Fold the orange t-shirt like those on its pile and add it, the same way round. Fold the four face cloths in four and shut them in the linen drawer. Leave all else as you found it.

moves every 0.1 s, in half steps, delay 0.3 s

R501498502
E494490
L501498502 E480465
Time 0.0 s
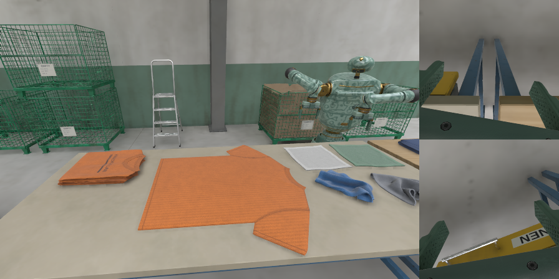C524 R688619595500600499599500484110e669540661 L768631566500600500599500485110e840570567

R500500500 E463434
E451414
E451414
E464437
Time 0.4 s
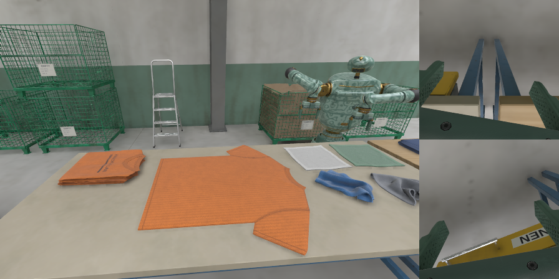C524 R688618595500600499599500484110e669540661 L768631566501600500599499485110e840570567

hold
hold
hold
hold
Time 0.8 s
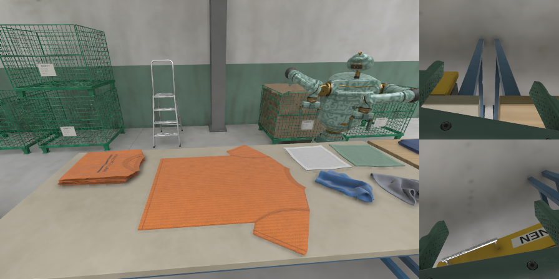C524 R688619595500600499599500484110e669540661 L768631566501600500599499485110e840570567

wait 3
E511500
E537500
E572500
E603500
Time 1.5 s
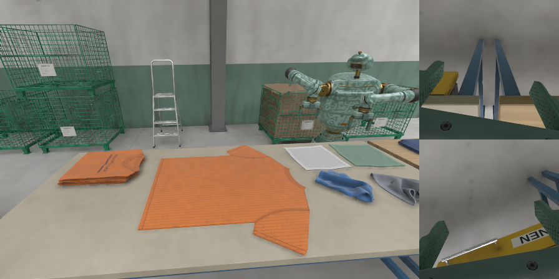C524 R688619595500600499599500484110e669540661 L768631566501600500599499485110e840570567

E622500
E624500
E609500
E577500
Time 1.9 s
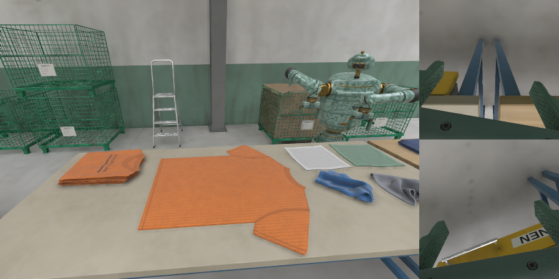C524 R688619595500600499599500484110e669540661 L768631566501600500599499485110e840570567

hold
hold
hold
hold
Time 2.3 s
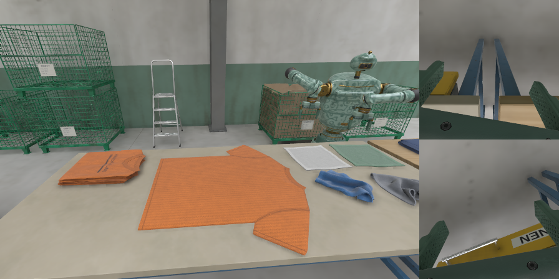C524 R688619595500600499599500484110e669540661 L768631566501600500599499485110e840570567

hold
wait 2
E509501
E532504
E565509
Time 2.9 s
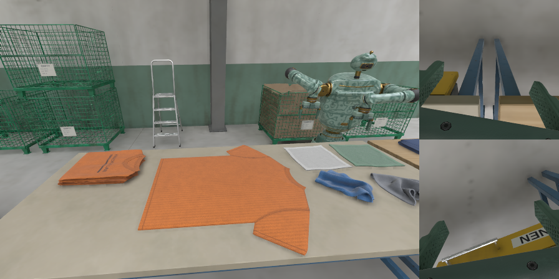C524 R688619595500600499599500484110e669540661 L768631566501600500599499485110e840570567

E594513
E609515
E603515
E578511
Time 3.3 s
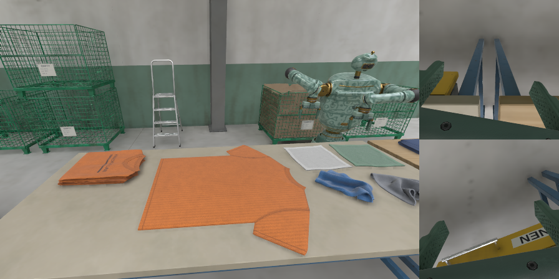C524 R688619595500600499599500484110e669540661 L768631566501600500599499485110e840570567

hold
hold
hold
hold
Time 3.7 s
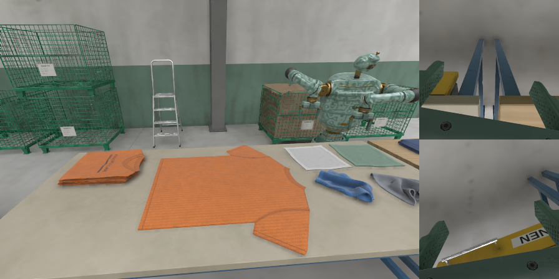C524 R688619595500600499599500484110e669540661 L768631566501600500599499485110e840570567

hold
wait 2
R505494503 L536484504
R509490504 L571468506
R511488505 L588458503
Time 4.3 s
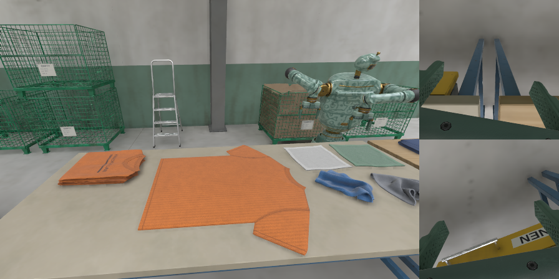C524 R688619595500600499599500484110e669540661 L768631566501600500599499485110e840570567

R511488505 L587458505
R509490504 L586460507
R509490504 L589460506
R511490505 L589460506
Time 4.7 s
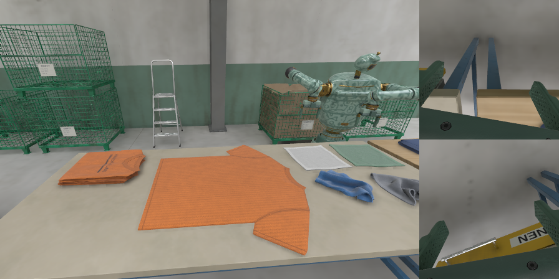C524 R690617596500600499599500484110e669539662 L782625567500600499599500485110e852566565

R511488505 L587460505e583484516
R509490504 L587460505
R509490504 L587460505
R509490504 L586460507
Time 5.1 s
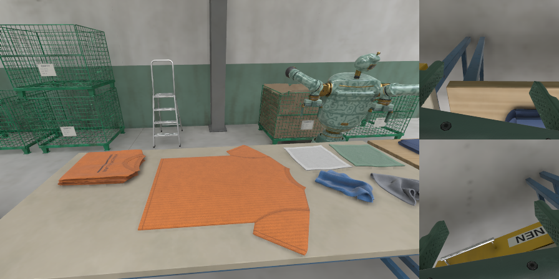C524 R692615597500600499599500484110e670538663 L800616568500600500599500485110e871560567

R509490504 L586462507
R511490505 L589476506
R511488505 L589490506
R509488504 L587498505
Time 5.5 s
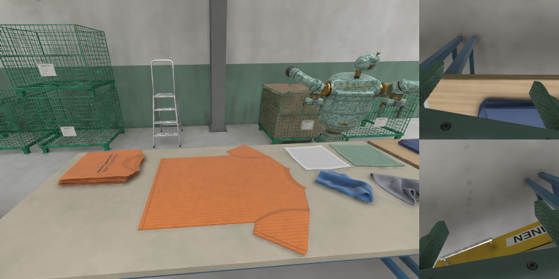C524 R693613597500600499599500484110e670537663 L818608569500600500599500485110e889557573

R509490504 L587498505
R509490504 L586498507
R511490505 L586500507
R511490505 L587500505499500497500
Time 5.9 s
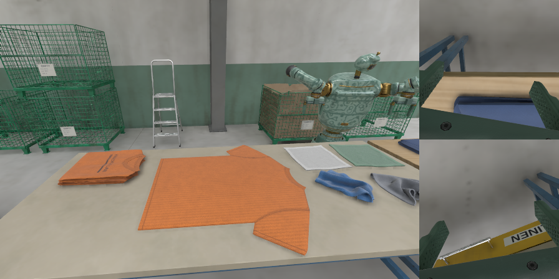C524 R695611598500600499599500484110e671536664 L837606570500600500599500485110e906556583

R509490504 L589500506
R509490504 L587498505
R509490504 L582498505
R507492504 L561500503
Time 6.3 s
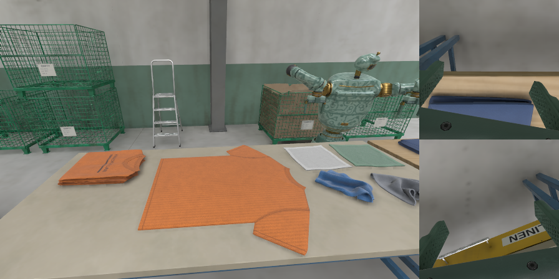C524 R698609599500600499599500484110e671535664 L855606571500600500599500485110e920560597

L538500503
R502498501 L526498502
R502496501e499500502 L524498501e509496522
R504496502 L523500503e506488525
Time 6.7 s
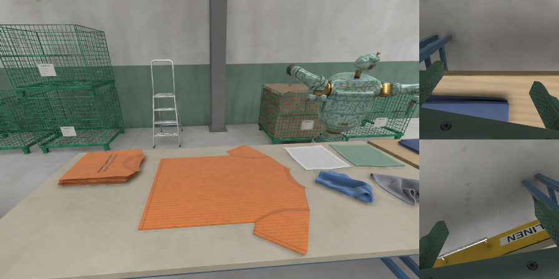C524 R699607600500600499599500484110e672534665 L870606572500600500599500485110e929564610

R503496504e501500498 L521498502e506478525
L520500501e505472527
R502498501 L515500501e504480520
R502498501 Le502490510
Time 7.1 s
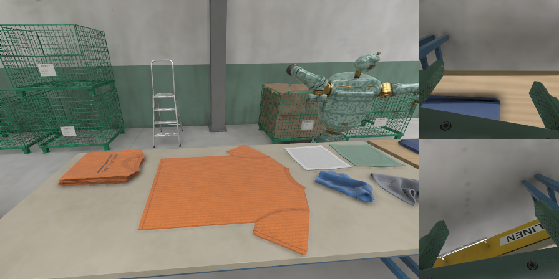C524 R700606600500600499599500484110e672534665 L875606572500600500599500485110e931564615

hold
hold
hold
hold
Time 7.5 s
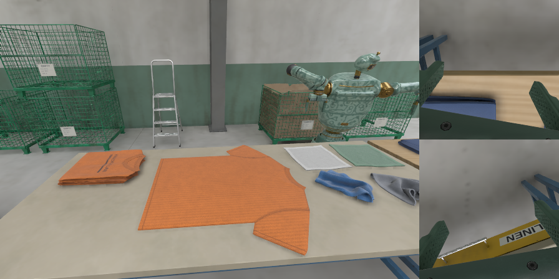C524 R700606600500600499599500484110e672534665 L877606572500600500599500485110e932560619

E497501
E478503
E447506
E413509
E386512
E373513
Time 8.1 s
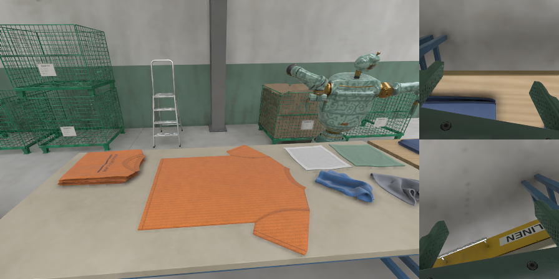C524 R700606600500600499599500484110e672534665 L877606572501600500599499485110e932560619

E377513
E398511
E432507
hold
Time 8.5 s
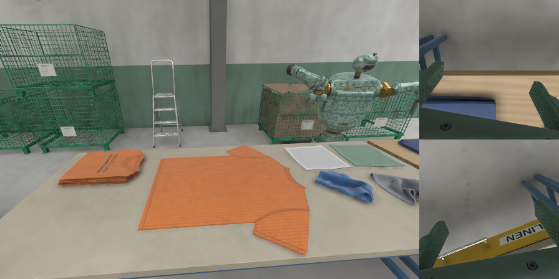C524 R700606600500600499599500484110e672534665 L877606572501600500599499485110e932560619

hold
hold
hold
hold
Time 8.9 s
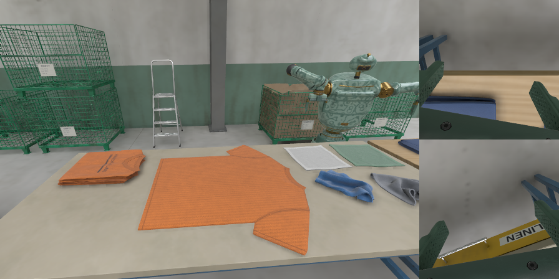C524 R700606600500600499599500484110e672534665 L877606572501600500599499485110e932560619

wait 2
B501497501
B503490503
L498498501 B506481506
B509472508
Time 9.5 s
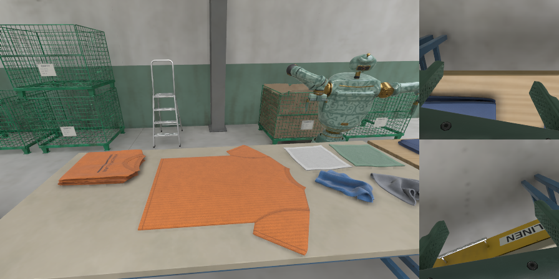C524 R700606600500600499599500484110e672534665 L877606572501600500599499485110e932560619

B512464511
B515456513
B517449515
B519444517
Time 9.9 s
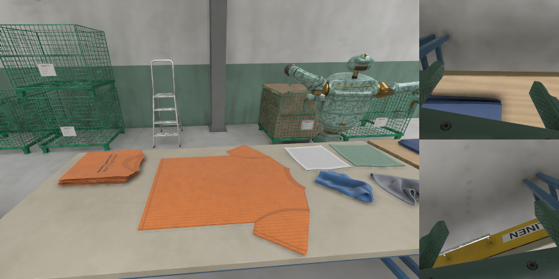C524 R694606597500600499599500486110e665534662 L871606572501600500599499487110e925560620

B521439519
B522436519
B523434520
B523433520
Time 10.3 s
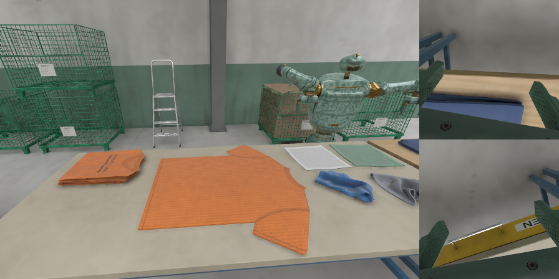C524 R675606588500600499600500490110e644534651 L854606571501600500600499491110e906560621

B523434520
B522437519
B520440518
B518445516
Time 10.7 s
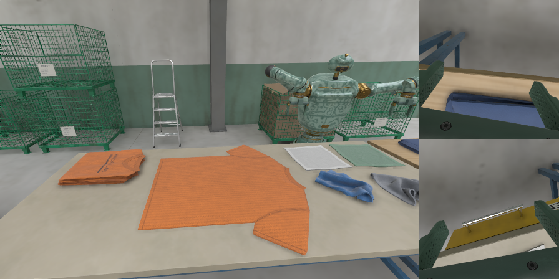C524 R652606575500600499600500496110e617534636 L831606569501600500600499497110e880560621

B517450515
B515457513
B512465511
R502498502 B508474508
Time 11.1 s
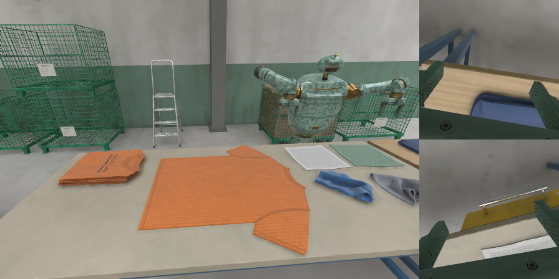C524 R631606562500600499600500501110e593534621 L810606565501600500600499503110e856560621

B505482505
hold
B501497500
B501496500
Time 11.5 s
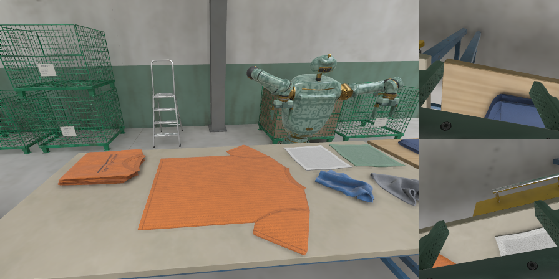C524 R619606553500600499600500505110e579534611 L798606563501600500600499506110e842560620

B501493500
B500489500
B500485500
B501482501
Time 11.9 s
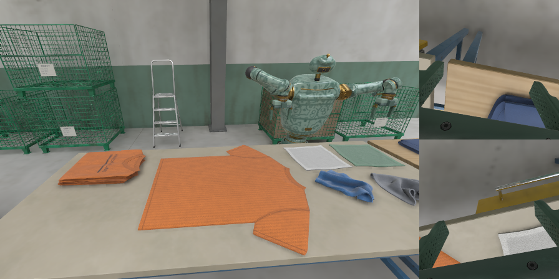C524 R617606552500600499600500505110e576534610 L796606562501600500600499506110e839560619

B501479501
B501475500
B501471500
B502468500
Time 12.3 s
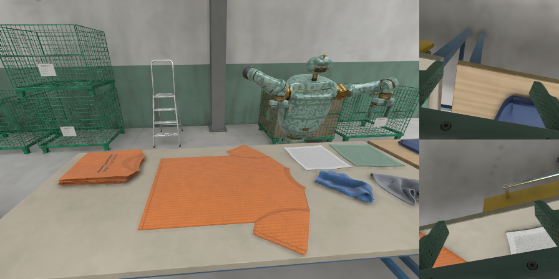C524 R611606552500600499600500505110e570534609 L790606562501600500600499506110e833560619

B502465500
B502462501
B502459501
B502456500
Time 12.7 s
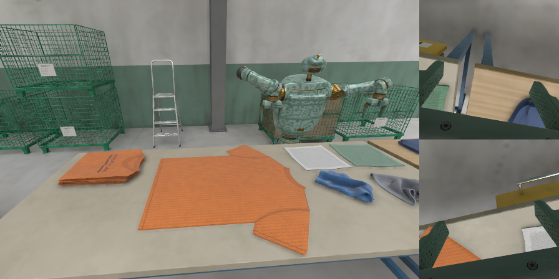C524 R599606550500600499600500505110e558534608 L778606561501600500600499506110e821560617

B502453500
B503450501
B503448501
B503446501
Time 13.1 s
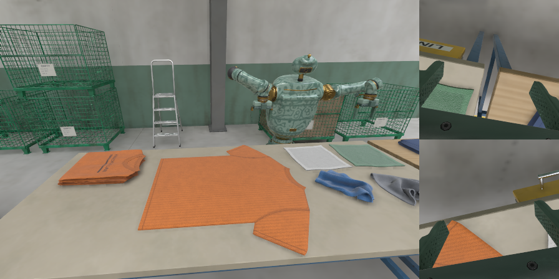C524 R582606548500600499600500505110e541534606 L761606559501600500600499507110e804560616

B503443501
B503441501
B503439500
B503438500
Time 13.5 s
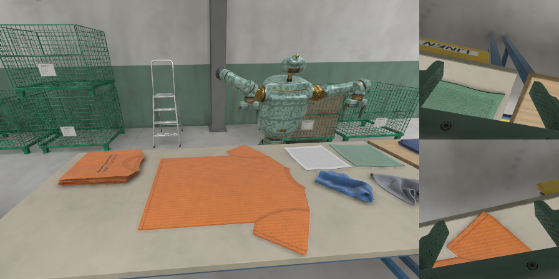C524 R560606545500600499600500506110e519534603 L739606556501600500600499507110e782560614

B503436501
B503434501
B503433501
B503432501
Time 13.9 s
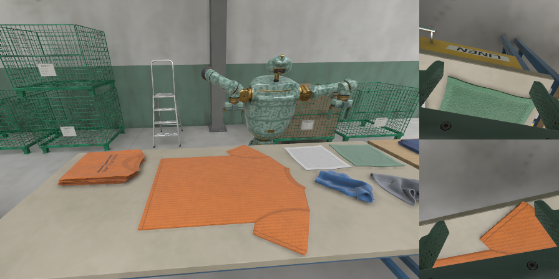C524 R534606542500600499600500506110e493534600 L713606554501600500600499507110e756560611

B504431501
B504431501
B503430501
B503429501
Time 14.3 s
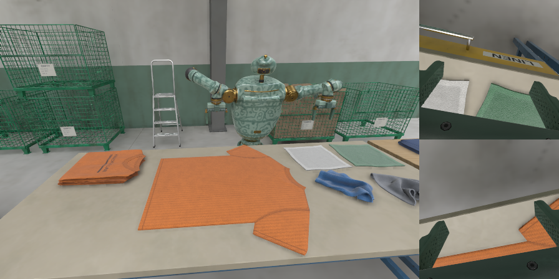C524 R506606539500600499600500506110e465534596 L685606551501600500600499507110e728560608

B504429501
B504429500
B504429500
B503430501
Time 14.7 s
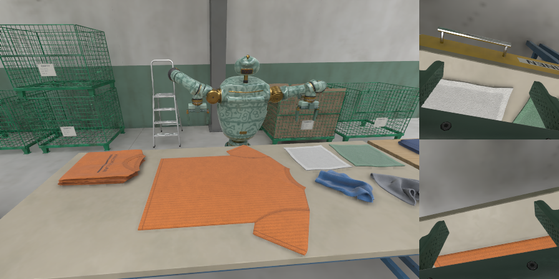C524 R476606535500600499600500506110e435534592 L655606548501600500600499508110e698560605

B503430501
B504430501
B504432501
B503433501
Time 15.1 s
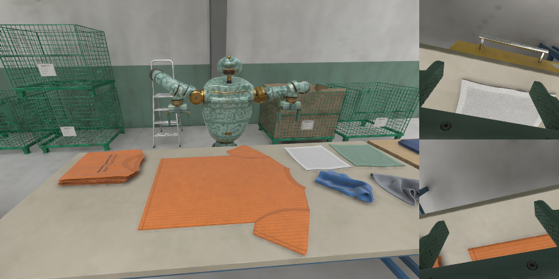C524 R446606531500600499600500507110e405534588 L625606544501600500600499508110e668560601

B503434501
B503435501
B503437500
B503439500
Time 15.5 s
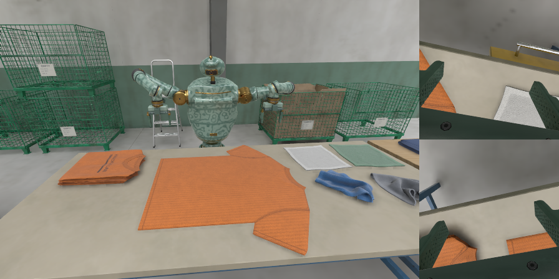C524 R417606527500600499600500507110e375534584 L596606540501600500600499508110e639560598

B503440501
B503442501
B503445501
B503447501
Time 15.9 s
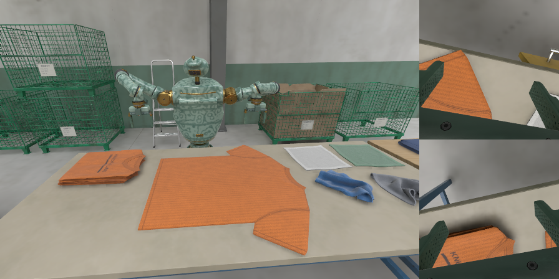C524 R390606524500600499600500507110e349534581 L569606537501600500600499508110e612560595

B502450501
B502452500
B502455500
B502458500
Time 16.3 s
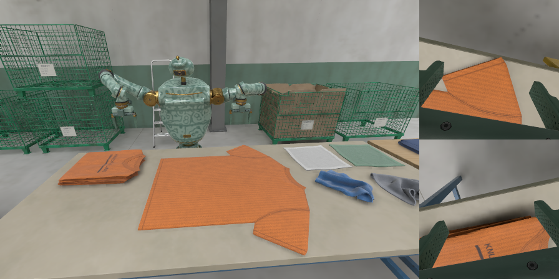C524 R367606521500600499600500507110e325534577 L546606534501600500600499508110e588560592

B502461501
B502464501
B502467500
B502470500
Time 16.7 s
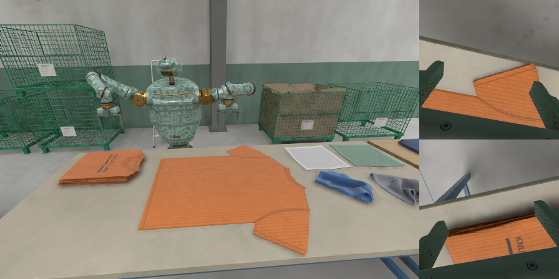C524 R347606518500600499600500507110e305534575 L526606532501600500600499509110e569560590

B502473500
B501477500
B501480500
B501484501
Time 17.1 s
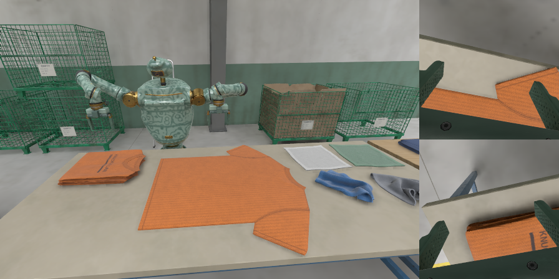C524 R333606516500600499600500507110e291534573 L512606530501600500600499509110e554560588

B500487501
B500491500
B500494500
hold
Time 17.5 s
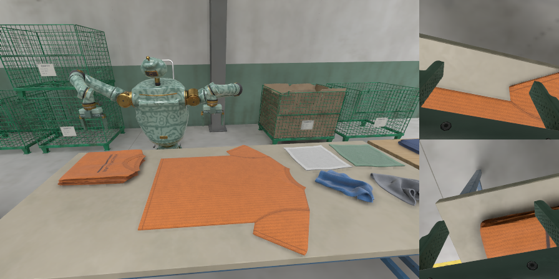C524 R325606515500600499600500508110e282534571 L503606529501600500600499509110e546560587

hold
hold
E498503
E491519
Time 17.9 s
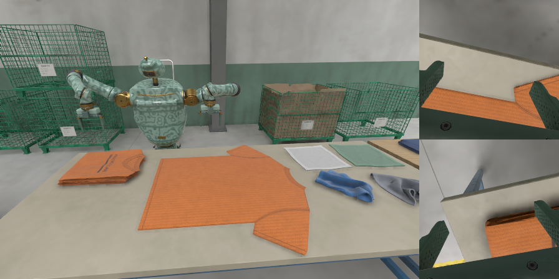C524 R322606514500600499600500508110e280534571 L501606529501600500600499509110e543560587

E482540
E475554
E478547
hold
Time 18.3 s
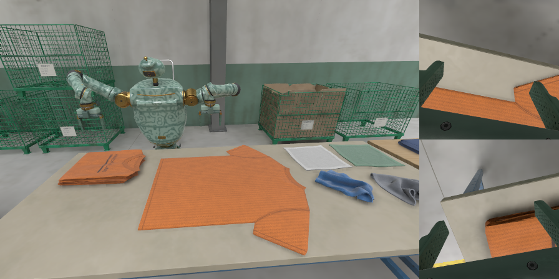C524 R322606514500600499600500508110e280534571 L501606529501600500600499509110e543560587

hold
hold
hold
hold
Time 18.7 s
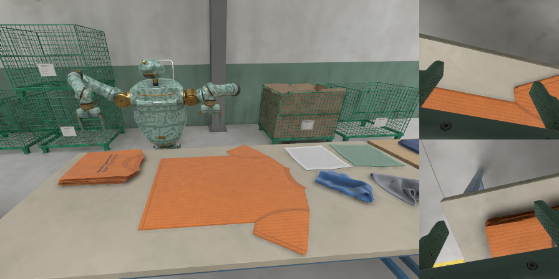C524 R322606514500600499600500508110e280534571 L501606529501600500600499509110e543560587

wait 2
E510499
E534496
E567491
E599487
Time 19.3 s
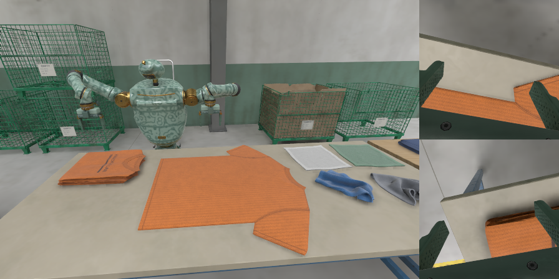C524 R322606514500600499600500508110e280534571 L501606529501600500600499509110e543560587

E620484
E626484
E614485
E587489
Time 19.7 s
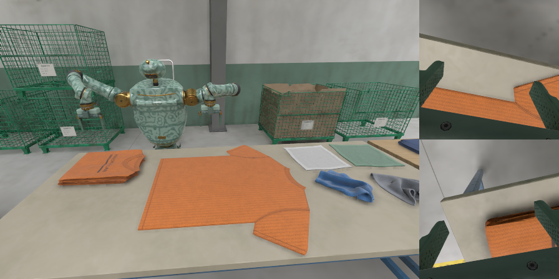C524 R322606514500600499600500508110e280534571 L501606529501600500600499509110e543560587

hold
hold
hold
hold
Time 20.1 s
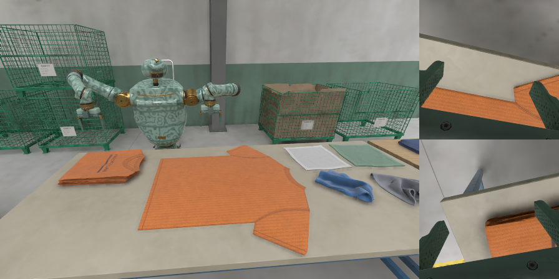C524 R322606514500600499600500508110e280534571 L501606529501600500600499509110e543560587

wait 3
E497504
E484524
E464554
E445582
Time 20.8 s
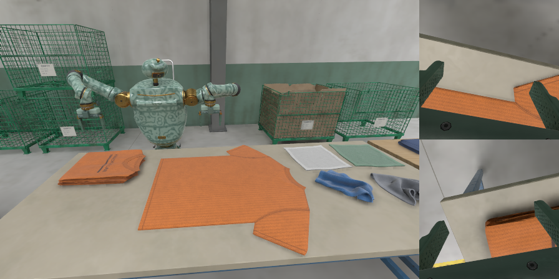C524 R322606514500600499600500508110e280534571 L501606529501600500600499509110e543560587

E438593
E445581
E465553
hold
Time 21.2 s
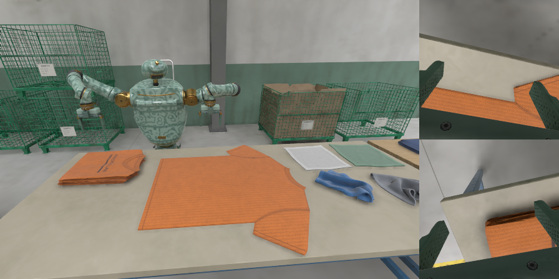C524 R322606514500600499600500508110e280534571 L501606529501600500600499509110e543560587

hold
hold
hold
hold
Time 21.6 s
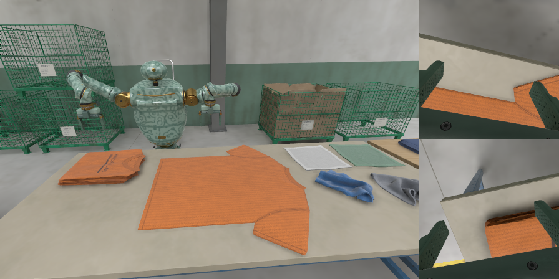C524 R322606514500600499600500508110e280534571 L501606529501600500600499509110e543560587

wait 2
B501506500
B502515500
B503525500
B504534501
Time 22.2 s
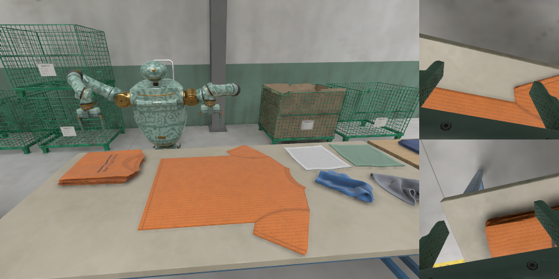C524 R322606514500600499600500508110e280534571 L501606529501600500600499509110e543560587

B505543501
B506550500
B507556500
B507561501
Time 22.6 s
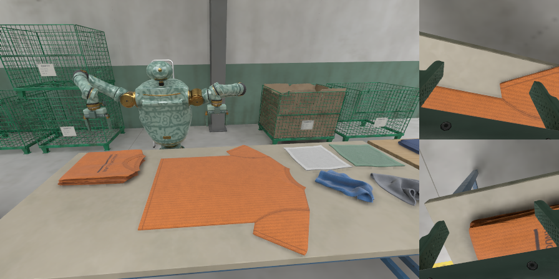C524 R334606514500600499600500508110e290534571 L513606529501600500600499509110e553560587

B507564501
B507565501
B508564501
B508561501
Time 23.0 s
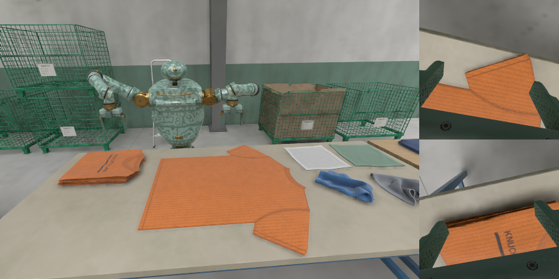C524 R359606513500600499600500508110e313534570 L538606528501600500600499509110e577560586

B507557500
B506552500
B505545501
B504537501
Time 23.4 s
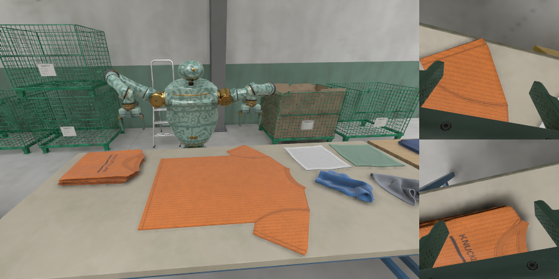C524 R387606512500600499600500508110e341534568 L566606527501600500600499509110e604560586

B503528500
B502517500
B501507500
hold
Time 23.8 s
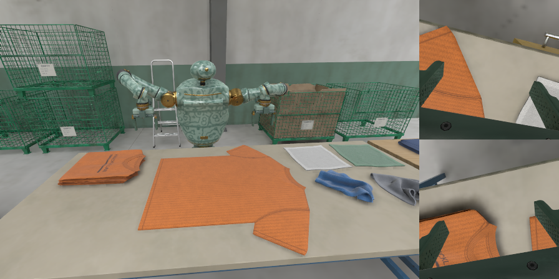C524 R405606511500600499600500508110e361534568 L584606527500600500600500510110e624560585

hold
hold
hold
R499496502 L499496502
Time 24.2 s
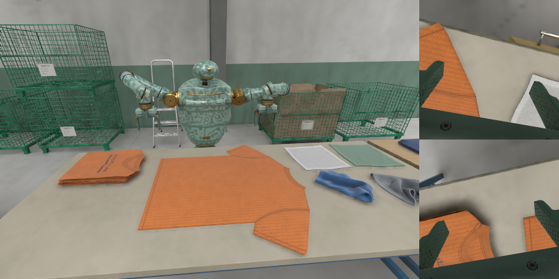C524 R408606511500600499600500508110e365534568 L586606527501600500600499509110e628560585

R499486502e503482503 L499484502e499482504
R499472502e507462506 L499470502e498466508
R501458504498500499500e509450506 L499458504498500499500e496456507
R501450504e508446508 L499450504e496452505
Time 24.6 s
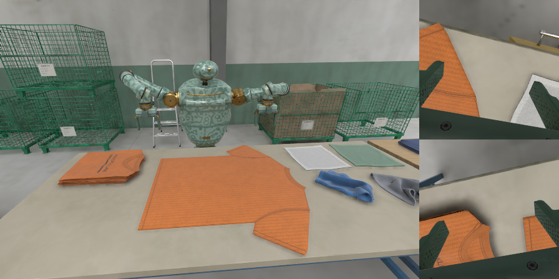C524 R408606511500600499600500508110e365534568 L587606527501600500600499509110e628560585

R499448502e509446506 L499448502e496450505
R500454500e507450504 L500454500e496452505
R500458500e506454502 L500458500e496454505
R500458500e505454504 L500458500e496452505
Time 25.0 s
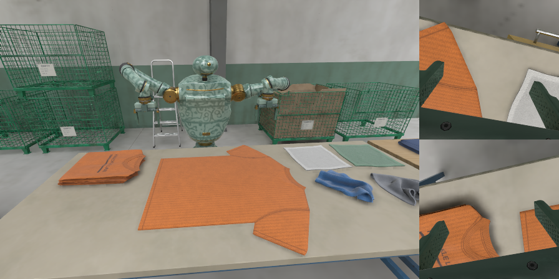C524 R408596512500600498600500508110e367524569 L586596528501600499600499509110e628551586

R499460502e506454502 L499462502e496454505
R499460502e506454502 L500462500e496452505
R500460500e506454502 L500460500e496452505
R500460500e506454500 L500460500e496452505
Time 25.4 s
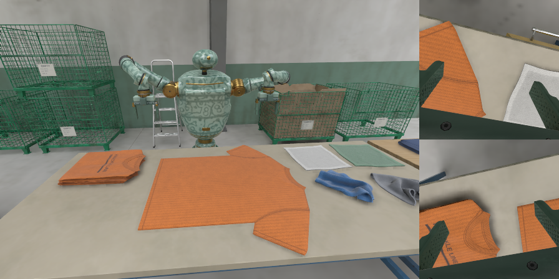C524 R408587512500600499600500508110e368514570 L586587528501600499600499509110e627541587

R500460500e506454500 L500458500e496450505
R500458500e506452500 L500456500e495450505
R502458501e506452500 L500458500e495448503
R502460501e507452498 L500462500e495448503
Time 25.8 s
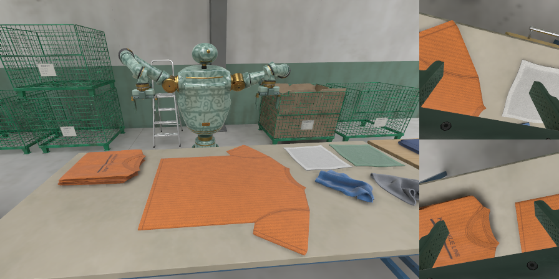C524 R408578512500600499600500508110e370504570 L586578527501600499600499509110e626530588

R501470498e506456493 L500470500e495452503
R501482498500500500500e505470495 L500482500502500501500e498468501
R500494500
L501498498
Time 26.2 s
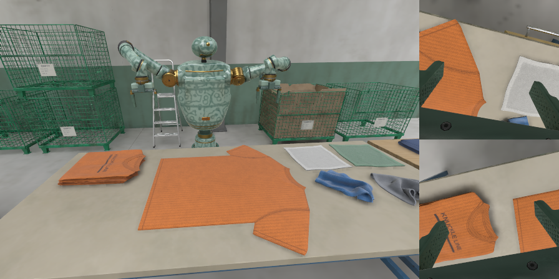C524 R408570512500600499600500508110e371493570 L586570527501600500600499510110e625519589

R500498500500500500500
hold
hold
E497494
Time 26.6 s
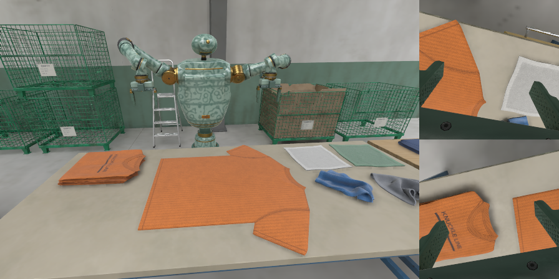C524 R408569511500600499600500508110e372489570 L587569527501600501600499510110e624515588

E487474
E474446
E464425
E464424
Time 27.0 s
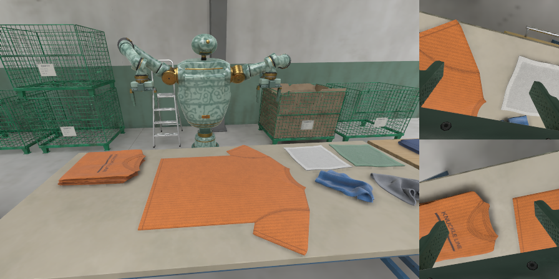C524 R408569511500600499600500508110e372489570 L586569527501600500600499510110e624515588

E474446
hold
hold
hold
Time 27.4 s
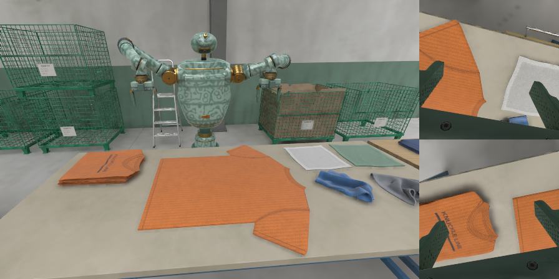C524 R408569511500600499600500508110e372489570 L586569527501600500600499510110e624515588

hold
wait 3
R496498500500502500500
R488498499498508498500
R474500498496518496500
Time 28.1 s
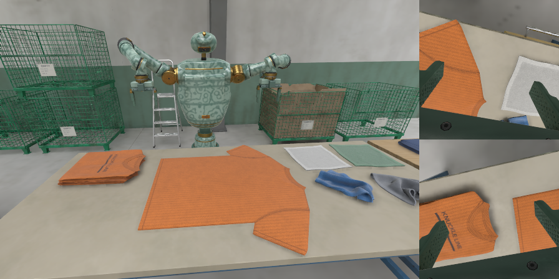C524 R408569511500600499600500508110e372489570 L586569527501600500600499510110e624515588

R460502498496530496500
R450504499497540494500
R442512499495546489500e460544539
R438522500495554486500e454560542
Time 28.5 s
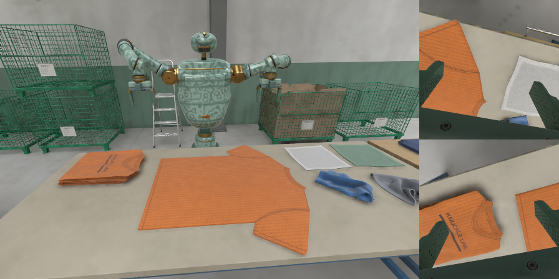C524 R404569511502600497600498499110e370491572 L587569527501600500600499510110e624515588

R439532505499560484500e456570538
R447546505504562482500e459578532
R462560503506562478500e464588523
R480572498510560477500e469600511
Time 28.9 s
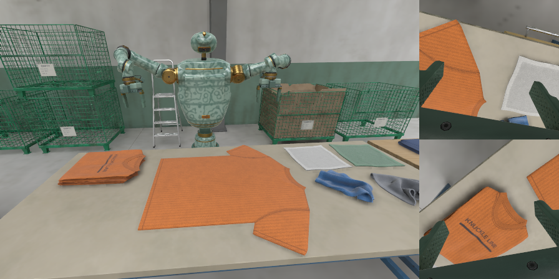C524 R392572511510599493592488463110e362500580 L586569527501600500600499510110e624515589

R503582492514558477500e476610496
R526588484518552478500e488606475
R550588476522546482500e498606458
R569584472523538486500e512596439
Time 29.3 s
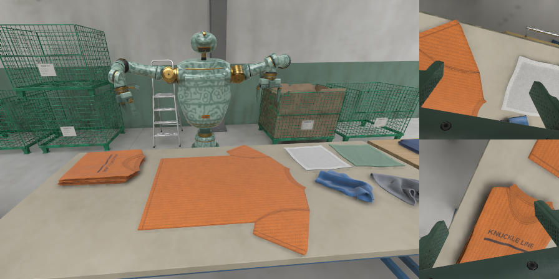C524 R385586511523597491564479426110e354518585 L586569527501600500600499510110e624515589

R585572466523532492500e523580428
R596560459520526498500e534564413
R598548459518522506500e543546407
R592534460515516511500e546526410
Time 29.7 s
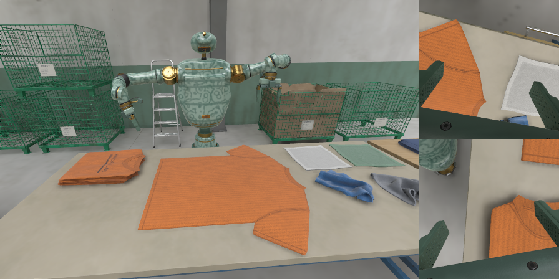C524 R397604506533594498535486407110e354541577 L586569527501600500600499510110e624515588

R584522461511514517500e550510412
R572512462506512521500e552496418
R560504463500510524500e553484424
R547498464498510524500e550476434
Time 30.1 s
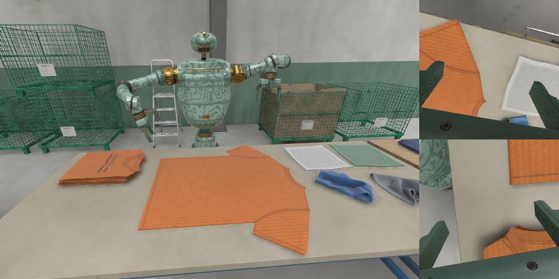C524 R418614497528596506521500402110e362551557 L586569527501600500600499510110e624515588

R535492467496508524500e545472446
R525490472494508522500e538474457
R516490477492506517500e529478470
R509492485493504511500e520482480
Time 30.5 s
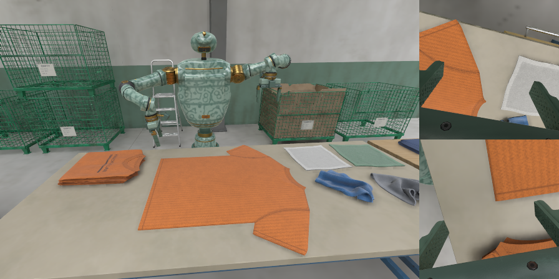C524 R430615488512599505512504401110e374549541 L587569527501600500600499510110e624515588

R505494490495502506500
hold
R500498500
R500498502500500500500
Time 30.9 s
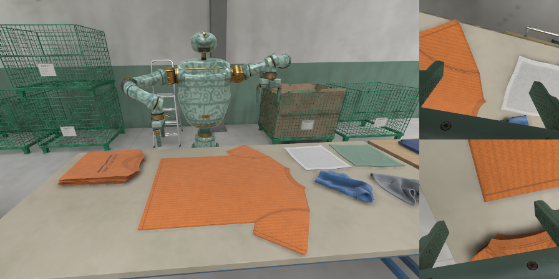C524 R433613484501600500508500400110e380544533 L587569527501600500600499510110e624515588

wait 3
L490514499500486500497
L480528498500472500493e501518484
L474534496500466500500e500520478
L474534496498464500497e498508482
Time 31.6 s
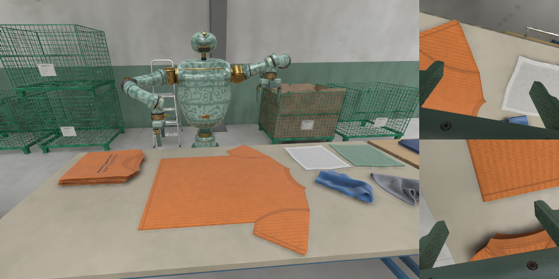C524 R433613484500600500508500400110e381543533 L586569527501600500600499510110e624515588

L474532496498466500500
L476532498500466502497
L476532498500466502500
L476534496498466502496
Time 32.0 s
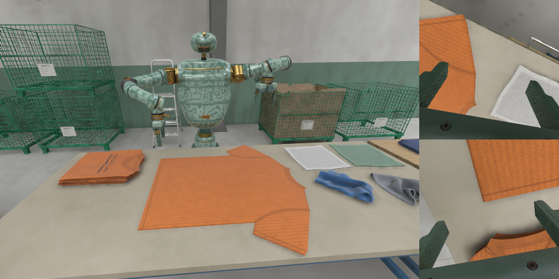C524 R433613484500600500508500400110e381543533 L582575526501600500595499532100e624517584

L474532496498466500500
L474532496500466500497
L476532496500466500500
L476532496500464502497
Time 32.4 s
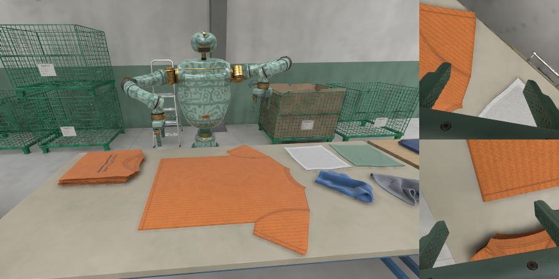C524 R433613484500600500508500400110e381543533 L577583525501600500583499555093e623518580

L476532498498466502500
L476532498498466500496
L474534496500466500500
L474534496500466502497
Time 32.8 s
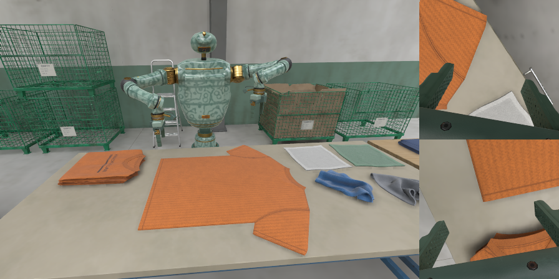C524 R433613484500600500508500400110e381543533 L571590524501600501566499575087e621520574

L476532496500466502500
L476532498498466500497
L476532496498466500500
L474532496500466502496
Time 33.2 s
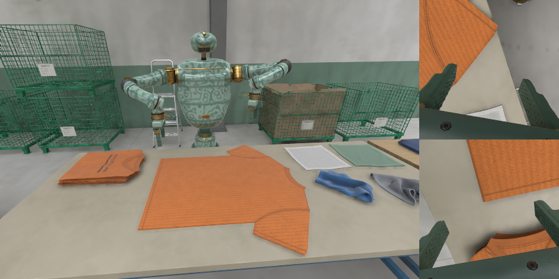C524 R433613484500600500508500400110e381543533 L566597523501600501545499589080e618523568

L476532496500464502500
L476534498500464500497e482514472
L474532496498466500500
L476530496498470500500
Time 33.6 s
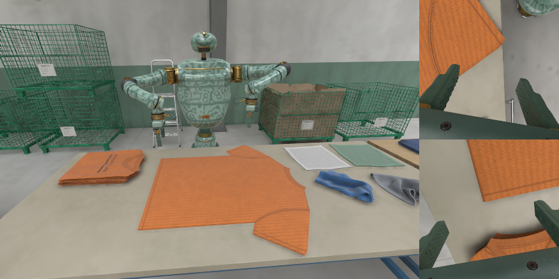C524 R433613484500600500508500400110e381543533 L561604522501600500521500598073e616527562

L486518499500480500500
L496506500
hold
hold
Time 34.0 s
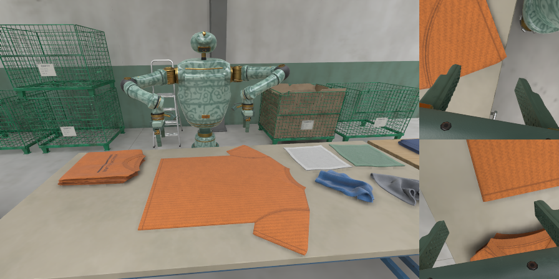C524 R433613484500600500508500400110e381543533 L555612521501600500496500600070e612530557

hold
hold
L500498502
L502498502
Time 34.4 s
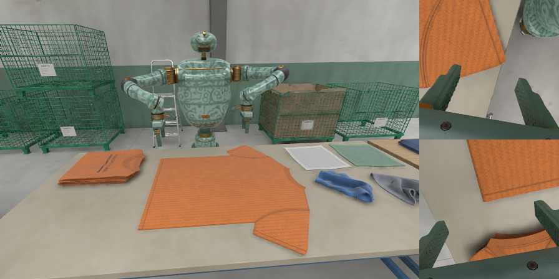C524 R433613484500600500508500400110e381543533 L555613521501600500492500600070e612531556

hold
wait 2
R500520500500500500487 L500520500500500500495
R500542500500500500475 L500542502500500500490
R500554500 L500552502
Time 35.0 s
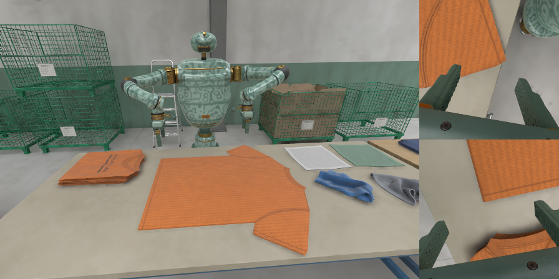C524 R433613484500600500508500400110e381543533 L555612521501600500492500600070e612531556

R500552500500500500487 L500552500500500500495
R500550502 L498552500
R500550502500500500488 L500550500498500502495
R500552500 L500550502
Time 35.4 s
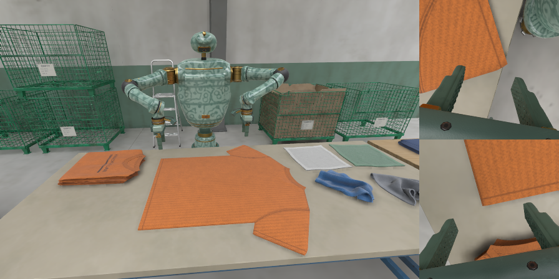C524 R433620483500600500508500400085e382547533 L555620521501600500492500600060e611535555

R500548502 L500546502
R500528502 L500530502
R500508500 L500510500
hold
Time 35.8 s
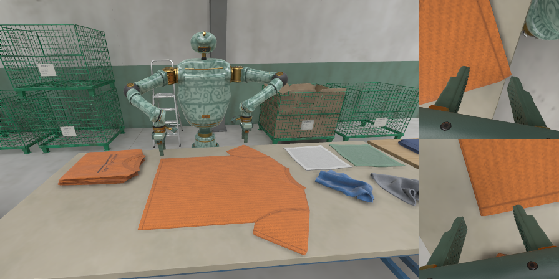C524 R433631484500600501508501400060e384552532 L555631521500600500492500600050e610541553

hold
hold
R498508500 L504506502
R498516498 L506516503
R498520498 L508520503
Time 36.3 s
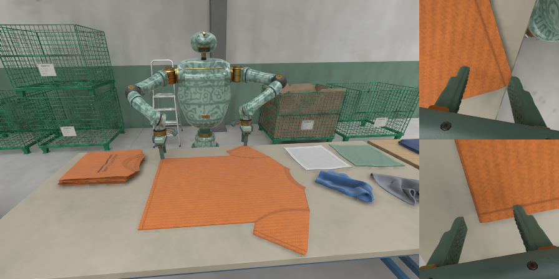C524 R433635484500600500508500400060e385554532 L555635521500600500493500600050e609543553

R498520498 L508520503
R496520498 L508520503
R496518498 L508518503
R498510498 L506512503
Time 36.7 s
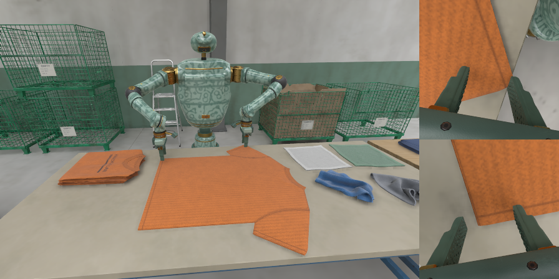C524 R433638483500600500508500400060e386556532 L556638521500600500493500600050e609545553

R500504500 L502504500
hold
hold
hold
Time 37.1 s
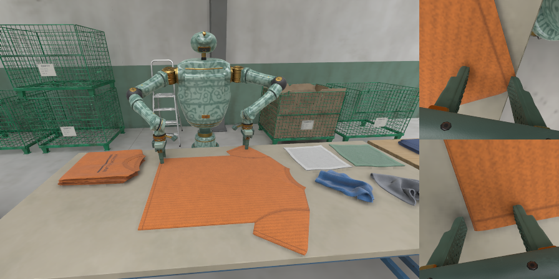C524 R432642483500600501508501400060e387558532 L558642522500600500493500600050e609547554

hold
R500498502
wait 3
R500502500 L500502502
R500506500 L500506502
hold
L500502500
R500504502
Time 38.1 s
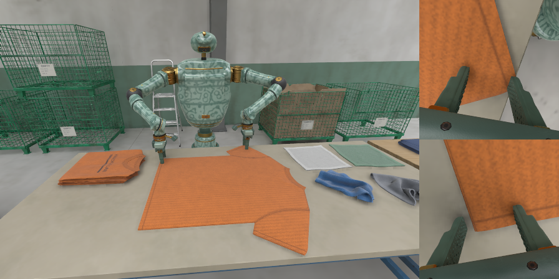C524 R432642483500600500508500400060e387558532 L558642522500600500493500600050e609547554

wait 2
R500506502 L500504500
R500508502 L500506500
hold
L500506500
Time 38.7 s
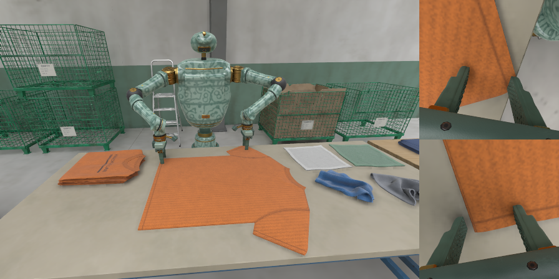C524 R432642483500600500508500400060e387558532 L558642522500600500493500600050e609547554

hold
R500508502502500500500
hold
R500508502502500500495 L500506500500500500494
R500506502
R500504502502500500492 L500504500500500498492
hold
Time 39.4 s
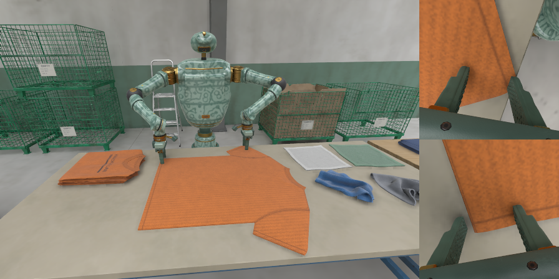C524 R432643483500600499508499400060e387558532 L558642522500600500493500600050e609547554

L500504502500500500500
R500504504504500500491 L500504502500500500496
hold
R500504502502500500503
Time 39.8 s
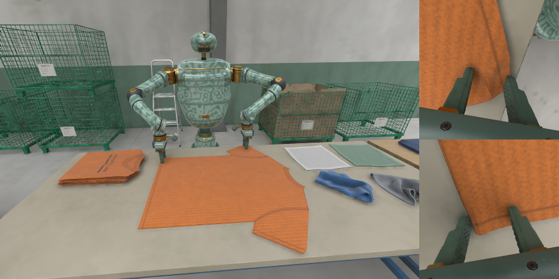C524 R432643482500600499508499400049e387558532 L558642522501600500492500600039e608547553

R500504502502500500495 L502504500500500500494
hold
hold
L500504502
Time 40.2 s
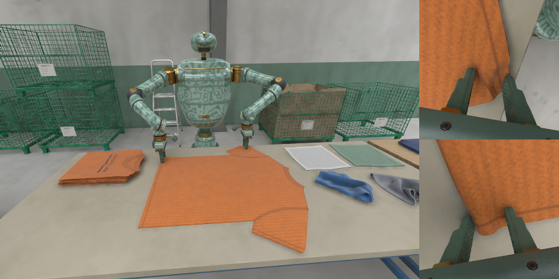C524 R432642482500600499508499400042e387558532 L558642522501600500492500600035e608547553

R500504504500500500494 L500504502500500500495
hold
hold
R500504502502500498493 L500504500500500500494
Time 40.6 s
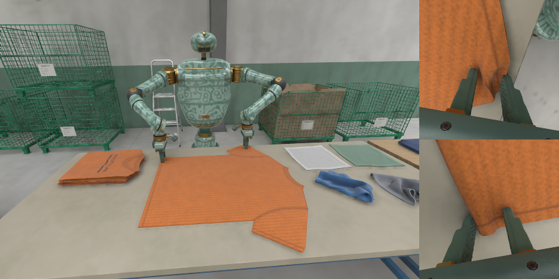C524 R432642482500600500508500400035e387558532 L558642522501600500492500600029e609547553

hold
hold
R500504502502500500494 L502504502500500500495
hold
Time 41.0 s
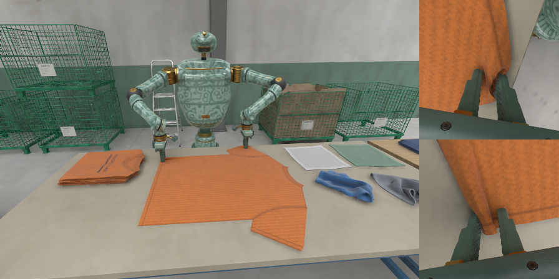C524 R432642483500600499508499400023e387558532 L558642522500600500492500600019e609547553

hold
R500504502500500500493 L500504502500500500495
hold
hold
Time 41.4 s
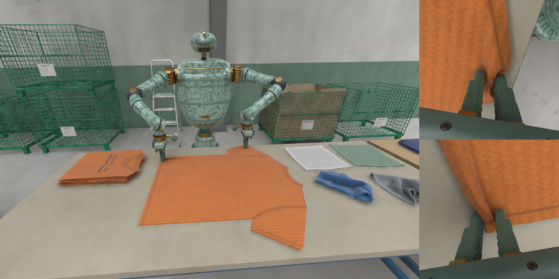C524 R432642483500600500508500400017e387558532 L558642522500600500493500600014e609547554

R500504502502500500497 L500504500500500498497
R500504502502500500497
L502504502500500500503
L502504502500500500495
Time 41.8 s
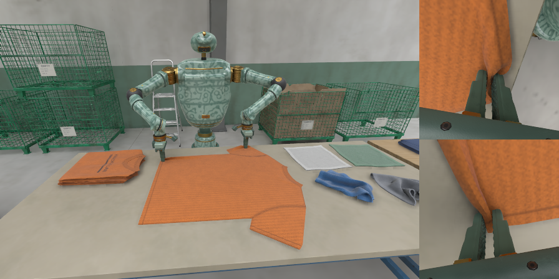C524 R432642483500600499508499400011e387558532 L558642522500600500493500600009e609547554

hold
hold
hold
hold
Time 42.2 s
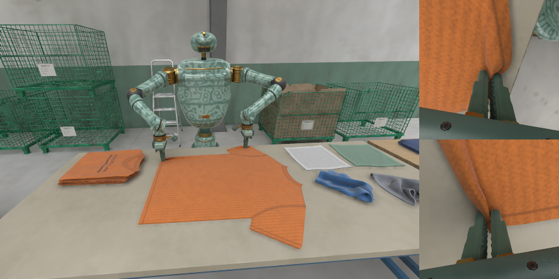C524 R432642483500600500508500400007e387558532 L558642522501600500493500600004e609547554

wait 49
R500494504 L500488504
R499484508 L499472506
R499478512 L499466510
R499478516500502500495 L499468516
R498484522 L498476524
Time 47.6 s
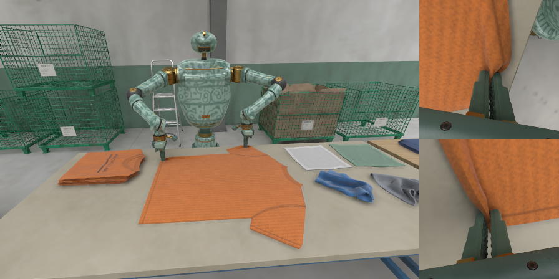C524 R432642483500600500508500400006e387558532 L558641522501600500492500600004e609547554

R497490530500500500500 L499484528
R497494536 L497492534e511492511
R496496540 L496494540e509494511
R496498542 L496494542502500500500e511496513
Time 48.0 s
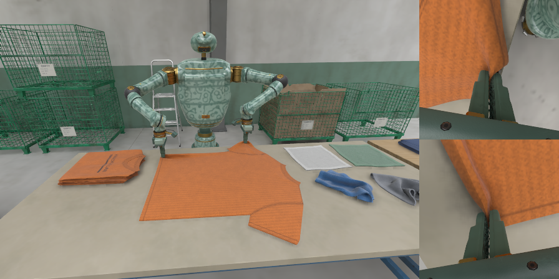C524 R432638487500600500507500400004e384556534 L557635526501600500492501600004e611543556

R496498542 L498496542e513498515
R496500542 L498496540
R496498542 L496496540
R496498542 L496496542
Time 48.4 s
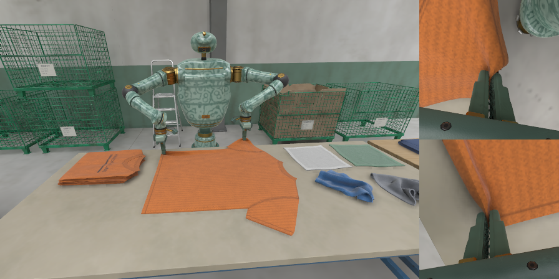C524 R431637495500600500507500400004e379555537 L557633534501600500492500600004e614542559

R496498542 L498496542
R496498542500500502500 L498494542
R498498542 L496494540
R496498542 L496496540
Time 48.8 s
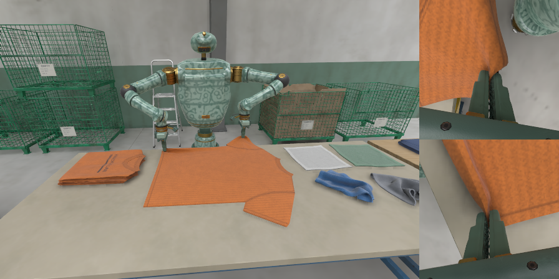C524 R430637504501600500507500400004e375554541 L556633542501600500492500600004e616543562

R496498542 L496496542
R496498542 L496496542
R497498538 L499496538
R498500524 L500498524
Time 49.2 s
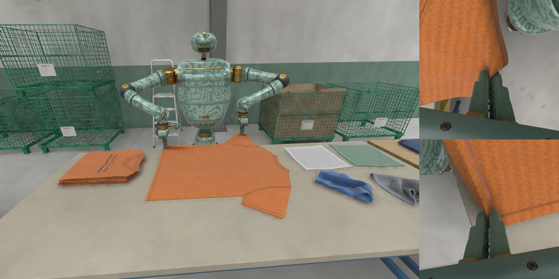C524 R430636513500600500507500400004e371554545 L555632551501600500492500600004e618543565

hold
hold
L500498500
hold
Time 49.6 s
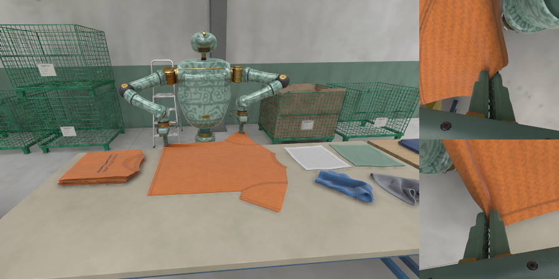C524 R429636519500600500507500400004e368554548 L555631557501600500492500600004e619544568

hold
hold
hold
hold
hold
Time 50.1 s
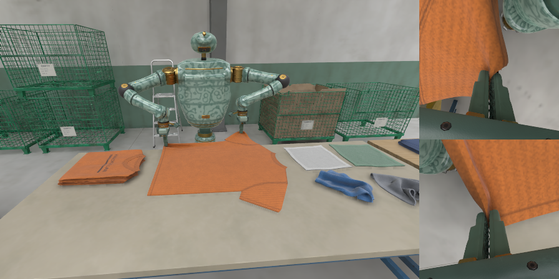C524 R429636519500600500507500400004e368554548 L555631557501600500492500600004e619544568

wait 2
R500492496504500500500 L501476490504500500500
R501484492508500501500 L502452478506500501500
R501482490510500501500 L502444474510500501500
R501482490510500501500 L500446474510500501500e501458494
R501482490510500501500 L501448470510500501500e495460489
R501482488510500501500 L503450466510500499500e495468489
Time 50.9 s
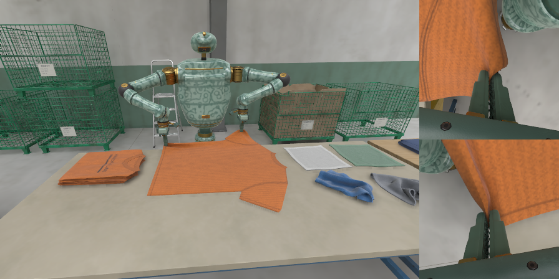C524 R429635518500600503507503400004e369553547 L555626555500600503492497600004e619541568

R501484488510500501500 L503452464510500499500
R501486486508498501500 L504454460510500501500
R501486484508498501500 L504458456510502501500
R501488486510500501500 L504462454508500501500
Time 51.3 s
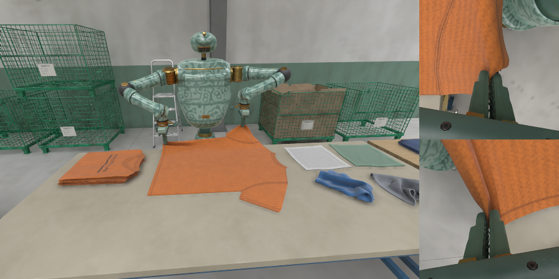C524 R429631516499599510507510401004e371551545 L556615548500600510492490599004e619533567

R501490484510500501500 L503466450508500501500
R501490484510500499500 L503470448510500501500
R502490482510500499500 L505474446510500501500
R502492482508500501500 L505478444508500501500
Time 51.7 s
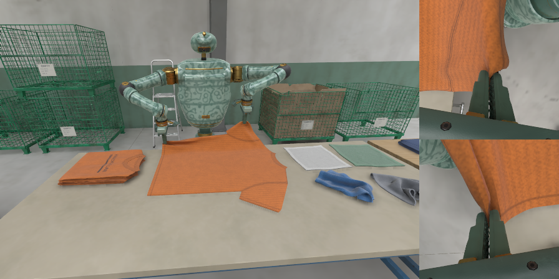C524 R430629512498599517508517402004e373550541 L556606539499599517492483598004e617529564

R502494482508500501500 L503482444508500499500
R502496482510500501500 L503486442508500499500
R502498480510500501500 L503490440508500501500
R504498480510500501500 L505496440508500501500
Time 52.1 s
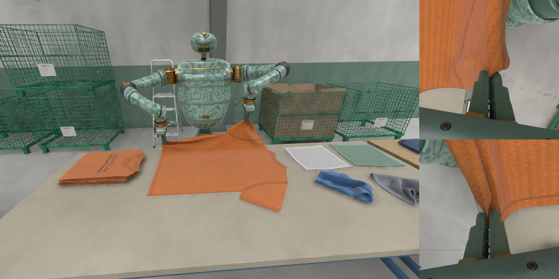C524 R430627509498597523508524403004e376550538 L557600527498597524493476597004e612525558

R504498482508500501500 L505500442508500501500
R501500484508500501500 L505504446508500501500
R501500490 L503502466
hold
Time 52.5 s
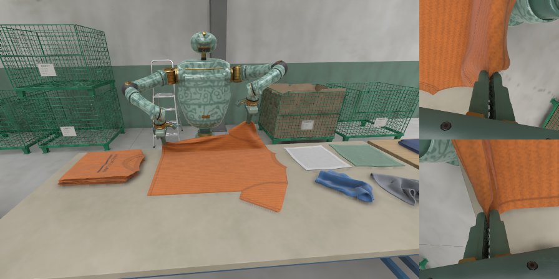C524 R430626504498595531507531405004e381550534 L558598515498595531492469595004e605524550

R500498500
hold
L500500500
R500500502
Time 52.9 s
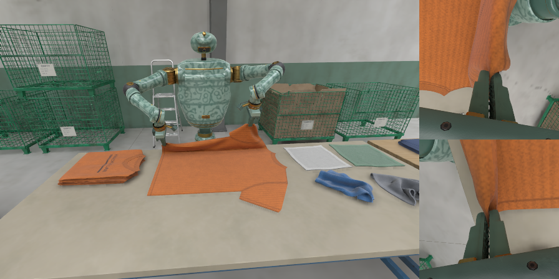C524 R431626502497594534507534406004e384550532 L559598507498594534493466594004e600525545

R499500506 L500500504 B501500500
R499498508 L499498510 B503500500
R499498512 L499498512 B505500500
R499500514 L499500514 B507500500
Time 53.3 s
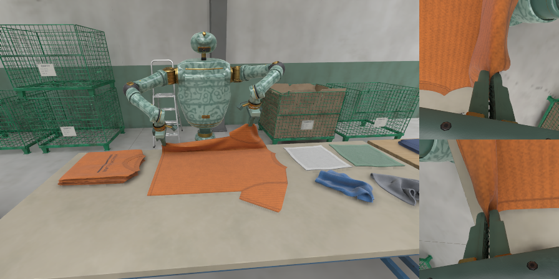C524 R431626502497594534507534406004e384550532 L559598507498594534493466594004e600525545

R498500518502500500500 L498500518502500500500 B509500500
R498498522 L498500524 B511500500
R498500526 L500498526 B513500500
R497500530 L499498528 B514500500
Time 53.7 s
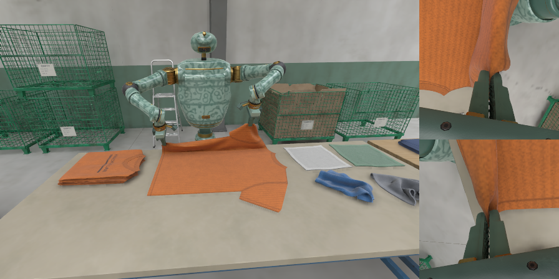C524 R431626502497594534507534406004e382550531 L559598507498594534493466594004e601525544

R497498532 L497500530 B514500500
R497498532 L497500534 B515500499
R497500532 L497498534 B516500499
R497500532 L497498532 B517500500
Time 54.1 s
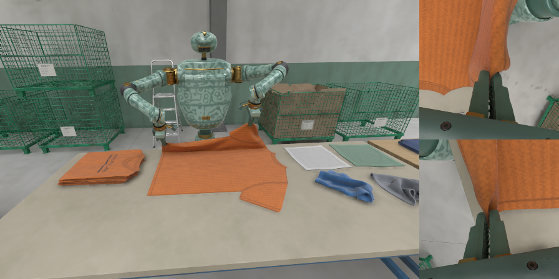C524 R431626502497594534507534406004e380550528 L559598507498594534493466594004e605525541

R497500534 L497500532 B516500500
R497498534 L497500532 B516500500
R497498532 L497498534 B515500500
R498500528 L499498530 B514499500
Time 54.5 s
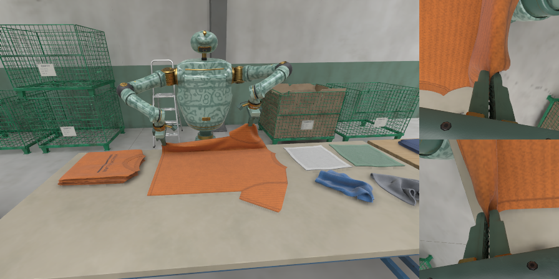C524 R431626502498594534507534406004e377550525 L559598507498594534493466594004e608525538

R498500526 L500498528 B513499500
R498498526 L498498524e505492509 B512500500
R498498522 L498498520e503492506 B511500500
R498500518 L498500518 B509500500
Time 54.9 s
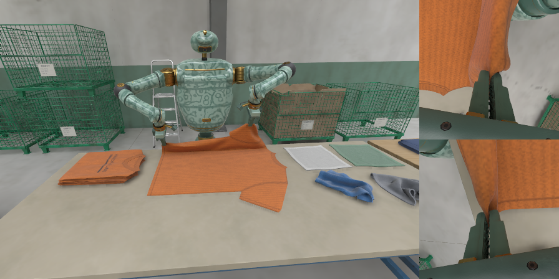C524 R431626502498594534507534406004e375550521 L559599507498594534493466594004e612525534

R499500514 L499500514 B506500500
R499498510 L499498510 B504500500
L499498508 B503500500
hold
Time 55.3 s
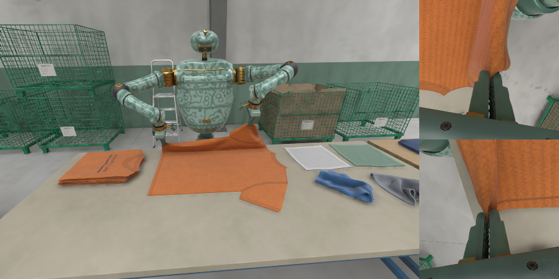C524 R430626502498594534507534406004e373550519 L559599507498594534493466594004e613524532

hold
hold
hold
R500500500 L500502498
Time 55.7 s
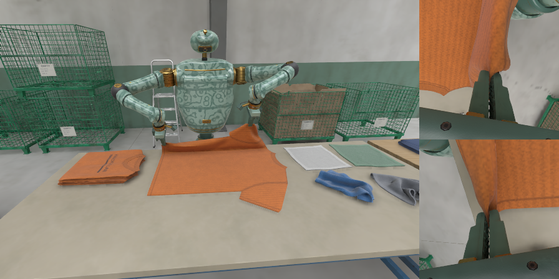C524 R430626502498594534507534406004e373550518 L559598507498594534493466594004e614524531

R501502494504500500500 L502510482504500500500
R501504488508500501500 L501520468508500501500
R501504484510500501500 L502526460508500501500
R501504484510500501500 L502526458508500501500
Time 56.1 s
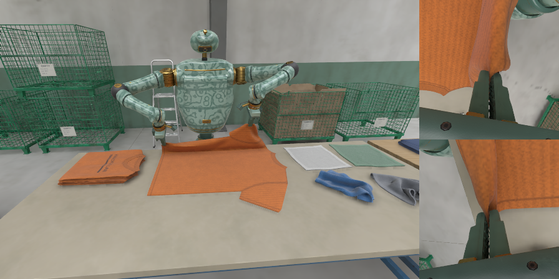C524 R430626502498594534507534406004e373550518 L559599507498594534493466594004e614525531

R501504486508500501500 L504526458508500501500
R501506486508500501500 L504526460508500501500
R501506486508500501500 L502528460508500501500
R501508486508500501500 L501530462508500501500
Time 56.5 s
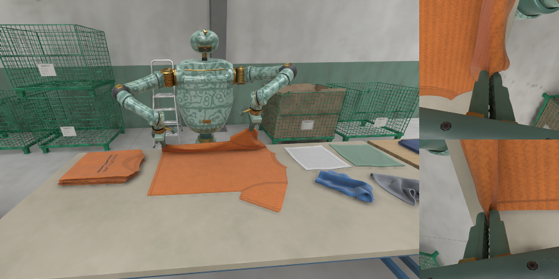C524 R431627499497591541507541409004e376551515 L559604499497591540493459591004e609527524

R501510488508500501500 L503534466506500501500
R501510490506500501500 L503536468504500500500
R501510490506500501500 L503538470504500500500
R501512488 L502540472504500500500
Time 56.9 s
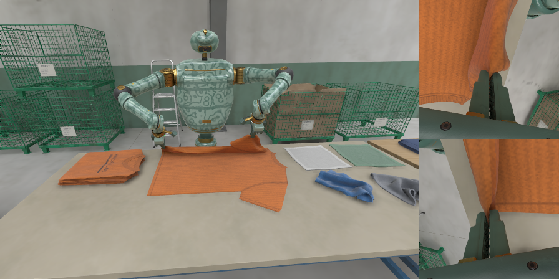C524 R431629496497589546507546411004e379552511 L560610490497588547493453588004e601531517

R501514488504500500500 L502542474504500500500
R501512490506500501500 L502542474504500500500
R501512490506500501500 L500540474504500500500
R501512490506500501500 L502540472504500500500
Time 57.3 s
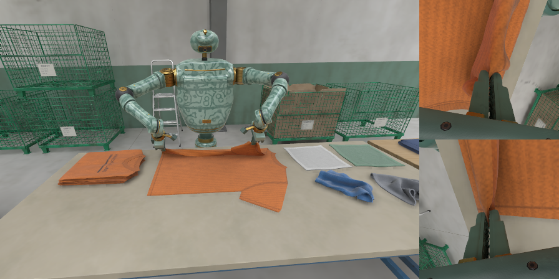C524 R431631493496587550506550414004e383553509 L560618483496586550493450586004e594537512

R501514490 L502542472504500500500
R501514490504500500500 L502542474506500501500
R503512490506500499500 L502542474506500499500
R501510490506500501500 L502540474504500498500
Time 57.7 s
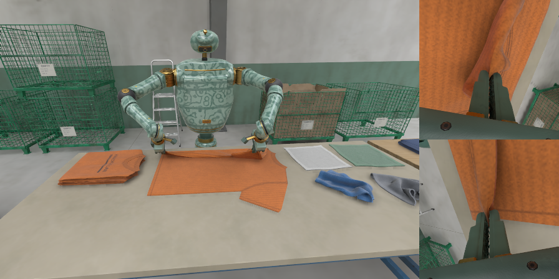C524 R431634491496584554506554416004e387555506 L561627478496584554494446584004e585545507

R501506492 L499524484
R500502498
hold
hold
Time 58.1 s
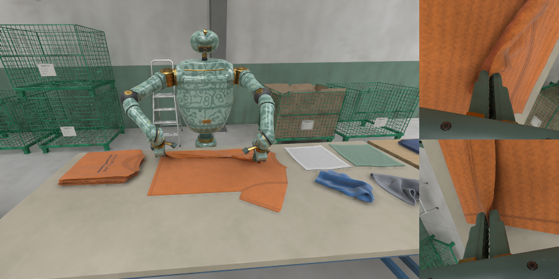C524 R432637488496582557506557418004e391557504 L561636472495582557493442581004e569558505

hold
hold
R500496500498500500516 L500498500498500500517
R500494498496500500536 L500496498496500500537
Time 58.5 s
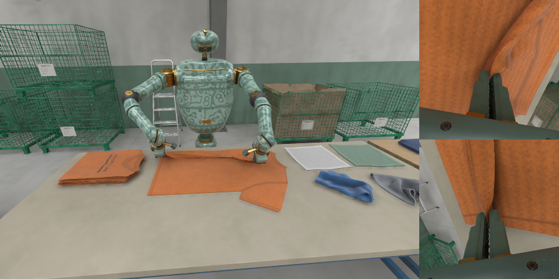C524 R432638488496582557506557418004e391557504 L561637471496582557493443582004e566560505

R500494496496500500500 L502494498496500502500
R500494496494500499509 L502492496494500501500
R501490490488500499500 L501488490488500499500
R500486482482500498500 L501482484482500498505
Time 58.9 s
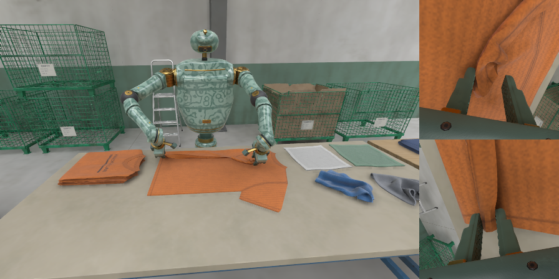C524 R432637488496583556506556417034e391557504 L561637471496583556493444582041e567559505

R502484478480500498500 L502478482478500498500
R502484476480500498505 L502478480478500498500
R502484476480500498500 L502478480480500498500
R500484476478500498500 L502478480480500500505
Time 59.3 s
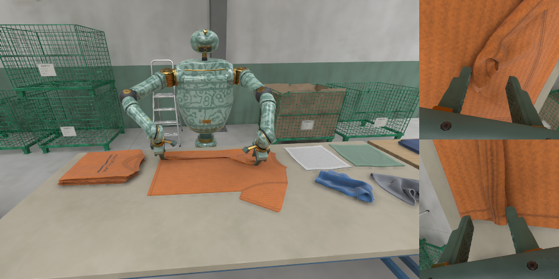C524 R432635485496587549507549413043e388555505 L561635469496587549493451587046e575553505

R500486476478500498500 L502478480478500500500
R502484480480500500504 L501478484478498498500
R500480496482500500500 L511480509482498498500
R497478512484500499500 L521480536484500499504
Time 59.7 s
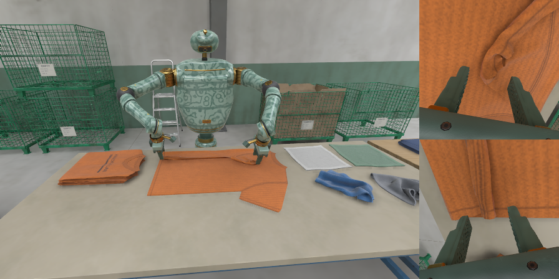C524 R432632480498594535507535407048e385553507 L562630464497594535493465593051e583546507

R496476520486500499500 L526480550486500499500
R496476520486500499504 L523480552486500499500
R496476520486500499500 L524480548488500501500
R496476520486500499500 L524480548488500499503
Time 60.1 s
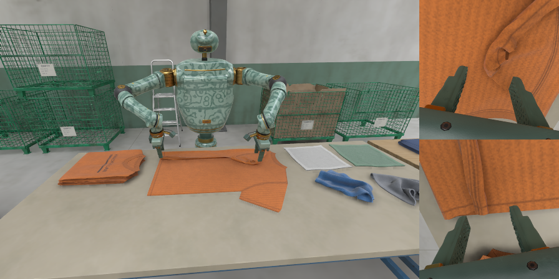C524 R432628478498598522508522403052e380550510 L564626465499598521492479597055e594540512

R498476520486500499500 L526482550488500499500
R496476520486500499504 L524482550486500499500
R496476520488500501500 L524480550488500499500
R496478518488500501500 L522482546488500499500
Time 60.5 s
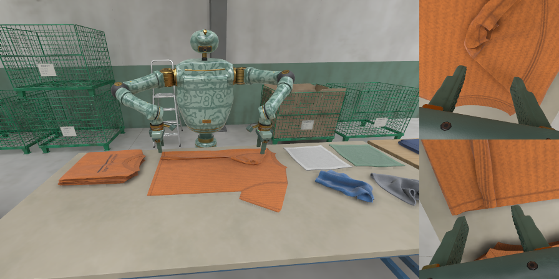C524 R431623482500599511508511401056e374548516 L569622476499599511492489599058e608535523

R499488512492500499500 L515490529
L505496510498500500503
hold
hold
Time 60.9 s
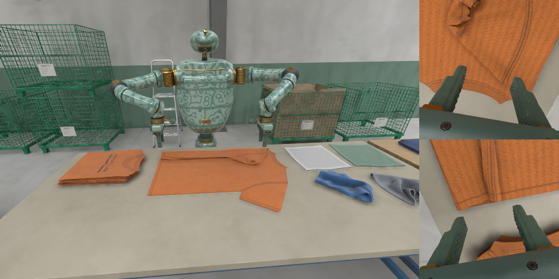C524 R431618486500600501508501400060e370545521 L574618486500600501492499600058e618532535

hold
R500498502
hold
hold
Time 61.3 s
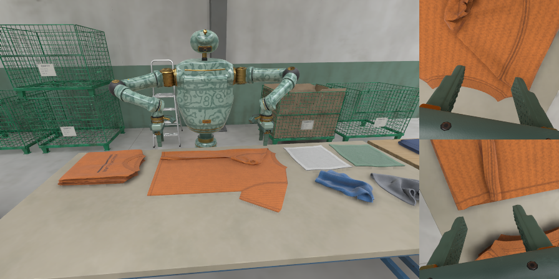C524 R431618486500600500508500400060e369545522 L575618487500600500492500600061e619532537

hold
hold
R499514508500500500491 L488514501500500500490
R499528514500500500482 L474528500500500500481
R499534516 L466534499
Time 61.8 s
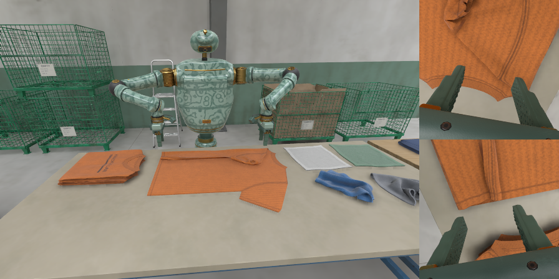C524 R431618487500600500508500400060e369545522 L575618488500600500492500600061e619532537

R499534516500500500491 L466534497500500500491
R499534516 L468534499
R498534518500500500491 L468534499500500500491e478512472
R498534518 L468534499
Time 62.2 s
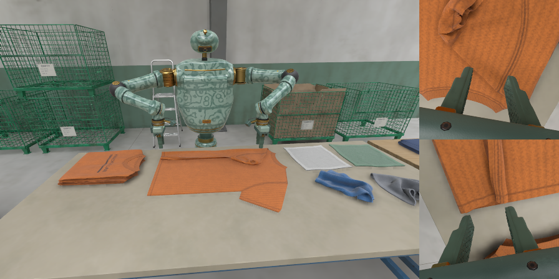C524 R431623489500600500508500400033e369547522 L569623487500600500492500600033e616535533

R497534516500500500490 L468534497500500500491
R499532512 L470532497
R499530510 L474530496
R500526504 L481526492
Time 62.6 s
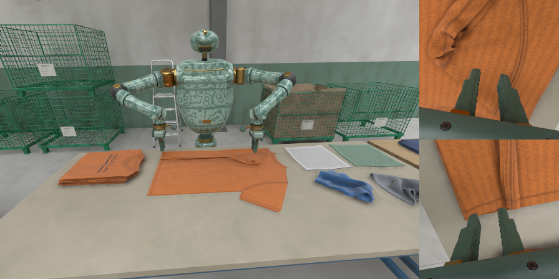C524 R430631493500600500508500400014e369551523 L563631487500600500492500600015e611538526

R500522496 L485522491
R501520488 L489518487
R501516484 L492514481
R502508476 L490510475
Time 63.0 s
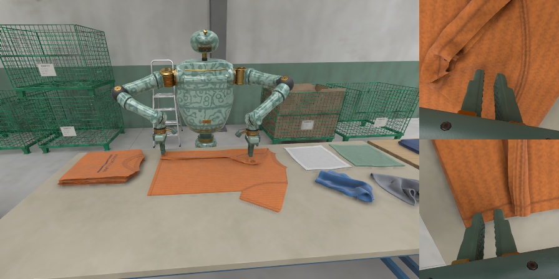C524 R430637494500600500508500400014e370554523 L558637485500600500492500600014e607543522

R502504472 L489506469
R503502468 L487502465
R503500466 L485498463
R503498464 L485498463
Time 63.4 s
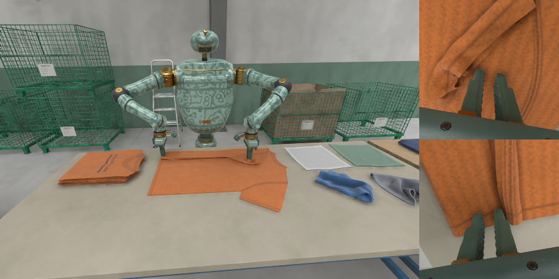C524 R431640490500600500508500400014e371555521 L555640481500600500492500600014e603545519

R503498464 L485500463
R503498464 L485500463
R503500466 L485498461
R503500466 L485498461
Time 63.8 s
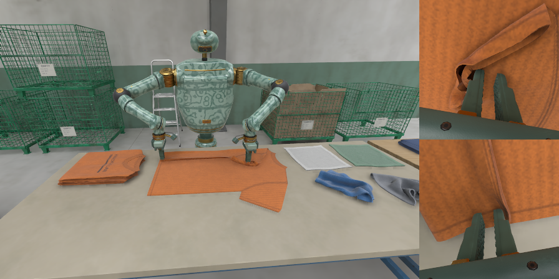C524 R431641482500600500508500400014e374556518 L552641472500600500492500600014e597546515

R503498466 L487498463
R503494468 L489494467
R502488474 L490490473
R501480486 L493480483
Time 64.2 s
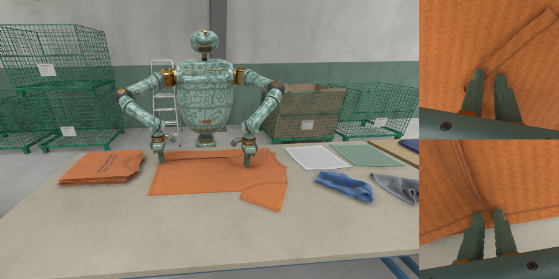C524 R432641475500600500508500400014e378556515 L549641464500600501492499600014e591548511

R500472496 L501472492
R500466502 L506464503
R499462508 L507462509
R499462514 L513462517
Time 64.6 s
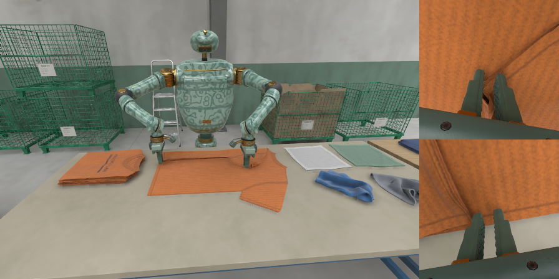C524 R432638470500600500508500400014e380556512 L548638459500600500492500600014e587548509

R500466518500500500508 L520466526500500500507
R500474526 L532472541
R499480534500500500510 L543480556500500500507
R498484542 L550486571
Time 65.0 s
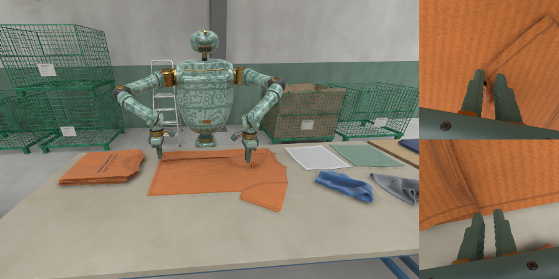C524 R432630472500600500508500400014e377552513 L550630461500600500492500600014e591543510

R498488546500500500507 L557488577502500500507
R498490548 L559490580
R500492548502500500508 L561492580502500500507
R500490548 L561492582
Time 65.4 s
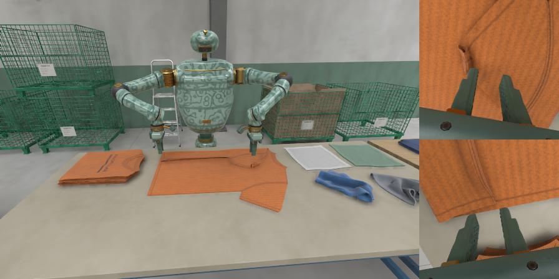C524 R432626479500600500508499400035e374550517 L559626474500600499492501600035e603538518

R498490548500500500507 L561492582500500500508
R498490548 L559490582
R498492544 L556492575
R500494526 L536496547e525508558
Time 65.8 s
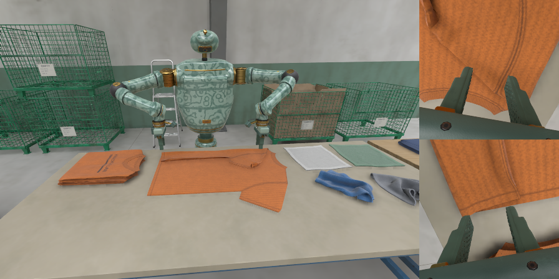C524 R432624489500600500508500400050e370549521 L572624491500600499492500600050e617535533

Le508506521
R500500500 L502500502
hold
R500502502 L502502502
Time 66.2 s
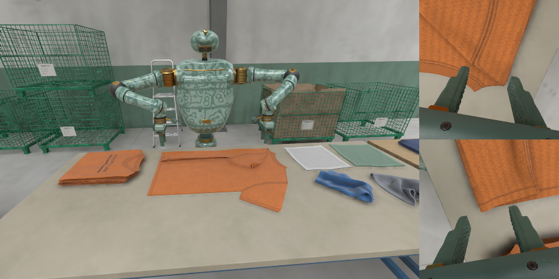C524 R431622497501600499508499400050e367548525 L581623503499600499492501600050e626536551

R500518502 L505518510
R498536502 L509536517
R498546502 L510546521
R498546502 L510546521
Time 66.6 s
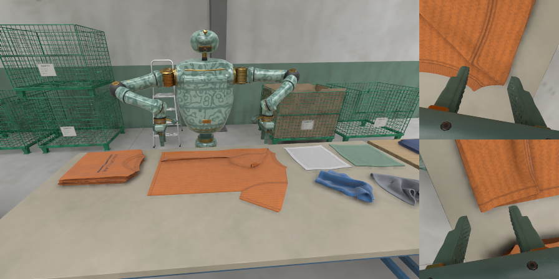C524 R431623497501600500508500400050e367548525 L581623504500600500492500600050e626536551

R498542502 L508542521
R500540502 L506540519
R500536500e509510491 L505536512
R498530500 L503530508
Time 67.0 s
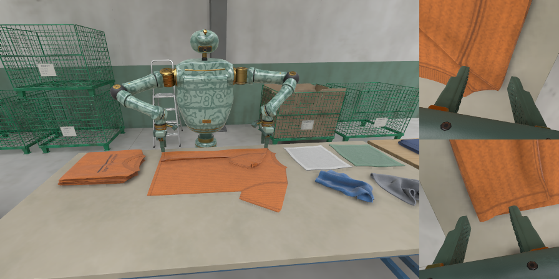C524 R431633497500600500508500400050e368552525 L583633508500600500492500600050e626539552

R498524500 L502526504
R500522502 L500522502
L500512500
R500504502500500500503 L500504500500500500503
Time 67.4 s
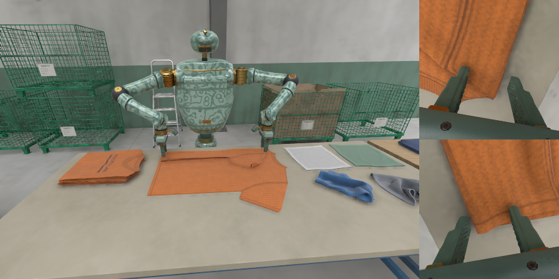C524 R431640497500600500508500400050e370554523 L584640510500600500492500600050e626542552

hold
R500504500
hold
hold
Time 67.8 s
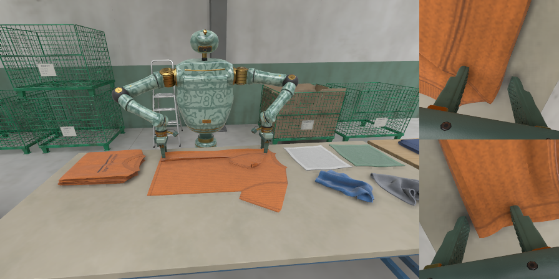C524 R431642497501600499508499400053e370556523 L584642510500600499492501600053e626543551

R500504500502500500490 L500504500502500500490
hold
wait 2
R500504502502500500490 L500504502502500500490
L500504502502500500491
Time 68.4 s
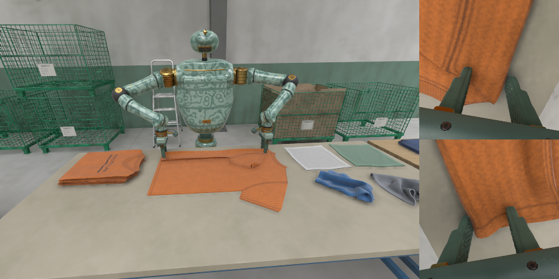C524 R431642497500600499508499400043e370556523 L584642510500600499492501600043e626543551

hold
L500504504
R500504504502500500490 L500504502502500500490
R500504504502500500490
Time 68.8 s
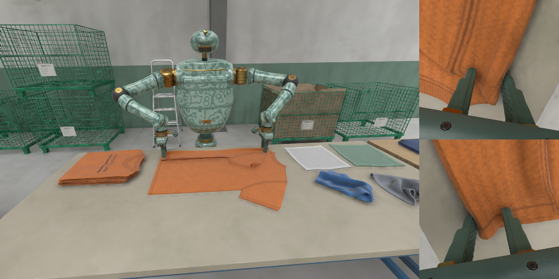C524 R431642497500600499508499400033e370556523 L584642510500600499492501600033e626543551

L500504504
hold
R500504502502500500490 L500504504502500500490
R498504502502500500490
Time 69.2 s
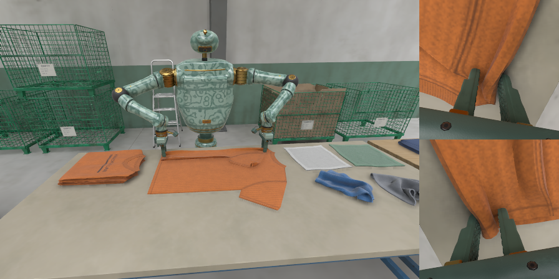C524 R431642497500600499508499400024e370556523 L584642510499600499492501600025e626543551

hold
hold
R500504504502500500493 L500504504502500498492
R500504504502500500493 L500504504502500498492
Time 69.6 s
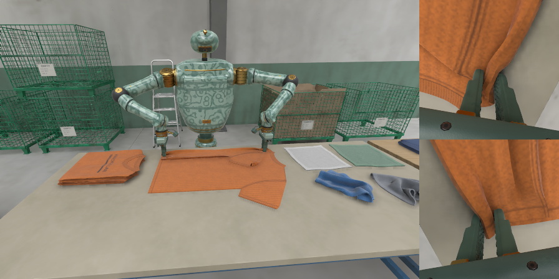C524 R431642497500600499508499400015e370556523 L584642510499600499492501600016e626543551

hold
hold
hold
hold
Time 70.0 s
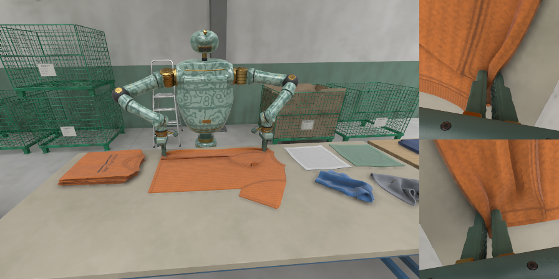C524 R431642497500600500508499400008e370556523 L584642510500600499493501600008e626543551

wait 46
R497488506 L499488506
R497472510 L499472510
R499462510 L501462512500500500495
R501460512 L501460512
R499460512 L499460510
R499464510 L497464510
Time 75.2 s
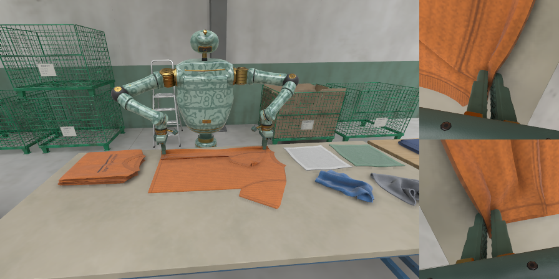C524 R431638498500600500508500400007e369554524 L584638511500600500492500600005e626542553

R499478506 L499478506
R500492502 L500492504
hold
hold
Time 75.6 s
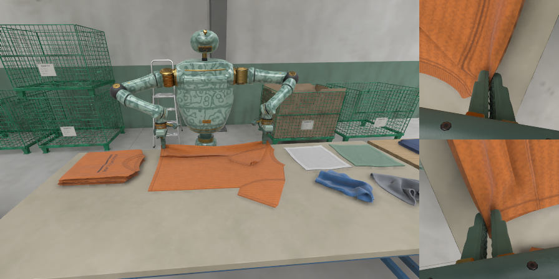C524 R431630500500600500508500400007e367551526 L584630513500600500492500600004e628540558

hold
R497480506 L502480504
R497460508 L503460506
R497452510 L501452510
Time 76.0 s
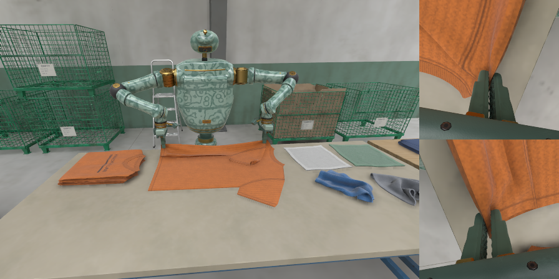C524 R431630500500600500508500400007e367550526 L584630513500600500492500600004e628540559

R497454510 L501454510
R497454508 L503454508
R497456508 L501458508
R497472506 L501474506
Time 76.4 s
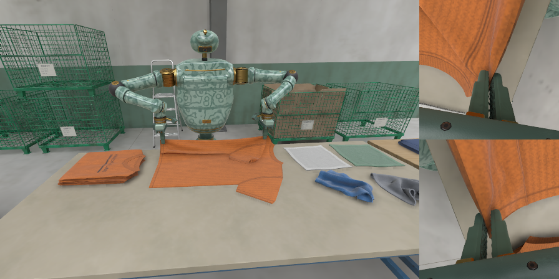C524 R430622502500600500508500400007e365547528 L584622515500600500492500600004e629538563

L500490502
hold
hold
hold
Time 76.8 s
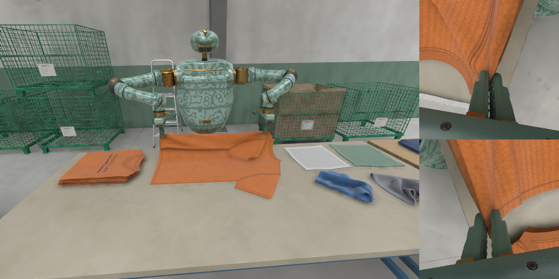C524 R430615503500600500508500400007e364544530 L585615516500600500492500600004e630537568

hold
B498500500
B490500500
B476500500
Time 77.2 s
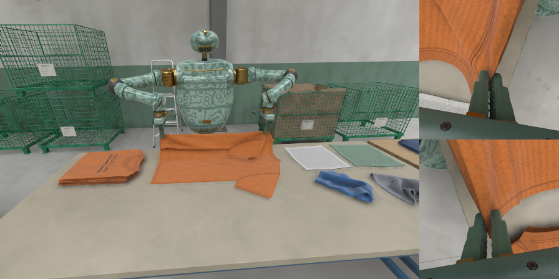C524 R430615503500600500508500400007e364544530 L585615516500600500492500600004e630537568

B461501500
B450501500
L501498506 B444501500
B443500501
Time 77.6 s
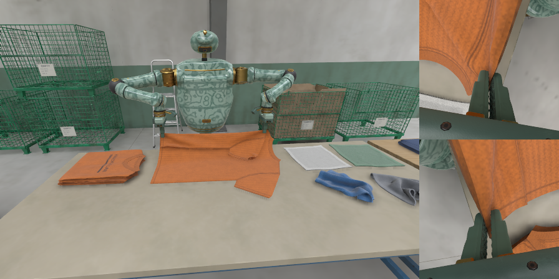C524 R429615509500600501508501400007e363544535 L584615522500600501492499600004e630537572

B446500501
B454501500
B466501500
B481500500
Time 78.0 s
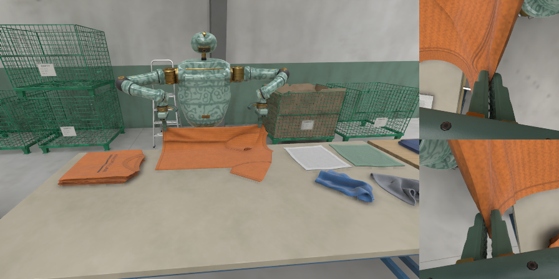C524 R427615533500600500508500400007e362544557 L582615547500600500492500600004e628537595

hold
hold
hold
hold
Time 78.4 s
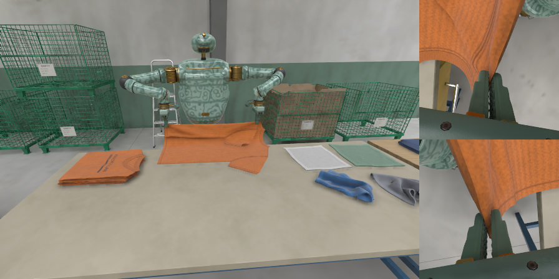C524 R427615546500600500508500400007e361544572 L582615559500600500492500600004e627537610

hold
hold
hold
R502484478 L502484476
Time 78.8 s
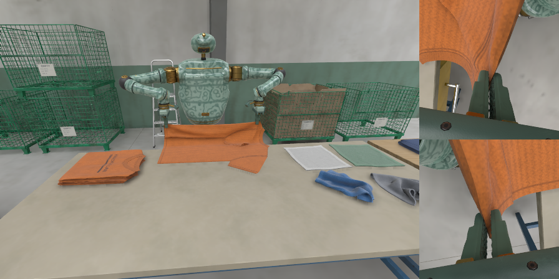C524 R426615545500600500508500400007e360544572 L582615559500600500492500600004e627537610

R502468454 L502468452
R503464442 L504460438
R503464442 L504462438
R505464444 L503462440
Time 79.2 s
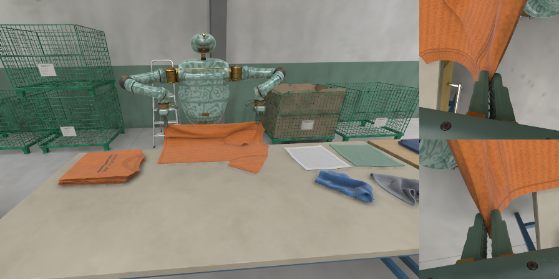C524 R427613542500600500508500400007e361544571 L582613555500600500492500600004e627537609

R505464446 L503462442
R503464446 L505462442
R503466446 L505464442
R503470450 L503468444
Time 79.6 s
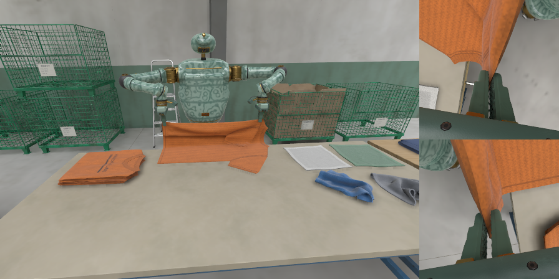C524 R428605530500600500508500400007e364541566 L583605542500600500492500600004e625533600

R504472452 L503472448
R504474452 L505474450
R504474454 L504474452e481482464
R504476456 L504476452e479482464
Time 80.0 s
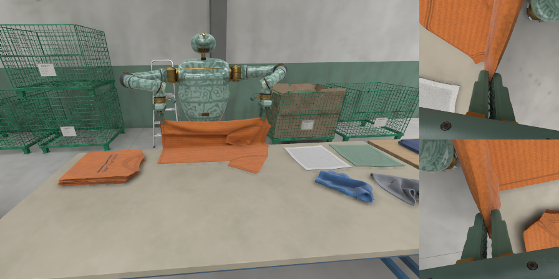C524 R428599518500600500508500400007e368538560 L583598530500600500492500600004e621530591

R502476454 L502476452e479484466
R502476454 L502476452
R504478458 L504478456
R502486474 L503486472
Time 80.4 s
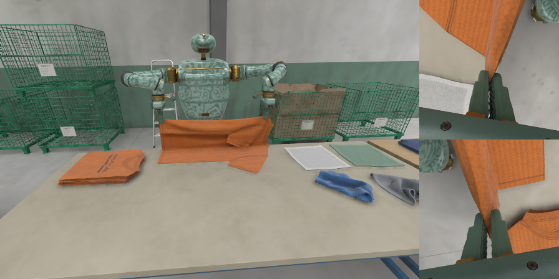C524 R429593508500600500508500400007e372536555 L584593519500600500492500600004e617526583

R501494492
hold
hold
hold
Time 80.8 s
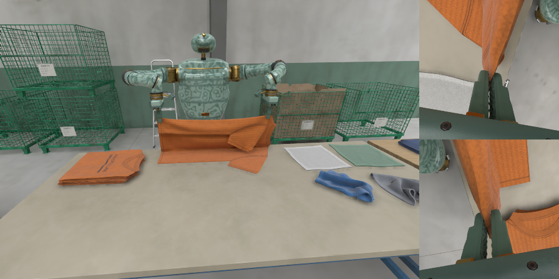C524 R430590501499600500508500400007e377534551 L585589511500600500492500600004e613524577

hold
R498500502
hold
hold
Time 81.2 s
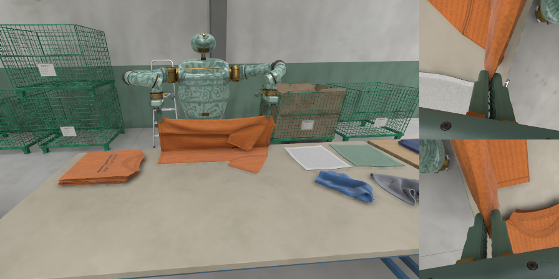C524 R430590501499600500508500400007e377534551 L585589511500600500492500600004e613524577

hold
hold
R498498502 L500498502
R497498506 L499498506 B501500500
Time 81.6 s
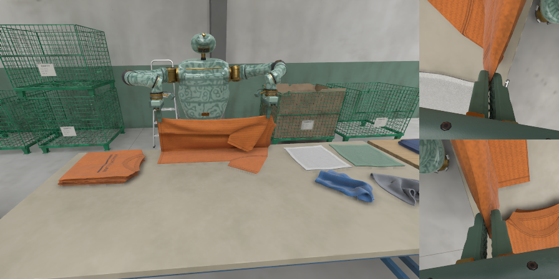C524 R429590501499600500508500400007e377534551 L585589511500600500492500600004e613524577

R497498508 L499498508 B503501500
R497500510 L499498510 B505501500
R499500512 L499500512 B506501500
R497500514 L497500514 B507501500
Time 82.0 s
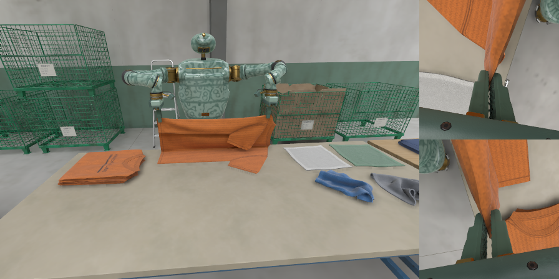C524 R429590501499600500508500400007e376534551 L585589512500600500492500600004e614524577

R494498518 L496498518 B508501499
R494498520 L496498520 B510501499
R496498522 L496498522 B511501500
R494500522 L494500522 B512502500
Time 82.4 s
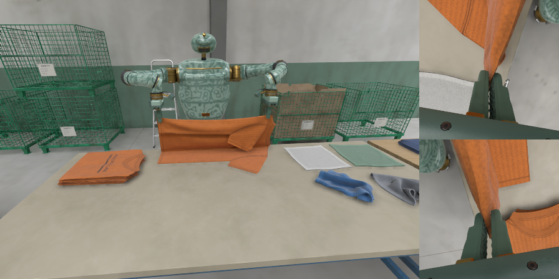C524 R429590501499600500508500400007e376534550 L585589512500600500492500600004e615524577

R494500526 L494500526 B512502500
R494498528 L496498528 B513502499
R493498530 L495498530 B514502499
R491500529 L494500528 B515502500
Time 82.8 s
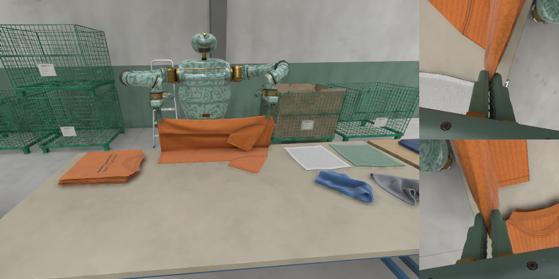C524 R429590501500600500508500400007e374534549 L585589511500600500492500600004e618524575

R493500530 L493500530 B516502500
R493498532 L493498532 B516502499
R493498534 L493498534 B516502499
R491500533 L493498534 B517502500
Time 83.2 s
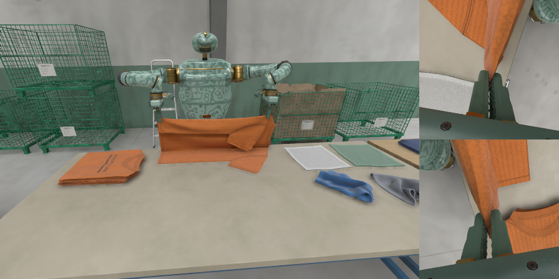C524 R429590501500600500507500400007e372534547 L585589511500600500492500600004e622525573

R491500533 L493500534 B517502500
R493500534 L493500534 B517502499
R493498534 L493498534 B517502499
R491498533 L493498534 B517503499
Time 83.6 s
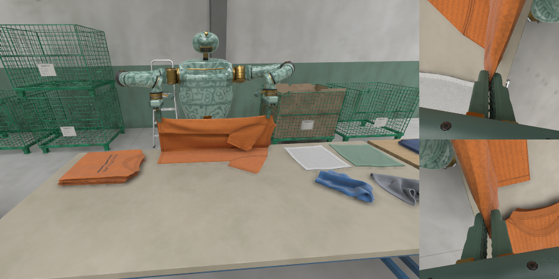C524 R429590501500600499507500400007e370534544 L584589511500600499492501600004e625526570

R491498533 L493500534 B517503499
R493500532 L493500532 B517502500
R493500532 L493498532 B516502500
R492500529 L494498530 B515502499
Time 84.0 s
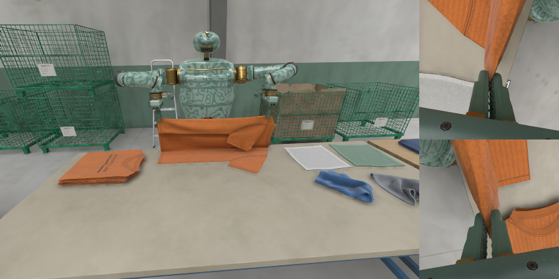C524 R428590501500600500507500400007e368535542 L584589511500600500493500600004e629527568

R494498530 L496500530 B515502499
R494498528 L494500528 B514502500
R494500526 L494498526 B513502500
R494500526 L496498526 B512502500
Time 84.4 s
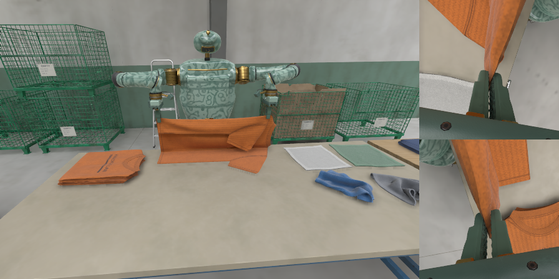C524 R428590501500600500507500400007e367535540 L584589510500600500493500600004e632528565

R494498524 L496500524 B512501499
R496498522 L496500522 B511501499
R497500518 L495498518 B509501500
R497500516 L497498516 B508501500
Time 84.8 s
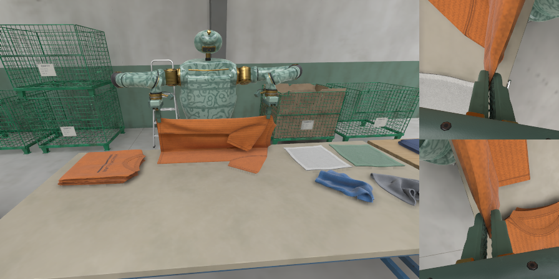C524 R428590501500600500507500400007e366535539 L584589510500600500493500600004e634529563

R497498514 L499500516 B507501500
R497498512 L499500512 B505501500
R497498510 L497500508 B504501500
L498498506 B503500500
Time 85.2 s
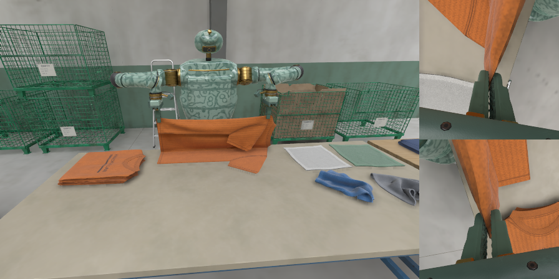C524 R428590501500600500507500400007e365535538 L584589510500600500493500600004e635530561

R500500504 L500498504
hold
hold
hold
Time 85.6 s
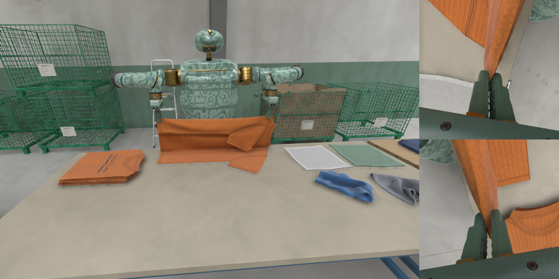C524 R428590501500600500507500400007e365535537 L584589510500600500493500600004e636531560

L500500500
hold
hold
hold
hold
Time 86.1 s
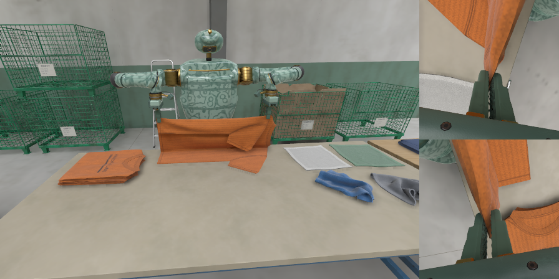C524 R428590501500600500507500400007e365536537 L584589510500600500493500600004e636531560

hold
hold
hold
hold
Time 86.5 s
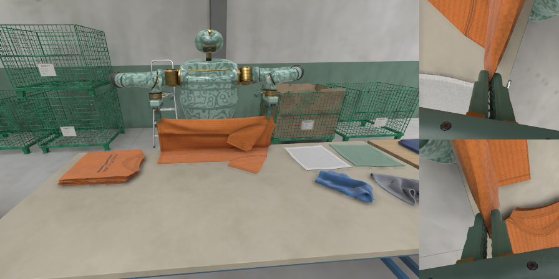C524 R428590501500600500507500400007e365536537 L584589510500600500493500600004e636531560

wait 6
R503510486504500500500 L501510488504500500500
R504520470508500501500 L504522476508500501500
R505526462510498501500 L504526470510498501500
R507526462508498501500 L504526470508498501500
R505528462508500501500 L503530466506500500500
R503534460508500501500 L503534462506500498500
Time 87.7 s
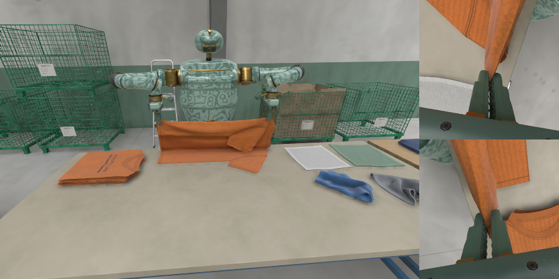C524 R429593497500600504507504400007e367536534 L584592507499600504493496600004e635530557

R503536458506500500500 L503538458506500498500
R504536456506500500500 L504538456506500500500
R503536458506500500500 L503538458506500500500
R503538460506500500500 L503538458506500500500
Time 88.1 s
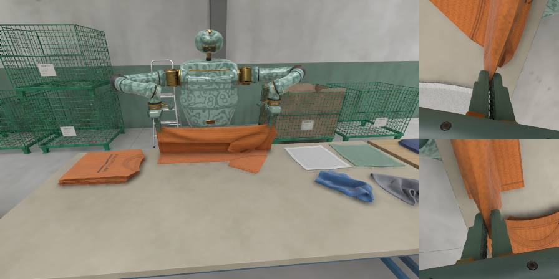C524 R430600488499599511507511401007e371538526 L585599499500599510492490599004e633530548

R503538458506500500500 L503538458508500501500
R503538458506500500500 L504538456506500500500
R503538458506500500500 L503538458506500500500
R503536458506500500500 L503538458506500500500
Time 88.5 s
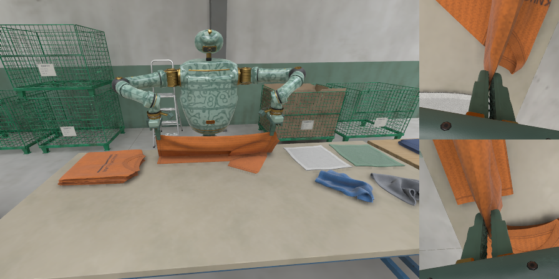C524 R431608479499599516507516402007e376541518 L586608489499599516492484598004e628532538

R503536458506500500500 L503538458506500500500
R503536458506500500500 L503538458506500500500
R503538458506500500500 L503538458506500500500
R503538460506500500500 L503538458506500500500
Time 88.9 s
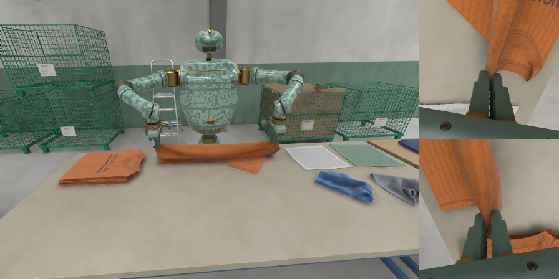C524 R431617470498598522507522403007e383545510 L587616480498598521492479597004e622536528

R503538460506500498500 L503538458506500500500
R503538458506500500500 L503538458506500500500
R505538458506500500500 L501538458506500500500
R505538458506500500500 L504538456506500498500
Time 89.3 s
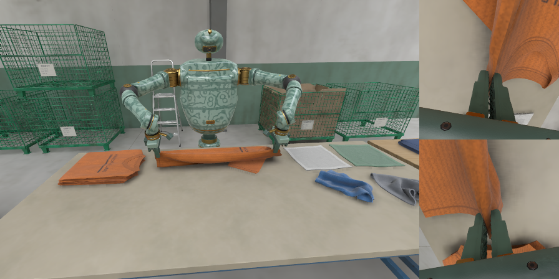C524 R432625461498596527507527404007e392549503 L587625471498596527492473596004e614541519

R503538458506500500500 L504538456506500498500
R503536460504500500500 L503536460506502498500
R502522476502500500500 L502522476
L501506492500500500500
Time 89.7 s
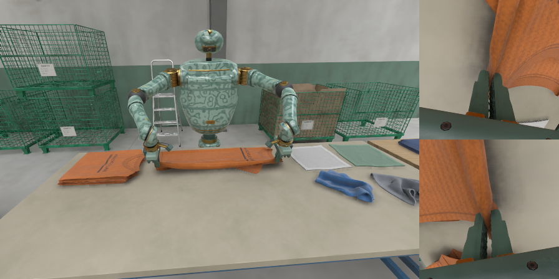C524 R433633452498594533507533406007e404554497 L588633462497595532492468594004e602548510

R500498500
R500498500
hold
L500500500
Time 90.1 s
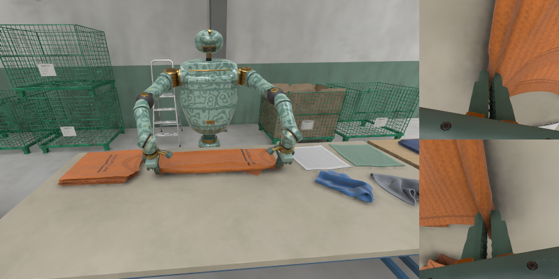C524 R433637448498594535507535406007e415558493 L588637457497594534493466594004e589555505

hold
hold
hold
hold
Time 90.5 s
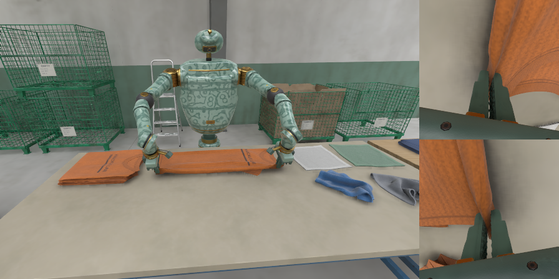C524 R433637447497594534507534406007e415558493 L588637457497594534493466594004e589555505

R500494496496500500500 L502494494494500500500
R501490492494500500500 L501490486488500499500
R501488490492500499500 L501488482484500499500
R501488490492500499500 L501488482484500499500
R499488490492500499500 L501488482484500499500
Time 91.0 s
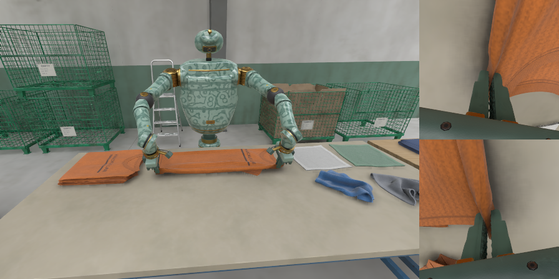C524 R433637447498594533507533406007e415558493 L588637457498595532493468594004e590555505

R501490492492500499500 L501490482484500499500
R501498492494500500500 L501496484488500499500
R499506490494500500500 L501504484490500499500
R501510490496500500500 L501510484492500499500
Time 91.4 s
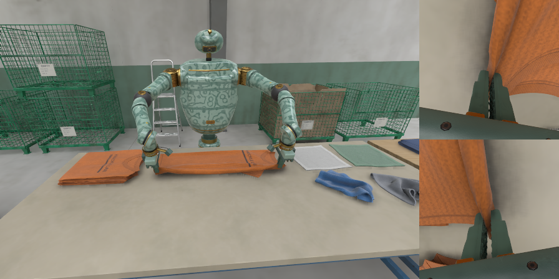C524 R433635445498596528507528404007e412556494 L589635453499598521493479597004e596551507

R501510490496500500500 L501510484492500499500
R501508490494500500500 L501508484490500499500
R501508490494500502500 L501508484490500499500
L501504490
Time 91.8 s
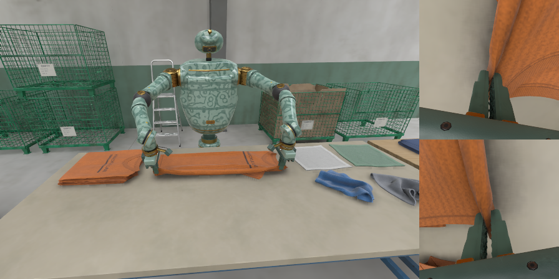C524 R433635443498597524507524403007e412556494 L589635449499599514492486599004e597552507

hold
L500500500
hold
hold
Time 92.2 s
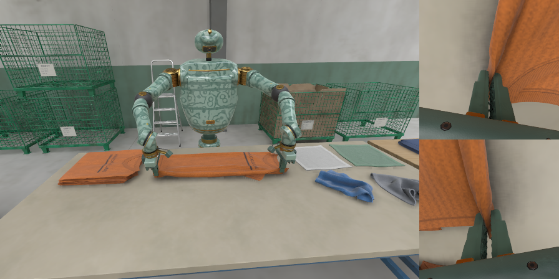C524 R434637441498598521507521402007e413557494 L589637446499600509492491599004e596553507

hold
R498476522 L498474524502500500500
R494452546502500500500 L498448550504500500500
R493440560504500500500 L497436564506500500500
R495444560 L495438564508500501500
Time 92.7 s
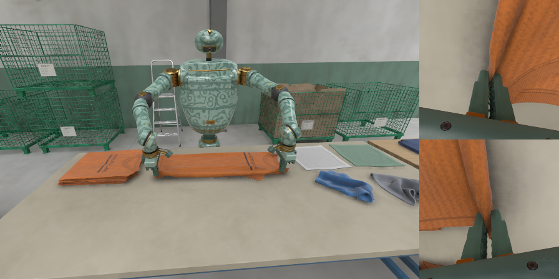C524 R434637441498598521508521403007e413557494 L589637446499600509492491599004e596553507

R495446558506500500500 L495440560508500501500
R493444558 L497440560508500501500
R495442558506500500500 L497438562508500503500
R495442560 L495438564508500501500
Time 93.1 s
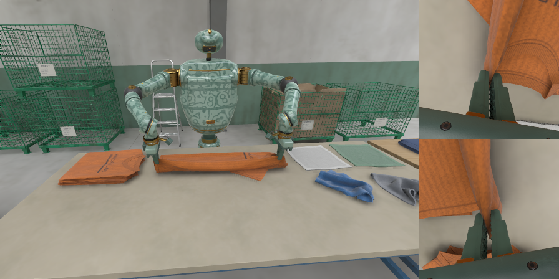C524 R433625453498598522508522403007e399550499 L588624458500599512493488599004e609543514

R495444558506500500500 L495438562508500501500
R493444558 L495438562508500501500
R495444558506500500500 L497438562508500501500
R495444558506500500500 L497440562508500501500
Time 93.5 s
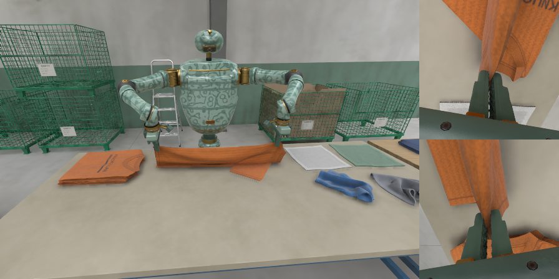C524 R432614465497597525507525403007e389544505 L587612471499599516493484598004e618535522

R495444558506500500500 L495440560508500501500e521466538
R495444558 L495440560508500501500
R495448558506500500500 L495444562508500501500
R495456558 L495452564508500501500
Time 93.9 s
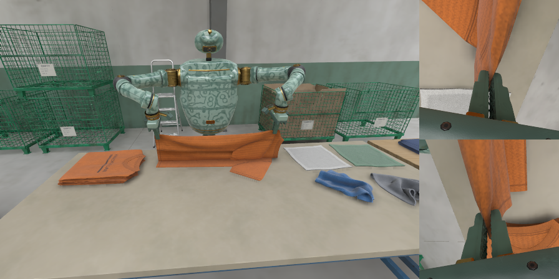C524 R431602476497596527507528404007e382538511 L586599484498598521493479598004e624528531

R496464556506500500500 L497462564508500501500
R494474556508500501500 L497472564508500499500
R496484556510500501500 L495480564508500499500
R496488556508500501500 L495486564508500501500
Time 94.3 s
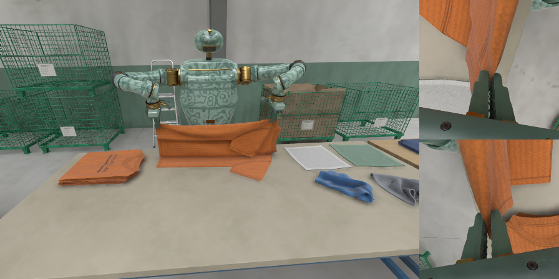C524 R430592488497595530507530405007e376534517 L585588496498597525493475597004e628523540

R496490556508500501500 L497488564510500501500
R496490556508500501500 L497488566510500501500
R496490554508500501500 L495490566508500501500
R496490552508500501500 L495490562508500501500
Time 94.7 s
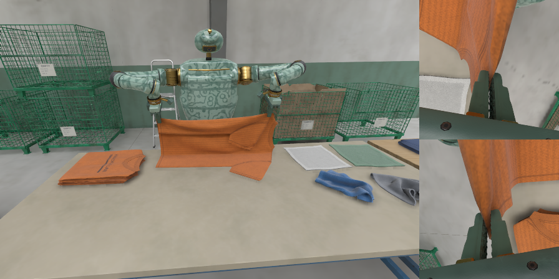C524 R429589500497594535507535407007e372533523 L584584510498596529493471595004e632524548

R496492544508500501500 L496490552508498501500
R498492530506500500500 L497492538508498501500
R500494506498500500500 L499494512502500500500
R501496486490500499500 L501494488494500500500
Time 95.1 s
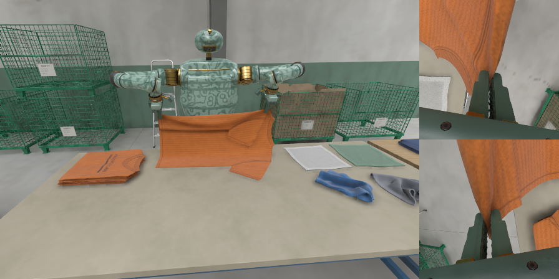C524 R428587511497592540507540409007e369534528 L583582523497594534493466594004e634526556

R501496468486500499500 L503496466490500499500
R501498458484500499500 L504496454490500499500
R504498452484500499500 L504498448490500499500
R504498454486500499500 L504498452488500499500
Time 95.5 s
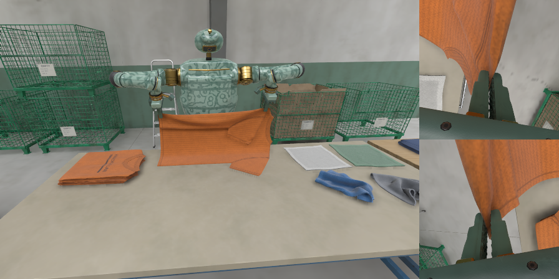C524 R428586511497593537507537407007e368533530 L583581524497594533493467594004e635527558

R502498472490500499500 L502498470
hold
hold
hold
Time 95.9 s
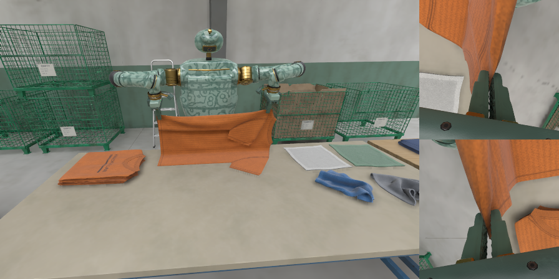C524 R429586502498596527507527404007e370533528 L584581514498596526492474596004e634525553

hold
hold
hold
hold
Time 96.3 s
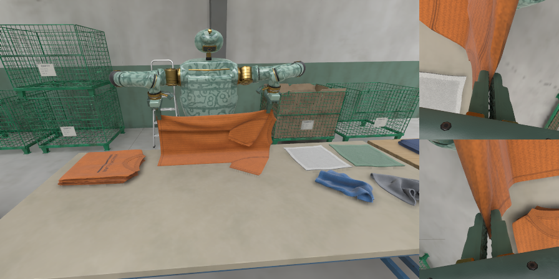C524 R429586501498597526507526404007e370533528 L584581513498597526492474596004e634525553

hold
hold
hold
hold
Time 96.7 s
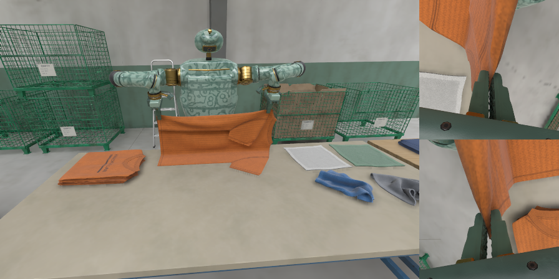C524 R429586501498597526507526404007e370533528 L584581513498597526492474596004e634525553

hold
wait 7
R500498480 L504498480
R501498458 L505498458e488480473
R502502448 L506502448e485482465
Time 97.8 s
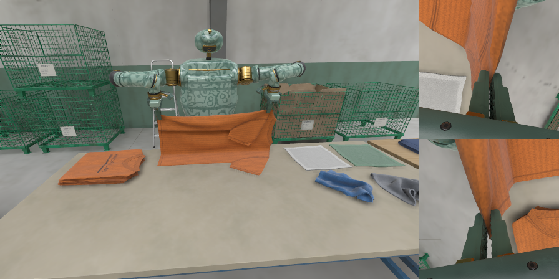C524 R429586501498597526507526404007e370533528 L584581513498597526492474596004e634525553

R502508448 L506506446
R502518450 L506518446
R504528452 L506530446496500500500
R504536450498500500500 L505540442
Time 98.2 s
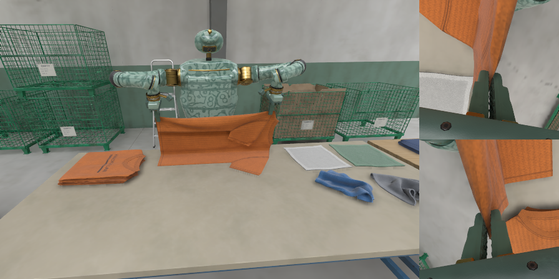C524 R429586493498597526507526404007e372533524 L585581504498596526492474596004e632522548

R504540448 L505546440496500500500
R502542448 L505548440494502500500
R502544448 L505548440
R504544448496500500500 L503548440496500500500
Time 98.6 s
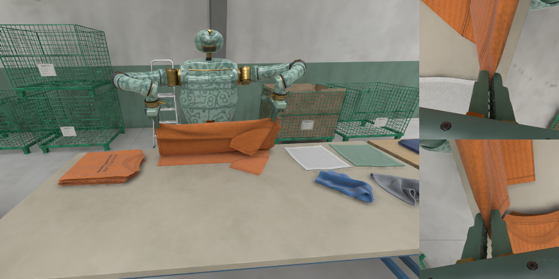C524 R430592482498597526507526404007e376534517 L586588492498597525492475596004e628523539

R504544448 L505550440496500500500
R504544450 L505550442494500500500
R504542452 L504548444
R504544454496502500500 L504548448494500500500
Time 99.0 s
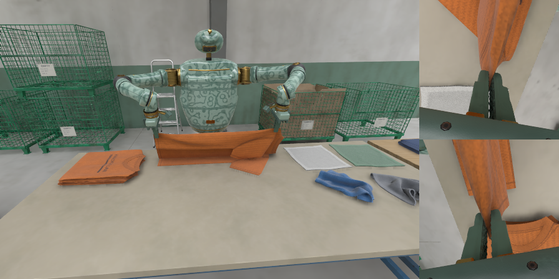C524 R431602471498597525508525404007e382537510 L587599479498597523493477597004e622526530

R504544456494502500500 L504548450492500499500
R503544460494500500500 L504546454490500499500
R503542462 L504546456490500499500
R503542462496500500500 L504548456490500499500
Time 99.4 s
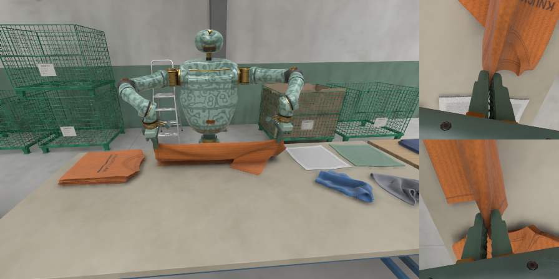C524 R432612461498597524507525403007e389542504 L588609468498598520493480598004e616532521

R503544462494500500500 L504548456490500497500
R503544460 L504548456490500497500
R503542462496500500500 L504548456490500499500
R503542462494500500500 L504548456490500499500
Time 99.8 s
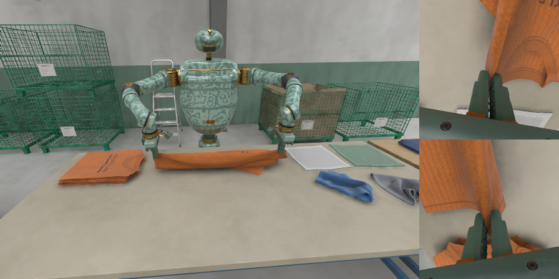C524 R432621452498597522507522403007e396547500 L589619458499599515493485599004e610538515

R503544462 L504548456490500499500
R503544460496500500500 L504548456490500499500
R503540462496500500500 L503544458490500499500
R502524476496500500500 L502528474
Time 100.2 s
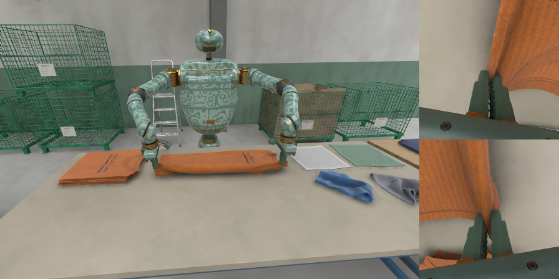C524 R433630444499598520508520402007e404552496 L590630448499600509493491599004e603546510

hold
hold
hold
hold
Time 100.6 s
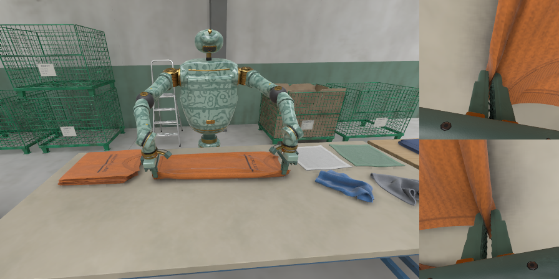C524 R434637437499598518508518402007e415558493 L590637441499600504493496600004e593554506

hold
hold
R500502502496500500518 L500500500496500500521
R500504500490500499500 L500504500490500499500
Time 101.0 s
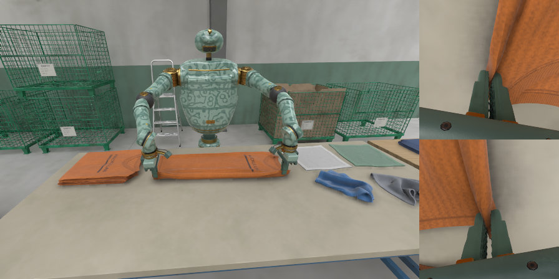C524 R434637437499598518508518402007e415558493 L590637441500600504493496600004e593554506

R501502488486502501500 L501504492486500499500
R502500476484502499500 L501500482484498499500
R502502470482500499500 L500500474484498499500
R502504470480500498500 L500502474482500499500
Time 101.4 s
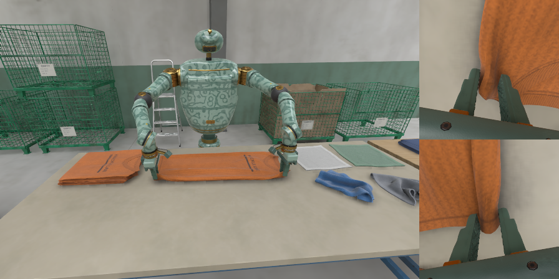C524 R434638437499599513508513401025e413558494 L590638441500600499493501600025e595554507

R502502470480500498500 L500502476482500499500
R502500470480500498500 L502502476482500499500
R502502470480500498500 L502502474482500499500
R502502470482500499500 L500502474484500499500
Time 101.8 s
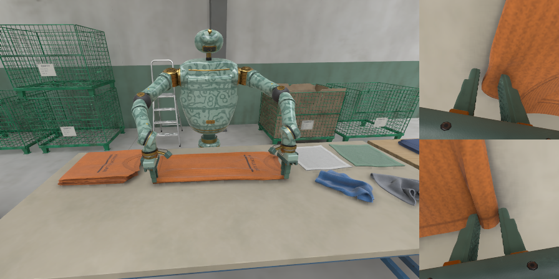C524 R434638431500600500507500400025e411558495 L590638436501599487492513599025e597554509

R503502468482500499500 L500500474484500499500
R504498472482500499500 L500498478484500499500
R508482495 L494482496
R511462517498500500503 L487464515500500502503
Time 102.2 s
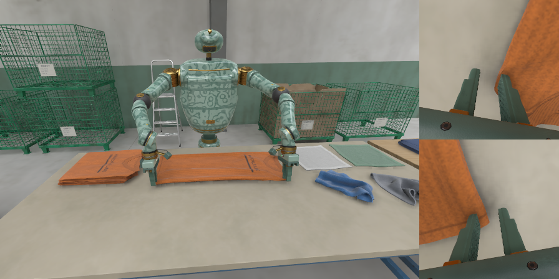C524 R435639424501599487508487401025e410560496 L590639430502597475492525597025e598556509

R510454527502500502500 L484454527506500500500
R512454531506500500500 L482454529508500501500
R512454529506500500500 L482454527508500501500
R512456529506500500505 L484454527508500501500
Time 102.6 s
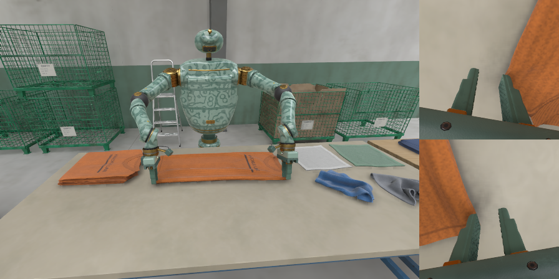C524 R437634424502598481508481402025e407558497 L589634430502596471492529595028e601553511

R512454529506500500500 L484454527508502501500
R512456527506500500500 L486458525508500501503
R509474517 L489474517506500500500
R504490506
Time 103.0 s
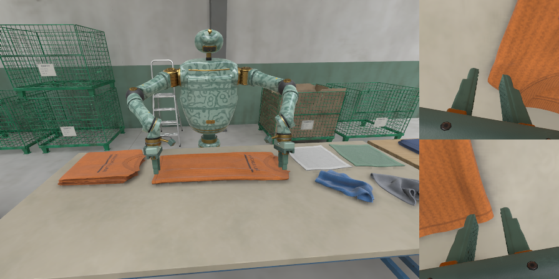C524 R439625430501599484508484402030e401552498 L585625436502597476492524597028e606546512

hold
hold
hold
hold
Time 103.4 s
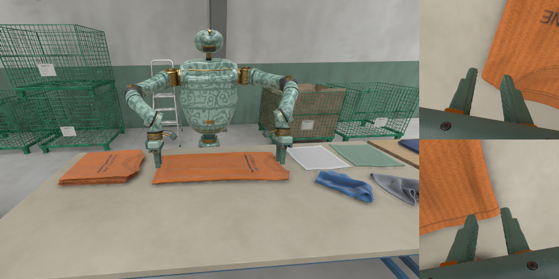C524 R441620433501599486508486401030e399549498 L583620438502598479493521597031e608542513

hold
hold
R502498500
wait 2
R500500500
hold
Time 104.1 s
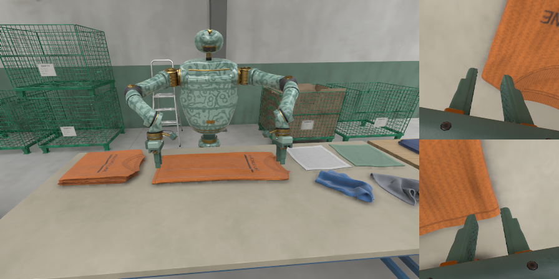C524 R441620433501599486508486401030e399549498 L583620438502598479493521597031e608542513

B500499500
B501491500
B501478501
B502465501
B502456501
B502455501
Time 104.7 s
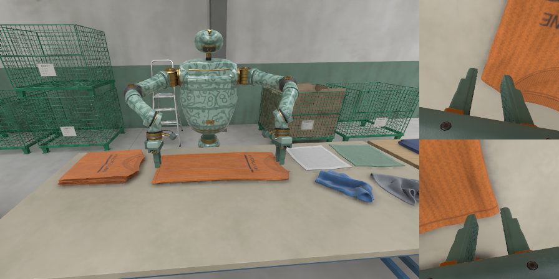C524 R439620432500599486508486401030e398549498 L581621438501598479492521597031e606542513

B502462501
B502475500
hold
hold
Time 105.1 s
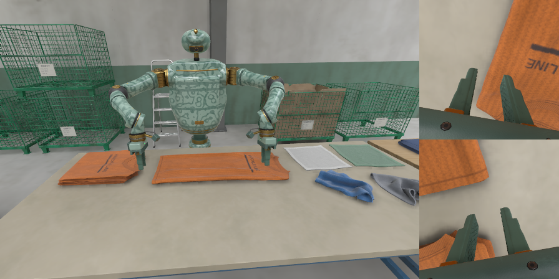C524 R421620429501599486508486401030e382549495 L563620436502598479492521597031e590542511

hold
hold
hold
hold
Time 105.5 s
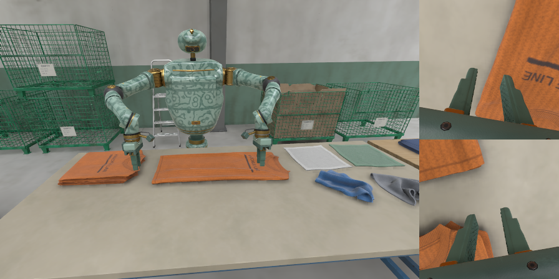C524 R417620429501599486508486401030e375549494 L560620435502598479492521597031e583542510

hold
hold
hold
R528502520500486500503 L484502503502486502500
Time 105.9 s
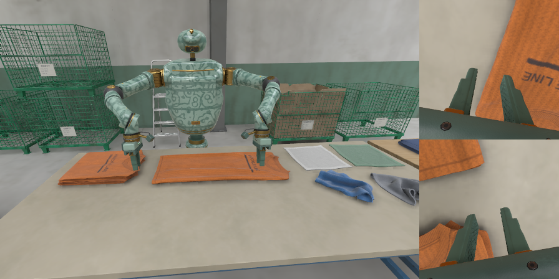C524 R417620429501599486508486401030e375549494 L559620435502598479492521597031e583542510

R559504539502472502505 L469506505504472504504
R572506546502464504500 L463506507504466504500
R570506546502464502500 L463506507504464502505
R570506546504466502500 L463506509504464502500
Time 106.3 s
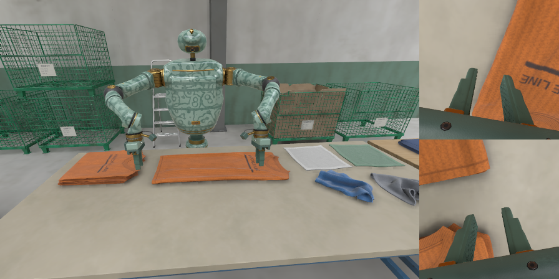C524 R421621432502599486515486402035e376549494 L557621435502598480485520597031e583542510

R570508546504466502505 L461506509504466504503
R572506546502464502500 L463508507504466504500
R570506546502464502500 L463508507504466504500
R571506544502466502500 L463506507502466504500
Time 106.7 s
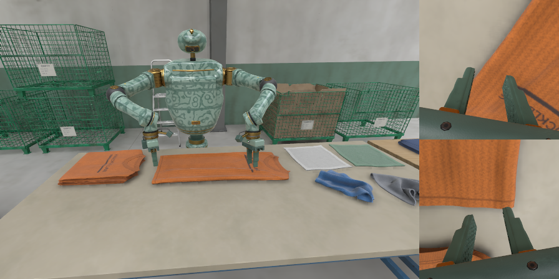C524 R436622441502599489540489409040e380549492 L549622437505599484460517590040e579543507

R570508546504466500505 L463506507502466504505
R572508546504466502500 L463506507504466504500
R570506546502464502500 L463506507504466504500
R570506546502464502500 L463506507504466504500
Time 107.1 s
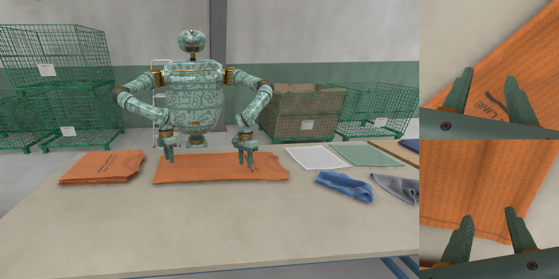C524 R452624451503600491562491422045e387550489 L541624438505599487438514577045e574545504

R570506546504466502505 L463506507504466504505
R570506546504466502500 L463506507504466504500
R570506546502466500500 L465506507504464504500
R570508546502466500500 L463506507504466504500
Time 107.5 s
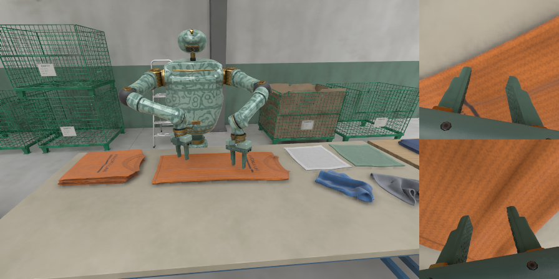C524 R467626460503600494581494441050e397550486 L533626439505599491420509559050e569547502

R570506546502466502505 L463506507504466502505
R572506546502464502500 L463506507504466502500
R572506546504464502500e566512507 L463508507504466504500
R570506546504466502500e567512510 L465508507504466504500
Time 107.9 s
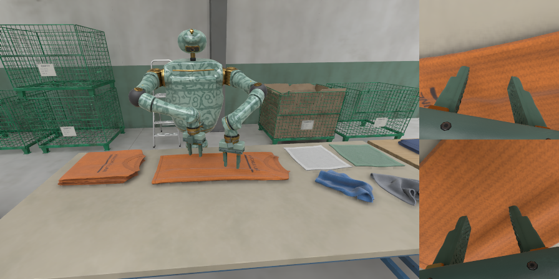C524 R482627470502600496593496463055e411551484 L526627441504600495407505536055e564549500

R568508546502466500505 L463506507504466504505
R563510541502466500500 L467508505502466504500
R555514535502468500500 L471514506502468504500
R540520525500480500500 L480522504502480502500
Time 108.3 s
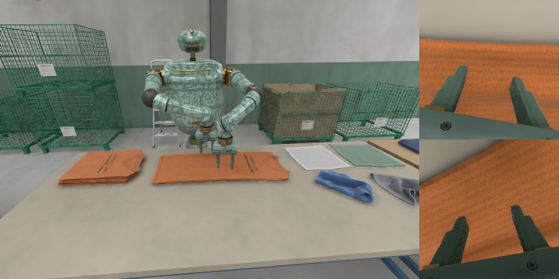C524 R498629480501600499599499489060e426553486 L518629442502600498401502511060e559551498

R523528516500492500500 L488528503
R509532507 L494532501
R504532502 L498532502
R500530502 L500528500
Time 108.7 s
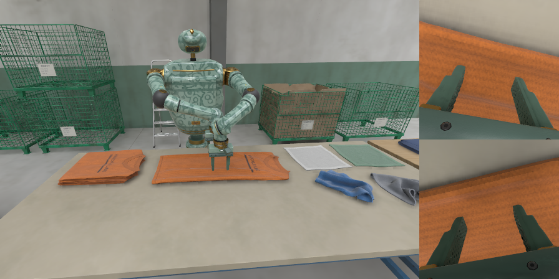C524 R508633486500600500600500508060e438554489 L513633443500600500400500492060e554555498

R498524502 L500524500
R498520500 L498520500
R500516500 L500516502
L500508502
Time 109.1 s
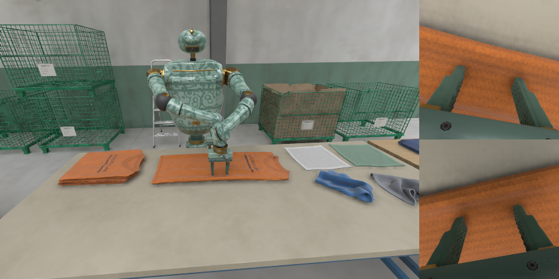C524 R509640487500600500600500508060e441559491 L512640443500600500400500493060e552559498

hold
hold
hold
R500504500500500500490 L500504502500500500490
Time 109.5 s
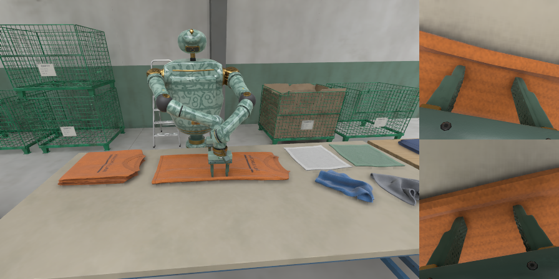C524 R509642487500600500600500508060e441560492 L512642443500600500400500493060e550560498

hold
hold
L502504500
R500504502500502500490 L502504500502500500490
R500504502500502500490 L502504500502500500490
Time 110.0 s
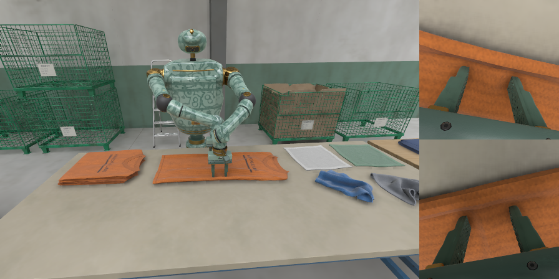C524 R509642487500600500600500508051e441560492 L512642443500600500400500493051e550560498

hold
hold
R500504500502500500490 L500504502500500500490
R500504500502500500490 L500504502500500500490
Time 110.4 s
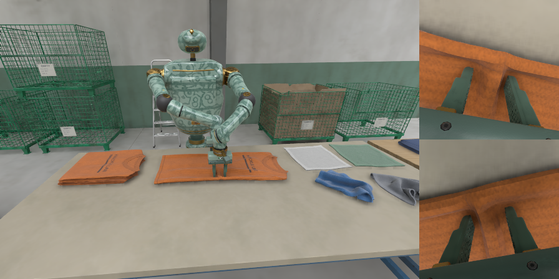C524 R509642487500600500600500507041e441560492 L512642443500600500400500493041e550560498

hold
R498504502
R498504502500500500490 L500504500500500500490
R498504502500500500490 L500504500500500500490
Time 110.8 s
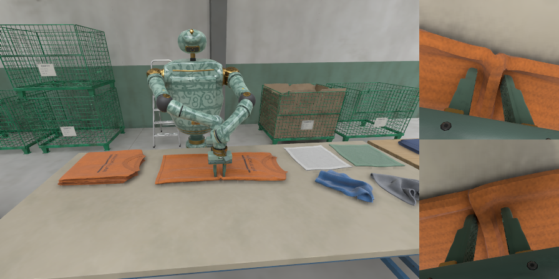C524 R509642487500600500600500507031e441560492 L512642443500600500400500493031e550560498

hold
R500504500
R500504500500500500490 L502504502500500500490
R500504502500500500490 L502504502500500500490
hold
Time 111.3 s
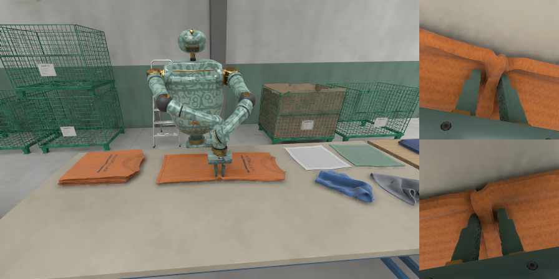C524 R509642487500600500600500508022e441560492 L512642443500600500400500493022e550560498

hold
R500504502502500500493 L500504500500500502493
R500504502502500500493 L500504500500500502493
L500504502500500500495
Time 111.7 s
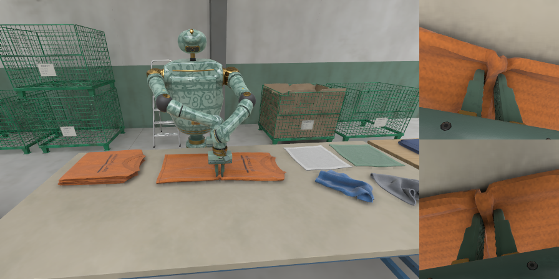C524 R509642487500600500600500508014e441560492 L512642443501600500400501493014e550560498

L500506502500500500495
hold
hold
hold
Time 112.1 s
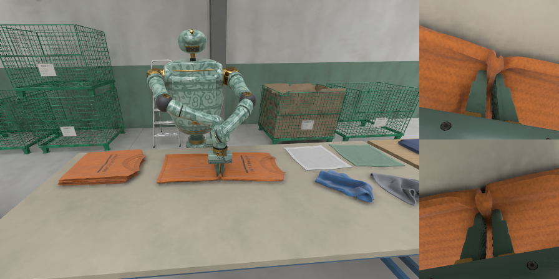C524 R509642487500600500600500508009e441560492 L512642443500600500400500493007e550560498

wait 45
R500492502 L500494500
R500480502 L500482500
R500472500 L500472500
R500466500 L500466502
R498462502 L500460502
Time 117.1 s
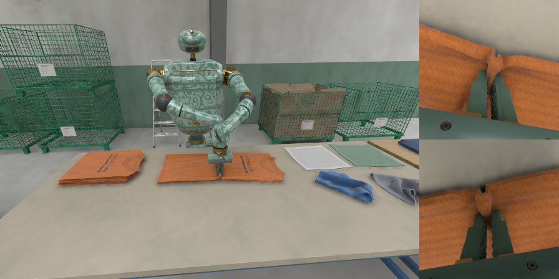C524 R509641487500600500600500508009e441560492 L512641443500600500400500493007e551560498

R498458502 L500458500
R500456500 L500456500
R502454500e495476494 L500454502
R500452502e495478494 L500452500
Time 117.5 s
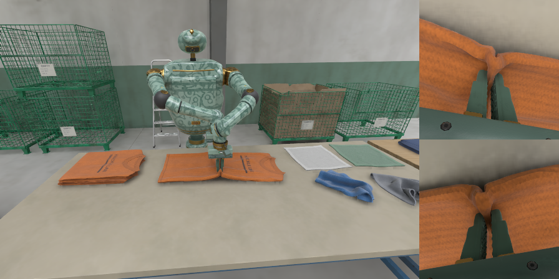C524 R509633487500600500600500508008e440555490 L512633443500600500400500493007e554556498

R500452502 L500452500
R500454500 L500452502
R500454502 L500454502
R500452502 L500454502
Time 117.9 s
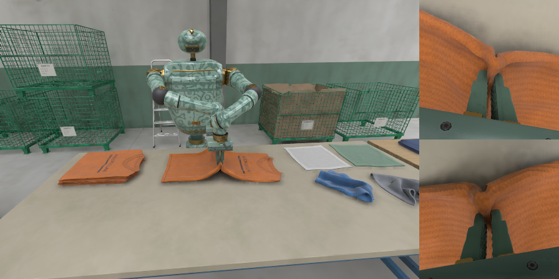C524 R509623487500600500600500507008e439550488 L512623443500600500400500493007e556550497

R498452502 L500452500
R500454502 L500452500
R500454502 L500454502
R500454500 L500454502
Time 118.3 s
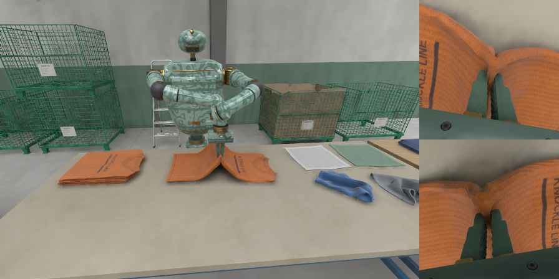C524 R509613487500600500600500507008e438543487 L512613443500600500400500493007e558544497

R500452500 L500454502
R500452502 L500452500
R500454502 L500452500
R500452502 L500452500
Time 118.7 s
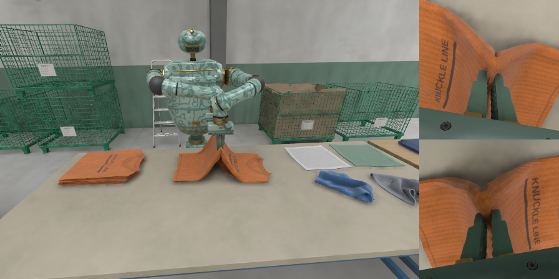C524 R509604487500600500600500507008e437537486 L512604443500600499400500493007e559538497

R500452502 L500452500
R498454502500498500500 L500452502
R500452500e498478502 L500452502
R500452500 L500452502
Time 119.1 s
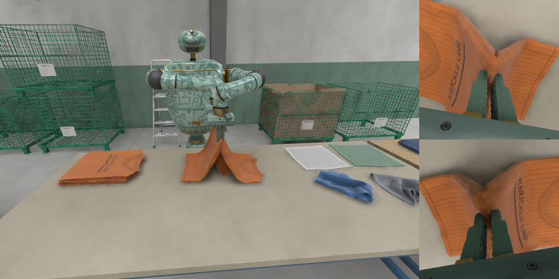C524 R509593487500600500600500507008e436530486 L512594443500600500400500493007e560532497

R500454502 L498454500
R500454502 L498452500
R500452502 L500452502
R500452502 L500452502
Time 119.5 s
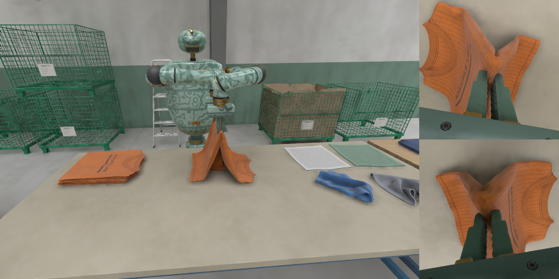C524 R509583487500600500600500508008e436525487 L512583443500600500400500493007e560527498

R500454502 L500454502
R498454502 L500454502
R500452502 L500452500
R500452502 L500452500
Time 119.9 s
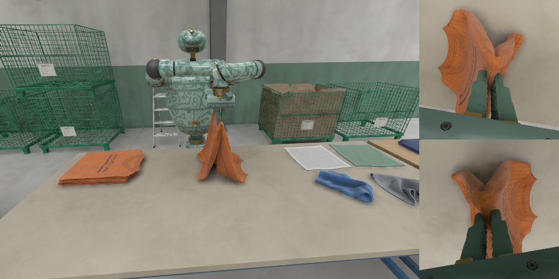C524 R509574487500600500600500508008e436518488 L512573443500600500400500493007e559521498

R500452502 L500452502
R500452502 L500452502
R500454502 L500454502
R500454502 L500454502
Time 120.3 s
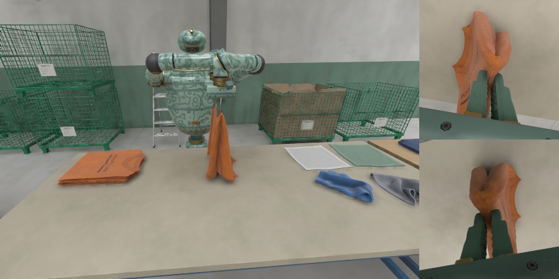C524 R509564487500600500600500508008e436512490 L512563442500600500400500493007e557515499

R500452502 L498452500
R500452502 L498452500
R500456502 L500456502
R500472502 L500472502
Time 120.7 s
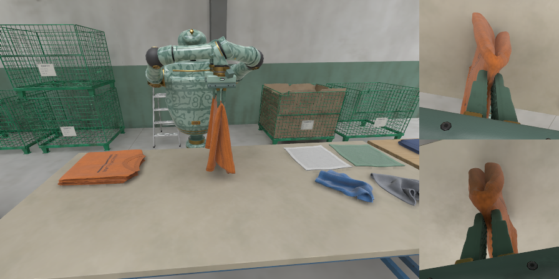C524 R509554487500600500600500507008e436506492 L512554443500600500400500492007e555509501

hold
hold
hold
hold
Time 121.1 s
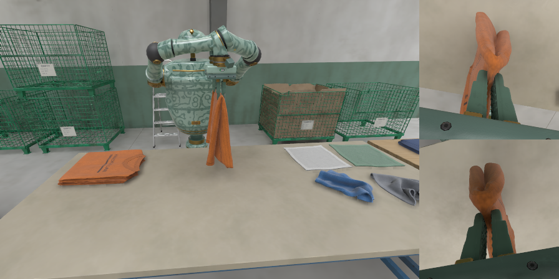C524 R509546487500600500600500507008e437501495 L512546443500600500400500492007e552505502

hold
hold
R498498502
L498498502
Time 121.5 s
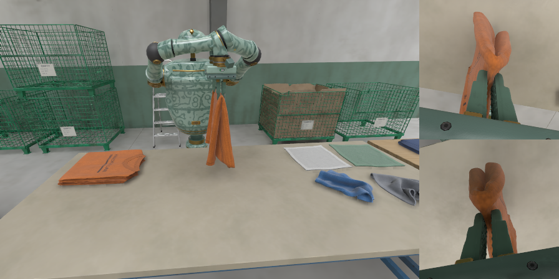C524 R509546487500600500600500507008e437501495 L512546443500600500400500492007e552505502

hold
hold
hold
R500500502
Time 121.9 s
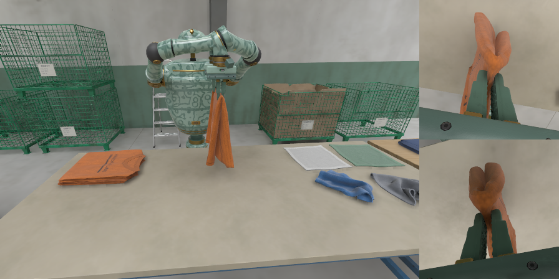C524 R509546487500600500600500507008e437501495 L512546443500600500400500492007e552505502

B500498500
B499492500
R498498502 B498485500
L496498502500500498500 B497477500
L496498502 B496469500
B495463500
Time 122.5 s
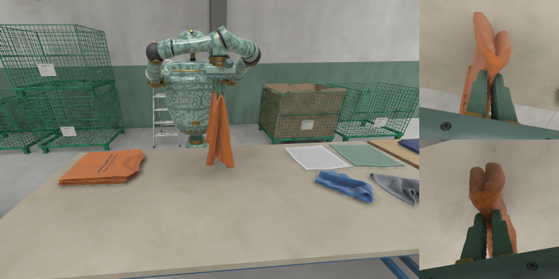C524 R508547487500600500600500507008e435501495 L511546443499600500400499492007e551505502

B494457499
B494452499
B493448500
B493444500
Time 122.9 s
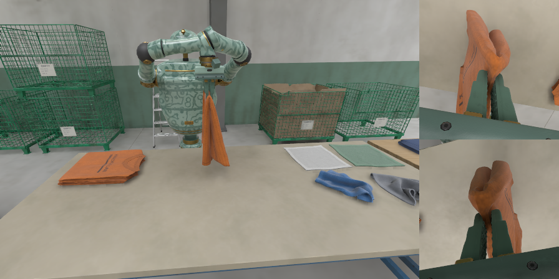C524 R495546488500600500600500507008e423501496 L498546443500600500400500493007e538504502

B492441499
B492440499
B492441499
B493442500
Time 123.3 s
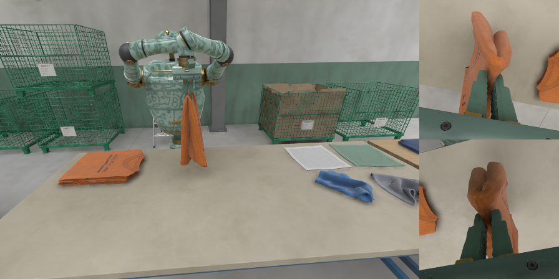C524 R473546489500600500600500507008e401501497 L476546444500600500400500493007e516504503

B493443500
B493446499
B493451499
B494456500
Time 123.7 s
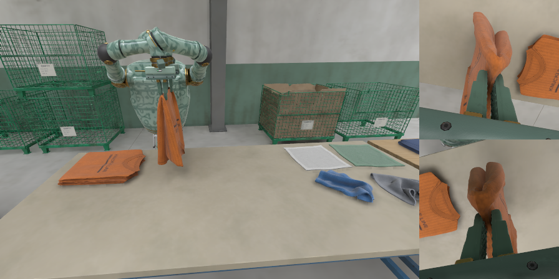C524 R447546490500600500600500507008e375501498 L450546445500600500400500493007e490504504

B495462500
B496468500
B497475499
B498483500
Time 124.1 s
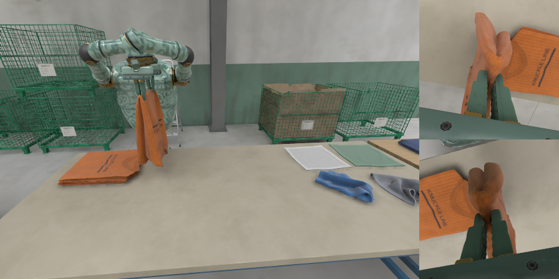C524 R425546491500600500600500507008e353501499 L428546447500600500400500493007e468504505

B499491500
hold
hold
hold
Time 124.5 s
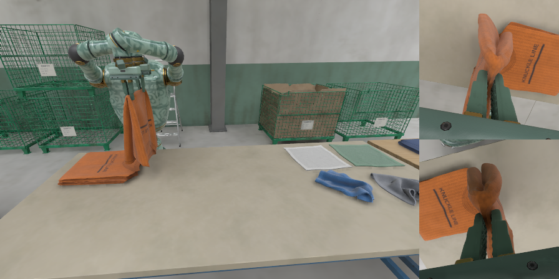C524 R413546492500600500600500507008e342501500 L416546447501600500400501493007e457504506

hold
hold
hold
hold
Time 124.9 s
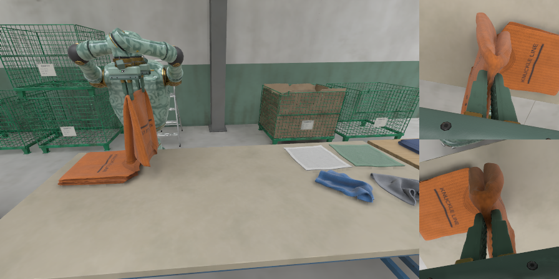C524 R413546492500600500600500507008e341501500 L416546447500600500400500493007e456504506

hold
hold
hold
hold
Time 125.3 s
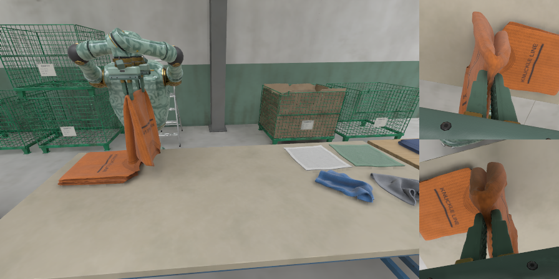C524 R413546492500600500600500507008e341501500 L416546447500600500400500493007e456504506

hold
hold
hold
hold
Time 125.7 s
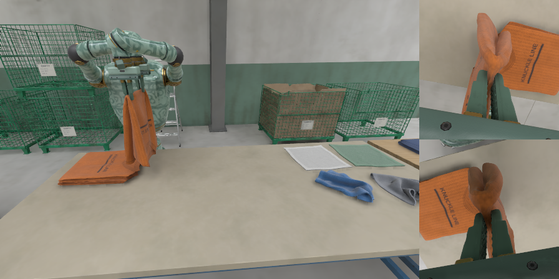C524 R413546492500600500600500507008e341501500 L416546447500600500400500493007e456504506

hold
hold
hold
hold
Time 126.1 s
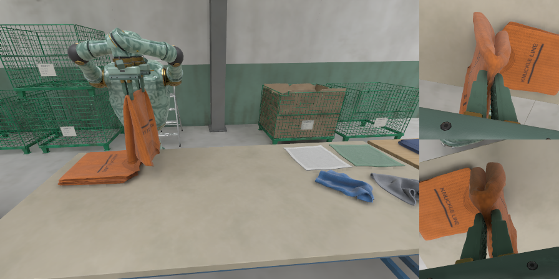C524 R413546492500600500600500507008e341501500 L416546447500600500400500493007e456504506

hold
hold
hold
R496512502 L496512502
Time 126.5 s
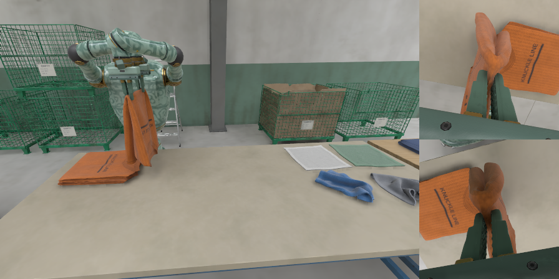C524 R413546492500600500600500507008e341501500 L416546447500600500400500493007e456504506

R492524499 L492524499
R490530497 L492530499
R490530497500498500500 L490530499500498500500
R488528501 L490526499
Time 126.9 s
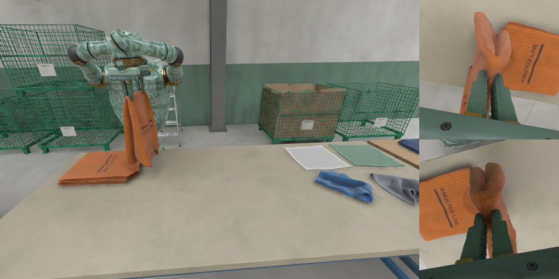C524 R413548492500600500600500507008e341501500 L416548447500600500400500493007e457505506

R486524501 L486524501
R480522498 L482520501
R476518498 L478518500
R474514500 L474516500
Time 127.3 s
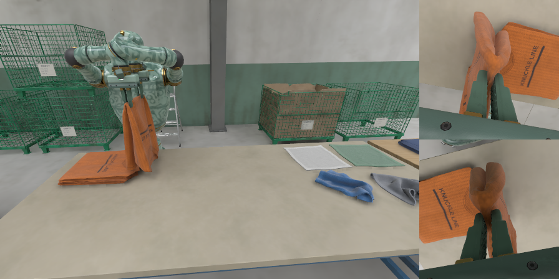C524 R410555491500600500600500508008e338505497 L414555447500600500400500492007e457509504

R474512500 L472514500
R472512500 L472512498
R472512500 L472512498
R472512498 L472512500
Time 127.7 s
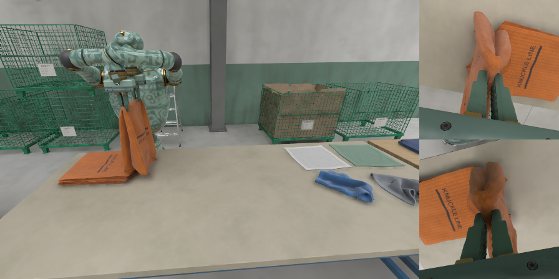C524 R405559491500600500600500508008e333507495 L409559446500600500400500492007e454511503

R472514500 L472512500
R470514500 L470512500
R468512500 L468514500
R466514499 L466514499
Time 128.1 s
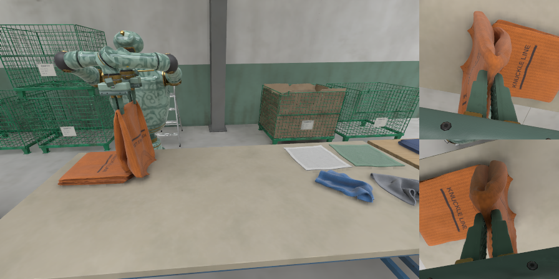C524 R400562490500600500600500508008e327509493 L403562446500600500400500492007e449513501

R464514499 L464514497
R462514497 L462514497
R462514497 L462514499
R462516499 L462514499
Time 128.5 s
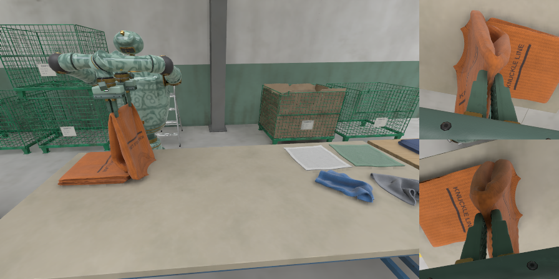C524 R393565490500600500600500508008e320511492 L396565445500600500400500492007e444515500

R462516499498500500500 L460514499
R460514499 L460516499
R460514499 L460516499
R460516499e462518501 L460514497
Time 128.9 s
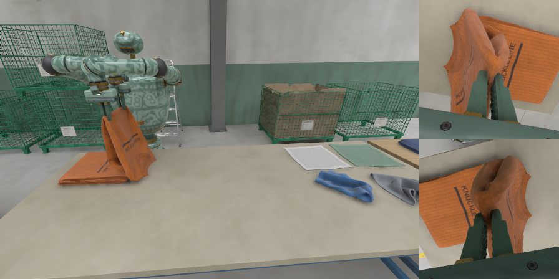C524 R384568489500600500600500508008e312513492 L388568445500600500400500492007e436518499

R464514497 L464512497
R476508498 L476508500
R492502501
hold
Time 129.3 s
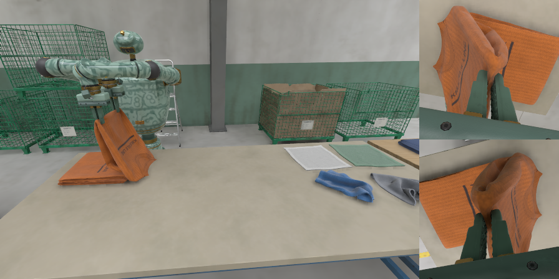C524 R376572488501600500600499508008e304515492 L379572444500600500400500492007e426521500

hold
L500498500
hold
hold
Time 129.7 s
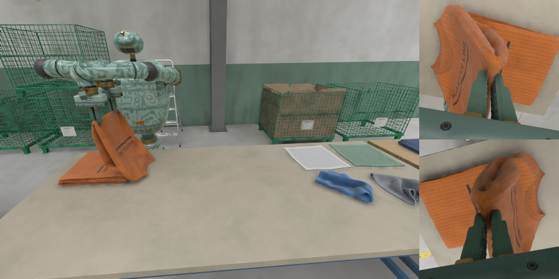C524 R374573488500600500600500508008e301516493 L377573444500600500400500492007e422522500

hold
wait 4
L502498502 B500499500
R504498502 L504498500 B500498500
R506498500 L506498500 B500497500
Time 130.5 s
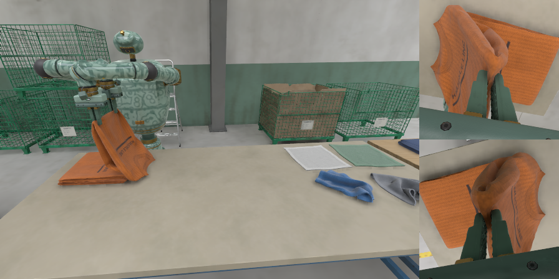C524 R374573488500600500600500508008e301516493 L377573444500600500400500492007e422522500

R508500501 L508500503 B500496500
R510500501 L510498503 B500495500
R512498503 L512498501 B500494500
R514498503 L514498501 B499493500
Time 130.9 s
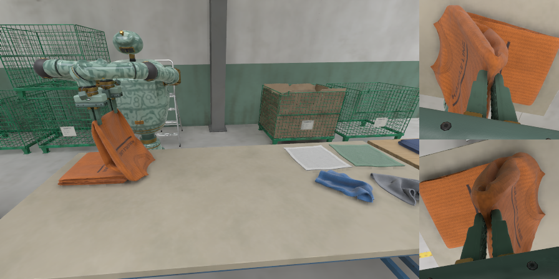C524 R374572488500600500600500508008e301516492 L377573444500600500400500492007e422522500

R516498501 L516498501 B499492500
R518498501 L518498503 B500491500
R520500502 L522498502 B500490500
R522500502 L522500502 B499489500
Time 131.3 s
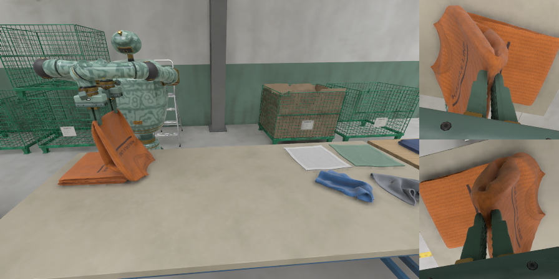C524 R374573488500600500600500508008e301516492 L377573444500600500400500492007e423521500

R524498504 L524498502 B499488500
R526498504 L524496504 B500487500
R528498502 L526498502 B500486500
R528500500 L528500500 B499485500
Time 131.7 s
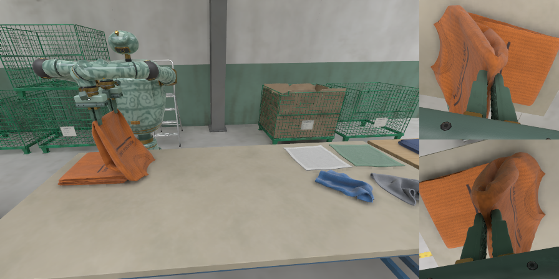C524 R374573488500600500600500508008e301516491 L377573444500600500400500492007e425520499

R528498502 L530498502 B499485500
R530498504 L532496504 B499485500
R532498504500500500500 L532498502 B499484500
R534500503 L532500500 B499484500
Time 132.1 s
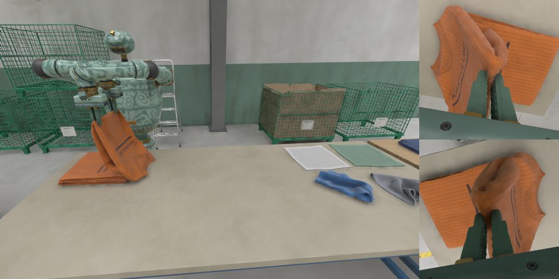C524 R374573488500600500600500508008e301516490 L377573444500600500400500492007e425520498

R532500500 L532498502 B500483500
R534498503 L534498503 B500483500
R534498503 L534498503 B499483500
R534498503 L534498503 B499483500
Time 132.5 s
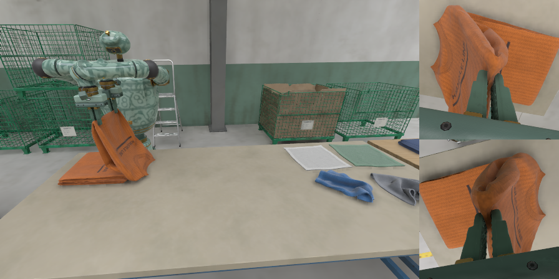C524 R374573488500600500600500508008e301516490 L377573444500600500400500492007e425519499

R534498503 L534498503 B499482500
R534500503 L534500503 B499482500
R532500502 L534500503 B499483500
R534498503 L534498503 B499483500
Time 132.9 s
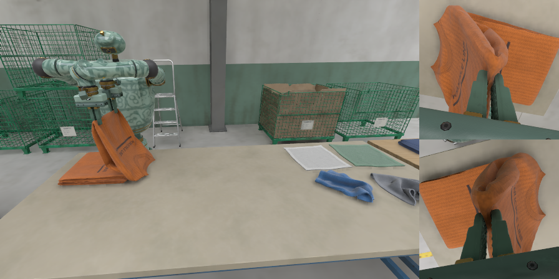C524 R374572488500600500600500508008e301516490 L377572444500600500400500492007e424519499

R534498503 L534498503 B499483500
R532498502 L532498502 B500484500
R530498502 L530498502 B500484500
R532500502 L530498500 B499484500
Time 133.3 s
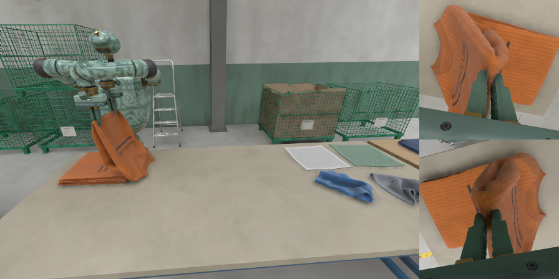C524 R374573488500600500600500508008e301516492 L377573444500600500400500492007e423519500

R530500502 L530498502 B499485500
R528498504 L528498504 B499486500
R528498502 L528498502 B500486500
R526498502 L526498500 B500487500
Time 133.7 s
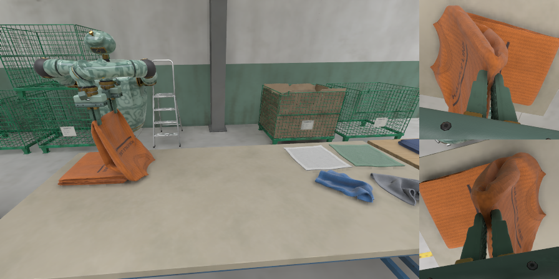C524 R374573488500600500600500508008e301516493 L377573444500600500400500492007e421518501

R522500502 L522498500 B499488500
R522500504 L520498504 B499489500
R520498504 L520498504 B500490500
R518498501 L518498501 B500491500
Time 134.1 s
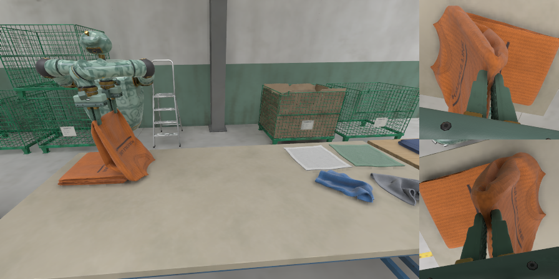C524 R374573488500600500600500508008e301516495 L377573443500600500400500492007e419518503

R516500499 L516500499 B499492500
R514500503 L514498501 B499493500
R512498503500500500500 L512498503 B500493500
R510498501 L510498503 B500494500
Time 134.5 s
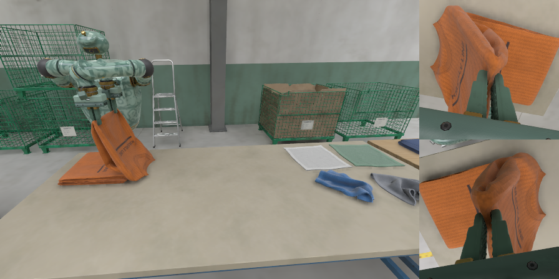C524 R374573488500600500600500508008e301516497 L377573444500600500400500492007e417518504

R506498498 L508500501 B500496500
R506498502 B500498500
L504498502 B500499500
hold
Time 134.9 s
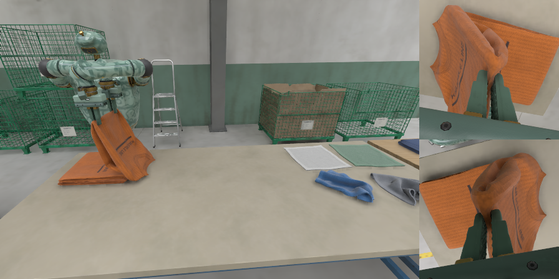C524 R373573488500600500600500508008e301517498 L377573444500600500400500492007e416518504

hold
hold
hold
hold
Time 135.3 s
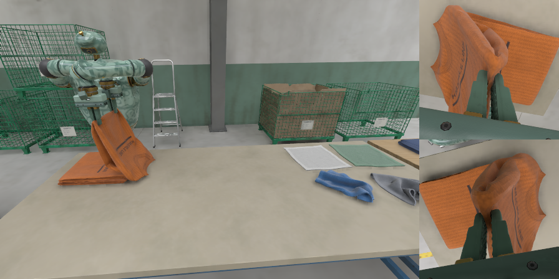C524 R374573488500600500600500508008e302517499 L377573444500600500400500492007e416518505

hold
R490500501 L490500501
R480500500500500498500 L480500500500500498500
R474500500 L474500500
R472500500500500498500 L474500500500500498500
R476502500500500498500 L476500500500500498500
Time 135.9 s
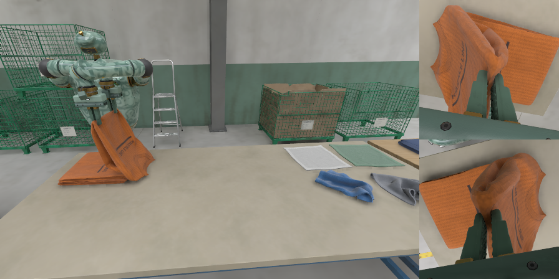C524 R373573488500600500600500508008e301517498 L376573444500600500400500492007e416518504

R476502500500500498500 L478500500
R476500502502500498500 L476502500500500498500
R476500502502500498500 L474502500
R476500500500500498500 L474500500500500498500
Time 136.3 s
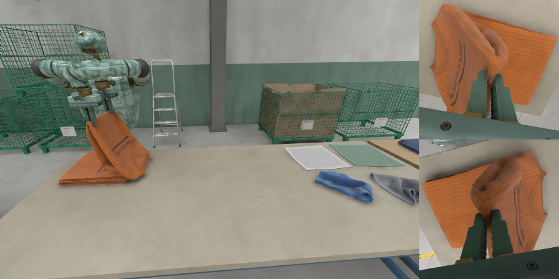C524 R368573488502600499600498508008e294517495 L371573443502600500400502492007e412518503

R476500500500500498500 L476500500498500498500
R476500500500500498500 L476500500498500498500
R478500500500500498500 L478500502500500498500
R486500501 L486500501
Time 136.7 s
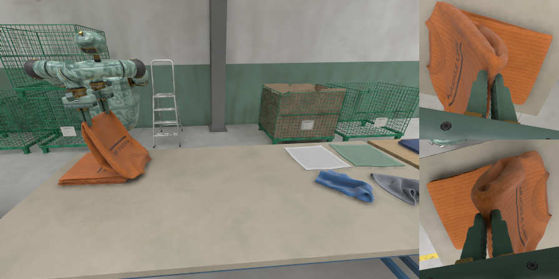C524 R363574488504600500600496508008e288517493 L366574443503600501400503492007e407518501

hold
hold
hold
R498498502
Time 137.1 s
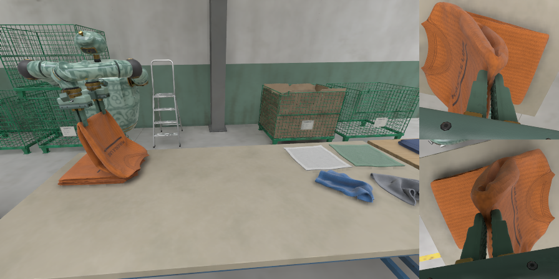C524 R358574488505600500600495508008e283517491 L361574443505600500400505492007e404518500

hold
hold
hold
hold
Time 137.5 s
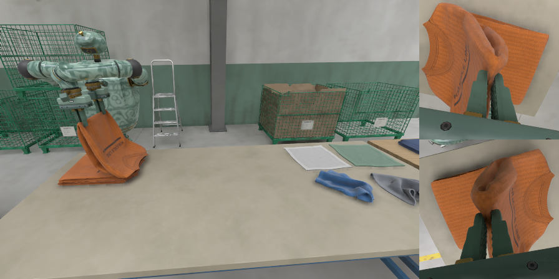C524 R358574488505600500600495508008e283517491 L362574443505600500400505492007e404518500

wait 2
R500504500 L500502502
R500518500e498504498 L500516500e500512496
R500534500e500512496 L500536500e503524492
R500546500502500500500e501520492 L500550498e505536490
R500538500e500520494 L500538498e505530490
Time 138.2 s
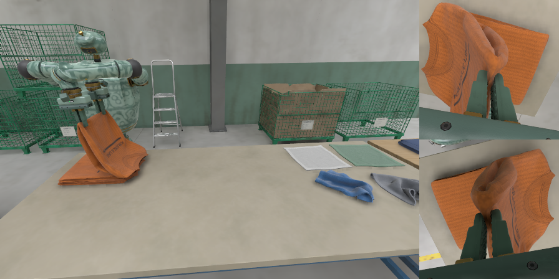C524 R358575487505600500600495508008e283517491 L362575443505600500400505492007e404518500

R500534500e501522492 L498534502500500500500e505530490
R500536502e499528490 L498536504e509536491
R500540502e501532490 L500538502e511538489
R500540502e501530490 L502538500e511536489
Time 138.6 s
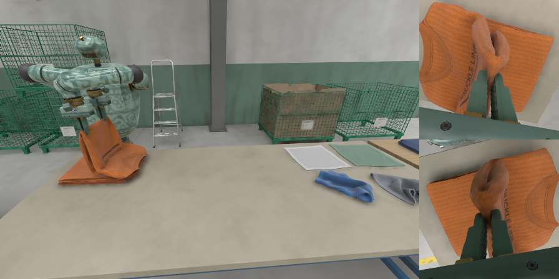C524 R358584487505600501600495508008e283521490 L362584442505600500400505492007e405524498

R500534502e499528490 L500532502e511534491
R500518504498500500500e498516494 L498518504e508522495
Re502502500 L500502504
L500496504
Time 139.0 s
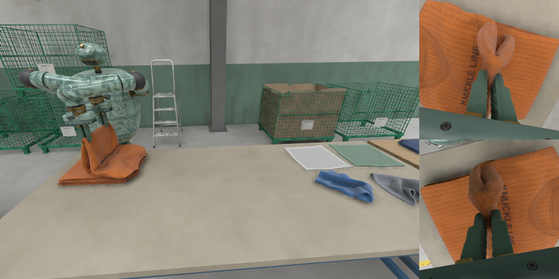C524 R358593487505600501600495508008e283527488 L362593443505600501400505492007e407532497

hold
hold
hold
hold
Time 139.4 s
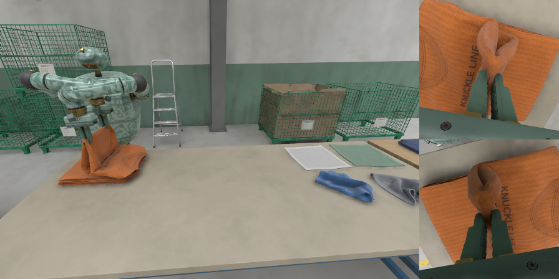C524 R358594488505600500600495508008e283529487 L362594443505600500400505492007e408535496

R488508501500500498500 L488508501500500498500
R476516500 L476516500
R468520500500502498500 L468522500500500496500
R470520500500502498500 L470522500
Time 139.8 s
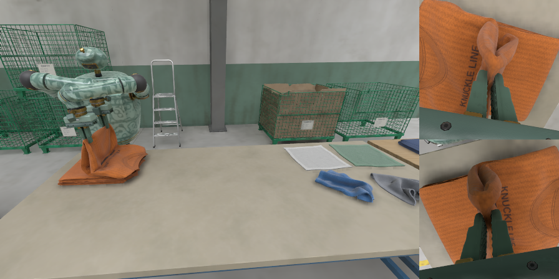C524 R358594488505600500600495508008e283529487 L361594443505600501400505492007e408535496

R472522500500500496500 L472520500498500498500
R472522500 L472520500498500498500
R470520500500500498500 L470520500
R470520500500500498500 L470522500500500498500
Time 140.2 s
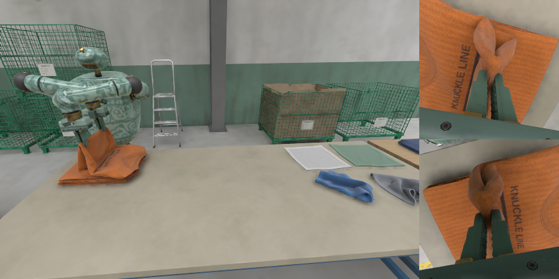C524 R352598487507600500599493507008e277531485 L355599443507600501401507492007e403538494

R472520500500500498500 L472520500500500498500
R472522500500500498500 L472520500500502496500
R472522500500500498500 L472522500
R470522500500500498500 L472524500500500498500
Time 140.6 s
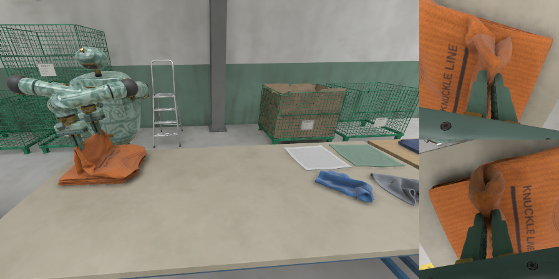C524 R346603487509600501599491508008e270534483 L349603443509600501401509492007e397540492

R472524500500500498500 L472524500498500498500
R474526500500500498500 L474526500498500496500
R474528498500500496500 L474528500
R474528498 L474528498500500498500
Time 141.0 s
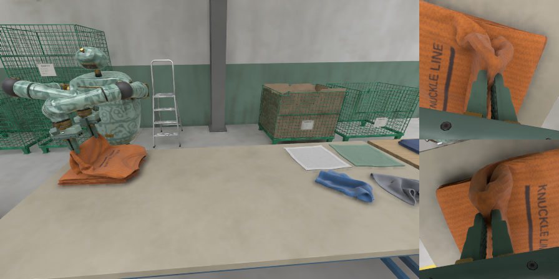C524 R340608487511599501599489508008e264536482 L343608442511599501401511493007e391543490

R474530500500500498500 L474530498500500498500
R474530500500500498500 L474528500500500496500
R474530498500502496500 L474528500
R474528498 L474528500500500496500
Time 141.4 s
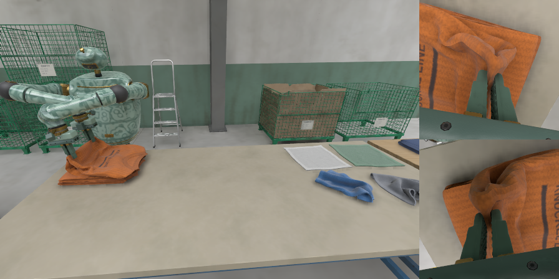C524 R334614486513599501599487508008e257540482 L337615442513599501401513493007e384547489

R474528498500500496500 L474530498
R474530500 L474530498498500498500
R474530500500500498500 L474530498498500498500
R476526498500500498500 L476526500498500496500
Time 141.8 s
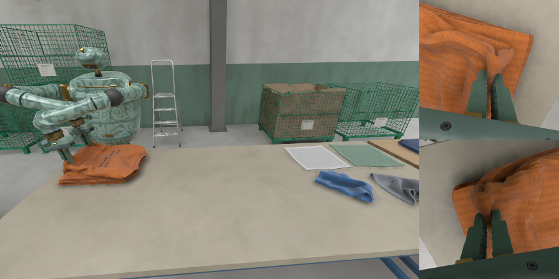C524 R328621486515599501599485507008e251544482 L332621441516599501402516493007e376552489

R486516501500500498500 L484516501
hold
R500500500
hold
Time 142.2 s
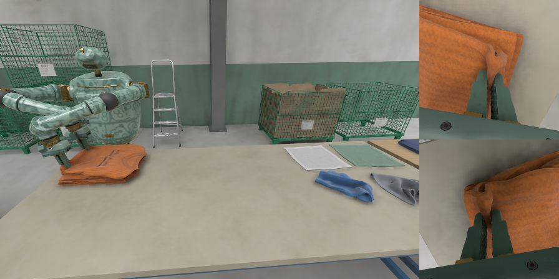C524 R323627485517598502598483507008e245548482 L326627441518598501402518493007e367557491

hold
hold
L500500500
L500500498
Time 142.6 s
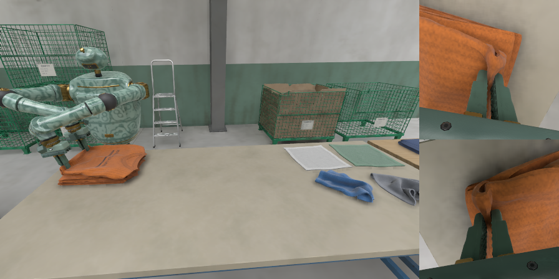C524 R323627485518598502598482507008e245549482 L326627441518598501402518493007e366558491

hold
hold
hold
hold
hold
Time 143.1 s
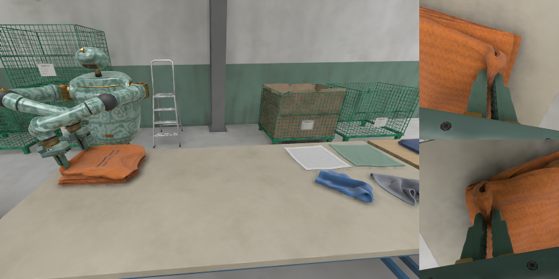C524 R323627485517598502598482507008e245549482 L326627441518598501402518493007e366558491

hold
R500500502500500504522 L500498502502500504523
R498500502499500508500 L500500502501500508500
R492500499497500512500 L492500499499500512500
R482498499497500514500 L482500499499500516500
R476500500499500516500 L474500500499500518500
R474502502501500518500 L474502500499500518500
R476502500499500518500 L476502500499500516500
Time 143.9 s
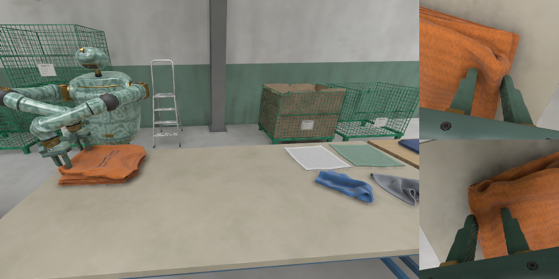C524 R322627485512599501599488507030e247548482 L326628441513599501401513493030e368558491

R476500500499500518500 L476500498499500516500
R476500498499500518500 L474500498499500518500
R476500498499500516500 L474500500499500518500
R476502500499500516500 L476500500499500518500
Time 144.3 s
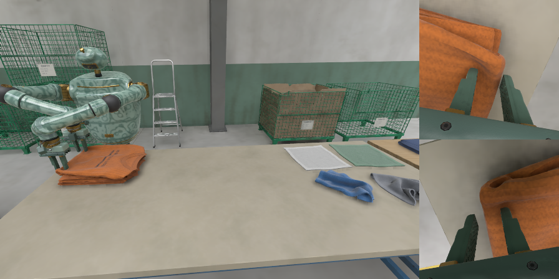C524 R317628485500600500600500507030e250544482 L320628440500600500400500493030e371560490

R478498500499500516500 L478496498497500516500
R490480501 L490480499
R504462502500500502503 L504462502500500502503
R510452503500498498500 L512452503500500498500
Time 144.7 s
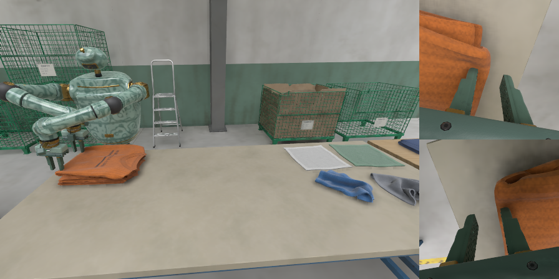C524 R312628485488599499599512507030e253541482 L315628440488599499401488493030e373562490

R512452503 L514450501500500496504
R512450501500500496500 L512450501
R508454503500504496503 L516454505500502498500
R488466503500514498500 L541466515500514496500
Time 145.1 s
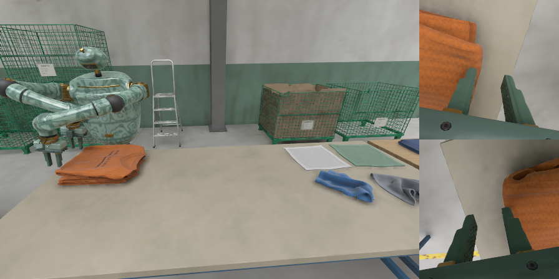C524 R311622485485599499599515507033e254536483 L315622440485599498401485493033e376559489

R466480503498526498500 L570478525498528496503
R456486505498532498500 L584486529498534498500
R454488504498534498503 L586488531498536498500
R454486504498534498500 L586488533498538496500
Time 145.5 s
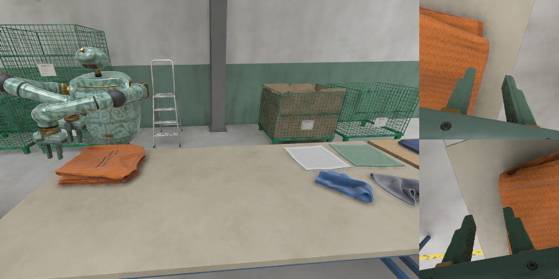C524 R312612485487599499599513503036e251531485 L320613441487599499401487497035e381552489

R452486504498534498500 L588486533498538496500
R454486504498534498500 L586486531498536496500
R454488504498534498500 L586488531498536496504
R454488504498534498500 L586488531500536496500
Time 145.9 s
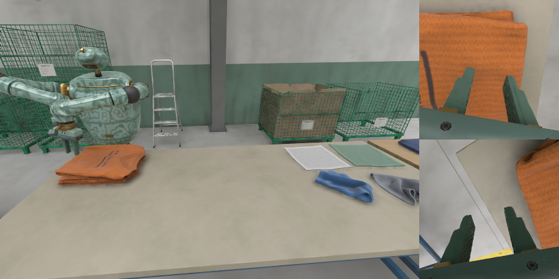C524 R302610486489599501597511479039e239531488 L337610447489599500403489523038e401548491

R454486504498534498504 L588486531500538496500
R454486504498534498500 L588486531498538496500
R454488504498534498504 L586488533498536496500
R454488504498534500500 L586488533498536496500
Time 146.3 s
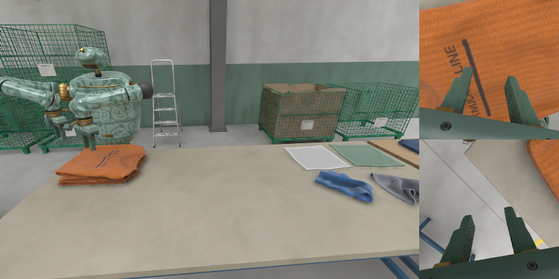C524 R292607486492600502589508455039e227531494 L356607454491600501413492548042e418544497

R452486504498534500500 L586488531498536496504
R453486506498532498500 L586486531498536496500
R454486504498532498500 L586488531498536496500
R454488504498534498500 L586486531498538496500
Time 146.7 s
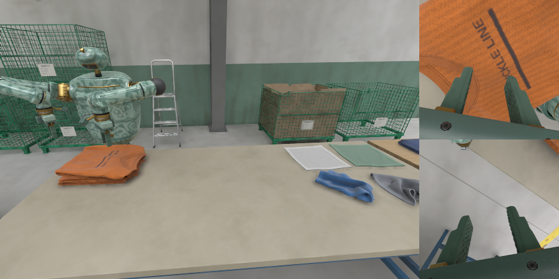C524 R282604487495600502574505433045e216532501 L374604460494600501429495570042e432541507

R454488504498534498504 L588488531498538496503
R454486504498534498500 L588488531498536496500
R454486504498534500500 L586488531498536494500
R454486504498534500500 L586486531498536494500
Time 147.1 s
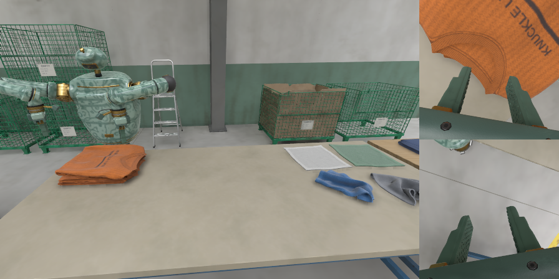C524 R272601488498600501556502417045e205535511 L392601467496600500450498586046e444539519

R458488505498530498500 L580488528500534496500
R474492504498518498500 L551492520500522498500
R490498501500506500500 L519498508
hold
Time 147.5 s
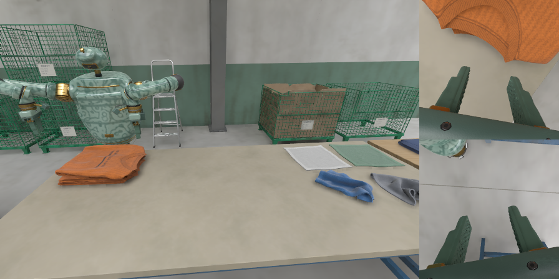C524 R261599488500600500533500406049e197539522 L410599473499600499474500597049e453539533

R500500500500500502500
hold
hold
hold
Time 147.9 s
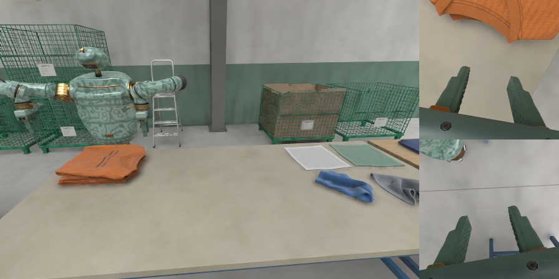C524 R258598489501600500525500403049e194541525 L417598475499600499484501599049e455540538

hold
R500500498
hold
hold
R500498500
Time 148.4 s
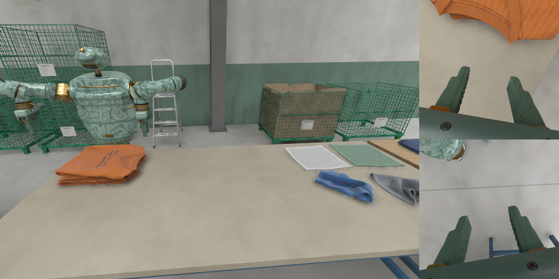C524 R258598489500600499525499403049e195541525 L417598475499600500484500599049e455540537

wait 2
B500501500
B500505500
B500510500
B500515500
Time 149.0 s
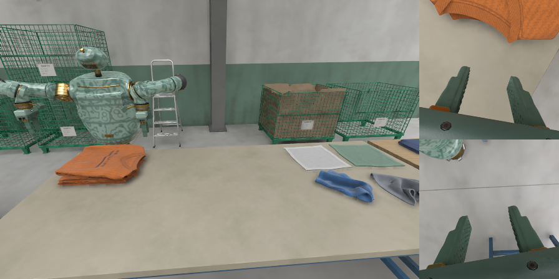C524 R258598488500600499525499403049e195540525 L417598475499600499484500599049e455540537

B499520500
B499525500
B499530499
B499534499
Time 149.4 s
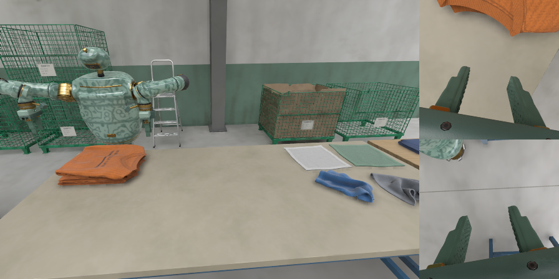C524 R263598489500600499525499403049e199540525 L422598476500600500484500599049e459540538

B499539500
B499543500
B499547499
B499550499
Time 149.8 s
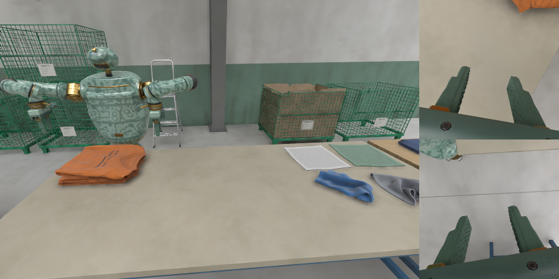C524 R276598490500600499525499403049e211540527 L435598477500600500484500599049e471540539

B499553500
B499556500
B499559499
B499561499
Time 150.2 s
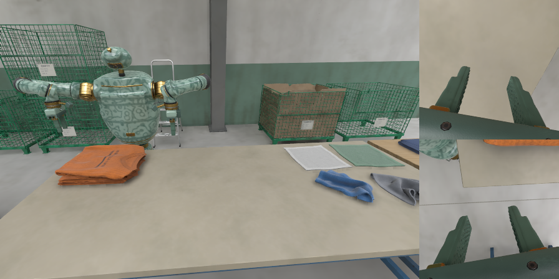C524 R296598492500600499525499403049e230540529 L455598479499600500484500599049e491540541

B498562500
B498563500
B499564499
R500500500 B499564499
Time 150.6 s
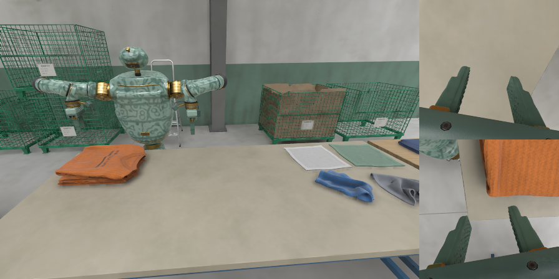C524 R322598495500600499524499403049e255540531 L480598481499600500484500599049e515540543

B498563499
B498563499
B499562500
B499560500
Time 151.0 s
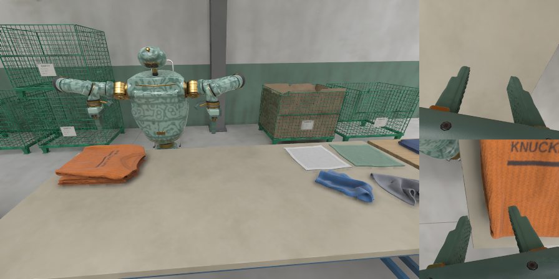C524 R349598497500600499524499403049e282540534 L507598484499600500484500599049e542540545

B499558499
B499556499
B499554500
B498551500
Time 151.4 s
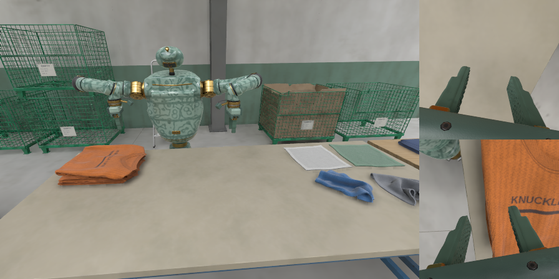C524 R375598500500600499524499403049e309541537 L533598486499600500485500599049e569540547

B499547499
B499543499
B499539500
B499534500
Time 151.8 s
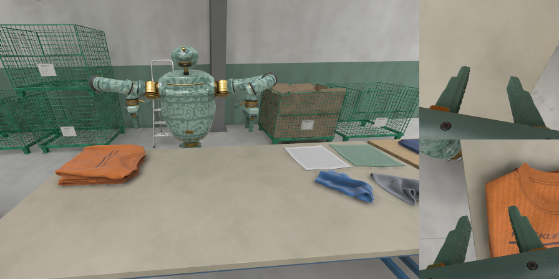C524 R397598502500600499524499403049e332541539 L556598488499600500485500599049e592540549

B499529500
B499525500
B500520500
B500515499
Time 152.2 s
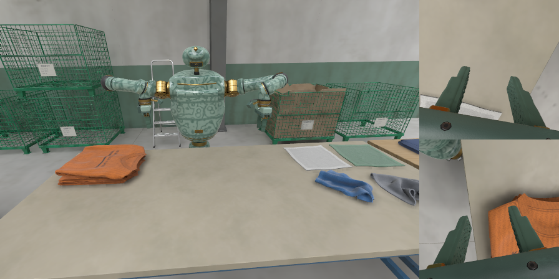C524 R413598504500600499524499403049e348541541 L572598489499600499485500599049e609540551

B500510500
hold
hold
hold
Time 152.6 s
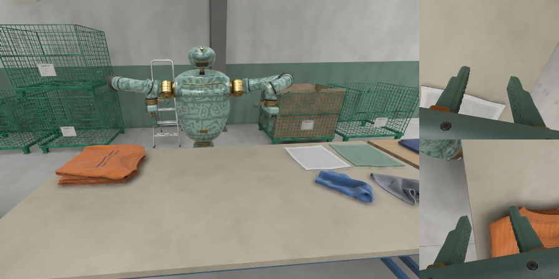C524 R421598504500600499524499403049e357540542 L579598490499600500485500599049e618540551

hold
hold
E495499
E474494
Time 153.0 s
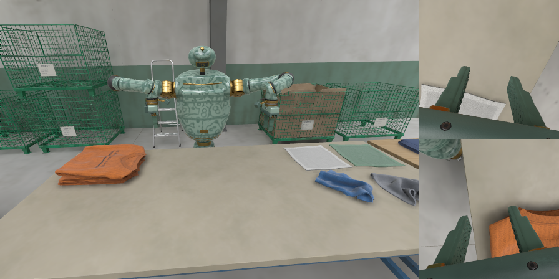C524 R421598504500600499524499403049e358541542 L580598490499600500485500599049e619540552

E442487
E411479
E392475
E394476
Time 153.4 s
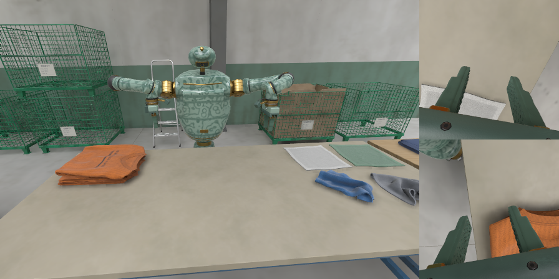C524 R421598504500600499524499403049e358541542 L580598490499600500485500599049e619540552

E415481
hold
hold
hold
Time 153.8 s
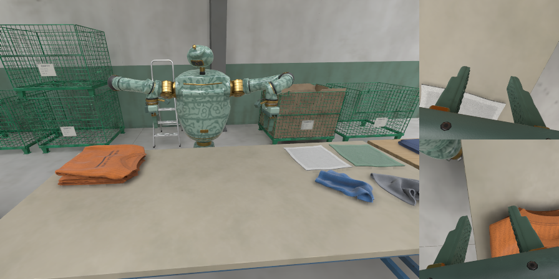C524 R421598504500600499524499403049e358541542 L580598490499600499485500599049e619540552

hold
hold
hold
hold
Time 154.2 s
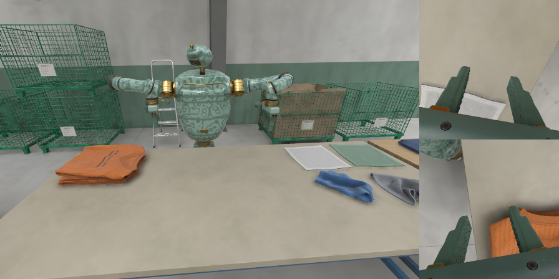C524 R421598504500600499524499403049e358541542 L580598490499600500485500599049e619540552

B500501500
B500504500
B500508500
B499513500
B499519500
B499525500
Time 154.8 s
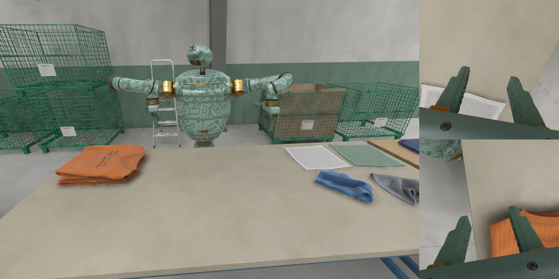C524 R422598505500600499524499403049e359541542 L581598490500600500485500599049e619540552

B499529500
B499534500
B498538500
B498543499
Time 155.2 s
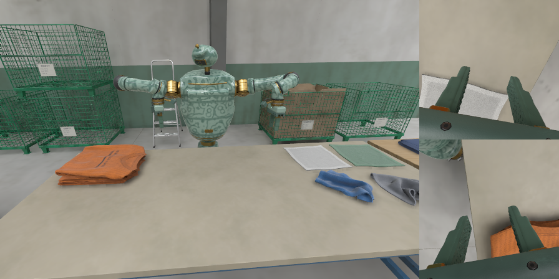C524 R431598506500600499524499403049e367541543 L590598491500600500485500599049e627540552

B498547500
B498550500
B498553500
B498556500
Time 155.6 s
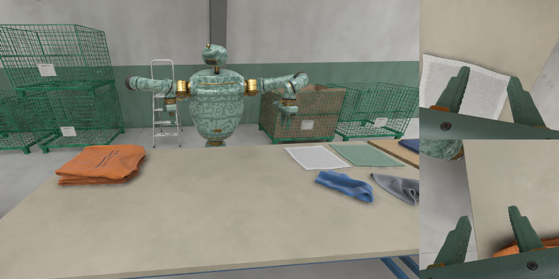C524 R448598508500600499524499403049e383541545 L606598493500600499485500599049e643540554

B498558500
B498560500
B497562499
B497563499
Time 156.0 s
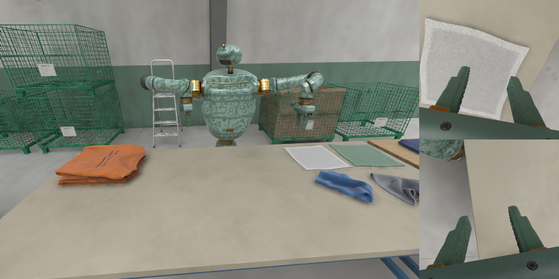C524 R471598510500600499524499403049e405541547 L630598495499600500485500599049e665540556

B497563500
B498563500
B498563500
B497562500
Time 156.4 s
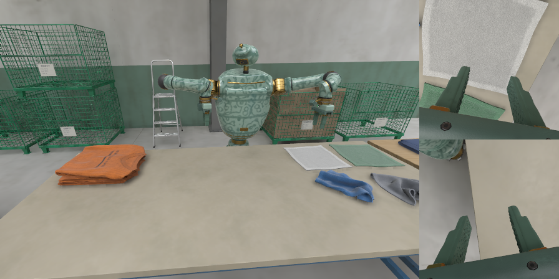C524 R497598513500600499524499403049e431541550 L656598498499600499485500599049e692540559

B497560500
B498559500
B498557500
B498554500
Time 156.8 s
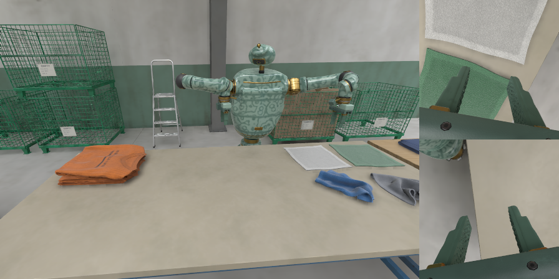C524 R524598516500600499524499403049e458541553 L683598501499600500485500599049e718540562

B498550500
B498547500
B498544500
B498539499
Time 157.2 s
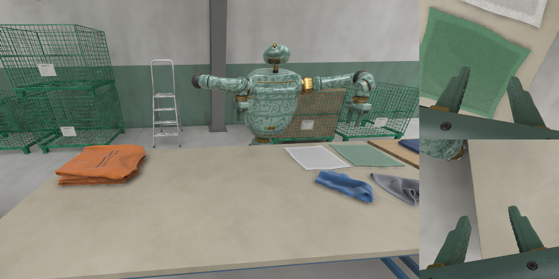C524 R548598518500600499524499403049e482541555 L707598503499600500485500599049e743540564

B499535499
B499530500
B499525500
B499520500
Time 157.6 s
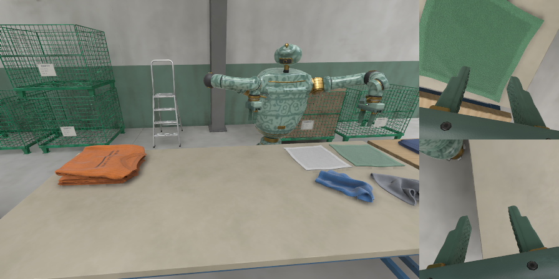C524 R566598520500600499523499403049e501541557 L724598505499600499485500599049e761540566

B499515500
B500510500
hold
hold
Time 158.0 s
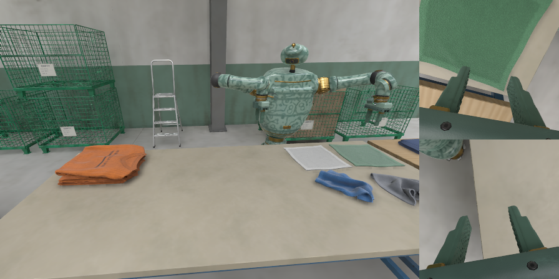C524 R576598521500600499523499403049e512540558 L734598506499600499485500599049e772540567

hold
hold
hold
hold
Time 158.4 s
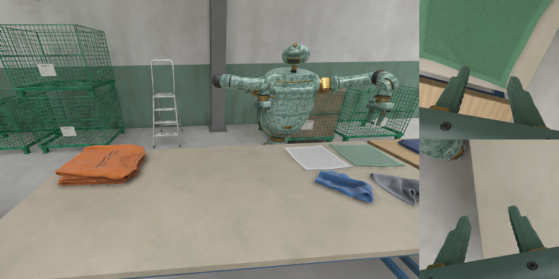C524 R577598521500600499523499403049e515541559 L736598506499600500485500599049e775540567

hold
hold
R499490503e498504501 L501490502e503502501
R499474503e497502499 L499472503e502494503
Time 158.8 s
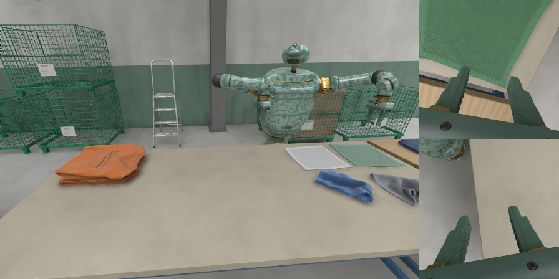C524 R577598521500600499523499403049e515541559 L736598506499600500485500599049e775540567

R499458503e500488500 L499456503e500478504
R499448503498500501500e499476503 L499448503e499470505
R498448501e501476502 L501450502e498472504
R500462500e501480502 L500462500e499476503
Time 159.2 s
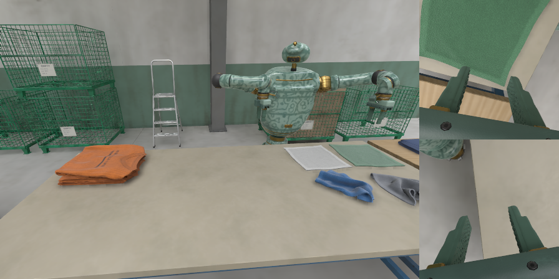C524 R577594521500600499524499403049e514541559 L736594506499600499485501599049e775540568

R500470500e501480502 L499468498e499476503
R500470500e501480502 L500470500e499476503
R500470500e501480502 L501472502e499478503
R500474500e501484502 L500476500e499482503
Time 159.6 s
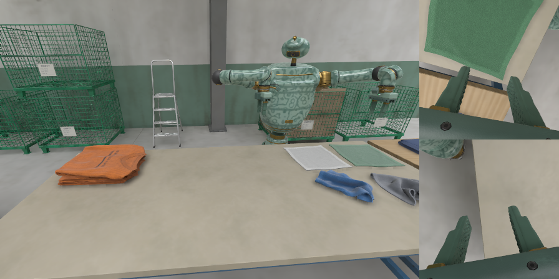C524 R577585521500600499524499403049e515536559 L736584506499600499485500599049e774534568

R500482500e503492501 L500482500e500488500
R500488500502500499500e502498499 L499486498e500494500
Re502502499 L500494500e500498500
Re503498501 L500500500e497500499
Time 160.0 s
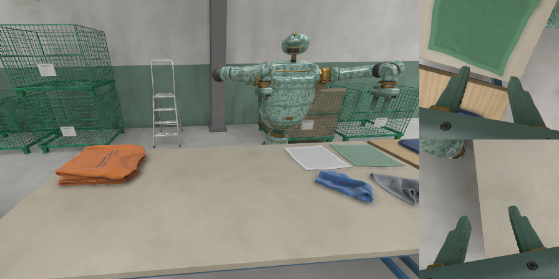C524 R577579521500600499524499403049e515532559 L736579506499600500485500599049e774529568

Le500498500
Re501496502 Le500494500
hold
E505501
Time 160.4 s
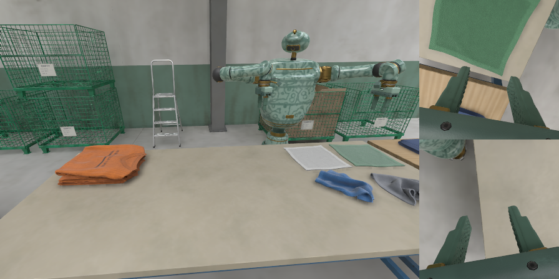C524 R577578521500600499524499403049e515532559 L736578506499600500485500599049e773528568

E526505
E558512
E591519
E612523
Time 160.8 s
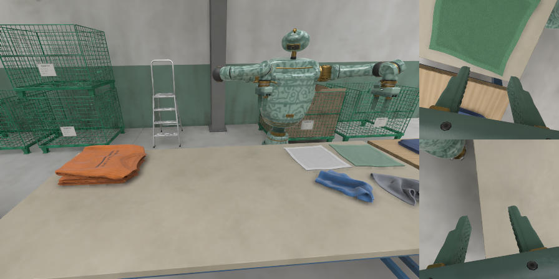C524 R577578521500600499524499403049e515531559 L736578506499600500485500599049e773528568

E615523
E599520
E566514
hold
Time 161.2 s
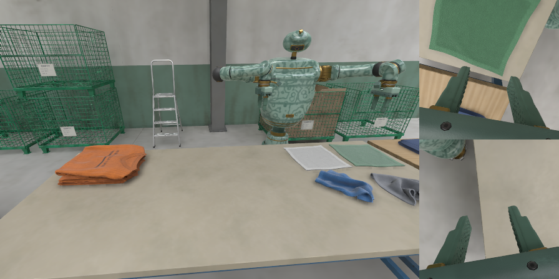C524 R577578521500600499524499403049e515531559 L736578506499600500485500599049e773528568

hold
hold
hold
hold
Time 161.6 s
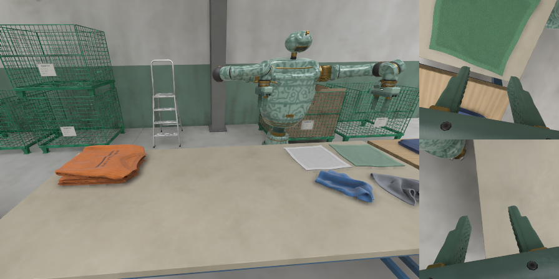C524 R577578521500600499524499403049e515531559 L736578506499600500485500599049e773528568

hold
R500500500500516500500 L498500502500486500500
R502500498502530502500 L498500502500472498500
R504502499502536502500 L494502499500466498500
R506504497500538500500 L492502497500464500500
R509504495500538500500 L490504499500464500500
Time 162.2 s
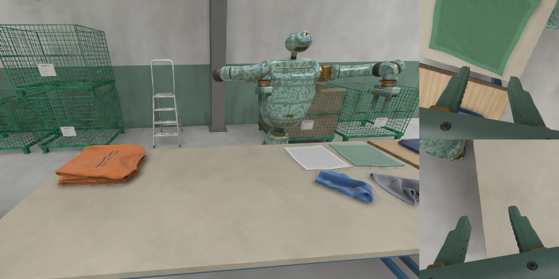C524 R577578521500600499519499402049e515531559 L736578506499600500481500598049e773528568

R511504493500536500500 L488506498500466500500
R513506492500536500500 L484508498500466500500
R515508490500536500500 L482508496500466500500
R517510490500536500500 L480508497500466500500
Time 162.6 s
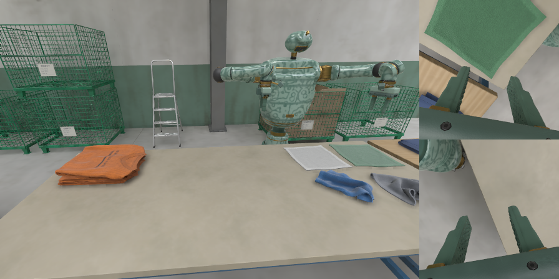C524 R579579520500600500492500400049e517532557 L734579506500600500456500590049e773529567

R519510490500536500500 L478510497500466502500
R522512489500536500500 L476510495500466502500
R522512487500536500500 L476512495500466500500
R522512485500536500500 L474512495500466500500
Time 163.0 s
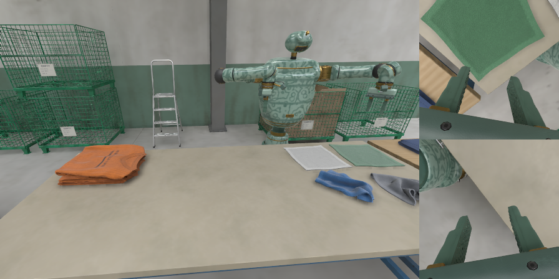C524 R582581518500600500465500406049e519534553 L731581505501600500435500576049e771530564

R524514485500536500500 L472514494500466500500
R526514485500536500500 L471514494500466500500
R526516485500536500500 L471516494500466500500
R526516483500536502500 L469516494500466500500
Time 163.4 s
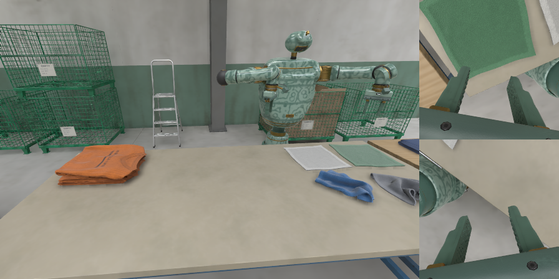C524 R587583515500600501441501419049e522536548 L725583503500600500418500557049e769532561

R528516484500536502500 L467516494500466500500
R531516482498536500500 L467516494500466500500
R531516482498534500500 L467516494500466500500
R531516482500536500500 L465516493498466502500
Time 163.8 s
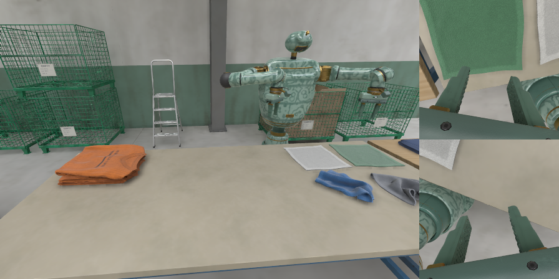C524 R592587512500600501422500438049e527539543 L719587502500600500406500534049e766535556

R531518482500536500500 L465518493500466502500
R531518480500536500500 L467518494500466500500
R531518480500536500500 L465516493500464500500
R533518482498536500500 L463516493500466500500
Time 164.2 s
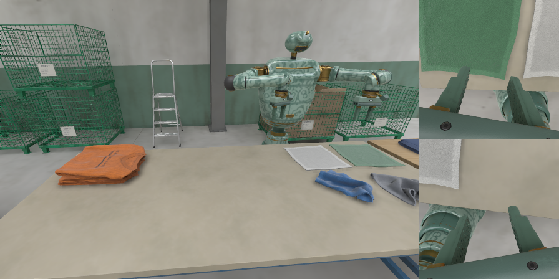C524 R599591507500600501408500461049e533542537 L712591500500600500400500509049e762538552

R533516482498536500500 L465518493500466500500
R533516482500536500500 L465518493500466500500
R531518480500536500500 L465518493500466500500
R531518482500536500500 L467516492498466500500
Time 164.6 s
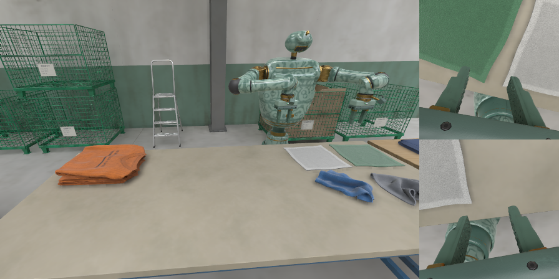C524 R606595503500600501401500487049e540547533 L704595499500600501401500483049e757542547

R529516482498536500500 L467516494498466500500
R531516482498536500500 L467516494500466500500
R529516482500536500500 L467516494500466502500
R528516484500536500500 L469516492500466502500
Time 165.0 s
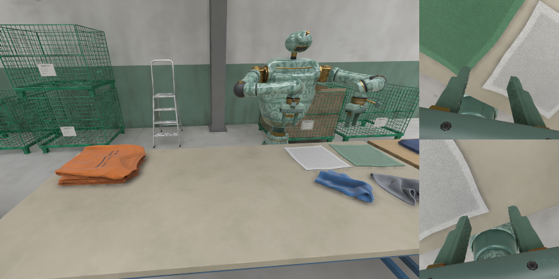C524 R613599499500600501401500514049e547551529 L697599497500600501409501458049e752546543

R528516486500536500500 L469516494500466500500
R526514485500536500500 L471514494500466500500
R524514485500536500500e527504491 L470514496500466500500
R524514487500536500500e525502491 L472514496500466500500
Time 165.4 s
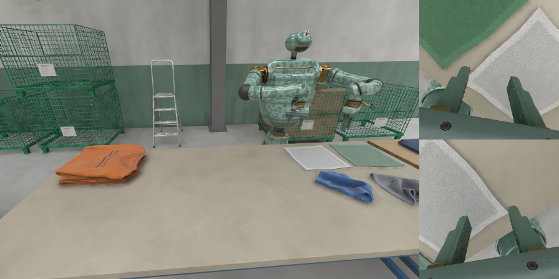C524 R619602495500600501409500541049e554554527 L689602495500600501423500436049e746550540

R524512487498536502500e525502493 L474512497498466500500
R522512487498536500500e523500493 L478512495498464500500
R520510488500534500500e521504495 L478508495500466500500
R517508490500536500500e521510497 L478510497500466500500
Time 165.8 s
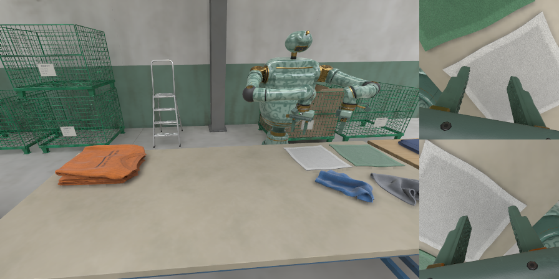C524 R624606492500600501423500564049e560556525 L683606494500600501441501419049e741554537

R515508490500536500500e519504496 L480508497500466500500e485502494
R515508492500536500500e515498496 L484506496500466500500e489498494
R513506494500536500500 L486506498500466500500
R511504495500536500500 L490506499500466500500
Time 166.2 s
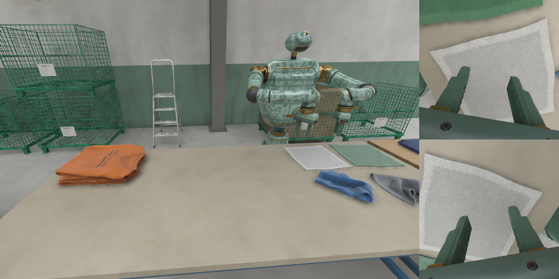C524 R629608489500600500443500582049e565557524 L678608493500600500465500406049e736557536

R506502497500536500500e508502499 L492502499500466500500e494498497
R504502499500536502500 L494502499500466500500e496496497
R504500499500534502500e504496499 L496500499500468500500
R502502500500520500500 L498500502500480502500
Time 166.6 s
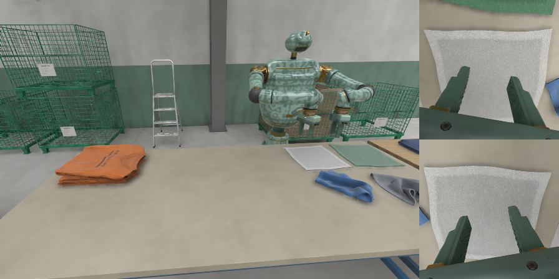C524 R632610487500600500467500594049e568558523 L676610492500600500490501401049e733558535

hold
hold
hold
hold
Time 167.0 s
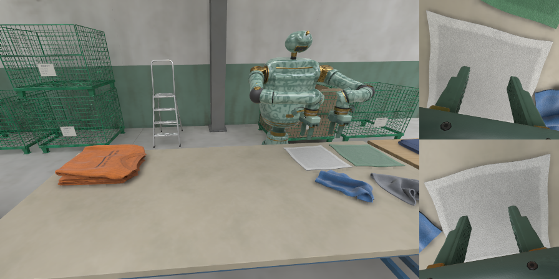C524 R632610487500600500489500599049e569557523 L674610492500600501511501401049e733558535

hold
R502498502
hold
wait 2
R500528502 L500528500
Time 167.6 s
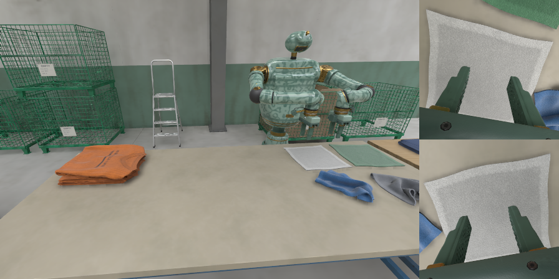C524 R632610487500600500489500599049e569557523 L675610492499600500511500401049e733558535

R500556502 L500556500e496516503
R500570500e505528509 L500570500e493522505
R500568498e505522507 L500566500
R500568502 L500568502
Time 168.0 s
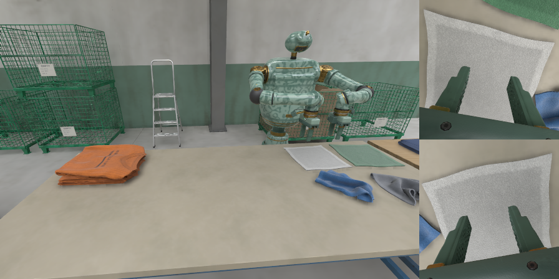C524 R632614487500600500489500599049e569559523 L675614492499600500511500401049e733559535

R500566502 L500566500
R500560500498502500500 L498562500
R500554500 L500556502
R500542500 L500542502
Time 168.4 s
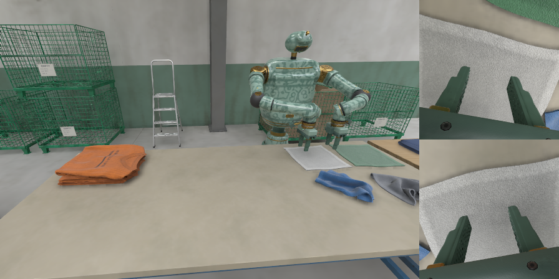C524 R632629487500600501488499599049e571565525 L675629492500600501511501401049e731566537

R500532500 L500530500
R500520500 L500520500
R500514502 L500514500
hold
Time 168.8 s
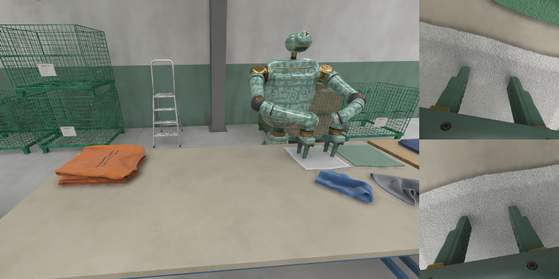C524 R633640487500600500489500599049e573571527 L674640492500600500511501401049e728572539

R500504502 L500504502
hold
hold
R500504500502500500490 L500504500500500500490
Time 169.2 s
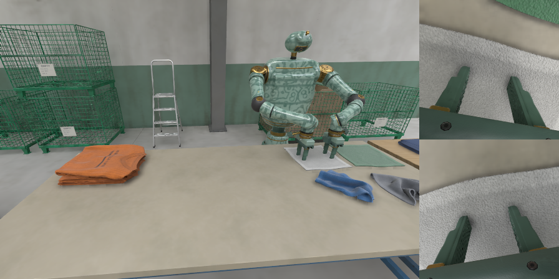C524 R633642487500600499489501599049e574573528 L674642491500600500511500401049e727573539

R500504500502500500490 L500504502500500500490
L500504502500500500490
R498504502
L502504500500498498510
hold
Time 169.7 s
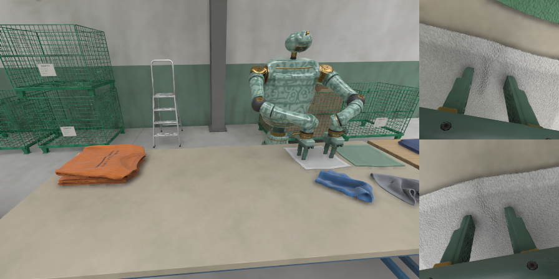C524 R633642487500600500489500599039e574572528 L674642491499600500511500401039e727573539

L502504500500500500500
R498504502500500500503
hold
hold
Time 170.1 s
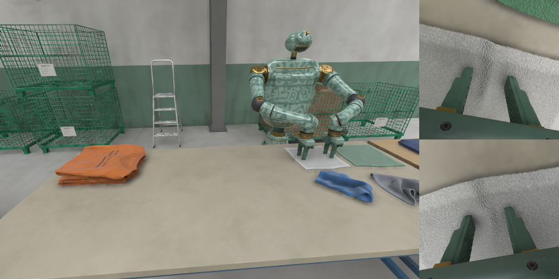C524 R633642487500600500489500599039e574573528 L674642491500600500512500401042e727573539

R498504502502500500490 L502504502502500500490
hold
hold
L500504500
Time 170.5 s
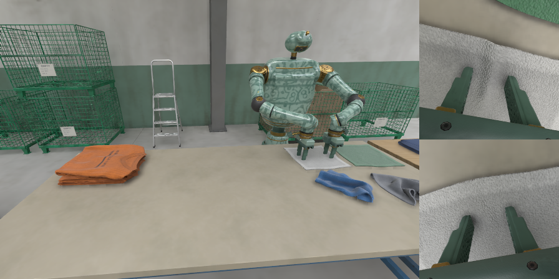C524 R633642487501600499489501599042e574573528 L674642491500600500511500401042e727573539

R500504500500500500490 L500504500500500498490
R500504500500500500490 L500504500500500498490
L502504502500500500500
hold
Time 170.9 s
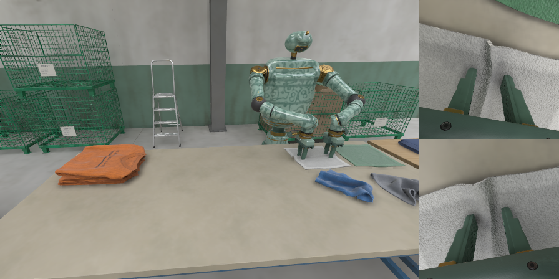C524 R633642487501600500489500599032e574573528 L674642492499600500511500401032e727573539

R498504502502500500490 L502504500500500500490
R498504502502500500490 L502504500500500500490
L502506502500500500503
R500506500500500502503 L502504502
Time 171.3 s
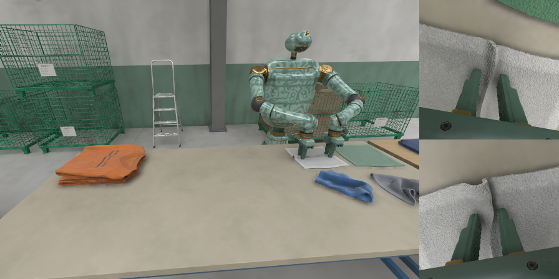C524 R633642487501600500489500599022e574573528 L674642492500600500511500401022e727573539

hold
hold
hold
R498504502500500500492 L502504500502500498492
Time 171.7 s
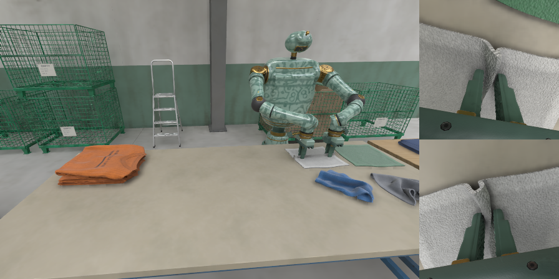C524 R633642487500600500489500599015e574573528 L674642492499600500511500401016e728573539

R498504502500500500492 L502504500502500500492
L502504500500500500492
hold
hold
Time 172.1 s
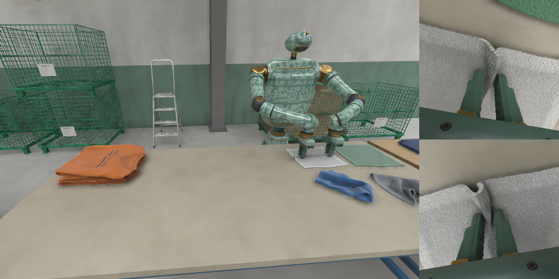C524 R633642487500600500489500599008e574573528 L674642492500600500511500401016e727573539

hold
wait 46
R498490500 L502490502
R498476502 L502474500
R498466502500502500500 L500466498
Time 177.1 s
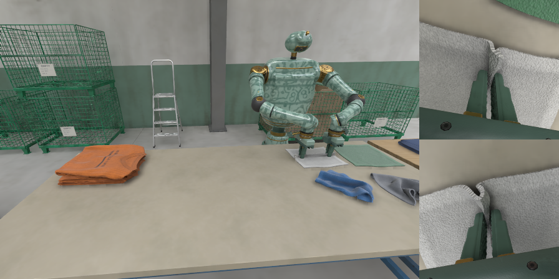C524 R633642487501600500489500599008e574573528 L674642491500600500511500401007e727573539

R498462502500502500495 L500462500500502500500
R500462502500502500500 L500462502
R500464502 L500464500
R500464502 L500464500
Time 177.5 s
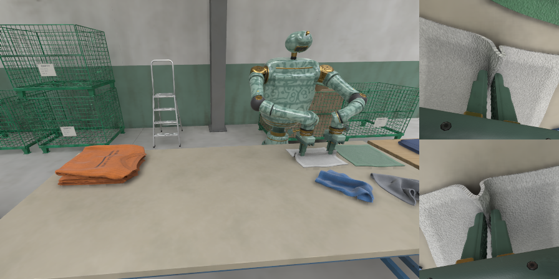C524 R632637487500600500489500599007e573571527 L674637491500600500511500401007e729571538

R500464502502502500500 L502464500500502500500
R500464502 L502464500
R500462502 L500464500
R500464502 L500464500500502498500
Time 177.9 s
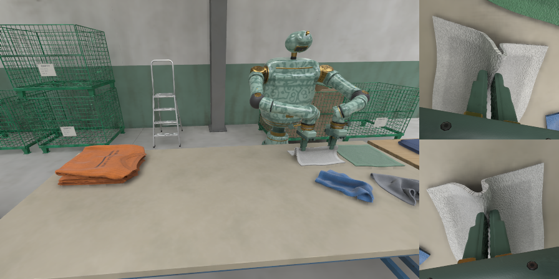C524 R632629487501600500490500600005e571567526 L674629491499600500510500401007e730567537

R498464502500502500500 L500464502
R500464502 L500464500
R500464502 L500464500
R500464502500502502500 L500464500500502500500
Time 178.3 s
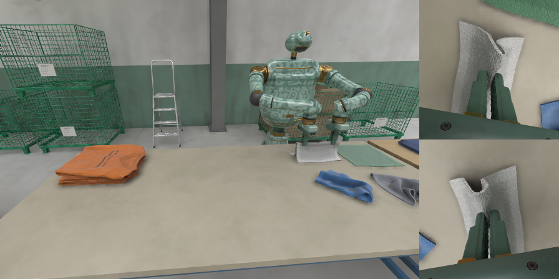C524 R632621487501600500491500600005e570562524 L675621491500600500509500400007e732563536

R500466502 L500466500
R500478502 L502478500
hold
L500500502
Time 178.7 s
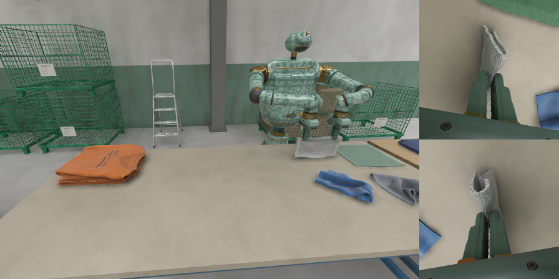C524 R632614487500600500493500600005e569558523 L674614491500600500508500400007e732558534

hold
hold
hold
hold
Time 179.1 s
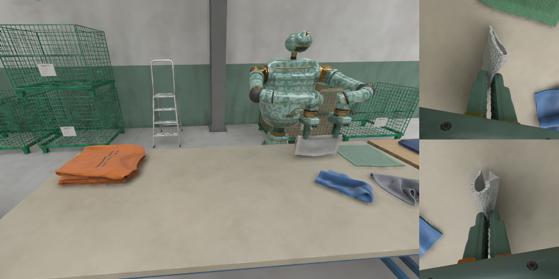C524 R632612487500600500493500600005e568557523 L675612491500600500508500400007e733557534

L502498502
hold
hold
hold
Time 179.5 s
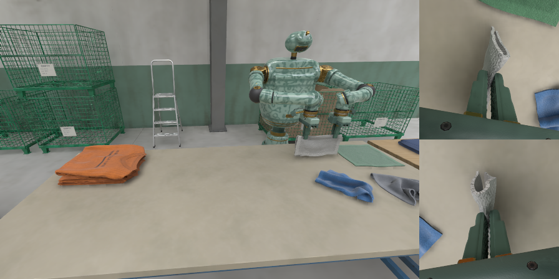C524 R632612488500600500493500600005e568557523 L675612491500600500508500400007e733557534

L500500500
hold
hold
hold
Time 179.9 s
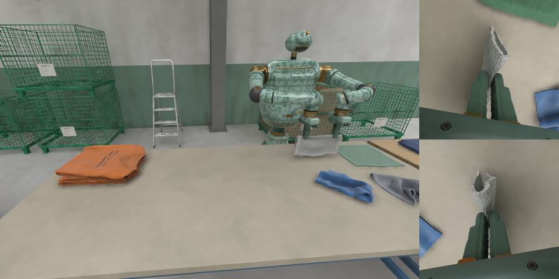C524 R632612488500600500493500600005e568557523 L675612491500600500508500400007e733557534

hold
hold
hold
hold
hold
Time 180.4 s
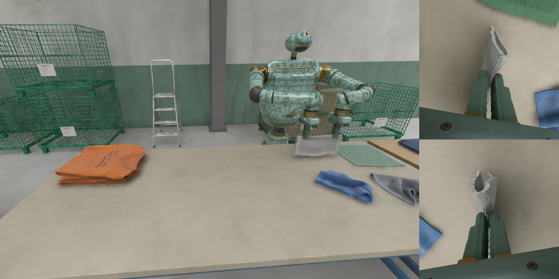C524 R632612488500600500493500600005e568557523 L675612491500600500508500400007e733557534

hold
R499508508 L501508508
R498516516 L500516516
R497520520 L499520520
R495518522 L499518522
R497516526494500499500 L501516524494500499500
R496512528488500498500 L500514528488500498500
R496510530484502500500 L498510532486500500500e522506513
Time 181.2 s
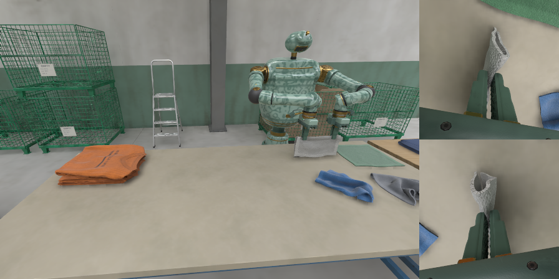C524 R632615490500600500493500600005e567559524 L675615493500600500508500400007e734559535

R496510530484502500500e477500507 L498508532484500500500e523496511
R498512532484500500500e479498507 L498510532484500498500
R498514532484500500500e481498506 L498514532484500498500
R496520532482500500500e483498506 L498520532482500498500
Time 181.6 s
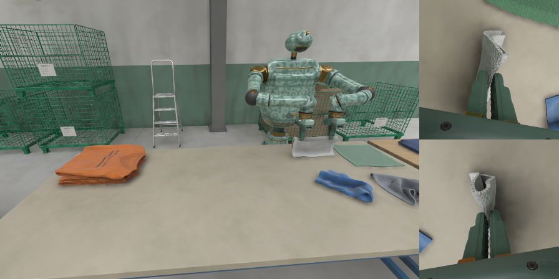C524 R632618496501600492493508599005e563562526 L674618499500600493508493401007e738561538

R496524532478500499500e485506508 L500524532478500497500
R498526532474500499500e489510507 L498526534476500499500e509502507
R500530534474500499500e501482492 L493530535476500499500e498460484
R500528532476500499500e522436473 L496528532476500499500e479418461
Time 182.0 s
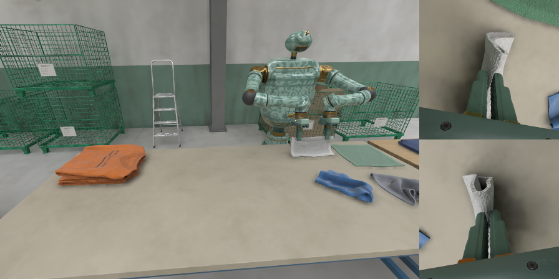C524 R631621502502598480493520598005e559561527 L674622506502598480507480402007e741563540

R497520524482500500500e534424468 L501518524484500498500e471420462
R496510514e525452481 L504508513494500499500e481456479
R499502506498500500500
hold
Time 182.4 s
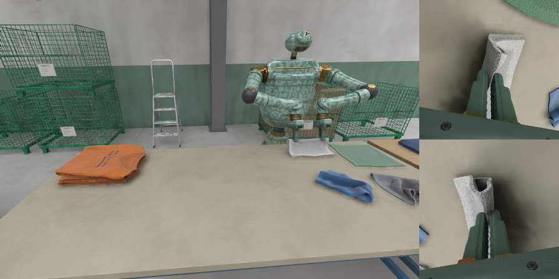C524 R631628509503592462493538592005e559557525 L673628512502592462507462408007e740555538

hold
R499506508506500501500 L499506510506500499500
R498514518510500501500 L497514520510500499500
R497518522512500502500 L497518522512500502500
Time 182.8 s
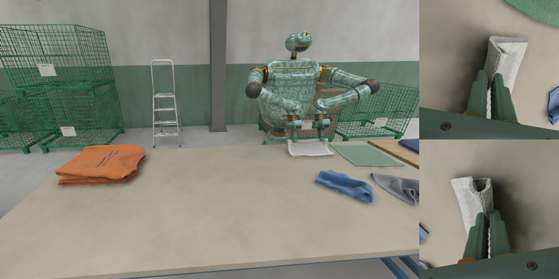C524 R631629511504591459493542591005e562551523 L673629514503591459507459409007e738550535

R497518522514500502500 L497518522514500502500
R497518522514500502500 L499518522514500500500
R497516522514500500500 L499518524514500500500
R497516522514500500500 L497518522514500502500
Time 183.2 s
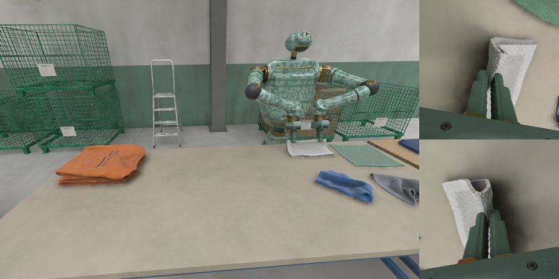C524 R630632514503593464493536593005e562552523 L673631517503594465507465407007e738552535

R497518524514500502500 L497518522512500502500
R499518522514500502500 L499518522512500502500
R499516520514500502500 L499516522512500500500
R498510514 L498510514508500499500
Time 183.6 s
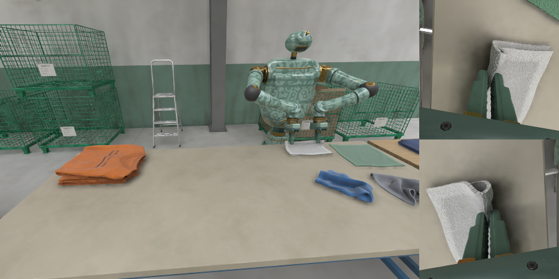C524 R630635518502597474493526596005e561555524 L672635522502597475507475403007e738555536

hold
hold
hold
R500498500504500501525 L502500500504500501523
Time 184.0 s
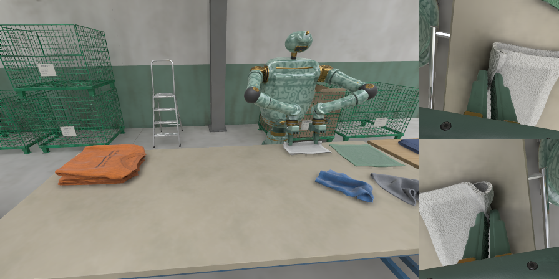C524 R629639522501598482493518598005e562558525 L672639526502598483507483402007e738557537

R500498502510500499500 L502500502508500501500
R500500514514500500500e500496500 L498500514514500502500
R499500526518500502500 L497500526518500502500
R498500532520500503500 L498500532522500501500
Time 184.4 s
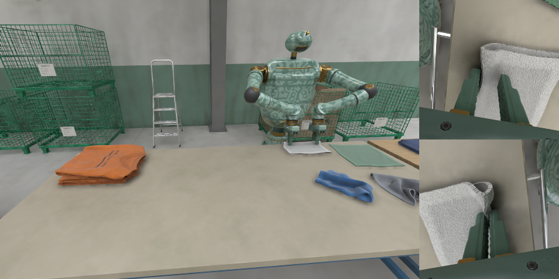C524 R629639522501599484492516598019e561558525 L672639526502599485507485401030e738557537

R498500534522500501500 L500500534522500501500e500500500
R498500532522500501500 L498500532522500503500
R498500532522500501500 L498500532522500503500
R500500534522500501500 L498500532520500501500
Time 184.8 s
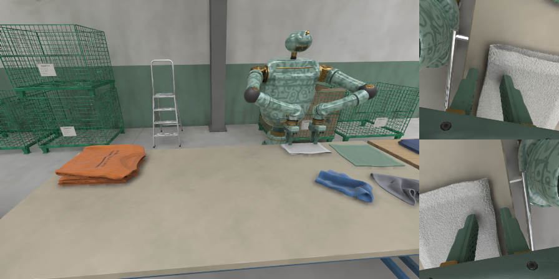C524 R629639527500600498493502600030e561557525 L672639531501600499507498400030e739558537

R498498530520500501504 L498496530518500500504
R498482512 L498482514
R499464496502500500503 L501466496504500501503
R500456488498500500500 L502456486498500500500
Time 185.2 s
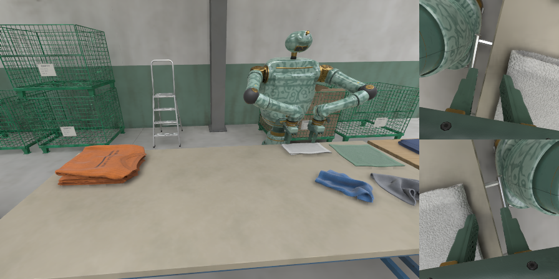C524 R628639534499599514493486599031e561559526 L671639538499599514507514401030e739559538

R502456486498500500503 L502454486496500499504
R502454484496500501500 L500456484
R503456480496500501503 L501456480498500500500
R504460454494500499500 L504460452494500499500
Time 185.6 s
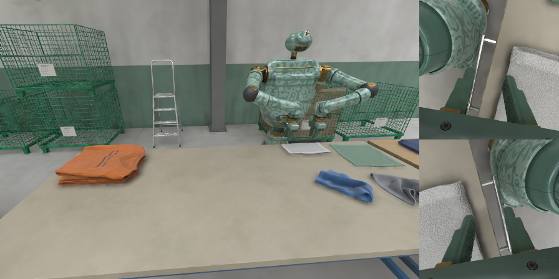C524 R628632533499599516493484599040e560556525 L671632537499599515507515401040e740556537

R506462424492500499500 L506462424492500499505
R506464410492500499500e511462489 L506464410492500499500e489462489
R508466406490500499505 L506466408490500499500
R508466406490500499500 L506466408490500499500
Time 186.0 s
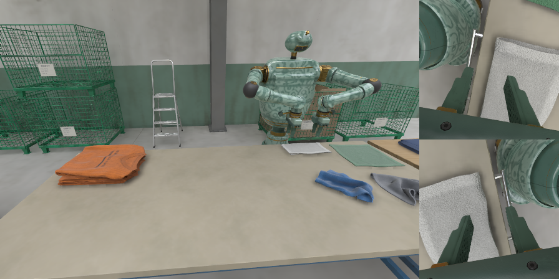C524 R629623526499599512493488599043e559550524 L672623529499599512507512401045e741549536

R508464408490500499500 L506464408490500499505
R506464408490500499500 L506464408490500501500
R505468416490500499500 L507466414490500501500
R505478448 L505478446492500499500
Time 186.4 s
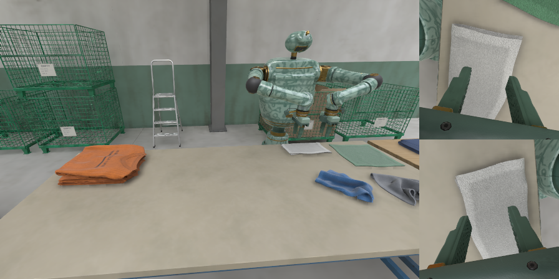C524 R631616505499600505493494600048e562543522 L673616509500600506507506400050e738542534

R502492482496500499503 L502492482
hold
hold
hold
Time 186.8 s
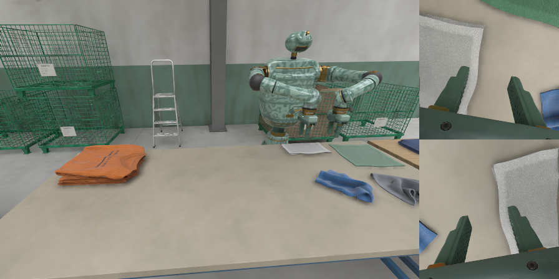C524 R632610491500600501493499600048e567539521 L675610494500600501507501400050e734538532

hold
B500502500
B500509500
B500518500
B500527500
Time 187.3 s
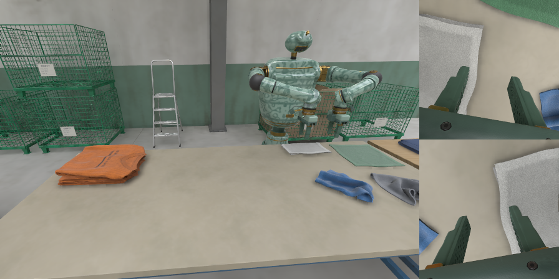C524 R632610491500600500493500600051e567539521 L675610494500600500507500400050e734538532

B500536499
B499543499
B499549499
B500554499
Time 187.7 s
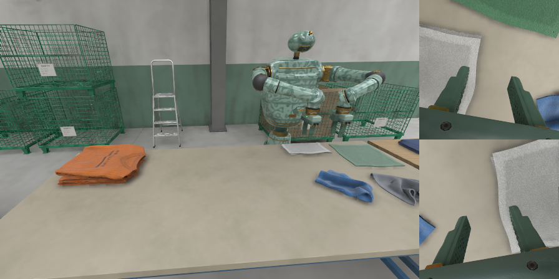C524 R638610491500600500493500600051e574539521 L681610495501600500507500400050e741538532

B500558499
B499560499
B499559499
B499557500
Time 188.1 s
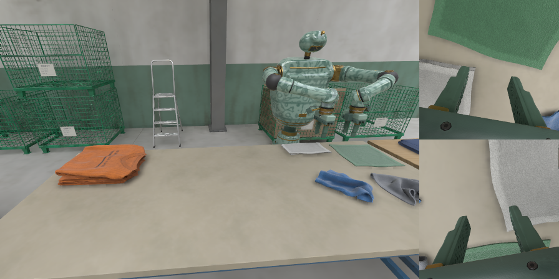C524 R658610493500600500493500600051e594539523 L701610496501600500507500400050e761538533

B500555500
B500550499
B500543499
B499536500
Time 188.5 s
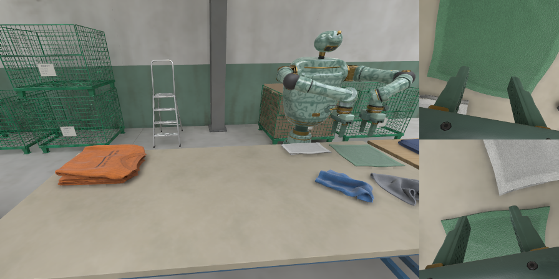C524 R684610495500600500493500600051e619539525 L727610498500600500507500400050e786538535

R496498501 B499528500
B500518500
B500509500
hold
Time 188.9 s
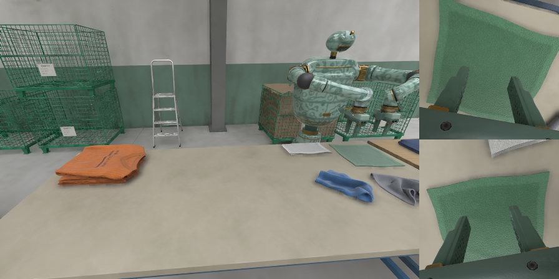C524 R702610496500600500493500600051e638539526 L745610499500600500507500400050e805538536

hold
hold
hold
hold
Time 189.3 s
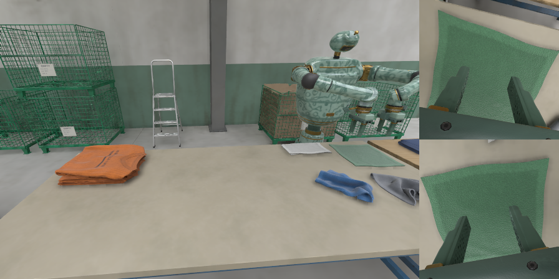C524 R707610496500600500493500600051e643539526 L750610499500600500507500400050e810538536

hold
R498526500500502500500 L500526498500502500500
R498556498500504500500 L501556492500504500500
R496570498500506500500 L501570490500504500500
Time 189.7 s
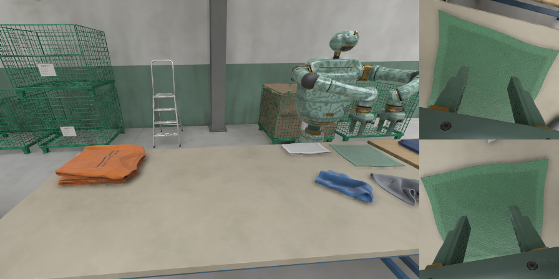C524 R707610496500600500493500600051e643539526 L750610499500600500507500400050e810538537

R496568498500506500500 L501566488500504500500
R496566500500504500500 L501564490498506500500
R496564498500504500500 L501564492498506502500
R498560498498506500500 L501562492498504502500
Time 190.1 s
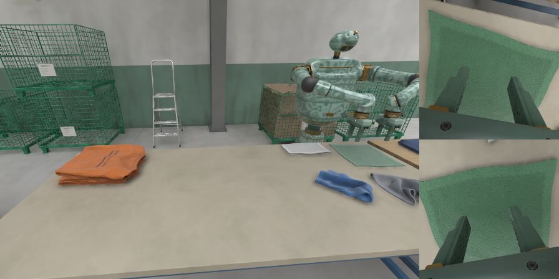C524 R707620496500600500496500600051e644545527 L750620498501600501504501400050e808544536

R498554498498506500500 L501554492500504500500
R498544500 L501542494
R498532500 L500532498
R500522500 L500522500
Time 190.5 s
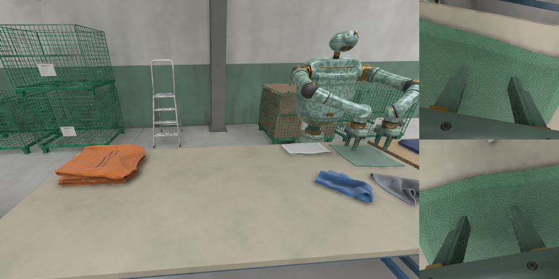C524 R706634495500600500499500600051e646554527 L751634496500600500501500400050e804553536

R500516500 L500516500
L498508500
R500504502500500500497
hold
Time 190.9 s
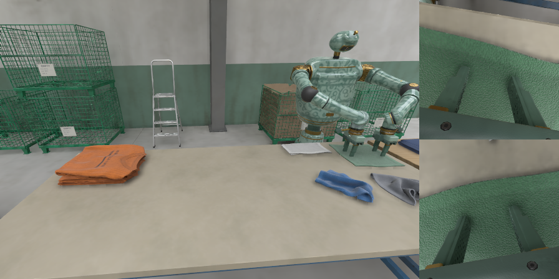C524 R706641495500600500501500600051e647558528 L751642495500600501499501400050e802557537

hold
hold
hold
R498504502502500500490 L502504500500500500490
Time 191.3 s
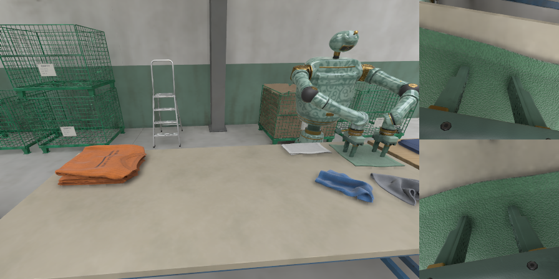C524 R706642495500600499501501600048e648559529 L750642495500600500499500400050e801558537

R498504502502500500490
R500504502502500500503
hold
R498504502500500500490 L500504502500500500490
R498504502500500500490 L500504502500500500490
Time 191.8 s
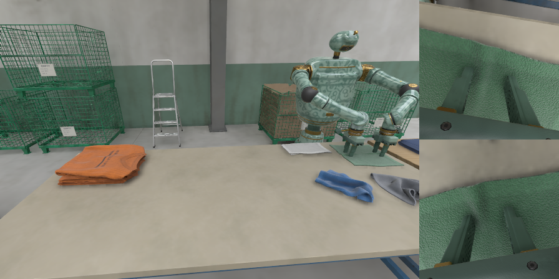C524 R706642495500600500501500600038e648559529 L751642495500600500499500400041e801558537

hold
hold
R498504502502500500490 L502504500500500500490
R498504502502500500490 L502504500500500500490
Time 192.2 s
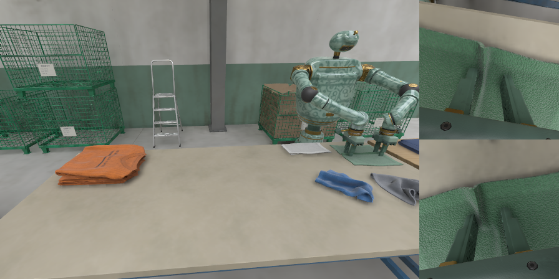C524 R706642495500600500501500600031e648559529 L750642495500600500499500400031e801558537

L502504500500500500503
R500506502500500500503
R500506502500500500492 L502504502500498500490
R500504502500500502490 L502504502500498500490
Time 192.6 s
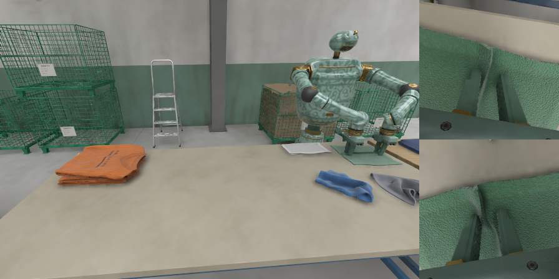C524 R706642495500600500500500600022e648559529 L750642495500600500499500400024e802558537

L502504502500500500490
R498506502502500500500
hold
L500504500
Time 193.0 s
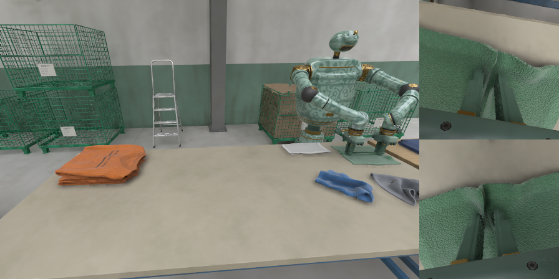C524 R706642495500600499500501600015e648559529 L750642495500600500500500400015e802558537

hold
R498506502500500500493 L502504500500500498492
R498506502500500500493 L502504500500500500492
L502504500500500500495
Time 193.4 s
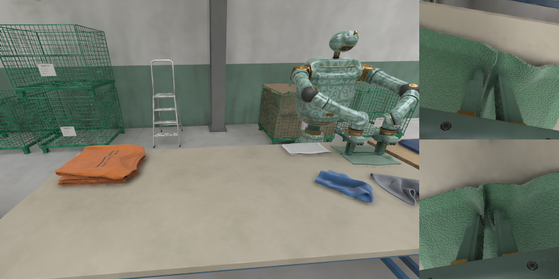C524 R706642495500600500500500600015e648559529 L750642495500600500500500400015e802558537

hold
hold
hold
hold
hold
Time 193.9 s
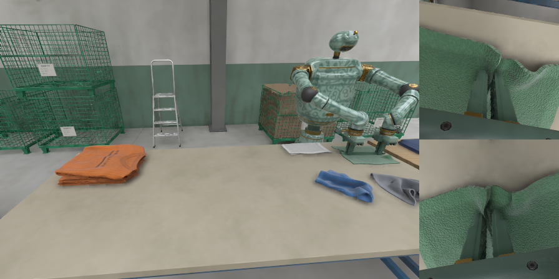C524 R706642495501600500500500600009e647559529 L750642495500600499499499400006e802558537

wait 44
R498490502 L500490502
R498476500 L500476504500498500500
R496466498500498502500 L500464502500496500500
R498462500500496500500 L500462504
R498464502500496500500 L500464504
R498464500 L500464504500498498500
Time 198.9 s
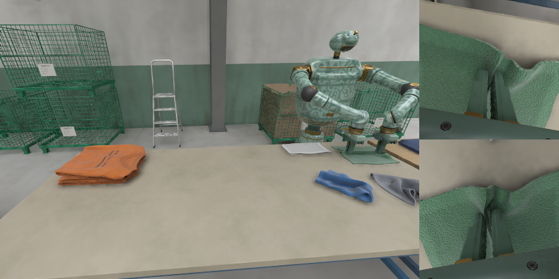C524 R706639495500600500500500600009e647557528 L750639495500600500500500400006e803556537

R498464498500498500500 L500464504500496498500
R498464500502496500500 L500464502
R498464500 L500466504502498500500
R498464500500498500500 L500466504502496500500
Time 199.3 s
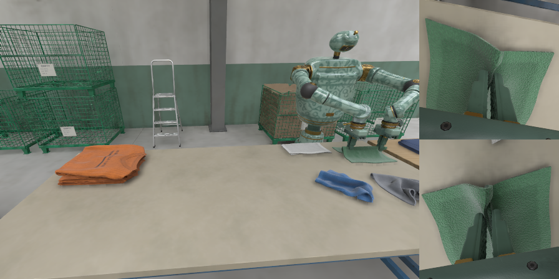C524 R705631494500600500498500600009e645553528 L750631496500600499502499400006e805552536

R496464500500498500500 L498466504
R496466500500496502500 L498464504500498500500
R498466500 L500464502500498500500
R498466500500498500500 L500464504
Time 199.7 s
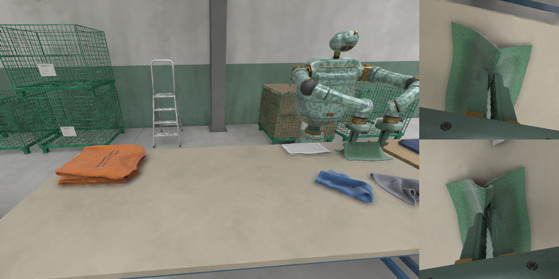C524 R705624494501600500496500600009e643548527 L750624496500600500505500400006e806548536

R498464500500498500500 L500464504500496500500
R498466500 L500468504
R498478500500498500500 L500478502
hold
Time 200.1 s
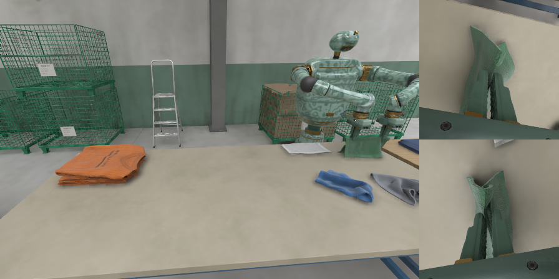C524 R705616494500600500494500600009e642544527 L749616497500600500506500400006e807543536

hold
hold
hold
hold
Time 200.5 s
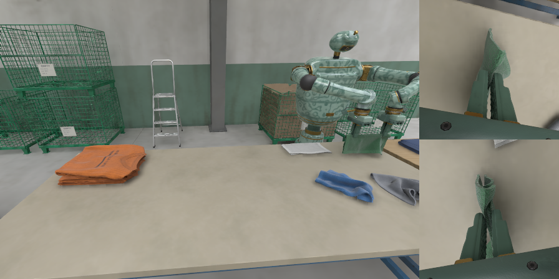C524 R704613494500600500493500600009e641541527 L749612497500600500507500400006e808541536

hold
hold
hold
hold
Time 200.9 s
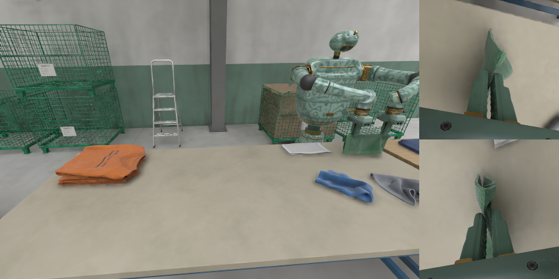C524 R704613494500600500493500600009e641541527 L749612497500600500507500400006e808541536

hold
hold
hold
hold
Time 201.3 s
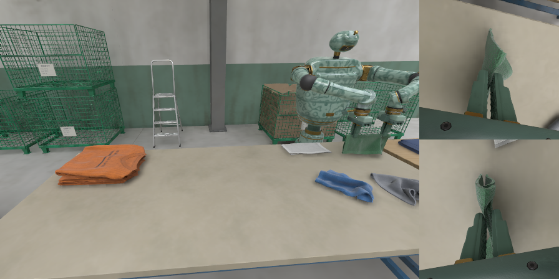C524 R704613494500600500493500600009e641541527 L749613497500600500507500400006e808541536

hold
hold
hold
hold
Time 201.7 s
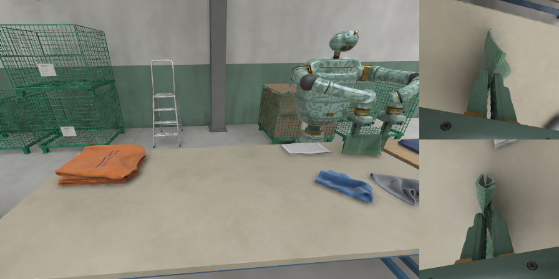C524 R704613494500600500493500600009e641541527 L749613497500600500507500400006e808541536

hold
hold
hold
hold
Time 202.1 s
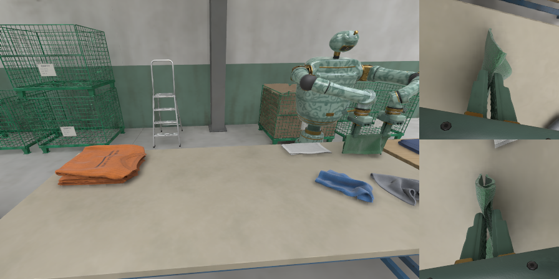C524 R704613494500600500493500600009e641541527 L749613497500600500507500400006e808541536

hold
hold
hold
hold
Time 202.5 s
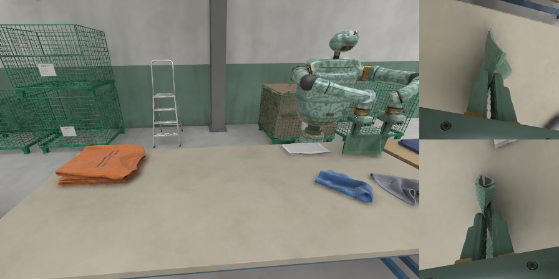C524 R704613494500600500493500600009e641541527 L749613497500600500507500400006e808541536

R499506508 L499508508
R496514516 L498516516
R496518520 L497518522
R495516522 L497516522
R497514524498500500500 L499514524496500500500
R497512528496500501500 L499512528494500499500
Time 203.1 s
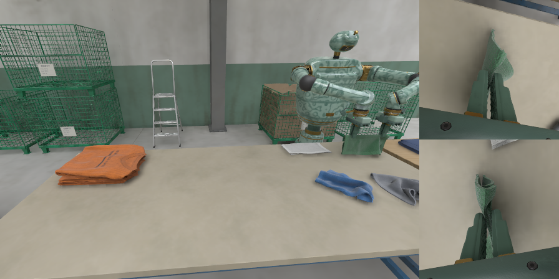C524 R704615496500600500493500600009e641542527 L749615499500600500507500400006e808542536

R496510530494500501500 L498510530494500499500
R496510532494500501500 L498508532494500499500
R496512532494500499500 L498510532494500499500
R496514530494500499500 L498514530494498499500e506500503
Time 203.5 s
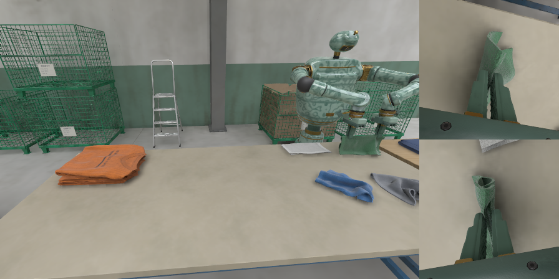C524 R703618501500600498493502600009e638544528 L748618504500600497507497400006e810544537

R496518530494500501500 L498518530494498499500e504504502
R497522528492500501500 L499522528494500499500
R497528528492500499500 L501528528492500499500
R497530528492500499500e496512503 L501530528492500499500
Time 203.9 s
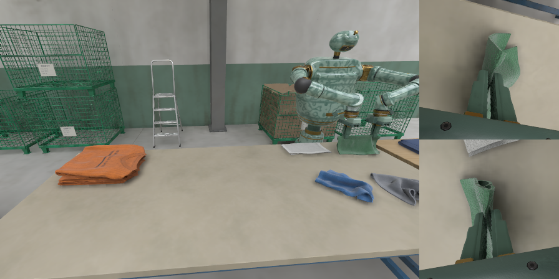C524 R703621507501600493493507600008e635545529 L748621510500600492508492401006e812545538

R497530526492500501500 L499530528492500499500
R497528526492500501500 L499528526492500499500
R497526528 L499526528
R495522528 L499524526498500498500
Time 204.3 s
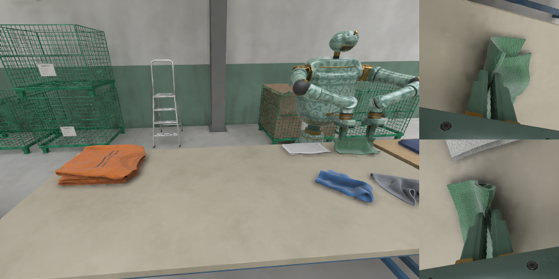C524 R702627513501599487493513599008e634548530 L747627516500599487507487401006e813548539

R497520526 L499522526498500498500
R497522526498500502500 L501520528
R497520526 L501518528498500500500
R497520528 L499520526
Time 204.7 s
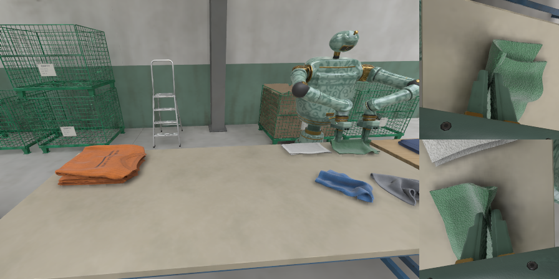C524 R702632519502599484493516599008e633552531 L747632522501599484507484402006e813552540

R497520526498500500500 L499520526
R497518524 L499518526
R496512516 L500512516
hold
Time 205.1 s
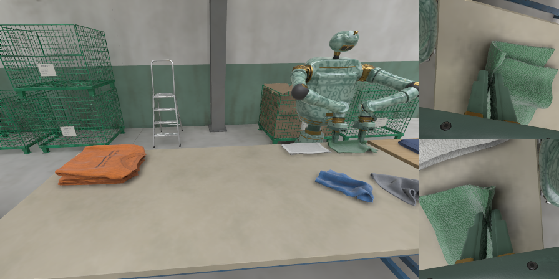C524 R702637524501599483493517598008e633555531 L746637528501599483507483402006e813555540

L502500500
hold
R498498500500500502522 L502498500500500500524
R498498500504500502500 L502498500502500500500
R500498502508500501500 L500498502506500499500
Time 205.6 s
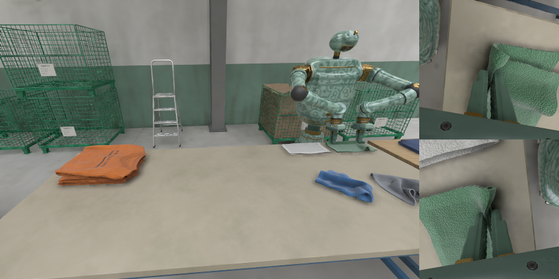C524 R702639527502598483493517598008e633557532 L746639530501599483507483402006e813558541

R501498512514500500500 L499500512514500500500
R499500524518500500500 L497500524520500502500e500500500
R498500532520500502500 L498500532520500502500e502498500
R498500534522500503500 L498500534520500500500
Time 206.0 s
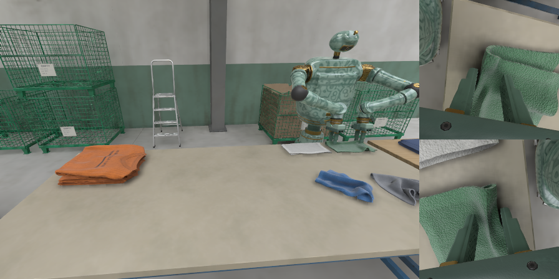C524 R701639527501599486493514599030e633557532 L746639531501599485507485401030e813557541

R498500534522500501500 L498500534522500501500
R498500532522500501500 L498500532522500501500
R498500532522500501500 L498500532522500503500
R500496530520500500503 L498498530520500502503
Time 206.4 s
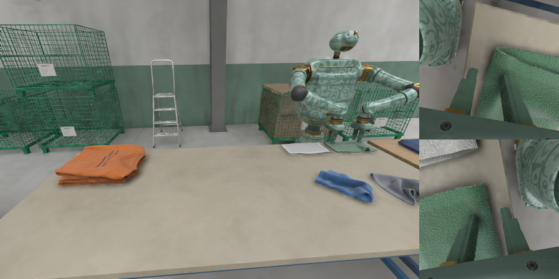C524 R701639533500600500493500600030e633558532 L746639537500600500507500400030e813558541

R500480514e500486496 L501482512
R499464496502500500504 L501464494502500500505
R500456486498500500500 L500456486498500500500
R502456486498500502503 L500456486496500500504
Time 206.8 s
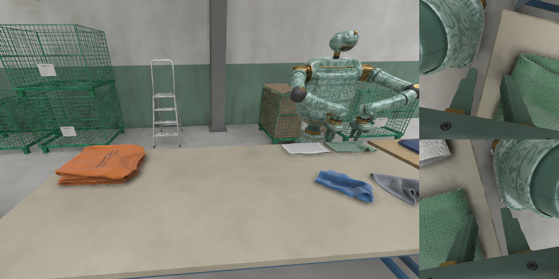C524 R701639540499599516493484599033e633560533 L745639543499599515507515401031e813559542

R502456484496500501500 L502454486
R502456480496500500500 L502456480496500500500
R504460454494500499500 L504460454494500499500
R503464426492500499505 L505464426492500499505
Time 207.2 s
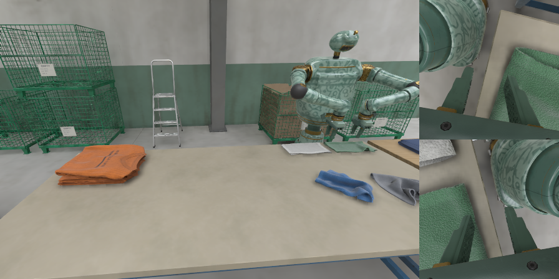C524 R701631538499599516493484599040e632554532 L745631541499599515507515401040e815554541

R507464410492500499500 L505464410492500499500
R507464408490500499500 L505464408492500499500
R507464410490500499500 L505464410490500499500
R507464410490500499505 L507464410488500499505
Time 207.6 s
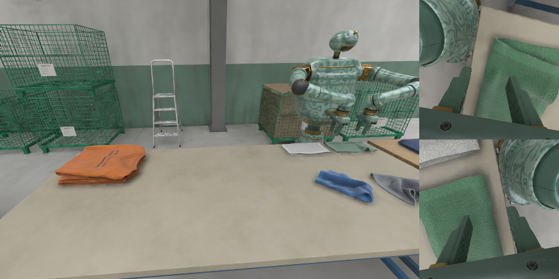C524 R701622528499599511493489599045e632547530 L746622531499599511507511401045e815548540

R507466410490500499500 L507464410488500499500
R506468416490500499500 L506468416490500499500
R504478448 L504480448
L500490482
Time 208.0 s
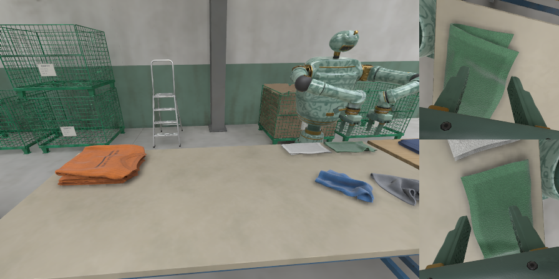C524 R703615508500600505493495600050e636542528 L748614512500600505507505400050e812542538

hold
R500500502
R498500500 L498504504498500500497
R488498497 L483522510
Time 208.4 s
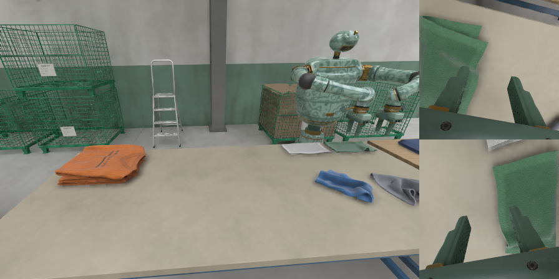C524 R704610496500600501493499600050e639539527 L749610500500600501507501400050e809539536

R477496493 L463542520
R471496492 L455550525e467528490
R471496492 L453552524500500500495e465528492
R473496491 L455552525
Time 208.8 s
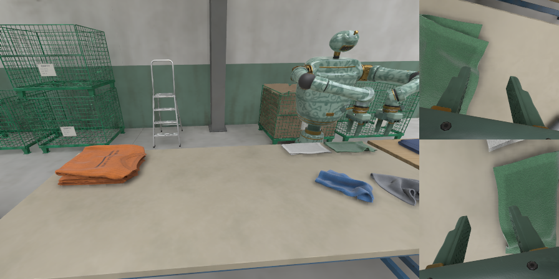C524 R703610496500600501493499600050e639539527 L747612501500600500507500400047e808540536

R473494491 L455550525
R471494490 L461550523
R471494490 L468548518
R471496490 L478544515
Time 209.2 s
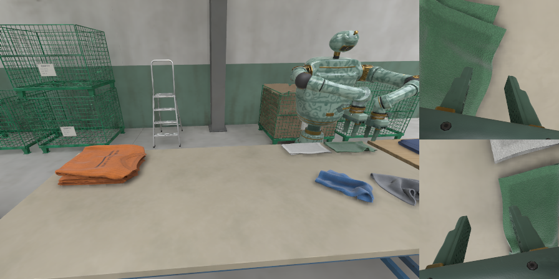C524 R697609494500600501493499600050e634538529 L737623505501600500507500400042e800547534

R473496493 L489540511500500502497
R475496493e485488506 L501534508
R479496493 L511528505
R484496496 L520520504
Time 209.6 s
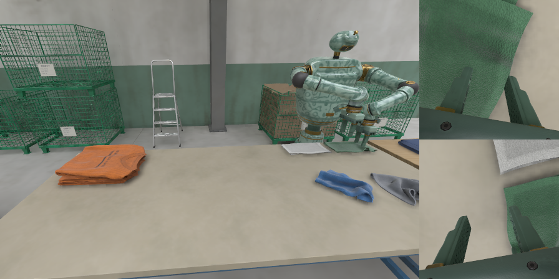C524 R690608492500600501493499600050e630538530 L730634509501600500507500400042e793554534

R492498499 L526510505
R496498500 L532504506
L536500504
R500498502498500500500 L538500503
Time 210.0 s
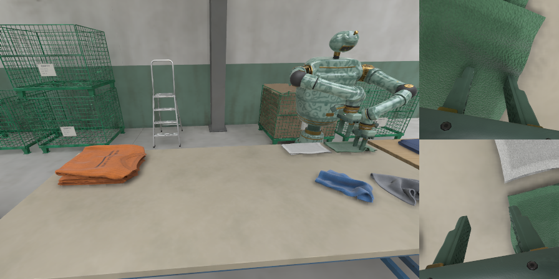C524 R686608490500600501493499600050e628536531 L732640511500600500507500400039e795558535

L538500505
L536498504
R500500500 L536498504
L538500505
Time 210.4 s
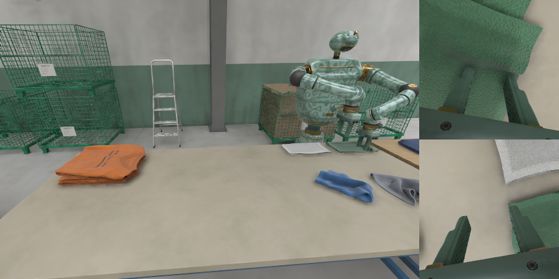C524 R685608490500600500493500600050e627536531 L739641512500600500507500400039e801558537

L538500505
L536498504
L536498504
L534494504
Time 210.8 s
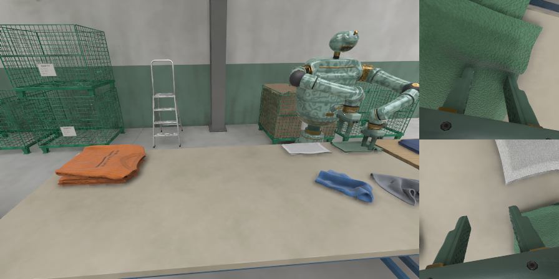C524 R685608490500600500493500600050e627536531 L747641512500600500507500400039e808557539

L530488504
L526478503
L520468500
L513458496e512466499
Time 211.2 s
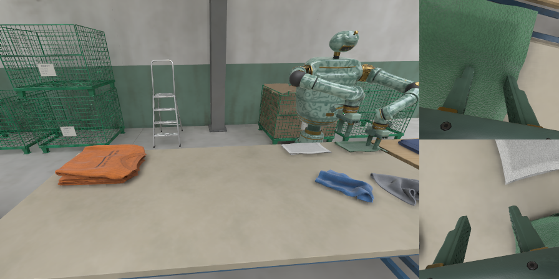C524 R685608490500600500493500600050e627536531 L755640513500600500507500400039e815556541

L503452490
L496452481
L487452472
L482452466
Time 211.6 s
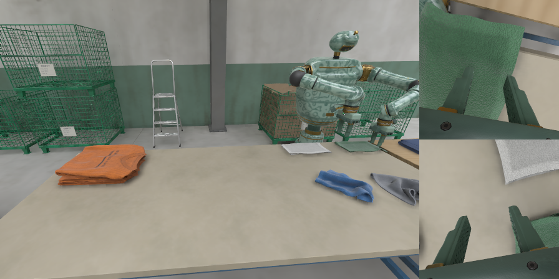C524 R685608490500600500493500600050e627536531 L759634513500600500507500400039e819551543

L477452461
L477454459
L477454459
L477452457
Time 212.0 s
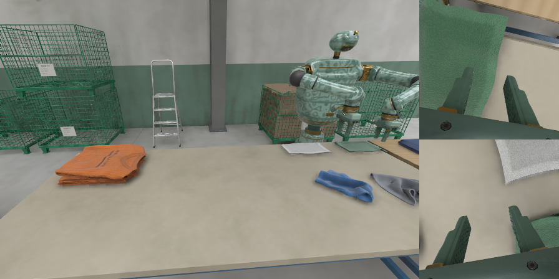C524 R685608490500600500493500600050e627536531 L757623507500600500507500400039e817545540

L479456461
L485472476
L495490493
hold
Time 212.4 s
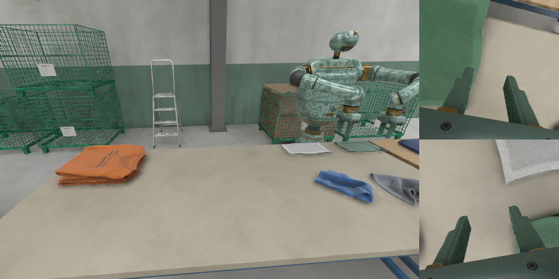C524 R685608490500600500493500600050e627536531 L752614498500600500507500400039e810540537

hold
L500498500
B500497500
B501491500
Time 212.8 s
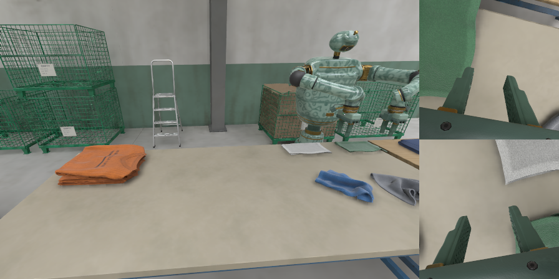C524 R685608490500600500493500600050e627536531 L750610495500600500507500400039e808538536

B501484500
B501478500
B502472500
B503465500
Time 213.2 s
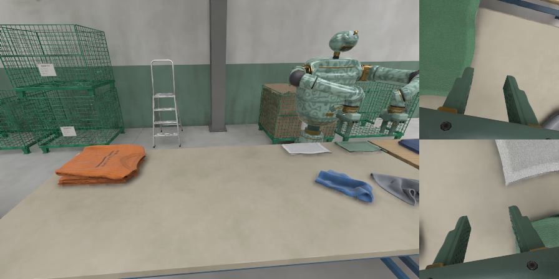C524 R684608490500600500493500600050e626536531 L749610495500600500507500400039e806538535

B503460501
B503455501
B504450500
B504445500
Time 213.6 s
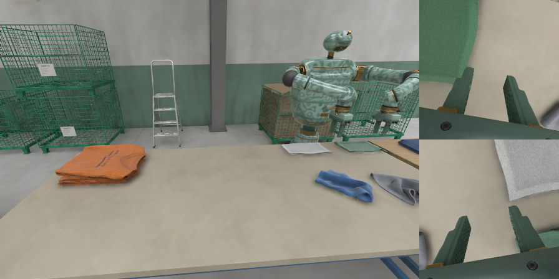C524 R672608489500600500493500600050e614536530 L737610493500600500507500400039e794538534

B504442500
B504439500
B505436500
B505435501
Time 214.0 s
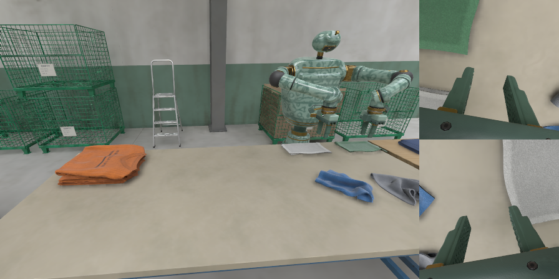C524 R651608486500600500493500600050e593536527 L716610491500600500507500400039e773538531

B505434501
B505434500
B505434500
B504435500
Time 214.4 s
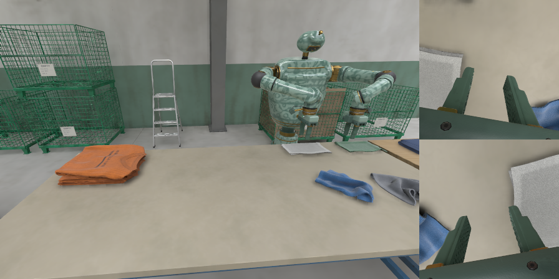C524 R624608482500600500493500600050e566536523 L689610487500600500508500400039e747538528

B504437500
B504439500
B504442501
B504447501
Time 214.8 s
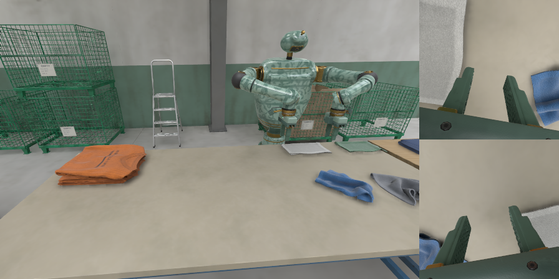C524 R596608479500600500493500600050e538536520 L661610483500600500508500400039e719538524

B504451500
B503455500
B503461500
B503467500
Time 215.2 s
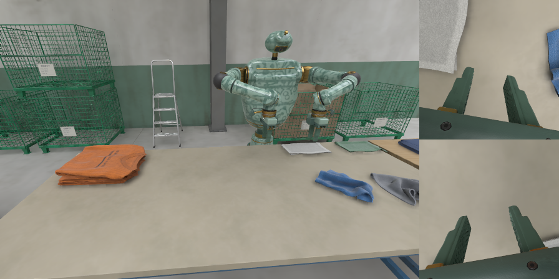C524 R572608475500600500493500600050e514536516 L637610480500600500508500400039e694538521

B502473500
B501479500
B501485500
B501492500
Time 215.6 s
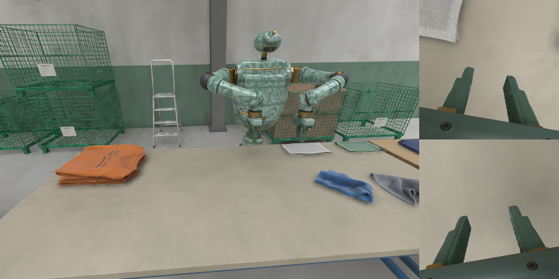C524 R555608473501600500493500600050e497536514 L619610478500600500508500400039e677538519

hold
hold
hold
hold
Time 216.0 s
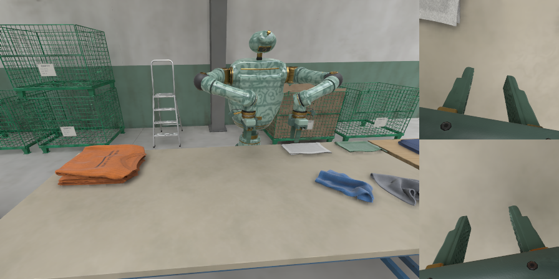C524 R548608472501600500493500600050e490536513 L613610477500600500508500400039e670538518

hold
hold
hold
E504508
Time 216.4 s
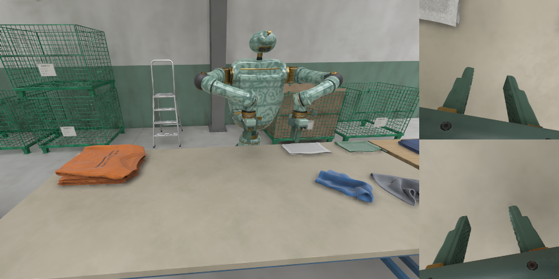C524 R548608472500600500493500600050e490536513 L613610477500600500508500400039e670538518

E514530
E525555
E531569
E527561
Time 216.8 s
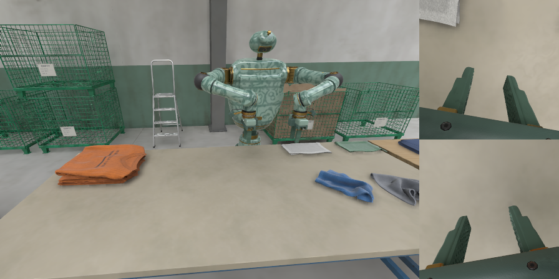C524 R548608472500600500493500600050e490536513 L613610477500600500508500400039e670538518

hold
hold
hold
hold
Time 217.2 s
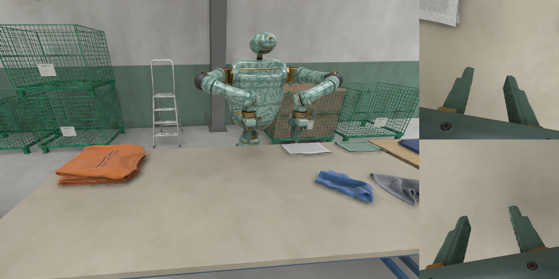C524 R548608472500600500493500600050e490536513 L613610477500600500508500400039e670538518

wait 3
E496494
E482473
E465447
E454431
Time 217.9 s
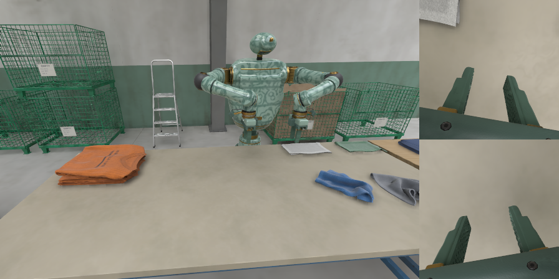C524 R548608472500600500493500600050e490536513 L613610477500600500508500400039e670538518

E458436
hold
hold
hold
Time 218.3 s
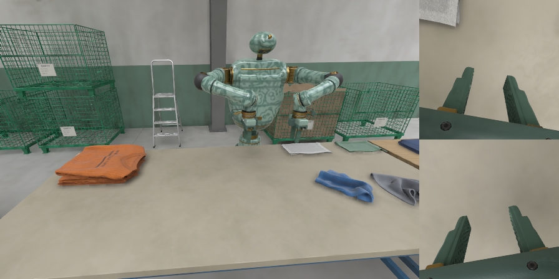C524 R548608472500600500493500600050e490536513 L613610477500600500508500400039e670538518

hold
hold
hold
hold
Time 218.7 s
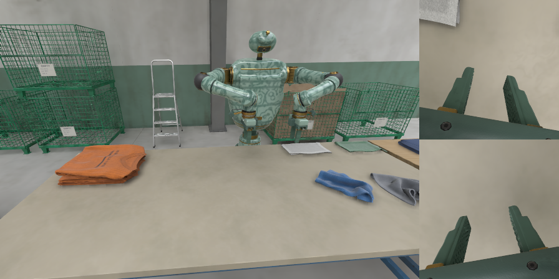C524 R548608472500600500493500600050e490536513 L613610477500600500508500400039e670538518

B501500500
B505500500
B510500500
B513500500
B513500500
B511500500
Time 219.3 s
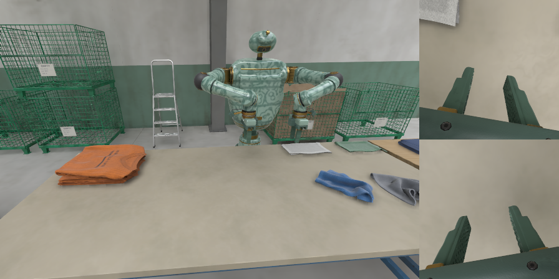C524 R548607472500600500493500600050e490536512 L613610477500600500508500400039e671538517

hold
hold
hold
hold
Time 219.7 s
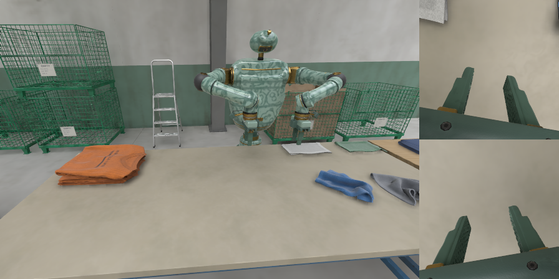C524 R549608466500600500493500600050e491536507 L614610471500600500508500400039e671538512

hold
L523508487500494500500
L544516477500486500503
L554520473500482500500
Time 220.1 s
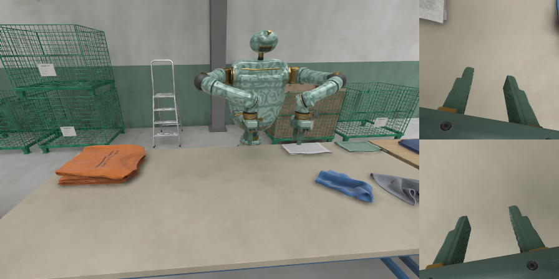C524 R549608466500600500493500600050e491536507 L614610471500600500508500400039e671538512

L552520471500484500500
L552518471500484500500
L552518473500484500500
L552520473498484500500
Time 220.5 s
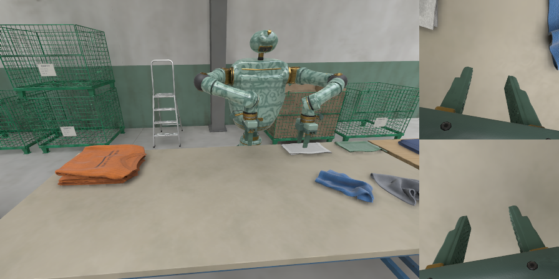C524 R549608466500600500493500600050e491536507 L621613467500600500516500401042e674540513

L554520471498482500500
L554518471500482500500
L552518471500484500503
L552520471500484498500
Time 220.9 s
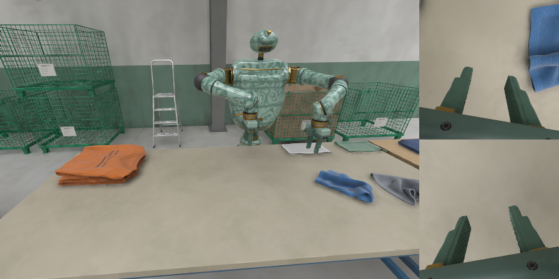C524 R549608466500600500493500600050e491536507 L632617461500600500527500404042e677543514

L552520471498484498500
L550520473498484500500
L548516475500484500500
L531510484500490500500
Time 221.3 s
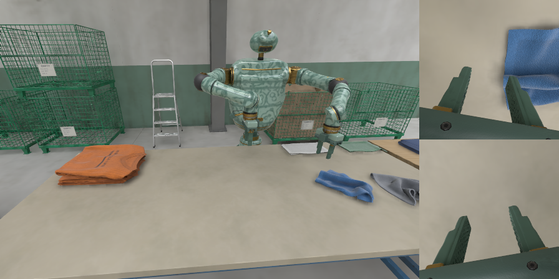C524 R549608466500600500493500600050e491536507 L644622454500600501539501408045e677546515

hold
hold
hold
hold
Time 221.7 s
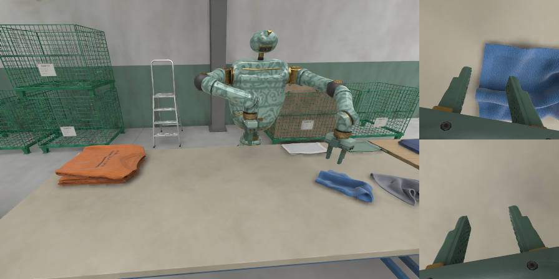C524 R549608466500600500493500600050e491536507 L653625449500600501549501413045e675549515

hold
L502516502500498500500
L504534502500496500497
L506544502500496500500
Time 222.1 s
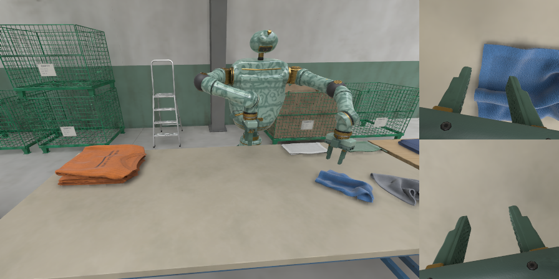C524 R549608466500600500493500600050e491536507 L653625449500600500549500413045e675549515

L506544502498496500500
L504540502498494500500
L504536502
L502530502500498500500
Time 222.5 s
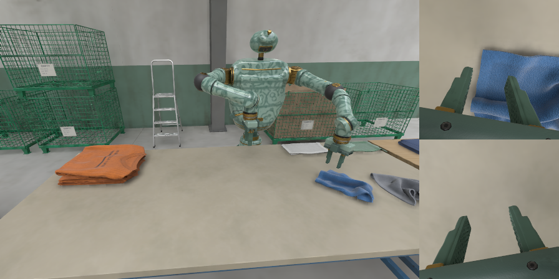C524 R549608466500600500493500600050e491536507 L654633449500600500551501414042e673553515

L502524502
L502520502
L500514500
L500508500
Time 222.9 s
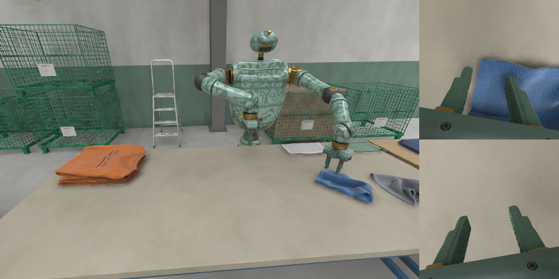C524 R549608466500600500493500600050e491536507 L654640450499600500553500415042e671558515

L500506502
hold
hold
L500506502502500500491
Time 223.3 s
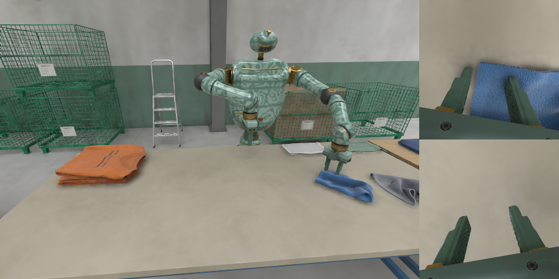C524 R549608466500600500493500600050e491536507 L655642450500600500553500415042e669559515

hold
hold
hold
L500504504500500500490
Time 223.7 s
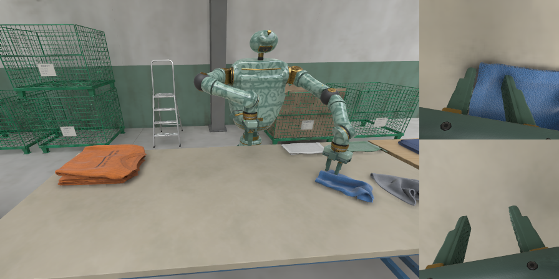C524 R549608466500600500493500600050e491536507 L655642449500600500553500415033e669559515

hold
hold
hold
L500506504502500502490
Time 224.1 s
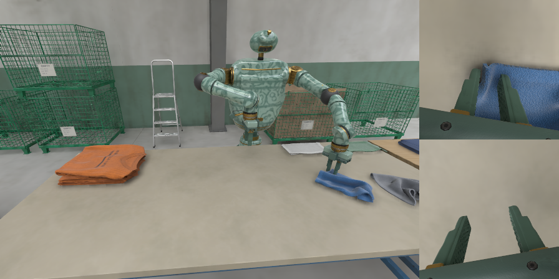C524 R549608466500600500493500600050e491536507 L655642449501600499553499415024e669559515

L500506504502500502490
hold
L500506504502500500500
L500506504502500500493
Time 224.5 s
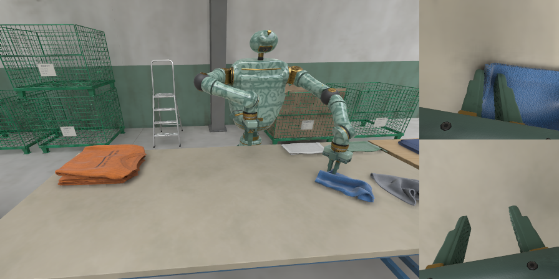C524 R549608466500600500493500600050e491536507 L655642449500600499553499415014e670559515

L500504504502500500493
L500506504502500500494
L500506504
hold
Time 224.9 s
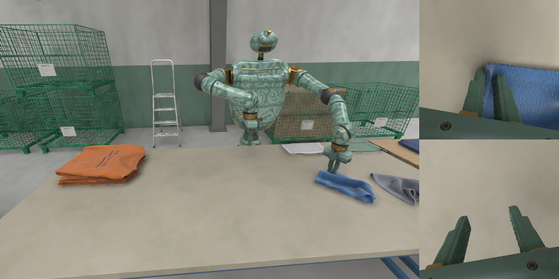C524 R549608466500600500493500600050e491536507 L655642449500600499553499415008e669559515

hold
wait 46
L498480504500502500500
L494456504500506500500
L492442503500508500500
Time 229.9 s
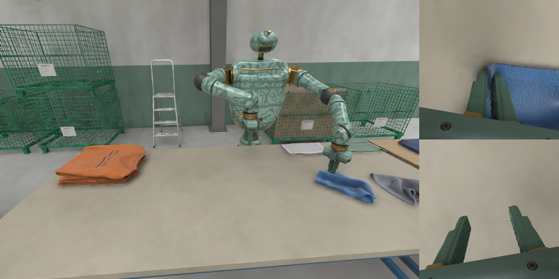C524 R549608466500600500493500600050e491536507 L655642449500600500553500415007e669559515

L492440505502506500500
L492440505502506502500
L492440503500508502490
L490440505500508500500
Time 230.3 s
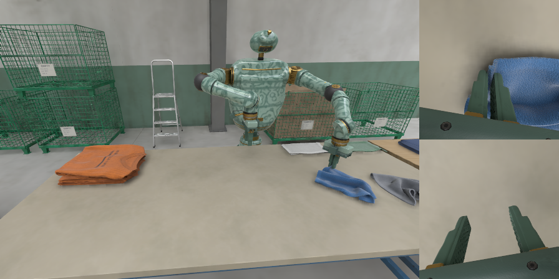C524 R549608466500600500493500600050e491536507 L653633450501600499550499413006e674554515

L486440507500508500500
L479442509502508500500
L477444511502508500500
L473444514500508500500
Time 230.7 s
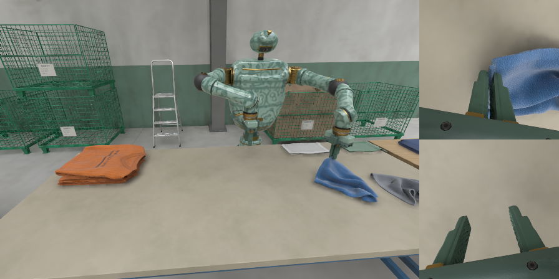C524 R549608466500600500493500600050e491536507 L651620451500600499545500411005e678547515

L471442516500510500500
L469442516502510500500
L467444514502508500500
L467444514500508500500
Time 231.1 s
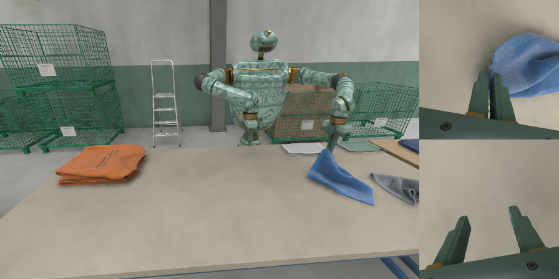C524 R549608466500600500493500600050e491536507 L646608453500600499540499408005e680540516

L467444516500510500500
L467442516500510500500
L467442516500510500500
L469444516500510500500
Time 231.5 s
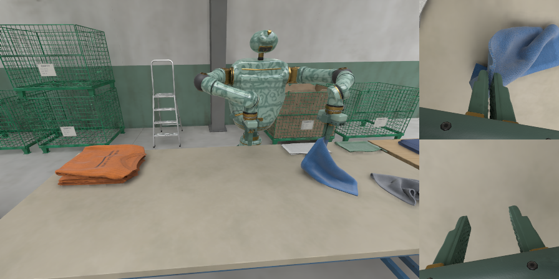C524 R549608466500600500493500600050e491536507 L639596456500600500534500406005e679532516

L469444516502508500500
L467442516502508500500
L467442514500510500500
L469444514500510500500
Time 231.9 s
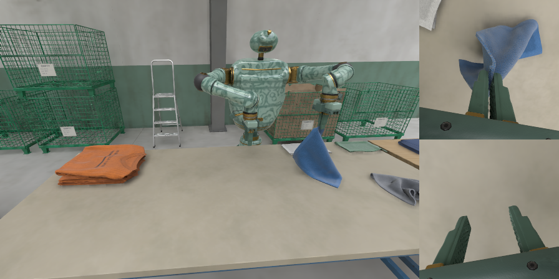C524 R549608466500600500493500600050e491536507 L632584459500600500527500404004e678525516

L469444516500508500500
L467444516500508500500
L467442516500510500500
L467442516500510500500
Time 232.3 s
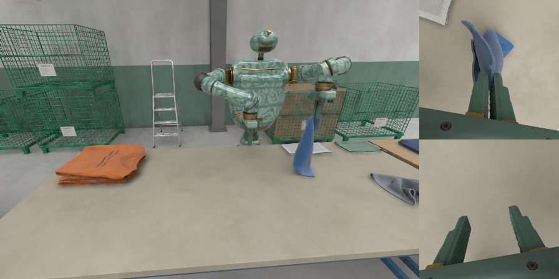C524 R549608466500600500493500600050e491536507 L625572462500600500521500402004e675518516

L469444516500508500500
L469444516500508500500
L469442516500510500500
L467442516500510500500
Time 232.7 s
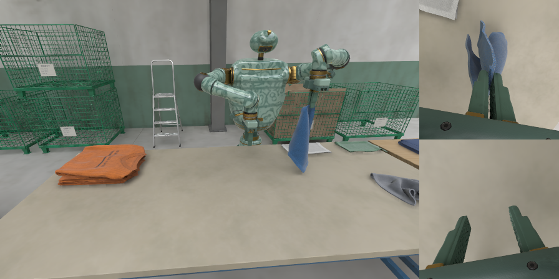C524 R549608466500600500493500600050e491536507 L618560465500600500515500401004e670511516

L469448514500508500500
L481468509
L494488504
hold
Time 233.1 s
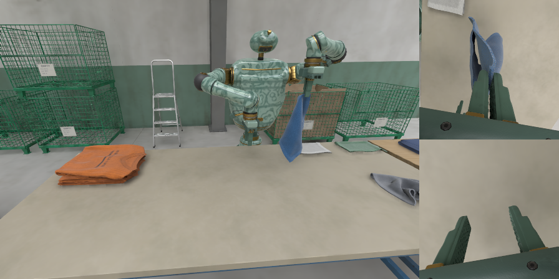C524 R549608466500600500493500600050e491536507 L611548468500600500509500400004e665504517

hold
L500500502500502500500
hold
hold
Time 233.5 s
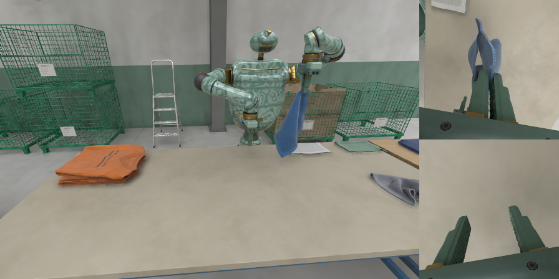C524 R549608466500600500493500600050e491536507 L610545469500600500508500400004e662502518

hold
hold
hold
hold
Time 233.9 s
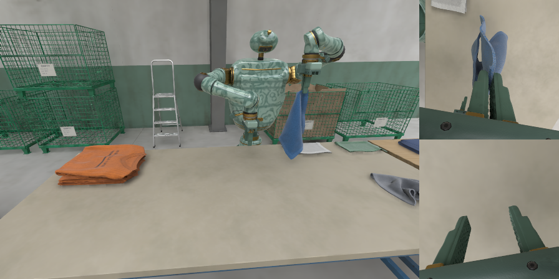C524 R549608466500600500493500600050e491536507 L610545469500600500507500400004e662502518

hold
hold
hold
hold
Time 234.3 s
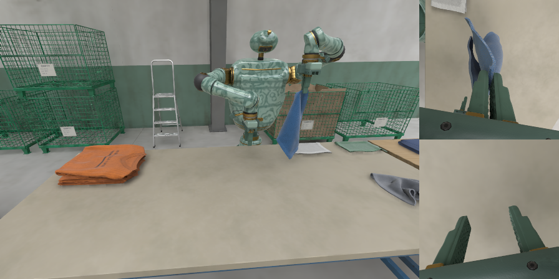C524 R549608466500600500493500600050e491536507 L610545469500600500507500400004e662502518

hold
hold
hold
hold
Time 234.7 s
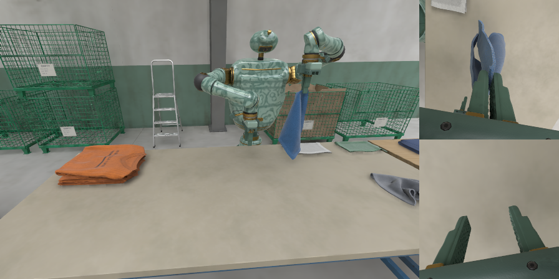C524 R549608466500600500493500600050e491536507 L610545469500600500507500400004e662502518

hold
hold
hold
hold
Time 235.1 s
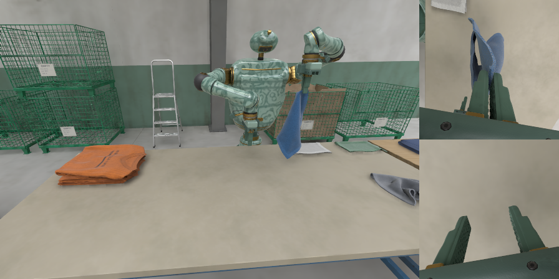C524 R549608466500600500493500600050e491536507 L610545469500600500507500400004e662502518

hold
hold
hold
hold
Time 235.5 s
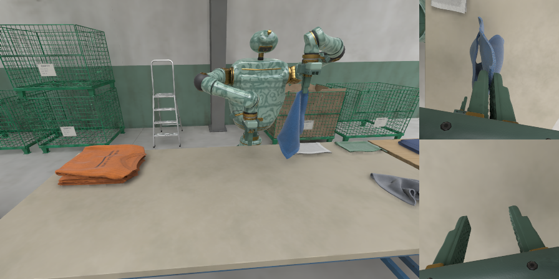C524 R549608466500600500493500600050e491536507 L610545469500600500507500400004e662502518

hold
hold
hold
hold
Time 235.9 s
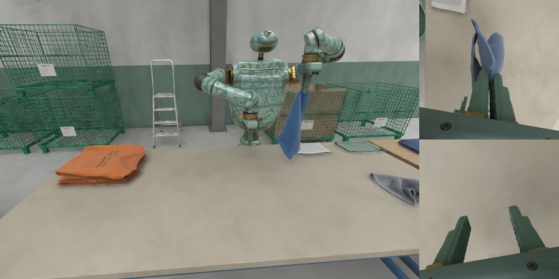C524 R549608466500600500493500600050e491536507 L610545469500600500507500400004e662502518

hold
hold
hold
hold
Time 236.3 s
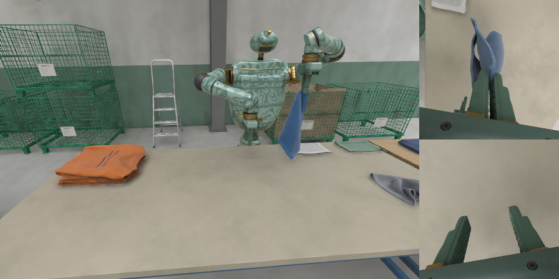C524 R549608466500600500493500600050e491536507 L610545469500600500507500400004e662502518

R500498502500498498500 L500498500500502500500
R500498502500486494500 L500498500500516500500
R500498500499472488500 L500498502500528500500
R502498500499466484500 L500498504500534500500
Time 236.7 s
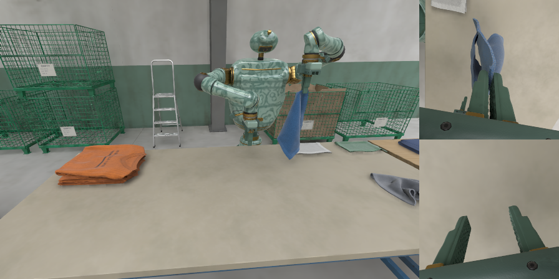C524 R549608466500600500492500600050e491536507 L610545469500600500507500400004e662502518

R502498502497466482500 L500498504500536500500
R502500502497466482500 L500500502500536500500
R504500502495464482500 L498500504500534500500
R504498502493466482500 L498498504500534500500
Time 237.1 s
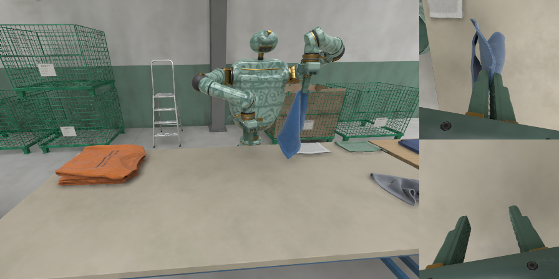C524 R549607466509600501473502596050e488537508 L610545469500600500487500401004e662501518

R504498504493466482500 L500498504500536500500
R504498506493466482500 L498498504500536500500
R506498504491468481503 L498498504498536500500
R506498504489468481500 L498498506498534502500
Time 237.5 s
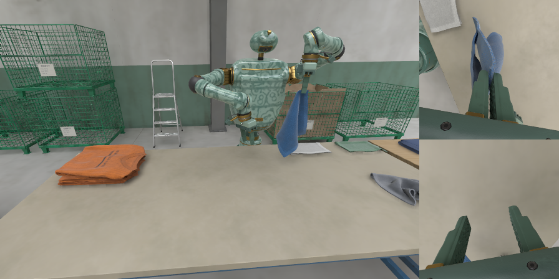C524 R550608466522598501450510586050e483539511 L610545469500600500462500407004e662501518

R506498504489468481500 L498498506500534502500
R506498504489468481500 L498500506500536500500
R508498504487468481500 L498500506500536500500
R508498504485470481500 L498498506500534500500
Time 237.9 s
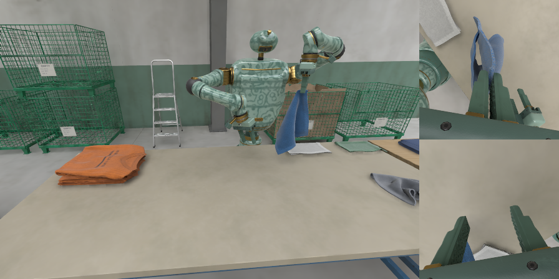C524 R551607467534594502432523570053e479542514 L609545470500600500439499420004e662500518

R508498506485470481500 L498498506500534500500
R508498506485470481500 L498500506500536500500
R508498504483470481500 L498500506500536500500
R508500506481470481500 L498498506500536500500
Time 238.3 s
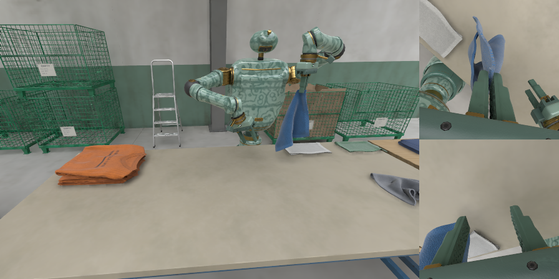C524 R552607468546589503422539549053e476545516 L609545471500600500421500439004e662500519

R508498506481472481500 L498498508500536500500
R508498506481474481500 L496498508500534500500
R510498507479474481503 L496498508500534500500
R510498507477474481500 L496500506500536500500
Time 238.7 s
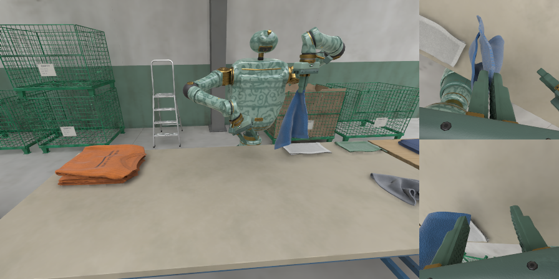C524 R554607469557582504420555525053e473549519 L608545472500600500408500462004e662499519

R508498506477474481500 L498500506500536500500
R508498506477476481500 L498498508500534500500
R510498507477476481500 L498498508498534500500
R510498505475476480500 L498498508500536500500
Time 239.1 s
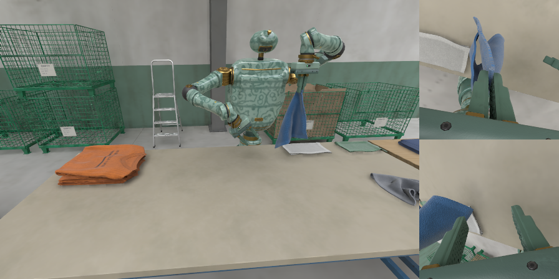C524 R556607470567574505426567500056e472553521 L607545473500600500401500487004e662499519

R510498505473478482500 L498498508500536500500
R508498506473478482500 L496498506500534500500
R507498508473480480500 L496498506500534502500
R508498506473480480500 L498500506500536500500
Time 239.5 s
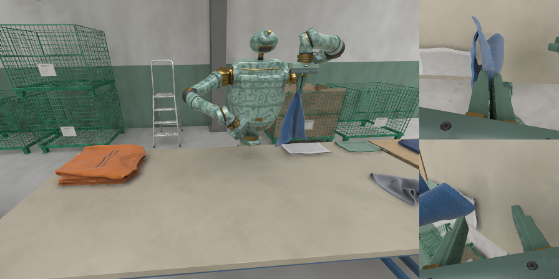C524 R558607471576565506438575475056e471557524 L607545475500600500401500513004e663498520

R510498505473480480500 L498500506500536500500
R510498505471482480500 L498498506500536500500
R508498506471484480500 L498498506500536500500
R506498506469484480500 L498500508500534500500
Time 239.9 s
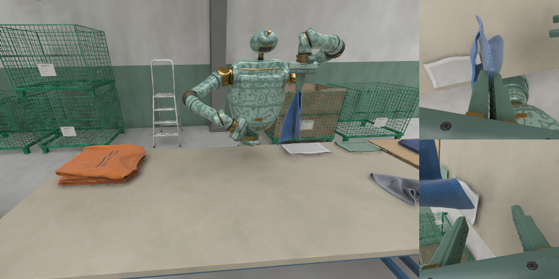C524 R560607473583555506454575451056e470562526 L606545476500600500408500538004e663498520

R508498506469484480500 L498500508500534500500
R508500504469486480500 L498498506500534500500
R506500504469488480503 L498498504500536500500
R506498504469488480500 L498500504500536500500
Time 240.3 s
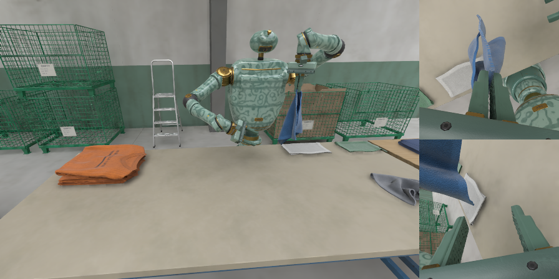C524 R561607474590543507473567431056e471567528 L605545477500600500421500561004e663497520

R506498504467490480500 L498500506500534500500
R506498504467490480500 L498498506500534500500
R504498502467492480500 L498498504500536500500
R504498502467492480500 L498498504500536500500
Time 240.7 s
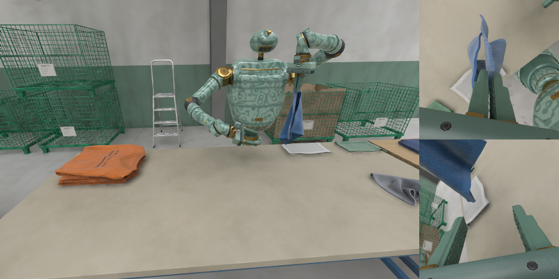C524 R563606475595531507489552415059e472573530 L605545477500600500439500579004e662497520

R502500502467494480500 L500498504500534500500
R502500504467494480500 L500498502500534500500
R502498502467496480500 L500500502500536500500
R502498500467498480500 L500500502500536500500
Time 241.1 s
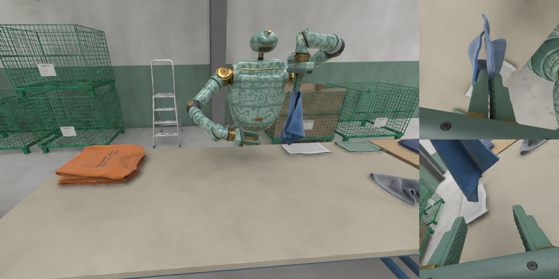C524 R564606475598519507501531405059e475578533 L604545478500600500462500592004e662497521

R502500502469498482500 L500500502500532500500
R500500502479498489500 L500498502500520502500
R500498502492500496500
L500498502500502500500
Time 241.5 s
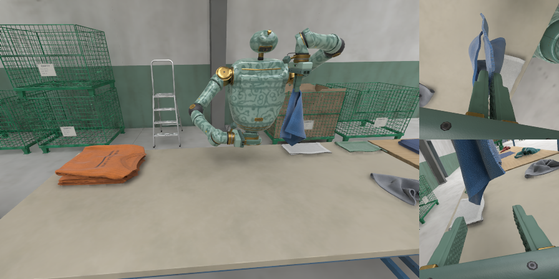C524 R564606475600506507507506400059e478583534 L604545478500600500487500599004e662496521

hold
R500500500
hold
hold
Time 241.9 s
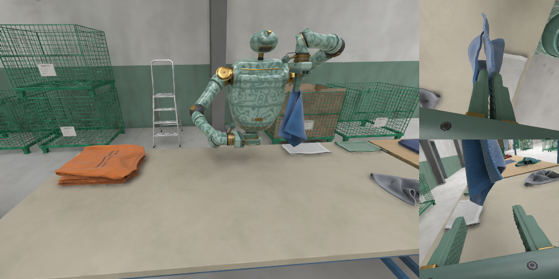C524 R564606476600503507507500400059e479585535 L604545479500600500493500600004e663496521

hold
hold
hold
hold
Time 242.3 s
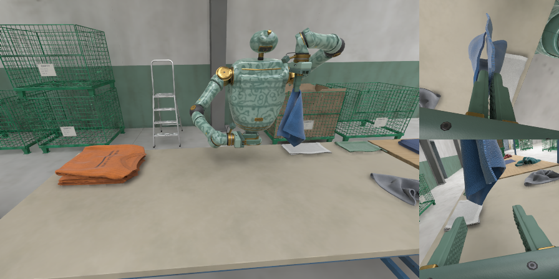C524 R564606475600503507507500400059e479585535 L604545478500600500493500600004e663496521

hold
hold
hold
hold
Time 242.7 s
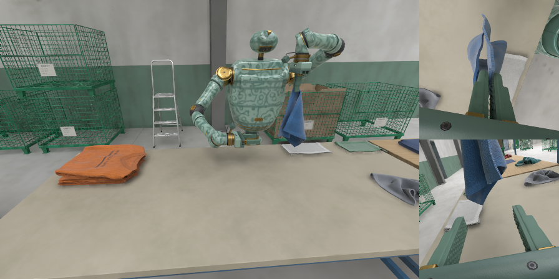C524 R564606475600503507507500400059e479585535 L604545478500600500493500600004e663496521

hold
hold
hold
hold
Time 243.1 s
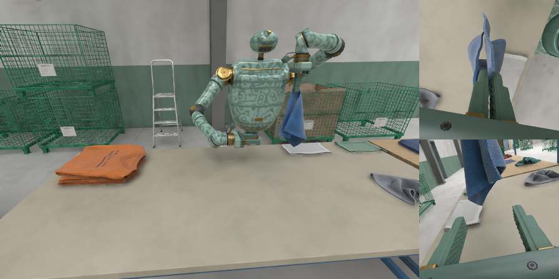C524 R564606475600503507507500400059e479585535 L604545478500600500493500600004e663496521

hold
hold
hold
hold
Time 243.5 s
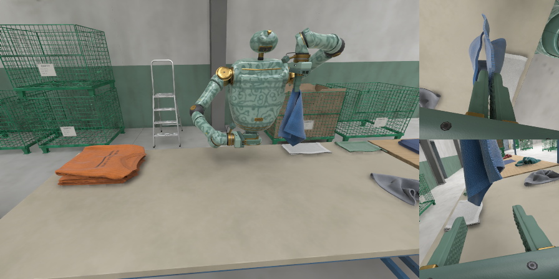C524 R564606475600503507507500400059e479585535 L604545478500600500493500600004e663496521

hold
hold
R514490495e505494488
R529482490500500500496
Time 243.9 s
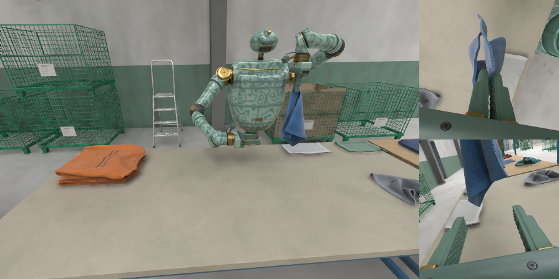C524 R564606475600503507507500400059e479585535 L604545478500600500493500600004e663496521

R537478488 L502500500
R537480488
R535478488500500500497
R533480488500500500495
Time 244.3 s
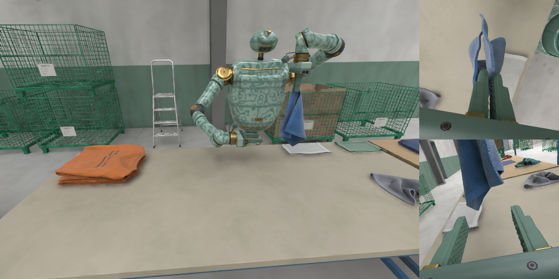C524 R568604474600503507507500400055e480584533 L604545478500600500493500600004e663496521

R535478488
R533480488
R521486491
hold
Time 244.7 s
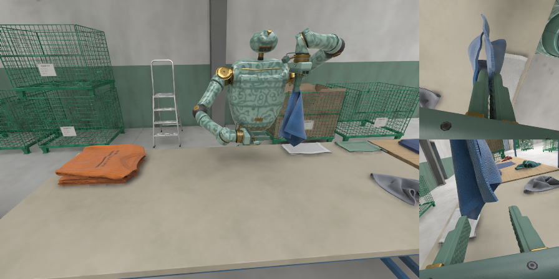C524 R576600471600503507507500400050e484584529 L604545478500600500493500600004e663496521

hold
hold
hold
hold
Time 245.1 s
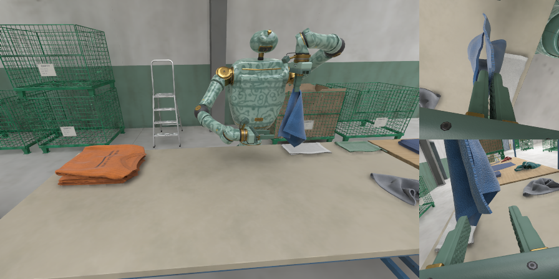C524 R579598469600503507507500400050e487584527 L604545478500600500493500600004e663496521

hold
hold
hold
hold
hold
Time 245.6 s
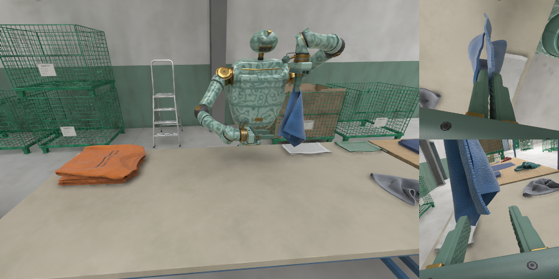C524 R579598469600503507507500400050e487584527 L604545478500600500493500600004e663496521

hold
hold
hold
hold
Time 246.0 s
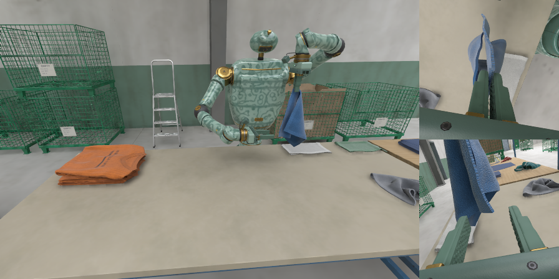C524 R579598469600503507507500400050e487584527 L604545478500600500493500600004e663496521

hold
hold
hold
R516500503500500500497
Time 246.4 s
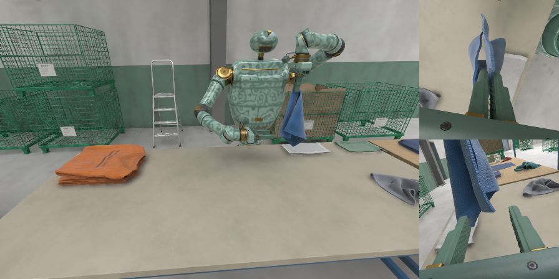C524 R579598469600503507507500400050e487584527 L604545478500600500493500600004e663496521

R530500506
R538500506
R536500504
R536500504
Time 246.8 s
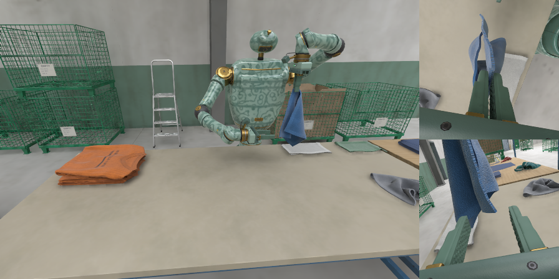C524 R581598470600503507507500400050e488584527 L604545478500600500493500600004e663496521

R534502506500500500491
R536502506
R534500504
R522498503
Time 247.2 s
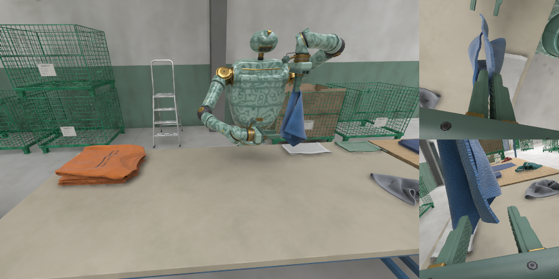C524 R589598471600503507507500400040e492585525 L604545478500600500493500600004e663496521

hold
hold
R498500502500500500460
hold
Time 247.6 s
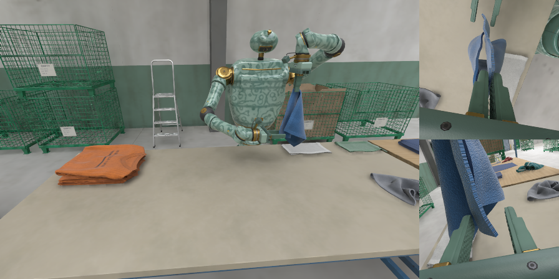C524 R595598471600503508508500400040e496587524 L604545478500600500493500600004e663496521

R500498500
hold
hold
hold
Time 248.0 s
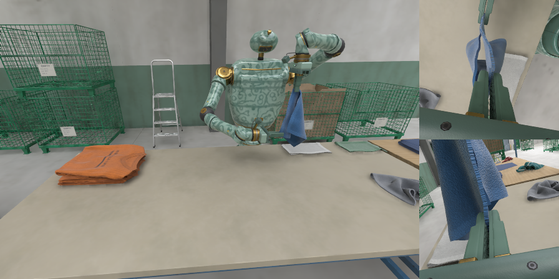C524 R595598472600503508508500400003e496587525 L604545478500600500493500600004e663496521

hold
hold
hold
hold
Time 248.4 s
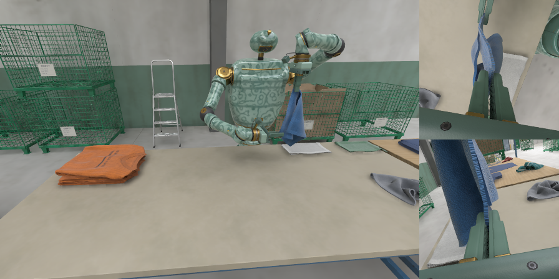C524 R595598471600503508508500400003e496587524 L604545478500600500493500600004e663496521

hold
hold
hold
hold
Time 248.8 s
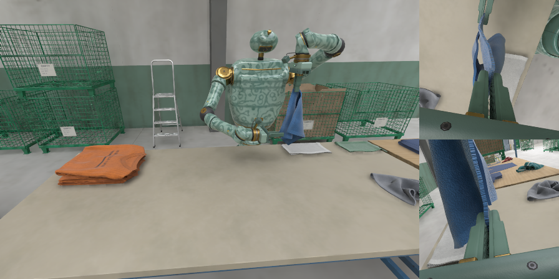C524 R595598471600503508508500400003e496587524 L604545478500600500493500600004e663496521

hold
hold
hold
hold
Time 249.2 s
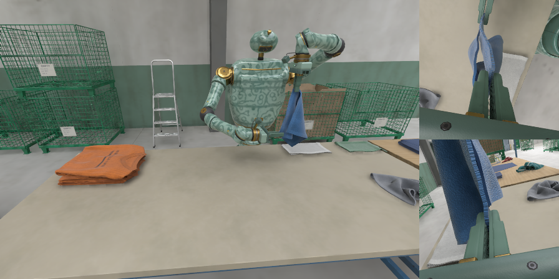C524 R595598471600503508508500400003e496587524 L604545478500600500493500600004e663496521

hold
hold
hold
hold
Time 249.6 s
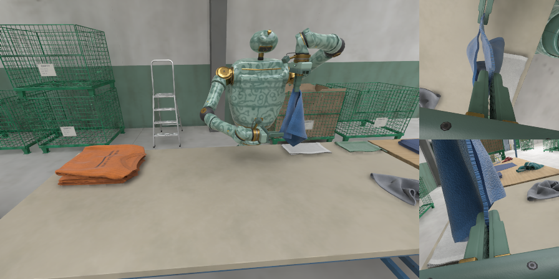C524 R595598471600503508508500400003e496587524 L604545478500600500493500600004e663496521

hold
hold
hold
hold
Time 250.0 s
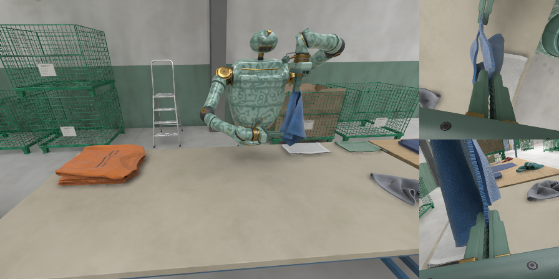C524 R595598471600503508508500400003e496587524 L604545478500600500493500600004e663496521

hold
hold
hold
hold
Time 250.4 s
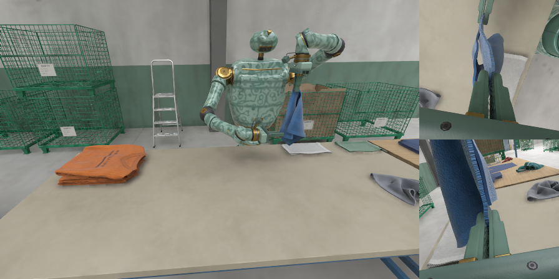C524 R595598471600503508508500400003e496587524 L604545478500600500493500600004e663496521

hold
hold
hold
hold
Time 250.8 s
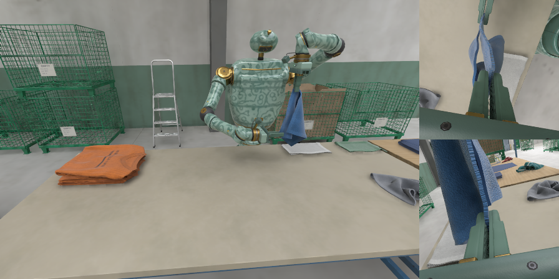C524 R595598471600503508508500400003e496587524 L604545478500600500493500600004e663496521

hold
R492496502500500506500 L502500502500500504500
R482494503499500512500 L506500502499500510500
R474490502499500516500 L508500502499500514500
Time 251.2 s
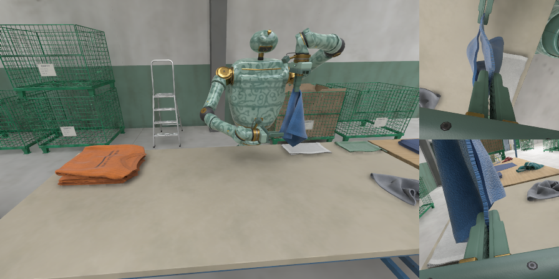C524 R595598471600503508508500400003e496587524 L604545478500600500493500600004e663496521

R474490502499500518500 L508502504499500514500
R472486502499500520500 L508504502499500514500
R468486504499498522500 L508504502499502516500
R466482502497498522500 L508506502499502518500
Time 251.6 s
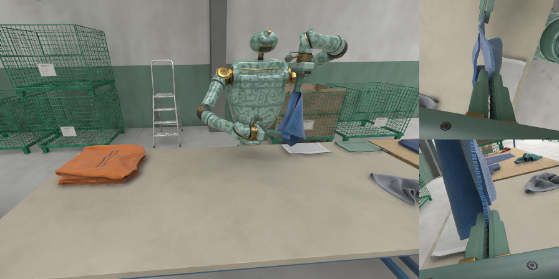C524 R591597471599512507507500400003e491583524 L605546479493600499492500600004e667498521

R466482502499498524500 L508508502499500520500
R464478504498500526500 L508508502499500522500
R462478504498500526500 L508510502499500522500
R464476504498500526500 L508512502499500522500
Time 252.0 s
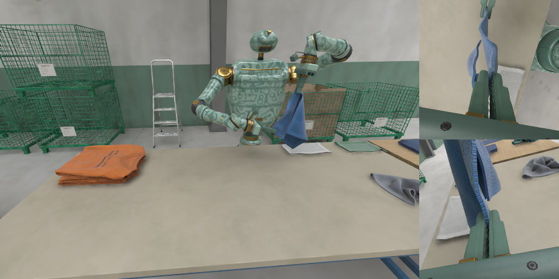C524 R584594472596527507507500400003e483575523 L607547479481598498493500600004e674502522

R464474504498498528500 L506512502499500522500
R464474504498498530500 L504514502499500522500
R464472506498500528500 L504516502499500524500
R466470506498500528500 L502516500499502524500
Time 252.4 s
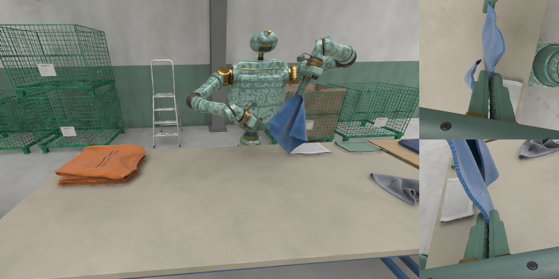C524 R575589472589545506507500400003e477565521 L609550479465594497493500600004e683510523

R468470506498498528500 L502516500499502524500
R468470504498498530500 L500518500499500522500
R470470504498500528500 L500518502499500522500
R472470504498500528500 L498518502499500522500
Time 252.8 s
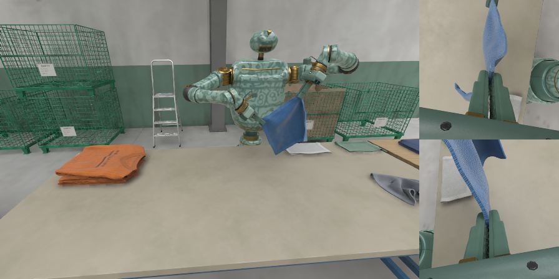C524 R568583473578563505507500400003e473553520 L609553479450586496493500600004e691518526

R474470506498498528500 L496518500499500522500
R476470507498498526500 L496520500499500522500
R478470505499500524500 L496518500499500520500
R480472505499500524500e510452493 L494518502499500518500
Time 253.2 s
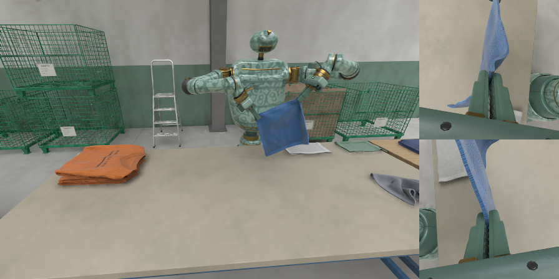C524 R561577473563578504507500400003e472543519 L609557479437577495493500600004e697527528

R482472505499500522500 L492516502499500518500
R484474505499500520500 L494516500499500518500
R486478505499500518500 L494514500499500516500
R490480503499498516500 L494512500499500512500
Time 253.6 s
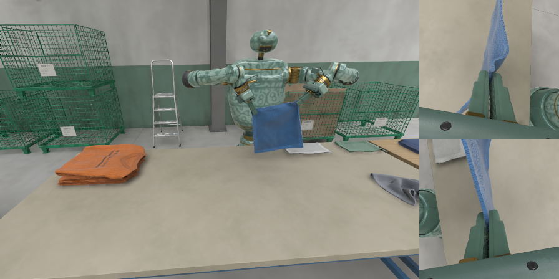C524 R556571474548588503507500400003e473534518 L607561479426567495493500600004e700534531

R492482503499498514500 L494510500497500510500
R494488502 L496506500
R498496502500500504500 L498502502500500504500
hold
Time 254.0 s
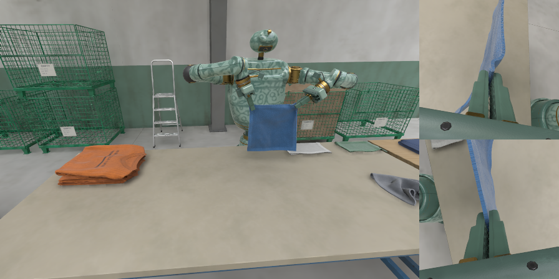C524 R553566475537593503508500400003e475527517 L606565479420559494493500600004e701540532

hold
hold
hold
hold
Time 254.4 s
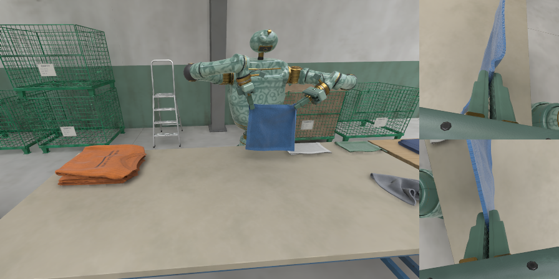C524 R553565475534594503508500400003e476525516 L606565479418557494492500600004e701542533

hold
hold
hold
hold
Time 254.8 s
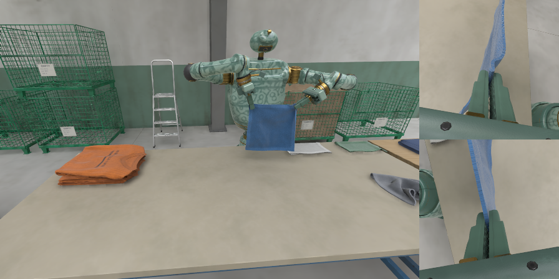C524 R553565475534594503508500400003e476525516 L606565479418557494492500600004e702542533

hold
hold
hold
hold
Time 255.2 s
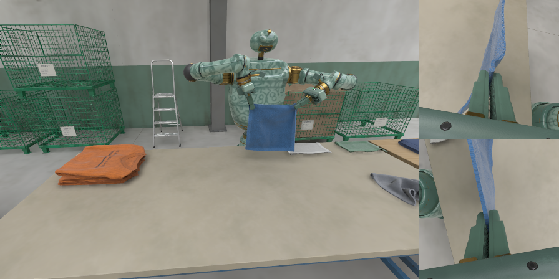C524 R553565475534594503508500400003e476525516 L606565479418557494492500600004e702542533

hold
hold
R496518502 L498518502
R494538504 L494538504
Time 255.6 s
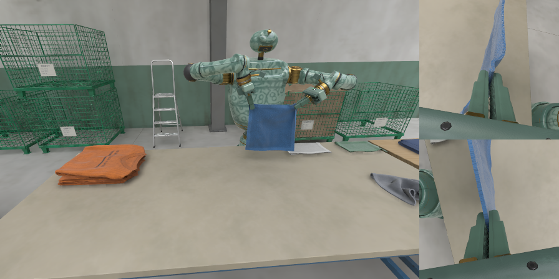C524 R553565475534594503508500400003e476525516 L606565479418557494492500600004e701542533

R492546503 L492546505
R492544505 L494544506
R494542508 L496542508
R493540512 L495540512
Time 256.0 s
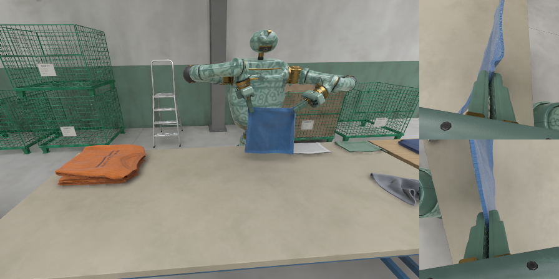C524 R552571475534594503508500400003e476527517 L605571479418557494492500600004e701544533

R495534520500500498500 L495534520
R494528526 L496528526
R496520532500500498500 L498522532
R496518534500502496500 L498518534
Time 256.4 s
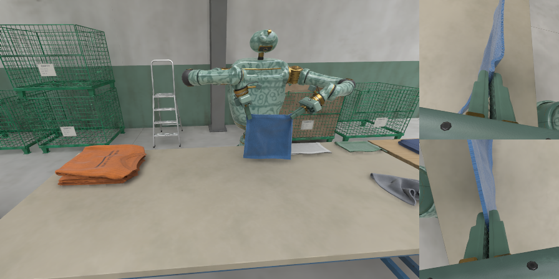C524 R551580477534594503508500400003e473532518 L604580481418557494493500600004e701548534

R498518536 L498518536
R498520536500500496500 L498520538
R498522538502500498500 L498522538502502500500e511500513
R496524538504500498500 L498524538
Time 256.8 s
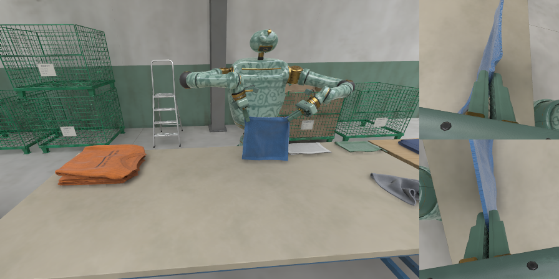C524 R550584483537593502507500400003e469535521 L603584487418557494492500600004e703551537

R496524538 L498524538502500500500
R498524538502500498500 L498524540504500500500
R498526540502500496500 L498526540
R498526540504500496500 L498526538502502500500
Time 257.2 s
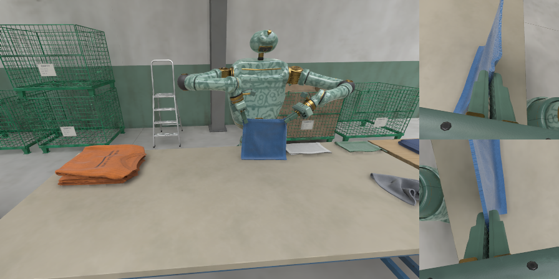C524 R549590491538592504507501400003e465538525 L602590495418557495493499600004e706551540

R496526538 L498526538504502498500
R496526538504500498500 L498526540
R496526538 L498526540502500500500
R498524540504500498500 L496524540502500500500
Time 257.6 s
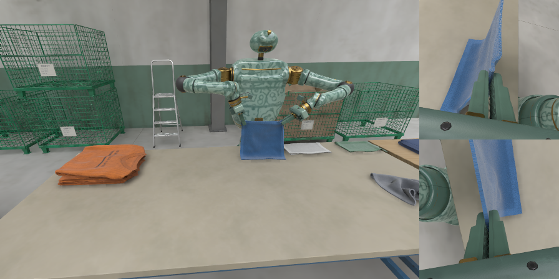C524 R549595500540591505507503400003e462541529 L602595503418557496493497600004e708553543

R498524538502500496500 L498526540504500500500
R498526538502500496500 L498526538504500500500
R496524538504500498500 L498524538
R496522536504500498500 L498522536502500500500
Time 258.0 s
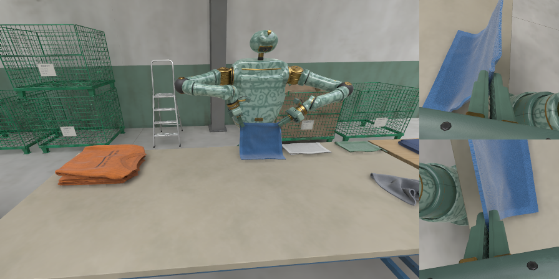C524 R548601508542591508507505400003e460544533 L601601512418557497493495600004e709555546

R498518534504500498500 L498520534506500500500
R498516532506500500500 L498516532508500500500
R498514530506500500500 L498512530506502500500
R498512528506498500500 L498510528506502500500
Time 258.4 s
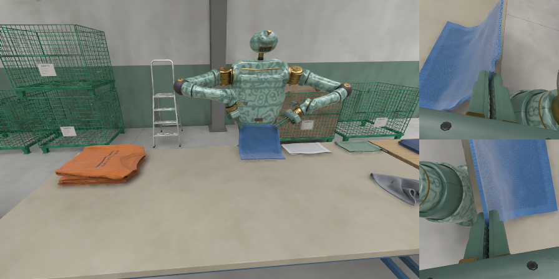C524 R548606515544590509507507401003e457546537 L601606519418557498493493599004e710558549

R496510528508500500500e498496504 L498510528506500500500
R496510526508500500500 L498510526506500500500
R499504516 L499506516
L500502506
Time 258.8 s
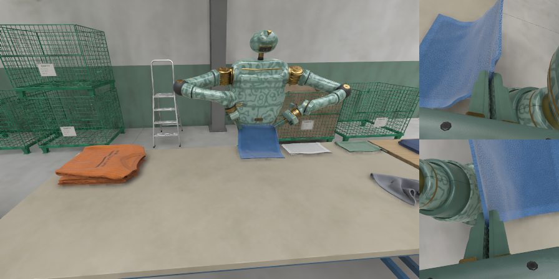C524 R547609522543589514508511401003e456548539 L600609526418557501493488599004e710559551

hold
hold
hold
R501508490502500500500 L501504486504500500500
R501518478504500500500 L502508472
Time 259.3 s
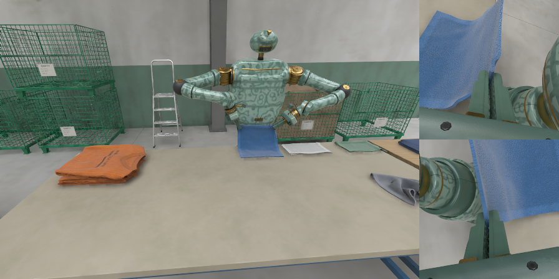C524 R547610524543589516507514401003e456547539 L600610528418557502493486599004e711560552

R502522470506500500500 L502510466504500500500
R502520470506500500500 L502512466506500500500
R502520470504500502500 L502516466506500498500
R502522470506500502500 L502520466506500494500e486502475
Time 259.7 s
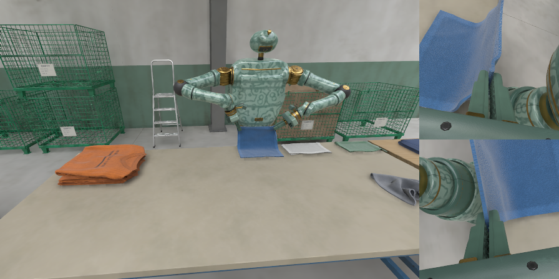C524 R547613521543589518508516402003e457548538 L600611524418557503493485599004e710561551

R502524468506500502500 L502524464508500495500e484502473
R502524468506500502500 L504526462508502495500
R504522468506500502500 L504526464506502494500
R504522468508500502500 L502526466506500494500
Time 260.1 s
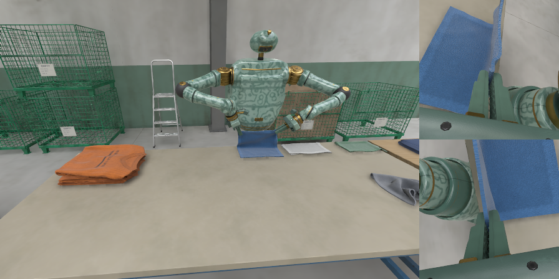C524 R548618515542588522508520402003e460550533 L601615517419558506493480598004e707562547

R502524466508500502500 L502526466506500494500
R502524468506500502500 L502526466508502495500
R502524472504500504500 L504528466506502494500
R502526474504500504500 L504530470504502494500
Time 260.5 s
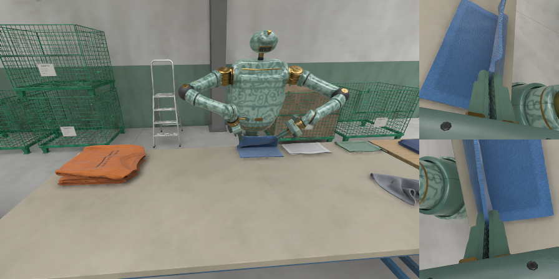C524 R548623508540588527507526404003e465553528 L601621509421561510493475597004e703564542

R502526474504500502500 L502530472504500494500
R501526476504500502500 L502530474506500494500
R503526476504498502500 L502530474506502494500
R503526476504498502500 L502530474504502494500
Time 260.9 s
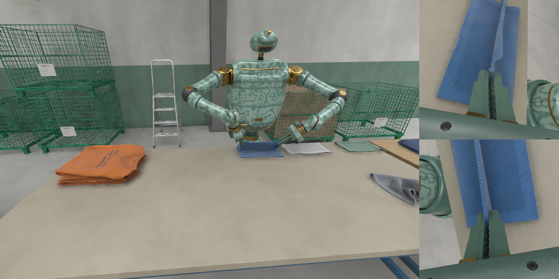C524 R549629501538588530507529405003e470556523 L602627502424563514494471595004e698566537

R501526476504500502500 L504530474504502494500
R501524478504500502500 L503528476504502494500
R501516488 L501516484
hold
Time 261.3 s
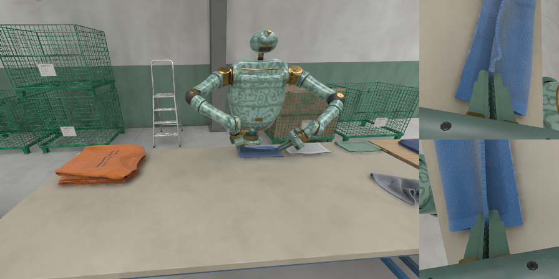C524 R549634496536587533508533406003e476558520 L602634496426565518493467594004e692569533

hold
hold
hold
R500500496500500500527 L500500498500500500526
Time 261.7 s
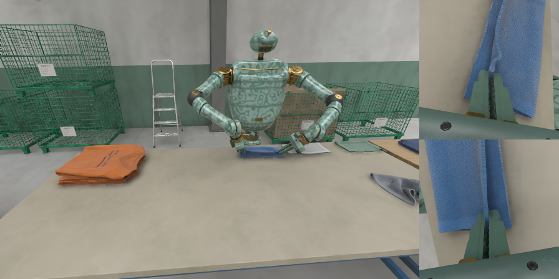C524 R549637493535587534507534406003e479560518 L603637494428566519493466594004e688570530

R500500492 L500498492
R501500484494500502500 L501498482494500498500
R501500476486500501500 L504498474486500493500
R502502472482500501500 L506500472482502493500
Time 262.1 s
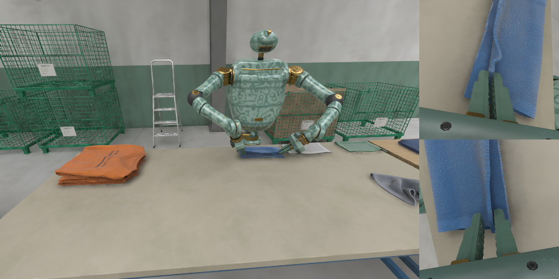C524 R549637493535587534507534406028e479560518 L603637493428566519493466594019e688570530

R502502470482500501500 L504500472482502493500
R502502470482500501500 L504500470482500493500
R502502470482500501500 L504500470482500493500
R502502470482500501500 L506502472482502493500
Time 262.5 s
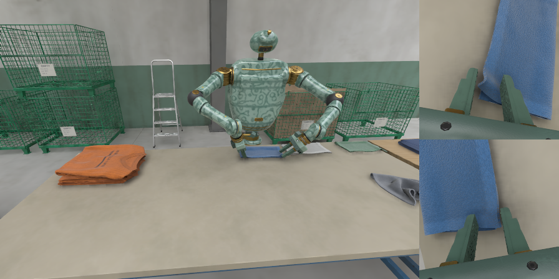C524 R550638488535590526507525403030e479560517 L604637488430571513493476597030e687569529

R502498472482500503503 L506498472485502491503
R499480480486500507500 L505480480487500485500
R499460488489500509504 L505462488491500479503
R497450492491500511500 L506454494493500476500
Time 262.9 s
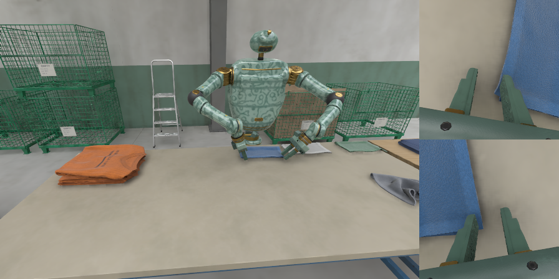C524 R550638481534593514507512401030e480560517 L605638481434575504493488599030e686567527

R496452494491500511504 L504454494493502476504
R496452494491498511500 L504454494495502476500
R494452496493498514500 L506454494495500476500
R482454503495500514500 L520454501498500474500
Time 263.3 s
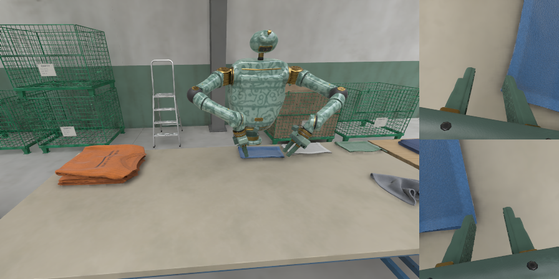C524 R550630478527596506507504400040e479555516 L606630479447585499492496600040e686559524

R467458512497500514505 L534458506500502472505
R459458515499500514500 L540458506502502470500e493436490
R457460517501500514500 L542458507504500470500
R457460515499500514500 L542458507504500470500
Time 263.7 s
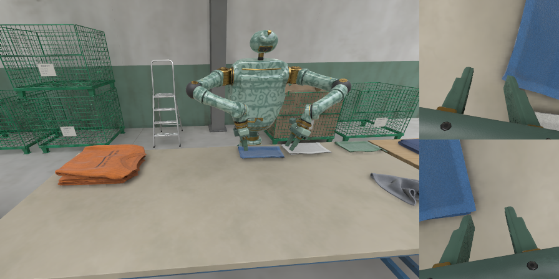C524 R547620478518598501507500400045e478547515 L609620478463593497492500600045e685548520

R459460515499500514505 L542460509504500470505
R459458515501498514500 L542460509504500470500
R461462516501498514500 L538462508504500472500
R475476510499500510500 L524476505501500480500
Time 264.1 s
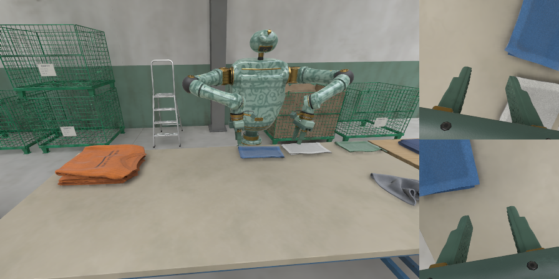C524 R538612481508600500507499400050e473540518 L618611479484599498493500600050e684535518

L508490502
L502498500
hold
hold
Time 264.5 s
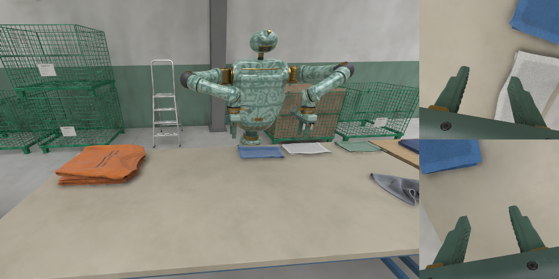C524 R531605483500600500507500400050e470535520 L624605480500600499492501600050e681526518

B500506500
B499516500
B498527500
B498537500
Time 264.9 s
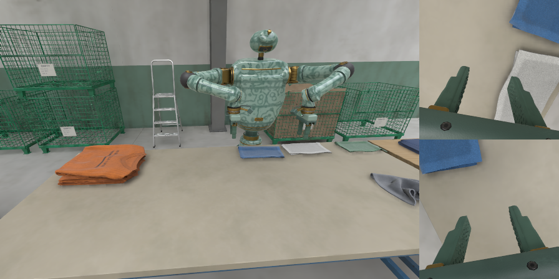C524 R531605483500600500507500400050e470534520 L624605480500600500492500600050e681525517

B498546499
R502498500 B497551499
B497554499
B497555500
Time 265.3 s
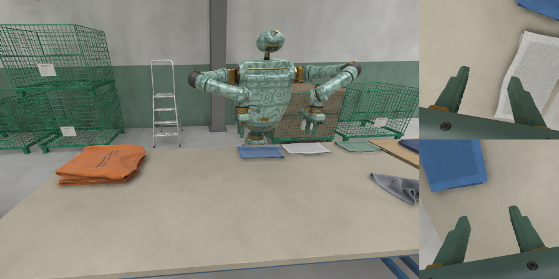C524 R544605485500600500507500400050e481534521 L637605481501600500492500600050e692525519

B497553500
B497548499
B498541499
B498531500
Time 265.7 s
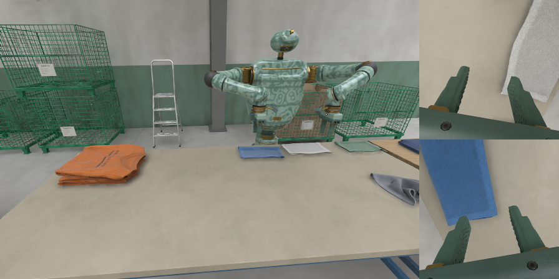C524 R567605487500600500507500400050e503534524 L660605484500600500492500600050e714525521

B499520500
hold
hold
hold
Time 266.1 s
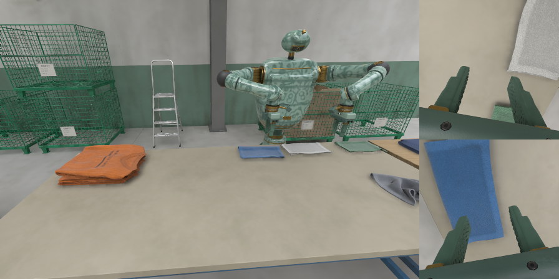C524 R583605489500600500507500400050e521534526 L676605486500600500493500600050e731525523

hold
hold
hold
hold
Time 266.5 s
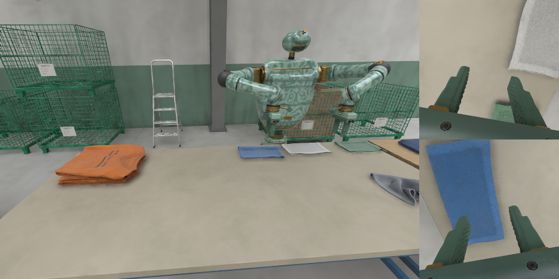C524 R583605489500600500507500400050e523534527 L676605486500600500493500600050e733525523

L502500498496514500500
L506500494492528500500
L509502488490532499500
L511502483490532497500
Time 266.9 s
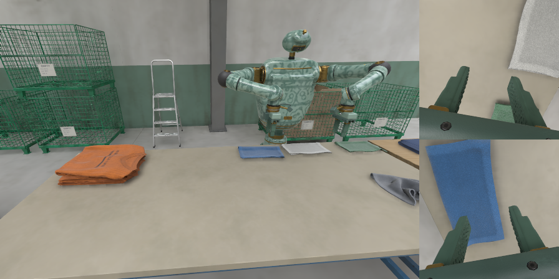C524 R583605489500600500507500400050e523534527 L676605486500600499494501600050e733525523

L515504477490534495500
L520504473490534495500
L524506467490532495500
L526506463490532495500
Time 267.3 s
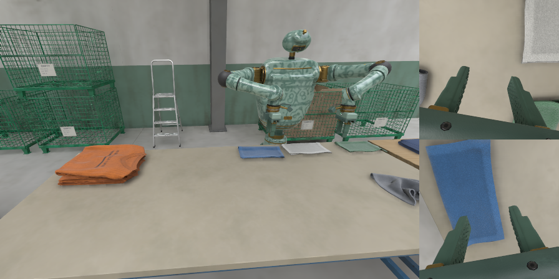C524 R583605489500600500507500400050e523534527 L679606482501600492518508598050e735525524

L526506459490532495500
L528506458490532495500
L530508458490532493500
L533508456490532493500
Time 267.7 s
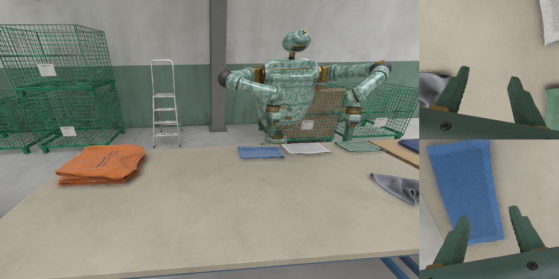C524 R583605489500600500507500400050e523534527 L684607475501599485542513590050e736525524

L531506456490532491500
L531506456490532491500
L531506456488532491500
L530508458488530491500
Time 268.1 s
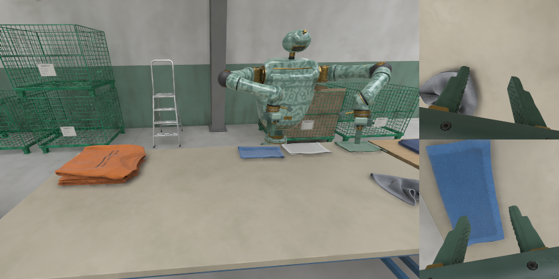C524 R583605489500600500507500400050e523534527 L690609465501598479563516576050e736526525

L528508460491530489500
L526506461491530489500
L524504465489532489500
L522504469489532487500
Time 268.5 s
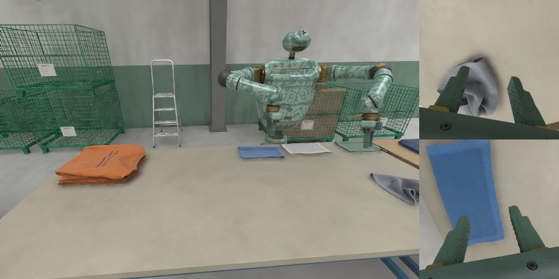C524 R583605489500600500507500400050e523534527 L697611456502596471580516558050e736528524

L517504475491530487500
L513502481491530487500
L511500487491530487500
L506500492491528487500
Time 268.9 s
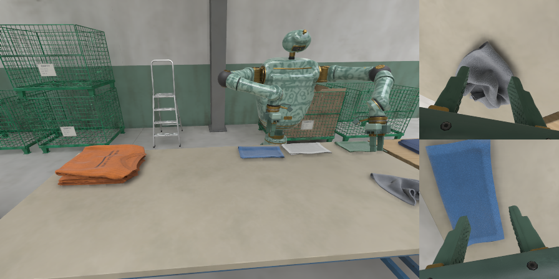C524 R583605489500600500507500400050e523534527 L702612449503593464592511537050e736530524

L502500496494516492500
hold
L500498500
hold
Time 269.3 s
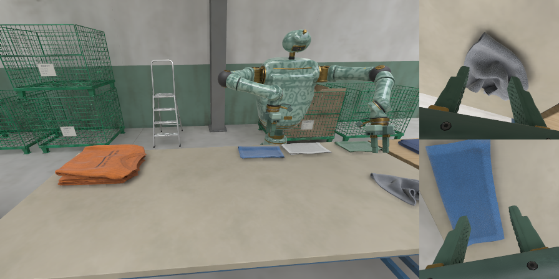C524 R583605489500600500507500400050e523534527 L704613446503591458599504516050e737531524

L500500502500498500500
L500506500500486506500
L498512498501474514500
L500514496503468516500
L500514496503466516500
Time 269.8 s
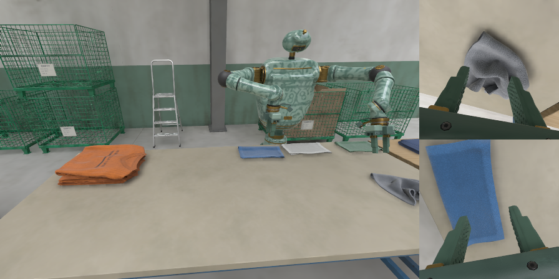C524 R583605489500600500507500400050e523534527 L704613446503591458598504517050e736531524

L500514498503466516500
L498514498503466516503
L498514498503466516500
L498514496503466516500
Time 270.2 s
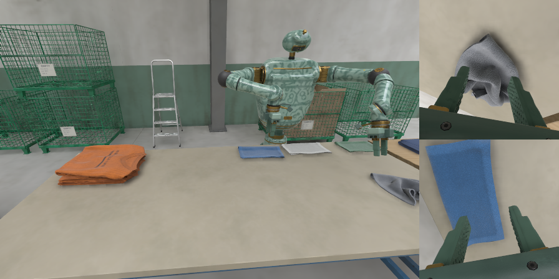C524 R583605489500600500507500400050e523534527 L704616445502592460590515540050e735534523

L500514496503466516500
L500514496501468516500
L498514498501468516500
L500514498503466516500
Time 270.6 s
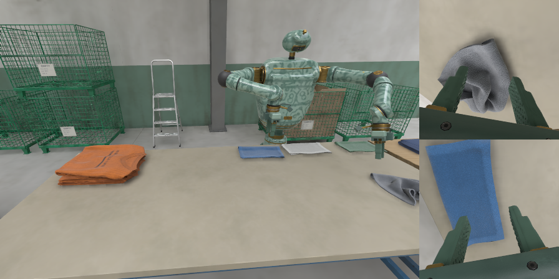C524 R583605489500600500507500400050e523534527 L703620444501593463575524562053e734538523

L498514498503466516500
L500514496503466516500
L500514496503468516500
L500514498501468516500
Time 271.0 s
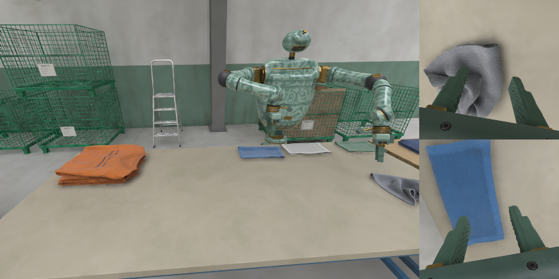C524 R583605489500600500507500400050e523534527 L703623443499594465554530579053e733541522

L498516496501466516500
L498518496503468516500
L498524494501482510500
L500528492500494504500
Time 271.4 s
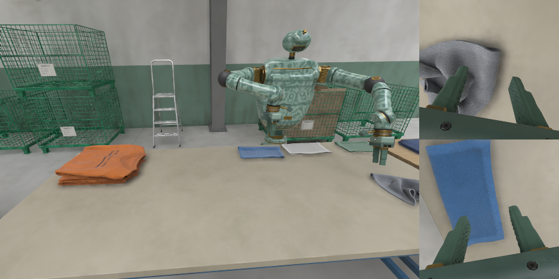C524 R583605489500600500507500400050e523534527 L703626442496594466529534590053e732545522

L499530488
L499532488
L499534490
L499532490
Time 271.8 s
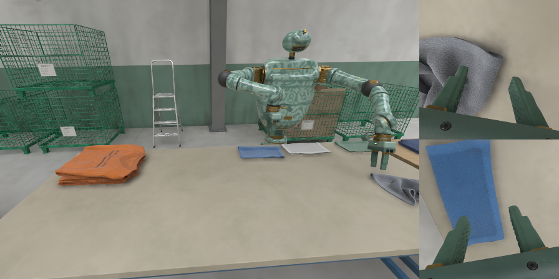C524 R583605489500600500507500400050e523534527 L703632441494594466515534593053e730550522

L500520494
hold
hold
hold
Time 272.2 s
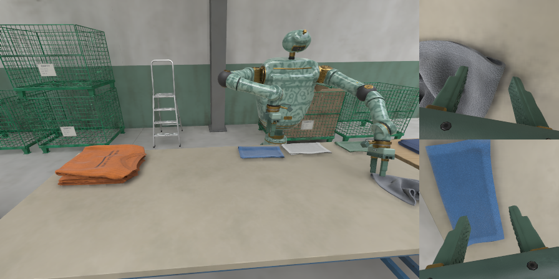C524 R583605489500600500507500400050e523534527 L703639438494594467516534593053e724556520

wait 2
L500500500500500500492
L500502500500500500483
L500504500
L500504500500500500491
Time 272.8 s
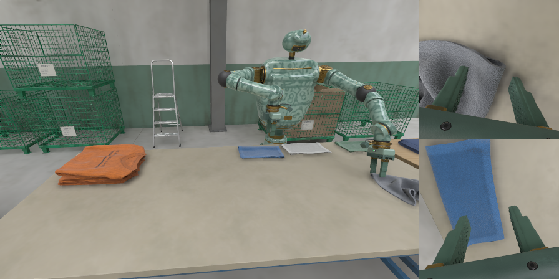C524 R583605489500600500507500400050e523534527 L703639438494594466516534593053e723557520

hold
L500502502500500500490
L500504502
L500504500500500500491
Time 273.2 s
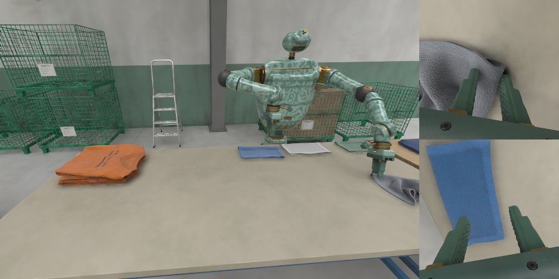C524 R583605489500600500507500400050e523534527 L703640438494594466516534593027e722557520

L500500500500500500491
hold
hold
hold
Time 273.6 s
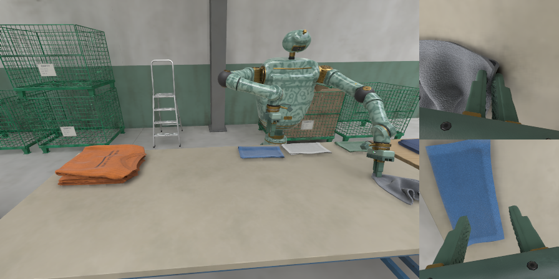C524 R583605489500600500507500400050e523534527 L703641438494594466516534593008e721558520

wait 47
L500478502
L498456504
L496446504
L496446504
L496446504
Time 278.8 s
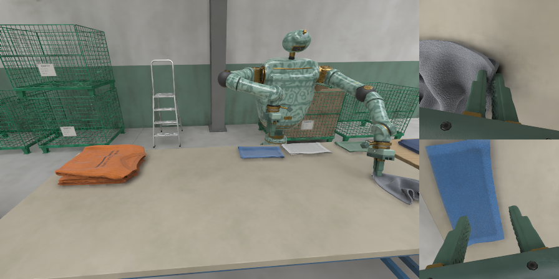C524 R583605489500600500507500400050e523534527 L703638438494594466516534593008e722557520

L496446504
L494446506500500500500
L494446506
L492448508
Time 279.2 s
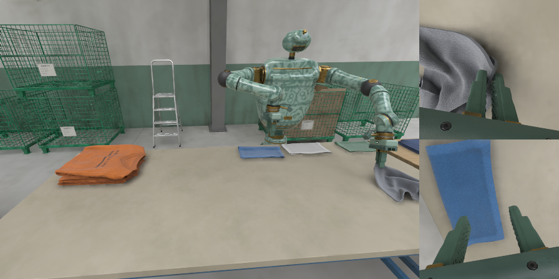C524 R583605489500600500507500400050e523534527 L702626439494594466516534593008e728549520

L487448509
L483450513504498500500
L479450519506496498500
L475450523508496498500
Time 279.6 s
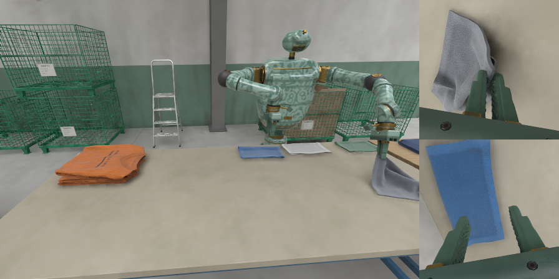C524 R583605489500600500507500400050e523534527 L700615440494594466516534593008e731541521

L473450524508496500500
L470450526508496500500
L470450526508494500500
L470452526508494498500e488460499
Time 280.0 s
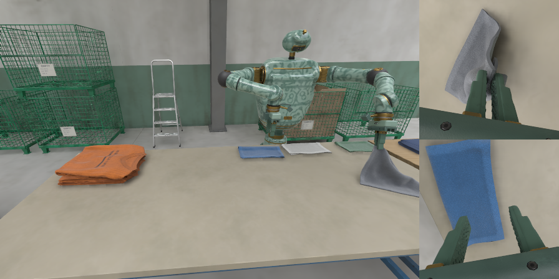C524 R583605489500600500507500400050e523534527 L695605444496595470513530594008e732534521

L470452526508496498500e486460499
L470450526508496500500
L470450528508494500500
L470452528508494500500
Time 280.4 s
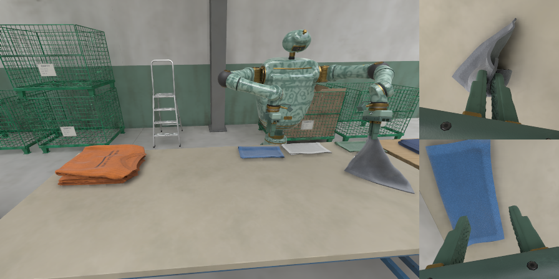C524 R583605489500600500507500400050e523534527 L689594449497597475510525596008e731526521

L470450526508496498500
L470450526508496498500
L470450526508496500500
L470452526508496500500
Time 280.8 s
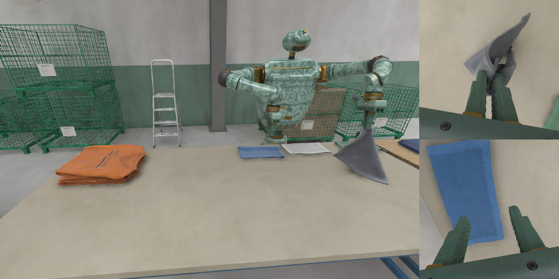C524 R583605489500600500507500400050e523534527 L683584455498598480506520598008e728519522

L470452526508494500500
L470452528508494498500
L470450526508496498500
L470450526508496500500
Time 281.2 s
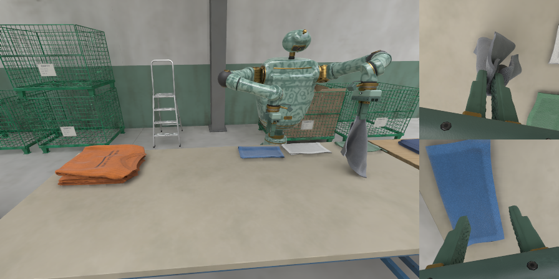C524 R583605489500600500507500400050e523534527 L676573460498599485503515599008e725512522

L470450526506496500500
L470452528506494498500
L470452528508494498500
L470450526508496500500
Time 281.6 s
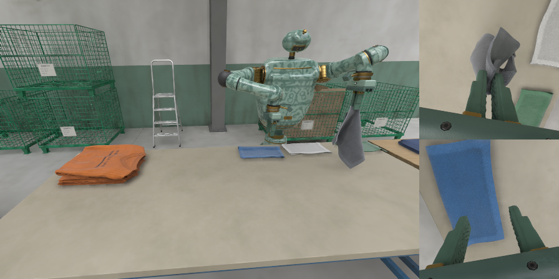C524 R583605489500600500507500400050e523534527 L670563465499600491499509600008e721506523

L470452526508496500500
L472452526508496500500
L473454524506496498500
L481470517504496498500
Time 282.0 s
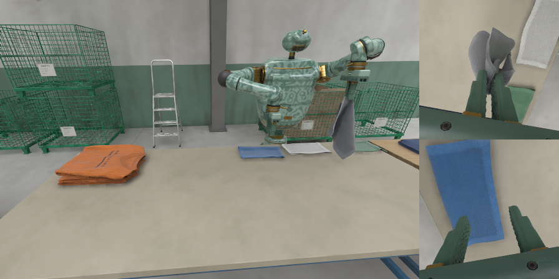C524 R583605489500600500507500400050e523534527 L663553471500600496495504600008e716500524

L494488508502498500500
hold
hold
L500500500
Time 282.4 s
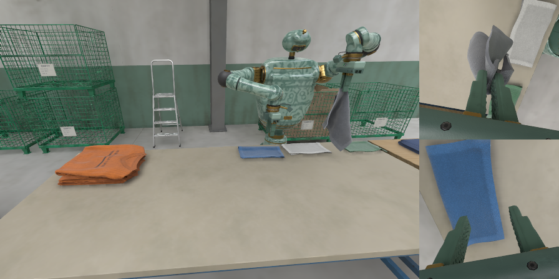C524 R583605489500600500507500400050e523534527 L659545475501600500492500600008e710495526

hold
hold
hold
hold
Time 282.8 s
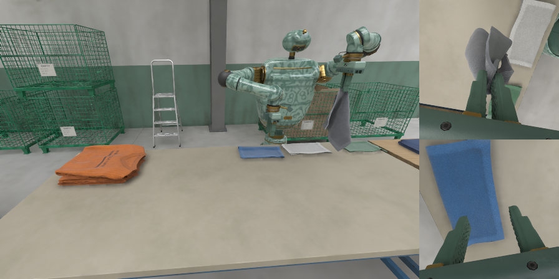C524 R583605489500600500507500400050e523534527 L659545475500600500492500600008e710495526

hold
hold
hold
hold
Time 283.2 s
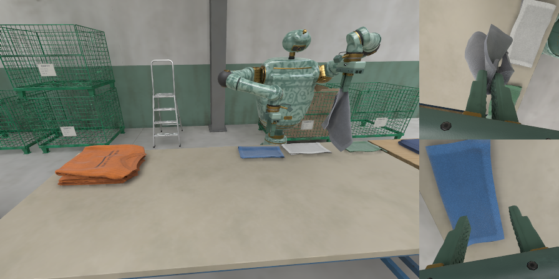C524 R583605489500600500507500400050e523534527 L659545475500600500492500600008e710495526

hold
hold
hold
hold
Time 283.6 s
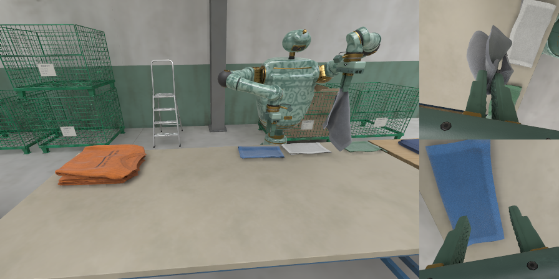C524 R583605489500600500507500400050e523534527 L659545475500600500492500600008e710495526

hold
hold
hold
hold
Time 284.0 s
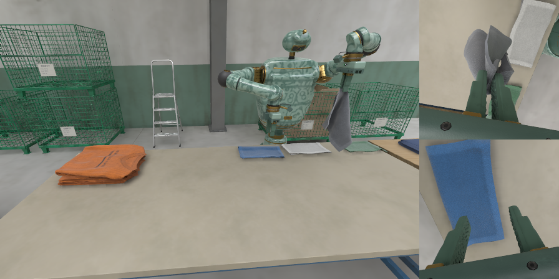C524 R583605489500600500507500400050e523534527 L659545475500600500492500600008e710495526

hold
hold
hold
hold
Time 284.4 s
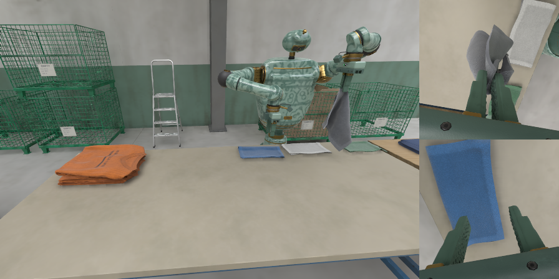C524 R583605489500600500507500400050e523534527 L659545475500600500492500600008e710495526

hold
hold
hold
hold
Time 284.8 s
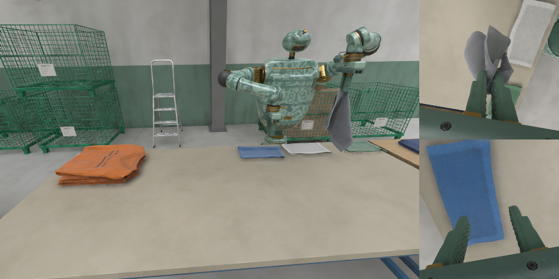C524 R583605489500600500507500400050e523534527 L659545475500600500492500600008e710495526

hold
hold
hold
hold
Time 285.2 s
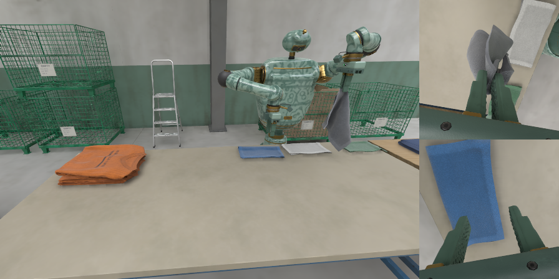C524 R583605489500600500507500400050e523534527 L659545475500600500492500600008e710495526

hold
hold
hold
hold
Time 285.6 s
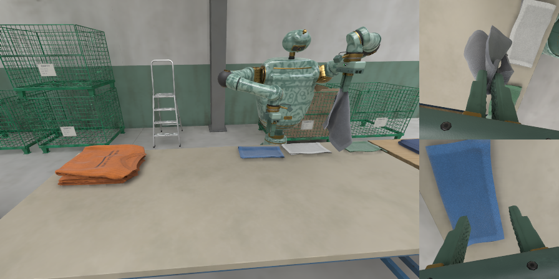C524 R583605489500600500507500400050e523534527 L659545475500600500492500600008e710495526

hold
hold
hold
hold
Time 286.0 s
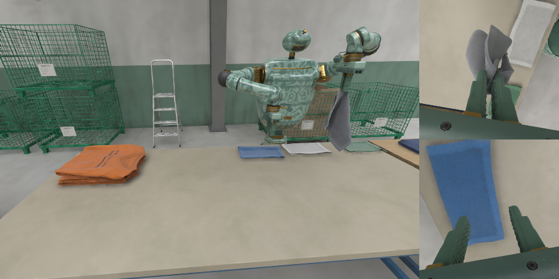C524 R583605489500600500507500400050e523534527 L659545475500600500492500600008e710495526

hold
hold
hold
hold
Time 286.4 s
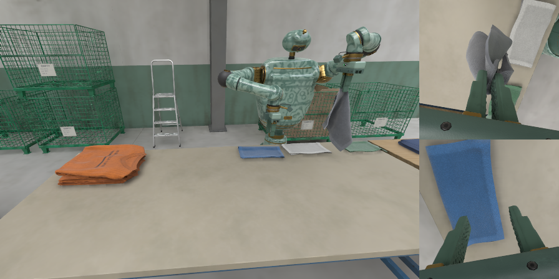C524 R583605489500600500507500400050e523534527 L659545475500600500492500600008e710495526

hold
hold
R502498500501500488500
R508496498502500474500
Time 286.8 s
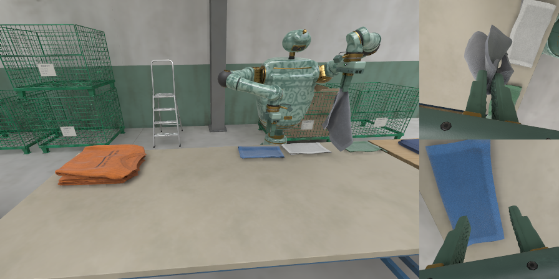C524 R583605489500600500507500400050e523534527 L659545475500600500492500600008e710495526

R512496497502500468500
R516494495502500468500
R525492491502500468500
R531490488502500468500
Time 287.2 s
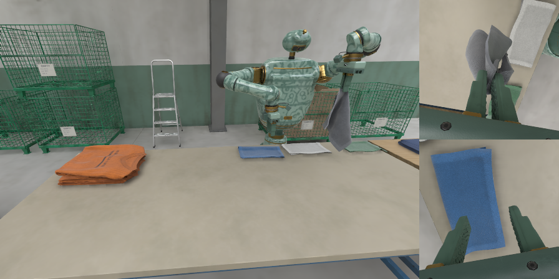C524 R585605489512599501507500400050e520536529 L659545475500600500492500600008e710495526

R535490488502500468500
R537488488502500466500
R541488486502500466500
R545488485502502468500
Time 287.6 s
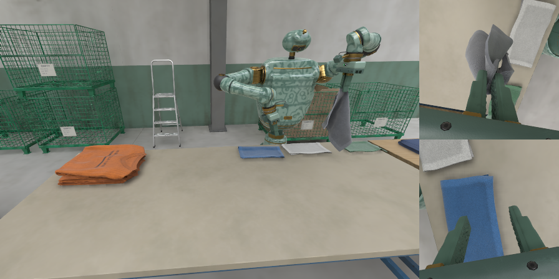C524 R590603487534594503507500400050e517540533 L659545475500600500492500600008e710495526

R549486485502502468500
R549486485502500468500
R549486485502500468500
R549486483502500468500
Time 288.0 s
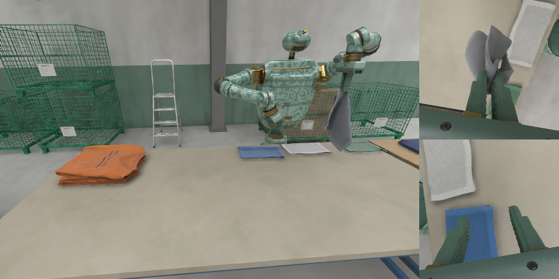C524 R599601484556583504507500400050e517545533 L659545475500600500492500600008e710495526

R551486483502500468500
R549486483502500466500
R547486485502500466500
R545486485500502468500
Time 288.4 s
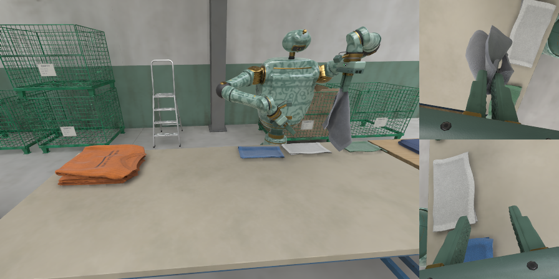C524 R610598480573568506507500400050e520551531 L659545475500600500492500600008e710495526

R543488484502502468500
R541488486502500468500
R537488488502500468500
R533490490502502468500
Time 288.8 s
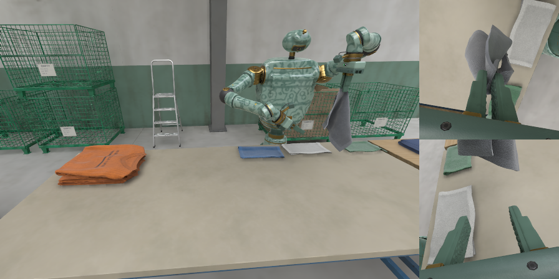C524 R620596476587548506507500400050e525559529 L659545475500600500492500600008e710495526

R527492492502502468500
R520494493502500466500
R514494495502500466500
R508496496502502470500
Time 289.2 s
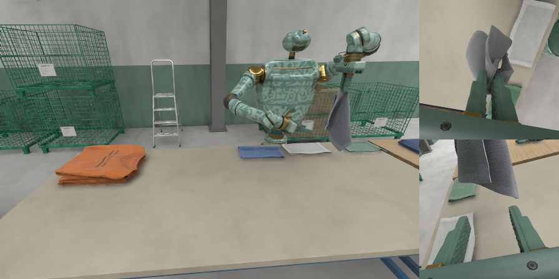C524 R628594474596527507507501400050e532568528 L659545475500600500492500600008e710495526

R504498500501502482500
hold
hold
hold
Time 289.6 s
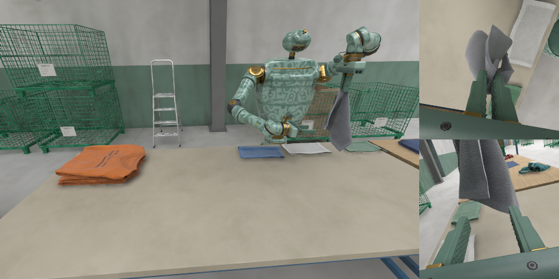C524 R631593473600505507507501400050e538577530 L659545475500600500492500600008e710495526

hold
R502498500500498500500 L500498502500512500500
R506498502498496500500 L500498500500522500500
R508498502500496500500 L500500498500526500500
R508500500500496500500 L500500498500528500500
R508498500500496500500 L500498496500528500500
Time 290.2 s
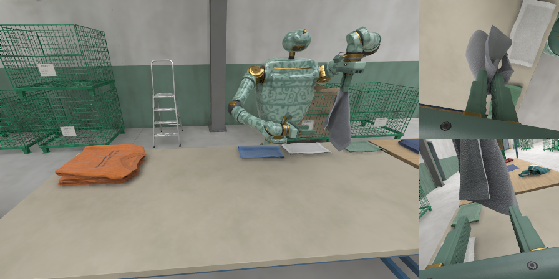C524 R631593473600504507507501400050e538578530 L659545475500600500496500600008e710495526

R508498502500496500500 L500498496500526500500
R506500502500496500500 L502500496500526500500
R506500502500496500500 L502500494500526500500
R508498502500496500500 L500498492500526500500
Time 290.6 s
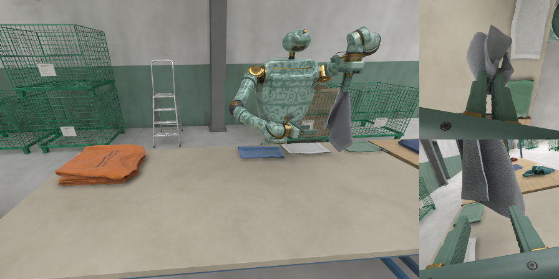C524 R633593473599504511511500401050e540578528 L659545474500600500516500599008e710495526

R508498502500496500500 L500498494500528500500
R508498502500496500500 L500498494498528500500
R508498502500496500500 L500500494498526500500
R508498502500496500500 L500500494500526500500
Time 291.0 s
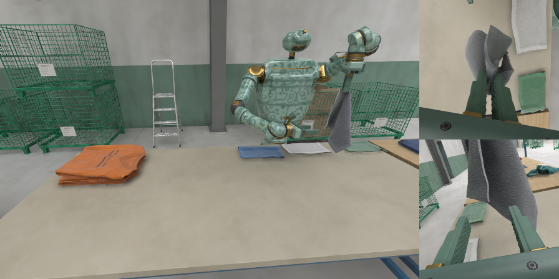C524 R634593473599503514514500401050e542578527 L659545473500600500535500594008e709496525

R506498502500496500500 L500498496500526500500
R506498502500494500500 L500498496500526500500
R508498502 L500498496500526500500
R508500502498496500500 L500498498500528500500
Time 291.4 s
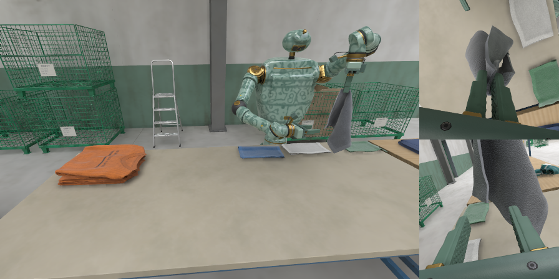C524 R636593474599503517517501401050e544577526 L659545471500600500553500585008e708496525

R506500502498496500500 L500498500500526500500
L500498500500516500500
hold
hold
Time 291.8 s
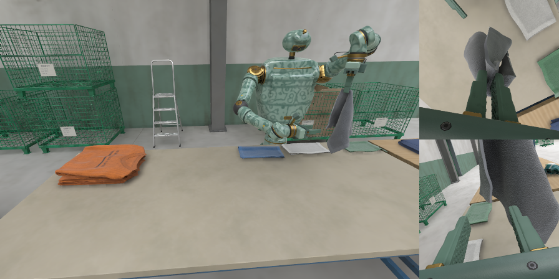C524 R637593474598503520520500402050e546577524 L659545470500600500569500572008e707496524

hold
hold
hold
hold
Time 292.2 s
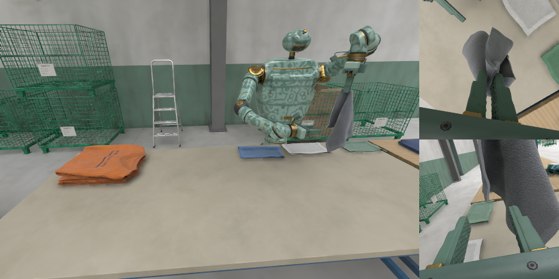C524 R638593474598504521521500402050e547577524 L659545470500600500574500567008e706496524

hold
hold
hold
hold
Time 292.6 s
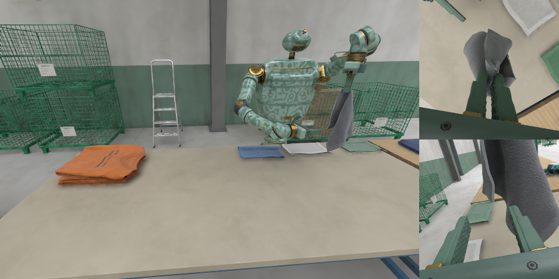C524 R638593474598504521521500402050e547577524 L659545470500600500574500567008e706496524

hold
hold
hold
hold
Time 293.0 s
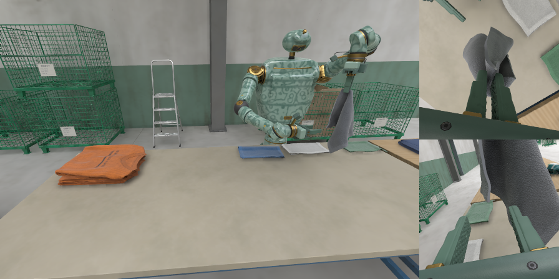C524 R638593474598504521521500402050e547577524 L659545470500600500574500567008e707496524

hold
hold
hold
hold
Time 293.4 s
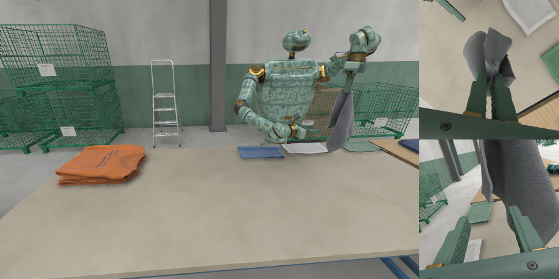C524 R638593474598504521521500402050e547577524 L659545470500600500574500567008e707496524

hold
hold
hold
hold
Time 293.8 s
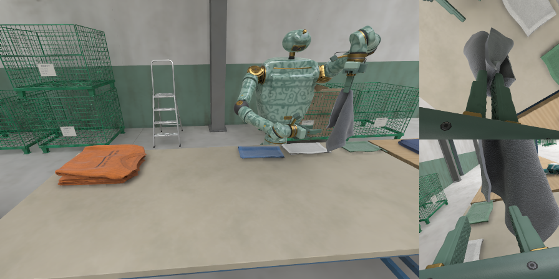C524 R638593474598504521521500402050e547577524 L659545470500600500574500567008e707496524

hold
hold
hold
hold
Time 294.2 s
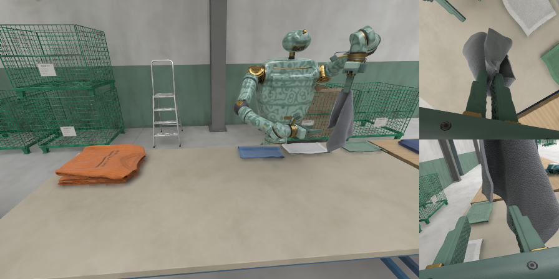C524 R638593474598504521521500402050e547577524 L659545470500600500574500567008e707496524

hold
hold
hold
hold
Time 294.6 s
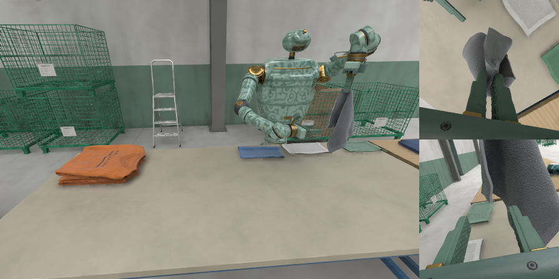C524 R638593474598504521521500402050e547577524 L659545470500600500574500567008e707496524

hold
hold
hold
R524496507500500500491
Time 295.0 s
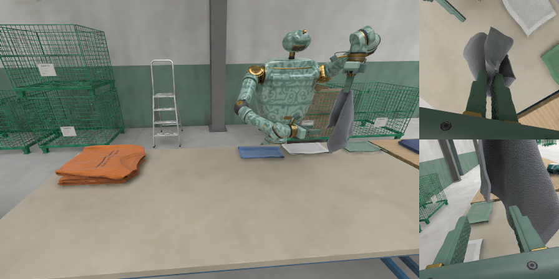C524 R638593474598504521521500402050e547577524 L659545470500600500574500567008e707496524

R547492513500500500482
R555492513
R549494513
R541496512e514500493 L500500502
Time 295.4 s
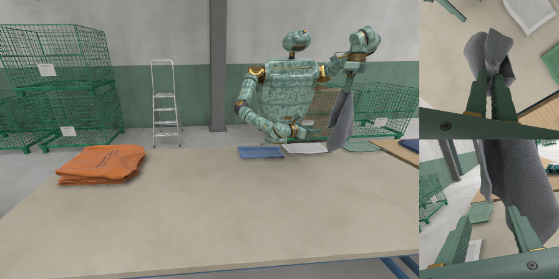C524 R639593474598503521521500402041e548577524 L659545470500600500574500567008e707496524

R535496510
R532498508
R528498506500500500497
R526498507
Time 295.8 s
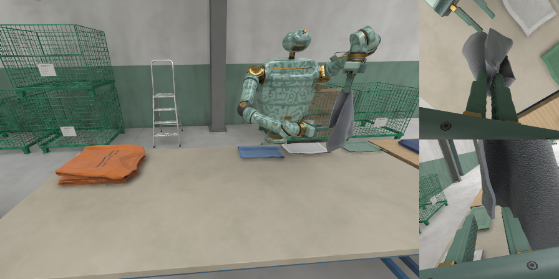C524 R650591477598503521521500402032e552578522 L659545470500600500574500567008e707497524

R524498507
R514500505
R506500502
hold
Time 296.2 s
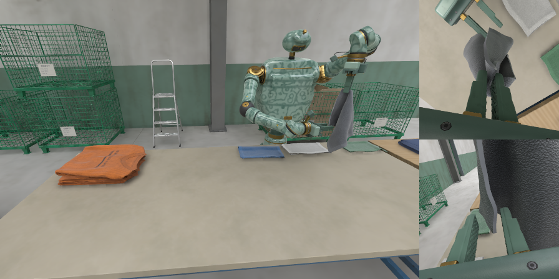C524 R656591478598503521521500402029e556578521 L659545470500600500574500567008e707497524

R500500500500500500471
hold
R500498502
hold
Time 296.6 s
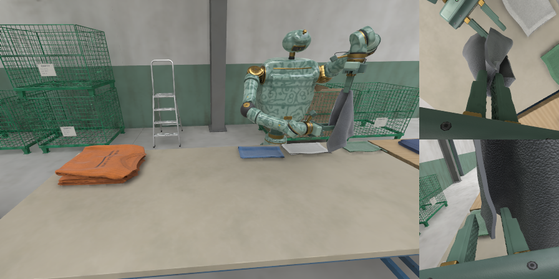C524 R658591479598503521521500402029e557579521 L659545470500600500574500567008e707497524

L500498502
hold
hold
hold
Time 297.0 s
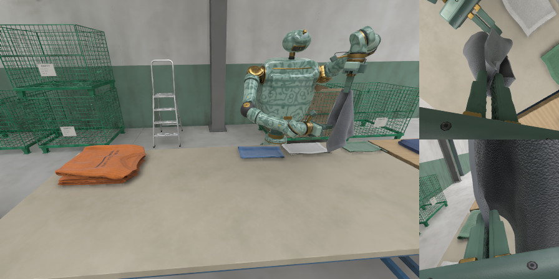C524 R658591479598503521521500402003e557579521 L659545470500600500574500567008e707497524

hold
hold
hold
hold
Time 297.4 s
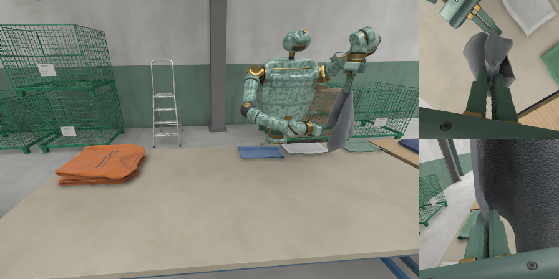C524 R658591479598503521521500402003e557579521 L659545470500600500574500567008e707497524

hold
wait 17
R486494501499500510500 L508498500502494504500
R472490500499502518500 L514498501504488508500
R466486500497502522500 L518500503503486512500
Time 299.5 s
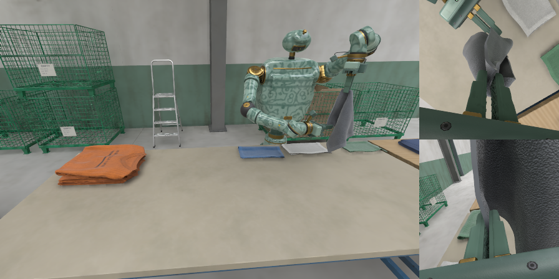C524 R658591479598503521521500402003e557579521 L659545470500600500574500567008e707497524

R464484502497502524500 L518502503503486512500
R462482502497502526500 L520502503505484512500
R462478500497500526500 L518504503505482512500
R462476498496500528500 L518506503505482514500
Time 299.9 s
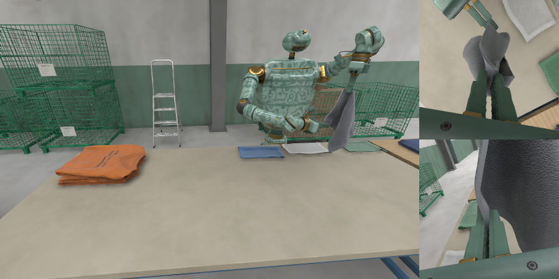C524 R653589479597516519520501402003e550574520 L662545470493600502568503573008e711498525

R462474498496502530500 L518508503507482514500
R462470498496502530500 L516512505507480514500
R464468498496502530500 L514514505505480514500
R466464498496502532500 L512516505505480516500
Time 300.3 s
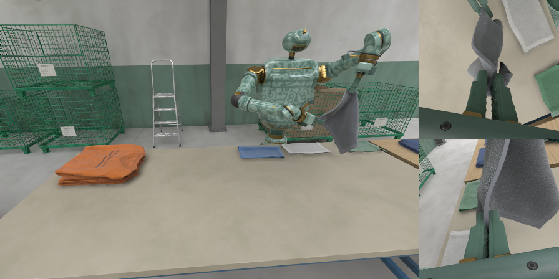C524 R644585478592535517518502402003e542563519 L666547470483598504558506582008e718500525

R468462498496502532500 L510516507507480516500
R470462496494502532500 L508518506507480516500
R470462496494502532500 L506520506507480516500
R472460496496502532500 L504522506505480516500
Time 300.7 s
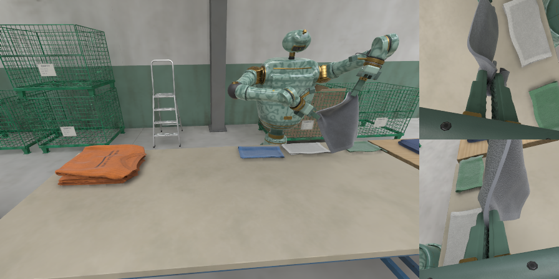C524 R636577477582555514515502401003e537549518 L669550471471596506544508590008e726505526

R476458497496502532500 L502520506505480516500
R480458495496502532500 L500522508507480516500
R482458495496502530500 L496522508507480516500
R486460495496502530500 L494522508505480514500
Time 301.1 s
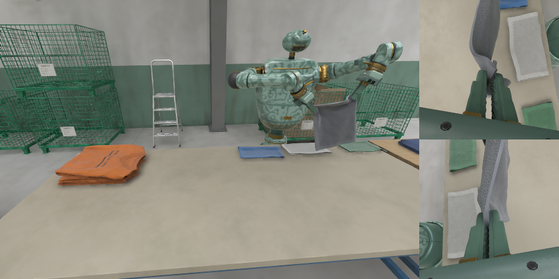C524 R630569476568573510513502401003e536535517 L670555472459591505529508595008e734511527

R488460497496502530500 L492522508505480514500
R490460497496502528500 L488522507505482514500
R494462496497502526500 L486520505505484514500
R496466496497502526500 L486518505505484514500
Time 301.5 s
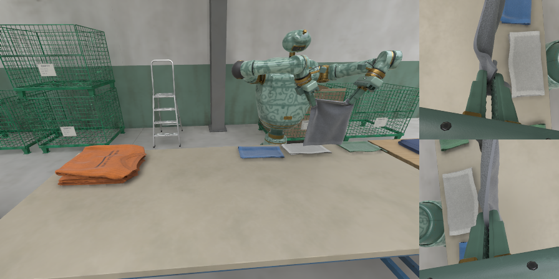C524 R626561474550586507511502401003e541522515 L669560474449586502514506599008e741518529

R498468496497502526500 L486518505505484512500
R500470498497502524500 L484516507505484510500
R500472498497502520500 L484514505503486510500
R500482498497502512500 L490508503
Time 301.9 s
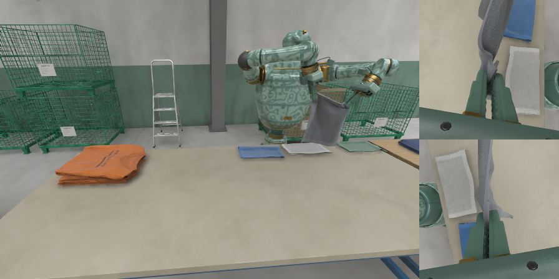C524 R625553473532595504509501400003e549511515 L666564475440580498500503600008e745524531

hold
hold
L500500502500500500500
hold
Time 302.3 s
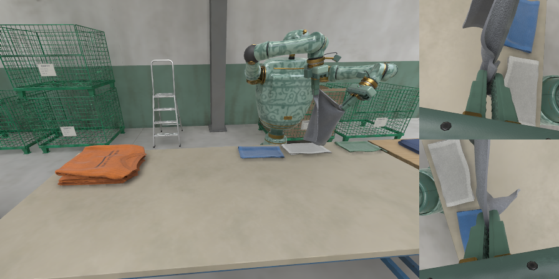C524 R625548472521598501507500400003e556504516 L663567475436577495493500600008e746527532

hold
hold
hold
L500500500500500500532
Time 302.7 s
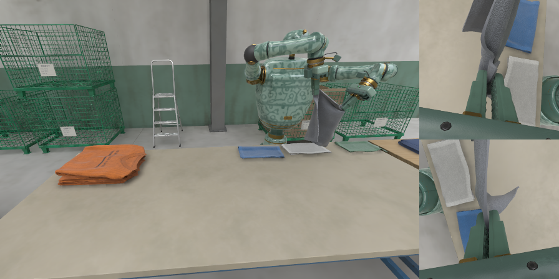C524 R625548472521598501507500400003e556504516 L663567475436577495493500600008e747527532

hold
L500498502
hold
L506496502500500502500
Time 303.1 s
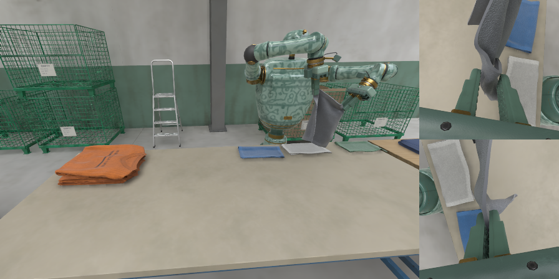C524 R625548472521598501507500400003e556504516 L663567475436577495493500600037e747528532

L518492503500500506500
R500500502502506500500 L530490504500500508505e521498519
R502500502504520500500 L536488504500500508500e523500521
R500498502506532500500 L536486504499500510500
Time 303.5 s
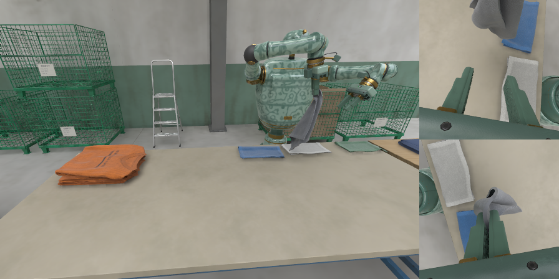C524 R625548472521598501507500400003e556504516 L664567475435576495493500600040e747528532

R500498502508536502500 L534488504499500510500
R500498500508538502500 L534488502499500510505
R502498500508538500500 L534488502500500508500
R502498502508538500500 L530494504499500510500
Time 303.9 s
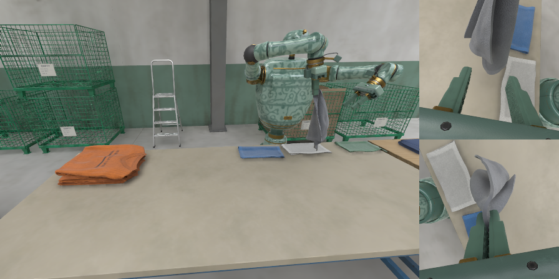C524 R625548472521598501491503400003e556504516 L671564476430571495493500600045e752529537

R500498502508538500500e504494500 L514512505499500514500
R500498502508536500500 L502530502499500518500
R502498500508536500500 L498538502499500518500
R502498500510538503500 L500538502499500518500
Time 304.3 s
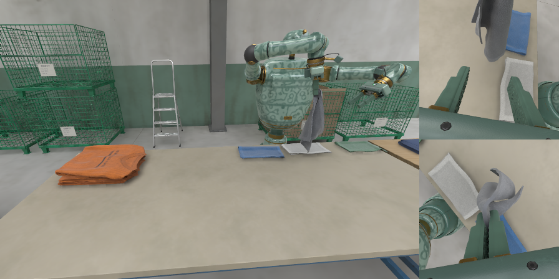C524 R625548472521598501463509407003e557504516 L678563476425566494492500600050e756531541

R502496502510538503500 L498538504499500520500
R502496502508536500500 L498536504497500520500
R502498502508536500500 L500536504497500518500
R500498502508538500500 L498536504499500518500
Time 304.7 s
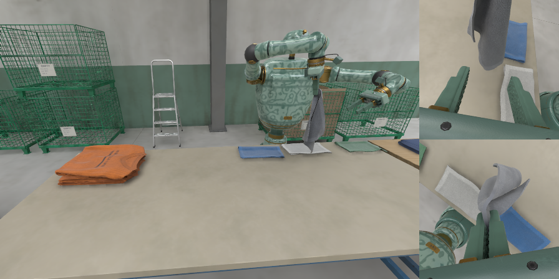C524 R626548472520598502439514422003e557503516 L678571477417555494493500600050e758538543

R502498502508538502500 L498538504499500520500
R502496500508538502500 L498538502499500520500
R502496500508536500500 L500538502499498518500
R502496502508536500500 L498536504499498518500
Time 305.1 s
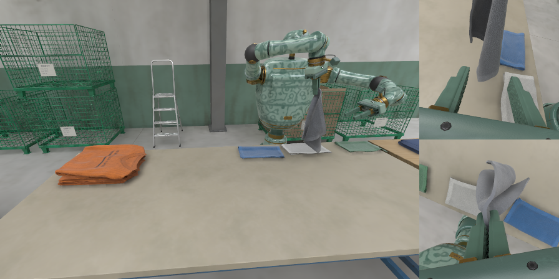C524 R626548472521598502420518443003e557503516 L677579477410543494493500600050e759547545

R502498502508538500500 L498536504499500520500
R504498502508538500500 L498536502499500520500
R502498500508536500500 L498538504499500518500
R502496500508536502500 L498538504497500518500e486534499
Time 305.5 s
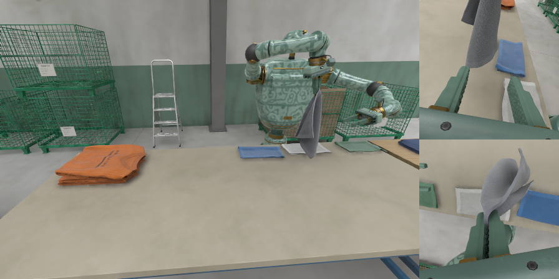C524 R627547473521598502408520468003e558502516 L677587478405530493492500600050e758555547

R502496502510538503500 L498536504499500520500
R502496502508538500500 L498536502499500520500
R502496502508538500500 L498536502499500518500
R502496502508538500500 L498532504499500514500
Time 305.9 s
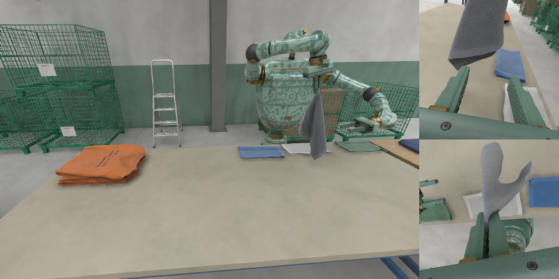C524 R627547472520598501402520495003e559502516 L677595478402516493493500600050e755563547

R502498502508536500500 L498518504500500508500
R502498502508536502500
R502498502510538503500 L500498500
R502496502510538501500
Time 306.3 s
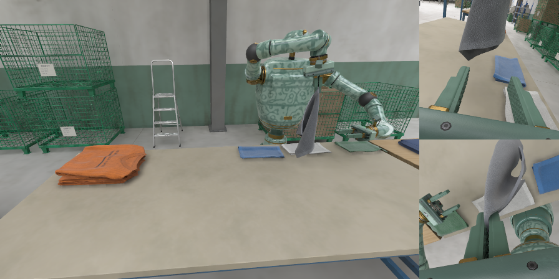C524 R628546473521598501405520524003e559502516 L676603479400504493493500600050e751571547

R502496502508536500500
R502496500508536500500
R504498502508538502500
R502498502508538502500
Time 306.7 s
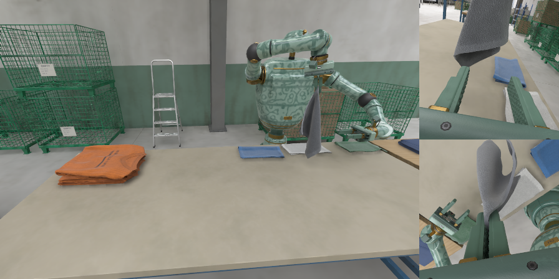C524 R628546473521598502415517551003e560502516 L676603479400504493493500600050e750572547

R502498502508536500500
R500496500508536500500
R500498500508538500500
R502498502508538500500
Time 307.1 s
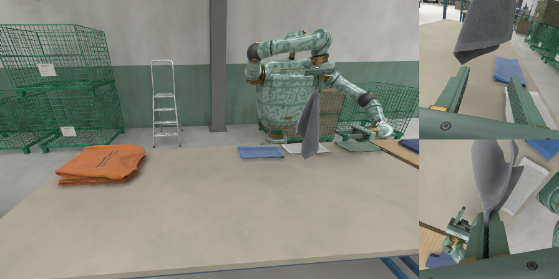C524 R629546473520598502433513573003e560502516 L676603479400504493493500600050e750572547

R502498502508538500500
R500498502510536503500
R500498502510536503500
R500498500508538500500
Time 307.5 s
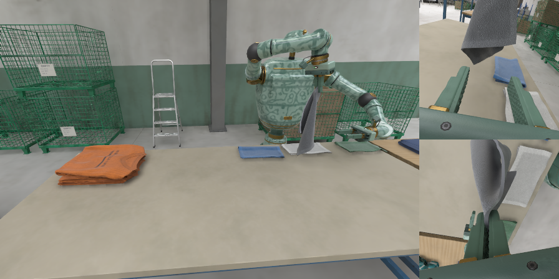C524 R629545473521598501455508589003e560502516 L676603479400504493493500600050e750572547

R500498500508538500500
R500498502506532500500e500492504
hold
R500498502500504500500
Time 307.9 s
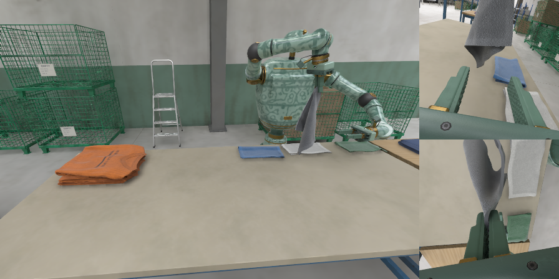C524 R629545473521598502482502598003e561501516 L676603479400504493493500600050e750572547

hold
hold
hold
hold
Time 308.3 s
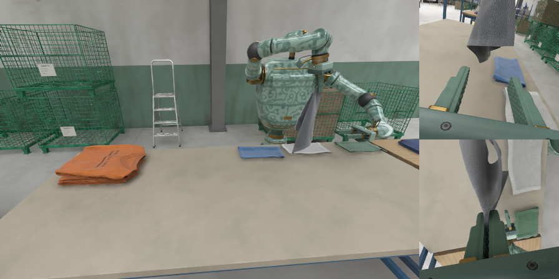C524 R629545473521598501492500600003e560500516 L676603479400504493493500600050e750572547

hold
hold
hold
hold
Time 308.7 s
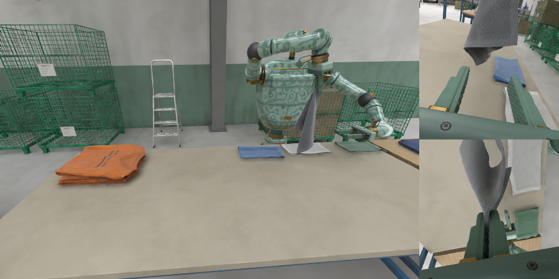C524 R629545473521598501492500600003e560500516 L676603479400504493493500600050e750572547

hold
hold
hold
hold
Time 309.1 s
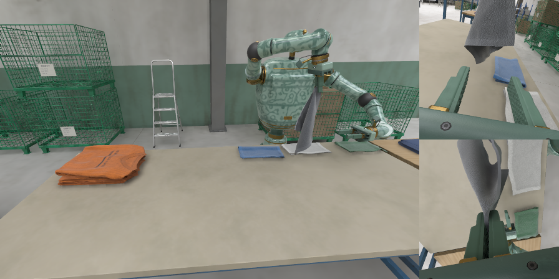C524 R629545473521598501492500600003e560500516 L676603479400504493493500600050e750572547

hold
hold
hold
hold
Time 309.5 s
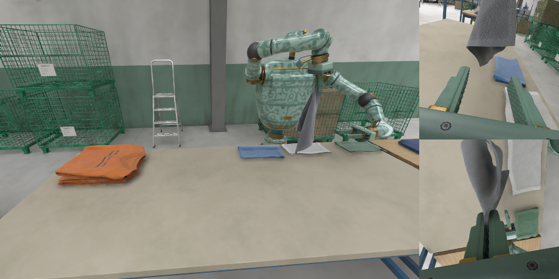C524 R629545473521598501492500600003e560500516 L676603479400504493493500600050e750572547

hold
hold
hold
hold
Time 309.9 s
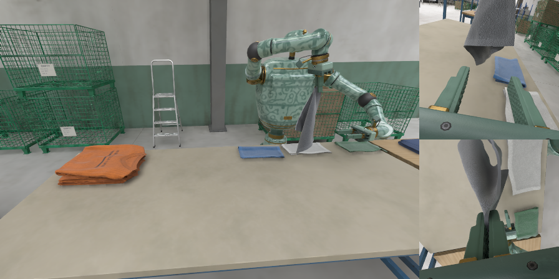C524 R629545473521598501492500600003e560500516 L676603479400504493493500600050e750572547

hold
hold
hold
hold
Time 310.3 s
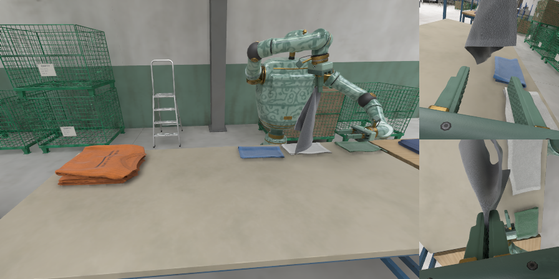C524 R629545473521598501492500600003e560500516 L676603479400504493493500600050e750572547

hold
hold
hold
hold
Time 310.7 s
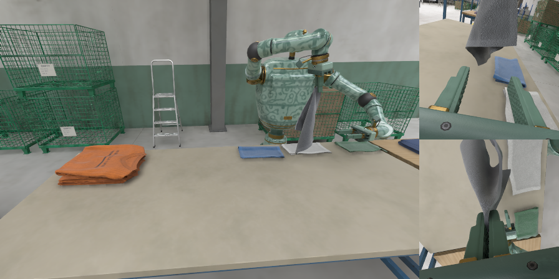C524 R629545473521598501492500600003e560500516 L676603479400504493493500600050e750572547

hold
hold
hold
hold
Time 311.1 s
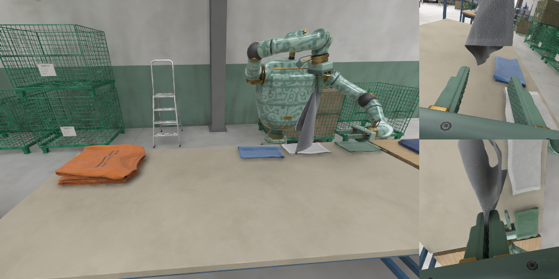C524 R629545473521598501492500600003e560500516 L676603479400504493493500600050e750572547

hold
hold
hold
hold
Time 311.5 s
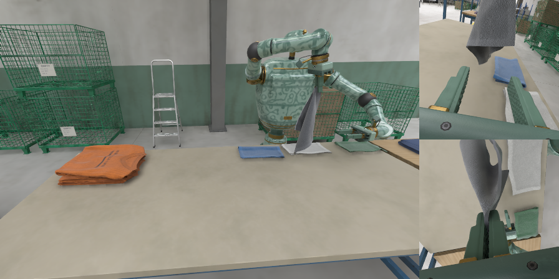C524 R629545473521598501492500600003e560500516 L676603479400504493493500600050e750572547

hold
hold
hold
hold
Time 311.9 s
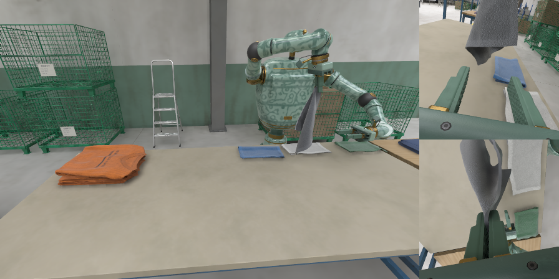C524 R629545473521598501492500600003e560500516 L676603479400504493493500600050e750572547

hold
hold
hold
R502498500502512500500 L494498504500492500500
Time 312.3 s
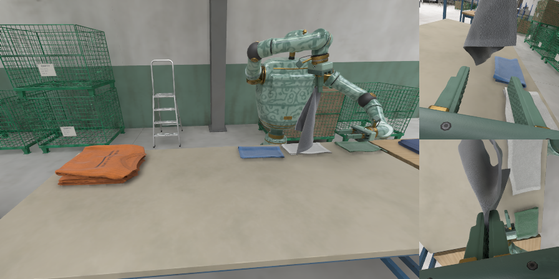C524 R629545473521598501492500600003e560500516 L676603479400504493493500600050e750572547

R504498498502522500500 L490496505500486500497
R506498500500526502500 L488494507500482500500
R506498500500526502500 L488494507500482500500
R504500498500526500500 L486494507500482500500
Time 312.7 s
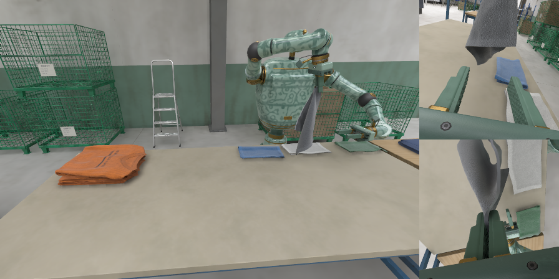C524 R629545472521598501498499600003e561500516 L675603479401504489489500599050e751572548

R504500498500526500500 L488494505500484500500
R504500498500528500500 L488496505500484502500
R506498498500526500500 L488496507500482502500
R506498500500526500500 L486494507498482500497
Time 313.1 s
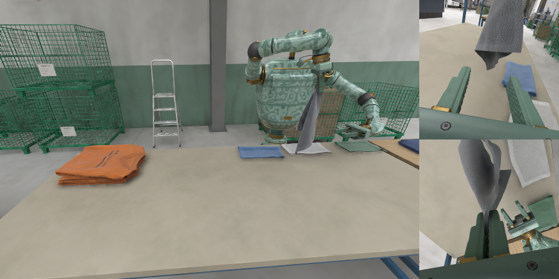C524 R631545472521598497517500599003e561500517 L673602480403504476476500597047e755573554

R506498500500526500500 L486494505500484500500
R504500500500526500500 L488496505500484500500
R504500498500526500500 L488496507500482500500
R504498498500526502500 L488494507500482500500
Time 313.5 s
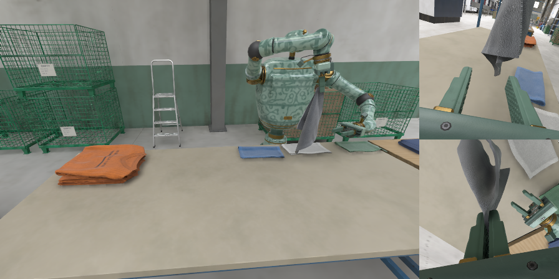C524 R632545472520598493536500593003e561499517 L670601481407504464464500593044e756575559

R506498498500526502500 L488494507500482500497
R506498498500526500500 L486496505500482500500
R504500498500526500500 L486496505500484500500
R504500500500526500500 L486496507500484500500
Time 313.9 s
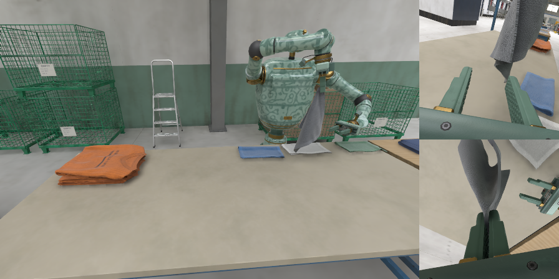C524 R633545471517598489553500585003e562499517 L667600482412504452452500588041e757577564

R504498500500524500500 L490496507500484500500
R504498500500516500500 L494496504500490500500
hold
hold
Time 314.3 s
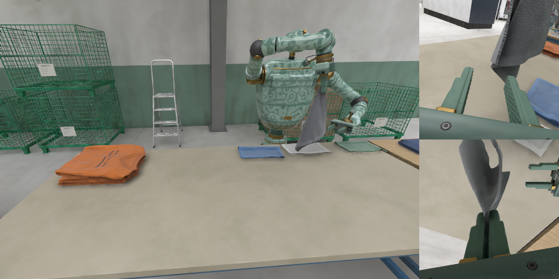C524 R634545471515598486568500573003e564498517 L664599484419504442442500581041e756582568

hold
hold
hold
hold
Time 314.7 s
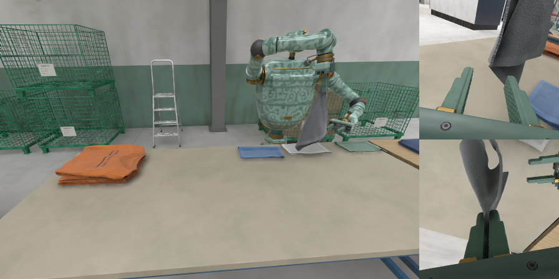C524 R634545470515598485572500570003e565498517 L664599484420504440440500580041e755583570

hold
hold
hold
hold
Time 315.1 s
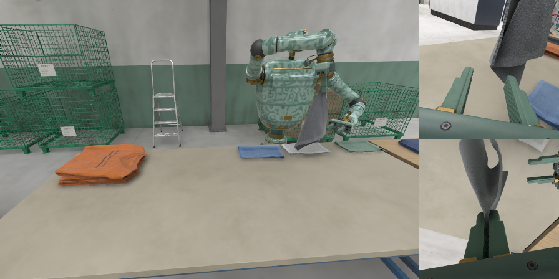C524 R634545471515598485572500570003e565498517 L664599484420504440440500580041e755583570

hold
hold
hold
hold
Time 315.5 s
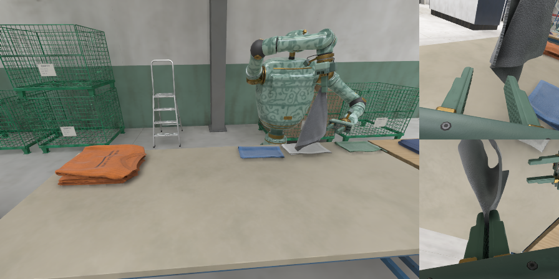C524 R634545471515598485572500570003e565498517 L664599484420504440440500580041e755583570

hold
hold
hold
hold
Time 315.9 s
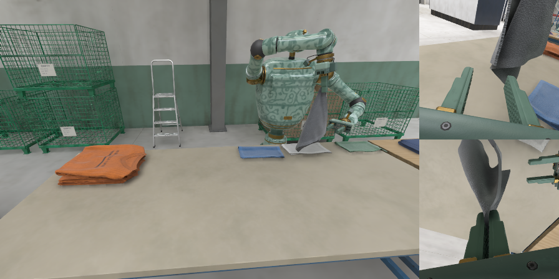C524 R634545471515598485572500570003e565498517 L664599484420504440440500580041e755583570

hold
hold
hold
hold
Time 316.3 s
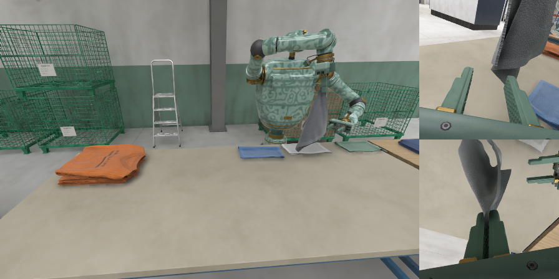C524 R634545471515598485572500570003e565498517 L664599484420504440440500580041e755583570

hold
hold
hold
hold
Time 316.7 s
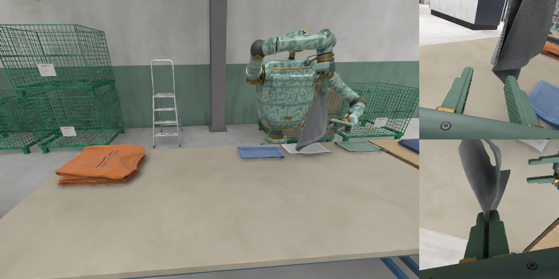C524 R634545471515598485572500570003e565498517 L664599484420504440440500580041e755583570

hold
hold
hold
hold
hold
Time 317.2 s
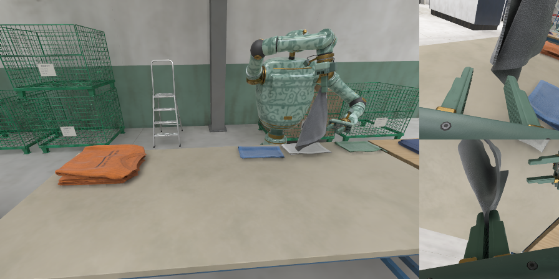C524 R634545471515598485572500570003e565498517 L664599484420504440440500580041e755583570

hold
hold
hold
L482496491500500500496
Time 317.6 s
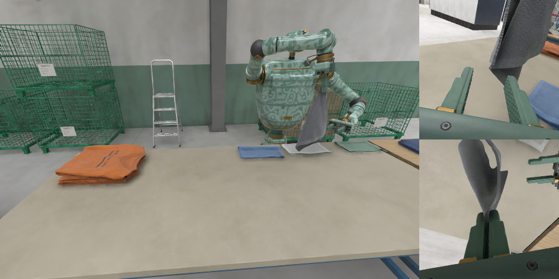C524 R634545471515598485572500570003e565498517 L664599484420504440440500580041e755583570

L463494480500500500493
L457494475
L461494476
L465494478
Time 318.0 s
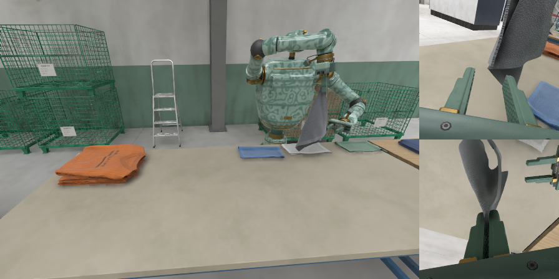C524 R635545471515598485572500570003e565498517 L661598482420504440440500580034e754584568

L469498480500498500497
L473500482
L475498483
L475498483
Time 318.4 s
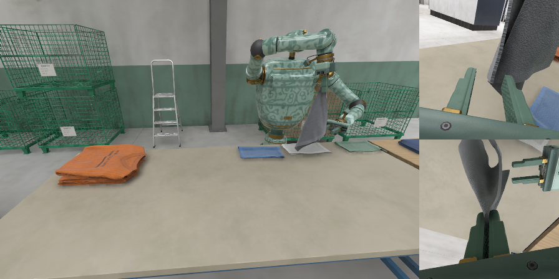C524 R634545471515598485572500570003e565498517 L653598477420504440440500580031e749586561

L477498483
L486500491
L496498498
hold
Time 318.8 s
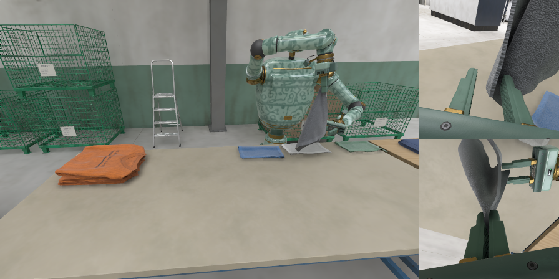C524 R634545471515598485572500570003e565498517 L647598473421504439439500579031e744587556

L500498500500500500469
hold
L500500502
hold
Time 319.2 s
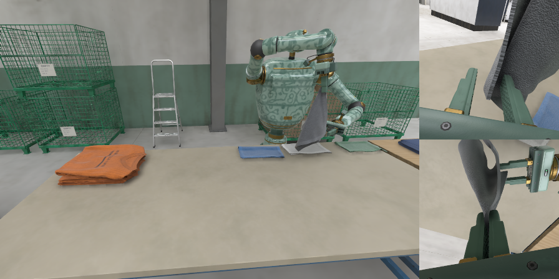C524 R634545471515598485572500570003e565498517 L646598472421504439439500579031e743587554

hold
hold
hold
hold
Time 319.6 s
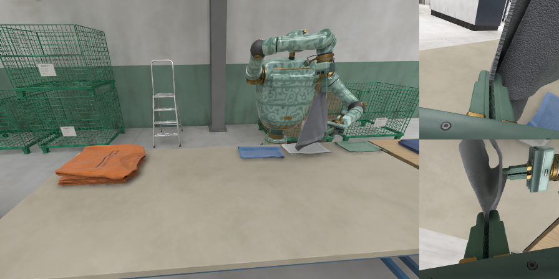C524 R634545471515598485572500570003e565498517 L646598472421504439439500579003e743587554

hold
hold
hold
hold
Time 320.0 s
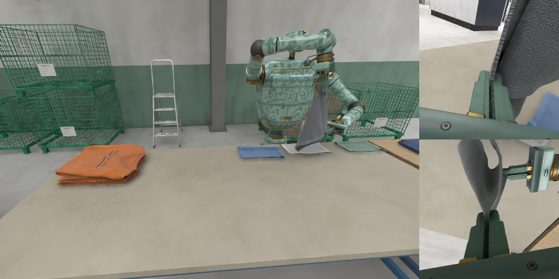C524 R634545471515598485572500570003e565498517 L646598472421504439439500579003e743587554

hold
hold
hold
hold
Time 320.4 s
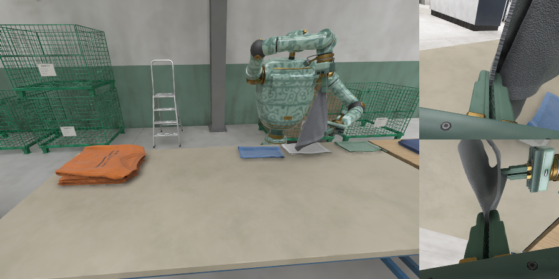C524 R634545471515598485572500570003e565498517 L646598472421504439439500579003e743587554

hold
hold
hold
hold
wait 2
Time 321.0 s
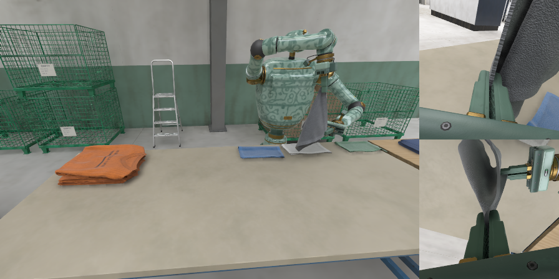C524 R634545471515598485572500570003e565498517 L646598472421504439439500579003e743587554

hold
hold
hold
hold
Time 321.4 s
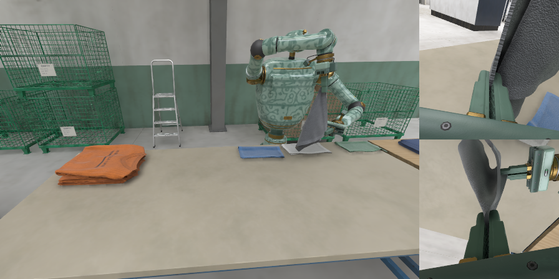C524 R634545471515598485572500570003e565498517 L646598472421504439439500579003e743587554

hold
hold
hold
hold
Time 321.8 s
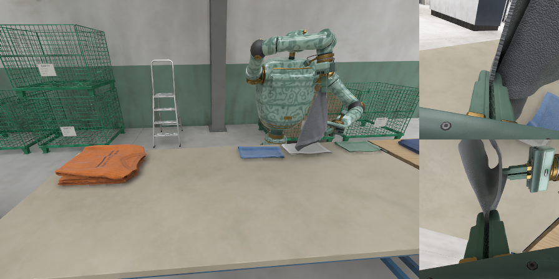C524 R634545471515598485572500570003e565498517 L646598472421504439439500579003e743587554

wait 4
R494500502498496498500 L504494502502504496500
R488500503496492494500 L512492503503506490500
R486500503497490490500 L516490505505508484500
R484500503497490490500 L516486507507508484500
R484502501497488490500 L520484505507508482500
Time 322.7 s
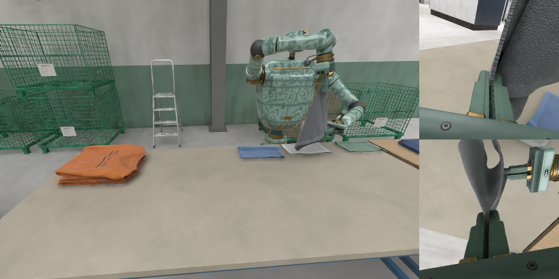C524 R634545471515598485571500571003e564498517 L647597472420505440440500580003e744586553

R482504503497486488500 L520484505507510480500
R482506503495484486500 L522482505509512478500
R480506503495482486500 L522480507509512477500
R480506503495482486500 L522478507509512475500
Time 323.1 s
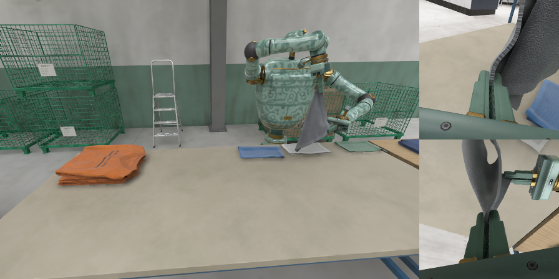C524 R631546471524596484565497576003e556500518 L650595473419516444444503583003e751571547

R482508503495482486500 L522478507509512475500
R482510503495482484500 L522476507509512475500
R482512503493480484500 L522474507509514475500
R482512505493480484500 L520472505510514473500
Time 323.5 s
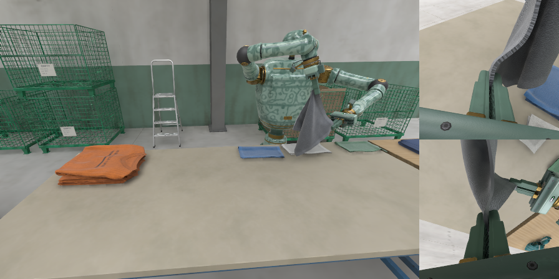C524 R627547471535592484554494584003e546506519 L655591474418533452452507587003e755547540

R484512505495480484500 L520470505510514471500e447366489
R486512503495480484500 L520470507512514471500
R486514503493480484500 L518468507512514473500e450406503
R488516503493480484500 L516468507510514473500e463434508
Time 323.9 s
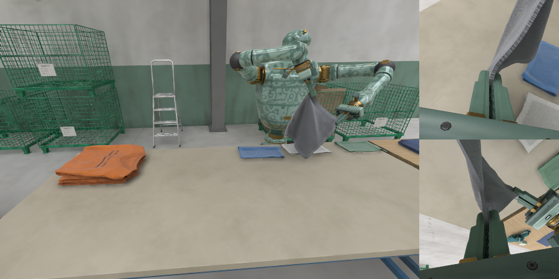C524 R623550472548587486540492591003e537513520 L660585475422550462461508592003e751521537

R490516505495480484500 L516470505510512473500e470452506
R490514505495482484500 L514470505510512473500e470458504
R490516503493482484500 L512470507509512475500e468462504
R492516504493482486500 L510468507509512477500e466464504
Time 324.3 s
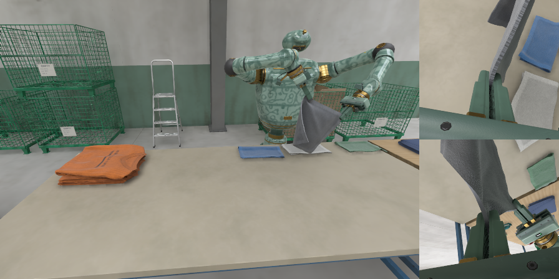C524 R620553472559580491526492596003e531520522 L665578476431567473471508595003e741501538

R494516504495482486500 L510470507509512477500e466468502
R496514504495484488500 L508470504507512478500e470474500
R498514504495486488500 L506472504507510480500e478484499
R498514504497486488500 L506476504507510480500e480490497
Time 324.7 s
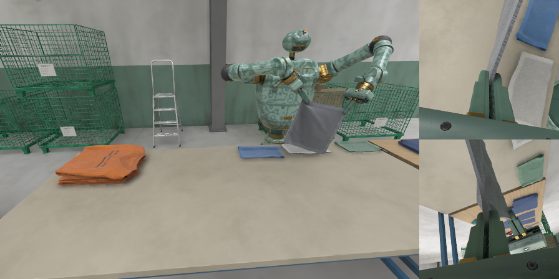C524 R618557473569572496511495599003e527527524 L668572477443580483480506598003e735493539

R498512504497486490500 L506478504507508482500e482494495
R498512504496488492500 L504480504507508484500e484494495
R500510504496492492500 L502480504505506488500e484494495
L502488502502504492500e490496497
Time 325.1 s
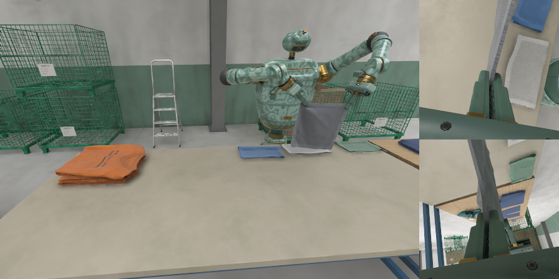C524 R618560474576565502500497600003e525533524 L669566478455589492488503599003e730489539

hold
R500498502500498500500
hold
hold
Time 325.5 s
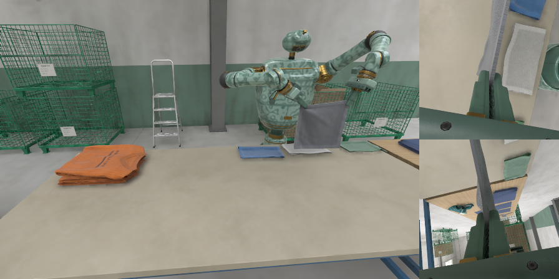C524 R618563474579561505493500600003e525536525 L670563478463593497492500600003e727488538

hold
hold
B500497500
B500492500
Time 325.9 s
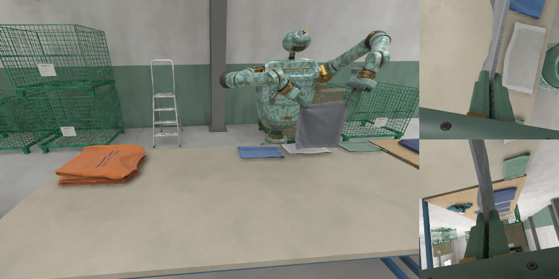C524 R618563474579561506493500600003e525536525 L670563478463593497492500600003e727488538

R496500500 B500486500
B499481501
B499476501
B500470500
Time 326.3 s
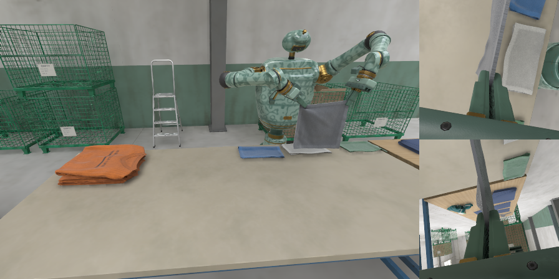C524 R617562474579561506493500600003e523536524 L669563478462593497492500600003e725488538

B500465500
B499461501
B499456501
B499452501
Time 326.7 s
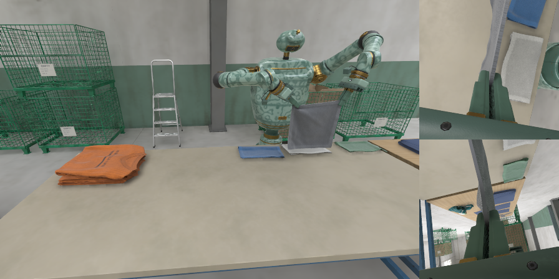C524 R607563474579561506493500600003e513536524 L659563478462593497492500600003e715488538

B499449501
B499446501
B499444501
B499442501
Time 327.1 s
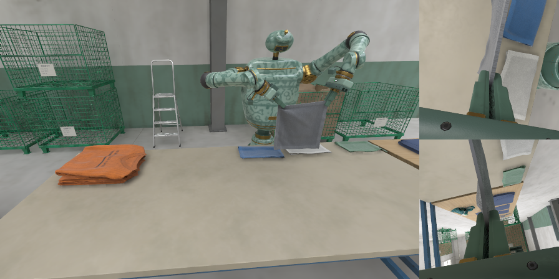C524 R588563473579561506492500600003e495536523 L641563477463593497492500600003e697488537

B498440501
B498439501
B499439501
B499439501
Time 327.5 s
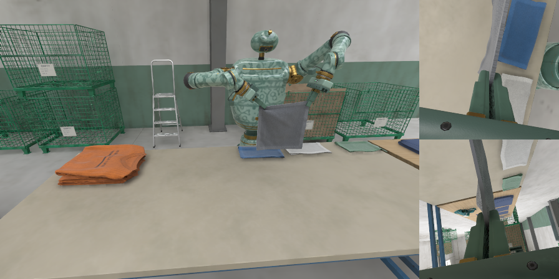C524 R565563472579561507492500600003e472536522 L617563476463593497492500600003e673488537

B499439501
B499440501
B499442501
B499444501
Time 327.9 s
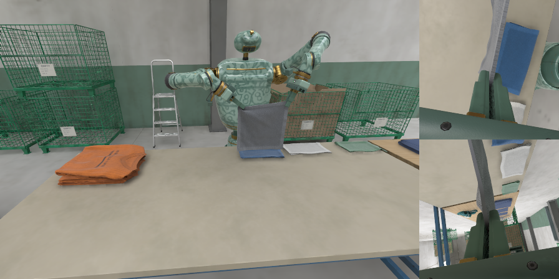C524 R539563471579561507492500600003e446536520 L591563476463593497491500600003e647488536

B499447501
B499450501
B499454501
B499458500
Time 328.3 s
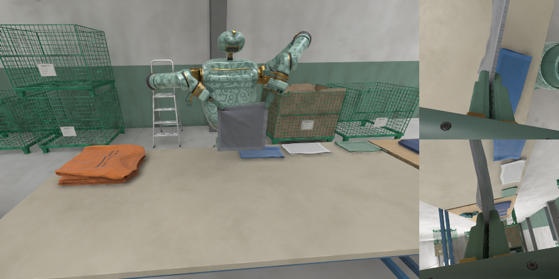C524 R514563470579561507491500600003e421536519 L566563474463593496491500600003e623488535

B499462500
B499466501
B499472501
B500477500
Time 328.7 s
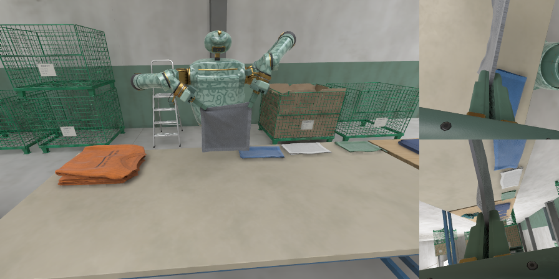C524 R494563469579561507491500600003e401536518 L547563474463593496491500600003e603488534

B500482500
B500488500
B500494500
hold
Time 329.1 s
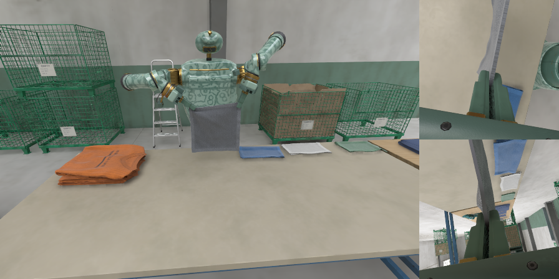C524 R482563468579561507491500600003e389536517 L534563473463593496491500600003e590488534

hold
hold
hold
hold
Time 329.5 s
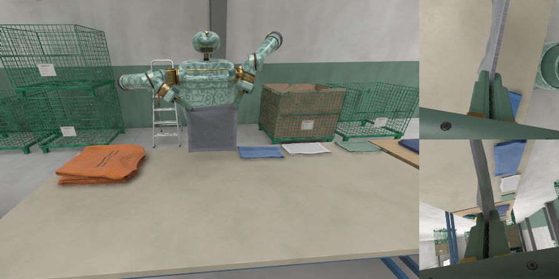C524 R479563468579561507491500600003e385536517 L531563473463593496491500600003e587488533

R500520506500500500500 L500520504e509514493
R499540510 L499540508e517526487
R497550512500502500500 L499550510500502500500e521534486
R497548512 L499548510e523536486
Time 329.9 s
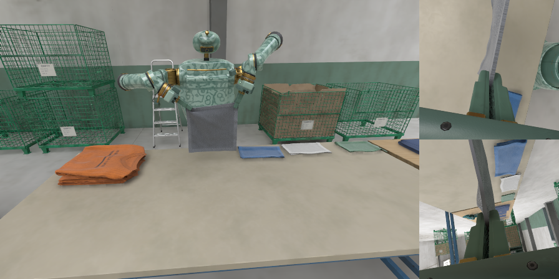C524 R479563468579561507491500600003e385536517 L531563473463593496491500600003e587488533

R497546514 L499546512500502500500e521536486
R499542518 L499542516e519532489
R498538524498502502500 L498538522e522530496
R496532528 L498530526500500502500e524526500
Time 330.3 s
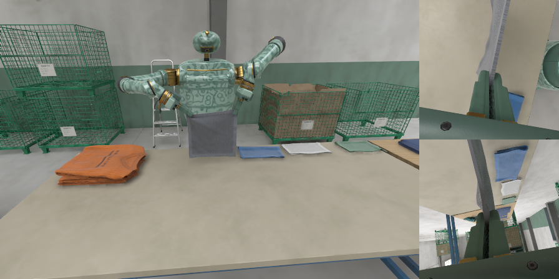C524 R479572470579561507492500600003e384540518 L531572474463593497492500600003e591494530

R496526532 L498524532e526522504
R495524536 L497522536e526520506
R497522536 L499524538e528526506
R497524536 L497522536500502502500e526526506
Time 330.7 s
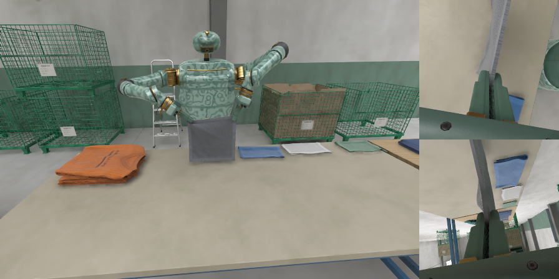C524 R478581474579561505493500600003e381544521 L530581478462593497492500600003e596501529

R497524538502498502500 L497524538502502502500e526528506
R495524538504498502500 L497524538504500502500e524526506
R495526538 L499524538e518520505
R497526540502500502500 L499524540502500502500e519520507
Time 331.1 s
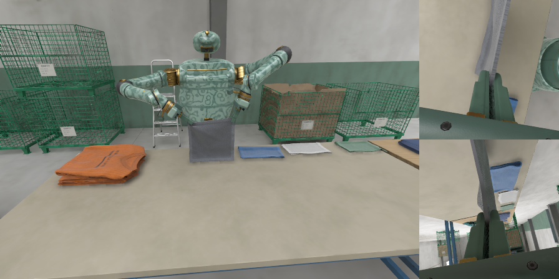C524 R478586482579561505493500600003e378546525 L530586486461592497492500600003e601506530

R497526540502500502500 L499526540502500502500e518526505
R497526540504500502500 L497526540504500502500e514524503
R495526538 L497526538e514524503
R495524538502498502500 L497524538504500500500e516530503
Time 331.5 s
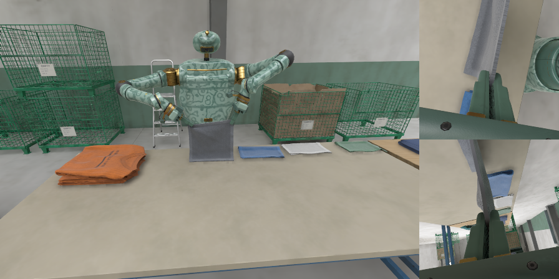C524 R477592490578562507493498600003e375547528 L529591494460592498492499600003e606511532

R497526540502498502500 L499524540e516526505
R497526538504500502500 L499526540502502502500e512516505
R495526538504500502500 L497526540504502502500e510520503
R495524540 L497524538e512530505
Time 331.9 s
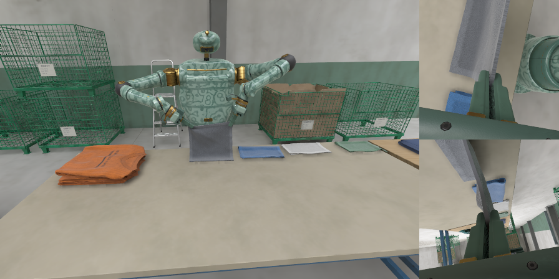C524 R476597498578563508493496600003e373548531 L528597502459591500492496600003e609516532

R497526538502500502500 L499524538504500500500e514524505
R497522536504500502500 L499522538
R497518536 L497518536504500502500
R495516536504498502500 L497516534e508520505
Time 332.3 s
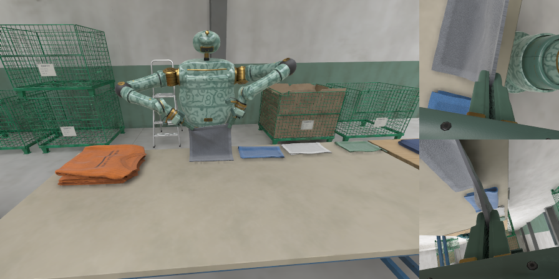C524 R476603507577563509493494600003e371550534 L528603510458591502493494600003e611521533

R496512532 L497512534504500500500e512528507
R498512532504500502500 L500512532
R498512532504500500500 L500512532504500500500
R496510528 L498510530
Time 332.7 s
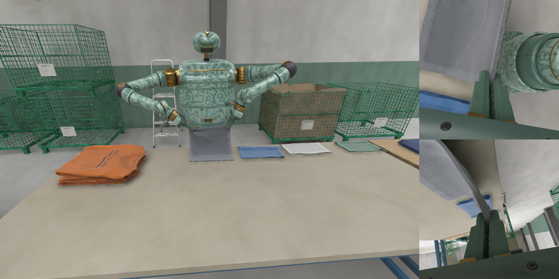C524 R475607514576564511492492599003e370551536 L527607518457590504493492599003e613525534

R497506518502500500500 L499504520
R497502508
hold
hold
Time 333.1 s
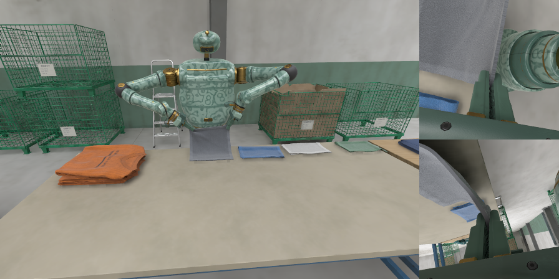C524 R475610520576563512492490599003e368552539 L527610524457590506493490599003e614529535

L500500500
R500502496 L500504494502500500500
R501508484502500500500 L503514480
R502516472504500500500 L504522468504500500500
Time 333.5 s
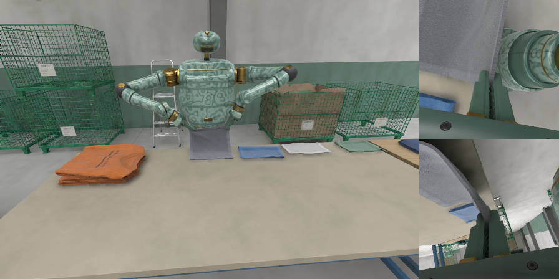C524 R475610521576563512493489599003e368552539 L527610525457590506493490599003e614529535

R502518468506498500500 L503524464506500500500
R500518468504500502500 L503522464506500498500
R502520470502500504500 L503522466506500498500
R502522470502500506500 L502522468508500499500
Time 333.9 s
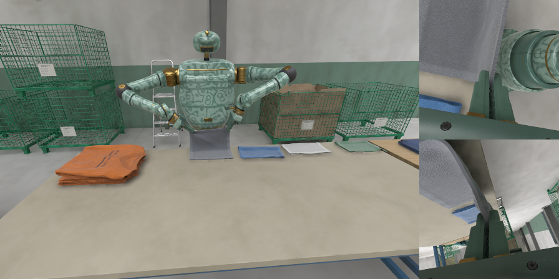C524 R475613517576563514493487599003e370553537 L527614520457590508493487599003e613531533

R502524468501498508500 L502522468508500499500
R500524468501498508500 L502522470510500499500
R500524468501500508500 L504522470510500501500
R502524468501500508500 L502522470508500501500
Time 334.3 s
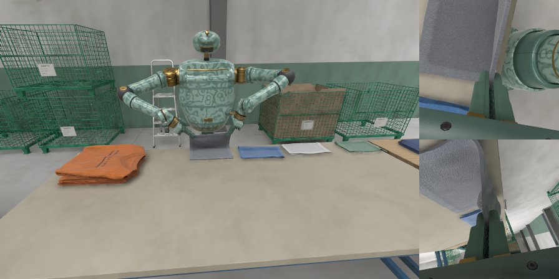C524 R476617510574565515493485599003e373555533 L528619513458590513493482598003e610534530

R502524470501498508500 L502524470508500499500
R500524472501498508500 L502524472508500499500
R500526472501500508500 L502524474506500498500
R502526474501500508500 L504524476504500498500
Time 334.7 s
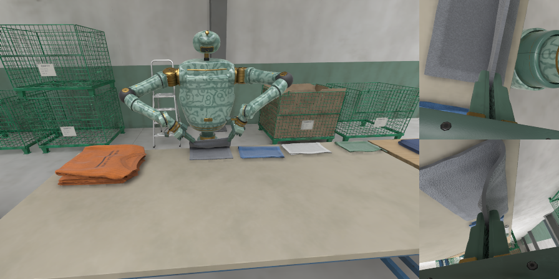C524 R476623504570569517492484598003e378557528 L528624507458588520493475597003e606538527

R502526476502498506500 L504526478504500498500
R502528476502498506500 L504524478504500498500
R502528476501500508500 L502524478504502498500
R500528476503500508500 L502524478504502498500
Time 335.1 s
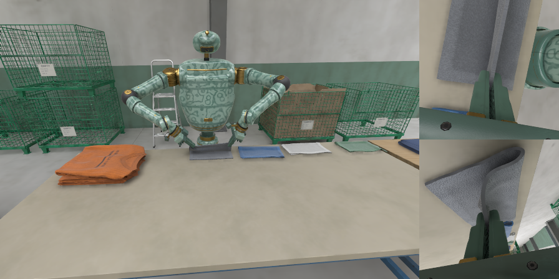C524 R477629498566573518492482598003e383559523 L529629501459588524493470595003e602542523

R500526476503498508500 L502526478504500498500
R501522480502498506500 L501522480504500498500
R501512490500500504500
L502502498
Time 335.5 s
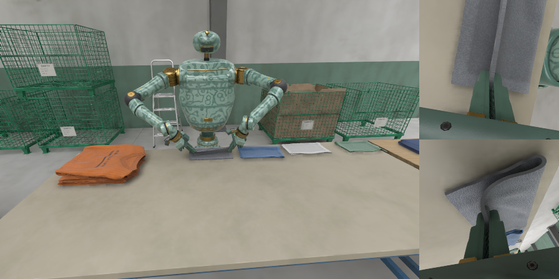C524 R477635492562575521492480598003e388562520 L529635496460587528493467594003e598547521

hold
hold
R498500500500500500527 L500498500500500500527
R498498498 L500498498
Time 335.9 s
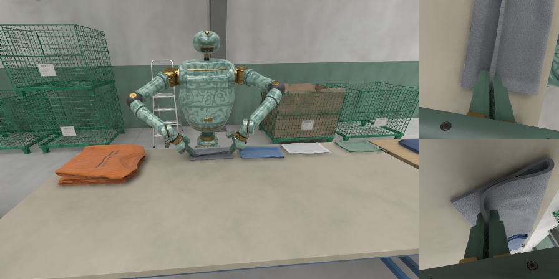C524 R477637490561577521493479598003e391563518 L529637494460587529493466594003e595549519

R500498494500500502500 L500498494
R503498484496500502500 L501498484494500498500
R502500474492500503500 L502500476486500497500
R500500470490500503500 L502502472482500497500
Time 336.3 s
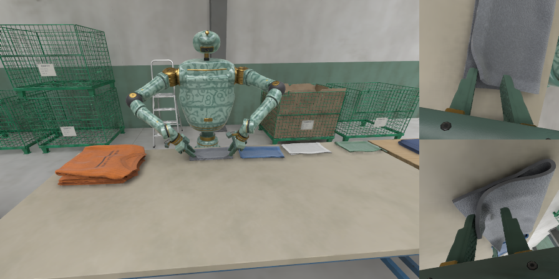C524 R477637490561577521493479598030e391563518 L529637494460587529493466594030e595549520

R500500470490498503500 L502502470482500497500
R500500470490498503500 L502500470482500497500
R500500470492500503500 L502500470482500497500e494486494
R500500470492500501500 L502502470482500497500
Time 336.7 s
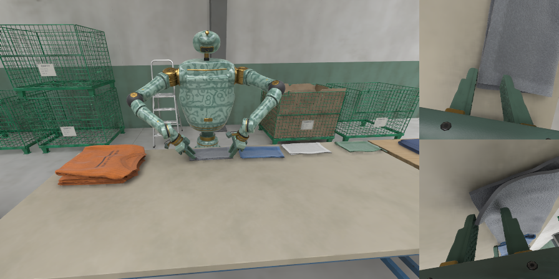C524 R477637484559579517493485599030e393562516 L530637488462590520493475597030e594548519

R500496472490500503503 L502498472482500495503
R497480482489500509500e505470486 L503480482487500491500
R497464492491500517504 L505460492491500489504
R494454498493500519500 L504452498493500487500
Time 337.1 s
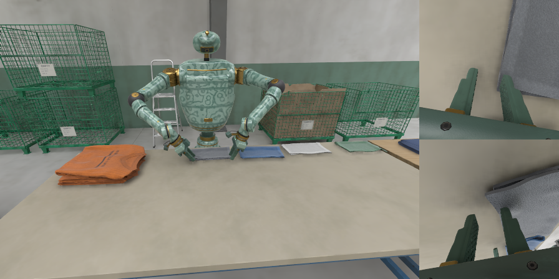C524 R477637478557581512492491599031e395562514 L530638482465593509492488599030e593546518

R494454500493500519503 L504452498493502487503
R494454498492500521500 L504452498493502487500
R494454500492498521500 L506454502495500486503
R479456512496498524500 L525456516497500486500
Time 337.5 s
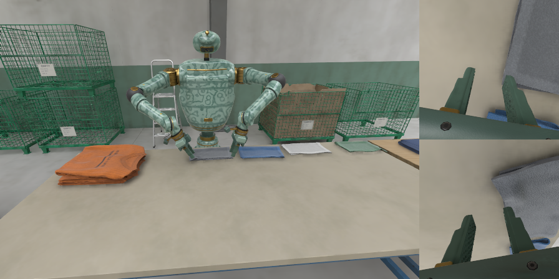C524 R476630476548588506493497600040e396553511 L531630480472596502492496600040e593538517

R462458525498498524505 L544458529499500486500
R454458531498500526500 L553458536501500486500e536468527
R452458530498500526500 L553458538503500486505e540472531
R454460531500500526500 L553458538503500486500e540474533
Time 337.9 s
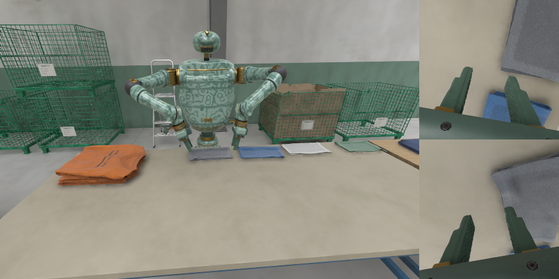C524 R473620477533595502493500600045e397543509 L535620481482598498492501600043e593528518

R452460530500500526505 L555460536501500484500e538480533
R451460532500498528500 L555460536501500484500e540484535
R456462529500498526500e504468504 L551462536503500486500e536488535
R473474518501500516500e500472504 L532476522e524494522
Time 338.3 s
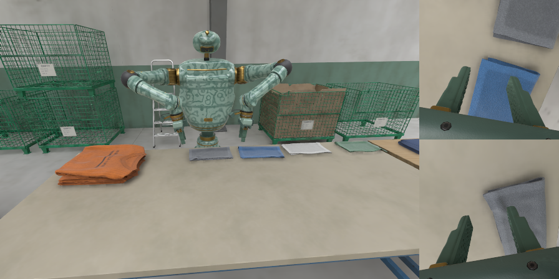C524 R463612483515599500493501600050e393532511 L546611489492600499492501600048e602521524

L511492509502500496503e508502507
hold
R500500502
hold
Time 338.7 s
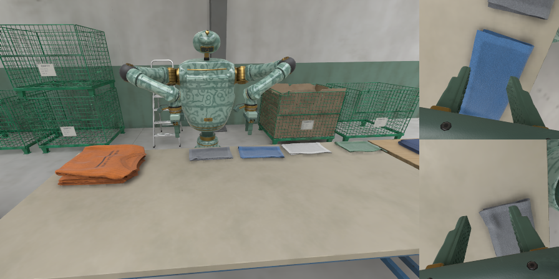C524 R455605487501600500493501600050e392524513 L555605495499600500492500600048e609519531

hold
hold
hold
E507500
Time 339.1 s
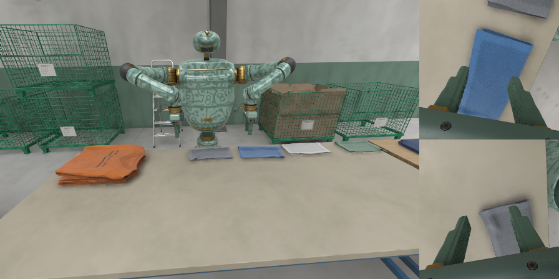C524 R455605487500600500493500600050e392523513 L555605495500600500492500600051e609519531

E529500
E562500
E595500
E621500
E633500
E629500
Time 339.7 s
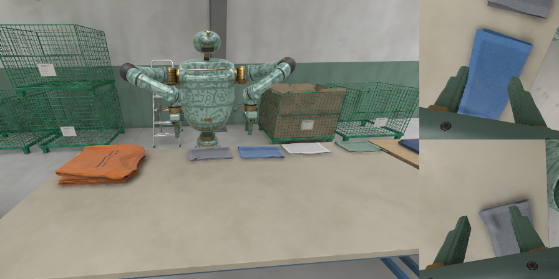C524 R455605487500600500493500600050e392523513 L555605495500600500492500600051e609519531

E610500
E578500
hold
hold
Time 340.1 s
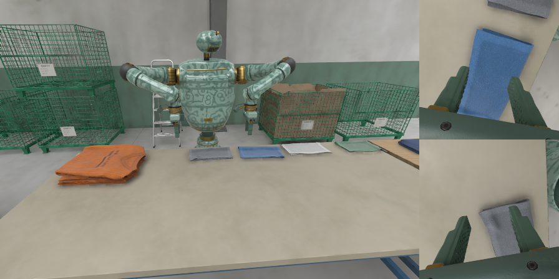C524 R455605487500600500493500600050e392523513 L555605495500600500492500600051e609519531

hold
hold
hold
hold
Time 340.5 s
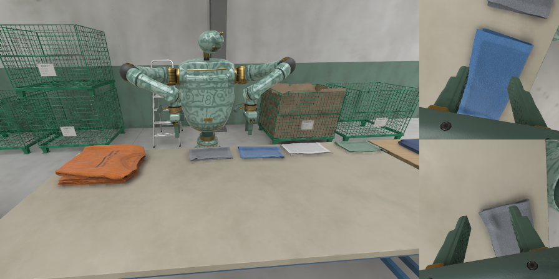C524 R455605487500600500493500600050e392523513 L555605495500600500492500600051e609519531

hold
L513502508
L524504515
L533506521e528510527
L534508523e536520531
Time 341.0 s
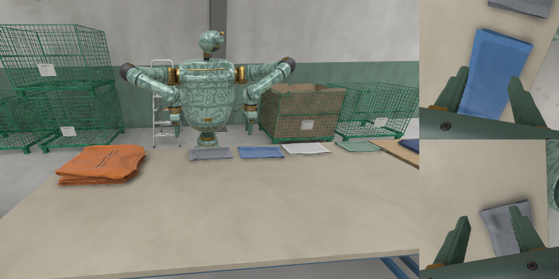C524 R455605487500600500493500600050e392523513 L555605495500600500492500600051e609519531

L538510525e536520536
L540510526500500500497e535520541
L543510529e540528548
L546512532499500498500e541530554
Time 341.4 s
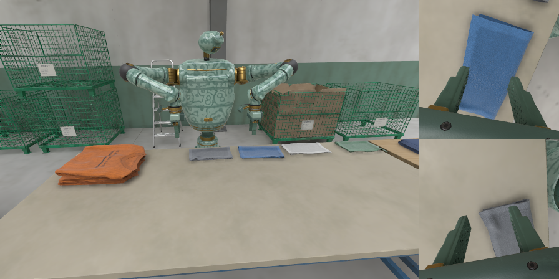C524 R455605487500600500493500600050e392523513 L562607499500600500492500600051e615521537

L550514534492500498500e538530564
L550514534484500498500e540532577
L552516537482500498500e540530589
L553518539484500498500e536536596
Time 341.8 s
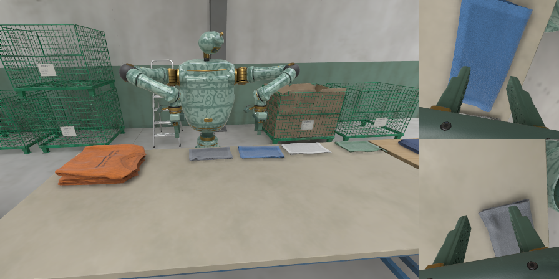C524 R455605487500600500493500600050e392524513 L572610505500600499492501600048e623527547

L553516536482500498500e526538603
L554518541482500498500
L555518542482500498500
L556520544482500498500
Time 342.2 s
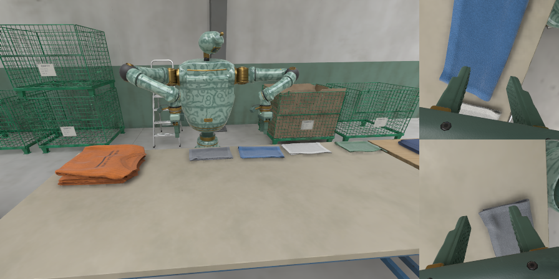C524 R455605487500600500493500600050e392524513 L583613513500599486492514599048e631534566

L557522546483500497500e495512614
L556520547483500497500
L553520551482500498500
L552520552482498498500
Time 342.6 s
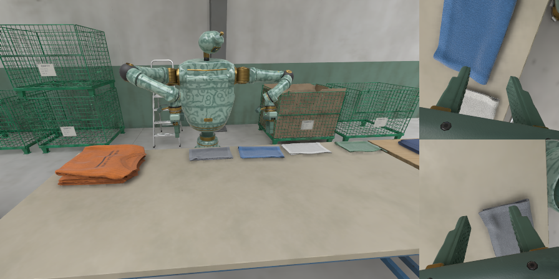C524 R455605487500600500493500600050e392523513 L595617522502596473493527596048e634540590

L552520552483498500500e461500606
R500500500 L550522553483500500497
L550522553482500498500
L550522553482500498500
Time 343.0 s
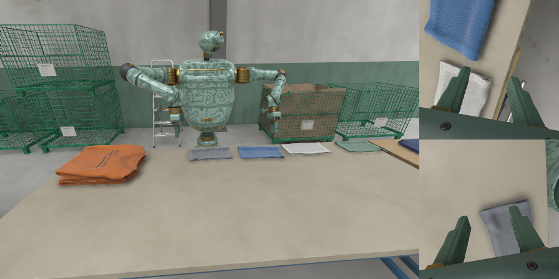C524 R455605487500600500493500600050e392523513 L606622533503592460493540592048e629541614

L551526550482500498500
L552528545482500498500
L553530539483500500500
L552532535483500500500
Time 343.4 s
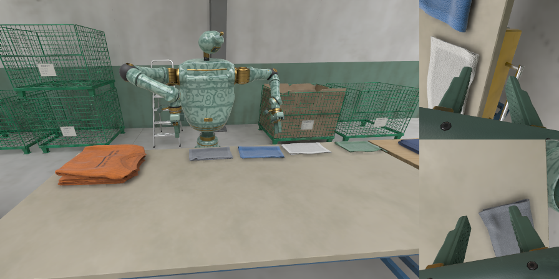C524 R455605487500600500493500600050e392523513 L617627544504586448494552585045e619540631

L551534529482500498500
L549534523482498498500
L536528514486498500500
L522518507490500499500
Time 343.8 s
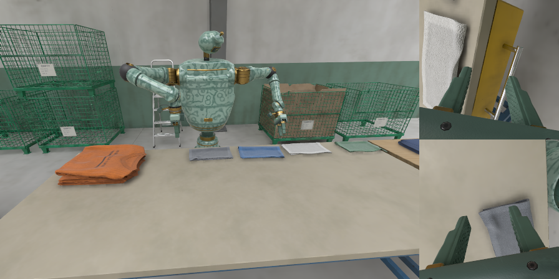C524 R455605487500600500493500600050e392523513 L628634553504578438494562578045e617536634

L516514506494500499500
L513510505494502499500e512502482
L508510504492502503500e538478438
L515516504493500500500e560468385
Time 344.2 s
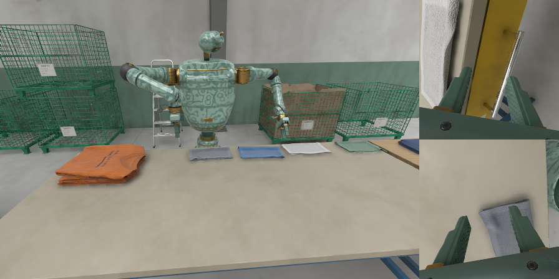C524 R455605487500600500493500600050e392523513 L635639556505572431495570572045e620538631

L526532507491496497500e563494349
L528542505488496496497
L522546504484498498500
L513548501482498498500
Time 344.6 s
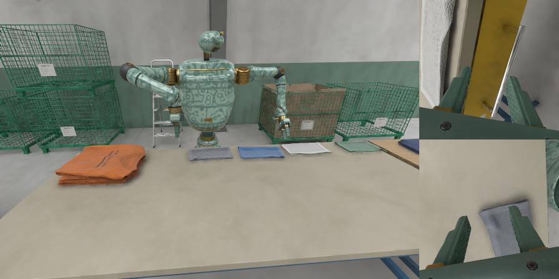C524 R455605487500600500493500600050e392523513 L638642557504568427495573568045e627535617

L508548494482500498500
L503544491483500497500e484586458
L501540490489498498500e483564482
L501534490e487544495
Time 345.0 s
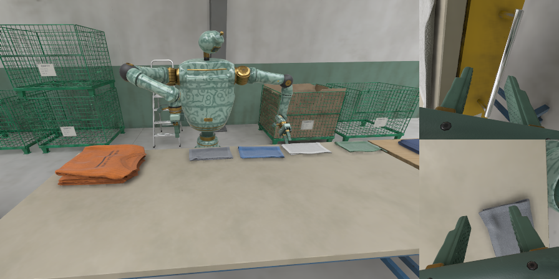C524 R455605487500600500493500600050e392523513 L642652557506559419496581558042e633547589

L501522490e492524498
hold
hold
hold
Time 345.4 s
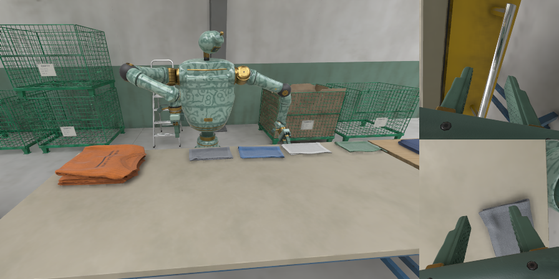C524 R455605487500600500493500600050e392523513 L643660555506553415496585553042e630561583

L501514487
L503530472e491528497
L502534467e489530498
L502526470500500500500e491524497
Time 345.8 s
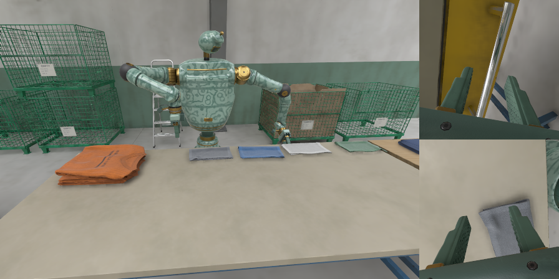C524 R455605487500600500493500600050e392523513 L643661554507553416496585553042e629562583

L502520470e492520498
L503518472e493516500
L503518472
L501516473
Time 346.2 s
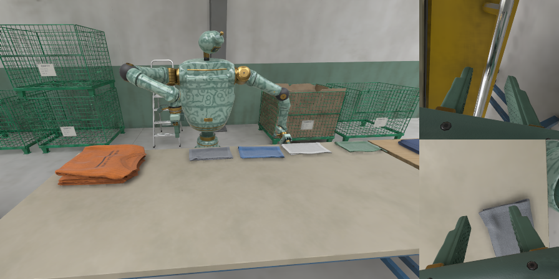C524 R455605487500600500493500600050e392523513 L643668547506553415496585553042e627568582

L502510484
hold
L500500500
L500498500500500500460
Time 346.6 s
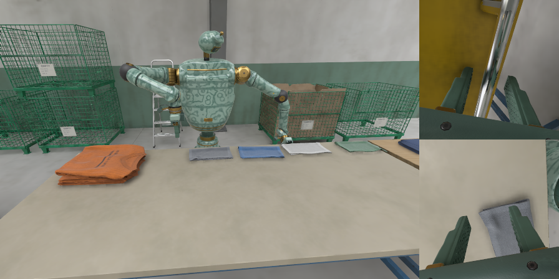C524 R455605487500600500493500600050e392523513 L644671541506553415496585553042e625572581

L500498500500500500460
L501498502500500500460
hold
L499504503
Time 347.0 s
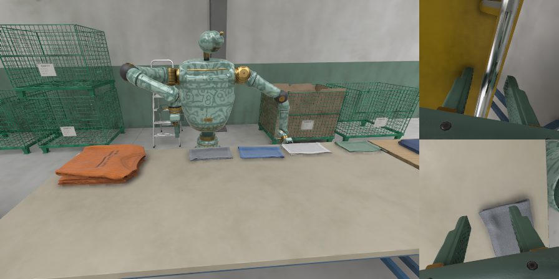C524 R455605487500600500493500600050e392523513 L644672541506553415496585553024e625572580

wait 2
L498504511
L497504521
L497504536
L496504551
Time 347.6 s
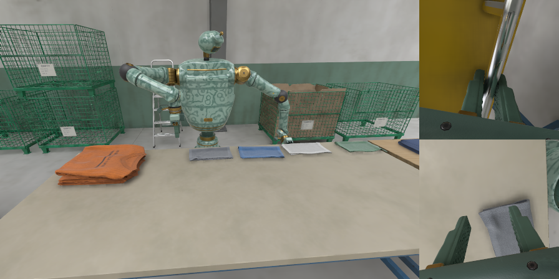C524 R455605487500600500493500600050e392523513 L644671541506553415496585552014e625572580

L494504567
L495504571
L494504574
L495504578
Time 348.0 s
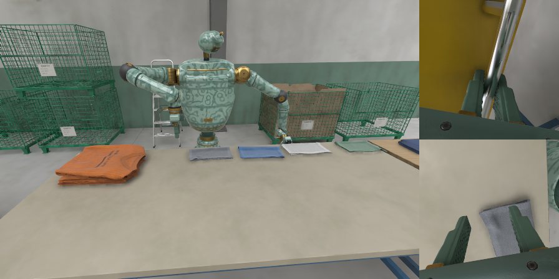C524 R455605487500600500493500600050e392523513 L644671547507552415496585552014e625572582

L494504581
L494504581
L495504578
L495504575
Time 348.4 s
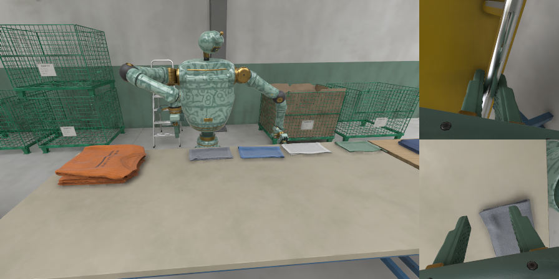C524 R455605487500600500493500600050e392523513 L643671561507552415496585552014e624574588

L495504571
L496504565
L497504560
L497504553
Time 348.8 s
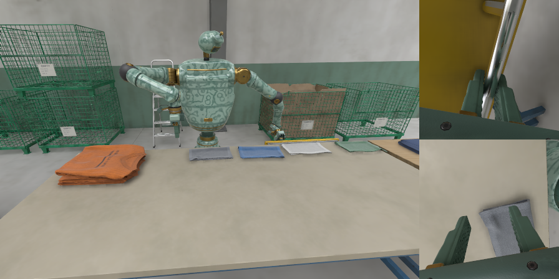C524 R455605487500600500493500600050e392523513 L641671575506552415496585552014e622577594

L498504547
L497504543
L499504537
L498504533
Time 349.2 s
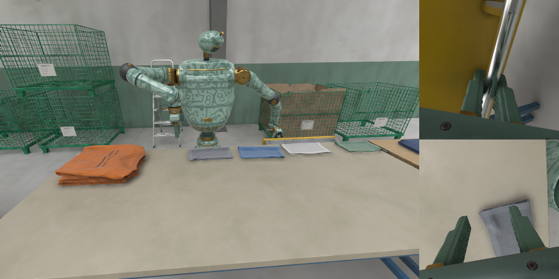C524 R455605487500600500493500600050e392523513 L641671586506552415496585552014e619580600

L498504530
L499504527
L500504524
L500504522
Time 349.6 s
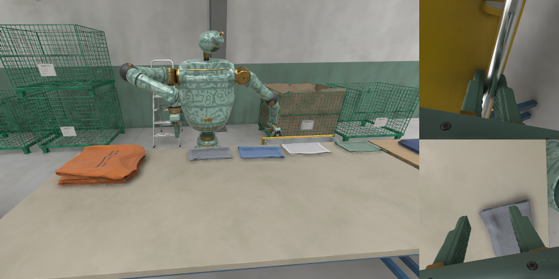C524 R455605487500600500493500600050e392523513 L640671592506552415496585552014e617582604

L501504516
hold
hold
hold
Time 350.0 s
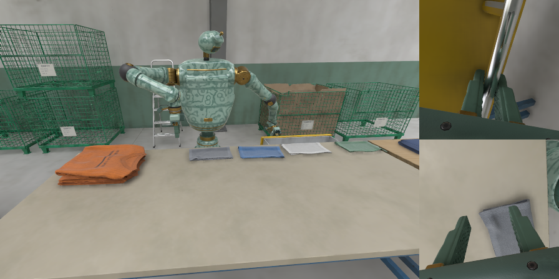C524 R455605487500600500493500600050e392523513 L640671595506552415496585552014e615583607

L500504514
L500504522
L499504527
L500504524
L500504522
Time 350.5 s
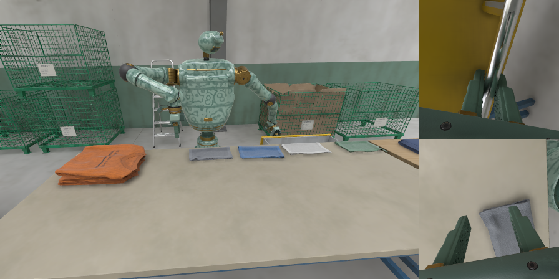C524 R455605487500600500493500600050e392523513 L640671596506552415496585552014e615583607

L501504519
hold
hold
hold
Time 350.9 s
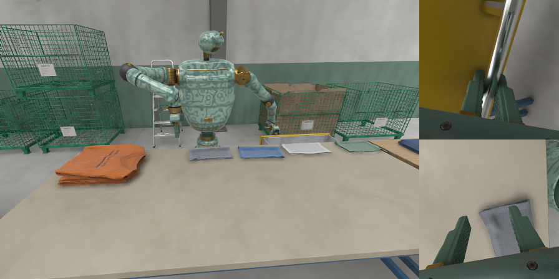C524 R455605487500600500493500600050e392523513 L639671600506552415496585552014e612584610

L502504506502498499526
hold
hold
hold
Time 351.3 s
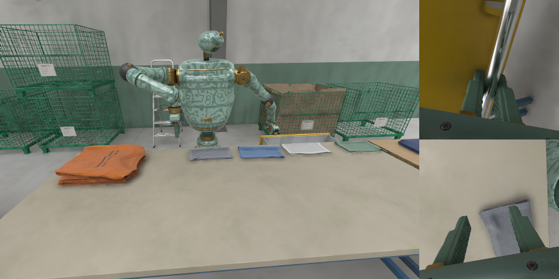C524 R455605487500600500493500600050e392523513 L639671600506552415496585552015e612585611

L499498503
L498490516
L498480533
L497472545
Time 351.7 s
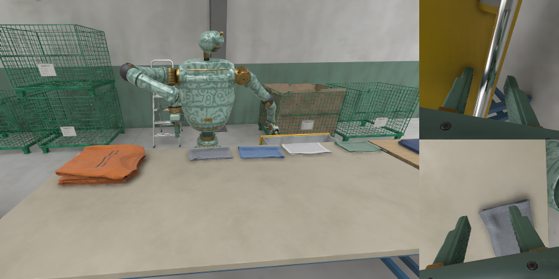C524 R455605487500600500493500600050e392523513 L640671601507553415496585553040e612585611

L495470549
L498478533
hold
hold
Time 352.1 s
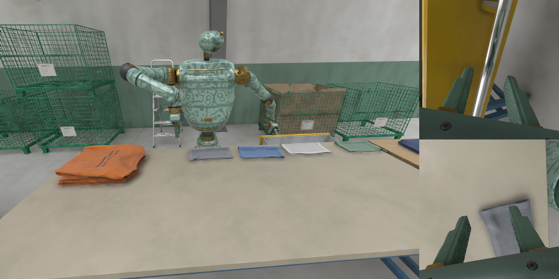C524 R455605487500600500493500600050e392523513 L639667608507553416496585553040e612583614

L497500499
hold
L500500500
hold
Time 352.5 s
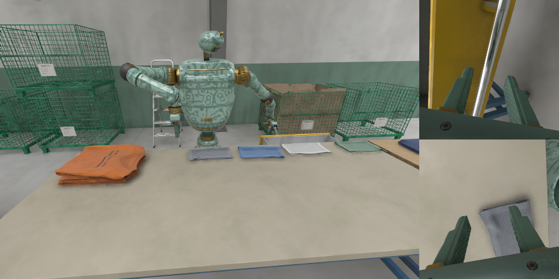C524 R455605487500600500493500600050e392523513 L639665611507553415496585553040e612581616

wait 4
L498500501
hold
hold
hold
R500498500500494500500 L498458494503502505505e547460466
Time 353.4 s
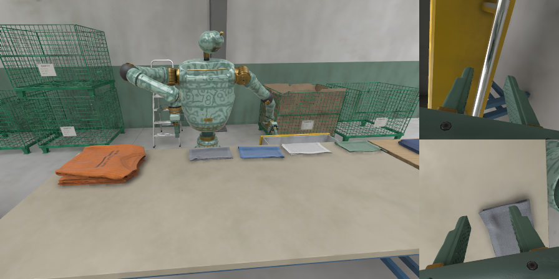C524 R455605487500600500493500600050e392523513 L639665611507553415496585553040e612582616

R500498500500488500500 L495416489506504508500
R499498496500484500500 L496402483507506510500
R499498496500484500500 L492414477505506511500
R499494496500486500500 L491430472503506512500
R501492494500486500500 L490448468503508512500
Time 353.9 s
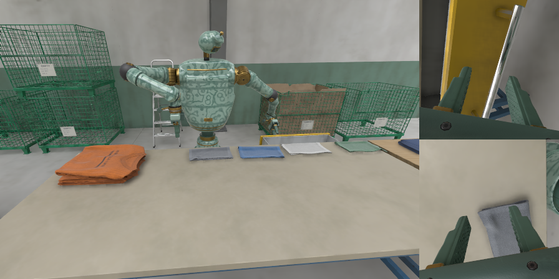C524 R455605487500600500488500599050e392523513 L638657610504555417495583555045e620573610

R500492493500486500500 L490464456503508512500
R499492491499486498500 L489474447505508514500
R499492491499486498500 L487480434505508514500
R499490488500486500500 L486484422503508515500
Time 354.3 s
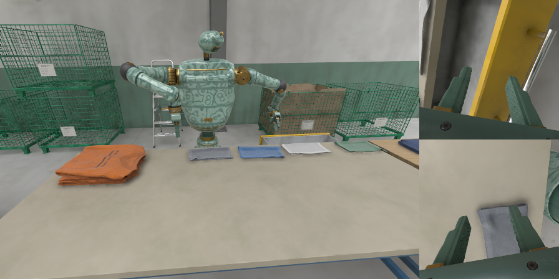C524 R455604486500600500477500597050e393522513 L637642605497559419490580559045e630556601

R501488487500484500500 L487486412503508515500
R501488487500484500500 L485488406506508516500
R499488488500486500500 L483488403506508516500
R498488487500486500500 L481486404505506514500
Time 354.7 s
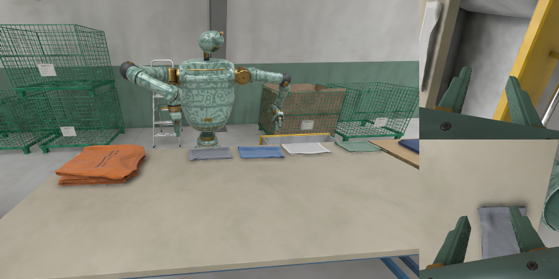C524 R455602484500600500467500594050e393521513 L634638591487560421485577562045e633544596

R500486486499486498500 L479486408506506513500
R500484483499486498500 L477486412507504510500
R500484483500486500500 L474486419508502509500
R499486484500486500500 L471484425511502505500
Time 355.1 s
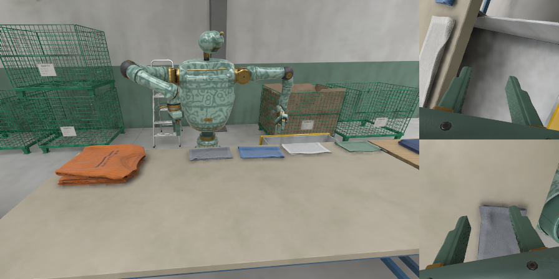C524 R455600481500600501457500590050e394520512 L631635571477561424480573565045e633533593

R499486484500486500500 L468482435512502504500
R500484483500486500500 L460480440518500505500
R500484483498484501500 L450480444522496504500
R500484483499486498500 L444480446525494505500
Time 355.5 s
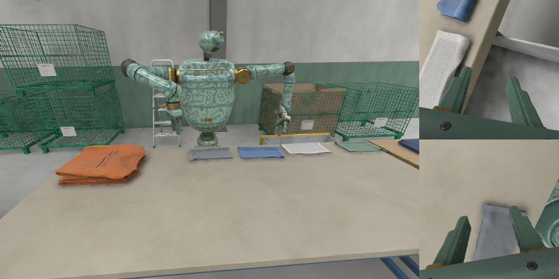C524 R455597477500600500447500585050e395518512 L625633553472564429477568570045e633525591

R499484481499486498500 L439478449528492505500
R499484481500486500500 L439478452531492506500
R500486486500488500500 L444480460527492504500
R499488488500490500500 L452484468522492504500e501518533
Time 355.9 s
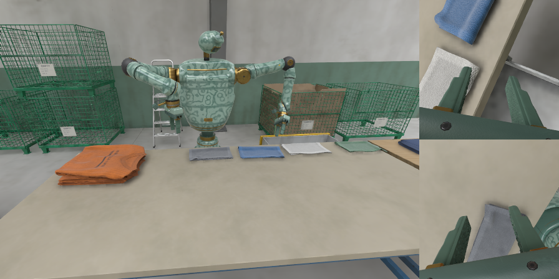C524 R455593473500600500438500579050e397517512 L615629540471574439473555579045e631518589

R501488490500490500500 L454484471519492504500e506536542
R501486487500490500500 L446482466522492504500e508546523
R502486484499488498500 L442478457527488501500e510552493
R499486481499486498500 L436474451527486501500
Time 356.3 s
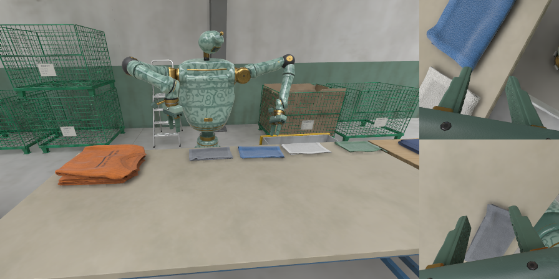C524 R455591470500600501431500573050e398516511 L604625531473583452466538586045e631516591

R498484482498486501500 L438472450524484500500
R499484484498486501500 L443472451522484500500
R502484484500484500500 L446472449519484499500
R500486483500484500500 L447470449516484499500
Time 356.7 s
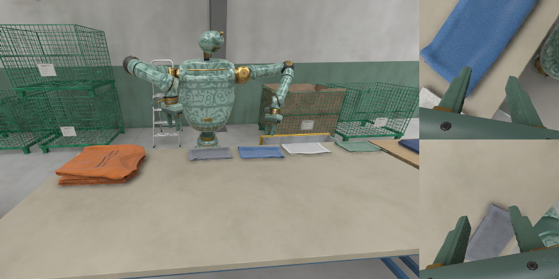C524 R455588467501600500425500566050e400515511 L591620522474590466459522588045e633527592

R500486483500486500500 L448468448516484499500
R500486486500486500500 L449466450518484498500
R500486486499486498500 L449464450517484496500
R498488487499486498500 L448462448514482495500
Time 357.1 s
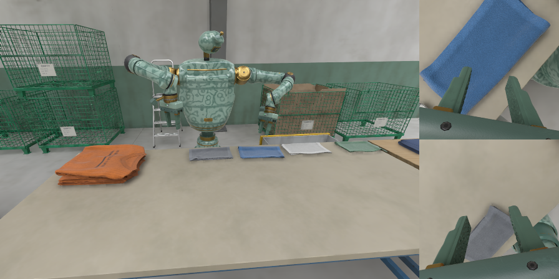C524 R455584463500600500418500557050e402513510 L579614511478594476448510585045e633546581

R498488487500486500500 L448462448514482495500
R499488488500486500500 L449460450514482495500
R501488490500486500500 L452458450514482495500
R501490490500486500500 L452456450513480494500
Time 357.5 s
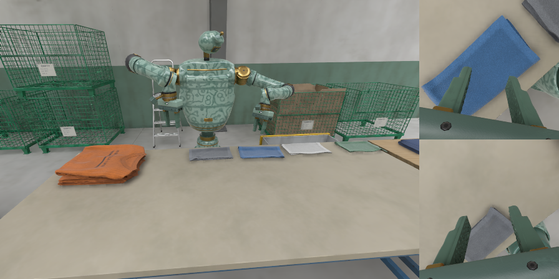C524 R455582459500600500412500548050e404512509 L568606499482597485438501578045e626560561

R501492490500486500500 L451456449512480492500
R500492493499484498500 L453454448510480493500
R498492494499484498500 L453452448507480493500
R499494496500486500500 L454450449506480491500e444444434
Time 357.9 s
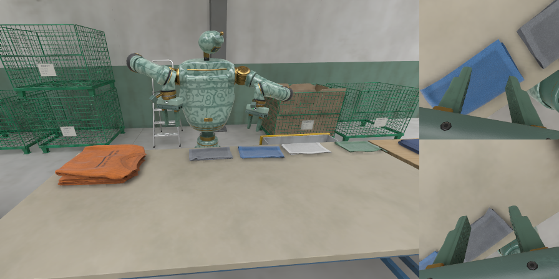C524 R455579457500600501408500539050e406512509 L558598488487599493427496569045e615560541

R499494496500486500500 L455450448506478491500e444432441
R501496497498486501500 L458450449504478492500e439434449
R500496500497486499500 L456448450502478492500e434440455
R500498500500490500500 L469462465500484493500e451458470
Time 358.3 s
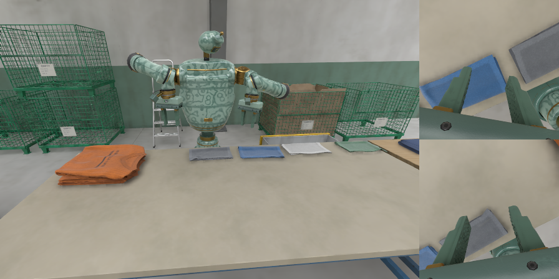C524 R455578455500600501404500528050e407511508 L548588477494600498418496557045e602551525

L487484485
hold
hold
hold
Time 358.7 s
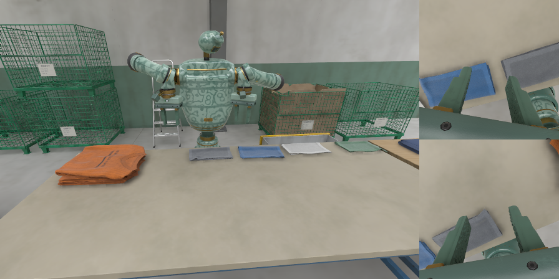C524 R455578455500600500402500519050e407511508 L539578466500600501410500543045e590538516

hold
hold
R498500501
hold
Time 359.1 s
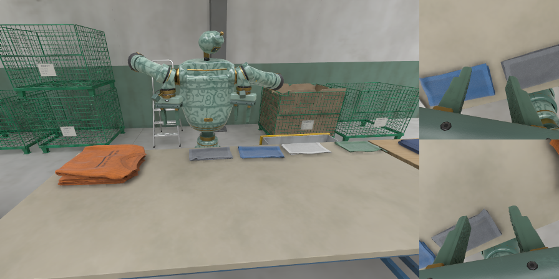C524 R455578455500600500402500519050e408511508 L539578466500600500410500543045e589538515

hold
hold
R501500502
R501508502e497508499 L500508500e504498499
R500522500e495524496 L500522500e508504497
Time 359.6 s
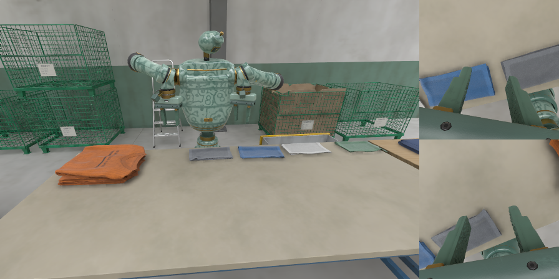C524 R455578455500600500402500519050e408511508 L539578466500600500410500543045e589538515

R497538499e490542492 L500538500e510518493
R499546498e488552489 L500546500501500502500e512528492
R500554500e487558487 L500554500e512536492
R501552502e489554488 L500552500e509536492
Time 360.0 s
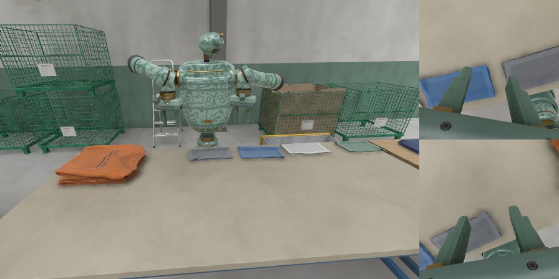C524 R455581455500600500402500519050e407513508 L539581466500600500410500543045e590538515

R498546501e491548490 L500546500e508534490
R498542501e491546490 L501540502e508534490
R500538500e491544490 L501536502e508534490
R501536502e491544490 L501538502e508532490
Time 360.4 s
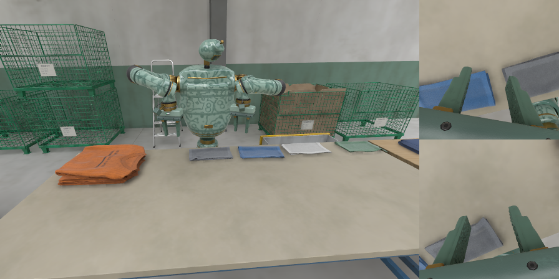C524 R455593454500600501402500519050e405525505 L539593465500600501410500543045e593546513

R499538503e491546490 L499540503e507534488
R498538501e491546490 L498538501e507534488
R500536500e491544490 L500536500e507534488
R499536503e491544490 L501536502e507534488
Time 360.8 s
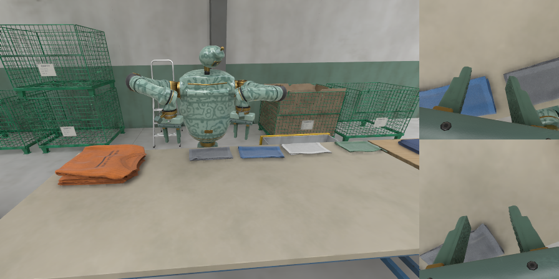C524 R455602454500600501402500519050e402535503 L539602466500600501410500543045e595553512

R499538503e491546490 L501536502e507532488
R501536502e491546490 L499534503e507530488
R499530503e489544491 L499530503e508528490
R499518503e489538491 L499520503e508520490
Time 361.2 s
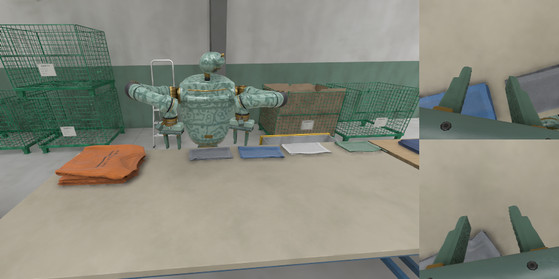C524 R455610454500600500402500519050e400544501 L539610465500600500410500543045e596560509

R499504503e494522494 L499506503
Re498512497
hold
hold
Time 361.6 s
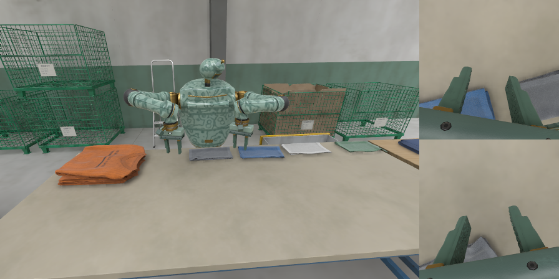C524 R455616455500600500402500519050e398554499 L539616466500600500410500543045e598566507

hold
hold
L501500502499500498500 B495503500
B486508500
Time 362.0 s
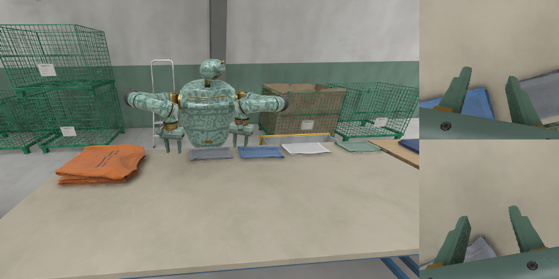C524 R455615455500600500402500519050e397555499 L539615466500600500410500543045e598566507

B476514500
L502496506 B467520501
B459524501
B453528500
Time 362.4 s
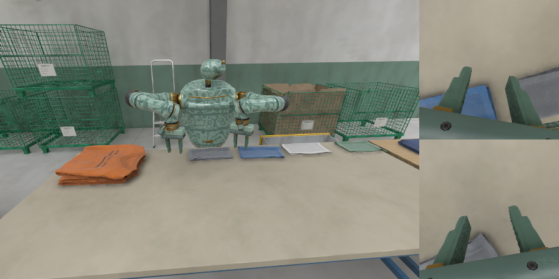C524 R456615458500600501402500519050e398555502 L541615470501600500410500543045e600566510

B448531500
B446532501
B447531501
B450529500
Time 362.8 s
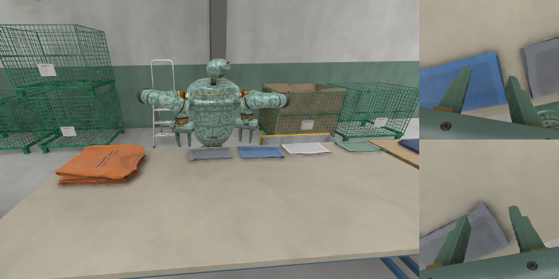C524 R466615477500600501402500519050e407555519 L551615489501600500410500543045e608566527

B455527500
B462523501
B471517501
B481511500
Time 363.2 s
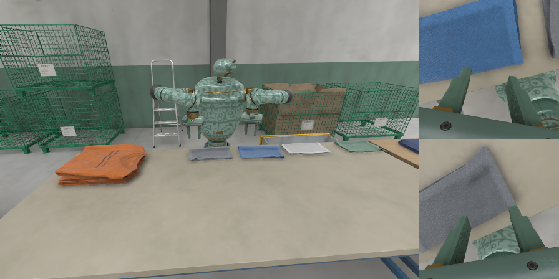C524 R478615501500600500402500518050e419555542 L562615512500600500410500543045e620566551

B491506500
B497506500
B500513500
B501522500
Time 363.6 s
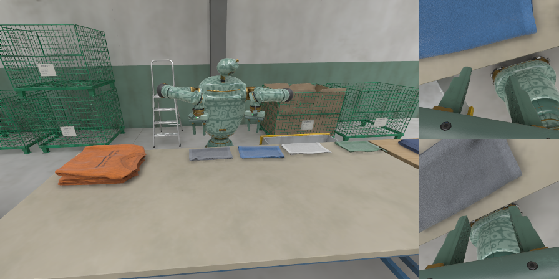C524 R484615512500600500402500518050e426555555 L568615524500600500410500543045e627566564

B501532500
B500541500
B500548500
B501555500
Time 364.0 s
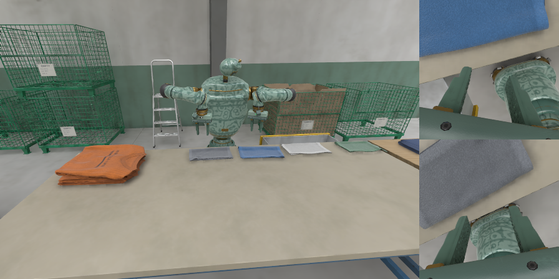C524 R491615512500600501402500518050e431555556 L575615524501600500410501543045e632566565

B501560500
B500564500
B500566500
B500567500
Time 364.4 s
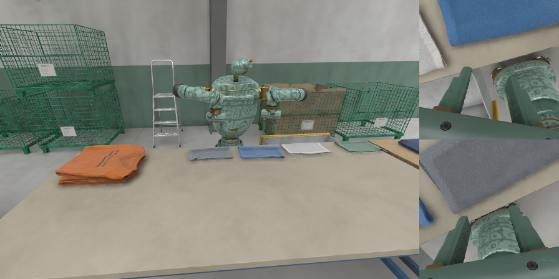C524 R512615514500600501402500518050e451555558 L597615526501600500410501543045e653566567

B500565501
B500563500
B500558500
B500552500
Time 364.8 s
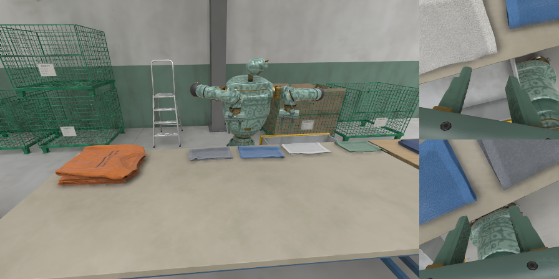C524 R541615516500600501402500518050e479555560 L625615528500600500410500543045e680566569

B501545500
B501537500
B500528501
B500519500
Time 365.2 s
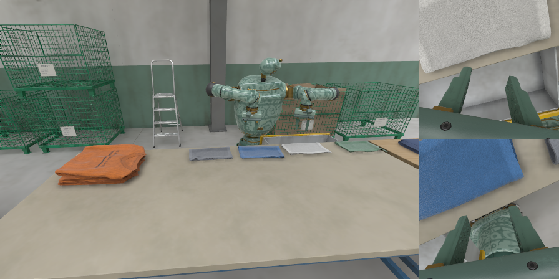C524 R565615518500600501402500518050e504555562 L649615530500600500410500543045e705566571

hold
hold
hold
hold
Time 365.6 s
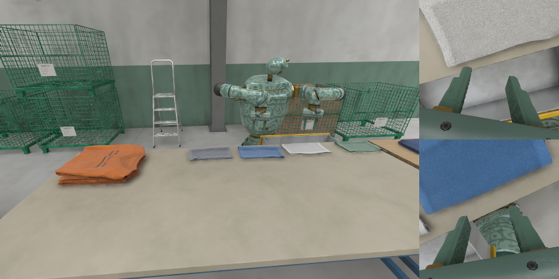C524 R575615519500600501402500518050e517555562 L660615530500600500410500543045e718566572

hold
E494500
E473499
E442498
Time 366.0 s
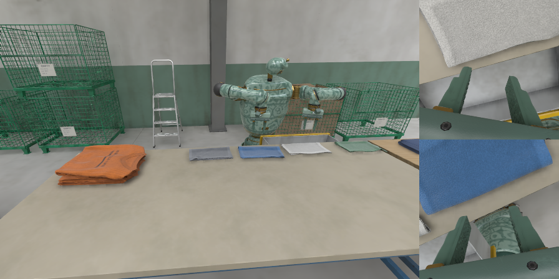C524 R575615518500600501402500518050e517555562 L660615530500600500410500543045e718566572

E408496
E381495
E368495
E370495
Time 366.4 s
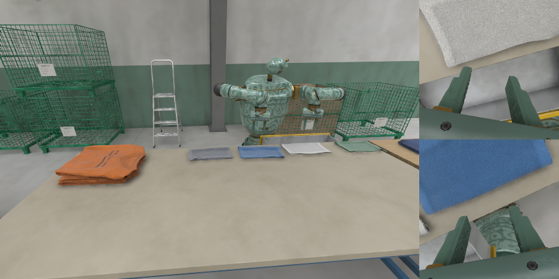C524 R575615518500600501402500518050e517555562 L659615530500600500410500543045e718566572

E387496
E418497
hold
hold
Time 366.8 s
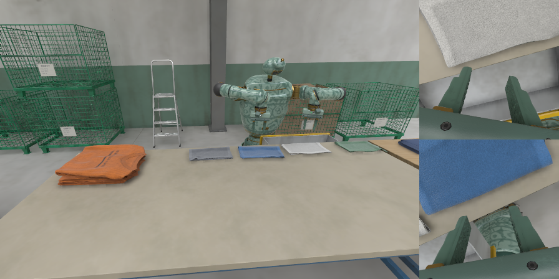C524 R575615518500600501402500518050e517555562 L659615530500600500410500543045e718566572

hold
hold
hold
hold
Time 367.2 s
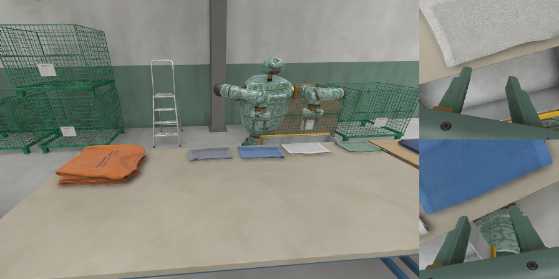C524 R575615518500600501402500518050e517555562 L659615530500600500410500543045e718566572

hold
L493516487500488500500
L486534475500478500503
L482544471500472500500
L484542469500472500500
L484542469498472500500
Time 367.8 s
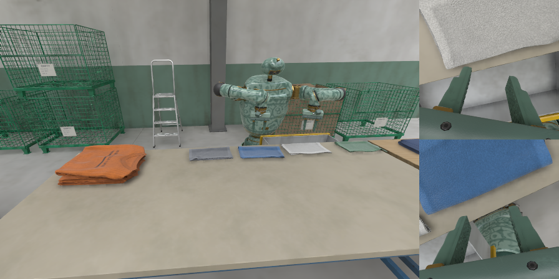C524 R575615519500600501402500518050e517555562 L658618528500600500407500537045e717567571

L484542471498472500500
L482542471498472502500
L482540471500474502503
L486540471500474500500
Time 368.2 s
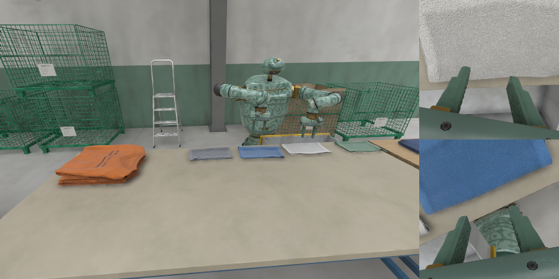C524 R575615518500600501402500518050e517555562 L655627521501600500402501517048e712573567

L488536477498474500500
L491528483498484500500
L495524490
L498518496
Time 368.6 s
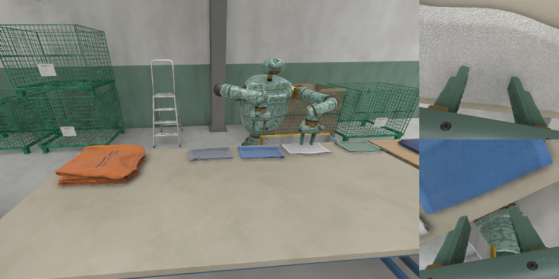C524 R575615518500600501402500518050e517555562 L652636515500600501400500497051e705579564

L500514500
L500508502498500500497
L500504502500500500496
hold
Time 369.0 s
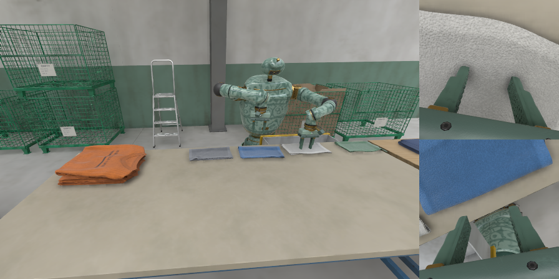C524 R575615518500600501402500518050e517555562 L651641513500600500400500493051e702583564

L500504500500500500503
hold
hold
L502504502500500500490
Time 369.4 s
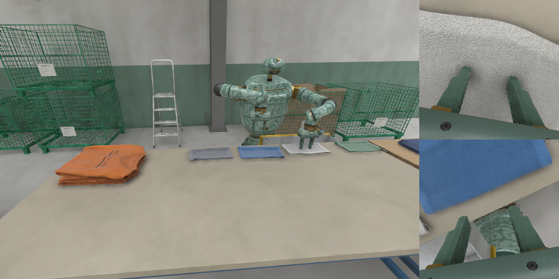C524 R575615518500600501402500518050e517555562 L651641513500600500400500493047e702583564

L502504502500500500490
hold
hold
L500504502500500500490
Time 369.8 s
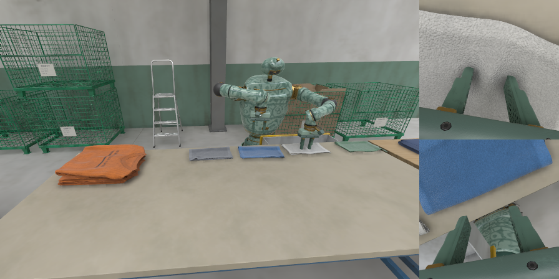C524 R575615518500600501402500518050e517555562 L651641513500600500400500492040e702583564

L500504502500500500490
hold
hold
L502504502502500500490
L502504502502500500490
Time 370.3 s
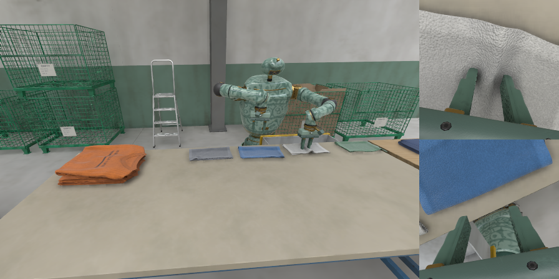C524 R575615519500600501402500518050e517555562 L651641513500600499400500492031e702583564

hold
L500504502500500500503
L500504502500500500492
L500504502500500500490
hold
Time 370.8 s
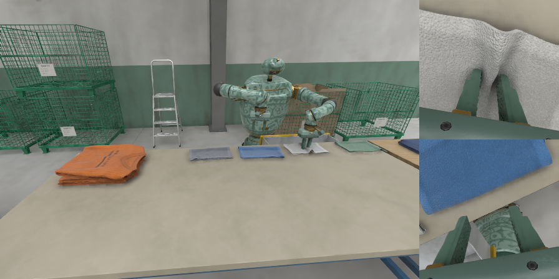C524 R575615519500600501402500518050e517555562 L651641513500600500400500492021e702583564

hold
L502504500500502500492
L502504500500502500492
L500504502500500500494
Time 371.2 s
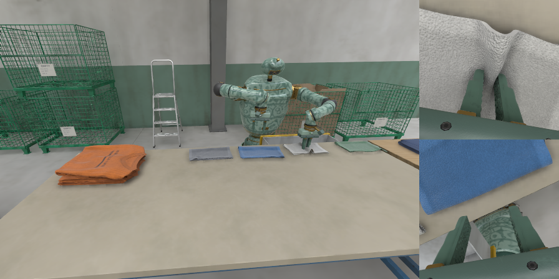C524 R575615519500600501402500518050e517555562 L651641513500600500400500492015e702583564

L500504502500500500494
L500504502502500500495
hold
hold
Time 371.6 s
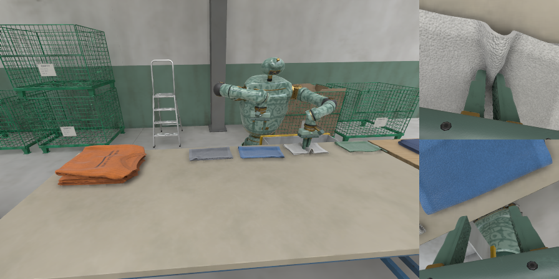C524 R575615519500600501402500518050e517555562 L651641513500600499400500492010e703583564

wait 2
L500494502
L500484502
L502474500
L502464500
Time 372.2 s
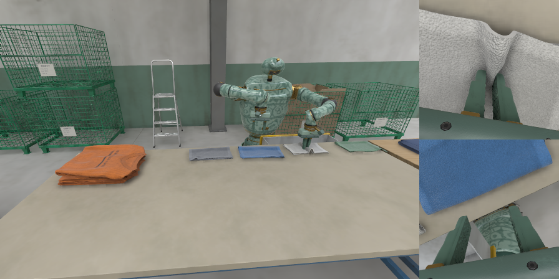C524 R575615519500600501402500518050e517555562 L651641513500600500400500492010e702583564

L500456502
L500450502
L500444502
L500442502
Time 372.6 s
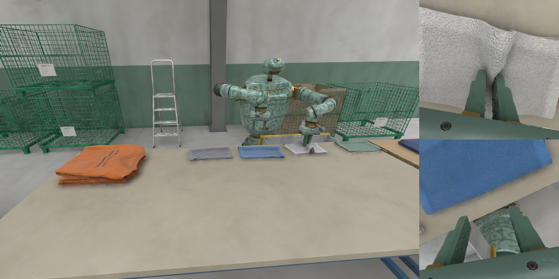C524 R575615518500600501402500518050e517555562 L651635513500600500400500492010e703580564

L500440502
L500442502
L500446504
L500450506
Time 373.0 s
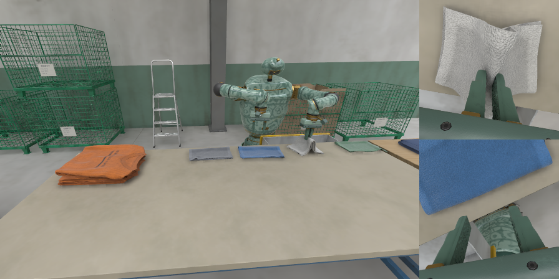C524 R575615518500600501402500518050e517555562 L651624513500600500400500492010e703573563

L499458510
L499464512
L499472512
L499480510
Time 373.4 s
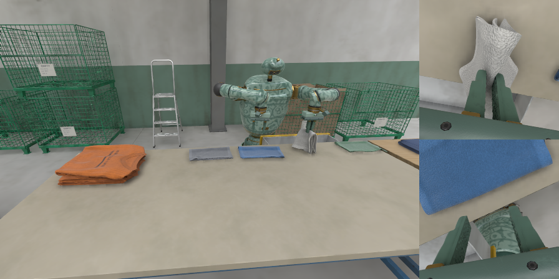C524 R575615518500600501402500518050e517555562 L651612514500600500400500492010e703566564

L499490508
L500494504
hold
hold
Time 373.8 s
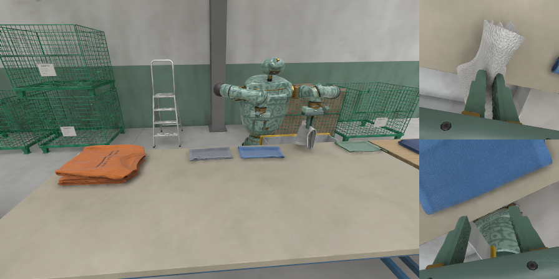C524 R575615518500600501402500518050e517555562 L650607516500600500400500492010e703562565

hold
hold
hold
hold
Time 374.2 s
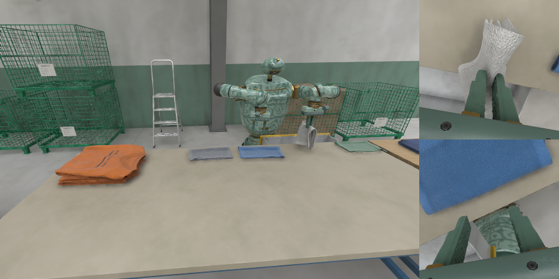C524 R575615518500600501402500518050e517555562 L650607516500600500400500492010e703562565

hold
hold
hold
hold
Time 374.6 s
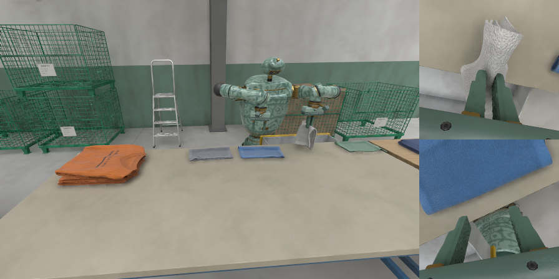C524 R575615518500600501402500518050e517555562 L650607516500600500400500492010e703562565

hold
hold
hold
hold
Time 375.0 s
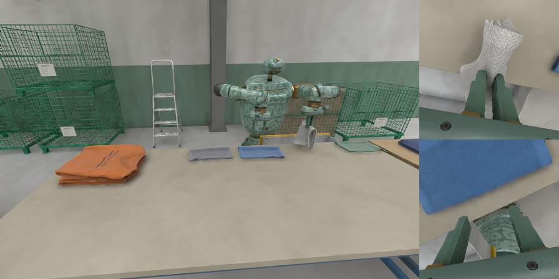C524 R575615518500600501402500518050e517555562 L650607516500600500400500492010e703562565

hold
hold
hold
hold
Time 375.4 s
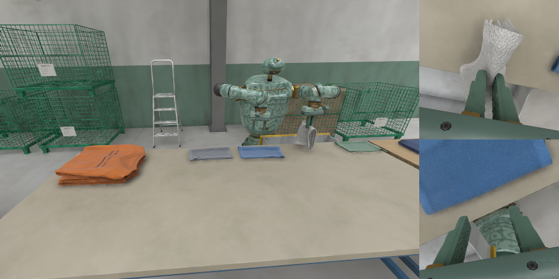C524 R575615518500600501402500518050e517555562 L650607516500600500400500492010e703562565

hold
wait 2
E512507
E534520
E554531
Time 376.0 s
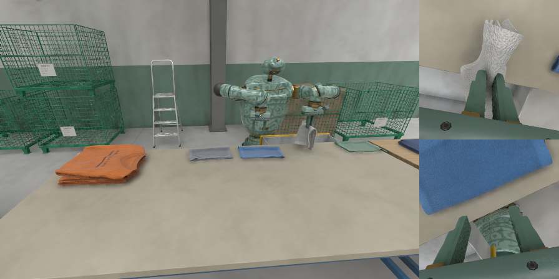C524 R575615518500600501402500518050e517555562 L650607516500600500400500492010e703562565

E556532
hold
hold
hold
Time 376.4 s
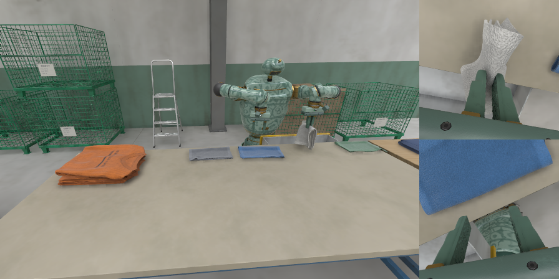C524 R575615518500600501402500518050e517555562 L650607516500600500400500492010e703562565

hold
hold
hold
hold
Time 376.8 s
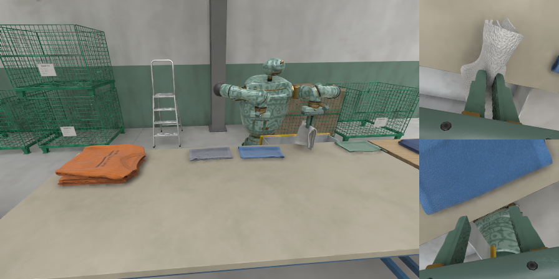C524 R575615518500600501402500518050e517555562 L650607516500600500400500492010e703562565

L511500516498500499500
L521500532
L528498543
L529498545500500500500e547510522
L532498549e549512525
L537500552
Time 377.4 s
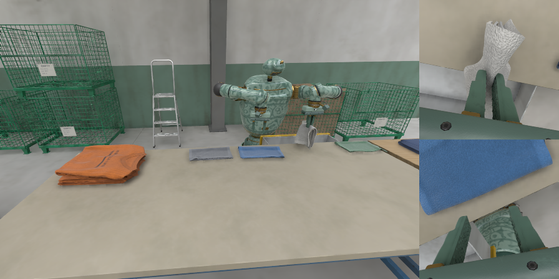C524 R575615518500600501402500518050e517555562 L653607520500600499400500493010e707562566

L543500554500500500500
L545500555
L547500556
L551500557501500498500
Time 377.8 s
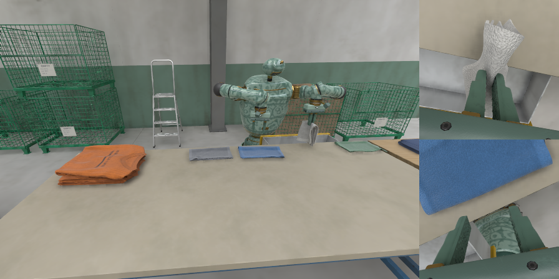C524 R575615518500600501402500518050e517555562 L661607531500600498400500493010e718564572

L555500556
L558498555498500499500
L563500552
L566500549
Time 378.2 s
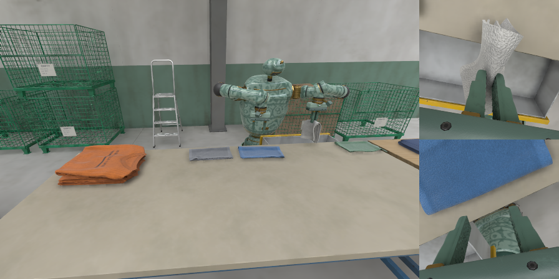C524 R575615518500600501402500518050e517555562 L671608542500600497400500493010e730566581

L568502548499500497500
L571504547497500495500
L575506546497500495500
L580508545498498493500
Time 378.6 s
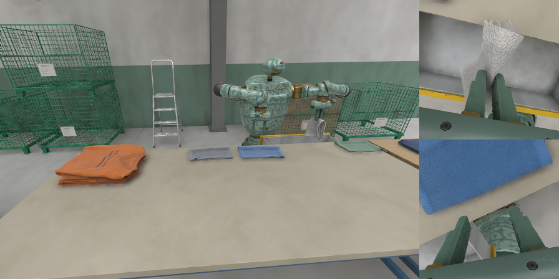C524 R575615518500600501402500518050e517555562 L685608553500600496400500493010e741567594

L582510544499498491500
L583512542499500489500
L582514538499500489500
L582516533499498489500
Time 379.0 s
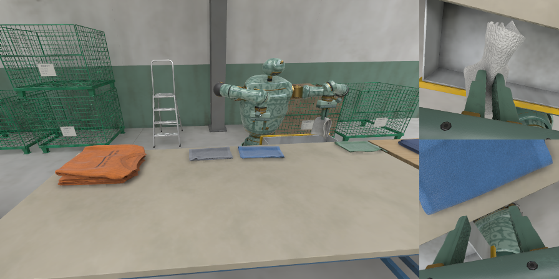C524 R575615518500600501402500518050e517555562 L701609563504600493400503492010e750569612

L582516527499498491500
L582518521499500491500
L581518516499500491500
L582520512501498492500
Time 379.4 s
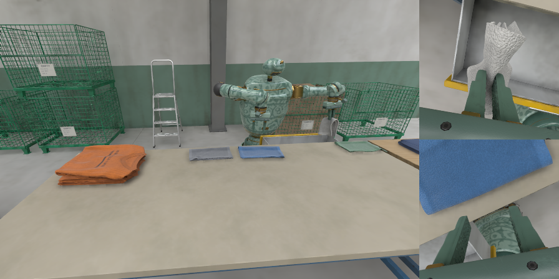C524 R575615518500600501402500518050e517555562 L718613570510599493401510492010e754572630

L585524509501498492500
L586526507501500492500
L575530508500500494500
L559534507500498494500e499510521
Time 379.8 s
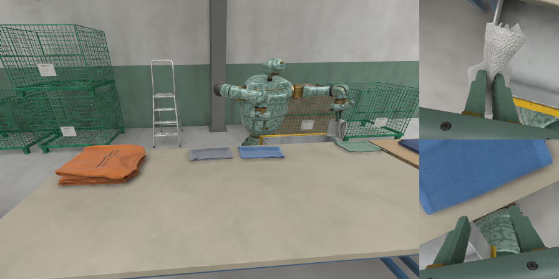C524 R575615518500600501402500518050e517555562 L736617573515599493401515491010e754574643

L537536504498498493500
L519536500498500493500
L506542502500500494500
L500546500
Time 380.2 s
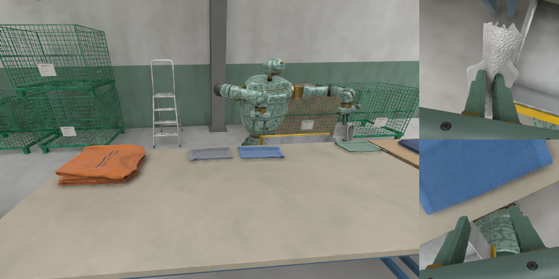C524 R575615518500600501402500518050e517555562 L751624575520598493402519491010e753575649

L500548500499500496500
L500544500
L499528502
L499508502
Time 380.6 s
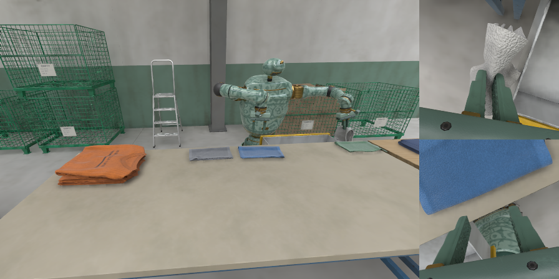C524 R575615518500600501402500518050e517555562 L752634575523597493403523491010e753576650

hold
hold
hold
hold
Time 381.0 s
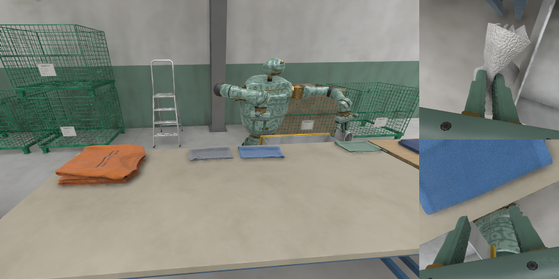C524 R575615518500600501402500518050e517555562 L752639575524597493403524491010e753576649

L500498500
hold
hold
hold
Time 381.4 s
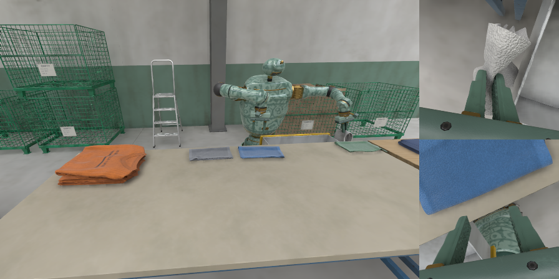C524 R575615518500600501402500518050e517555562 L752639575524597493403524491010e753576649

hold
hold
hold
hold
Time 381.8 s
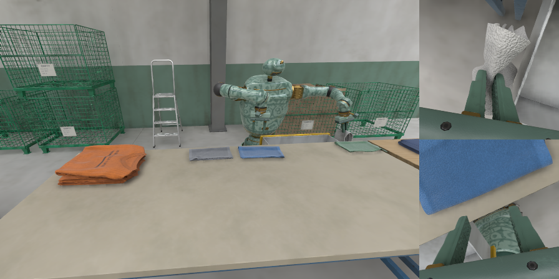C524 R575615518500600501402500518050e517555562 L752639575524597493403524491010e753576649

hold
hold
hold
hold
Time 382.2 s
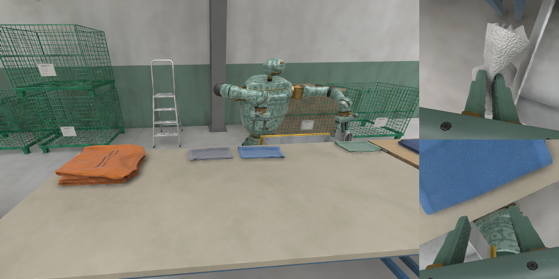C524 R575615518500600501402500518050e517555562 L752639575524597493403524491010e753576649

hold
hold
hold
hold
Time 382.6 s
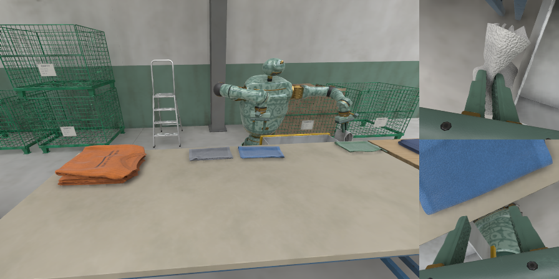C524 R575615518500600501402500518050e517555562 L752639575524597493403524491010e753576649

L491502501501500498500
L481506500501500496500
L475508498500500494500
L471510499500500494500
L469512498500498494500
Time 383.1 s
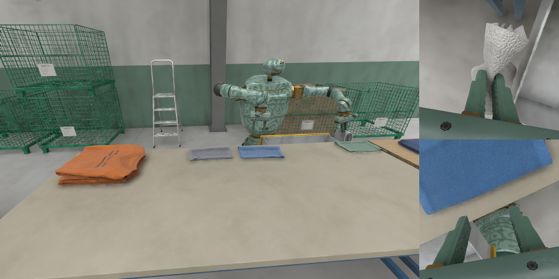C524 R575615518500600501402500518050e517555562 L751639575525597493403524491010e753576649

L467514498500498494500
L463516498502500494500
L463518498500500494500
L463520498501500492500
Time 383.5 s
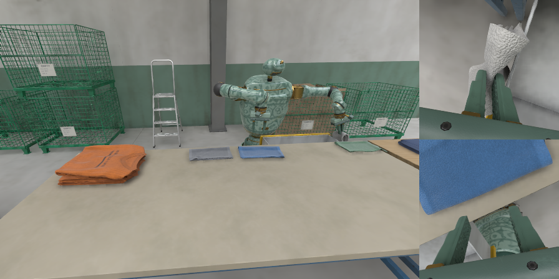C524 R575615518500600501402500518050e517555562 L745642574530595493405529490010e754576645

L461522498501500492500
L460524499501498492500
L460526499501498492500
L461528498501500492500
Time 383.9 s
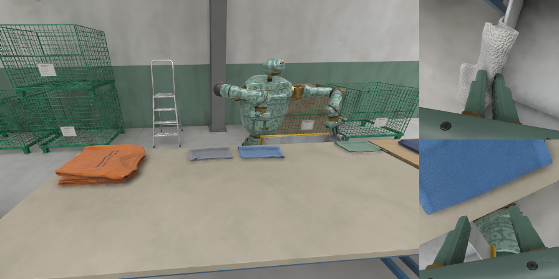C524 R575615518500600501402500518050e517555562 L737646574535593494407534490009e754577638

L463532498501500492500e490508440
L463534498501498490500e487502430
L465534497501498490500e483492423
L467536498501500490500e480490422
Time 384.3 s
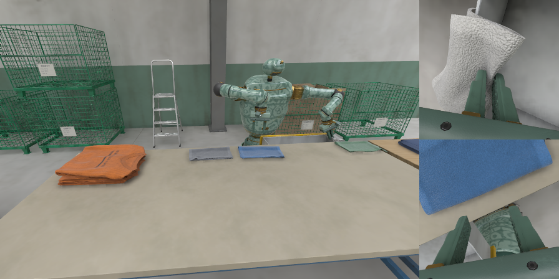C524 R575615518500600501402500518050e517555562 L728652573541591495409540490009e754579627

L469534498501500492500e471490421
L468532500501498492500e466498424
L468532500501498492500e461506426
L468532500501500492500e459512432
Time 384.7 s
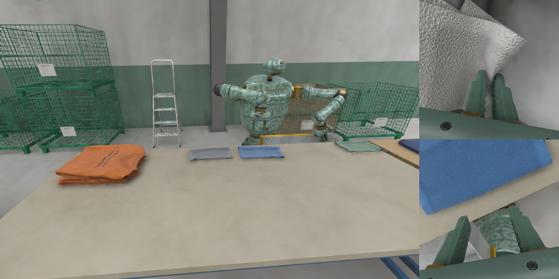C524 R575615518500600501402500518050e517555562 L721660572548588496413547490009e750578611

L469530498501500492500
L471526499500500494500
L471522499499500496500
L471518499501500496500
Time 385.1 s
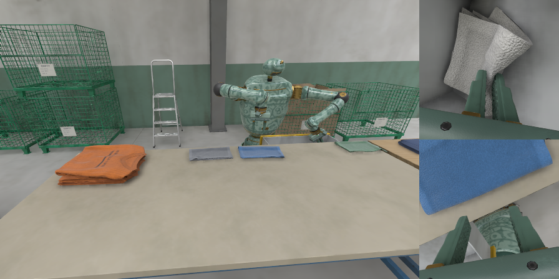C524 R575615518500600501402500518050e517555562 L715667572554584496416553489009e742579595

L473516499
L475512500501500498500
L478508501
L485504501
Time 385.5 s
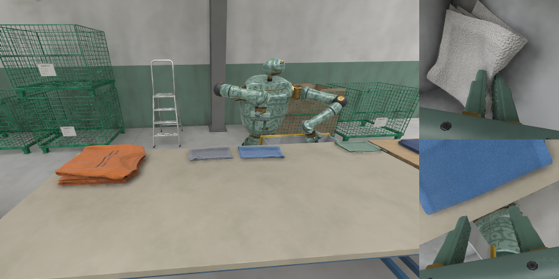C524 R575615518500600501402500518050e517555562 L708672572557582497418556489009e735584586

hold
hold
hold
L500498500500500500519
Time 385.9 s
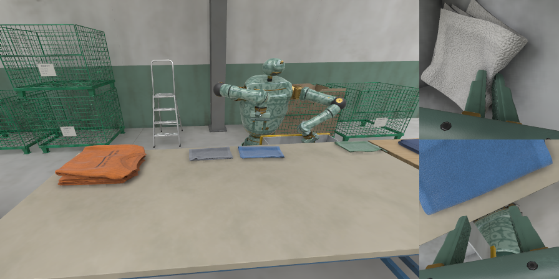C524 R575615518500600501402500518050e517555562 L705674572558582497419557489009e731586582

hold
hold
hold
L496498501499500502500
L485496499498500506500
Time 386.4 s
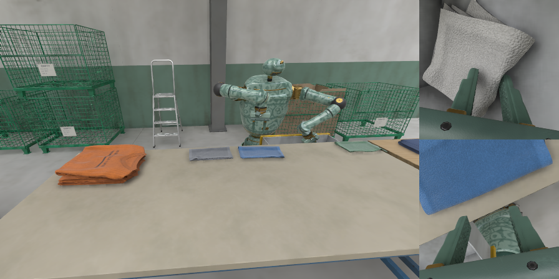C524 R575615518500600501402500518050e517555562 L705674572558582497419557489028e731586582

L477494499499500510500
L471492499498502512500
L467488498500502513500
L463484498499500515500
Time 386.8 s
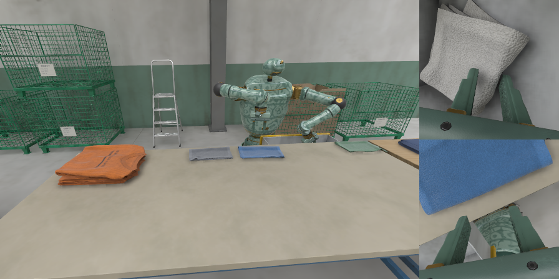C524 R575615518500600501402500518050e517555562 L703673571555583497417555489028e731586582

L465478499499500516500
L471474499498502518500
L479470499499502516500
L484468499499502516500
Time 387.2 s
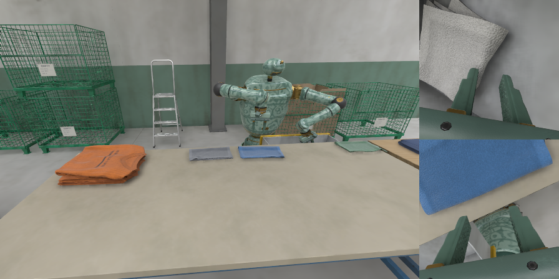C524 R575615518500600501402500518050e517555562 L695671571546588496412546489028e732586583

L489464501499502515500
L493462502499502515500
L496464501498500512500
L498468499499500510500
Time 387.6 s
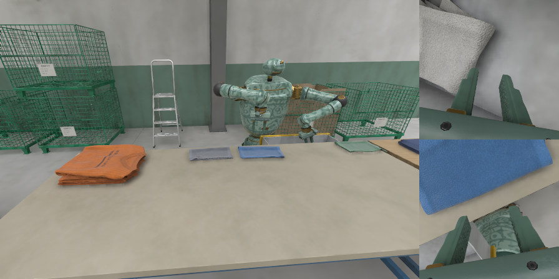C524 R575615518500600501402500518050e517555562 L691664570535594494407534490028e735583587

L497478501500500506500
hold
L500496500
L500498500
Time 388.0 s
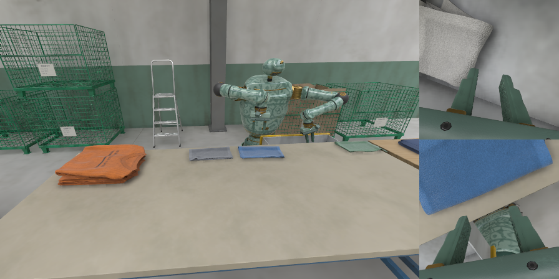C524 R575615518500600501402500518050e517555562 L690657570527596493404526490028e740580592

hold
L501488503501500504500
L502466501501502509500
L506448500500502513503
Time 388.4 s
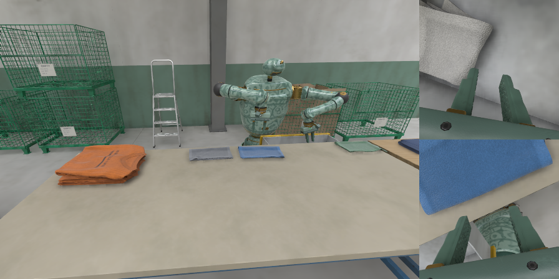C524 R575615518500600501402500518050e517555562 L690656570527596494404526490028e741579593

L511438499501500515500
L515436501503500516504
L517436499504502514500
L526438492504502514500
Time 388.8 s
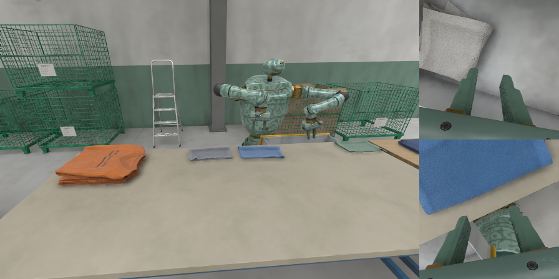C524 R575615518500600501402500518050e517555562 L691648570519598494402519491031e744576598

L539438479504500512500
L549440466504500512504
L559444450505500510500e508482526
L564454441506500508503e499482504
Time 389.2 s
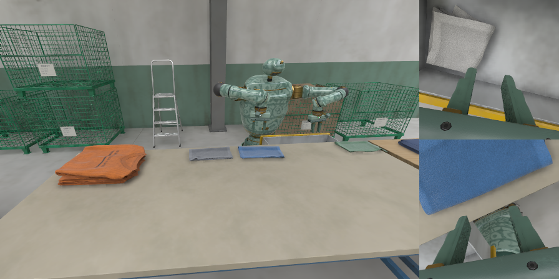C524 R575615518500600501402500518050e517555562 L696635569508600496401508493033e750572610

L568468436503500505500e497486495
L566484435501500503500
L563494437
L561500438501500498505
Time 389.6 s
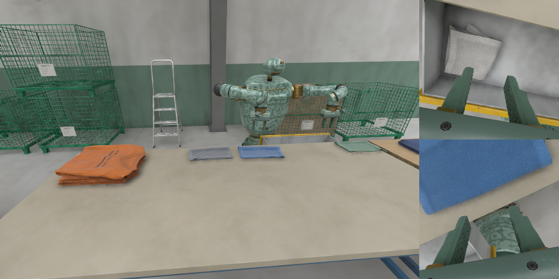C524 R575615518500600501402500518050e517555562 L708624558501600500400500493040e751568616

L558502439
L556502439
L554504440
L550504443499500497503
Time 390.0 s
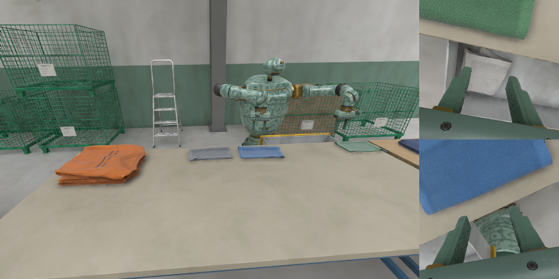C524 R575615518500600501402500518050e517555562 L722622544499600501400499493045e750567612

L545504446
L540506450
L536506455
L525504468
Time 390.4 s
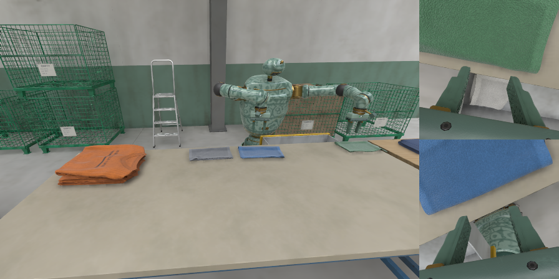C524 R575615518500600501402500518050e517555562 L733623532499600501400499493048e746566604

L511504485
hold
L499500502498500499500
hold
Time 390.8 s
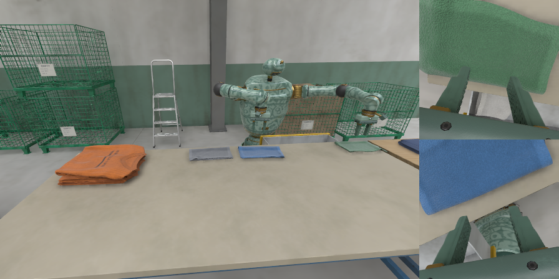C524 R575615518500600501402500518050e517555562 L740623523500600501400500493048e742566596

hold
L492500516496504499500
L485500533491508497500
L482500547487512496500
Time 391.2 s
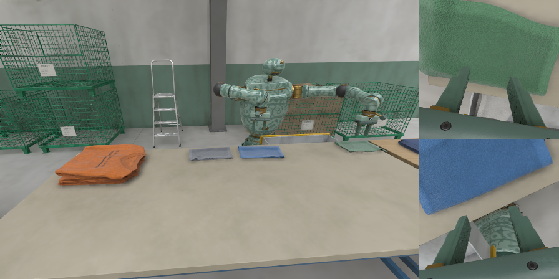C524 R575615518500600501402500518050e517555562 L740624523500600500400500493048e742566596

L480500554487514496500
L477502558487514494500
L475506557485516493500
L477510558485516493500
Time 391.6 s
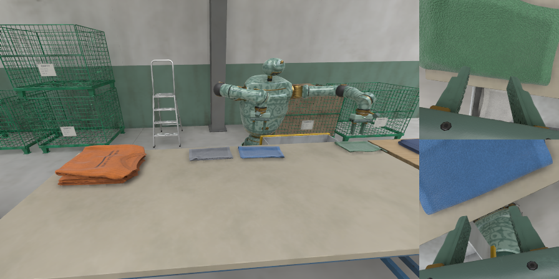C524 R575615518500600501402500518050e517555562 L737624531502600493400502499048e747567604

L478516554488514492500
L480518546490514492500
L484516537493512496500
L491510522497506497500
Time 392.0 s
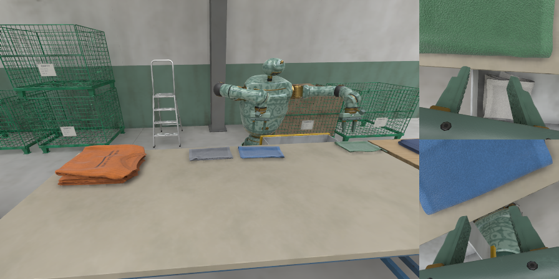C524 R575615518500600501402500518050e517555562 L732626542506598481401509510048e752570619

hold
hold
hold
R503516486500496500500
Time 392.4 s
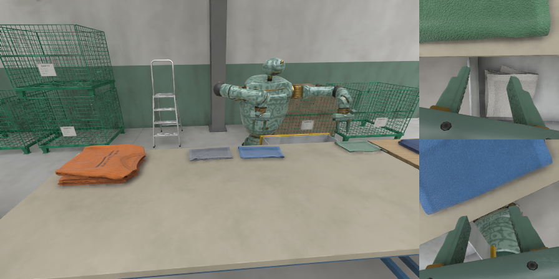C524 R575615519500600501402500518050e517555562 L729629549509597476402513516048e754573628

R503534472500490500500
R503544465500488500500
R505544466498490499500
R505542466498490499500
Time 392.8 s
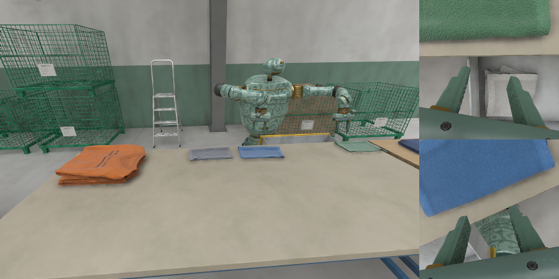C524 R575618516500600501401500516050e518556562 L729629549509597476402513516048e754573628

R505542466498488499500
R506542464498488499500
R505542466498490499500
R506538470498490499500
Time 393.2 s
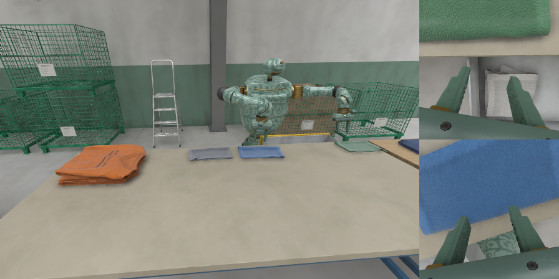C524 R576627509500600501400500508050e523561558 L729629549509597476402513516048e754573628

R504536474498490499500
R502530480498492499500
R501524490
R499518496
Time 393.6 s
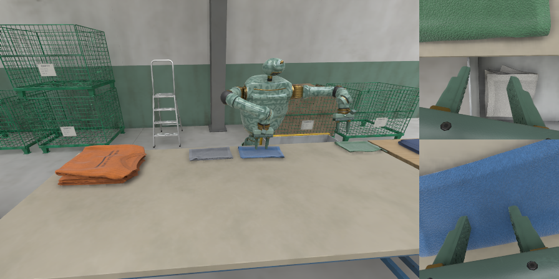C524 R577636502500600501400500499050e528567555 L729629549509597476402513516048e754573628

R499514497
R500508500
hold
hold
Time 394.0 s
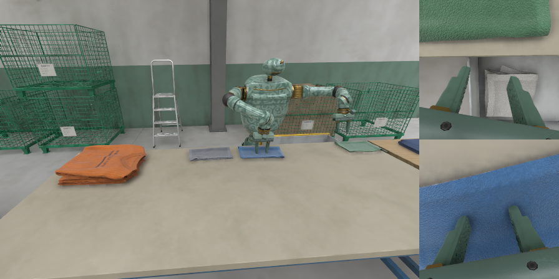C524 R577641499500600500400500497050e531570553 L729629549509597476402513516048e754573628

R499504502500500500490
R499504502500500500490
hold
hold
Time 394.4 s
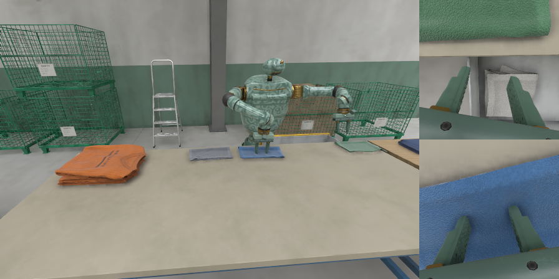C524 R578641499500600500400500497048e531570553 L729629549509597476402513516048e754573628

R499504502500502500490
R499504502500502500490
hold
hold
R499504502500500500490
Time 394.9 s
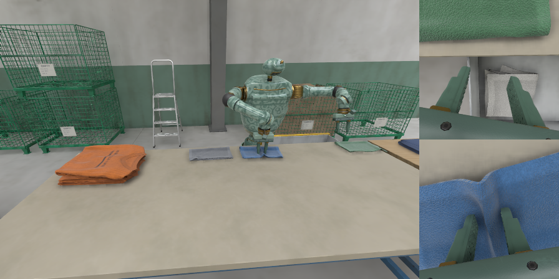C524 R578641499500600500400500497031e531570553 L729629549509597476402513516048e754573628

R499504502500500500490
R497504501502500501503
hold
R499504502500500500490
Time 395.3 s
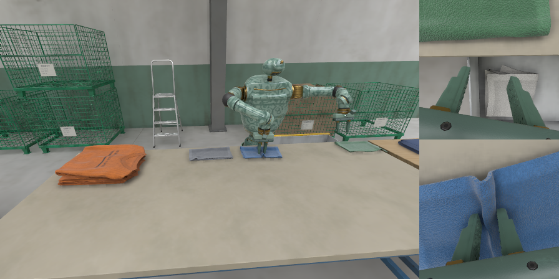C524 R578641499500600499400500497022e531570553 L729629549509597476402513516048e754573628

R499504502500500500490
R499504502500500500490
R499504502500500500492
R499504502500500500492
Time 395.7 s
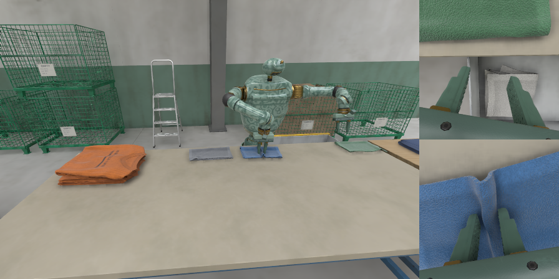C524 R578641499500600500400500497016e531570553 L729629549509597476402513516048e754573628

R499504502500500500504
R497506501500500500494
R497504501502500501492
R499504502502500501495
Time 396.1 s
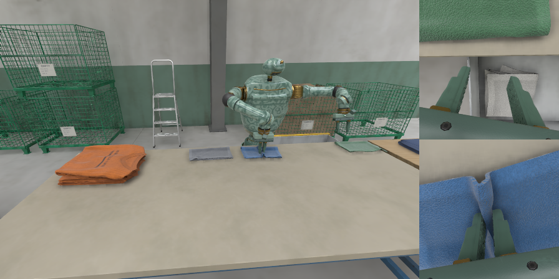C524 R578641499500600499400500497017e531570553 L729629549509597476402513516048e754573628

R500506500500500500495
R499506502500500500495
R499506502500500500495
R497506501500502500495
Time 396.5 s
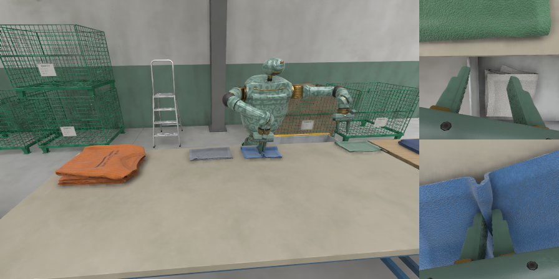C524 R578641499500600500400500497010e531570553 L729629549509597476402513516048e754573628

hold
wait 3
R499492502
R499480502
R499470502
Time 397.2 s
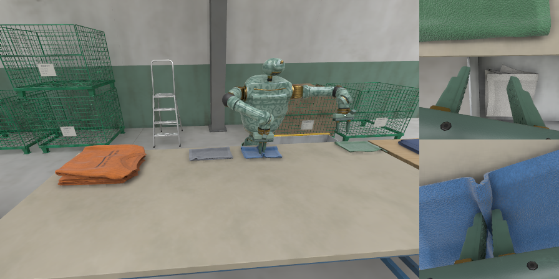C524 R578641499500600499400500497010e531570553 L729629549509597476402513516048e754573628

R499462502
R499456502
R500454500
R500452500
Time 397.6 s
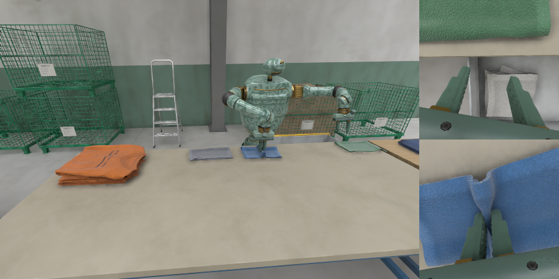C524 R578638499500600500400500498008e531568554 L729629549509597476402513516048e754573628

R499448502500498500500
R501442504
R501438504
R501440504
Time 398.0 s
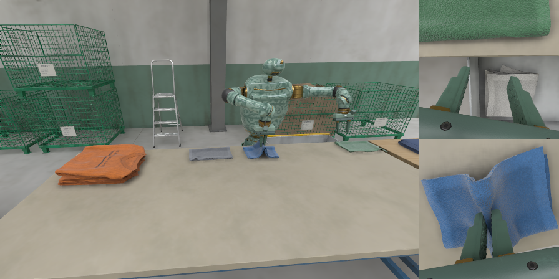C524 R577628499500600500400500498008e531563554 L729629549509597476402513516048e754573628

R499446508502498501500
R499456516
R499466527500498500500
R501474547498498499500
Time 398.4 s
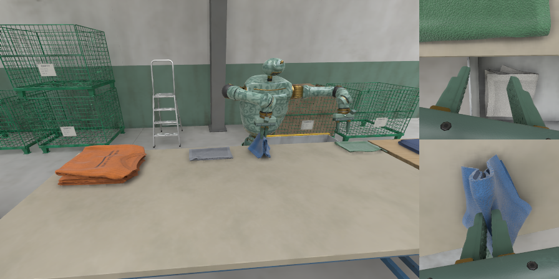C524 R578616500500600499400500497008e531556556 L729629549509597476402513516048e754573628

R503480566498498499500
R505486573498498499500
R505492573
R506498571499498502500
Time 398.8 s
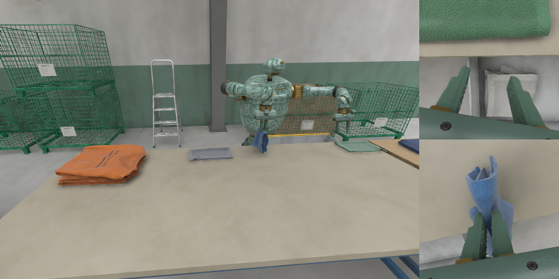C524 R578608506500600499400500496008e527552559 L729629549509597477402513516048e754573628

R508502572499498504500
R508504570498498506500
R508506570498498506500
R510508571498498506500
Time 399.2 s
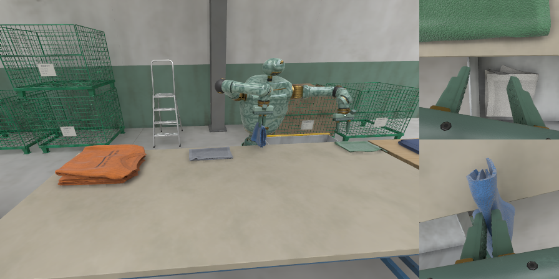C524 R579606521500600497400499495008e519550563 L729629549509597476402513516048e754573628

R511508569497498508500
R510508564497500508500
R512510561497500508500
R511514556497500508500
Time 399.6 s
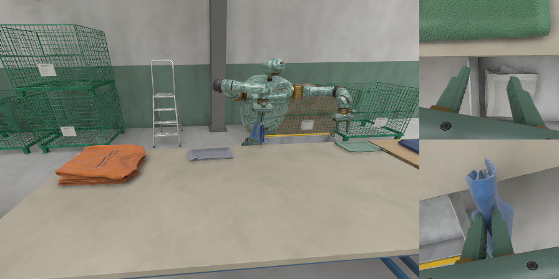C524 R581608536496600495400496494008e515549565 L729629549509597476402513516048e754573628

R510520552497500508500
R511528550499500508500
R512538546499500510500e532502481
R512544540497500509500
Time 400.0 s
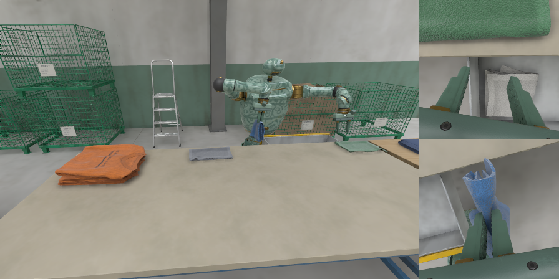C524 R583610549491599492401490494008e517548565 L729629549509597476402513516048e754573628

R512546533497500508500
R512546521500500506500
R513544511500500506500
R513540504
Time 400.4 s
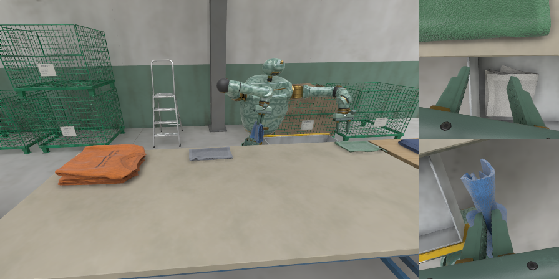C524 R586618558484598490402484494008e523549561 L729629549509597476402513516048e754573628

R513538504499500504500
R511538504501502504500
R510536501501500504500
R510534501499500504500
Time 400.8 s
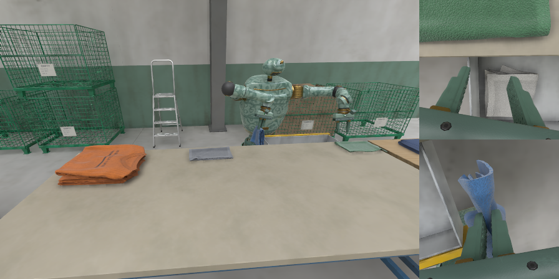C524 R589628561480597490402480494008e531554556 L729629549509597476402513516048e754573628

R508530503
R506516502499500502500
hold
hold
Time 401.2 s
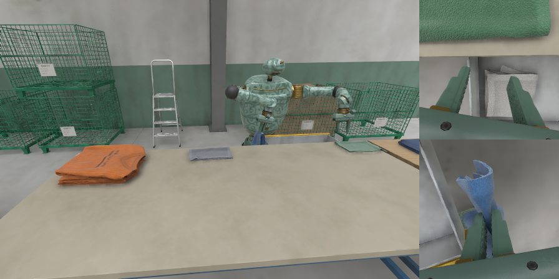C524 R591636562477597490403476495008e536559553 L729629549509597476402513516048e754573628

hold
hold
hold
hold
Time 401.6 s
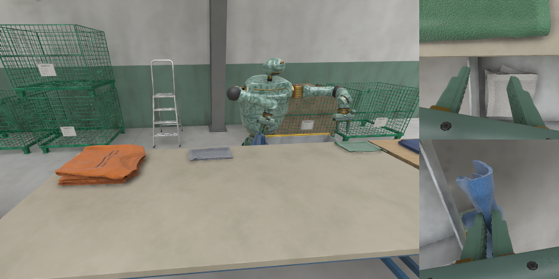C524 R592638562476597490403476495008e538560553 L729629549509597476402513516048e754573628

R500500500
hold
hold
hold
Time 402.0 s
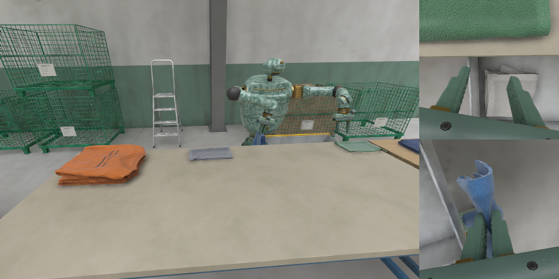C524 R592638562476597490403476495008e538560553 L729629549509597476402513516048e754573628

hold
R510500501
R518504502499500502500
R524508504
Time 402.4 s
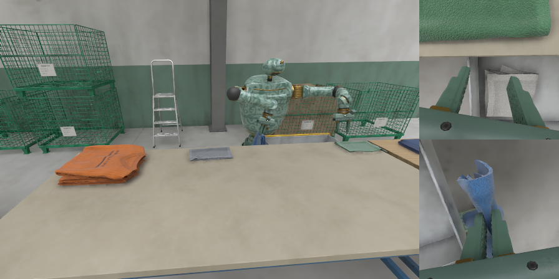C524 R592638562476597490403476495008e538560553 L729629549509597476402513516048e754573628

R527510502499500502500
R528510503499500502500
R530512504501500504500
R530516504500500506500
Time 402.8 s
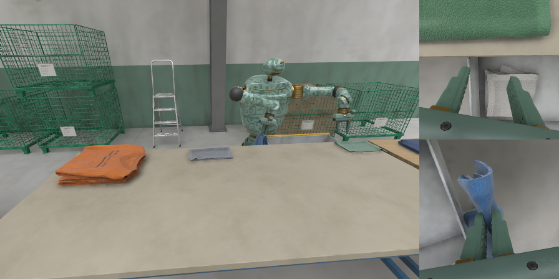C524 R596639562475596490403475495008e542561552 L729629549509597476402513516048e754573628

R530518504
R532520504498500506500
R532520504499500508500
R535524503499500510500
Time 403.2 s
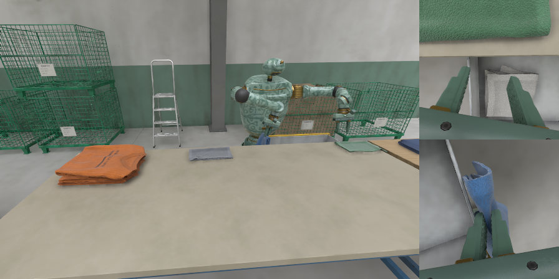C524 R603643563472595490404472495008e551563550 L729629549509597476402513516048e754573628

R535528503499502510500
R530530504498502512500
R530532504498500512500
R530536504499500510500
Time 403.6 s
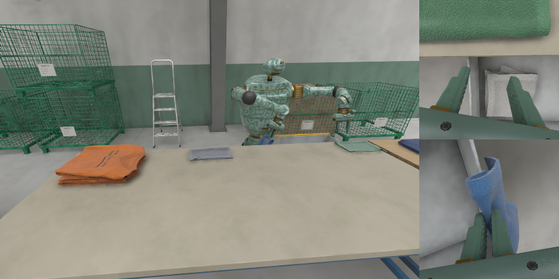C524 R610648563466593489406465496008e563567550 L729629549509597476402513516048e754573628

R527538502499500508500
R522540503499500508500
R522540503500500506500
R522538503499500504500
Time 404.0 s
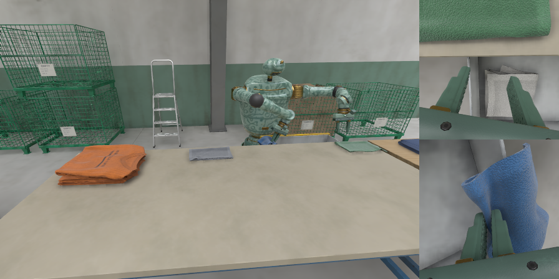C524 R616655564458590489410457497008e576572552 L729629549509597476402513516048e754573628

R522538503499500502500
R525536502
R528534503
R530530504e526534517
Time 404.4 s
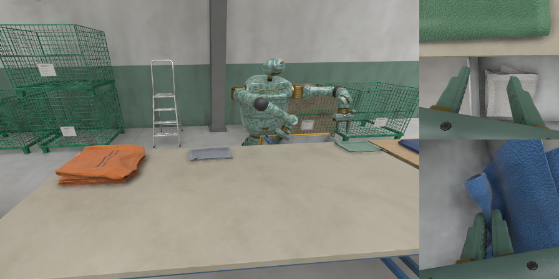C524 R621664564454588489412453497008e584579555 L729629549509597476402513516048e754573628

R532524504e522538516
R535518503e522538518
R535512503e523532520
R533506502e525522521
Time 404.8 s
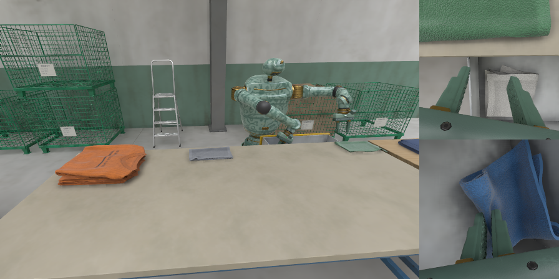C524 R627671564454588489412453497008e590585558 L729629549509597476402513516048e754573628

R532504504e523520518
R533502502e515536520
R529502501e506552521
R525502502e503560524
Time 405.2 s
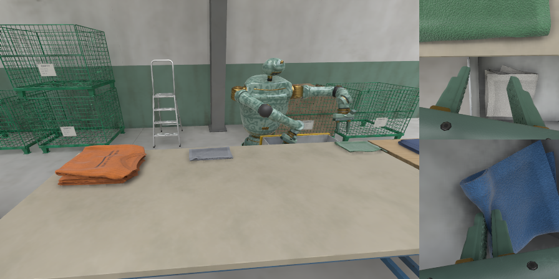C524 R635673565454588489412453497008e595592563 L729629549509597476402513516048e754573628

R520502502e502558526
R510500501500500500500e500536519
Re499514508
hold
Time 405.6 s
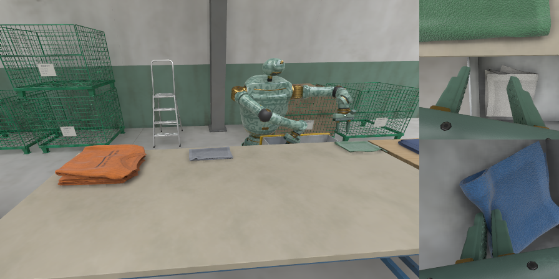C524 R641674565454588489412453497008e597602567 L729629549509597476402513516048e754573628

hold
R499500502500500500520
hold
hold
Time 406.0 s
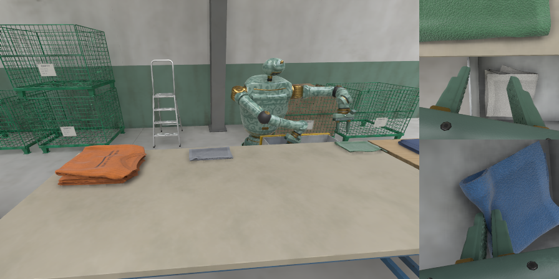C524 R642674565454588489412453497008e597607569 L729629549509597476402513516048e754573628

hold
R502498501
R515496501500500494500
R527494501501500485500e500492494
R535490503501498479500e497486491
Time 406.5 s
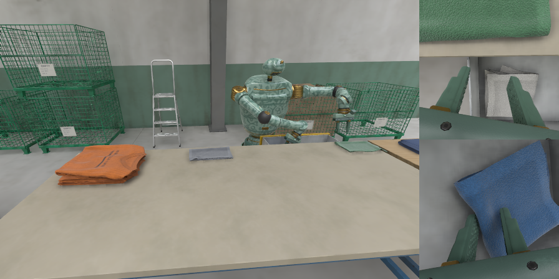C524 R642674566454588489412453497028e597607569 L729629549509597476402513516048e754573628

R537482504501498477500e494486487
R535472503502498475500e487482483
R531462502502498473500e478478476
R519450500501498473500e467468466
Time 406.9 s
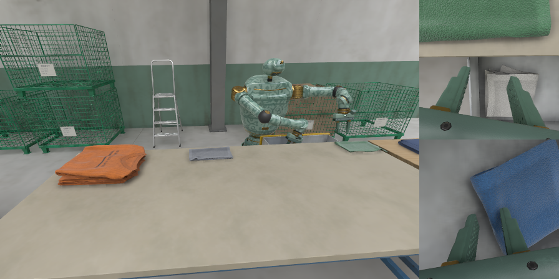C524 R648672566464593489407463496028e597605569 L729629549509597476402513516048e754573628

R506442500500498475500e458462461
R498438499501498477500e457460465
R496436501502498482510e461466472
R491436497501498485500e466470476
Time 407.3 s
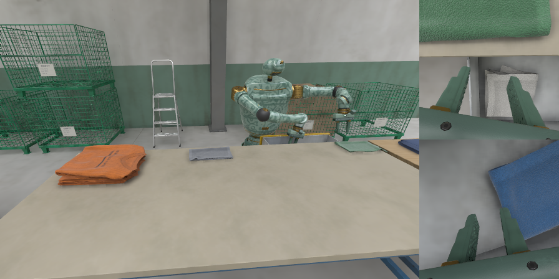C524 R653664566483598489402482494028e593600564 L729629549509597476402513516048e754573628

R484440492499498489507
R472442484498496493500
R460442480496494494500
R455446477495492496500
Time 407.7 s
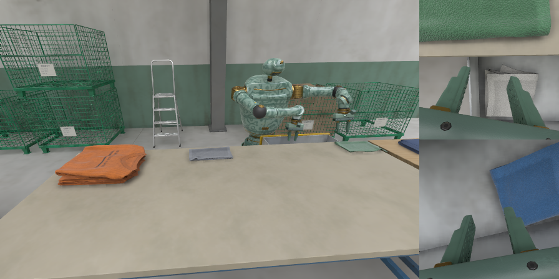C524 R652650566496599490400495493040e584592557 L729629549509597476402513516048e754573628

R453454472494492498504
R455462470494492500500
R459468470494494500500
R462472468493492502500
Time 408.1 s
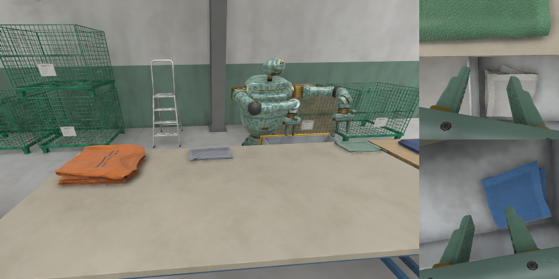C524 R644638561501599487401499488044e574585552 L729629549509597476402513516048e754573628

R463476465493492502504
R464478463495492503500
R466482461495492503500
R470486463496492501500
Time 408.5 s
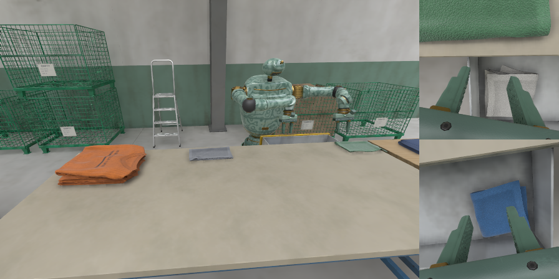C524 R635632554501598482402498482048e564579550 L729629549509597476402513516048e754573628

R471488465496492501500
R473490466495492503500
R478494472495494503503
R487498483
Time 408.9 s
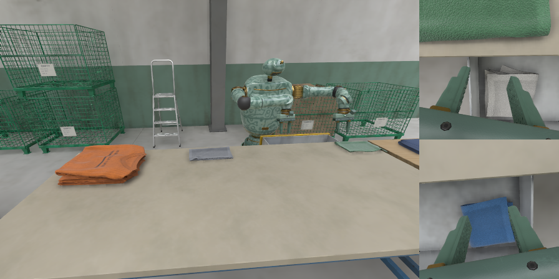C524 R628628546502598479403497477048e556575549 L729629549509597476402513516048e754573628

R496500494498498499500
hold
hold
hold
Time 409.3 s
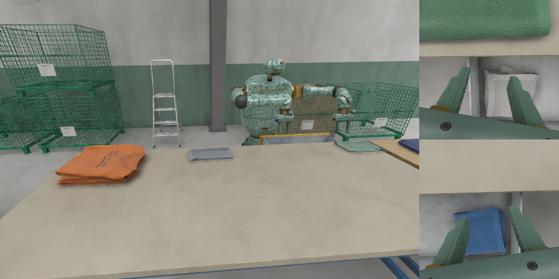C524 R624627541501597476404495473051e551573549 L729629549509597476402513516048e754573628

hold
E492500
R499498502 E468497
E435494
E403490
E385488
E386488
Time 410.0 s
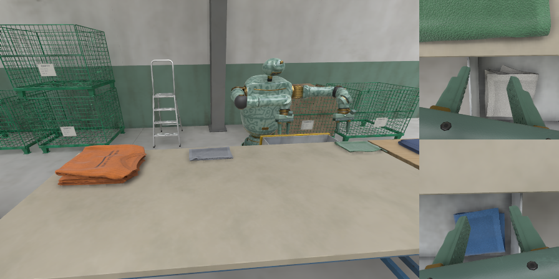C524 R624628541502597476404495473051e551573549 L729629549509597476402513516048e754573628

E407490
E441494
hold
hold
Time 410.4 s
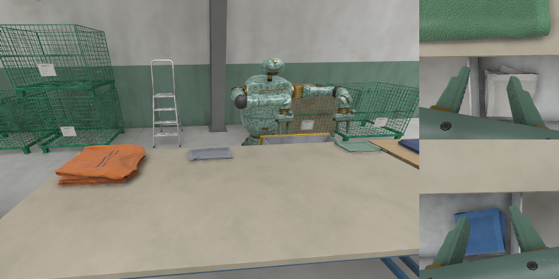C524 R624627541502597476404495473051e551573549 L729629549509597476402513516048e754573628

hold
hold
hold
hold
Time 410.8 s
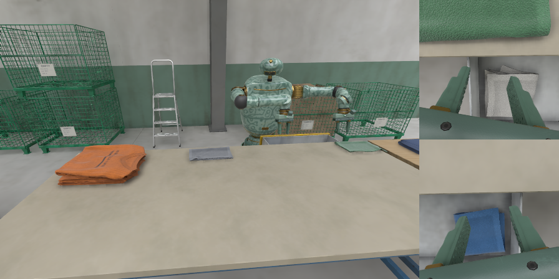C524 R624627541502597476404495473051e551573549 L729629549509597476402513516048e754573628

R482496492502502499500
R461490482
R448488475504502499500
R443488472504504500500
R437488470504504500500
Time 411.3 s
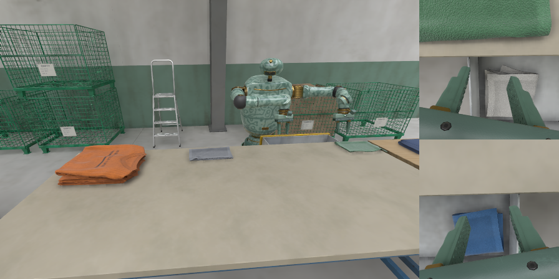C524 R622627540502597476404495473051e549573550 L729629549509597476402513516048e754573628

R433486470504504500500
R426488468504504500500
R421488466504504500500
R418490463506506500500
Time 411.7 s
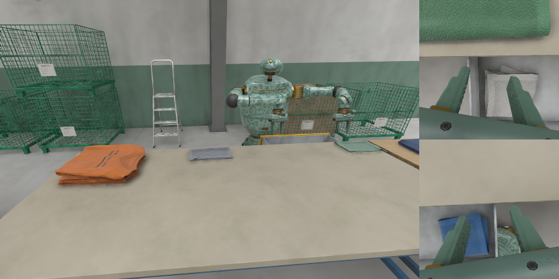C524 R609625533502598479403496475051e537572551 L729629549509597476402513516048e754573628

R414490464506506500500
R409492464504504500500
R407492464504504500500
R406494465506506500500
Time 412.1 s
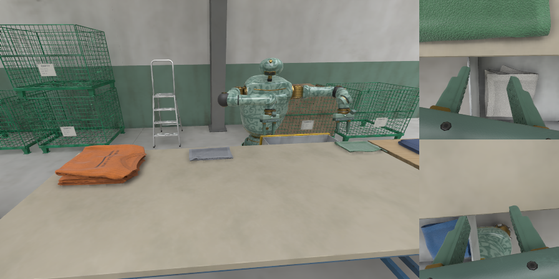C524 R592622525501599484402498479051e524571556 L729629549509597476402513516048e754573628

R403498464
R401500465504504500500
R399500465506504500500
R399502465506504500500
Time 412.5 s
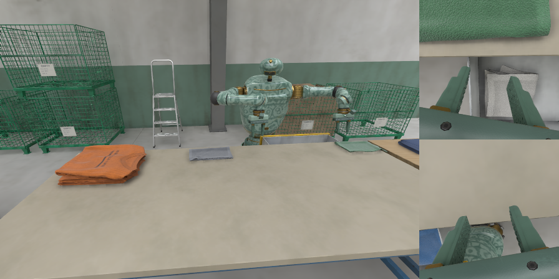C524 R572621518501599488402499482051e511570563 L729629549509597476402513516048e754573628

R399504465504504500500
R401506469504504500500
R401506471503504501500
R403508470503504501500
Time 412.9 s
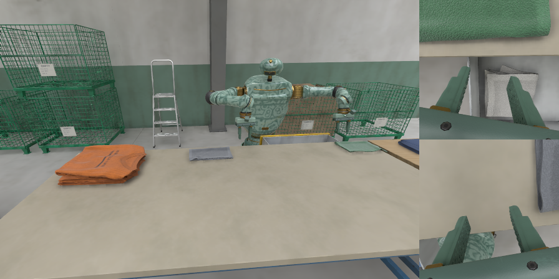C524 R550622510501600492401500485051e503570569 L729629549509597476402513516048e754573628

R408510473504504500500
R414512477
R419512479503502501500
R425512481
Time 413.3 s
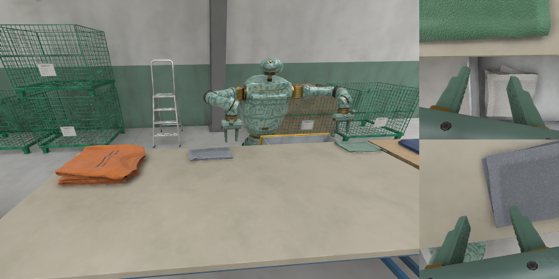C524 R529623503501600496401500487051e500570573 L729629549509597476402513516048e754573628

R432516483503502501500
R439524487
R448532487501502502500
R454536492
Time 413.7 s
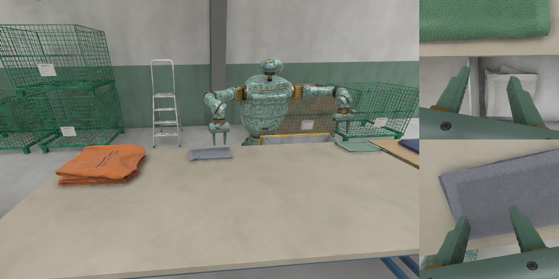C524 R512626499501600498401501489051e500571572 L729629549509597476402513516048e754573628

R461536493501502502500
R477534496
R493532498
R500524500
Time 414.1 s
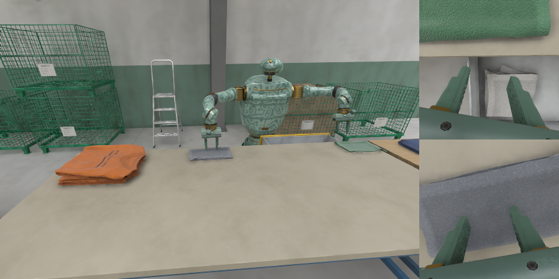C524 R500633497500600500401500490051e503573570 L729629549509597476402513516048e754573628

R500516500
R500514500
R501512502
R501508502500500500497
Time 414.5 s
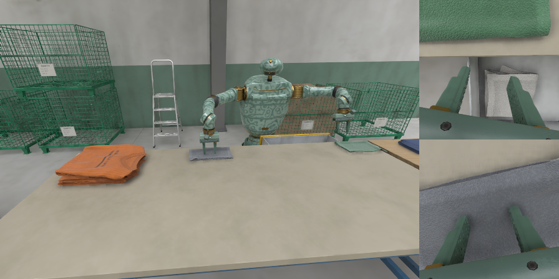C524 R499639496500600500400500490051e504577568 L729629549509597476402513516048e754573628

hold
hold
hold
hold
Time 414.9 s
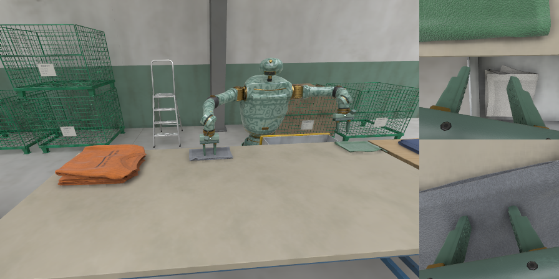C524 R499641496500600500400500490048e504578568 L729629549509597476402513516048e754573628

R501504502500500500490
R501504502500500500490
R500504500500500500503
hold
R501504502502500499490
R501504502502500499490
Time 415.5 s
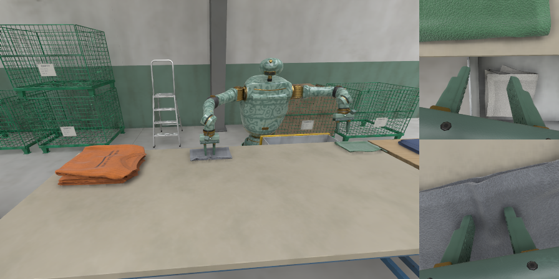C524 R499641496499600500400499490039e504578569 L729629549509597476402513516048e754573628

hold
hold
R498504501500500500490
R499504503500500500490
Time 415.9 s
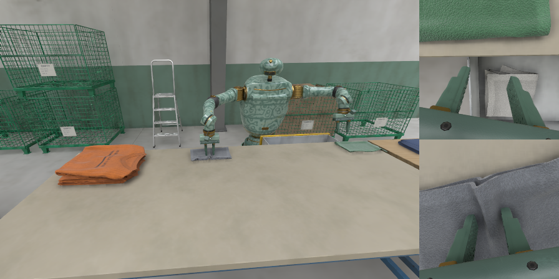C524 R499641496500600500400500491032e505578568 L729629549509597476402513516048e754573628

R501504502
hold
R501504502500500500490
R501504502500498500490
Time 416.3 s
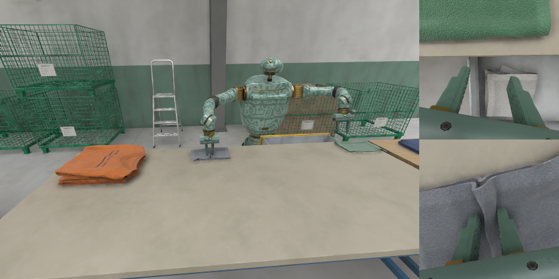C524 R499641496499600500400499491022e504578568 L729629549509597476402513516048e754573628

hold
hold
R501504502502500499493
R501504502502500499493
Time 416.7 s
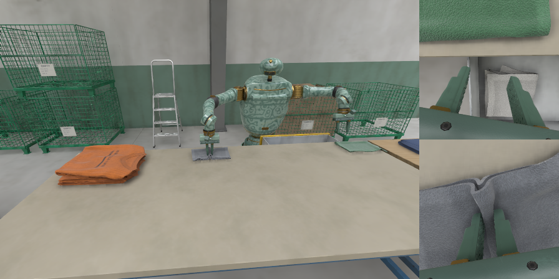C524 R499641496499600500400499490014e504578569 L729629549509597476402513516048e754573628

R500504500500500500494
R500504500500500500494
R501504502500500500495
hold
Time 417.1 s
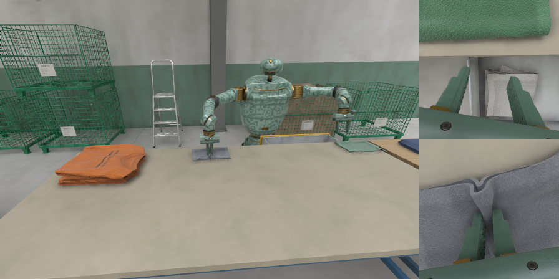C524 R499641496499600500401499490011e505578568 L729629549509597476402513516048e754573628

hold
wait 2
R501490502
R501474502
R500462500
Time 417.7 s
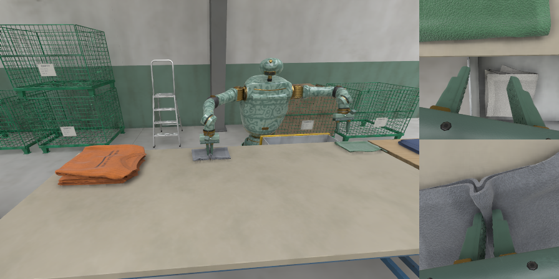C524 R499641496499600500401499490011e504578568 L729629549509597476402513516048e754573628

R498456501
R501454502
R501452502
R501446502
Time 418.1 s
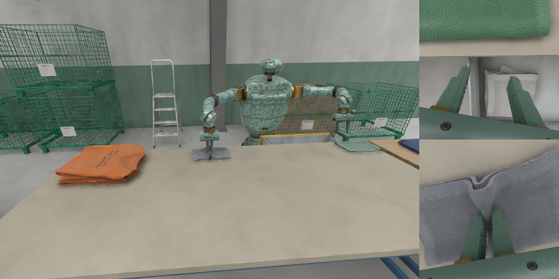C524 R499635496499600500401499490010e504576569 L729629549509597476402513516048e754573628

R499440503
R500436504
R500436506
R501442508
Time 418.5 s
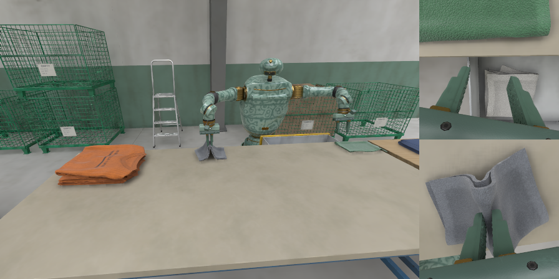C524 R499624496499600500400499490010e504571569 L729629549509597476402513516048e754573628

R503450514
R516460532499500498500
R529468553
R537478563497502499500
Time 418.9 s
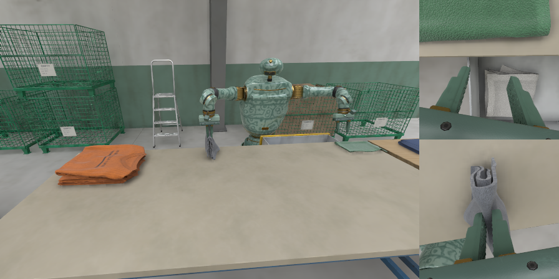C524 R499612498499600500400499490010e504564570 L729629549509597476402513516048e754573628

R543488563
R547496561498500501500
R550500560499500503500
R552500559499502503500
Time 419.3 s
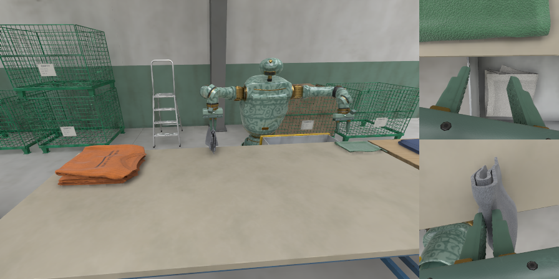C524 R505606508500600497400500491010e495562579 L729629549509597476402513516048e754573628

R552502559499502503500
R554502559499502503500
R559504559500500504500
R560506558500500504500
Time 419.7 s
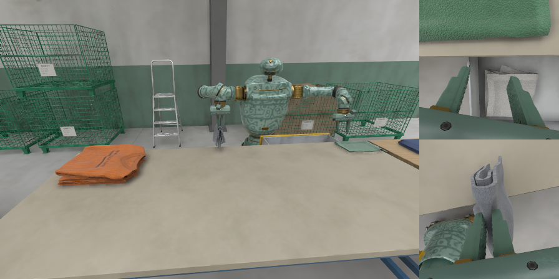C524 R516606520498600495400497492010e489564588 L729629549509597476402513516048e754573628

R562506556500502504500
R560506552498502505500
R561506550498500507500
R562506545500500506500
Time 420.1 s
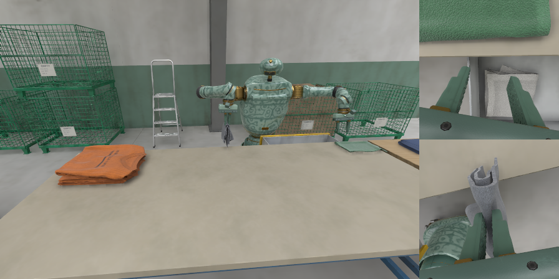C524 R528607533495600494400494493010e486565592 L729629549509597476402513516048e754573628

R561508543500500504500
R559514542500500504500
R558518540500500504500
R559524538500502504500
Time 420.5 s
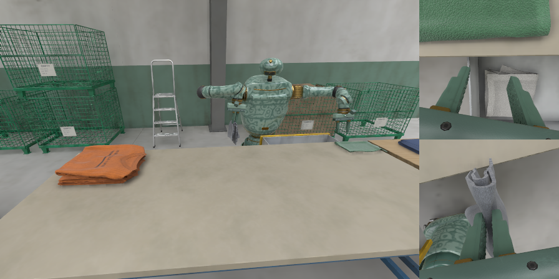C524 R541608542490599492401489493010e488565590 L729629549509597476402513516048e754573628

R558528536
R556532535499500503500
R555534533500500504500
R556536528500500504500
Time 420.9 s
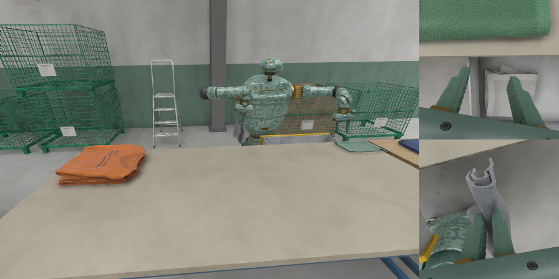C524 R554613551486599491401486494010e493564582 L729629549509597476402513516048e754573628

R553536523500500504500
R550534520500500504500
R549532516
R547532512499500503500
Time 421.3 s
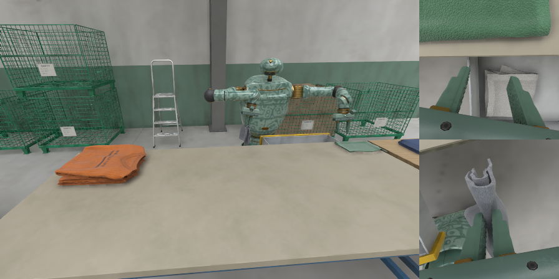C524 R566620557484598490402483494010e501567572 L729629549509597476402513516048e754573628

R544530509500500504500
R541528506500500504500
R538528505
R536528506499500503500
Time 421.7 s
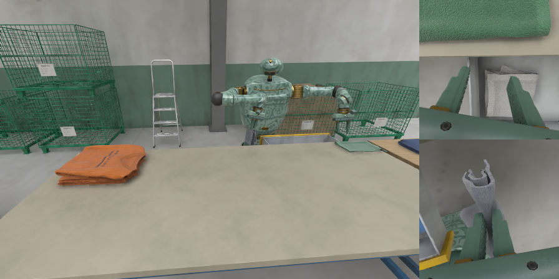C524 R576628560481598490402480495010e513571562 L729629549509597476402513516048e754573628

R534526504500500504500
R531524503
R525522503501500502500
R514514503
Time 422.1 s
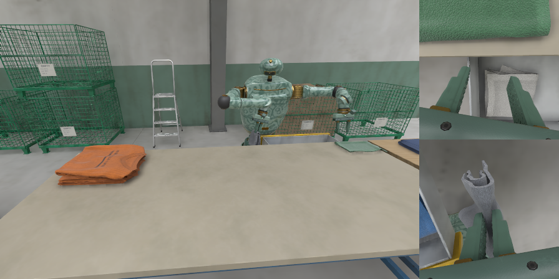C524 R585634561478597490403477495010e524575556 L729629549509597476402513516048e754573628

hold
hold
hold
hold
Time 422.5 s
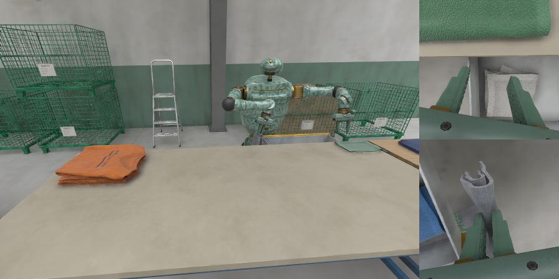C524 R589638562476597490403476495010e531578553 L729629549509597476402513516048e754573628

hold
hold
hold
hold
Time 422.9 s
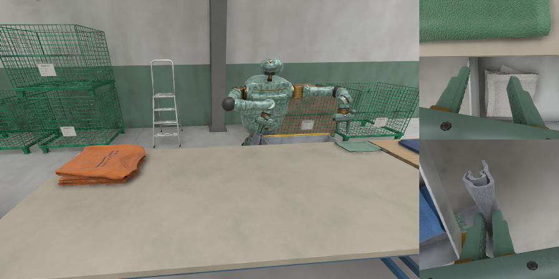C524 R589638562477597490403476495010e531578553 L729629549509597476402513516048e754573628

hold
hold
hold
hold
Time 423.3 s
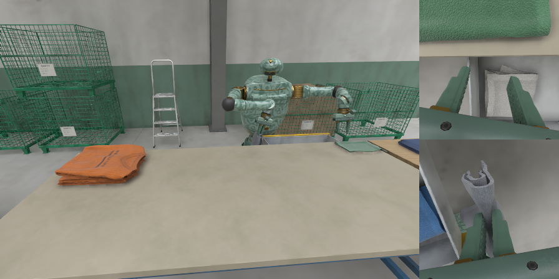C524 R589638562477597490403476495010e531578553 L729629549509597476402513516048e754573628

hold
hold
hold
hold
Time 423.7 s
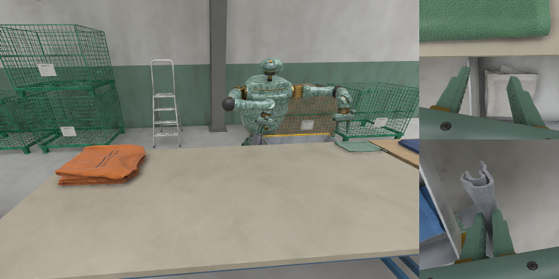C524 R589638562477597490403476495010e531578553 L729629549509597476402513516048e754573628

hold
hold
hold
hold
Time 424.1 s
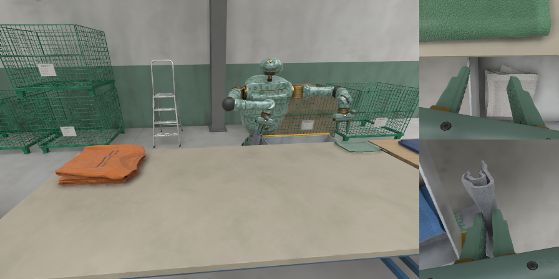C524 R589638562477597490403476495010e531578553 L729629549509597476402513516048e754573628

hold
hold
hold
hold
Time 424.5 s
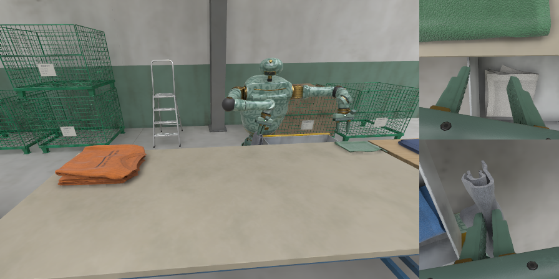C524 R589638562477597490403476495010e531578553 L729629549509597476402513516048e754573628

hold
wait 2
R509500501
R520504501
R525506503499500503500
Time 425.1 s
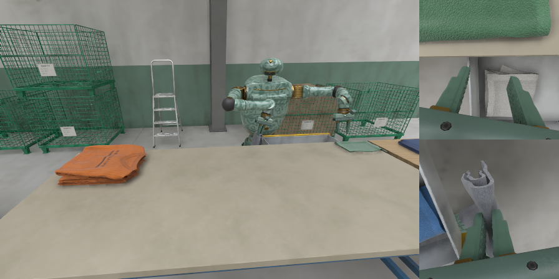C524 R589638562477597490403476495010e531578553 L729629549509597476402513516048e754573628

R527508503
R529508504
R531510503501500502500
R533512503500502504500
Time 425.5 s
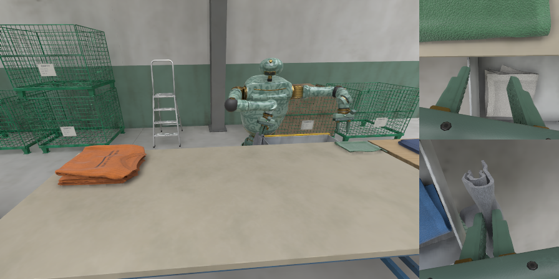C524 R593639562476596490403475495010e535578552 L729629549509597476402513516048e754573628

R535516502500502504500
R536516504500500504500
R536518504498500507500
R537520503498500507500
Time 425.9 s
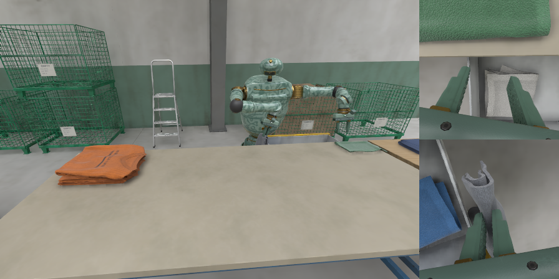C524 R600642562473596490404473496010e543580550 L729629549509597476402513516048e754573628

R537522503498500507500
R536524504499500509500
R536526504500502513500
R536528504499502513500
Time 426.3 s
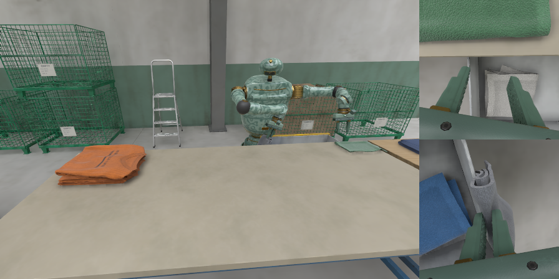C524 R608646563468594489405468496010e555582550 L729629549509597476402513516048e754573628

R536530504498500511500
R534532504500500511500
R532532505500500511500
R534530504498500507500
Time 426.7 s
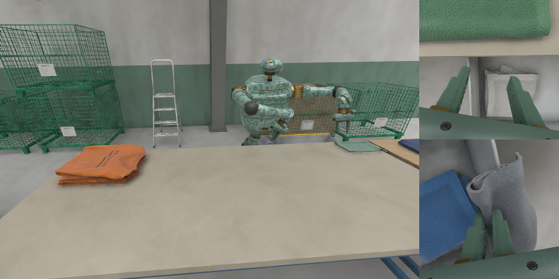C524 R616652563459591489409459497010e568584551 L729629549509597476402513516048e754573628

R534526504
R534524504
R535522502
R536520504
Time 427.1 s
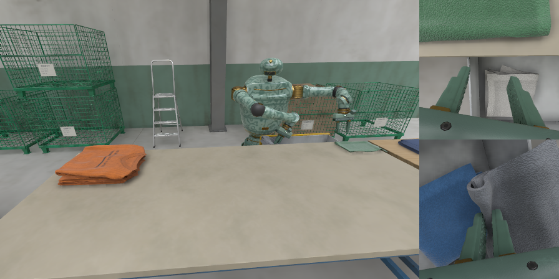C524 R623659564453588489412453498010e580588554 L729629549509597476402513516048e754573628

R536516504
R534512504
R531510503
R529508504
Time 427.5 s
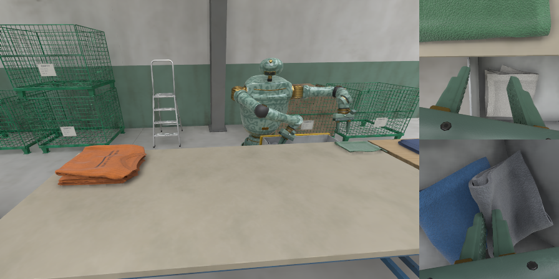C524 R630664564453588489412453497010e587591558 L729629549509597476402513516048e754573628

R529506504
R527504503e520516518
R522504502e515520516
R511502502500500500500e508514510
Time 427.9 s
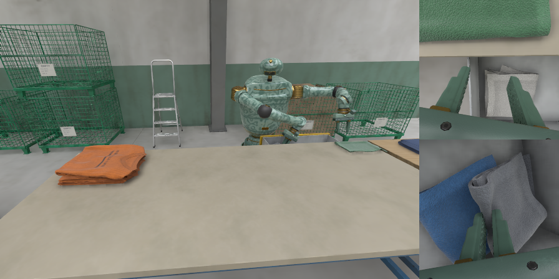C524 R637666565454588488412453497010e594593562 L729629549509597476402513516048e754573628

hold
hold
hold
R502506499e500514504
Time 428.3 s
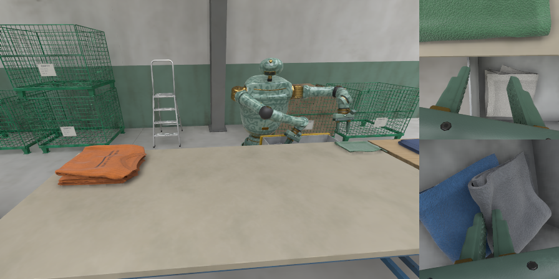C524 R641667565454588489412453497010e598596565 L729629549509597477402513516048e754573628

R504510500500500500518e499526509
R503508501
hold
hold
R503498501499500498500
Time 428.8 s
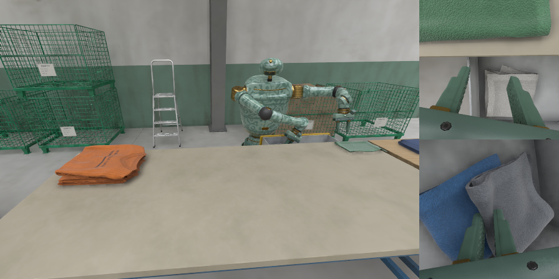C524 R642668565453588489412453497027e597599566 L729629549509597476402513516048e754573628

R513496501501500491500
R526490501501500485500e496492495
R535482502500498478500e494482489
R537476503501498474500e488480485
R529468504503498473500
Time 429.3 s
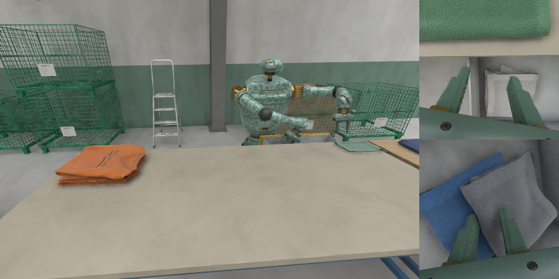C524 R643668565456589489411455497028e597600566 L729629549509597476402513516048e754573628

R522456502502498471500
R511446500501498470500e454480468
R504440499501498470500e447474467
R497438497502496476500
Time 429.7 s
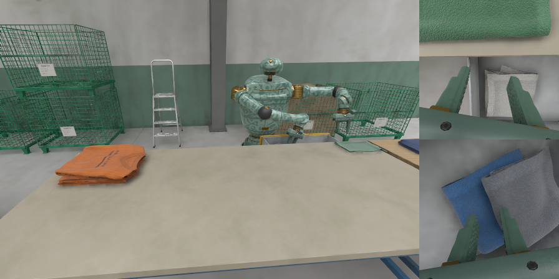C524 R650663566472595489404472495028e595596563 L729629549509597476402513516048e754573628

R492438495500496483513
R484438487498496488500
R476440477495494493515
R470446471492490496500
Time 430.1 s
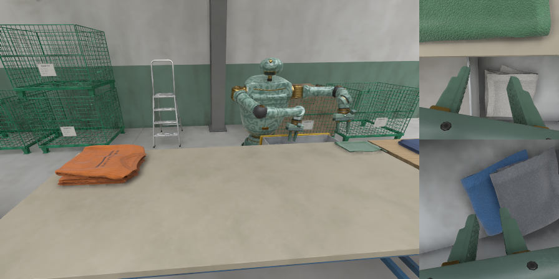C524 R652651566493599490401492493028e584592557 L729629549509597476402513516048e754573628

R469454469492490496500
R470462466493490498500
R473468463492492501504
R474472460493492503500
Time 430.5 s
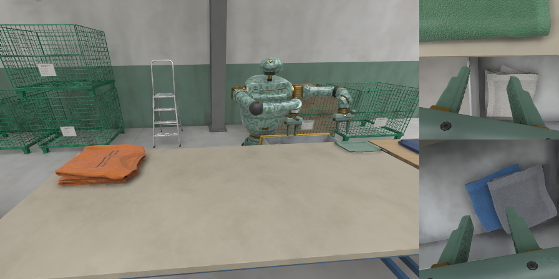C524 R647638561500599486401499488043e576584553 L729629549509597476402513516048e754573628

R476476458493490503500
R477480457494490502500
R480486458494490502503
R483490461494492502500
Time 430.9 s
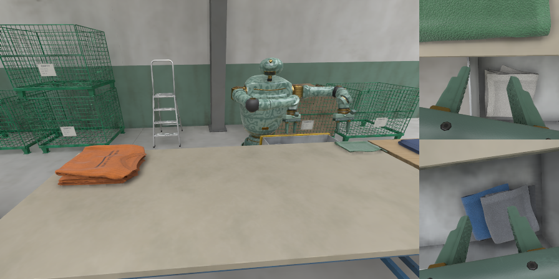C524 R641631553501598481402498482047e569578551 L729629549509597476402513516048e754573628

R485492467494492502500
R491494482
R496498495
hold
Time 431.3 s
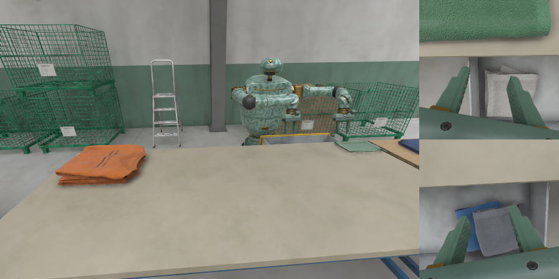C524 R637628544501597477403495475050e564574550 L729629549509597476402513516048e754573628

hold
E509501
E533503
E566507
E597510
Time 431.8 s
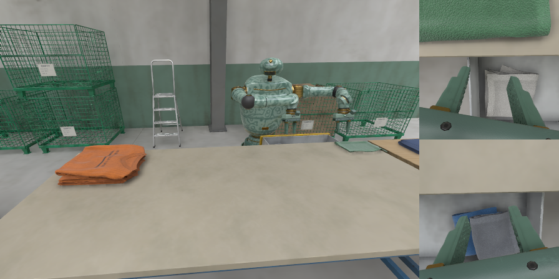C524 R636627542501597476404494473050e562573550 L729629549509597476402513516048e754573628

E614512
E614512
E593510
E559506
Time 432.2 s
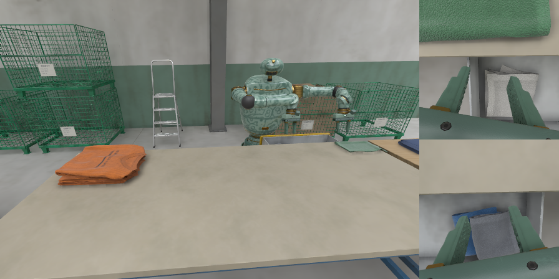C524 R636627542501597476404494473050e562573550 L729629549509597476402513516048e754573628

hold
hold
hold
hold
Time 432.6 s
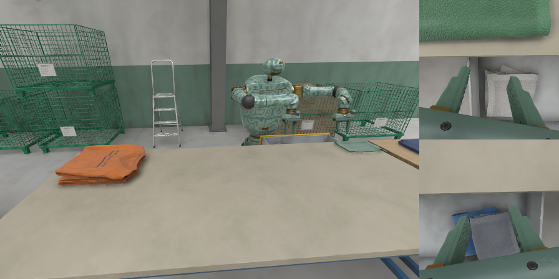C524 R636627542501597476404494473050e562573550 L729629549509597476402513516048e754573628

hold
hold
L497500508501516496497
L494502513503530492494
L491502514503536491500
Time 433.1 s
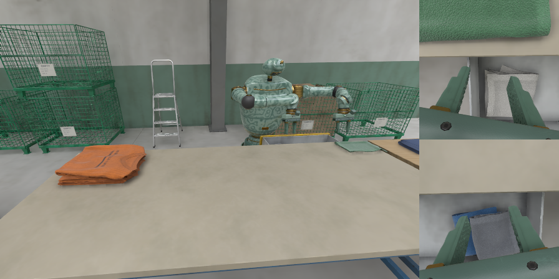C524 R636627542501597476404494473050e562573550 L729629549509597476402513516048e754573628

L489502513506538489496
L489504513506538489500
L491504514503538491496
L492506512503536491500
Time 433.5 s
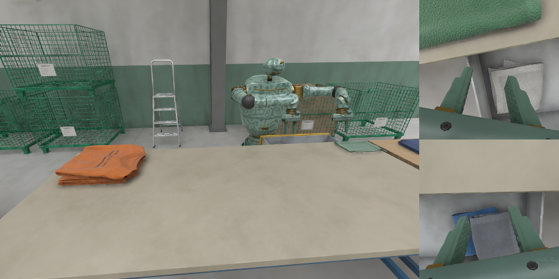C524 R636627542501597476404494473050e562573550 L728629551509597477409517537038e754573629

L492506512506536489497
L492506512506536489500
L492506510505536491496
L492506510505536491500
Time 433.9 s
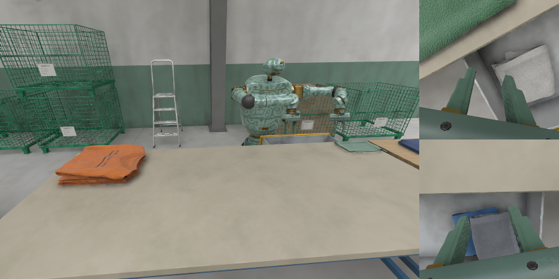C524 R636627542501597476404494473050e562573550 L726631553510597477424522561031e754574630

L492508510505536491496
L493508508505538491500
L493508508505538491496
L493508508505536491500
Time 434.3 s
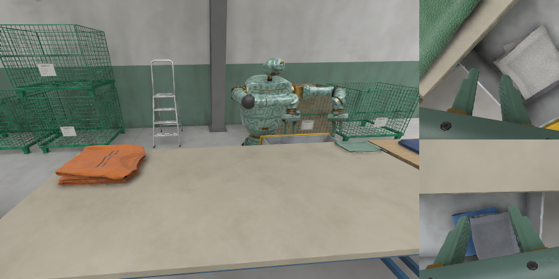C524 R636627542501597476404494473050e562573550 L724632555511597478445524580023e754574630

L494510506505536491496
L494510504505536491500
L494508504505536491485
L495508503505536491500
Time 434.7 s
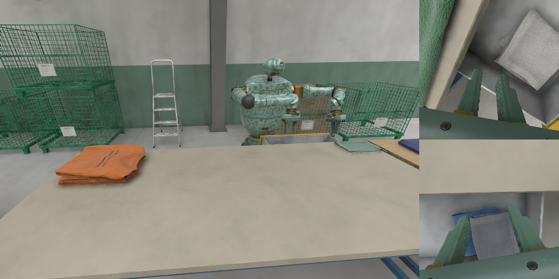C524 R636627542501597476404494473050e562573550 L723634557511597479471524593015e754574630

L493510502506538489500
L493510502506538489500e501494490
L493510502505536491500e502492494
L496510501505536491500
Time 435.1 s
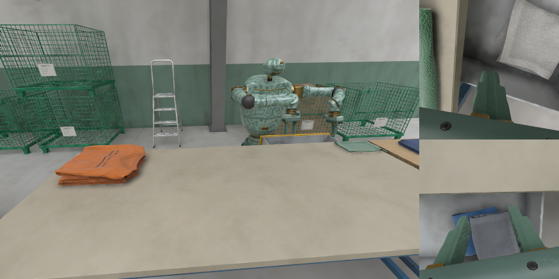C524 R636627542501597476404494473050e562573550 L722636557512597480499521598000e754575630

L496514501505536491500
L496516501505536491500
L495516503505538491500
L495514503507538492500
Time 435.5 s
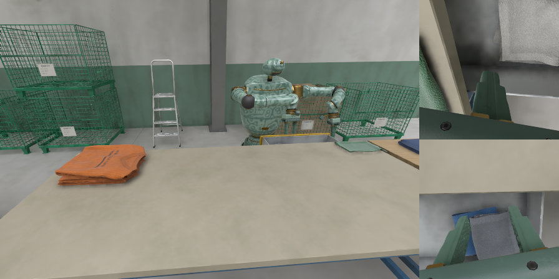C524 R636627542501597476404494473050e562573550 L721639558513597480528516595000e754574628

L496516501507536492500
L497518501505536491500
L497518501505536491500
L497518501507536492500
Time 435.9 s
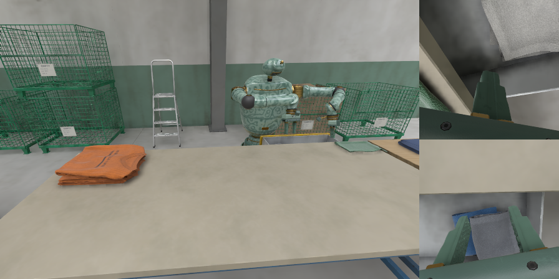C524 R636627542501597476404494473050e562573550 L720643558514597481554509584000e754574626

L497520501507538492500
L500524500505538491500
L500524500505536491500
L501526498507536492500
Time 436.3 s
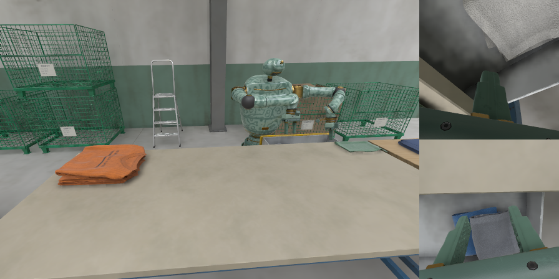C524 R636627542501597476404494473050e562573550 L719647558515597481575501566000e753574624

L499528497507536492500
L499530496507536492500e497498482
L501532496506536494500e494498479
L499534496506538494500
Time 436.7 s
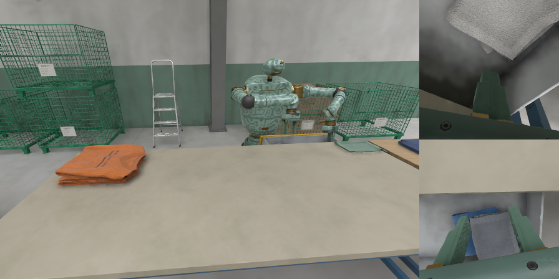C524 R636627542501597476404494473050e562573550 L719653557516597482590493543000e753575621

L499536496505534491500
L499536496504522495500
L499534496
L499522497500500500500
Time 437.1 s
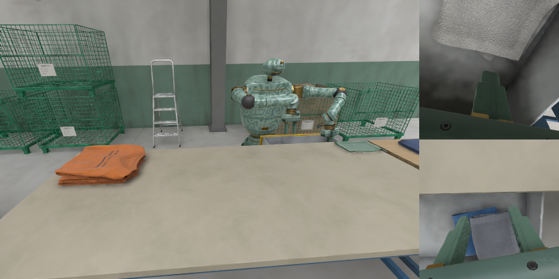C524 R636627542501597476404494473050e562573550 L719660556516597482598487516000e752575617

hold
hold
hold
L504512495
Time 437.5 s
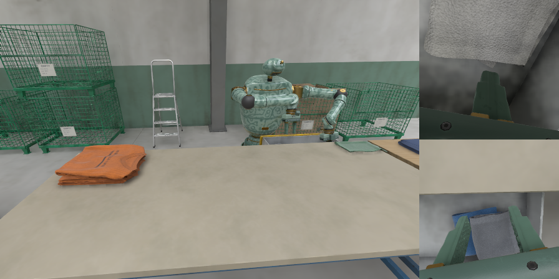C524 R636627542501597476404494473050e562573550 L719666555517597483598485510000e751577613

L506524489502500501500
L506530487
L506530489503500499500
L504526495
L503524499500500500500
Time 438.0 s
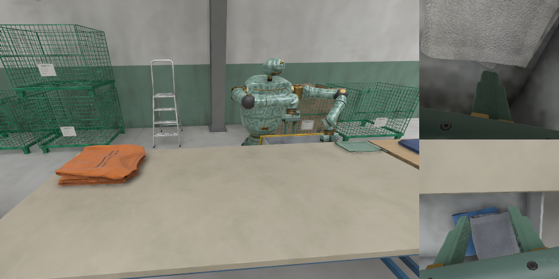C524 R636627542501597476404494473050e562573550 L720669554517597483598485510000e750577611

L502522501
L499522502
L499512502
hold
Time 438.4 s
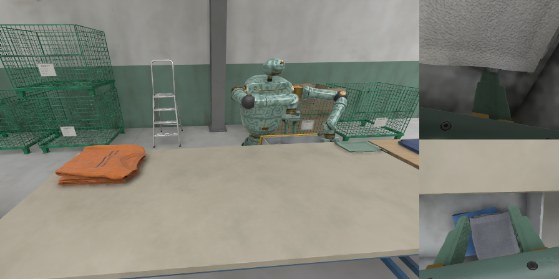C524 R636627542501597476404494473050e562573550 L721675553517597484598484510000e748580607

hold
hold
L506502500500500494500
L514502503501498490500
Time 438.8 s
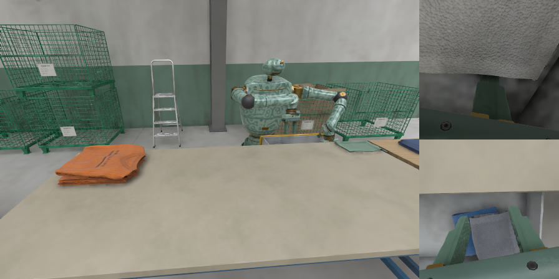C524 R636627542501597476404494473050e562573550 L721678553517597484598485510000e748581607

L516500503502496488500
L518500504500498487500
L518502504500498487500
L516502503503498486500
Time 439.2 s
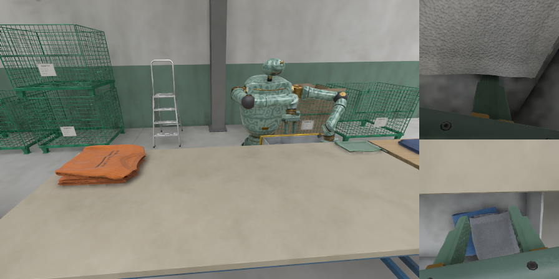C524 R636627542501597476404494473050e562573550 L723678553521596485597480511000e748581606

L516502503503498486500
L518502504501496485500
L518502504500496487500
L518502504502498488500
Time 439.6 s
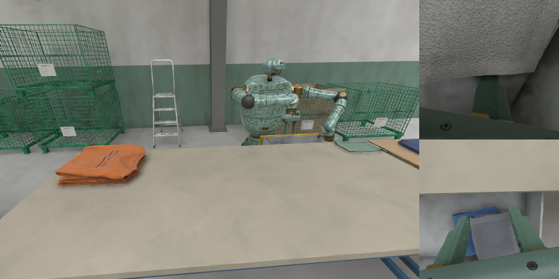C524 R636627542501597476404494473050e562573550 L726678553530594486595471512000e747581604

L518502502503498486500
L518502502501498485500
L518502504501498485500
L516502503502498488500
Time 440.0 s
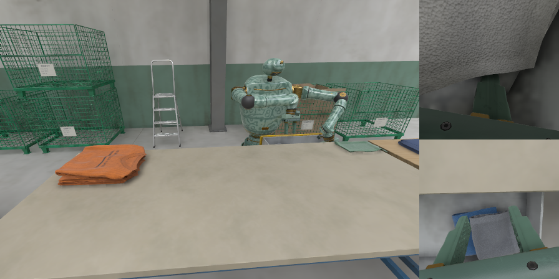C524 R636627542501597476404494473050e562573550 L729677554539591487592463513000e746581602

L511502504501498492500
hold
hold
hold
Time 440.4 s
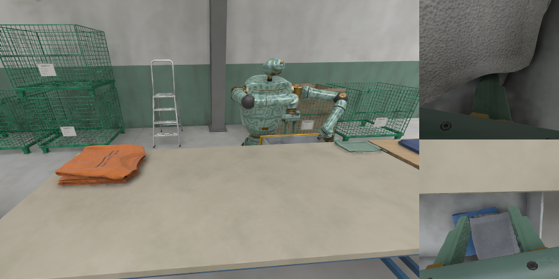C524 R636627542501597476404494473050e562573550 L732677554547587488588454514000e744581599

L496504501501500504500
L491504501501502511500
L489504501500502513500
L487504500498502512500
L485504501498502512500
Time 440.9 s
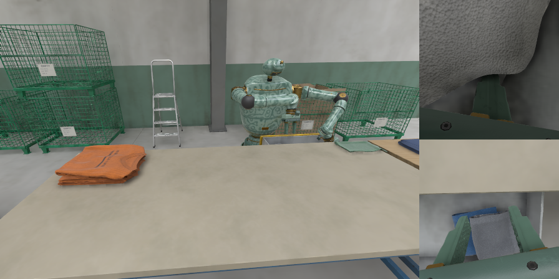C524 R636627542501597476404494473050e562573550 L732677554547587488588455515000e744581599

L487504502500502513500
L487504500500502513500
L487502500498502512500
L491502501499502508500
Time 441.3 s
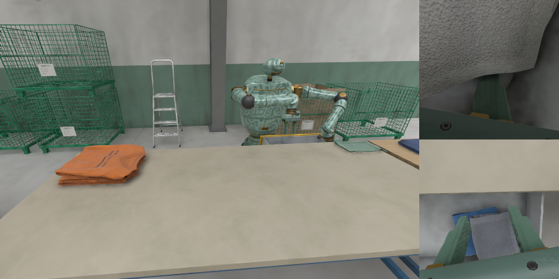C524 R636627542501597476404494473050e562573550 L729677554539591487592462514000e746581601

hold
hold
L498488499501500504500
L498472499499502508500
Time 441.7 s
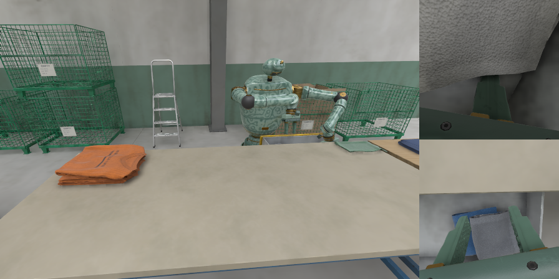C524 R636627542501597476404494473050e562573550 L727677554532594486594469513000e747581604

L496460501498502512500
L490454505499502515500
L485450514503502516500
L482450523507504517500
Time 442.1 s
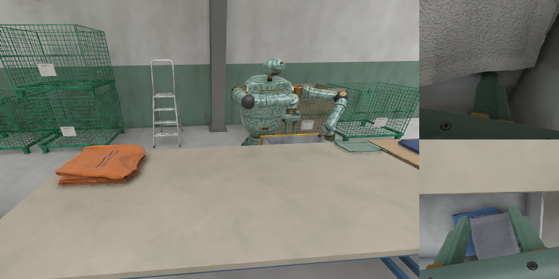C524 R636628542501597476404494473050e562573550 L727675553529594486595472512000e748579606

L480452529507502517500
L479454531509502518500
L479458531509502518500
L482464530509502516500
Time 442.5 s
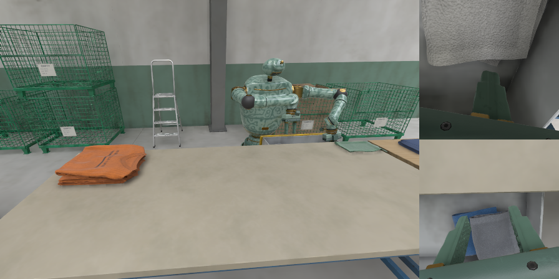C524 R636627542501597476404494473050e562573550 L724665556518598487598483510000e751576615

L485470527510500514500
L488474523509500511500
L493486515
hold
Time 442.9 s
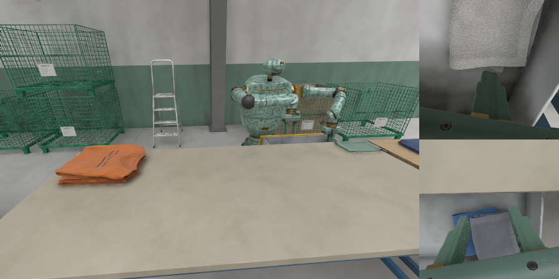C524 R636627542501597476404494473050e562573550 L719656562505600493600495508000e753575623

L499500502
hold
L497500501501500498515
L489504501502498494500
L478508501503498486521e494486460
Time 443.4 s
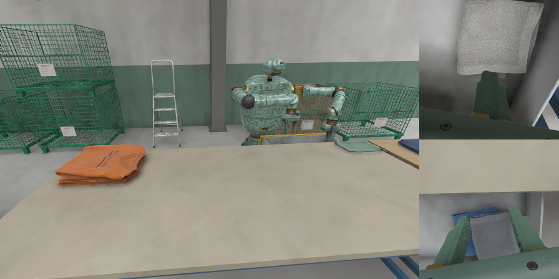C524 R636627542501597476404494473050e562573550 L718653565500600496600500507000e754575626

L472514501503498480500
L468518500503498478512
L468524502506496477500
L468528502504496474500
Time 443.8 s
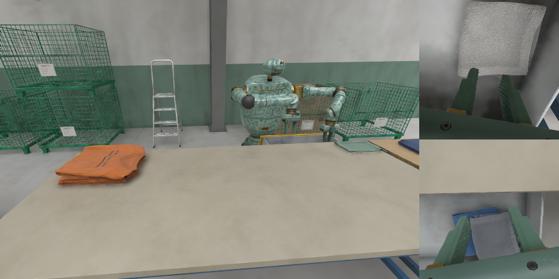C524 R636627542501597476404494473050e562573550 L716654566505600498600495508030e753574622

L472532503505496472500
L474534502505496472500
L478538501504496474500
L483540501506496477500
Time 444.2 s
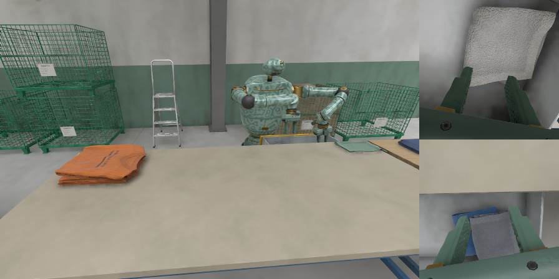C524 R636627542501597476404494473050e562573550 L709659566523597501597477510042e747572604

L491538501504498480500
L497534501501500485500
L504530501501500490500
L506524502500500494500
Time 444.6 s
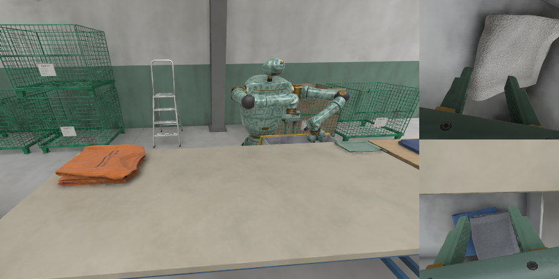C524 R636627542501597476404494473050e562573550 L705667566542591506590458512042e736576586

L504514501
hold
hold
hold
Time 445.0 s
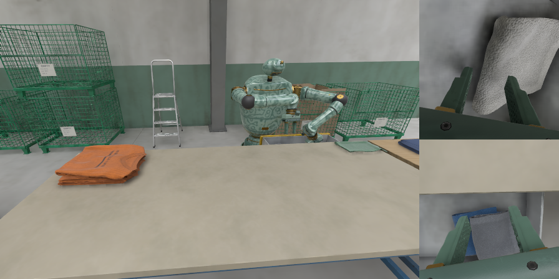C524 R636627542501597476404494473050e562573550 L705674566550586507586450512042e730580581

L508502503
L514504503500500500492
L510504501
L504504501500500500485
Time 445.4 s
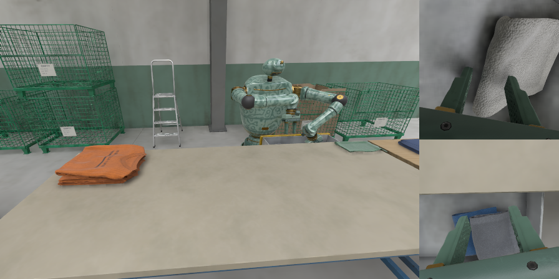C524 R636627542501597476404494473050e562574550 L705674566550587507586450512042e730581581

L499504502
L497504501500500500490
L496502499500500500490
L496502499500500500492
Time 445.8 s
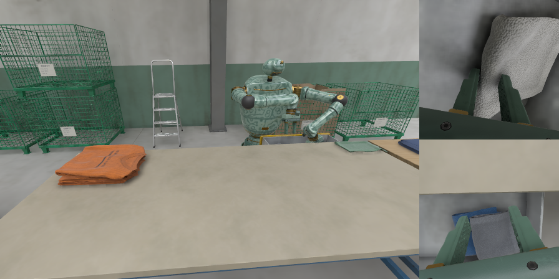C524 R636627542501597476404494473050e562574550 L707676566550587507586450512026e731581582

L497502501500500500492
L497504501500500500495
L497502501500500500495
L500502500500500500495
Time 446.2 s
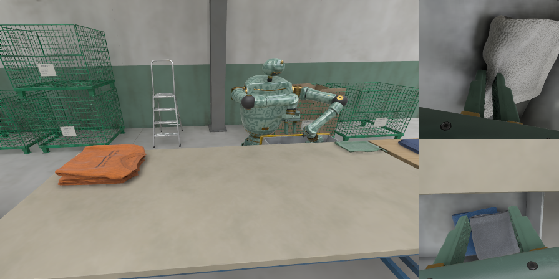C524 R636627542501597476404494473050e562574550 L706676566550586507586450512011e731582581

L500502500499500502495
L499502502499500502495
hold
hold
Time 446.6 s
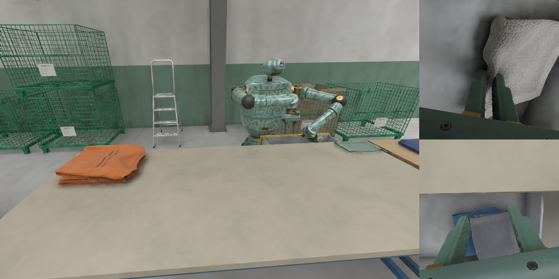C524 R636627542501597476404494473050e562574550 L706677566550586507586449512009e730582581

L500500500
hold
L500502500500500500500
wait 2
L502488501499500504500
L502474501499500508500
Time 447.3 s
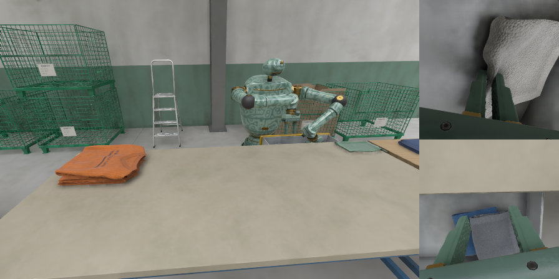C524 R636627542501597476404494473050e562574550 L706677566550587507586450512009e730582581

L502464501498500512500
L502458501499500515500
L504452499499498516500
L507448498498498518500
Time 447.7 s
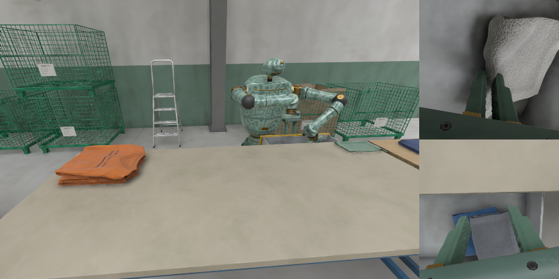C524 R636628542501597476404494473050e562574550 L707674566547588507587452512008e733580583

L509446499496496520500
L511444499495494522500
L511442497494494523500
L514442496494492523500
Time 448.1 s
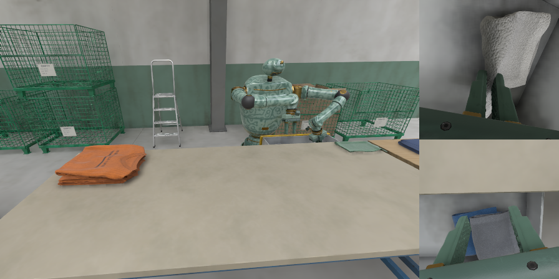C524 R636627542501597476404494473050e562574550 L707664565536593506592464513008e740574592

L516442497493492521500
L518442497494490517500
L520442498496490511500
L519446500498490506500
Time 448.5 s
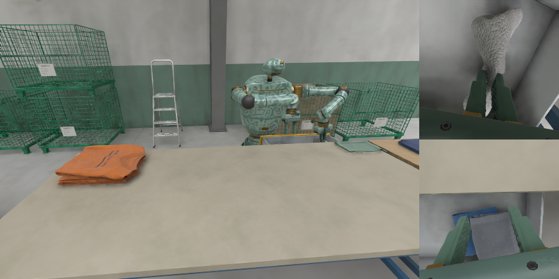C524 R636627542501597476404494473050e562574550 L710652565520598503596480519008e749570608

L519448500500490500500
L517452499501490498500
L517454499500492500500
L516458501500492500500
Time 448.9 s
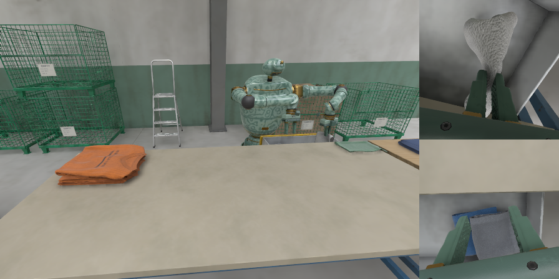C524 R636627542501597476404494473050e562574550 L714640564510599500596490526008e752570620

L514464503500492500500
L512470502500494500500
hold
L502494501
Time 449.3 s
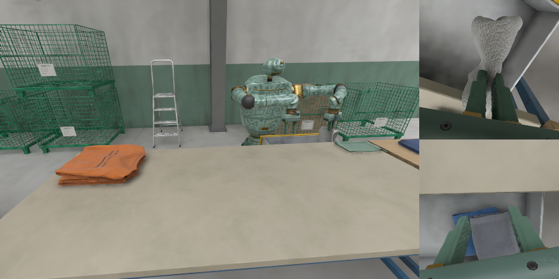C524 R636627542501597476404494473050e562574550 L718630564510599501594490532008e753569623

hold
hold
hold
hold
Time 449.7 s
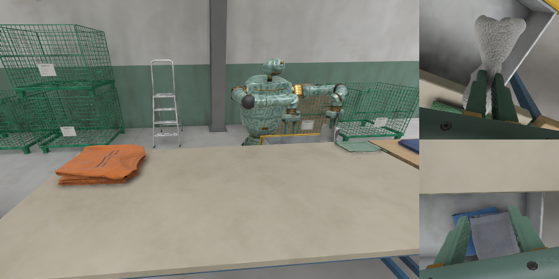C524 R636627542501597476404494473050e562574550 L719626564510599501593490534008e753568624

hold
hold
hold
hold
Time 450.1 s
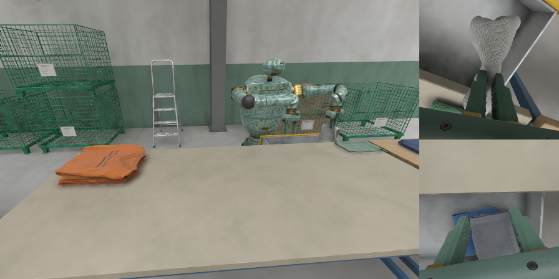C524 R636627542501597476404494473050e562574550 L719626564510599501593490534008e753568624

hold
hold
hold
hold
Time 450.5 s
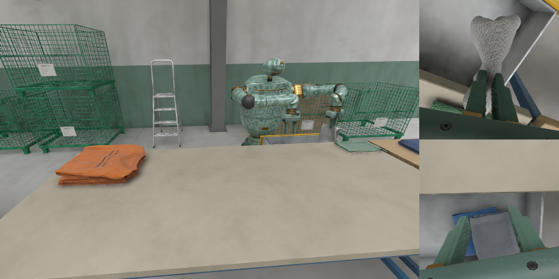C524 R636627542501597476404494473050e562574550 L719626564510599501593490534008e753568624

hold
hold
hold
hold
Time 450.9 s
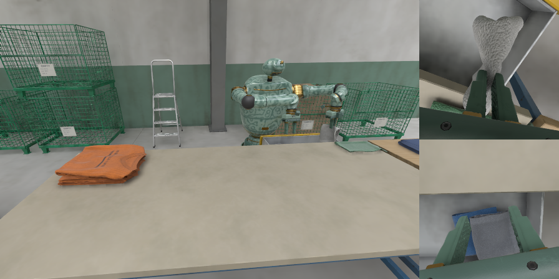C524 R636627542501597476404494473050e562574550 L719626564510599501593490534008e753568624

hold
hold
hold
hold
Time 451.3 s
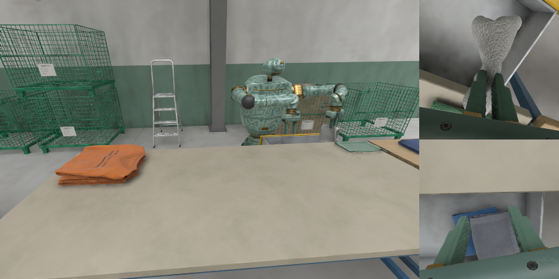C524 R636627542501597476404494473050e562574550 L719626564510599501593490534008e753568624

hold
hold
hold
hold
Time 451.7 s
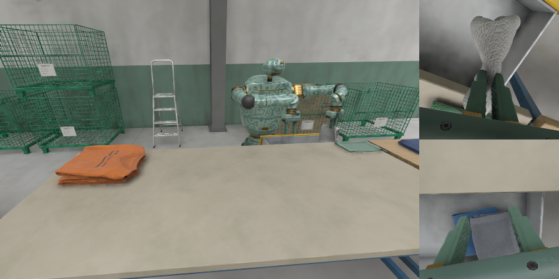C524 R636627542501597476404494473050e562574550 L719626564510599501593490534008e753568624

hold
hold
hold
L512494502500496494500
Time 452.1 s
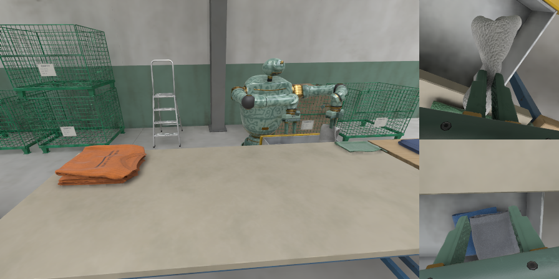C524 R636627542501597476404494473050e562574550 L719626564510599501593490534008e753568624

L527488503501494490500
L537486504500494487500
L540488505501494485500
L545490504501494484500
L549492504501494484500
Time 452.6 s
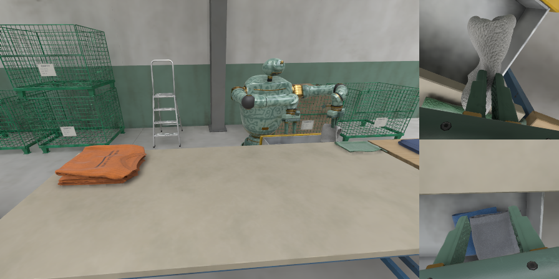C524 R636627542501597476404494473050e562574550 L723625564514599502592486536008e753568625

L551496504501494484500
L553498505501494485500
L559502505501496485500
L564506504500496487500
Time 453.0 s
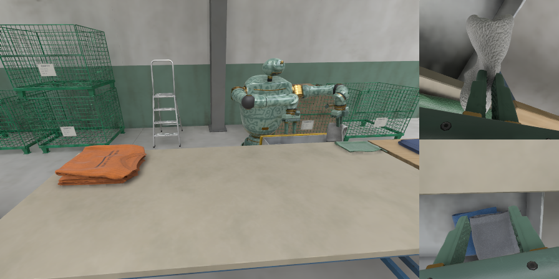C524 R636627542501597476404494473050e562574550 L733623565525597503588476540008e753569627

L562514504500498487500
L554520503499498489500e502506513
L535526503500500494500e501502509
L516528503501504496500
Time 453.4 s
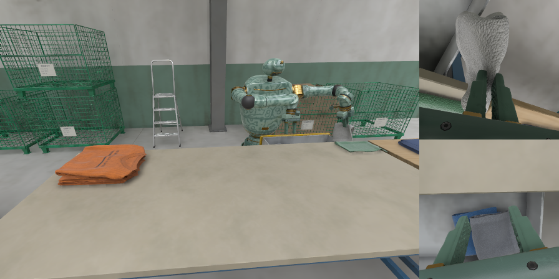C524 R636627542501597476404494473050e562574550 L746624566533594504584468543008e754571631

L506536502503510499500
L500540500504514499500
L497540501506514502500
L496534501506514502500
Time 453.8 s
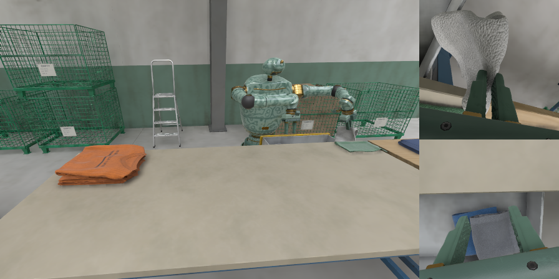C524 R636628542501597476404494473050e562573550 L752630567537593505584464541008e754573633

L489522501504514499500
L481512500504510499500
L473508499504510501500
L471510499504510501500
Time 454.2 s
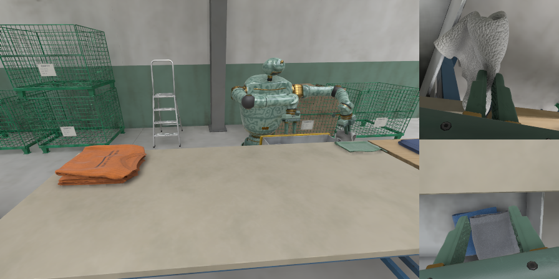C524 R636627542501597476404494473050e562573550 L752639567537593505588463531008e754573632

L471514499504510499500
L469516498504510499500
L467518497504512499500
L466520499503510499500
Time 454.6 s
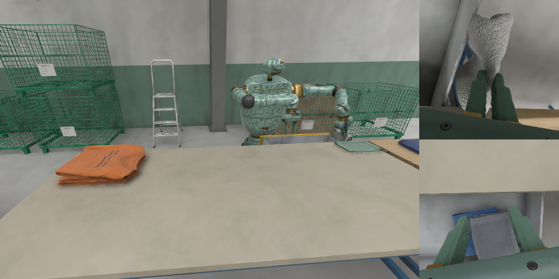C524 R636627542501597476404494473050e562573550 L747641566538593505590462523008e754572629

L466522499503510499500
L465524499503510499500
L465530499505508497500
L466532499505508497500
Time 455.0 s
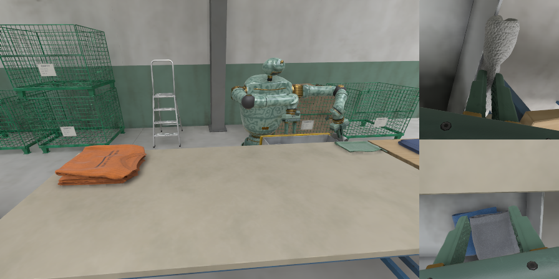C524 R636627542501597476404494473050e562573550 L740646566539592505591461516008e753571623

L469534498503506497500
L471538499501504496500
L473540499501504496500
L475540498501502496500
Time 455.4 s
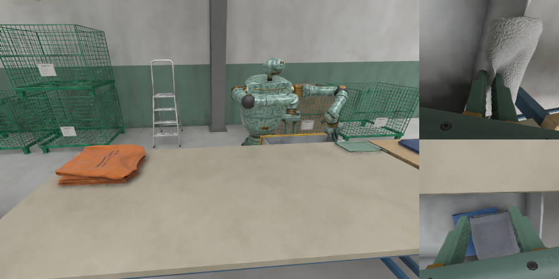C524 R636627542501597476404494473050e562573550 L733652565542591505590458509008e751571615

L475540498499502496500
L475540500499502496500
L475538500
L471536499
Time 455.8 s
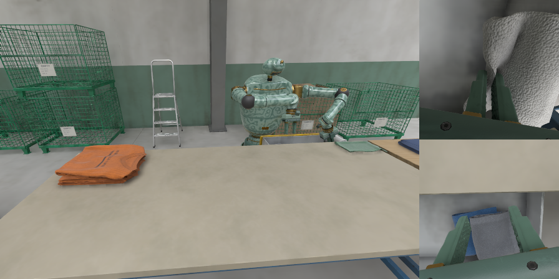C524 R636627542501597476404494473050e562573550 L727661565545589505589455507008e747573605

L469532498
L465526499
L463518498500500500500
L463512498
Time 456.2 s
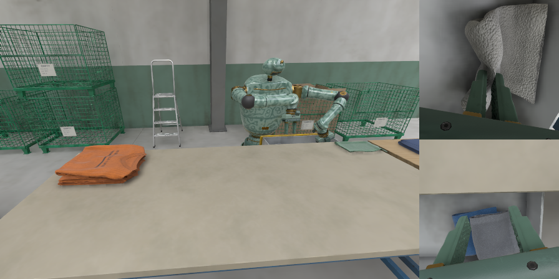C524 R636627542501597476404494473050e562573550 L721669564547588505588453506008e743578597

L463508498
L465504499
L466502499
L469500498
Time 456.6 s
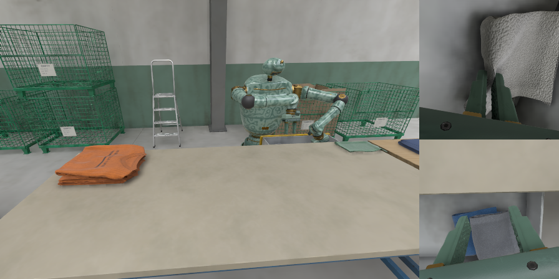C524 R636627542501597476404494473050e562573550 L713673564547588505588453506008e739581591

L473500499
L477500501
L485500499
hold
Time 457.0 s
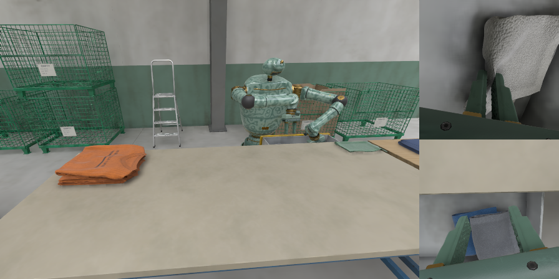C524 R636627542501597476404494473050e562573550 L706674563547588505588453506008e734583586

hold
hold
L499498502500500500520
hold
hold
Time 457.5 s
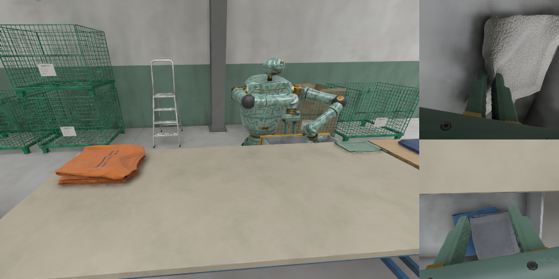C524 R636627542501597476404494473050e562573550 L704674563547588505588453506008e732583584

hold
L494498500501500503500
L484496499500500506500
L473494499498500512500
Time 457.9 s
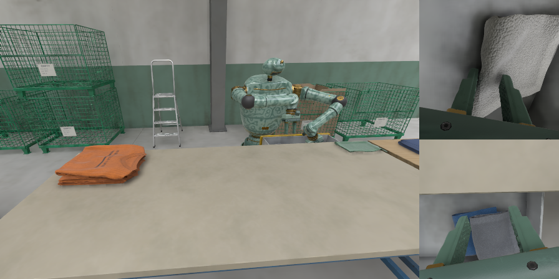C524 R636627542501597476404494473050e562573550 L704674563547588505588453506028e732583584

L469490498499500516500
L467484497500500519500
L463474498499500523500
L468466500496500524500
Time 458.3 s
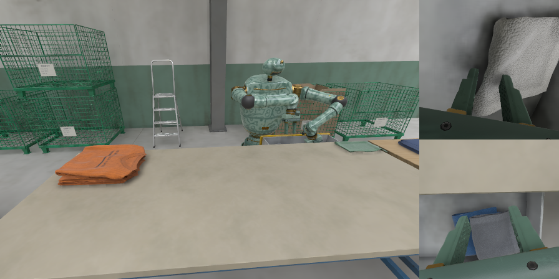C524 R636627542501597476404494473050e562573550 L700673563541591505591459506028e733583584

L483458501498500525500
L494452500498500525500
L500450500499500523500
L504454499498500518522
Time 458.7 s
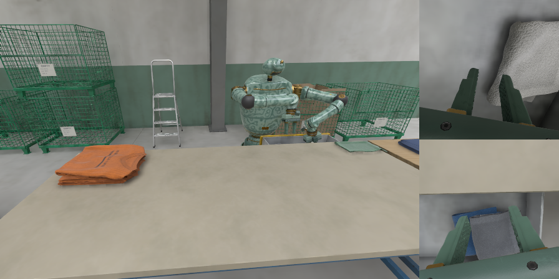C524 R636627542501597476404494473050e562573550 L693667562526597503596474507028e736582588

L511460499499500516500
L520464496499500515518
L531468496501498511500
L538474494499498508503
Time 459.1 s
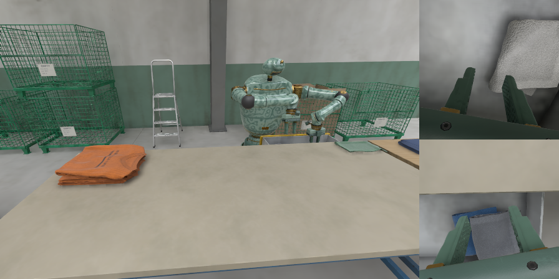C524 R636627542501597476404494473050e562573550 L693657562510599502599490507049e743578598

L540478492500500506500
L540482492501500504503
L538486494
L527492496499500502500
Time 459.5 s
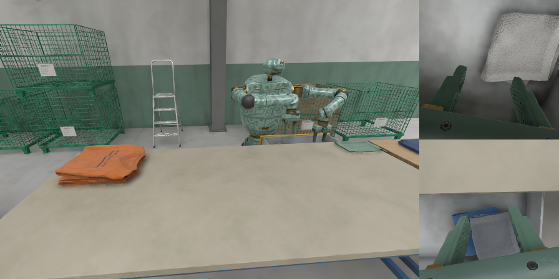C524 R636627542501597476404494473050e562573550 L700651561502600502600498508057e748575607

L513496498
hold
hold
hold
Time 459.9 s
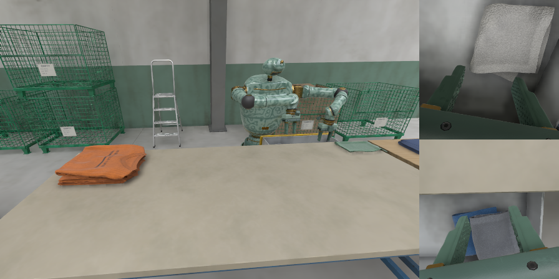C524 R636627542501597476404494473050e562573550 L707649560499600502600501508060e750574613

L492506504501500492497
L488514504501500485496
L485520506500500481500
L485524508501498477500
L483528507501498477500
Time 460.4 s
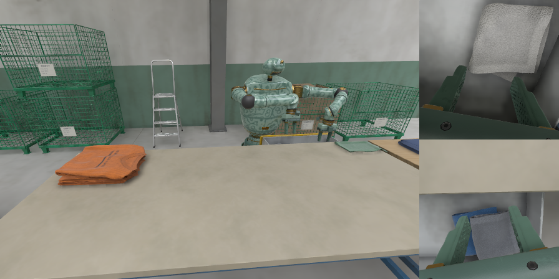C524 R636627542501597476404494473050e562573550 L706650560503600502600497507056e750574612

L483532507502500475495
L487534508502500475500
L489534507502498475497
L491536508502496475500
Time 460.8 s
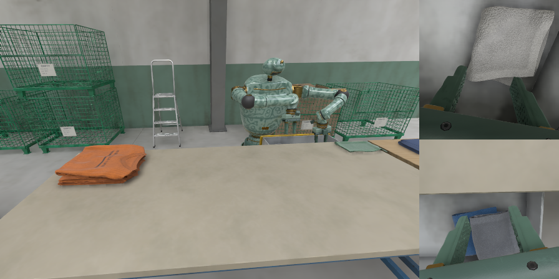C524 R636627542501597476404494473050e562573550 L703656561519598503598481508051e746575603

L492538506501496477497
L494538504502496482500
L497534503501498484500
L501532503502500488500
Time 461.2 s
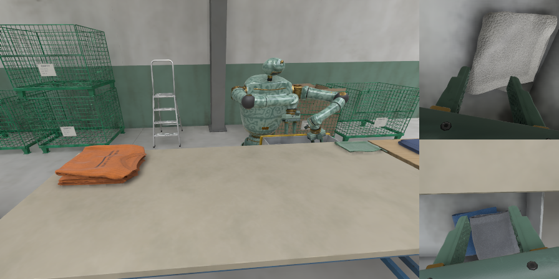C524 R636627542501597476404494473050e562573550 L701664563537593505592463510045e739578590

L506528502501500490497
L509524503500500494500
L509518503499500496500
L509512503
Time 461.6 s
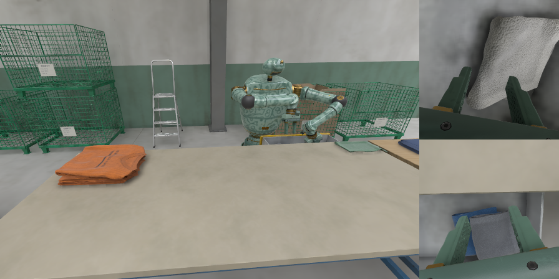C524 R636627542501597476404494473050e562573550 L701671563547588507587453510042e732583583

L508506501500500500492
L504504499
L502504501500500500492
L497504501
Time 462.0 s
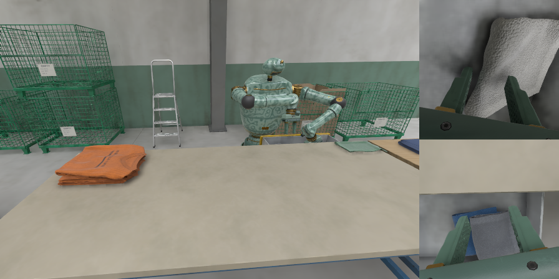C524 R636627542501597476404494473050e562573550 L703675563550586507586450510034e730585582

L497504501500500500490
L497502501500500500490
L497502501500500500492
L497502501500502500492
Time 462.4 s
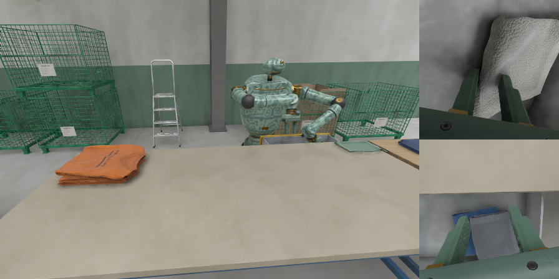C524 R636627542501597476404494473050e562573550 L703676563550586507586450510017e730586582

L497504501500502500495
L498502499500500500495
L500502500500498500495
L500502500499500502495
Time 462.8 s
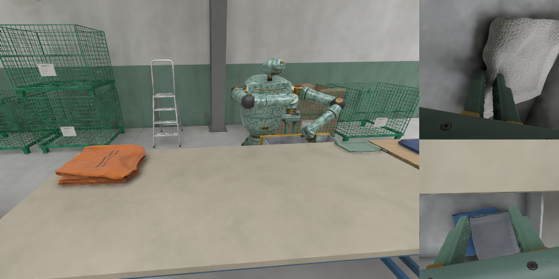C524 R636627542501597476404494473050e562573550 L703676563550586507586450509011e730586582

hold
hold
hold
L500490500499500504500
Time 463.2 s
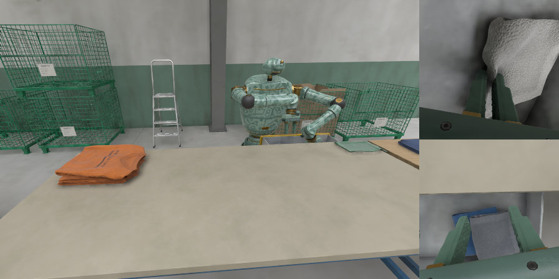C524 R636627542501597476404494473050e562573550 L703677563550587507586450510009e730587581

L502480501497500508500
L502470501498498512500
L502464501497498514500
L501460503496500518500
L501458503496500520500
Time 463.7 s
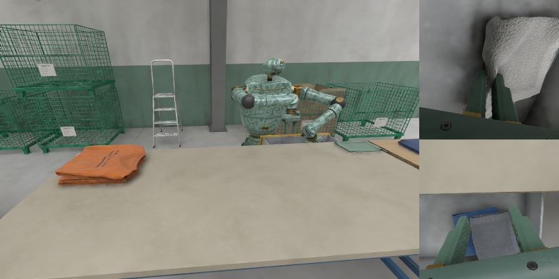C524 R636628542501597476404494473050e562573550 L703675563547588506587452510008e732585583

L501456503494500523500
L500454500494502525500
L499452502492502525500
L501454504492502525500
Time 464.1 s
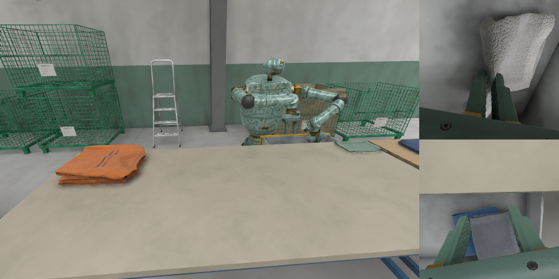C524 R636627542501597476404494473050e562573550 L703667563535593504593464511008e739580591

L499456504492502523500
L496458501493502521500
L493460502492502516500
L491464501491500514500
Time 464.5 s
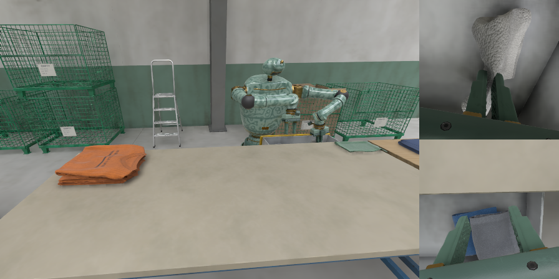C524 R636627542501597476404494473050e562573550 L703657564518598498598483512008e747576605

L491468501492500512500
L491474501495500509500
hold
L497496501499500502500
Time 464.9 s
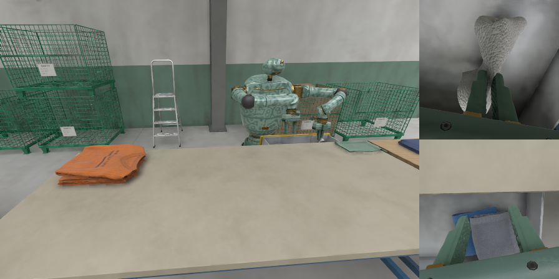C524 R636627542501597476404494473050e562573550 L702648564505600492599496511008e751575615

hold
hold
hold
hold
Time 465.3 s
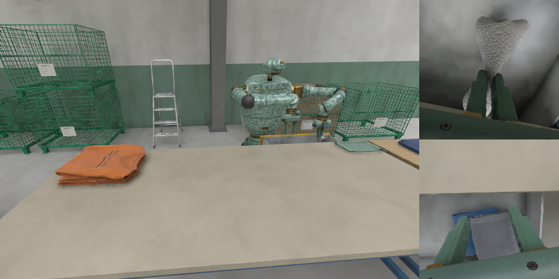C524 R636627542501597476404494473050e562573550 L700645564501599490599500511008e752574617

hold
hold
hold
hold
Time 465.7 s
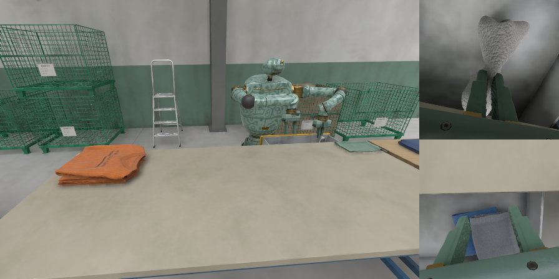C524 R636627542501597476404494473050e562573550 L700645564501599490599500511008e752574617

hold
hold
hold
hold
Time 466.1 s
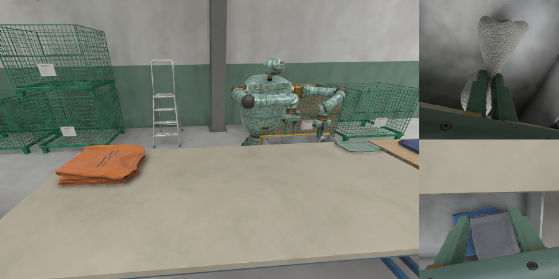C524 R636627542501597476404494473050e562573550 L701645564501599490599500511008e752574617

hold
hold
hold
hold
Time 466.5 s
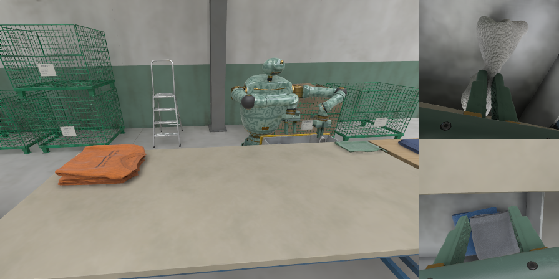C524 R636627542501597476404494473050e562573550 L701645564501599490599500511008e752574617

hold
hold
hold
L497506501499500504500
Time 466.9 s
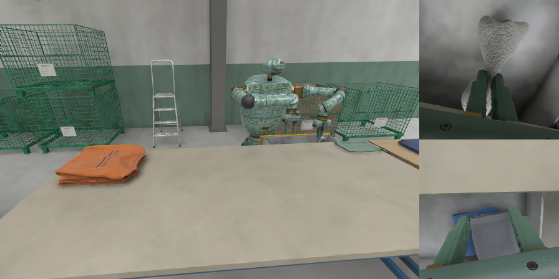C524 R636627542501597476404494473050e562573550 L701645564501599490599500511008e752574617

L497512501499502508500
L497518501498502512500
L498522499498500512500
L498526499499500508500
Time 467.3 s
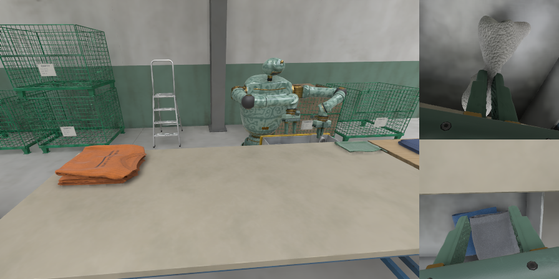C524 R636627542501597476404494473050e562573550 L700646564499599490599502511008e752575618

L499528502
L501528503501500503500
L504528501
L504528501
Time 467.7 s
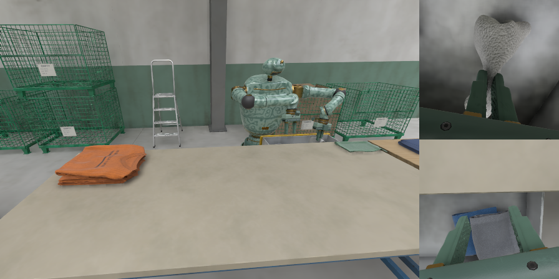C524 R636627542501597476404494473050e562573550 L700651564493599489599508510008e752576620

L504528501502500501500
L502526501504500499500
L500524500505500497500
L497520501504500495500
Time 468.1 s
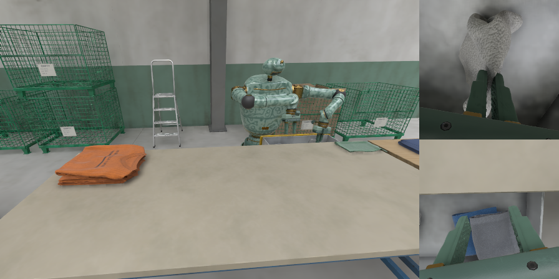C524 R636627542501597476404494473050e562573550 L701658564492599490599509510008e752578619

L499516502504500495500
L500508500
hold
hold
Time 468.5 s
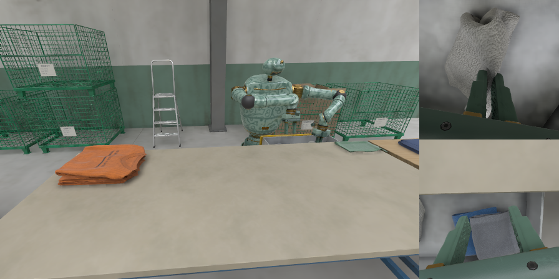C524 R636627542501597476404494473050e562573550 L701663564495600494599506511008e751579615

hold
L499484502
L499470502
L499460502502500501500
L499456502
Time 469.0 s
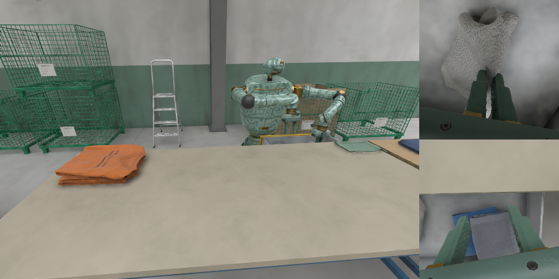C524 R636627542501597476404494473050e562573550 L701664564495600495599505511008e751580614

L498452499
L496452501502500501500
L487450500505500504500
L475448498506500508500
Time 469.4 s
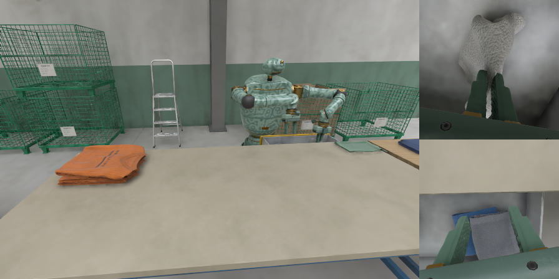C524 R636627542501597476404494473050e562573550 L701655564495600495599506511008e751578616

L463450498504500514500
L452456499502502520500
L450470498501502522500
L451484496501500522500e497496489
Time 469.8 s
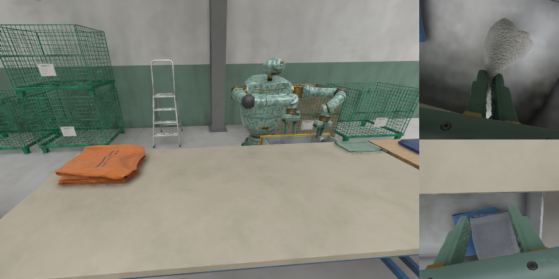C524 R636628542501597476404494473050e562573550 L697644563491600498599509511008e751575616

L449496496499500521500e499496489
L451502496497500520500
L452506499497500520500
L454510499498500518500
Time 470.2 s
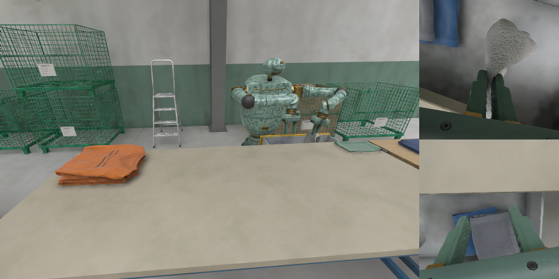C524 R636628542501597476404494473050e562573550 L687639563477597499597523511007e751574614

L458514499499500516500
L467514497499500515500
L481508500
L493502502
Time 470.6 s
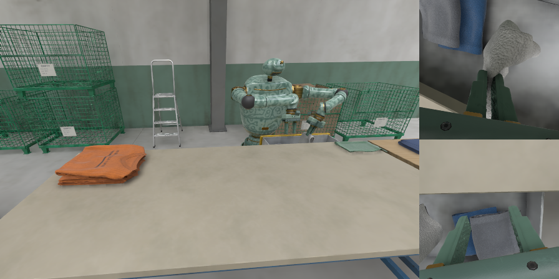C524 R636627542501597476404494473050e562573550 L676641562464593498593536510007e750575611

hold
hold
L500500500499498502500
hold
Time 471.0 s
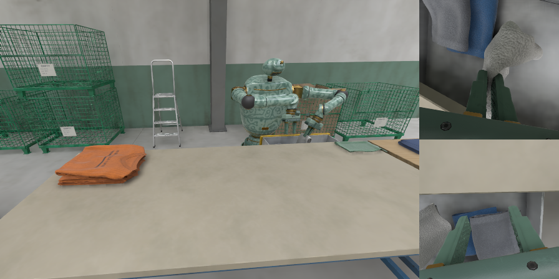C524 R636627542501597476404494473050e562573550 L673642562460592498591540510007e749577609

hold
hold
hold
hold
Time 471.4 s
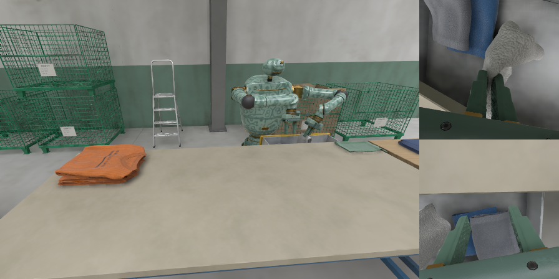C524 R636627542501597476404494473050e562573550 L673643562459591497591541511007e749577609

hold
hold
hold
hold
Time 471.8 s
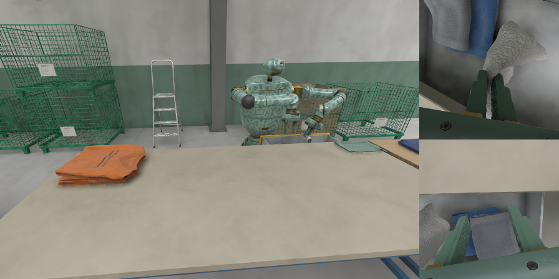C524 R636627542501597476404494473050e562573550 L673643562459591497591541511007e749577609

hold
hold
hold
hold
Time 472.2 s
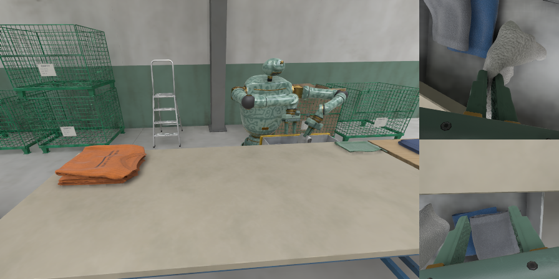C524 R636627542501597476404494473050e562573550 L673643562459591497591541511007e749577609

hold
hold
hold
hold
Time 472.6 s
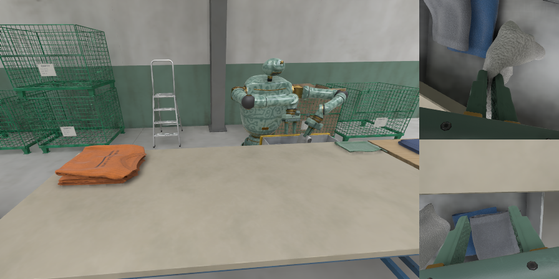C524 R636627542501597476404494473050e562573550 L673643562459591497591541511007e749577609

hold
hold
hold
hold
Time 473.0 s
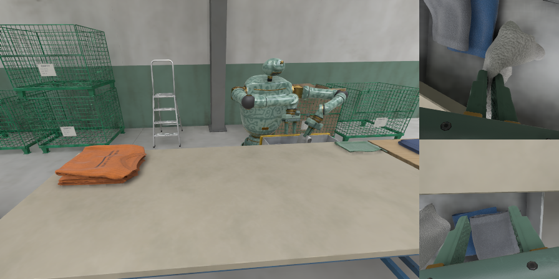C524 R636627542501597476404494473050e562573550 L673643562459591497591541511007e749577609

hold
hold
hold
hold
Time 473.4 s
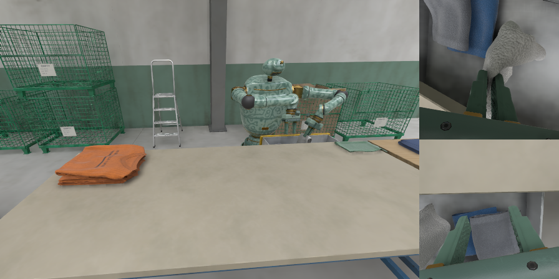C524 R636627542501597476404494473050e562573550 L673643562459591497591541511007e749577609

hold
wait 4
L499508502
L501520503
L504526501
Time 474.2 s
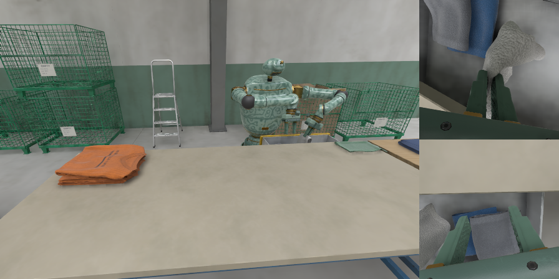C524 R636627542501597476404494473050e562573550 L673643562459591497591541511007e749577609

L506526500
L508526501
L512526502
L520524503
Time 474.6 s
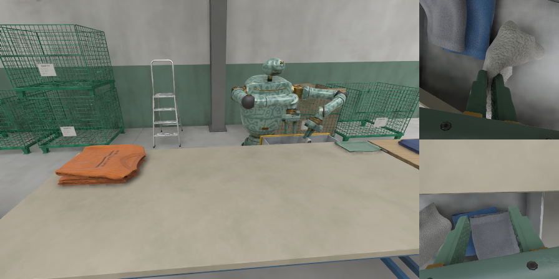C524 R636627542501597476404494473050e562573550 L674647562459591497591541511007e749578609

L527524503
L533522503
L539522504
L540520505
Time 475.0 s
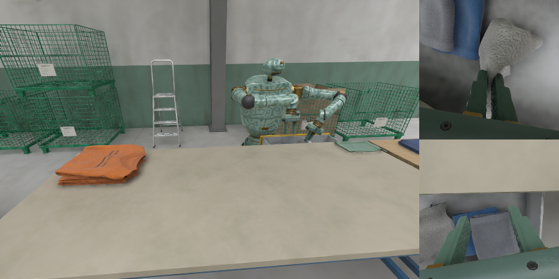C524 R636627542501597476404494473050e562573550 L677653562459591497591541511007e750580610

L539520503
L537522502
L539522504
L539522504
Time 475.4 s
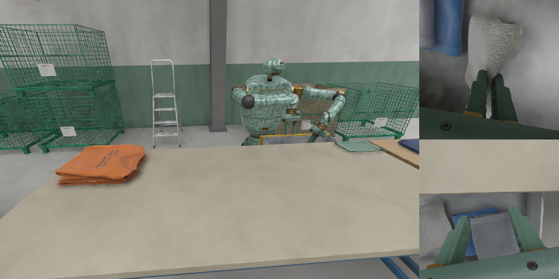C524 R636627542501597476404494473050e562573550 L685658563459591497591541511007e751581615

L537522504
L537522504499500496500
L535522503500500494500
L535522503500500494500
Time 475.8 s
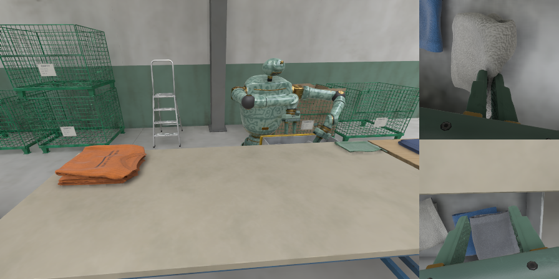C524 R636627542501597476404494473050e562573550 L694663563459591497591541511007e752581619

L533522503500500494500
L533518503500500494500
L530516504500500494500
L528514503500500494500
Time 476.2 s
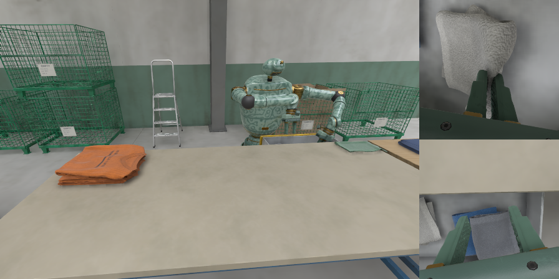C524 R636627542501597476404494473050e562573550 L701668564463593497592537510007e752582621

L525514502500500494500
L523512501502500494500
L520508503501500496500
L512504502499500496500
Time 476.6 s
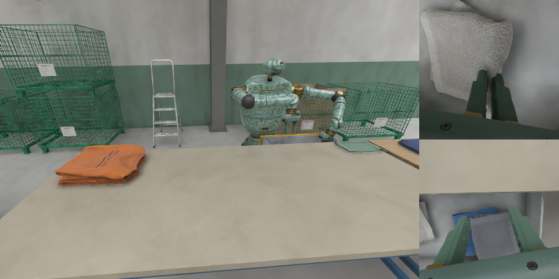C524 R636627542501597476404494473050e562573550 L708671564467594497594533510007e753582622

hold
hold
L500498500500500500521
hold
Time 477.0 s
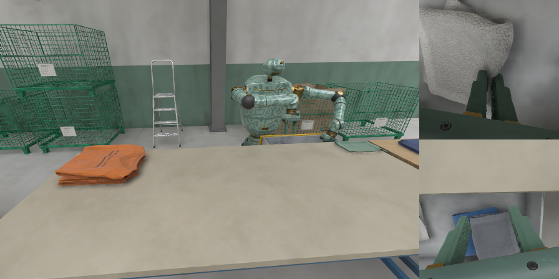C524 R636627542501597476404494473050e562573550 L711673565469595498595531511007e753583622

hold
hold
hold
hold
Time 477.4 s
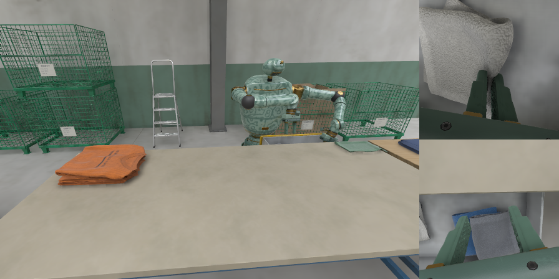C524 R636627542501597476404494473050e562573550 L711673565469595498595531511007e753583622

hold
L506488500501500492500
L512476502502500482500
L509464503501500479500
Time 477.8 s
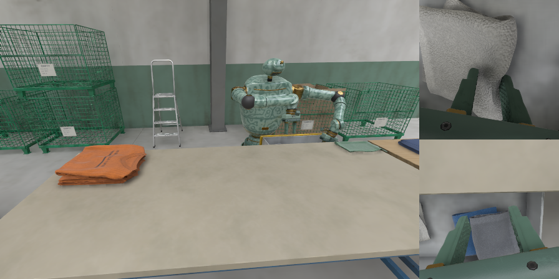C524 R636627542501597476404494473050e562573550 L711673565469595498595531511028e753583622

L502458501500500481500
L494454500502500482500e499486491
L485456499502500482507e497484482
L468458500503500480500
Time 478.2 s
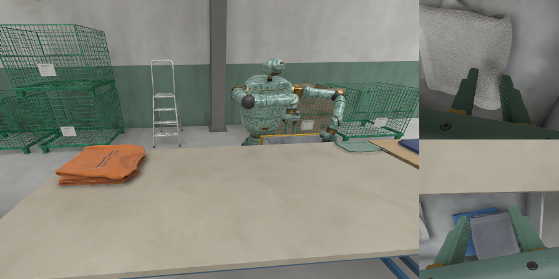C524 R636627542501597476404494473050e562573550 L713667565481598498598519511028e753581623

L454462499503500480503
L444466496503500480500
L442472496503500480500
L442476496502500482500
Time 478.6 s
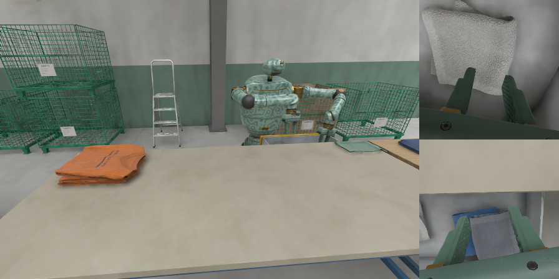C524 R636628542501597476404494473050e562574550 L708658565495600499599505511038e752578620

L444478496501500484505
L446480497501500484500
L448484497503500486500
L451488496502500488500
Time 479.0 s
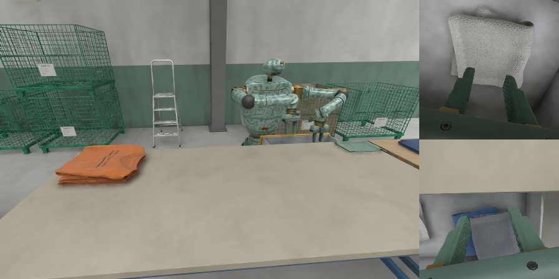C524 R636627542501597476404494473050e562573550 L696652563509600501599491511042e748576606

L453492495501500490500
L458494494501500490500
L466496495501502492503
L480498497
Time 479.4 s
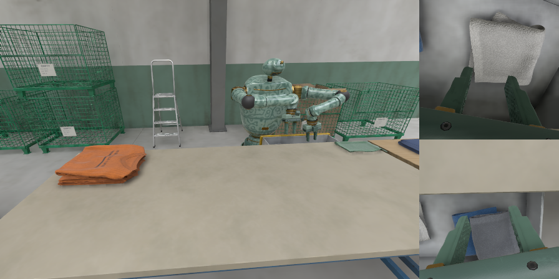C524 R636627542501597476404494473050e562573550 L685649562520598502597480511043e739575591

L494498500500500500500
hold
hold
L499500502
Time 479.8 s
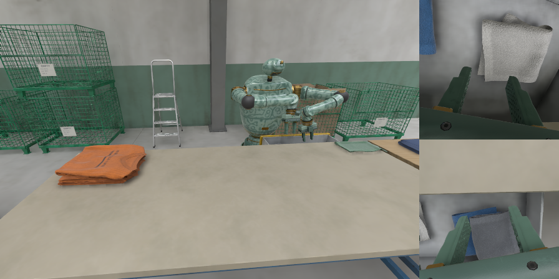C524 R636627542501597476404494473050e562573550 L679649561524597502596476510046e732574582

hold
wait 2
L501510504499498502500
L502522507499496502497
L505530510499494504500
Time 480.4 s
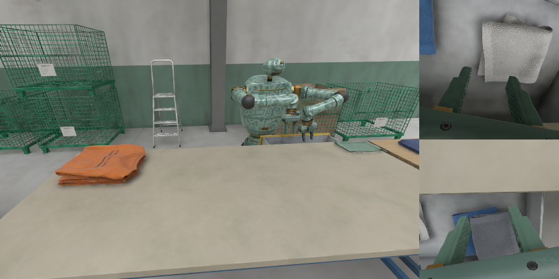C524 R636627542501597476404494473050e562574550 L679649561524597502596476511046e732574582

L505536510498494506500
L504540512497494508500
L505544510497494508496
L503544509497494508500
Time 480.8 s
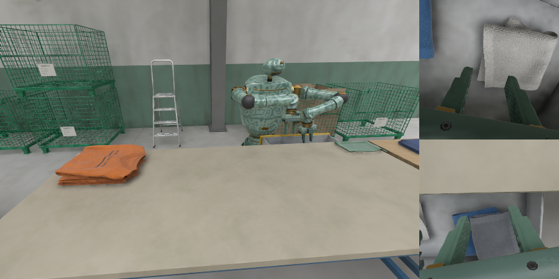C524 R636627542501597476404494473050e562574550 L680654563522598502597478514043e733577583

L503544509497494508500
L503542509497494508500
L501538509497494508500
L500532506497496508500
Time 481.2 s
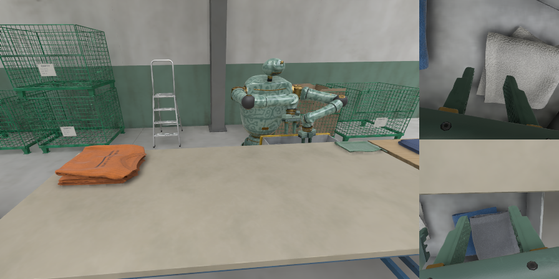C524 R636627542501597476404494473050e562574550 L681664565517599502597483519039e735583586

L501526504498496506497
L501516503
hold
hold
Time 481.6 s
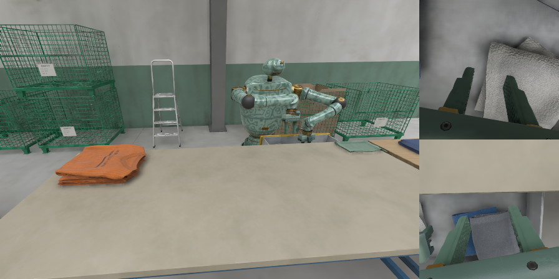C524 R636627542501597476404494473050e562574550 L681672566511599501597489522037e737588589

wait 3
L497504503
L497512503
L497514503
L497514503
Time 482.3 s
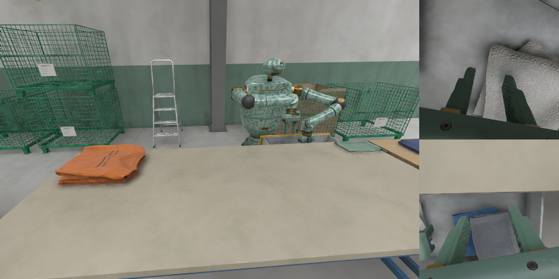C524 R636627542501597476404494473050e562574550 L681673566511599501597489523036e737589590

L499514504
L499512502
hold
hold
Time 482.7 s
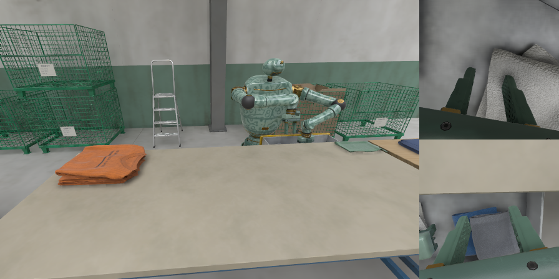C524 R636627542501597476404494473050e562574550 L681676567511599501597489523036e736591590

L499502502
hold
L499502502501500503492
hold
L502502501
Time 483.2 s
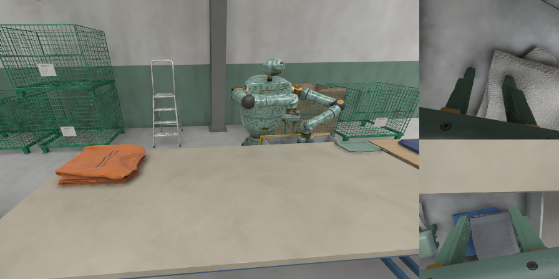C524 R636627542501597476404494473050e562574550 L681677567511599501597489523036e736592590

hold
L502502501500500500493
hold
hold
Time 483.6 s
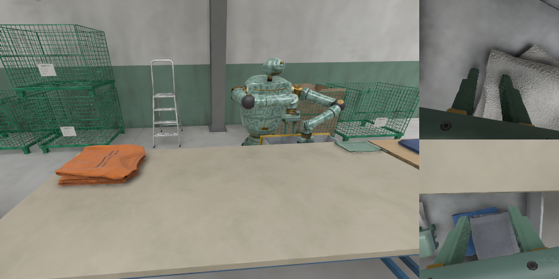C524 R636627542501597476404494473050e562574550 L681677567510599501597490523028e736592590

hold
L502502501500500500490
L502502501500500500490
L502504501500500500494
L502504501499500502494
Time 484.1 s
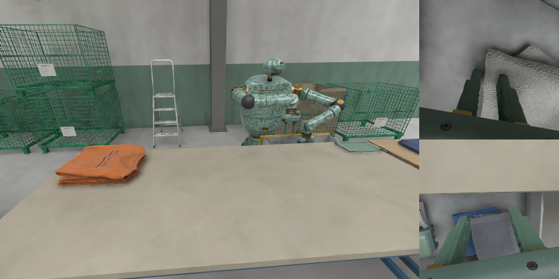C524 R636627542501597476404494473050e562574550 L681677567511599501597489523012e736592590

hold
hold
hold
L501504503500500500490
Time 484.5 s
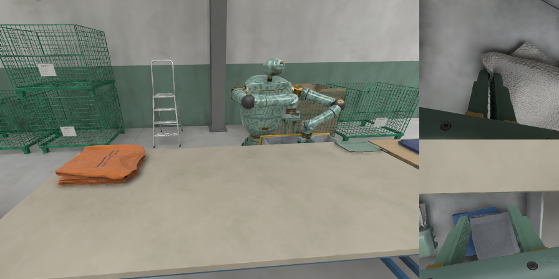C524 R636627542501597476404494473050e562574550 L681677567510599501597490523005e737592590

hold
hold
hold
hold
L504492501501502496500
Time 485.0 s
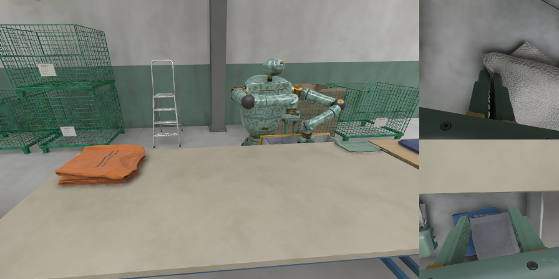C524 R636627542501597476404494473050e562574550 L681677567510599501597490523004e737592590

L506478502
L510468501499502496500
L514462503499504496500
L518458504501506496500
L522458503503506499500
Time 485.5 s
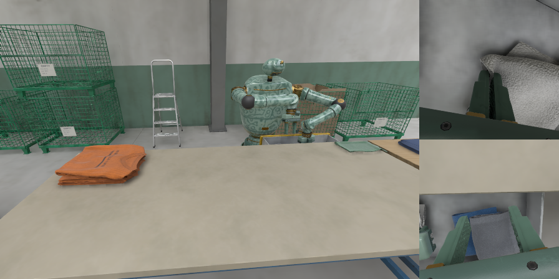C524 R636628542501597476404494473050e562574550 L682674567512599501597488522003e737590590

L528458503503506499500
L531460502500506500500
L533462503500506500500
L535466503501506503500
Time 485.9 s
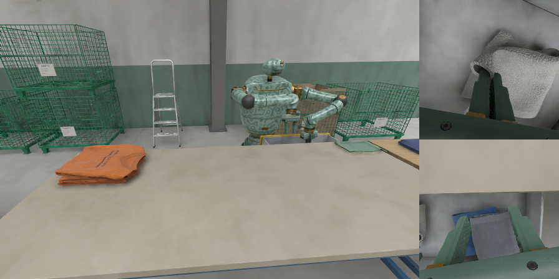C524 R636627542501597476404494473050e562574550 L687666568513599501597487518003e740585593

L535470503501506504500
L535474503500504506500
L530478504500504506500
L525484502500504506500
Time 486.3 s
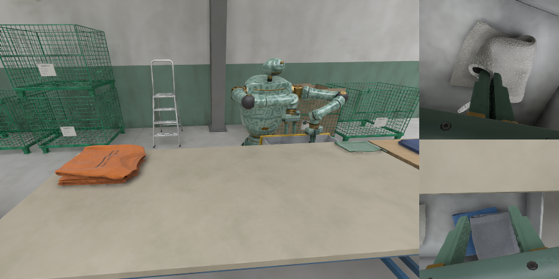C524 R636627542501597476404494473050e562574550 L694658568512599501598488514003e745579601

L515490501
hold
hold
hold
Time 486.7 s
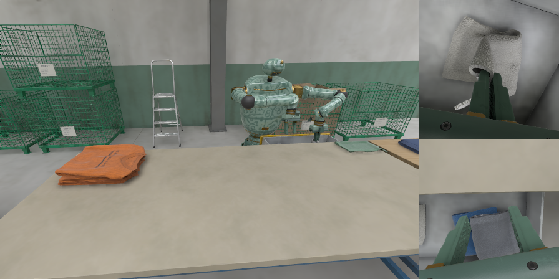C524 R636627542501597476404494473050e562574550 L700654569507600501599493511003e750577611

hold
hold
hold
hold
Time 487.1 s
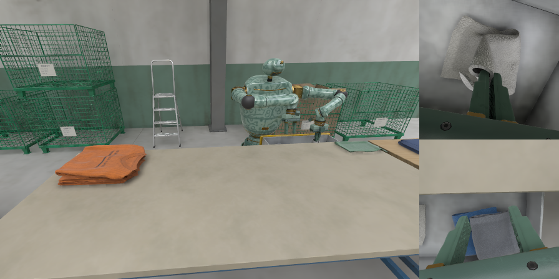C524 R636627542501597476404494473050e562574550 L700654569507600501599493511003e750577611

hold
L493502502499502496500
L485504501501504490500
L477506501503506484500
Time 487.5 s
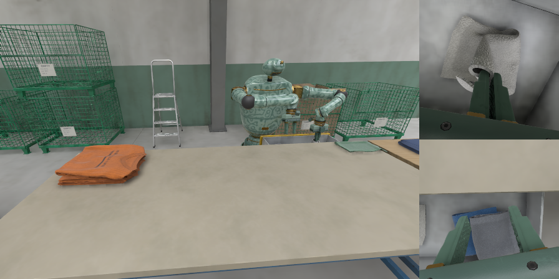C524 R636627542501597476404494473050e562573550 L700654569507600501599493511003e750577611

L474508502502506482500
L472510503502506482500
L472512503503506480500
L472514503504508480500
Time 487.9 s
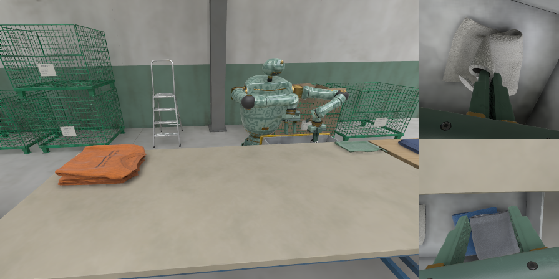C524 R636627542501597476404494473050e562573550 L696655568516599501598484508003e747577605

L471516505504508480500
L473516506506508481500
L475518504506508483500
L477518505507508485500
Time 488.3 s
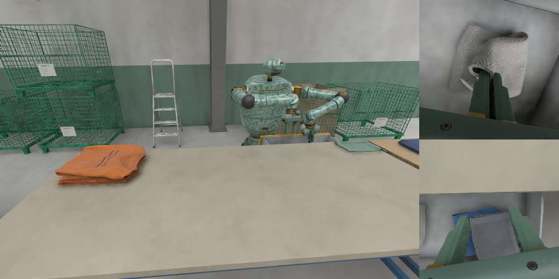C524 R636627542501597476404494473050e562573550 L691658569530595502595470502003e739578591

L479518506507508485500
L483516507506506487500
L488514504505504491500
L492508504
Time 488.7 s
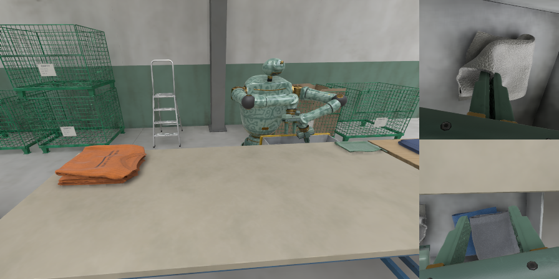C524 R636627542501597476404494473050e562573550 L685662570542591505591459495003e728580579

L497502501503502499500
hold
hold
R494498500499500496500 L500490500497498503500
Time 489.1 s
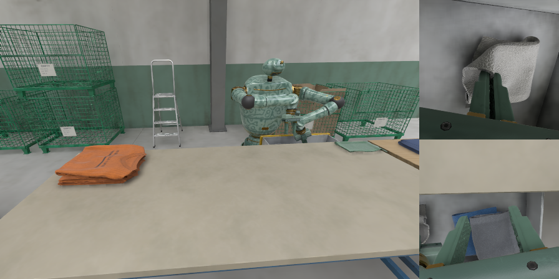C524 R636627542501597476404494473050e562573550 L683665571547588506588454491003e721582573

R489498501501498492500 L498480499496498507500
R487498500501498490500 L498474499496498507500
R487500500501498490500 L498474499496496507500
R489500501501498492500 L497472497495496509500
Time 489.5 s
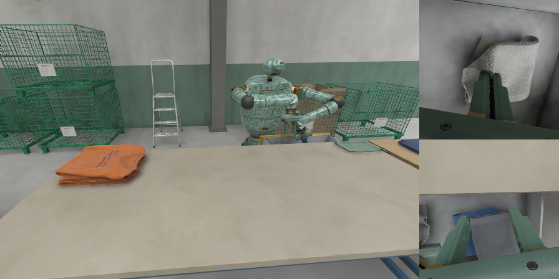C524 R635627542503597476404496473050e561574549 L683663570545589506589455492003e722582574

R489500501501498492500 L496470494494498511500
R488498498499498491500 L494472494495498509500
R487498500499498491500 L489474494495496509500
R487500500501498490500 L484476492495496509500
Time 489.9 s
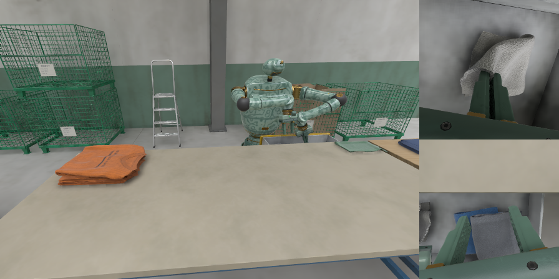C524 R633627542510597477404503471050e555577549 L682658570539592504592461496003e726578577

R487500500501498490500 L480478491495498509500
R488498498501496492500 L476480490496498507500
R487500500501498492500 L476484490497498508500
R489500501501498492500 L478488491498498506500
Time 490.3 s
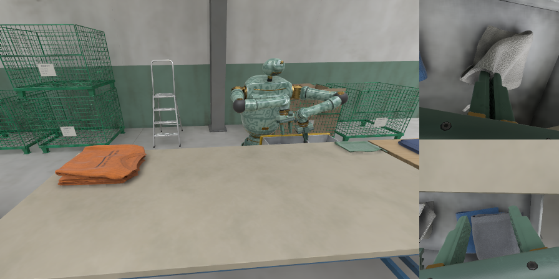C524 R630627541518596477405510470050e548579550 L680652568533594501594467499003e729576579

R489498501501498492500 L479490493
L489494496499500504500
hold
hold
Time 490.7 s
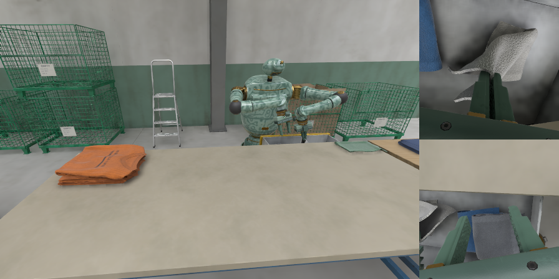C524 R628627541524595478407516468050e543582551 L675649566529596499596471501003e728575578

hold
hold
hold
hold
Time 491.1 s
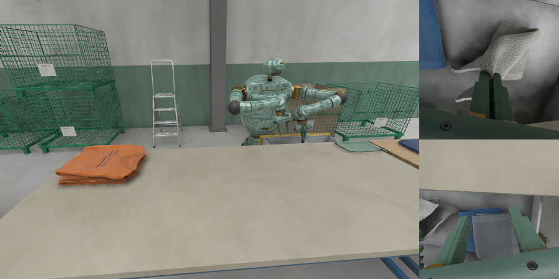C524 R627627541525594478407517467050e541583551 L674649565527596499596473501003e727575578

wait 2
L503504503501500498500
L511510506499502496500
L515514507500504494500
L516518508502504494500
L518520508503504492500
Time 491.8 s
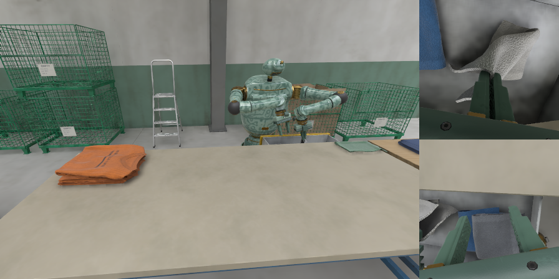C524 R627627541525594478407517468050e541583551 L674649566528596499596472501003e727575578

L522522511503504492500
L522522511501504492500
L522522511501502492500
L520524511503502492500e499516502
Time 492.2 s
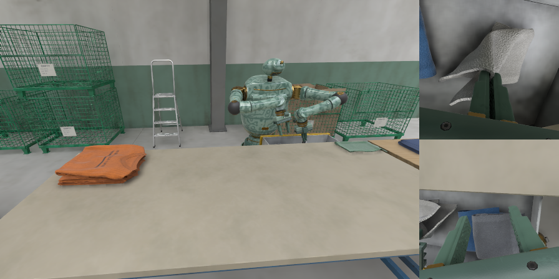C524 R627627541525594478407517468050e541583551 L678653567533595499595467498003e727576578

L518524510503504492500e499516502
L517520512501504492500
L515518511501502492500
L513516511502502494500
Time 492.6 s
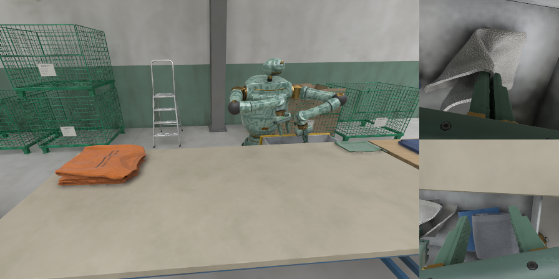C524 R627627541525594478407517468050e541583551 L682658569538593500592462495003e727578578

L512514508501502496500
hold
L501502503501500498500
hold
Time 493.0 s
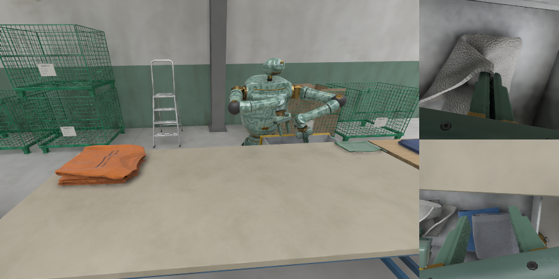C524 R627627541525594478407517468050e541583551 L686663571543590500590457493003e727580578

hold
hold
hold
L500496500
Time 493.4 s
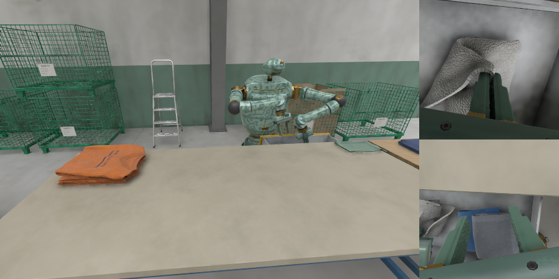C524 R627627541525594478407517468050e541583551 L687664572544590500590456492003e727581578

L500486500499500502500
L502476501499500504500
L504468501498500506500
L506464500500500506500
L510464501499498508500
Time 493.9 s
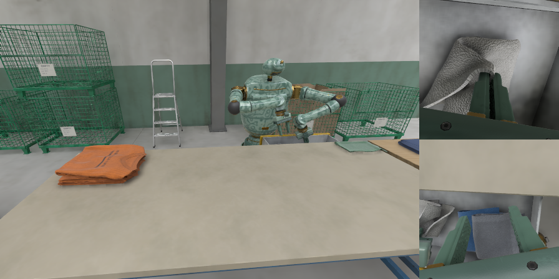C524 R627627541525594478407517468050e541583551 L687663572543590500590457492003e727580578

L513464500499498508500
L517464499499498510500
L522464499498498512500
L531466496498496512500
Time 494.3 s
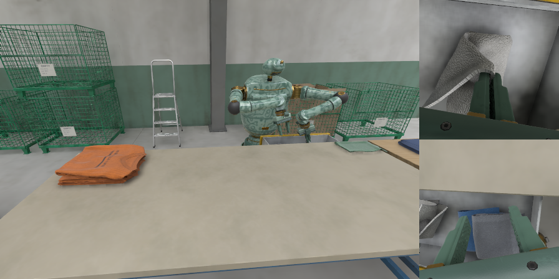C524 R627627541525594478407517467050e541583551 L688656572538592500592462493003e732575583

L538468494497494514500
L544478494496492513500
L548488495496492511500
L552496496497492509500
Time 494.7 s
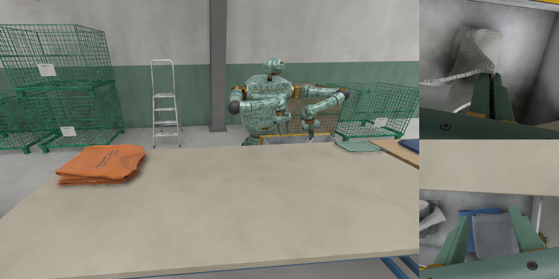C524 R627627541525594478407517467050e541583551 L693648571530595499595470496003e741571593

L554500497497492508500
L553504499498492506500
L553506499496492505500
L551510498497490503500
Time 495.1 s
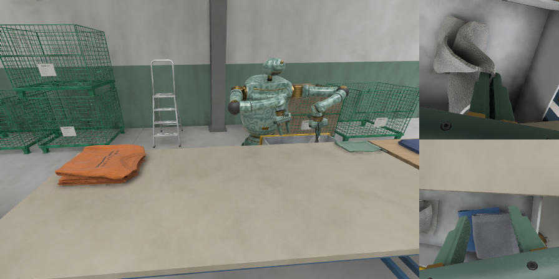C524 R627627541525594478407517467050e541583551 L703645570521598498598479502003e749571609

L549512497497490501500
L545518498496490499500
L543524497496492499500
L540528499496492499500
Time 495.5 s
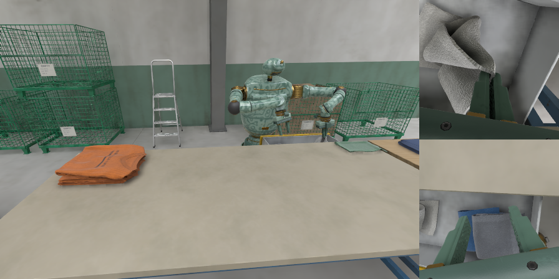C524 R627627541525594478407517467050e541583551 L714647569517598498598483508003e753574621

L537528497496492499500
L532526498496492499500
L528526499498494499500
L524526497499494497500
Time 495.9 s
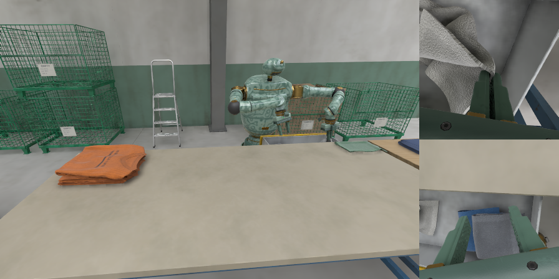C524 R627627541525594478407517468050e541583551 L724652569518598497597483515003e754575627

L522524497
L518522497499496497500
L515520501499496496500
L508512501
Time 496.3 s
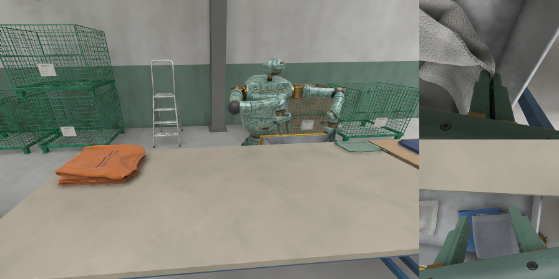C524 R627627541525594478407517468050e541583551 L730658568519598497596482520003e754577628

hold
hold
hold
hold
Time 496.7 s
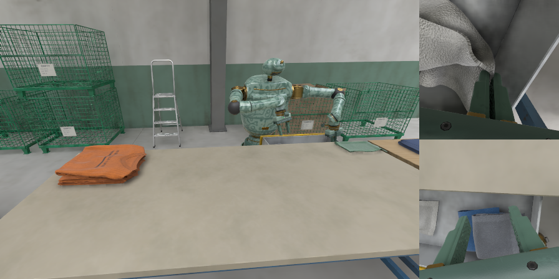C524 R627627541525594478407517468050e541583551 L733662568522598497595480522003e754577627

hold
L499498502499500502519
hold
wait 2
L500494500
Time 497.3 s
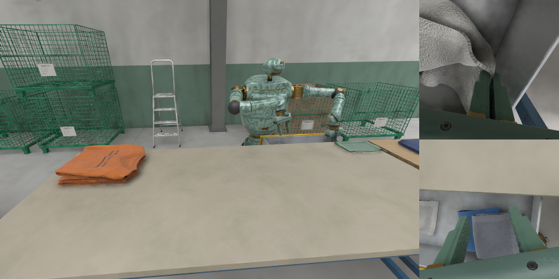C524 R627627541525594478407517468050e541583551 L733662568521598497596480522005e754577627

L498480499
L496466501
L491460501
L485462501
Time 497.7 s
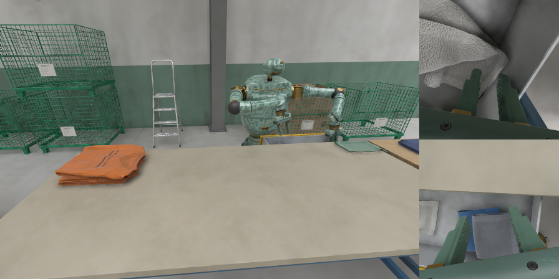C524 R627627541525594478407517468050e541583551 L733662568521598497596480522022e754577627

L475468498502502501500
L463474496501506503509
L450478492503510505500
L440482491504512508503
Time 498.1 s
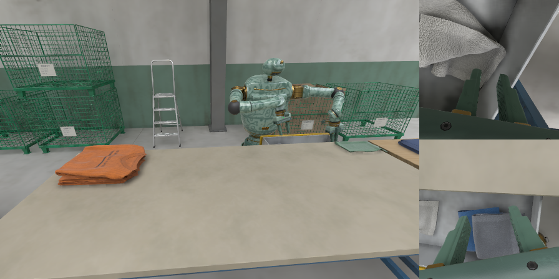C524 R627627541525594478407517467050e541583551 L732654568521598496596481522022e754576629

L435490491505514510500
L435496491505514510500
L439502492503514509500e488488454
L441508493504512508505e488492454
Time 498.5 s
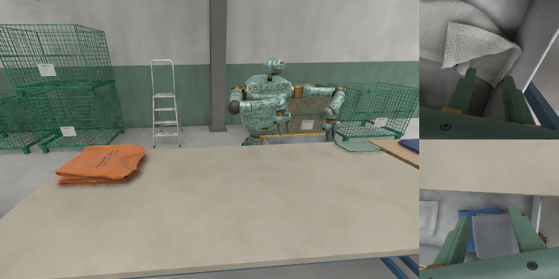C524 R627627541525594478407517468050e541583551 L722649566517598497597484515034e753575624

L445512494504512508500
L449516496502512507500
L453518495501510509500
L455520496502510507503
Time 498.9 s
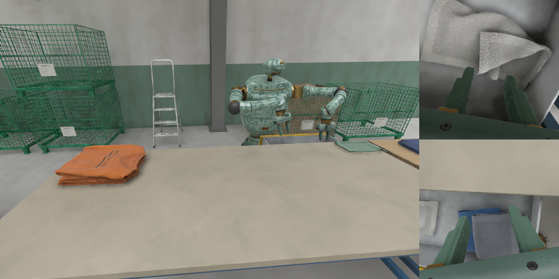C524 R627627541525594478407517468050e541583551 L708650564511599499599489505039e751573614

L463520496503510505500
L472516497501508504500
L485508499
L495502503499500502500
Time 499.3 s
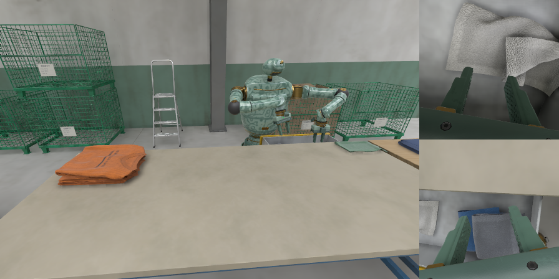C524 R627627541525594478407517468050e541583551 L698654563506600500600494497042e748575606

L499500502
hold
L499504502
L497516503499500502500
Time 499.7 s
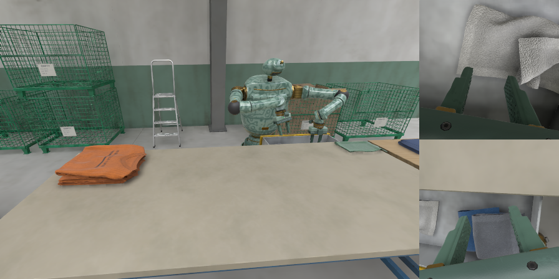C524 R627627541525594478407517467050e541583551 L694656562504600500600496493042e746576603

L495530503501500504500
L493540502501500504500
L492546504499500504500
L495548503
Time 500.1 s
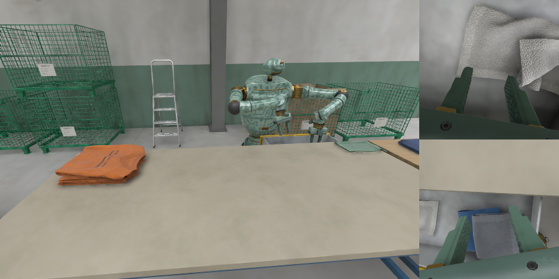C524 R627627541525594478407517468050e541583551 L694658563503600500600497494042e746577603

L497546501
L497540501
L497534501
L498524499499500502500
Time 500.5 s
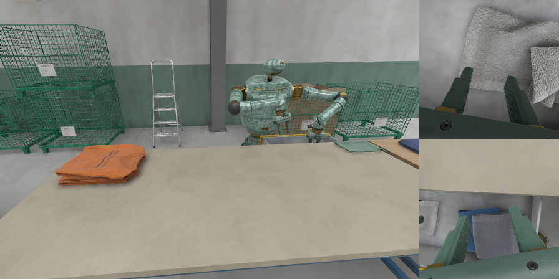C524 R627627541525594478407517468050e541583551 L693668563501600500600499494042e745581601

L500518500
L500514500
L501514503
hold
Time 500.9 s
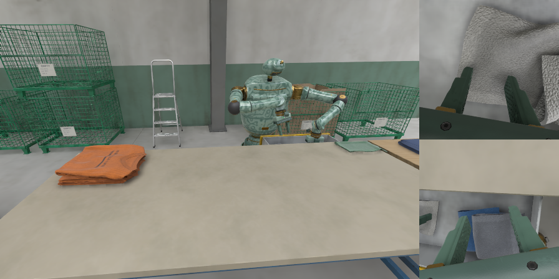C524 R627627541525594478407517468050e541583551 L692675563500600500600500494042e744585599

hold
hold
L499502502500500500490
L499502502500500500490
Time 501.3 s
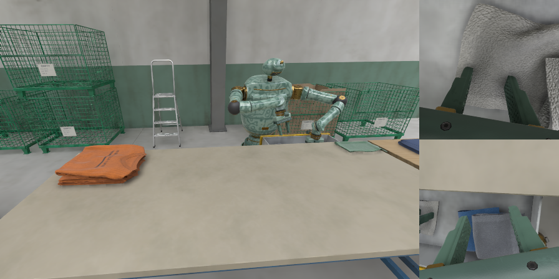C524 R627627541525594478407517468050e541583551 L692678563500600500600500493042e744586599

hold
L500502500500500500504
L500502500500500500496
hold
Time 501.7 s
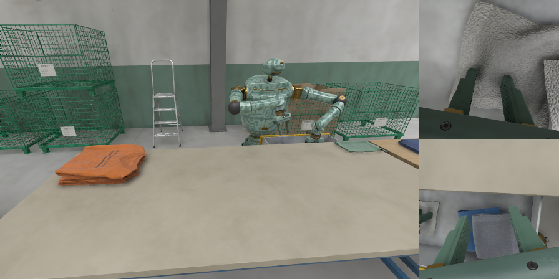C524 R627627541525594478407517468050e541583551 L692678563500600500600500493032e743586599

hold
hold
L499502502499500502492
hold
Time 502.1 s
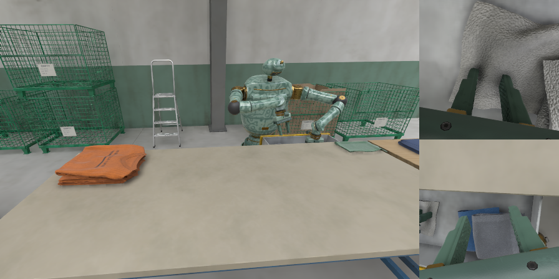C524 R627627541525594478407517467050e541583551 L692678563501600500600499493028e743586599

hold
hold
L499502502502500501494
hold
hold
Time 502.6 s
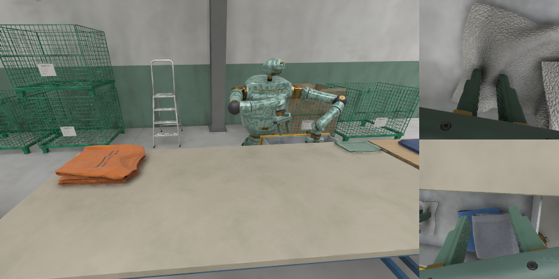C524 R627627541525594478407517468050e541583551 L692678563500600500600500493020e744586599

L500502500500500500492
L500502500500500500492
L500502500500500500495
L500502500500500500495
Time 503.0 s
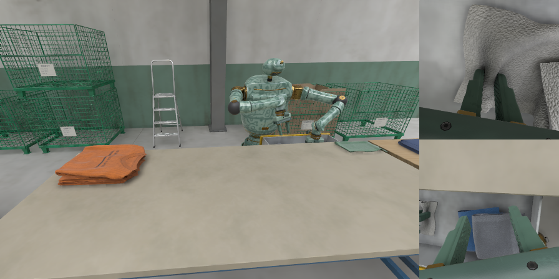C524 R627627541525594478407517468050e541583551 L692678563500600500600500493015e743586599

L499502502500500500495
hold
hold
L502488501
L504474501
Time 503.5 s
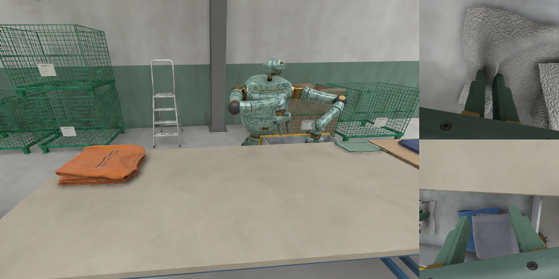C524 R627627541525594478407517468050e541583551 L692678563501600500600499493010e743586599

L506462502499498502500
L508454503
L508448503500496500500
L509446503
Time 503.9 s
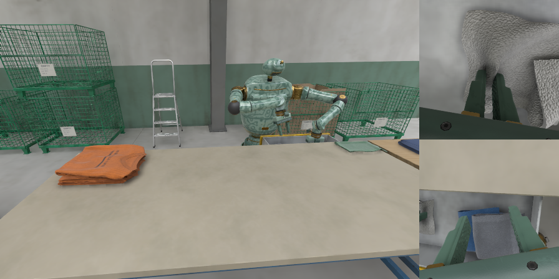C524 R627627541525594478407517468050e541583551 L693674563500600500600500493010e744585600

L511442506501496498500
L513440506501494498500
L517438506502494501500
L518438508502492501500
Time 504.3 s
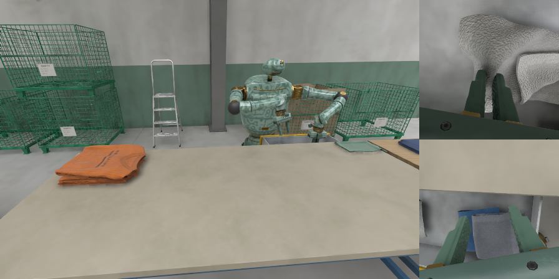C524 R627627541525594478407517468050e541583551 L695663564500600500600500496010e747580604

L522436509500490500500
L522436509501490498500
L520436511501488498500
L516436509500488500500
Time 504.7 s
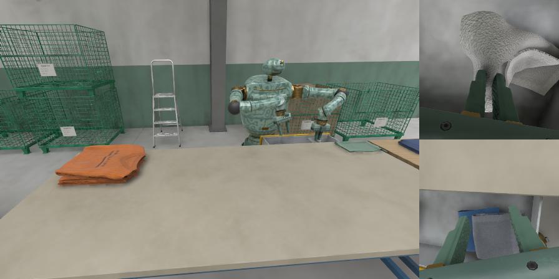C524 R627627541525594478407517468050e541583551 L698650565500600500600500501010e750576611

L512438508502486501500
L506438506502484501500e504480514
L504440506501482498500
L505444504501482498500
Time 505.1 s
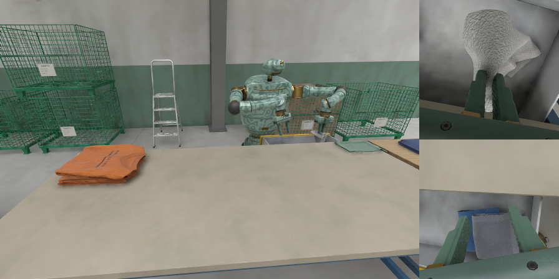C524 R627627541525594478407517468050e541583551 L703636567500600499599500510010e752572619

L503448503502482501500
L501452503502482501500
L501458504500482500500
L501466504500484500500
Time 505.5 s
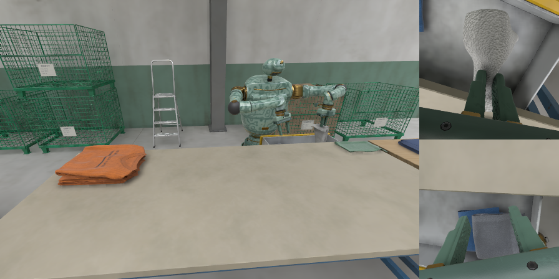C524 R627627541525594478407517468050e541583551 L704623568500600500597500523010e752569621

L501480503
L500492500
hold
hold
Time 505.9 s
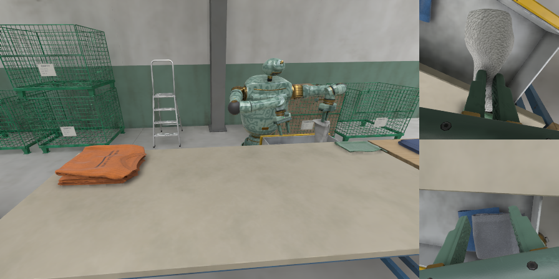C524 R627627541525594478407517468050e541583551 L704615568500600500594500534010e752567622

hold
hold
hold
hold
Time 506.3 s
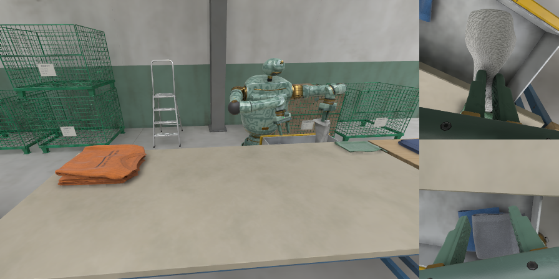C524 R627627541525594478407517468050e541583551 L704615568500600500594500534010e752567621

hold
hold
hold
hold
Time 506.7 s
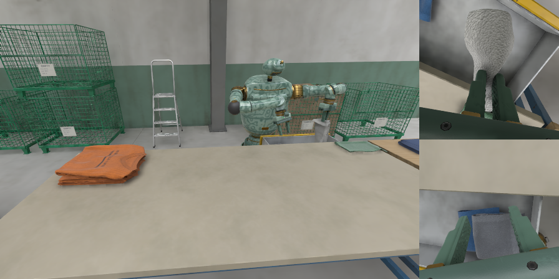C524 R627627541525594478407517468050e541583551 L704615568500600500594500534010e752567621

hold
hold
hold
hold
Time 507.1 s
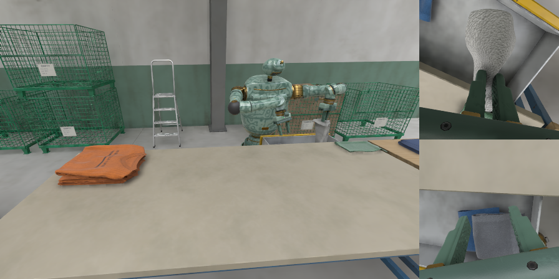C524 R627627541525594478407517468050e541583551 L704615568500600500594500534010e752567621

hold
hold
hold
hold
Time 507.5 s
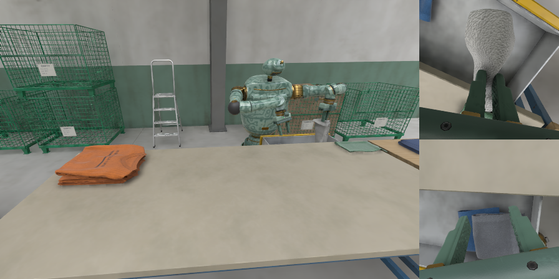C524 R627627541525594478407517468050e541583551 L704615568500600500594500534010e752567621

L501484503500484500500
L502470501500468500500
L504464501500460500500
L506466502500460500500
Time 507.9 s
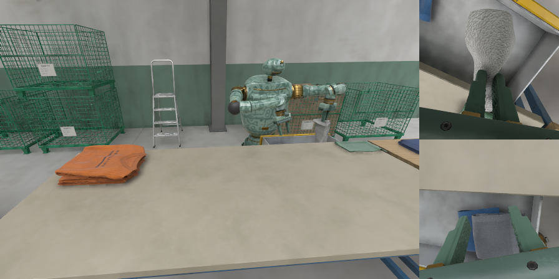C524 R627627541525594478407517468050e541583551 L704615568500600500593500535010e752567621

L506466502498462499500
L508466503498462499500
L510468501500462500500
L510472501500462500500
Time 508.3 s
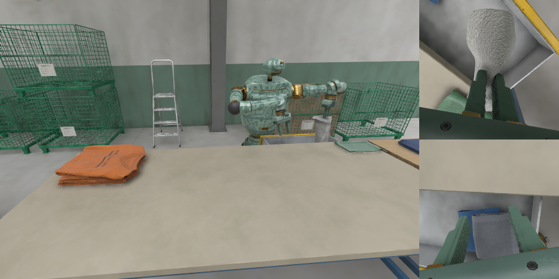C524 R627627541525594478407517468050e541583551 L705607568500600500580500561009e752566622

L512474502500462500500
L512474502500462500500
L514478503500462500500
L514484503498462499500
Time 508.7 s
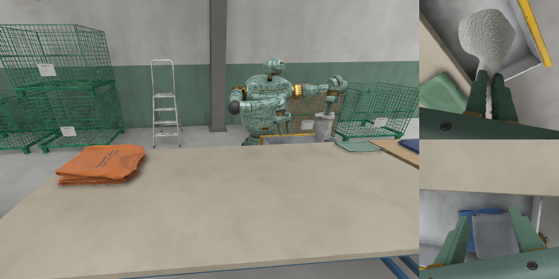C524 R627627541525594478407517468050e541583551 L707601568500600499559501581008e752564622

L514488503497462501500
L514490503499462502500
L516494501500462500500
L518498502500462500500
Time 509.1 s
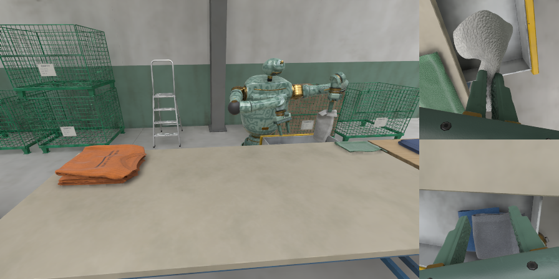C524 R627627541525594478407517468050e541583551 L710597569500600498534502594008e752564623

L522498503498462499500
L526496504497460501500
L526496504499462502500
L530498504500462500500
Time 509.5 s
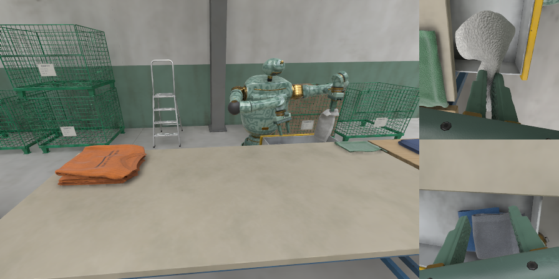C524 R627627541525594478407517468050e541583551 L714596569500600498507502600008e753565625

L532498504500462500500
L534496505497462501500
L536498506497462501500
L537498504500460500500
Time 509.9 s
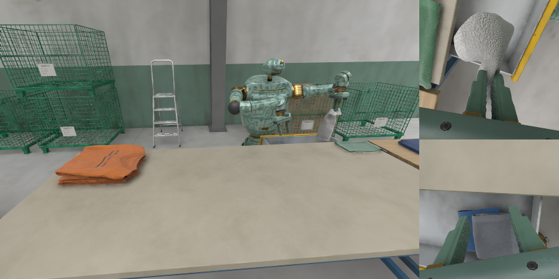C524 R627627541525594478407517468050e541583551 L720596569500600497478503598008e754567629

L539498504500460500500
L539498504500462500500
L538498506499462502500
L539498504497462501500
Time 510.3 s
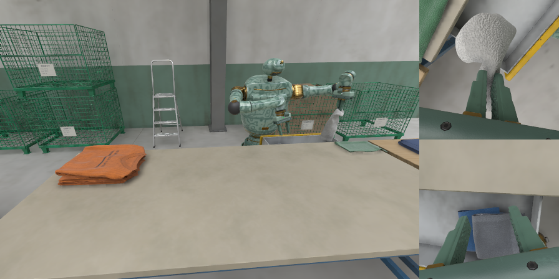C524 R627627541525594478407517468050e541583551 L728595570500600497451503587008e754569633

L539498504497462501500
L538498506500462500500
L538498506500462500500
L536498506499460502500
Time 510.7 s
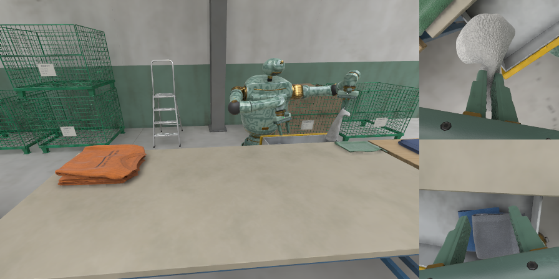C524 R627627541525594478407517468050e541583551 L736595571500600496429503570008e754571636

L534498505497460501500
L532498504497462501500
L532500504499462502500
L532504504499462502500
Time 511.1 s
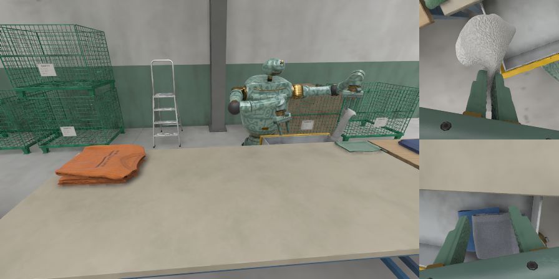C524 R627627541525594478407517468050e541583551 L744595572500600495412502547008e754573638

L532510504500462500500
L530516506499462502500
Re500498500 L526522504497462501500e499516510
Re497508501 L522524503497464501500e499518510
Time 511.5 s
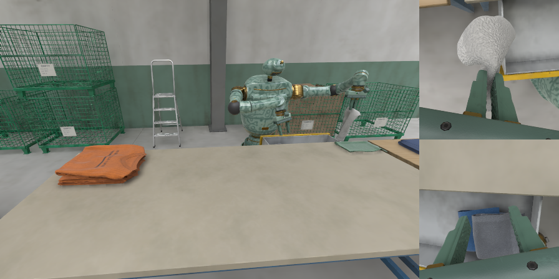C524 R627627541525594478407517468050e541583551 L752596573500600494402501520008e754573640

L516524503497476501500
L509526503
L506528502
L505530504
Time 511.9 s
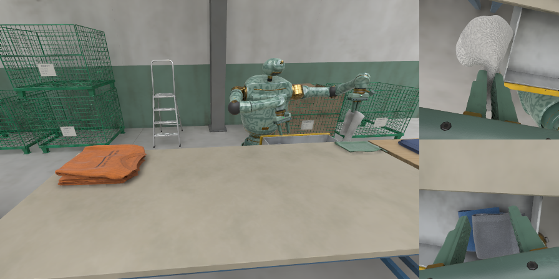C524 R627627541525594478407517468050e541583551 L757601574500600494400500494008e754576642

L503534503
L501534503
L499520502
hold
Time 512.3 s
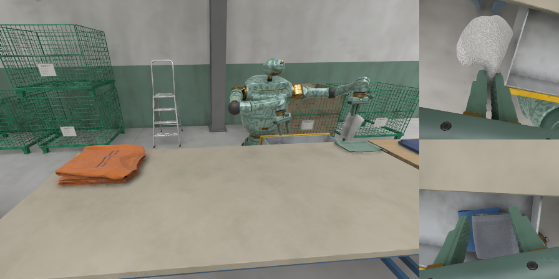C524 R627627541525594478407517468050e541583551 L758607574500600493400500493008e754578645

hold
L500500500
L500500500
hold
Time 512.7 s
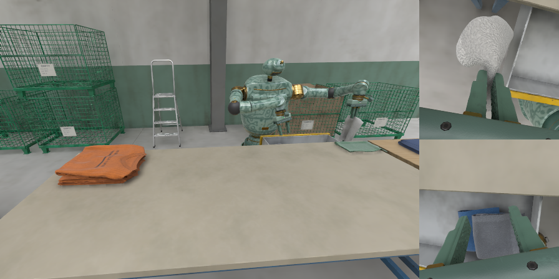C524 R627627541525594478407517468050e541583551 L759611574500600493400500493008e754580646

hold
hold
hold
hold
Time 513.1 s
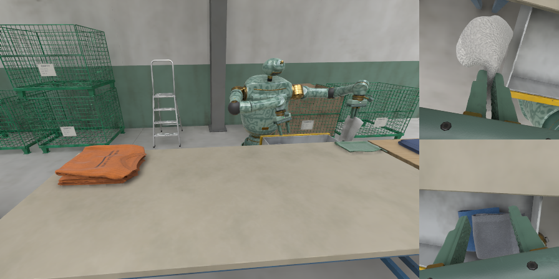C524 R627627541525594478407517468050e541583551 L759611574500600493400500493008e754580646

hold
hold
hold
hold
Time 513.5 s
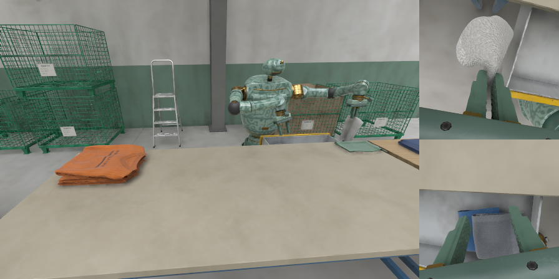C524 R627627541525594478407517468050e541583551 L759611574500600493400500493008e754580646

hold
hold
hold
hold
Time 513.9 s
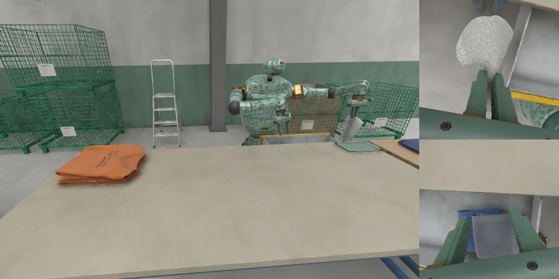C524 R627627541525594478407517468050e541583551 L759611574500600493400500493008e754580646

L499500502
L499510502499498497500
L497522501
L496530501499500496500
L494532500499500496500e497512508
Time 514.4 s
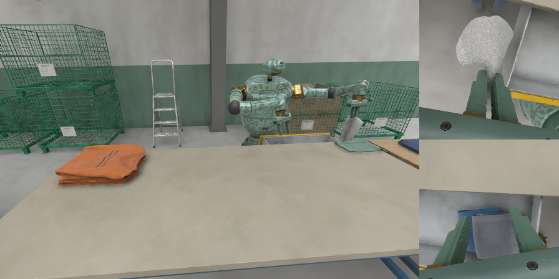C524 R627627541525594478407517468050e541583551 L759611574500600493400500493008e754580646

L491532501499498496500e497516501
L489532501499498496500
L487532500500500494500
L484530499500500494500
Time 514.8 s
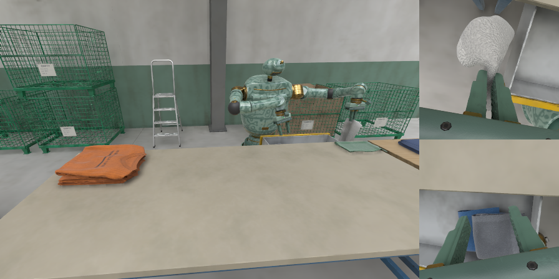C524 R627627541525594478407517468050e541583551 L758618574503600493400503493008e753581648

L479526499500498494500
L473524499500498494500
L465522499500500494500
L456522498501500492500
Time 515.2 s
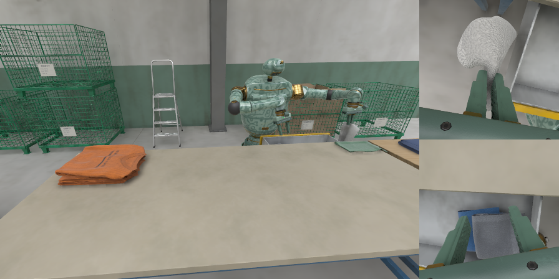C524 R627627541525594478407517468050e541583551 L755625574507600493401507492008e753583649

L451520496501498492500
L448520498501498492500
L450522498501500492500
L450522498501500492500
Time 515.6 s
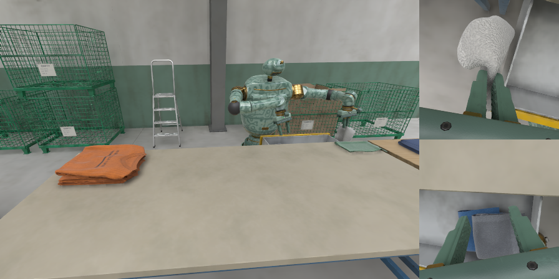C524 R627627541525594478407517468050e541583551 L748630573513599494401512492008e753583648

L450522498501500492500
L451522496499500491500
L450522498501500492500
L450522498500500494500
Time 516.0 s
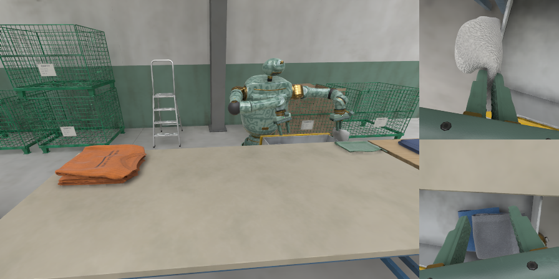C524 R627627541525594478407517468050e541583551 L737635573519598495402519491008e754580642

L450524498500500494500e493484445
L450524498500498494500e491490438
L451526496500498494500e492490436
L453526497500500494500
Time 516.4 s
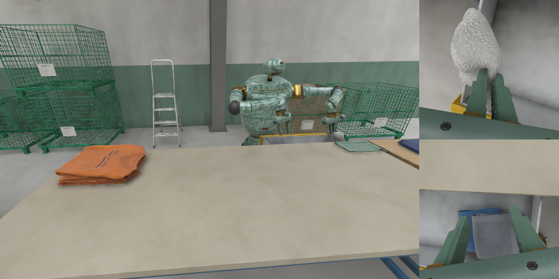C524 R627627541525594478407517468050e541583551 L726640572525597495404525491008e754574632

L453524497500500494500
L454524497500500494500
L454524497
L454524497501500496500
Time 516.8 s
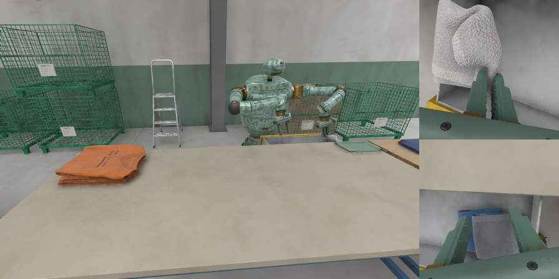C524 R627627541525594478407517468050e541583551 L716646571530595496405530490008e752572618

L456524498
L458524499
L458524499
L458524499e470508452
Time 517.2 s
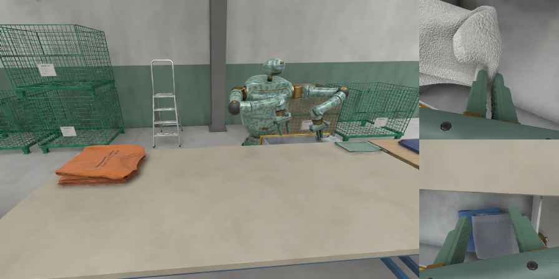C524 R627627541525594478407517468050e541583551 L706651570534594496406534491008e747573604

L461520497e470506456
L463514498e474510464
L465506499e475508468
L465502499499500502500
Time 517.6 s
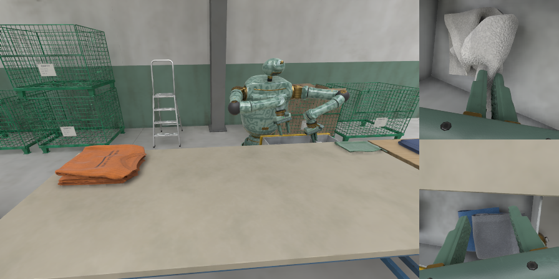C524 R627627541525594478407517468050e541583551 L697657570535594496406534491008e741575593

L465500499
L468500500499500504500
L473498499499500504500
L475498498501500504500
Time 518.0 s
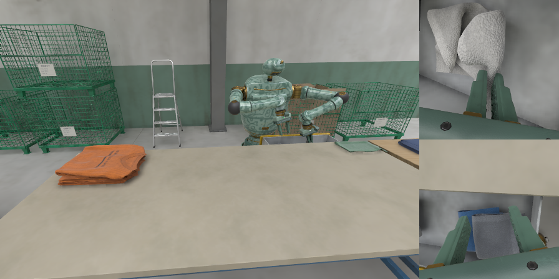C524 R627627541525594478407517468050e541583551 L689659569534594496406534490008e735577586

L484498499
hold
hold
hold
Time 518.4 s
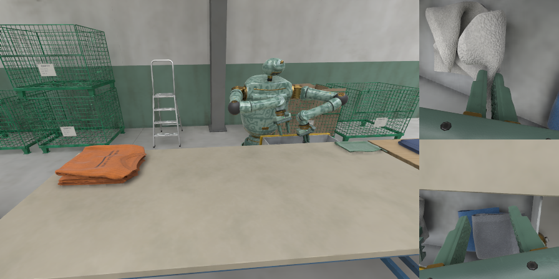C524 R627627541525594478407517468050e541583551 L683659569532595496405531490008e731579582

R468492496504508499495 L500482500499502504500
R436486489508518501500 L500466500498502506500
R422482489510522501500 L499454502500500506500
R423482489511522504500 L499452502502500507500
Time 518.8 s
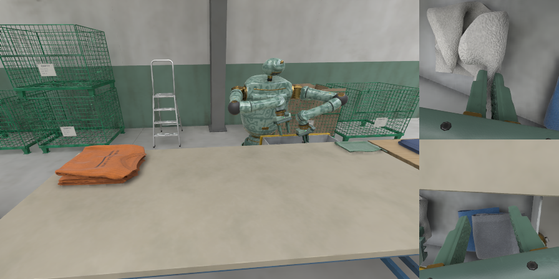C524 R626627541525594479407517468047e541583551 L682659569531595496405531491008e731579582

R428482489511522504500 L500448500499500508500
R428484489511522504500 L500446500499500510500
R430484489511522506500 L498442499501502511500
R432484490511522506500 L498438499501502511500
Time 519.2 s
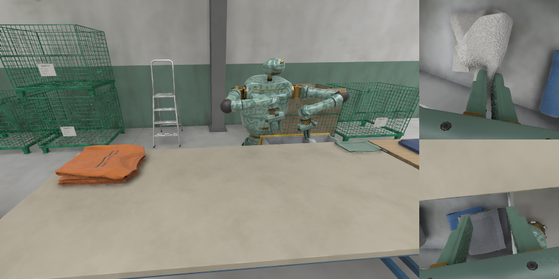C524 R610624538521596482403518485045e528582555 L682649568526597496404525491008e735574585

R434484489509522505500 L498436499501500511500
R434484489509522505500 L496434499501500511500
R436486489509522505500 L496432499501500509500
R441486489509522505500 L497430497501500511500
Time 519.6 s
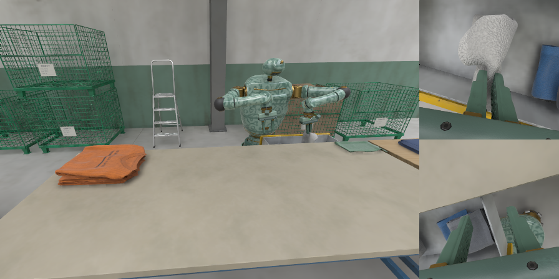C524 R595621535516598487401516503045e518579559 L682636568518598495402517492008e739569592

R442486489509522505500 L493426496501500511500
R446486491508522507500 L487422494501500511500e504466514
R446488491508522507500 L480418491501500511500e496460505
R451488490508522507500 L474414489501500511500
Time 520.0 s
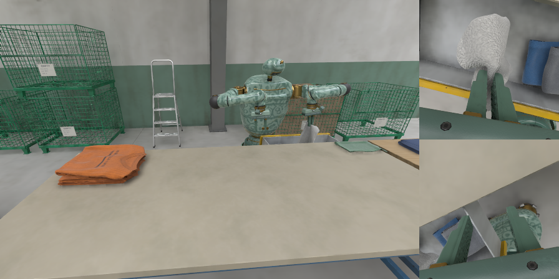C524 R582618533511599491403512520045e510576564 L681621568510599495401510492007e742563597

R454488491506520506500 L468414487501500511500
R457490490506520506500 L465418484501502511500
R459490491506522506500 L462428481501502511500
R463490492506522506500 L458440480501500511500
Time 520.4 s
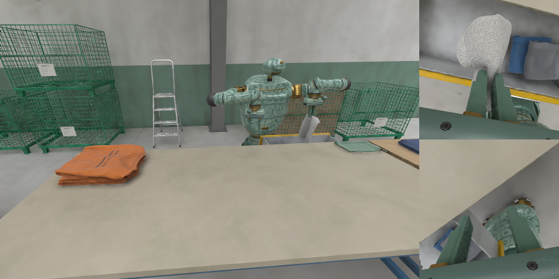C524 R571615530505600496407506536045e506573567 L677603565502600496400502492007e741556598

R467490491504522506500 L455454477501500511500
R469492492501522503500 L452466473499500510500
R471494492500522500500 L447474468499500510500
R475494492500520500500 L441476461497500509500
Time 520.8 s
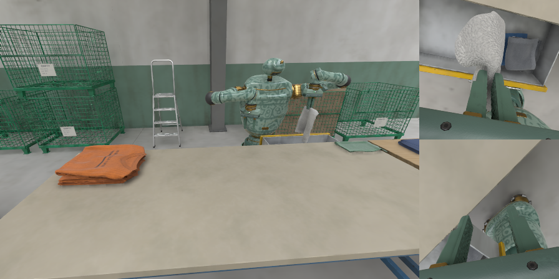C524 R562613528501600500414501551045e503571570 L668589561495600496400495493007e736549594

R475492492500520500500 L435478455497500509500
R475492492500522500500 L432480450497500509500
R477492494499522502500 L429482447497500509500
R477492494499522502500 L427486446496500511500
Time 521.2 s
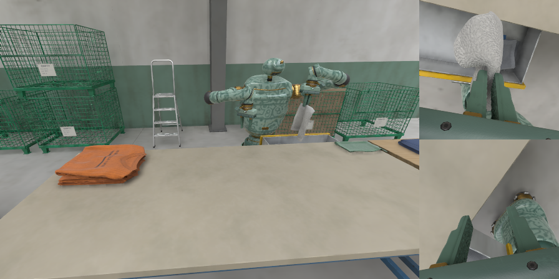C524 R556612526500600500423500564045e501570572 L656583553488599495401488493007e728546586

R477494492500522500500 L427488446494500511500
R477494492500522500500 L429490447495500509500
R479494493500520500500 L432494450495500509500
R479492493500520500500 L436498451497500509500
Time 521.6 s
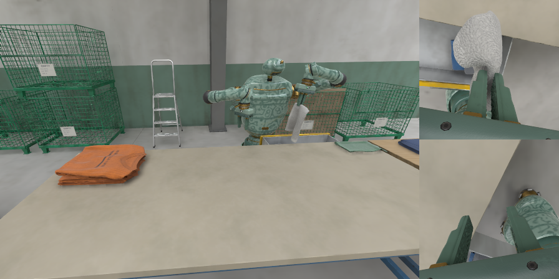C524 R551610525500600500435500576045e499570573 L641580542482598494402481493007e716544577

R481492494500522500500 L439500455496500511500
R483494494500522500500 L441500455494502511500
R484494492500522500500 L444500458495502509500
R484494492500522500500 L446500459497500509500
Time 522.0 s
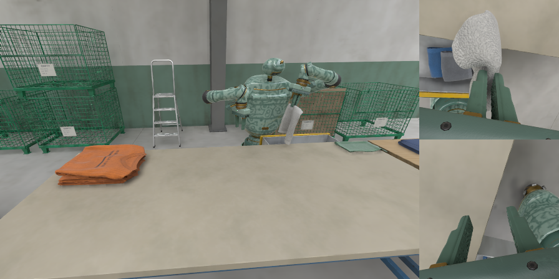C524 R546609523500600500447500585045e498570575 L627579531476597492403476494007e703544570

R485496495500522500500 L448502460497500509500
R487496496499520502500 L451504463495500509500
R489496494499520502500 L454504466495500509500
R492496493500522500500 L456504467497500509500
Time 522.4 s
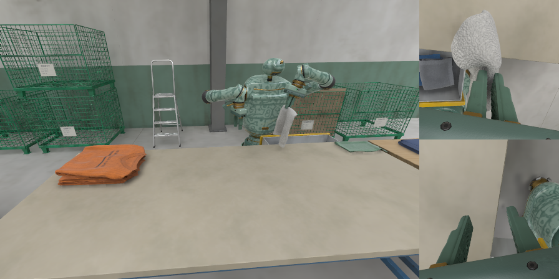C524 R543608521500600500462500593045e497570576 L615579522470595491405469495007e691546566

R494498494500522500500 L460504468497500509500
R493498496500522500500 L463504471496500507500
R497496497500520500500 L466504474496500507500
R499496497500520500500 L470504477
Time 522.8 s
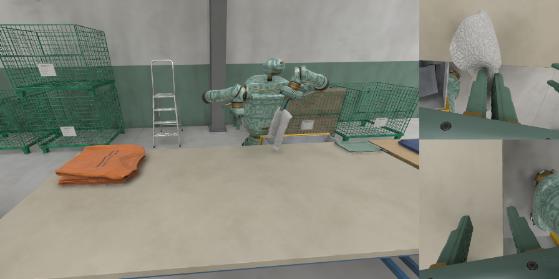C524 R540608519500600500477500597045e497570576 L605580515464593489407464496007e681549563

R501498498 L482502485499500504500
R500500500500504500500
hold
hold
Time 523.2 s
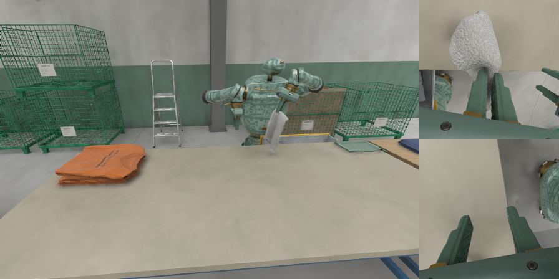C524 R540607518500600500492500600045e497570575 L598581509461591488408460497007e672550563

hold
hold
R500498500 E496497
E479485
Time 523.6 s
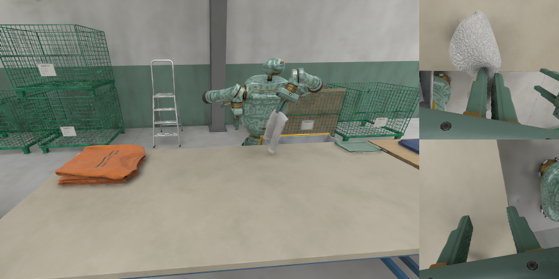C524 R540608518500600500493500600045e497570575 L598581509460591488408460497007e671551563

E457469
E443459
E450464
hold
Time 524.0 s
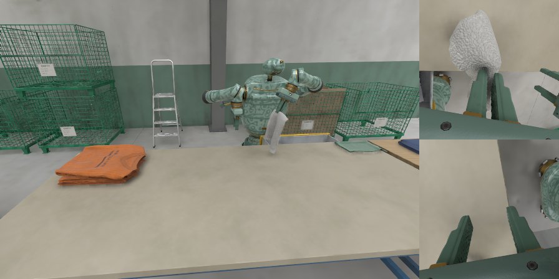C524 R540608518500600500493500600045e498570575 L598581509460591488408460497007e671551563

hold
hold
hold
hold
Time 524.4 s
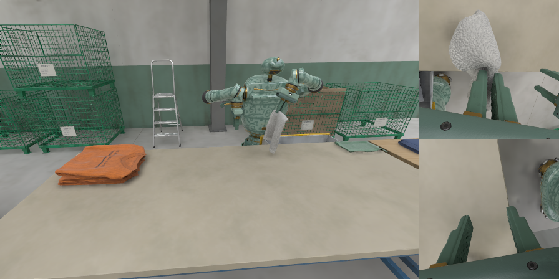C524 R540607518500600500493500600045e498570575 L598581509460591488408460497007e671551563

hold
hold
L506512502
L510524503500500498500
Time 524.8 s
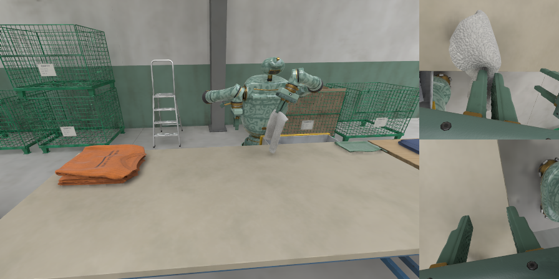C524 R540607518500600500493500600045e498570575 L598581509460591488408460497007e671551563

L514530503502500496500
L516532505502500496500
L520534506502500498500
L524534506
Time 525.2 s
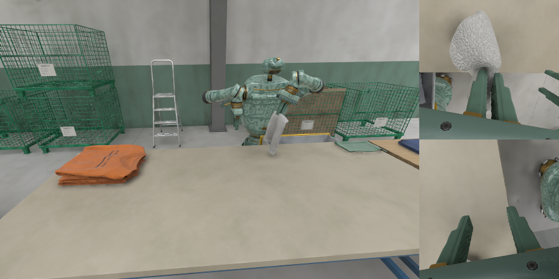C524 R540608518500600500493500600045e498570575 L599585509462591488408461497007e673552562

L530534504502500500500
L536534505
L542534505502500500500
L546534505
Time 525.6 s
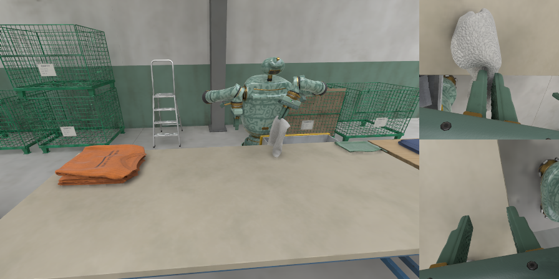C524 R540607518500600500493500600045e498570575 L604592510463592489407462496007e678556561

L548534506502500500500
L548536506
L550536506
L550536506
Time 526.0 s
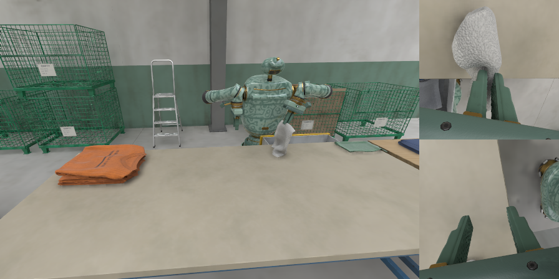C524 R540607518500600500493500600045e498570575 L613600511463592490407462496007e687561561

L550536506500500498500
L552538508
L552536506500500496500
L552536506
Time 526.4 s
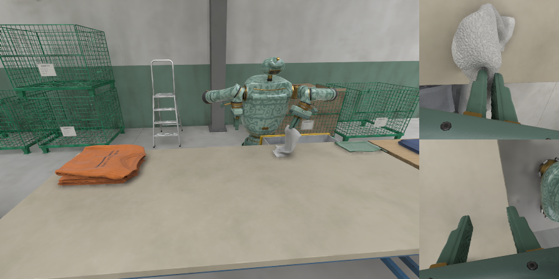C524 R540607518500600500493500600045e498570575 L623608512463592490407462496007e698566562

L550536506500500496500
L550536506502500496500
L550536506502500496500
L550534506502500494500
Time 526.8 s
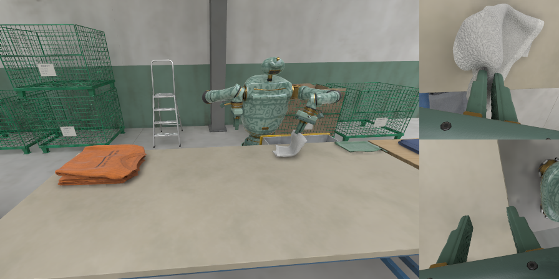C524 R540608518500600500493500600045e498570575 L634616513465593490407465496007e707570565

L548532504
L546532503500498494500
L546532503503498492500
L544528505503500492500
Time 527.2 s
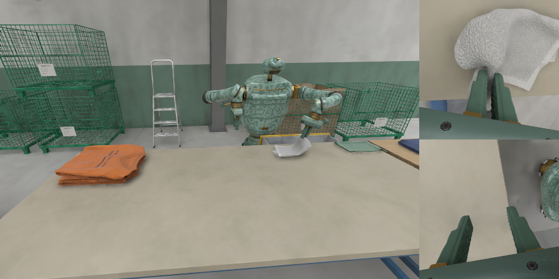C524 R540607518500600500493500600045e498570575 L645624514468595492405468495007e714573568

L540524505502500494500
L540524503502500494500
L538522503503500492500
L534518505503500492500
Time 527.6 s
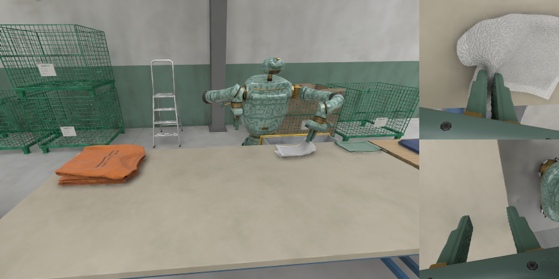C524 R540608518500600500493500600045e498570575 L655631514473596493404472494007e718575571

L530514504501498492500
L528514502501498492500
L516508501
hold
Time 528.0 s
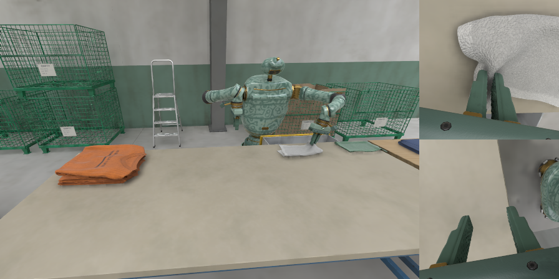C524 R540608518500600500493500600045e498570575 L662635515477597495403477494007e721576573

hold
L500492502505500486500
L500486502510500473500
L498484500509500467500
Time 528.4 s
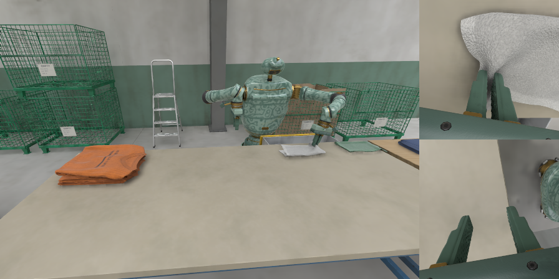C524 R540607518500600500493500600045e498570575 L665637515480598495402479493007e722576574

L496488502505500466500
L496496502503500466500
L492504501503500466500
L488508499502500468500
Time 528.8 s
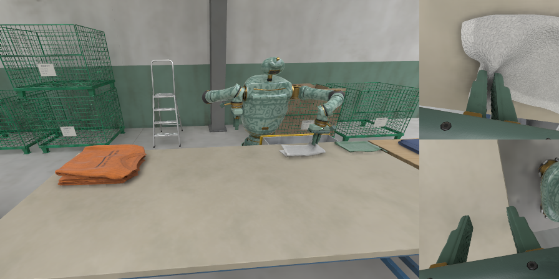C524 R539608518500600500493500600045e498570575 L665635515498600500400498492007e715571569

L486510499500500472500
L486512501500500478500
L486512501501500484513
L494510500
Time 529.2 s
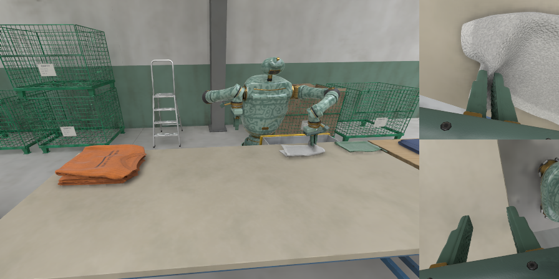C524 R540608518500600500493500600045e498570575 L663636515521598502403521493007e703566564

L502506502500500496530
L508502503
L506496502500500500505
L504484500
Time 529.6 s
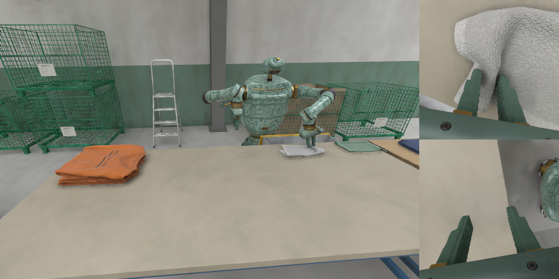C524 R540608518500600500493500600045e498570575 L661638515531595502405531493035e695566562

L502476500
L500482502
L500492502
hold
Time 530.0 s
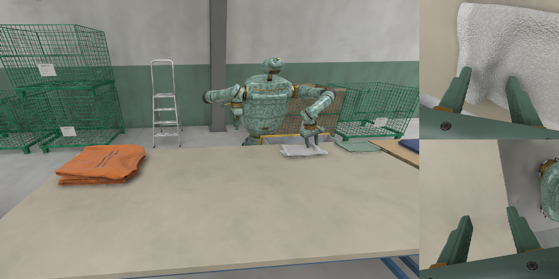C524 R540608518500600500493500600045e498570575 L662637515531595502405531493045e695566562

hold
R520502504 L500494502504514504495
R538506505 L500486502507528511500
R548508506 L502482502507534513500
R548506506 L502482502507534511500
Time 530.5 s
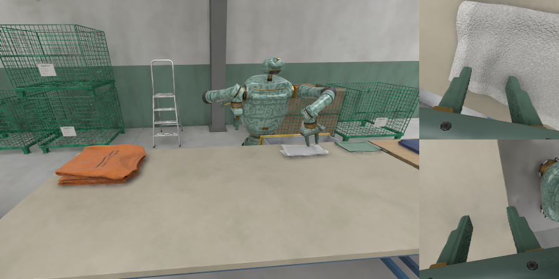C524 R540608518500600500493500600045e498570575 L662635515531595503405531493045e696564562

R546506505 L502480502507534511500
R546508504 L502478502507534511500
R546508503 L506476504505534510500
R546508505 L506476506505534512500
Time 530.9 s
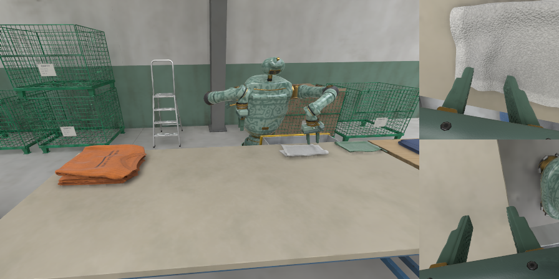C524 R549609519500600500493500600045e501572572 L662632515524597501404524516040e700562563

R546506505500500500500 L508474507505534512500
R546508505502500500497 L510474507505534510500
R546508505 L512476507503536510500
R546508503500500500500 L511478509503536510500
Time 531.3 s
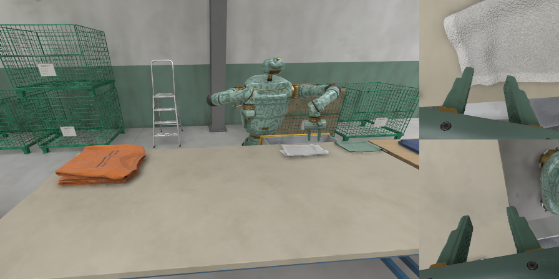C524 R559611520500600500493500600045e506573567 L663627516516599501410515541040e705560566

R548506504 L515480511501534510500
R546506503 L519484513501534510500
R546508505 L521488516501534510500
R546508505 L521490516501534510500
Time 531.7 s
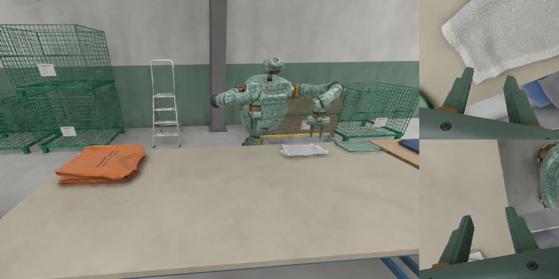C524 R569613520500600501493499600042e512574563 L665622517509600500423506564040e710557569

R546508505 L521492516500534506500
R546506503 L521494514500534502500
R546506503 L519496513502534500500
R546508503e537514483 L517496513502534500500
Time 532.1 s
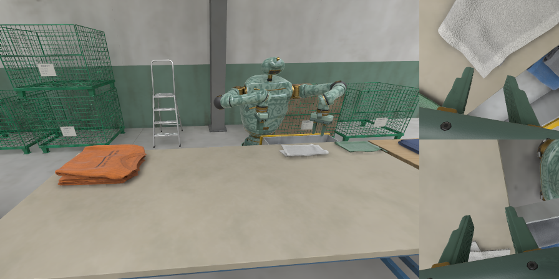C524 R579615521500600500493500600042e518576559 L670620520501600500442501581040e718557573

R546508505 L517498513500534500500
R546508505 L515498511500536500500
R546506505 L513496509500536500500
R544508505 L511498509500532500500
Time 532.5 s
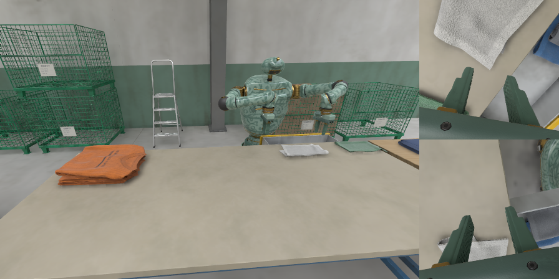C524 R588617522500600500493500600042e526578555 L674619523500600500464500593040e722556576

R528504502 L508500507500520500500
hold
R500498502
hold
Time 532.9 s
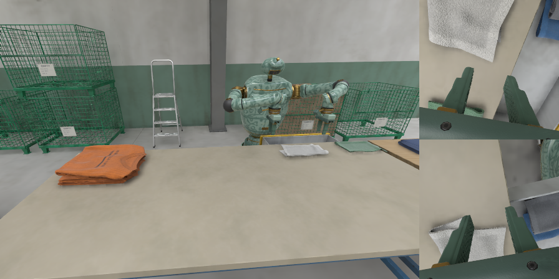C524 R598618523500600500493500600042e534579552 L677619525500600500490500599040e724555578

R502502502500500500497 L500500500
R516514501500502500500 L498514498
R532530502500504500500 L498530498
R540536503500506500500 L498538496500502500500
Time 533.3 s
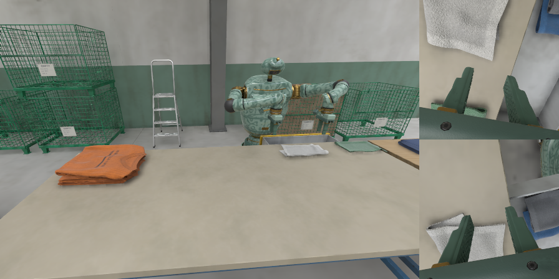C524 R600619523500600500493500600042e535580552 L677619525500600500493500600040e725555579

R542536503500506500500e533514494 L498536496500502500497
R542536503500506500500e534512497 L498536496500502500500
R540536505500506500500 L498536496498502500500
R540538505500506500500 L498536496498502500500
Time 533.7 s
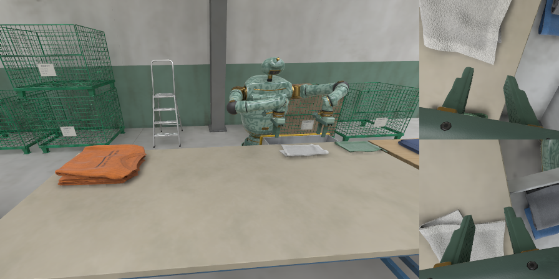C524 R605624523500600500495500600039e540583551 L677624524500600500493500600040e724558578

R540536503498506500497 L496536496500502500500
R538534503498506500500 L496534496500502500500
R532532502 L498532498
R522528504500502498500e516508501 L500526498
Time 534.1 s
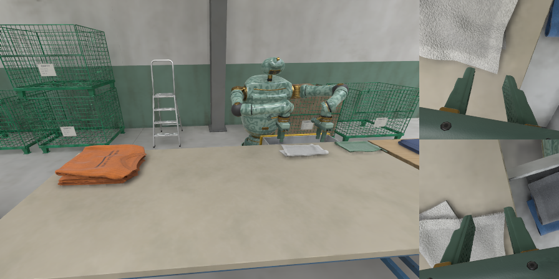C524 R614632524499600501500499600039e547587551 L676632523500600500495500600037e723562576

R512522503500502498500e508502499 L500522500
R504516500 L498516500
R502514500 L500514502
L500508502500500500497
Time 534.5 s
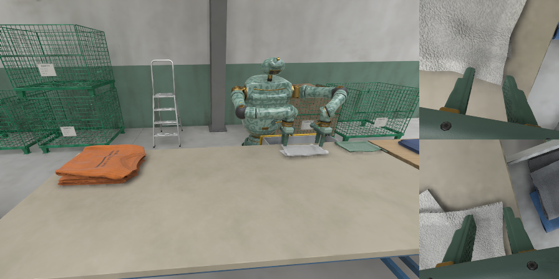C524 R621640524500600500503500600036e553590551 L676639522500600500496500600037e722566574

R500504502 L500504502500500500496
hold
L500504500500500500503
hold
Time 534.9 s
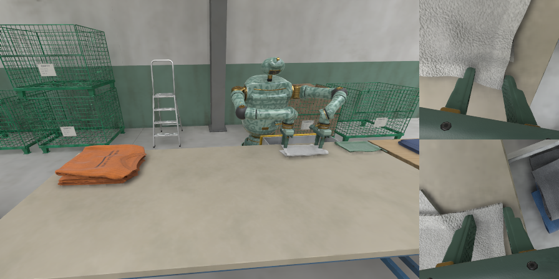C524 R621642524500600500503500600036e554591551 L676642522500600500496500600034e722568574

hold
R500502502502500500490 L500504502500502500490
R500502502502500500490 L500504502500502500490
L502504502502500500500
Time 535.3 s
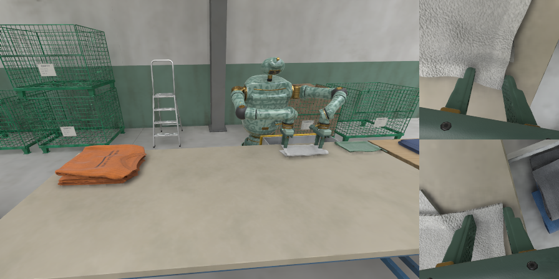C524 R621642524500600500503500600036e554591551 L676642522500600500496500600036e722568574

R500502502500500500504 L502502502502500500503
hold
L500504500
R500502500502500500490 L500504500500500500490
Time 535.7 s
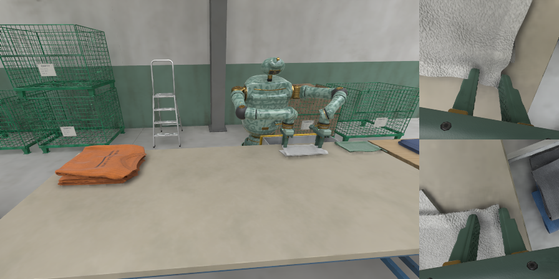C524 R621642524500600500503500600026e554591551 L676642522500600500496500600026e722568574

R500502500502500500490 L500504500500500500490
hold
R500502502500500500503 L500504502500500500503
R500504502500500500494 L502504502500500500495
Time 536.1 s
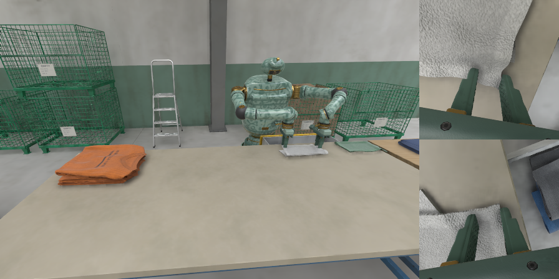C524 R621642524500600500503500600020e554591551 L676642522500600500496500600020e722568574

R500502502500500500490 L502504502500500500490
R500502502 L500504502502500500492
R500502502500498500503 L500504502502500500503
hold
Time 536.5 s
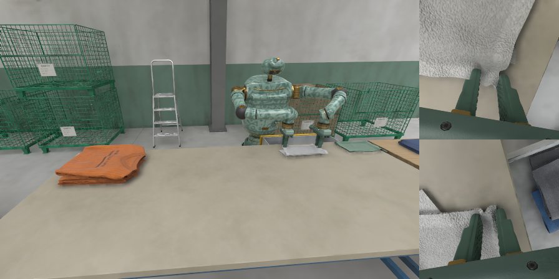C524 R622642524500600500504500600014e554591551 L676642522500600499496501600016e722568574

hold
hold
hold
hold
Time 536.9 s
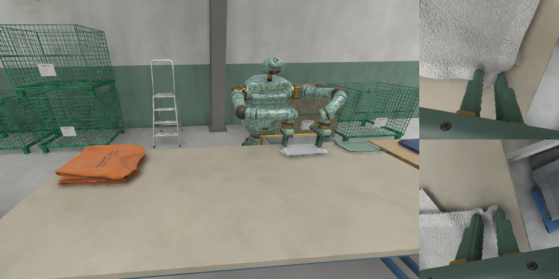C524 R622642524500600499503501600016e554591551 L676642522500600500496500600016e722568574

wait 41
R498502500502500500492 L500504500500500500492
R498502500502500500492 L500504500500500500492
hold
hold
hold
hold
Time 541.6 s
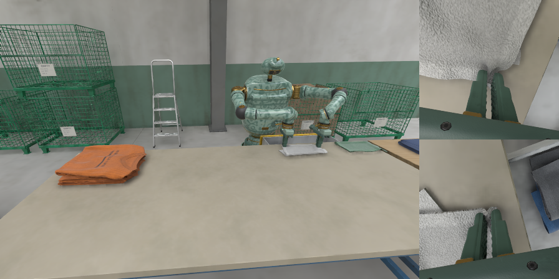C524 R621642524500600500503500600008e554591551 L676642522500600500496500600008e722568574

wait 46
R500490498 L500490500
R498476496 L500476500
R498466494500498500495 L500466498500498500495
R498460494 L500460498
R496456494500498500500 L498456498
R494454494 L496454500
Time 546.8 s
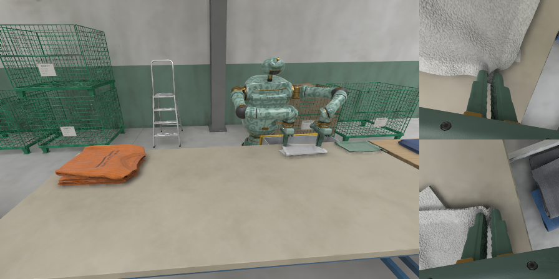C524 R621639523500600500503500600007e554590551 L676639522500600500496500600007e722567574

R494450494500498500500 L496452500
R494448494500496500500 L496448500500498498500
R492446493 L494446500
R490444493500496500500 L492444501
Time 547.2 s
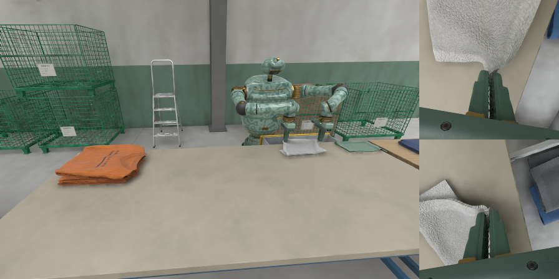C524 R621630522500600500501500600004e554584550 L675630521499600500495500600004e722562575

R488442495 L490440501500498500500
R486440495500496500500 L490438501
R482438495500496500500 L488438503
R480436494500496500500 L486438503
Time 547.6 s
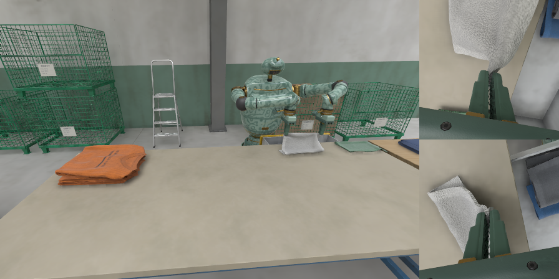C524 R619618520500600500499500600004e553576549 L674618521500600500494500600004e721556576

R480436496500496500500 L484436505
R478436496500496502500 L482436505500498500500
R478436498 L481436507
R480436502500498500500 L481436509
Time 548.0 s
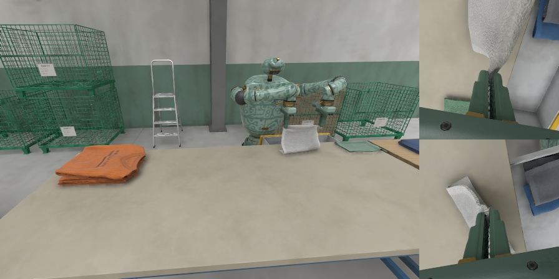C524 R615605519500600500496500600004e551567550 L671605521500600500493500600004e718549576

R477432514500496500500 L481432515
R476430522 L480432525
R478438530 L479438533
R479452537500498500500 L483452539
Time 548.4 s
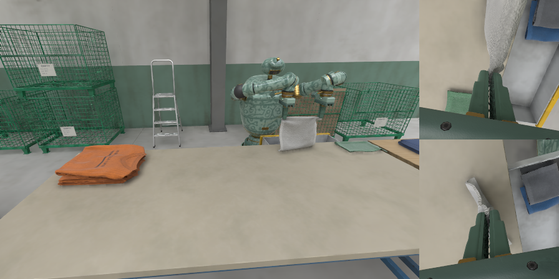C524 R611591518500600500494500600004e550557552 L667591522500600500492500600004e715542577

R483474545 L487474545
R486492551 L488492551
R487504559502500502500 L489502559
R489508565e478518498 L491506566
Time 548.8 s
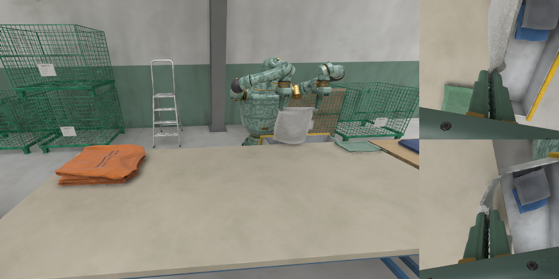C524 R606579525500600499493501600004e545549555 L663579529500600499493501600004e713535581

R489510559 L493510560
R493512546 L496514546
R496522530 L498522530
R498530520 L501528518
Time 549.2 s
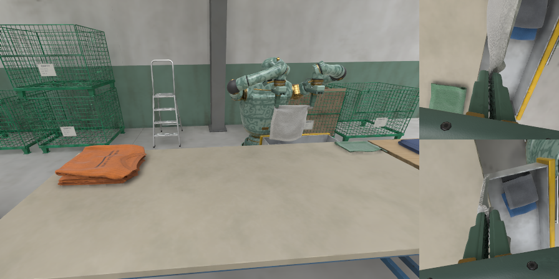C524 R604580537500600500493500600004e539550555 L661580542500600499492501600004e718534584

R499536512 L501536512
R499542508500500502500 L501542510
R500544506 L502544506
R498540504 L500540504
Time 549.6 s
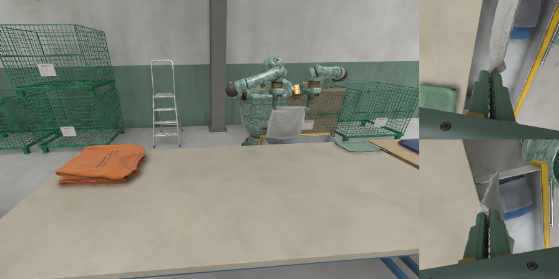C524 R603585543500600500493500600004e536555555 L660585547500600500493500600004e721536586

R498524502 L500526502
hold
R500502502
hold
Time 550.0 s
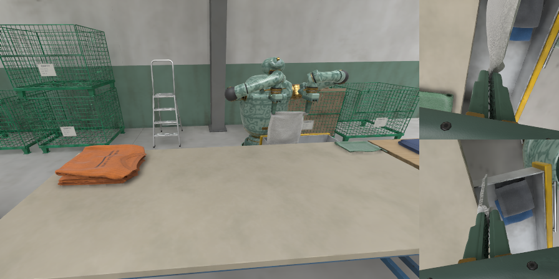C524 R603593544500600500493500600004e535561553 L660593549500600500493500600004e723541584

hold
hold
hold
hold
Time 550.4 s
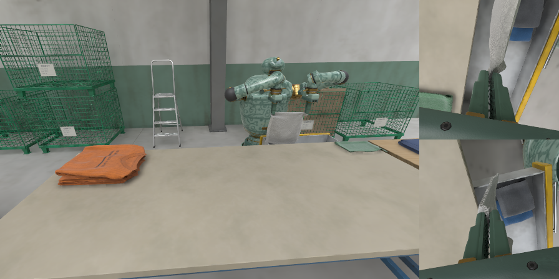C524 R603593544500600500493500600004e535562553 L660594549500600500493500600004e723541584

hold
hold
hold
hold
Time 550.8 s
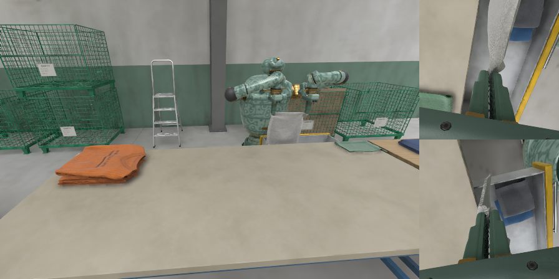C524 R603593544500600500493500600004e535562553 L660594549500600500493500600004e723542584

hold
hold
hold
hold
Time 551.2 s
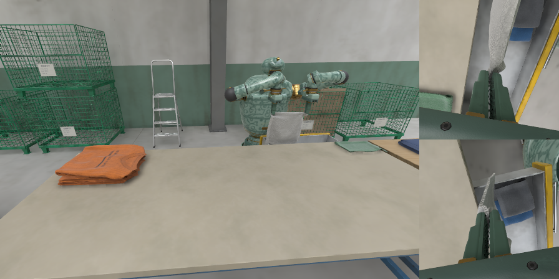C524 R603593544500600500493500600004e535562553 L660594549500600500493500600004e723542584

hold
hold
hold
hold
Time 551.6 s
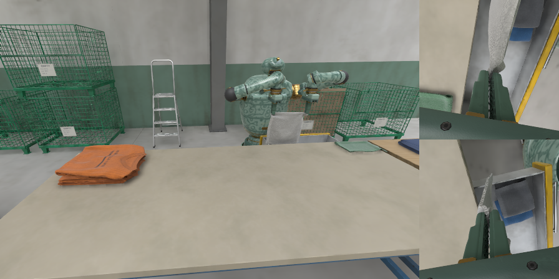C524 R603594544500600500493500600004e535562553 L660594549500600500493500600004e723542584

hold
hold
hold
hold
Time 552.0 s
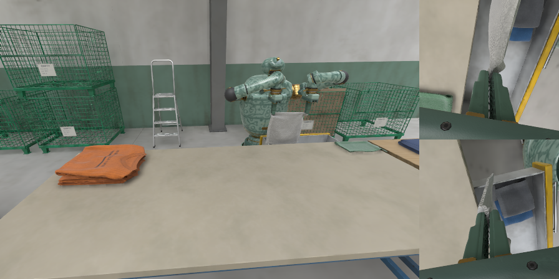C524 R603594544500600500493500600004e535562553 L660594549500600500493500600004e723542584

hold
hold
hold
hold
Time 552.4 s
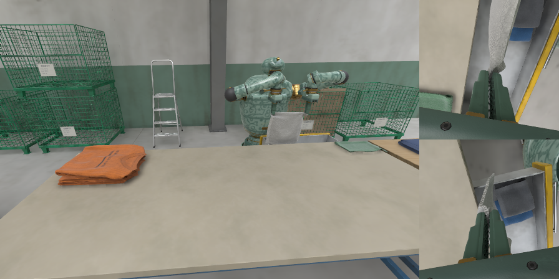C524 R603594544500600500493500600004e535562553 L660594549500600500493500600004e723542584

R501502488 L503502490
R502506478 L504506478
R502508470 L504508468
R503508464 L503508466
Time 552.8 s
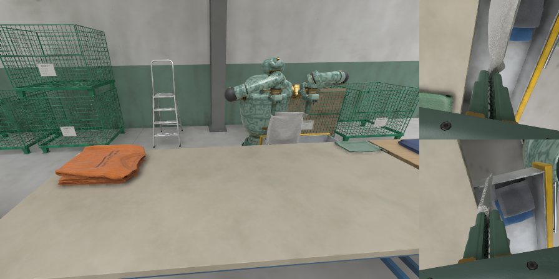C524 R603594544500600500493500600004e535562553 L660594548500600500493500600004e723542584

R503510462 L503510462
R503512460 L503512458
R503514456 L505514456
R503514454 L505514454
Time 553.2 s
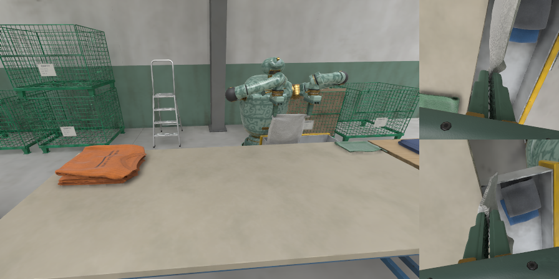C524 R604595537500600501493499600004e536562553 L660595542500600500492500600004e721542582

R504516452 L504516452
R504518450498500498500 L504518450
R504520450496500500500 L506518448496500500500
R504520448494500500500 L506520448494500500500
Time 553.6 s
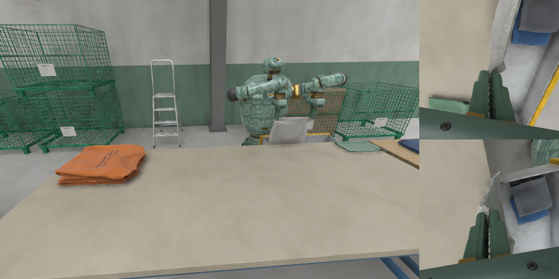C524 R604598528499600501493499600004e538562552 L661598532500600500493500600004e718544579

R504522448492500499500 L504522450492500499500
R504524448492500499500 L504524448492500499500
R504526448492500499500 L504526448492500499500
R504526450490500499500 L506526450490500499500
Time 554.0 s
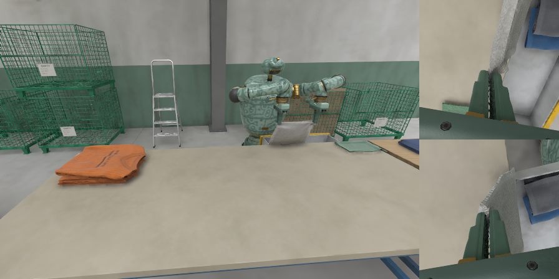C524 R605602517500600498493502600004e542563551 L662602522500600498493502600004e714546575

R504526452490500499500 L506526452490500499500
R504526452490500499500 L506524452490500499500
R504526454490500499500 L504526454490500499500
R503526456490500501500 L503526456490500499500
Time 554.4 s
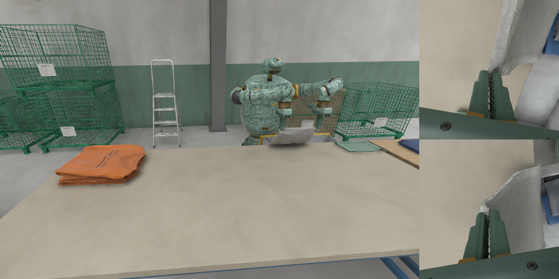C524 R606607507501600493493507599004e546566551 L663607511500600493493507599004e710550571

R503524458490500501500 L505524458490498499500
R503522462490500499500 L505520462490498497500
R503520464490500499500 L505518464492500497500
R501518466492500499500 L503516466492500499500
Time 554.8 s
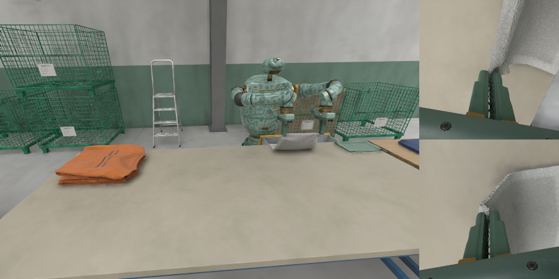C524 R607612497501599487493513599004e550569550 L663612501500599487493513599004e706554568

R502516470492500499500 L502516472492500499500
R502514476 L504512476492500499500
R501508488 L501506486
L500500496
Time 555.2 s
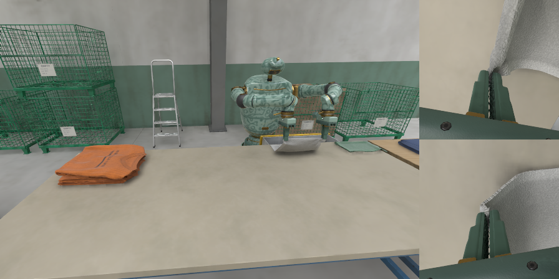C524 R607616489501598482493518598004e554571550 L664616494501598482492518598004e702558565

hold
R498498500498500500500
R500498500
hold
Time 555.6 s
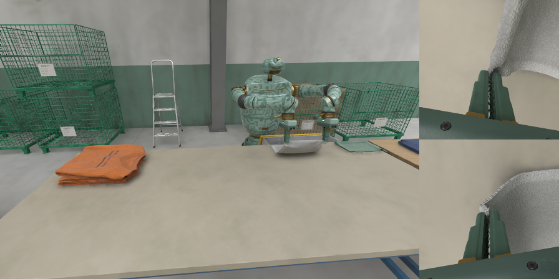C524 R607618487502598480493520598004e556573549 L664618491501598479493521598004e701559564

R500498502
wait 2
R497500510 L499500510500500500500
R497502518 L499502518502500500500
R494504526502500502500 L498504526
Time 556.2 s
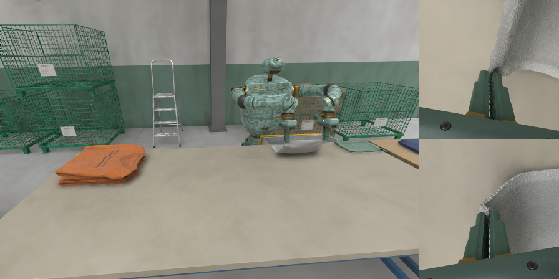C524 R607618487502598480493520598004e556573549 L664618491501598479493521598004e701559564

R494504528504500502500 L496506528502500500500
R494506530504500500500e478514500 L498508530504500500500
R496510532504500500500 L498508532
R495512534 L497512536504500500500
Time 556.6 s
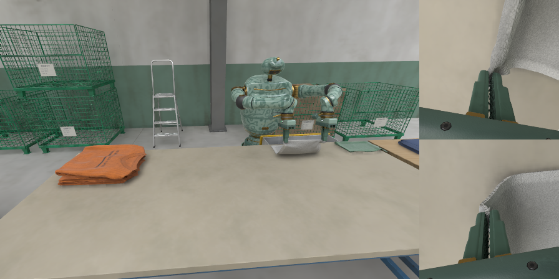C524 R607618490501598480493520598004e553573550 L664618494501598480493520598004e703559565

R495512536504500502500 L497512536
R495514538 L497514538504500500500
R497518538504500500500 L497518538
R495520538 L499520538504500498500
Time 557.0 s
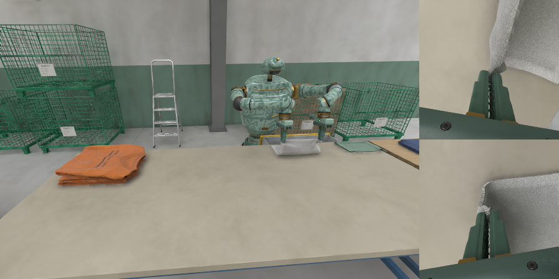C524 R606621497501598483493518598004e548576550 L663621501501598482493518598004e708559567

R495522536504500500500 L499522536504500500500e514500507
R495522536 L497522534504500500500
R497524534504500502500 L499524534504500500500
R498526532506500502500 L500526532506500500500
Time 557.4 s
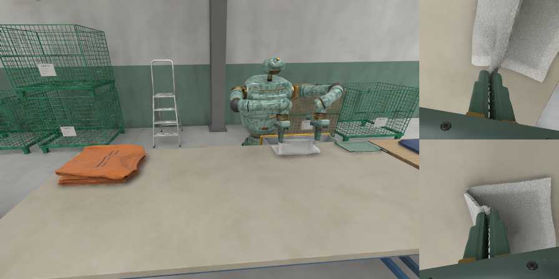C524 R606624504501599485493515599004e543579550 L663625509501599485493515599004e712560569

R498526530506500500500 L500526530
R496526526504500500500 L498524526504500500500
R496524524 L498524524
R497524518 L499526518
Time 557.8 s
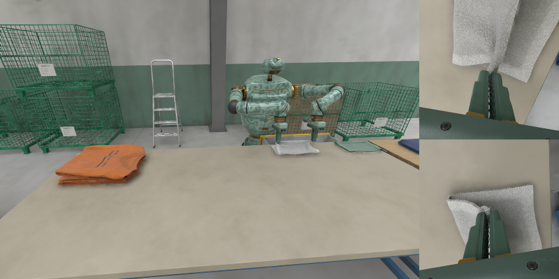C524 R605630511501599488493512599004e540582551 L662630516500599488493512599004e714561570

R499524514 L499524514
R499524512 L501522512
R497518508 L501518510
R498510506 L500510506
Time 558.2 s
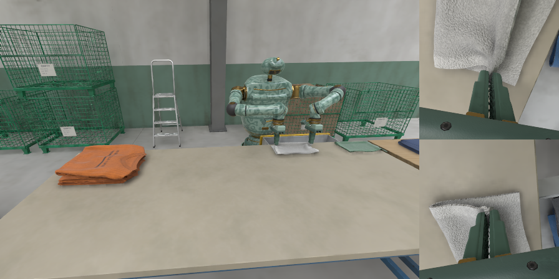C524 R605635516501599489493511599004e538586552 L662636520500599489493511599004e716564571

L500504502
hold
hold
R500494500512500501500 L502494500512500499500
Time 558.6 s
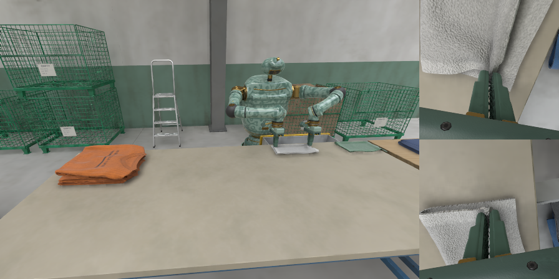C524 R604639518501599489493511599004e537589553 L661639522500599489493511599004e717566571

R500488498524500502500 L502488498524500500500
R500488496530500502500 L500488498528500500500
R500490500528500502540 L500490500526500502540
R499490508516500501540 L499492508516500501540
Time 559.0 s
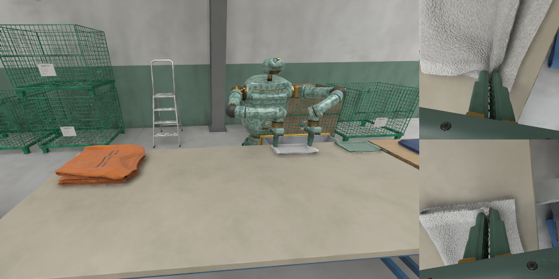C524 R604639518501600492493508599004e538588553 L662639522500600493493507599004e716566570

R499490516504500500540 L499490516506500500530
R499484518496500500511 L499484518498500500500
R499474516492500499500 L499474516492500499500
R499456510488500499500 L499458510486500499500
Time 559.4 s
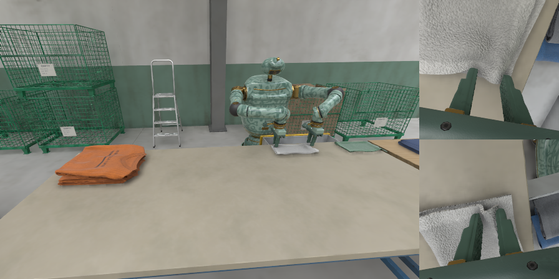C524 R604637518499599510493490599034e543585551 L662637522499600510493490599043e711565568

R498444504486500499500 L500444504484496499505
R494456502490500499500 L506454500490484499500
R490476499 L512474499496470500500
R486484497 L516484497500464500500
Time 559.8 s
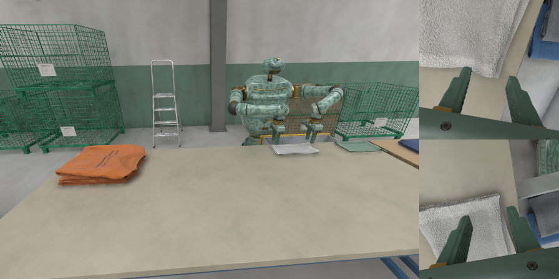C524 R604632521500600505493495600045e540583552 L661632525499600505493495600045e714561570

R482482499 L520482496502462500500
R478482500 L522478496500462500500
R476482500 L524480498500462498500
R474482500 L528484496500462498500
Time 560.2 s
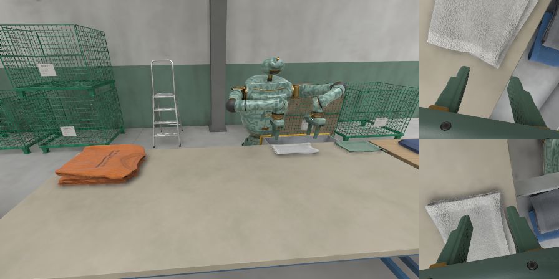C524 R602625520500600500493500600045e537579552 L664625525499600500474500597050e717558573

R472482500 L535486495500462500500
R468484500 L537490495500462500500
R466486499 L538496495500462500500
R466486499 L538500495500462500500
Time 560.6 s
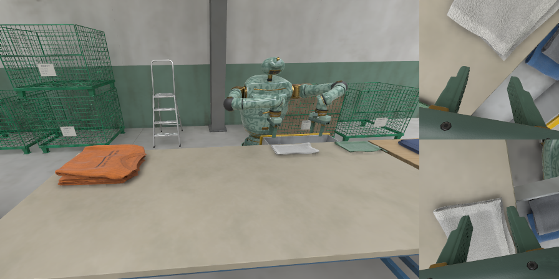C524 R597621520500600500493500600045e533577553 L669621524500600500448500585050e720557575

R466486499 L540500495500462500500
R466488501 L540498497500462500500
R464490503 L540498497500462500500
R466492503 L538498497500462500500
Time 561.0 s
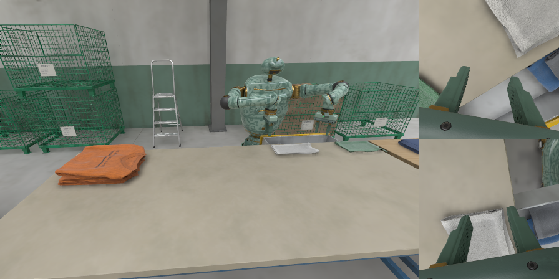C524 R590618520500600501493499600045e527575555 L677620522500600500426500567050e724557577

R466492503 L536500497500462500500
R468492504 L536500497500462498500
R470494504 L534498497500462498500
R472496504 L530498496500462500500
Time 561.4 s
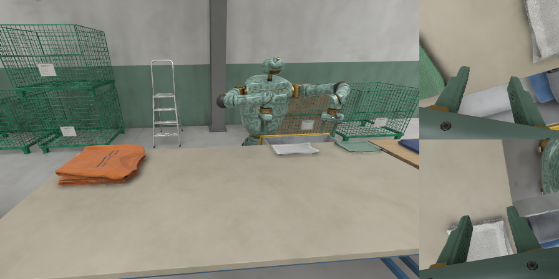C524 R583616520500600501493499600045e521573557 L686620521499600500410500543050e728558580

R474496502 L528498498500464500500
R478496502 L524498498500464500500
R482498503 L520498500500464500500
R490500503 L512500501500478500500
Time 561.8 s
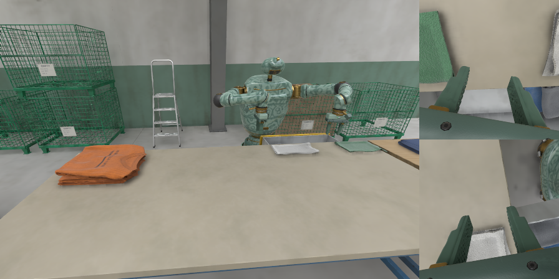C524 R576615520500600501493499600045e516573560 L693620520500600500401500516050e730559583

hold
hold
R500498500498500500500 L500498502500500500500
hold
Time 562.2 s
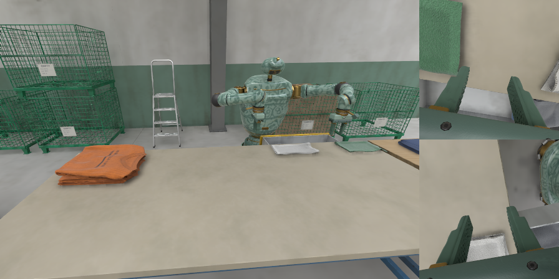C524 R572615521500600501493499600045e513572562 L697620520500600500400500493050e732560584

hold
L480498500
L458500499
R498500502 L442500498
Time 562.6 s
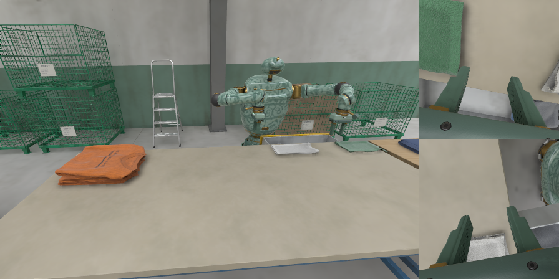C524 R572615521500600500493500600045e513572562 L697620520500600500400500492050e732560584

L436502497
L430502497
L424502496
L420504498
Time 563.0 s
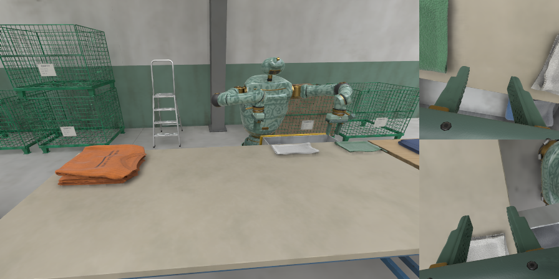C524 R572615521500600500493500600045e513573562 L690620520500600500400500493050e729560581

L418506498
L414508495
L412508495
L412512495
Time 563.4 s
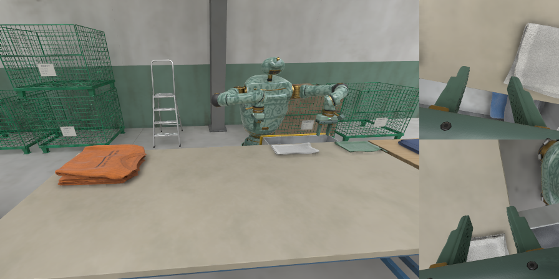C524 R572615521500600500493500600045e513573562 L674621519500600500400500493050e720561574

L410516495
L414520495
L424524496
L440528497
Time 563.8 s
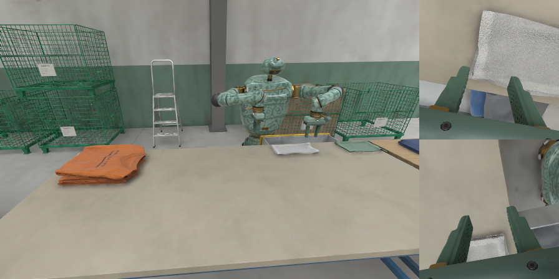C524 R572615521500600500493500600045e513573562 L655623517500600500400500493050e708562567

L454532498
L470538498
L482542499
L492536501
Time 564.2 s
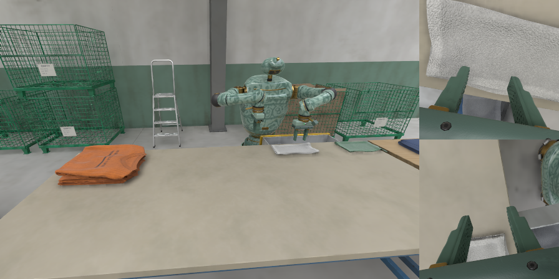C524 R572615521500600500493500600045e513573562 L639629516500600500400500493050e695566562

L498528502
L500518500
L500514500
L500512502
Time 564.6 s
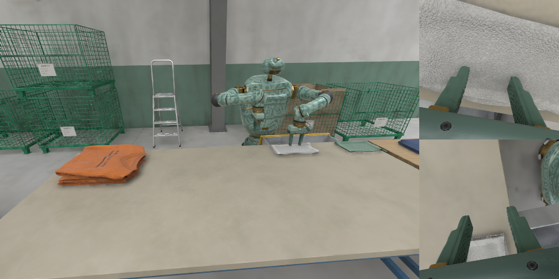C524 R572615521500600500493500600045e513573562 L635637516500600500400500493050e691571560

L500512502
hold
hold
hold
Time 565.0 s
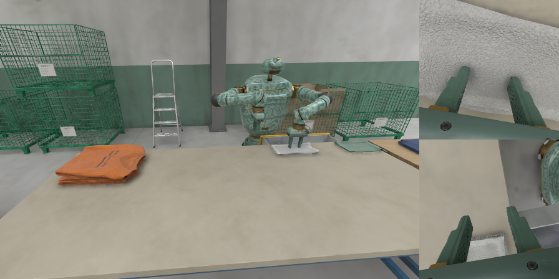C524 R572615521500600500493500600045e513573562 L634641516500600500400500493050e691573560

L500504502500500500490
L500504502500500500490
L500504502502500500490
hold
L500504502500500500500
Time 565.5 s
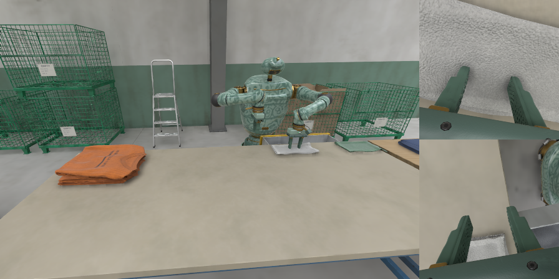C524 R572615521500600500493500600045e513573562 L634641516500600499400500493041e691574560

hold
L502504502500500500490
L500504500500500500490
L500504500
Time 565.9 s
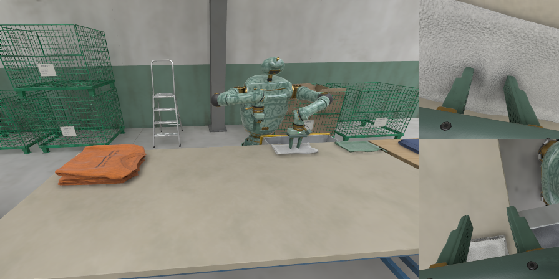C524 R572615521500600500493500600045e513573562 L634641516500600500400500493040e690574560

hold
L500504502500500500490
L500504502500500500490
L502504502500500500503
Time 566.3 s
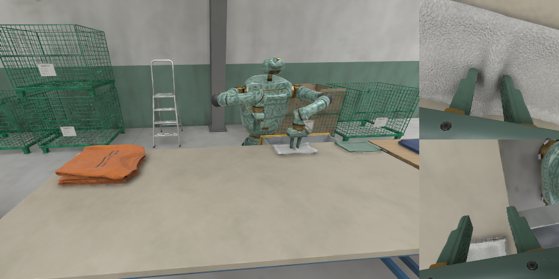C524 R572615521500600500493500600045e513573562 L634641516500600500400500492031e690574560

L502504502500500500492
L500504500500500500490
L500504500502500500490
hold
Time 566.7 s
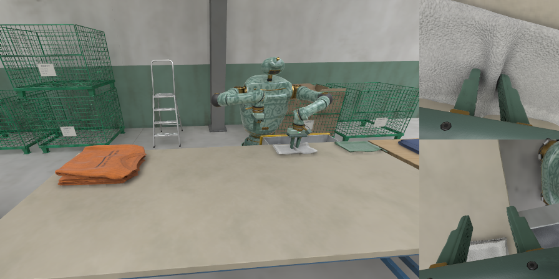C524 R572615521500600500493500600045e513573562 L634641516500600499400500493024e691574560

L500504502500500500500
hold
L500504500500500500492
L500504500500500500492
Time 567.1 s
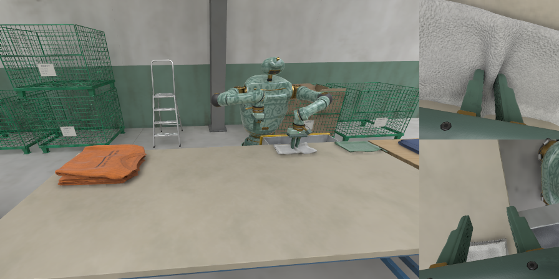C524 R572615521500600500493500600045e513573562 L634641516500600500400500492015e690574560

L500504502500500500495
L500504502500500500495
L500504502500500500495
hold
hold
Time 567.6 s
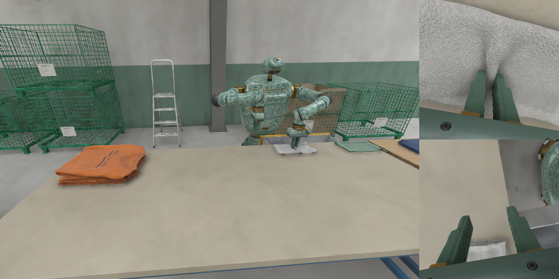C524 R572615521500600500493500600045e513573562 L634641516500600500400500492010e690574560

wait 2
L500494502
L500484502
L500474502
L500464500
L500454500
L502448500
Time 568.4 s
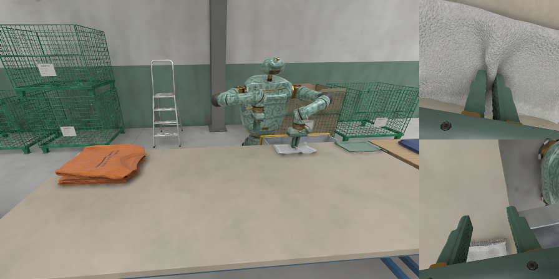C524 R572615521500600500493500600045e513573562 L634640516500600500400500492010e691573560

L502446502
L500442502
L500440502
L500442502
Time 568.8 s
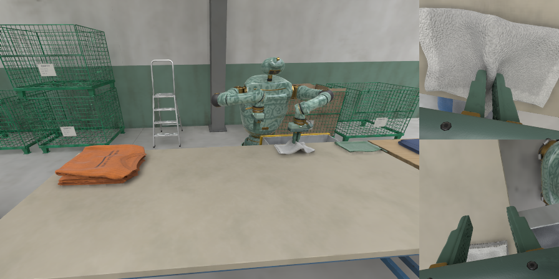C524 R572615521500600500493500600045e513573562 L635631516500600500400500492010e691567561

L502444504
L503446508
L509452513
L513458517
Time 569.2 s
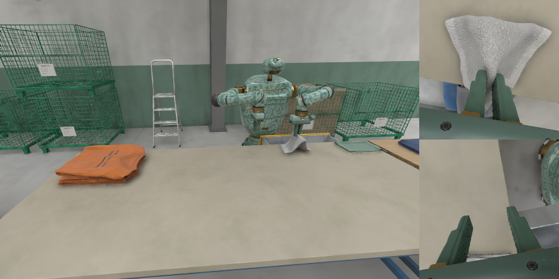C524 R572615521500600500493500600045e513573562 L635619516500600500400500492010e691560562

L516466521
L518474523
L513484517
hold
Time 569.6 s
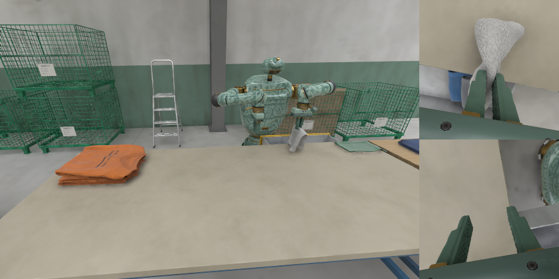C524 R572615521500600500493500600045e513573562 L636608518500600499400500492010e693554564

hold
hold
hold
hold
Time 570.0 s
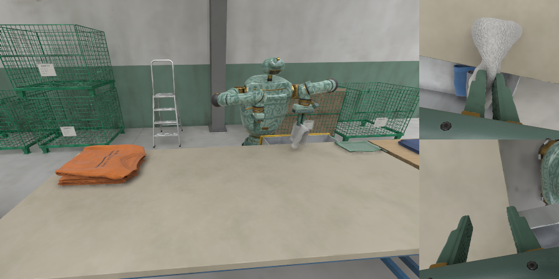C524 R572615521500600500493500600045e513573562 L639605521500600500400500492010e697552565

hold
hold
hold
hold
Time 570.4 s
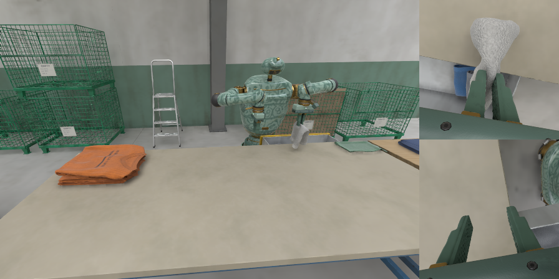C524 R572615521500600500493500600045e513573562 L639605521500600500400500492010e697552565

hold
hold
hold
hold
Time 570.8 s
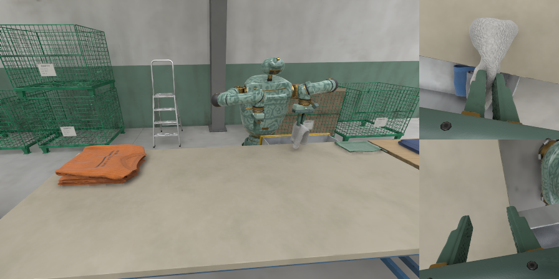C524 R572615521500600500493500600045e513573562 L639605521500600500400500492010e697552565

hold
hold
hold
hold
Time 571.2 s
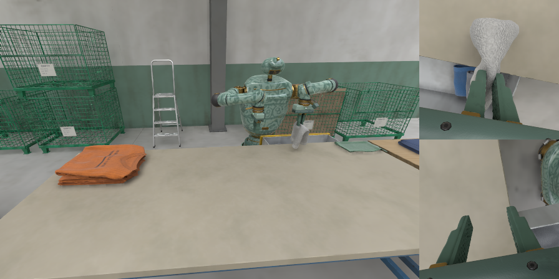C524 R572615521500600500493500600045e513573562 L639605521500600500400500492010e697552565

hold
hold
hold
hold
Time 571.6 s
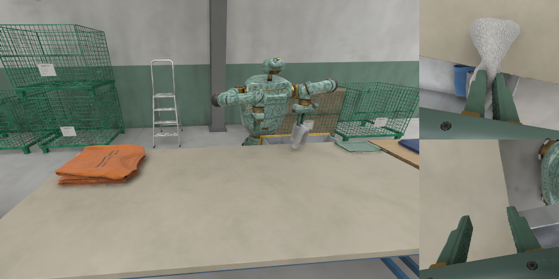C524 R572615521500600500493500600045e513573562 L639605521500600500400500492010e697552565

L513498515
L526498528
L537498537
L541500541
L543500543500500498500
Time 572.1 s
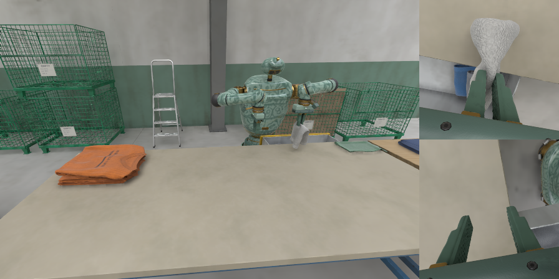C524 R572615521500600500493500600045e513573562 L640605522500600500400500492010e698552566

L547500546
L552502548500500500500
L556504550500500500500
L560504551
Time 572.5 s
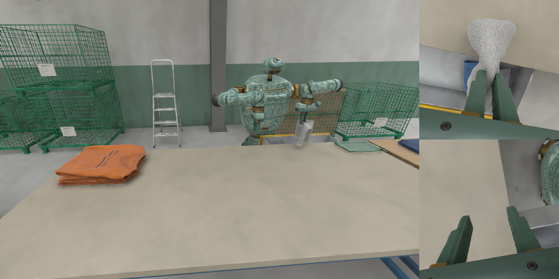C524 R572615521500600500493500600045e513573562 L648605530500600499400500492010e709551570

L564502551500500498500
L566504549
L570504549500500500500
L575506548498500500500
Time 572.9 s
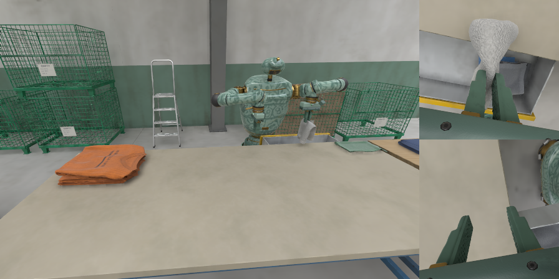C524 R572615521500600500493500600045e513573562 L660606540500600498400500492010e722552578

L577506546
L579506544500500498500
L581506542498500496500
L583508542498500494500
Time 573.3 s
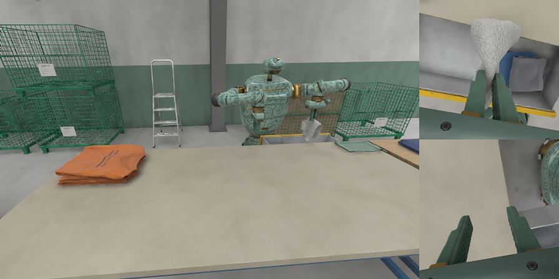C524 R572615521500600500493500600045e513573562 L674607551500600496400499493010e736555591

L587510543499500492500
L589510541499498490500
L589512537497498490500
L590512535499500490500
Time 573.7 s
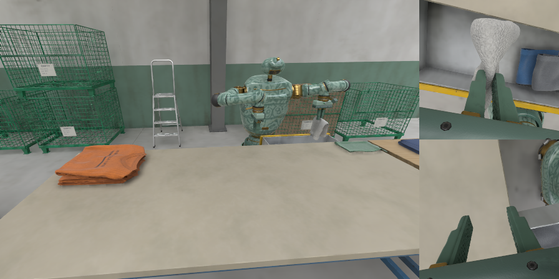C524 R572615521500600500493500600045e513573562 L691609560501600495400501493010e747559608

L590514531499500488500
L588516527499498488500
L587516523499498490500
L589518517501500490500
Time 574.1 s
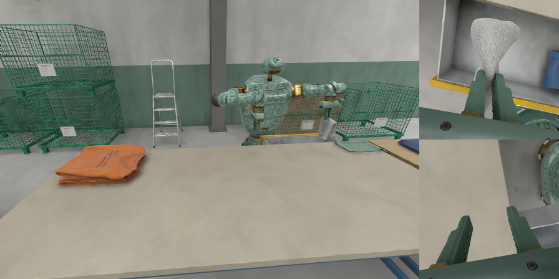C524 R572615521500600500493500600045e513573562 L710611568507599493401506492010e753567626

L591520513501500490500
L595522513501498492500e495534546
L595524511501498492500e495532542
L584528508e494524528
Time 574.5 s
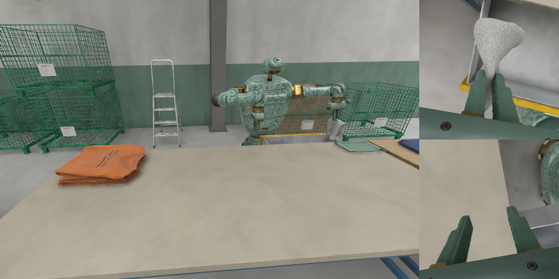C524 R572615521500600500493500600045e513573562 L729615572514599492401513492010e754575640

L568530507501500492500
L544534507501500492500
L524538504500500494500
L510544501500500494500
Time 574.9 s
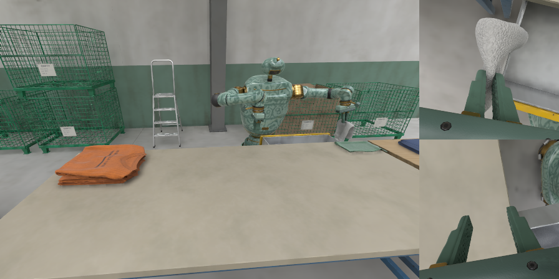C524 R572615521500600500493500600045e513573562 L748621574518598493402517491010e753581648

L504550500
L500552500500498496500
L500546502500498496500
L498528502
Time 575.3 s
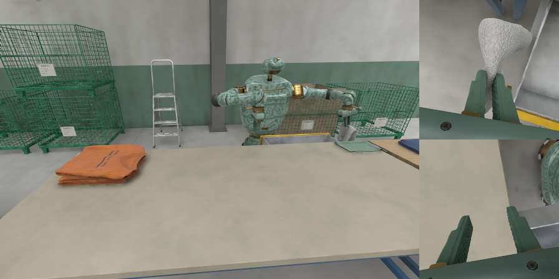C524 R572615521500600500493500600045e513573562 L754629575522597493403522491010e753583650

hold
hold
hold
hold
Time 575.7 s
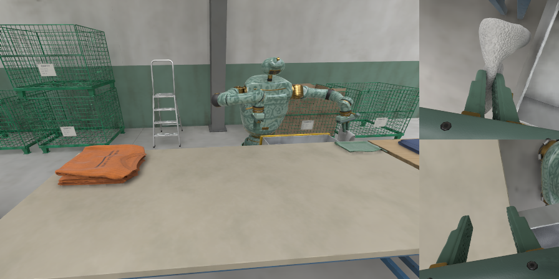C524 R572615521500600500493500600045e513573562 L754639575525597494403524491010e753583650

L492500499
L482504499
L474506498500500498500e505486490
L472508498
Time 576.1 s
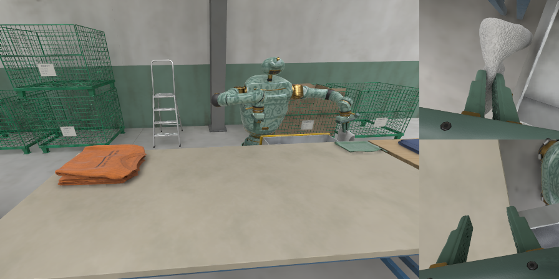C524 R572615521500600500493500600045e513573562 L754639575525597494403524491010e753583650

L470512500500500496500
L470512500
L468514500498500496500
L466516497500500494500
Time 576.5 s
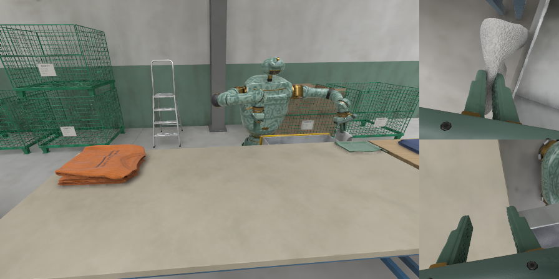C524 R572615521500600500493500600045e513573562 L749640575526596494404525491010e753581648

L466518497500500494500
L466520499500500494500
L466524499501500492500
L466528499501498488500
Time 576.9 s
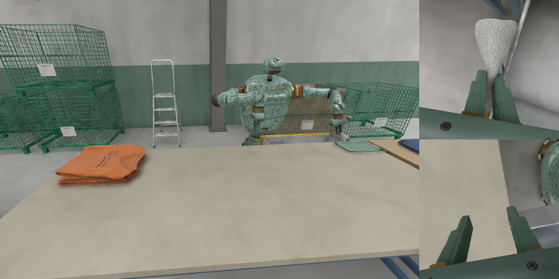C524 R572615521500600500493500600045e513573562 L742643574529595494405529490010e754579644

L466532497501498486500
L468534498501498488500
L470536500501500490500
L472538500501500492500
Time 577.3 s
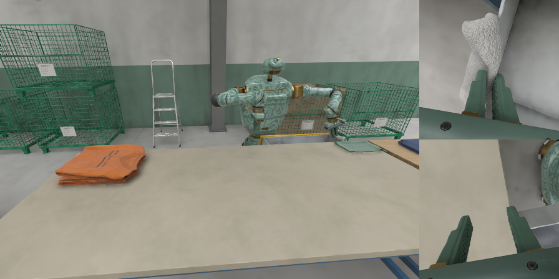C524 R572615521500600500493500600045e513573562 L735649574536593495407535490009e754577635

L474540500501500492500
L478540498500500494500
L478540498500500496500
L476538500
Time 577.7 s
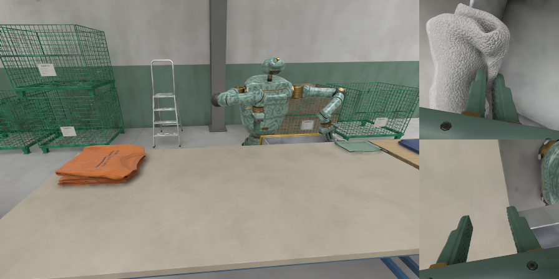C524 R572615521500600500493500600045e513573562 L729657573544590495410543490009e753576621

L472536500
L470534498e481512456
L468528498e477510454
L466522499
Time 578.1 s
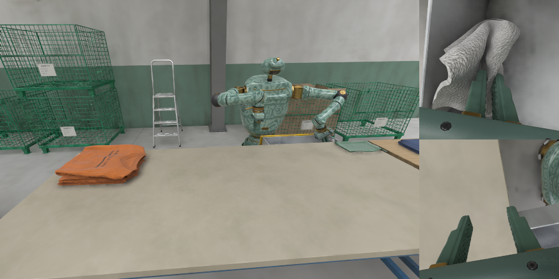C524 R572615521500600500493500600045e513573562 L724665573547588496412547490009e749579610

L464516499
L464510499
L464506499
L466504497e475504464
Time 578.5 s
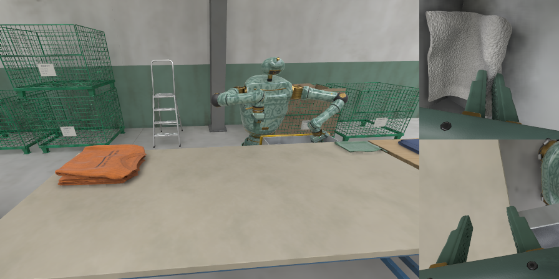C524 R572615521500600500493500600045e513573562 L717672573547588496412547490009e745582600

L468502498
L472500500
L474500500
L476500500
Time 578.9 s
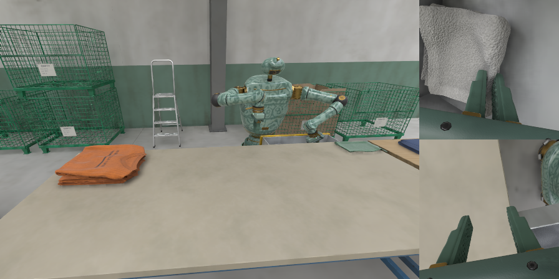C524 R572615521500600500493500600045e513573562 L710674572547588496412547490009e740584593

hold
hold
L500498500
hold
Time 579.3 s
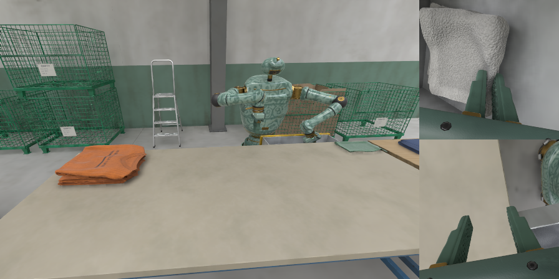C524 R572615521500600500493500600045e513573562 L704674572547588496412547490009e736585588

E502502
E517512
E540528
E556540
E553538
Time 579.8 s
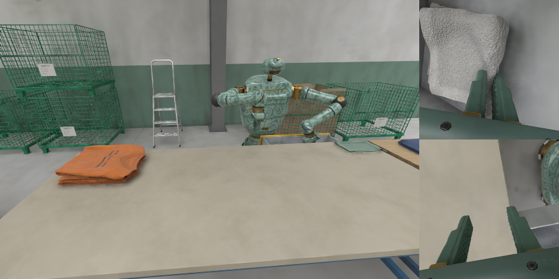C524 R572615521500600500493500600045e513573562 L703674571547588496412546490009e736585588

hold
hold
hold
hold
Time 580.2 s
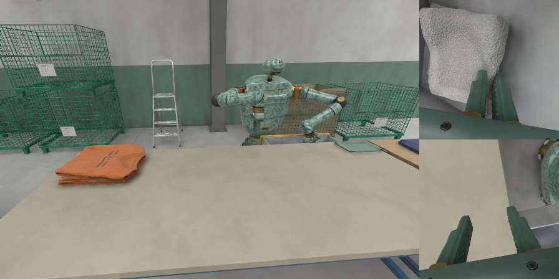C524 R572615521500600500493500600045e513573562 L703674571547588496412546490009e736585588

hold
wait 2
L489500501
L479500499499500502500
L473500499
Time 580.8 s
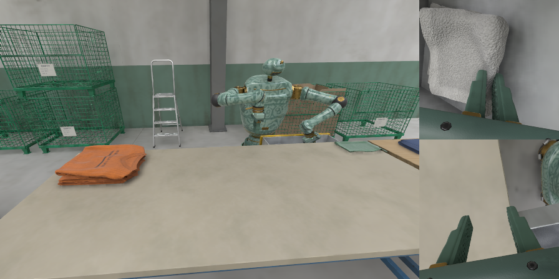C524 R572615521500600500493500600045e513573562 L703674571547588496412546490009e736585588

L469498498499500504500
L465498499500500506500
L460500499500500506500
L458500499
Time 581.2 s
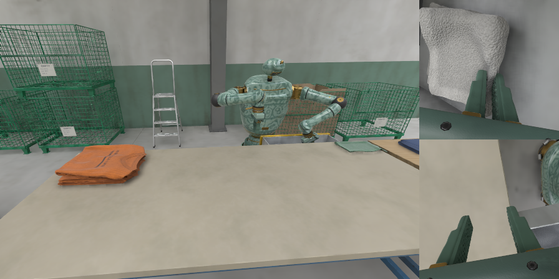C524 R572615521500600500493500600045e513573562 L700674571547588495412546490009e734586586

L457498496498500506500
L457498496500500506500
L456500498500500506500
L456500498500500506500
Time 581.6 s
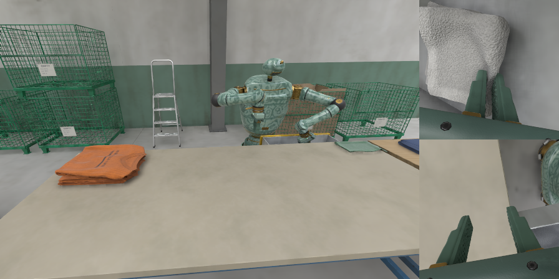C524 R572615521500600500493500600045e513573562 L692674571544590495410543489009e730588581

L457500496500502506500
L459500497498502506500
L459500497498500506500
L463500496
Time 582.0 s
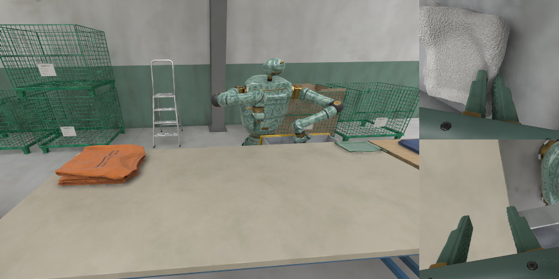C524 R572615521500600500493500600045e513573562 L682674570540592495409539490009e724591578

L467500498501500504500
L472500497
L475500498499500504500
hold
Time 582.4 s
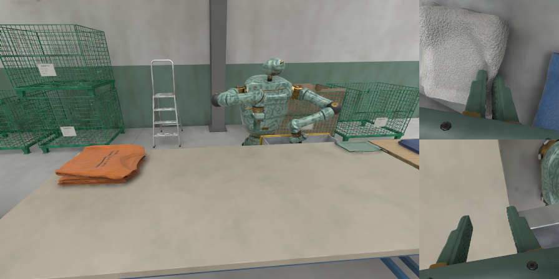C524 R572615521500600500493500600045e513573562 L674674569537593494407536490009e719593574

L496498501
hold
hold
L499500502500500500519
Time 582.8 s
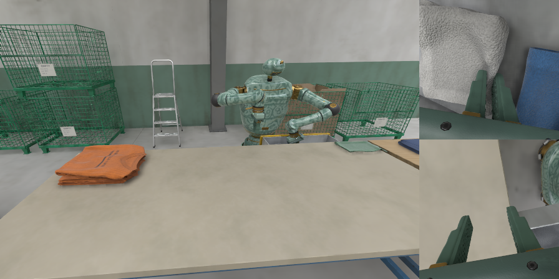C524 R572615521500600500493500600045e513573562 L669674568535593494407534490009e716594572

hold
hold
hold
L498498499
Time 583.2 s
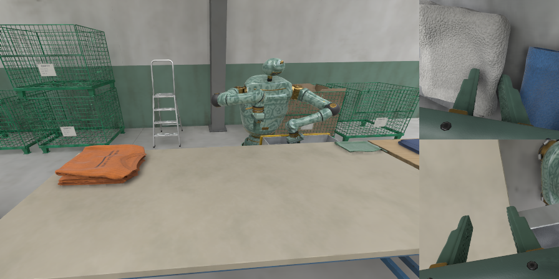C524 R572615521500600500493500600045e513573562 L669674569535593494407534490028e716594572

L490490499
L481480500e482478484
L475472500499500502500e477468480
L475464498501500504500e486470485
L479458499499502508500
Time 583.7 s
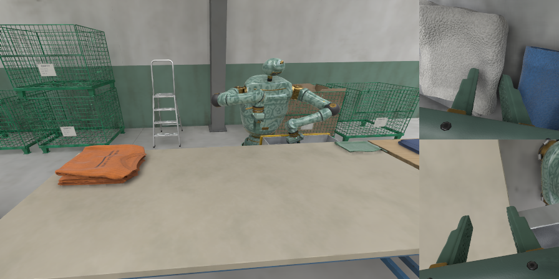C524 R572615521500600500493500600045e513573562 L667673568535594494407534490028e715594572

L485454499500502513500
L494446500498502518500
L502442501497502520500
L506440500500502519500
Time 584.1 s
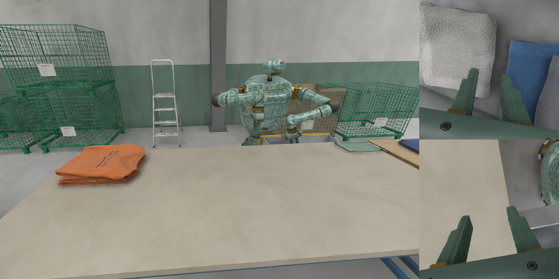C524 R572615521500600500493500600045e513573562 L662665568531595493405530490028e713588569

L509440497498502518511
L518440491495504515500
L524442485494508511500
L531444477493510508500
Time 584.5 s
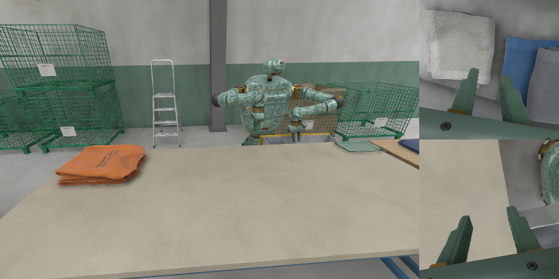C524 R572615521500600500493500600045e513573562 L663653568517598492402516492030e722582574

L535448472491512508505
L537454470492512506500
L538462468492510504500
L536468468493510502500
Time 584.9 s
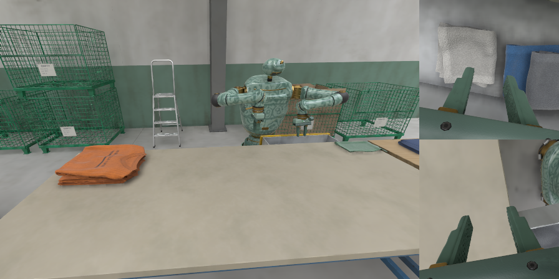C524 R572615521500600500493500600045e513573562 L668640564507599487400507497044e733575583

L536472468494510500504
L536476468494508500500
L536480468496506501500
L534482467496506501500
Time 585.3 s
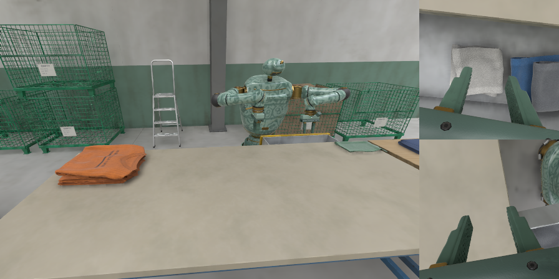C524 R572615521500600500493500600045e513573562 L676633557503598481400504505048e741571593

L532486468496506501500
L530490472496506499500
L527492477496504499503
L515496488
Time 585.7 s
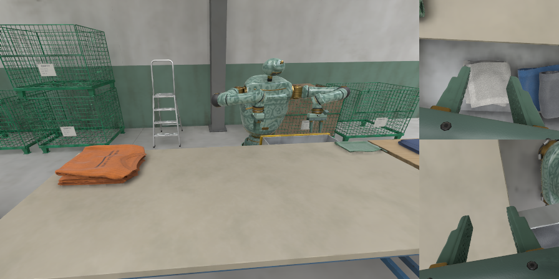C524 R572615521500600500493500600045e513573562 L684629550502597478401504510048e744570599

hold
hold
hold
hold
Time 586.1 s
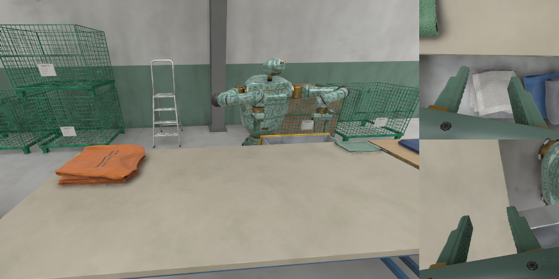C524 R572615521500600500493500600045e513573562 L688628546501597476401505513051e746569602

hold
L514494490502498501500
L531490477504498501500
L544490468506496500500
L551492466508494501500
L559492463508492503500e499490502
L564494460508492503500
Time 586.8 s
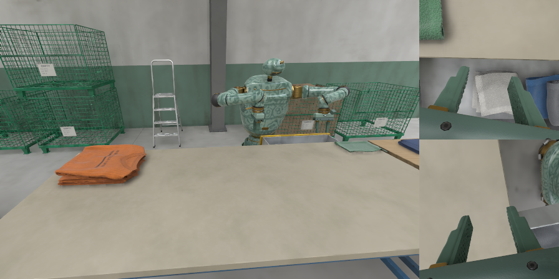C524 R572615521500600500493500600045e513573562 L691627543501597477401504512051e746569602

L568494459508492501500
L570498460508492501500
L575498459508490501500
L578500463510490501500
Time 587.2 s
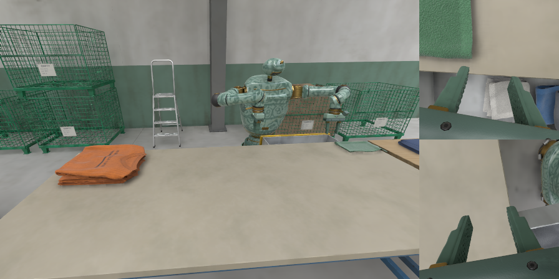C524 R572615521500600500493500600045e513573562 L703625535501599483400502507051e746568603

L580504463510490501500
L582510464511490499500
L578516467511490499500
L573518471509492499500
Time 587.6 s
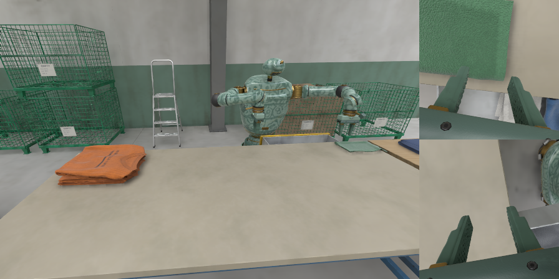C524 R572615521500600500493500600045e513573562 L719625526500600491400500500051e744567600

L559522480504494499500
L544526487503494499500
L532534492501494498500
L523540495499496497500
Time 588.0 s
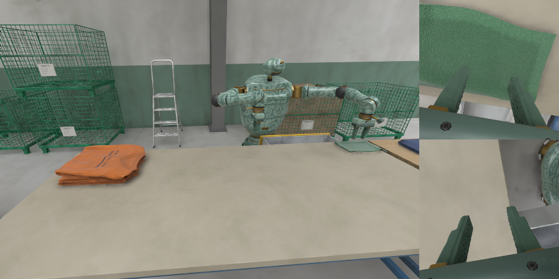C524 R572615521500600500493500600045e513573562 L736628519499600499400499493051e740568592

L511534497
L502526501
L499518502
L499514502
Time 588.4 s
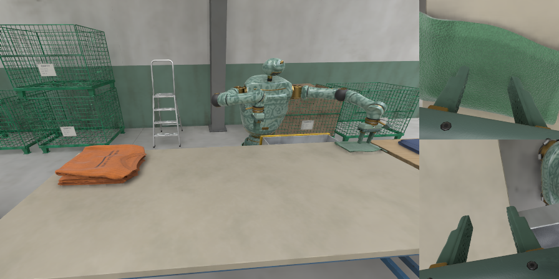C524 R572615521500600500493500600045e513573562 L744635517500600500401500489051e738572589

L500514500
L500512500
L500506500500500500497
hold
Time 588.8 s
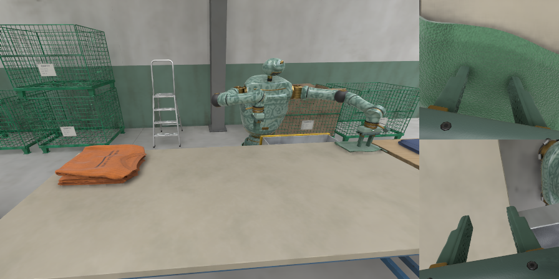C524 R572615521500600500493500600045e513573562 L744640517500600500401500489051e738574589

hold
hold
hold
hold
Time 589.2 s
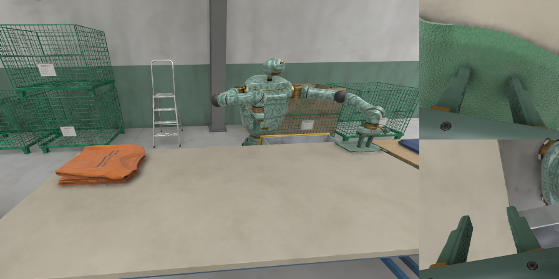C524 R572615521500600500493500600045e513573562 L744641517500600500401500489048e737575588

L499504502500500500490
L499504502500500500490
hold
L500504500500500500503
L500504500500500500492
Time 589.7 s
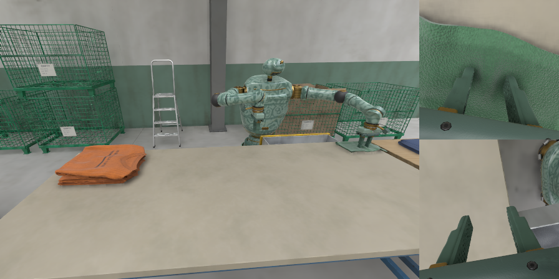C524 R572615521500600500493500600045e513573562 L744641517500600500401500489038e737575588

L499504502500500500490
hold
hold
L499504502500500500490
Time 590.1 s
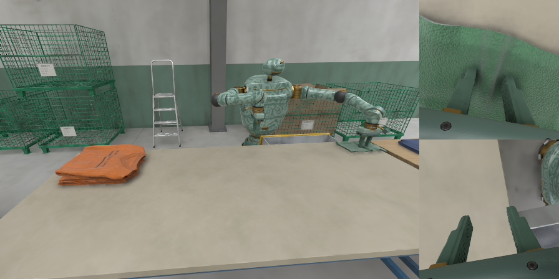C524 R572615521500600500493500600045e513573562 L744641517500600500401500489031e737575588

L499504502502500501490
hold
L501504503500500500503
L501504503500500500491
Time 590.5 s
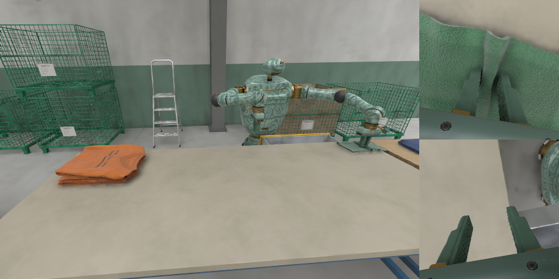C524 R572615521500600500493500600045e513573562 L744641517500600499401500489022e738575589

L501504503500500500490
hold
hold
L499504502500500500492
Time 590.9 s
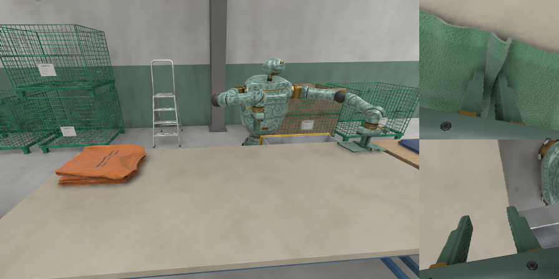C524 R572615521500600500493500600045e513573562 L744641517500600500401500489015e737575588

L499504502502500501492
L500504500502500501494
L500504500500500500494
L499504502500500500495
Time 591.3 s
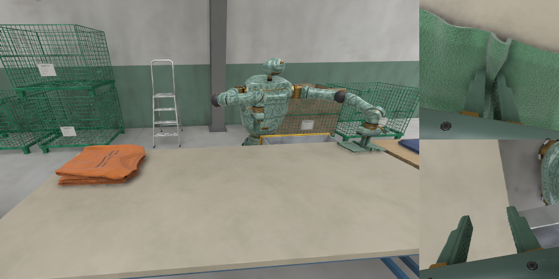C524 R572615521500600500493500600045e513573562 L744641517500600499401500489011e738575589

hold
hold
hold
hold
L499496502
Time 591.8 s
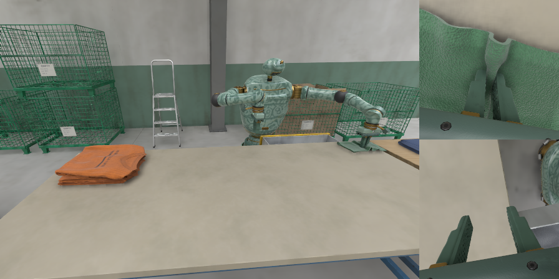C524 R572615521500600500493500600045e513573562 L744641517500600500401500489010e737575588

L499484502
L500474500
L500464500
L499456502
L499448502
L499444502
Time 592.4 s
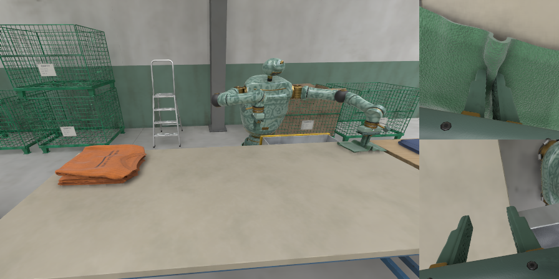C524 R572615521500600500493500600045e513573562 L744638517500600500401500489010e738573589

L499442502
L499442502
L499442502
L501444504
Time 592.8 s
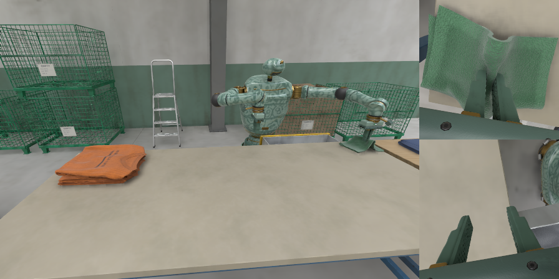C524 R572615521500600500493500600045e513573562 L744628517500600500401500489010e738568589

L499446508
L497452514
L497458520
L499466529
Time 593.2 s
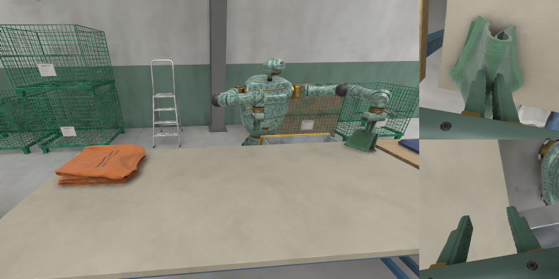C524 R572615521500600500493500600045e513573562 L744616517500600500401500489010e737563590

L499476534
L499488523
L499496508
hold
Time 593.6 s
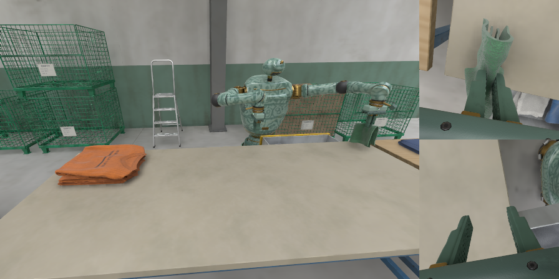C524 R572615521500600500493500600045e513573562 L744607521500600500401500489010e739559594

hold
hold
hold
hold
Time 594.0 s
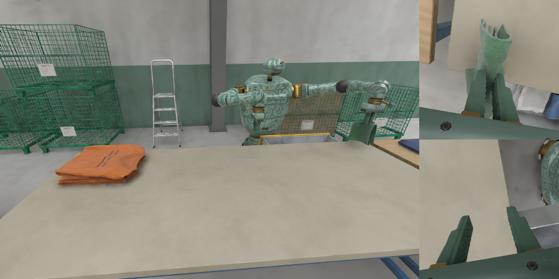C524 R572615521500600500493500600045e513573562 L744606524500600500401500489010e741558596

hold
hold
hold
hold
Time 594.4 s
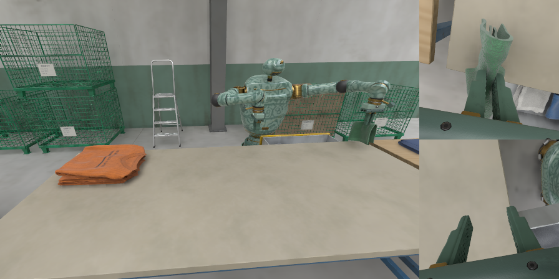C524 R572615521500600500493500600045e513573562 L744606524500600500401500489010e741558596

hold
hold
hold
hold
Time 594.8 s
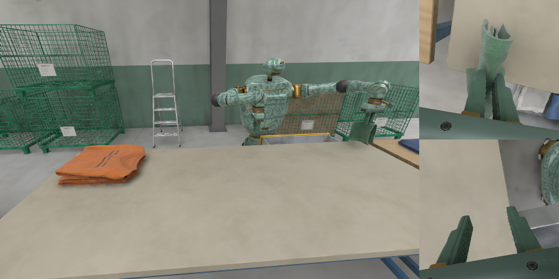C524 R572615521500600500493500600045e513573562 L744606524500600500401500489010e741558596

hold
hold
hold
hold
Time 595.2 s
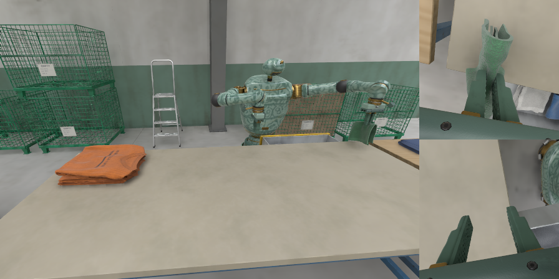C524 R572615521500600500493500600045e513573562 L744606524500600500401500489010e741558596

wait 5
L501498504
L502498520
L507498536
L510498547498500499500
L511500554499500497500
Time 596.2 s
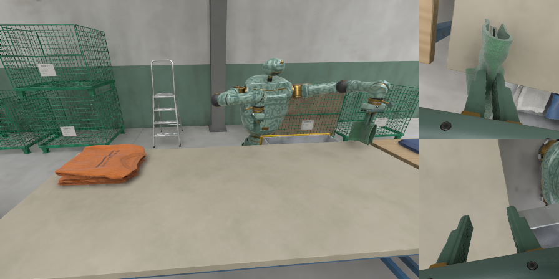C524 R572615521500600500493500600045e513573562 L744606524500600500401500489010e741558596

L511502561
L513502563501502498500
L514502566499502496500
L516502566500500494500
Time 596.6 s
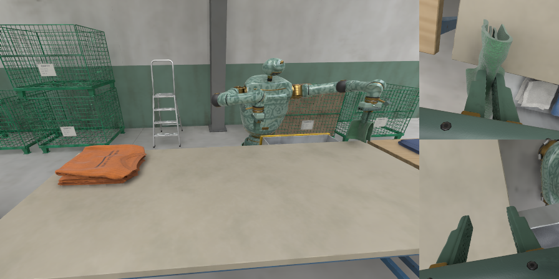C524 R572615521500600500493500600045e513573562 L746606533501600499401501489010e746560606

L516504566500500494500
L518508567498502493500
L519514570498502493500
L519522570496502492500
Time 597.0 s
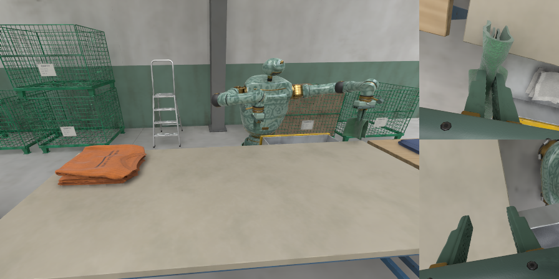C524 R572615521500600500493500600045e513573562 L749606547504600498401504490010e751564619

L520534568497502491500
L519546563496500488500
L513554549497500489500e494546557
L508556534499500489500e494540538
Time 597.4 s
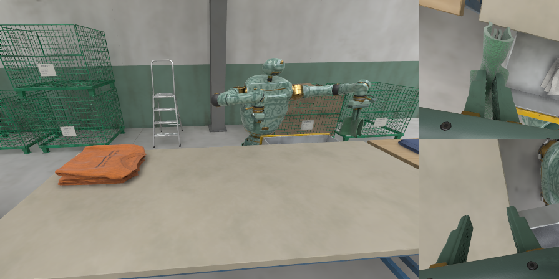C524 R572615521500600500493500600045e513573562 L752610561509599495401509491010e754572634

L504556518499500489500
L501556511501500492500
L498554506500500494500
L499552504500498494500e500496506
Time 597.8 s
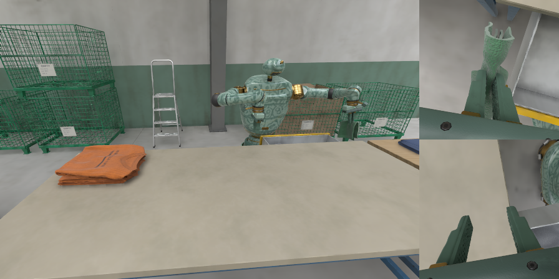C524 R572615521500600500493500600045e513573562 L755621572517598493402517491010e754582646

L497548503e501488503
L497540503499500496500e501488503
L497522501
hold
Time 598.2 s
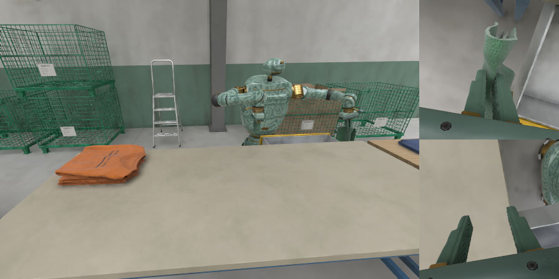C524 R572615521500600500493500600045e513573562 L756633573523597493403522491010e753583649

hold
hold
L497500501
L491502501
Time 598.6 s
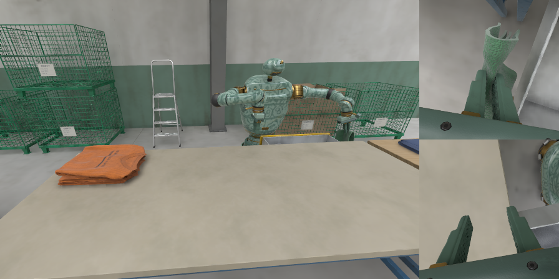C524 R572615521500600500493500600045e513573562 L755639574525597493403524491010e753581649

L481504500
L475504498501500498500
L473506497
L471510499501500498500
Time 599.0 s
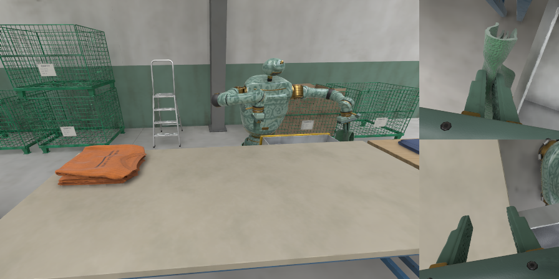C524 R572615521500600500493500600045e513573562 L754639574525597493403524491010e753581649

L468512500499500496500
L466514499499500496500
L465514497499500496500
L465516497499500496500
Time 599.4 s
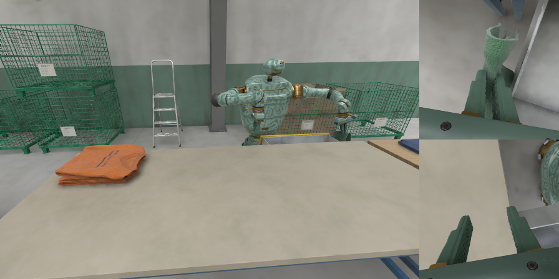C524 R572615521500600500493500600045e513573562 L749641573526596494404525491010e754580646

L465520499500500494500
L466522499501498492500
L466526499501498490500
L466530499502500488500
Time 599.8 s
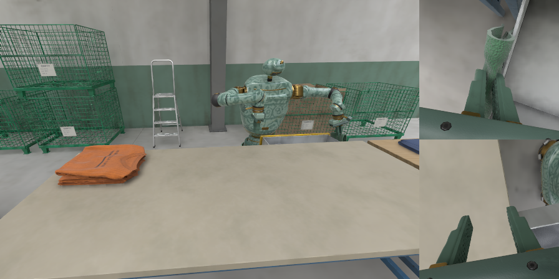C524 R572615521500600500493500600045e513573562 L741644572530595493405529490010e754578641

L466532499500500487500
L469534498500498487500
L473538499501498490500
L475540498501500492500
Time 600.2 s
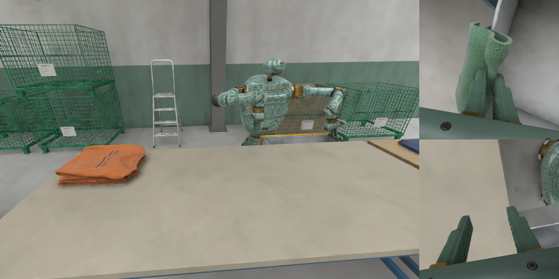C524 R572615521500600500493500600045e513573562 L734650572537593494407536490010e754576631

L477540499500500494500
L477538501501500496500
L475538500501500498500
L475538498
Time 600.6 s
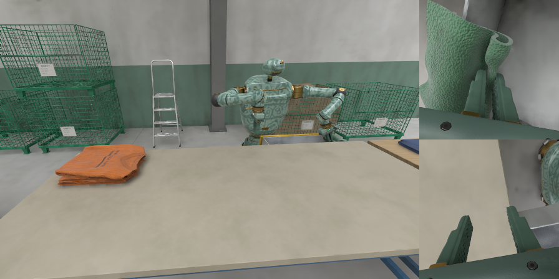C524 R572615521500600500493500600045e513573562 L728658572545589495411544489010e752576617

L473534499
L471528499500500500500
L469524498
L466520499
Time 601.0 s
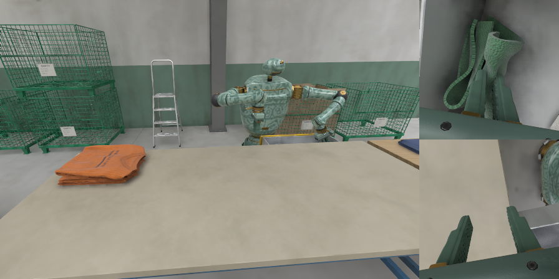C524 R572615521500600500493500600045e513573562 L723667571547588496412546490010e748579607

L465516499
L465510499
L466504499e477500463
L469502498
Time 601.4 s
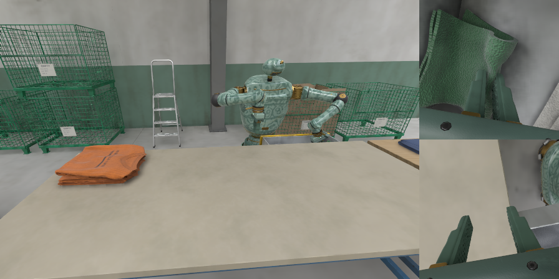C524 R572615521500600500493500600045e513573562 L717672571547588496412547489010e744583600

L471500499
L475500500
L477500499
hold
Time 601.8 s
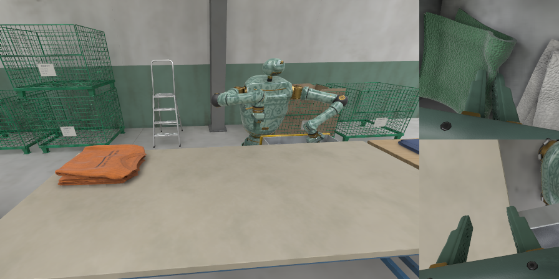C524 R572615521500600500493500600045e513573562 L709674570547588495412547490010e740584592

L496500501
hold
hold
L502494501500500500516
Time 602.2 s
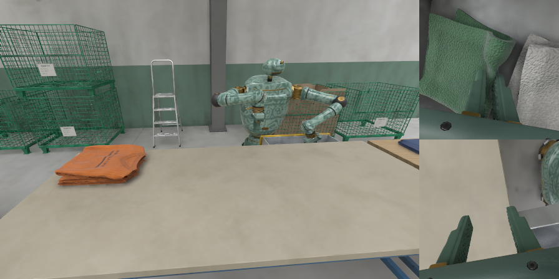C524 R572615521500600500493500600045e513573562 L705674570547588496412547490010e737585589

L502488501
L491482501499500502500
L481478500499500504500
L475474498500500506500
L473468497499500510500
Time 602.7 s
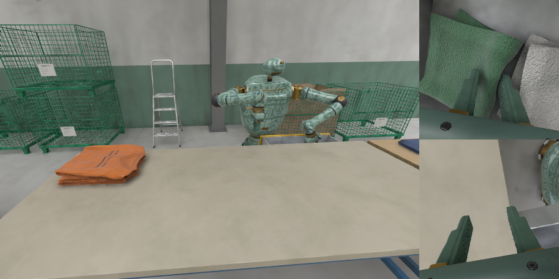C524 R572615521500600500493500600045e513573562 L705673570547588496412547490026e737585589

L475462500499502515500
L479456499497502520500
L489452501498502525500
L498446499497502527500
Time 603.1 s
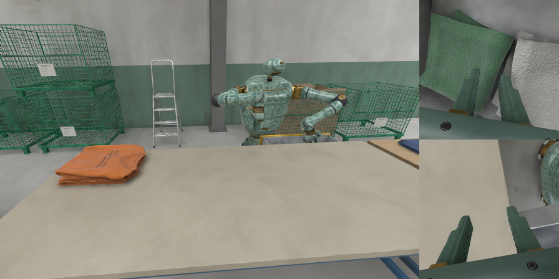C524 R572615521500600500493500600045e513573562 L700668569543590495410542489026e738582589

L504442501498502525500
L508442501499504523512
L517444493497506520500
L524446485495508515504
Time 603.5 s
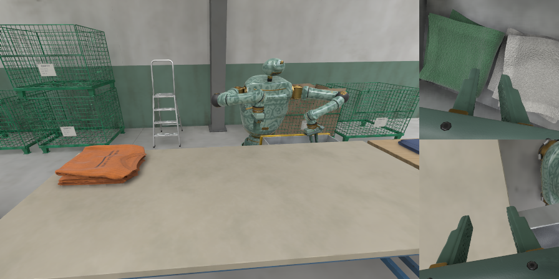C524 R572615521500600500493500600045e513573562 L698657569527596493404526490026e745578599

L530448478492512510500
L536450474493516508503
L539456471492516506500
L538462468492514506500
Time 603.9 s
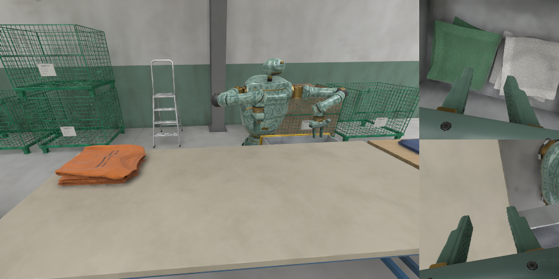C524 R572615521500600500493500600045e513573562 L701645568512599490401511494040e751574615

L537466470492512504500
L535470470493510502504
L535476470494510500500
L535478470494510500500
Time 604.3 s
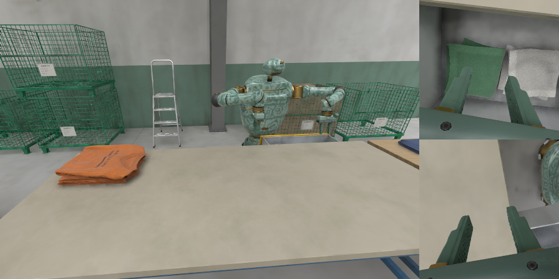C524 R572615521500600500493500600045e513573562 L709636562505598483400506505043e753573625

L533480471496508501500
L530484474496508499503
L527488475496506499500
L524490478496504499500
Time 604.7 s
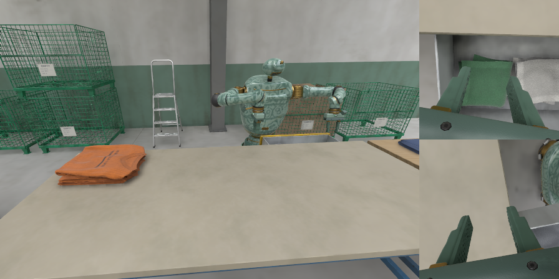C524 R572615521500600500493500600045e513573562 L716630555502598479401505513047e754573628

L515494488
L503498497498502499500
hold
hold
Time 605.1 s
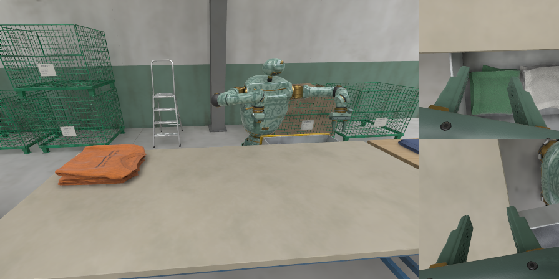C524 R572615521500600500493500600045e513573562 L722628549501597476402505517050e754573627

L501500517501498503497
L500502532503498505494
L500502544504498508500
L501502549503498509496
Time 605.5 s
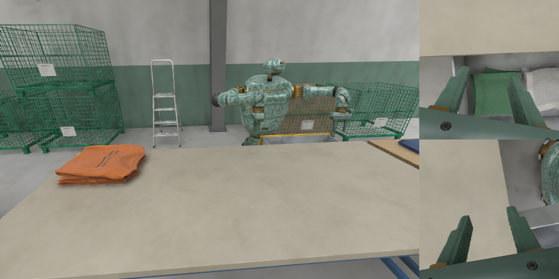C524 R572615521500600500493500600045e513573562 L723628549501597476402506518050e754573627

L499504554503500509500
L499506559505500510495
L498508563507498511500
Re500502500 L498508565507498511495e492524561
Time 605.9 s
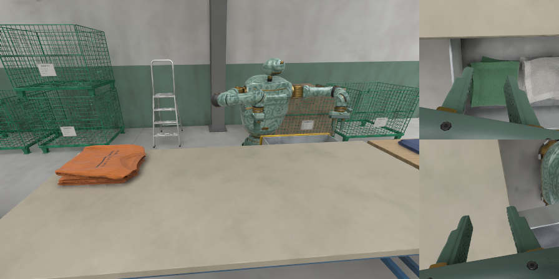C524 R572615521500600500493500600045e513573562 L723628557497597478401500517040e754575636

L496510570507498511500
L493512571507498511495
L492514575507498511500
L491514579506500513475e473522575
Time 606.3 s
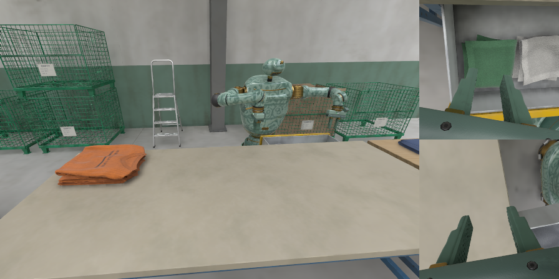C524 R572615521500600500493500600045e513573562 L723630570489598481402492516030e753579648

L491516577506500513500e468522576
L491520573507500511500e467516567
L492522567508498509500e467510561
L492526561
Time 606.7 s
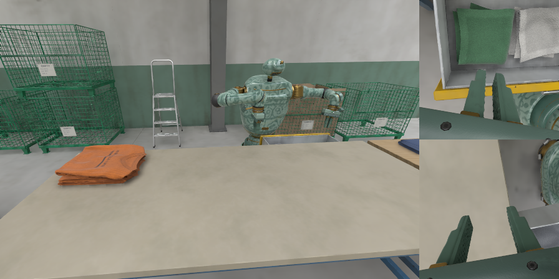C524 R572615521500600500493500600045e513573562 L721633586481597485402483514000e749584664

L495532553
L498540546502500501500
L497548535e475508530
L497554527
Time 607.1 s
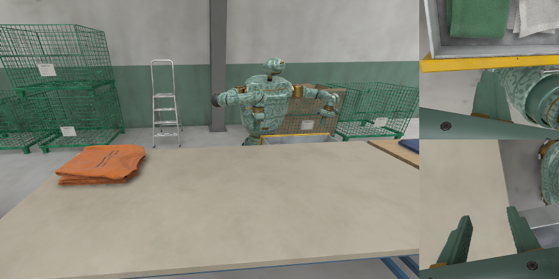C524 R572615521500600500493500600045e513573562 L719638601475596489404476512000e741586679

L499552515
L501546504
L501540496e506510489
L502534494e505512491
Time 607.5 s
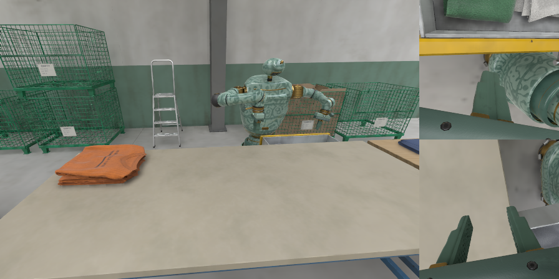C524 R572615521500600500493500600045e513573562 L718648608475596489404476512000e736587686

L499520496e503512492
Le500506500
hold
hold
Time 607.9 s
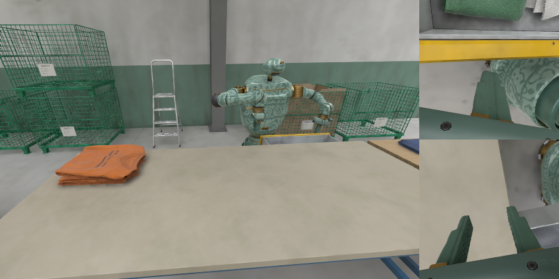C524 R572615521500600500493500600045e513573562 L718657608475596490404476512000e736589685

L501500490498500499500
L503500480
L502498475496500499500
L501498473
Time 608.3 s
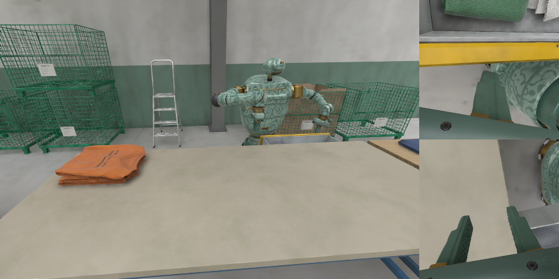C524 R572615521500600500493500600045e513573562 L718658608475596490404476512000e736590685

L502498469497500497500
L503500461495500496500
L503500453492500497500e516512470
L504498451492500497500e517512461
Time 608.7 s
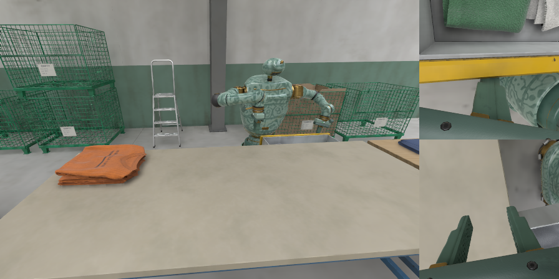C524 R572615521500600500493500600045e513573562 L719658604475596488403477512000e739590681

L504498444491500495500e524498453
L505498441491500495500e530480447
L504498438491500497500e530472441
L504498436491500497500e529466438
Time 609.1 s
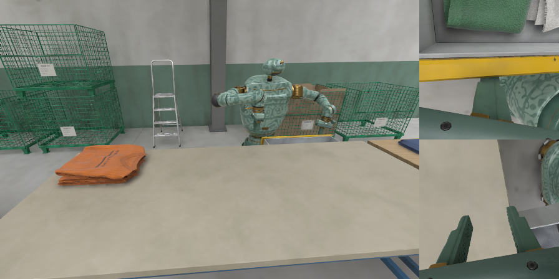C524 R572615521500600500493500600045e513573562 L719658595477596485403479513000e743592673

L505496434489500494500e526464435
L505496434489500494500e522464434
L505496434491500495500e518470434
L505496434491498495500e512480439
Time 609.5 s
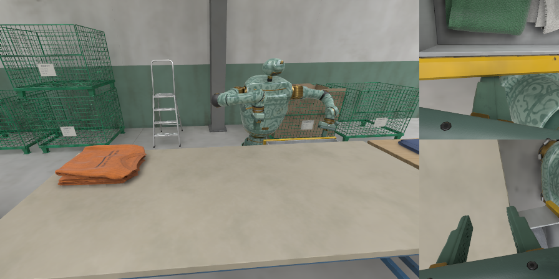C524 R572615521500600500493500600045e513573562 L720658583480596481402483513000e750586661

L504496436489498496500e511484442
L504494438489500496500
L502494442491500497500
L504494444491500495500
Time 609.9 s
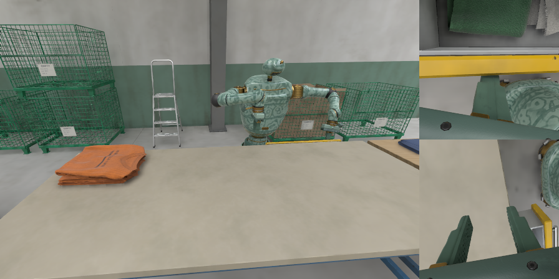C524 R572615521500600500493500600045e513573562 L721658570484596476402487513000e754580647

L504494451491500495500
L502494456
L502494461492500497500
L501494465492500497500
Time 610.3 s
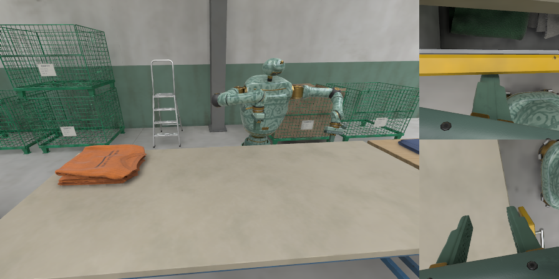C524 R572615521500600500493500600045e513573562 L722659559486595471401490513000e754578636

L502494469492500497500
L501494473
L502492475494500498500
L501492479
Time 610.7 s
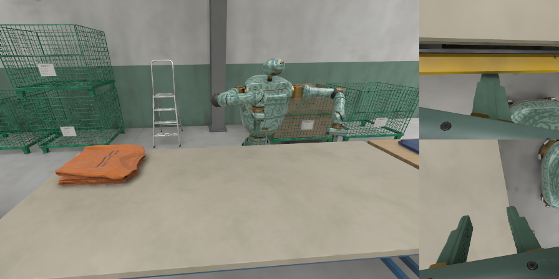C524 R572615521500600500493500600045e513573562 L723659552488594469401492513000e754577630

L501492485
hold
hold
L499492491492502499500
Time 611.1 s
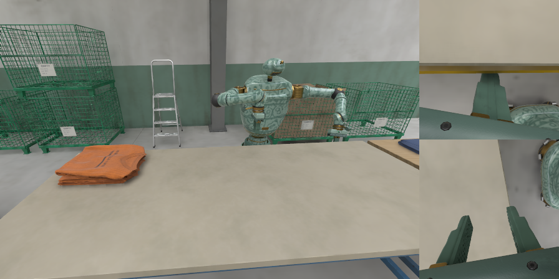C524 R572615521500600500493500600045e513573562 L723659548489594467401493513000e754577627

L500492487490502499500
L501492485488500498500
L501492485488500498500
L501492485
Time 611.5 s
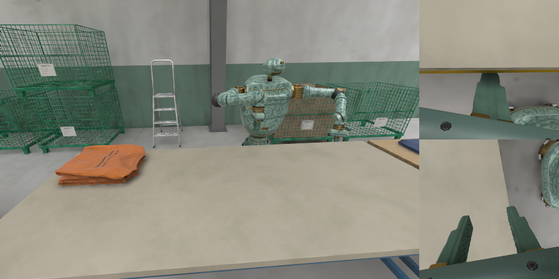C524 R572615521500600500493500600045e513573562 L723659547489593465401493513000e754577627

L501496492494500500500
hold
L501498496
hold
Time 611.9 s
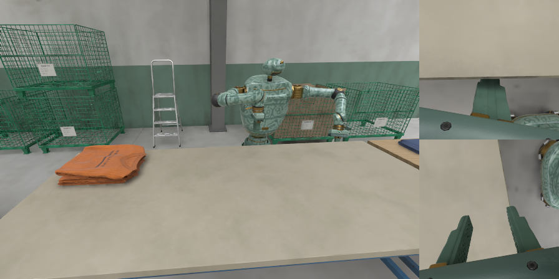C524 R572615521500600500493500600045e513573562 L723658544490591460401495513000e754578627

hold
L500498494496500499500
L501498492
L501498490496502499500
hold
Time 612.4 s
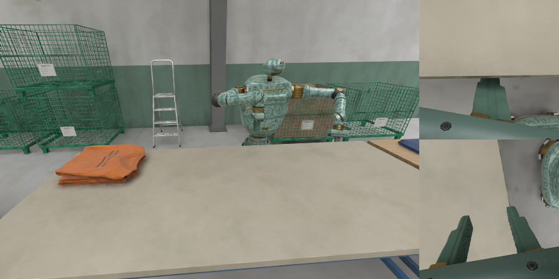C524 R572615521500600500493500600045e513573562 L723658544490591459401495513000e754578627

L501498490496500501500
hold
hold
L500498506499502497500
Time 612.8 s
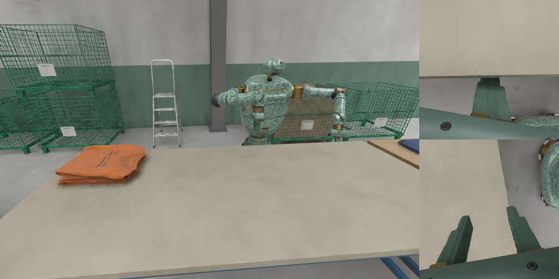C524 R572615521500600500493500600045e513573562 L723658544490591459401495514000e754578627

L499496523501502498500
L498492544504500499500
L498486552506500500521
L496480551509500499500
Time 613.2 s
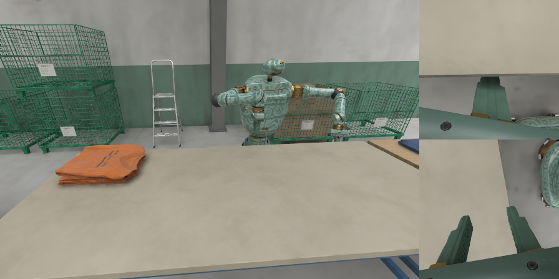C524 R572615521500600500493500600045e513573562 L723658545490590458401496514000e754578628

L495470547509500497527
L498454546509500497500
L499442542511500497510
L497436535512500496500e495502528
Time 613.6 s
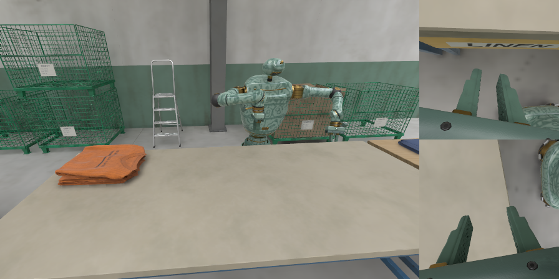C524 R572615521500600500493500600045e513573562 L722655555491592463401496514030e754578636

L498436527512500496508e497506516
L499436521509502497500
L499438516509502497507
L497442514509500497500
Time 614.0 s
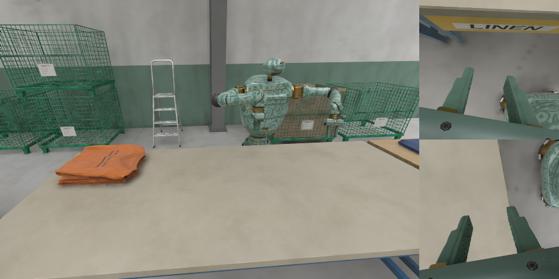C524 R572615521500600500493500600045e513573562 L722642563494595470401498513048e754578645

L499446510509500499505
L500450506507502498500
L499458504505502497500
L497476501
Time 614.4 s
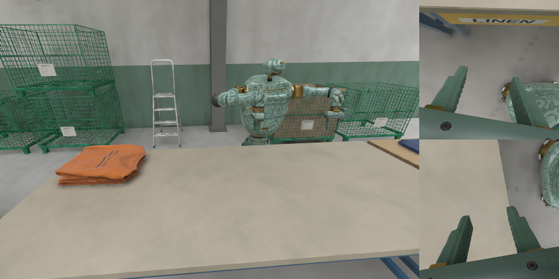C524 R572615521500600500493500600045e513573562 L721629566496597476401499513060e754578646

L500492500502500501500
hold
hold
E498500
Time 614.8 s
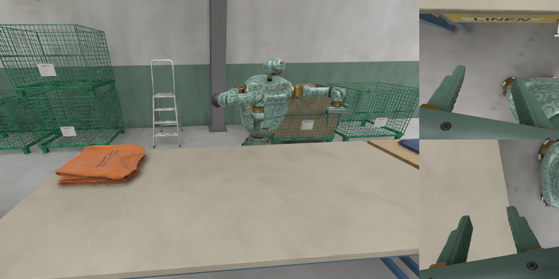C524 R572615521500600500493500600045e513573562 L721622567496598478401499514060e754577644

E483497
E454492
E419485
E389480
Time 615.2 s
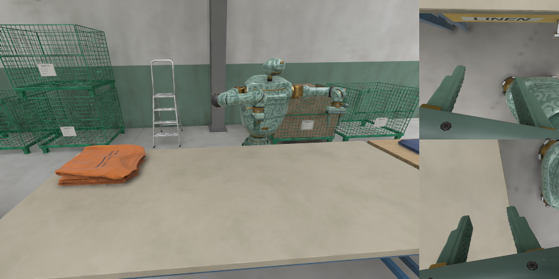C524 R572615521500600500493500600045e513573562 L721623567496598479401499514060e754576644

E372476
E371476
E387479
E417485
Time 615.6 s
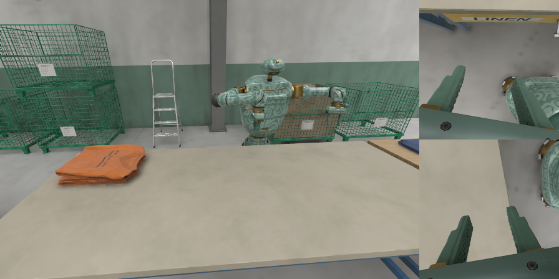C524 R572615521500600500493500600045e513573562 L722623567496598479401499514060e754576644

hold
hold
hold
hold
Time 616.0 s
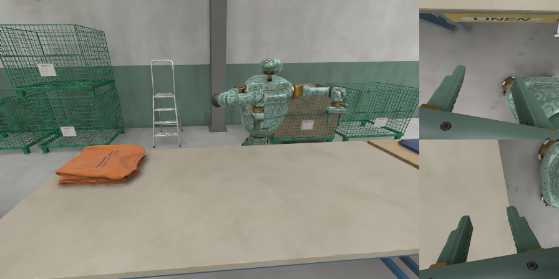C524 R572615521500600500493500600045e513573562 L722623567496598479401499514060e754576644

hold
hold
hold
hold
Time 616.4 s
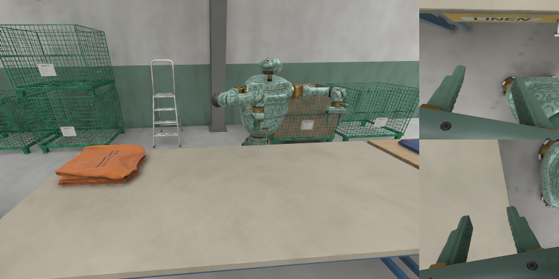C524 R572615521500600500493500600045e513573562 L722623567496598479401499514060e754576644

hold
hold
hold
hold
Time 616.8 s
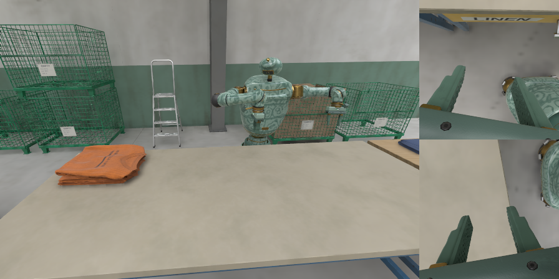C524 R572615521500600500493500600045e513573562 L722623567496598479401499514060e754576644

hold
hold
hold
hold
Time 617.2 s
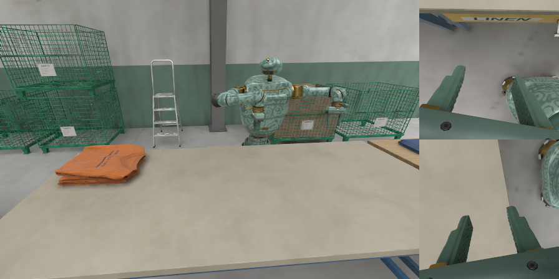C524 R572615521500600500493500600045e513573562 L722623567496598479401499514060e754576644

done
